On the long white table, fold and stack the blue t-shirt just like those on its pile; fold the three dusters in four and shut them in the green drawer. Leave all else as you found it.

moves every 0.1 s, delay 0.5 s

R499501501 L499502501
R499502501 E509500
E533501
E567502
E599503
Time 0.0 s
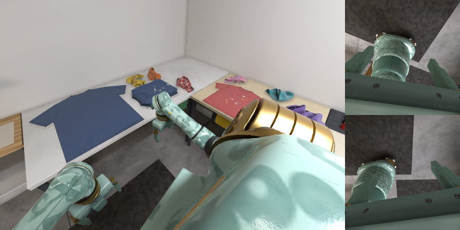C543 R487642362499600499559501581110e538609320 L437641281499600500560500580110e409592216 E446543

E621504
E627504
E619504
E594503
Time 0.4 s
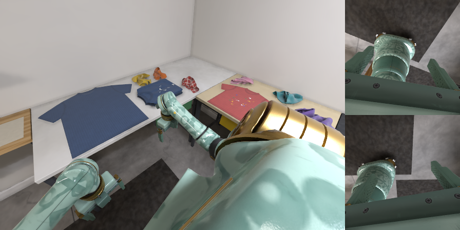C543 R492642362499600499562501578110e542609318 L439641283499600500563500577110e408592219 E449543

E559502
hold
hold
hold
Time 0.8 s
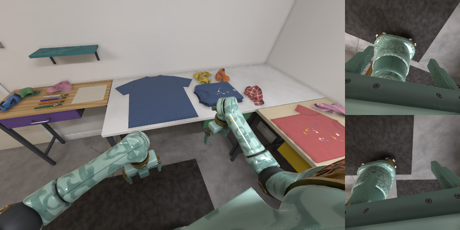C544 R553641351499600500591501542110e577609289 L470641305500600501591500540110e413592262 E476544

hold
hold
hold
R500501502
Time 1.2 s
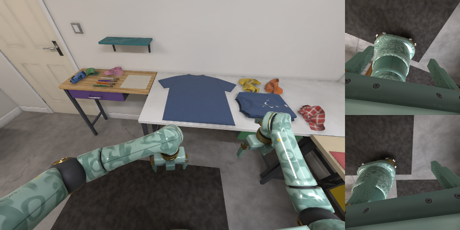C545 R590641327499600500600501510110e592609260 L496641310500600501600500508110e429592288 E495545

L500501502
Re509503493 Le497502503
R500501501e512505494 Le497504505
Re515506495 L500501501e496506507
R500500502e517507496 Le496506509
Re519508497 Le496506512
Re520508498 Le497506513
Re521507499 Le497506514
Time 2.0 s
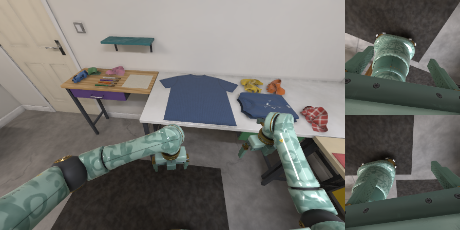C545 R590640326499600500600501509110e593608260 L497640310500600501600500508110e429591289 E495545

Re521507499 Le497505515
R500501502e521506500 Le498504515
Re521503500 Le498503515
R499502502e521502499 L500502501e498502514
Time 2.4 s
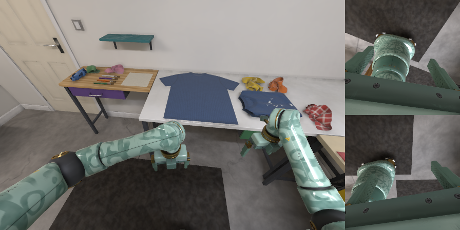C545 R591635325499600500600501509110e599606260 L497634308500600501600500508110e428589291 E495545

Re518501498 Le499501513
Re515501497 L500503502e499500511
Re511501496 Le500499509
R500503502
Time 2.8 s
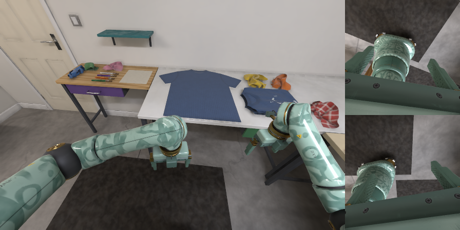C545 R591625321499600500600501509110e606600259 L497624305500600501600500508110e427583294 E495545

R500502502 L500502501
hold
hold
hold
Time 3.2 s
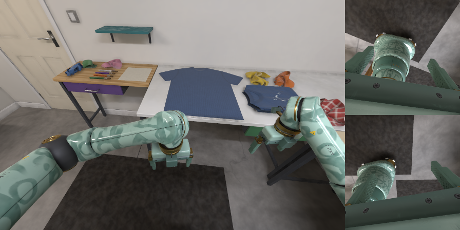C545 R591618319499600500600501509110e613593259 L497617303500600501600500508110e427577296 E495545

B500499501
B502495506
B506489514
B510482523
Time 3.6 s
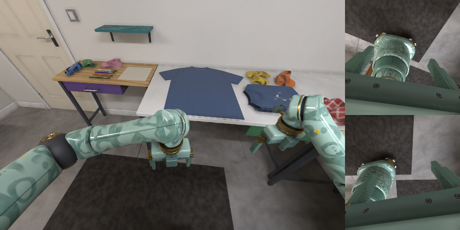C545 R591617318499600500600501509110e614592259 L497616302500600501600500508110e427576296 E495545

B513476532
B517470541
B520464548
B523458555
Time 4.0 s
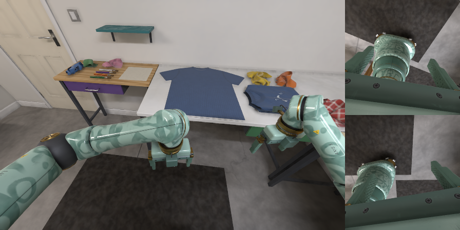C545 R591617319499600500600501509110e614592258 L497616303500600501600500508110e427576297 E495545

B526453561
B531449567
B532447571
B532445575
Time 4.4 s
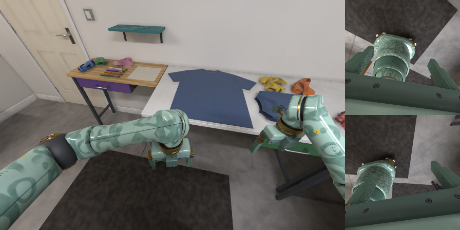C545 R591617319499600500600501509110e614592259 L497616303500600501600500508110e427576296 E495545

B533443578
B535441579
B535441579
B534442578
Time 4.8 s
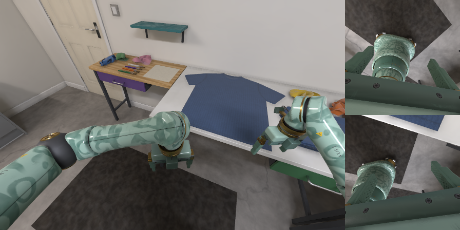C545 R591617315499600500600501509110e613592248 L497617299500600500600500508110e426576292 E495545

B534443576
B533444575
B531447571
B529450567
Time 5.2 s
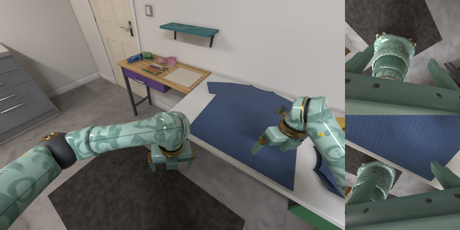C545 R591617315499600500600501509110e612592248 L497616299500600500600500508110e426576293 E495545

B526454562
B523458555
B520464547
B517469540
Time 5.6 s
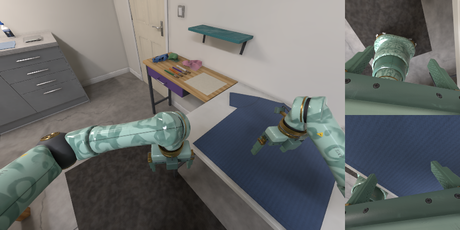C545 R591617315499600500600501509110e612592248 L497616299500600500600500508110e426576293 E495545

B513476532
B510482524
B506489515
B502495506
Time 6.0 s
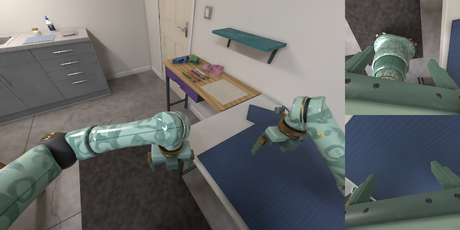C545 R591617315499600500600501509110e613592250 L497616299500600500600500508110e426576293 E495545

hold
hold
hold
hold
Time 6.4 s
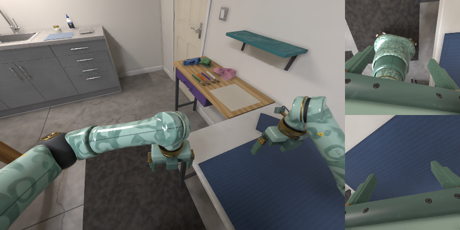C545 R591617315499600500600501509110e614592252 L497616299500600500600500508110e427576293 E495545

hold
hold
B500497501
B499489504
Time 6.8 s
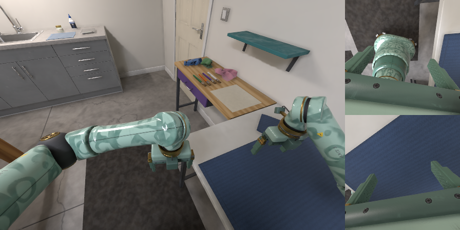C545 R591617315499600500600501509110e615592254 L498616299500600500600500508110e427576293 E495545

B498479508
B497469511
B497462514
B497460515
B497461515
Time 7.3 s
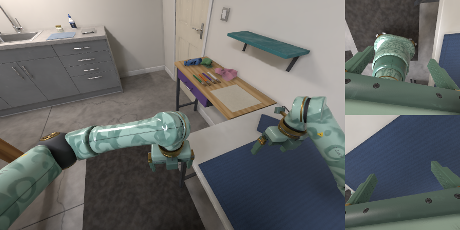C545 R592617315499600500600501509110e615592253 L498616299500600500600500508110e428576293 E495545

B497466513
B498473510
B499483506
hold
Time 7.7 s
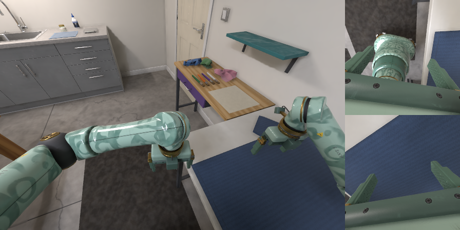C545 R591617315499600500600501509110e617592254 L498616299500600500600500508110e429576292 E495545

hold
hold
hold
hold
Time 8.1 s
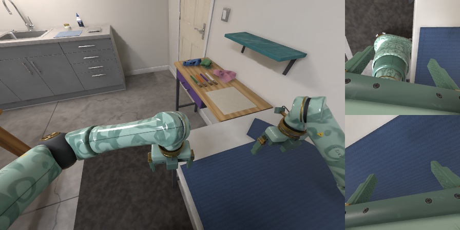C545 R591617315499600500600501509110e614592253 L497616299500600500600500508110e427576293 E495545

hold
hold
E496500
E477500
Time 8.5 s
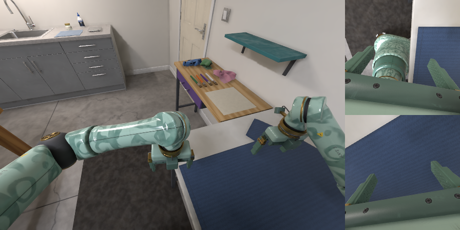C545 R592617315499600500600501509110e615592253 L498616299500600500600500508110e428576293 E495545

E445500
E413500
E392500
E390500
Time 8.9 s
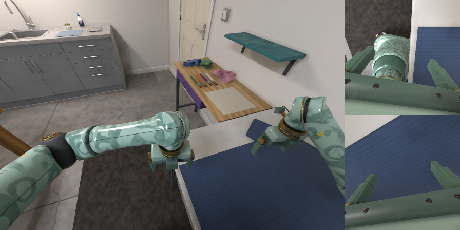C545 R591617315499600500600501509110e615592253 L498616299500600500600500508110e427576293 E495545

E408500
E441500
hold
hold
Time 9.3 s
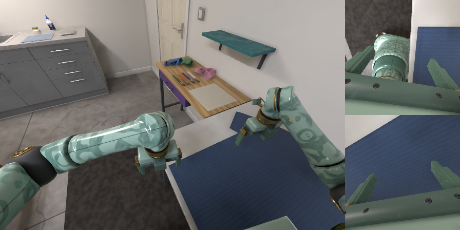C545 R574617331499600500596501528110e608592275 L485616298500600500596500527110e417576278 E484545

hold
hold
hold
hold
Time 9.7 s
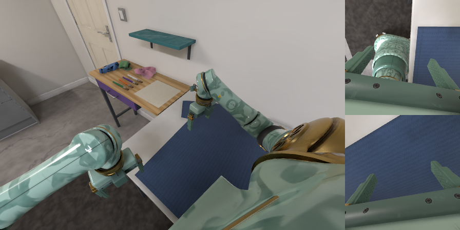C545 R530617352499600499578501562110e583592313 L460616287500600500579500561110e404576244 E462545

R499502505501502500500 L501502501500503500500
R498503511503504501493 L502503503500507500493
R498505518505507502500 L503505504500512500500
R497506523506509502493 L503506505500515500490
R496506526506510502500 L503506506500516500500
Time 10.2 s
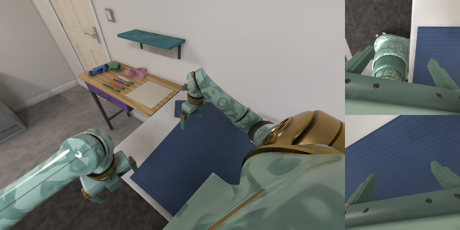C545 R522617354499600499574501567110e577592318 L456616285500600500575500566110e404576237 E458545

R496505526506510502496 L503506507500516500496e509509502
R497505526507510501500 L504507506500516500500
R497505526507510501495 L504507506501516500495
R497506525507510502500 L504506506501516500500
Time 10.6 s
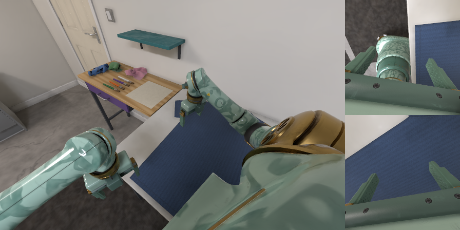C545 R521618360498600504579499561098e574595318 L457618286500600500583500556098e405577238 E458545

R497506525507510502496e479507498 L503506506500515500496
R497505526507510502500e478506499 L503506506500516500500
R497505527507510502495e476505499 L504506506500516500495
R496505526508510502500 L504506506500516500500
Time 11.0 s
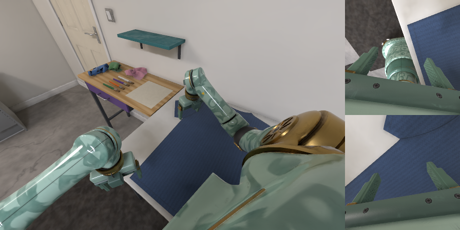C545 R519620370497599512587497550094e566599317 L458620288500600500593500536094e409581239 E458545

R497505526508509502496e470504497 L503506506501516500496
R497505526507510502500e465503497 L503506506501516500500
R497505525507510501495e464500498 L504507506500515500495
R497506525507510501500e469498500 L504507506500515500500
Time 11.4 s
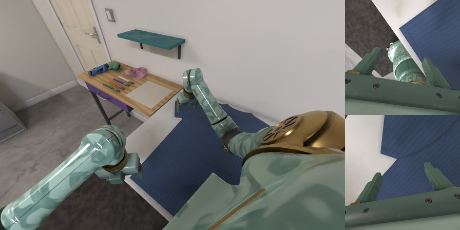C545 R518622381496598522593495536085e556602316 L460622291500600500599500513085e413584239 E458545

R498505526507510502496 L504506506500516500496
R498505526507510502500e475493503 L504506506501516500500
R498504526507510502495e472491503 L503506506501516500495
R497504525507510501500e472489504 L503506506500516500500
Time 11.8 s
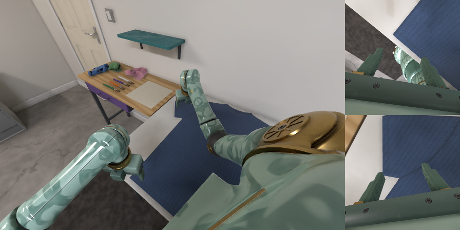C545 R516624394498594533598496519071e543604315 L461625295500600500599500485071e417587240 E458545

R497505524507510501500e476487505 L504506506500515500500
R498504520506508501500e482489504 L503505505500512500500
R499502514504505501500e488492504 L502504503500509500500
R499501507503503501500e494496502 L501502501501505500500
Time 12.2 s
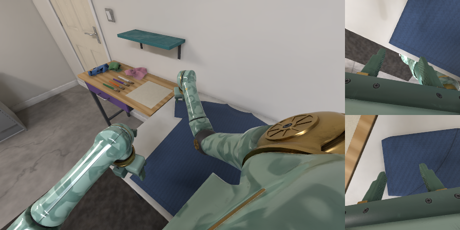C545 R515627406501591541600497504062e530602316 L463627297500600500592500461062e422590241 E458545

R500501502502501500497 L501501500501501500497
L500501499500500500500
R500501500500500500500
hold
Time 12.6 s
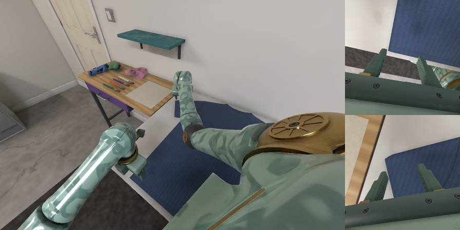C545 R513628414505588548600499492062e520597318 L464629300500600499583500445062e426592241 E458545

L500501500
hold
hold
hold
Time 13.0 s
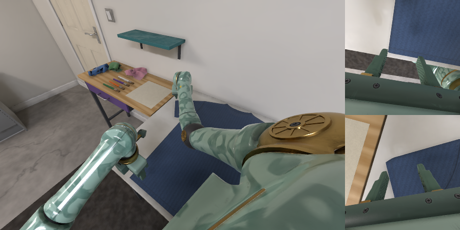C545 R513628416506586550599500489059e519596319 L465629300500600500581500441059e427592241 E458545

hold
R501501499 L501502500
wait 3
R499512502498499500496e496495504 L500512498500499500496
R497524504495497501493e494490508 L500524497500499500493
R496529505494496501500 L500529498500499500500
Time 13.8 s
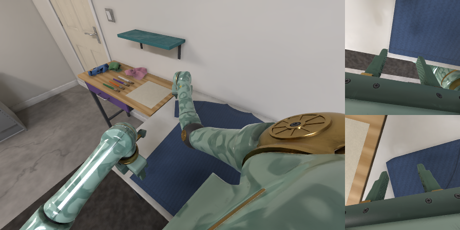C545 R513628416506586550599500489059e519596319 L465629300500600500581500441059e427592241 E458545

R497526505495496500500 L500526498500498500500
R498515503497498500500 L500516498
hold
R500501499
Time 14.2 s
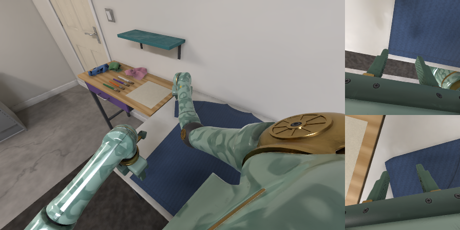C545 R513632417505588548600500490052e518595319 L465633300500600500581500441052e428593241 E458545

hold
hold
hold
R500502500 L500503500
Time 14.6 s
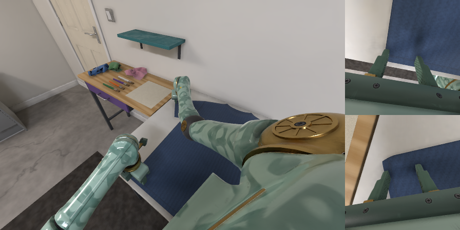C545 R512640419503591542600500495052e519591324 L464641299500600500582500443052e430598237 E458545

R500504500 L500504500
L501503500
hold
hold
hold
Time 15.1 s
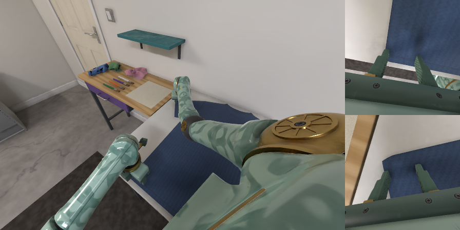C545 R512640419503591542600500495052e519591323 L464641299500600500582500443052e430598237 E458545

R500503499 L500503500
R500504499 L500504500
hold
L500502500
hold
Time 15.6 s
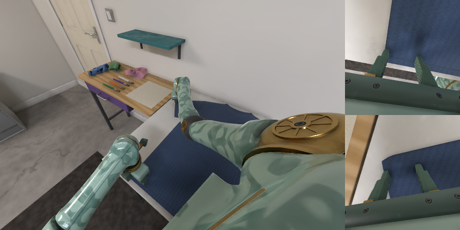C545 R512641419503591542600500494052e519591324 L465642299500600500582500443052e431598237 E458545

hold
L500502500
L500503500
hold
hold
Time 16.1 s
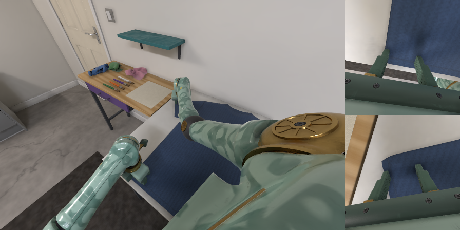C545 R512641419502590543600500494052e519591324 L465643299500600500582500443052e431598237 E458545

L500503500
hold
R500504500
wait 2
R502504500499500500491 L501503499500500500491
R503504500499500500490 L502503498500500500490
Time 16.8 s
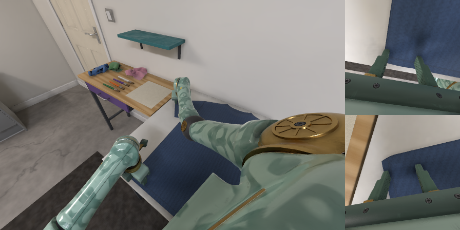C545 R512641419502590543600500494052e519591324 L465644299500600500582500443052e431598237 E458545

R503504499500499500495 L503503498500500500490
R504504499500500500490 L503503498500500500490
R504504500 L503503498
R504504500500500499492 L503503498500500500492
R504503500 L503503498
R503504499499500500494 L503503498500500500494
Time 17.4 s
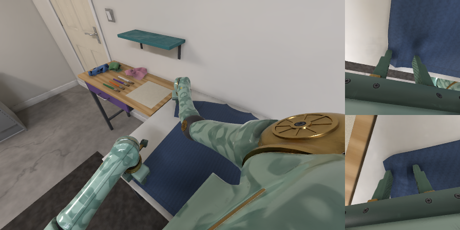C545 R512641419502591542600500494042e519591324 L465643299500600500582500443042e431599236 E458545

R504504500 L503503498
R504504500500500500493 L503504498500500500493
R504504499 L503503498
R504504499499500500496 L503503498500500500496
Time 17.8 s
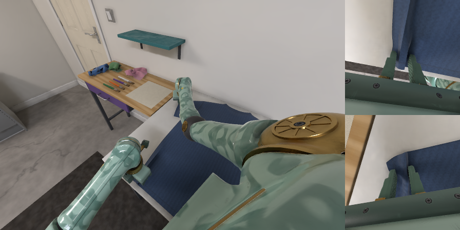C545 R514641419502590543600500495025e520592324 L466644298500600500582500443024e431599236 E458545

R504504500 L503504498
R504504500 L503504498
R504504500 L504503497
R505504500
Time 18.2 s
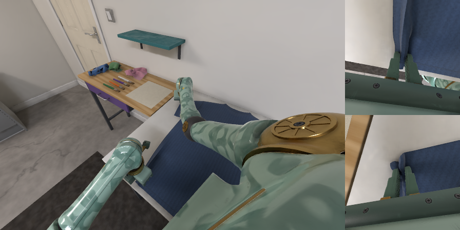C545 R515641419502590543600500495012e520592323 L467643298500600500582500443012e431599236 E458545

L502504499499500500495
hold
R501504500500500499495
hold
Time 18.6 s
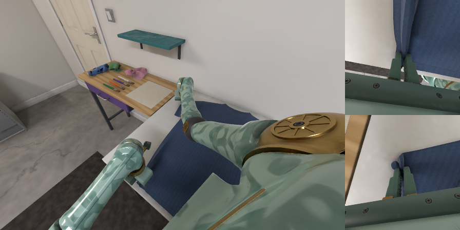C545 R516641419502591542600500495007e521592323 L468643297500600501582500443007e432600236 E458545

hold
hold
R502497499501502501500 L501501499
R503490498502504502500 L501499499e502501499
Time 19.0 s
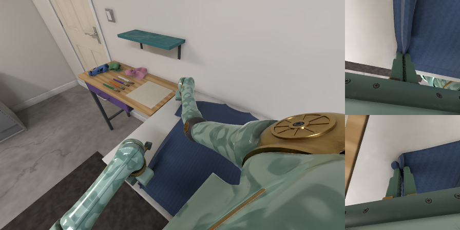C545 R517641419502591542600500495007e521593323 L469643296500600500582500443003e432600236 E458545

R503480498503506504500 L501495499
R504473497504508505500 L502492498
R507472495505509504500e497505493 L502492498
R509474494505509504500e499506493 L502493498
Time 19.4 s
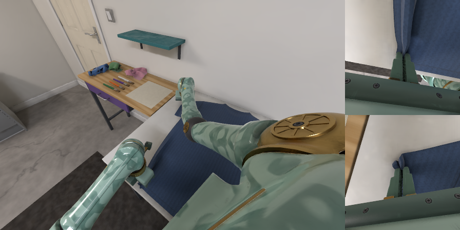C545 R517641419502590543600500495004e521593323 L469643296500600500582500443003e432600236 E458545

R511476492504508504500 L503493498
R514477490504509504500 L503494498
R516478489504509504500 L504494497
R517480488504509504500 L505495496
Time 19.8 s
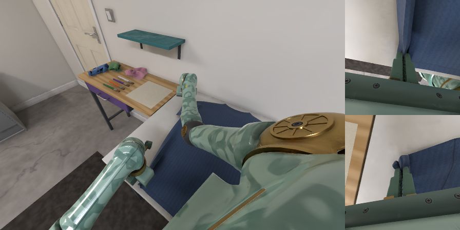C545 R519632417502588547599506485004e519594320 L470641296500600500582500443003e432600236 E458545

R519482487504509504500 L505495496
R520484486504508504500 L506495496
R522486485504508504500e494503493 L506496496
R523488485504509503500e491501494 L506497496
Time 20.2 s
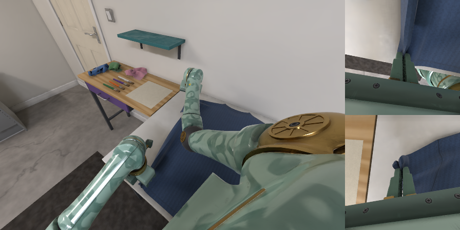C545 R524622414503585552596513474004e518597316 L471638295500600500582500443003e431598237 E458545

R523490484503509503500 L506498495e494494504
R524492484503508503500 L506498495e493492505
R524495483503508504500 L506498495e496494504
R524496483503508504500 L507499495
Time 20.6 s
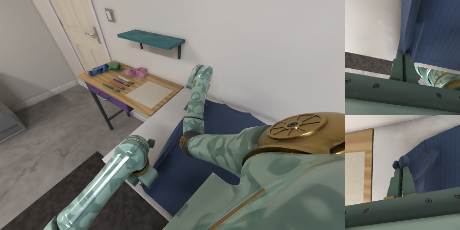C545 R531613408504582557591521463004e517600313 L473635293500600500582500443003e431597238 E458545

R524497483502508504500 L507500495
R525499483502507503500 L507500496
R525502483503507503500 L507501496
R525503483503508504500e498502495 L506501495
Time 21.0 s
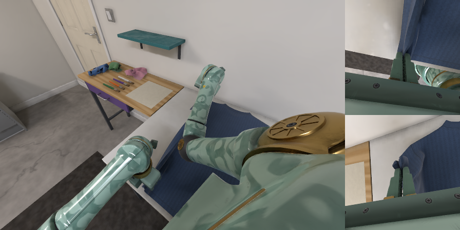C545 R543608401508579561583529453004e516601310 L476633291500600500582500443003e429595239 E458545

R524505483502508504500e493498498 L506502495
R523507483502507504500e494499498 L506502495
R523509483502507504500e492496500 L506502496
R523511484502508505500e493496500 L506503496
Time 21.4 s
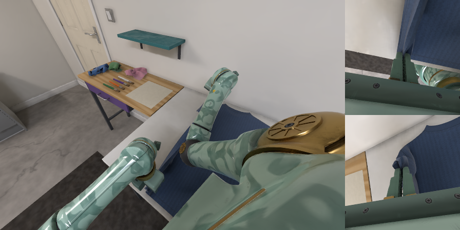C545 R552606394510577563577534446004e517604307 L478633290500600500582500443003e429595240 E458545

R522513485502508505500e495498500 L506504495
R521514485502507504500e493496502 L506505495
R517513488502505503500e495496502 L505504497
R512510491501504502500 L503503498
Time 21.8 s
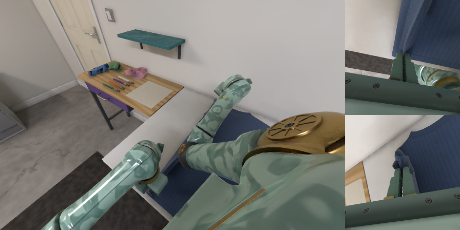C545 R563608387512575565568541440004e516605304 L481633288500600500582500443003e430595240 E458545

R506505495
R502502498500501501500
L500501500
hold
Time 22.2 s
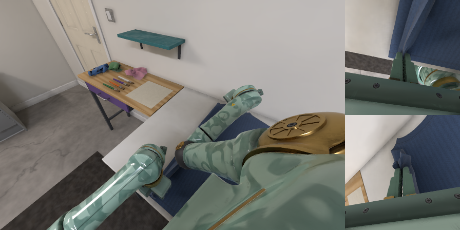C545 R573613380514574566558548434004e512603304 L484634286500600500582499443003e431596239 E458545

hold
hold
hold
hold
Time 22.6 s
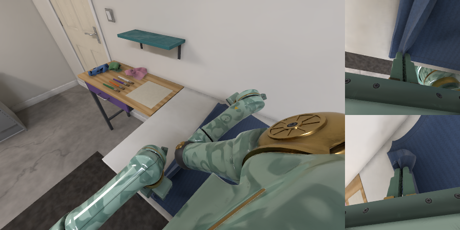C545 R576616378515573566555550433004e512603304 L485635285501600500582499443003e432597239 E458545

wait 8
R503505498500502501500 L501502499
R506509495501503502500e496496503 L502503498
R510514492502504503500e493493505 L503504498
R513517491502505504500e493492507 L504505497
R514520490502506505500e494491509 L504506497
R513521491502506505500e495490511 L503507497
R510521493502506505500e494489511 L502507498
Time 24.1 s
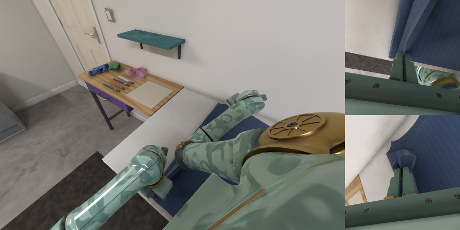C545 R577617377515573566553551432004e512603304 L485635285500600500582499443003e432597239 E458545

R507522494502506505500e494489511 L502506499
R505524495503506504500e495489511 L502507499
R504524496503505504500e498494507 L501507499
R503520497502504504500e500496505 L500506499
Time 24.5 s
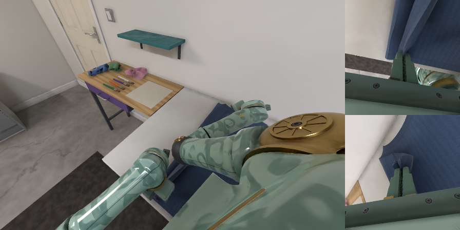C545 R582624373515572568545556430004e510600307 L486637284500600500582499443003e433598238 E458545

R502514498501504503500e500495505 L500504499
R501508499e499496504
Re500499502
hold
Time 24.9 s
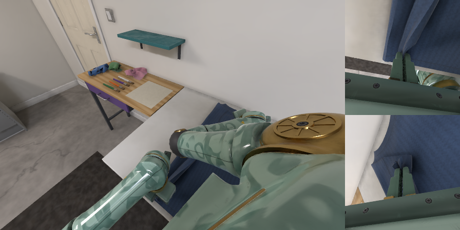C545 R585634371516570570535562430004e508596311 L487639283501600500582499443003e434599237 E458545

L501502500
hold
hold
R499498501
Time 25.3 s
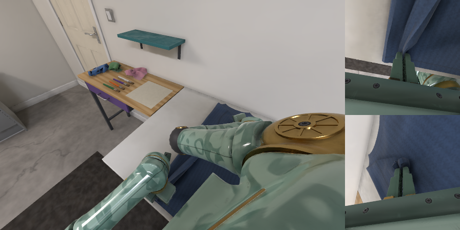C545 R586639371517570570530564429004e508594313 L487640283500600500582499443003e435600236 E458545

R497495502
R495491503
R494488504
R494492504
R494498504
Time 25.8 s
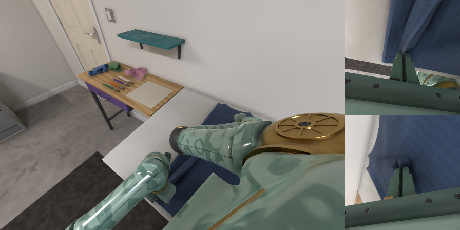C545 R586639371517570570530564429004e508594313 L487640283500600500582500443003e435600236 E458545

R494506504501500500500
R494511504
R495511503
R496509502
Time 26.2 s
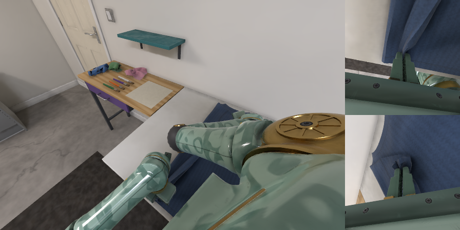C545 R584635372517570570530564429004e506592314 L487640283500600500582499443003e435600236 E458545

hold
hold
hold
hold
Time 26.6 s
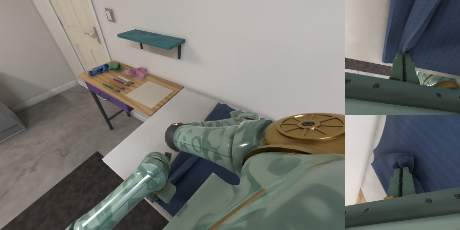C545 R581635374517569570530564429004e504591314 L487640283500600500582499443003e435600236 E458545

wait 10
R497497503499499499500
R492492506498497498500
R488485508498495497500
R485480510498494495500
R483479511497494495500
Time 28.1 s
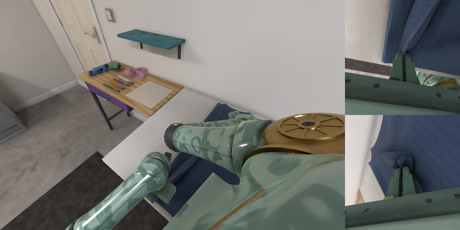C545 R580638374517569570530564430004e503591314 L487640283500600500582499443003e435600236 E458545

R482480512497494495500
R483483513497494495500
R482485513497494494500
R480488514497492494500
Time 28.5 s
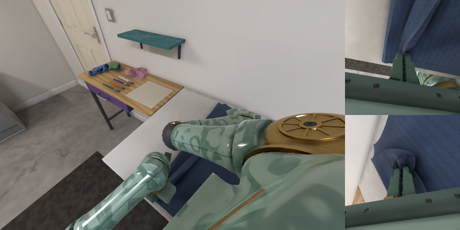C545 R577634377516570569535562429004e501588314 L487640283500600500582499443003e435600236 E458545

R478490514497491495500
R477491515497491495500
R477492516497492494500
R477493517498492494500
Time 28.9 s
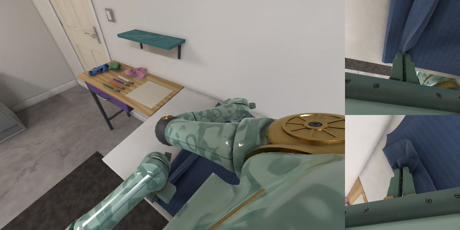C545 R570625382515572567546555431004e496582315 L487640283500600500582499443003e435600236 E458545

R476493516498491495500
R476493517497491495500
R477494516497492495500
R482495513498493496500
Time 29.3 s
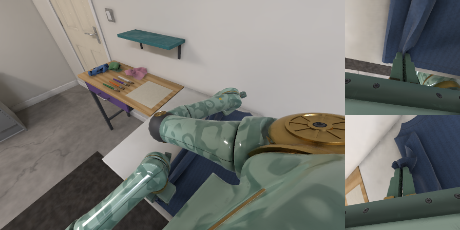C545 R560620388513574566559547435004e492578314 L487640283500600500582499443003e435600236 E458545

R487496509499495497500
R493498504499497498500
hold
hold
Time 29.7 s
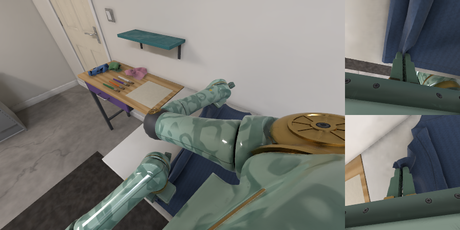C545 R550617396511576564571539441004e489573314 L487640283500600500582499443003e435600236 E458545

hold
hold
hold
hold
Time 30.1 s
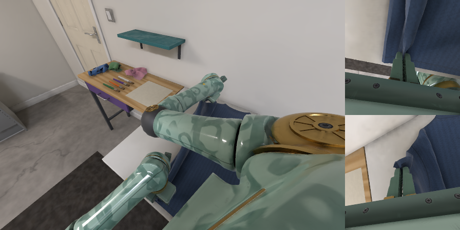C545 R544615400510577563577534446004e488571314 L487640283500600500582499443003e435600236 E458545

hold
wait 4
R505502496501502501500
R512503492501503502500
R518505487502505503500
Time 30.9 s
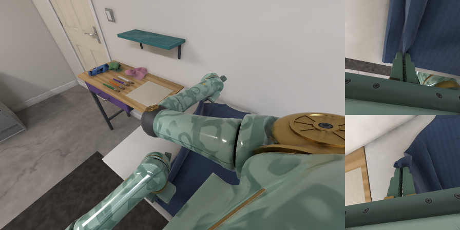C545 R544615400510577563577534446004e488571314 L487640283500600500582499443003e435600236 E458545

R523506484503507504500
R525506483503507504500
R525507482502507504500
R525508482502508504500
R524510483502508505500
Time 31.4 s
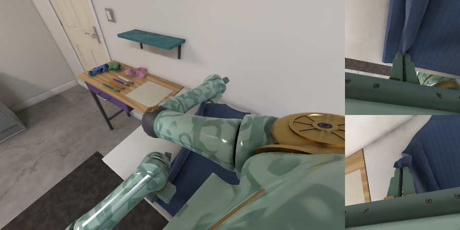C545 R547615398511577564575536444004e488572314 L487640283500600500582499443003e435600236 E458545

R524512483503508506500
R523514483503509507500
R523515484503509506500
R522516485503508506500
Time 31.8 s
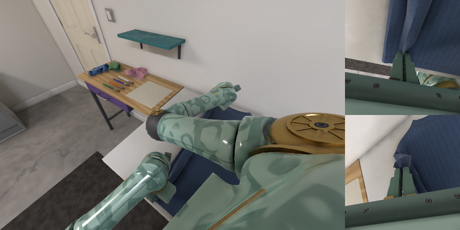C545 R558618390513575565565543438004e491576314 L487640283500600500582499443003e435600236 E458545

R520518485503508506500e512514499
R518520487504508506500
R517522488504507506500
R515523489503507506500
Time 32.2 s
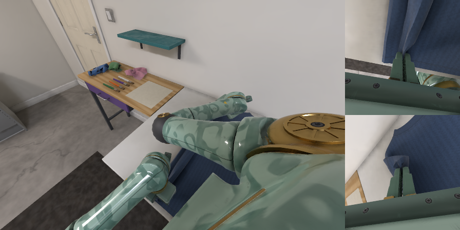C545 R568623383515573567553551432004e495580315 L487640283500600500582499443003e435600236 E458545

R512519491503506505500
R509514493502504504500
R504507496501502502500
R501503499
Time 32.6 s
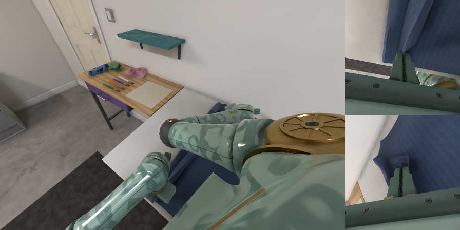C545 R577631377516571569540559430004e500586315 L487640283500600500582499443003e435600236 E458545

hold
hold
R501499499500500500510 L502501498500500500511
R502498497500500500516 L503500497500500500521
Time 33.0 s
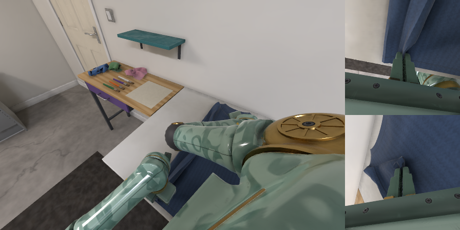C545 R581638373516570570530564429004e504590315 L487640283500600500582499443003e435600236 E458545

R503498497 L504500497
R503498497500500500508 L504501497500500500511
R503498497 L504501497
R502498497500500500508 L504501497500500500510
R502498497 L505500496
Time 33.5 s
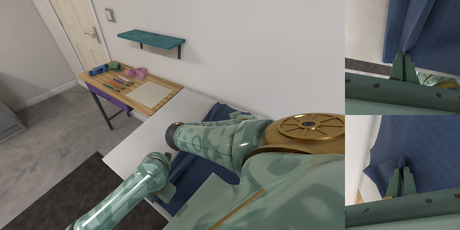C545 R581638373516570570530564429007e504591315 L487640283500600500582499443003e435600236 E458545

R502499497 L504500497
L502501498
R501500499
hold
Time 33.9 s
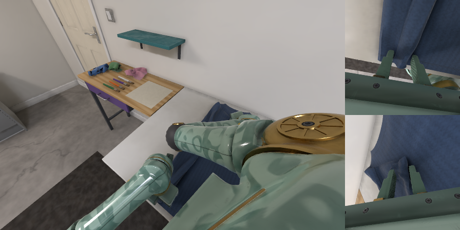C545 R583637372516570570530564429028e505591315 L489640282501600500582499443035e435600236 E458545

L500501500
hold
L501501500
R500499498498499500500 L505501497499500498500
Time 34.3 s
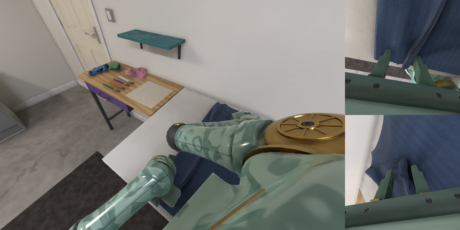C545 R583636371516570570530564429036e505591315 L491640281501600500582499443045e436600237 E458545

R501496495496498499500 L510500494497500495500
R502492493493497498500 L516500490494500491500e506505496
R502490492491496498500 L521500487492500489500e508506494
R502489491490495498500 L521500487491500488500e507506495
R501489491490495498500 L517498489492500488500e505504495
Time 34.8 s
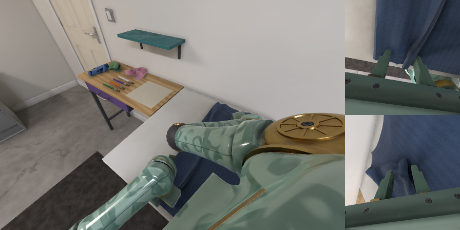C545 R583636371516570570530564429036e505591315 L491640280501600499582499443045e436600237 E458545

R499487493489495498500e505499505 L510496493494500491500e501502498
R498486495488496498500 L502493498496500494500
R497485496487496498500 L497488502
R495484497487496498500 L493482505499500498500
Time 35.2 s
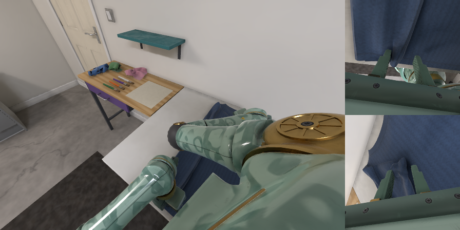C545 R584632368515576563535556425036e506591315 L498640277512599491581485443045e439602235 E458545

R495484497487496498500 L492479506
R495483497487497499500 L491478505
R497487497489498499500 L493482504499500499500e491488510
R498491498492498499500 L496488503
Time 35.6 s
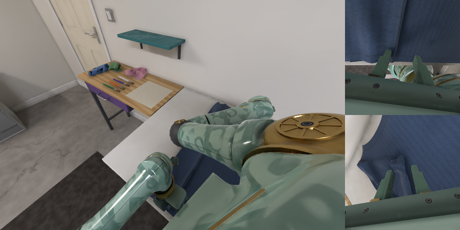C545 R584625365514586549543539419036e508591318 L502637274526595482578468446045e439603234 E458545

R499496499 L498494501
hold
R500501499499500500500
hold
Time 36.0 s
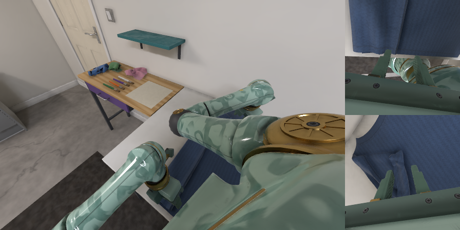C545 R582618364514594532548522415036e508584323 L498627276527594481577467446045e434597239 E458545

hold
R498505504498500499497
R496509508496500498490
R494513514493500497500
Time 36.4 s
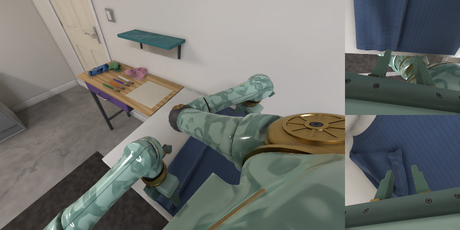C545 R581616364514595528549518415036e507581326 L497624277528594480577466447045e432595241 E458545

R492517519491501496493
R491518521490501496500
R491518521490501496493
R491517520491501496500
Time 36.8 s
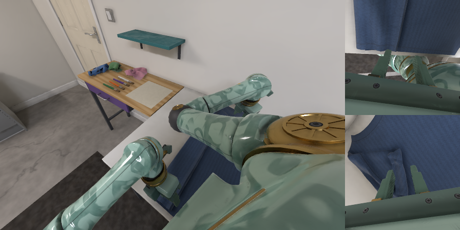C545 R581616364515595526549516414033e507581325 L497625277528594480577466447045e432595241 E458545

R492517519491501495495
R493518516490501496500
R495519512491500496500
R497521506492500497500
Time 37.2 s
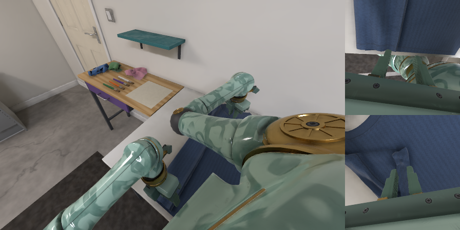C545 R577624373521597511549500413012e509583324 L497625277528594480577466447045e432595240 E458545

R500521501493501497500
R503518495
R506514489
R509508482
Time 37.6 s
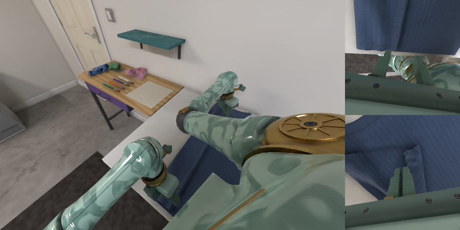C545 R574630380527596497547485413004e514584326 L497625277528594481577466447045e432595240 E458545

R512503476
R514501473
R514501473
R515501473499500500500
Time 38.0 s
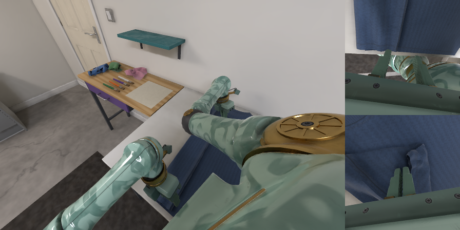C545 R574640380531594487545474415004e519587327 L497625277528594480577466447045e432595240 E458545

R515500473
R513500476
R510498481
R507491487
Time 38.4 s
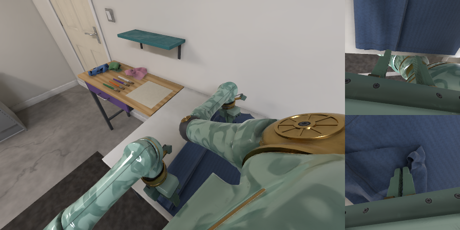C545 R579641372530594488545475415004e516591323 L497625277528594480577466447045e432595241 E458545

R504483491
R503475494
R502472495
R502476496
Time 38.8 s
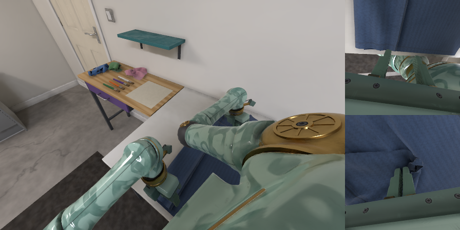C545 R585640360530594488546474415004e515594319 L497625277528594480577466447045e432595241 E458545

R502483497
R501492498
hold
hold
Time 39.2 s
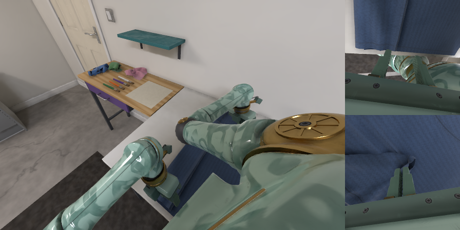C545 R587631356530595488546474415004e513591320 L497625277528594480577466447045e432595241 E458545

R497497508500498502505
R494493516501495504511
R490488525501492506500
R486484531501489508507
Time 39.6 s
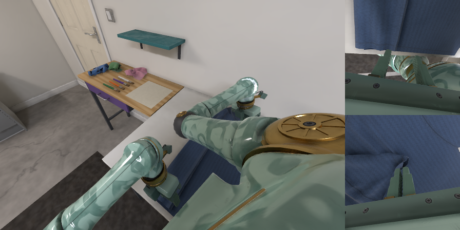C545 R588625355530594488545474415004e511587323 L497625277528594480577466447045e432595241 E458545

R485483534502488509500e502468520
R485483535502489509507
R485483535502489508500
R485482535502488508507
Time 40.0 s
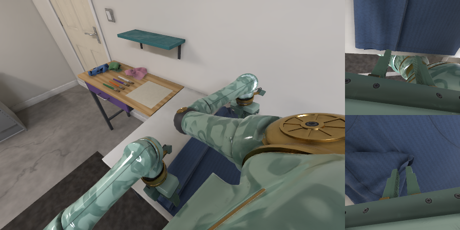C545 R586623358528595489549476416015e511584326 L497625277528594480577466447045e432595241 E458545

R485482534502488509500
R485483533502489509504
R488486527501491507500
R491491519501494505500
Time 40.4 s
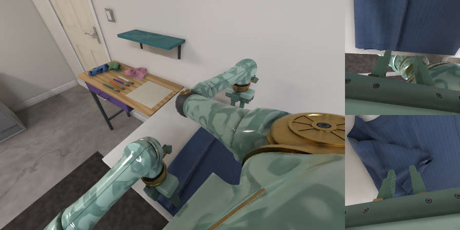C545 R579615375516599495567486427029e513572334 L497625277528594480577466447045e432595240 E458545

R495496509501497503500
R499499502501499501500
hold
hold
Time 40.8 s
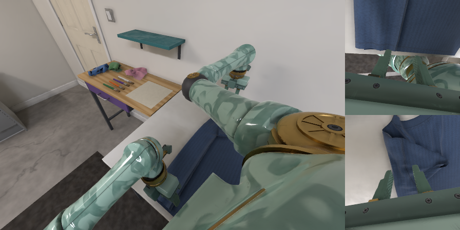C545 R573607389504600499580497439040e518561340 L497625277528594480577466447045e432596240 E458545

R502509501501500499496
R504519503502500499489
R506530505503500498500
R508537506504500498494
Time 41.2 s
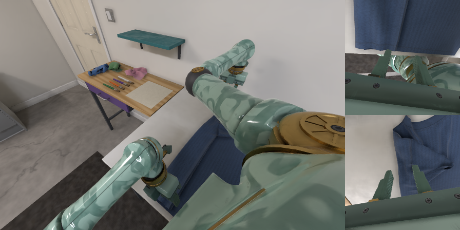C545 R571605393500600500582500443040e521557342 L497625277528594480577466447045e432596240 E458545

R509541506504500497500
R509541506504500497492e508523494
R508541506504500497500e509520494
R508539506504500498497
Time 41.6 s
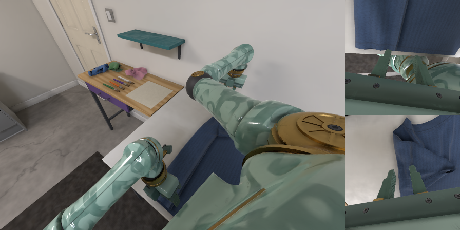C545 R572609394501600501582500443029e521560342 L497625277528594480577466447045e432595240 E458545

R507532505504500498500
R505523504503500498500
R502512502502500499500 L500501500
R501504500
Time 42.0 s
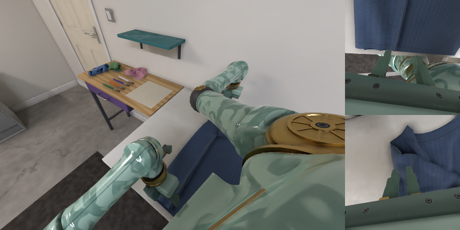C545 R575625397505600506582499443015e525571339 L497624277528594480577466447045e432595240 E458545

hold
hold
hold
R500503500
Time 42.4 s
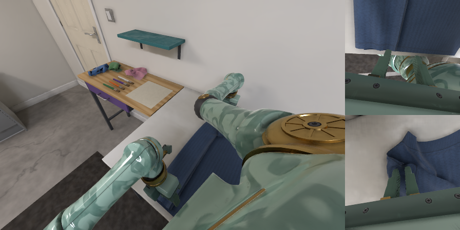C545 R578640399508599511582499443012e530578336 L497625277528594480577466447045e432595240 E458545

R500504500
hold
hold
hold
hold
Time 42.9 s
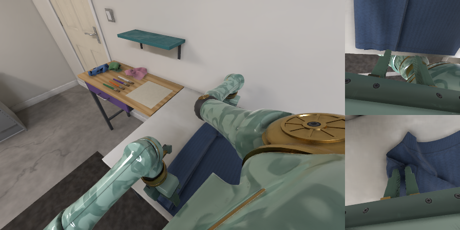C545 R578640399508599511582500443012e530579336 L497625277528594480577466447045e432595240 E458545

hold
R500502500
R500503500
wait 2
R500503499
hold
R500503500
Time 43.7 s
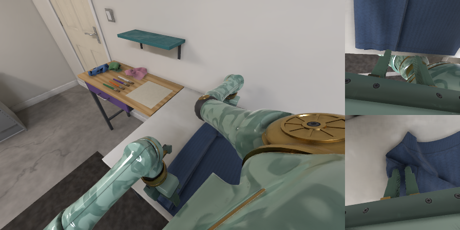C545 R578641399508599511582500443012e530579336 L497625277528594480577466447045e432595241 E458545

hold
hold
hold
R499503501
R497503504
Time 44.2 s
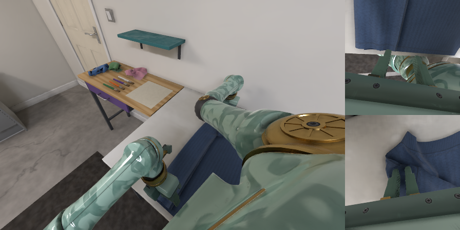C545 R578642399508599512582500443012e530579336 L497625277528594480577466447045e432595241 E458545

R495503507
R493503508
R493503509
R492503510
R492503510
R492503509
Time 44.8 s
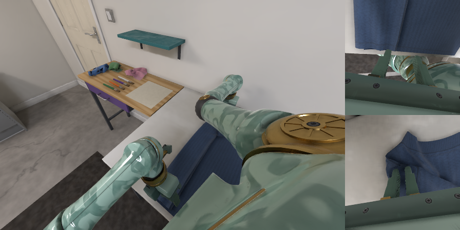C545 R577642400508599511582500443012e531579336 L497625277528594481577466447045e432595241 E458545

R493503509
R493503509
R494503508
R495503506
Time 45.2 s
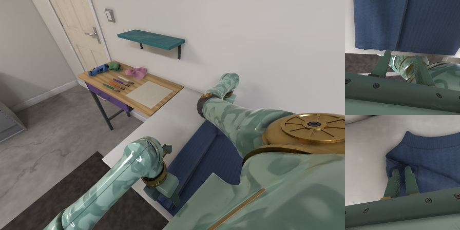C545 R574642404508599511582500443012e532578337 L497625277528594481577466447045e432595241 E458545

hold
hold
hold
hold
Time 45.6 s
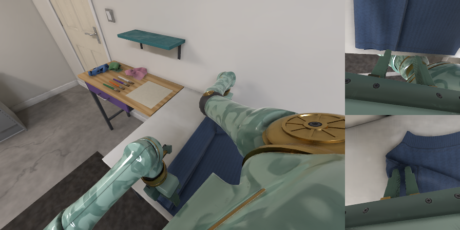C545 R572642407508599511582499443012e534576338 L497625277528594481577466447045e432595241 E458545

R499496500500500500504 L497499503501498502500
R498489500500500500513 L492496506503495504500
R498480499 L487493509504492507500
R499474497500500500505 L483491511505490509500
R498475496 L481491512505490509500e488485508
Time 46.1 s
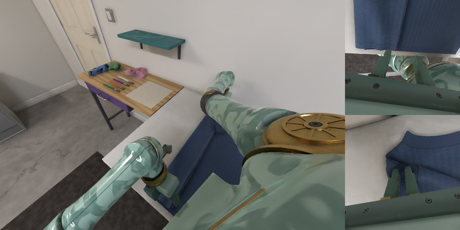C545 R571642409508599511582500443012e535576339 L497625277528594480577466447045e432595241 E458545

R497480495500499500500 L479493512504491507497
R494484492 L475495508502493505500
R492486489500499499500 L469495503501494504500
R489487486501498499500 L464496498501495504500e474491491
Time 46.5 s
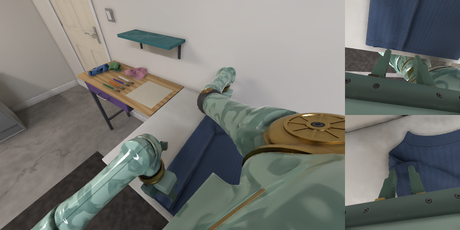C545 R570635408508599511582500443030e532574339 L493622280522597487584474452045e430592242 E458545

R488489483501498500503 L460496494501495504497e472492486
R487490480500498500500 L456496491501495503500e468491482
R485490479 L454497488501495503500e466491478
R484490478500498499500 L452497486501495504500e467491474
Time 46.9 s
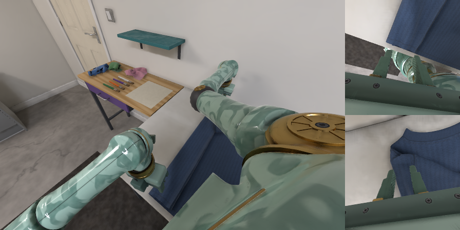C545 R568626406508599512583500444030e526571339 L483619284514599494591485462042e423587244 E458545

R483491477 L452497484501495504496e469491471
R483492476500499500500 L452497483501495504500e471491469
R483492477500498500500 L453498482500495504500e473491467
R484492478 L454498483500495504500e477491467
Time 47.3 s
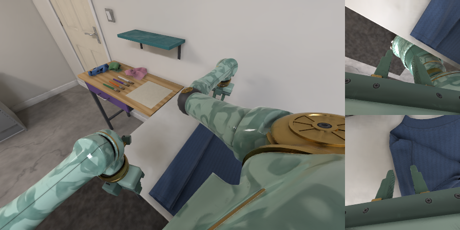C545 R563620398508599514584500446033e515571335 L464616282509600497595490470039e411583238 E458545

R485493479500498499500 L457498483501494503500e481492468
R486494480501498499500 L460497483501493502500e483494466
R485494481502498498500 L462498483502492501500e487495466
R485494482503498498500 L463498483502492501500e489496465
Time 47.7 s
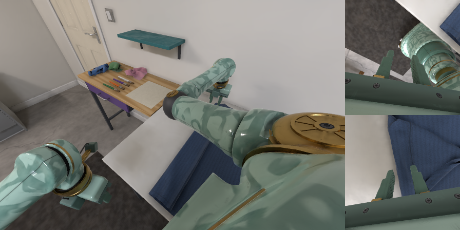C545 R555616388509598515586500448033e503569329 L443615275504600499597496477035e397580225 E458545

R485494482504498498500 L462498482502492500500e491496465
R485495482503498498500 L462498481502492500500e493495464
R485495482503498498500 L463498480502492500500e495494464
R487495483503499498500e487505476 L466498480502492500500e497494467
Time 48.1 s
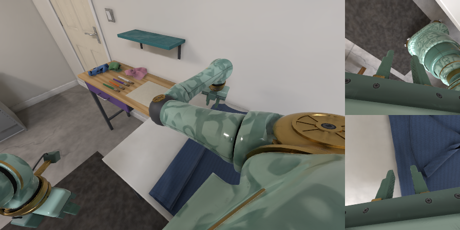C545 R549612379509598517587500451033e493568322 L425613267500600501599500487035e389578210 E458545

R489495484503499498500e504537474 L468499481501492500500
R486496484503498498500e518556471 L466499481501492501500
R484497483503497499500e521551472 L465498480502492501500
R486497485503498499500e517535478 L469499482502493500500
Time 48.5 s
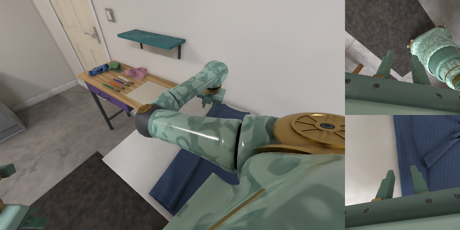C545 R542609371512597523589500454033e485568311 L408611259500600505600500499035e385577194 E458545

R490498488502499499500e512522485 L476499487501495500500
R494500494501499500500e507511492 L487500493501497500500
hold
L500501499
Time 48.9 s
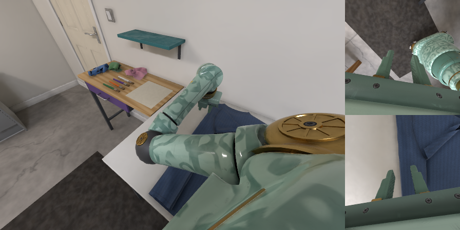C545 R536607364514595528590499456033e485582299 L393610251499600507599500511035e384574180 E458545

hold
L500501500
R501501500
R504499500501500498500
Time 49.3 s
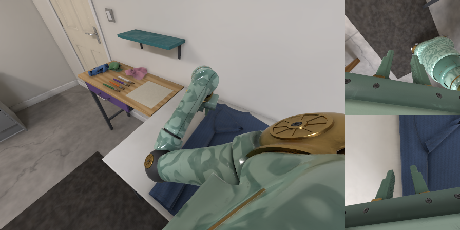C545 R532605360515594531591500458033e491593291 L384610246499600509598499517035e385572171 E458545

R508497501501501496500
R513495503502502494500
R518491504503503491500e511509505
R523488504504503488500e515512506
R527484504504503485500e518513506
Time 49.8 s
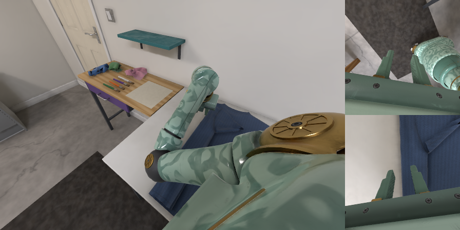C545 R532605360515594531591500458033e491593292 L384610246499600509598500517035e385572171 E458545

R528480505505504483500e521513506
R529475505507504481500e524515506
R529470504508503478500e528517506
R527466503509503475500e532517506
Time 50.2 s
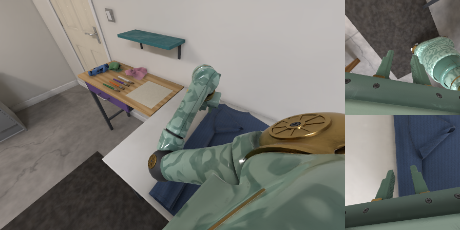C545 R536603361522592533590494456033e494596293 L384610246499600509598500517035e385572171 E458545

R523461502510503473500e537517505
R517456501511501471500e542516504
R509454500512499469500e547515503
R499453498513498467500e550513501
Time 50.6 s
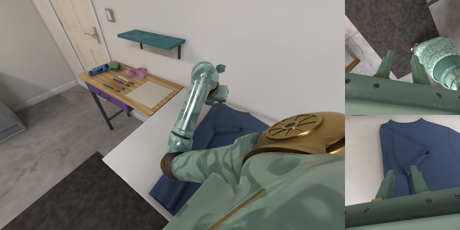C545 R549594363548579538582475449033e503602295 L384610246499600509598500517035e385572171 E458545

R488454496514495464500e554510500
R476457492515492463500e558507499
R464464489514489462500e560502499
R449472487512485459500
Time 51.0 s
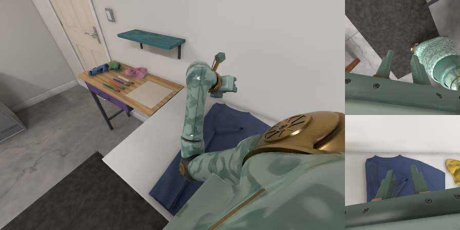C545 R558579364573553544568455442033e519609297 L384610246499600509598500517035e385572171 E458545

R430481487506482454500
R414488489499485449500e526495501
R406494491496490448500e504499502
R402499490497493448500e492500504
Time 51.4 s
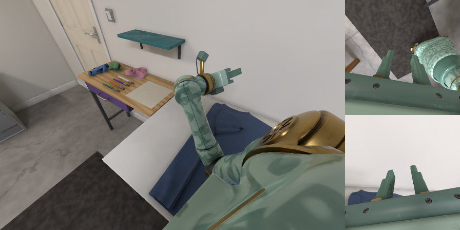C545 R554556362583495556541438433033e542614297 L384610246499600509598499517035e385572171 E458545

R399503484501493449500e488501505
R397509474507492450500e486500505
R395517461513491450500e486500506
R397525449518489451500e486499506
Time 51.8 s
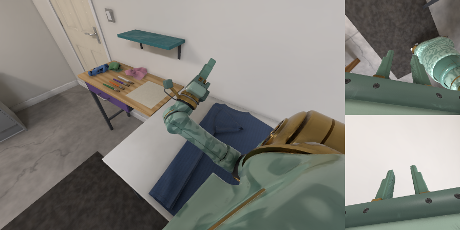C545 R525546357545444569510426433033e560613296 L384610246499600509598500517035e384572171 E458545

R403531439523487454500e485499506
R414535434528487457500e485497508
R429537437532487462500e486496510
R444534448535488467500
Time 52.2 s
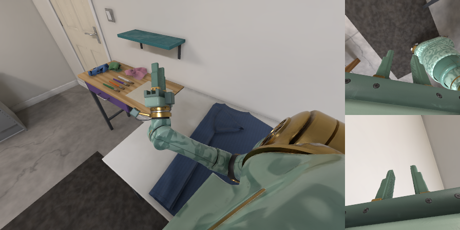C545 R488546351496430571467433433033e555613297 L384610246499600509598500517035e385572171 E458545

R456532461537489472500
R466529470539488476500
R474528474539486479500e486491517
R483527473538484482500e486491515
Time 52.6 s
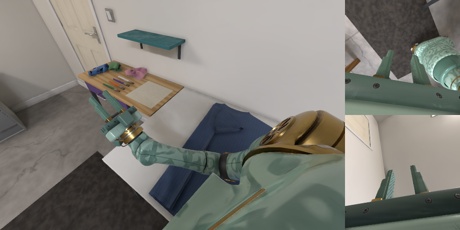C545 R444557328438436546449488415033e547613299 L384610246499600509598500517035e385572171 E458545

R491526469537481485500e487488518
R499528469536479485500e488484523
R508529472535477486500e489482524
R514530478534477487500e490481524
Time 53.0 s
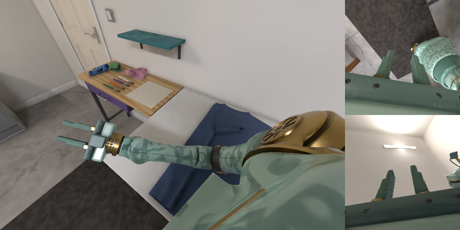C545 R421571307408460505472553420033e542610306 L384610246499600509598500517035e385572171 E458545

R519530486533478487500e490480523
R522530495533478488500e490479522
R525528503531479489500e491479520
R526526509530479489500e492479519
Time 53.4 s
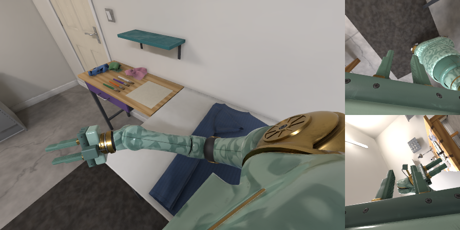C545 R415584292407497463510594466033e536606313 L384610246499600509598500517035e385572171 E458545

R527523516529480489500e492479517
R527519521527482489500e493480516
R526515525525482490500e494481515
R524511528524483491500e494482513
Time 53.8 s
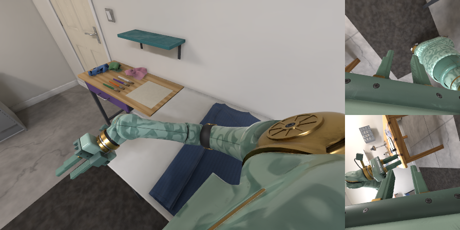C545 R421596285423533445530594515033e533598322 L384610246499600509598500517035e385572171 E458545

R523508529523484491500e495482512
R521504529521485491500e495483511
R519502530519486492500e496484510
R517499529517488493500e497485508
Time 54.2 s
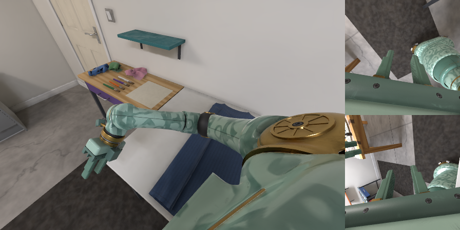C545 R434609291451571450531568567033e531590329 L384610246499600509598500517035e385572171 E458545

R515498526515490493500e497486507
R512497523513491494500e497488506
R510496521511492495500e498489506
R509497518510493496500e499491505
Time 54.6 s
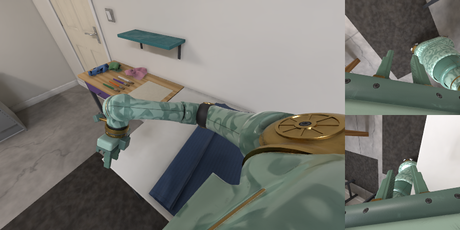C545 R445613303471591469519537591033e530583333 L384610246499600509598500517035e385572171 E458545

R508497515508494496500e499493504
R506497511506496497500e498494503
R503498507504498498500
R502500504502499499500
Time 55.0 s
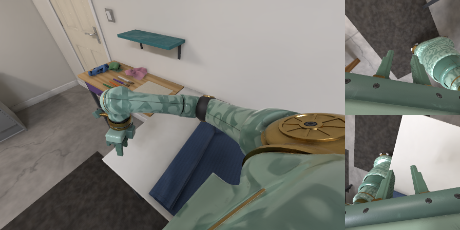C545 R451613314483597485508516598033e529578336 L384610246499600509598500517035e385572171 E458545

hold
hold
hold
B500500498
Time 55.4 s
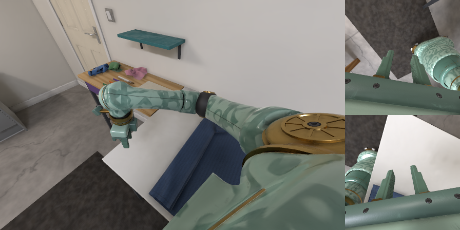C545 R455611322490600498498502600033e529575338 L384609246499600509598500517035e385572171 E458545

B501501493
B501502487
B501503480
B502505474
B503506467
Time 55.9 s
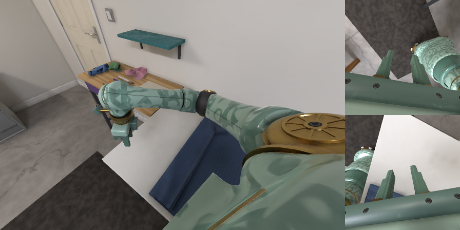C545 R455610323491600499497500600033e529575338 L384609246499600509598500517035e385572171 E458545

B504506461
B504507455
B504508450
B505509444
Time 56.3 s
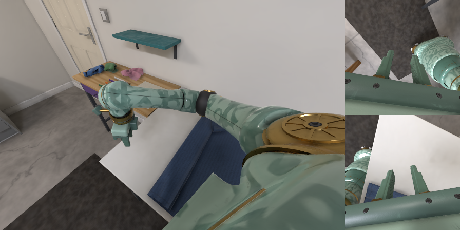C545 R455610323491600499497500600033e529575338 L384610246499600509598500517035e385572171 E458545

B506509440
B506510436
B506511431
B507511427
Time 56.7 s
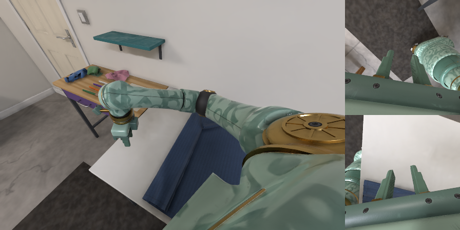C545 R455610323491600499497500600033e529575338 L384609246499600509598500517035e385572171 E458545

B507511425
B507512422
B508513420
B508513417
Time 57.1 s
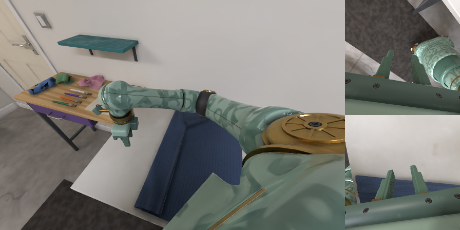C545 R455610323491600499497500600033e529575338 L384610246499600509598500517035e385572171 E458545

B508513417
B508513417
B508513416
B507513417
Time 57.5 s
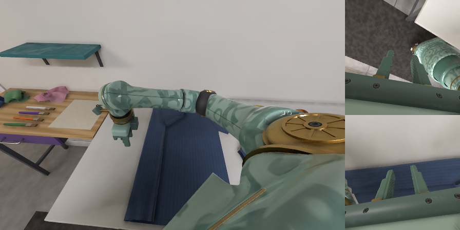C545 R455610323491600499497500600033e532575337 L384610246499600509598500517035e383572175 E458545

B507513418
B508512419
B508512421
B507512424
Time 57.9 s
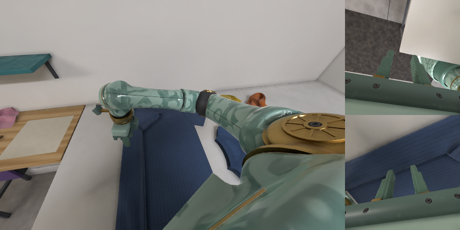C545 R455610323491600499497500600033e532575337 L384609246499600509598500517035e382572175 E458545

B507512428
B506511431
B506510434
B506509438
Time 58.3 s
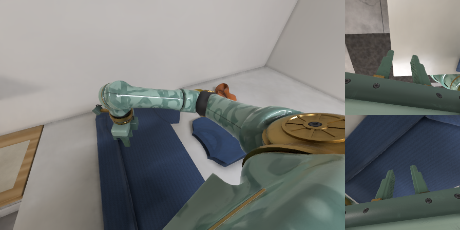C545 R455610323491600499497500600033e529575338 L384609246499600509598500517035e384572171 E458545

B505509444
B504508449
B504507454
B504506460
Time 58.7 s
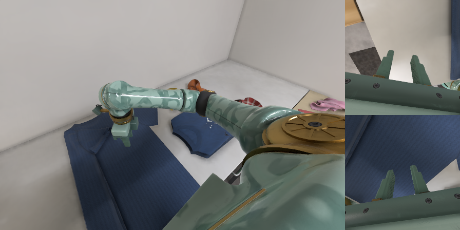C545 R455610323491600499497500600033e532575337 L384609246499600509598500517035e383572174 E458545

B503506466
B502505473
B502503479
B501502485
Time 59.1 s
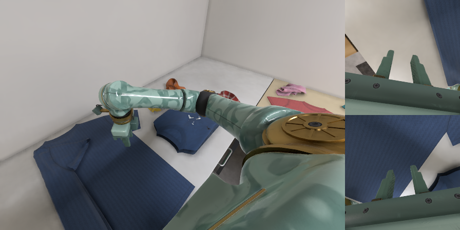C545 R455610323491600499497500600033e529575338 L384610246499600509598500517035e385572171 E458545

B501501492
hold
hold
hold
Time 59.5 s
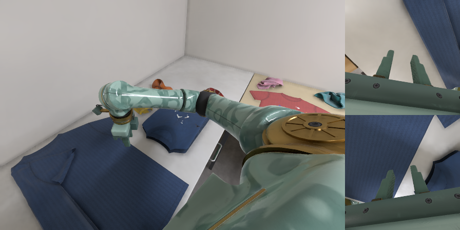C545 R455610323491600499497500600033e530575338 L384609246499600509598500517035e384572172 E458545

hold
B500500498
B499501492
B499502483
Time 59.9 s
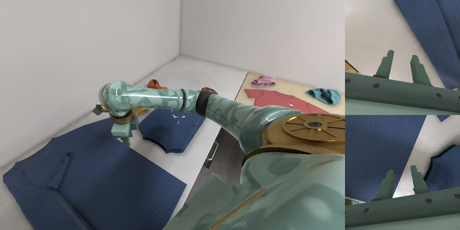C545 R455610323491600499497500600033e529575338 L384609246499600509598500517035e385572171 E458545

B498503474
B497504464
B497505456
B497506449
B496507441
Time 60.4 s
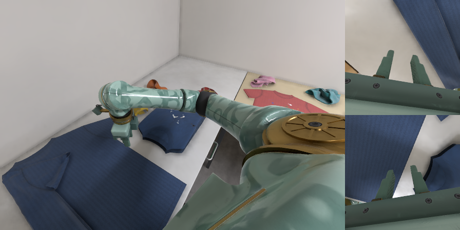C545 R455610323491600499497500600033e529575338 L384610246499600509598500517035e385572171 E458545

B495507434
B495508429
B495509426
B495509423
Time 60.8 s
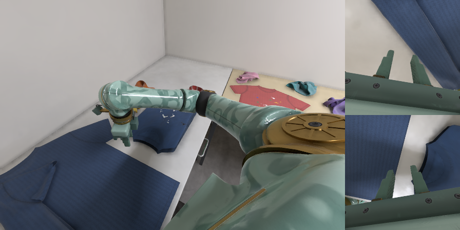C545 R455610323491600499497500600033e529575338 L384609246499600509598500517035e384572171 E458545

B494509421
B494509420
B495509420
B495509421
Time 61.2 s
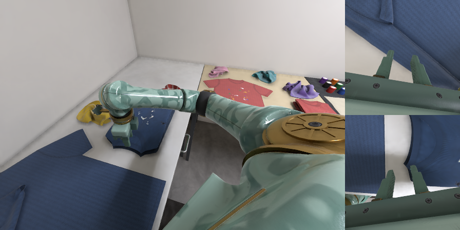C545 R455610323491600499497500600033e529575338 L384609246499600509598500517035e384572171 E458545

B495509425
B495508428
B495507434
B496507439
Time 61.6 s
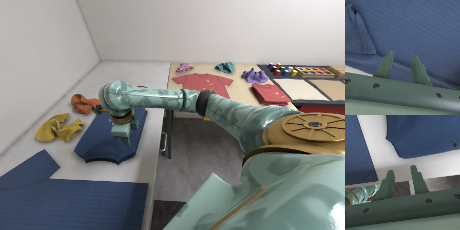C545 R455610323491600499497500600033e533575337 L384610246499600509598499517035e383572174 E458545

B496507445
B496505453
B497504461
B498503470
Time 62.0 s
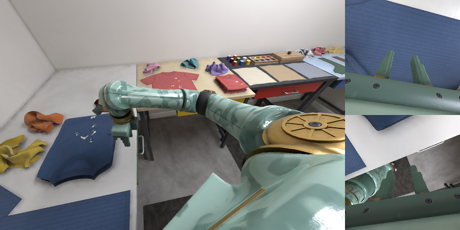C545 R455610323491600499497500600033e529575338 L384609246499600509598500517035e385572171 E458545

B499503479
B499502489
hold
hold
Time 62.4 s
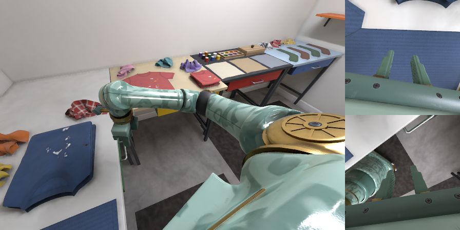C545 R455610323491600499497500600033e529575338 L384610246499600509598499517035e385572171 E458545

hold
hold
hold
hold
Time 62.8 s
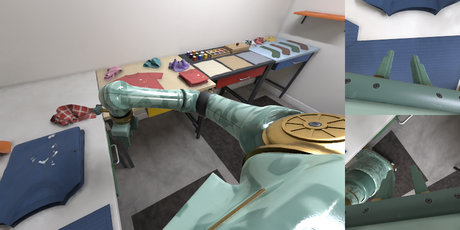C545 R455610323491600499497500600033e529575338 L384609246499600509598500517035e384572171 E458545

E512500
E536500
E568500
E599500
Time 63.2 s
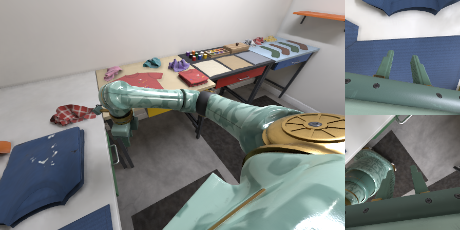C545 R455610323491600499497500600033e529575338 L384609246499600509598500517035e385572171 E458545

E625500
E643500
E654500
E654500
E643500
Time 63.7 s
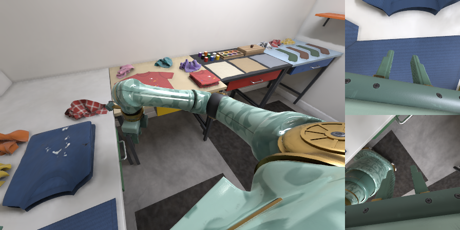C545 R467610328491600501510500600033e543575333 L387609261500600509600500505035e378572186 E465545

E623500
E595500
E562500
hold
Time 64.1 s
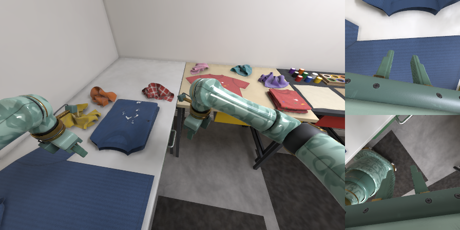C545 R518610331493600505556500583033e587575300 L415609310504600508590500457035e372572249 E494545

hold
hold
hold
hold
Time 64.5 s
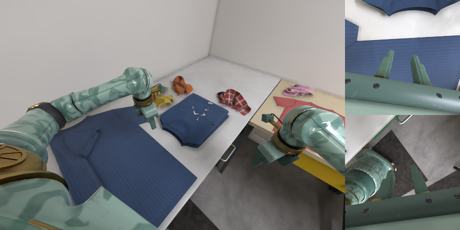C545 R576610298497600508595500531033e611575232 L482609344508600504545500411035e410572322 E531545

hold
R499501500 L500501500
R495502500500499500500 L498502505501497499500
R490503501500498500500 L497503511502493499500
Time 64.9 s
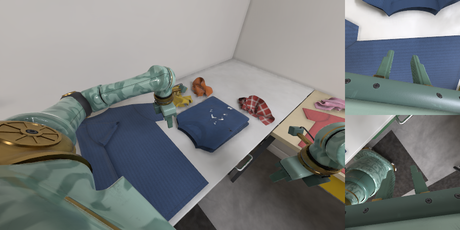C545 R583610289498600509598500521033e611575219 L494609346509600503535500406035e421572332 E538545

R483505501499496500500 L495504518502489499500
R479506502499495499500 L494505524503486498500
R477506502499495499500 L493506526504485497500
R475505502499495500500 L493505526504484497500
R475505502499495500500 L493504525504484498500
R476505502499495499500e490504513 L493505525504485498500
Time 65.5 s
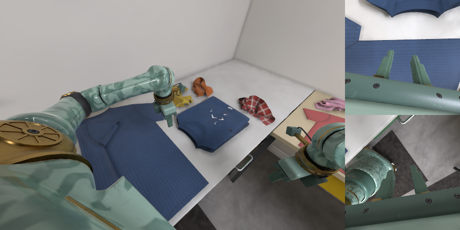C545 R581611289498600509598500522033e610575220 L494610348509599504539501408035e420572331 E538545

R475505501499494499500 L493505526504485498500
R474505502499494500500 L493505526504485498500
R475505502499495500500 L493504526504485497500
R476506502499495500500 L493505525504484497500
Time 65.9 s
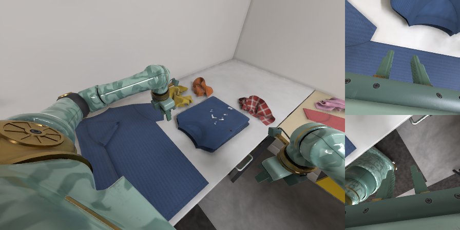C545 R571613290498600507596500530033e607576225 L491612359511599512559503419035e418572330 E538545

R476506502499495500500 L493505525504484498500e505506500
R476506502499495500500 L493505526504485498500
R476506502500494500500 L493505525504485498500
R477506502500494500503e485505511 L493505525504485498500
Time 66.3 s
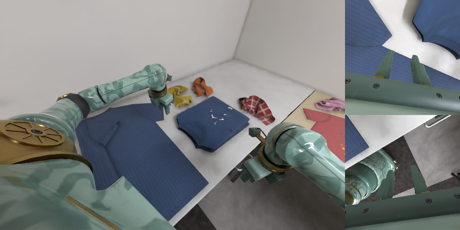C545 R560615291499600505593499538033e602578231 L488614371510598520576505435035e418573330 E538545

R478507501499495499500e484505511 L493506524504485498500
R479507502499495499500 L493506524505485498500
R480507503499495500500 L493507524505484498500
R481508502499495500500 L494508523504484497500
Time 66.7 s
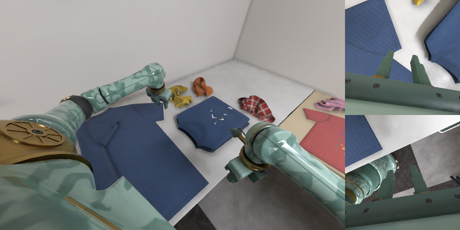C545 R549617292499600503590500544033e597578237 L485615382508596527589505455035e420575330 E538545

R483509502499495500500 L494508522504485498500
R484510503499495500500 L495508522504486498500
R486513503500496500500 L495512521503488498500
R487517502500497500500 L496517520502492499500
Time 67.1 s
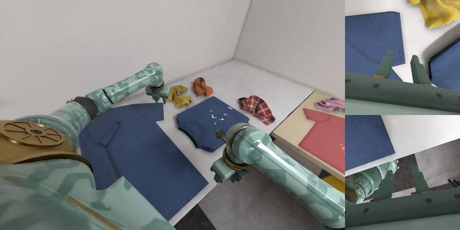C545 R541619293500600502586499551036e590581242 L483617392505594533596504474035e423576331 E538545

R489527502e482519495 L496528519502496499500
R491535503e480524491 L497538517
R493532502 L498535513
R495523501 L499525509
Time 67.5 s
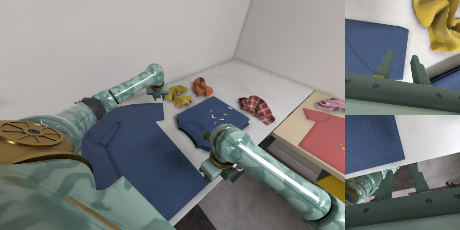C545 R533622294500600500582500557036e584583246 L480620402499592540600502497035e429578332 E538545

R498512500 L500513504
L501505501500500500500
hold
R500501500
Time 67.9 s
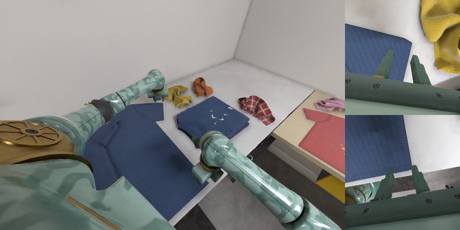C545 R527634296500600500580500560036e576591244 L477632412497591542600500508035e436581332 E538545

R500502500 L499501499
R500504500 L498503499
R501506500 L497506499
hold
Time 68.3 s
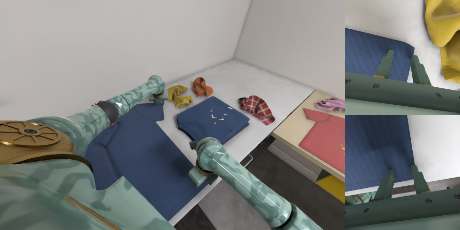C545 R525640296500600500580500560036e574594242 L477639415497591542600500508035e439582332 E538545

L499502500
hold
hold
R500502500 L500502500
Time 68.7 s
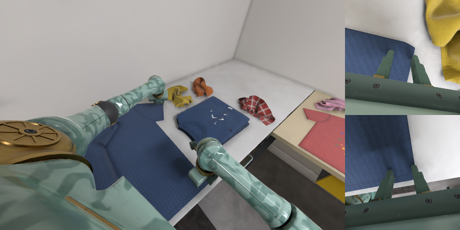C545 R525640296500600500580500560036e574594242 L477639415497591542600500508035e439582332 E538545

R500503500
L500502499
hold
L500501500
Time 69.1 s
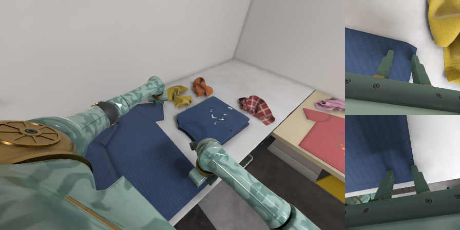C545 R526641296500600500580500560036e574594242 L476640415497591542600500508035e439582332 E538545

hold
R500502499
R500503499
L500502500
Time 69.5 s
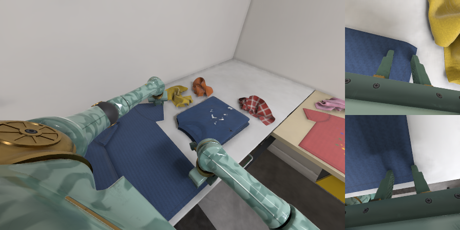C545 R526642297500600500580500560036e573594242 L476641415497591542600500508035e439582332 E538545

R500503500
hold
L500501499
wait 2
L500502500
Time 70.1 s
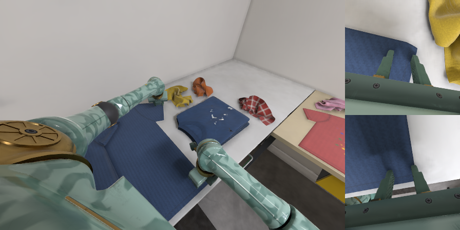C545 R526642297500600500580500560036e573595242 L476641415497591542600500508035e439582332 E538545

L500503500
hold
L500502500
hold
hold
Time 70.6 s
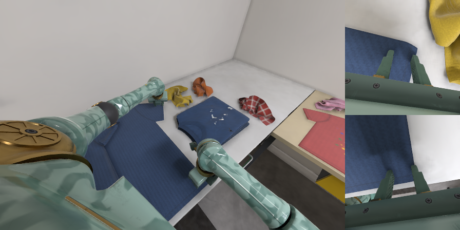C545 R526642297500600500580500560036e573595242 L476641415497591542600500508035e439582332 E538545

L500503500
L500504500
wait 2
R499503499500500499492 L499504500500500500492
R498503498500500499490 L497504500500500500490
R497503498500500500490 L497504500500500500494
R498503498500500500490 L497504500500500500490
R498503498 L496504499
R498503498500500500495 L496504499499500500495
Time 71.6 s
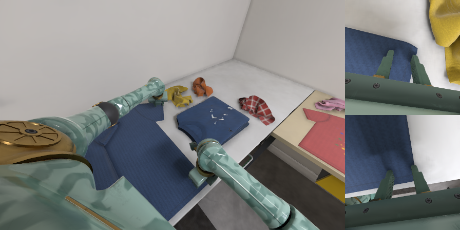C545 R526642297500600500580500560036e573595242 L476642415496591542600500508035e440583332 E538545

R497503498 L496504500
R497503498500500500497 L496504500500500500497
R497503498 L495504500
R497503498499500500495 L495504499499500500495
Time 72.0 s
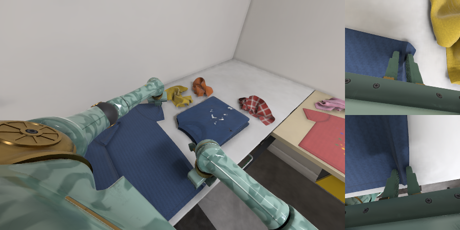C545 R525642296500600500580500560016e573595242 L475642415496590543600500508015e439583332 E538545

R497503498 L496504499
R498503498 L496504499500500501500
R498503498
hold
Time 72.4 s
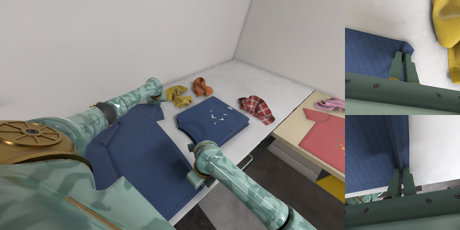C545 R524642295500600501580500560006e573595242 L474642415497590542600500508006e437583331 E538545

hold
hold
hold
R499500499 L497497499501497499500
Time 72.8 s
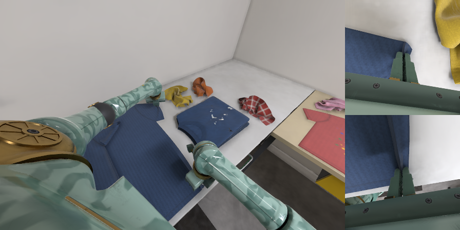C545 R523642295500600500580500561004e572595242 L473642415497590542600500508003e436583331 E538545

R498497499 L496488498502495497500
R498492498 L494478497504492495500
R497488497 L492472494505490494500
R496488497 L489472492506489494500
R495490496 L485474490506489495500
R493491495e499497503 L481477487506489495500
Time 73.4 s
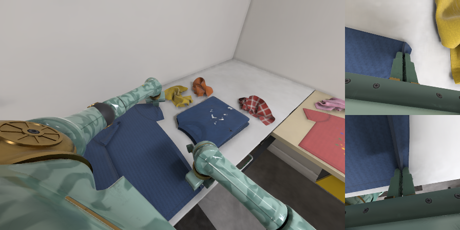C545 R523642294500600500580500561004e573595242 L473641414497590543600500508003e435583331 E538545

R492492494 L479480484505489495500
R491493494499500501500 L477482483505489495500
R492494494 L476485483504490495500
R492495493 L476487483504491496500
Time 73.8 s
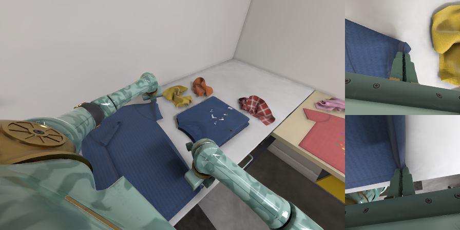C545 R521637293500600500580500561004e574593243 L469630412498587549597490523003e425581329 E538545

R491496492 L474488481504490496500e468467490
R490497492499500501500 L473491481504490496500
R490497493 L473492481504491496500
R490498493500500501500 L474494482504491496500
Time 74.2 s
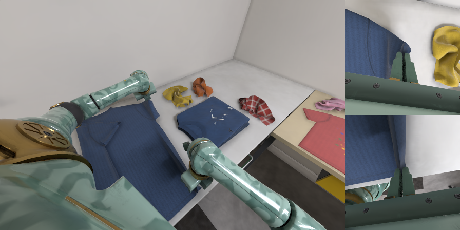C545 R519633291500600499580501561004e573591245 L462621406496583556592481535003e411576324 E538545

R490498492500500501500e499500501 L477495481504492496500e501408508
R491499492499500501500e497501501 L478497480503493496500
R491500492499500501500 L472498481503492496500
R490501492499500501500 L471501480503491496500e497471489
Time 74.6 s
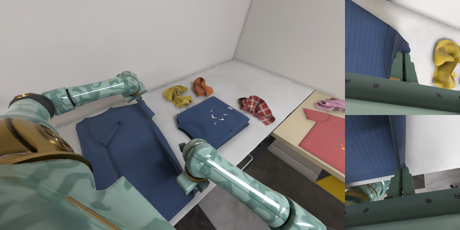C545 R515631288499600499580502561004e573590246 L451615398494579560584472546003e397563319 E538545

R489502492 L473502480503491496500e492484486
R490502493499500501500 L476503482503493496500e488495484
R492502494 L478504484503494497500e481505479
R493502494499500501500 L479505484502494497500e478514475
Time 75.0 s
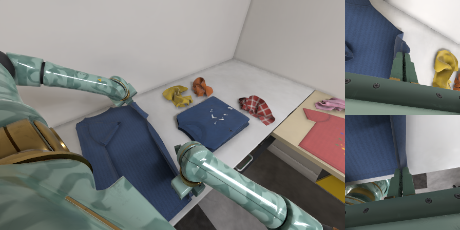C545 R510629284497600498580504561004e571590247 L439612389491576565576463554003e395529320 E538545

R492503493 L480508484502494496500e479518474
R492503494499500502500 L480508485502494496500e479518472
R492504494 L479510484503493496500e480521470
R492506493499500501500 L477513482503492495500e481524466
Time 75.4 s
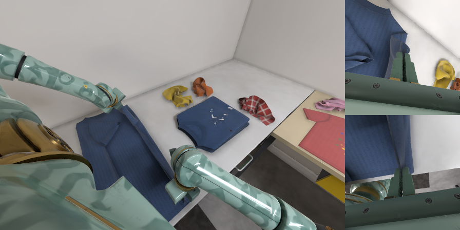C545 R506630282496600497579505560004e570591247 L429612381488574566567457560003e392521315 E538545

R491507493499500501500 L476516482503492495500e483527464
R491507493499500502500 L477517482504492494500e485529461
R492508493499500502500 L478520483504492493500e489531461
R494510494498500502500 L480524485504492493500e493535462
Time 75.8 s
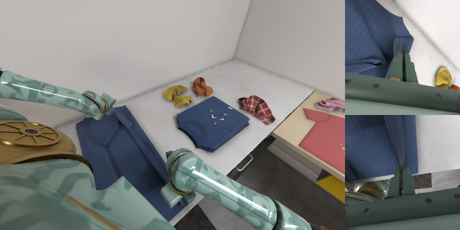C545 R502630279494600495579508560004e568592247 L419615374487572568558450564003e383528303 E538545

R495511496498500503500 L484527488505492493500e497539466
R496511497498500503500 L489528491505492493500e503542468
R498510497499500502500 L494524494504493494500e506540472
R499508498499500502500 L493516497504495496500e514549462
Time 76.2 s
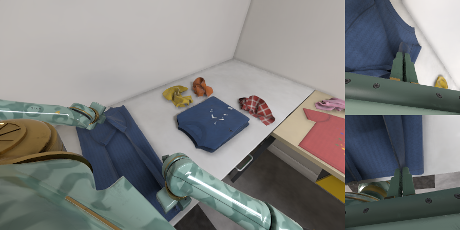C545 R499633276492599493579511560004e566594245 L409621366484569570545442568003e375540288 E538545

R499506499 L496512497502497497500e525560454
L501508497e521542469
Le508514490
hold
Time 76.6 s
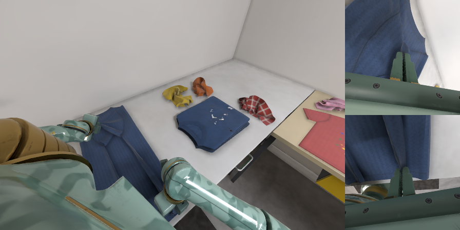C545 R496636274488599491579515560004e564598242 L402631361483566573531433568003e374557273 E538545

hold
hold
hold
R497500497498500502519 L498498497500500500516
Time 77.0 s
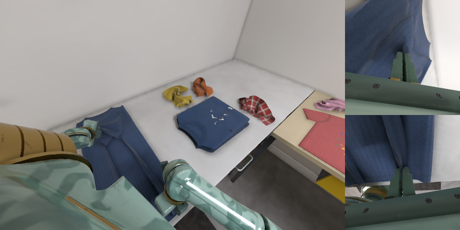C545 R496639274486599490578517560004e563600240 L401637360482564574524430567003e382578258 E538545

R493499494496500504530 L497495494500500500527
R489499491494500507500 L496491492498502500500
R486499489493500510500 L496488492495504501500
R485499489492500512500 L497487493492505501500
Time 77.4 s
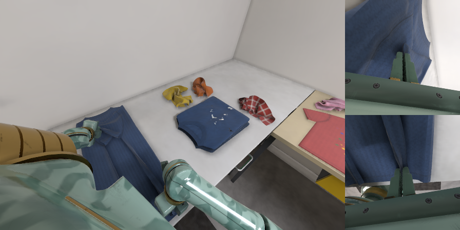C545 R496639274486599490578517560004e563600240 L401637360482564574524430567003e382578257 E538545

R486499489491500512500 L498487495491506501500
R490498492492500511500 L500487496490507502500
R494498495493500509500 L502486497490506502500
R499495500 L505486498491506502500
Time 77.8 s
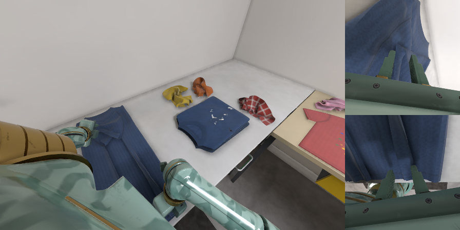C545 R493638271481597484577525559034e563600240 L400634358483565574525430567030e381574256 E538545

R504491504 L507486500491506502503
R507486507501500499500 L510485501491506502500
R509484509e507489511 L512485502491506502500
R510482510501500499500e507488511 L512485503491506503500
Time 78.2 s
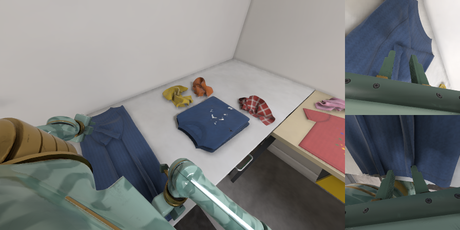C545 R487637267463588472570547554034e562603236 L399627355488575564534442574030e375559261 E538545

R510482510501500499500 L512485503492506503500
R508486508 L510488502493505502500
R505491506 L507492501495503501500
L503496501497502500500
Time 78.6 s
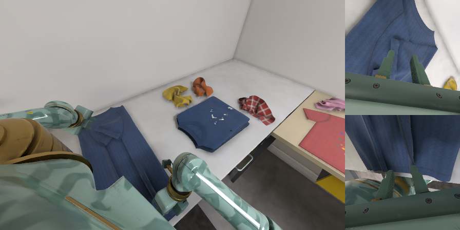C545 R489631269462588471570548553034e564601238 L402620355491583554542454578033e373546269 E538545

R501500500 L501499500
hold
hold
hold
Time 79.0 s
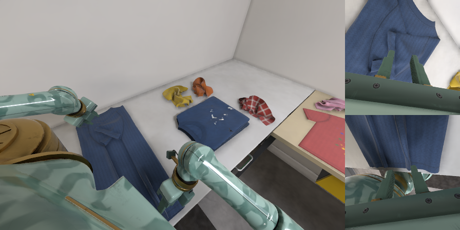C545 R492625272462588471570547553034e567596243 L406614356491589545550465579033e373539276 E538545

B499499504
B498496511
B496494519
B495491526
B494489534
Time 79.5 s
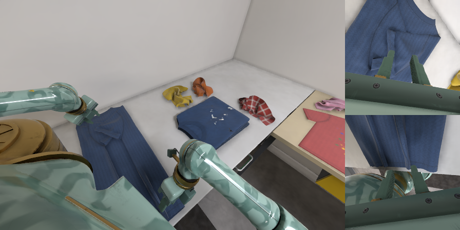C545 R493624273462588471570547553034e567595244 L407613356492590544551466579033e373538278 E538545

B492487542
B491484548
B490482553
B489480559
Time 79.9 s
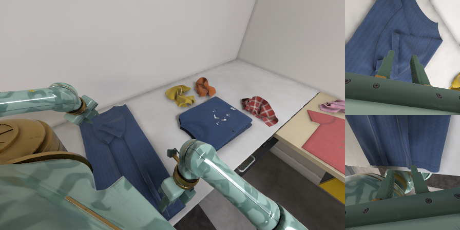C545 R493624273462588471570547553034e567595244 L407613356492590544551466579033e373538276 E538545

B488479565
B488477570
B487475574
B487474577
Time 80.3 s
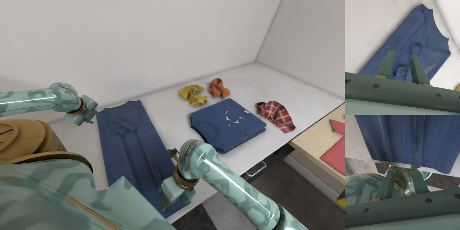C545 R493624273463588471570547553034e568595243 L407613356492590544551466579033e373538277 E538545

B486474580
B486473581
B486473582
B486473583
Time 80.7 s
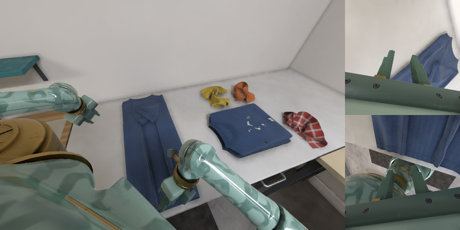C545 R493624273463588471570547553034e568595243 L407613356492590544551466579033e373538278 E538545

B485473582
B485473581
B486474577
B487475575
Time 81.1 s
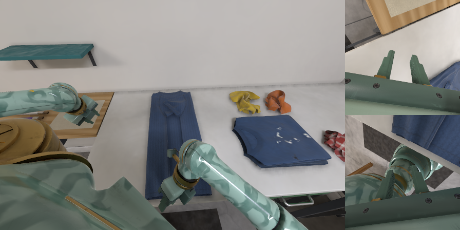C545 R493624273463588471570547553034e568595243 L407613356492590544551466579033e373538278 E538545

B488476572
B488477569
B488479564
B489481558
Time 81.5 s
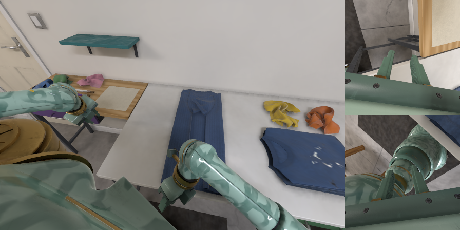C545 R493624273463588471570547553034e568595244 L407613356492590544551466579033e373538278 E538545

B491482552
B492485546
B493488539
B494490531
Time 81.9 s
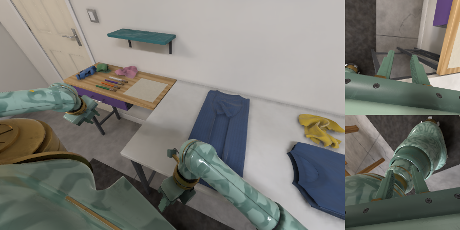C545 R493624273463588471570547553034e568595243 L407613356492590544551466579033e373538278 E538545

B495492524
B496494517
R500501500 B498497509
hold
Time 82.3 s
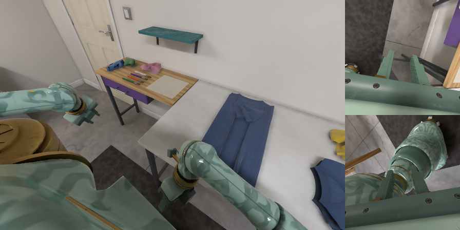C545 R493624273463588471570547554034e567595244 L407613357492590544551466579033e373538275 E538545

hold
hold
hold
hold
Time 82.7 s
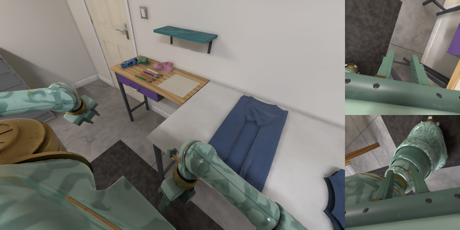C545 R493624273462588471570547554034e567595244 L407613357492590544551466579033e373538278 E538545

hold
R510500501501499498500
R521500502503499496504
R532499504505499494500
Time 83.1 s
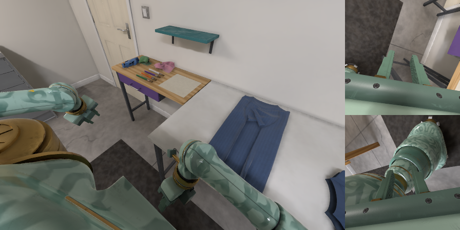C545 R493624273462588471570547553034e567595243 L407613356492590544551466579033e373538277 E538545

R541498505506498493503
R545497505507497492500e529488494
R545498505507497492503e527489492
R544498504506498492500e527488492
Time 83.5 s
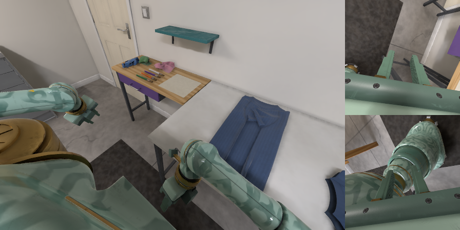C545 R495624273464589471570546554034e569595244 L407613356492590544551466579033e373538278 E538545

R545499504506498492500e526488490
R545500504506497492500e524490487
R544501503505496493500e522492485
R544501501504495495500e521494482
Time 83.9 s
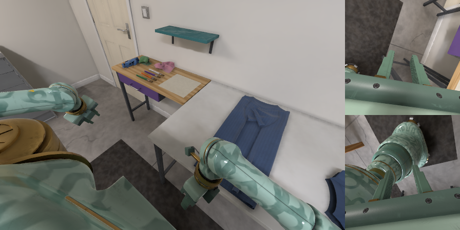C545 R513622275475595480573532561043e580590242 L407613356492590544551466579033e373538278 E538545

R544501501504494496500e520496480
R544501500504494495500e518497479
R544501500504495495500
R543501500504495496500
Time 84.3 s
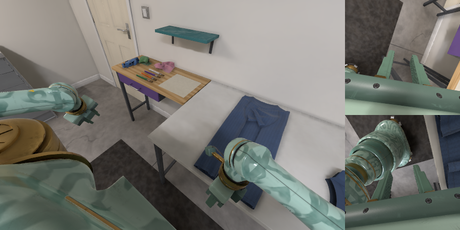C545 R533622277486598489573518566043e591586236 L407613356492590544551466579033e373538278 E538545

R542502500504494496500
R535502500503495496500
R525501500502497497500e504502488
R512501500
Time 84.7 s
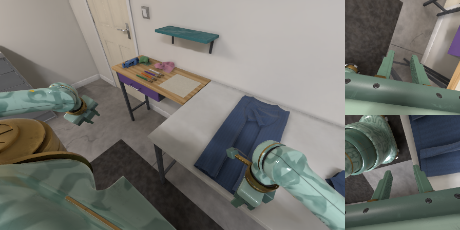C545 R552622278494600494568508573043e600585227 L407613356492590544551466579033e373538278 E538545

R504501499
hold
hold
hold
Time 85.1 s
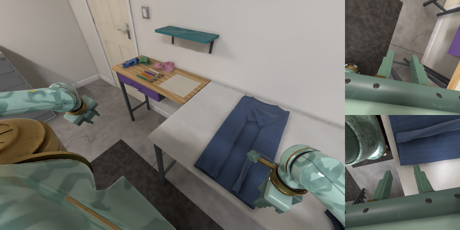C545 R569622278499600499563501578043e605585218 L407613357492590544551466579033e373538278 E538545

L501501501500501501500
L505501502499504502500
L511501505498509504500
L516502508496514507500
L522503510495519509500
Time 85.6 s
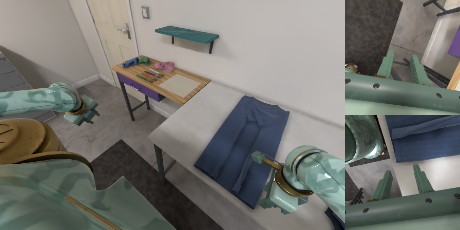C545 R571622278500600500562500578043e605586216 L407613357492590544551466579033e373538278 E538545

L529503511494523510500e509504532
L536504511494527512500
R500501500 L543505510493532513500
L549507507492535514500
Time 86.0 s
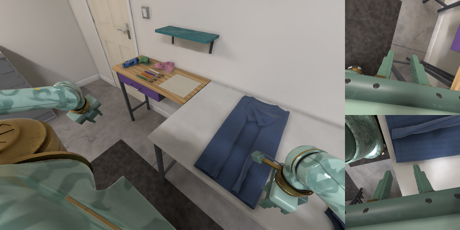C545 R571622278500600500562500578043e605586216 L409613358492590543557469576033e374537281 E538545

L556508504491539515500
L561509500491542514500
L566510493490544513500
L569511487490545513500
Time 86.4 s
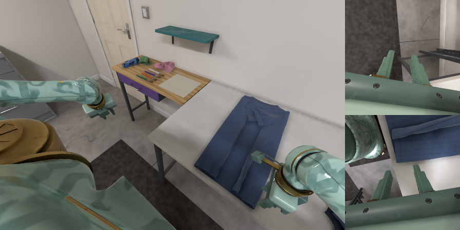C545 R571622278500600500562500578043e605586216 L424615363491592537587489548033e378538295 E538545

L571511480490547512500e550523539
L571510473490548510500e552527532
L569510466490548508500e553528525
L566507462490546507500e554527519
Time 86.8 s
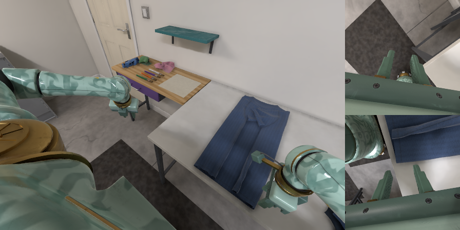C545 R571622278500600500562500578043e605586216 L449618364491595530599513490033e390542316 E538545

L563505458491545505500e554527513
L558504456491543503500e551526507
L552502455492541502500e549525502
L545499456493538501500e545523498
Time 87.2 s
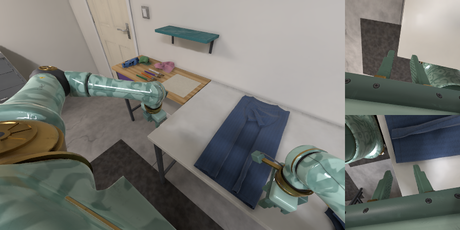C545 R571622278500600499562500578043e605586216 L480623354492597521563521426033e412552333 E538545

L539497458494534500500e540520494
L533497463494529499500e534517493
L527497468495524499500e528514492
L520497474496519499500e522511493
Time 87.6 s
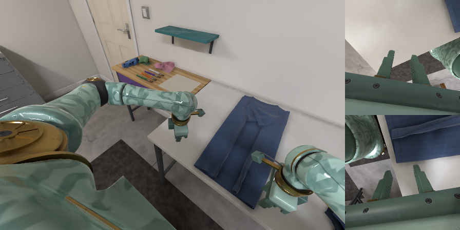C545 R571622278500600499562500578043e605586216 L507625336495599511501511401033e436564339 E538545

L514497481497514498500e515507495
L508499488498509499500e509505497
L503500495
hold
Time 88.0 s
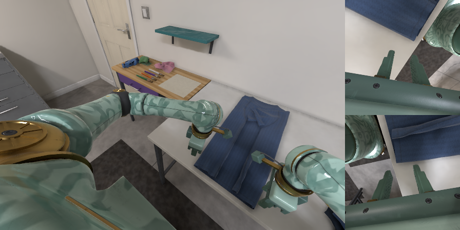C545 R571622278500600500562500578043e605586216 L523623319498600503453502412033e454573337 E538545

hold
E496500
E477500
E446500
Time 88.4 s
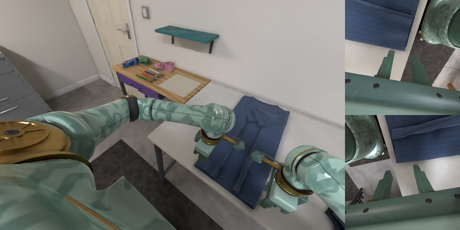C545 R571622278500600500562500578043e605586216 L529622311499600500438499422033e461577335 E538545

E413500
E391500
E387500
E404500
E436500
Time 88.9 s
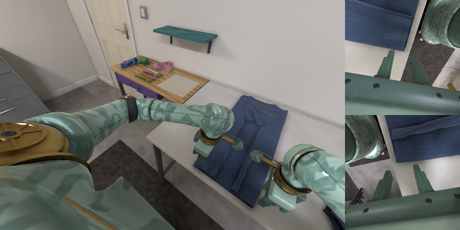C545 R570622280500600500560500580043e605586219 L527622312500600500440500420033e459578334 E536545

hold
hold
hold
hold
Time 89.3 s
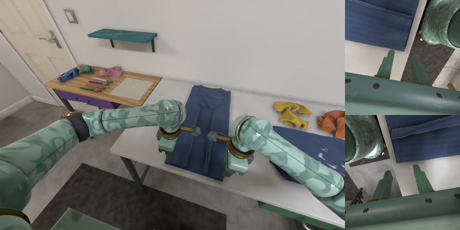C545 R544622304500600500523500597043e601586263 L491622316500600500477500403033e421578309 E513545

hold
hold
R499507501 L500506501501500500503
R498513503 L500513503501500500507
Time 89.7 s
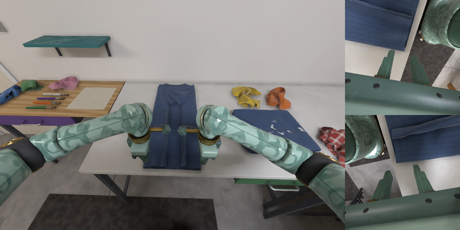C545 R526622312500600500501500600043e591586284 L472622313500600500499500400033e405578290 E500545

R496519505 L500520505
R495524507500500500503 L501525508500500500504
R494526507 L501528508
R495526507e487517489 L500527507
R496521505 L500522506
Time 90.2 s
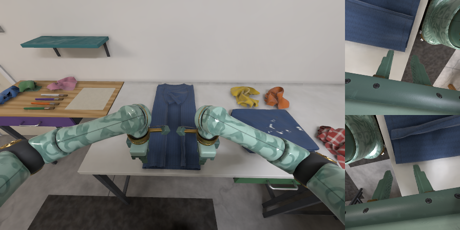C545 R526623313500600499501501600043e590586284 L472623313500600500499500400040e405578289 E500545

R497515504 L500516504
R499509502
L500503501501500499503
R500501500501500500497 L500501500
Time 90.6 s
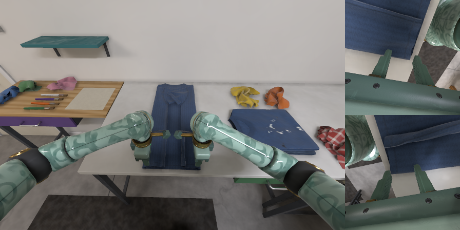C545 R523633316500600499501501600046e586593281 L472634316499600500499500400044e407584286 E500545

R500500500501500500496
hold
R500501499500500500503
hold
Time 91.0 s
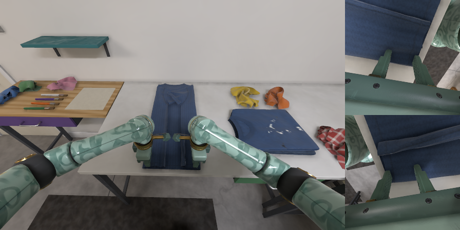C545 R522639317500600499501501600046e582597278 L472639318500600500499500400044e409588284 E500545

hold
R500501500
hold
hold
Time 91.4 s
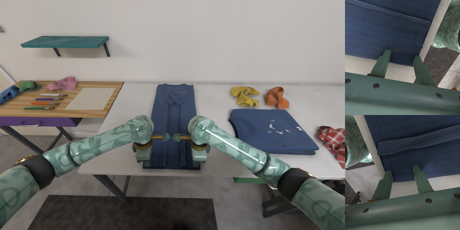C545 R522639317500600500501500600042e583597278 L472639318500600501499501400047e409588284 E500545

R497505499 L500505500
R495509498 L501509500
R496507498 L500507500
L500503500500500500497
L500501500500499500508
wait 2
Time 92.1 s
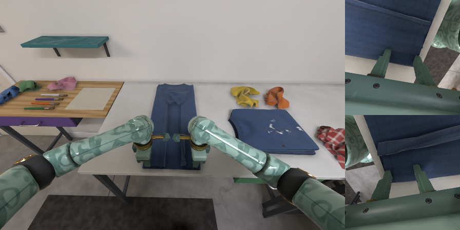C545 R522639317500600500501500600045e582597278 L472640318500600501499501400047e409588284 E500545

hold
R500503500 L500502500
L500503500
hold
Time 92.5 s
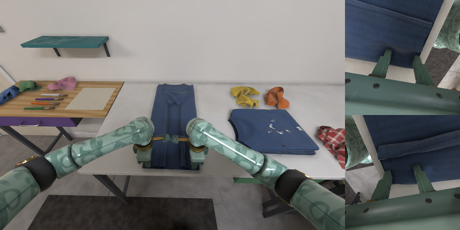C545 R521641317500600500501500600045e581598278 L472642318500600501499501400045e409589283 E500545

R500502499
hold
hold
R500503500 L500502500
L500503500
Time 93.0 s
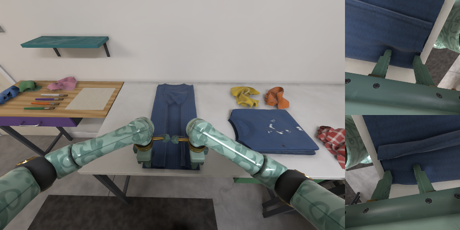C545 R521641317500600500501500600045e581598277 L472642318500600501500501400045e409589283 E500545

R500503500
hold
hold
R500504500 L500502500
R500505500 L500503500
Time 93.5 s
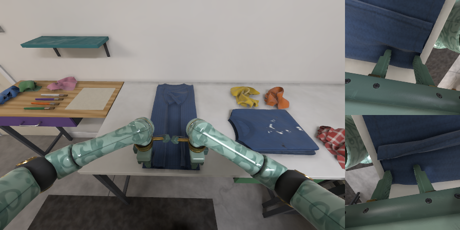C545 R521641317500600500501500600045e581598277 L472642318500600501500501400045e409589283 E500545

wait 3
R500505501500500500492 L500503501500500500491
R500505502500500500490 L500503502500500500490
R501504503500500500493 L500502503500500500495
R501504503500500500490 L500502504500500500490
R501505503 L500503504
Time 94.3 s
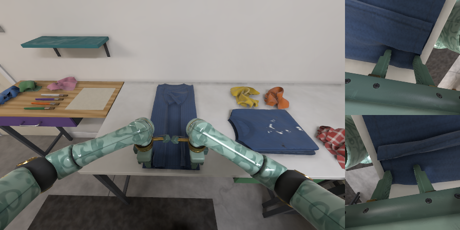C545 R521642317500600500501500600045e581598277 L472643318500600501500501400045e409590283 E500545

R500504503501500500492 L500503503500500500492
R500504504 L499502503
R500505503500500500493 L499502504500500500493
R501505503 L500503504
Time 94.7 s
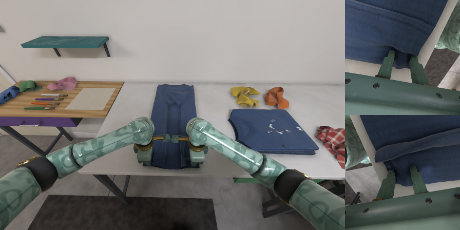C545 R521641318500600500501500600026e581598278 L473643319501600501499501400025e410590283 E500545

R501504503500500500496 L500503503500500501495
R501504504 L500503504
R501504504500501500495 L500503504
R500504504501501500495 L500503504
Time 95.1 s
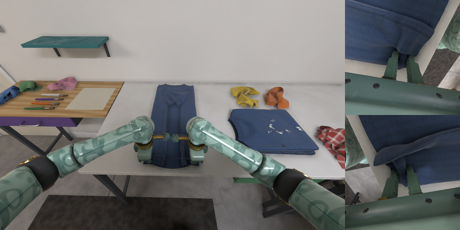C545 R521641319500600500500500600012e580598278 L472643320501600501499501400012e410589284 E500545

R500504504 L500503503
hold
hold
L499503501
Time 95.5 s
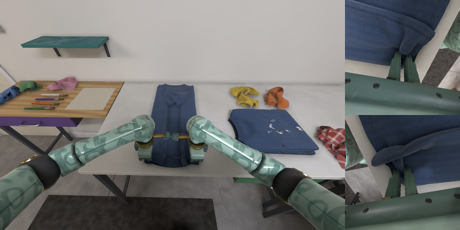C545 R521642321500600500500500600007e580598279 L473643322500600500499500400008e411589285 E500545

hold
R501503500 L499502501
R503498499 L499496499501500500500
R506491497502500500500 L499489496502500500500
R509482494503500500500e512495500 L500479493503500500500e492493501
R510475492504500500500 L499472490504500500500
R506472490503500499500 L499470488504500500500
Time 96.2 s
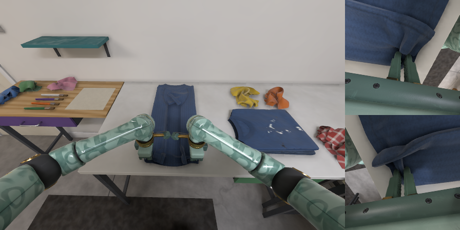C545 R521642321499600500501500600007e580598279 L473643323500600500499500400008e411589285 E500545

R502473488502500499500 L499472486503500500500
R500473485502500500500 L499472484502500501500
R500473483502500500500 L500473483501500501500
R500472482502500500500 L500473482502500500500
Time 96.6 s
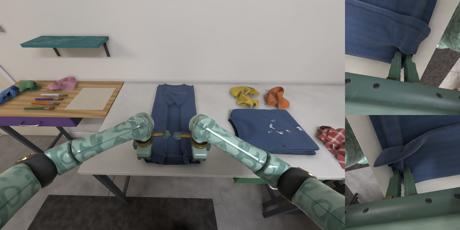C545 R523637320499600503501497600007e583596278 L472637321500600503499503400008e409587285 E500545

R500472482 L499473482502500500500e495481508
R499472482501500500500 L499473482502500501500
R499472483502500500500e504473515 L500473483
R499471485502500500500e502471515 L500472485501500500500
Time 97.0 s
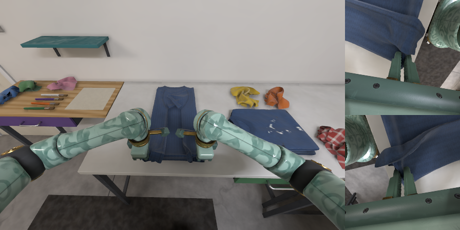C545 R525626315500600507501493600007e589590282 L472626316501600508499508400008e405580287 E500545

R500471486e502468515 L500471486502500500500
R499470486501500500500e501465515 L499471486502500500500
R499470487502500500500e499464514 L500471486501500500500
R499470488502500500500e498464512 L500470487501500501500
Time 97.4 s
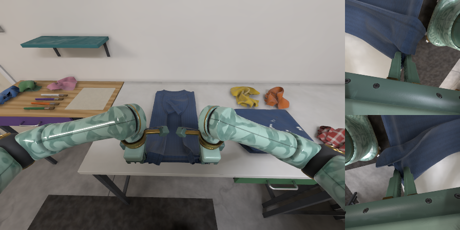C545 R525613308499599510501490599007e594579288 L472613308501599511499511401008e402572291 E500545

R500470488501500500500e498464509 L500470488502500501500
R500469488502500500500e498460508 L500470488
R499469488e499455506 L500470487501500500500
R499470488501500500500 L499470488502500500500
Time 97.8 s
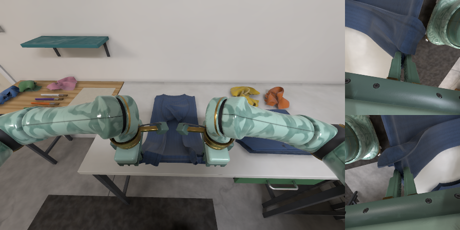C545 R525600301500599513501487599007e595566294 L472600302501599515499515401008e401559295 E500545

R500469488502500500500 L500470488
R500469488502500500500 L500470488501500500500
R499470489 L500471488502500500500e503468496
R499476491501500500500 L500477490e503477497
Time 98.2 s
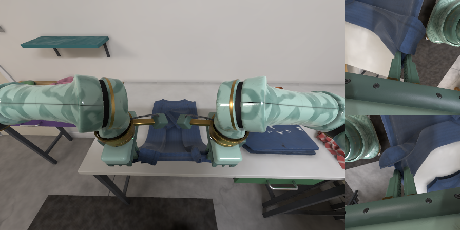C545 R525585295500599517501483599007e594551298 L472585296500599517500517402008e402545298 E500545

R500484493 L500484493
R500493496501500500500 L500492497
R500499499 L500498499
hold
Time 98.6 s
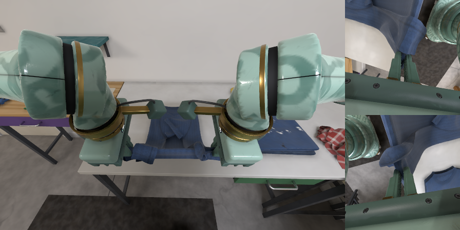C545 R525571290500598519501481598007e593533299 L472571291500598520500520402008e403529298 E500545

hold
hold
hold
hold
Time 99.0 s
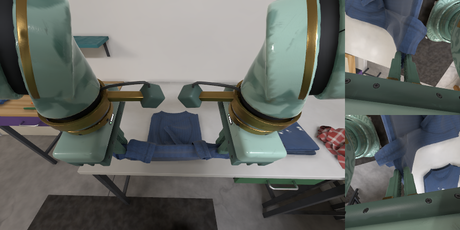C545 R525563287500598520501480598007e593524297 L472563288501598521500521402008e404522296 E500545

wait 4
R500500499 L500500499501500500500
R500495499501500500500 L500496499
R500490499503500500500 L500491499502500500500
R500485499504500500500e500477492 L500485498504500500500
R500480498504500500500 L500480498505500500500
R500477498504500500500 L500478498505501500500
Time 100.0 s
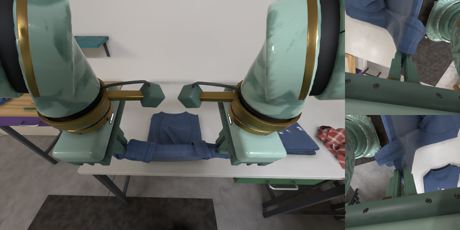C545 R525563287500598521501479598007e593524297 L472563288500598521500521402008e404521296 E500545

R500478499505500500500 L500478498504500500500
R500483500504500500500 L499482499503500500500e498480489
R500488499503500500500 L499488499502500501500e498484491
R500494499e501490494 L500495499e499490495
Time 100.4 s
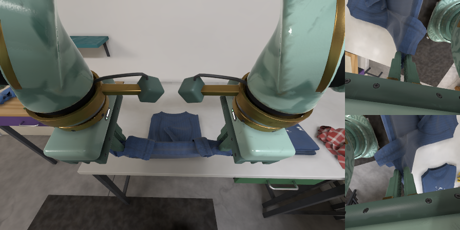C545 R525559287500597524501476597007e593518295 L472558287501597524500524403007e404517295 E500545

L501499500501500500500e499495497
hold
hold
hold
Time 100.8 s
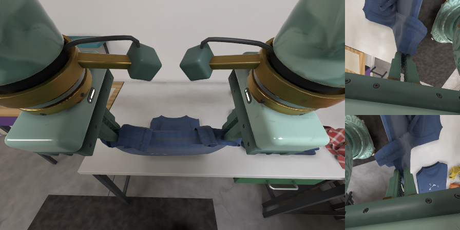C545 R525549287500595530501470595007e593510292 L472549287501595530499530405007e403508291 E500545

hold
hold
hold
hold
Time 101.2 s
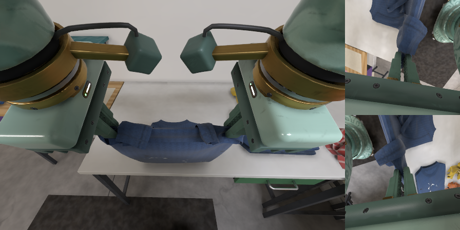C545 R525548286500595531501469595007e594507290 L472547287500595531499531405007e403506290 E500545

hold
hold
hold
hold
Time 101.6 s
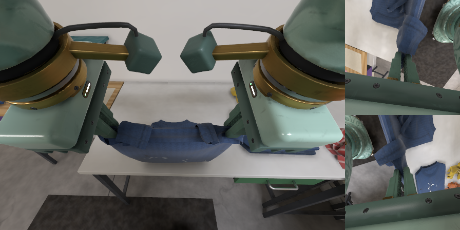C545 R525547286500595531501469595007e594507290 L472547287500595531499531405007e403506290 E500545

R500508500499500499500 L500509500499500500500
R501517501498500499500 L500518501497500500500
R501528502496500500500 L500529502496500500500
R501536502494500500500 L501537502495500500500
R502537502494500500500 L502538502494500500500e503531513
R502533502495500500500e503516503 L501534503494500500500e501532511
R502525504496500500500e504528505 L501526505495500500500e499525508
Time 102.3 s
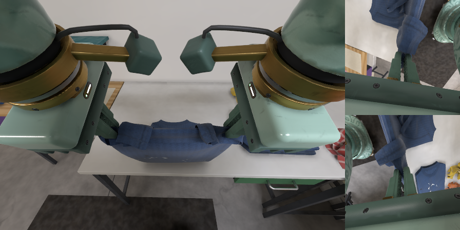C545 R525548287500595531501469595007e593508291 L472548287500595531499531405007e403507290 E500545

R502517508496500501500e504532505 L501518508496500500500e498519504
R502513519497500500500 L501512518497500500500e497517502
R502509529498500500500 L502508529e497517502
R502507534 L502507535499500500500e498516502
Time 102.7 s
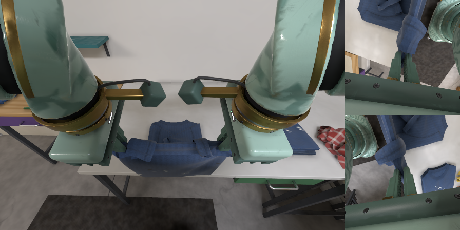C545 R525562287500597523501477597007e594519295 L472563288500597523499523403007e404518295 E500545

R503507537499500500500 L502507537498500500500e499515502
R503508536 L501508536e503517503
R502510534499500500500 L501510533499500499500
R501513531499500500500 L502512531499500499500
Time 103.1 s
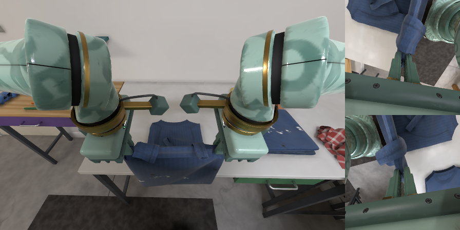C545 R526571292500599516501484599007e596531297 L473572293500599517499517401007e403529298 E500545

R501515530499500500500 L502514530499500500500
R502517529499500500500 L502516529498500500500
R502518528498500500500 L502518528498500500500
R501519528498500500500e490520502 L501519528499500500500
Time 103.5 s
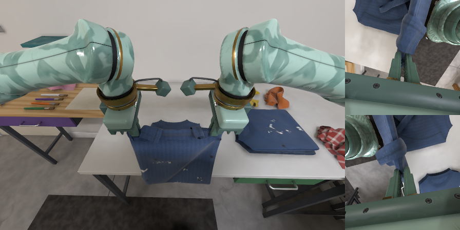C545 R527574308500599513501487599007e597539297 L473575309500599514499514401007e403537299 E500545

R501520526499500500500 L501520527499500500500
R501522525499500500500 L501521525498500499500
R501523524498500500500 L502522524498500499500e513521502
R500523523498500500500 L501523524499500500500e514521501
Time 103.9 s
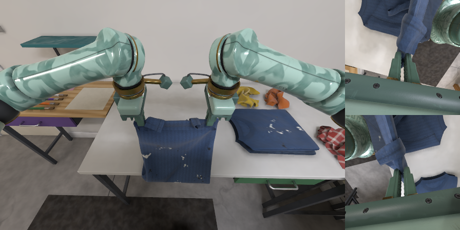C545 R527580321500599510501490599007e595546298 L474581322500599510499510401007e406545300 E500545

R500525523499500500500 L501525522499500500500
R500526522499500500500 L501526521498500500500
R500528520498500500500 L501527520498500500500
R500529518498500500500 L501529519499500500500
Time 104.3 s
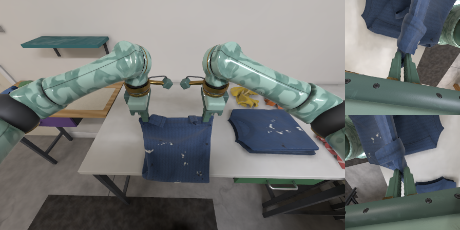C545 R528590333500600507501493600007e591556299 L474590334500600507499507400007e411553301 E500545

R500529516499500500500e483518499 L501530517499500499500
R499529513498500500500 L501529513498500499500
R499530510497500500500 L501529510497500500500
R499531508497500500500 L501531509497500500500
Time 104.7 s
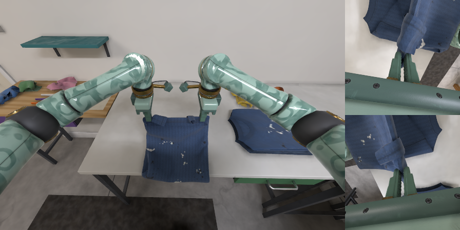C545 R528599342500600503501497600007e585564299 L474600343500600504499504400007e417562301 E500545

R500533507497500500500 L501532507497500500500
R500533506497500500500 L501533506497500500500
R499532505497500500500 L501532506497500499500
R499526505497500500500 L501526505497500499500
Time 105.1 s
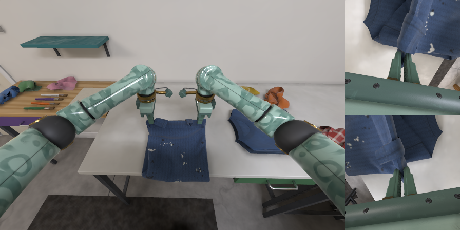C545 R528611350500600500501500600007e577571298 L474612350500600500499500400007e424569301 E500545

R499518504 L501518504498499500500
R499509502 L501510502
R500503500500500500500
R500501500
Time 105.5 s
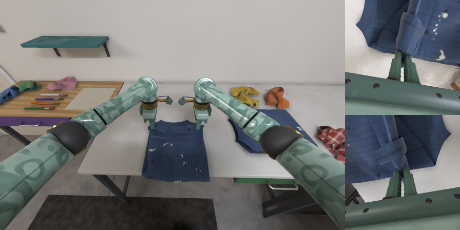C545 R528627353500600493501507600007e570576298 L475628354500600493499493400007e432573300 E500545

hold
hold
hold
hold
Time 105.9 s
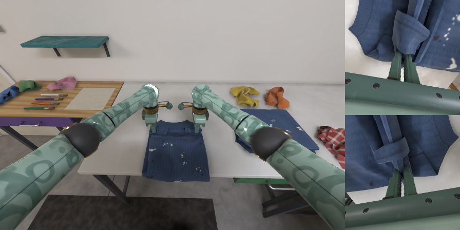C545 R528635355500600490501510600007e565577298 L475636356500599490500490401007e438574300 E500545

R499502500502500500500 L496502500502500500500
R497503500503500500500 L492503500503500500500
R498503499502500500500 L494503500502500500500
L497502500
hold
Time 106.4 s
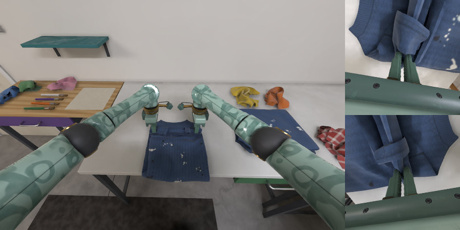C545 R528636355500600490501510599007e565577298 L475636356500600490500490400007e438574300 E500545

hold
hold
hold
hold
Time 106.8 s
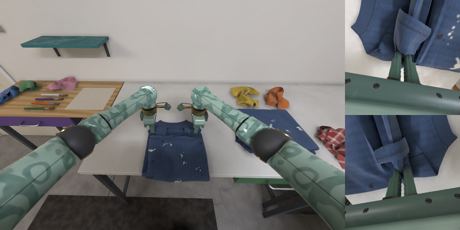C545 R527636355500600493501507600007e566578297 L473637356500600493499493400007e435576299 E500545

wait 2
R500501502501500500511 L500501502502500500511
R500501505503500500522 L500501505503500500522
R500501506504499500500 L500501506503500500500
R500501506503500500512 L500500506504500500511
R500501506503500500500 L500501506504500500500
R499501506504500500511 L500501505503500500512
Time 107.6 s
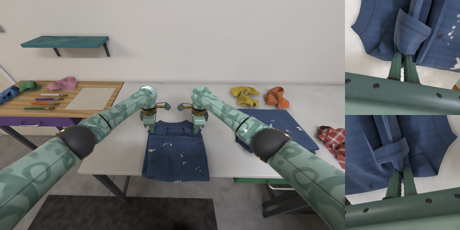C545 R527636355500600493501507600007e566578297 L473637356500600493500493400007e434576299 E500545

R500501505504500500500 L501501506504500500500
R500501505503500500500 L500501505504500500500
R500501503502500500500 L500501503
hold
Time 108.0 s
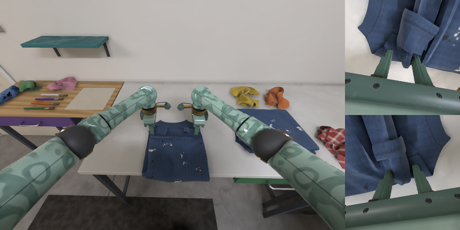C545 R528636358500600497501503600041e566578297 L472637359500600498500498400040e434576299 E500545

hold
hold
R500500500
hold
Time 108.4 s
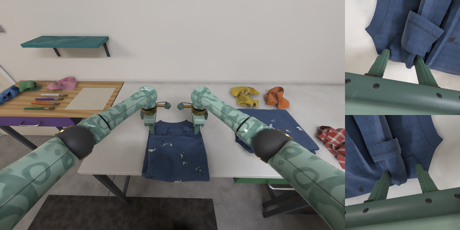C545 R527636360500600503501497600052e566578297 L472637361500600504499504400052e433576299 E500545

R500501502501500500500 L500501502
R500501508503500500500 L500501508502500500500
R500500513504500500500 L500500513504500500500
R500500515504500500500 L500500515505500500500
R500501516505500500500 L501501515505500500500
R501501516505500500500 L501501516505500500500
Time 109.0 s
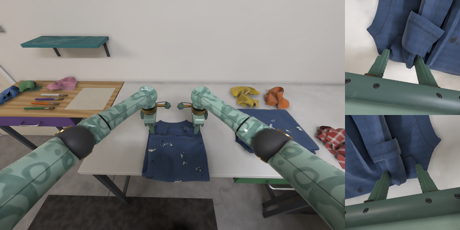C545 R527636361500600503501497600052e566578297 L473637361500600504499504400052e434576299 E500545

R500501513504500500500 L501500514505500500500
R500501507 L500500507
R500500502
L500501500
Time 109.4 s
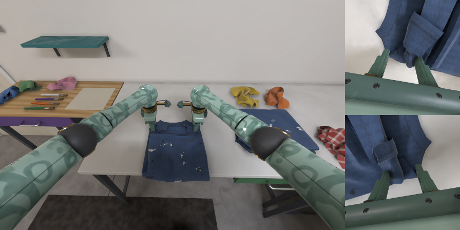C545 R527636366500600508501492600052e564576298 L472637366500600509499509400052e437574300 E500545

R500501500
hold
hold
hold
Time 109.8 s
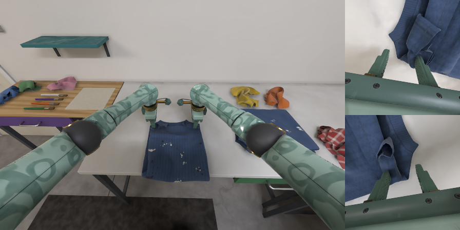C545 R527636371500599513501487599052e561574299 L473637372500599514499514401052e440573300 E500545

hold
hold
hold
hold
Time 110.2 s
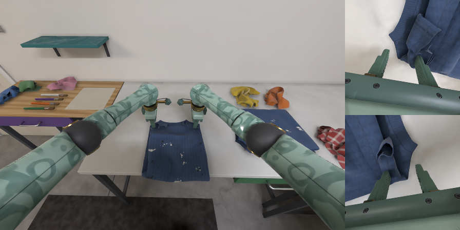C545 R528636371500599513501487599052e561574299 L473637372500599514499514401052e440572300 E500545

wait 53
R500501501501500500500 L500501501
R500500506504500500500 L500500507503500500500
R500499512506500500500 L500499513506500500500
R500499516507500500500 L500499515507500500500
R500499516507500500500 L500499516507499500500
R500499516507500500500 L500499516507499500500
R501499515506500500500 L501499514507500500500
R500500509504500500500 L500500508
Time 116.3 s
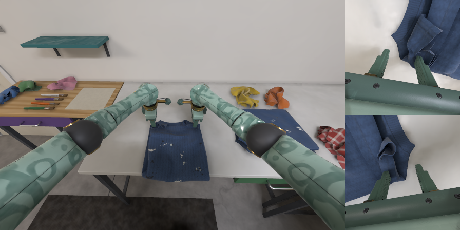C545 R528636372500599516501484599052e561574299 L473637373500599516499516401052e440572301 E500545

L500500503
hold
hold
hold
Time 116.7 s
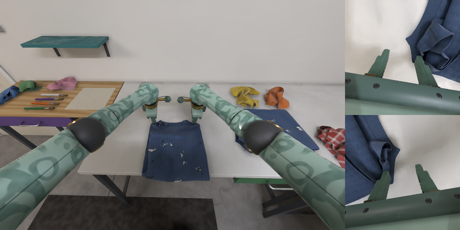C545 R528635379500597526501474597052e559573300 L473636380500597526500526403052e443570301 E500545

hold
hold
R500489498 L499490498
R500477496 L498478496
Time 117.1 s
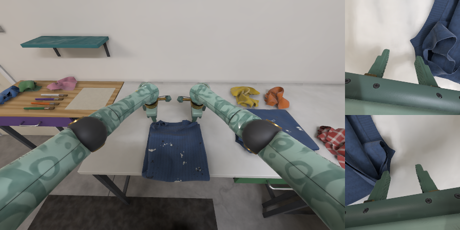C545 R528635382500596529501471596052e557572300 L473636382500596529499529404052e444570301 E500545

R500467494 L497467495
R500464493500501500500 L496464493
R500477492500506501500 L494474491
R499493491499512503503 L493487489501500500500
R497501491499515504500 L493494488
R496501491499516504503 L492495488
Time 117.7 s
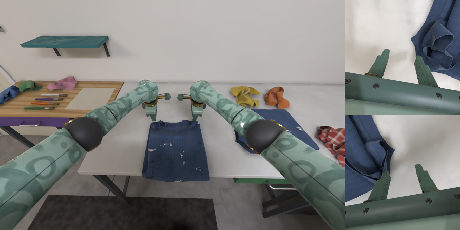C545 R528630381500596529501471596052e561572300 L472631382500596530499530404052e440570301 E500545

R495502489499516503500 L491496486e480501496
R495502489499516503500 L490496485500500500500
R493502489499516504500 L489496485
R492502489499516504503 L489497485
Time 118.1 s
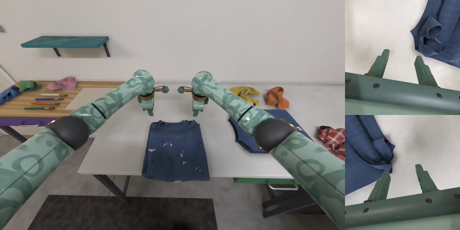C545 R527620378500596529510471595053e566572300 L470619378500595530500530405052e430570301 E500545

R491502489499516504500e499501500 L488498483501500500500
R490502489499516504500 L488498482
R489501489499516504500 L487497483
R489502489499516504503 L487498483
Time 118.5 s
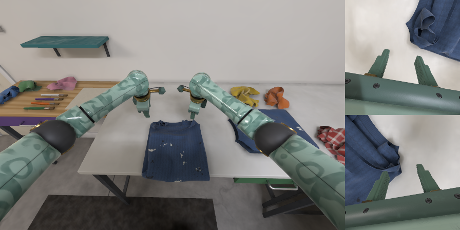C545 R525620373502596527535474590056e566574299 L466617372500595531500531405052e421571299 E500545

R488502489499516504500 L487498482
R488503488499516504500 L486498481501500500500
R488503488499516503500 L486498481
R488502488499515503500 L486498481
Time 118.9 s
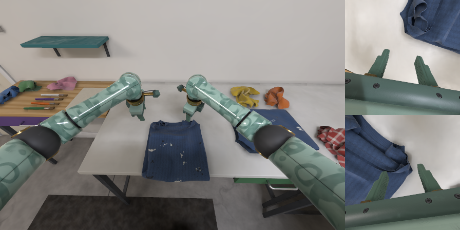C545 R522621369502597526555477581059e566576298 L462616366501595532500532405052e412573295 E500545

R487502488499516504500 L486498481500500501500
R487502488499516504504 L486499481
R487503488499516504500 L486499481500500500500
R487503488499516504500 L486498481
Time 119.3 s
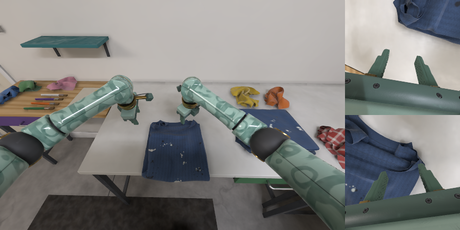C545 R516621364502597523576483563062e564578297 L456614357501594533500533406052e403573291 E500545

R487502489499516504500 L486498482
R488502489499516504503 L486498482500500500497
R489502489499516504500 L487498482
R489502489499515504500 L488498483501500500500
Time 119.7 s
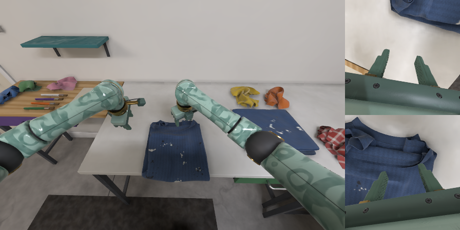C545 R511622359502598521590489543066e561580297 L449613349500594533500533406052e394573285 E500545

R492502491499512503500 L490499486
R494502493500509502500 L493499489
R497501496500505501500 L497500495
L499501499
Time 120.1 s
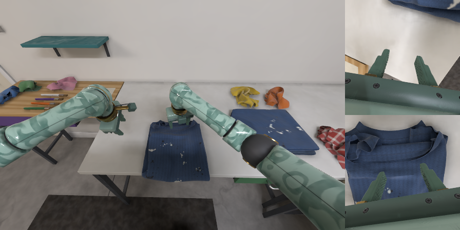C545 R505623354501598519598495519069e558582295 L443611341501594534500534406052e386571279 E500545

L500501500
R500501500
R500502500500500500503
R499506500501500500500
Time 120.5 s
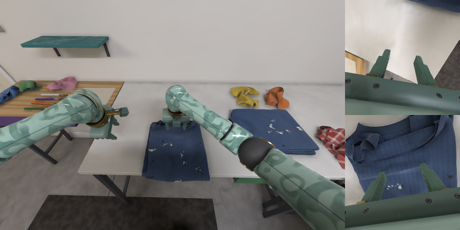C545 R502623350500598518600500500069e557584294 L439610335501594535500535406049e381569274 E500545

R498511501501499500505
R496518502502500500500
R495523502503500500505
R495523502504500500500
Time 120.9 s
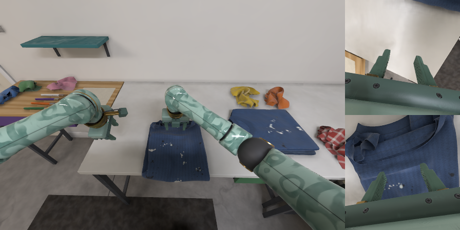C545 R501623350500598518600500499069e556584294 L439610334501594535500535406049e381569273 E500545

R496520503504500500500
R497515507504500500500
R499510512504500500500
R500506518504500500500
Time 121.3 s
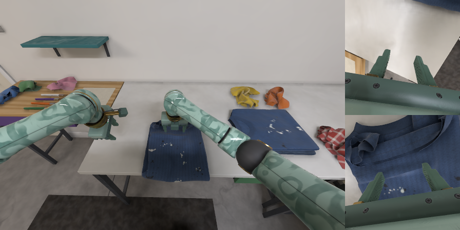C545 R500627350500598519600500499077e555585293 L439610334501594535500535406049e381569273 E500545

R501503522505500500500
R501501523506500500500
R500501523507500500500
R500500523507500500500
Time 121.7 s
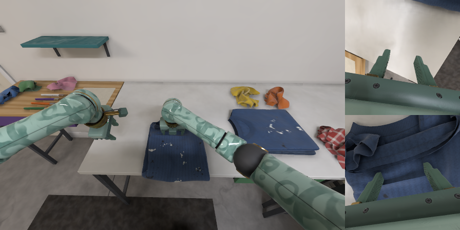C545 R498636353500597525600500499082e554587292 L439610334501594535500535406049e381569274 E500545

R500500523507500500500
R500500525507500501500
R500500526507500501500
R501500525507500500500
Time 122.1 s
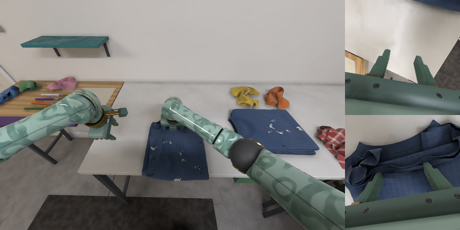C545 R499637361501595531600500499082e550584293 L439610334501594535500535406049e381569273 E500545

R500499522507500500500
R500497513505500500500
R500494504
R500487499499500500500
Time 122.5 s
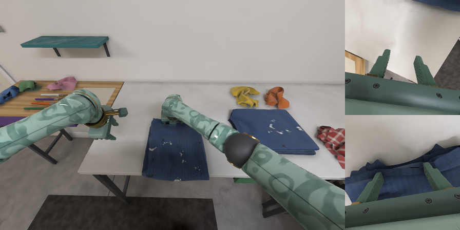C545 R499637374500591542600500499082e546580295 L439610334501594535500535406049e381569273 E500545

R500481496498500500500
R500476495497500500500
R500476495497500500500e510493505
R500480496498500500500e507493505
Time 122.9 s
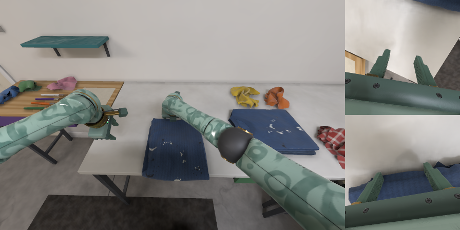C545 R499636381501587549600500499082e541575296 L439610334501594535500535406049e381569273 E500545

R500487497498500500500
R500494498
hold
R500501499
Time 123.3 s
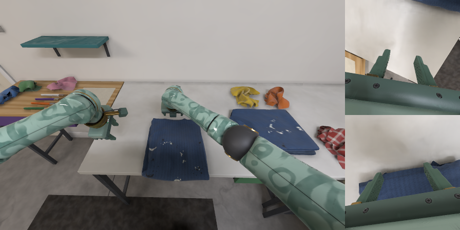C545 R499627380500589546600500499082e544575298 L439610334501594535500535406049e381569273 E500545

hold
B499500500
B491500500
B476499499
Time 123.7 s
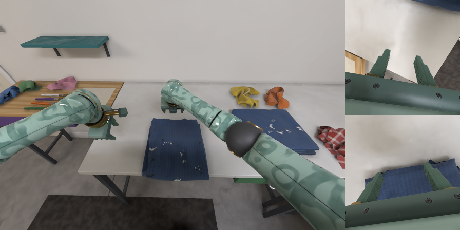C545 R499622379500590544600500499082e546573299 L439610334501594535500535406049e381569273 E500545

B461499498
B453499498
B454499498
R500502501 B462499498
B476499498
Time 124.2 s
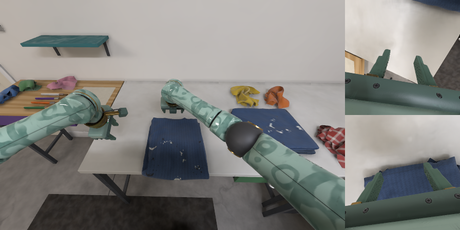C545 R499622378500590544600500499082e546572299 L439611334501594534500534406049e381569273 E500545

hold
hold
hold
hold
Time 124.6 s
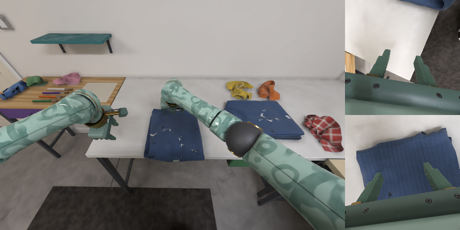C545 R499621379500590544600500499082e546573302 L439610335501594535500535406049e381569276 E500545

hold
hold
hold
hold
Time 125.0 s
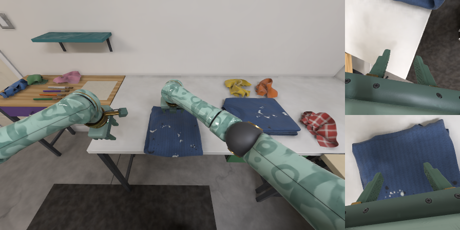C545 R499622378500590544600500499082e546573299 L439610334501594535500535406049e380569273 E500545

hold
R502501495501497498500 L503502498501500500500
R504501491502494496497 L506504498502500500500
R508502487502491493500 L510505497504500500500
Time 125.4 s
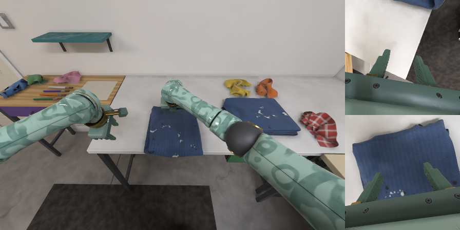C545 R499622379500590544600500499082e546573299 L439610334501594535500535406049e381569273 E500545

R509502483502489491500 L512506497505500500503
R510502481503488490500 L513507496505500500500
R510503481503488490497 L513507496505500500500
R510503481503487490500 L513507496505500500500
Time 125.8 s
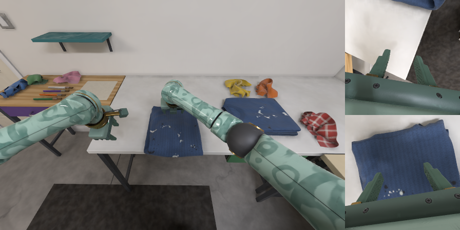C545 R499622377501589545600498502082e547573299 L440611334501593536500536407049e381570273 E500545

R510503481503487490500 L513507496506499500500
R509502481503488490500 L513506497506499500500
R509502481503488490496 L513507497505500500500
R509502481503487490500 L513507496505500500500
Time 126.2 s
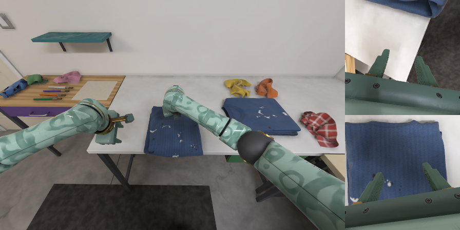C545 R502622371504587549598486516079e555579297 L444613333501591541500541409052e382573274 E500545

R509503481503488490500e519501496 L513507496505500500503
R509502482503488490500e518500497 L513506496505500501500
R509502482503488490497 L513506496505500501500
R509503481503487490500 L513507496506500500500
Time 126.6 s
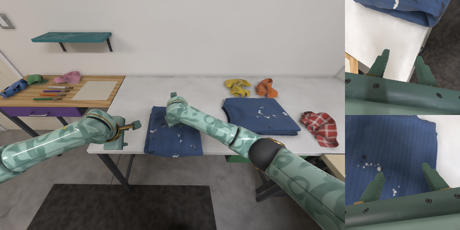C545 R506623362507584554590471533076e564584294 L450615331501587549500549413052e385577274 E500545

R509502482503488490500 L513507496506500500500
R509502481503488490500 L513506496505500500500
R509502481503488490497 L513507496505500500500
R508502481502488490500 L513507497505500500503
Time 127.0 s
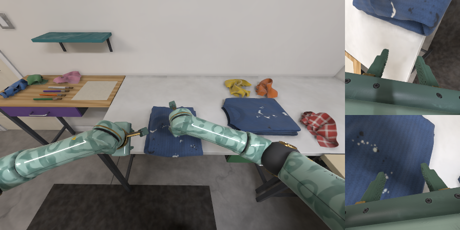C545 R511624353509579561574454549069e572585292 L456618330500583556500556417055e389581274 E500545

R508502482502488490500 L513507496505500500500
R508502481503487490500 L513507496505500500500
R508502481503487490496 L513506496506500500500
R508503481503488490500e515495497 L513506496506500500500
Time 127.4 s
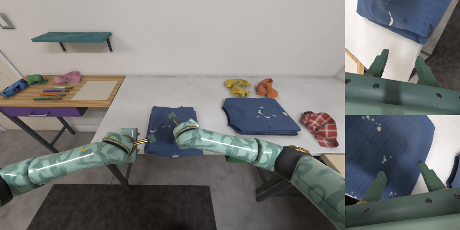C545 R515624345508574566556441559066e580586289 L462621328500578562500562422055e393586274 E500545

R508503481503488490500 L513506496505500500500
R508502482503488491500 L513507496505500500500
R508502482503488491500 L513507496505500500500
R506502484503490492500 L510505497504500500500
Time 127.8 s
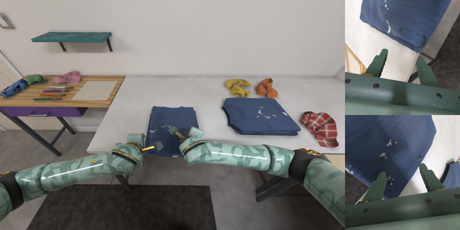C545 R518624337506571570537433564066e587586286 L467623327500574568500568426058e397591273 E500545

R504502489502493494497 L507504498503500500500
R502502494
hold
hold
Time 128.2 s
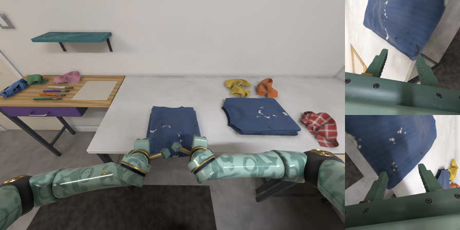C545 R522625328502566575511425566062e593584284 L474626325500567574500574433058e402595272 E500545

hold
hold
hold
R500506501500500500505 L501505501500500500505
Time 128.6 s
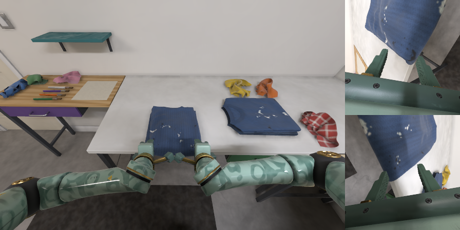C545 R524625324500564577500423564059e596584283 L476627324500564576500576436058e405597272 E500545

R499511502500500500515 L501511503500499500516
R498516503 L502517506
R498519504500500500507e496500502 L502521508500500500507
R499521505 L501521508
R499522506500500500492 L501522508500500500492
R499522507 L501522509e503498505
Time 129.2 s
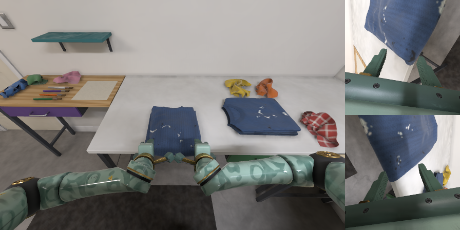C545 R524627325500564577500423564074e596584283 L476628325500564576500576436074e405597272 E500545

R500521508500499500491 L500521509500500500491
R500518506 L500517506
R500513503 L500513503
R500506501
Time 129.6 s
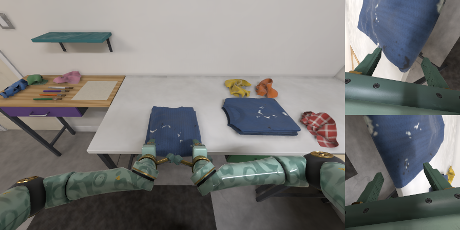C545 R523635327500564577500423564081e594585283 L477637328500564576500576436081e407597273 E500545

L500503500
R500501500
hold
R500501499500500500492 L500501499500500500493
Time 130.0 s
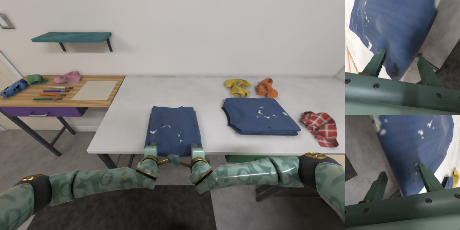C545 R523644330500564577500423564064e592586283 L477645331500564577500577436064e408597274 E500545

R500500497 L500500497
R500499494500500500485 L500499494500500500492
R500499492 L500499492
R500499492500500500493 L499500492500500500492
R500499492 L499500492
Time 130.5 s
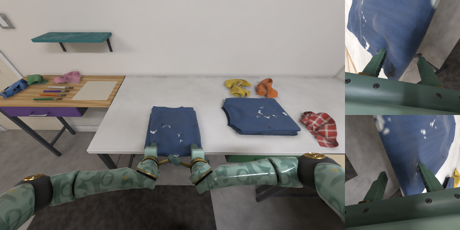C545 R523644330500564577500423564064e592587283 L477646332500564577500577436064e409598274 E500545

R500500493 L500501492
R500500496 L500501495
L500501498
hold
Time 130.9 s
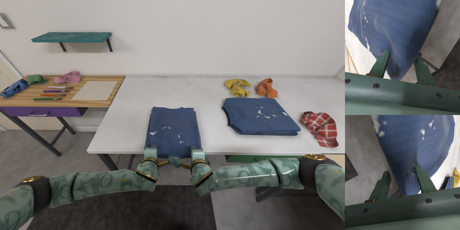C545 R523644328500564577500423564050e592587282 L477645330500564577500577436050e408598273 E500545

hold
hold
hold
R499500500500500500493 L500501500500500500490
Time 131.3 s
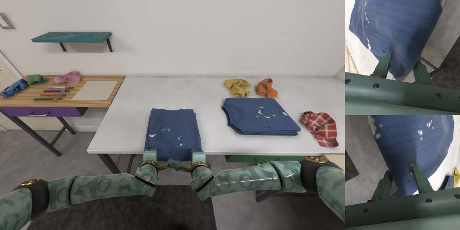C545 R523643325500564577500423564043e593588281 L477644327500564577500577436042e407599271 E500545

R499499500500500500486e499497503 L500500501500500500490
R500499501 L500500501499500500494
R500499501500500500490 L500500501499500500490
R501500501500500500490 L500500501500500500492
R500500501500501500494 L500500501500500500490
R500499501 L500501502
R500499502500500500494 L500501502499500500492
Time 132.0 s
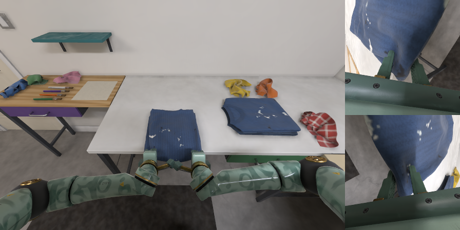C545 R523643325500564577500423564029e593588282 L477644327500564577500577436032e407599272 E500545

L500500502
R500500502 L499501503500500500495
R500499502 L499500503500500500495
R500499502 L499500503500500500495
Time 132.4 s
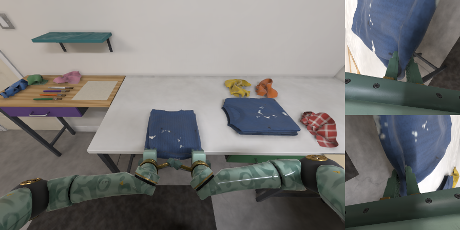C545 R523642326500564577500423564014e593587282 L477643327500564577500577436015e407599272 E500545

hold
hold
hold
hold
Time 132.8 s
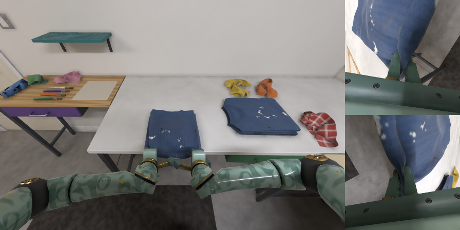C545 R523641326500564577500423564009e593587282 L477642328500564577500577436010e407599272 E500545

hold
hold
hold
hold
hold
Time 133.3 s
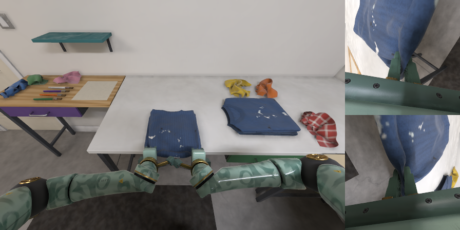C545 R523641327500564577500423564009e593587283 L477641328500564577500577436009e407598272 E500545

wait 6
R500495503 L499497502
R501488506499500500500 L499490504499500500500e499495507
R501480509 L499481507498500500500
R501475512499500500500e503485509 L500474508
R500472511498500500500e503483510 L500471508498500501500
R500471511498500500500e502484509 L500471508498500501500
R500472509497500500500e502484509 L500471507497500500500
R500472508496500500500 L500471507496500500500
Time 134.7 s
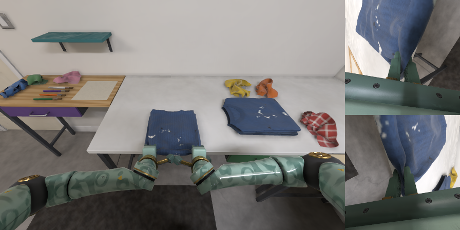C545 R523636328500565576500424565009e594585283 L477638329500565576500576435009e407597273 E500545

R500471507495500500500 L500471506496501500500
R500471507495500500500 L500471506496501500500
R500471506496500500500 L500471505495500500500
R500471506496500500500 L500470506495500500500
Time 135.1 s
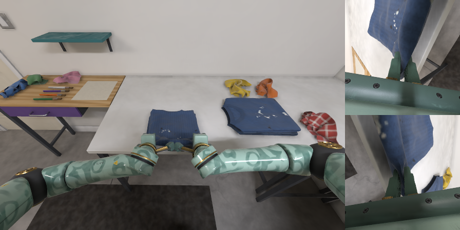C545 R523625333500567574500426567009e595579287 L477627333500567574500574433009e407594277 E500545

R500471506495501500500 L500470506495500500500
R500471506495501500500 L500471505495500500500e508484517
R500470505495500500500 L500471505495500500500
R500470505495500500500 L500471505495500500500
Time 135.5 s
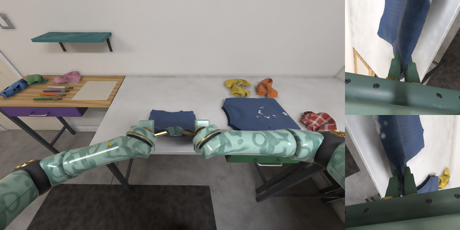C545 R523611336499572569500431572009e596572290 L477612336500572569500569428009e409591281 E500545

R500470505495500500500 L500470504495500500500
R499470504495500500500 L500470504496500500500e501466519
R499470504496500500500 L500470504495500500500e497458519
R500471504496500500500 L500470504495500500500e495454516
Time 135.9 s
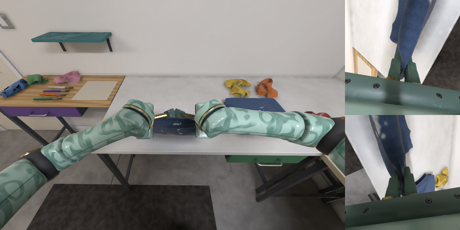C545 R523597339500577564500436577009e595564294 L477598338500577563500563423009e412585288 E500545

R501470504495500500500 L500470503495501500500e496454513
R500470504495500500500 L500470503495501500500
R500470504495500500500 L500470503495500500500
R500470504496500500500 L500470503495500500500
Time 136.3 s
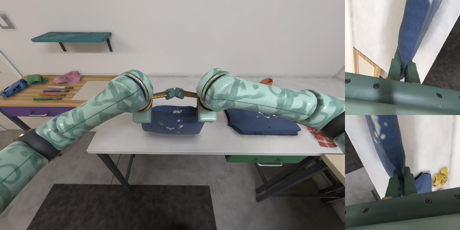C545 R523584341500582557500443582009e594554297 L477585341500582558500558418009e414574295 E500545

R500470503496500500500 L501470503495500500500
R500470503495500500500 L501470503496501500500
R500470504495500500500 L500470503496501500500
R500470503496500500500 L499470502495500500500
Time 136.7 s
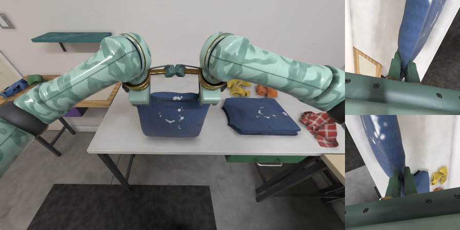C545 R523572343500585552500448585009e593543299 L477573343500585552500552415009e412556301 E500545

R500469503496500500500 L500469502495500500500
R500471503496500500500 L501470502496500500500
R500476502496500500500 L500476502497500500500
R500484502 L500484502497500500500e504479497
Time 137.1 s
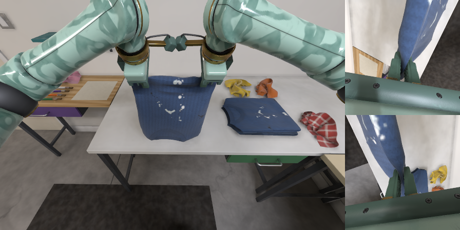C545 R523557345500589545500455589009e590532300 L477558345500589546500546411009e414542303 E500545

R500492501499500500500 L500492501
hold
hold
hold
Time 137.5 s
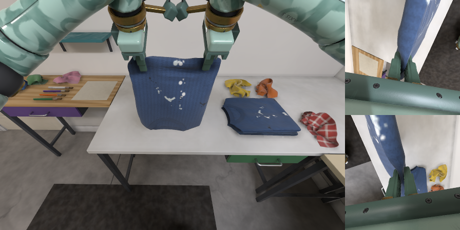C545 R523545346500592540500460592008e586522300 L477546346500592540500540408008e417529303 E500545

hold
hold
hold
hold
hold
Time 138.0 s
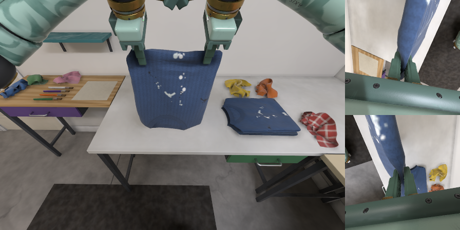C545 R523541347500593538500462593008e585519299 L477542347500593538500538407008e418524302 E500545

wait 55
R495501495500502500500 L495501497499501500500
R489501490500503500500 L489501494499503500500
R481500484499504500500 L483500491499505500500
R476499479499506500500e485488500 L480500489499506500500
R475500478499506500500e482486500 L478500488499506500500e473496489
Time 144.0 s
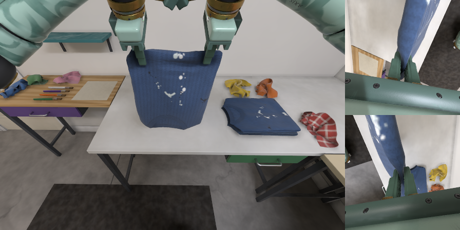C545 R523541347500593538500462593008e585519299 L477542347500593538500538407008e418524302 E500545

R476501479499506500500 L478501488499506500500
R476500478499506500500 L478500487499506500500
R475500477499506501500 L478501487498507501500
R475500478499506501500 L478500488498507501500
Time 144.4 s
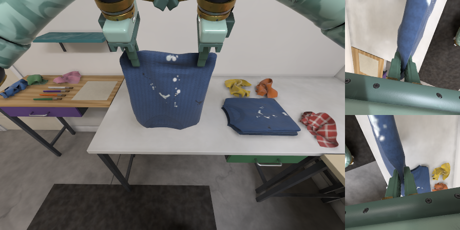C545 R517541342502593537505463593008e582516299 L472542344502593537495537407008e413524301 E500545

R476500479499506500500 L478501489499506501500
R476500479498507500500 L478501488499506500500
R476500478499506501500 L478500488499507500500e479499484
R475501478499506501500 L478500488499507501500
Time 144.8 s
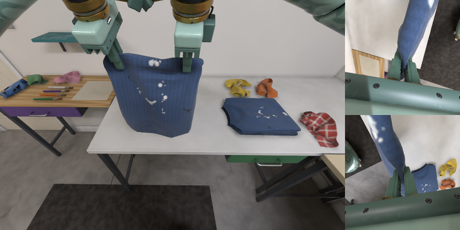C545 R508541334505593536513464592008e574509299 L463542340505593536488536408008e402525296 E500545

R475501478499506501500 L478500488499506501500
R476500478499506500500 L478501488498506500500
R476500478499506500500e474491491 L478501488498506500500
R475500478499506501500 L478501488499507501500
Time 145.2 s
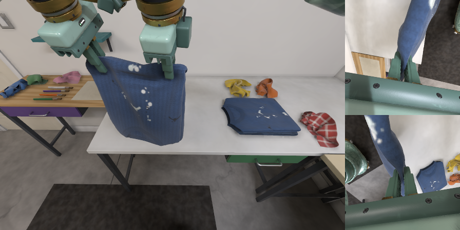C545 R496540324509594533523466591008e564502296 L452542334508594533477534409008e393527291 E500545

R476500479499506501500 L479501488499507501500
R476501479499507501500 L479500488499506500500e485499481
R477501479499506500500 L479501489499506500500e485498480
R481501482499505500500 L483501490499505501500e489500485
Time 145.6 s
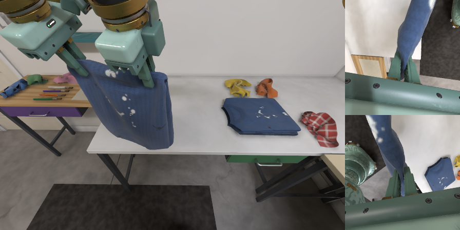C545 R486540315511594532530467589008e553496293 L444541330511594531470533411008e384528284 E500545

R486501487499503501500 L488501493499504501500
R494500494500502501500 L495500497
L499501499500501500500
hold
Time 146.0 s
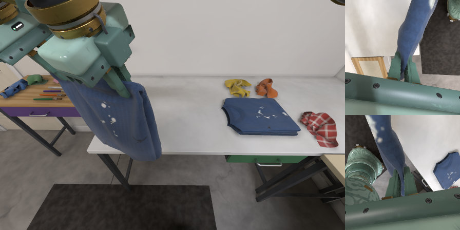C545 R474541305513595529540468586008e541493288 L433542324514595529460532414008e377530276 E500545

hold
hold
hold
hold
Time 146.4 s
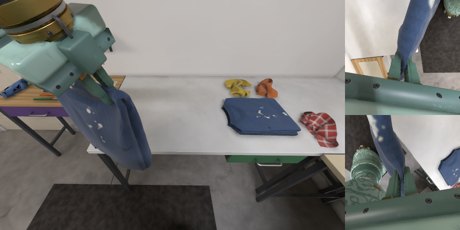C545 R469541301515595528544469584008e534491284 L429542322514595527456530415008e373530271 E500545

B501500499
B502501496
B505502492
B507502488
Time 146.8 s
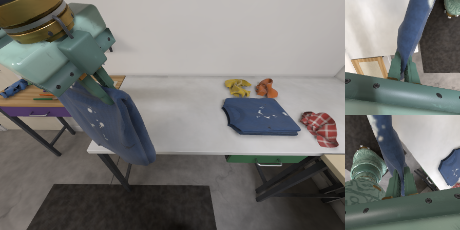C545 R469541301514595528544469584008e534491284 L428542322514595527456531416008e373530271 E500545

B509502484
B511503480
B513504477
B516505473
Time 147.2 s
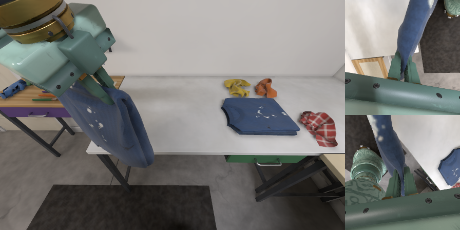C545 R469541301514595528544469584008e534491284 L428542322514595527456531416008e373530270 E500545

B518505470
B519506467
B520506465
B522506462
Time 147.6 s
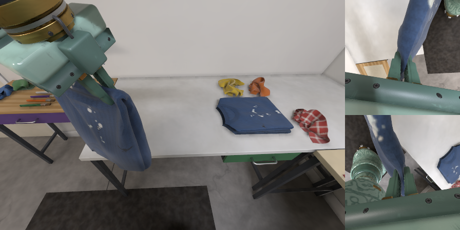C545 R469541301514595528544469584008e534491284 L428542322514595527456531416008e373530271 E500545

B524506459
B525507457
B526508455
B527508453
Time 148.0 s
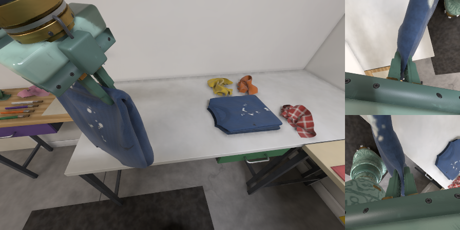C545 R469541301514595528544469584008e534491283 L428542322514595527456531416008e373530268 E500545

B528507452
B529507451
B529508451
B530508449
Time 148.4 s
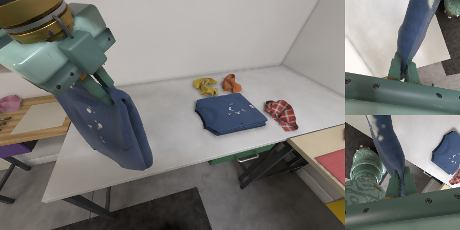C545 R469541301514595528544469584008e534491283 L428542322514595527456531416008e373530267 E500545

B530508449
B529508449
B529508450
B529508451
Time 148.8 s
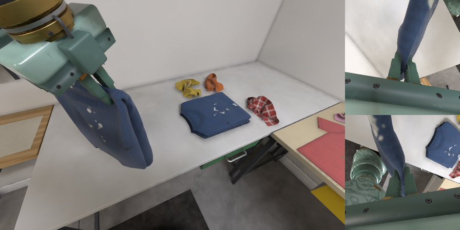C545 R469541301514595528544469584008e534491284 L428542322514595527456531416008e373530271 E500545

B528508452
B527508453
L501500499 B527507454
B526507456
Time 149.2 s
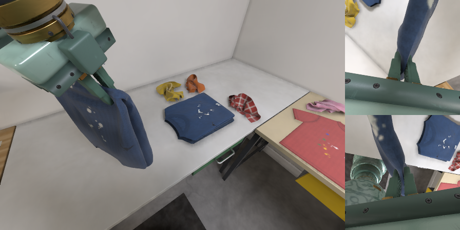C545 R469541301514595528544469584008e534491283 L428542322514595527456531416008e373530267 E500545

B524507458
B523506460
B521506463
B520506466
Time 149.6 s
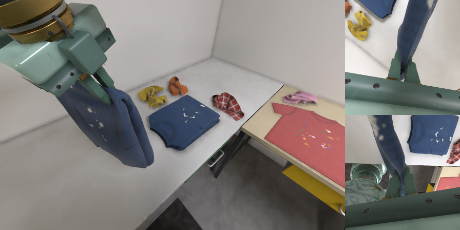C545 R469541301514595528544469584008e534491283 L428542322514595527456531416008e373530267 E500545

B518505469
B517505472
B515504475
B512504479
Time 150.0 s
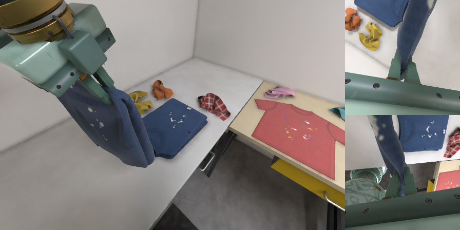C545 R469541301514595528544469584008e534491283 L429542322514595527456531416008e373530268 E500545

B510503483
B508502486
B506502489
B503501494
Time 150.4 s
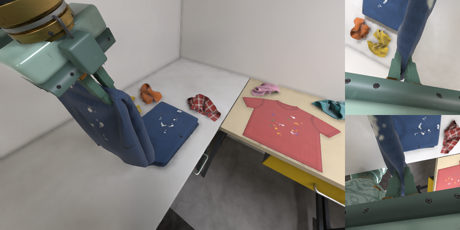C545 R469541301514595528544469584008e534491284 L429542322514595527456531416008e373530271 E500545

hold
hold
hold
hold
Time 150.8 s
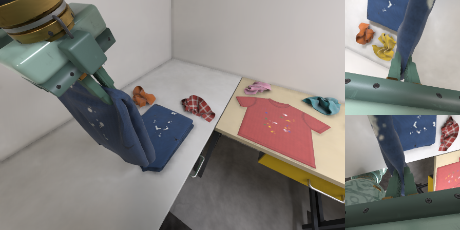C545 R469541301514595528544469584008e534491284 L429542322514595527456531416008e373530270 E500545

hold
hold
hold
hold
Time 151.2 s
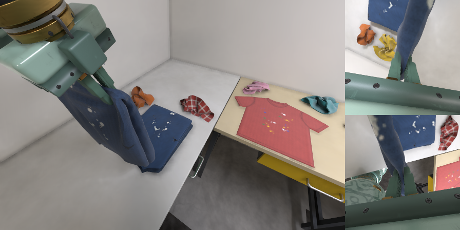C545 R469541301514595528544469584008e534491284 L429542322514595527456531416008e373530271 E500545

E502501
E514507
E532516
E543521
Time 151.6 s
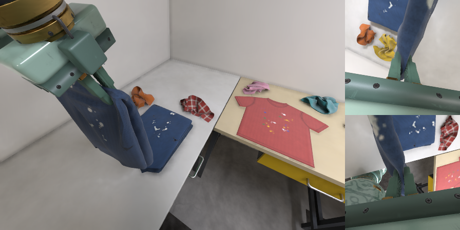C545 R469541301514595528544469584008e534491284 L429542322514595527456531416008e373530271 E500545

E536518
hold
hold
hold
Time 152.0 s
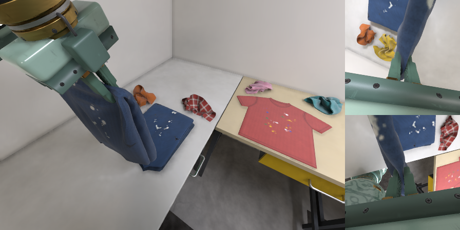C546 R470540301515595527546469583008e535491284 L430541323515595527455531416008e374530273 E501545

hold
hold
hold
hold
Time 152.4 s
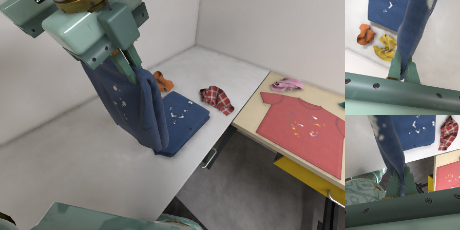C550 R482539306519595525558469575008e543490278 L445540334519595524442531424008e382528293 E510550

hold
R502505501 L502505501
R504511502499501501500 L505511503500501501500
R507517505 L508517506499502501500
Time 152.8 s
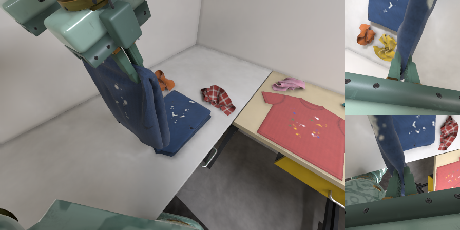C550 R482539306519595525558469575008e543490278 L446540334519595524442531425008e382528293 E510550

R509520506499501501500 L510520508
R508522506498501501500 L510522509499501501500
R508523506498501501500 L509522508499501502500
R507525506498501501500 L507524507498501502500
R506525506498500502500 L506525506
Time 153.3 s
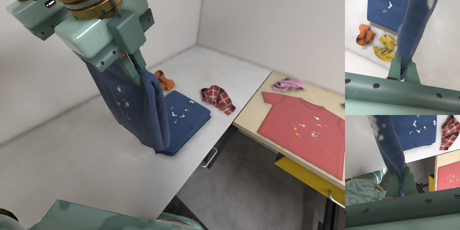C550 R483542307518595524559470575008e545491279 L447543335518595524441530425008e383530294 E510550

R506523507498500502500 L506523506498500501500
R508521508498500502500 L508520508498500502500
R512517511498500502500 L511517512498501502500
R515514514498500502500 L514514514498501502500
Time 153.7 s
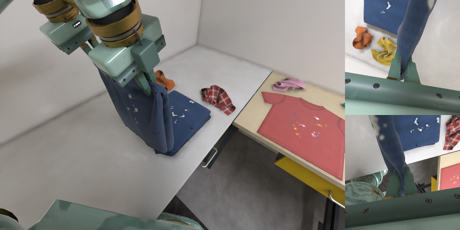C550 R487552310517596521561473575008e549496284 L451553339517596521439527425008e386534298 E510550

R515513516498500502500 L515512516498500502500
R515513517498500502500 L515512516498500502500
R514514515498500502500 L514515515498500502500
R513516514497500502500e512517506 L513516514498500502500
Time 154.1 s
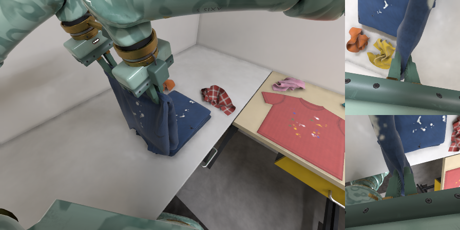C550 R490561313514597518561477576008e553503288 L455562342515597518439523424008e389539301 E510550

R513518513497501502500e512519506 L513517513498500502500
R512519513498501502500e511518506 L513518513498501502500
R512518513498500502500e510518504 L512518513498501502500
R512517512498500502500 L511518512498500502500e521508508
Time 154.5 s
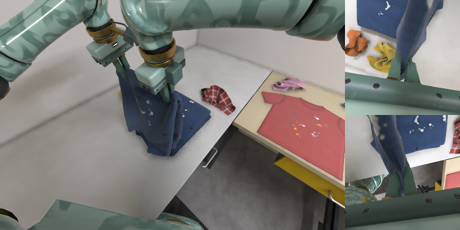C550 R497567321511598514562482577008e559509291 L461568350512598514438518424008e397542306 E510550

R512518512498500502500 L512518512498500502500
R512520513497500502500 L512519512497500503500
R512518514498500502500 L512517513
R513518512498500502500 L513518513498500502500
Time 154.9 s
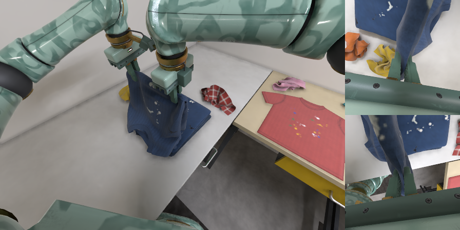C550 R502574326508599510563487577008e565517294 L466575356509599510437514423008e405545311 E510550

R512517511498500502500 L513517512498500502500
R512517513498500502500 L512517513498501502500
R512518513498500502500 L512518513498501502500
R511518512498500502500 L512517512498500502500
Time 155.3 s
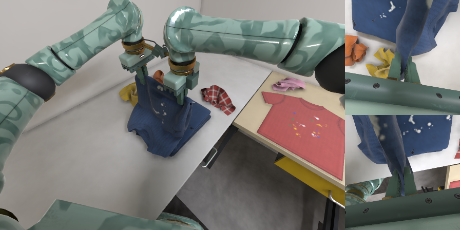C550 R507582333505600506563492577008e569526295 L471583361505600506437508423008e414549314 E510550

R510514510498500502500 L510514510498500502500
R507510506 L507510507499500501500
R503506503 L503505503
hold
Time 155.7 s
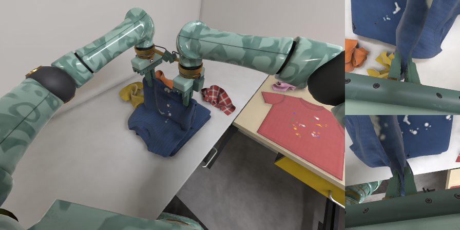C550 R513589338502600503563497578008e571533296 L477590368502600503437504423008e424552316 E510550

hold
hold
hold
hold
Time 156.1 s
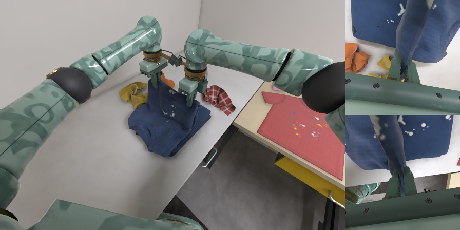C550 R516595342500600500563500578008e572538296 L480596372500600500437500422008e434553317 E510550

hold
L500501499499500500500
R500500499
R499500498 L499500498 B501499500
R498501498499500500500 B502499500
R498501497 L498501497 B503498500
R497501497 L496501497 B503498500
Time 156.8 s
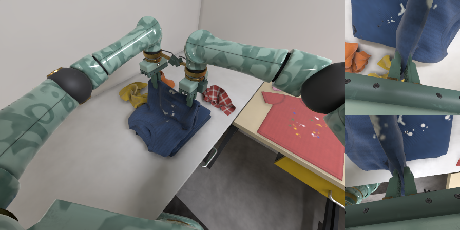C550 R516595343500600500563500578008e572539296 L480596372500600501437501423008e434553317 E510550

R496500496 L495501496 B504497500
R495500494 L495500494 B505497500
R495501494 L495501494 B506496500
R495501494 L494501494 B506496499
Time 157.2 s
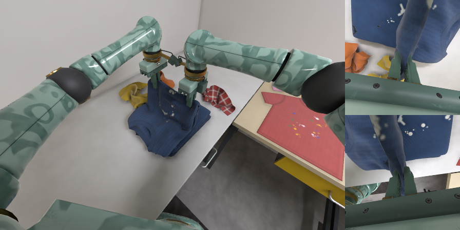C550 R516595342500600500563500578008e572538296 L480596372500600500437500422008e434553317 E510550

R494501493 L494501493 B507496499
R493500492 L493500492500500501500 B508495500
R492500492 L492501492 B509494500
R492501492 L492501492 B509494500
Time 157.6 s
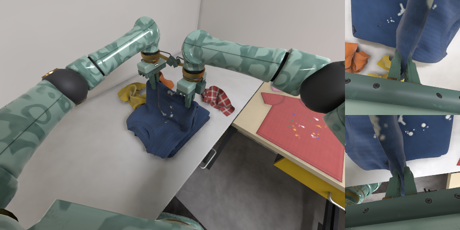C550 R514595341500600500563500578008e572538296 L479596370500600500437500422008e431554317 E510550

R491501491 L492500491 B509494500
R490500490 L490500490 B510493499
R490500490 L490501489 B511493499
R491501490 L490501490 B512492500
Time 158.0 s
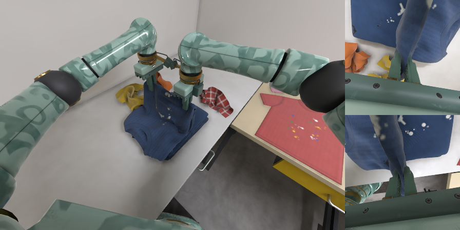C550 R512595338500600500563500578008e572538297 L476596367500600500437500422008e427555317 E510550

R490502489 L489501490 B512492500
R489501488 L489501488 B512492500
R489500488 L489501487 B512492499
R488500488 L488500488 B513491499
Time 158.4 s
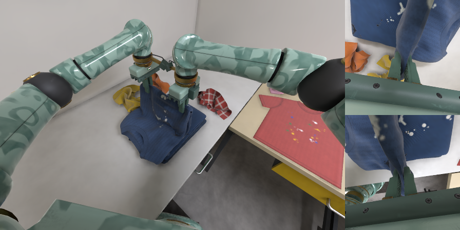C550 R508595334500600500563500578008e570537297 L472596363500600500437500422008e420555315 E510550

R488501488 L488500488 B514491499
R488501488 L488501488 B514491500
R488501487 L487501487 B514491500
R487500487500499500500 L487501486 B514491500
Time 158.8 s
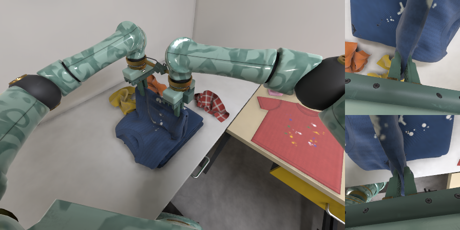C550 R503595329500600500563500578008e568536297 L467596358500600500437500422008e413556313 E510550

R487500487 L487501486 B514491499
R488501487 L487501487499499500500e486502491 B514491499
R488501487 L488501487e486501491 B514491499
R486500486 L486501487 B514490499
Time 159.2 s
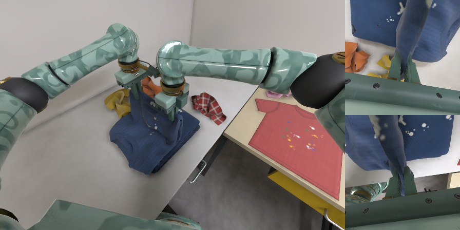C550 R498595324500600500563500578008e565535297 L462596353500600500437500422008e406555310 E510550

R482500485 L481500485500500500500 B513491499
R478499483 L478499483 B514491500
R481499485 L481501484 B514491500
R488501489 L488502488 B514491500
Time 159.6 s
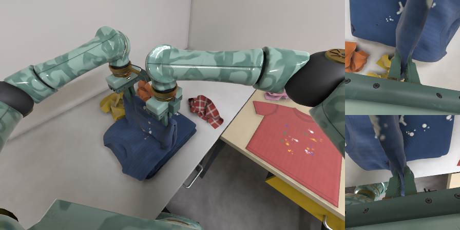C550 R493595320500600500562500578008e562534298 L457596348500600500437500422008e400556306 E510550

R489501488500500501500 L489501488 B514491499
R486500487 L486501487 B514491499
R485500487 L485502487 B513491500
R488501489 L487502488 B513492500
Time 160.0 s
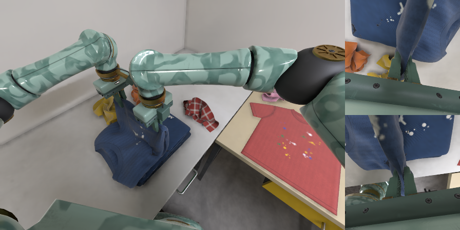C551 R485595313500600500562500578008e552532297 L449595342500600500438500422008e388555299 E510550

R489501489 L489501488 B512492499
R488501489 L488501489 B512492499
R489500489 L488502489 B511492500
R489500490 L489502489 B511493500
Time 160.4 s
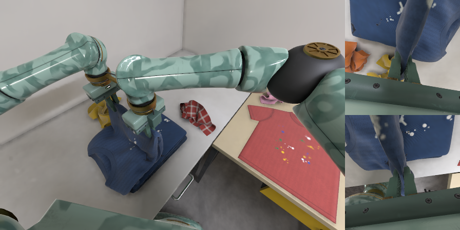C551 R479594307500600500562500578008e548531296 L443595336500600500438500422008e382554294 E510550

R489501490 L490502490 B510494500
R490501491 L490501491 B509494499
R491501492 L490501491 B509494499
R492500492500499500500 L491502491 B508494500
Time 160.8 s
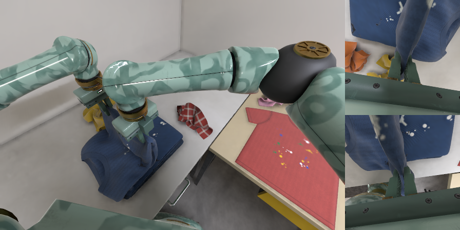C551 R474595302500600500562500578008e543531295 L438595331500600500438500422008e376552289 E510550

R492501493 L492502492 B508495500
R492501493 L492502492 B507496500
R493501494 L492502493500499500500 B506496500
R493500494 L493502494 B505496500
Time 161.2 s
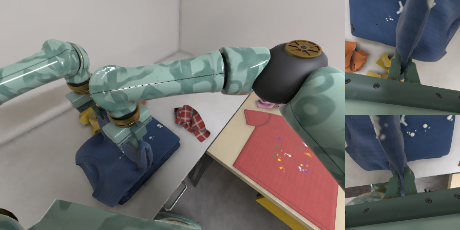C551 R470595298500600500562500578008e540530294 L434595327500600500438500422008e373551285 E510550

R494500495 L495501494 B505497500
R495501497 L495501496 B504498500
R496501497 L494502497 B503498500
R497501497 B502498500
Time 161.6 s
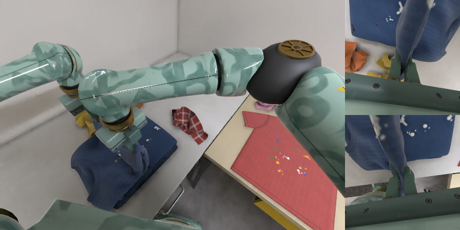C551 R467595295500600500561500579008e537530294 L431595323500600500438500422008e370550281 E510550

R497500497 L498502497
L498502498 B501500499
hold
hold
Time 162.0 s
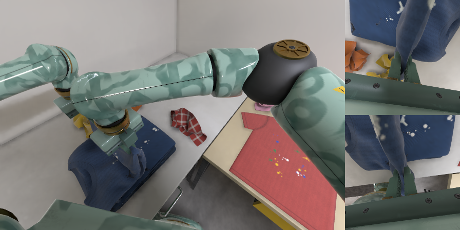C550 R465594293500600500561500579008e535530293 L429595322500600500439500421008e368549278 E510550

R499501500 L498501498
L498501498
hold
hold
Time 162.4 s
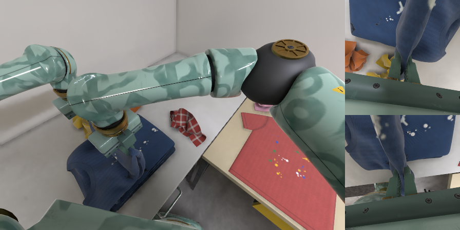C550 R465594292500600500561500579008e534529293 L429595321500600500439500421008e368548278 E510550

hold
hold
R501503502499500501500 L501504502499500501500
R504507505497500502500 L504507505497500502500
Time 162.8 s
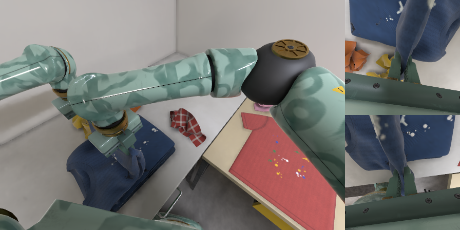C550 R465594292500600500561500579008e534530293 L429595321500600500439500421008e368548277 E510550

R507510509495500503500 L507510509495501504500
R509512512494501504500 L509513511494501505500
R510513513494501505500 L510513512494500505500
R511513513494500505500 L510513512494500505500
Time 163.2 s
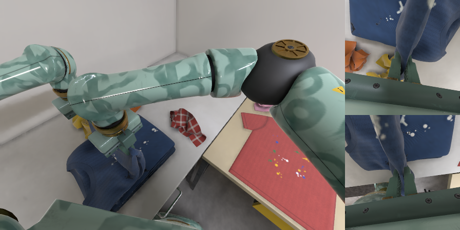C550 R465595293500600500561500579008e534530293 L429595321500600500439500421008e368548277 E510550

R510513512494500505500 L510513511494501505500
R509514511494500505500 L509514511494501505500
R509514511494500505500 L509515511494500505500
R509515511493500505500 L509515511493500505500
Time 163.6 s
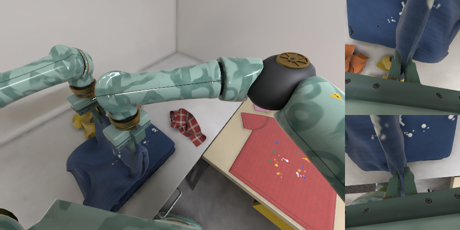C551 R469599297494600492562510578008e540535295 L433600326494600492439490422008e374552285 E510550

R509515511493500506500 L509515510493500505500
R509516510493500506500 L508516510493500506500
R509516510493500505500 L508516510493500506500
R508516510493500505500 L509516510493500506500
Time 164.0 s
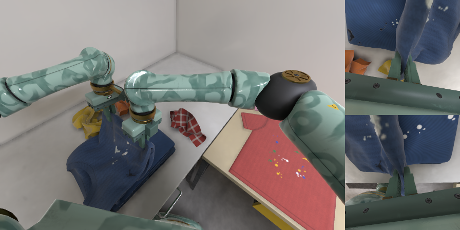C551 R474604303486598483560522577008e548543296 L437605331486598483439478424008e383555295 E510550

R508516510493500506500 L509516509493500505500
R508515510492501506500 L508515509492500506500
R508515510491501507500 L508515510491500506500e546499517
R508515510491500507500 L509515510491501507500e551497515
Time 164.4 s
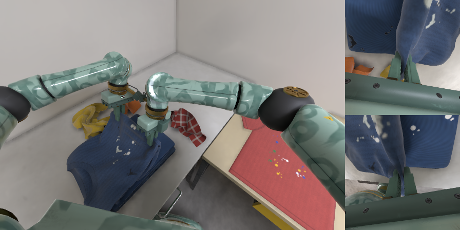C551 R477610307479594474558534574008e554552295 L441611335479594473442466426008e394557303 E510550

R508515510491500507500 L509516510492501507500e557500513
R508514509492500507500 L508514509492500507500
R506512507493500506500 L506512507493500506500
R504509505495500504500 L504509503495500504500
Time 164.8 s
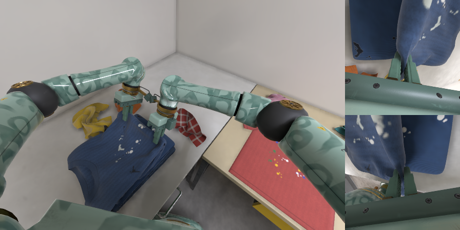C550 R482617312470587461554549568008e557560293 L446618341469587461446450432008e408559310 E510550

hold
hold
hold
R500501500
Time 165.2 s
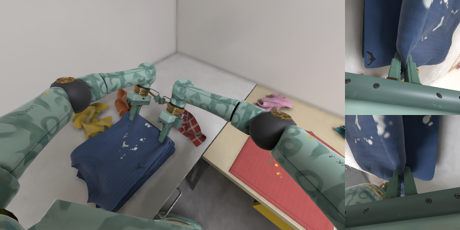C551 R485622316461578451548562562008e554566291 L449624345461578451452437439008e429559315 E510550

hold
hold
hold
L497500496
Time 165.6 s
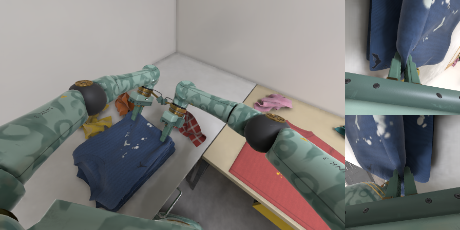C551 R487624318458574448546567559008e552568290 L451626347459574447454433441008e439561314 E510550

R498501499
hold
hold
hold
R499500499
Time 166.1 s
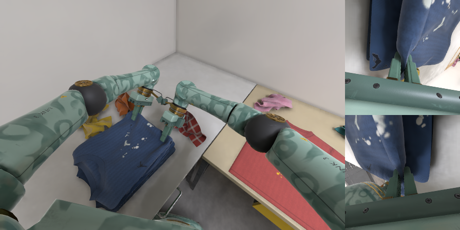C550 R487624318459575448546567559008e552568291 L451626347459574448454433441008e438561314 E510550

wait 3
R500501500500500500513 L498501497500500500513
R500501500500500500526 L499501498500500500526
R500501500
R500501500 L499500498
hold
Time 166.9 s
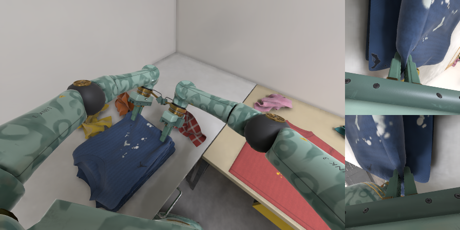C551 R486624318459575448546567559008e552568291 L450626346459574448454433441008e438561314 E510550

hold
L499500497
hold
hold
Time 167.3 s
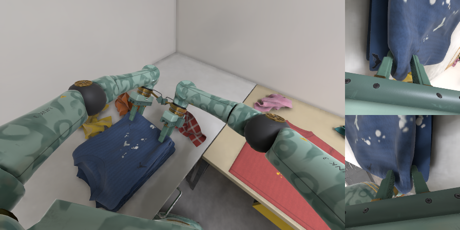C551 R487624318459575448546567559034e551568290 L450626347459574447454433441034e438561314 E510550

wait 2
R502500503501500499500 L501500501501500499500
R506499507503500498504 L505499505503500498503
R510498511505500496500 L509498508505500496500
R512498515506500495503 L511497511506500495500
R514497517508500493500 L513496514508500493500
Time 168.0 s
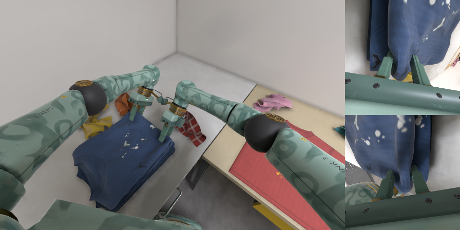C551 R487625318459575448546567559034e551568290 L451626347459574447454433441034e439561314 E510550

R515496517510500492500 L514495515510500492503
R512494514510500492500 L511494511510500493500
R507491509509500493500 L506492507510500493500
R503488504508500494503 L502488504509500493500
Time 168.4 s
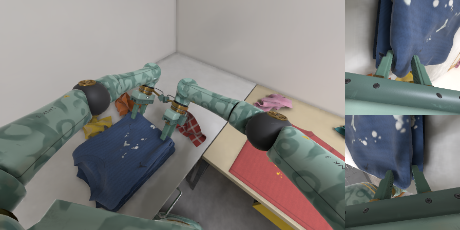C551 R490624322461578451548563561038e552566291 L453625350461578450452437439037e441561314 E510550

R500485501507500494500 L500485501507500494500
R500483501506500494500 L500482500506500495500
R500481501506500495500 L500480499506500495503
R500479501506500495500 L499479499506500495500
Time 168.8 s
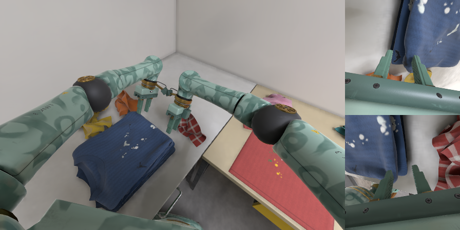C551 R496622329470587462554549569039e555561293 L460623357469587461446451432040e441558315 E510550

R500477501506500495500 L499478500506499495500
R500477501506500495500 L499477500506499495500
R500479500506500495500 L500479499506500495500
R500484500505500496500 L500483500505500496500
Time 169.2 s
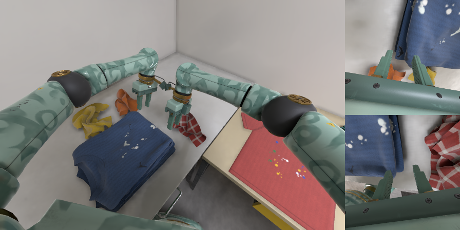C551 R497615331478594472558535573042e558555294 L461617359477593472442464427040e429554316 E510550

R499488500503500497500 L499489500503500497500
R499494500 L498495499
hold
L499501499
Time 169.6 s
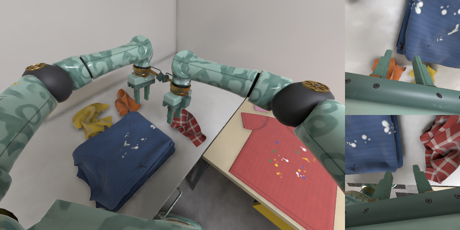C551 R498605331485597481560524576042e560548295 L462607359485597481440476423043e419550315 E510550

hold
R500501499501500500500
R507505499502500498500
R517510499504501496495
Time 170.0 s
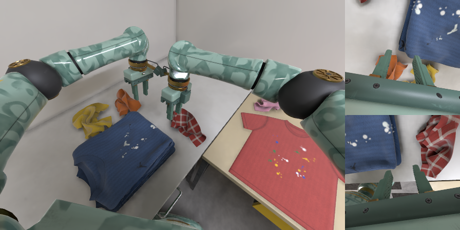C550 R498600332489598486561517577042e561543296 L462601360489598487439483422043e415547314 E510550

R528515499507502495500
R536519499508503493500e537502493
R534524495507502494500
R529527491504501496500
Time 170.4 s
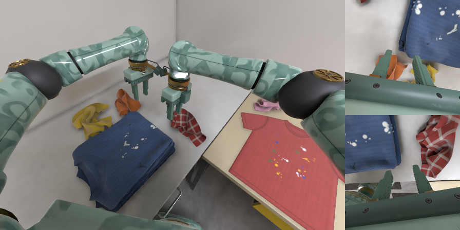C551 R498600332489598486561517577042e561543296 L462601360489598486439483422043e415547314 E510550

R525532489
R522534488
R517529489
R512520492
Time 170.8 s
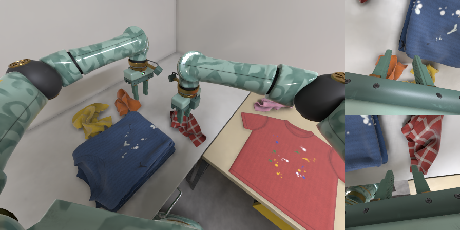C551 R508605332495600495564507577037e571543294 L462601360489598486439482422043e415547314 E510550

R505511495
hold
hold
hold
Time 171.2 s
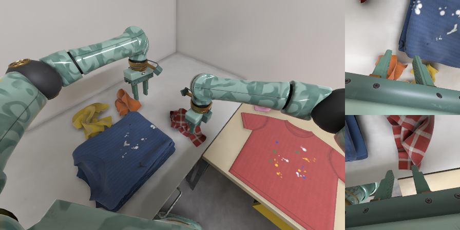C551 R522619327500600500565500576037e581550290 L462601360489598486439482422043e415547314 E510550

hold
R499505499501503499500
R500510498501505499497
R500515496500507500500
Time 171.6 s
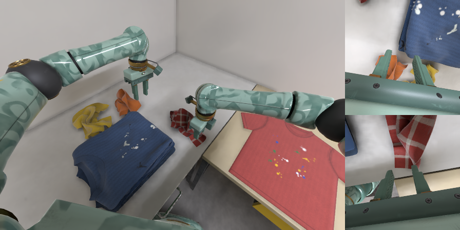C551 R526625325500600500565501576037e585553289 L462601360489598486439482422043e415547314 E510550

R501520495500510500497
R501521496500511500500
R501521496500510500500
R500517496500508500500
R500512497500506500500
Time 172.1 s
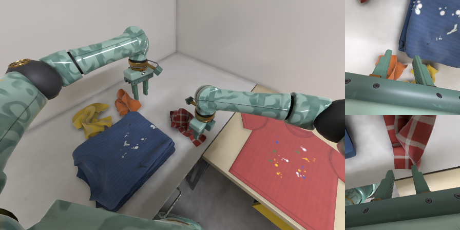C551 R526627325500600500568499574034e584554289 L462601360489598486439482422043e415547314 E510550

R499506498
hold
hold
hold
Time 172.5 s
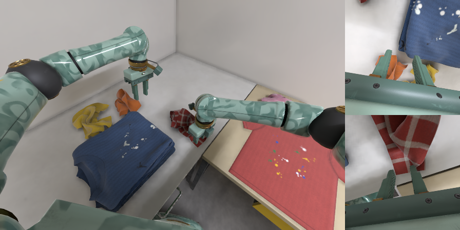C551 R526634324500600500577500564031e584559287 L462601360489598486439482422043e415547314 E510550

hold
hold
R499502499
R499503499
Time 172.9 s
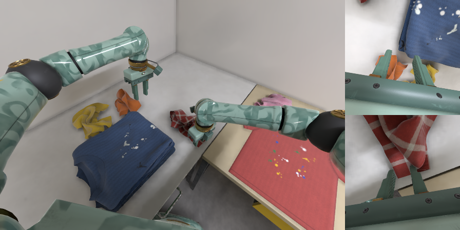C551 R527639323500600500581500558031e584561287 L462601360489598486439482422043e415547314 E510550

hold
R499501500
hold
hold
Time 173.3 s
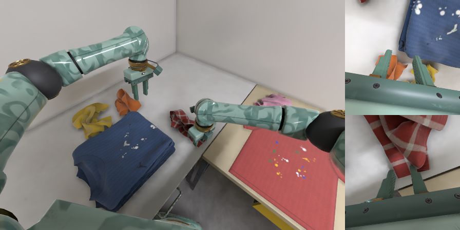C551 R527639323500600500581500558031e584561287 L462601360489598486439482422043e415547314 E510550

R499502499
hold
hold
R499501499
hold
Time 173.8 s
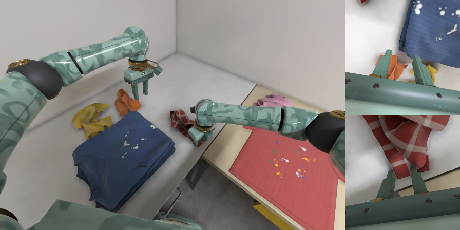C551 R527639323500600500581500558031e584561287 L462601360489598486439482422043e415547314 E510550

hold
R499501499
R499502499
hold
R499501499500501500497
hold
R499501499500500500500
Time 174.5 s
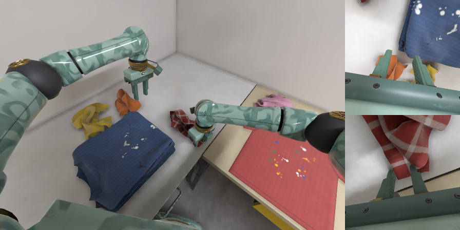C551 R527640323500600500581500558031e584562287 L462601360489598486439482422043e415547314 E510550

hold
hold
hold
R499502499
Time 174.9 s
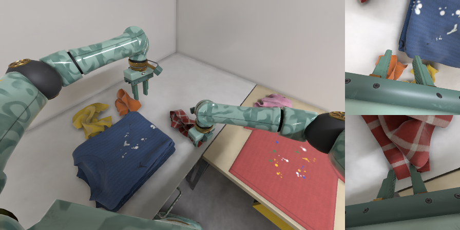C550 R527640323500600500582500558028e584562287 L462601360489598486439482422043e415547314 E510550

R499503499500500500503
hold
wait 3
R500502500500500500493
R500502500500500500490
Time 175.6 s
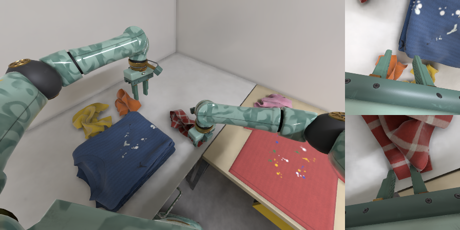C550 R527640323500600500582500558030e584562287 L462601360489598486439483422043e415547314 E510550

R500503500
R500503500500500499493
hold
R500503500500500500496
R501503500
R501503500500500500497
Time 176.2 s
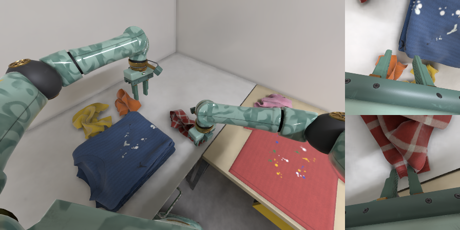C550 R527640323500600500582500558021e584562287 L462601360489598486439482422043e415547314 E510550

R501503500
R501503500500500500495
R501503500
R501503500
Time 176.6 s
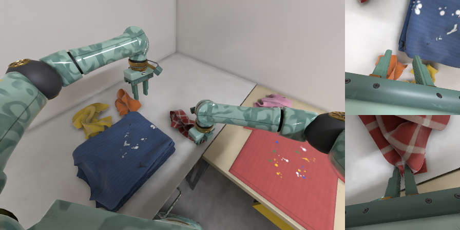C550 R527640324500600500582500558010e584562287 L462601360489598486439483422043e415547315 E510550

hold
hold
hold
R499495501500498499500 L496498497502499498500
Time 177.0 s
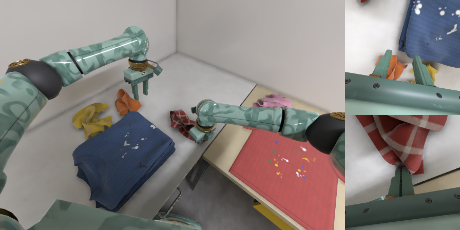C550 R528640324500600500582500558002e585562286 L462601360489598486439483422043e415547315 E510550

R498485502500497499500 L494495495505497497503e492494498
R495473503500495500500 L490492493507496495500
R494466503500494500500 L488489491508495494503
R495463504500493500500 L487489490509494494500
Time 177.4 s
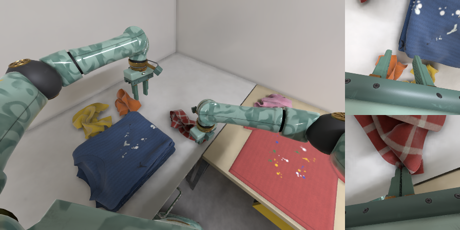C550 R528640324500600500582500558002e585562286 L462601360489598486439483422043e415547315 E510550

R495462505500493500500 L487490490509494494500
R495462505500493499500 L488492488508494494500
R495463505501493498500 L488495485506494496500
R495462506503493497500 L489497480504495497500
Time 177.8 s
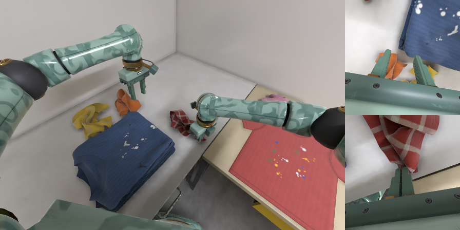C551 R528634325500600500579500561002e585558287 L460599358494600493441490420046e408546312 E510550

R496462507504492496500 L491498475502495498500
R496462507505492496500 L492499471501495499500
R496463507505493497500 L494499470501495499500
R496463507504493496500 L495499470502495499500
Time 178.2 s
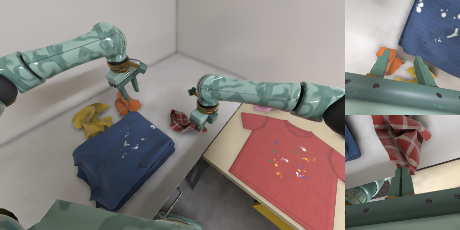C551 R526615328501600501571499570002e585548289 L455594353504600508450508414049e394546305 E510550

R496462507504493496500 L495499471502496499500
R496462505505493496500 L495500476501496499500
R497462504505492497500 L495501481501495499500
R498462503505492497500 L495501487501495500500
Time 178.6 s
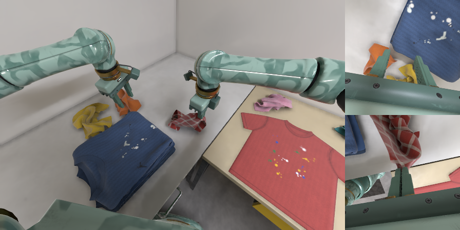C551 R525598331505600508563490577002e583537291 L452592342506599512457513411049e385545299 E510550

R499462501505492497500 L495501493501496500500
R498462500505492497500 L494501496500496500500
R499463500505492498500 L493501496499496500500
R498462499505491498500 L494501497500496500500
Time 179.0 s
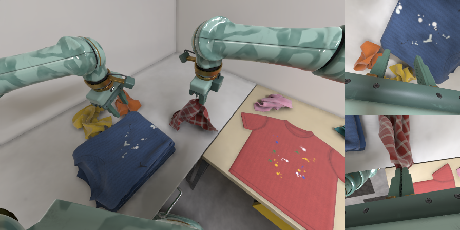C550 R524582334509598516553482583002e581526291 L451591331506599516463517408049e379543293 E510550

R499462499505491498500 L494502498500496500500
R499462499506491498500 L494502499500495500500
R498462499506492498500 L494501500500495500500
R498461499506492498500e509490491 L494501499500496499500
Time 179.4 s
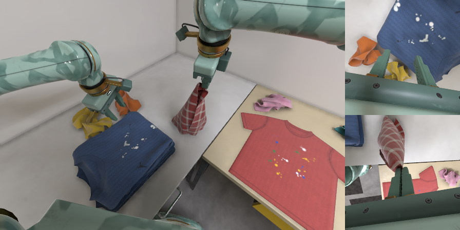C550 R524567335511597523543475587002e580516288 L449591328505598517469518407049e377543291 E510550

R498462498505492498500e508493493 L493501499500496499500
R499469499504493498500e507494494 L494501499500497500500
R498479499503495498500 L496501499500498500500
R498490499502497499500
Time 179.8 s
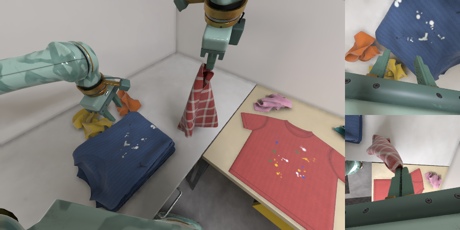C551 R524548335509594533529465589002e581508285 L447591328504598517476518404049e376542289 E510550

L498501499500499500500
hold
hold
hold
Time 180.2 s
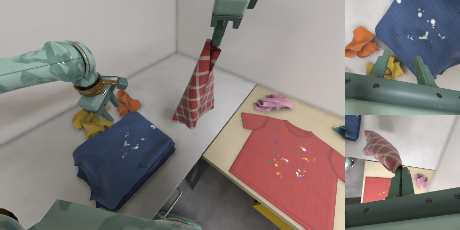C550 R524533335508591541518459589002e581502282 L445591328503598517481518403049e374542288 E510550

R498500499
L498502500
R497499499
hold
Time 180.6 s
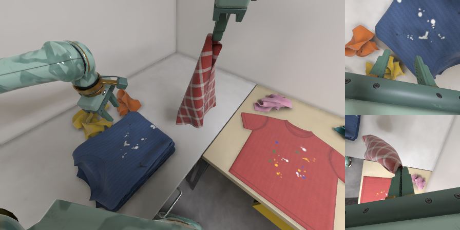C551 R524531335507591542516458589002e580500281 L445591327503598517483518403049e374542288 E510550

R498500499
hold
hold
hold
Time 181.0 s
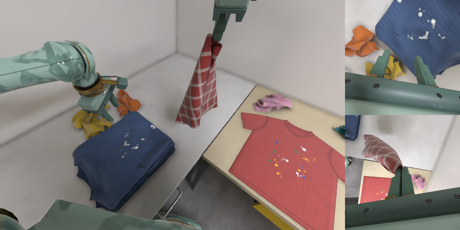C550 R524531335507591542516458589002e580500281 L445591328503598517483518403049e374542288 E510550

hold
hold
hold
hold
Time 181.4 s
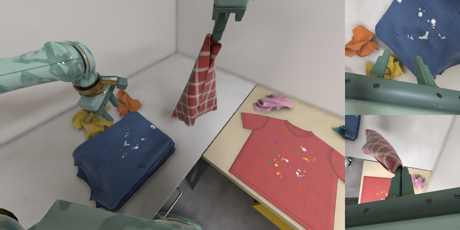C550 R524531335508591542516458589002e580500281 L445591328503598517482518403049e374542288 E510550

hold
hold
hold
hold
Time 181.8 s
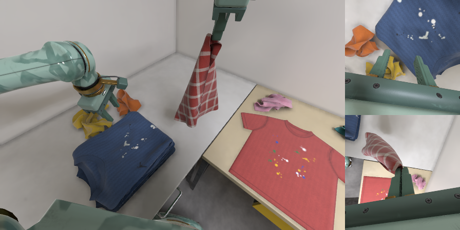C550 R524531335508591542516458589002e580500281 L445591328503598517482518403049e374542288 E510550

hold
hold
hold
hold
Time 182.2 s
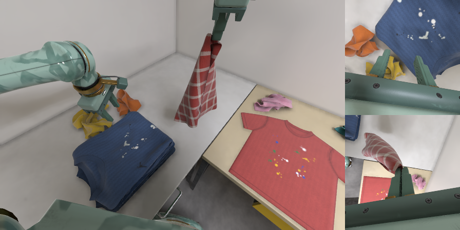C551 R524531335507591542516458589002e580500281 L445591328503598517482518403049e374542288 E510550

hold
hold
hold
hold
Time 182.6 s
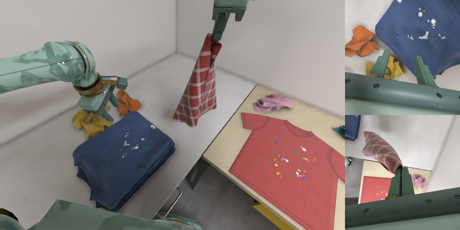C551 R524531335507591542516458589002e580500281 L445591328503598517482518403049e374542288 E510550

hold
hold
hold
hold
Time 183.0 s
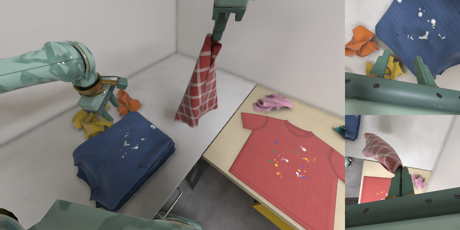C551 R524531335508591542516458589002e580500281 L445591328503598517482518403049e374542288 E510550

hold
hold
hold
hold
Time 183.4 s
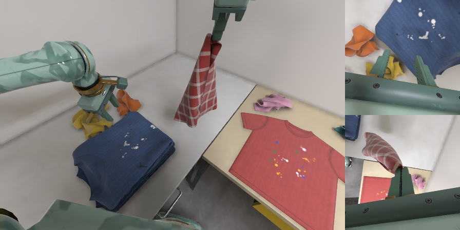C551 R524531335507591542516458589002e580500281 L445591328503598517482518403049e374542288 E510550

hold
B499499501
B493497507
B483492516
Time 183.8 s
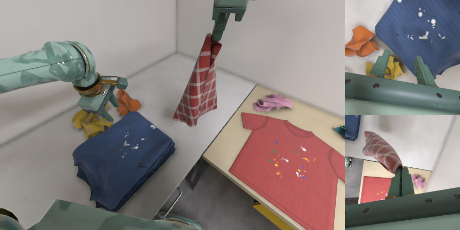C551 R524531335507591542516458589002e580500281 L445591328503598517482518403049e374542288 E510550

B472486526
B464481535
B457477542
B451474547
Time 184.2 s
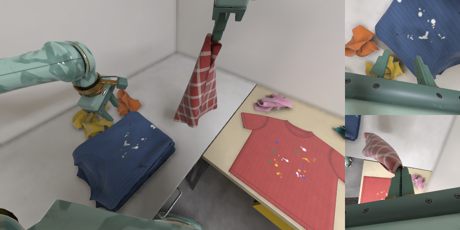C551 R524531335508591542516458589002e580500281 L445591328503598517482518403049e374542288 E510550

B448472550
B448472551
B449472550
L499502500 B453475546
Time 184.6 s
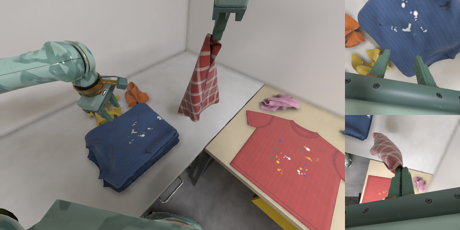C551 R524531334508591542516458589002e580500281 L445591327503598517482517403049e374542288 E510550

B458478541
B465482534
B475487524
B485492514
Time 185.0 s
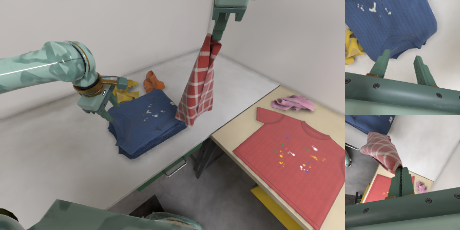C550 R524531335508591542516457589002e581500283 L445591328503598518483518403049e375542294 E510550

B494498506
B498503503
B497507505
B495510509
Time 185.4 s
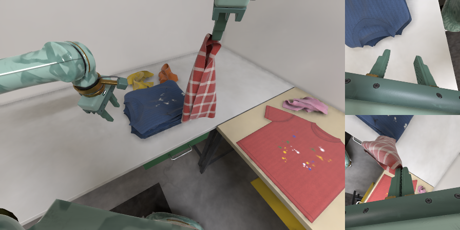C550 R524531335508590542516457589002e580500283 L445591328503598518482518403049e375542291 E510550

B492514512
B490518516
B488522519
B486525522
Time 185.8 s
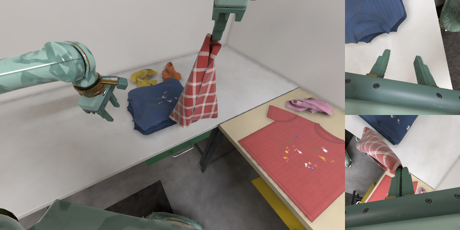C551 R524531335507591542516458589002e580500281 L445591328503598517482518403049e374542288 E510550

B484529525
B482531528
B479536530
B479537532
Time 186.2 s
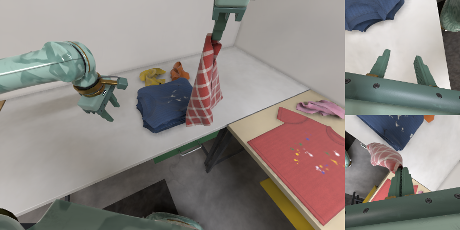C550 R524531335507591542516458589002e582500281 L445591328503598517482518403049e376542289 E510550

B478538534
B477539536
B476541537
B475543539
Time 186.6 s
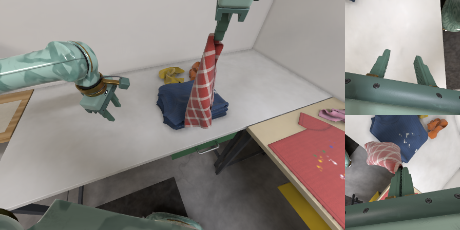C550 R526531335508590542516457589002e589501282 L447592329504598517483518403049e383542293 E510550

B475543539
B475543539
B474544539
B475543539
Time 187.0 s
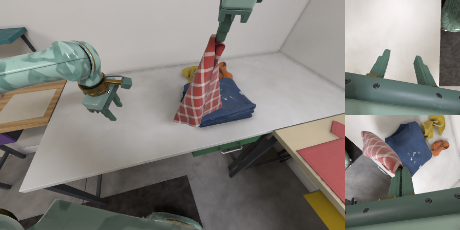C550 R527531336507591542516458589002e586502282 L448592329503598517483517403049e379542291 E510550

B475543539
B476541537
B477540535
B478539534
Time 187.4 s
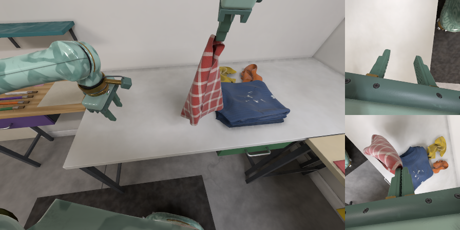C550 R527531336508591542516458589002e586502282 L448592329503598517483518403049e380542291 E510550

B479537533
B480534531
B482531528
B484528525
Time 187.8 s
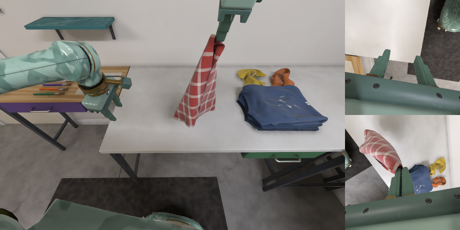C550 R527531336508591542516458589002e589502282 L448592329503598517483518403049e383542294 E510550

B486526522
B487523520
B489518517
B492514513
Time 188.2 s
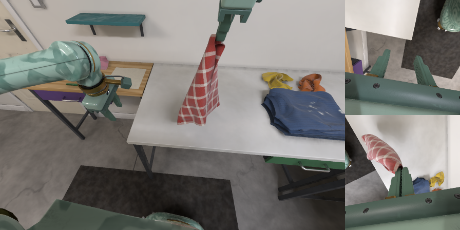C550 R527531336508591542516458589002e589502282 L448592329503598517483518403049e383543293 E510550

B494511509
B496507506
hold
hold
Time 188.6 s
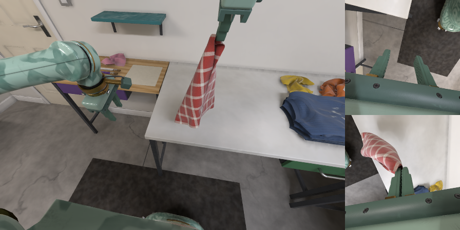C550 R527531336508591542516458589002e588502282 L448592329503598517483518403049e382543293 E510550

hold
hold
hold
hold
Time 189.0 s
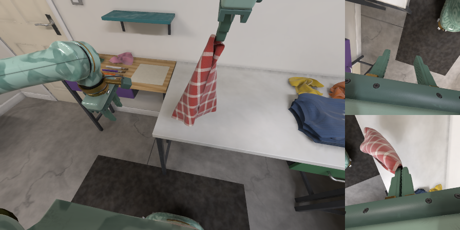C550 R527531336508591542516458589002e586502282 L448592329503598517483518403049e380543292 E510550

hold
hold
hold
hold
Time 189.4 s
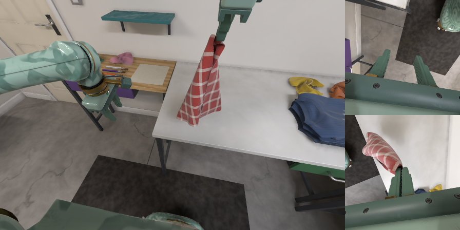C550 R527531336508591542516458589002e586502282 L448592329503598517483518403049e380543291 E510550

hold
hold
hold
hold
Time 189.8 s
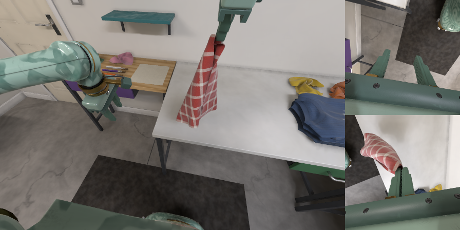C550 R527531336508591542516458589002e586502282 L448592329503598517483518403049e380542291 E510550

hold
hold
hold
hold
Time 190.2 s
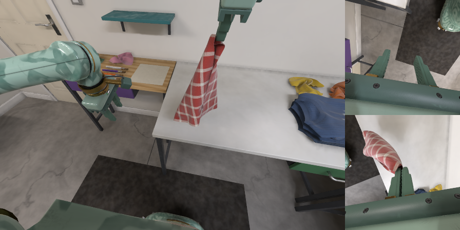C550 R527531336508591542516458589002e586502282 L448592329503598517483518403049e380542291 E510550

hold
hold
hold
hold
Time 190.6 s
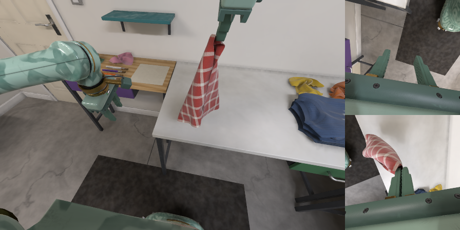C550 R527531336508591542516458589002e586502282 L448592329503598517483518403049e380542291 E510550

hold
hold
hold
hold
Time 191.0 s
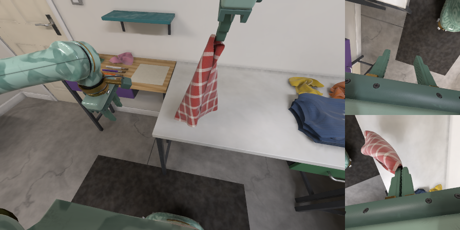C550 R527531336508591542516458589002e586502282 L448592329503598517483518403049e380542291 E510550

hold
hold
hold
hold
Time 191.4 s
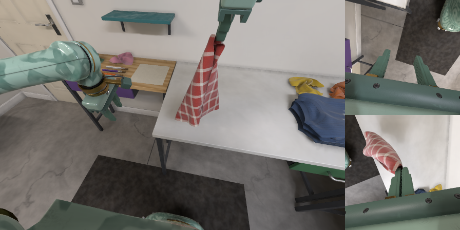C550 R527531336508591542516458589002e586502282 L448592329503598517483518403049e380542291 E510550

hold
hold
hold
hold
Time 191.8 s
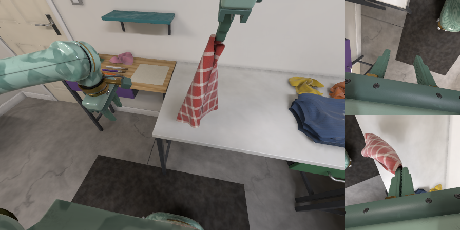C550 R527531336508591542516458589002e586502282 L448592329503598517483518403049e380542291 E510550

hold
hold
hold
hold
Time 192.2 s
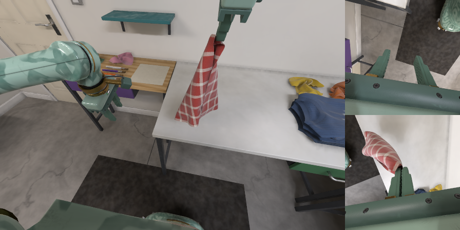C550 R527531336508591542516458589002e586502282 L448592329503598517483518403049e380542291 E510550

hold
hold
hold
hold
L502502500499500497500
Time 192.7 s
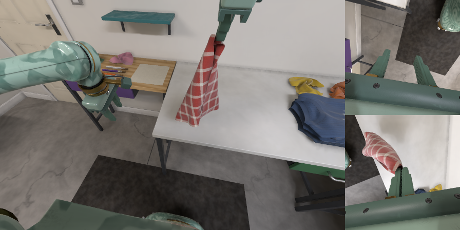C550 R527531336508591542516458589002e586502282 L448592329503598517483518403049e380542291 E510550

L505503501498501493500
L508504503497501489500
L510504504496501486500
L510505504495501485500
L510505503495502485500
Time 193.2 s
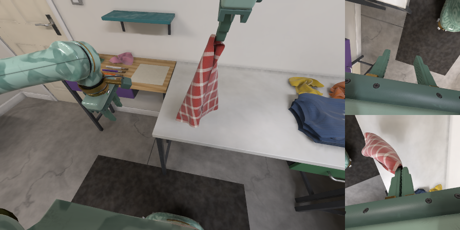C550 R527531336508591542516458589002e586502282 L448592329503598517483518403049e380542291 E510550

L510504504496502485500
L511503504496501484500
L511503504496501484500
L510503504495501485500
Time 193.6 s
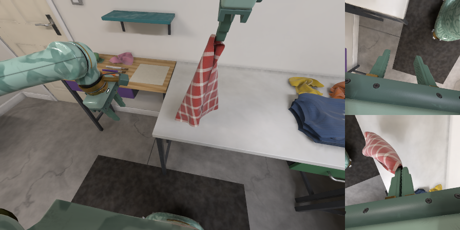C550 R527531336508591542516458589002e586502282 L451593330518598513484516403049e378545289 E510550

L510503504495501485500
L510503504496502484500
L510503504496502484500
L510502504496501485500
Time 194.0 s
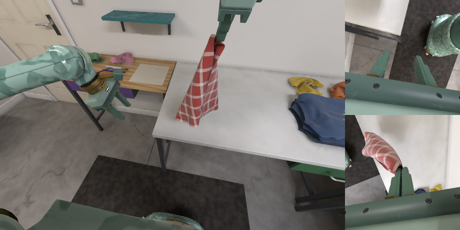C550 R527531336508591542516458589002e586502282 L455595332540592505485512402049e376548286 E510550

L510502504496501485500
L509502504496501485500
L509502504496501485500
L509502504495501485500
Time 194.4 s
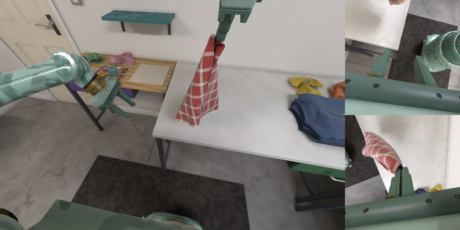C550 R527531336508591542516458589002e586502282 L460596334560580498485509402049e375551285 E510550

L509501505495502484500
L508501505496502484500
L508501504496501485500
L508501504496501486500
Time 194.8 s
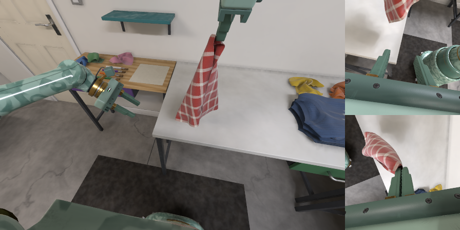C550 R527531336508591542516458589002e586502282 L464597336576564492485506401049e377556285 E510550

L507501503497501488500
L504501502498501491500
L501502501
L500502500499500499500
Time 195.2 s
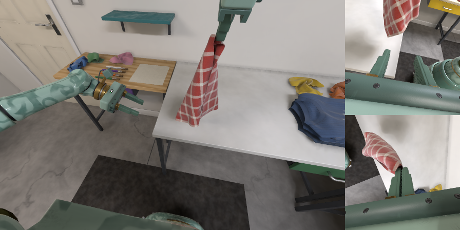C550 R527531336508591542516458589002e586502282 L468597338589544486483502401049e380563286 E510550

hold
hold
hold
hold
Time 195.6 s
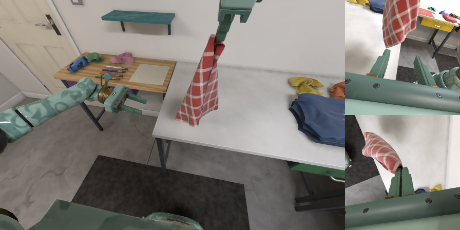C550 R527531336508591542516458589002e586502282 L471597339595527482481501402049e385572287 E510550

L501500500
L502500500
hold
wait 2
R500501499500503501500
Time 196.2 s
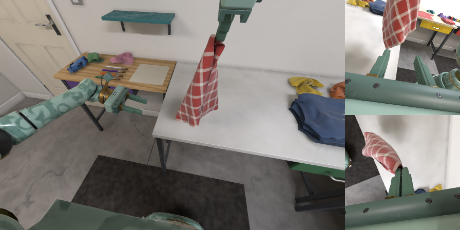C550 R527531336508591542516458589002e586502282 L471598340595526482481500402049e385573286 E510550

R500501499501506503500
R500500499501510505500
R500500499501513506500
R500501500501514507500
R500501500501514507500
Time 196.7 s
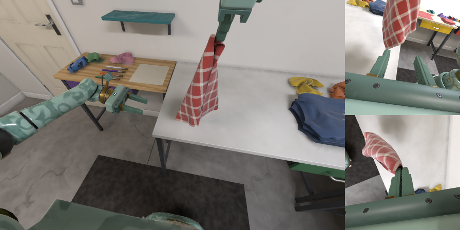C550 R527531336508591542516458589002e586502282 L471598340595526482481500402049e386573287 E510550

R500500499501514506500
R500501499501514506500
R500501499501515507500
R500500499501515507500
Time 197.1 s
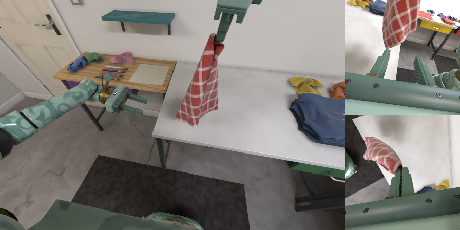C550 R527531336508591542532458585002e586500281 L471597340595526482481500402049e386573287 E510550

R501501499502514507500
R500501499502514507500
R500501499501514507500
R499501499501514506500
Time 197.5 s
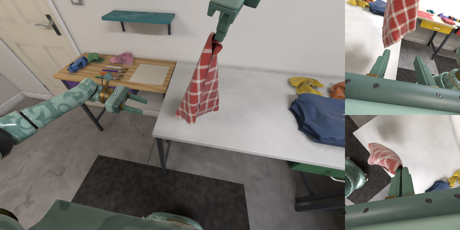C550 R527531336508591542553461575002e585498280 L471598340595526482481500402049e386573287 E510550

R500500500501514506500
R500500500501514507500
R500501499501514507500
R500501499501514507500
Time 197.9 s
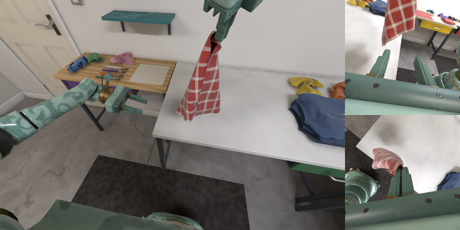C550 R527531336507590542572466560002e586496278 L471598340595526482481500402049e386573287 E510550

R500500499501514506500
R500500499501515506500
R500501499502515507500
R500501499502514507500
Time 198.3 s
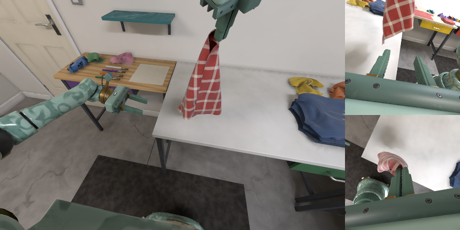C550 R527531336507591542586473543002e585494277 L471598340595526482481500402049e386573287 E510550

R500501499501514507500
R500500500501514506500
R500500500501514506500
R500501499501513507500
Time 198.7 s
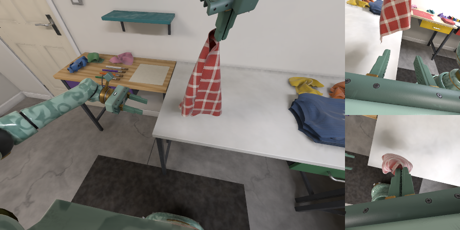C550 R527531336508591541595481525002e584491275 L471598340595526482481500402049e386573287 E510550

R500501499501511506500
R501500499501508503500
R500500499501504502500
hold
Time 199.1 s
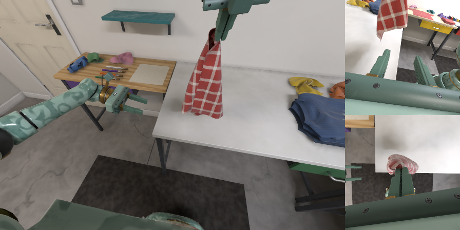C550 R527531336508591542600491500002e584489274 L471598340595526482481500402049e386573287 E510550

R500501500500500500500
hold
hold
R500501499
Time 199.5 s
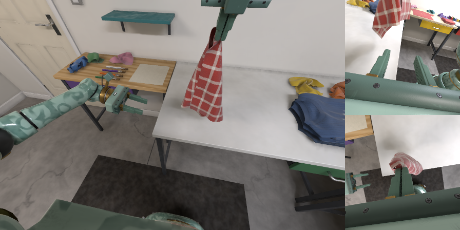C550 R527531336507591542599499485002e583488272 L471598340595526482481500402049e386573287 E510550

hold
hold
hold
R500501499500501500500
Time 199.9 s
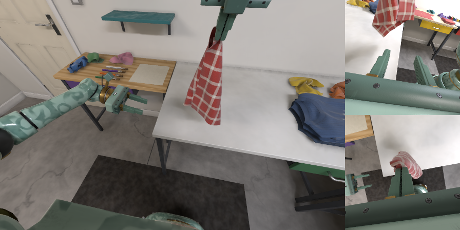C550 R527531336507590542598500483002e583488272 L471598340595526482481500402049e386573287 E510550

hold
hold
hold
hold
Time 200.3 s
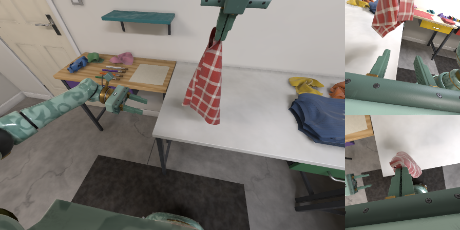C550 R527531336507590542598500483002e583488272 L471598340595526482481500402049e386573287 E510550

hold
hold
hold
hold
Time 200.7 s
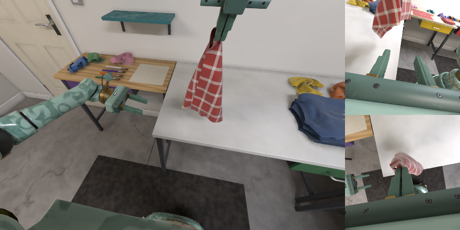C550 R527531336508591542598500482002e583487272 L471598340595526482481500402049e386573287 E510550

hold
hold
hold
hold
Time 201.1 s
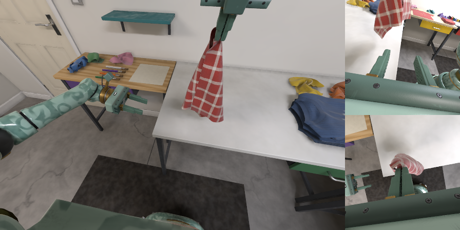C550 R527531336508591542598500482002e583487272 L471598340595526482481500402049e386573287 E510550

hold
hold
hold
hold
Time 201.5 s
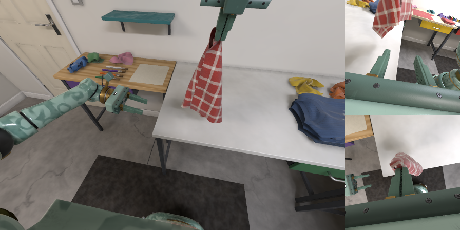C550 R527531336508591542598500482002e583487272 L471598340595526482481500402049e386573287 E510550

hold
hold
L509498498500496499500e499505495
L519496496500492499500e499511490
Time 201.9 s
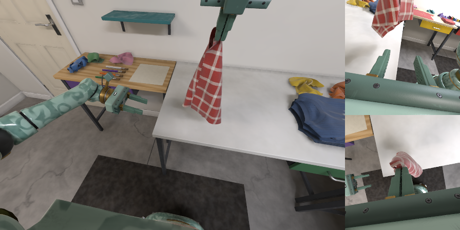C550 R527531336508591542598500482002e583487272 L471598340595526482481500402049e386573287 E510550

L530494494500488499500e501516487
L538492494499485499497e501514489
L541491494499483498500e501508494
L540492494500483498500e501502500
L532493495500487498500
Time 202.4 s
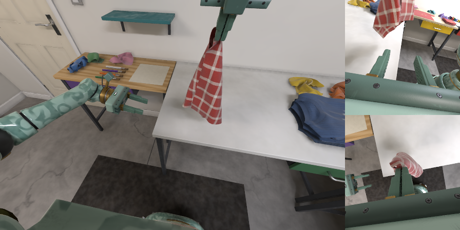C550 R527531336508591542598500482002e583487272 L473597340595525484484500401049e386574286 E510550

L522494496500490498500
L511497497
hold
hold
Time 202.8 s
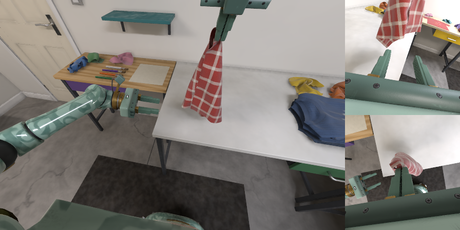C550 R527531336508591542598500482002e583488272 L486594338597524501502500400046e386580282 E510550

L500502500
hold
hold
hold
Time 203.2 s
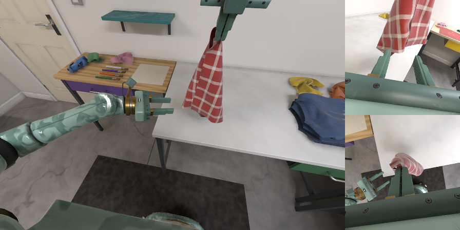C550 R527531336508591542598500482002e583487272 L498590336596520519520500402046e387579283 E510550

hold
hold
hold
hold
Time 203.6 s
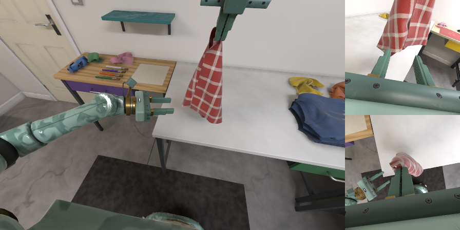C550 R527531336508591542598500482002e583487272 L498590336596520519520500402046e387579283 E510550

hold
L505501502
L511501504500500500504
L517502507
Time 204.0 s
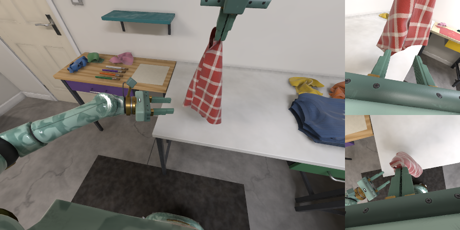C550 R527531336508591542598500482002e583487272 L498590336596521519520500402046e387579283 E510550

L521503510
L523504509
L523504507
L519504505
L513504503
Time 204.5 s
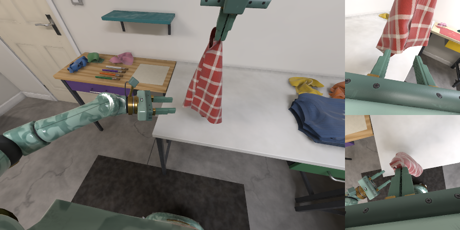C550 R527531336508591542598500482002e583487272 L500591337596520519520500402047e389580285 E510550

L506503500
L501501500
hold
hold
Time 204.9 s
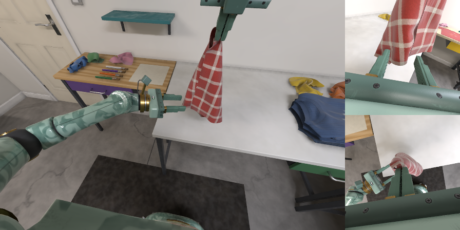C550 R527531336508591542598500482002e583487272 L510592341596520519519500402050e397582291 E510550

hold
hold
hold
L500501499500500500492
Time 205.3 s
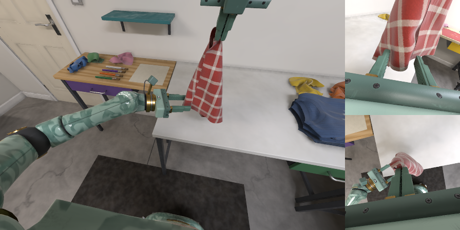C550 R527531336508591542598500482002e583487272 L514593341596520519520500402050e400583293 E510550

hold
hold
L500501500500500500483
hold
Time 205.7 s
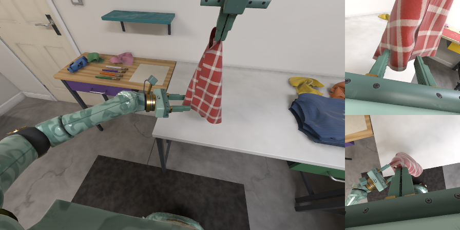C550 R527531336508591542598500482002e583487272 L514592341596520519520500402050e400582293 E510550

L500501500500500500490
L500501500500500500490
L500501499500500500492
L500500499500500500492
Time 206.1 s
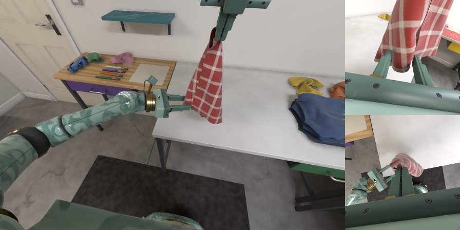C550 R527531336508591542598500482002e583487272 L514593341596520519520500402042e400582293 E510550

hold
L500501500500500500505
L500501500500500500495
hold
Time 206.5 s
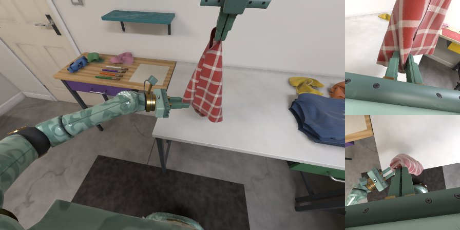C550 R527531336508591542598500482002e583487272 L514593341596520519520500402015e400583293 E510550

hold
hold
hold
hold
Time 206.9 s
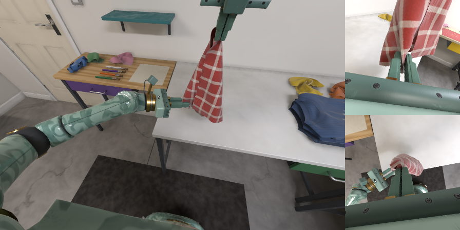C550 R527531336508591542598500482002e583487272 L514592341596520519520500402009e400582293 E510550

hold
hold
hold
hold
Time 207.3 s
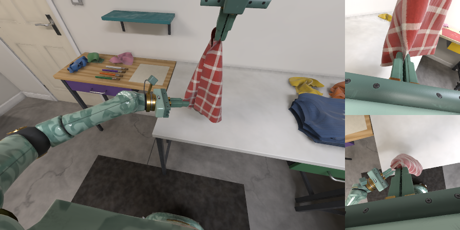C550 R527531336508591542598500482002e583487272 L514592341596520519520500402002e400582293 E510550

hold
hold
hold
hold
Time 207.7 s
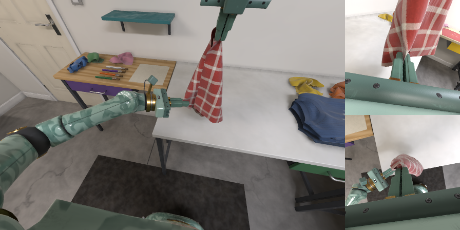C550 R527531336508591542598500482002e583487272 L514592341596520519520500402002e400582293 E510550

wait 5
R503501497500496499500 L496499498501500504500
R506501495499493497500 L492496497502500507500
R509500492498489496500 L488493496502501511500
R511500490498486495500 L484490495502501514500
R512501490498485494500 L482489494502501515500
R512501490498484494500 L482489494503502515500
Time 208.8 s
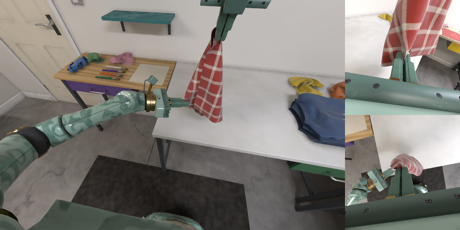C550 R527531336508591542598500482002e583487272 L514592341596520519520500402002e400582293 E510550

R511501490497484494500 L483488494503502515500
R510502490497484494500 L484488494503502515500
R510504490498484494500 L484487494503501515500
R510506490498484494500 L484486493503501515500
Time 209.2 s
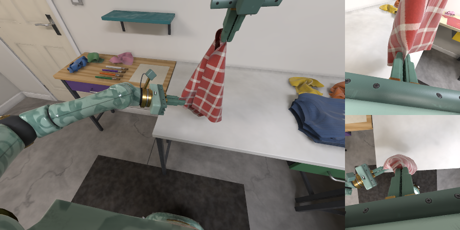C550 R530531333506591541600495495002e588489271 L510590340593532519519505402002e395572296 E510550

R510507490498485493500 L485486493503502515500
R509509490498485493500 L486486494503502515500
R508509491498484494500e511512501 L487486493502501515500
R507510491497484494500 L488485493503501515500
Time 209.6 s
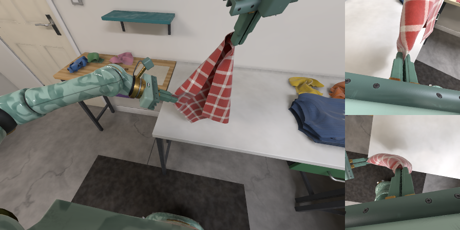C550 R535531329505592539597487520002e594492270 L502584338584551519515513402002e390561298 E510550

R507511491497484494500 L489485493503502515500
R506512491498485494500 L488485493502502515500
R505513492498485494500 L489485492503502515500
R504514492498484494500 L490485492503502515500
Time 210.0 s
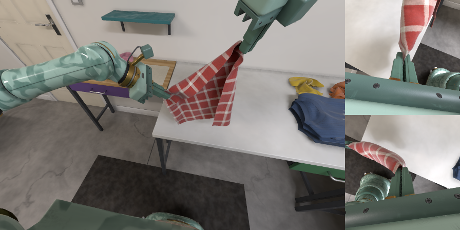C550 R539533325505593538588478543002e600495269 L495578336571567521510520402002e389551300 E510550

R503515492498484494500 L492485492503501515500
R502515492498484494500 L493485492503501515500
R501516492497484494500 L494486492503501515500
R500516492497484494500 L495486492502501515500
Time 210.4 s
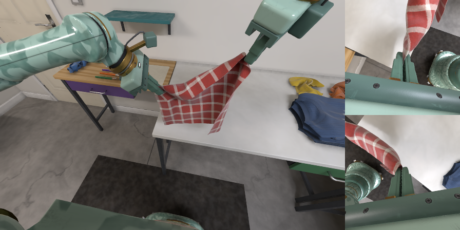C550 R542538321504594535570472565002e604500269 L489570333553582523502525403002e392540303 E510550

R499517492498484494500 L495485492502502515500
R499517493498485494500 L495485492503502515500
R500514494498488495500 L495488493503501512500
R500510495499491497500 L497492495502500508500
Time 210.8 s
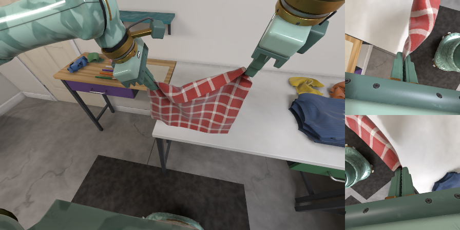C550 R544544317504594533550469581002e607505270 L485563329534590526494530405002e397529306 E510550

L498497497500500504500
R500502499500499499500 L499500498500501502500
hold
hold
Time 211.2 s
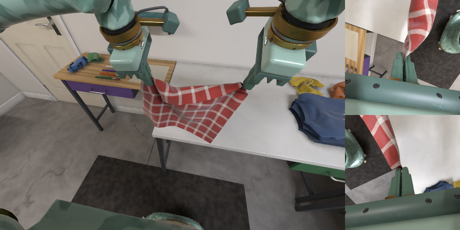C550 R544551314505595531526469591002e608510272 L483556326513595529485531406002e404516307 E510550

hold
hold
R500501500
R501502500
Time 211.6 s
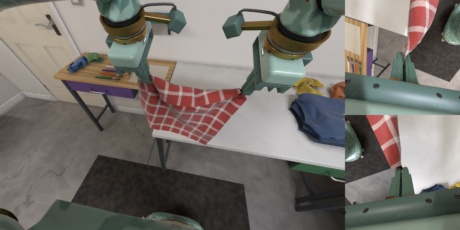C550 R544554313505595530518469593002e609512272 L482554325506595530483531406002e407511306 E510550

R502502500
hold
hold
hold
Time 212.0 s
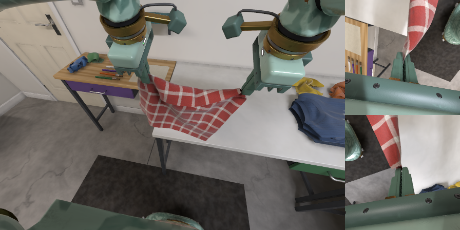C550 R544554313506595530518469593002e609512272 L482553325506595531482531407002e407511306 E510550

hold
hold
hold
hold
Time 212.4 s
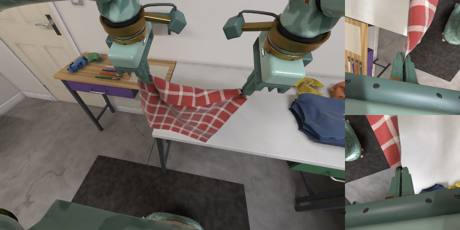C550 R544554313506595530518469593002e609512272 L482554325506595531482531407002e407511306 E510550

hold
hold
hold
hold
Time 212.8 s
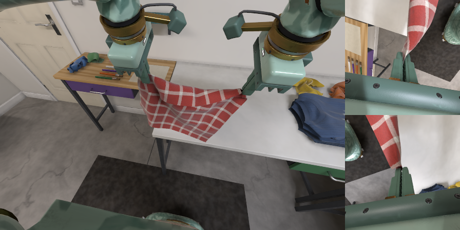C550 R544554313506595530518469593002e609512272 L482554325506595531482531407002e407511306 E510550

hold
hold
hold
R501508499 L501509499
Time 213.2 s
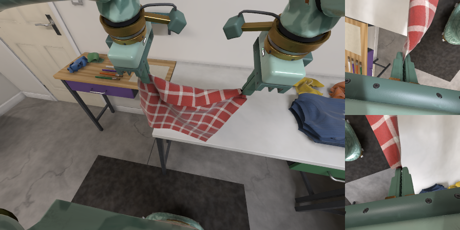C550 R544554313506595530518469593002e609512272 L482554325506595531482531407002e407511306 E510550

R502517498 L502518499
R504527498 L502528499
R506534498 L502535499
R505536497e508526502 L503538498e500510504
R505536498 L503538499
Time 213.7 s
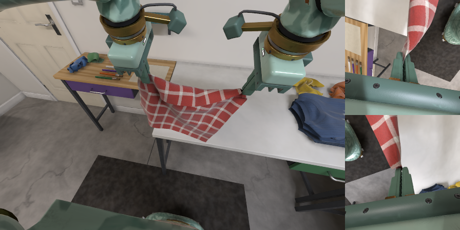C550 R544554313506595530518469593002e609512272 L482554325506595531482531407002e407511306 E510550

R504536499e502514501 L503537500e502529508
R503536501e504525501 L502537502e502533508
R504537505 L502537506e503529506
R506538509 L504537509500499500500
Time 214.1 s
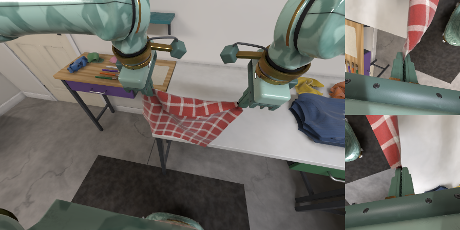C550 R546566313506595530518469593002e611519273 L483567324506595530482531407002e408517309 E510550

R505537512 L504536512
R504536513 L504535514
R504535514 L503535515
R504533516 L503533516
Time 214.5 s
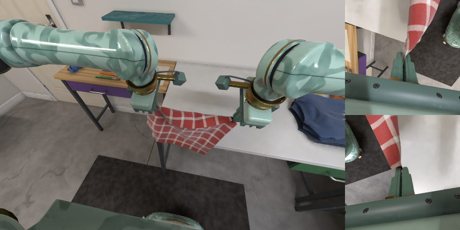C550 R548580313506595530518469594002e614530273 L484581325506595530482531407002e409527312 E510550

R504532518 L504531518
R504531520 L504531520500500499500
R504530522 L504530523
R505529525 L505529525
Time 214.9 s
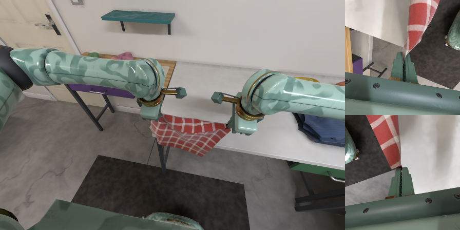C550 R550598319506595530518469594002e614543274 L486599331505595530483531406002e411539314 E510550

R506527527 L506527527
R505525528 L506525528
R505522528 L506522529
R505520529 L506519530
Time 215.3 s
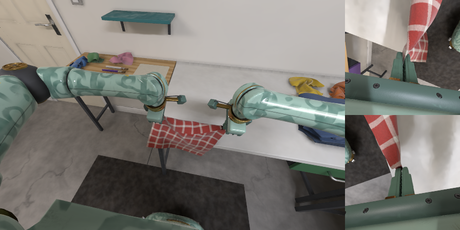C550 R552612327505595530518469594002e612553274 L487613339505595530483530406002e413549314 E510550

R506517532 L506516532
R506515534500500500500 L506515533
R506513534 L507513535501500499500
R505512534 L507512534
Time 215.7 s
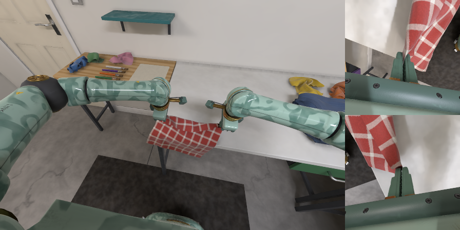C550 R554624339505595530518470594002e607560276 L489624351505595530482530406002e418557314 E510550

R505510528 L506510528500500499500
R503507520 L504506520
R501502511 L502503510
R500500503 L501500503
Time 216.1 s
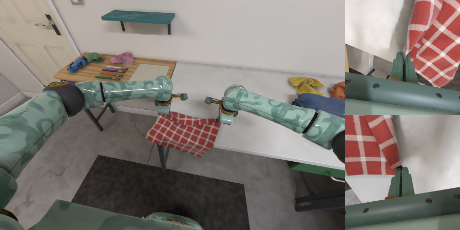C550 R557631353506595529518470594002e600564280 L492632365505595530482530406002e427562314 E510550

hold
hold
hold
hold
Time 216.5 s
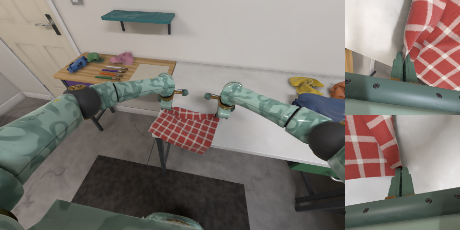C550 R559635363506595530518470594002e590567285 L494636375506595530482530406002e437565314 E510550

hold
R499501503500499500500 L499501500501499500500
R498502506501498500500 L498502500
R497503510501497500500 L497504500500498500500
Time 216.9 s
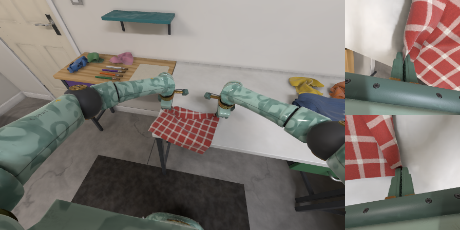C550 R559635364506595530518469594002e590567285 L494636376506595530482531406002e438565315 E510550

R497504512501497500500 L496504500500497500500
R496504513502497499500 L496504500500496500500
R497504514502496499500 L495504500500496500500
R497504514501496500500 L495504500500497500500
R496504513501497500500 L495504500500497500500
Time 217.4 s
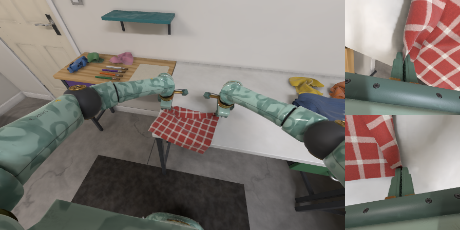C550 R558635366505595531516469594002e589567286 L493636376505595531484531406002e437565315 E510550

R497503510502498500500 L496504500500497500500
R498502507501498500500 L497503500500498500500
hold
hold
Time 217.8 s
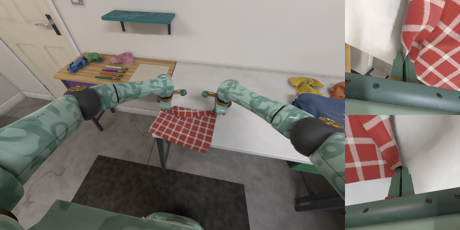C550 R557637371504594532511467594002e582567288 L492637376504595531488531406002e437565314 E510550

hold
R501499503500500500526 L501499501500500500525
R501496505500500500539 L501496503500500500537
R500491504 L501491503
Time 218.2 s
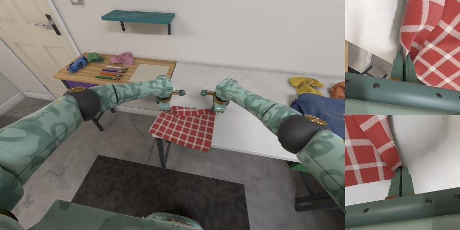C550 R555638376502594534508466594002e575568290 L490638376503595531492531405002e436566314 E510550

R500488501 L500487502
R500486499 L500486500
R499485499501500500503 L500486498500500500504
R500486498 L499486497
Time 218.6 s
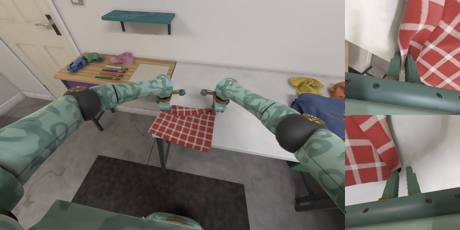C550 R556637377502594534508466594031e574567290 L490638377503595531492531405026e437566314 E510550

R500487496 L499486497e494488503
R499489497 L499489497
R499492498 L500492498
hold
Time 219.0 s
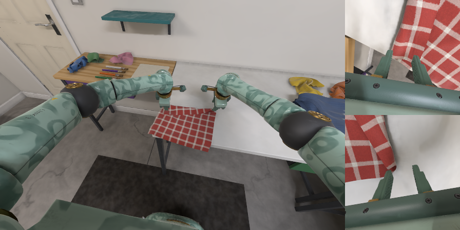C550 R556632377503594534508466594041e575565291 L490633377503595531492531405039e436563315 E510550

hold
hold
R497498492501500499503e512496496 L496498494502502500503
R494495482504500499509 L492495489505504499506
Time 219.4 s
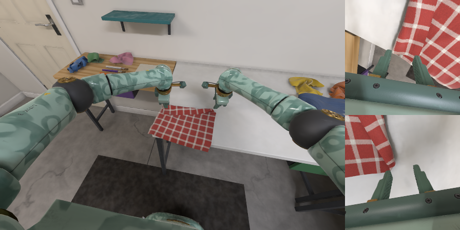C550 R555626376502594535508465594044e580563291 L490627376503595531492531405043e433560316 E510550

R491492471506501499500 L488491483507507498500
R488491462508502500506 L486489478508509498504
R486490459508502499500 L485488476509509498500
R486489459508501499507 L485489476510509498503
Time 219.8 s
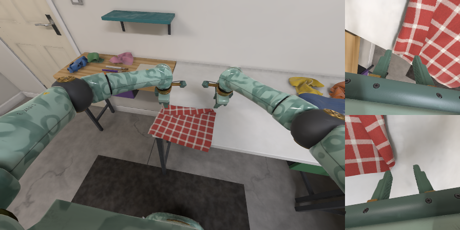C550 R556626376503594534508466594044e580563290 L490626376503595531492531405043e433559316 E510550

R486490460508501499500 L485490476510510498500
R487492460508502499506 L485491477509510498504
R487495460508502499500 L485494477509509498500
R487498461508502499505 L485498476509509497500
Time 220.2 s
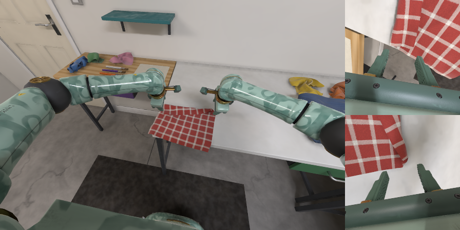C550 R552622365504590543509457590059e594562285 L486622369508592539484540410053e419558314 E510550

R488504462509502499500 L484505476508509497500
R489511462509502499505e500515492 L484511477507510496505
R489517463508502498500 L484517477507510496500
R489520463508502498506 L484521476507509496503
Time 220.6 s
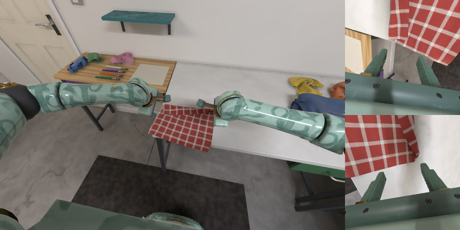C550 R545617345507583555510445583072e603563278 L478617358519583552472555421060e403558308 E510550

R489523463508502498500 L484523476508509495500
R490523465508501498500 L485522477508509495500
R492519470507501499500 L487519480506508497500
R494513478505501499500 L491513486504506498500
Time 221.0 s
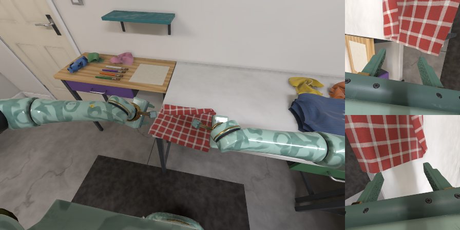C550 R540620328510575565512434574082e605569274 L472619347532575557465566433065e389560297 E510550

R497507489 L495507493
R499503497500500500503 L498503498501501499500
R500501500
hold
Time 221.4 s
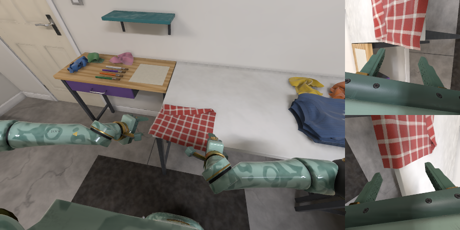C550 R536629313513567573511426566088e601581269 L465628336544567560461574446068e379563285 E510550

hold
hold
R502505504502499500500 L503503503
R504509509503497499506e504490507 L505506507500500500505
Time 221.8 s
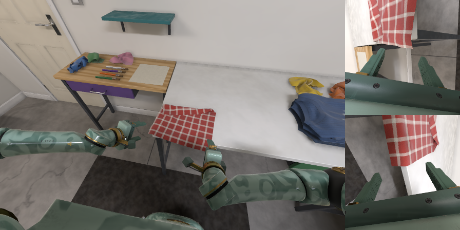C550 R535631308514564575512424563091e599587265 L463631334548564560460577450068e376564280 E510550

R507512514504496499500 L508508512
R508514518505495499503 L510510515
R507516520505495500500 L511512515
R506516520504495500500 L511513515
R503515520503497500500 L511514515
R501514520501499500500e494494510 L512516515500499500503
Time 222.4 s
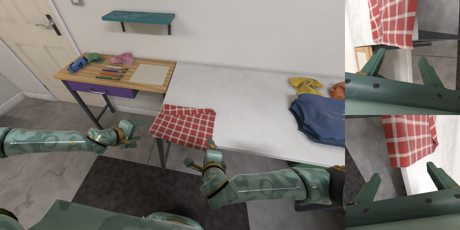C550 R535633310513563577510422562097e600585267 L464632335548564560460577450073e377565281 E510550

R501512516 L510514512
R501508511 L507510508e510503508
R500504505 L503506503
L501502501
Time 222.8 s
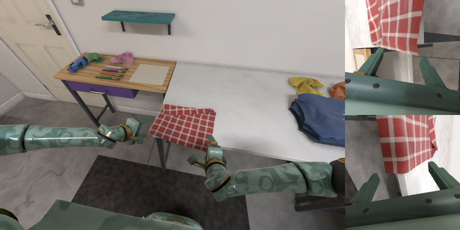C550 R538639319507557582505418556100e602581269 L469636342548564560460577450073e383569286 E510550

hold
hold
R500500498500500500494 L499500499500500500496
R500500496500500500481 L499499499500500500487
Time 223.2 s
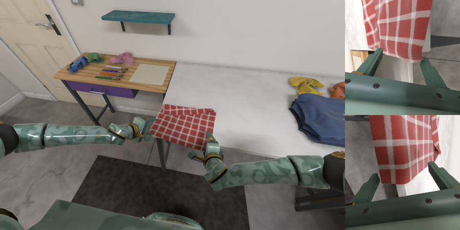C550 R539644326507556583505417556100e599579272 L473642347548564560460577450076e389573290 E510550

R499499493 L500498499
R499497492500500500488 L500498499500500500491
R499496492 L499498499
R498496492500500500487 L499498499500500500491
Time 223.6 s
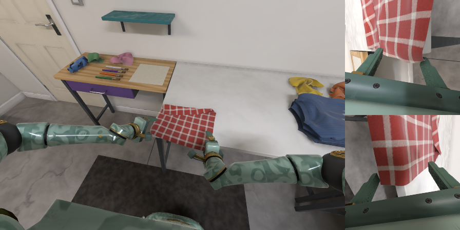C550 R539644327507556583505417556097e599579272 L474643348548564560460577450075e389573291 E510550

R499497492 L499498498
R499496492500500500479 L499499498500500500484
R499495492 L499499498
R499496492500500500475 L499499498500500500480
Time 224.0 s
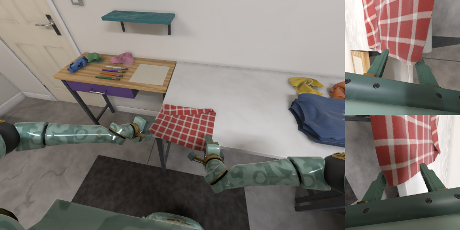C550 R539643324507556583505417556069e600580271 L473642347548564560460577450054e389572291 E510550

R500499493 L497500497
R500501493500500500495 L497501496500500500495
R500503494500500500491 L497502496500500500495
R499504496
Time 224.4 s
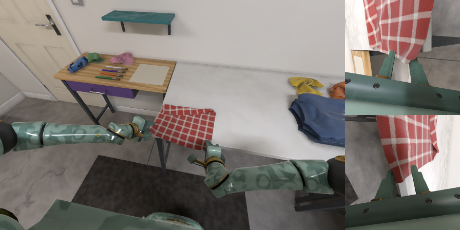C550 R538640320507556582504417556035e601581270 L473640347548564560460577450029e388572290 E510550

L500502499
R500502500
hold
hold
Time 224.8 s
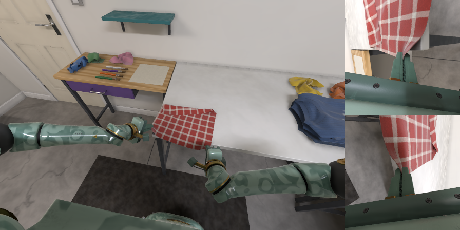C550 R538640317507556582505417556002e602582268 L472640345548564560460577450002e387571289 E510550

hold
hold
R501493502498501502500e503493505 L500494501498499499500
R502485506495503503500e506486507 L501485502494498499500
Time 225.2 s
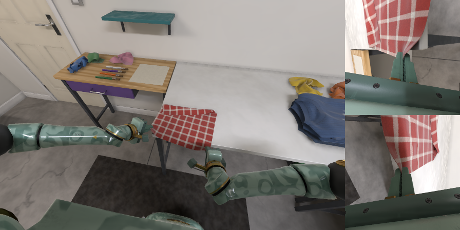C550 R538641317507556582505417556002e601582268 L472640345548564560460577450002e387571289 E510550

R503476510491505505500e508481507 L502477505491496498500
R504470512488506507500e510476508 L502470507489495497500
R504467513487507508500e510472510 L502468506487494497500
R504465513487506508500 L503466504487494497500
R504464513488503506500 L503465501488494498500
R505463513489500505500 L503464498488494499500
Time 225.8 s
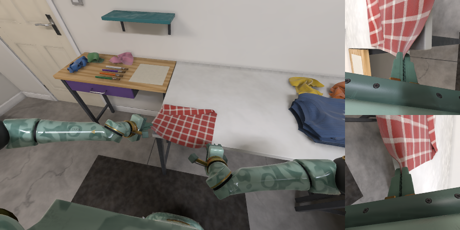C550 R538636318507561579509421560002e603579269 L472636346547567557462574444002e386568290 E510550

R509462514489497503500 L505463496489494501500
R511461515490494503500 L508461494490493502500e507473511
R514461514490493502500 L510461493491493502500e510472512
R516461512490493502500 L512461492491493502500
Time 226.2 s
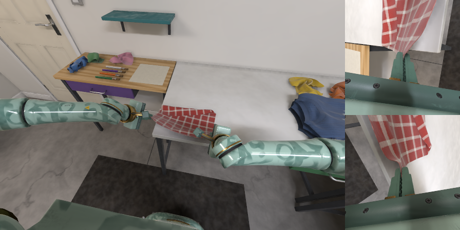C550 R540620324506575565523435573002e607568273 L473621349545575549472564429002e386557295 E510550

R516463509491494502500 L513463491490493502500
R516467505491494502500 L514466490491493502500
R515469501492492501500 L515468489492493502500
R515472497494491500500 L516471486494492501500
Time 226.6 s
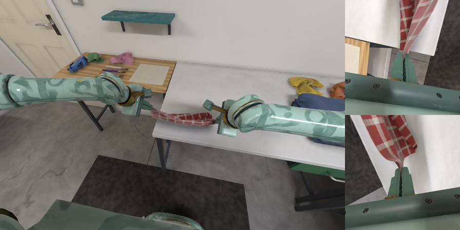C550 R544603331499585553521448583002e612554274 L475604347540582541479552417002e387546299 E510550

R517475495495491500500 L518475481495491500500
R519476495495490500500 L520477476495490500500
R520478495496490500500 L521478472496490500500
R520479494496490500500 L523479468496490500500
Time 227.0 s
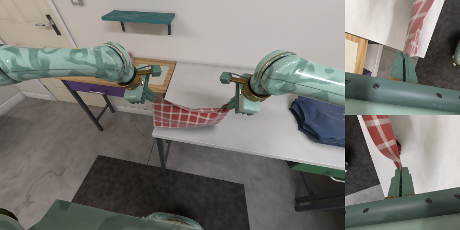C550 R551589334492590542514459590002e616542271 L480590344534587535486541410002e393535304 E510550

R521480494496490499500 L523480465496490500500
R522481494496490499500 L524480464496490500500
R522480494496490500500 L524480464496490500500
R521481494496490500500 L523481465496491500500
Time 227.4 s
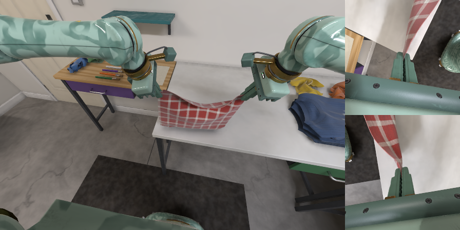C550 R558577333487593533501467594002e620536267 L488577337529590531499533406002e401525308 E510550

R517484495496492499500 L518484472496492499500
R511488496497495499500 L513489481497494499500
R505494498499497499500 L506495490
hold
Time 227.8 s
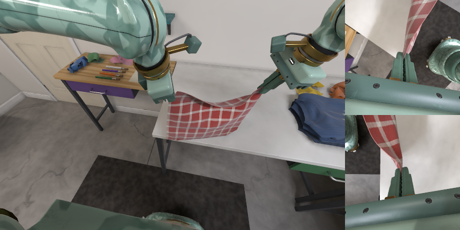C550 R568566330482595524484473595002e623533262 L499567320523592530515527405002e413511309 E510550

hold
R499501500
hold
hold
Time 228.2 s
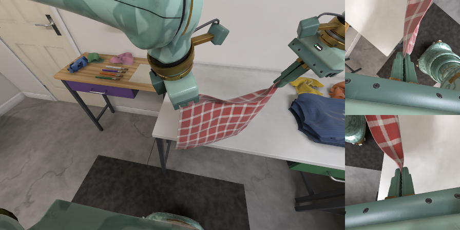C550 R575559328480596518475477594002e624529260 L507560310521594529526523406002e424499306 E510550

hold
hold
hold
hold
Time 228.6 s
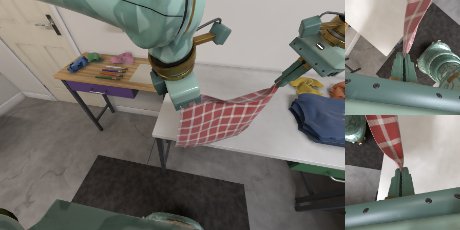C550 R575559328481597518474477594002e624529260 L507560309521594528526523406002e425499306 E510550

hold
hold
hold
hold
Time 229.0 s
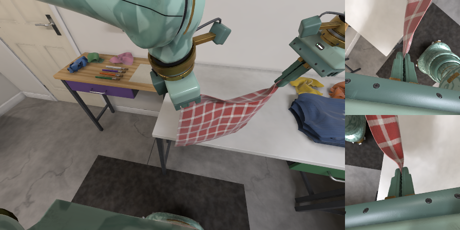C550 R575559328481597518474477594002e624529260 L507560310521594528526523406002e425499306 E510550

hold
hold
B501496505
B502490514
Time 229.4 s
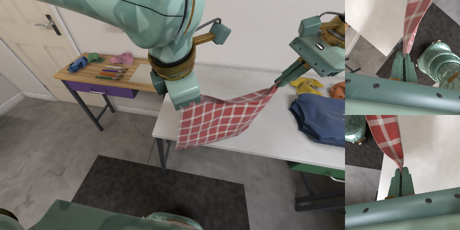C550 R575559328481597518474477594002e624529260 L507560310521594528526523406002e425499306 E510550

B504483524
B505476533
B507470542
B509465550
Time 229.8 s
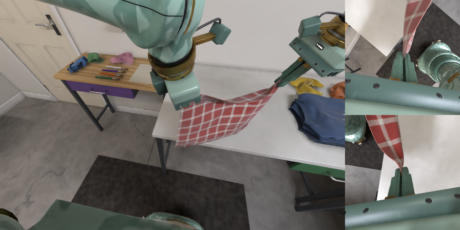C550 R575559328481597518474477594002e624529260 L507560310521594528526523406002e425499306 E510550

B510460556
B511456562
B513452568
B514449574
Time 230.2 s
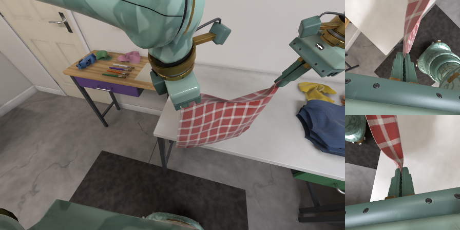C550 R575559328481597518474477594002e624529260 L507560310521594528526523406002e425499306 E510550

B515447577
B515444579
B515443580
B515443580
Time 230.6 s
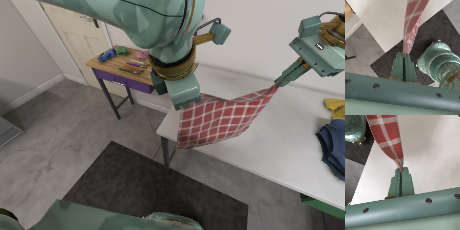C550 R575559328481597518474478594002e622529257 L507560310521594528526523406002e425499308 E510550

B515445578
B515446577
B514449574
B513452569
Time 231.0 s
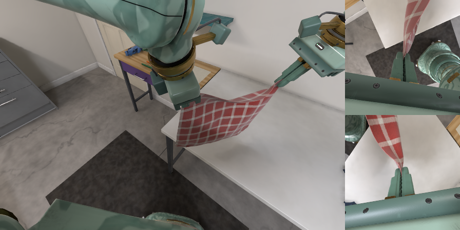C550 R575559328481597518474478594002e622529256 L507560310521594528526522406002e425499309 E510550

B512455563
B511459557
B509465550
B507470542
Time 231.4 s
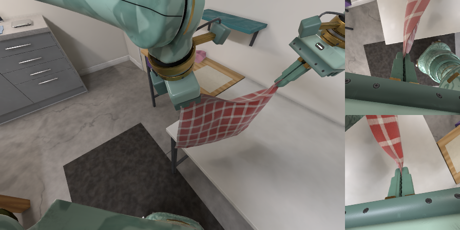C550 R575559328481597518474478594002e622529257 L507560310521594528526523406002e424499308 E510550

B505476534
B504483525
B502490515
B501496506
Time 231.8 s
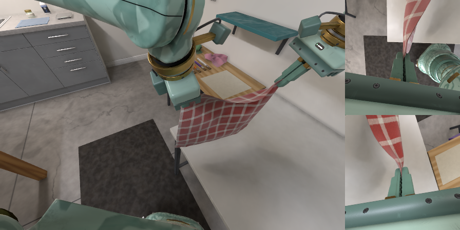C550 R575559328481597518474478594002e623529261 L507560310521594528526523406002e424499306 E510550

hold
hold
hold
hold
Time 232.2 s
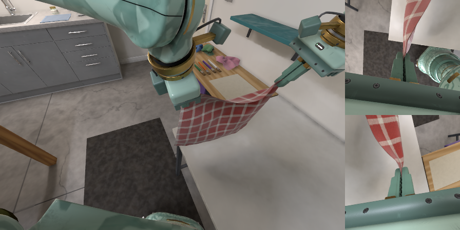C550 R575559328481597518474478594002e623529260 L507560310521594528526523406002e424499307 E510550

hold
hold
hold
E498500
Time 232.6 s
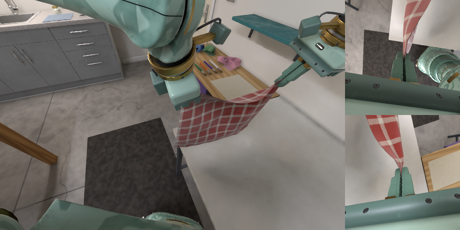C550 R575559328481597518474478594002e624529260 L507560310521594528526523406002e425499306 E510550

E482502
E457505
E435507
E432507
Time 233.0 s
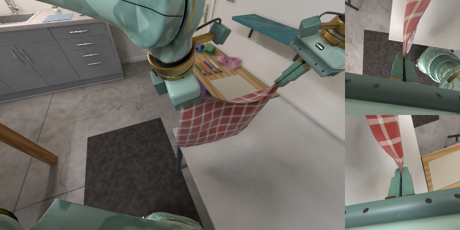C550 R575559328481597518474478594002e624529260 L507560310521594528526523406002e425499306 E510550

E451505
hold
hold
hold
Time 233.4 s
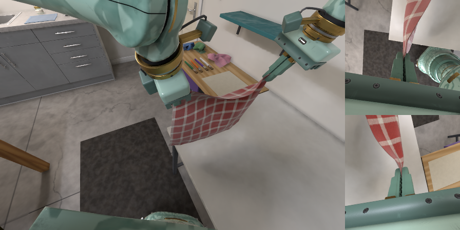C551 R565559336479597516464478591002e620529273 L498560310518594530535523409002e417499298 E504551

hold
hold
hold
R496501496500503500500 L493501504500503500500
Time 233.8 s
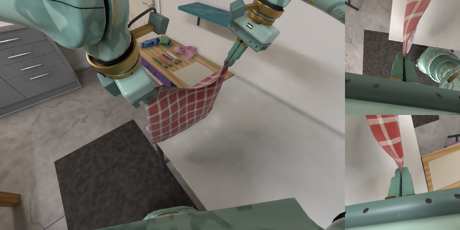C552 R543559347476597511447478582002e609528297 L483559309512594533552523418002e406498281 E493552

R491501492500507499500 L485501509499507500500
R486500488499511498500 L476501514499511500500
R483500485499514498500 L470500519499514500500
R482501484499516498500 L467501521498515500500
R483501484499516498500 L467501520498515501500
R482500483499516498500 L468501520499516501500
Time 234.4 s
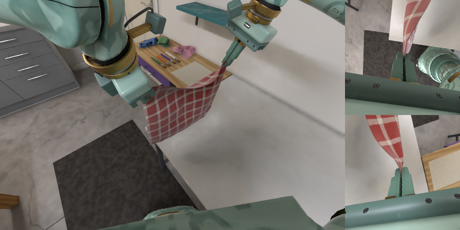C552 R541559347476597511448477582002e608528298 L481559309512594533552523418002e403499280 E492552

R482500483499516498500 L469500519499516500500
R480500482499516498500 L470501518499515500500
R479501481499516498500 L472501518499515501500
R477501480499516499500 L474501517499516501500
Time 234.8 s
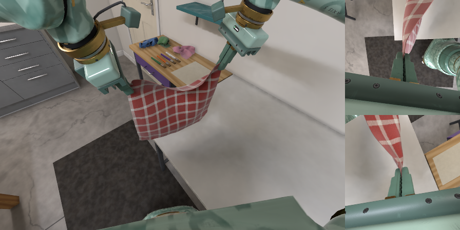C552 R535559342481597514462479590002e606524299 L470559316517594529537521410002e391510277 E492552

R474501478498516500500 L476501516499516502500
R468502473498516500500 L476502515500516502500
R463503470499516501500 L475503516501516502500
R461504467499516501500 L475505515500515502500
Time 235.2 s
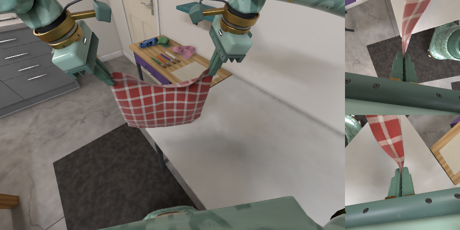C552 R526559334489598517488481597002e600517302 L455560326523595521512518402002e384518274 E492552

R460506467499516501500 L477506515500515502500
R462507468499516501500 L479507514501516502500
R465507471499516501500 L482508512501516502500
R471508476499516501500 L486509509500516502500
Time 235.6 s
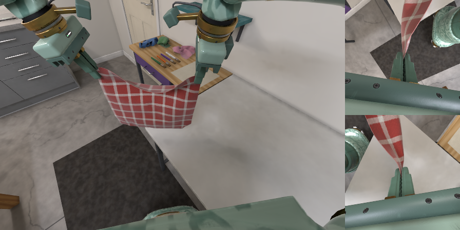C552 R514559324495598517512483598002e589509304 L443560333525596513488517402002e382523274 E492552

R478510481498516501500 L489510507500515503500
R486515488498512502500 L494515504500511503500
R492522493498508502500 L498521502501507504500
R496534496498505502500 L500534502501504504500
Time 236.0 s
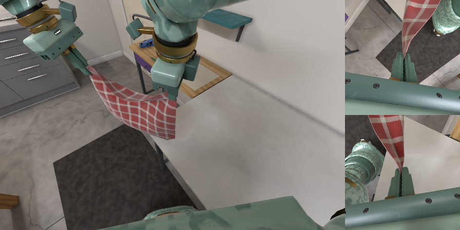C552 R499561312499598517532484593002e570499305 L434562339525597508468516407002e383526276 E492552

R497545497498503501500 L501545503500502504500
R497550498498502501500 L501549503500502504500e503520504
R499549499498502502500 L503549504500502504500e504519503
R507543504 L509544506
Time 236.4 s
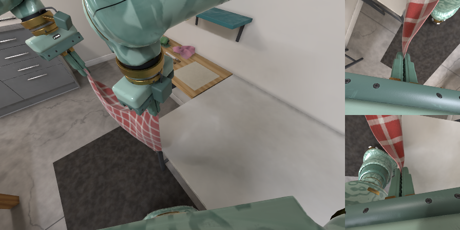C552 R488565302502599516554486583002e556495304 L428566343523597502446514417002e386529279 E492552

R515537509 L514537508500499501500
R517528510500499500500 L514528508
R514520509 L511520506501499500500
R507511504 L506510503501499500500
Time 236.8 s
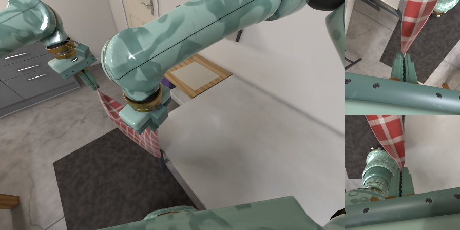C552 R486581301502599512560489580002e551505309 L427582344517599500441510420002e387538280 E492552

R502504501
R500500500501500500500
hold
hold
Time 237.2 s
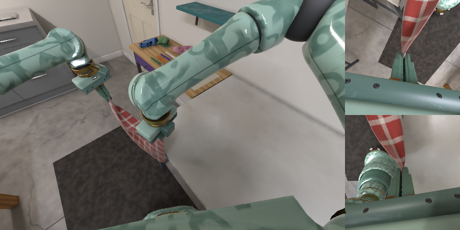C552 R489599303500599511560492579002e554516313 L432600347514599500440508421002e391546284 E492552

hold
hold
hold
hold
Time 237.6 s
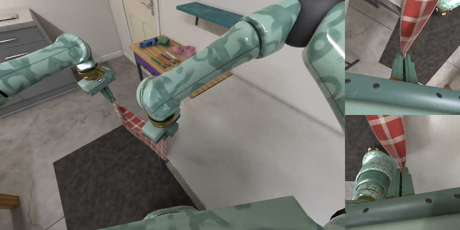C552 R492603305500599511560491580002e556518314 L434604349514599501440509420002e393547285 E492552

hold
hold
hold
hold
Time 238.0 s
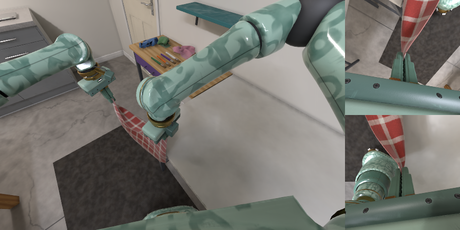C552 R492602305500599511560491580002e556518314 L434603349514599501440509420002e393547285 E492552

hold
hold
hold
hold
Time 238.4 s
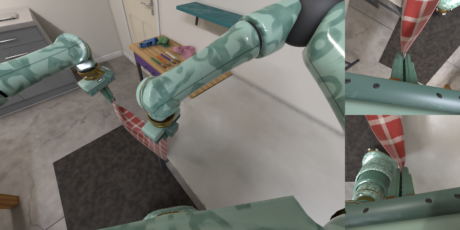C552 R492602305500599511560491580002e556518314 L434603349514599501440509420002e393547285 E492552

hold
hold
hold
hold
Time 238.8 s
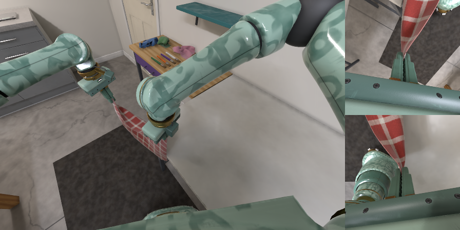C552 R492602305500599511560491580002e556518314 L434603349514599501440509420002e393547285 E492552

hold
hold
hold
hold
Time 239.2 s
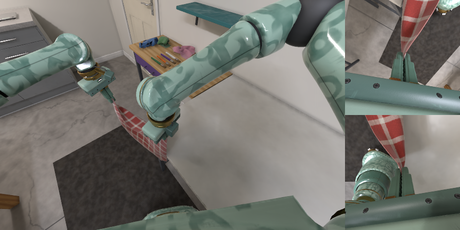C552 R492602305500599511560491580002e556518314 L434603349514599501440509420002e393547285 E492552

hold
hold
hold
hold
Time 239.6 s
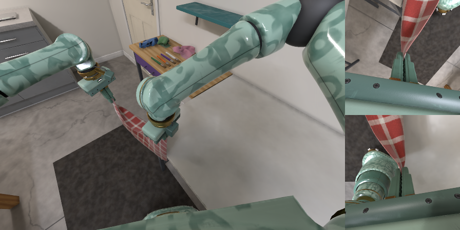C552 R492602305500599511560491580002e556518314 L434603349514599501440509420002e393547285 E492552

R506503503500499500500e507504501 L504503501500499500500
R512505508501498500500e516506502 L509505503501498499500
R519508513501497499500 L514508506501496499500
R524510517502496499500 L517509507502495499500
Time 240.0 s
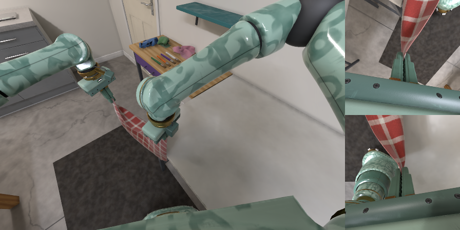C552 R492602305500599511560491580002e556518314 L434603349514599501440509420002e393547285 E492552

R526511518502495499500 L518511507502495499500
R525509518502495498500 L517509507502495499500
R523506516502495498500 L516505506502495499500
R521502514502496499500 L515501505501495499500
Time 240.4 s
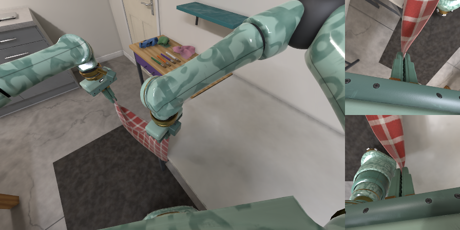C552 R494603307500599512558491581002e559519314 L436604349514599501441510419002e394548285 E492552

R520495513501496499500 L515495504501496499500
R519488513501496499500 L515488504501496499500
R518481512501496500500 L515481505501496498500
R517476511501496500500 L514476505501497498500
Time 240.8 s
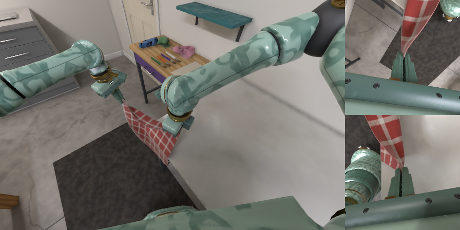C552 R505607315501599514552487584002e570523314 L443608353516599505448513416002e398550288 E492552

R516473510501496499500 L513473503500497499500
R515470510501496499500 L512470502500497499500
R515470509501497499500 L511469500500496499500
R515471509501496499500 L510470498501496499500
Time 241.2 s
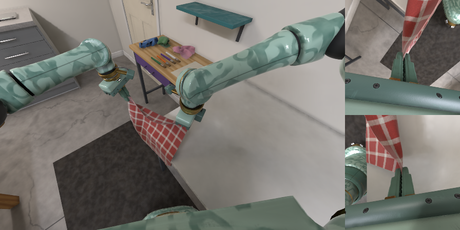C552 R514605321501599516546485587002e580522312 L450606355517598508454515413002e402549290 E492552

R514472509501495499500 L508473495500495499500
R513474508500493500500 L506475493500494498500
R513476508500491500500 L505475489500492498500
R512476508500491500500 L505476485499491498500
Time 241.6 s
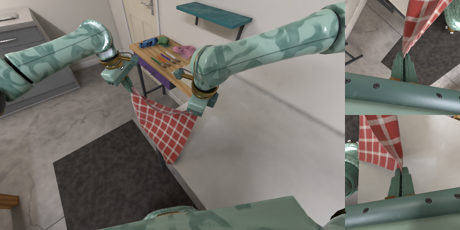C552 R521593326500598518541484590002e589517307 L455594357518598509459516410002e405543292 E492552

R512476507500490499500 L506476482499491498500e491479493
R512476507500490499500 L506476481499490498500
R512476507500490500500 L506476480499490498500
R511477506501490500500 L506477480499491498500
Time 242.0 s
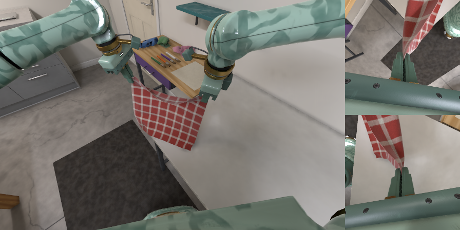C552 R527580330499598519533483593002e597512302 L459581355520597511467518407002e404536292 E492552

R509482505501492500500 L505481484499493498500
R506487504500495500500 L503487489499495499500
R503494502 L502494494
R501499500500499499500
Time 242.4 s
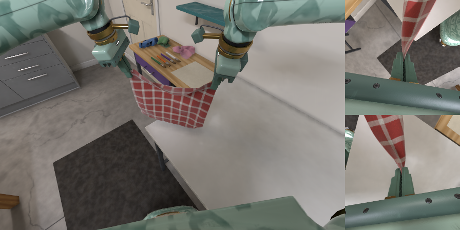C552 R532569333497598518519483597002e602510297 L462570348521597514481518403002e401528289 E492552

hold
hold
hold
hold
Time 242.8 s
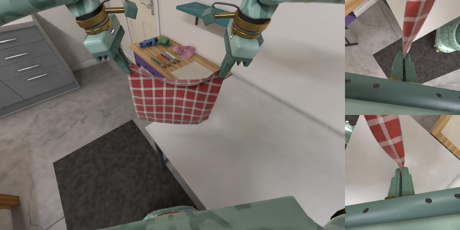C552 R536560336494598518508482598002e605509295 L464561342522596516493518402002e398521287 E492552

hold
hold
hold
hold
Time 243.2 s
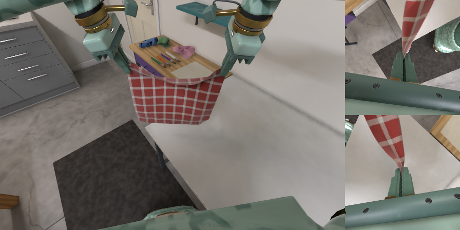C552 R537560336495598518507483598002e605509294 L464561341522596515493517402002e398521287 E492552

hold
hold
hold
hold
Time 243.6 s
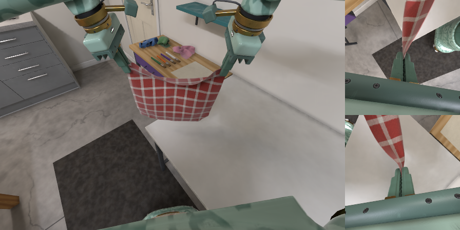C552 R536560336495598518507482598002e605509294 L464561341522596515493517402002e398521287 E492552

hold
hold
hold
hold
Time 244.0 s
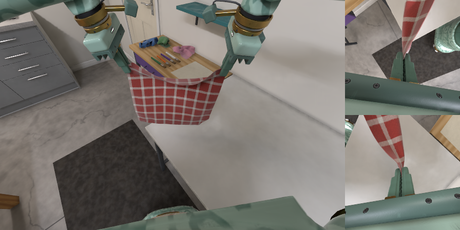C552 R536560336495598518507482598002e605509294 L464561341522596515493517402002e398521287 E492552

hold
hold
hold
hold
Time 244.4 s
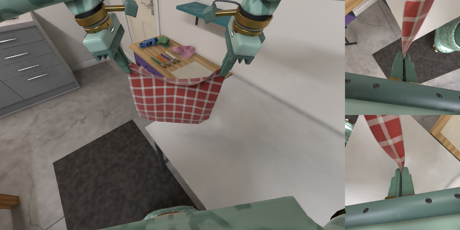C552 R536560336495598518507482598002e605509294 L464561341522596515493517402002e398521287 E492552

hold
hold
hold
hold
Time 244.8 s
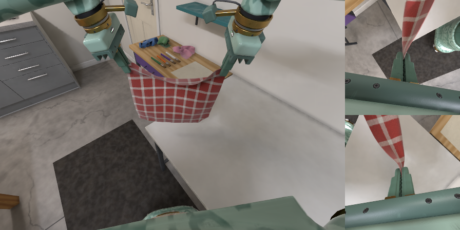C552 R536560336495598518507482598002e605509294 L464561341522596515493517402002e398521287 E492552

hold
hold
hold
hold
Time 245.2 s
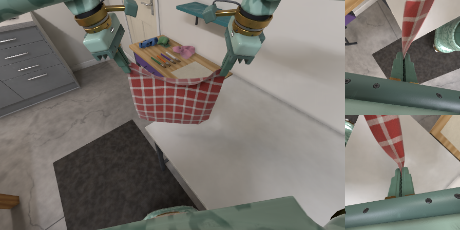C552 R536560336495598518507482598002e605509294 L464561341522596515493517402002e398521287 E492552

hold
hold
hold
hold
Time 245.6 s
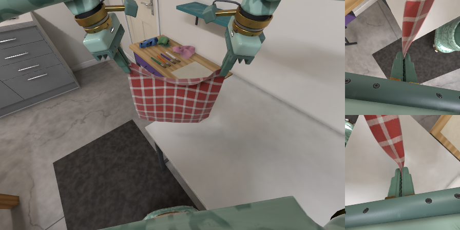C552 R536560336495598518507482598002e605509294 L464561341522596515493517402002e398521287 E492552

hold
R503501500500497500500 L503501493500497500500
R506502501500494500500 L507502486500493500500
R511502501500491501500 L511502478500490501500
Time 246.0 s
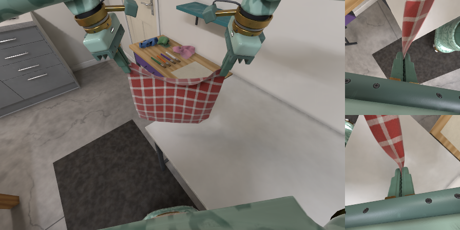C552 R536560336495598518507482598002e605509294 L464561341522596515493517402002e398521287 E492552

R515502501500488500500 L514502472500488501500
R516502501500487500500 L516502470500488501500
R515503501500488500500 L515503469499488501500
R514503502500488500500 L515504470499487502500
R513503502500487500500 L516503470500487502500
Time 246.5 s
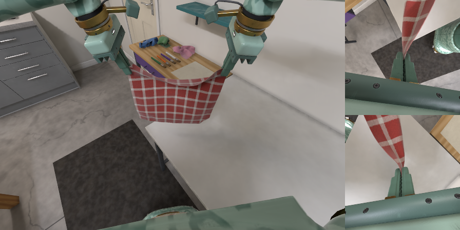C552 R538560336494598517503483598002e606510294 L466561338521596516498517402002e398520286 E492552

R511504502500487500500 L517503471500487501500
R509504503501487499500 L518504471499486501500
R506506505501486499500 L520506468499486501500
R504507507500485500500 L522508467499485501500
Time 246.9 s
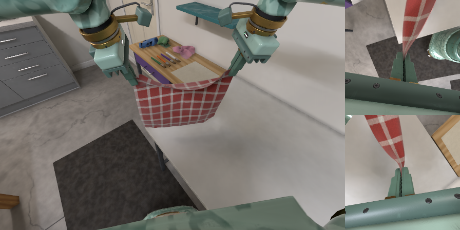C552 R543561337490598516487483598002e612515291 L471562328517597520513518402002e398514284 E492552

R502509507500485500500 L522510468499485501500
R500511508500486500500 L519511472499485500500
R496514509500488500500 L511514483499487500500
R493517510499491499500 L502517496499491499500
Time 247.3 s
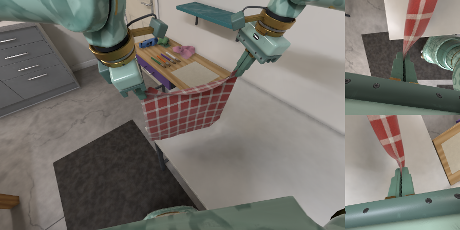C552 R549562338488598514466483592002e615519289 L480563313510597523535518408002e404505284 E492552

R488521515 L492521509498496498500
R484525519498499498500 L485525518497499498500
R482523521498500498500 L482523523497500498500
R482519522499500498500 L482519524498500498500
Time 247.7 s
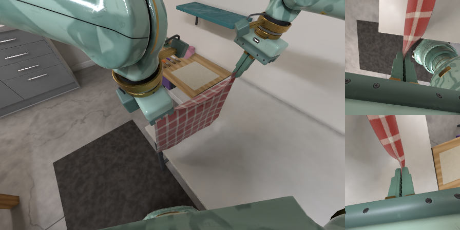C552 R550565342485598510446483582002e614522291 L489566300504597523554518418002e417496284 E492552

R482516523499500499500e474502518 L482516523499500498500
R482516523499500499500 L481516523499500499500
R482516523499500498500 L481516523498500499500
R481517524 L481517523498500499500
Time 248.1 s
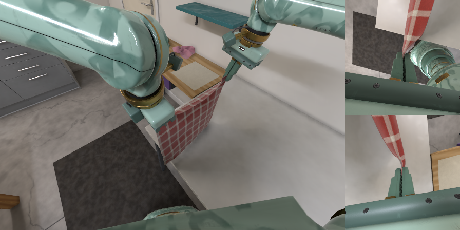C552 R545574348486599506439486578002e608526298 L487575302504598521561514422002e416501287 E492552

R481518524500500499500 L482518523499500499500
R482518522 L483518523
R483519522500500500500 L482519523500500499500
R483520522500501500500 L483520522
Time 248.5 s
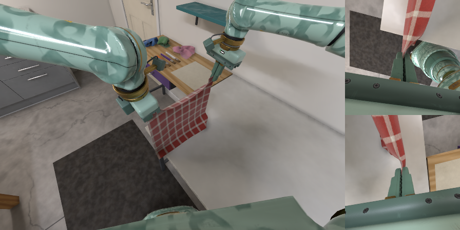C552 R538581357488599504438489578002e597528306 L480582311506598518561511422002e407511288 E492552

R483522521500501499500 L483521521
R484523520 L484522519500499500500
R486524519 L486524517
R488525517 L488525516
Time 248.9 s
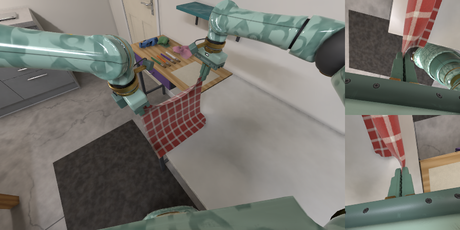C552 R530588367490599502438492578002e583533313 L472589322507598516561508421002e402519288 E492552

R490522513 L491522512
R493517509 L493517508
R497508504 L496509504
R500503500500500500500
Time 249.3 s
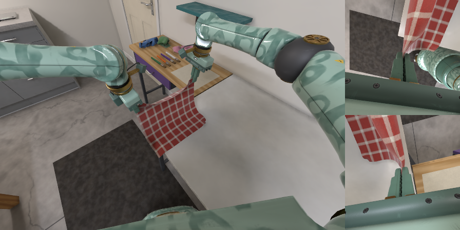C552 R523598377490600501439493579002e566540316 L464598331508599515561507421002e399528288 E492552

hold
L501500499500500499500
hold
hold
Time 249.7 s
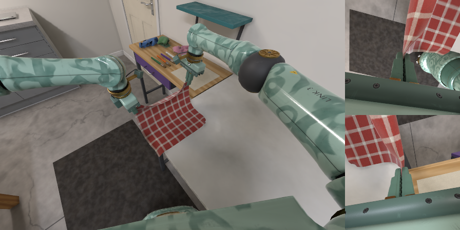C552 R517607383490600501439493579002e548546315 L459608338508599515562507422002e399535289 E492552

hold
hold
hold
hold
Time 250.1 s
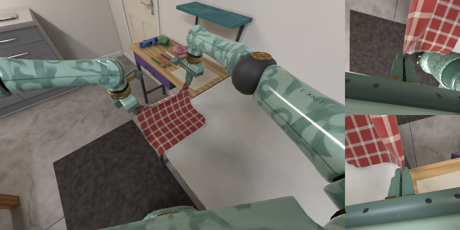C552 R517609384490599501439493579002e546547315 L458610339508599515562507422002e398535289 E492552

R503502499501500500500 L502503497501500501500
R506505494502500501500 L505505494502501502500
R511508488503501503500 L509508491503501503500
R514510484504502504500e557496499 L511510488504501503500
R514511483504501504500 L511511486505501503500
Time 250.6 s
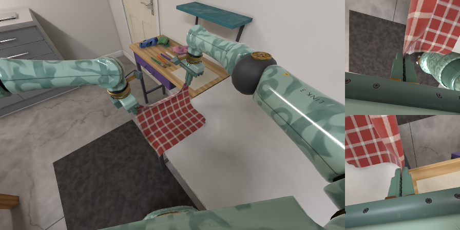C552 R517609384490599501439493579002e546547315 L458609338508598515562507422002e398535289 E492552

R513512482505500504500 L511512485505501504500
R513513483505500504500 L511513484505500505500
R513513484505500504500 L512513484506500505500
R512513484505500504500 L512513484506500504500
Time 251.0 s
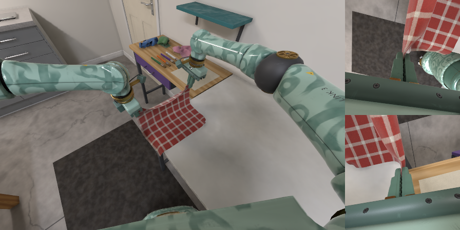C552 R519610382489599504439490579002e561547316 L460611336506598518561511421002e400535290 E492552

R511513484506500504500 L511514484505500504500
R511514484506500504500 L510514485505500504500
R511514485505500505500 L511514485506500504500
R511514485505500505500 L511514484506500504500
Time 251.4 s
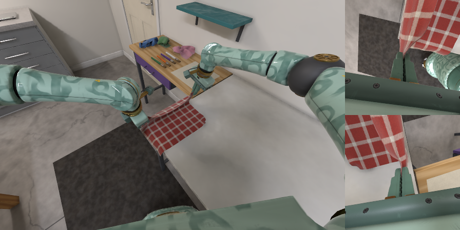C552 R526616374482598513441479578002e580547313 L466617329500596526559521422002e403536292 E492552

R511514485506500504500 L511514485505500505500
R511515485506500504500 L511515485505500505500
R511515485505500504500 L511515485506500504500
R511515486505500504500 L510515486506500504500
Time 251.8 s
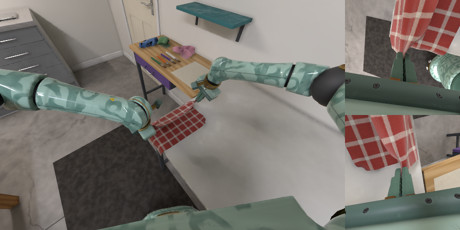C552 R531622367476595521443469576002e593550308 L471623323494594534557531424002e410539295 E492552

R510515486505500504500 L510514486505500504500
R509512488505499503500 L509512488504500503500
R506508492504499502500 L506509492503500502500
R503505496 L503505496
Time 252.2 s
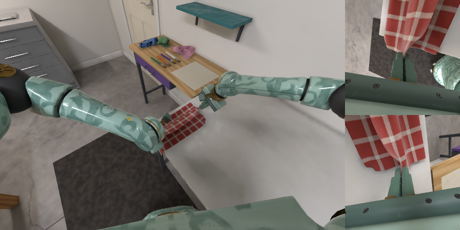C552 R536628360470591529446459573002e603553301 L476629316488590542555541427002e419543298 E492552

L500502499
hold
hold
L500501499
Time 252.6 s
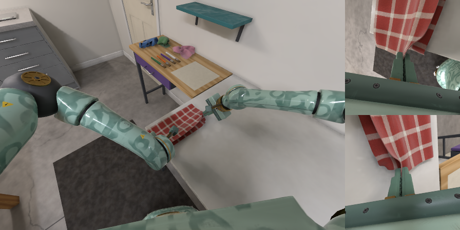C552 R539633355465587534447452570002e610557294 L480634311484586548553548430002e429548299 E492552

L500501499501500501500
R501503498502501502500 L501503498502500502500
R502506496503501503500 L503506496503500502500
R503507495504500503500 L503507495503500503500
R503506496504499502500 L503506495503500503500
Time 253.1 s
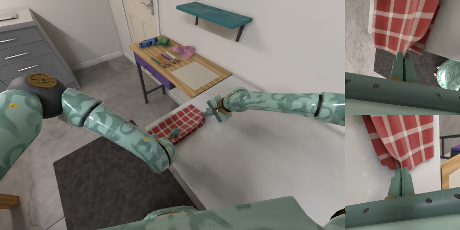C552 R540634354465586536448450569002e612557293 L481635310484586549552550431002e431549299 E492552

R502504497
R501502499501500501500 L501502499
L500501500501500500500
hold
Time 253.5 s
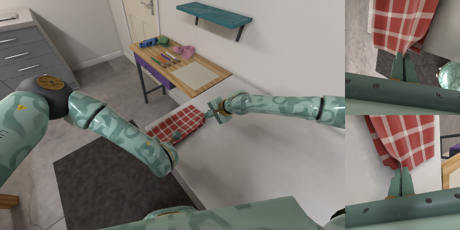C552 R541635354463585538449448569002e613558292 L481636309482584551551552432002e434550299 E492552

hold
hold
R500497499497500498525 L500498499497500498524
R501492497494500495531e497487508 L501493497494500496531
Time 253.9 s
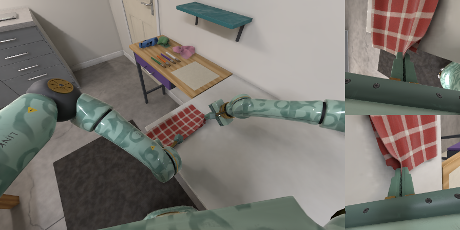C552 R542636353461583540450444566002e614559290 L482637308480582553550556434002e438551299 E492552

R505488492491500493500 L505489492491500493500
R509485487489500492504 L509486487489500492503
R508481488488500491500 L508482488488500491500
R505479491488500492500 L506479492489500491500
R502477495490500493500 L503477496490500493500
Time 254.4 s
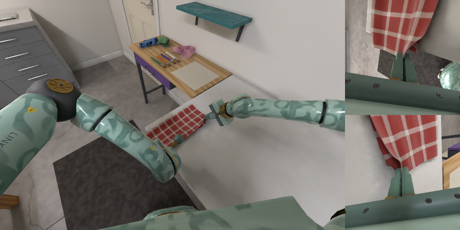C552 R542636353462584539450446567004e614559290 L482637308481583552550554433013e437551299 E492552

R501477498492500494503 L501477498492500494503
R500476499492500494500 L501477499493500494500
R499477500493500495500 L500478499493500495500
R499481500494500496500 L499482500494500496500
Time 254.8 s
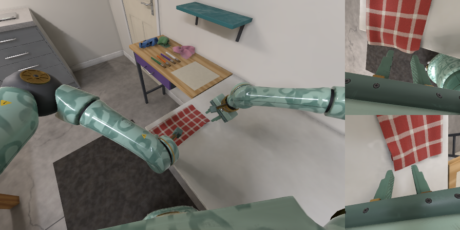C552 R544630349470591528445460573037e613552293 L485631304489591541555540427036e429546299 E492552

R500487500496500497500 L500488500496500497500
R500494500498500498500 L500494500
hold
hold
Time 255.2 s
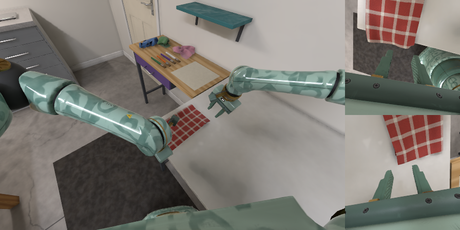C552 R545619347481597513441478578040e611545297 L486620303500596527559522422039e420540298 E492552

hold
hold
hold
hold
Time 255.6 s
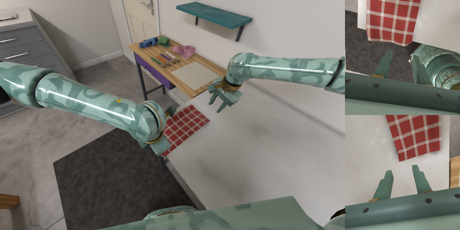C552 R545612347486599507441485579040e608541299 L486613303504598521560514421039e416536297 E492552

hold
R500497497501502500500 L492498502500502501500
R499493494502505500500 L483493504501505502500
R498488490503508501500 L474487506502507503500
R499484488505511501503 L468484509503509504503
R499482487505511500500e509486492 L466482510503510505500
R498483488505511500500 L465482510503510506500
R498483488505511500500 L465482510503510506500
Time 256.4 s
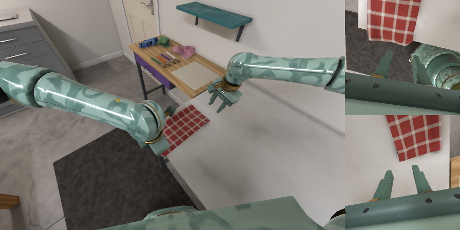C552 R545612347486599508442486580040e608541299 L484613303504598521558515420039e414536296 E492552

R499483487504512500500 L465482510503510505500
R499482487504511501500 L466482510503510505500
R498483487505511501503 L465482510503510505503
R499483488505511500500 L465482511503510505500
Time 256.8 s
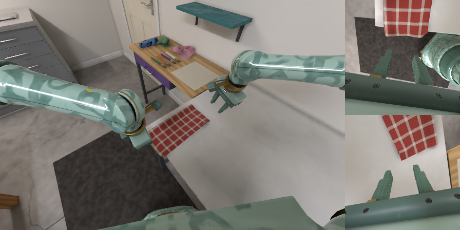C552 R545605342487598516454480586043e612537295 L472606307502597524547521414042e402530291 E492552

R499483488504511500500 L467483510503509505500
R499487490503509500500 L473487508502508504500
R499492493502506500500 L481491506501506503500
R500496496501503500500 L490495503501503502500
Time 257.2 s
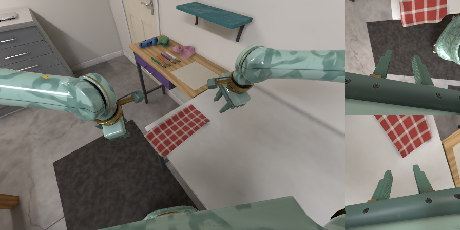C552 R544597337490596525470473591043e615533293 L456597312498596529531528409042e389526281 E492552

hold
hold
hold
L500501500
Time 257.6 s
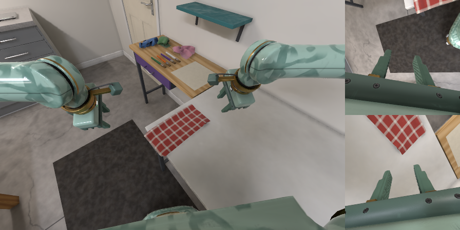C552 R544589332494594533484467593046e616529291 L442590316497594533516533407045e379525271 E492552

B500498496
B499496489
B499492482
R501501499 B498489475
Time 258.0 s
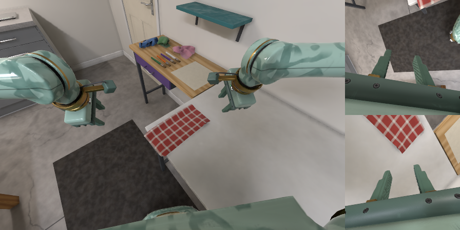C552 R544588331495594534487466593046e616528291 L440588317496594534512534407045e377524269 E492552

B497486467
B497483460
B496480453
B495478447
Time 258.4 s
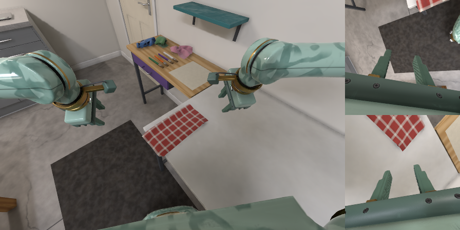C552 R544588331495594534487466593046e615528292 L440588317496594534513534407045e377524268 E492552

B495476442
B495473437
B494471431
B493470427
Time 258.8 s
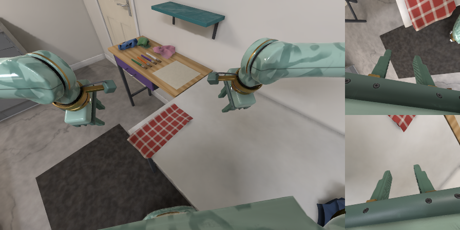C552 R544588331495594534487466593046e613528293 L440588317496594534513534407045e376524266 E492552

B492468424
B492467422
B493466420
B492466418
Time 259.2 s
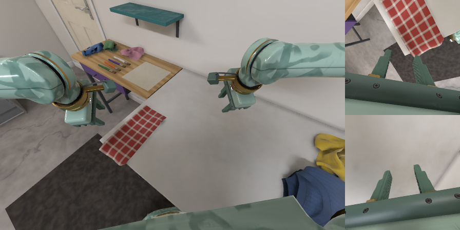C552 R544588331495594534487466593046e612528294 L440588317496594534513534407045e375524265 E492552

B492466418
B492465418
B492466419
B493466420
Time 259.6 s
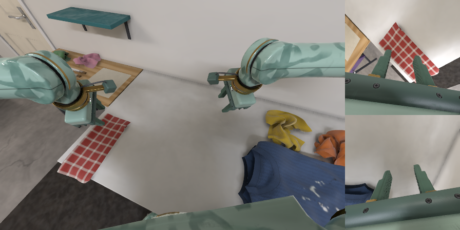C552 R544588331495594534487466593046e611528295 L440588317496594534513534407045e374524265 E492552

B493467422
B492469426
B492471429
B494471432
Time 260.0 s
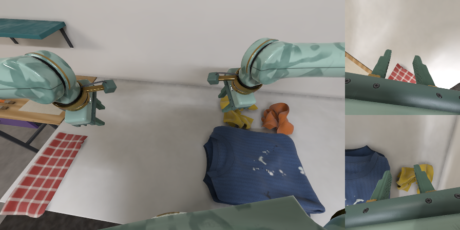C552 R543588331495594534487466593046e610528293 L439588317495594534512534407045e373524264 E492552

B495473437
B495476443
B495479448
B496481455
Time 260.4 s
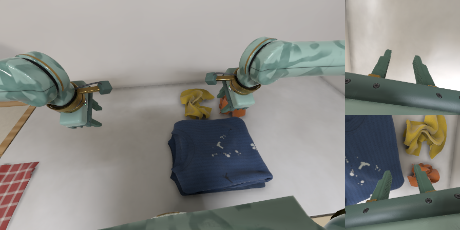C552 R542587329495594534487466593046e608526294 L437588315496594534513534407045e370524261 E492552

B497483460
B498486468
B499489475
B499493483
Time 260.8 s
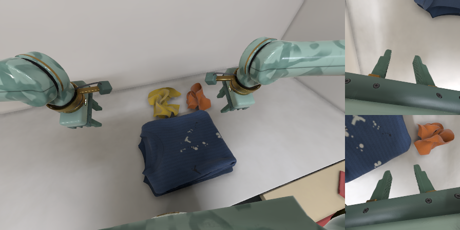C553 R541588329495594534487466593046e611526290 L437588315496594534513534407045e373524264 E492552

B499496490
hold
hold
hold
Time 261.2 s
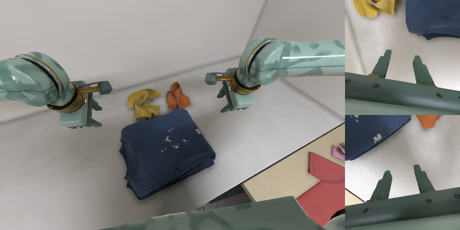C553 R541588329495594534487466593046e611526290 L437588315495594534513534407045e372524264 E492552

hold
hold
hold
E512490
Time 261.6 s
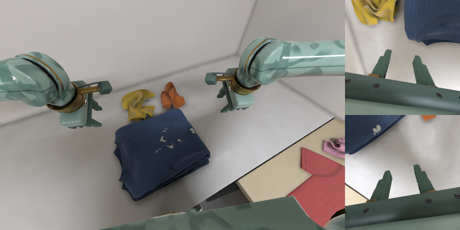C553 R541588329495594534487466593046e611526290 L437588315496594534513534407045e373524264 E492552

E532473
E548460
E546461
hold
hold
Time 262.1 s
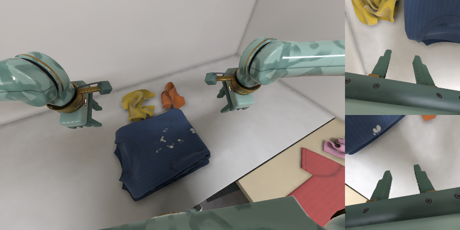C553 R541588329495594534487466593046e611526290 L437588315496594534513534407045e373524264 E492552

hold
hold
hold
hold
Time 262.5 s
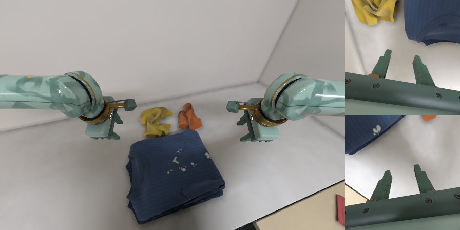C544 R558591318501594534504466594046e620529267 L453591323502594534496534406045e381527284 E502543

hold
B500500498
B499500490
B498500478
B498501465
B497501454
B496501445
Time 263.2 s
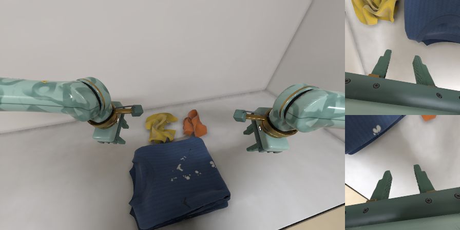C542 R561591316502594534506466594046e621530264 L456591324503594534493534406045e382528287 E504542

B495501437
R499500498 B495501431
B495501427
B494501424
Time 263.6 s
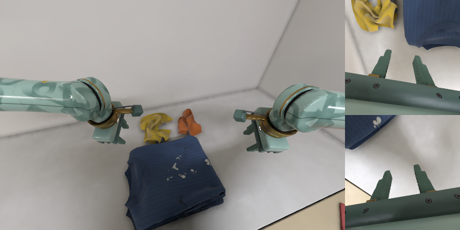C542 R561591316502594534506466594046e622530261 L456591324503594534493534406045e383528289 E504542

B494502424
B495502426
B495501430
B495501436
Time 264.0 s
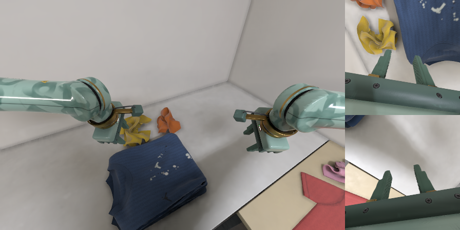C542 R561591316502594534506466594046e623530260 L456591324503594534493534406045e384528290 E504542

B496501443
B497501453
B497500463
B498500475
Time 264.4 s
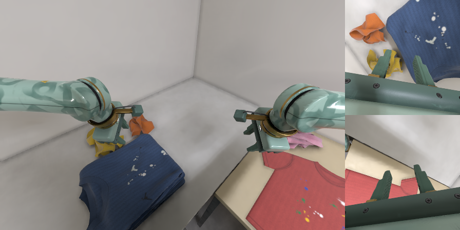C542 R561591316502594534506466594046e621530264 L456591324503594534493534406045e382528287 E504542

B499500487
hold
hold
hold
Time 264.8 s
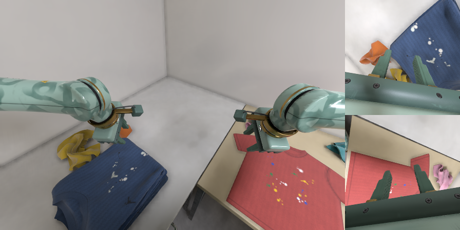C542 R561591316502594534506466594046e621530264 L456591324503594534493534406045e382528287 E504542

hold
L498501499
L493503501500497499500
L488505504500493498500
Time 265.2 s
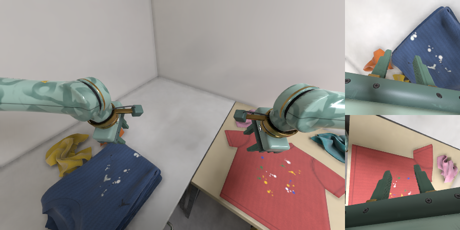C542 R561591316502594534506466594046e621530264 L456591324503594534493534406045e382528287 E504542

L482508507499488497500
L477510509499485497500
L475510510499485497500
L475510509499484496497
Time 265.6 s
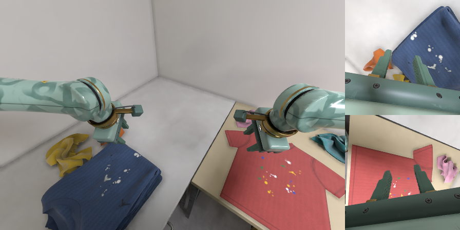C542 R561591316502594534506466594046e621530264 L455591324503594534493534406045e382528287 E504542

L475511509499484496497
L475511510499484497500
L475510510499484497500
L476510510499484496500
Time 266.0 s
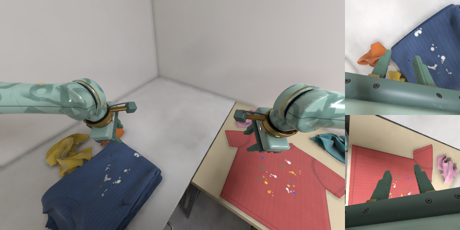C542 R561591316502594534506466594046e621530264 L449594327501594533510533406045e378530284 E504542

L476511509499484496500
L476510509499485497500
L475510510499485496500
L476511510499484496500
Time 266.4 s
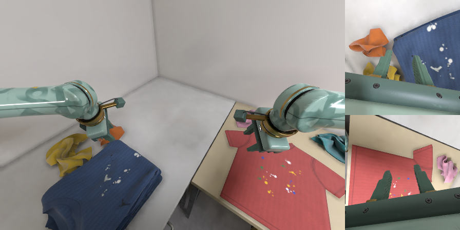C542 R561591316502594534506466594046e621530264 L438599331498595531534530411042e374533280 E504542

L476511509499484497500
L476510509499484497497
L476510509499485496500
L476510509499485496500
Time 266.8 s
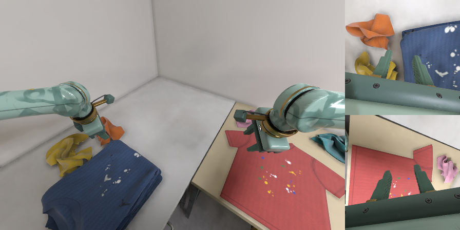C542 R561591316502594534506466594046e621530264 L429602335496596529553527420042e372536276 E504542

L476510510499484496500
L476511510499484497500
L477511509499484497500
L477510509499484496500e506499509
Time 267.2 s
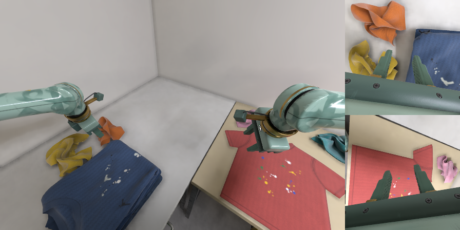C542 R561591316502594534506466594046e621530264 L418607341494597526574521437039e370538274 E504542

L476510510499484496500
L476510510499485497500
L477511509499485497500
L477511510499484496497
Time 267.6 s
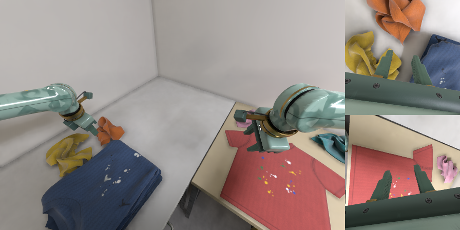C542 R561591316502594534506466594046e621530264 L408611345494597522588516456039e370540274 E504542

L476510510499484496500
L477510510500485497500
L477511510500485497500
L477511509499485496500
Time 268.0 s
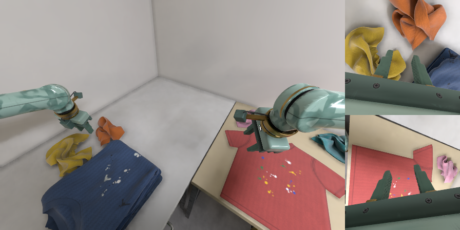C542 R561591316502594534506466594046e621530264 L397616350494598519597510478039e371541275 E504542

L482509507499487497500
L487506505500491498500
L493503502500496499500
hold
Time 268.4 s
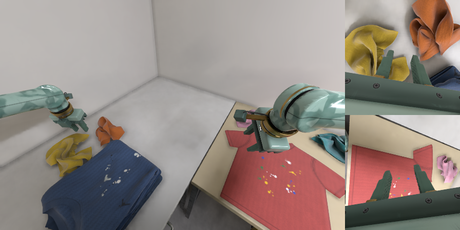C542 R561591316502594534506466594046e621530263 L388620354495599516600505502036e372543278 E504542

L498501500
hold
hold
E503500
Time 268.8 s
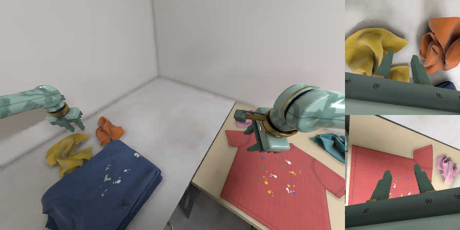C542 R561591316502594534506466594046e621530263 L380623358497599514598500521036e375545281 E504542

L499501499 E519500
E548500
E580500
E601500
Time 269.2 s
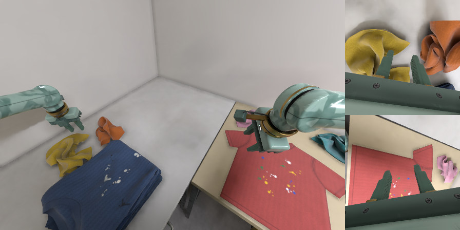C542 R561591316502594534506466594046e621530263 L379623358497599514598500522036e375546281 E504542

E605500
E588500
E556500
hold
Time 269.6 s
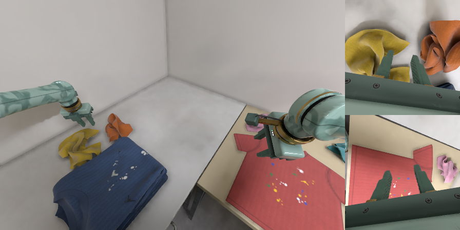C542 R567591311505594534513466593046e623530254 L389623366498599514599500515036e379546290 E508542

hold
hold
hold
hold
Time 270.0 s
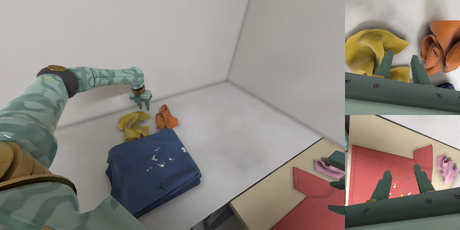C542 R596591272519594528553466577046e622530196 L462623401504599513595500469036e419546337 E535542

hold
L499505503499500500500
L498510506498500501500
L498515510497499501500
L498518511496500501500
L498520507496500501500
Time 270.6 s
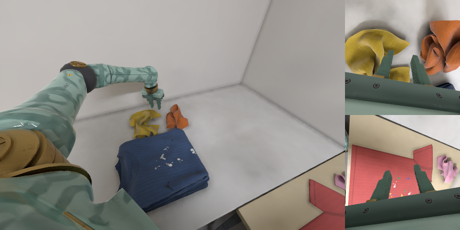C542 R599591266521594527558466574046e619530189 L472623403505599513593500463036e426546341 E538542

L499521503
L499523501
L499523500
L499519500
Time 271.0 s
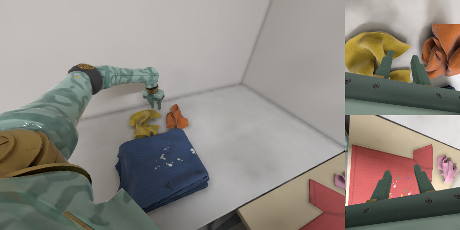C542 R599591266521594527558466574046e619530189 L472627406503599510593501464036e431549343 E538542

L498513500
L499508500
hold
hold
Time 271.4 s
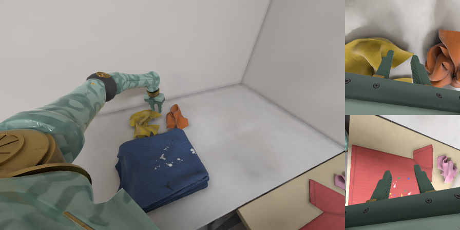C542 R599591266521594527558466574046e619530189 L471636408502600507593500464036e439555343 E538542

hold
hold
hold
L499503500
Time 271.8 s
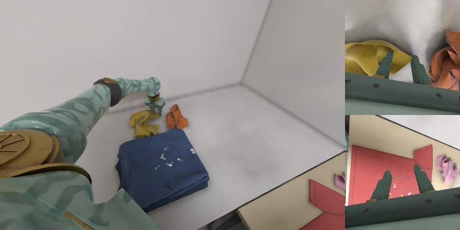C542 R599591266521594527558466574046e619530189 L471641407502600507593501464036e442559342 E538542

L499504500
L499504500
hold
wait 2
L499503500
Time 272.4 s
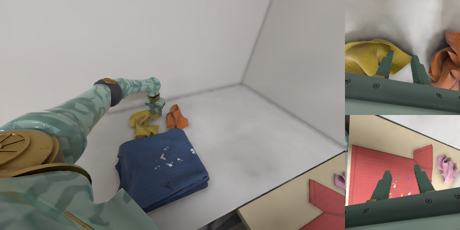C542 R599591266521594527558466574046e619530189 L471642408502600507593501464036e442559342 E538542

L499504500
hold
hold
hold
L499502500
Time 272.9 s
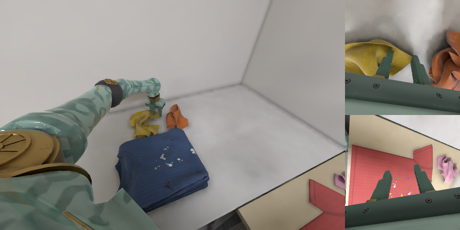C542 R599591266521594527558466574046e619530189 L471642407502600507593501464036e443560342 E538542

L499503501
hold
L498502500
hold
hold
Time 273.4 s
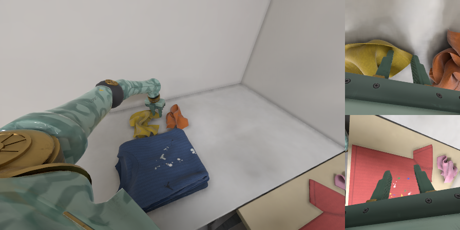C542 R599591266521594527558466574046e619530189 L471643407502600507593501464036e443560342 E538542

hold
hold
L499502500
L499503500
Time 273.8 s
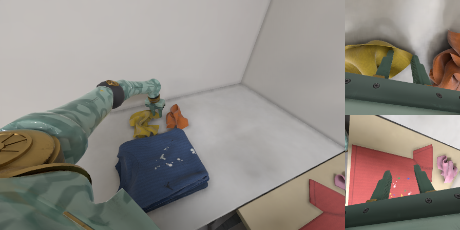C542 R599591266521594527558466574046e619530189 L471644407502600507593501464036e444561342 E538542

hold
L499502500500500500497
L499502500500500500496
hold
L499502500500500499503
hold
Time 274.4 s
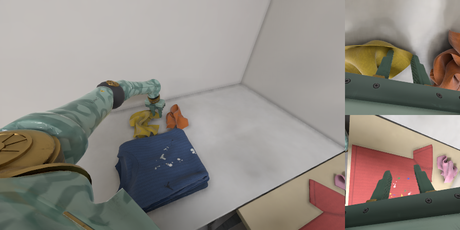C542 R599591266521594527558466574046e619530189 L471644408502600507593501464036e444561342 E538542

hold
hold
hold
R498500500
L498503501
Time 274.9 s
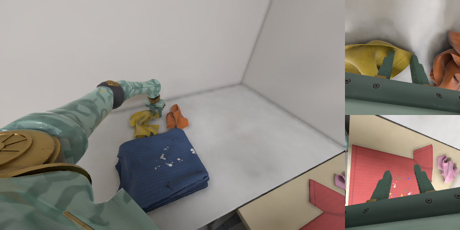C542 R599591266521594527558466574046e619530189 L471644408502600507593501464032e444561342 E538542

hold
L499504500
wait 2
L498503500499500500497
L498503500499500500490
L498503501500500500495
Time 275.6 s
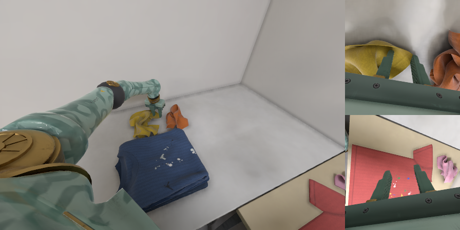C542 R599591266521594527558466574046e619530189 L471644408502600507593500464035e444561342 E538542

L497502501500500500497
L496502501
L496503501500501499490
L496502501
L496502501500500500496
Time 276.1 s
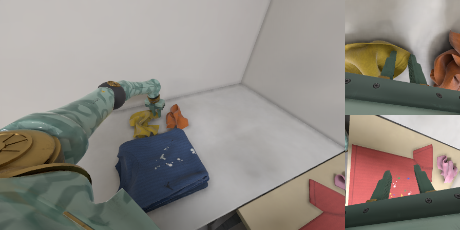C542 R599591266521594527558466574046e619530189 L471644408502600507593501464025e445562342 E538542

L496503501
L497503501500500500496
L496502501
L496503501500500500497
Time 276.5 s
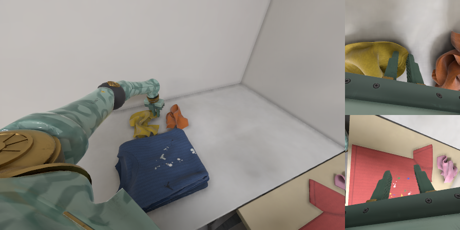C542 R599591266521594527558466574046e619530189 L470644408502600507593500463017e444562342 E538542

L496503502
L496503502
hold
L497503501
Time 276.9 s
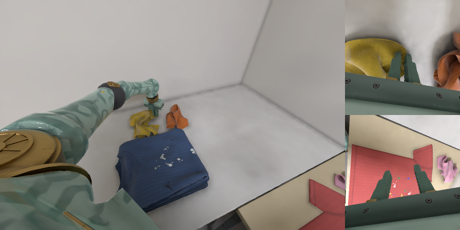C542 R599591266521594527558466574046e619530189 L469644409502600507593500464008e444562342 E538542

hold
hold
hold
L498500500
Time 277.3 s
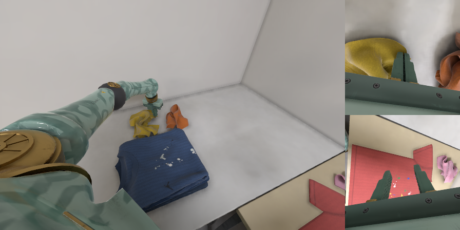C542 R599591266521594527558466574046e619530189 L468644409502600507593501464001e445562342 E538542

L498496500
L498492501e498488502
L498489500
L498487500
L497488500
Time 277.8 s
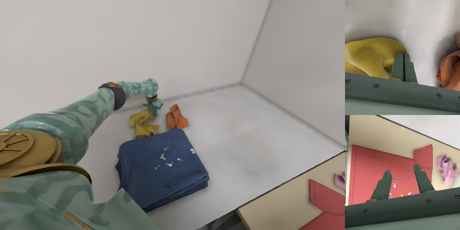C542 R599591266521594527558466574046e619530189 L468644409502600507593500464001e445562342 E538542

L497491499
L498494500
L499498500
hold
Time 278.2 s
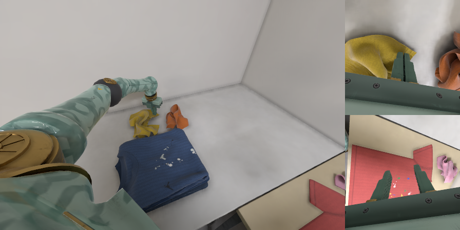C542 R599591266521594527558466574046e619530189 L467641409502600507593501464001e441558342 E538542

hold
L499501499500503500507
L500502499499507500516
L502502498499511501500
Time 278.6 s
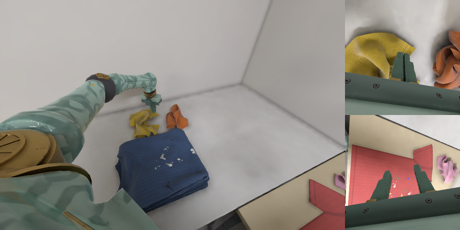C542 R599591266521594527558466574046e619530189 L467636409502600507593501464001e438555343 E538542

L503503497498513501510
L503503497498514501500
L503503498498515501511
L502503498498515501500
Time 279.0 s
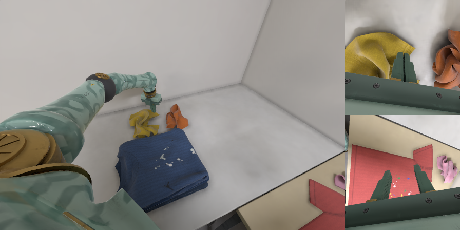C542 R599591266521594527558466574046e619530189 L467636408502600507593501462005e438555343 E538542

L501503498499514501504
L500505499499511501500
L499507499499507500500
L499511500
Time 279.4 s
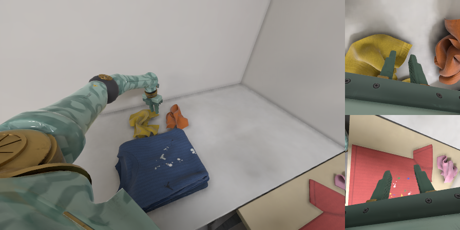C542 R599591266521594527558466574046e619530189 L468636407501600503584501446027e440556343 E538542

L499514500
L500513500500500500500
L499509501
hold
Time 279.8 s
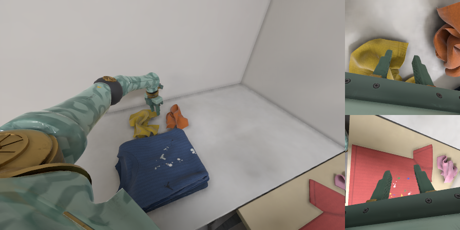C542 R599591266521594527558466574046e619530189 L469637407500600501571501430042e444558343 E538542

hold
L499501500
hold
hold
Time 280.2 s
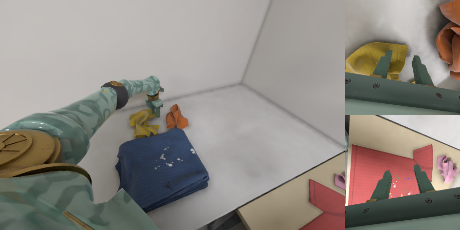C542 R599591266521594527558466574046e619530189 L469642407500600500569500428042e448562342 E538542

L498503500
L498505500
hold
hold
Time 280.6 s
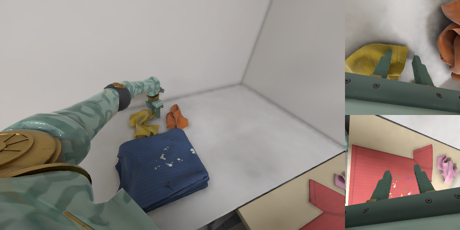C542 R599591266521594527558466574046e619530189 L469643407500600500569500428042e449563342 E538542

hold
L499503500
hold
L500503500
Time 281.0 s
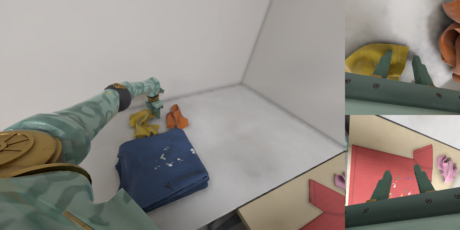C542 R599591266521594527558466574046e619530189 L469644407500600500569500428042e449563341 E538542

hold
hold
hold
L499503500
L499504500
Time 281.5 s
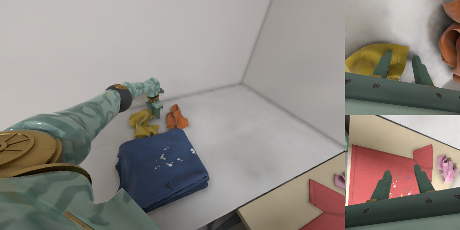C542 R599591266521594527558466574046e619530189 L469644407500600500569500428042e450564341 E538542

hold
hold
L498504501500500499497
L497504501500500499491
L497504501
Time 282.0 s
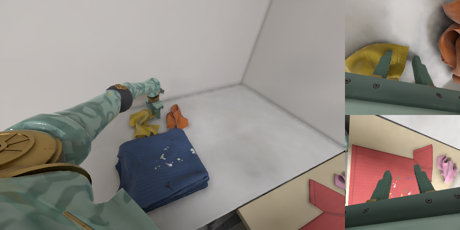C542 R599591266521594527558466574046e619530189 L469644407500600501569501428042e451564341 E538542

L497504501499501500494e527507495
L496504501e526507495
L496504500500500500493e513504498
Le506501500
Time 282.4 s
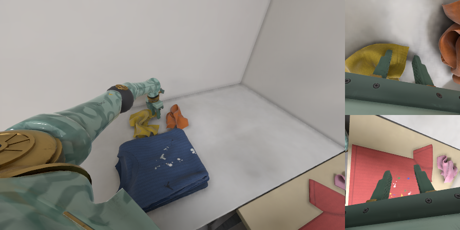C542 R599591266521594527558466574046e619530189 L469644407500600501569501428039e451564341 E538542

L497504500
hold
hold
L498504500499500499497
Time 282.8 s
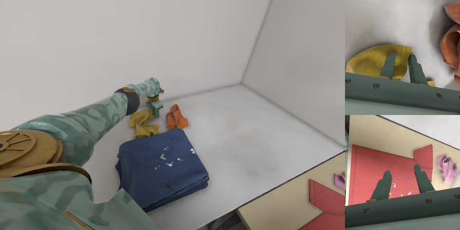C542 R599591266521594527558466574046e619530189 L468644408500600501569501427026e457566340 E538542

Le500499500
L498505499499500500500
hold
L498505499500500500496
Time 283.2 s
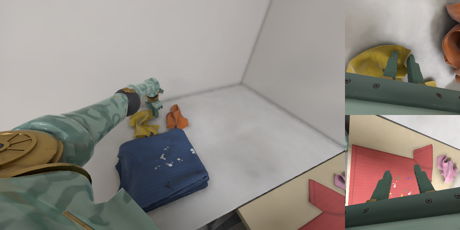C542 R599592266521594527558466574046e619530189 L468644408500600501569501428019e457566340 E538542

L499505498
L499505498499500500493
L499505498
L500505498499500500495
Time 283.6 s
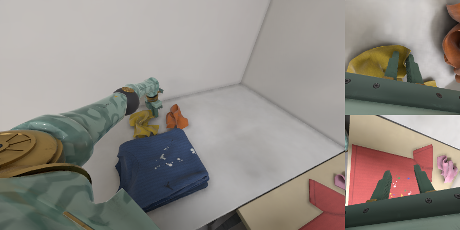C542 R599591266521594527558466574046e619530189 L468644408500600501569501428016e456566340 E538542

hold
L499505498500500499500
hold
hold
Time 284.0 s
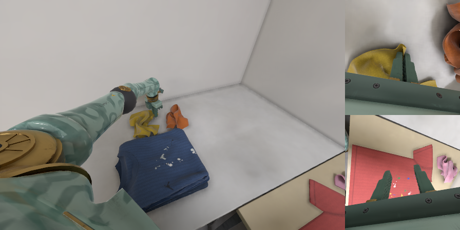C542 R599591266521594527558466574046e620530189 L468644408500600501569501428003e454565341 E538542

hold
L498502499
L498498498501500499500
L498493498502500497500
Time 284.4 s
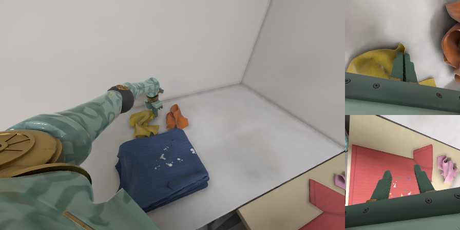C542 R599591266521594527558466574046e619530189 L468644407500600501569501428002e451565341 E538542

L498488497502500496500
L499487496502500496500
L499487497502501496500
L498490497502501497500
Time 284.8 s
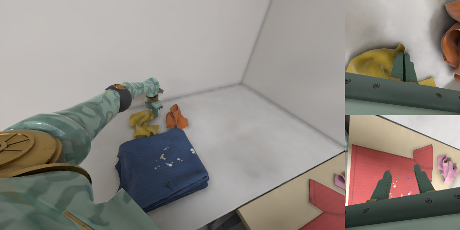C542 R599591266521594527558466574046e619530189 L468644407500600501569501428002e449564341 E538542

L498493498501500498500
L499497499
hold
hold
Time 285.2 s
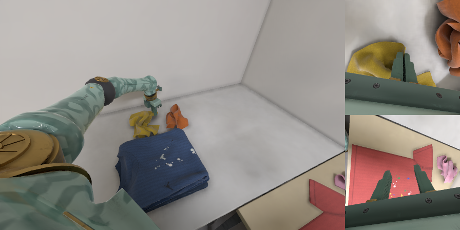C542 R599591266521594527558466574046e619530189 L468639405505600505569500428002e437558342 E538542

hold
L497498498500496500500
L494494495499492501500
L492489492498489501500
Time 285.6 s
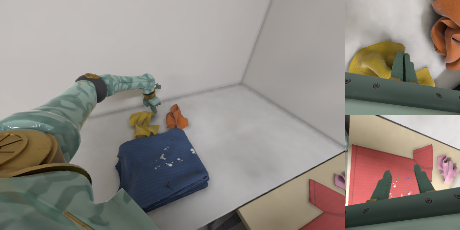C542 R599591266521594527558466574046e619530189 L468636405508600506569499427002e431555342 E538542

L491485490497486501500
L489484489496484502500e492484499
L489484488496484502500e493483499
L490485488496485502500
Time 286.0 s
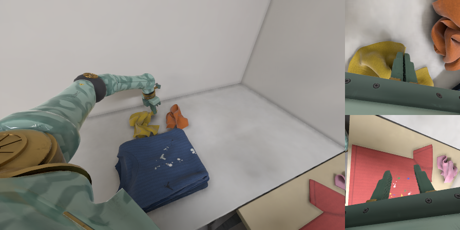C542 R599591266521594527558466574046e619530189 L468635404507600506572499430002e430555342 E538542

L490487488497484502500
L490489488498484501500
L490490488499484501500
L489490487501484501500
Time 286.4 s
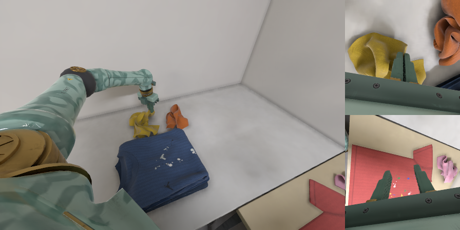C542 R599591266521594527558466574046e619530189 L464628400504600504585499448002e424549341 E538542

L489491487502484500500
L489492486502484500500
L489492485503483500500
L489492485503483500500
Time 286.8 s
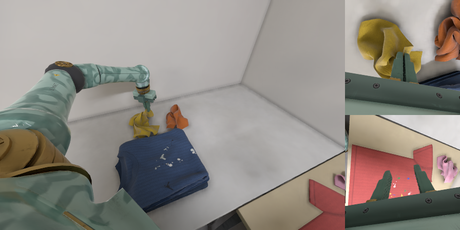C542 R599592266521594527558466574046e619530189 L461622394501600501595499469002e418545339 E538542

L489493485503484500500
L490494486503484501500
L490495486503484501500
L491496487502484500500
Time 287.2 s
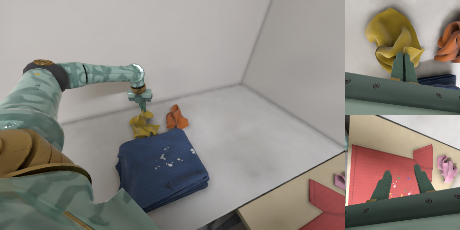C542 R599592266521594527558466574046e620530189 L457618389500600504600500490002e409542335 E538542

L491497487502484500500
L492497488503484499500
L493498489504484498500
L493498489504484498500
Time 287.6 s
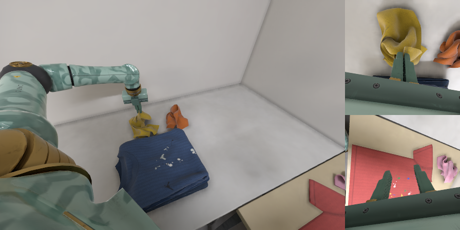C542 R599592266521594527558466574046e620530189 L453614382498599511598500518002e401542329 E538542

L493498489504484498500
L494499490504484498500
L494500490504485498500
L493500490504485498500
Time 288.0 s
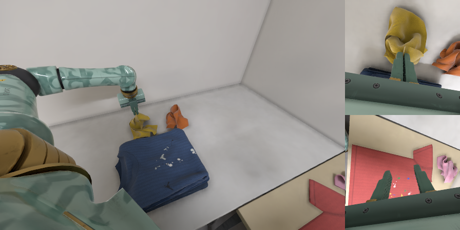C542 R599592266521594527558466574046e619530189 L450612376496599515591498542002e395542325 E538542

L494499490505484498500
L494499491505484498500
L494499491504484498500
L494500490504484498500
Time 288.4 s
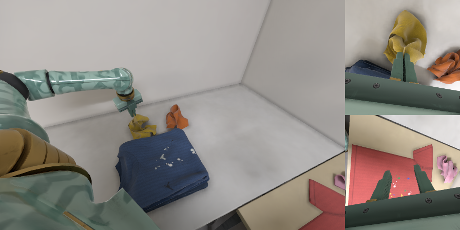C542 R599592266521594527558466574046e620530189 L448610371495598520578492562002e391543321 E538542

L494500490504485498500
L494500492503488498500
L496500495502491499500
L497501498501495499500
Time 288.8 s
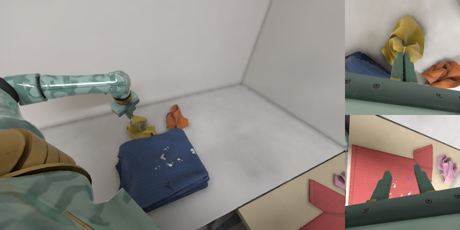C542 R599592266521594527558466574046e620530189 L446609367493597525563485576002e387544317 E538542

hold
hold
hold
hold
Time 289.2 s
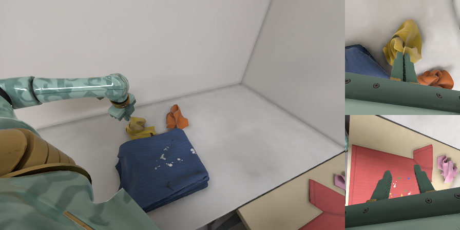C542 R599592266521594527558466574046e619530189 L444608363490595529545479587002e385544314 E538542

hold
L498502500
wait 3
R505502498499500501500 L496501499500502501500
R514504496497500502500 L495501497500505502500
R524506494496500503500 L494502496500509503500e501503501
R530507494495500504497 L493502495500511504500e500503499
R533507493494500505500 L493502495500512504500e501502500
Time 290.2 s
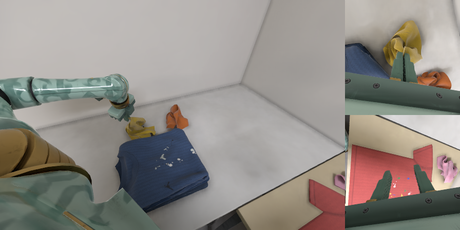C542 R599592266521594527558466574046e619530189 L444608363489595529541478588002e385544313 E538542

R532506493494500504500 L493501495500511504500e501500501
R526506493495501503500 L493502495500509504500
R518505496497501502500 L494502497500507503500
R508502498 L496502499500504501500
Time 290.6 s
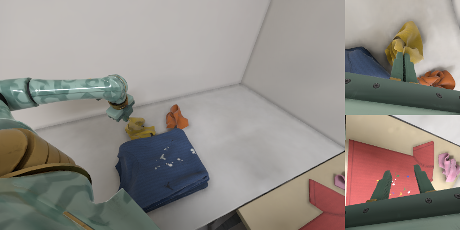C542 R604593265519595524558469575046e620532185 L443608362489595530547479586002e383545312 E538542

R501500499
hold
hold
hold
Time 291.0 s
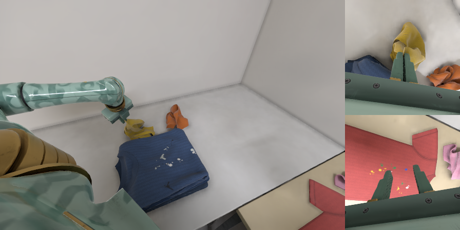C542 R620596262511598515561481577043e619534182 L440608359488594532563482576002e381546309 E538542

hold
R497499501
R496499501
hold
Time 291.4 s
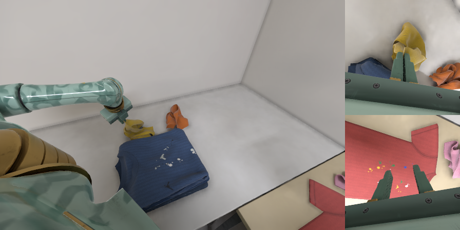C542 R622596262511598514561482577043e619534182 L440608359488594533566483573002e381546308 E538542

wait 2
L499501500500501500500
L500501501 B500500501
L501501501 B500500502
L501502501 B500500503
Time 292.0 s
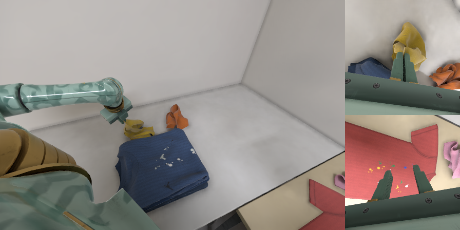C542 R622596262511598514561482577043e619534182 L440608359488594533566483573002e381546308 E538542

L502502501500501500500 B500500504
L503502502 B500500504
L504501502500502500500 B500500505
L504501502 B500500506
L505501502500502499500 B501500507
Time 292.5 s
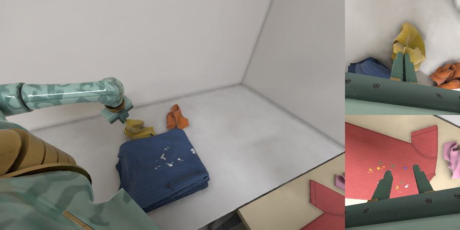C542 R622596262511598514561482577043e619534182 L441608359488594533566483573002e381546309 E538542

L507502503 B501500508
L508502503500502500500 B500500509
L508501502500502500500 B500500510
L508501502500502500500 B500500511
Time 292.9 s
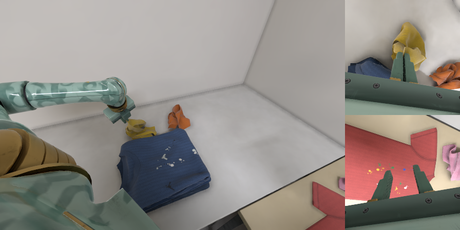C542 R622596262511598514561482577043e619534182 L443608360488594533568483572002e383545311 E538542

L510502503500503500500 B500500511
L511502503500503500500 B500500511
L512501503500503499500 B500500513
L512501503500503499500 B500500514
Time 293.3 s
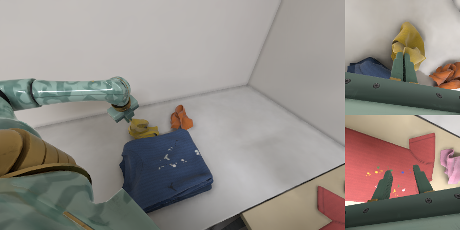C542 R622596262511598514561482577043e619534182 L447608361489594533570483570002e385545314 E538542

L512501503500503500500 B501500514
L514501503500503500500 B501500515
L515501503500503500500 B500500516
L515501503500504500500 B500500516
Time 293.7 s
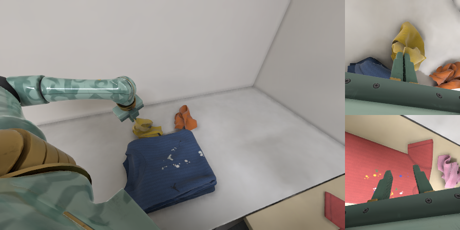C542 R622596262511598514561482577043e619534182 L451608362490594533572483568002e388544318 E538542

L516501502500504499500 B500500517
L517502502500504499500 B500500518
L518501502500504500500 B500500518
L518501502500504500500e527492519 B501500519
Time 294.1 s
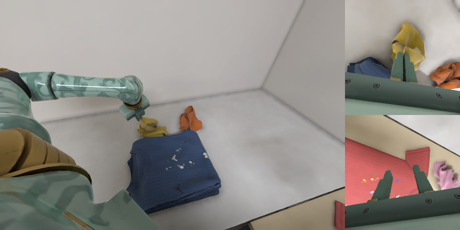C542 R622596262511598514561482577043e619534181 L459608363492594534575483564002e393543323 E538542

L518501502500504500500 B501500519
L519501502500504499500 B500500520
L520501501500504499500 B500500520
L520501500500505500500 B500500521
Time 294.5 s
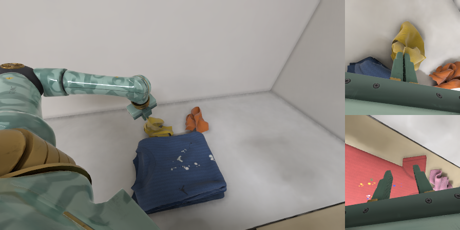C542 R622596262511598514561482577043e619534182 L465608364494594534578483560002e398542327 E538542

L521501500500505500500 B501500521
L522501501500505500500 B501500522
L522501500500505499500 B500500522
L522501499500505499500 B500500523
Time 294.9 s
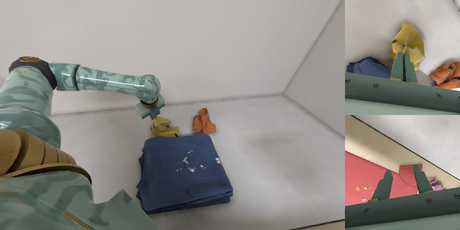C542 R622596262511598514561482577043e619534181 L475608365496594534582483555002e406540333 E538542

L522500498500505500500 B501500523
L523501498500505500500 B501500524
L524502498500505500500 B500500524
L524501497500505499500 B500500524
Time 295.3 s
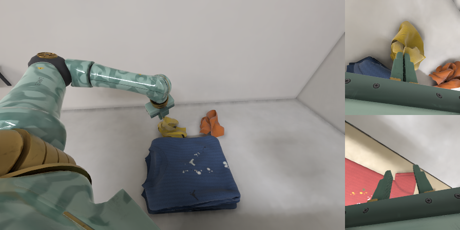C542 R622596262511598514561482577043e619534181 L486608365498594535586484549002e414538337 E538542

L523500496500505499500 B500500524
L523500496500505500500 B501500524
L524501496500505500500 B501501524
L524501495500505499500 B500501524
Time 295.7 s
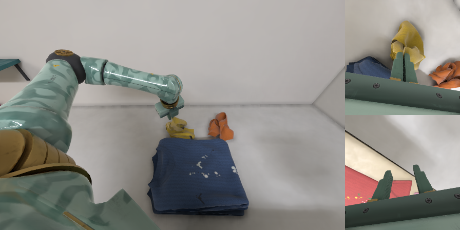C542 R622596262511598514561482577043e619534181 L496608364501594534589484543002e423538341 E538542

L524501494500506499500 B500500525
L524500494500506500500 B501500526
L525500493500505500500e536495501 B501500526
L524501493500505500500 B500500525
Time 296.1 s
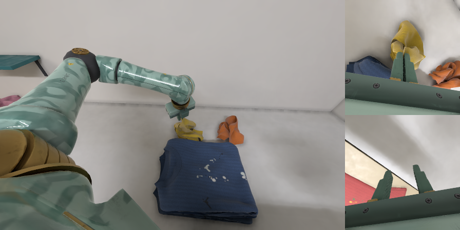C542 R622596262511598514561482577043e619534181 L508608363503594534592484536002e433538343 E538542

L523501493500506499500 B500500524
L523501491500506499500 B500500525
L523501491500505500500 B501500525
L523501491500505500500 B501500525
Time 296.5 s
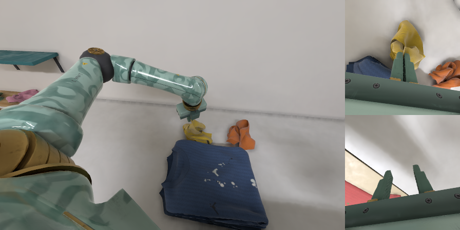C542 R622596262511598514561482577043e619534181 L519608361506594534594484529002e443538345 E538542

L523500491500505499500 B500500525
L522500490500505499500 B500500525
L521500489500506500500 B501500525
L522501489500506500500 B501500524
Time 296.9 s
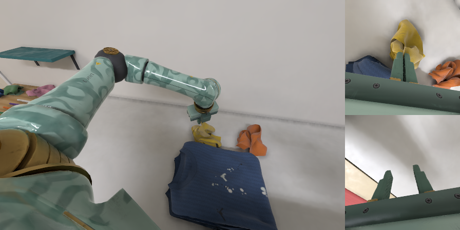C542 R622596262511598514561482577043e620534182 L529609358509594533596483522002e452538344 E538542

L522501489500505500500 B500500524
L520500489500505499500 B500500524
L519500488500505499500 B500500523
L519501488500505499500 B501500523
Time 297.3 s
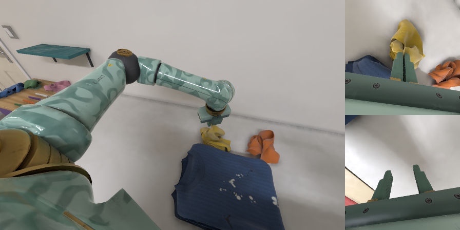C542 R622596262511598514561482577043e619534181 L541609353511594532598483514002e463538344 E538542

L519501488500505500500 B501500523
L519500488500505500500 B500500522
L518500488500504499500 B500500522
L516500487500504499500 B500500522
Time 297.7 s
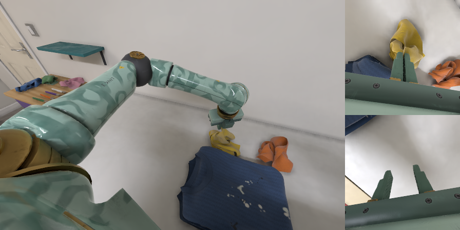C542 R622596262511598514561482577043e619534182 L550609349514594531598484507002e470539341 E538542

L516501488500505500500 B501500521
L516501488500505500500 B501500520
L516500487501504500500 B500500520
L514500487501504499500 B500500519
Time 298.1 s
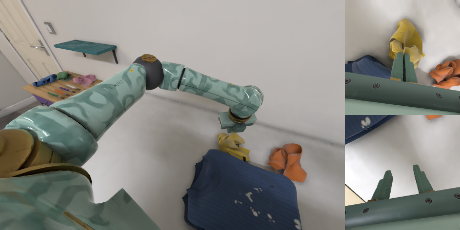C542 R622596262511598514561482577043e619534181 L560609343516594530599484499002e479540338 E538542

L513500487500504499500 B500500519
L513501489500504500500 B500500519
L513501488500504500500 B501500518
L512500487500504499500 B501500517
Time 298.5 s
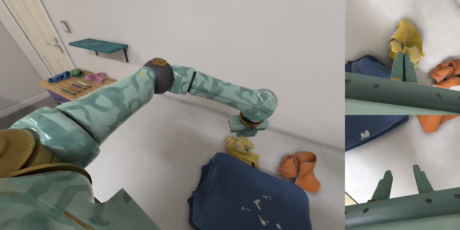C542 R622596262511598514561482577043e619534182 L567609339518594529598484493002e485541335 E538542

L511500488500503499500 B500500516
L510500489500503500500 B500500516
L509500489500503500500 B500500515
L509501490500503500500 B500500514
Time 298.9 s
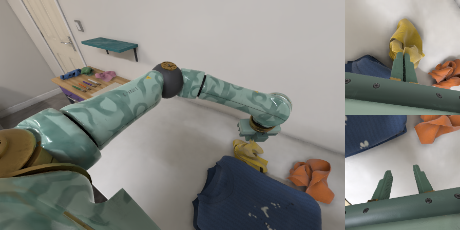C542 R622596262511598514561482577043e619534181 L575609333520594528598484487002e492542331 E538542

L508501490500503500500 B500501513
L507500491500503499500 B501501513
L507500491500503499500 B501500512
L507501492500503500500 B500500511
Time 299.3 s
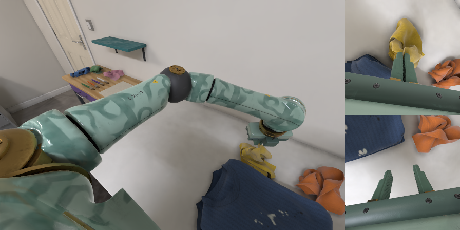C542 R622596262511598514561482577043e619534182 L581609328521594527597483482002e497543327 E538542

L507501492 B500501510
L505501494500502500500 B500501509
L505501495500502500500 B500500508
L505501495500502500500 B500500508
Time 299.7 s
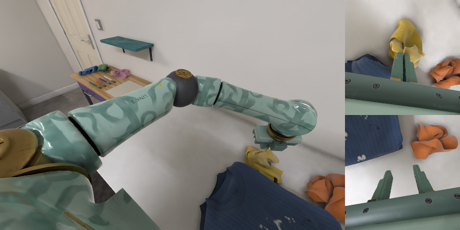C542 R622596262511598514561482577043e620534182 L586609324523594526596483478002e501544324 E538542

L505501494500502500500 B500500507
L504502496 B500500506
L504502499500501500500 B500501505
L504502500 B500501505
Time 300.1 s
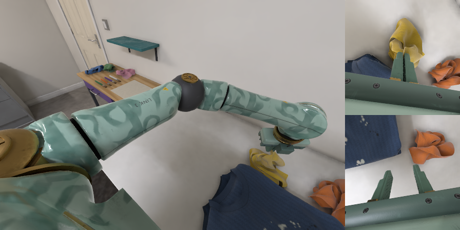C542 R623596263511598514561482577043e621534184 L590609322523594526595483475002e505545322 E538542

L503502500499501500500 B500500504
L501502499 B500500503
L501502499500501500500
B500499502
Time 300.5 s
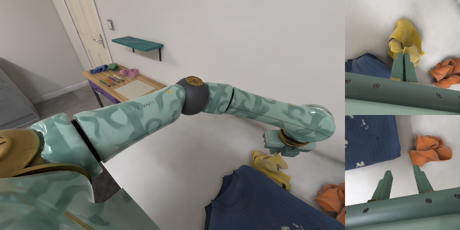C542 R623596264511598515561482577043e622534186 L593608320524594525595484473002e508546321 E538542

hold
L500501501
hold
hold
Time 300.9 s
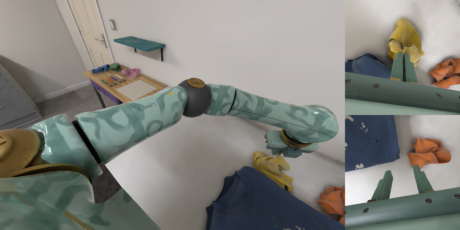C542 R623596264511598514561482577043e622534187 L594609319524594525595483472002e509546319 E538542

hold
E489501
E464502
E431503
E399504
E377505
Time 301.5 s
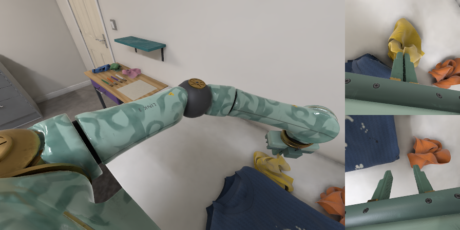C542 R623596264511598514561482577043e622534187 L594609319524594525594484472002e509547319 E538542

E369505
E376505
E397504
E430502
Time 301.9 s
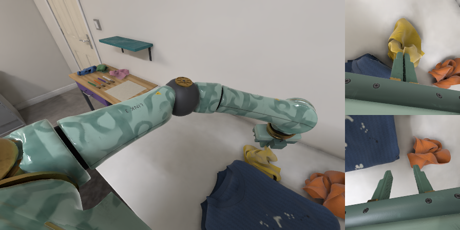C542 R618596280509598516551482584043e626534203 L582609330520594528597484484002e498546320 E531542

hold
hold
hold
hold
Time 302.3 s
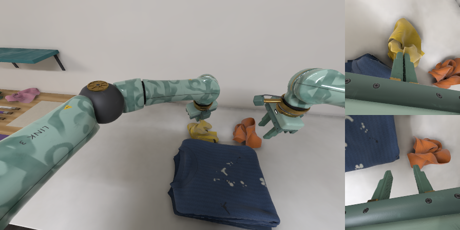C543 R582596329501598518507482598043e624534264 L527608357506594534594484530002e457546310 E504543

hold
hold
R498502502
R493506506
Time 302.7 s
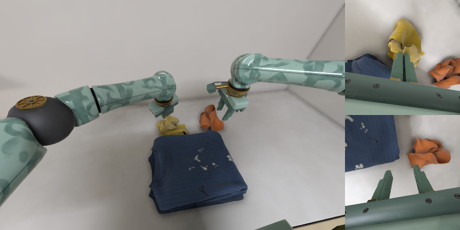C544 R548595349495598518477482596043e608533300 L487608360495594534581484557002e435546294 E486544

R487511511499500500500
R480518517498500499500
R474523522498500499500
R472525524499499499500
R472525524499499500500
R473524524498500500500
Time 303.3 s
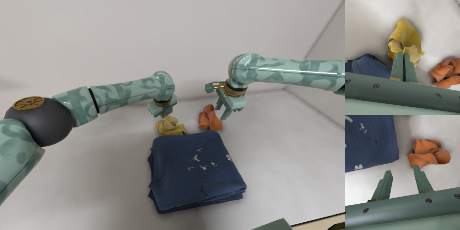C544 R547596351495598517477482596043e606534302 L486608360495594534580484557002e434546293 E486544

R473525525498500499500
R472525525499499499500
R473525524499499500500
R478520519499500500500
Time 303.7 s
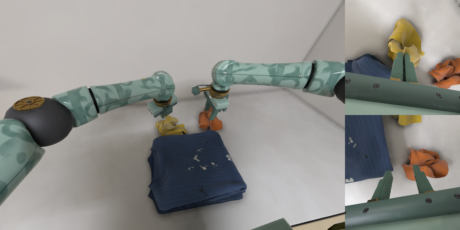C544 R538604358496599515476485596043e595537311 L487608360495594534580484557002e435546293 E486544

R484515514
R491508508
hold
hold
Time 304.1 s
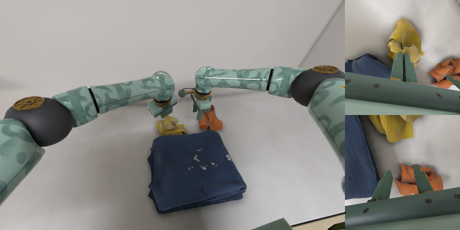C544 R527615368497599511475488596043e578544318 L487608360495594534580484557002e434546293 E486544

hold
hold
hold
R499502503
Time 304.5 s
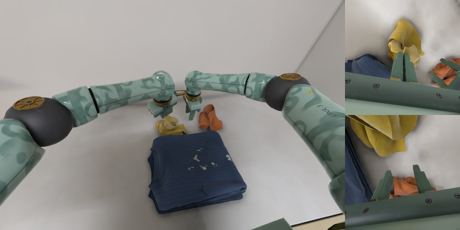C544 R519622375497599510475490596043e568549321 L487608360495594534580484557002e435546293 E486544

R499502504
R498502503
R498502502
hold
hold
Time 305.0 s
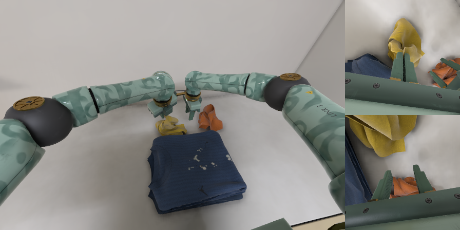C544 R519622375497599511475489596043e568549321 L487608360495594534580484557002e435546293 E486544

R495505501498501499500
R490510500496502499505
R485515500495503499500
R482518501494504499500
R484520500494505498500
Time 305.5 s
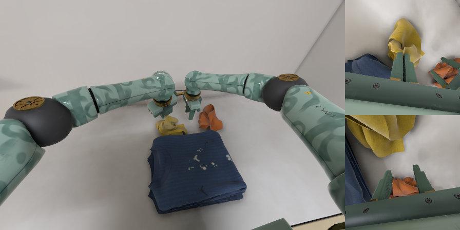C544 R519622376497599510475489596043e567549321 L487608360495594534580484557002e435546293 E486544

R489521500495504498500
R494524501497502499500
R497525502499501500503
R499521502
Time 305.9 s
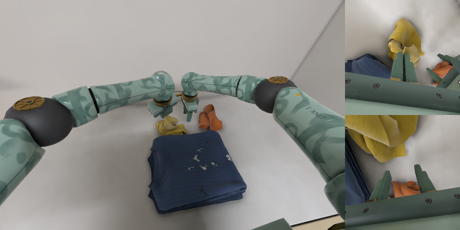C544 R515626376498600506478494597048e561552321 L487608360495594534580484557002e434546293 E486544

R499515502
R498510502
hold
hold
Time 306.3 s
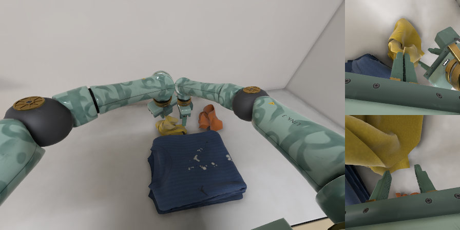C544 R511635375500600498483502599048e548559320 L487608360495594534580484557002e435546293 E486544

hold
hold
hold
R498503503
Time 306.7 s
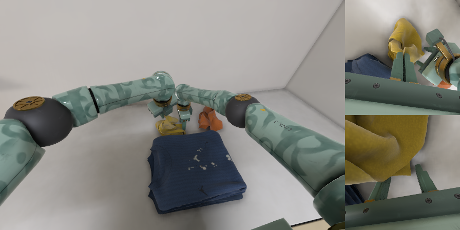C544 R511641375500600498483502599051e545563319 L487608360495594534580484557002e434546293 E486544

R498505503
hold
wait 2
R499502502
hold
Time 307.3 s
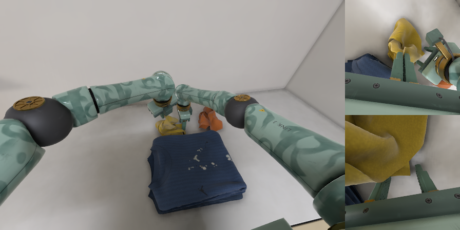C544 R511642375500600498483502599051e544563319 L487608360495594534580484557002e434546293 E486544

hold
R498503502
R498504502
hold
hold
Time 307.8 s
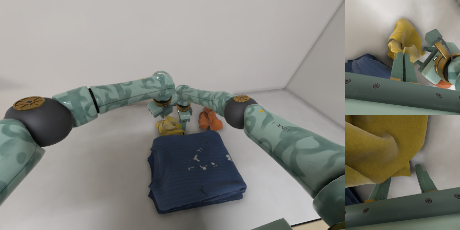C544 R511642375500600498483502599051e544563318 L487608360495594534580484557002e435546293 E486544

hold
R498503503
R498504503
hold
hold
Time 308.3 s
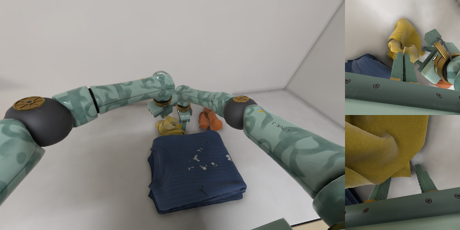C544 R511643375500600498483502599051e544564318 L487608360495594534580484557002e435546293 E486544

hold
R499503502500500500496
R499503501500500500490
R499503500
R499503499500500499492
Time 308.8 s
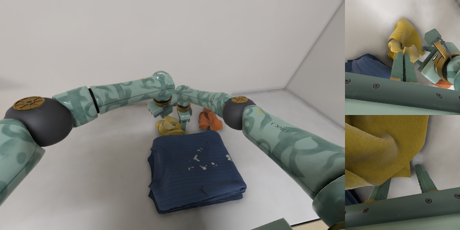C544 R510643375500600498483502599051e543564318 L487608360495594534580484557002e435546293 E486544

R500503498
R500503499500500500494e517495503
R500503499
R500503498500500500497
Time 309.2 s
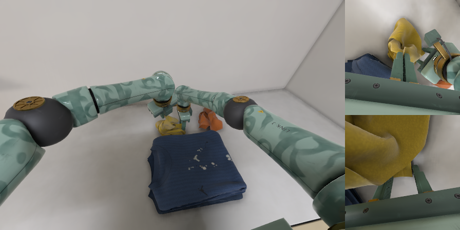C544 R511643375500600498483502599041e544564318 L487608360495594534580484557002e435546293 E486544

hold
R499503500
hold
hold
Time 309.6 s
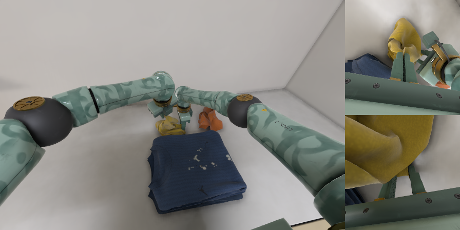C544 R511643373500600498483502599027e546563319 L487608360495594534580484557002e435546293 E486544

hold
R499503501500500499497
R500503500500500499490
hold
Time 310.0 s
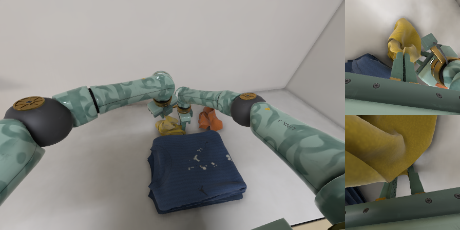C544 R511643372500600498483502599024e549562319 L487608360495594534580484557002e435546293 E486544

R499504500500500500496
R500503499
R500503498500500500497
R500504498
R499504498
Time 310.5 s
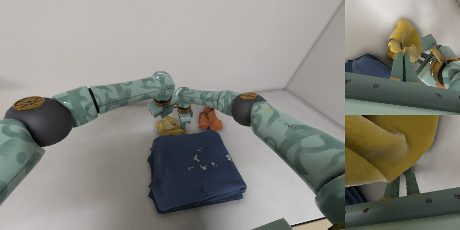C544 R511643372500600498483502599014e549562319 L487608360495594534580484557002e435546293 E486544

hold
hold
hold
R500504501500500499495
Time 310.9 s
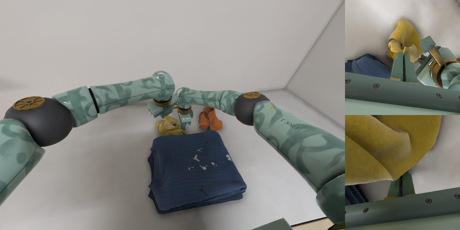C544 R511643371500600498483502599003e551561320 L487608360495594534580484557002e435546293 E486544

hold
R500504500
hold
hold
hold
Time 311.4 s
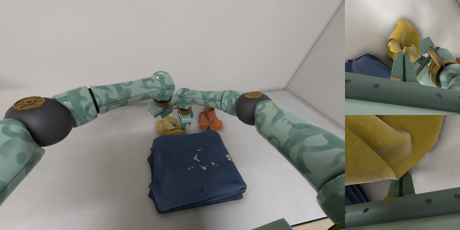C544 R511643370500600498483502599003e552561320 L487608360495594534580484557002e434546293 E486544

R500500502
R500497502501500500500
R500492502502500500500
R500487502503500500500
R500485503503500501500
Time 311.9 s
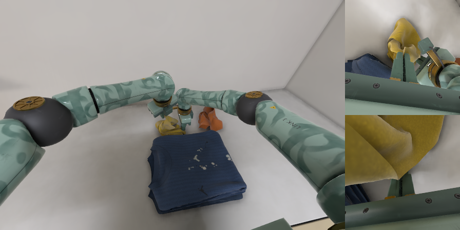C544 R511643370500600499483501599002e552561320 L487608360495594534580484557002e435546293 E486544

R500487503503500501500
R500490502
R499493502501500500500
hold
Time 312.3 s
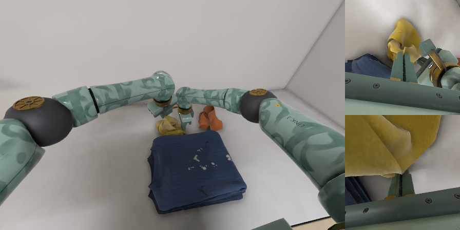C544 R512641369500600500483500599002e555559320 L487608360495594534580484557002e434546293 E486544

R499500501
hold
hold
hold
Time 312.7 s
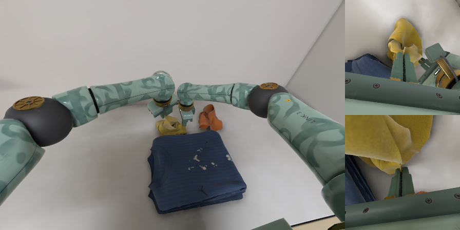C544 R512634370499600504483496599002e559555321 L487608360495594534580484557002e434546293 E486544

R500494502501500500500 L497497500500499499500
R502484502502500500500 L494493500500497499500
R505474502503500500500e523479500 L491487500500495498500
R507467503503500500500e525475499 L490484501500494498500
R507464503503500501500e527476497 L490483501500493498500
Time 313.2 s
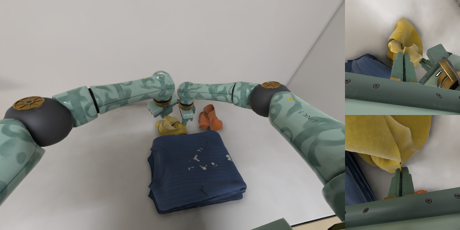C544 R513633370499600505484495599002e560554321 L487608360495594534580484557002e434546293 E486544

R507464503504500501500 L489483501500492498500
R507464503504500501500 L489482500500493498500
R506464502503500500500 L490481499500494498500
R506464502504500500500 L489479499501494498500
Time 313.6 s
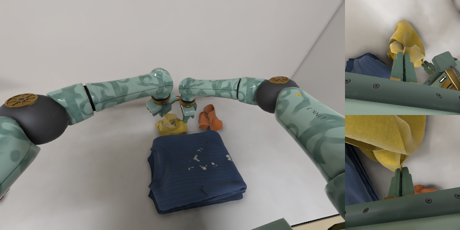C544 R514626370499600508484492598002e564549321 L485604360495594534578482560002e432543293 E486544

R506464502505500501500 L488477500502495498500
R506463501506499501500 L488476499503496499500
R505464500507500501500 L488474498504497500500
R505464499507500501500 L488473498504497500500
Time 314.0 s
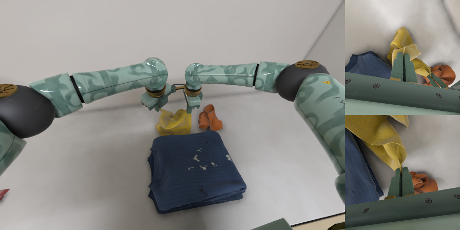C544 R518610371497599514484485598002e572540320 L481596360494594534570479568002e428538293 E486544

R505463499506500501500e523481487 L488472497504497499500
R504463498506500501500 L489471497504497499500
R504464497507500500500 L489471497504498499500
R503464496506500500500 L491471496504498500500
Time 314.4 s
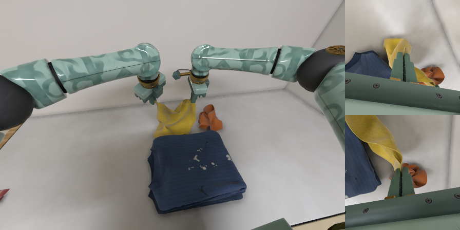C544 R521593371496597522484478596002e579531318 L476585359494593536564476573002e423532292 E486544

R502464495505500501500 L492470496503499500500
R502464493504500501500 L493469495503500500500
R502464492504500500500 L494468493503500501500
R501464490504500500500 L495468492503499501500
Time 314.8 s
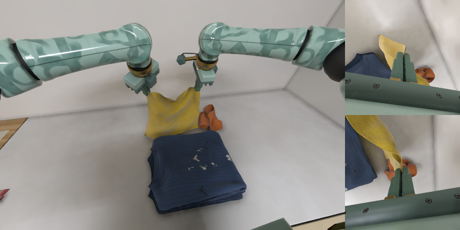C544 R524576370494594532484467593002e585523314 L472572358493590542561470574002e417524289 E486544

R501466490504500501500 L495469492503500500500
R502472493503500501500 L496475494503500500500
R501481495502500500500 L497483496502500500500
R499491499 L497492499
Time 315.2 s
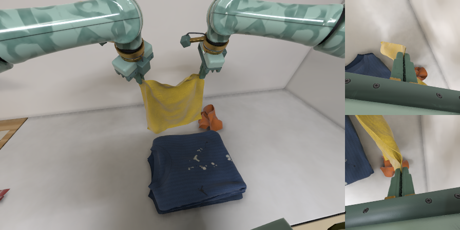C544 R526560368493591540485459590002e589517310 L469558355493588547560466573002e413517286 E486544

R498498501
hold
hold
hold
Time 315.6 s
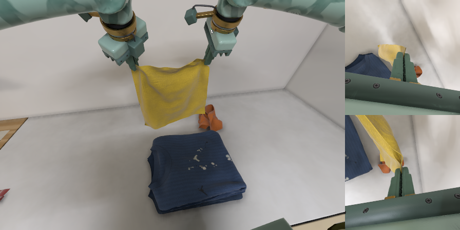C544 R527545363492589545485454587002e592511306 L468545352492585551560463571002e412509282 E486544

hold
L498502502
L498501503
hold
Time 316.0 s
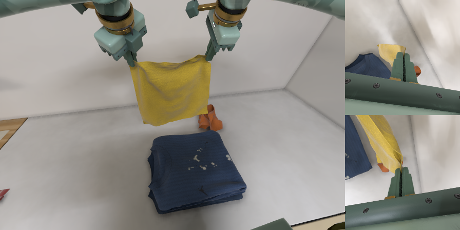C544 R528543362492588546485453587002e592509305 L467542351491585552560463571002e411507281 E486544

hold
hold
hold
hold
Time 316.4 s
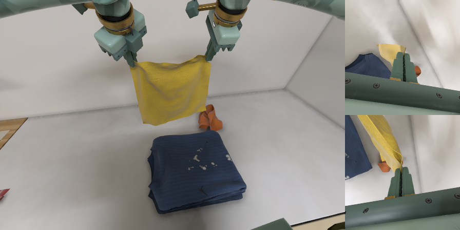C544 R528543362492588546485453587002e592509305 L467542351491585552560463571002e411508281 E486544

hold
hold
hold
hold
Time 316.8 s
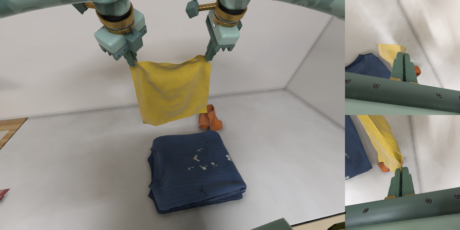C544 R528543362492588546485453587002e592509305 L467542352491585552560463571002e412508281 E486544

hold
R492500496500501500500 L491502498500499499500
R485500489500502500500 L483502494500498497500
R476499482499503500500 L473501489499497496500
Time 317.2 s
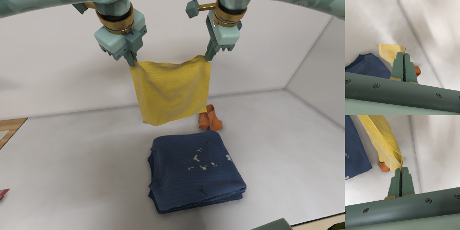C544 R528543362492588546485453587002e592509305 L467542352491585552560463571002e412508281 E486544

R470499477499504500500e493485495 L466501485498496495500
R469499475499505500500 L464501484498496495500
R469500474498504501500 L465501484497496495500
R469500475498504501500 L467501485497496495500
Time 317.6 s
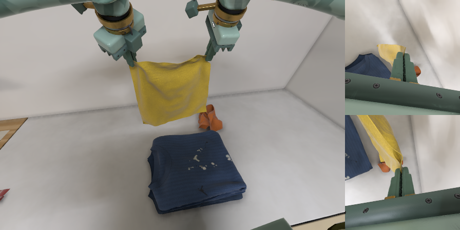C544 R527543361492588546486453587002e591509305 L466542351491585552559462571002e410508281 E486544

R470500474498504500500 L468501485498496494500
R472500473498505500500 L469501484498497495500
R473501471498506501500 L472502483497498496500
R474502470498506501500 L475503484496499497500
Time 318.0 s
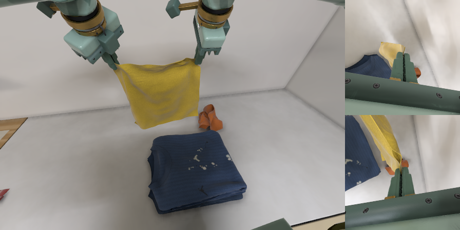C544 R516542352495589546491454588002e584502305 L454542345495586550553460575002e397508274 E486544

R475504470497506501500 L476504484496499497500
R476504470497506501500 L476506483496499498500
R476505469498506501500 L476506483496500498500
R476506468498506500500 L478506483497500497500
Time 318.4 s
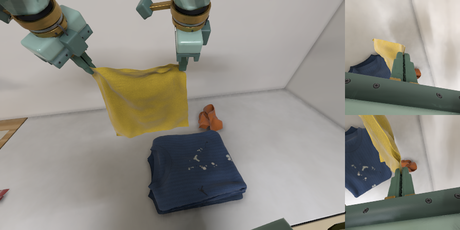C544 R505541341497590544497456590002e573494304 L441542338499588548546458578002e385510265 E486544

R477506468497506500500 L478507483497499497500
R477506468497506501500 L478508483496499497500
R477506468497506501500 L479508483496500497500
R477506467497506501500 L479507483496500497500
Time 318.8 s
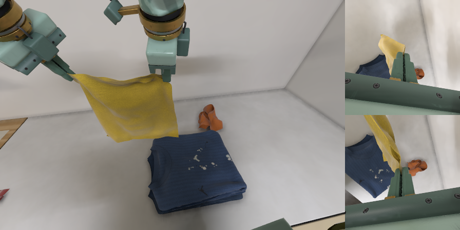C544 R495542327500591541506459591002e562487300 L431543331502590543543460581002e377513257 E486544

R478506468498506501500e485493489 L478506483496499498500
R482505475498505500500e490499497 L482505486497499498500
R486504483498503500500 L487505491498500498500
R492503493 L493504497
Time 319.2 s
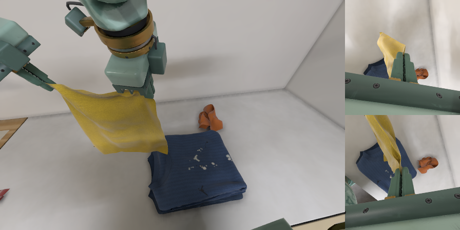C544 R484545311504592538516462591002e550481295 L421545322506592538540463583002e370516248 E486544

hold
hold
hold
R498501501
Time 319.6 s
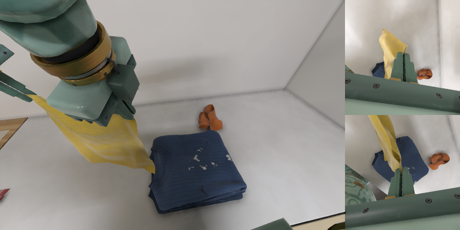C544 R476547298506593535524465590002e539480291 L413548314509594534539465585002e366520240 E486544

R497501500
L498501502
hold
hold
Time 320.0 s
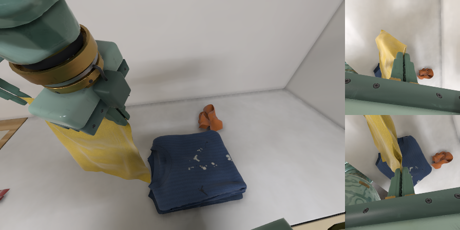C544 R474548295506594534525466590002e537480290 L411548313510594533539466586002e365521238 E486544

hold
hold
hold
hold
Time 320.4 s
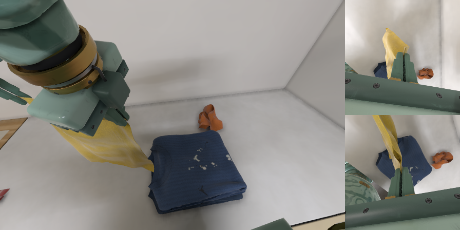C544 R474548295506594534525466590002e537480290 L411548313510594533539466586002e365520238 E486544

B499502497
B497505494
B495508490
B493512485
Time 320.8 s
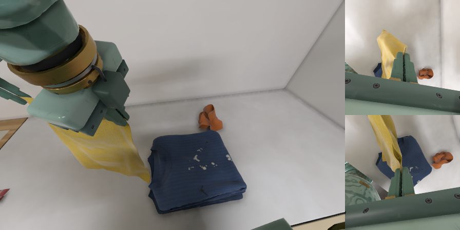C544 R474548295506594534525466590002e537480290 L411548313510594533539466586002e365520238 E486544

R498500497 B492515481
B490517479
B488519476
B486522473
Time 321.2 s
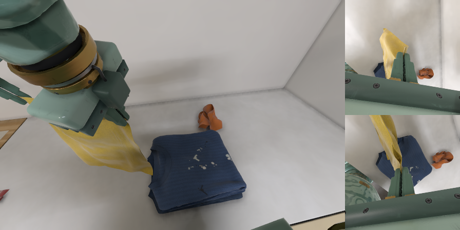C544 R474548295506594534525466591002e537479289 L411548313510594533539466586002e365520238 E486544

B485524470
B484526467
B482529464
B481531461
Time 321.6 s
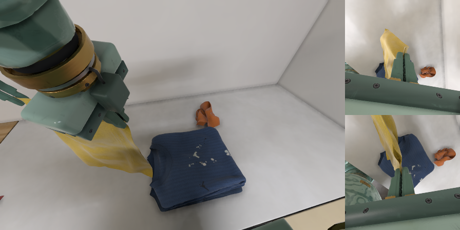C545 R474548293506594533525466591002e538478283 L411549311510594532539466586002e365520233 E486544

B480533458
B479535456
B478537454
L498501498 B478538453
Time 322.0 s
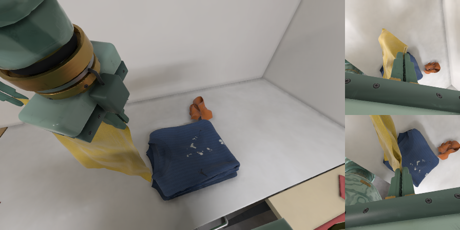C545 R475548292506594534525466591002e538478284 L412548310510594533539466586002e365520233 E486544

B477539451
B477540450
B475543450
B476542449
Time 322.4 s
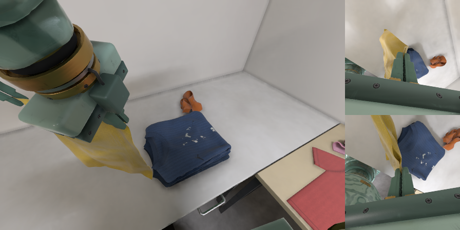C545 R475548292506594534525466591002e538478285 L412548310510594533539466586002e365520233 E486544

B476542447
B476542447
B476541449
B476540449
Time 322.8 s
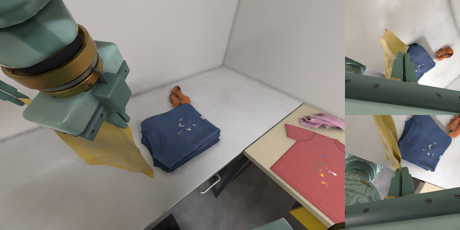C544 R476548293506594534525465590002e542479289 L413548311510594533538465586002e368520237 E486544

B476540449
B477540450
B477539451
B477538453
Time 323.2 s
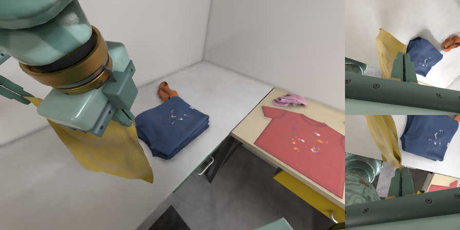C544 R477548294506594533525466591002e543479289 L414549312510594533539466586002e369520238 E486544

B478536455
B480535457
B481533459
B482531462
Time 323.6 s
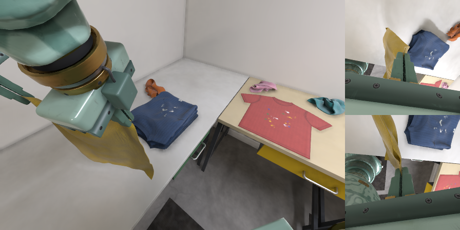C544 R477548294506594534525466591002e543479289 L414549312510594533539466586002e369520238 E486544

B483528465
B484526467
B485523470
B487521473
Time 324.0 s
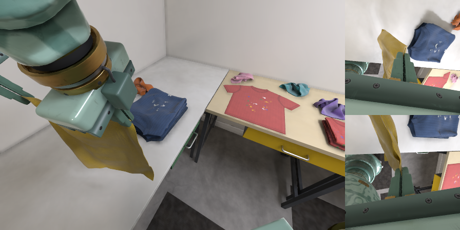C544 R477548294506594534525466590002e543479289 L414549312510594533538466586002e369520238 E486544

B488519476
B490516480
B492513483
B494510487
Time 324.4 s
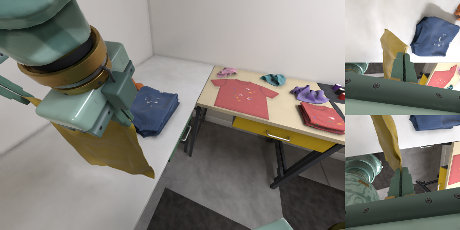C544 R477548294506594534525466590002e543479289 L414549312510594533538466586002e369520238 E486544

B495507491
B497504495
hold
hold
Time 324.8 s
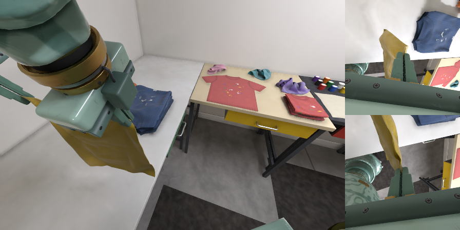C544 R477548294506594534525466590002e543479289 L414549312510594533538466586002e369520238 E486544

hold
hold
hold
hold
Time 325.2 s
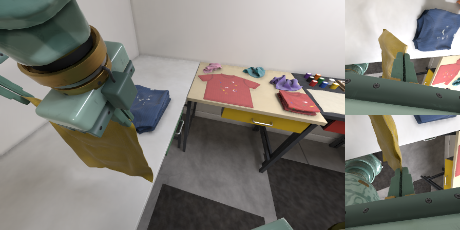C544 R477548294506594534525466590002e543479289 L414549312510594533538466586002e369520238 E486544

E505502
E524509
E551519
E574527
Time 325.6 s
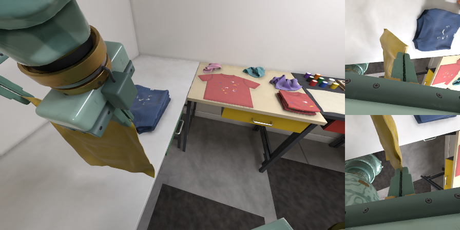C544 R477548294506594534525466591002e543479289 L414549312510594533538466586002e369520238 E486544

E579529
E561522
hold
hold
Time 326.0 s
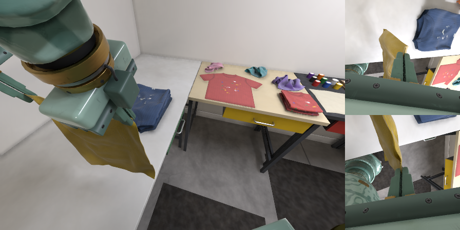C545 R479548295507594534528466590002e544479288 L416549315511594533541466585002e369520242 E488545

hold
hold
hold
hold
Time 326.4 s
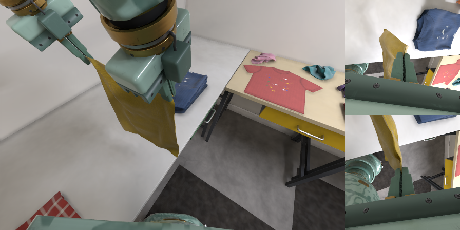C551 R499546299517594530554466577002e560477272 L446546337520594528565466568002e379517282 E505551

hold
hold
hold
hold
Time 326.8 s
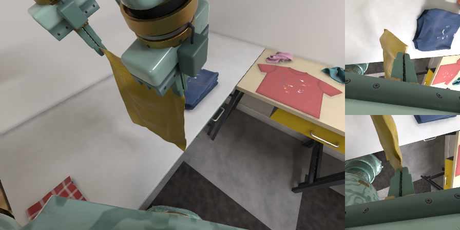C552 R503545300519594529557466574002e562477270 L451546340522594527568466565002e382517288 E508552

R500508498499500501500 L500508499499500501500
R501517497497501502500 L501518498497501502500
R502527496496501504500 L502527498496501504500
R501534494495501505500 L502533498495501505500
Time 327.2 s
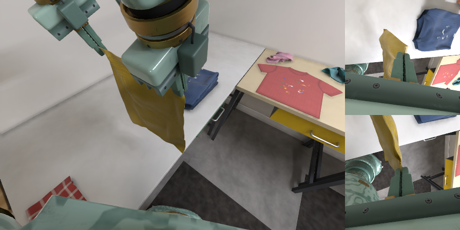C552 R503545300519594529557466574002e562477270 L451546340522594527568466565002e382517288 E508552

R501536494494501505500 L501536498494501505500
R501534497494501505500 L501535500494501505500
R505533504494501505500 L505533505495501505500
R510531510495501504500 L510531511495501504500
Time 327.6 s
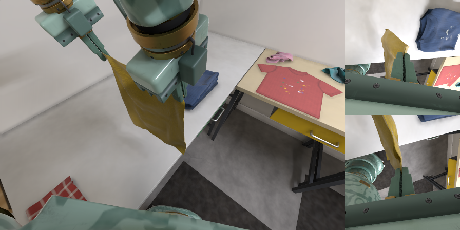C552 R503549299517595527558468575002e563478271 L451550340520595525569468565002e382518289 E508552

R514527516496500503500 L514527516496500503500
R516523519497500503500 L516523519497500503500
R518520521498500503500 L518518521498500502500
R520517523498500502500 L520516523499500501500
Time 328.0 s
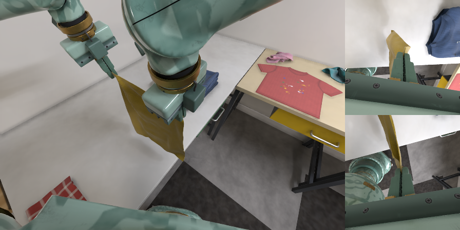C552 R504565297510598518562480576002e566485279 L452566339512598515572481567002e384522293 E508552

R521516524 L521516524499500501500
R521517524499500501500 L520517523499500501500
R519519523 L519518523499500501500
R518520522499501501500 L519518522
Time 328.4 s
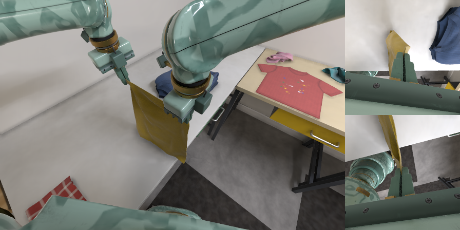C552 R510576305505599511563488577002e573496286 L458577347507599509573489567002e393525301 E508552

R519521522 L519520522500500500500
R518521521 L519521522500500500500
R517522520 L518522521
R517524519500500500500 L517523520
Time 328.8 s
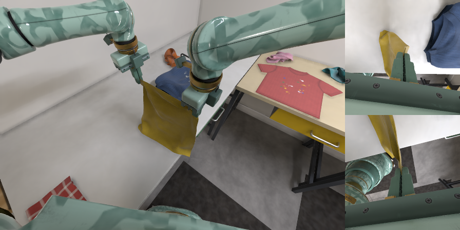C552 R518582314503600509563491577002e582505288 L466584356506600507573491568002e405528309 E508552

R515526517 L515525518500500500500
R513526515 L514526516
R510522512 L511522513
R507517508 L507516509
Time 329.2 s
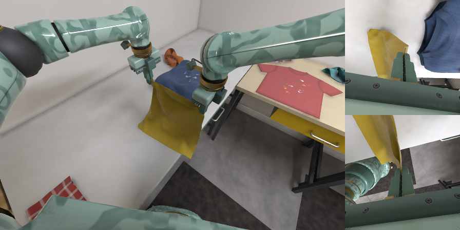C552 R526592325502600508563493577002e587514290 L475594367505600505573493568002e418534314 E508552

R504509504 L503508504
hold
hold
hold
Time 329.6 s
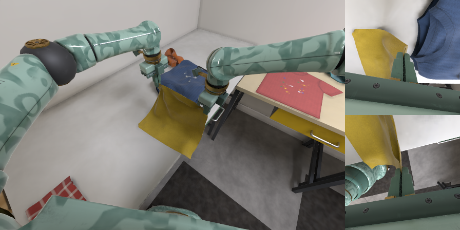C552 R532602332502600507563493577002e589523292 L481603374504600504574494567002e432541317 E508552

hold
R500501499
R500501498
R501501497 L501500497
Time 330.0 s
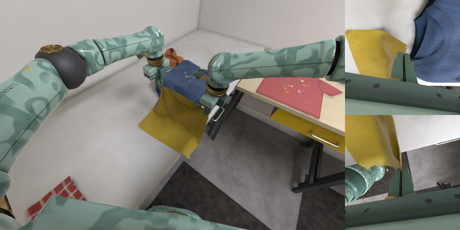C552 R534606335502600508563493577002e590526292 L483607376504600505574493567002e436544317 E508552

R501501497
hold
R500500499
hold
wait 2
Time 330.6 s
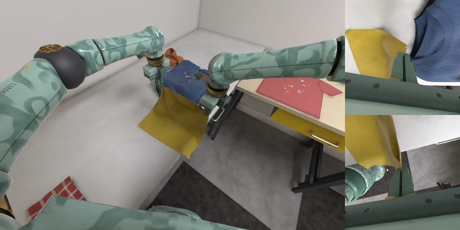C552 R534606334502600508563493577002e590526292 L483607376504600505574493567002e436544317 E508552

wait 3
R500504500501498500500 L497503497501498500500
R499507501502496499500 L494507495502496499500
R498511501503495497500 L490511492503494498500
R498513501504494497500 L488513489504493497500
R497513499504495497500 L488513487504495497500
R496513496504496497500 L489512486504497497500
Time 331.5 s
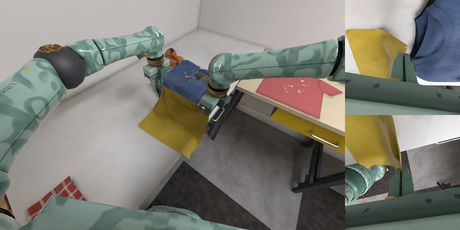C552 R535606334502600508563493577002e590526292 L483607376504600505574493567002e436543317 E508552

R495512492505497497500 L489512486504497497500
R493512488505498497500 L489512485504497497500
R491511486504498497500 L490512484504498498500
R490512486504498498500 L490512484504498498500
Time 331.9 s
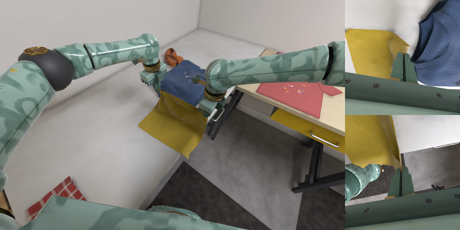C552 R534610334504599511558489581002e589528293 L480610373506599510569489572002e426545316 E508552

R491513487504498498500 L490512485504498497500
R492512487504499497500 L490513486504498497500
R492512488505499497500 L490513486504498497500
R492513488505498497500 L490513485505499497500
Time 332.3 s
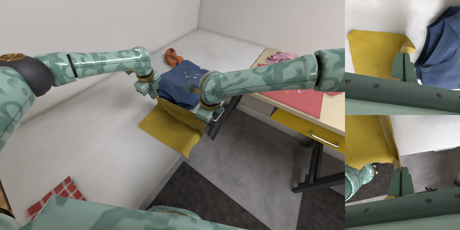C552 R532615332507598518553480583002e587530294 L475616367510598517564481574002e414547313 E508552

R492514488505498497500 L490514485505499498500
R492514488504499497500 L490514486504498498500
R492513488505499497500 L491514487505498497500
R492513487505499497500 L491514487505499497500
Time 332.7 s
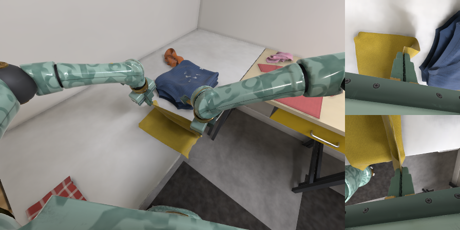C552 R528620326510596525549474583002e582531296 L471620360514596523561474575002e405549309 E508552

R491514486505500497500 L491514487506500497500
R491514487505500497500 L491514487506500497500
R493511489505500498500 L492512489505500497500
R495508491504500498500 L495508492503500498500
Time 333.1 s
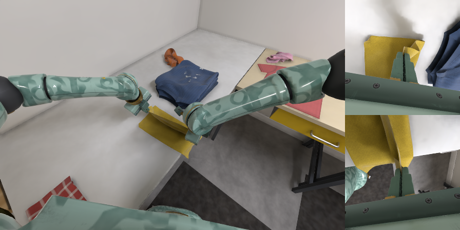C552 R524626321514593532546465581002e576534298 L466627353517594531558465574002e397553304 E508552

L498504496
R500502499
hold
L500501500
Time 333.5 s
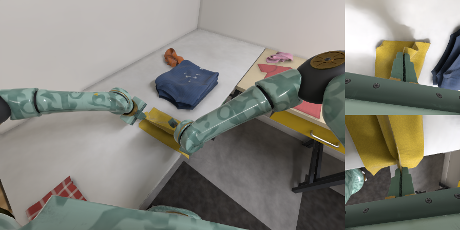C552 R521631316518590539544457579002e568538299 L463632348521590537556458571002e390557298 E508552

R500501499
hold
hold
hold
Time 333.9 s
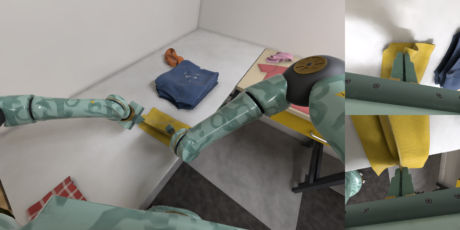C552 R519634313520588543543453577002e564540300 L461634345523588541555454570002e388558295 E508552

R498504498501500500500 L498504498502500499500
R496507496502500499500 L496506496
R496507495 L496507495502500499500
R496506496502500499500 L496506496502500499500e497500497
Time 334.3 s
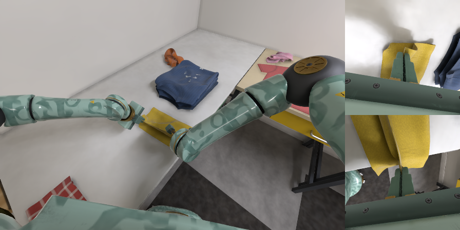C552 R519634313520588543543453577002e564540300 L461634345523589541555454570002e388558295 E508552

L498505498
hold
hold
hold
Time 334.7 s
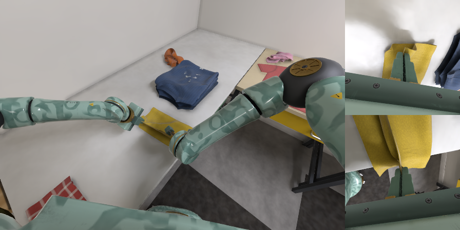C552 R518635312520588544543452577002e562541300 L460636344523588542555453569002e387559294 E508552

hold
R500501500498500501510 L500500499498500501510
R500500500496500502517 L500499499496500502517
R500499499496500502500 L500498499496500502500
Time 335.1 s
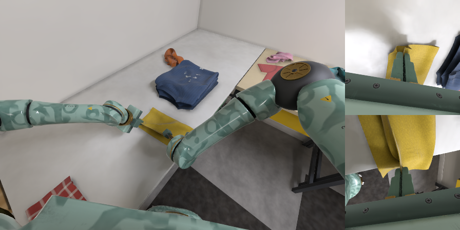C552 R517636311521587545542450576002e560543300 L459637344524587543554451568002e387559293 E508552

R500499499496500503507 L500499499496500503507
R500500499495500503500 L500500499495500503500
R500500499495500502500 L500500499495500502500
R499500499 L500500498
hold
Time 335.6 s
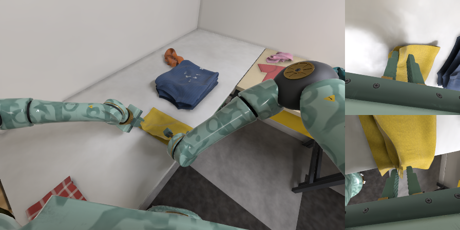C552 R517636311520588543543453577019e562543300 L459637343523588541555454570019e387559294 E508552

hold
hold
L500501500
hold
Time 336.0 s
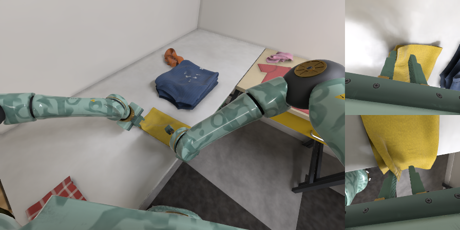C552 R517636311517591537544459580026e565542300 L459636343520591535556460572026e389557296 E508552

hold
L500502500
hold
L500501500
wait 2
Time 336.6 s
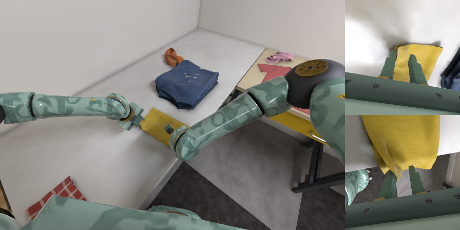C552 R517635311516592536545461580026e566542300 L459636343519592534557461573026e389557297 E508552

R499502497497500502500 L498501497498500502500
R497503494493500504500 L497502495496500503500
R494504490489500506500 L496502493493500504500
R491504487487500508500 L494502490491500505500
R489503483487500508500 L493502489490500505500
R488502481487500507500 L493502488490500505500
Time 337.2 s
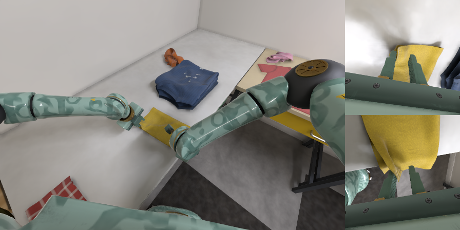C552 R517635311516592536545461580026e566542300 L459636343519592534556461573026e389557297 E508552

R488502482489500506500 L492502487492500505500
R490500485492500505503 L492500488494501504503
R493492490495500503500 L494493490495500502500
R496485494497500502500 L496486492497500502505
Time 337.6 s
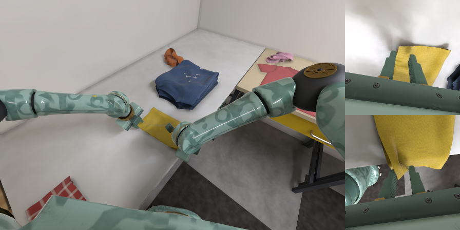C552 R515636308510597524547474584026e570544299 L457637341515595527558470576026e390555298 E508552

R499481497498500501500 L497481495498500501500
R500479498498500501504 L498480497498500501507
R500479500 L499480498
R500481500500500500503 L499481498500500500503e497486499
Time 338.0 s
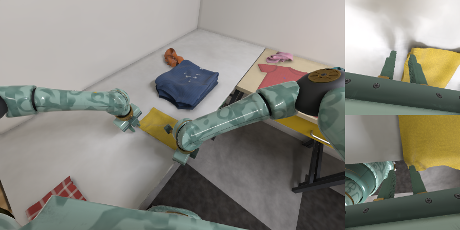C552 R510637299499600506548495587029e573546298 L454637335507599513560485579026e391554299 E508552

R500482501500500500500 L499482498500500500500
R501481501 L499481499500500500503
R501481501 L500481499
R501482501500500500504 L500482499
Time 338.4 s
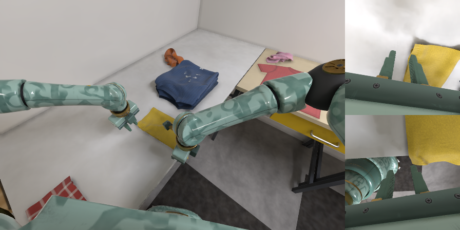C552 R509628298497600502549500587033e575540298 L452629333505599509560489579033e389549298 E508552

R501486500 L499486499
R500490500 L499490499
R500495500 L500495499
hold
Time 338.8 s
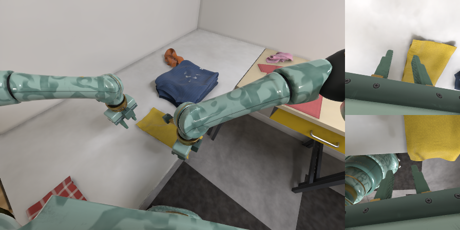C552 R509620298497600502549500587036e576534298 L452621333505599509560489579039e387544298 E508552

hold
R500501500
L500501500
hold
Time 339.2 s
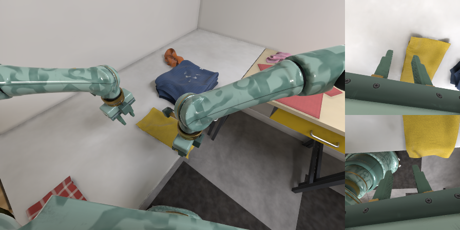C552 R509613299497600502549500587040e577529297 L451614332505599509560489579039e386541297 E508552

R501500500 L501500500500502501500
R504499502501499500500 L501498500500506501500
R508497504501497499500 L502496500501510501500
R511495505502496499500 L503495499502514502500
R513494506502495499500 L504494499502516503500
R513494507502495498500 L505493499502517503500
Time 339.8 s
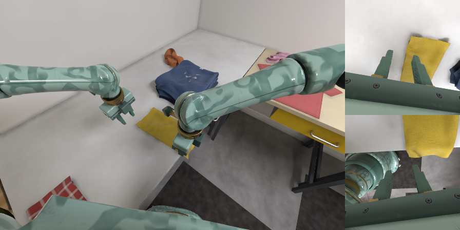C552 R509613299497600502549500587040e577529297 L452614332505599509560489579039e386541297 E508552

R513494507502495498500 L505493499501517503500
R512494506502495499500 L505494499501517502500
R512494506502495499500 L505494500502517502500
R512494507502495498500 L505493500502517503500
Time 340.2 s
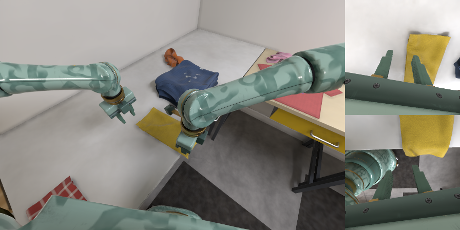C552 R512611300498600503545498589040e580527296 L453612332504599510571490570039e387540297 E508552

R513494507502495498500 L504493500502517503500
R513494506503495499500 L504493500501517502500
R513494506503495499500 L504493499501517502503
R513494507502495499500 L504494499502517503500
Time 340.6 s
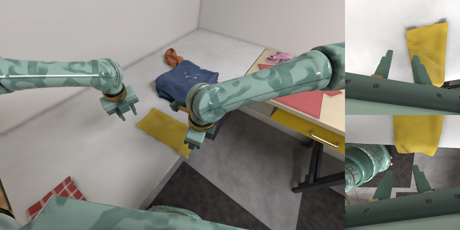C552 R518608303499600506538495592040e585525294 L455609332503599511587492549039e388539299 E508552

R513495507502495498500 L504494500502516503500
R514495507502495498500 L504494500502517503500
R515494506502495499500 L503494499502517502500
R515494506502496499500 L502494499501517502500
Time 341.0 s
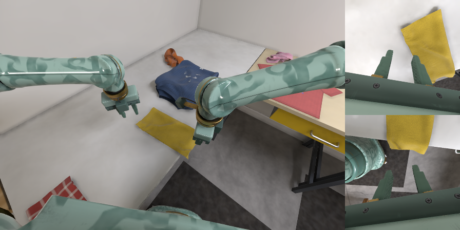C552 R523605307500600510531491595040e590523292 L457605332502599513597494524039e389538299 E508552

R516495506502496498503 L501494500501517503500
R516495507502495498500 L501495500502517503500
R518495506502496499500 L500495500502517503500
R520495505502498500500 L499495500501516503500
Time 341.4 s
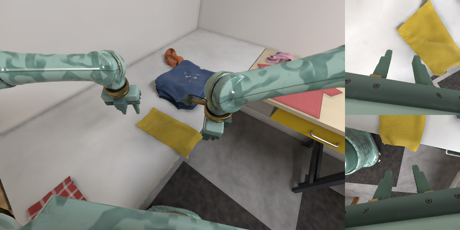C552 R529602310502599513523487596040e595522289 L458602332502599515600499498042e390537300 E508552

R522496504502500500500 L498495500501516503500
R524496504 L496495500501517503500
R526496503501500499500 L494496500501517503500
R528495502502500499500 L493496501501517503500
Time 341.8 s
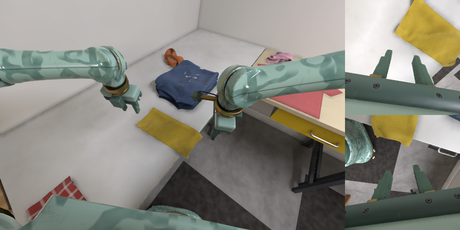C552 R536599313503599516516484597043e601521285 L459599332502598517596503472042e390537300 E508552

R530496501 L492496501501517503500
R531496501501500500500 L492496500501516503500
R531496501501500500500 L491496501501516503500
R531496501502500499500 L491496501501517503500
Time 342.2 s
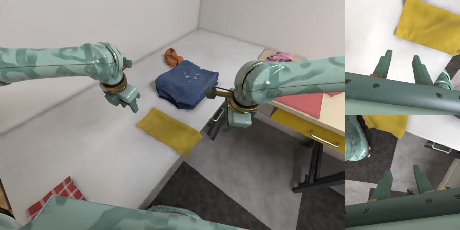C552 R546597315502598519514481597043e609522279 L458596333502598518586508449042e389537299 E508552

R532496501 L491496501501517503500
R531496501501501499500 L492496500502517503500
R527497502 L493497500502515503500
R520498501501500500500 L494498500501511503500
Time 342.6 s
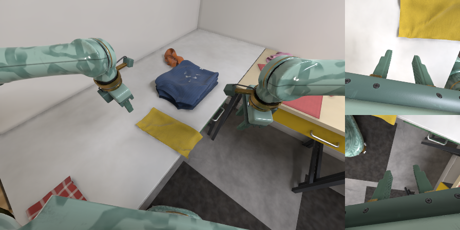C552 R559594316503598521514479597043e618523270 L455594333503598519569512429042e386537297 E508552

R512499501 L497499501500507502500
R505500500
hold
L499501499
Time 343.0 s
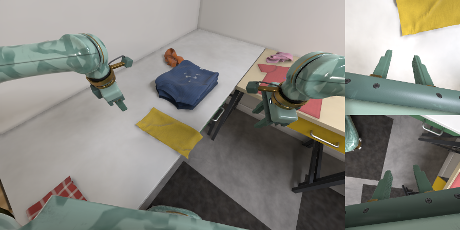C552 R572592317503597523514477596043e626525259 L451592334503598520548516414042e383537294 E508552

hold
hold
B501499500
B503498500
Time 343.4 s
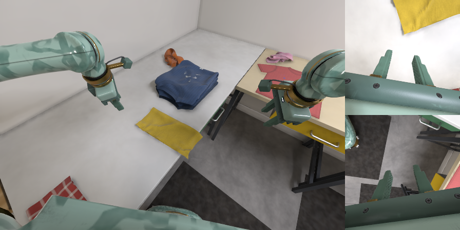C552 R578591317503597524514476596043e628526255 L449591334503598521537518409042e382537293 E508552

B505498500
B506497500
L500501500 B507496501
B509495501
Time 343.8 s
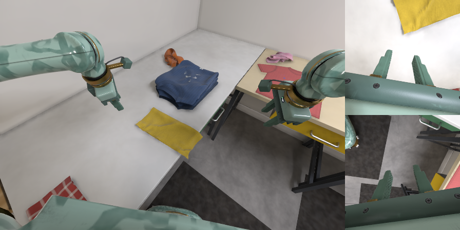C552 R578591317503597524514476596043e628526255 L449591334503598521537518409042e382537293 E508552

B511494501
B512493501
B513492501
B514491502
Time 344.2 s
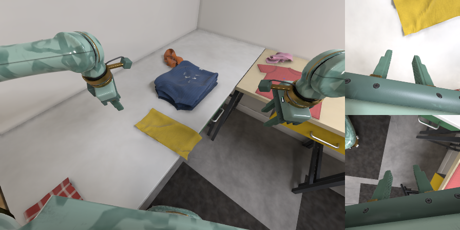C552 R578591317503597524514476596043e629526255 L449591334503598521537518409042e382537293 E508552

B516491502
B517490502
B518489501
B519488502
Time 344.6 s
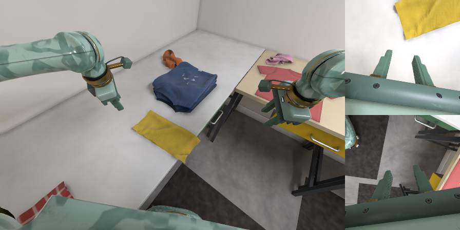C552 R578591317503597524514476596043e628526255 L449591334503598521537518409042e382537293 E508552

B521488502
B522488502
B523487502
B524486502
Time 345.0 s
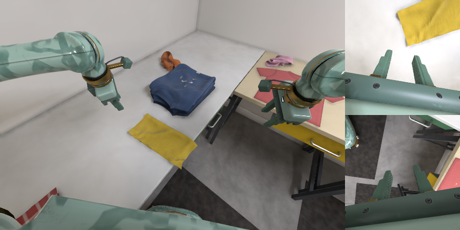C552 R578591317503597524514476596043e628526255 L449591334503598521537518409042e382537293 E508552

B525485502
B525485502
B526485503
B527484503
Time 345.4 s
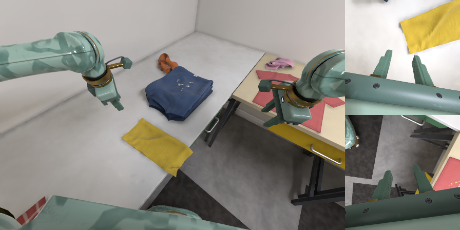C552 R578591317503597524514476596043e628526255 L449591334503598521537518409042e382537293 E508552

B527484503
B528484502
B528483502
B529483503
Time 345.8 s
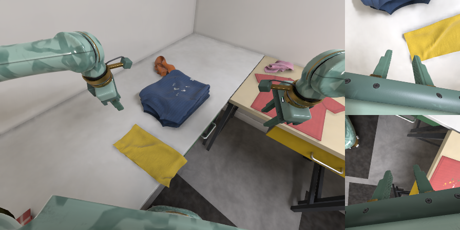C552 R578591317503597524514476596043e628526255 L449591334503598521537518409042e382537293 E508552

B529483503
B529483503
B530483503
B530483503
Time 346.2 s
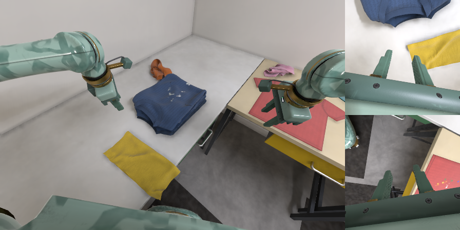C552 R578591317503597523514476596043e629526256 L449591334503598521537518409042e383537294 E508552

B530482502
B529482503
B529483503
B529483503
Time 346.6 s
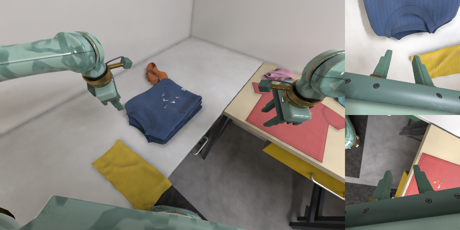C552 R578591317503597524514476596043e628526255 L449591334503598521537518409042e382537293 E508552

B529483502
B528484502
B528484503
B527484503
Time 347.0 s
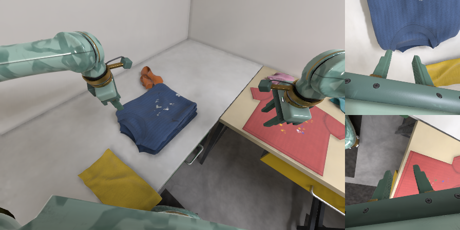C552 R578591317503597523514476596043e628526254 L449591334503598521537518409042e382537293 E508552

B526484502
B526485502
B525486503
B525486503
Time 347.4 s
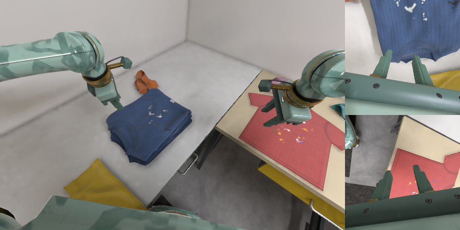C552 R578591317503597523514476596043e628526254 L449591334503598521537518409042e382537293 E508552

B524486502
B523487502
B521487502
B520488502
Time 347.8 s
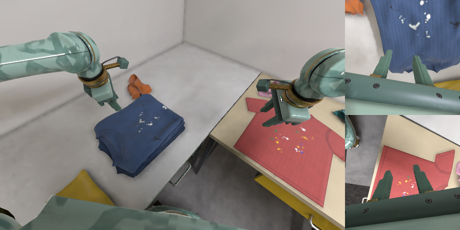C552 R576591316503597524514476596043e625525255 L447591333503598521537518409042e377537290 E508552

B519489502
B518489502
B517490501
B516491501
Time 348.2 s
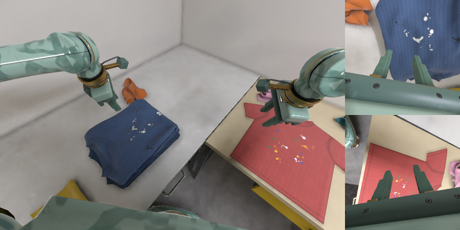C552 R575591316503597523514476596043e624525254 L446591333503598521537518409042e377537289 E508552

B514492501
B513492501
B512493501
B510494501
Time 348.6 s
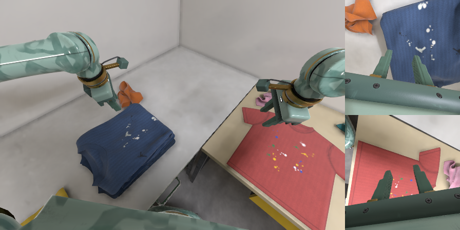C553 R575591316503597523514476596043e624525254 L446591333503598521537518409042e377537289 E508552

B508495501
B507496501
B505497502
B503499502
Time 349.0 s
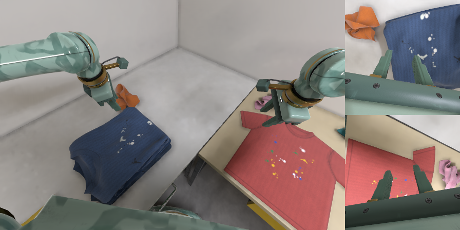C553 R575591316503597523514476596043e625525255 L446591333503598521537518409042e377537290 E508552

B502500501
hold
hold
hold
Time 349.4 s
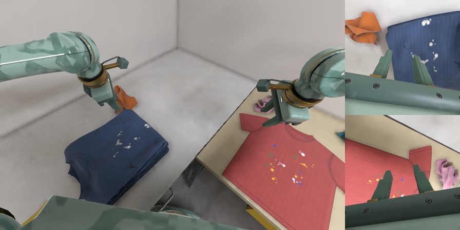C553 R576591316503597523514476596043e625525254 L447591332503598521537518409042e378537289 E508552

B500500500 E507496
E527485
E553471
E568462
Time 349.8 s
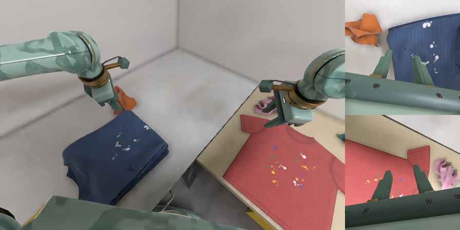C553 R577591315503597523514476596043e627525251 L448591331503598521537518409042e379536288 E508552

E562465
hold
hold
hold
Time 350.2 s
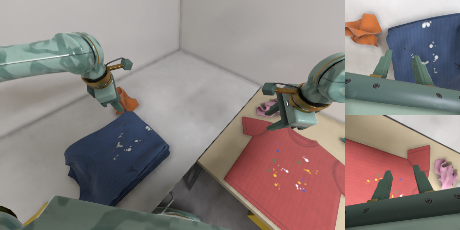C552 R579591313503597524516476596043e628525249 L450590332503598521536518408042e380536291 E509551

hold
hold
hold
hold
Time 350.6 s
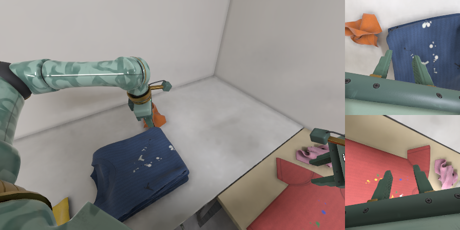C543 R598594287510597522541476588043e628528211 L479594339509598519510518402042e401539318 E525543

L497503502499497500500
L495505506499492500500
L493507509498488499500
L491509512497486499500
L490510513497484500500
L490510513497483500500
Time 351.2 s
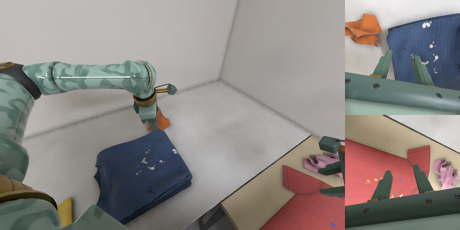C543 R599594284510597521543476587043e627528208 L481594340509598519508518402042e403539320 E526542

L491510514497484499500
L491510514497484499500
L491510513497484500500
L491510513497484500500
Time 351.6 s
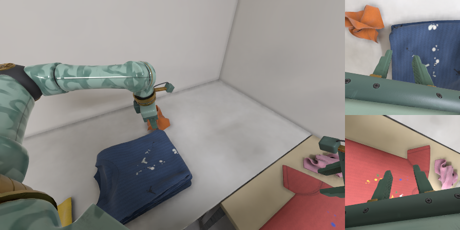C543 R599594284510597521543476587043e627528208 L479597344507598517524515404042e402540320 E526542

L491510513497484499500
L491509513497484499500
L491509513497484500500
L492510513497484500500
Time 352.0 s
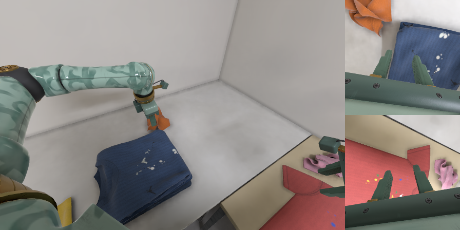C543 R599594284510597521543476587043e627528208 L476600350504599514544511411042e403541320 E526542

L492510513497484499500
L491510513497484499500
L491510513497484500500
L492509513498484500500
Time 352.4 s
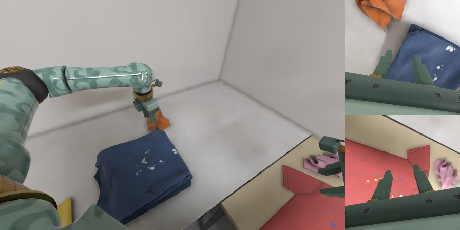C543 R599594284510597521543476587043e627528208 L472605356501600509565506424042e404542321 E526542

L493508510498487499500
L495506506498491499500
L497503503
L498501500500499500500
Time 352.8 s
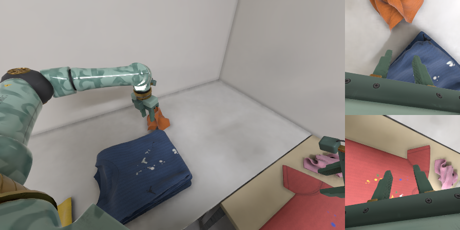C543 R599594284510597521543476587043e627528208 L469609363500600504583502445042e406544322 E526542

hold
hold
hold
hold
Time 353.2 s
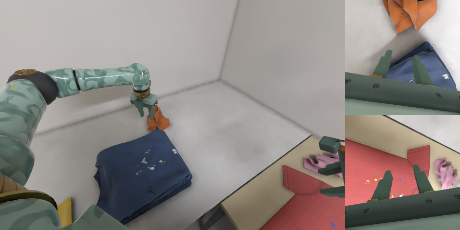C543 R599594284510597521543476587043e627528208 L466612367500600500592500462042e408545323 E526542

L498501499
L497501498
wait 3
L497506498503498499497
L494512497507497498500
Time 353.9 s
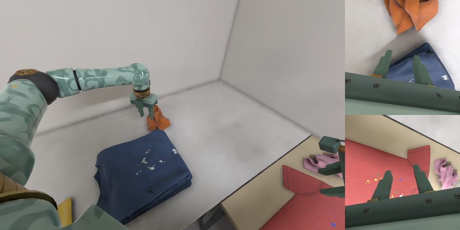C543 R599594284510597521543476587043e627528208 L466612368500600500593500463042e408545323 E526542

L489519496510495497497
L487523495513494496492
L488526496514493496500
L490526497513493496500
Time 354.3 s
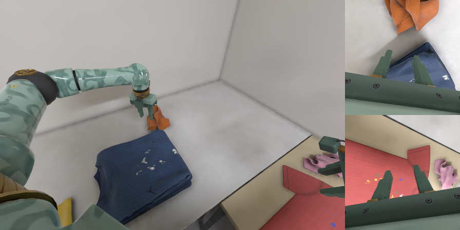C543 R599594284510597521543476587043e627528208 L466612367500600500593500463042e407545323 E526542

L494526498510495496500
L497527500507497497500
L498528501
L499528500501500500497
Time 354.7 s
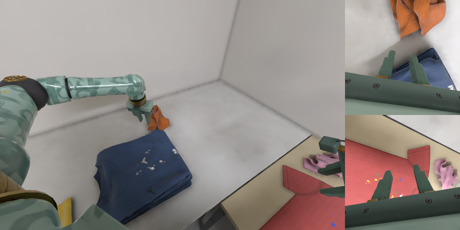C543 R599594284510597521543476587043e627528208 L462620366504599514595501469031e400548318 E526542

L499523500
L499516500e512506507
L499509499
hold
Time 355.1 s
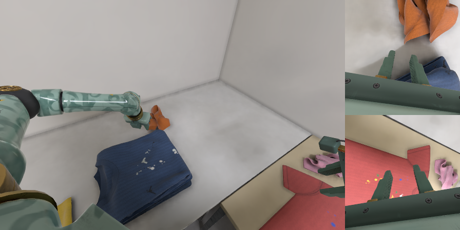C543 R599594284510597521543476587043e627528208 L460631365507595529597500476031e396552315 E526542

L498501499
hold
hold
hold
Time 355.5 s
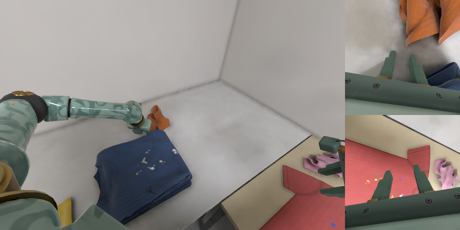C543 R599594284510597521543476587043e627528208 L460640366507595530597500476028e398556316 E526542

L500501502499500500500
L501502505
L502502508498500500500
L503503510497500500500
L503503512497500501500
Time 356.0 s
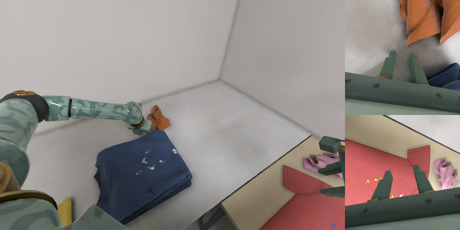C543 R599594284510597521543476587043e627528208 L460641366507595530597500476028e398556316 E526542

L503503512497500501500
L502502509
L501501506499500500500
hold
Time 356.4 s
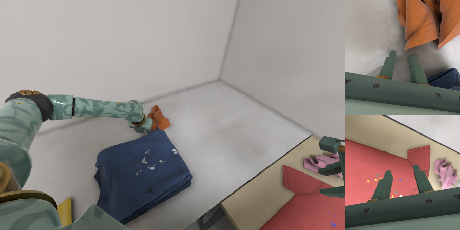C543 R599594284510597521543476587043e627528208 L461642369507596528597500476028e400556317 E526542

hold
hold
L499501500500500500484
hold
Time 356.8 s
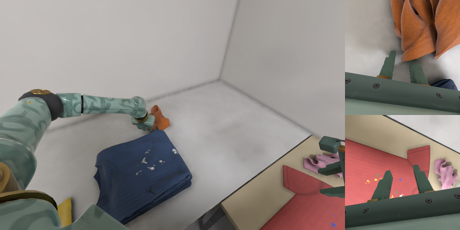C543 R599594284510597521543476587043e627528208 L462643374505597524597500477028e405557320 E526542

hold
hold
L498500498500500500494
L498501498500500500494
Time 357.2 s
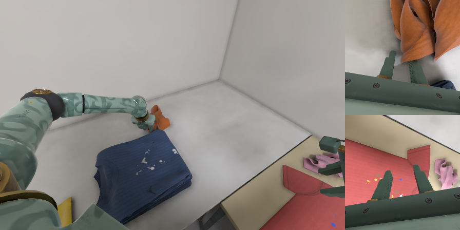C543 R599594284510597521543476587043e627528208 L463643374506597524597500476028e406557320 E526542

L499501499500500500495
hold
hold
hold
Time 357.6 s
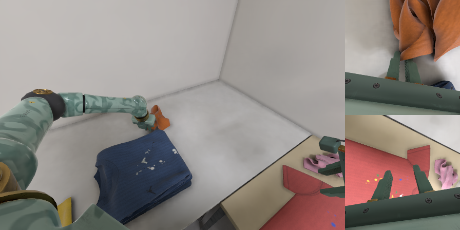C543 R599594284510597521543476587043e627528208 L463643374505597523597500476002e407558320 E526542

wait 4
L497498498
L494495497
L492491496
L491488495
L490487495
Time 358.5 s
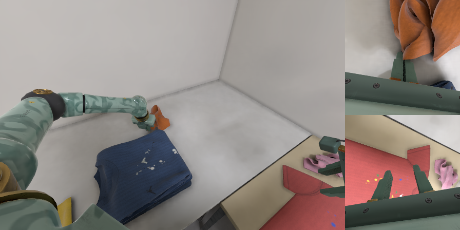C543 R599594284510597521543476587043e627528208 L463643374505597523597501476002e407558320 E526542

L491489494
L492491495
L493493497
hold
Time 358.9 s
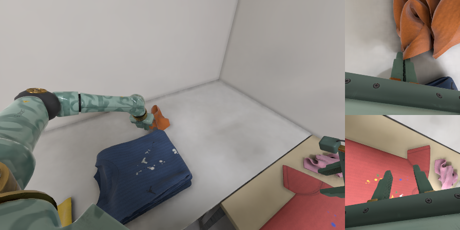C543 R599594284510597521543476587043e627528208 L461640373505597524597500477002e404556319 E526542

hold
L499501499
hold
hold
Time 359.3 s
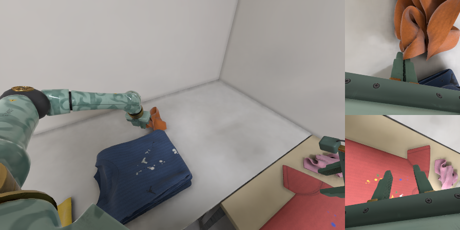C543 R599594284510597521543476587043e627528208 L457635372505597524597500477002e400554317 E526542

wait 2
L498500499
L496495499500501500500
L493489500500502500500
L489483502499504500500
L487478503498504500500
L485476503499504500500
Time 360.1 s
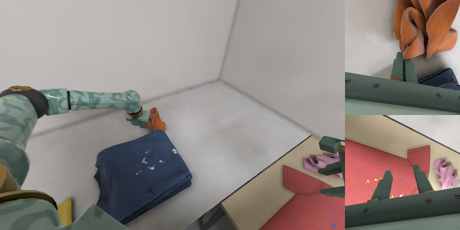C543 R599594284510597521543476587043e627528208 L457634371505597523597500477002e399553317 E526542

L486475502499505500500
L486475501498505500500
L487475501498504500500
L488475500499504500500
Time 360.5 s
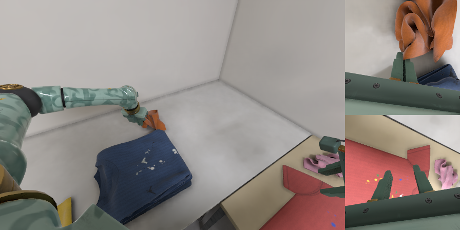C543 R599594284510597521543476587043e627528208 L455629372506597523596501473002e397551316 E526542

L488474500499504500500
L489474499499504501500e502490502
L489474498499505501500
L489474498499505501500
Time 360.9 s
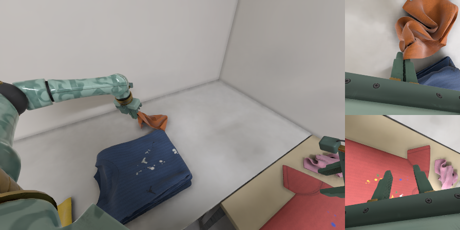C543 R599594284510597521543476587043e627528208 L448617373507598520594500466002e392547313 E526542

L489475499499504500500
L490480499499503500500
L493486499499502500500
L496493499
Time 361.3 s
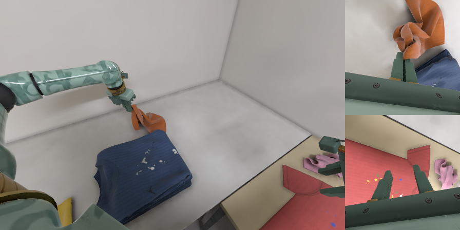C543 R599594284510597521543476587043e627529208 L444605374507598518592500461002e389543310 E526542

L498499499500501500500
hold
hold
hold
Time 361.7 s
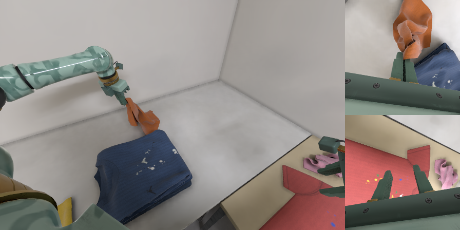C543 R599594285510597521543476587043e627529208 L440595373508598516590500456002e387541308 E526542

hold
hold
hold
hold
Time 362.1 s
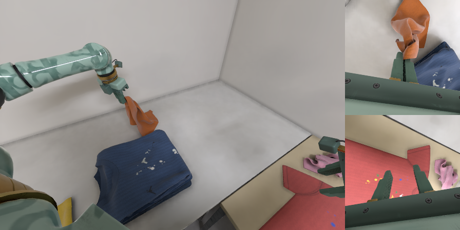C543 R599594284510597521543476587043e627529208 L440594373508598516589500455002e387540308 E526542

hold
hold
hold
hold
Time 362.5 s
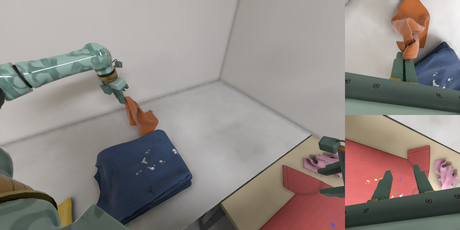C543 R599594285510597521543476587043e627529208 L440594373508598516589500455002e387540308 E526542

hold
hold
hold
hold
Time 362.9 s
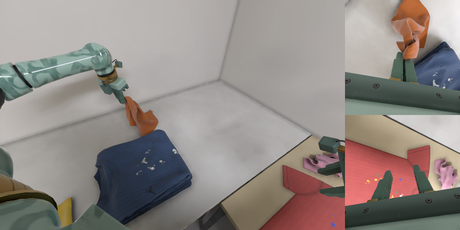C543 R599594284510597521543476587043e627529208 L440594373508598516589500455002e387540308 E526542

hold
hold
hold
hold
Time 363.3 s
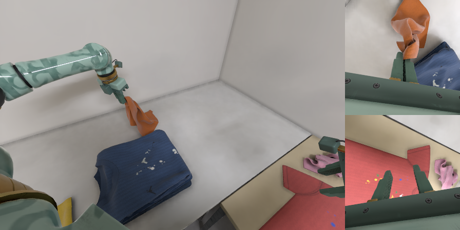C543 R599594284510597521543476587043e627529208 L440594373508598516589500455002e387540308 E526542

hold
hold
hold
L496495497501502501500
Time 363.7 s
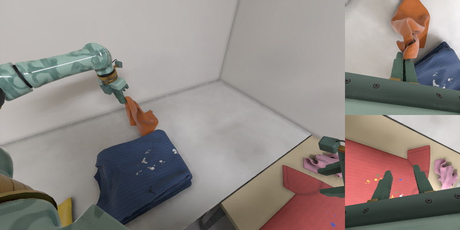C543 R599594284510597521543476587043e627529208 L440594373508598516589500455002e387540308 E526542

L494488495503505503500
L491480493505509505500
L489475491507511506500
L489474490507511506500
L489474491507511507500
L489473491507512507500
L489473491507512506500
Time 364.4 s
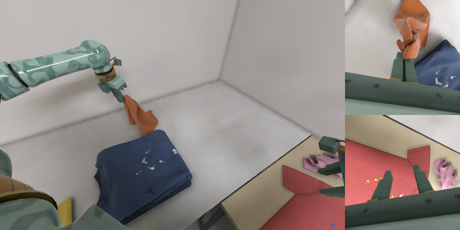C543 R599594284510597521543476587043e627528208 L438590372506598518587504450002e386540307 E526542

L489474490506510505500
L489474489505509505500
L490474489504509504500
L491474490503508504500
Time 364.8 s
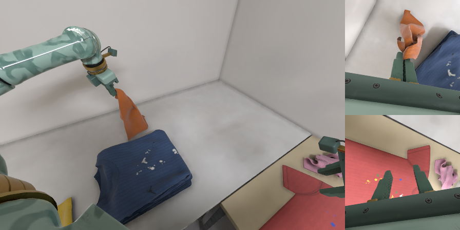C543 R599594285510597521543476587043e627529208 L435579369501596527578517439002e382538302 E526542

L491474489503508504500
L490473489503508504500
L490473489503508504500
L491475489503508504500
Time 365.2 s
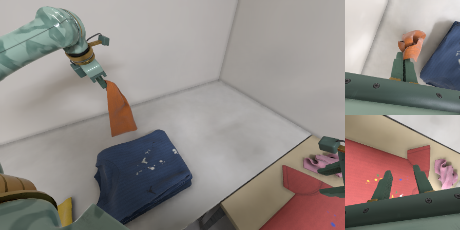C543 R599594285510597521543476587043e627529208 L430566364498593537564530429002e378537298 E526542

L492480491503507503500
L494486494502505502500
L496493497501502501500
hold
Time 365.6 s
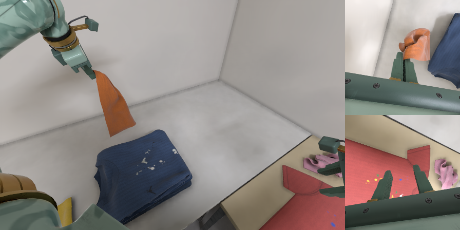C543 R599594285510597521543476587043e627529208 L427553360497591542552537423002e376537295 E526542

hold
hold
hold
hold
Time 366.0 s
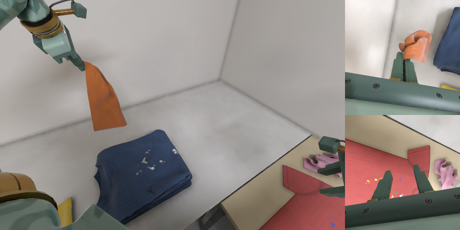C543 R599594285510597521543476587043e627529208 L425545357498589545544542420002e376536294 E526542

hold
hold
hold
hold
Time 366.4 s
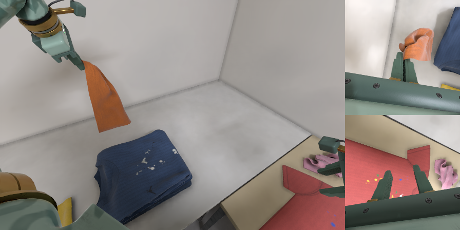C543 R599594285510597521543476587043e627529208 L425545357497589545544542420002e376536294 E526542

hold
hold
hold
hold
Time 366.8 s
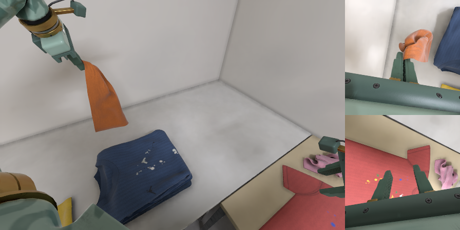C543 R599594285510597521543476587043e627529208 L425545357497589545544542420002e376536294 E526542

hold
hold
hold
hold
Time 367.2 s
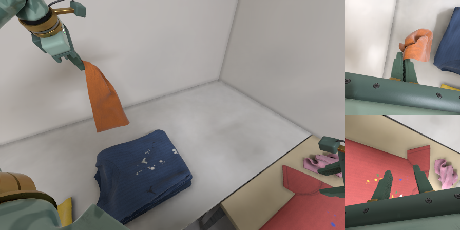C543 R599594285510597521543476587043e627529208 L425545357497589545544542420002e376536294 E526542

hold
hold
hold
hold
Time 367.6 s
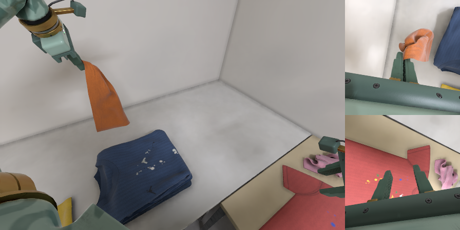C543 R599594285510597521543476587043e627529208 L425545357497589545544542420002e376536294 E526542

hold
hold
hold
hold
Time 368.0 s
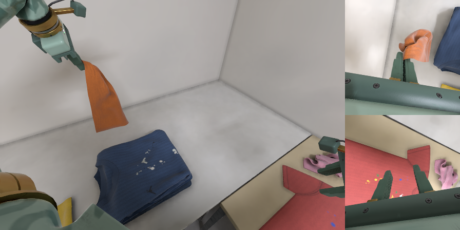C543 R599594285510597521543476587043e627529208 L425545357497589545544542420002e376536294 E526542

hold
hold
hold
hold
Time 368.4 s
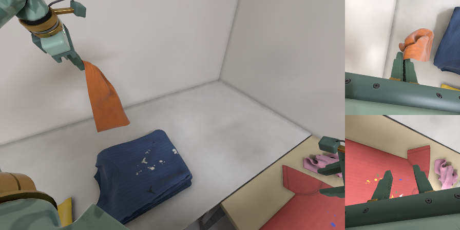C543 R599594285510597521543476587043e627529208 L425545357497589545544542420002e376536294 E526542

hold
hold
hold
hold
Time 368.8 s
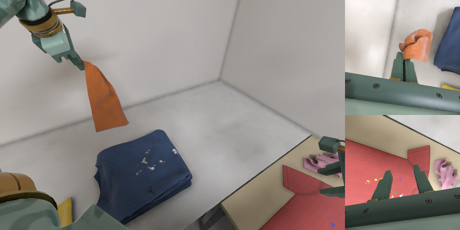C543 R599594285510597521543476587043e627529208 L425545357497589545544542420002e376536294 E526542

hold
hold
hold
hold
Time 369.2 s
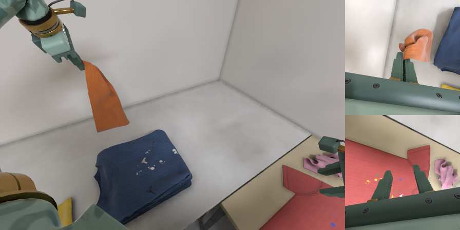C543 R599594285510597521543476587043e627529208 L425545357497589545544542420002e376536294 E526542

hold
hold
hold
hold
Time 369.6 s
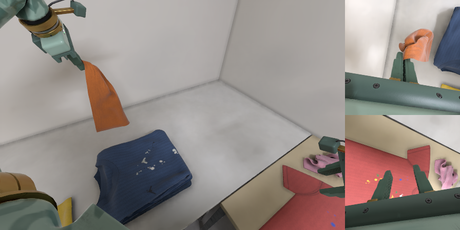C543 R599594285510597521543476587043e627529208 L425545357497589545544542420002e376536294 E526542

hold
hold
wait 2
L496497498501499500500
L492493496501498501500
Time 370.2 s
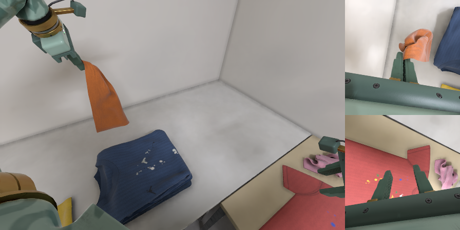C543 R599594285510597521543476587043e627529208 L425545357497589545544542420002e376536294 E526542

L489488495501496501500
L487485495501495501500
L486484495502495501500
L486484495502495501500
L488487495501495501500
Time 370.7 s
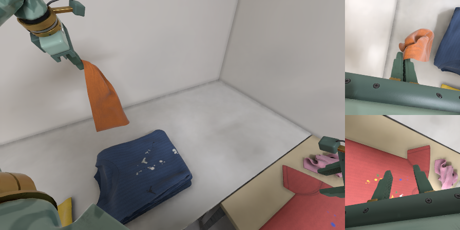C543 R599594284510597521543476587043e627528208 L424544357497589546545542421002e376536294 E526542

L491491496501497501500
L495495497
hold
hold
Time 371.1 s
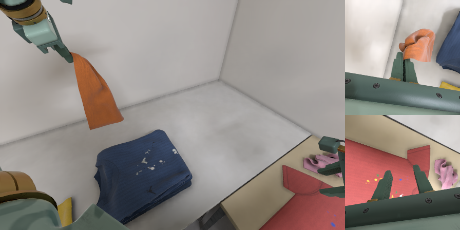C543 R599594285510597521543476587043e627529208 L419537355492588547550545425002e376535294 E526542

hold
L499500499500499500500
hold
L498500498 B500500501
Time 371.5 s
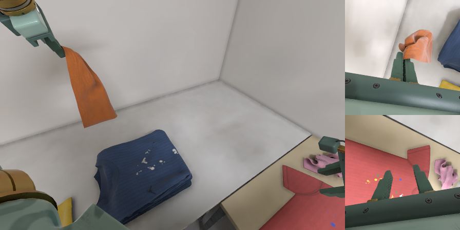C543 R599594285510597521543476587043e627529208 L416534354489587548552546428002e376534294 E526542

B500500506
B499501514
B497501524
B497501533
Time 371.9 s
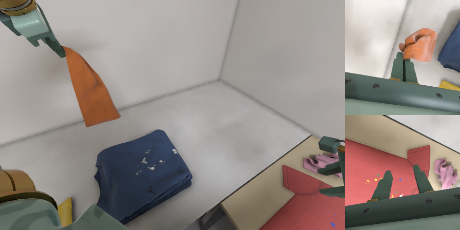C543 R599594285510597521543476587043e627529208 L416534354489587548552546428002e376534295 E526542

B497501541
B497501548
B496501554
B495501560
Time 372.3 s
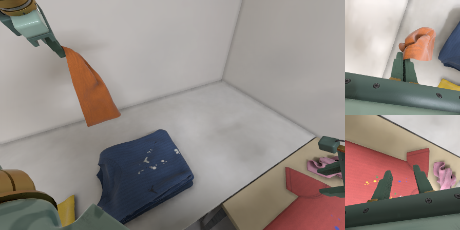C543 R599595285510597522543476587043e626529209 L416533354489587548552546428002e375534295 E526542

B495502567
B494502572
B493502575
R498500499 L498503501 B493502578
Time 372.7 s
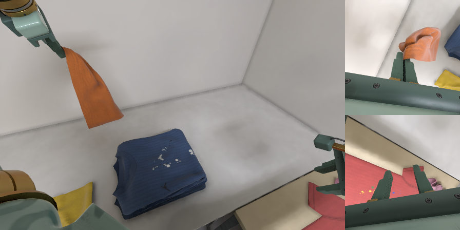C542 R598595286510597521543476587043e626528212 L415534355489587547552546428002e375534296 E526542

B493503580
B493503581
B493503580
B493503579
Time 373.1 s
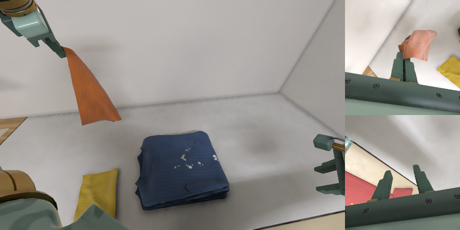C542 R598595287510597521543476587043e626528209 L415534355489587547552546428002e377534300 E526542

B493503575
B493502572
B494502567
B495502562
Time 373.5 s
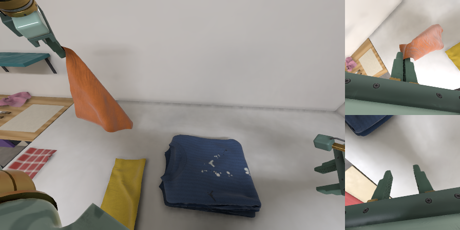C542 R598595286510597521543476587043e626528208 L415534356489587548552546428002e378534300 E526542

B495502555
B496502547
B497502540
B497501532
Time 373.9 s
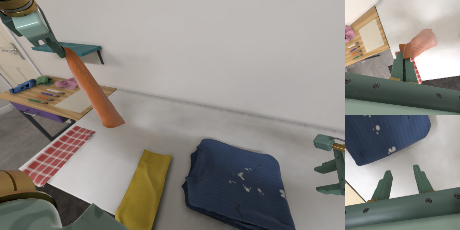C542 R598595286510597521543476587043e626528213 L415534356489587548552546428002e375534296 E526542

B498501522
B499501513
L501505507
hold
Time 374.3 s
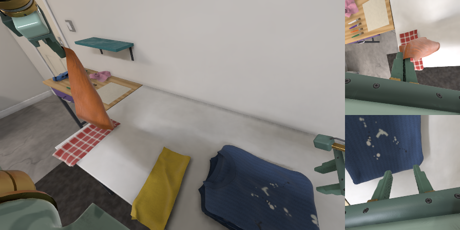C542 R598595287510597521543476587043e626528211 L415534356489587548552546428002e376534299 E526542

L500506507
hold
hold
hold
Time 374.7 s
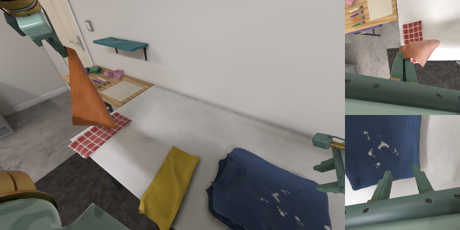C542 R599594289510597522543476587043e627528217 L416533357489587548552546428002e377534301 E526542

L499504504
hold
hold
hold
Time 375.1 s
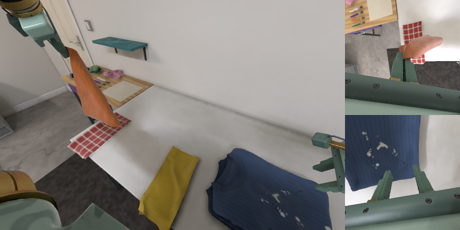C542 R599595289510597521543476587043e626528217 L416534358489587548552546428002e377534300 E526542

hold
hold
hold
hold
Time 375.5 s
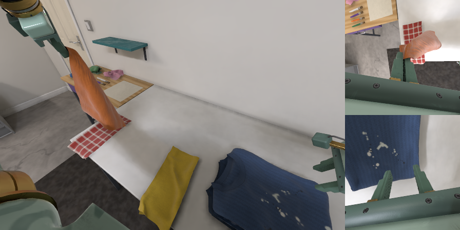C542 R599595289510597522543476587043e626529217 L416534358489587548552546428002e377534300 E526542

hold
hold
hold
hold
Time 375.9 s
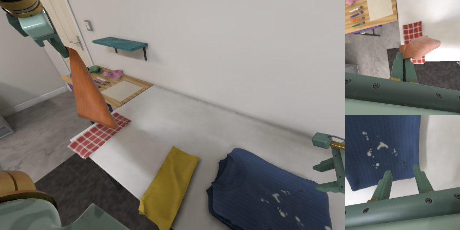C542 R599595289510597522543476587043e627528217 L416534358489587548552546428002e377534300 E526542

hold
hold
hold
hold
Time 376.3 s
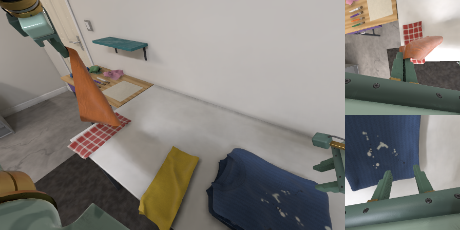C542 R599595289510597522543476587043e627528217 L416534358489587548552546428002e377534300 E526542

hold
hold
hold
hold
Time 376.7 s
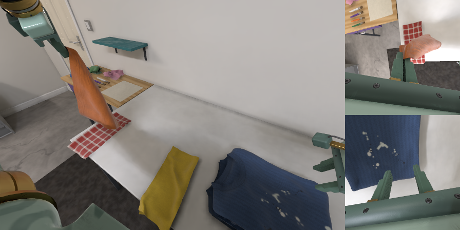C542 R599595289510597522543476587043e627529217 L416534358489587548552546428002e377534300 E526542

hold
hold
hold
hold
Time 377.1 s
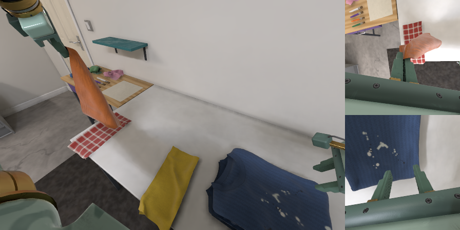C542 R599595289510597522543476587043e627529217 L416534358489587548552546428002e377534300 E526542

hold
hold
hold
hold
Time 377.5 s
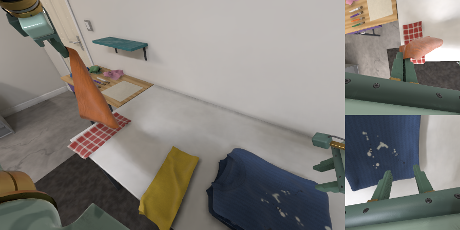C542 R599595289510597522543476587043e627528217 L416534358489587548552546428002e377534300 E526542

hold
hold
hold
hold
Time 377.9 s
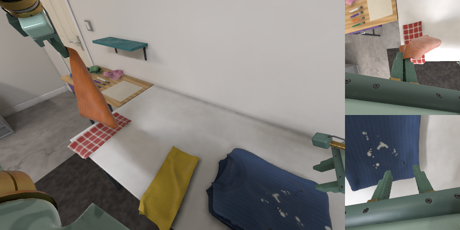C542 R599595289510597522543476587043e627528217 L416534358489587548552546428002e377534300 E526542

hold
hold
hold
hold
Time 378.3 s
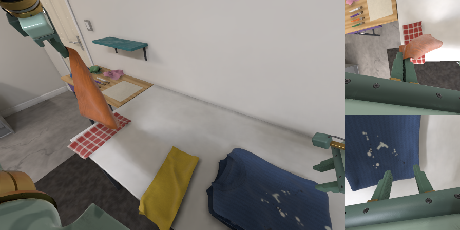C542 R599595289510597522543476587043e627529217 L416534358489587548552546428002e377534300 E526542

hold
hold
hold
hold
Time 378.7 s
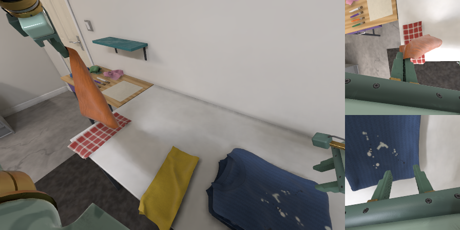C542 R599595289510597522543476587043e627529217 L416534358489587548552546428002e377534300 E526542

hold
hold
hold
hold
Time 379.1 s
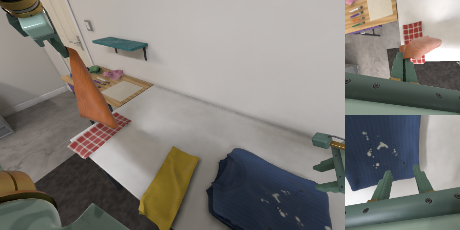C542 R599595289510597522543476587043e627528217 L416534358489587548552546428002e377534300 E526542

hold
hold
hold
hold
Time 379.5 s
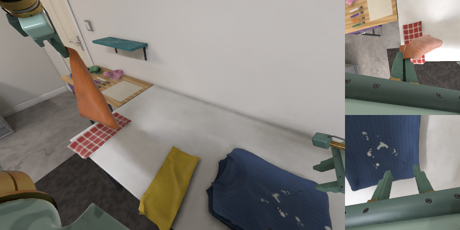C542 R599595289510597522543476587043e627529217 L416534358489587548552546428002e377534300 E526542

hold
hold
hold
hold
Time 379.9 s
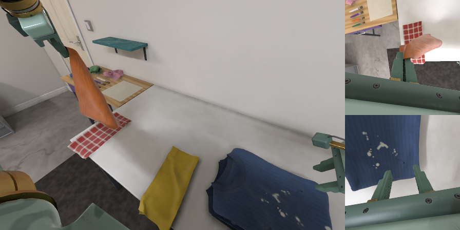C542 R599595289510597522543476587043e627528217 L416534358489587548552546428002e377534300 E526542

hold
hold
hold
hold
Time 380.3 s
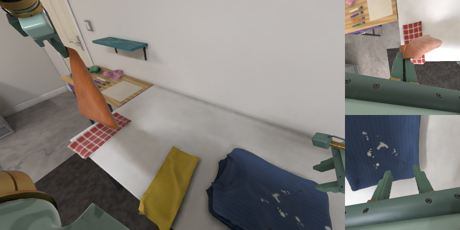C542 R599595289510597522543476587043e627528217 L416534358489587548552546428002e377534300 E526542

R497501502501501503500 L507504504500497498500
R494501503503502506500 L517504504499494495500
R491502504505504509500 L529504503499492493500
R489502505506505511500 L536503503499489491500e516479515
R488501505506505512500 L539503504498488490500e516476514
R487501505506505512497 L539502504498488489500e518476514
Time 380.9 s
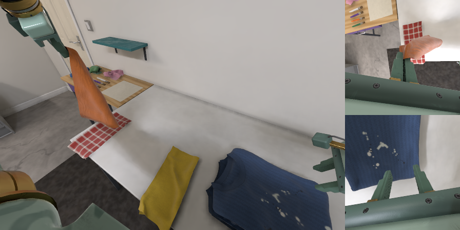C542 R599595289510597522543476587043e627528217 L416534358489587548552546428002e377534300 E526542

R487501505507505513500 L539503503499488489500e520479515
R488501505507505513500 L539503503499488490500
R488500505506505512500 L539503503498488490500
R487501505506505512500 L538503503498488489500
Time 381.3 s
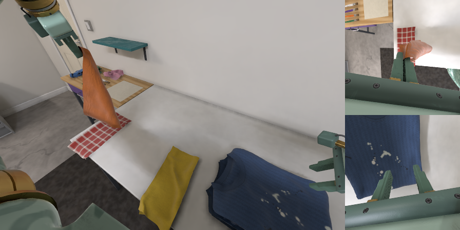C542 R596595289501596527549476584043e627531213 L426534358491588546562541434002e381530305 E526542

R485501505507505513500 L537503502499488489500
R484501505507505513500 L536502500499488490500
R483501505507504511500 L534502499498488490500
R482502505506503510500 L533502499497487491500
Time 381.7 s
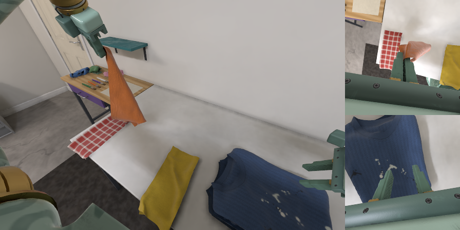C542 R590595291484591538561479576040e628535207 L445534359497590543581528448002e388522311 E526542

R480502505506503510500 L532503498497487491500
R479503506507503509500 L532502497497487491500
R476504506507503509500 L531502497497486492500
R474505505507502509500 L530502497497486492500
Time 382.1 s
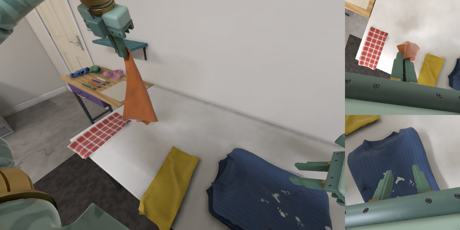C542 R584594293471583548570484569040e629538203 L462535359502591541592514464002e397517317 E526542

R473505505507502509500 L530502496497487491500
R472505506507502509500 L530502496497487491500e527488505
R471505505507502509500 L530502496497486491500e528489505
R472505505506503509500 L530502496497486492500
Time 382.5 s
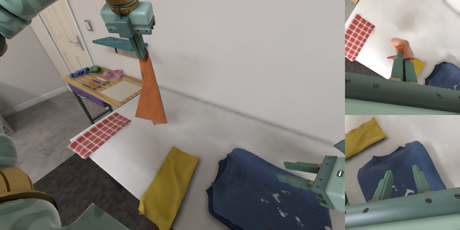C542 R576595294462572558576488564040e629541202 L477535357507592538599500484002e406512320 E526542

R472505505506503509500 L529502496497487492500
R474505504507502509500 L528502496497487492500
R479504504506501507500 L523502498498489493500
R485503503504501505500 L517501499499493495500
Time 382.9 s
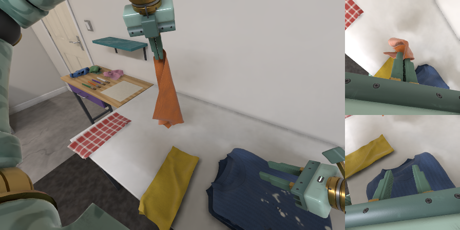C542 R565596296455560566579493561040e629546204 L490535355510593536599487505002e415507323 E526542

L508501500499496497500
R497501502
R499501502 L499502502
hold
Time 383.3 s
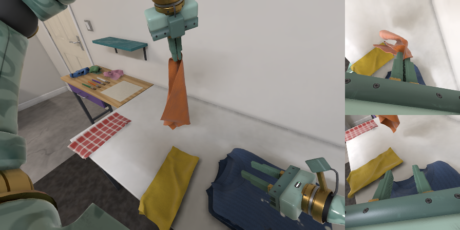C542 R553598298450546573582498557040e627558207 L503535352514593534594476526002e425504324 E526542

hold
hold
R499501503 L500502503
R498502504 L500502504
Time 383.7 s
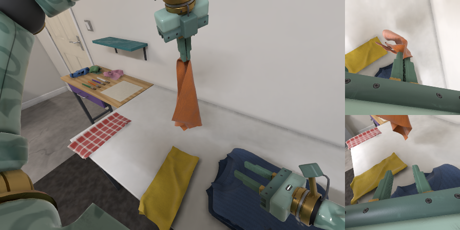C542 R549598298448541575582500557040e625563207 L508535351516593534590472533002e428502324 E526542

L500502504
hold
hold
hold
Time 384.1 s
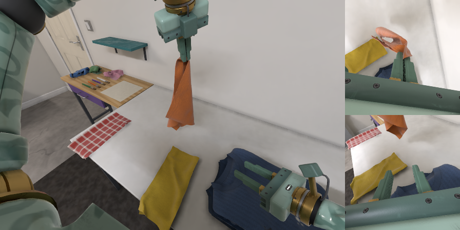C542 R549598298448541575582500557040e625563207 L508535351516593534590472533002e428503324 E526542

hold
hold
E497499
E480497
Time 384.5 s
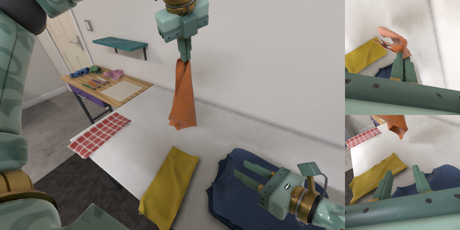C542 R549598299448541575582500557040e625563207 L508535352516593534590473533002e428503324 E526542

E457494
E443492
R499501502 E451493
hold
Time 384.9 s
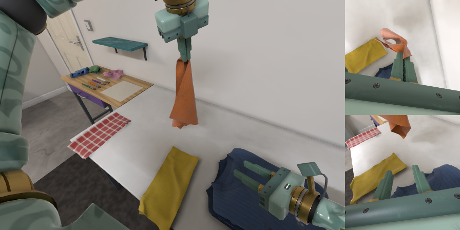C542 R549598299448541575582500557040e625563207 L508535352516593534590472533002e428503324 E526542

hold
hold
hold
hold
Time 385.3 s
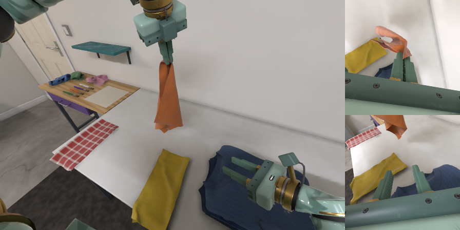C541 R539599305438541567574500568040e627564225 L491536352511593536585472545002e416503313 E518541

hold
hold
hold
hold
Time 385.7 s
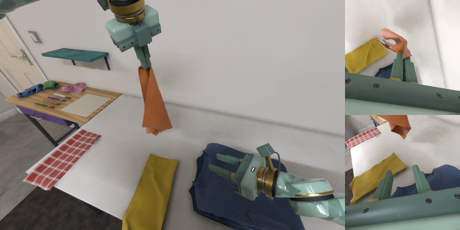C540 R531599309432541561566500575040e627564238 L479536351507593537580472554002e408503304 E512540

hold
hold
hold
hold
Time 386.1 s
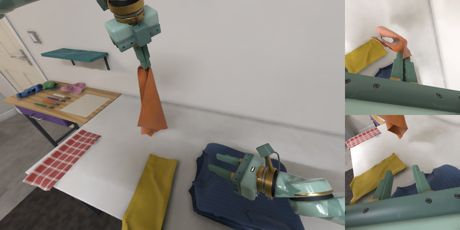C540 R531599309432541560566500575040e627564238 L478536350507593537580472554002e408503304 E512540

hold
hold
hold
hold
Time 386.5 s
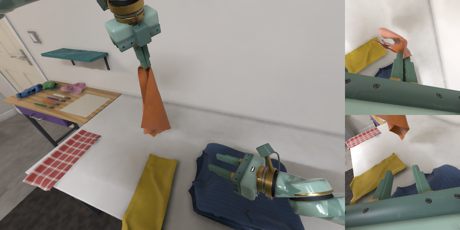C540 R531599309432541560566500575040e627564238 L478536350507593537580472554002e408503304 E512540

hold
hold
hold
hold
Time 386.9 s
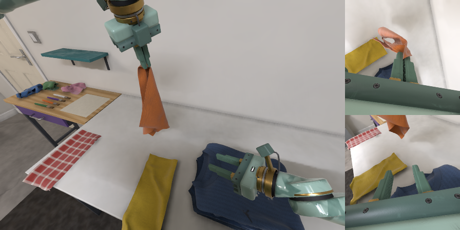C540 R531599309432541560566500575040e627564238 L478536350507593537580472554002e408503304 E512540

hold
hold
hold
hold
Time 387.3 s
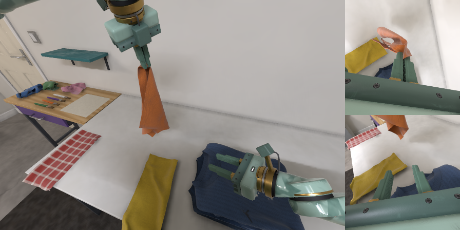C540 R531599309432541560566500575040e627564238 L478536350507593537580472554002e408503304 E512540

hold
hold
hold
hold
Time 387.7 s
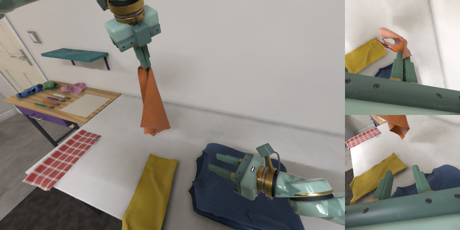C540 R531599309432541560566500575040e627564238 L478536350507593537580472554002e408503304 E512540

hold
hold
hold
hold
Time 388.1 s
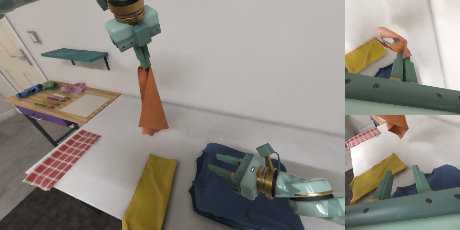C540 R531599309432541560566500575040e627564238 L478536350507593537580472554002e408503304 E512540

hold
hold
hold
hold
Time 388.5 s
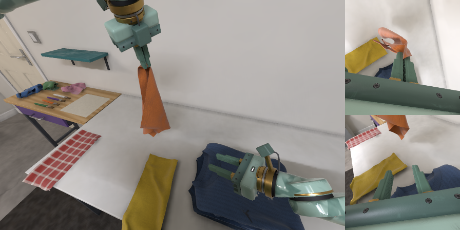C540 R531599309432541560566500575040e627564238 L478536350507593537580472554002e408503304 E512540

hold
hold
hold
hold
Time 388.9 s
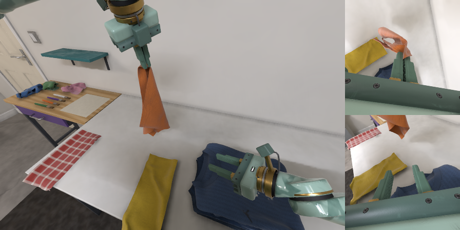C540 R531599309432541560566500575040e627564238 L478536350507593537580472554002e408503304 E512540

hold
hold
hold
hold
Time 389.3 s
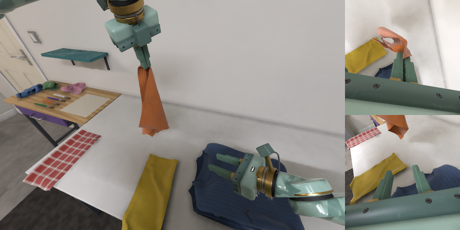C540 R531599309432541560566500575040e627564238 L478536350507593537580472554002e408503304 E512540

hold
hold
hold
hold
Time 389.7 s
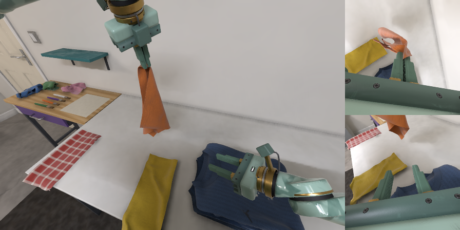C540 R531599309432541560566500575040e627564238 L478536350507593537580472554002e408503304 E512540

hold
hold
hold
R500500505500504500500 L506503505500499499500
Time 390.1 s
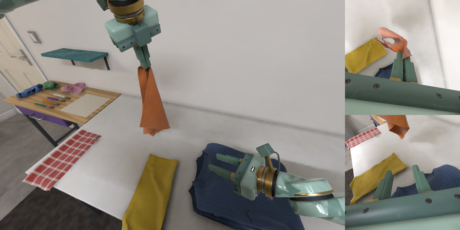C540 R531599309432541560566500575040e627564238 L478536350507593537580472554002e408503304 E512540

R501498510499507499500 L516504510500497498500
R503497516497511498500 L527505516500496498500
R504495521497514498500 L534506519500495498500
R504494521497515498500 L536506520500494497500
R503494520497515497500e495502512 L535506518500494497500
R501494518497515497500 L530505514501495497500
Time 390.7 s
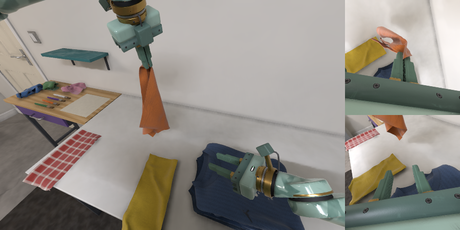C540 R531599310434541563569500572040e627565238 L481536352508593537579472555002e409503304 E512540

R499494516497516498500 L525505511501495497500
R496493514497516499500 L521504507500496498500
R493493513497516499500 L518504504500497498500
R490492513498516499500 L516504503
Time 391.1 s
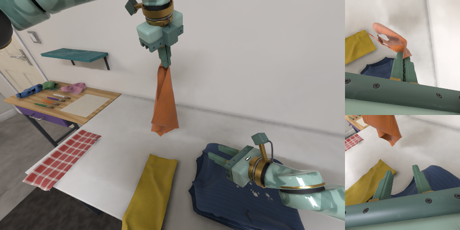C540 R533596318449546573582501557040e623569244 L495538359507593537573470561002e423503309 E512540

R487491513498516499500 L514504503500498499500
R484492513498517499500 L512504503500497499500
R483493513499517499500 L512504503500497498500
R482495513498516499500e463509523 L510504502500497498500
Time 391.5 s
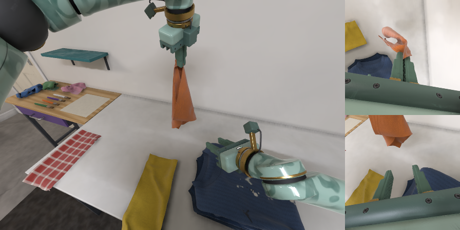C540 R533593324468551580593501536040e617572254 L506539363507592537568468566002e436504310 E512540

R482496513498516499500e462508519 L508503501500498499500
R482497512499516499500 L507503501500498499500
R482499512500516500500 L506503502500498499500
R482501512500516499500 L505503502
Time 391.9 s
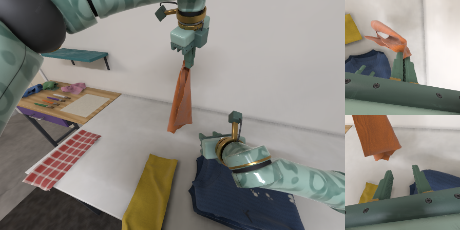C540 R527588329489554584599501512040e602577269 L513540363507592538565467568002e443504310 E512540

R481502512501517499500 L504502501500499499500
R480502512502516499500 L503502501
R479501512502516499500 L502502501500499499500
R479502512501516499500 L503502501
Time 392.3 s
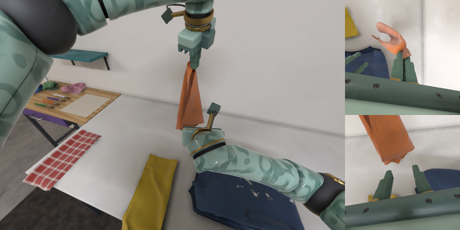C540 R520587333507556583600500491040e581582279 L517541363508592538563466570002e447505310 E512540

R480502511501515499500e458505491 L502502501500499500500
R484502509501512500500e467503491 L502503501500499500500
R488502507501509500500e479501494
L500502501
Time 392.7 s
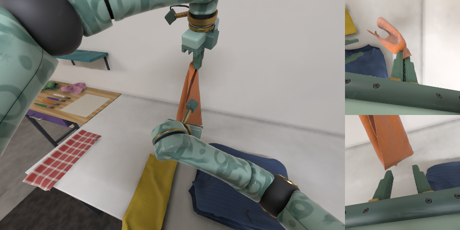C540 R511586339530555578593500464040e559588281 L519541364508592538561465571002e450505310 E512540

R497502503
hold
hold
hold
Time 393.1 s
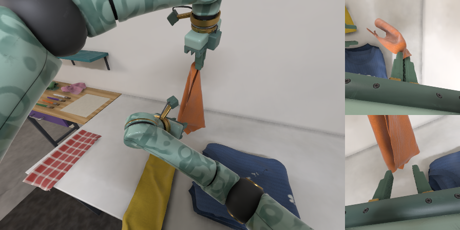C540 R504586342546554570583500445040e538588279 L521542363508592538560465572002e452505310 E512540

hold
hold
R499502503
hold
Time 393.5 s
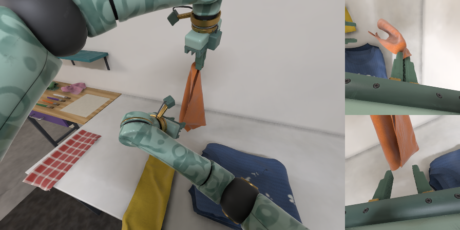C540 R503586343548553570582500443040e535587278 L521542363508592538560465572002e452505310 E512540

hold
R498502502
hold
hold
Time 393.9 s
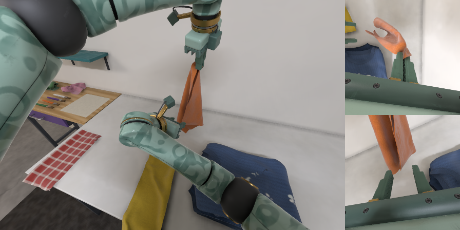C540 R503586343548553570582500443040e535587278 L521542363508592538560465572002e452505310 E512540

hold
hold
hold
hold
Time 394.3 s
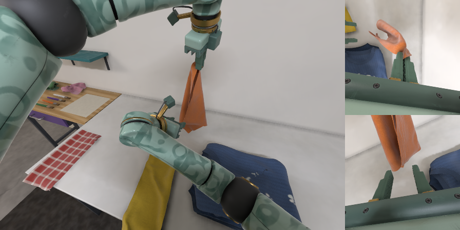C540 R503586343548553570582500443040e535587279 L521542363508592538560465572002e452505310 E512540

hold
hold
hold
hold
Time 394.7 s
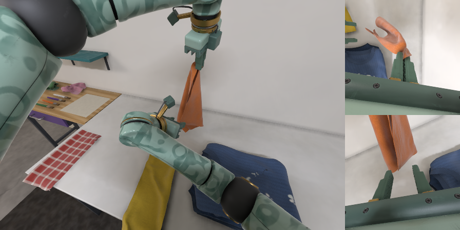C540 R503586343548553570582500443040e535587279 L521542363508592538560465572002e452505310 E512540

hold
hold
hold
hold
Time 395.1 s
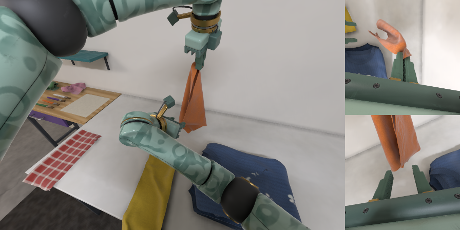C540 R503586343548553570582500443040e535587279 L521542363508592538560465572002e452505310 E512540

hold
hold
hold
hold
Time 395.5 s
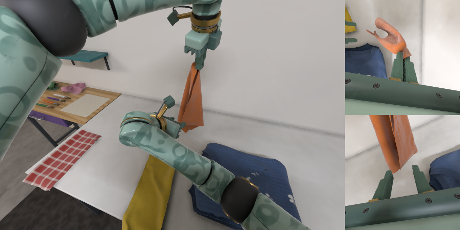C540 R503586343548553570582500443040e535587279 L521542363508592538560465572002e452505310 E512540

hold
hold
hold
hold
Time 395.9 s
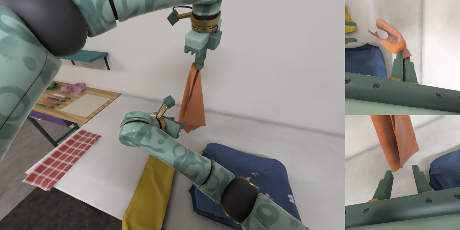C540 R503586343548553570582500443040e535587279 L521542363508592538560465572002e452505310 E512540

hold
hold
hold
hold
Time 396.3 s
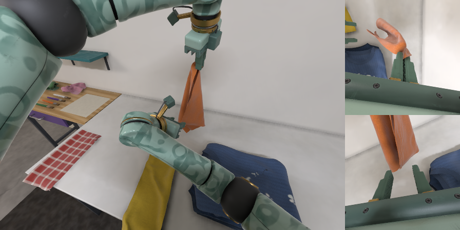C540 R503586343548553570582500443040e535587279 L521542363508592538560465572002e452505310 E512540

hold
hold
hold
hold
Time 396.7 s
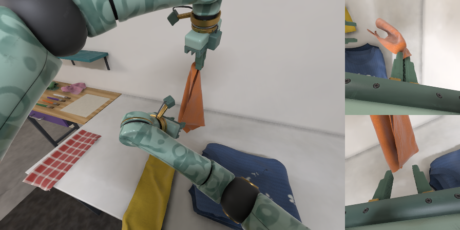C540 R503586343548553570582500443040e535587279 L521542363508592538560465572002e452505310 E512540

hold
hold
hold
R500505505500500500497
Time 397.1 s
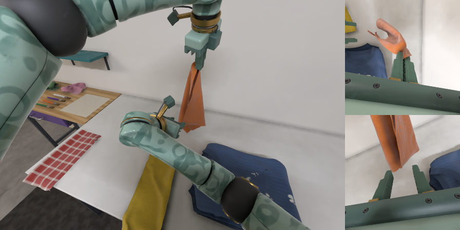C540 R503586343548553570582500443040e535587279 L521542363508592538560465572002e452505310 E512540

R502508509500500500494
R504511514
R506513517500500500497
R507514518
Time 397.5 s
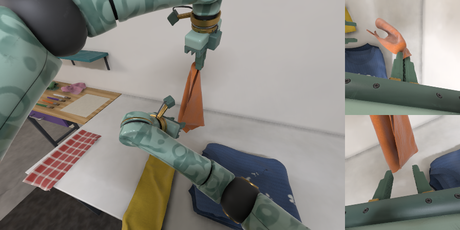C540 R503586343548553570582500443040e535587279 L521542363508592538560465572002e452505310 E512540

R507514518
R507513518
R508513517
R506511514e516496505
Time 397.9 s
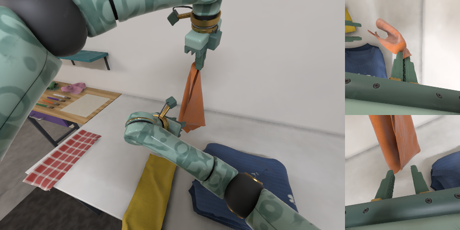C540 R505590347548553570582500443031e538585280 L521542363508592538560465572002e452505310 E512540

R504508511
R502505506
hold
hold
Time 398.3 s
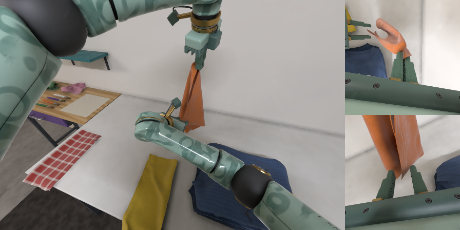C540 R509595354548553570582500443031e542582284 L521542363508592538560465572002e452505310 E512540

hold
hold
hold
hold
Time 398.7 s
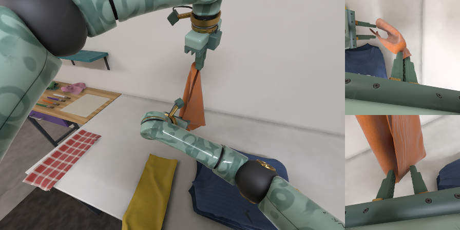C540 R511597357548553570582500443031e545579285 L521542363508592538560465572002e452505310 E512540

hold
hold
hold
R499502503500500500495
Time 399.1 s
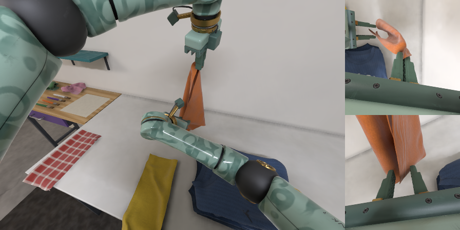C540 R511597357548553570582500443031e545579285 L521542363508592538560465572002e452505310 E512540

hold
hold
R498501502500500500490
hold
R499502502499500500497
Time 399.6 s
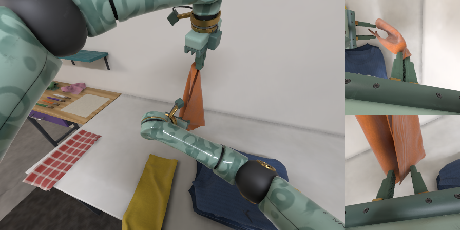C540 R511597357548553570582500443031e545579285 L521542363508592538560465572002e452505310 E512540

R499502502499500500492
hold
R498502502500500500497
hold
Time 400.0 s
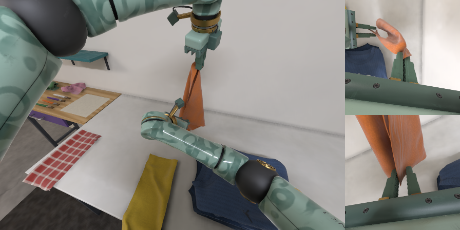C540 R511597357548553570582501443016e545579285 L521542363508592538560465572002e452505310 E512540

hold
hold
hold
R499502502500500499490
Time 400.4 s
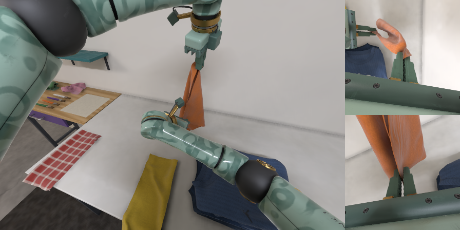C540 R511597357548553570582500443006e545579286 L521542363508592538560465572002e452505310 E512540

hold
hold
hold
hold
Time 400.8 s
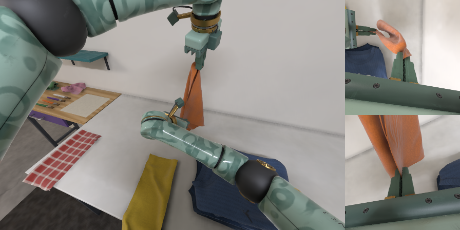C540 R510597357548553570582500443002e545579286 L521542363508592538560465572002e452505310 E512540

hold
hold
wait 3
R498500499500497500500 L494501502500502501500
R498498496499493501500 L488500502500505502500
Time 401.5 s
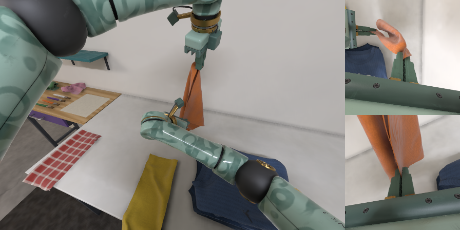C540 R511597357548553570582500443002e545579285 L521542363508592538560465572002e452505310 E512540

R498496493499489501500 L481499502500508503500
R498495491499485500500 L477499502500509504500
R498494490499484500500e538502499 L475499503501510504500
R498494489499484500500e538498499 L475499503501511504500
R497494489499484500500 L475500503500511505500
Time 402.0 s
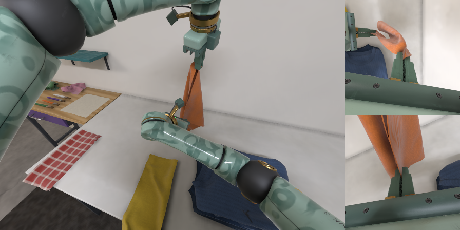C540 R510596356545553572584500446002e546580285 L519542363508592538562466570002e451505310 E512540

R497494489499483500500 L475500503500511505500
R497493489499483500500 L475500502500511505500
R497492489499484500500 L475499502500511504500
R497492490498484500500 L475500501500511504500
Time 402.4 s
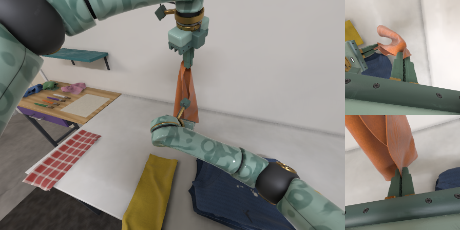C540 R510594352531554578593500463002e557581285 L511541364508592538572468562002e442505311 E512540

R497492491498484500500e535487496 L475501501500511505500
R497491491497484499500 L475502500500511505500
R498490490496484497500 L474503500500511505500
R497488490495484497500 L472504499500512505500
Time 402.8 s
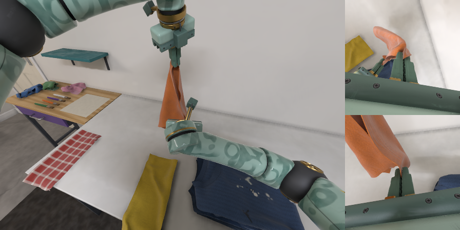C540 R509590346508555583600500491002e570579285 L500540364508592538585474546002e432506312 E512540

R497487490495485496500 L471505498499512504500
R498486491494485496500 L471506498499512504500
R498485491494485496500 L471508497499512505500
R498485492495485496500 L473508496500511505500
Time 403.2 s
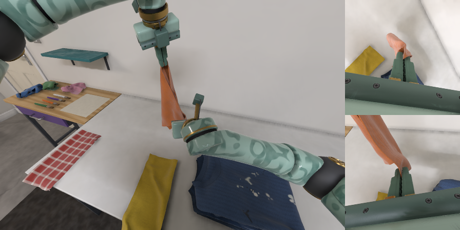C540 R509586341491557582599499512002e580573284 L490539364508593537592479533002e422508311 E512540

R498486492495485496500 L475508495500511505500
R498486493494485496500 L479508494499512505500
R499486495495485496500 L482509492499512505500
R500488497496486495500 L486509491499511504500
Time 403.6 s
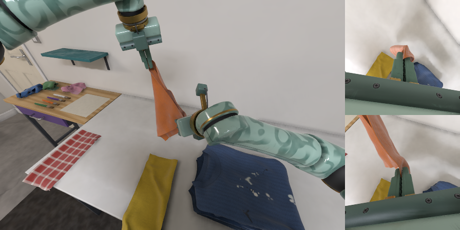C540 R508579336476563573594495535002e587566284 L478541362508593535598486516002e412511310 E512540

R500489498496486493500 L490508490499510504500
R501490499496487491500 L492508489499508504500
R502491500498488489500 L493508489499507503500
R502491501498489488500 L493508489498508503500
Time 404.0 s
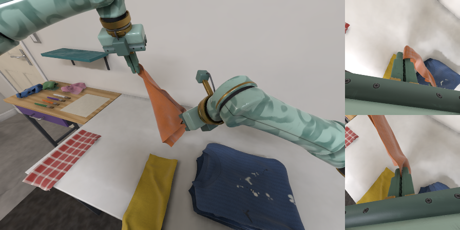C540 R508571331463571560581493558002e591559284 L467544359507594533600494496002e402515307 E512540

R502492501498489488500 L493508489498508503500
R503492501498489488500 L493508489498507503500
R503492502499489488500 L494508489499507503500
R503492502499488488500 L494508488499507503500
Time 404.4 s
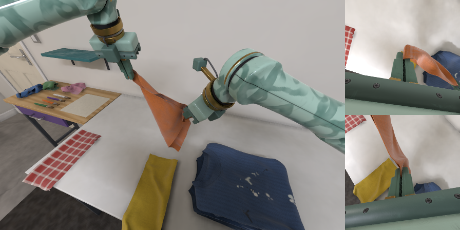C540 R509566330461579548566488574002e592552285 L463547353506595531598500482002e397517305 E512540

R503492502498488489500 L494509488498507503500
R502492503498489489500 L493509489498508503500
R503492503498489488500 L493509489498508503500
R503492502498489488500 L493508489499507503500
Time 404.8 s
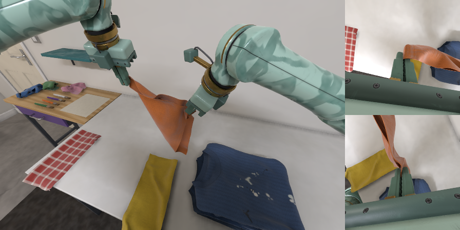C540 R510562329469586540550479584002e589543287 L460550348505596529596504471002e394519303 E512540

R503492503499489489500 L494508489499507503500
R502494502499491491500 L495507491499506502500
R502496502499494493500 L496505495499504501500
R500498502500497496500 L498503498499502501500
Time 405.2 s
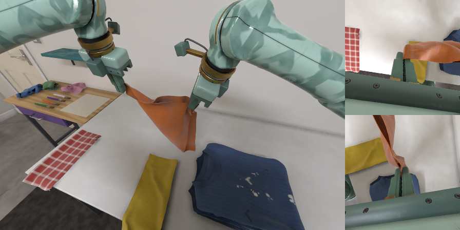C540 R512558330478592533530474592002e586535289 L458553342504596526591507460002e390520301 E512540

hold
hold
L499502502
hold
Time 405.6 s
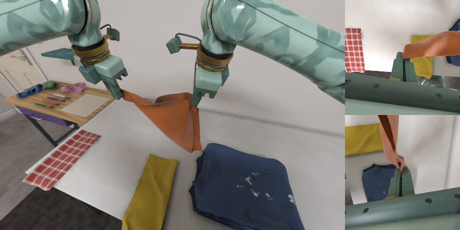C540 R514555330488595529512473595002e581528289 L456555337503597525587510452002e387521300 E512540

hold
hold
L499502502500501500500
hold
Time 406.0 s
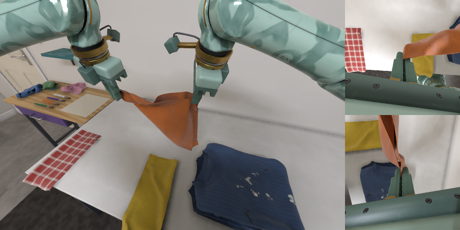C540 R514554330489595529510472596002e580527289 L456555336502597525586511451002e387521299 E512540

hold
hold
R499501502499499500509
R500501502499500498500
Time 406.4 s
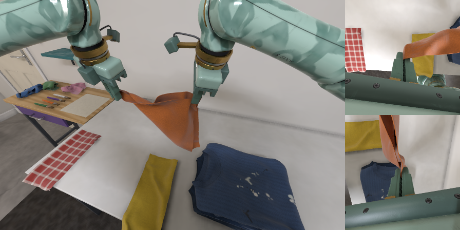C540 R514554330489595529510472595002e580527289 L456555336502597525586511451002e387522299 E512540

R501501502500501497500
R502501502500502495500
R503501502499502494500
R503501502499502493500
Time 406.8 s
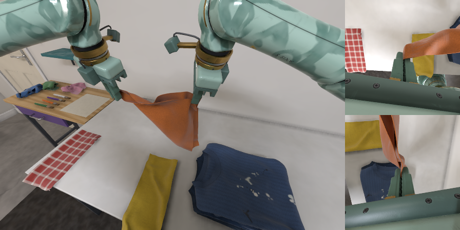C540 R514554330489595529510472596003e580527289 L456555336502597525586511450002e387522299 E512540

R503501501499502493500
R503501501499502494500
R503501501499501494500
R503501501499502493500
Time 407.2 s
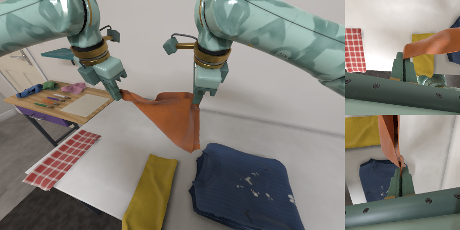C540 R515554330494596529510472596003e579525289 L456555336502597525586511450002e387522299 E512540

R503501501499502493500
R502501502500501495500
R501501502500501497500
hold
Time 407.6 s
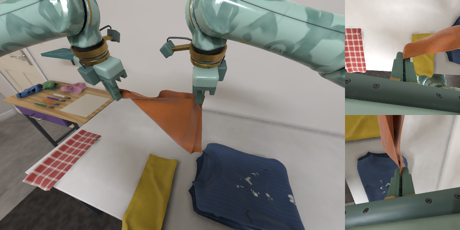C540 R517554330504596527510472596003e577520289 L456555336502597525586511450002e387522299 E512540

R500501502
R500501502500500499500
hold
R499501502
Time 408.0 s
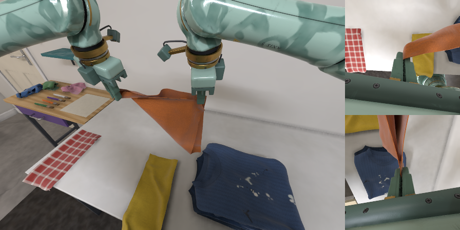C540 R518554330514595526510472596003e574517289 L456555336502597525586511450002e387522299 E512540

hold
hold
hold
hold
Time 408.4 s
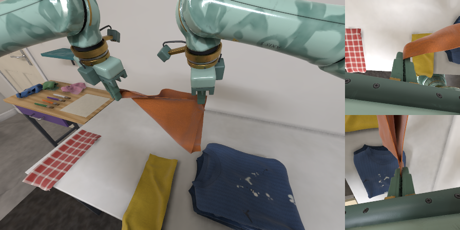C540 R519554330515595526510472596003e573516288 L456555336502597525586511450002e387522299 E512540

hold
R499501502499500500490
R500501502499500499500
R501502502500500498509
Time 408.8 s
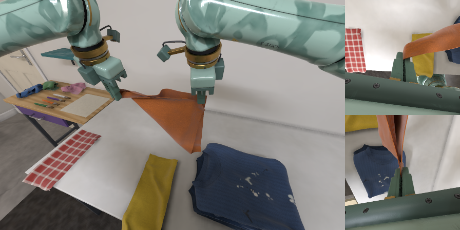C540 R518554330515595526510472596003e573516288 L456555336502597525586511450002e387522299 E512540

R501502501500501498500
R502501501500501498500
R502501501499501497500
R503501502499501497500
R503501502499501497500
R503501502500500497500
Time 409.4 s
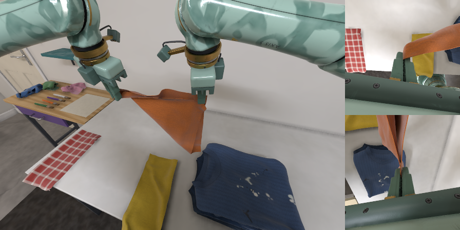C540 R519554330516595526509472596003e573516288 L456555336502597525586511450002e387522299 E512540

R502501502500500497500
R502501502
hold
hold
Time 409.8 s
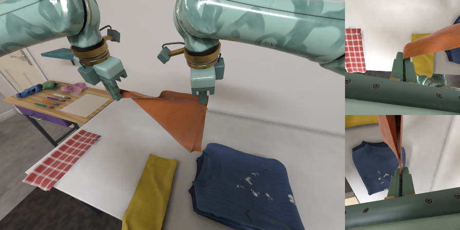C540 R520554329520595525510472596003e572514288 L456555336503597525586510450002e387522299 E512540

hold
hold
hold
hold
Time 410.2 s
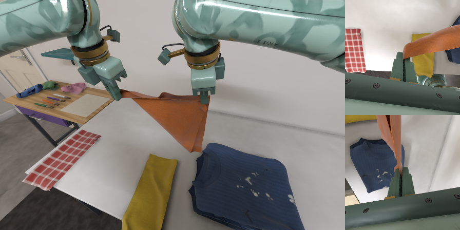C540 R521554329522594525509472596003e572513288 L456555336503597525586510450002e387522299 E512540

hold
hold
hold
hold
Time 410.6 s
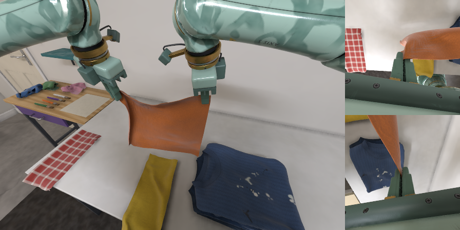C540 R522554329523594525510472596002e572513288 L456555336502597525586511450002e387522299 E512540

hold
hold
hold
hold
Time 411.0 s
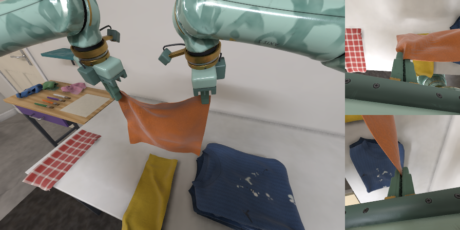C540 R522554329523594525510472596002e572513288 L456555336502597525586511450002e387522299 E512540

hold
hold
hold
hold
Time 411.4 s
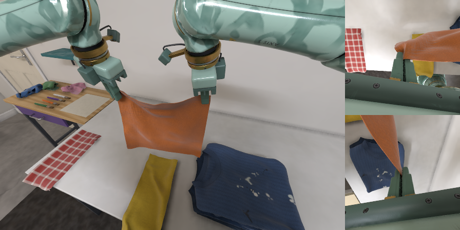C540 R522554329523594525510472596002e572513288 L456555336502597525586511450002e387522299 E512540

hold
hold
hold
hold
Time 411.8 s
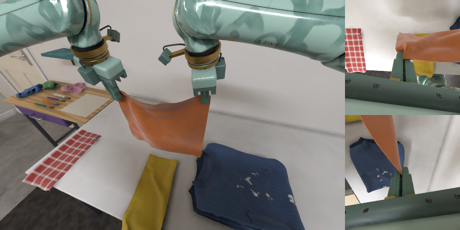C540 R522554329523594525510472596002e572513288 L456555336502597525586511450002e387522299 E512540

hold
hold
hold
hold
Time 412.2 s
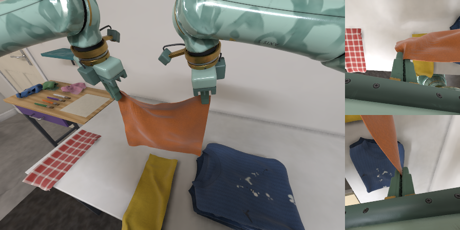C540 R522554329523594525510472596002e572513288 L456555336502597525586511450002e387522299 E512540

hold
hold
hold
hold
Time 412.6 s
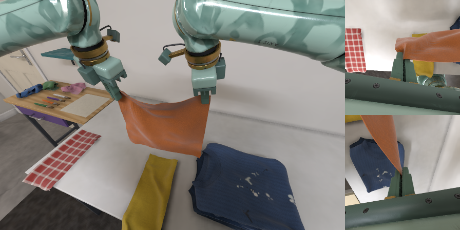C540 R522554329523594525510472596002e572513288 L456555336502597525586511450002e387522299 E512540

hold
hold
hold
hold
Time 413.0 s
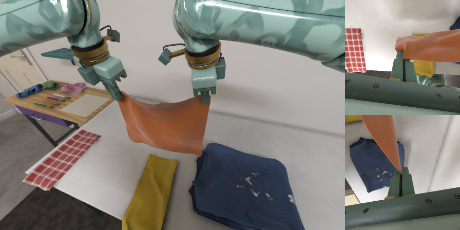C540 R522554329523594525510472596002e572513288 L456555336502597525586511450002e387522299 E512540

hold
hold
hold
hold
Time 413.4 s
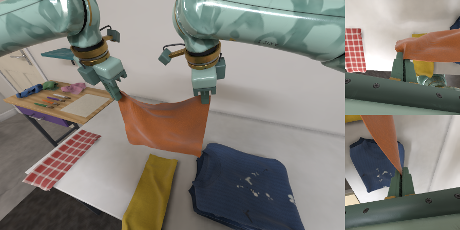C540 R522554329523594525510472596002e572513288 L456555336502597525586511450002e387522299 E512540

hold
hold
hold
hold
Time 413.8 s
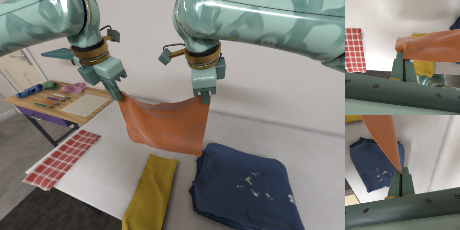C540 R522554329523594525510472596002e572513288 L456555336502597525586511450002e387522299 E512540

hold
R503501502499500500490 L503502501499503501500
R508502502 L507502500499506502500
R513502502499499501500e524507496 L512502499499509504500
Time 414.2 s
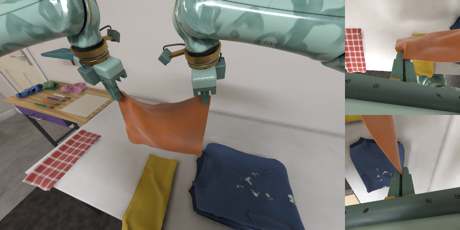C540 R522554329523594525510472596002e572513288 L456555336502597525586511450002e387522299 E512540

R517501503499498502500 L516501498499512506500
R519501503499497502500 L517501499498513506500
R519502503499498502500 L517502499498513506500e527492515
R518501503499498502500 L516502498498513506500e528492514
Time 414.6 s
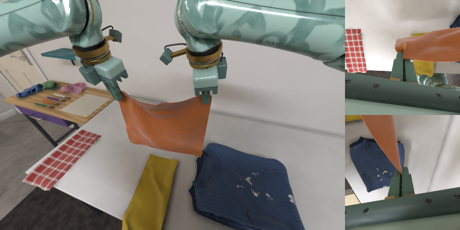C540 R523554329523594524509473596002e573513288 L457555336502597524584511447002e388521300 E512540

R518501503498498502500 L517502498499513506500e528492513
R518501503498498502500 L517502498499513506500
R519501503499498502500 L517501499498513506500
R519502503499498502500 L517502499498513506500
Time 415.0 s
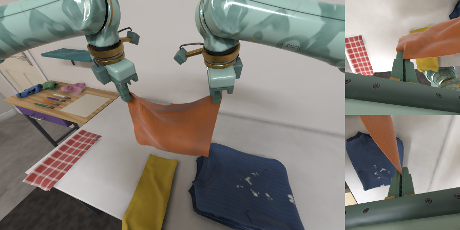C540 R530554330519595524507474596002e580517287 L464556335498598522573517433002e394519304 E512540

R518502503499498502500 L517502499499513505500
R518501503499497502500 L517502498498513505500
R518501502499497502500 L516501498498514506500
R519501502499498502500 L517501499499513506500
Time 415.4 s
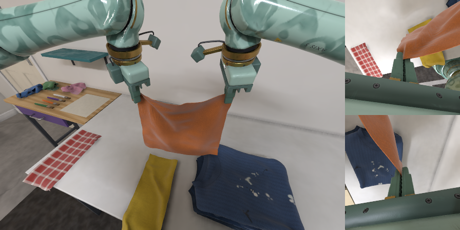C540 R539554330515596523505476597002e588519284 L472556333492598521556521420002e403518309 E512540

R518501503499498502500 L516501499499512506500
R514502503 L513502499499510505500
R510502502499499501500 L509502500499508503500
R504501502e511507493
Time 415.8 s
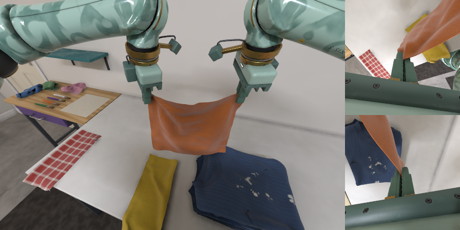C540 R548554331511597522502478597002e595523281 L480556332488597520537523410002e413516312 E512540

Re508505495
hold
hold
hold
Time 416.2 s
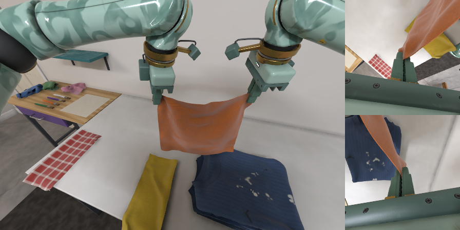C540 R555555331508597521500478598002e601525278 L487556331483596521520524405002e422514314 E512540

hold
R499500501
hold
hold
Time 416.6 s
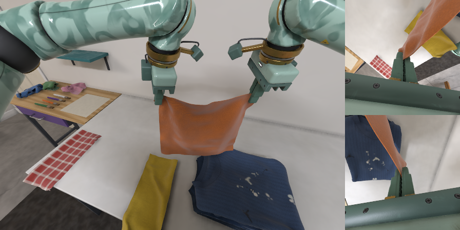C540 R556555331507597521500479598002e602527278 L487556331483596521518524404002e423514314 E512540

hold
hold
R499501502
hold
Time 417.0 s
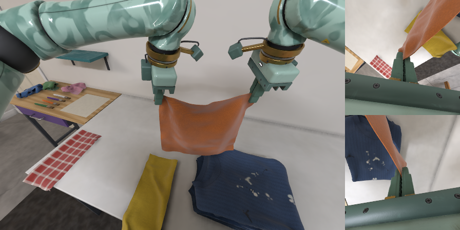C540 R556554331507597521500479598002e602526278 L487556331483596521518524405002e423514314 E512540

hold
hold
hold
hold
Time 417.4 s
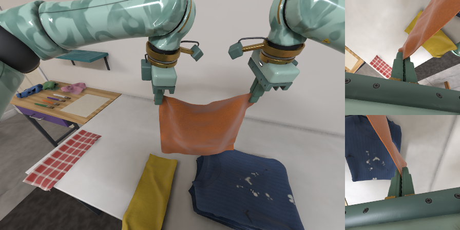C540 R556554331507597521500479598002e602526278 L487556331483596521518524405002e423514314 E512540

hold
hold
B500500503
B500500511
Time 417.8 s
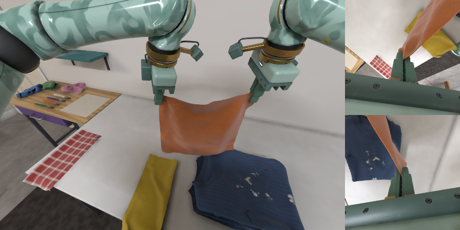C540 R556554331507597521500479598002e602526278 L487556331483596521518524405002e423514314 E512540

B500501522
B501501533
L498502504499501500500 B501500542
B501500550
L500501501500500500500 B501500558
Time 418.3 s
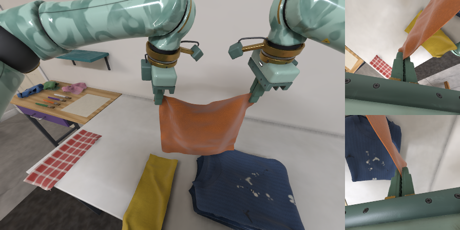C540 R556554331507597521500479598002e602526278 L487556331483596521518524405002e423514315 E512540

B501500565
B501501570
B502502574
B502502578
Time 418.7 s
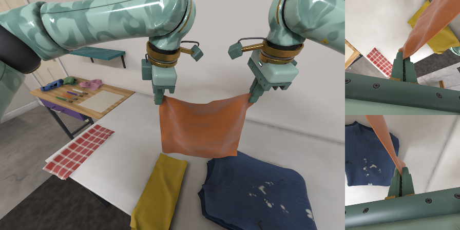C540 R556554332507598521500479598002e603526276 L487556332483596520517523404002e425514316 E512540

B501501579
B501501580
B502502578
B502502575
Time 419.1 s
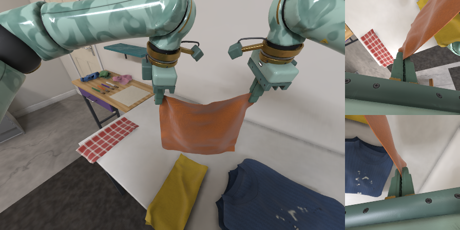C540 R556554332507598521500479598002e603526275 L487556332483596521517524404002e426514317 E512540

L499502502 B501502572
B501501567
B501501561
B502502556
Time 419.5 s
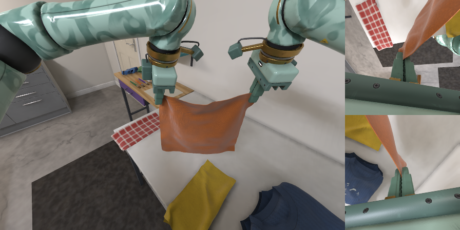C540 R556554332507598521500479598002e603526275 L487556332483596521517524404002e427515317 E512540

B503503547
B502501536
B501500526
B500499515
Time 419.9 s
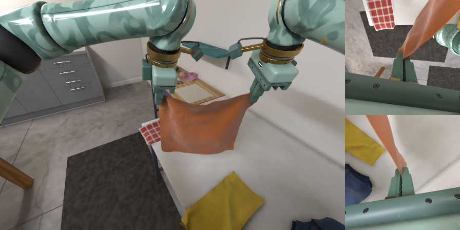C540 R556554332508598521500479598002e604527276 L488556332483596521517523404002e427515317 E512540

B499500506
hold
hold
hold
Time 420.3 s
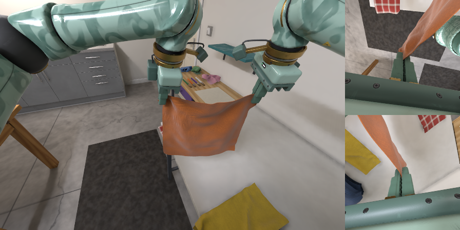C540 R559555333507598520500479598002e607529277 L491557333483596520517523404002e431515316 E512540

hold
hold
hold
hold
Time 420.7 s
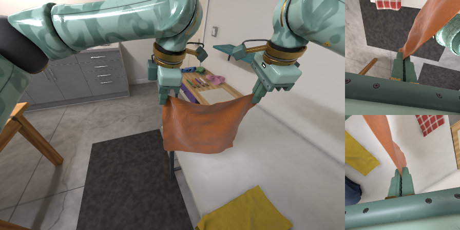C540 R559555333507597521500479598002e607529279 L491556333483596521517524404002e430515317 E512540

hold
hold
hold
E498501
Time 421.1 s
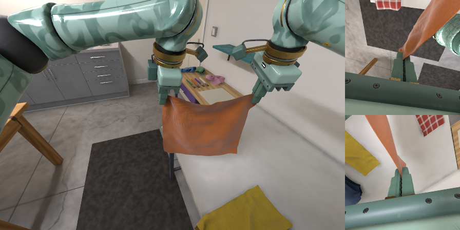C540 R559555333507598521500479598002e606529279 L491556333483596521517524404002e430515317 E512540

E482511
E455527
E431542
R500502502 E426545
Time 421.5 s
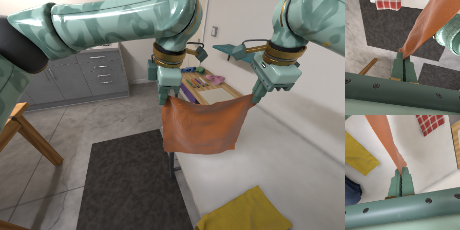C540 R559555333507598521500479598002e606529279 L491556333483596521517524404002e430515317 E512540

E444534
hold
R500501502
hold
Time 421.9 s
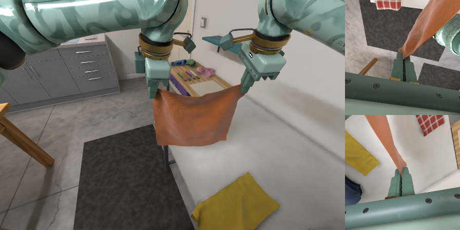C542 R552554337506598521493479598002e603528287 L483555332481596519524524406002e424514312 E508542

hold
hold
hold
R505503501500499500500 L506503498500498500500
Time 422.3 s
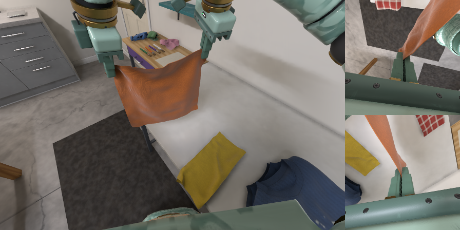C551 R522551349500598522468479592002e584525314 L457552327477596514547524415002e405511292 E493551

R511506500500497499500 L513505493499497501500
R518508500500495499500 L521507488499495501500
R523510499499494499500 L526509485499494501500
R524510499499494498500 L528510484498493501500
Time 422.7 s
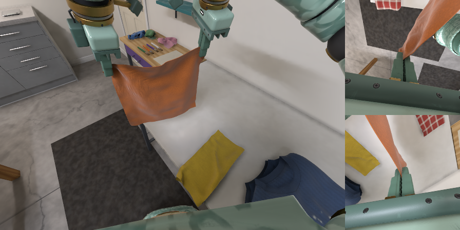C552 R520551350500598522467479592002e583525315 L456552326477596514549524416002e404511291 E492552

R523511499500494498500 L528510484498493501500
R522512499500494498500 L527511483498493500500e522491503
R521512499499494499500 L527512482498493500500
R522513499499493499500 L529513481499494500500
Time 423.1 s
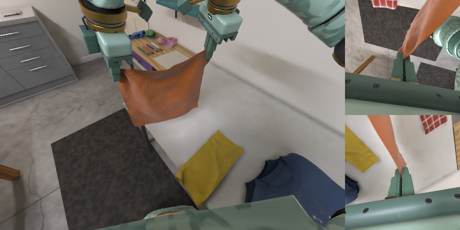C552 R526553349500597522462479590002e587527314 L462554322475596512553524419002e408509291 E492552

R522515498499493499500 L532515480499494500500
R521516498499493499500 L531516481498493500500
R517518499499494499500 L526517483498493500500
R511520500499494499500e514515489 L517519489499494499500
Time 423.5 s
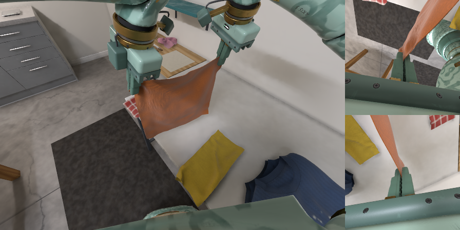C552 R537557348500598522453481586002e596531310 L475558314473596506561523424002e419505294 E492552

R504522503499495499500 L508522497499495499500
R495526509498497499500 L498526507498497498500e496517507
R489529516498499498500 L490529515497499498500
R485527521498500498500 L485527521497500498500
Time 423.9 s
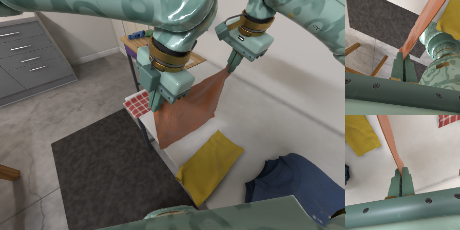C552 R545562346499598521445482582002e604537305 L486563306471596503567522429002e431504296 E492552

R484522522498500498500 L485522523498500498500
R483519523 L484518523499500498500
R482517526499500499500 L482516525499500498500
R481517527499500499500 L481516527498500498500
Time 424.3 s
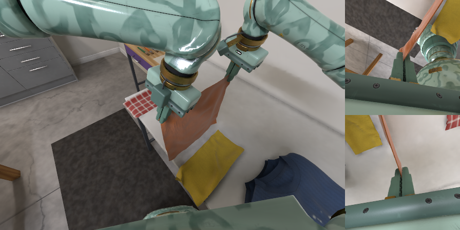C552 R547572347499598519440484578002e605545304 L490573304472596499572520434002e435510299 E492552

R480518527499500498500 L481517527
R481518526499500499500 L483519525499500499500
R482519525 L483520524
R482520526500500500500 L483520524500500499500e488518499
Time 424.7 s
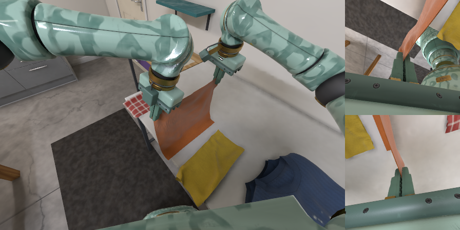C552 R541581356501599515439489579002e596551310 L484582312475597495573515433002e428519301 E492552

R482522526500500499500 L483521524
R483523525 L484523523500499499500
R484524524 L486524522
R486526522 L488525520
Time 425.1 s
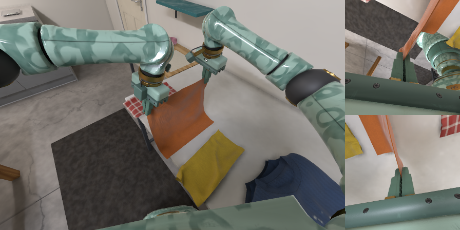C552 R532589367503599512439492579002e582554315 L475590324477597492573512432002e423527302 E492552

R486528520 L489527517500500500500
R489524517 L492524514
R492518514 L494518510
R496510509 L498510506
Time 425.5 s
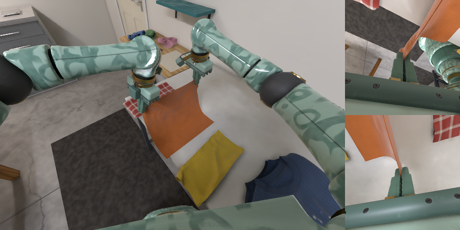C552 R525599377504599511439494579002e568558317 L467600333478597492573511433002e420537302 E492552

L500504503
hold
hold
hold
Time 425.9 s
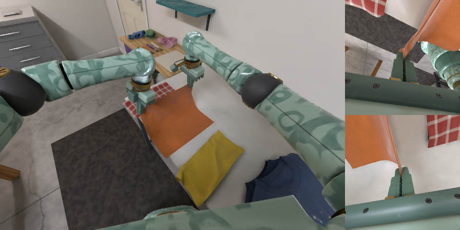C552 R520609383504599512439493579002e556559317 L463610339478597491573511433002e420545301 E492552

hold
L501502502
R500503505 L502502503
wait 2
L501501502
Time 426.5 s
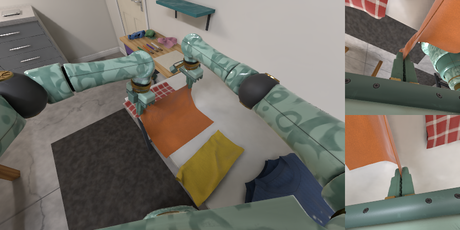C552 R519610384504599513439492579002e554559317 L462611340478597492573511433002e420547301 E492552

hold
hold
hold
R502504501500500501500 L503504499501500499500
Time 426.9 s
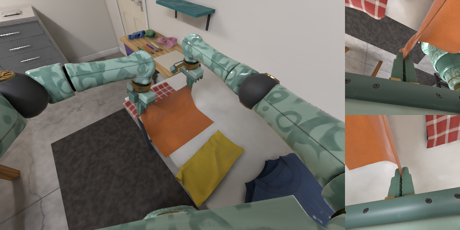C552 R520610384504599513439492579002e554559317 L463611340478597492573511433002e421547302 E492552

R505506497501500502500 L506505495502500499500
R510508492502500502500 L510507491504500500500
R513509489502500503500 L512509488505500501500
R514510488502500504500 L512510486505500501500
R512511488503499504500 L512511486505500501500
R510512488503499503500 L512512487504499502500
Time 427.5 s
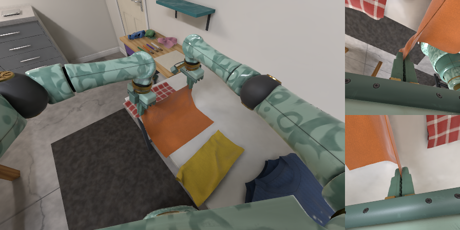C552 R521611383503599513439491579002e556560317 L464612339478597493573512433002e421547301 E492552

R510512489503499503500 L512513487504499503500
R510513490504499504500 L512513487504499504500
R510514490504499504500 L511513487504499504500
R510514489504499503500 L511513488504499503500
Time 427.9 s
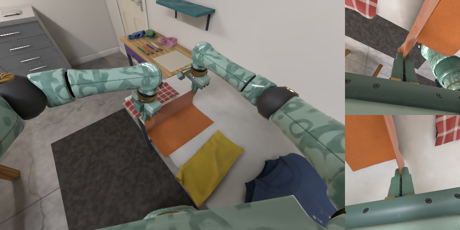C552 R526614377498598517440485578002e569567314 L469615333477597501573518434002e419548301 E492552

R510513489504499503500 L510514488504499503500
R510513490504499503500 L511514488504500504500
R510514490504499503500 L511513487504500504500e516502502
R510515489504500504500 L511513488504499503500e515504501
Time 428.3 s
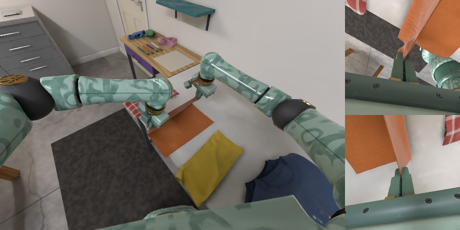C552 R530618372494597523440478577002e582573308 L473619328473596506573524436002e423549302 E492552

R510515489504500504500 L511514488504499503500
R510514489504499503500 L511514487504500503500
R510514488504499503500 L511514488504500503500
R510514488504500503500 L510514488504500504500
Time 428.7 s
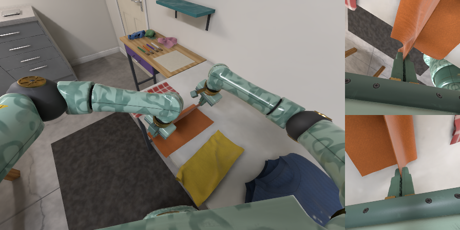C552 R535624366488595529440470574002e591577302 L479625321467594513571533438002e429551303 E492552

R510514489504500503500 L510514488504500504500
R508512491504500503500 L509512490504500502500
R506508494 L506508493502500501500
R503505497501500501500 L503505497501500501500
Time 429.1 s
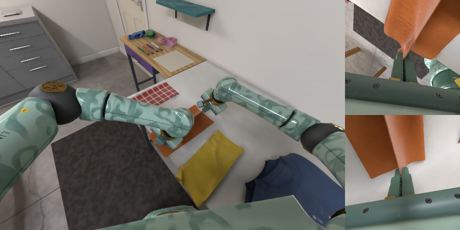C552 R539629361483592534441463572002e600580294 L483630315463591518570540441002e436554303 E492552

hold
hold
hold
R500502502
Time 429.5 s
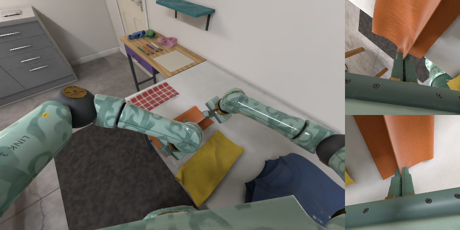C552 R543634355479589540443455569002e607582286 L487635309459588524568547444002e444556302 E492552

hold
R500503502
hold
R500502502
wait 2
R502504500 L502504500
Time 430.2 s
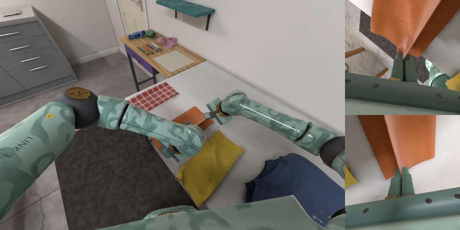C552 R544635354478589541444455569002e608582284 L488635309458588524568548444002e446557302 E492552

R503507498501500501500 L503507498
R504508497 L504508496501500501500
R504507497501500501500 L504507496
hold
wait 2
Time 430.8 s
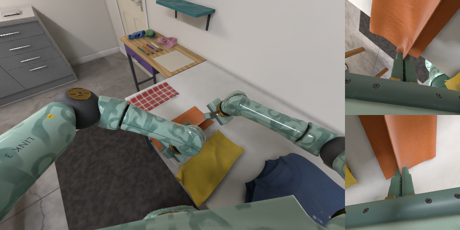C552 R544636354478589541444454569002e608582284 L489636308458588524568548444002e446557301 E492552

L500502501
hold
hold
L500502501
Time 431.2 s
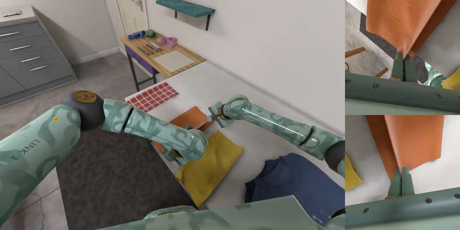C552 R545637352477588542444453568002e610582282 L490638307457587525567549444002e449558301 E492552

L500502500
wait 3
R500501501498500498510 L500501502498500499510
R500500501496500497517 L500500502497500497517
R500501501496500496500 L500500501496500496500
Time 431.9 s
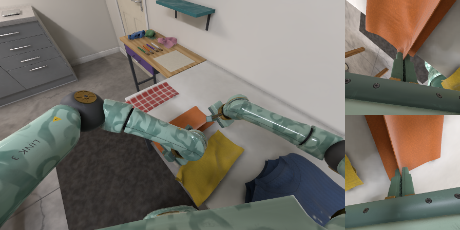C552 R545637352477588542444453568002e610582282 L490638306457587525567549444002e449558301 E492552

R500501501496500496507 L500500500496500497507
R501500501496500497500 L501500500496500497500
R501500501496500497500 L501501501496500497500
L501501501497500498500
hold
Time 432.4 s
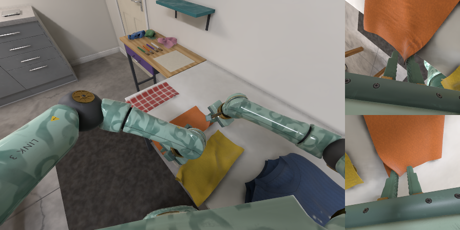C552 R545637352479589539443456570019e609582283 L489638307459588523568546443019e447558301 E492552

hold
hold
R502503499497500498500 L501503499498500498500
R504503496494500495500 L504504496495500495500
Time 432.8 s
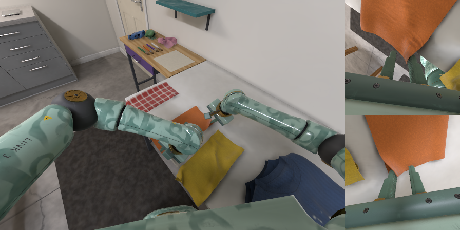C552 R546636352484593534441463572026e607581286 L490637306464591517570539441026e444559301 E492552

R507503492491500493500 L507504492491500493500
R510503489489500491500 L510503488489500491500
R510502488490500492500 L510502488489500491500
R508499490491500493503 L510499489491500493503
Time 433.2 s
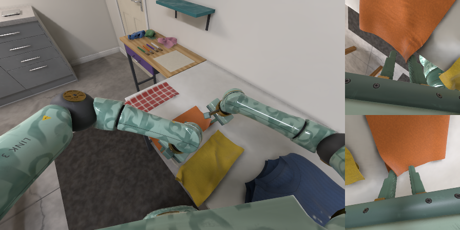C552 R546636352484593534441464572026e607581286 L490637306464592516571538440026e443559301 E492552

R507492492493500494500 L508491492493500495500
R505485495495500496500 L505484495496500496500e495492502
R503482497496500497500 L503482497497500497500
R501481499497500498505 L501482498497500498505
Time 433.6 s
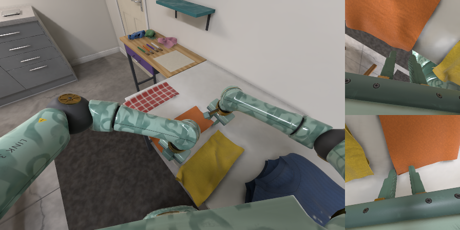C552 R549637348494597522438479575026e605580289 L493638302473596505574524437026e439561301 E492552

R500482501498501499500 L500483501498500499500
R500483503498501499500 L500483502498500499500
R499483503498500499500 L500483502498500499500
R498483503499500499505 L499483502498500499505
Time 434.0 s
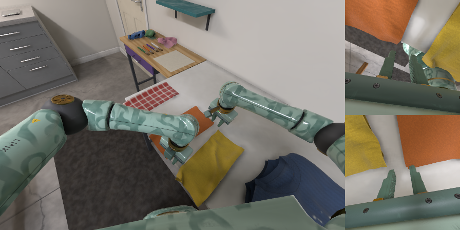C552 R552634344501599513437491577029e605576292 L496635298481598496575512435029e436561301 E492552

R498484503499500499500 L499483503
R498485503498500499500 L499484503499500499500
R499487502498500499500 L499487502499500499500
R499491502 L499491502
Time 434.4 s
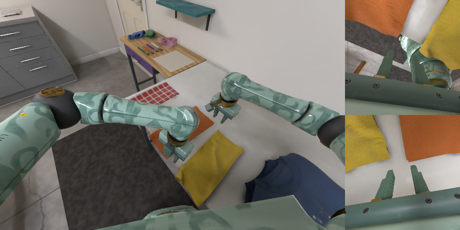C552 R552624343504600508437496578034e606572295 L496625298484598492575507435034e435556302 E492552

R499496502 L500496502499500500500
hold
R500502502
hold
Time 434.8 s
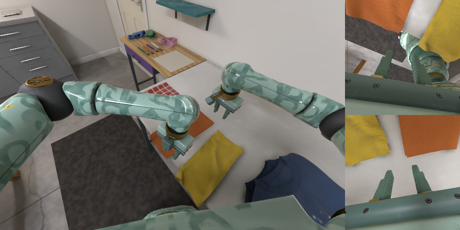C552 R552616344506600507437499578039e605568298 L496617298486599490576505435039e433551303 E492552

hold
B499503496
L500501501 B498509488
B498516479
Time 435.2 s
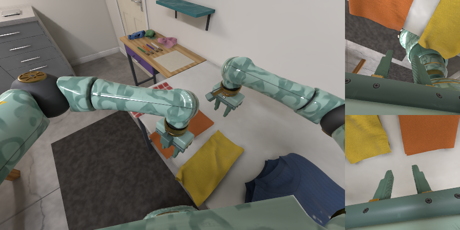C552 R552613344507600506437500578039e605566299 L496614298486598489576503435039e432548303 E492552

B497523471
B495529463
B494535455
B494540448
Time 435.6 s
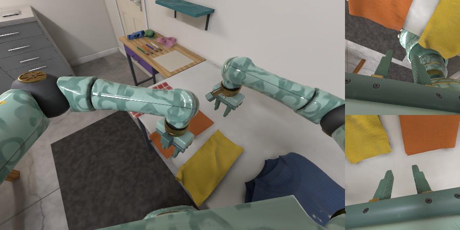C552 R552614344506600506437500578039e605566299 L496614298486598489576504435039e432548303 E492552

B494545443
B494549438
B494553433
B493556429
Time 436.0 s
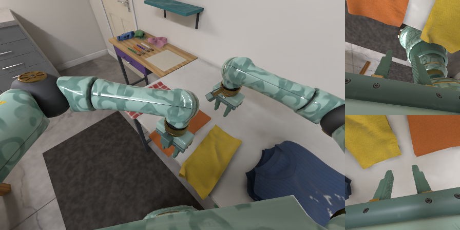C552 R552614344506600506437500578039e605566301 L496614298486598489576504435039e433548302 E492552

B493558426
B494560424
B494561423
B493560423
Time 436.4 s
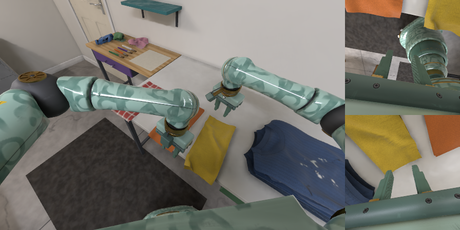C552 R552614344506600506437500578039e605566299 L496614298486598489576504435039e432548303 E492552

B492558425
B493556428
B494554431
B494551435
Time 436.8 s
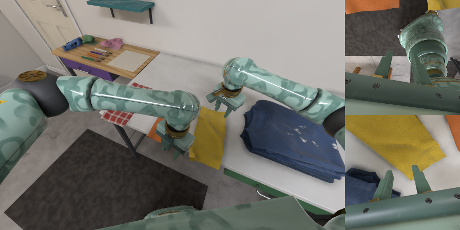C552 R552614341506600505437500578039e607566297 L496614295486598488576503435039e434548297 E492552

B493547440
B494543445
B495538451
B495532458
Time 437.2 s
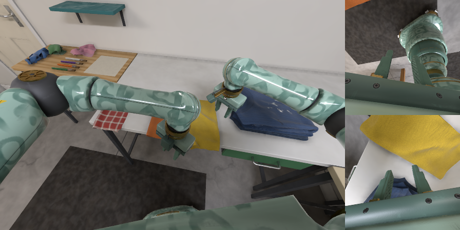C552 R552614341506600506437500578039e607566294 L496614295486598489576503435039e433548300 E492552

B496526466
B497520475
B498514483
B498507491
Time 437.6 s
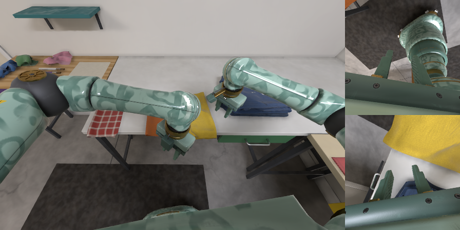C552 R552614341506600506437500578039e607566297 L496614295486598489576503435039e434548299 E492552

hold
hold
hold
hold
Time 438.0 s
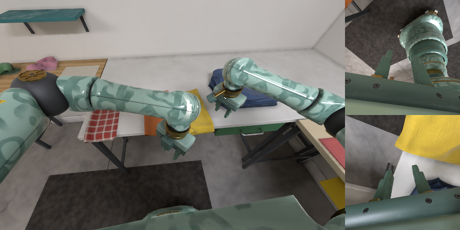C552 R552614341506600506437500578039e607566295 L496614295486598489576503435039e434548300 E492552

hold
hold
hold
E489498
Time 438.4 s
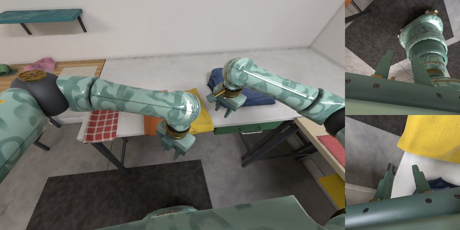C552 R552614341506600506437500578039e607566294 L496614295486598489576503435039e433548300 E492552

E464494
E433489
E408485
E402484
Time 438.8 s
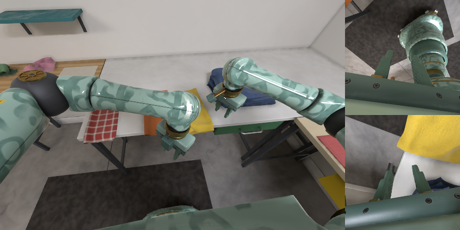C552 R552614341506600506437500578039e607566294 L496614295486598489576503435039e433548300 E492552

E417486
E448491
hold
hold
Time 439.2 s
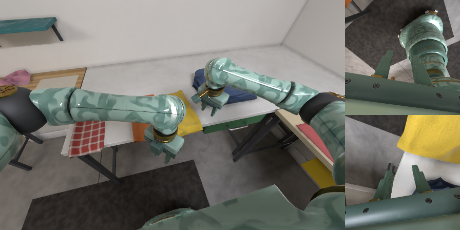C551 R532614348505600507424500565039e594566311 L485615293488598487586503449039e422548287 E482550

hold
hold
hold
hold
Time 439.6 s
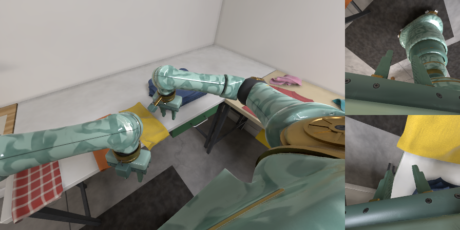C548 R494615352503600508408500538039e564567337 L466616285493598484598503478039e409549260 E464547

R507504501502501503500 L494500494
R515507502504503506500 L486498488
R524510502506505509500 L478497481
R531513503508506512500 L473496476
R533513504509506513500 L471495474
R534513505509506513500 L470495474e472495471
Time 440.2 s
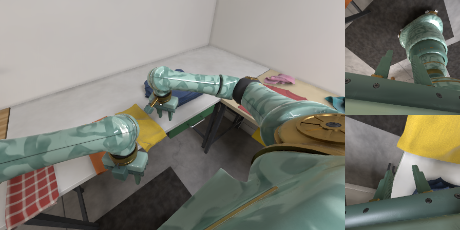C547 R490615352503600508407500536039e561567339 L465616284494598484598503481039e408549257 E462547

R533513505509506513500 L469496474e474496469
R532513505509506513500 L469496474e475494467
R531513506509506514500 L469495473e477494465
R529514508509506514500 L469496473
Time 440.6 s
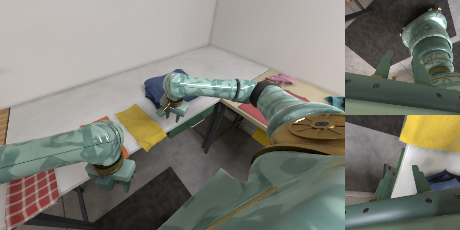C547 R500620353490598517410484541039e577568333 L456614277494599484598503481039e399547250 E462547

R526515511509506513500 L468496473
R525517512509506513500 L467495472
R523520513508506513500 L467495471
R522522513508505512503 L467496470
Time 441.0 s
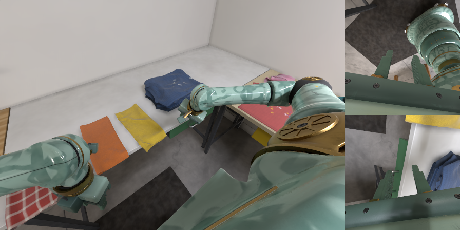C547 R514625356474591532420461546039e598557324 L443612266494599484598503481039e387545236 E462547

R521525514508505511500 L466496470
R519527514508505512500 L466495470
R519528514509505512500 L466495469
R519529514509505512500 L466495469
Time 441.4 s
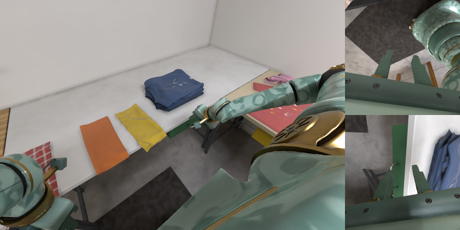C547 R527632360461580546434441547039e605546319 L429609254494599484598503481039e377543217 E462547

R520529514508506512500 L466495469
R519527513507506511500 L468496470
R515522510506504509500 L473497476
R511516507505503507500 L480498483
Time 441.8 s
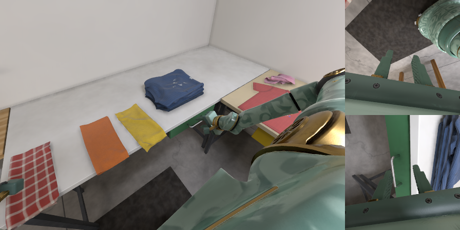C547 R536643366452566558450425544042e606551318 L414607241494599484598503481039e373541194 E462547

R506508505503502504500 L490499491
R502503502 L497500497
hold
hold
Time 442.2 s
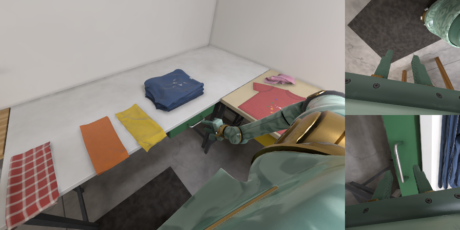C547 R545655372448551569467414538042e604565314 L400604228494599484598503481039e376541170 E462547

hold
hold
R501500499 L500501499
R501499499
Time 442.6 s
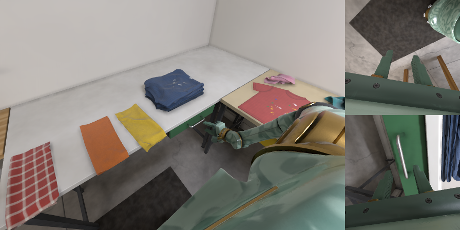C547 R548660374446544572474410535042e603571312 L395603223494598483598503481039e379541163 E462547

hold
R500501499
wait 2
R497503505 Le499503498
R493506510500500500495
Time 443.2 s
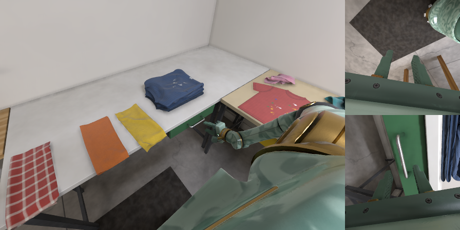C547 R548659374446544572474410535042e603571312 L395603223494598483598503481039e379541163 E462547

R489510516
R486511521500500500492
R485513521 L501501499
R486513521
R488511517
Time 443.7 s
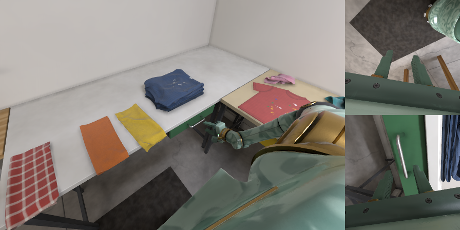C547 R548659374446544572474410535042e603571313 L395603223494598483598503481039e379541163 E462547

R492508512
R496505506
R499502502500500500497
R501501500500500500497
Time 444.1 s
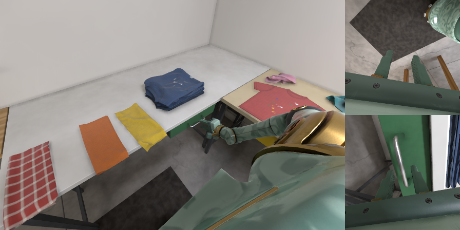C547 R542662382446544572474410535034e598577313 L395601222494598483598503481039e379540163 E462547

hold
R500501500
hold
hold
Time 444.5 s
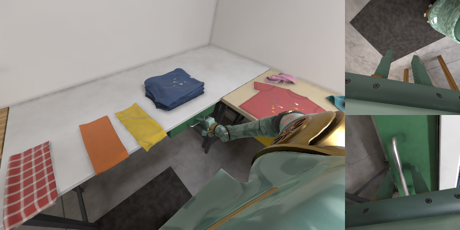C547 R538665387446544572474410535034e593582314 L395601222494598483598503481039e379540162 E462547

hold
R500501500500500500469
hold
hold
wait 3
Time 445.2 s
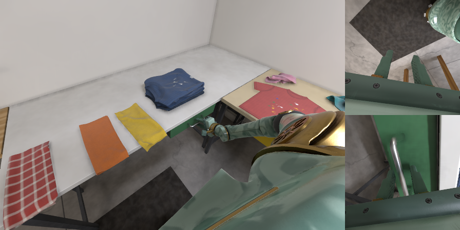C547 R538665387446544572474410535031e593582314 L395601222494598483598503481039e379540162 E462547

hold
R503500496
R506500492
R511500485
R515500479
R516500477
R516500478
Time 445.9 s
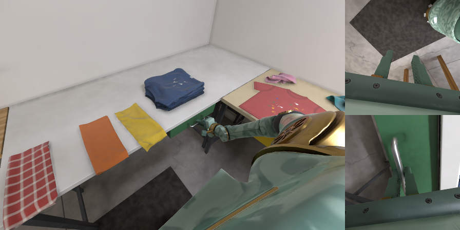C547 R538666387446544572474410536011e593582314 L395601222494598483598503481039e379540162 E462547

R515500479
R515500479
R516500478
R516500478
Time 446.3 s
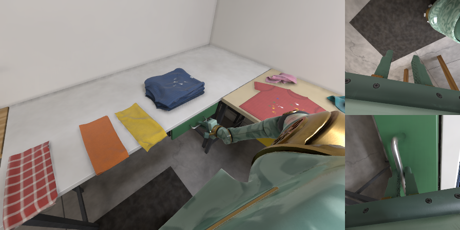C547 R542665382447544572474410536011e596580312 L395601222494598483598503481039e379540162 E462547

R516500478
R516500478
R516500478
R516500478
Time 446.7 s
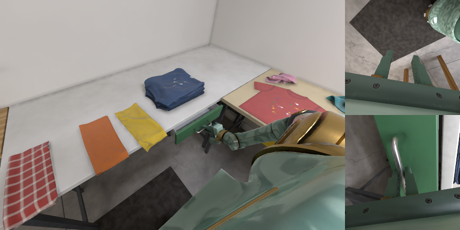C547 R548665375447544572474410535011e600577310 L395601222494598483598503481039e379540162 E462547

R516500478
R516500478
R516500478
R516500477
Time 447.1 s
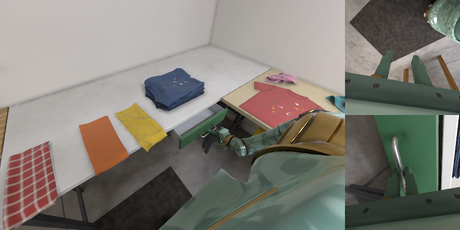C547 R554665367447544573475410535011e604575308 L395601222494598483598503481039e379540162 E462547

R516500477
R516500477
R516500478
R515500478
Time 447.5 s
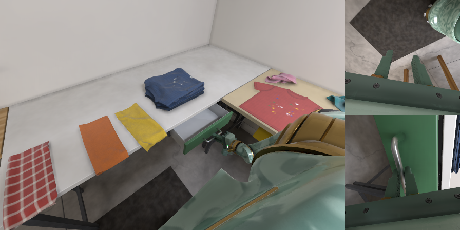C547 R560665359447544573475410535011e606572306 L395601222494598483598503481039e379540162 E462547

R513500481
R510500485
R506500490
hold
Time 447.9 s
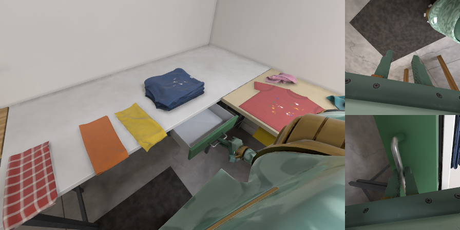C547 R566665351447544573475410535011e608571304 L395601222494598483598503481039e379540162 E462547

hold
R504500493
R506500491
R508500488
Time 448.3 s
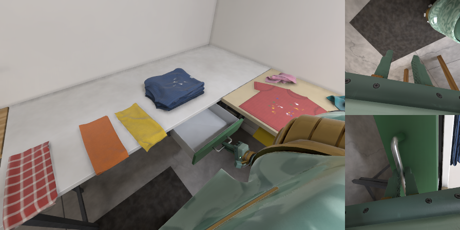C547 R570665344447544573475410535011e610570302 L395601222494598483598503481039e379540162 E462547

R509500487
R509500486
R509500486
R509500486
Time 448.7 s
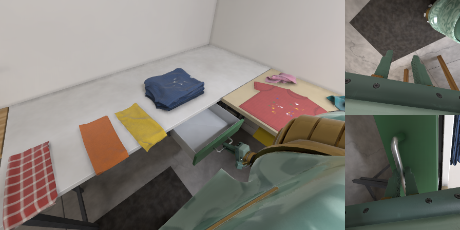C547 R571665344447544573475410535011e610570302 L395601222494598483598503481039e379540162 E462547

R509500486
R508500487
R506500490
R504500493
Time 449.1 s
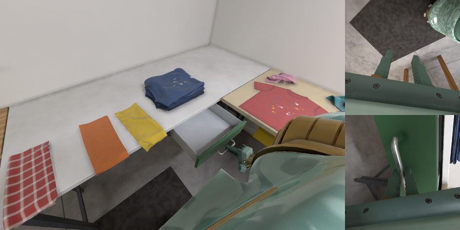C547 R573665341447544573475410535011e611570301 L395601222494598483598503481039e379540162 E462547

R503500494
hold
hold
R504500492
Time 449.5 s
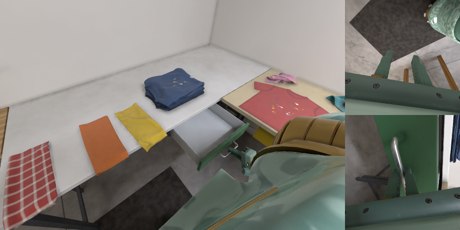C547 R576665337447544573475410535011e611570300 L395601222494598483598503481039e379540162 E462547

R506500490
R508500487
R510500485
R511500484
R510500484
R509500486
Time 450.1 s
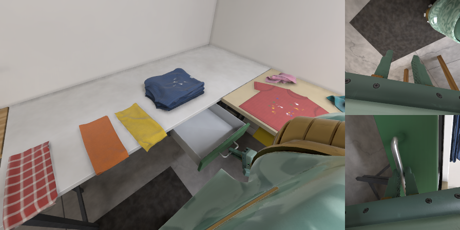C547 R577665336447544573475410535011e611570300 L395601222494598483598503481039e379540162 E462547

R507500489
hold
R503500494
hold
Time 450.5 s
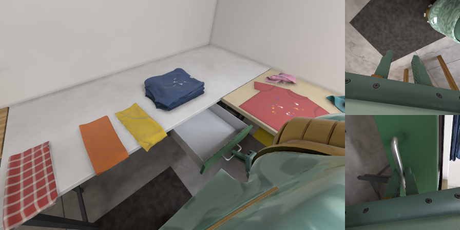C547 R580665332447543573475410535011e612570298 L395601222494598483598503481039e379540162 E462547

hold
R504500493
R506500491
R508500488
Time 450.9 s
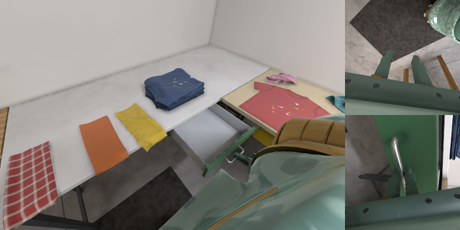C547 R582665329447543573475410535011e613570297 L395601222494598483598503481039e379540162 E462547

R509500486
R509500486
R509500486
R508500487
R507500489
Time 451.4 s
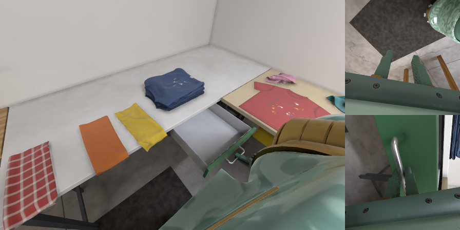C547 R582665328447543573475410535011e613570297 L395601222494598483598503481039e379540162 E462547

hold
hold
R503500493500499499525
R501500497
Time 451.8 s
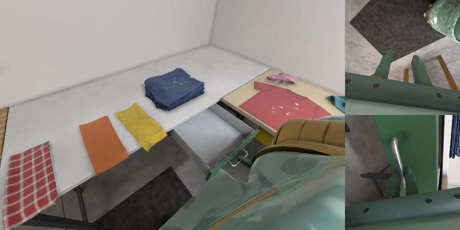C547 R585665325447543573475410535011e614570295 L395601222494598483598503481039e379540162 E462547

R500500500500499500500
hold
hold
hold
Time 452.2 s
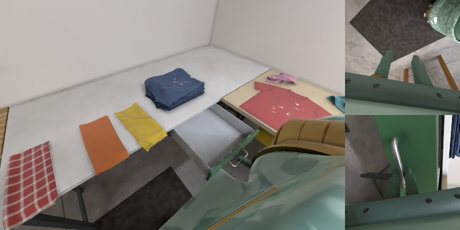C547 R585665324447543573475410535012e614570294 L395601222494598483598503481039e379540162 E462547

L500501499
hold
hold
R505498492
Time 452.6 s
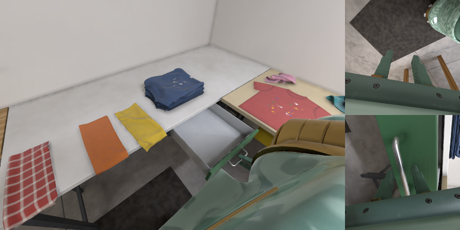C547 R585665324446544572474410535036e614570295 L395601222494598483598503481039e379540162 E462547

R511493484
R511483483
R507474487
R503464491
R498457493
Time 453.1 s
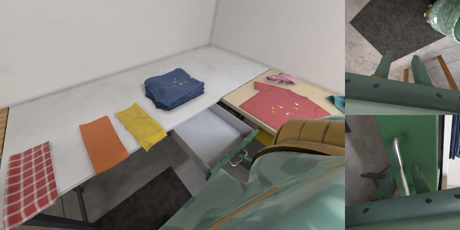C547 R585665324446544572474410535036e614570295 L395601222494598483598503481039e379540162 E462547

R494459494
R490467495500499500500
R483473498499499500500
R475477501499499499503
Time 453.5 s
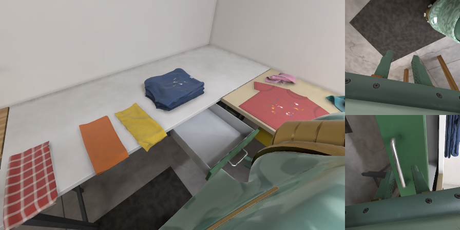C547 R590658318447544572474410535036e615564297 L395601222494598483598503481039e379540162 E462547

R466479504499499499500
R459481506499498499500e489481519
R454484507499498499500
R453486508498499499500
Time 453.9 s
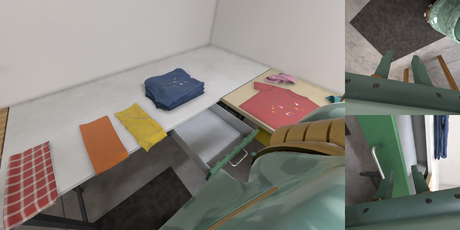C547 R588640315447545572473411536036e613551307 L395601222494598483598503481039e379540162 E462547

R454491507498499499500
R454495506498498499503
R456498505
R458501503499499499500
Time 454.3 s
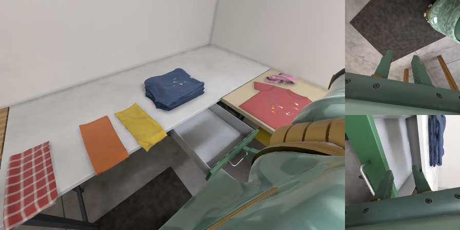C547 R574631317447548570471412538039e608543316 L395601222494598483598503481039e379540162 E462547

R458504502499499499500
R458505501498499499500
R458507501498499499500
R458508501498499499500
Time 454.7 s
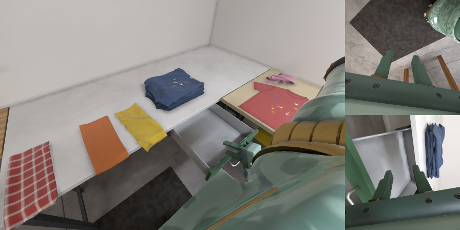C547 R553626320447551568468414540042e605540319 L395601222494598483598503481039e379540163 E462547

R458509501
R458509501499499499500
R458510502498499498500
R460511504498499498503
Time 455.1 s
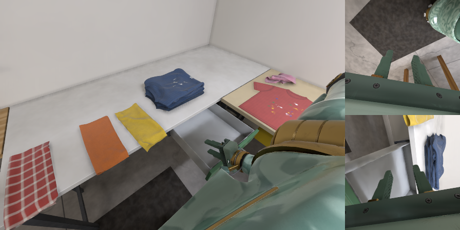C547 R536627321446552566467415540042e609549313 L395601222494598483598503481039e379540163 E462547

R461512506498499499500
R463513508
R465517510e469530502
R468520513499500500500
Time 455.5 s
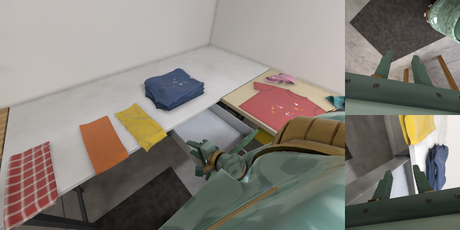C547 R517629322446554565465416541042e609571302 L395601222494598483598503481039e379540163 E462547

R475519512
R483515508
R491509504
hold
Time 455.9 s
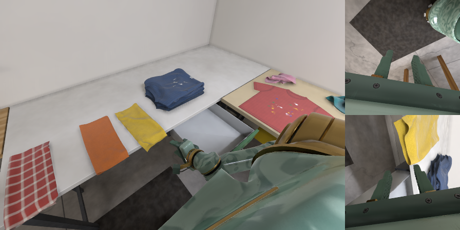C547 R497634325446557562463418543045e598590298 L395601222494598483598503481039e379540163 E462547

hold
R501501500
hold
hold
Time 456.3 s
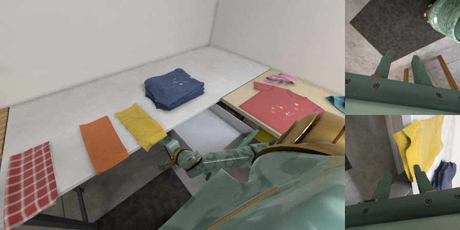C547 R486641329446557562463418543045e587599299 L395601222494598483598503481039e379540162 E462547

R498502502500500500504
R496502505500500500511
R493503508
R491504510500500500507
R490504510
R490504511500500500504
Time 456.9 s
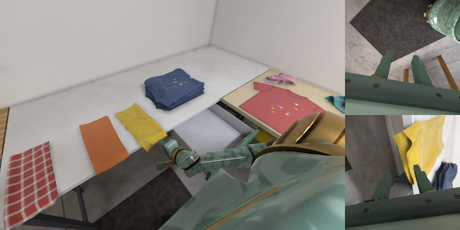C547 R485641330446557562463418543045e587599299 L395601222494598483598503481039e379540162 E462547

R490503511
R490502511
R490501513
R489501514500500500503
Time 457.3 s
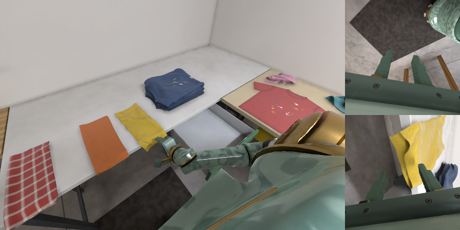C547 R482642333446557562463418543063e584600301 L395601222494598483598503481039e379540162 E462547

R490501512
R493500508500500500470
R498495503
R501491498500500500460
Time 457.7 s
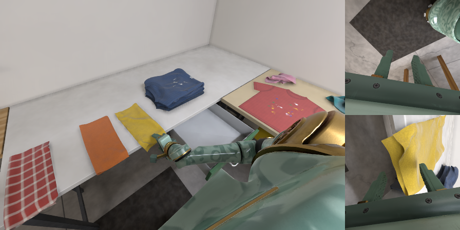C547 R478643337446557562463418543067e579602303 L395601222494598483598503481039e379540162 E462547

R503492496500500500478
R504496496
R503498497
hold
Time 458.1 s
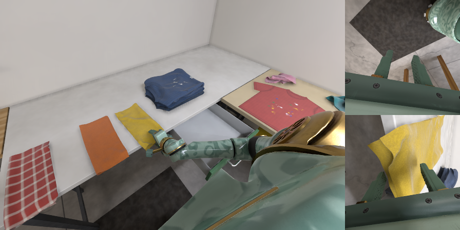C547 R474643343446557562463418543070e575602305 L395601222494598483598503481039e379540162 E462547

hold
hold
R500501500500500500491
R500501500500500500491
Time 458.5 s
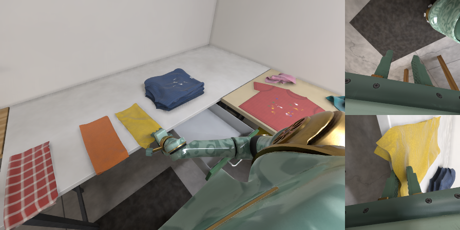C547 R474640342446557562463418543018e576602305 L395601222494598483598503481039e379540163 E462547

R500501500500500500495
hold
hold
hold
hold
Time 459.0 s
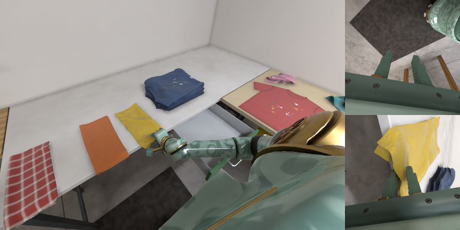C547 R474639342446557562463418543010e577601305 L395601222494598483598503481039e379540162 E462547

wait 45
R500494500499500499500
R500485500497500497500
R499477501495500496500
R498470502494500495500
R498467502493501494500e486494517
R497467502493501494500
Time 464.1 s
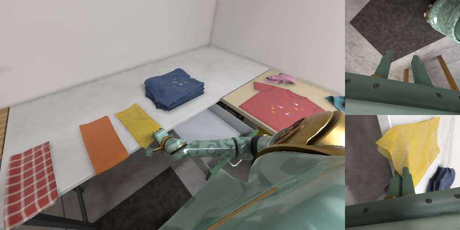C547 R474639342446557562462418543003e577602305 L395601222494598483598503481039e379540162 E462547

R496467503493501494500
R496467504493502494500
R496467505493502494500
R496468505493501494500
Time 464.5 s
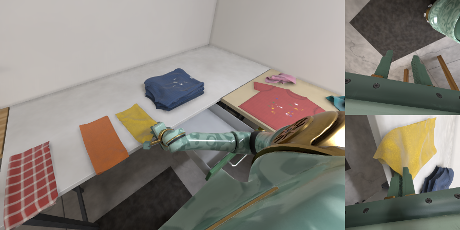C547 R474629342450564558458423549003e575600309 L395601222494598483598503481039e379540162 E462547

R496468505493502494500
R496467505493502495500
R495467506493502495500
R494467507493502495500e479461531
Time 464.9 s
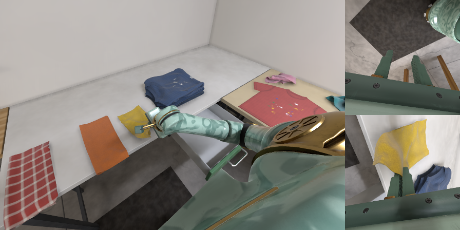C547 R473616343456573552453432556003e565598316 L395601222494598483598503481039e379540162 E462547

R494468506493502495500e487447536
R495467506493502494500e492441533
R497467504493503495500e493443526
R500465501493504496500e496443520
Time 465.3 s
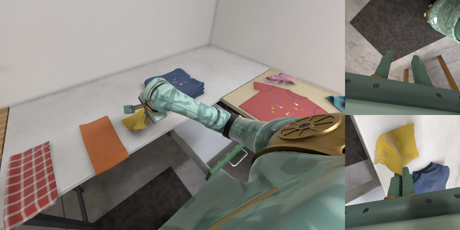C547 R471601346464582545449442564003e552593324 L395601222494598483598503481039e379540162 E462547

R505463500493507496500
R509462500493510497500
R512474500494512498500
R514487500496512498500
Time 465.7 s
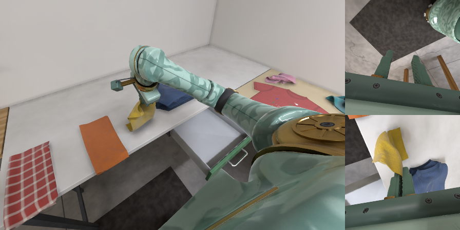C547 R468585349473589536446455571003e545573337 L395601222494598483598503481039e379540162 E462547

R517495500497513499500e514475501
R520498500498514500500
R523498499498515500500
R525499498498515499500
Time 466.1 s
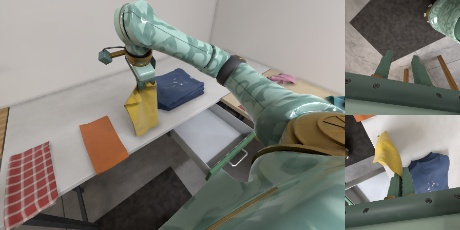C547 R470569349482594530452466581003e544550344 L395601222494598483598503481039e379540162 E462547

R526500498498514499500
R528500498498514500500
R529500498498515500500
R529500499498515499500
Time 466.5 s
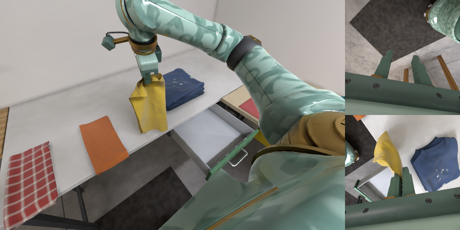C547 R476565350489595528467470589003e550539345 L395601222494598483598503481039e379540162 E462547

R528501500498514499500
R528501501498514500500
R529501502498515500500
R530503502498515500500
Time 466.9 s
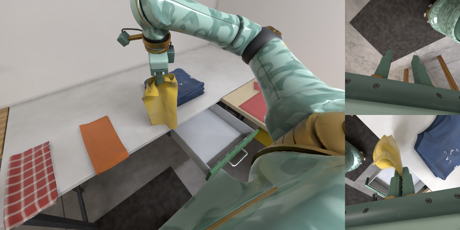C547 R487564349496596527487473595003e560534343 L395601222494598483598503481039e379540162 E462547

R532504503498515500500
R532505503498514501500
R533506504499514501500
R533507504499515500500
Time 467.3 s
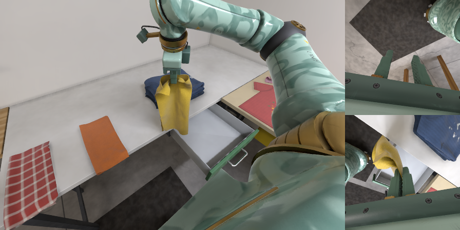C547 R500564349502597525508475597003e570531341 L395601222494598483598503481039e379540162 E462547

R532508505498515500500
R531509505498515500500
R531510505498514500500
R529511506499514500500
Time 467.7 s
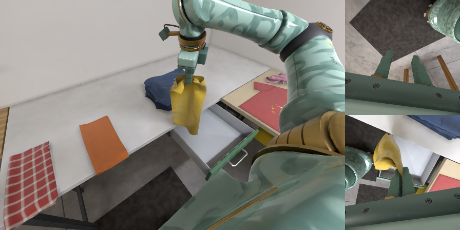C547 R513565350506598521530478593003e582531336 L395601222494598483598503481039e379540162 E462547

R526513506499513501500
R524515506499511501500
R523521507499510501500
R522528507498509501500
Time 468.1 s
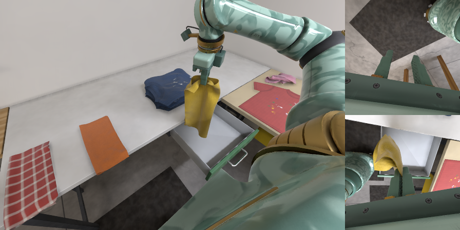C547 R529568353510598516553481583003e593534330 L395601222494598483598503481039e379540162 E462547

R521532507498508501500
R519533506499507501500
R516527505500506501500
R512518503500505501500
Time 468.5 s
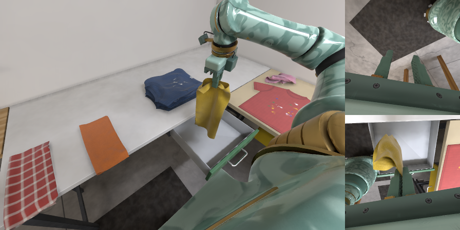C547 R539573355511599512567483573003e601537323 L395601222494598483598503481039e379540162 E462547

R506510501
hold
hold
R500500500
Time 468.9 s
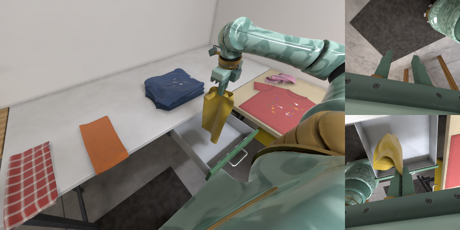C547 R549585358511599508576486564003e606540317 L395601222494598483598503481039e379540162 E462547

hold
hold
hold
hold
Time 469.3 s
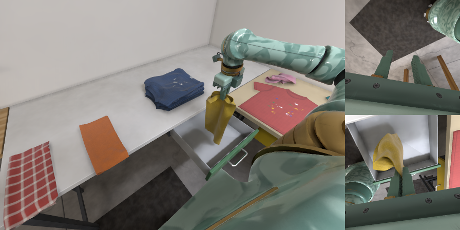C547 R553591359510599507580487559003e608540315 L395601222494598483598503481039e379540162 E462547

hold
hold
hold
hold
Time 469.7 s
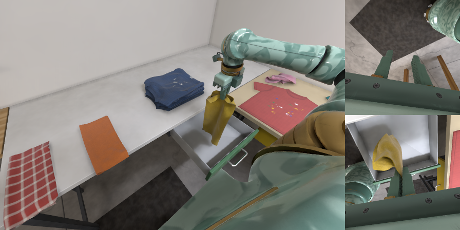C547 R553591359510599507580487559003e608540315 L395601222494598483598503481039e379540162 E462547

hold
hold
hold
hold
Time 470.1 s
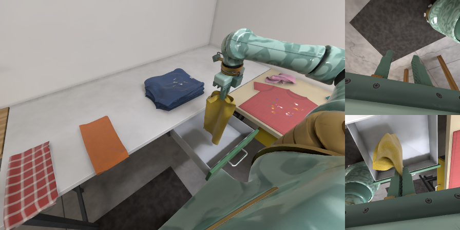C547 R553591359510599507579487559003e608540316 L395601222494598483598503481039e379540162 E462547

hold
hold
hold
hold
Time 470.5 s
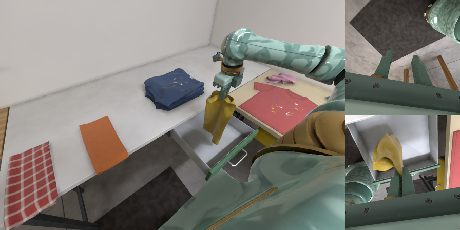C547 R553591359510599507579487559003e608540316 L395601222494598483598503481039e379540162 E462547

hold
hold
hold
hold
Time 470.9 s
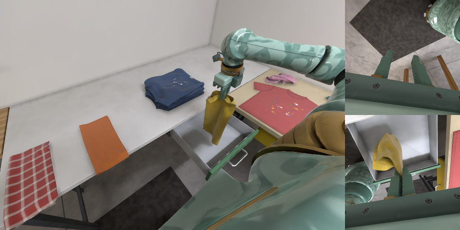C547 R553591359510599507579487559003e608540316 L395601222494598483598503481039e379540162 E462547

hold
hold
R504502503499500502500
R509503506498500503500
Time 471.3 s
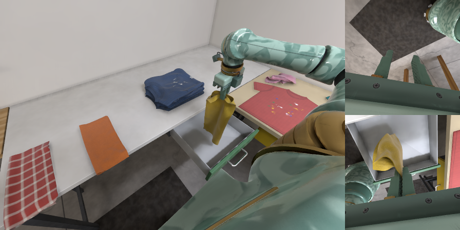C547 R553591359510599507579487559003e608540316 L395601222494598483598503481039e379540162 E462547

R515504509498501503500
R519505512497500504500
R520505514497500505500
R519505514497500505500
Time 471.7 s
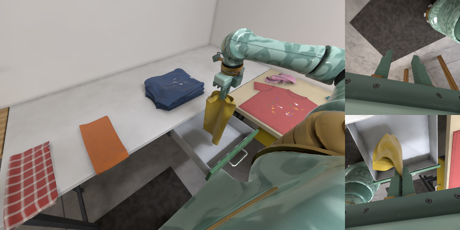C547 R553591359510599507579487559003e608540316 L395601222494598483598503481039e379540162 E462547

R517506512497500504500
R515508510497500504500
R512513508497500504500
R508518506498500504500
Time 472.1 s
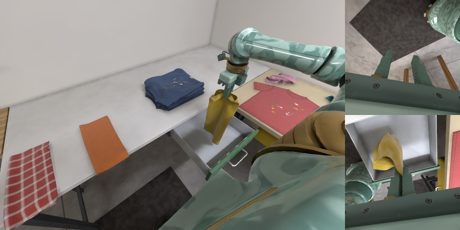C547 R558593364505600504580494560003e610540313 L395601222494598483598503481039e379540162 E462547

R502522501498500503500
R496523496498500503500
R491520493498500503500
R487517491498500502500
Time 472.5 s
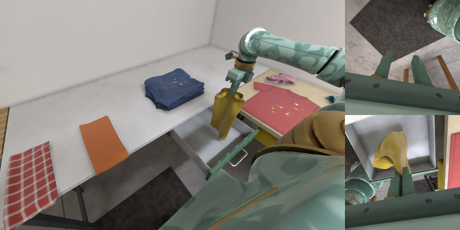C547 R565594369499600499580501560003e611541312 L395601222494598483598503481039e379540162 E462547

R485516489498500502500
R484515488499500503500
R483513487499500503500
R482511486498501502500
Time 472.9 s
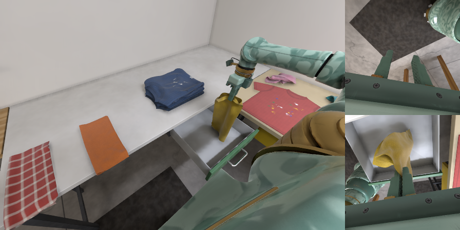C547 R567604370493600495580509560003e611541312 L395601222494598483598503481039e379540162 E462547

R481510486498501502500
R481510486499500502500
R481509486
R481507486
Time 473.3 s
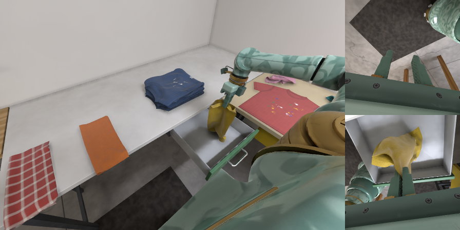C547 R561611365489599492579513559003e610541313 L395601222494598483598503481039e379540162 E462547

R481506486
R480507486
R480507486
R482507486
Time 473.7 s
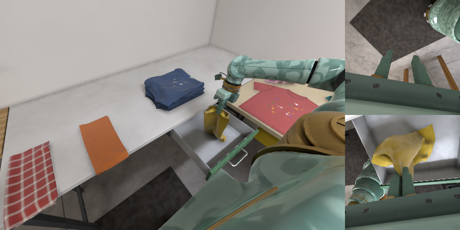C547 R554615360487599490579517558003e609542314 L395601222494598483598503481039e379540162 E462547

R483508487
R485510489500500500500
R486514490501500499500
R487517491502500498500
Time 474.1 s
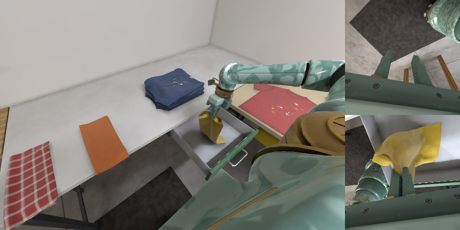C547 R544618353486599490579517559003e607542317 L395601222494598483598503481039e379540162 E462547

R488519491502500498500
R490521492502500498500
R491523493502500497500
R491523494502500498500e485504512
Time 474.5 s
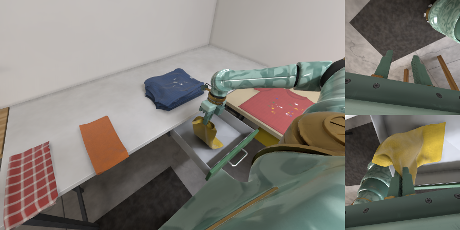C547 R536621348487599490579517559003e604543320 L395601222494598483598503481039e379540162 E462547

R492522494502500498500
R493521495502500498500
R495518495
R496513496501500499500
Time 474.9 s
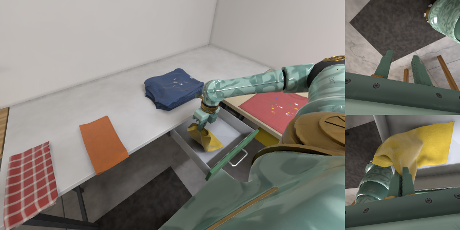C547 R531629344490599492580513559003e599545325 L395601222494598483598503481039e379540162 E462547

R498507498
R499503499500500500500
R500501500
hold
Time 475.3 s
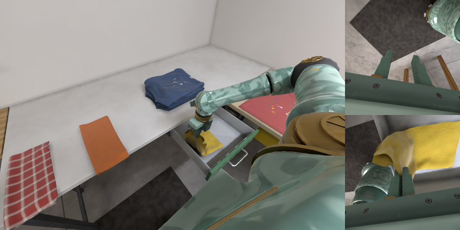C547 R528639341494600495580508559003e592548330 L395601222494598483598503481039e379540162 E462547

hold
R502503502499501501500
R505507504499502502500
R507510505498504504500
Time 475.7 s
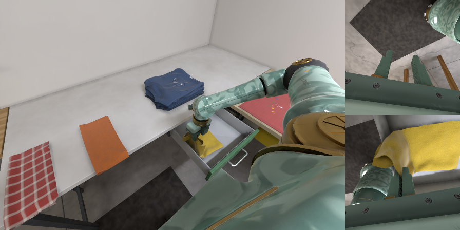C547 R526642340495600496580507560003e590549331 L395601222494598483598503481039e379540162 E462547

R508511507497505505500
R510510508497504505500
R512509508497503504500
R514508507497502505500
R515507507497502505500
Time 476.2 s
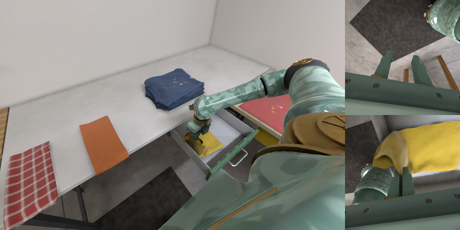C547 R527643341493600495581509558003e591550331 L395601222494598483598503481039e379540162 E462547

R515506507497502505500
R514506507497502505500
R514507507498502505500
R513508507498501505500
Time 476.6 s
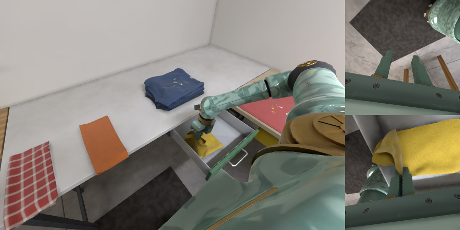C547 R531647344487599492583516553003e593550329 L395601222494598483598503481039e379540162 E462547

R512509506497501505500
R512510506497501505500
R512510507497501505500
R512511506497501504500
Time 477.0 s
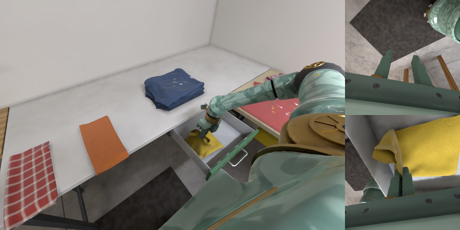C547 R537650347479597487583525550003e597550326 L395601222494598483598503481039e379540162 E462547

R512511506498501505500
R512511506498501505500
R512511506497500505500
R511512506497500505500
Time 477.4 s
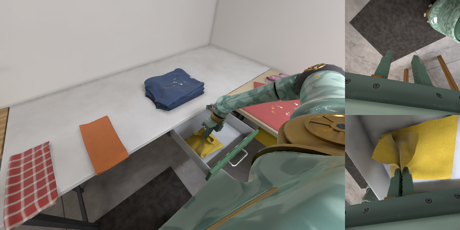C547 R543654351470594484582534546003e597551325 L395601222494598483598503481039e379540162 E462547

R510512506498500505500
R511512506498500505500
R511511506498500505500
R510512506497500505500
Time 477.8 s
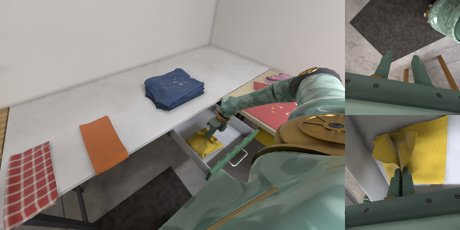C547 R548657353464591481580541544003e596553326 L395601222494598483598503481039e379540162 E462547

R510512506498500504500
R512513505498500503500
R510510505499500502500
R507508503499500502500
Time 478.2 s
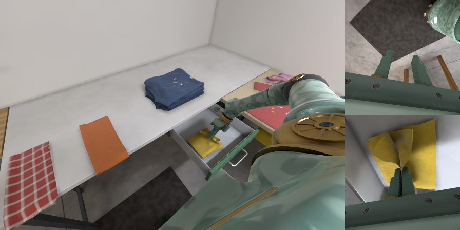C547 R553662356458588477577548542003e593559327 L395601222494598483598503481039e379540162 E462547

hold
R501503500
hold
hold
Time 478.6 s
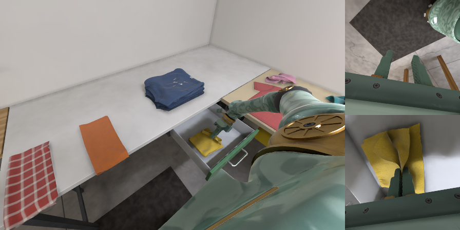C547 R558668359451583473573556540003e590569325 L395601222494598483598503481039e379540162 E462547

hold
R501501500501500498507
R502501501502500496513
R502500502503500494500e510492497
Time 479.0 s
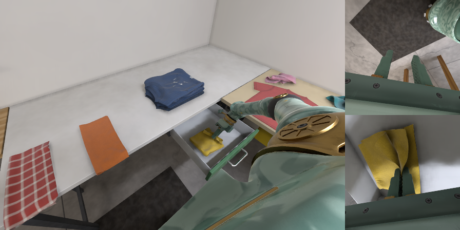C547 R560670360450582472572558539003e588573324 L395601222494598483598503481039e379540162 E462547

R503501502504500493500
R505501502505500492500
R504501502505500492505
R505501503505500491500
R505501503504500491500
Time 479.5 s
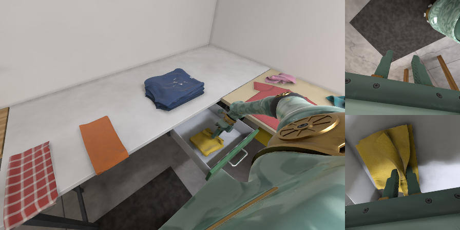C547 R560670360452584474573555540016e589572324 L395601222494598483598503481039e379540162 E462547

R506502503504500492500
R506502503505500492504
R507502503505500492500
R507502504504500492500
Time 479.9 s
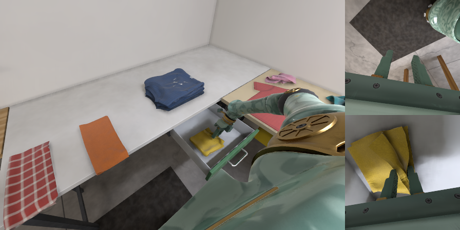C547 R561670361462590479579543544021e593568323 L395601222494598483598503481039e379540162 E462547

R508502504504500492500
R509502504504500493500
R509501505504500494500
R509501505503500495500
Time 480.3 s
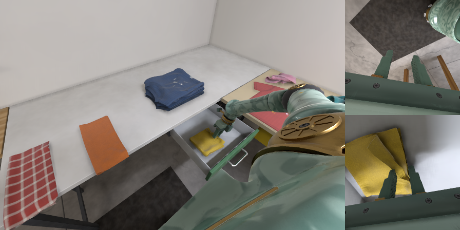C547 R564670362476596487584527546025e595564324 L395601222494598483598503481039e379540162 E462547

R508501504502500496500
R506502503501500497500
R504501501501500498500
R501501500
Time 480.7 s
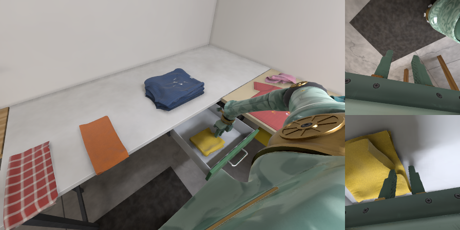C547 R568671364486599493587515548025e595563324 L395601222494598483598503481039e379540162 E462547

hold
hold
R502495501500500499500
R503487502501500498500
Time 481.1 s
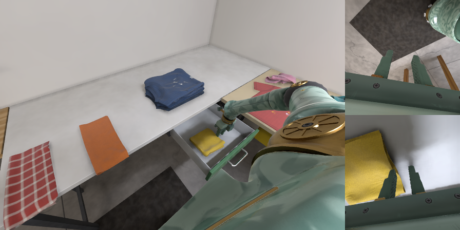C547 R570671366492600495587510548025e595562324 L395601222494598483598503481039e379540162 E462547

R503479501501500498500
R502474501501500497503
R500472500502500497500
R498472498
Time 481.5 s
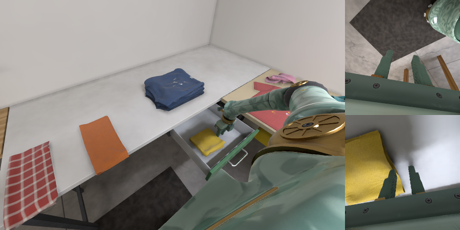C547 R571671366492600496587509548025e595562324 L395601222494598483598503481039e379540162 E462547

R496471497501500498500
R496472498
R497478498500500499500
R498485498500500499500
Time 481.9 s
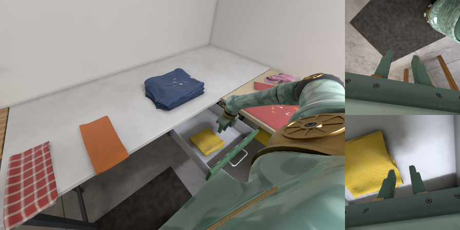C547 R572660367497600498587504548028e599556323 L395601222494598483598503481039e379540162 E462547

R499493499
hold
hold
R494495497502497500500
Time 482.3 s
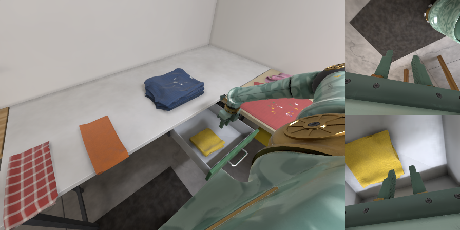C547 R571649366499600500588501548028e603548320 L395601222494598483598503481039e379540162 E462547

R487488493504494499504
R480480488507491498500
R475475485508488498500
R472475484509487498500
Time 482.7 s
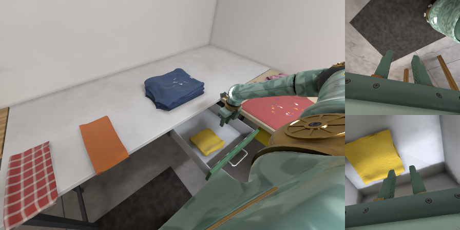C547 R570644365500600500588500548028e605545319 L395601222494598483598503481039e379540162 E462547

R471479484509487498504
R470486484508486498500
R470493483508486498500
R469497482509487498500
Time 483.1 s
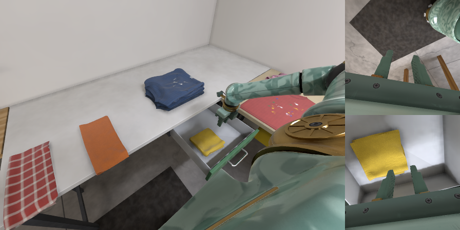C547 R563637362501600508582494557032e606542317 L395601222494598483598503481039e379540162 E462547

R468499482509487498500
R468500482509487498500
R467500482509486498500
R467500482508486498500
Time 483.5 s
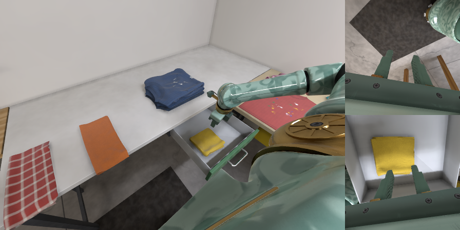C547 R551629355502598521568483571036e608540316 L395601222494598483598503481039e379540163 E462547

R467501481508487498503
R467500481509487498500e477526513
R466500481509487498500e475527513
R465500480509487498500e471530512
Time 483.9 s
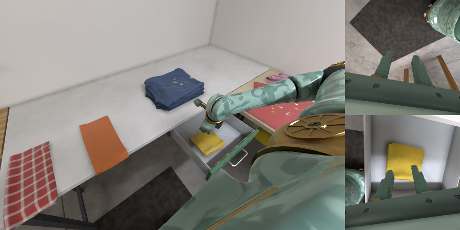C547 R538628347499594534554472579036e604546320 L395601222494598483598503481039e379540162 E462547

R465500479509487498500e469532509
R465500480509486498500e467530506
R465500480509486498500e466529504
R465500480509487498500
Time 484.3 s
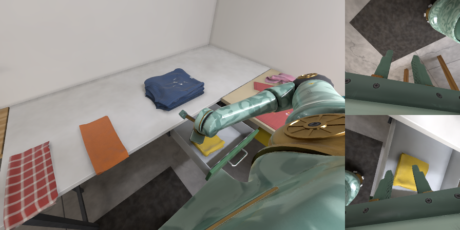C547 R522627338493588547534458584039e595557326 L395601222494598483598503481039e379540162 E462547

R464501480509487498500
R463501479509487498500
R464502478508487498503
R463503477508487499500e461520493
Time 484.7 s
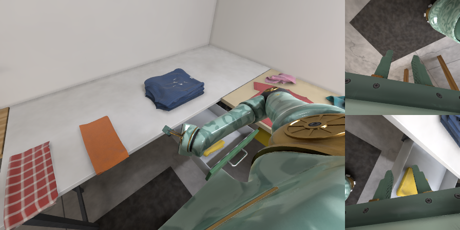C547 R506627329485581556515446583039e581571330 L395601222494598483598503481039e379540163 E462547

R461505476508487499500e459517492
R461507477508488498500e460514490
R461509476508488498500e460511490
R462510477508488499500e461506492
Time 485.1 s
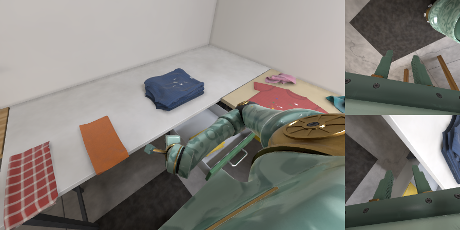C547 R492627322477575562499436577039e565584328 L395601222494598483598503481039e379540163 E462547

R462511478508487498500e461502492
R463511479508487498500e462498493
R464512481507488499500e464495493
R465517487504492499500e466494492
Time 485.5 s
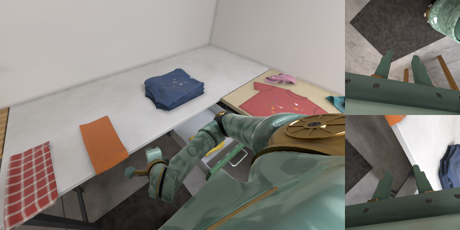C547 R475628312467567566484427566042e547593324 L395601222494598483598503481039e379540162 E462547

R467520493501496499500e469494491
R473518498
R480514501
R490509501
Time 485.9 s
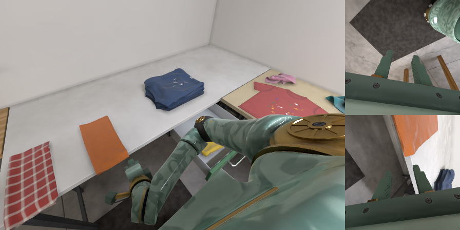C547 R456633301454559567469419550042e530594320 L395601222494598483598503481039e379540163 E462547

hold
hold
R501501501
R500501501
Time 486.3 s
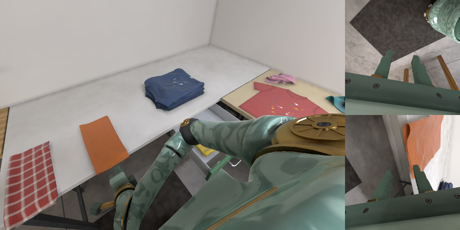C547 R443640298452557566466418546042e517592316 L395601222494598483598503481039e379540163 E462547

R498501502
R496501505500500500504
R494501508
R493502510
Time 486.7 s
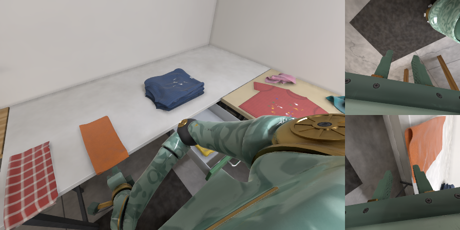C547 R441641298451558566466418546042e514592315 L395601222494598483598503481039e379540163 E462547

R492501511
R492501511500500500504e494491505
R492501511e494490505
R492501511
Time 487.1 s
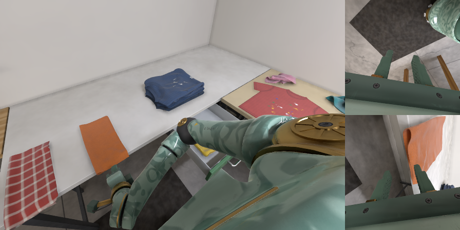C547 R440641300451558566466418546046e514591316 L395601222494598483598503481039e379540163 E462547

R491501512
R490500513500500500491
R492499510
R496498506500500500471
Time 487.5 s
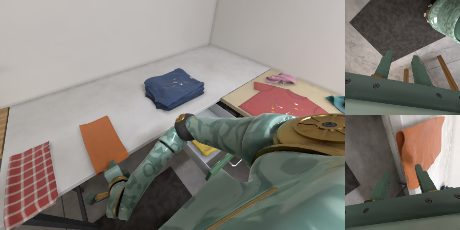C547 R436642305451558566466418546050e512588317 L395601222494598483598503481039e379540163 E462547

R500497501
R502497498
hold
hold
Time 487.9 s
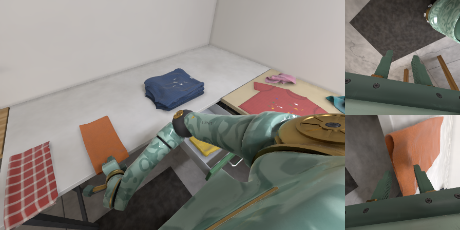C547 R433642309452558566466418546045e510585319 L395601222494598483598503481039e379540163 E462547

R500500500
hold
R500501500500500500484
hold
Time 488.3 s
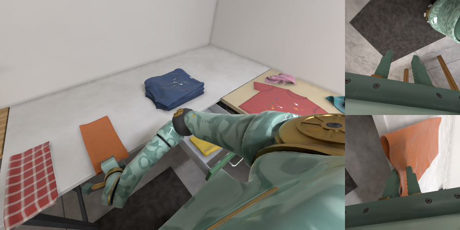C547 R432640310451558566466418546016e510584320 L395601222494598483598503481039e379540163 E462547

hold
hold
hold
hold
R501494500499500499500
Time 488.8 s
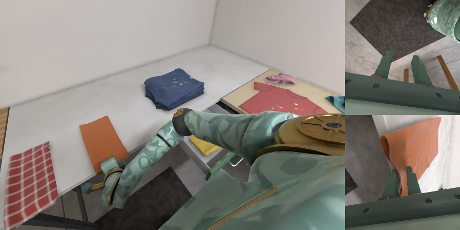C547 R432640311452558566466418546005e510584320 L395601222494598483598503481039e379540163 E462547

R500486501497500498500e500490508
R499477503495500497500e499484512
R498470503493501495500e500482513
R498468503493501495500e499482511
R498467504493501495500
R497467504493500495500
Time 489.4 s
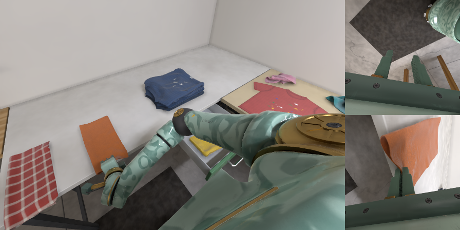C547 R432639311452558566465419547003e510584320 L395601222494598483598503481039e379540163 E462547

R496467504493500495500
R497468504493500495500
R497468505493500495500
R497468505493500495500
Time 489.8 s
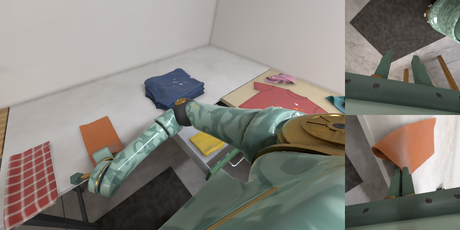C547 R432626312456567560461426554003e510577325 L395601222494598483598503481039e379540162 E462547

R496468505493501495500
R496467506493500494500
R495467507493500495500
R495467508493500495500
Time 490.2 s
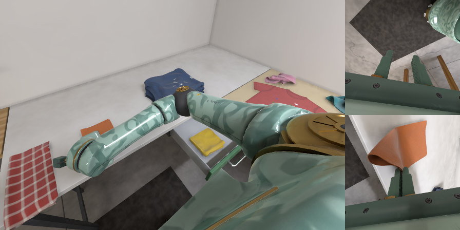C547 R430613313461575553456434561003e509569329 L395601222494598483598503481039e379540162 E462547

R496468507493500495500
R497467505493500495500
R499467503493500495500
R503464502494497496500
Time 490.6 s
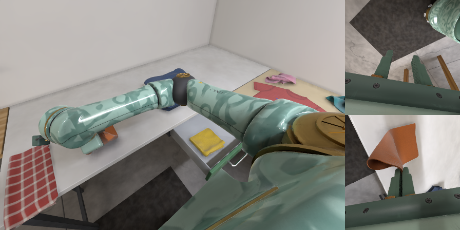C547 R429597316468584544450446568003e507559331 L395601222494598483598503481039e379540163 E462547

R507462501495495496500
R512469502496494496500
R515478503496493496500
R520488505498490496500
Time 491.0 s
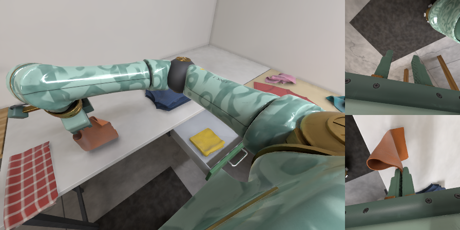C547 R427582319475590535447457573003e505547332 L395601222494598483598503481039e379540162 E462547

R524496508500489496500
R529500510501488495500
R532500511502487495500e526502512
R535500512501488495500e529504512
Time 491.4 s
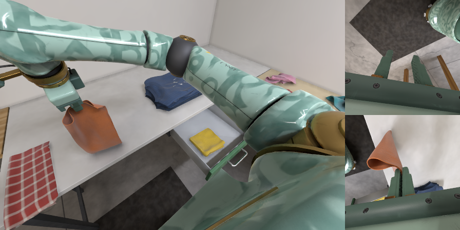C547 R429568320479594527441466573003e506535333 L395601222494598483598503481039e379540163 E462547

R538500513501488495500e533503512
R540500513501488495500e534500510
R540501513502487495500e537502509
R540501512502487495500e534502506
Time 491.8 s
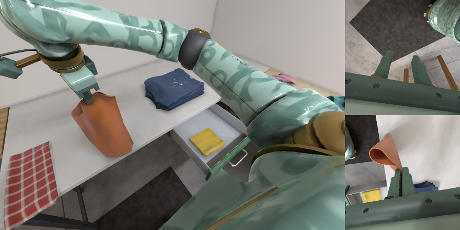C547 R438563323480596522429471564003e515534337 L395601222494598483598503481039e379540162 E462547

R539501511501488495500
R537501510500488495500
R536503510500488495500e536496501
R535503509500489495500
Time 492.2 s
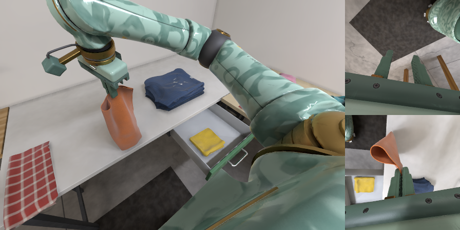C547 R454562328482596520416475548003e529536342 L395601222494598483598503481039e379540162 E462547

R536503508500489496500
R537504507500489496500e536498495
R537505507500489495500e536499494
R536505507500489495500e534503493
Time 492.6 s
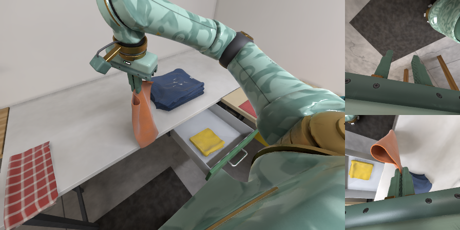C547 R472563334485597519406480528003e545538345 L395602222494598483598503481039e379540162 E462547

R536506508500489496500e533504490
R536506507500489496500
R536507507500489495500
R535508507500488495500
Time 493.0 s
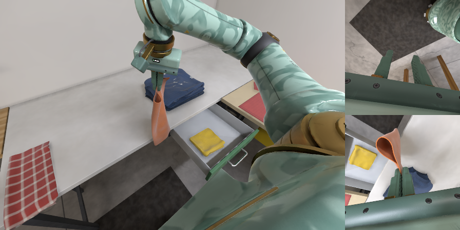C547 R488564338488598517402486512003e561537343 L395601222494598483598503481039e379540162 E462547

R534507508499488496500
R534507508499489496500
R533508508500489496500
R532510508499489496500
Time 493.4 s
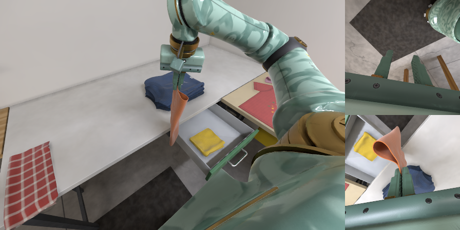C547 R504566341491598515400492495003e576539339 L395602222494598483598503481039e379540162 E462547

R531513508497490497500
R530516508497490498500
R529518509497490498500
R529521509496489498500
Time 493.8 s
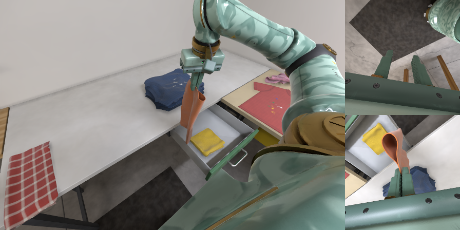C547 R519569344494599513403497477003e590541332 L395602222494598483598503481039e379540162 E462547

R529523508496489498500
R529523508497489498500
R528521508497490498500
R523517506497492499500
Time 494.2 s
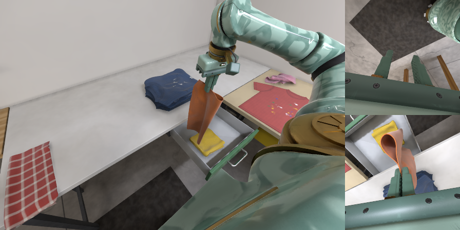C547 R531573348497599510407500464003e601540323 L395602222494598483598503481039e379540162 E462547

R516512505498494499500
R509507503
hold
R500501499
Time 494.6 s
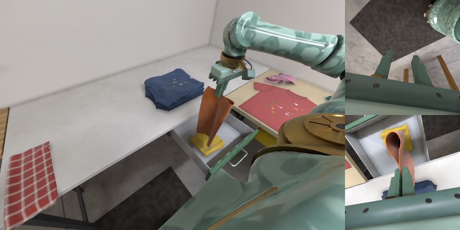C547 R545583352499600503415500448003e609536314 L395602222494598483598503481039e379540163 E462547

R500501499500499500500
hold
hold
hold
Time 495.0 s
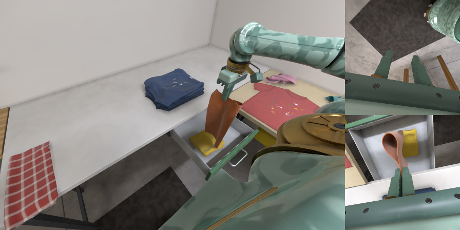C547 R552589355500600500419500441003e611534311 L395602222494598483598503481039e379540163 E462547

hold
hold
hold
hold
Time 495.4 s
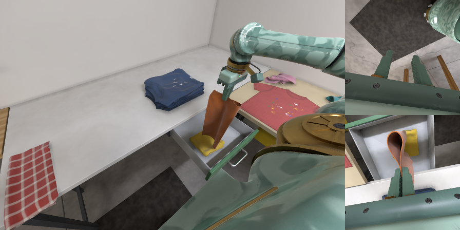C547 R552589354500600500420500440003e611534311 L395602222494598483598503481039e379540163 E462547

hold
hold
hold
hold
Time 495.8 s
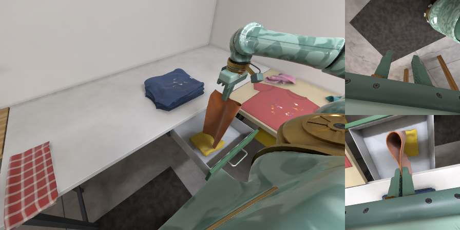C547 R552589354500600500420500440003e611534311 L395602222494598483598503481039e379540163 E462547

hold
hold
hold
hold
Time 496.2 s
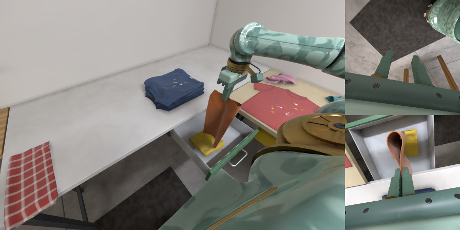C547 R552589354500600500420500440003e611534311 L395602222494598483598503481039e379540163 E462547

hold
hold
hold
hold
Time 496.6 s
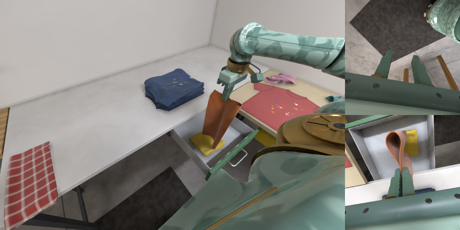C547 R552589354500600500420500440003e611534311 L395602222494598483598503481039e379540163 E462547

hold
hold
hold
hold
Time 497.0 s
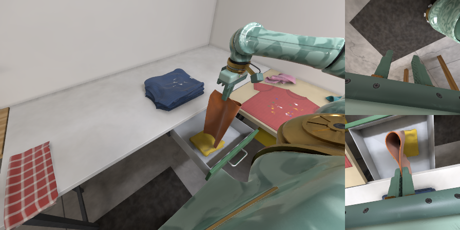C547 R552589354500600500420500440003e611534311 L395602222494598483598503481039e379540163 E462547

hold
hold
hold
hold
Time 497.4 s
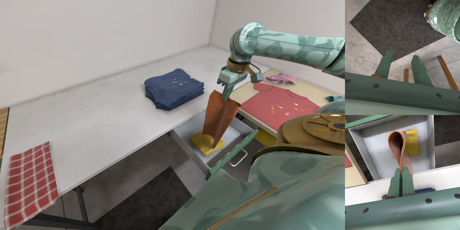C547 R552589354500600500420500440003e611534311 L395602222494598483598503481039e379540163 E462547

hold
hold
hold
hold
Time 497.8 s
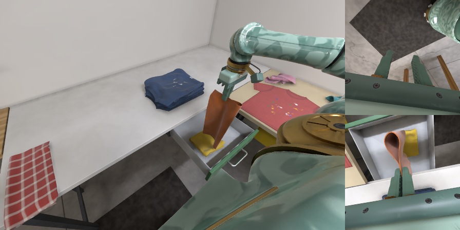C547 R552589354500600500420500440003e611534311 L395602222494598483598503481039e379540163 E462547

hold
hold
hold
hold
Re500495499
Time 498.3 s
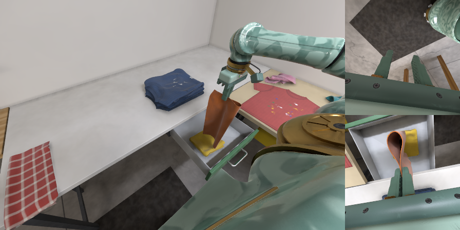C547 R552589354500600500420500440003e611534311 L395602222494598483598503481039e379540163 E462547

Re500492499
Re499489499
R500500500e499488499
Re499489499
R499500500e498485499
Re497484499
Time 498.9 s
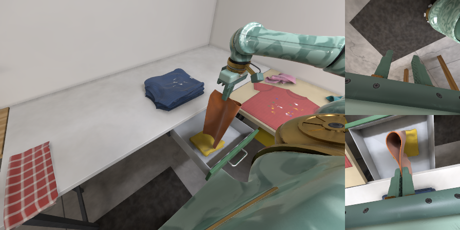C547 R553589354500600500420500440003e611533311 L395601222494598483598503481039e379540162 E462547

R500503500501500499500
R501508501
R503514503502499498500
R505519504502499497500
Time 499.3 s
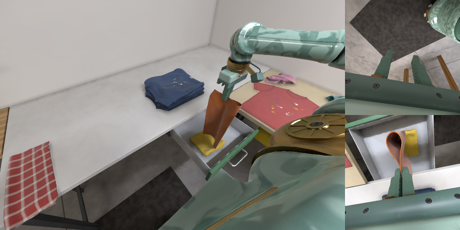C547 R552588354500600500420500440003e611529311 L395601222494598483598503481039e379540162 E462547

R507521505502500497500
R509521506502500498500
R510519507502500498500
R512516508502500498500
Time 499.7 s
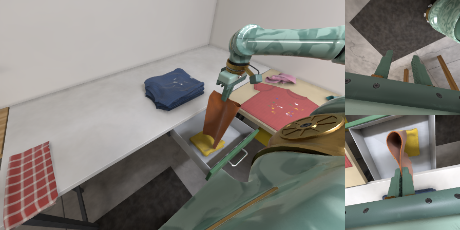C547 R553590355501600501420501441003e610525311 L395601222494598483598503481039e379540162 E462547

R514514510502500498500
R515513511502500497500
R516512512502500497500
R517511512502500498500
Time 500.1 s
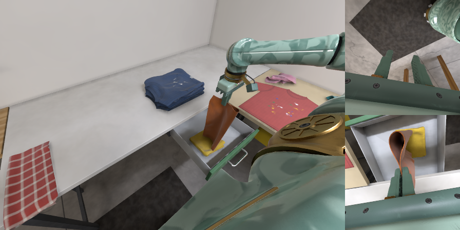C547 R556599357505600503420506440003e609527312 L395601222494598483598503481039e379540162 E462547

R518511512502500498500
R517510512502500498500
R517510512
R517509512501500499500
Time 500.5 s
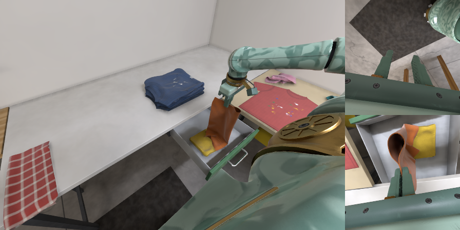C547 R562605362508599506420510441003e609528313 L395601222494598483598503481039e379540162 E462547

R517508512501500498500
R517508512
R517508512502500499500
R517508512
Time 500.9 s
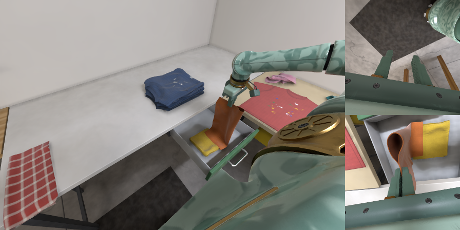C547 R569609367511599508420514441003e609529313 L395601222494598483598503481039e379540162 E462547

R517507513501500499500
R518507513
R518508513
R517508513
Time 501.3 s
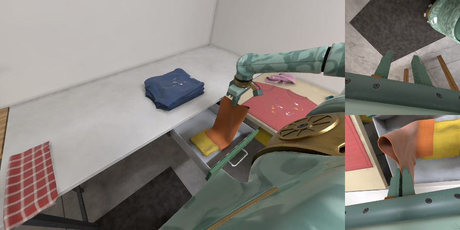C547 R577613373513599509421515441003e609530314 L395601222494598483598503481039e379540162 E462547

R515510510
R512512507500500501500
R509516506499500502500
R506520505498500502500
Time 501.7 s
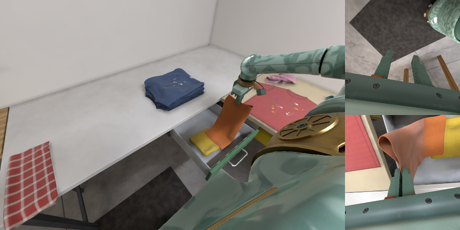C547 R584616378514599510421517441003e608532314 L395601222494598483598503481039e379540162 E462547

R504523504498500502500
R503524502499500502500
R502524500499499502500
R498523499499499502500
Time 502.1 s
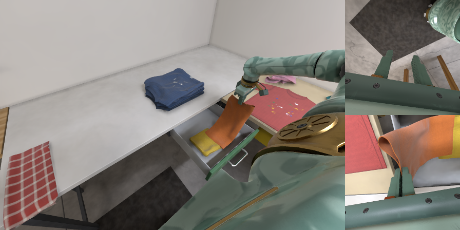C547 R590621383512599509420515441003e608535316 L395601222494598483598503481039e379540162 E462547

R496519499
R497515499e498511501
R499509499500500501500e502515496
R501505498e503509495
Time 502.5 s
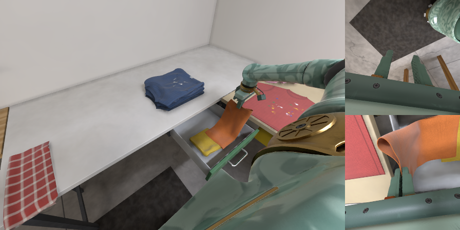C547 R592631384509599506420511441003e606542318 L395601222494598483598503481039e379540162 E462547

Re502503498
R500500501
hold
hold
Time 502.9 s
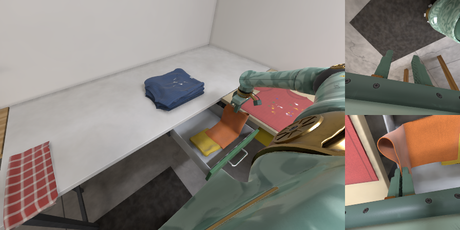C547 R591638384507600505420509440003e604548320 L395601222494598483598503481039e379540162 E462547

hold
hold
hold
hold
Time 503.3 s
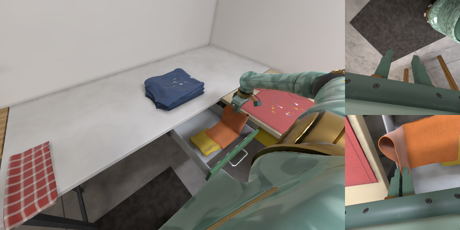C547 R591638384506600505420508441003e605551318 L395601222494598483598503481039e379540162 E462547

hold
R499503498501500498500
R497506496502500497500
R494509493503500496500
R493510492504500495500
R492510492504500495500
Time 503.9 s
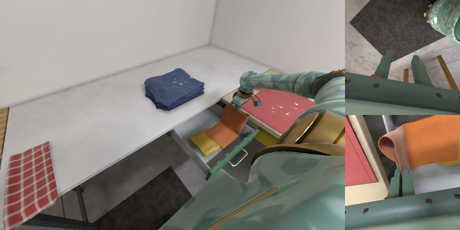C547 R591638384507600505420508441003e605550319 L395601222494598483598503481039e379540162 E462547

R490510492503500495500
R488509492503499495500
R489507491504499495500
R489507491504500496500
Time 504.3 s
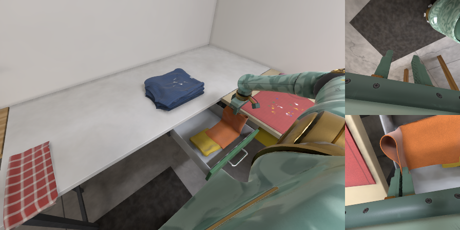C547 R590641382511599508420513441003e605550318 L395601222494598483598503481039e379540162 E462547

R489508491504500496500
R489509491503499495500
R489509492503499495500
R489510492504500496500e497510500
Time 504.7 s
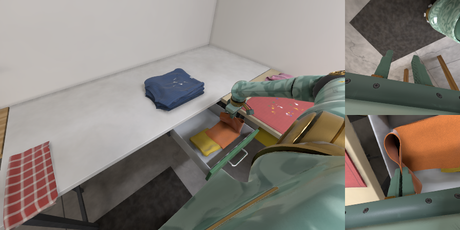C547 R586644378518597513422522441003e605551318 L395601222494598483598503481039e379540162 E462547

R490510492504500496500
R490510492503500495500
R490511491503500495500
R490510492504500495500
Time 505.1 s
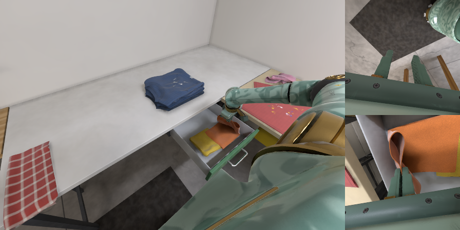C547 R581647374525595519424531442003e605554317 L395601222494598483598503481039e379540162 E462547

R490511493504500496500
R491512493503500496500
R491512492503500496500
R491512492503500496500
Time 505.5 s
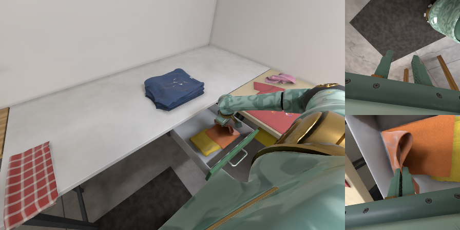C547 R576652371531592523427539444003e603561317 L395601222494598483598503481039e379540163 E462547

R491512493503500496500
R491512493503500496500
R491512492503500496500
R491512492503500497500
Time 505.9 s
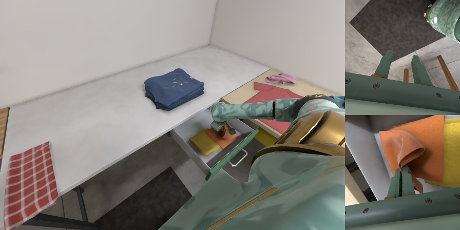C547 R571656368537589528429546446003e601569316 L395601222494598483598503481039e379540163 E462547

R491512493502500498500
R493510494501499498500
R495507496
R497504498501500499500
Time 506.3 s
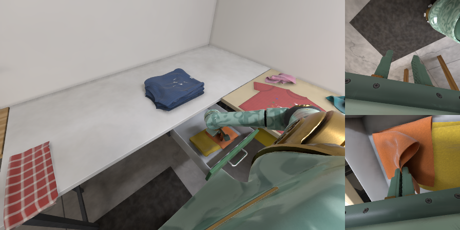C547 R567661364542585532432553448003e597577314 L395601222494598483598503481039e379540162 E462547

hold
hold
hold
hold
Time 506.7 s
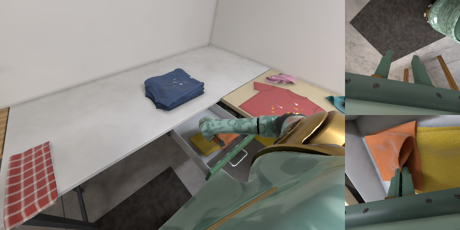C547 R564665361545582534435557450003e594583313 L395601222494598483598503481039e379540162 E462547

R501502498499500502510
R501502497497500504513
R499502497496500505500
R498502498495500506503
R498502498494500507500
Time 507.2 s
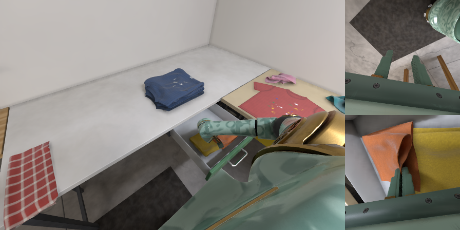C547 R563666361546582535435558450003e593584312 L395601222494598483598503481039e379540162 E462547

R497502498494500508503
R497501498495500508500
R497501497495500507500
R497501497494500507500
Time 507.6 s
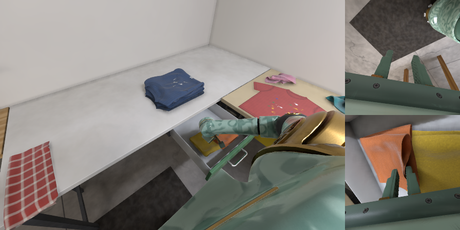C547 R563667360542585532433552448016e594582313 L395601222494598483598503481039e379540163 E462547

R496502497494500508503
R495502496494500508500
R495502496494500507500
R495502495495500507500
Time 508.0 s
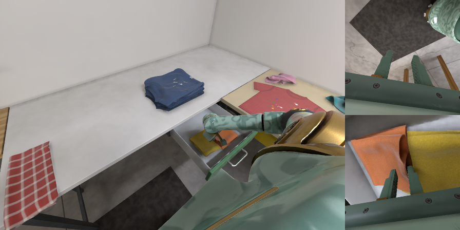C547 R561667359532592525427540444022e597578313 L395601222494598483598503481039e379540162 E462547

R494502495495500507500
R492501494495500506500
R492500494496500505500
R493500494497500504500
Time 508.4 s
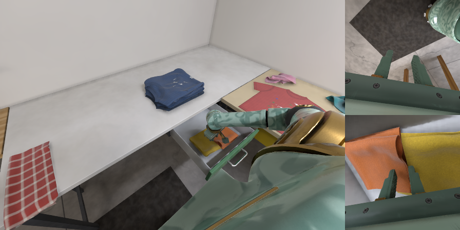C547 R560667357521596516424526441025e598575314 L395601222494598483598503481039e379540162 E462547

R495501495498500503500
hold
hold
hold
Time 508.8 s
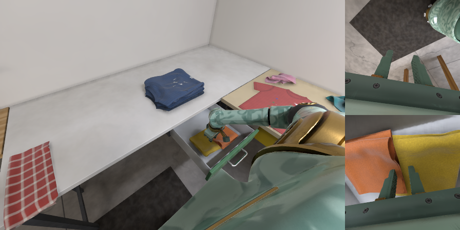C547 R557667355511599509422514439025e599574314 L395601222494598483598503481039e379540162 E462547

R499494499499500501500
R498487499498500502503
R498479498498500502500
R497473498498500502500
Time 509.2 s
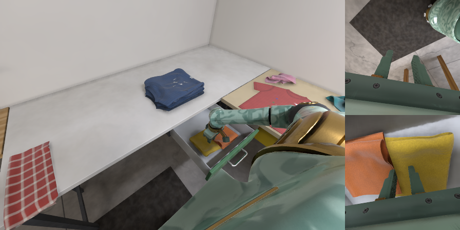C547 R555667353507600506421509439025e600573314 L395601222494598483598503481039e379540162 E462547

R497470498498500502500
R497470498498500502500
R498470498498500502500
R498471498499500502500
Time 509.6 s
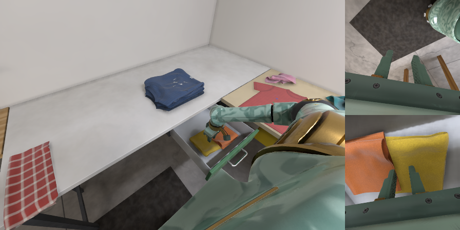C547 R554664353505600504421507439026e601570315 L395601222494598483598503481039e379540162 E462547

R498477498499500502503
R499484499
R500492500
hold
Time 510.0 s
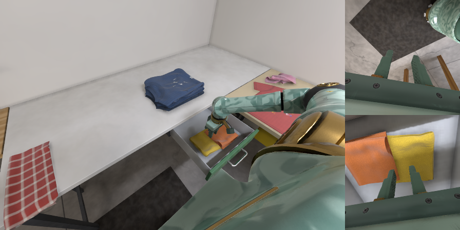C547 R553649352502600502421503439028e604559317 L395601222494598483598503481039e379540162 E462547

hold
hold
hold
hold
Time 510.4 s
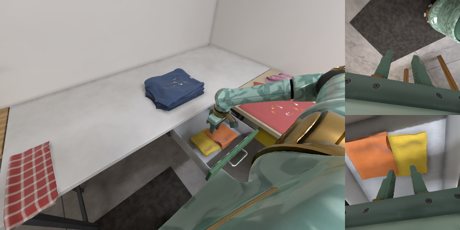C547 R552640352500600501421500439031e605548319 L395601222494598483598503481039e379540163 E462547

B500503501
B500512502
B501524503
R498499498 B502536504
B502545506
B501549507
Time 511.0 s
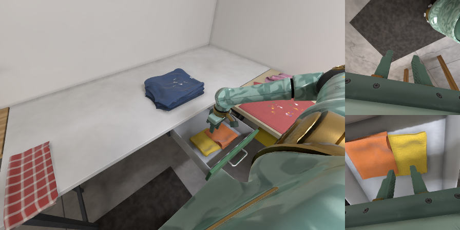C547 R552640352500600500421500439031e605547319 L395601222494598483598503481039e379540162 E462547

B501550507
B502546506
B502539505
B501530504
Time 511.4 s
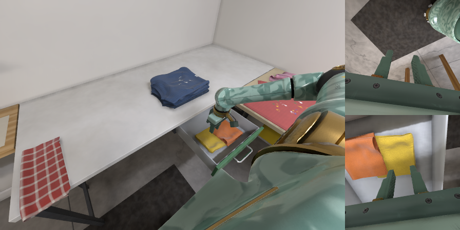C547 R552640352500600500421500439031e607547320 L395601222493598483598503481039e381540164 E462547

B500518503
hold
hold
hold
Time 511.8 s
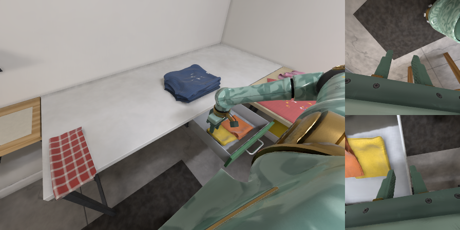C547 R552639352500600500421500439031e607547320 L395602222494598483598503481039e381540164 E462547

hold
hold
hold
hold
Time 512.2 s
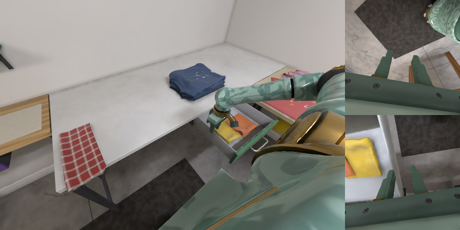C547 R552639352500600501421500439031e605548319 L395602222494598483598503481039e379540163 E462547

hold
hold
R492497496500503502500
R483492493501506505503
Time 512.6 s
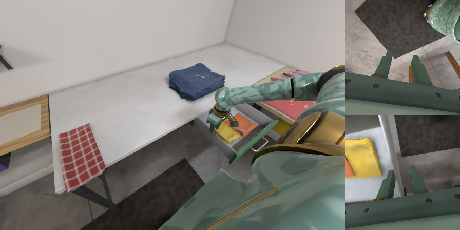C547 R552640352500600500421500439031e605547319 L395601222494598483598503481039e379540163 E462547

R472487489501509507500
R465484486501512509500
R462485484502514510500
R462488484502514510500
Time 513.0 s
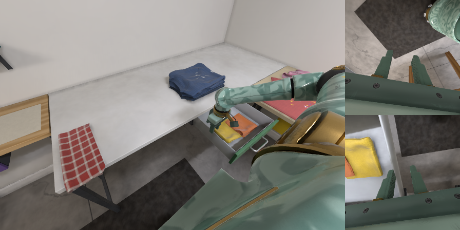C547 R552639352500600500420500439031e605547319 L395601222494598483598503481039e379540163 E462547

R461493482501513510500
R461498481501513510500
R461500480501513510500
R461500480501512509503
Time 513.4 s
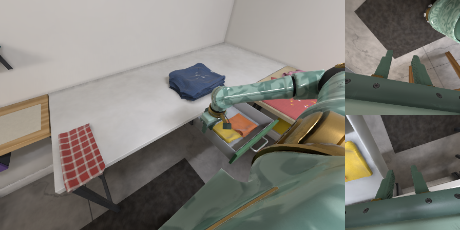C547 R539633347489599503412492452034e605546319 L395601222494598483598503481039e379540163 E462547

R460499480502512509500
R460499479502513509500
R460500479501513510500
R459500478501513510500
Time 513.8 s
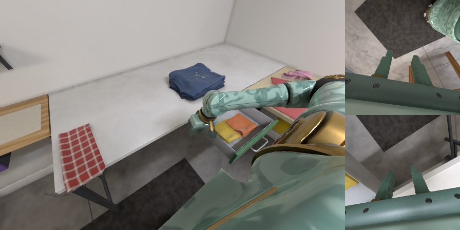C547 R522630339476597509407479471034e604554319 L395601222494598483598503481039e379540162 E462547

R460499478502513509500e469547486
R461500478502513509500e466546482
R460500478501513510500e463544479
R460499478501512510503e461539476
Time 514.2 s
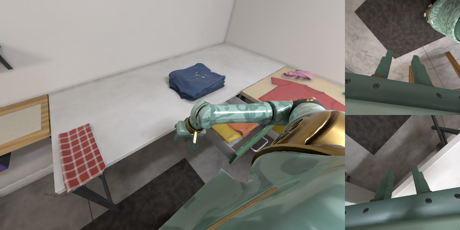C547 R504629330465592516406467488037e597572317 L395601222494598483598503481039e379540162 E462547

R461500478502512509500
R462500478502513509500
R463500477502513509500
R463500477502512509500
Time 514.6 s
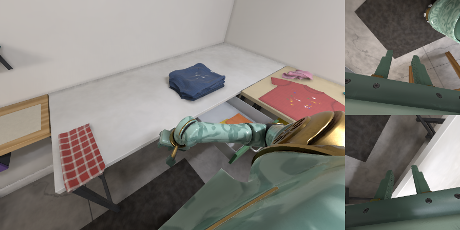C547 R489629321458587525411455503037e584593311 L395601222494598483598503481039e379540163 E462547

R462501477501512510500
R463502477501513510500
R464505477502513510503
R464508477502513510500
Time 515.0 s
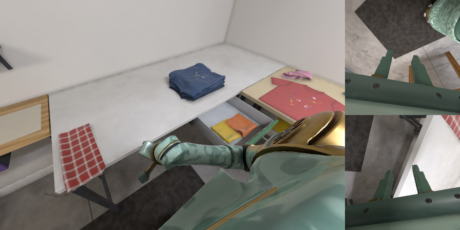C547 R471628312452580535420443519040e566609299 L395601222494598483598503481039e379540163 E462547

R464510477502513510500
R466511478501512509500e468499480
R480507487501507505500e478496504
R494503496e487494527
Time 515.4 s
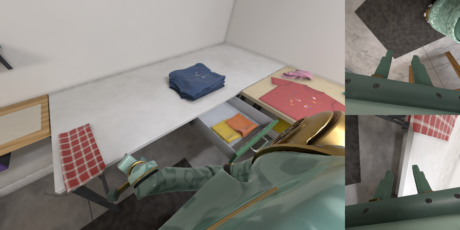C547 R452628301449571548436431534041e549616286 L395601222494598483598503481039e379540163 E462547

Re491492537
R501502502e491489537
R500502501500500500500e489487535
R492505495500503503500e482490516
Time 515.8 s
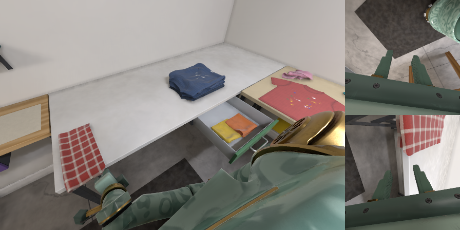C547 R439631292450564558452423542043e535617275 L395601222494598483598503481039e379540163 E462547

R478510487500509506500e473496487
R469515483501510507500e467496474
R466519485501506504500
R470519491500502502500
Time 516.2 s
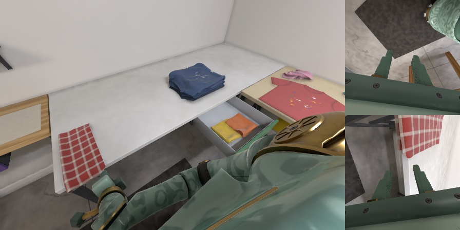C547 R437631291450562560454422542043e529614287 L395601222494598483598503481039e379540162 E462547

R477517496
R486512498
hold
R500502500499500500500
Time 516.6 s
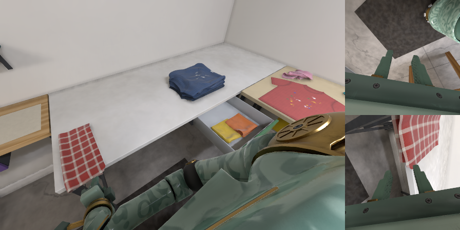C547 R427636286452558566465418546043e519610286 L395601222494598483598503481039e379540163 E462547

hold
hold
hold
hold
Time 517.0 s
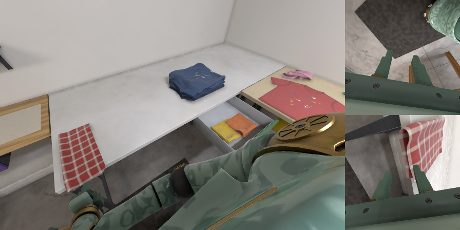C547 R418641284452557567466418546043e509607281 L395601222494598483598503481039e379540163 E462547

R500502499
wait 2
R500501500500500500503
R499501503
R496502506500500500507
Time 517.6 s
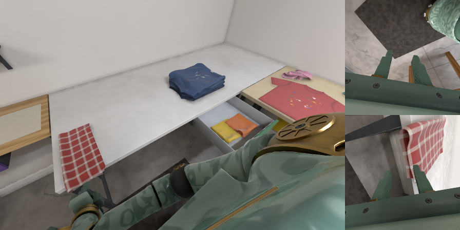C547 R418642284452558566466418547043e509607281 L395601222494598483598503481039e379540163 E462547

R494503509
R492503511500500500506
R491502512
R492502513500500500503
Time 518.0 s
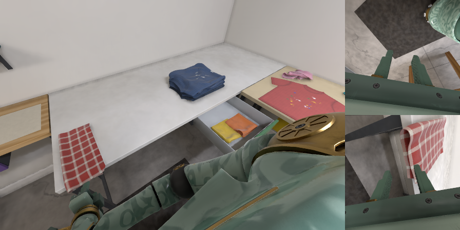C547 R418642284452558566466418547046e509607281 L395601222494598483598503481039e379540163 E462547

R491501514
R490501514
R490500514
R492500513500500500480
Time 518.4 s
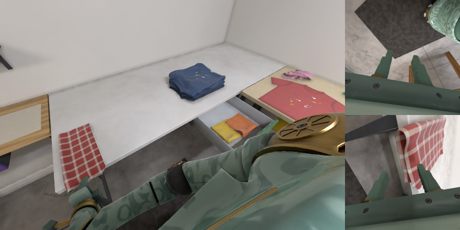C547 R415643288452558566466418547059e507605283 L395601222494598483598503481039e379540163 E462547

R496497508e496495508
R499494502500500500464
R502494498
R503495497500500501497
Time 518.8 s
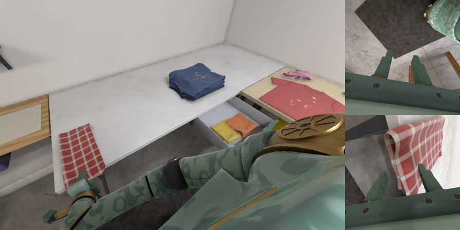C547 R411643294452558566466418547062e504603285 L395601222494598483598503481039e379540163 E462547

R502498498500500500491
hold
R500501500500500500510
R500501500
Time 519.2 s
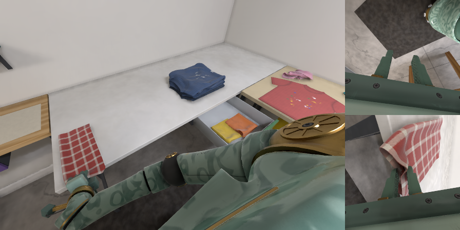C547 R409641297452558566466418547018e502601288 L395601222494598483598503481039e379540162 E462547

hold
hold
hold
hold
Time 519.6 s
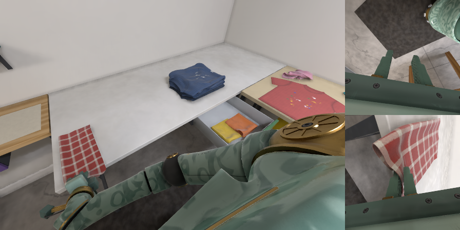C547 R410640296452558566466418547007e503601288 L395601222494598483598503481039e379540163 E462547

R500501500500500500483
hold
hold
R501503500500500500500
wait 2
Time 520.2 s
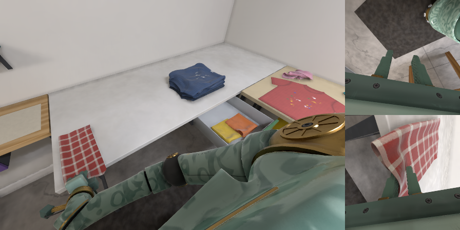C547 R410640296452558566466418547017e503601288 L395601222494598483598503481039e379540162 E462547

hold
hold
R500499500498500499500
R500494500497500498500
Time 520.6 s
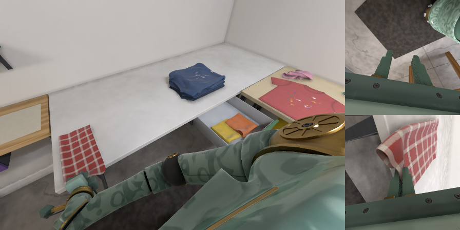C547 R410639296452557567467418546003e503601288 L395601222494598483598503481039e379540163 E462547

R500488501496500497500
R499483502496500497500
R498482502496500497500
R498482502496500497500
R498485502497500498500
R499490501498500498500
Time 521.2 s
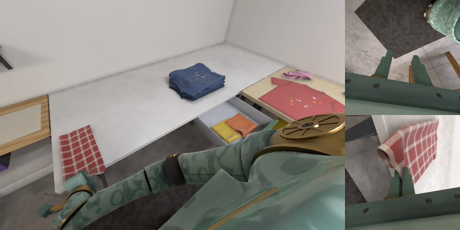C547 R410638296453559566466419548003e503601288 L395601222494598483598503481039e379540162 E462547

R500495501
hold
hold
hold
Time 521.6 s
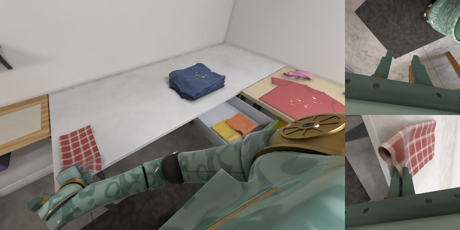C547 R409630297455565561462424553003e502600289 L395601222494598483598503481039e379540162 E462547

hold
R500494500498500499500
R499486501496500498500
R498477503495500496500e491492500
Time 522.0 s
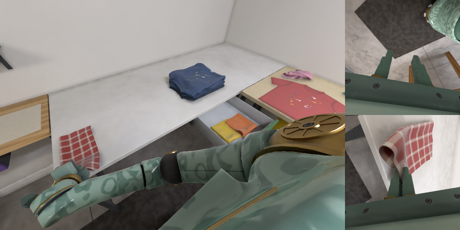C547 R409626298456567560461426554003e501599288 L395601222494598483598503481039e379540162 E462547

R497471504494500495500e487489498
R497468504493501495500e485488495
R497468504493501495500e483485498
R497468504493500495500e482480504
R497468505493500495500e482476508
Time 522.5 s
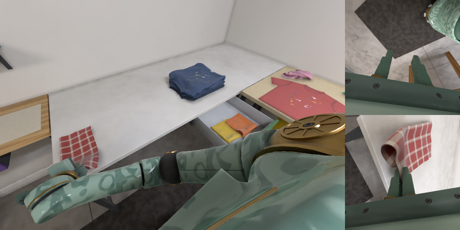C547 R408623298457569558460428556003e500599288 L395601222494598483598503481039e379540162 E462547

R497467506493501495500e481472509
R496467507493501495500e481470509
R495468507493501495500e482468510
R496468508493502495500e484465511
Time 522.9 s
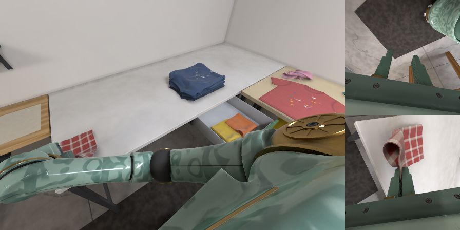C547 R407608300464579550454438564003e494593288 L395601222494598483598503481039e379540163 E462547

R497467507493502496500e486464510
R499466505494502496500e488463509
R502465503494503496500e490462510
R505464502494505497500e493461512
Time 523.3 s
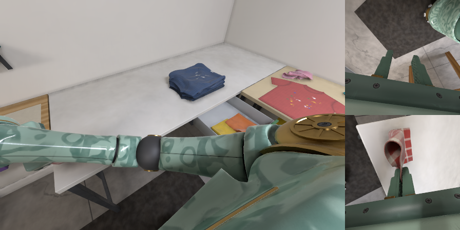C547 R406595302469585542451448570003e486582292 L395601222494598483598503481039e379540163 E462547

R510466502494506497500e499461518
R515470503495507497500e505459525
R518482504496508498500e513466530
R521494505497509499500e518475531
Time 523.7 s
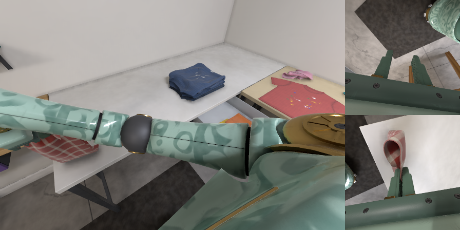C547 R404581305477591534449459576003e480567296 L395601222494598483598503481039e379540163 E462547

R526500506497510499500e521478532
R530501506498510499500e526475533
R533502507498510499500e528473531
R536502507498510499500e531472529
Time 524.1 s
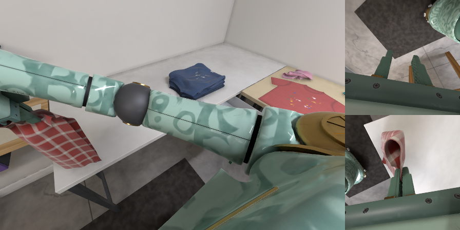C547 R408566306484594529454467583003e479550304 L395601222494598483598503481039e379540163 E462547

R539502508498510499500e534473527
R540502509498509499500
R540502509497509499500
R541502509498510499500
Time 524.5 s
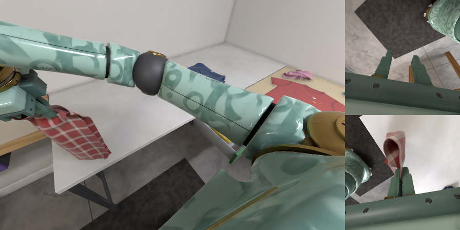C547 R421563309489595529468469590003e488539318 L395601222494598483598503481039e379540162 E462547

R541502510498510499500
R540502510498510499500e534492515
R539503511499510499500e534493513
R538503511499509499500e534493511
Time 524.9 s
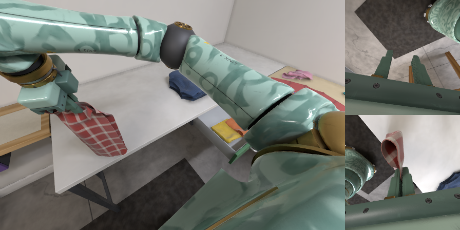C547 R435563313493596529480471593003e502529329 L395602222494598483598503481039e379540162 E462547

R536503511498509499500e534497510
R534503511498509500500
R534503512498509500500
R534503512498509500500
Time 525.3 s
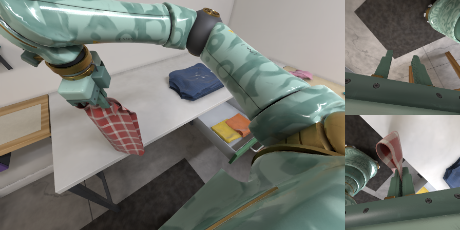C547 R452563318497596527494473596003e517525337 L395602222494598483598503481039e379540163 E462547

R533503512498508500500
R533503513498508500500
R533504513498509500500
R533504512499509500500e536506500
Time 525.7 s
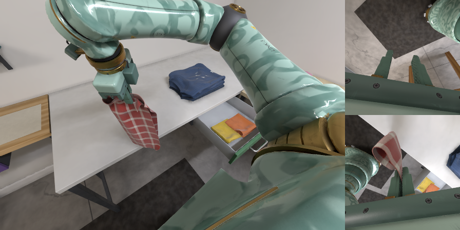C547 R469564324501597525509475596003e531524341 L395602222494598483598503481039e379540163 E462547

R533503513499509501500
R532503513498509500500
R533503513498509500500
R533504513499508500500
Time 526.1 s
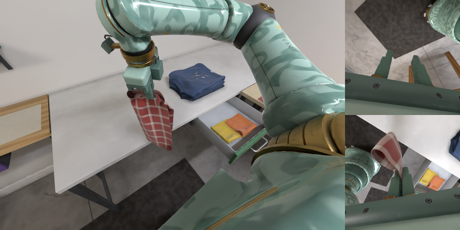C547 R484565330504598522522478595003e548524343 L395602222494598483598503481039e379540163 E462547

R533504514499508500500
R532504514499509500500
R532504514498509501500
R532504513498508501500
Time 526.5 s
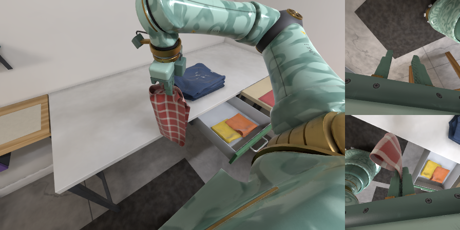C547 R498565335505598519535481592003e563526342 L395601222494598483598503481039e379540162 E462547

R533505513499508500500
R532505514499509500500
R532504514499509500500
R533504514499509500500
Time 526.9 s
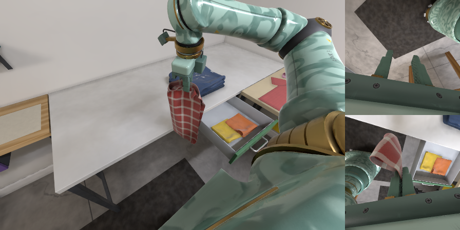C547 R511567341506598516545483588003e578529337 L395601222494598483598503481039e379540162 E462547

R533504513499509500500
R532504513498509500500
R532504513498508501500
R531504513499508501500
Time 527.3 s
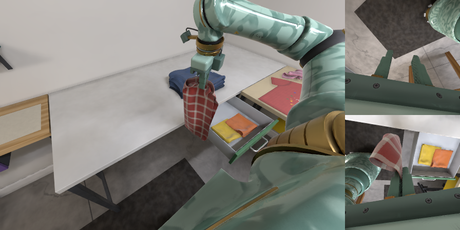C547 R527568348507599512557486581003e591533331 L395601222494598483598503481039e379540162 E462547

R526503511500507500500
R518502508500505500500
R509502504
R503501501500501499500
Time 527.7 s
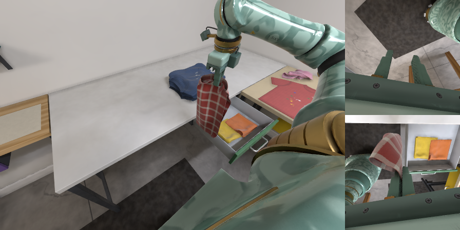C547 R539569353508599509566488574003e601536323 L395601222494598483598503481039e379540162 E462547

R500501499
hold
hold
R500501500
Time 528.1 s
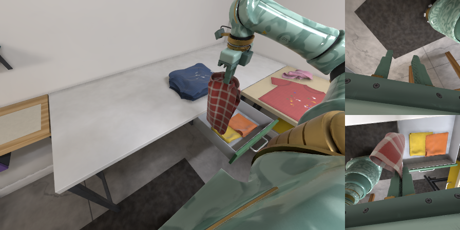C547 R551570358507599507574490567003e606538318 L395601222494598483598503481039e379540162 E462547

hold
hold
hold
hold
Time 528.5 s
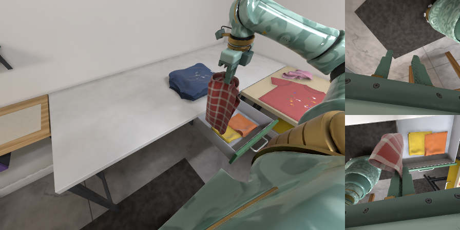C547 R551570358508599507574489566003e606538318 L395601222494598483598503481039e379540162 E462547

hold
hold
hold
hold
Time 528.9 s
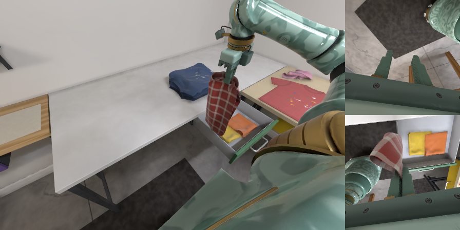C547 R551570358508599507574489566003e606538318 L395601222494598483598503481039e379540162 E462547

hold
hold
hold
hold
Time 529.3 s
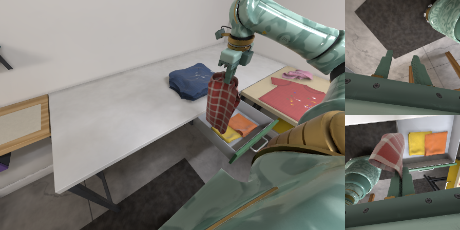C547 R551570358508599507574489566003e606538318 L395601222494598483598503481039e379540162 E462547

hold
hold
hold
B500499500
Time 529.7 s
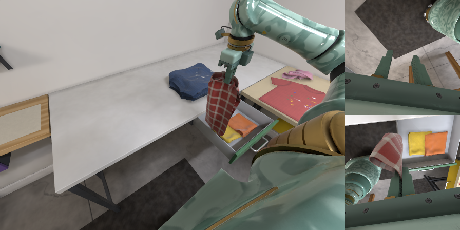C547 R551570358508599507574489566003e606538318 L395601222494598483598503481039e379540162 E462547

B500492499
B499482498
B499472497
B498463495
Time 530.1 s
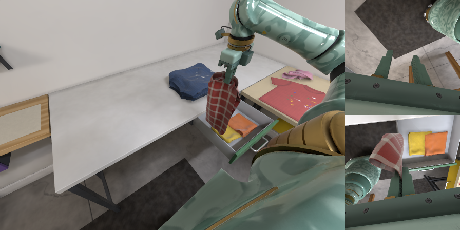C547 R551570358508599507574489566003e606538318 L395601222494598483598503481039e379540162 E462547

B498457494
B498454495
B498455495
B498458495
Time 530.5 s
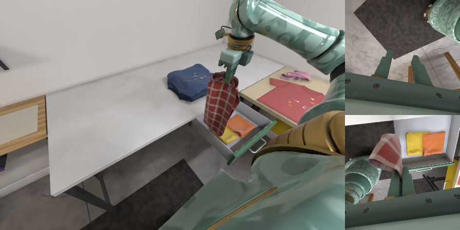C547 R551570358509599507574489566003e607538319 L395602222494598483598503481039e380540163 E462547

B498465495
B499473497
B500484498
hold
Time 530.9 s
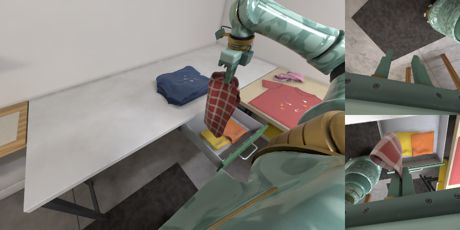C547 R551570358508599507574489566003e604538317 L395601222494598483598503481039e377540161 E462547

hold
hold
hold
hold
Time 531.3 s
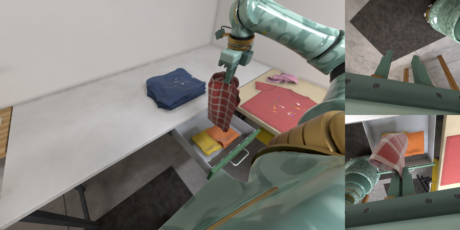C547 R551571358508599507574489567003e605538317 L395601222493598483598503481039e378540162 E462547

hold
hold
hold
hold
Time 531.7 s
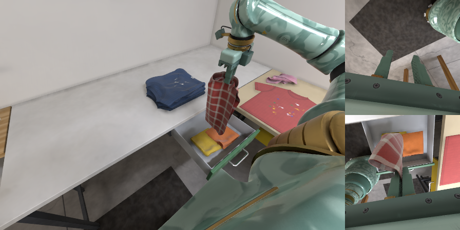C547 R551570358508599507574489566003e606538318 L395601222494598483598503481039e379540163 E462547

hold
hold
hold
hold
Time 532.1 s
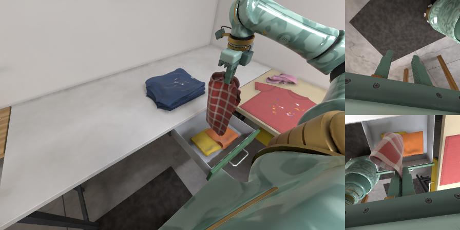C547 R551570358508599507574489566003e606538318 L395601222494598483598503481039e379540163 E462547

hold
hold
hold
hold
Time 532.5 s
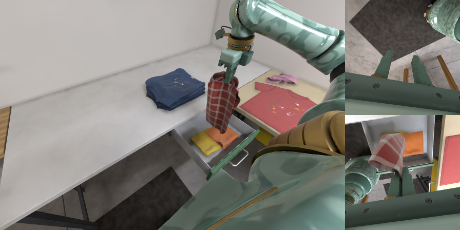C547 R551570358508599507574489566003e606538318 L395601222494598483598503481039e379540163 E462547

hold
hold
hold
hold
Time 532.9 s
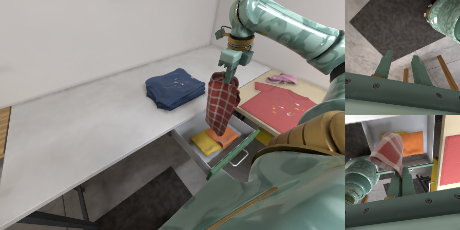C547 R551570358508599507574489566003e606538318 L395601222494598483598503481039e379540162 E462547

R503503501500501500500
R507506504499502501500
R511508506499503502500
R514510507499503502500
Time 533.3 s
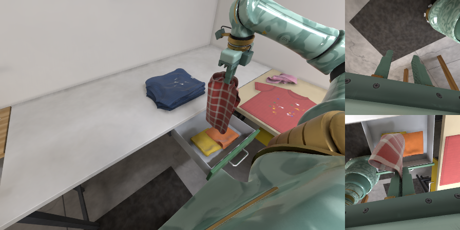C547 R551570358508599507574489566003e606538318 L395601222494598483598503481039e379540162 E462547

R516511508499503502500
R515511508498503502500
R515511508498503502500
R514511508499503502500
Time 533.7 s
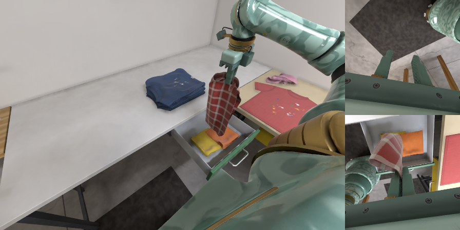C547 R553572359507600506575490565003e607539317 L395601222494598483598503481039e379540163 E462547

R513512508499503502500
R513513508499502502500
R513514509499501502500
R512514509498500502500
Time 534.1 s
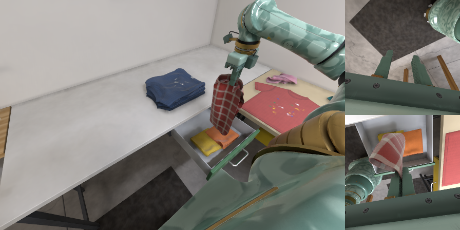C547 R559576363505600503578495562003e609540314 L395601222494598483598503481039e379540162 E462547

R511515508498500503500
R511516507499500503500
R509517505499500502500
R506516504499500502500
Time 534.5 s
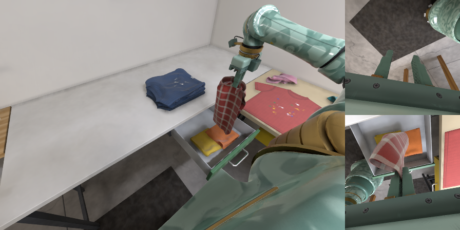C547 R564581366502600501580498559003e611541312 L395601222494598483598503481039e379540162 E462547

R504515502
R503511501499501501500
R501506500
hold
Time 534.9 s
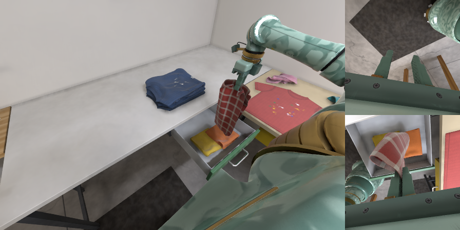C547 R570588370498600498580503560003e612541311 L395601222494598483598503481039e379540162 E462547

hold
R500501500
hold
hold
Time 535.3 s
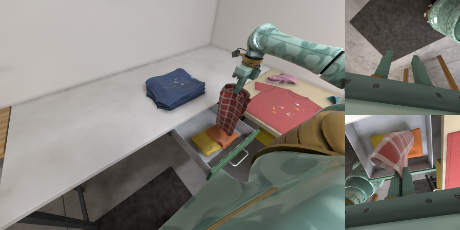C547 R572593371496600497581506559003e612542311 L395601222494598483598503481039e379540162 E462547

hold
hold
hold
hold
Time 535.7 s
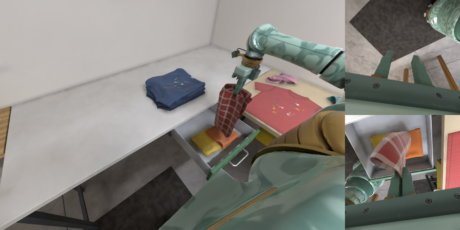C547 R572593371496600497581506559003e612542311 L395601222494598483598503481039e379540163 E462547

hold
hold
hold
hold
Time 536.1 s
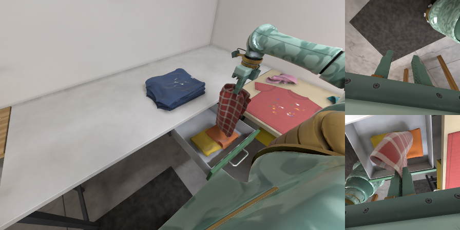C547 R572593371496600497581506559003e612542311 L395601222494598483598503481039e379540162 E462547

hold
hold
hold
hold
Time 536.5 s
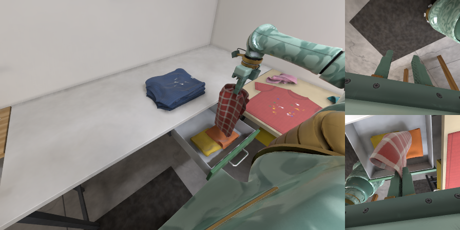C547 R572593371496600497581506559003e612542311 L395601222494598483598503481039e379540162 E462547

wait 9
R499506499
R498511498500500501500
R495516496499500502500
R493519494498500503500
R491520493498500503500
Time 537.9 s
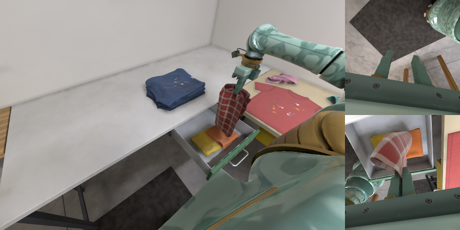C547 R572593371496600497581506559003e612542311 L395601222494598483598503481039e379540162 E462547

R489519492498500503500
R487516491498500503500
R485515489498500503500
R484513488498500503500
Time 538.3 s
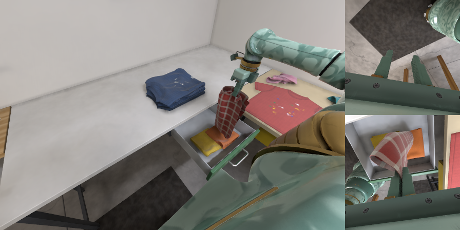C547 R570597370494600496580507559003e612542311 L395601222494598483598503481039e379540162 E462547

R484512488498500503500e498503501
R484511488e498503501
R484510488499500502500e498502500
R483509487
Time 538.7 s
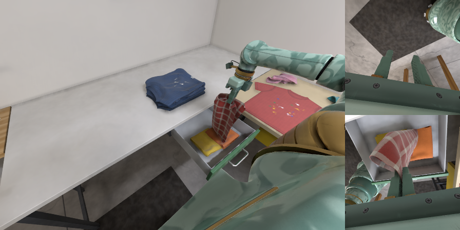C547 R566604368491599493580511559003e611542311 L395601222494598483598503481039e379540162 E462547

R482509487
R482508487
R482508487
R484509488
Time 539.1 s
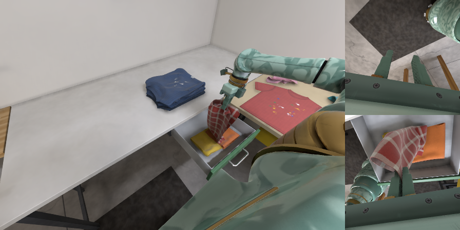C547 R559610362487599490579516559003e611542312 L395601222494598483598503481039e379540162 E462547

R485510489500500500500
R487513491501500499500
R489516492501500498500
R490519492502500498500
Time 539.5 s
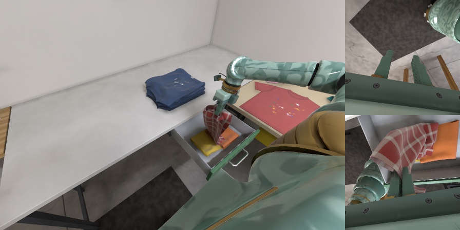C547 R551614356486598490579517559003e610543313 L395601222494598483598503481039e379540162 E462547

R491520493502500498500
R491520493502500498500
R492521493502500498500
R492521494502500498500
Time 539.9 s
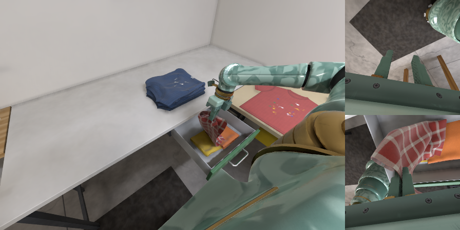C547 R544618352487599490579516559003e608543316 L395601222494598483598503481039e379540162 E462547

R492520495502500498500
R494516496501500498500
R496512497
hold
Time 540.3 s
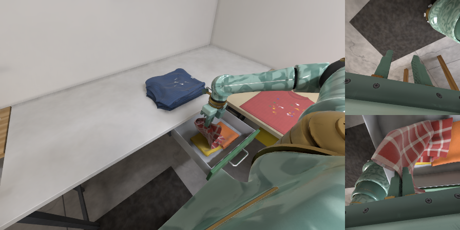C547 R540627348491599493580512559003e604543320 L395601222494598483598503481039e379540162 E462547

R500502499
R500501500501500500500
R500501500
hold
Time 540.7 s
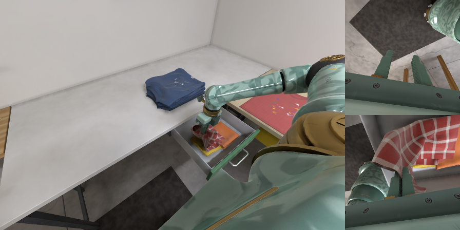C547 R536635346494600495580508560003e599545325 L395601222494598483598503481039e379540162 E462547

hold
hold
R501503503499501501500
R503505506499502501500
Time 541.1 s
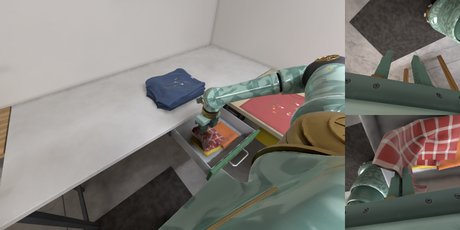C547 R536636346494600496580507560003e598545326 L395601222494598483598503481039e379540163 E462547

R504508510499502501500
R506510512499502502500
R509510511499503502500
R511509510499502502500
R513507509498502503500
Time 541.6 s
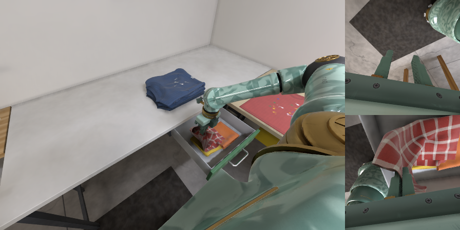C547 R536636346494600496580507560003e598545326 L395601222494598483598503481039e379540163 E462547

R514507508498502503500
R514507508499501503500
R514507508499501503500
R514507508498501503500
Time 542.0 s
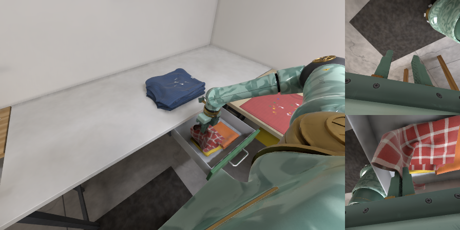C547 R539640351491599494582511556003e598546326 L395601222494598483598503481039e379540162 E462547

R514507508498501502500
R513507508499501502500
R514507508499501502500
R514507508499501502500
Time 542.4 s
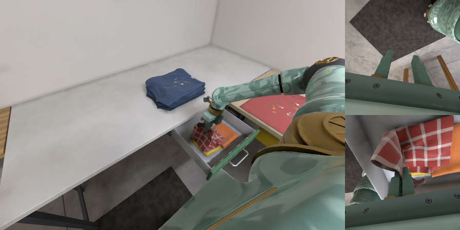C547 R544643355487599492583516554003e599546325 L395601222494598483598503481039e379540162 E462547

R513507508498501502500
R511507506498500502500
R507505505
R504502502
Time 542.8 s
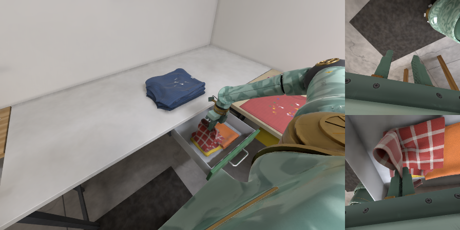C547 R550645358483598490583520553003e600547324 L395601222494598483598503481039e379540162 E462547

R501501500
hold
hold
hold
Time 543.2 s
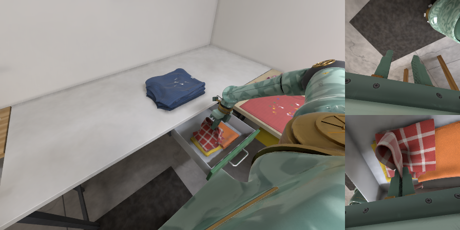C547 R556649362480597487582524551003e599548324 L395601222494598483598503481039e379540162 E462547

R500501500500500501500
hold
hold
hold
hold
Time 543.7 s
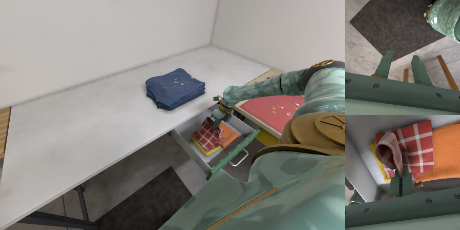C547 R557649363480597487582524551003e599548325 L395601222494598483598503481039e379540162 E462547

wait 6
R503503500
R505505502499500501500
R507507503499501502500
R509508504499500502500e495501505
R510509504498500502500
R509509505499500502500
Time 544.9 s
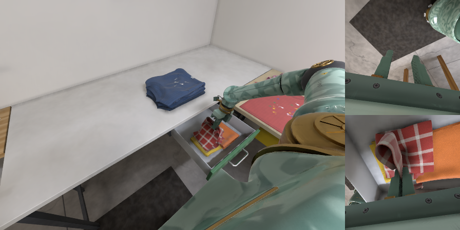C547 R557649363479597487582524552003e599548325 L395601222494598483598503481039e379540162 E462547

R508511504499500502500
R507511505499500503500
R506512504498500503500
R506513503498500503500
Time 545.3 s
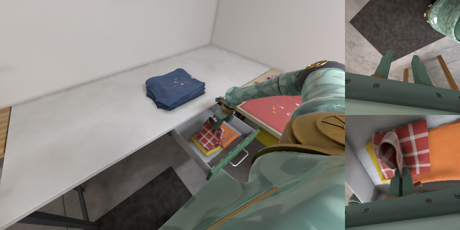C547 R560652364477596486582527551003e597548326 L395601222494598483598503481039e379540162 E462547

R503513502499500503500e495512501
R502513501499500503500e495513500
R501511500e496511501
R500508500499500501500e497508500
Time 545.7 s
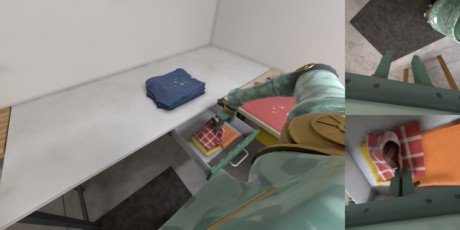C547 R564656366473595483580532550003e594551328 L395601222494598483598503481039e379540162 E462547

R500505500499500501500
hold
hold
hold
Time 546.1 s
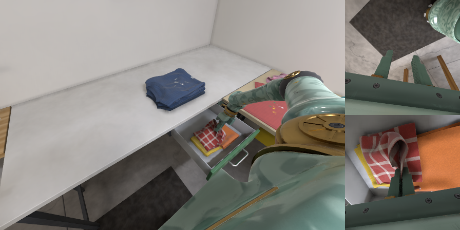C547 R565662367469593481579536549003e591557329 L395601222494598483598503481039e379540162 E462547

hold
hold
hold
hold
hold
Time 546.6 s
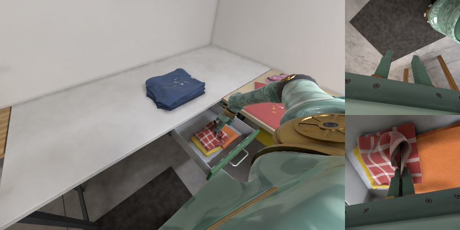C547 R565663367468593480579537549003e590559329 L395601222494598483598503481039e379540162 E462547

R500502500501500499511
R501502500502500497517
R505503501504500494500
R509503503505500492503
R510503503504500492500
R511503503504500493503
R511503504504500493500
R511502504504500493500
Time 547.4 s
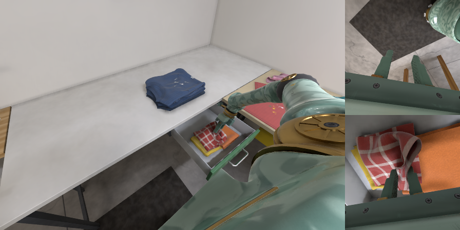C547 R565663367470594482579535550020e590559329 L395601222494598483598503481039e379540162 E462547

R511502504504500494500
R510502504504500495500
R510502504503500496500
R510501503502500496500
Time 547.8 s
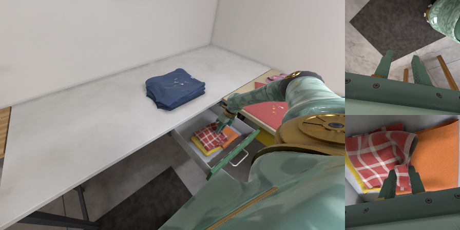C547 R569664368481597488583522552026e592557329 L395602222494598483598503481039e379540162 E462547

R508501503502500496500
R505501503
R503501501501500499500
hold
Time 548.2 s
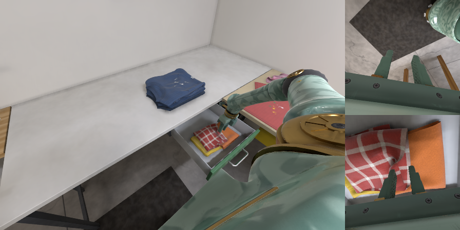C547 R573665370489599493584513553026e592555328 L395602222494598483598503481039e379540163 E462547

R500501500
hold
R500500500
R501494500
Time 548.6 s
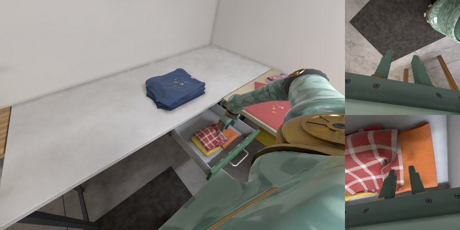C547 R577665372495600497585506553026e593555328 L395601222494598483598503481039e379540163 E462547

R502486501500500499500
R503477501501500498500
R501470500501500499503
R499467499501500499500
R498467498
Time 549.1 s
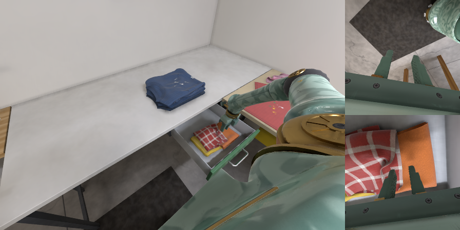C547 R577665372495600497585505553026e593555328 L395601222494598483598503481039e379540163 E462547

R497467498500500498500
R496469497500500498500
R496475498501500499500
R498482498
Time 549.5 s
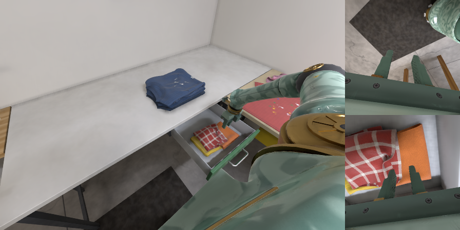C547 R578655372497600498585503553029e599549325 L395602222494598483598503481039e379540163 E462547

R500491499
hold
hold
hold
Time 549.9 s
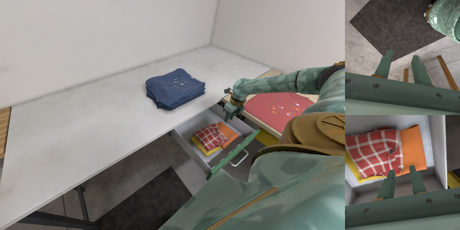C547 R577642371499600499585501553029e605544318 L395602222494598483598503481039e379540163 E462547

R496506497500500500495
R492512494500500500486
R488519491500499500500
R485524488500498500493
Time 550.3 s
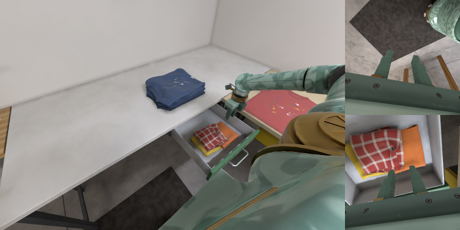C547 R576635371500600500585500553029e607543316 L395601222494598483598503481039e379540163 E462547

R483526487
R483526487500499500494
R485526488500499500500
R487527489500499500500
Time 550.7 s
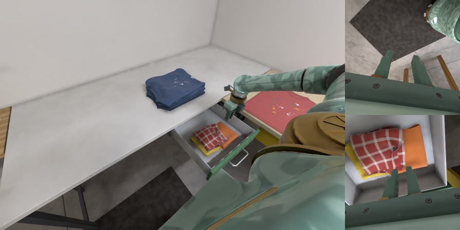C547 R575636370500600500585500553016e607543317 L395601222494598483598503481039e379540163 E462547

R489528490500499500500
R490528491
R492524493e487507510
R495517494
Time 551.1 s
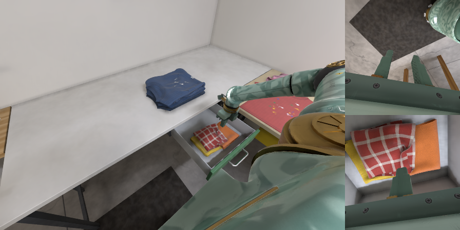C547 R567648364500600500584500555000e603546321 L395601222494598483598503481039e379540163 E462547

R497508498
hold
hold
hold
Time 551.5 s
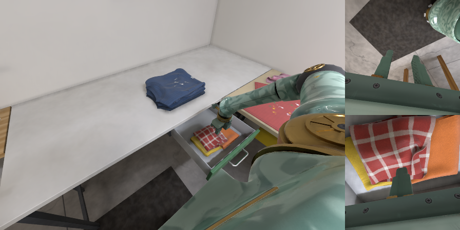C547 R563658360500600500583500556000e597551326 L395601222494598483598503481039e379540162 E462547

R501504500
R502506500
R503508501
R503510502
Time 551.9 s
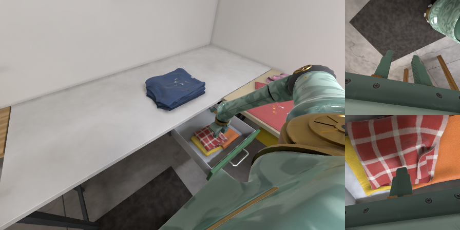C547 R561664358500600500583500556000e594552328 L395601222494598483598503481039e379540162 E462547

R504508503
R505506504
R506504505
R507503505
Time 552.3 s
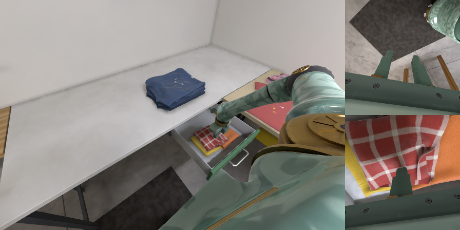C547 R561665358500600500583500556000e594553328 L395601222494598483598503481039e379540162 E462547

R508502505
R509502506
R509502506
R509502506
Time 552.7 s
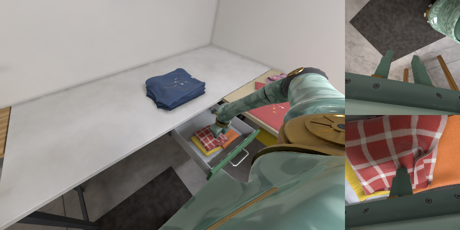C547 R563668360500600500583500556000e592554329 L395601222494598483598503481039e379540162 E462547

R508502506
R508502505
R509502505
R509502505
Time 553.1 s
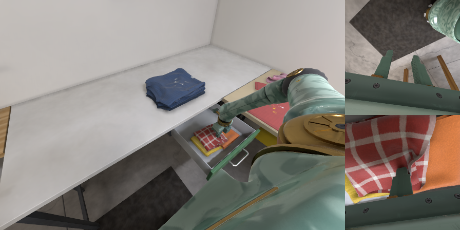C547 R567669362500600500583500556000e592555329 L395601222494598483598503481039e379540162 E462547

R508502505
R508501506
R508501506
R509502505
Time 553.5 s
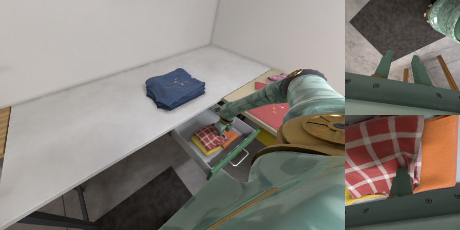C547 R570669365500600500583500556000e592555329 L395601222494598483598503481039e379540162 E462547

R509502505
R508502505
R506502504
R505502503
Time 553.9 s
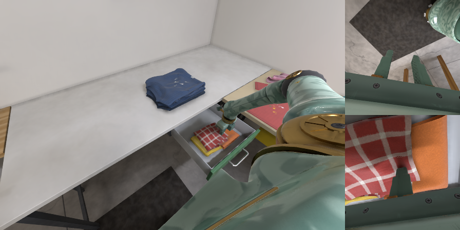C547 R573669367500600500583500556000e592556328 L395601222494598483598503481039e379540162 E462547

R503501502
hold
hold
hold
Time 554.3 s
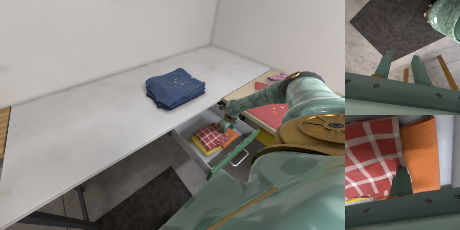C547 R577670370500600500583500556000e592557328 L395601222494598483598503481039e379540162 E462547

R503495501
R506487502
R506478502
R505472500
R503469498
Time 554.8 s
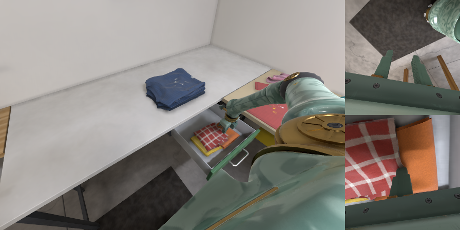C547 R578670370500600500583500556000e592557328 L395601222494598483598503481039e379540162 E462547

R501469496
R500469495
R499469494
R499468493
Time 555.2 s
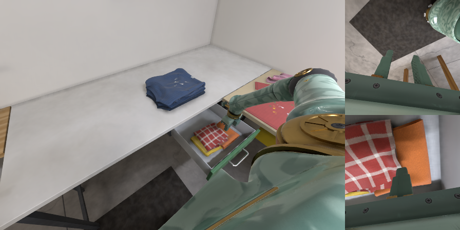C547 R580662371500600500583500556000e595554327 L395601222494598483598503481039e379540162 E462547

R499470493
R499476495
R500483496
R500492498
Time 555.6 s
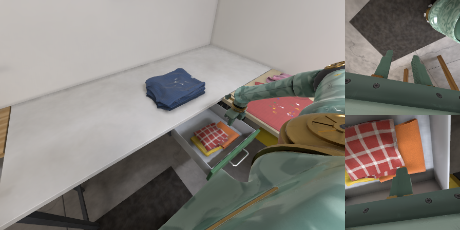C547 R581648369500600500583500556000e603546320 L395601222494598483598503481039e379540162 E462547

hold
hold
R501501496502497500500
R502500492505494499510
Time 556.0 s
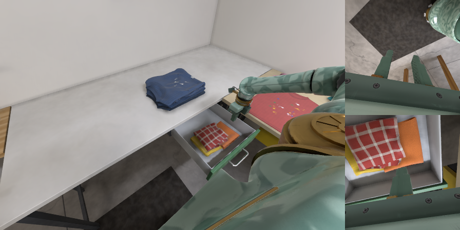C547 R580636367500600500583500556000e610542314 L395601222494598483598503481039e379540162 E462547

R503498488507492498507
R504498486509489498500e514494478
R504498484510488498500e515495474
R504497483511488499506e514494473
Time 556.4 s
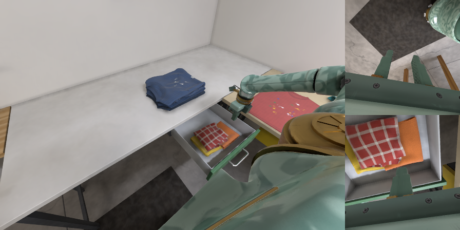C547 R580634366500600500583500556000e610541312 L395601222494598483598503481039e379540162 E462547

R504497483510488499500e513495472
R503497484510487498503e511493474
R503497484510487498500e510494473
R504498484510488498503
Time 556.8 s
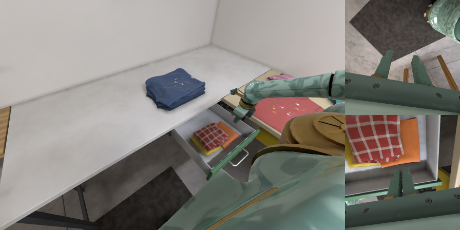C547 R582633361502599513574490567004e615539306 L395601222494598483598503481039e379540162 E462547

R504498484511488498500
R503498484511488498503
R503498484510488499500
R503499484510488499503
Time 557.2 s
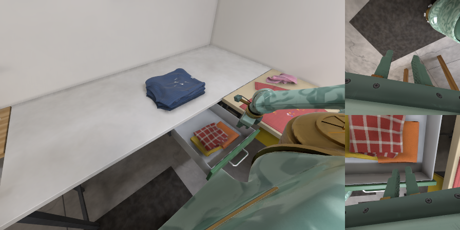C547 R583632354500596528559477577013e620537294 L395601222494598483598503481039e379540163 E462547

R504500484510488498500
R504500484510487498503
R504502484510487498500
R503503484511488498503
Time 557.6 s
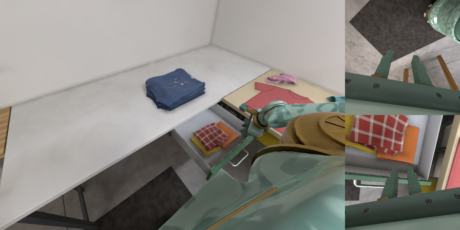C547 R585630347496590543544463582019e624536282 L395602222494598483598503481039e379540163 E462547

R503505483511488498500
R503506483510488498503
R503506486508490499500
R503506490506493499500
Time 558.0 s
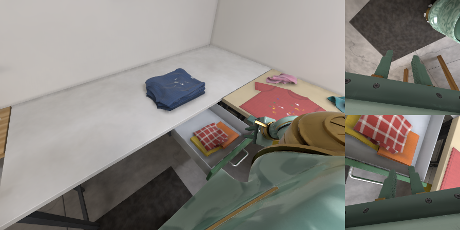C547 R586629341490584554529451582025e625537267 L395601222494598483598503481039e379540163 E462547

R503505492506494499500e497501488
R502504492505494499500e499496497
R500503494502496500500e501493503
Re502493506
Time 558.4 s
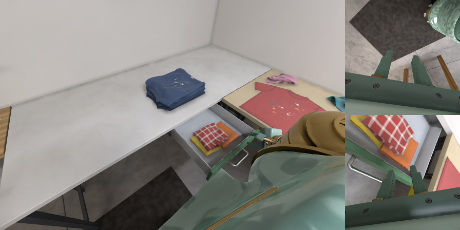C547 R587631333480573565511436576031e624542251 L395601222494598483598503481039e379540163 E462547

Re502493508
R500501501e502493509
Re502493510
Re503490512
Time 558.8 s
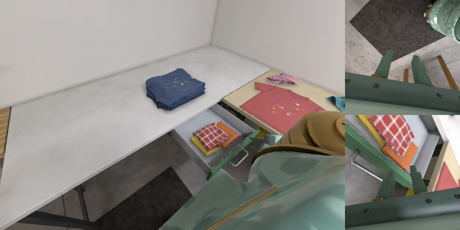C547 R588632330475569568504430572031e622544245 L395601222494598483598503481039e379540163 E462547

Re503489515
R500501500e503487517
Re502487520
R499501501e502486524
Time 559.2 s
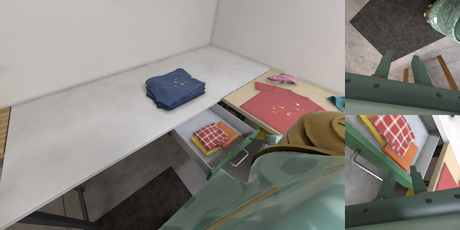C547 R588633329475569568503430572031e623541248 L395601222494598483598503481039e379540162 E462547

Re501485528
Re500484531
R500501500501500500500e498486534
R500500500e496487535
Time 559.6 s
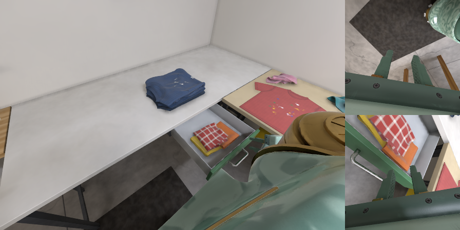C547 R588633329475569568503430572031e624537254 L395601222494598483598503481039e379540163 E462547

Re495487533
R500501501e493489534
Re491492535
Re491493531
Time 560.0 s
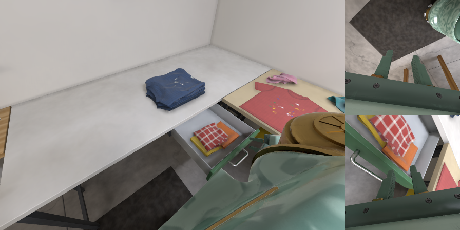C547 R588633329475569568504431572031e625531266 L395601222494598483598503481039e379540163 E462547

Re490495529
Re490496526
R500501501e490497524
Re490498522
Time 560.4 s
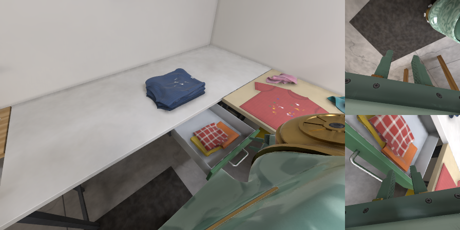C547 R588633329475569568504430572031e623527282 L395601222494598483598503481039e379540163 E462547

R500501500500499500500e490499519
Re490499518
R499501500e489500519
R499501500501500500503e491500516
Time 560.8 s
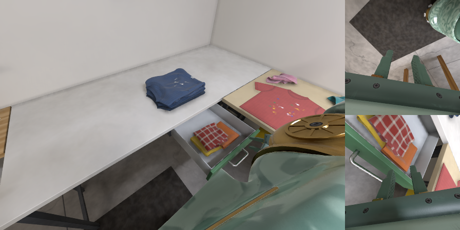C547 R588633329475569568504430572031e618525295 L395601222494598483598503481039e379540163 E462547

R501504495504496499500e495509511
R503508489508491498500
R504511485510489498500
R504512485510488499505
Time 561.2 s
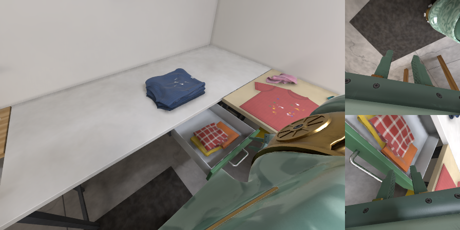C547 R588633329474569568503431572031e614525304 L395601222494598483598503481039e379540163 E462547

R504513486510488499500
R504513487510488498500
R505519487510488498500
R506526489510489498503
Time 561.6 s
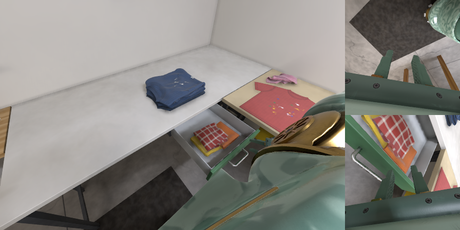C547 R589635326470564571496425566034e612530310 L395601222494598483598503481039e379540163 E462547

R505535491510489498500
R503542493509490498500
R500539498505494499500
R498529503502498499500
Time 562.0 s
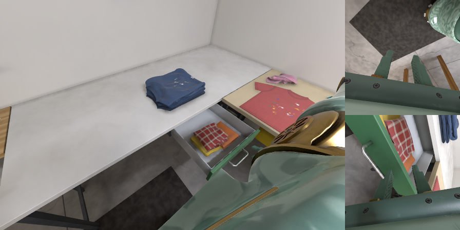C547 R591640320457553573483416552039e611544312 L395601222494598483598503481039e379540162 E462547

R498517504
R499507502
hold
hold
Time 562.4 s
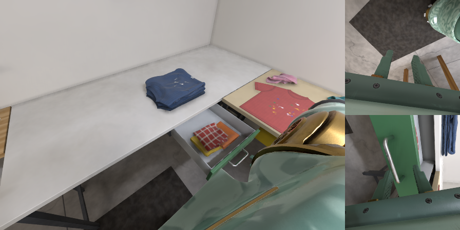C547 R592653317447545572475411537042e607566310 L395601222494598483598503481039e379540162 E462547

R495506509500500500495
R490511517500500500490
R488513520
R489512518
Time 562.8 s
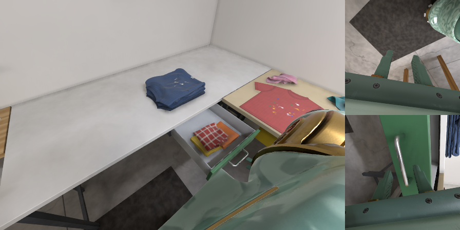C547 R591661318446544572474410535042e604574308 L395601222494598483598503481039e379540162 E462547

R493508511
hold
hold
hold
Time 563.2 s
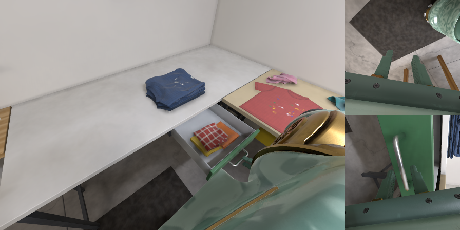C547 R589664322446544572474410535032e603574309 L395601222494598483598503481039e379540162 E462547

R500501500500500500468
hold
hold
hold
hold
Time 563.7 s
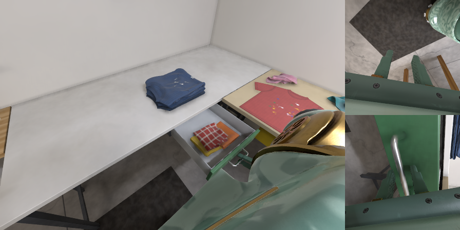C547 R586667326446544572474410535032e602576310 L395601222494598483598503481039e379540163 E462547

hold
R497501504
R494501508
R489501516
R484501522e494494511
R483501524
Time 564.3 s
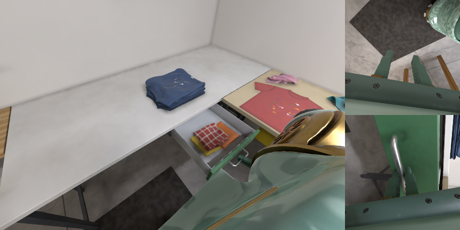C547 R586667326446544572474410535011e602576310 L395601222494598483598503481039e379540163 E462547

R483501523
R484501522e500494505
R483501523
R483501523
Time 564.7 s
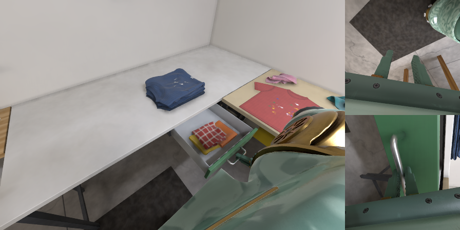C547 R583667330446545572474410536011e601575312 L395601222494598483598503481039e379540163 E462547

R483501524
R483501523501501500500
R483501523
R483501523
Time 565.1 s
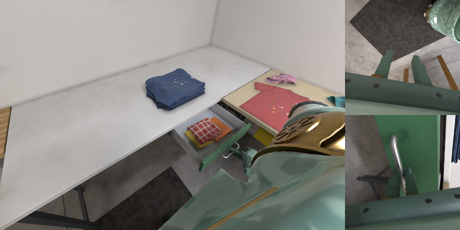C547 R578667338446545572473411536011e600572315 L395601222494598483598503481039e379540163 E462547

R483501523
R483501523
R483501523
R483501523
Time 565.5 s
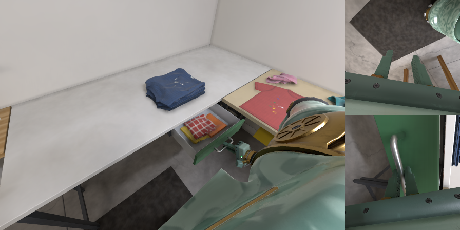C547 R572666346446545572474411536011e599570317 L395601222494598483598503481039e379540163 E462547

R483501523
R483501523
R483501524e490501508
R483501523
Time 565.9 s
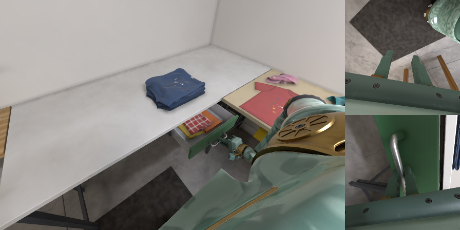C547 R565666356447545572473411536011e597570319 L395601222494598483598503481039e379540163 E462547

R483501523
R483501523
R483501523
R483501523
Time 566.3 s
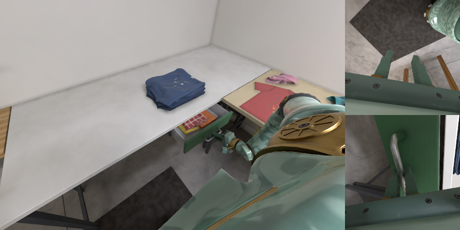C547 R558666364446545572473411536011e595570321 L395601222494598483598503481039e379540163 E462547

R483501523
R483501522
R484501522
R486501519
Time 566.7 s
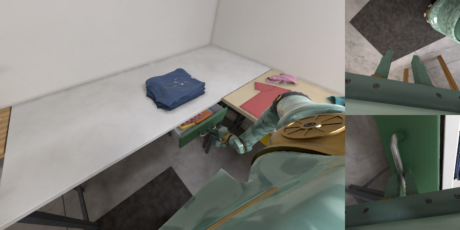C547 R552666373446545572473411536011e591571324 L395601222494598483598503481039e379540163 E462547

R489501515
Re493500504
R496501505
hold
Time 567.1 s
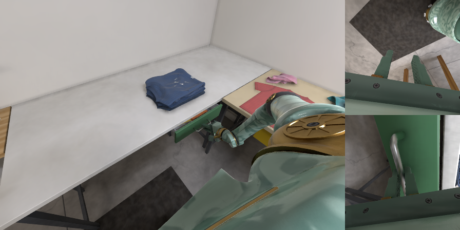C547 R547666380446545572473411536011e587572326 L395601222494598483598503481039e379540163 E462547

hold
R497501504
R496501505
R495501507
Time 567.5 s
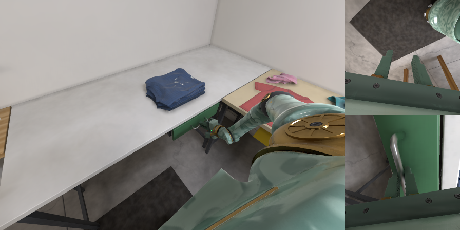C547 R543666385446545572473410536011e584573327 L395601222494598483598503481039e379540163 E462547

R494501509
R493501509
R493501509
R494501508
R494501508
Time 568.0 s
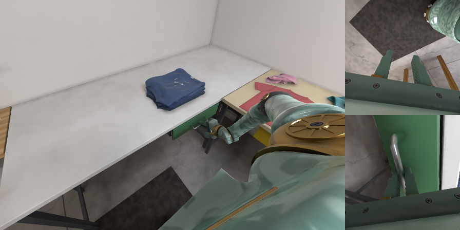C547 R543666385447545572473410536011e583573328 L395601222494598483598503481039e379540163 E462547

R494501508
R495501507
R496501505
hold
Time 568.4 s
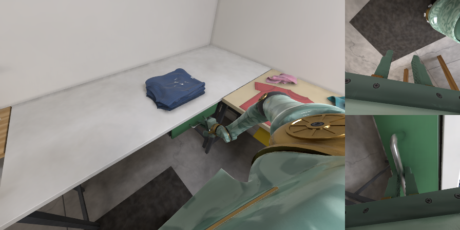C547 R541666388447545572473411536011e582574328 L395601222494598483598503481039e379540163 E462547

hold
R496501506
R494501507
R494501508
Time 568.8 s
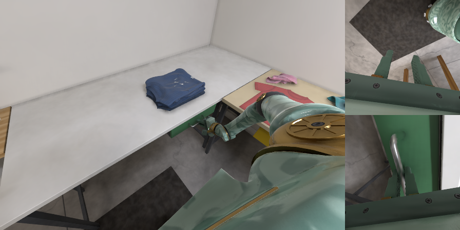C547 R540666389447545572473410536011e581574329 L395601222494598483598503481039e379540163 E462547

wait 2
R497501504501500501523
R499501501
R501503498
R502501498
hold
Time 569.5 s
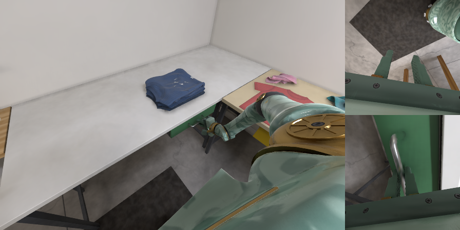C547 R539667390447545572473411536011e580574329 L395601222494598483598503481039e379540163 E462547

hold
hold
hold
R504498494
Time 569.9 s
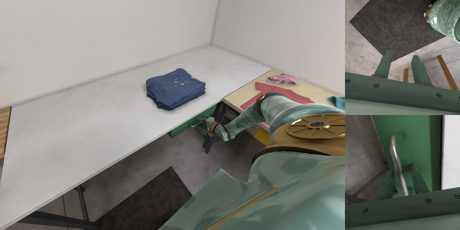C547 R539667389446544572474410535034e581575328 L395601222494598483598503481039e379540162 E462547

R509494489500500500503
R513491483
R516488478500500500507
R516485477
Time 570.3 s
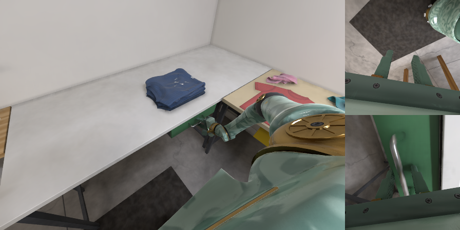C547 R540667389446544572474410535034e581575328 L395601222494598483598503481039e379540162 E462547

R515483478500500500511
R513482478
R512481478500500500510
R511480478
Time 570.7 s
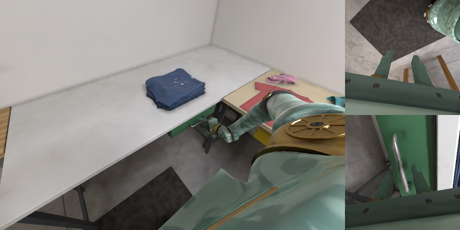C547 R542665386447544572474410535037e585571327 L395601222494598483598503481039e379540162 E462547

R510480479500499501505
R509484483
R506489488
R503495493
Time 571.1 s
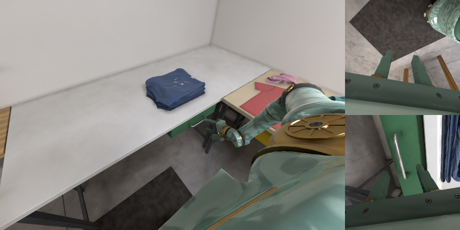C547 R550656375447544572474410536055e595563324 L395601222494598483598503481039e379540162 E462547

hold
hold
hold
hold
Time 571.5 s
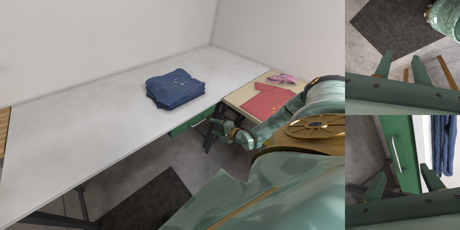C547 R554648366447544572474410536070e603554320 L395601222494598483598503481039e379540163 E462547

hold
hold
hold
hold
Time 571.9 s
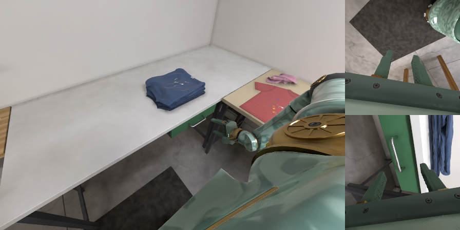C547 R555646364446544572474410536070e604553319 L395601222494598483598503481039e379540163 E462547

hold
hold
hold
hold
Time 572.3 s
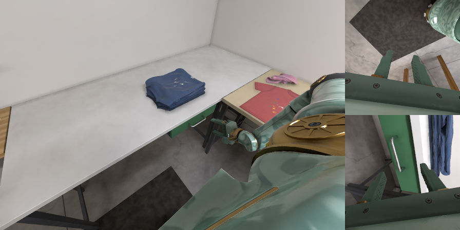C547 R555646364446544572474410536070e604553319 L395601222494598483598503481039e379540162 E462547

hold
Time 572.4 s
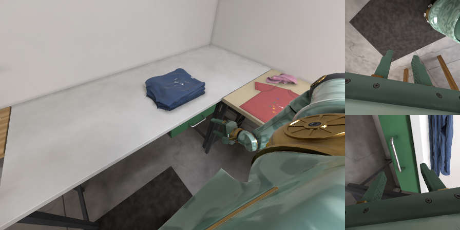C547 R555646364446544572474410536070e604553319 L395601222494598483598503481039e379540162 E462547

hold
hold
hold
hold
hold
hold
R500501500
done
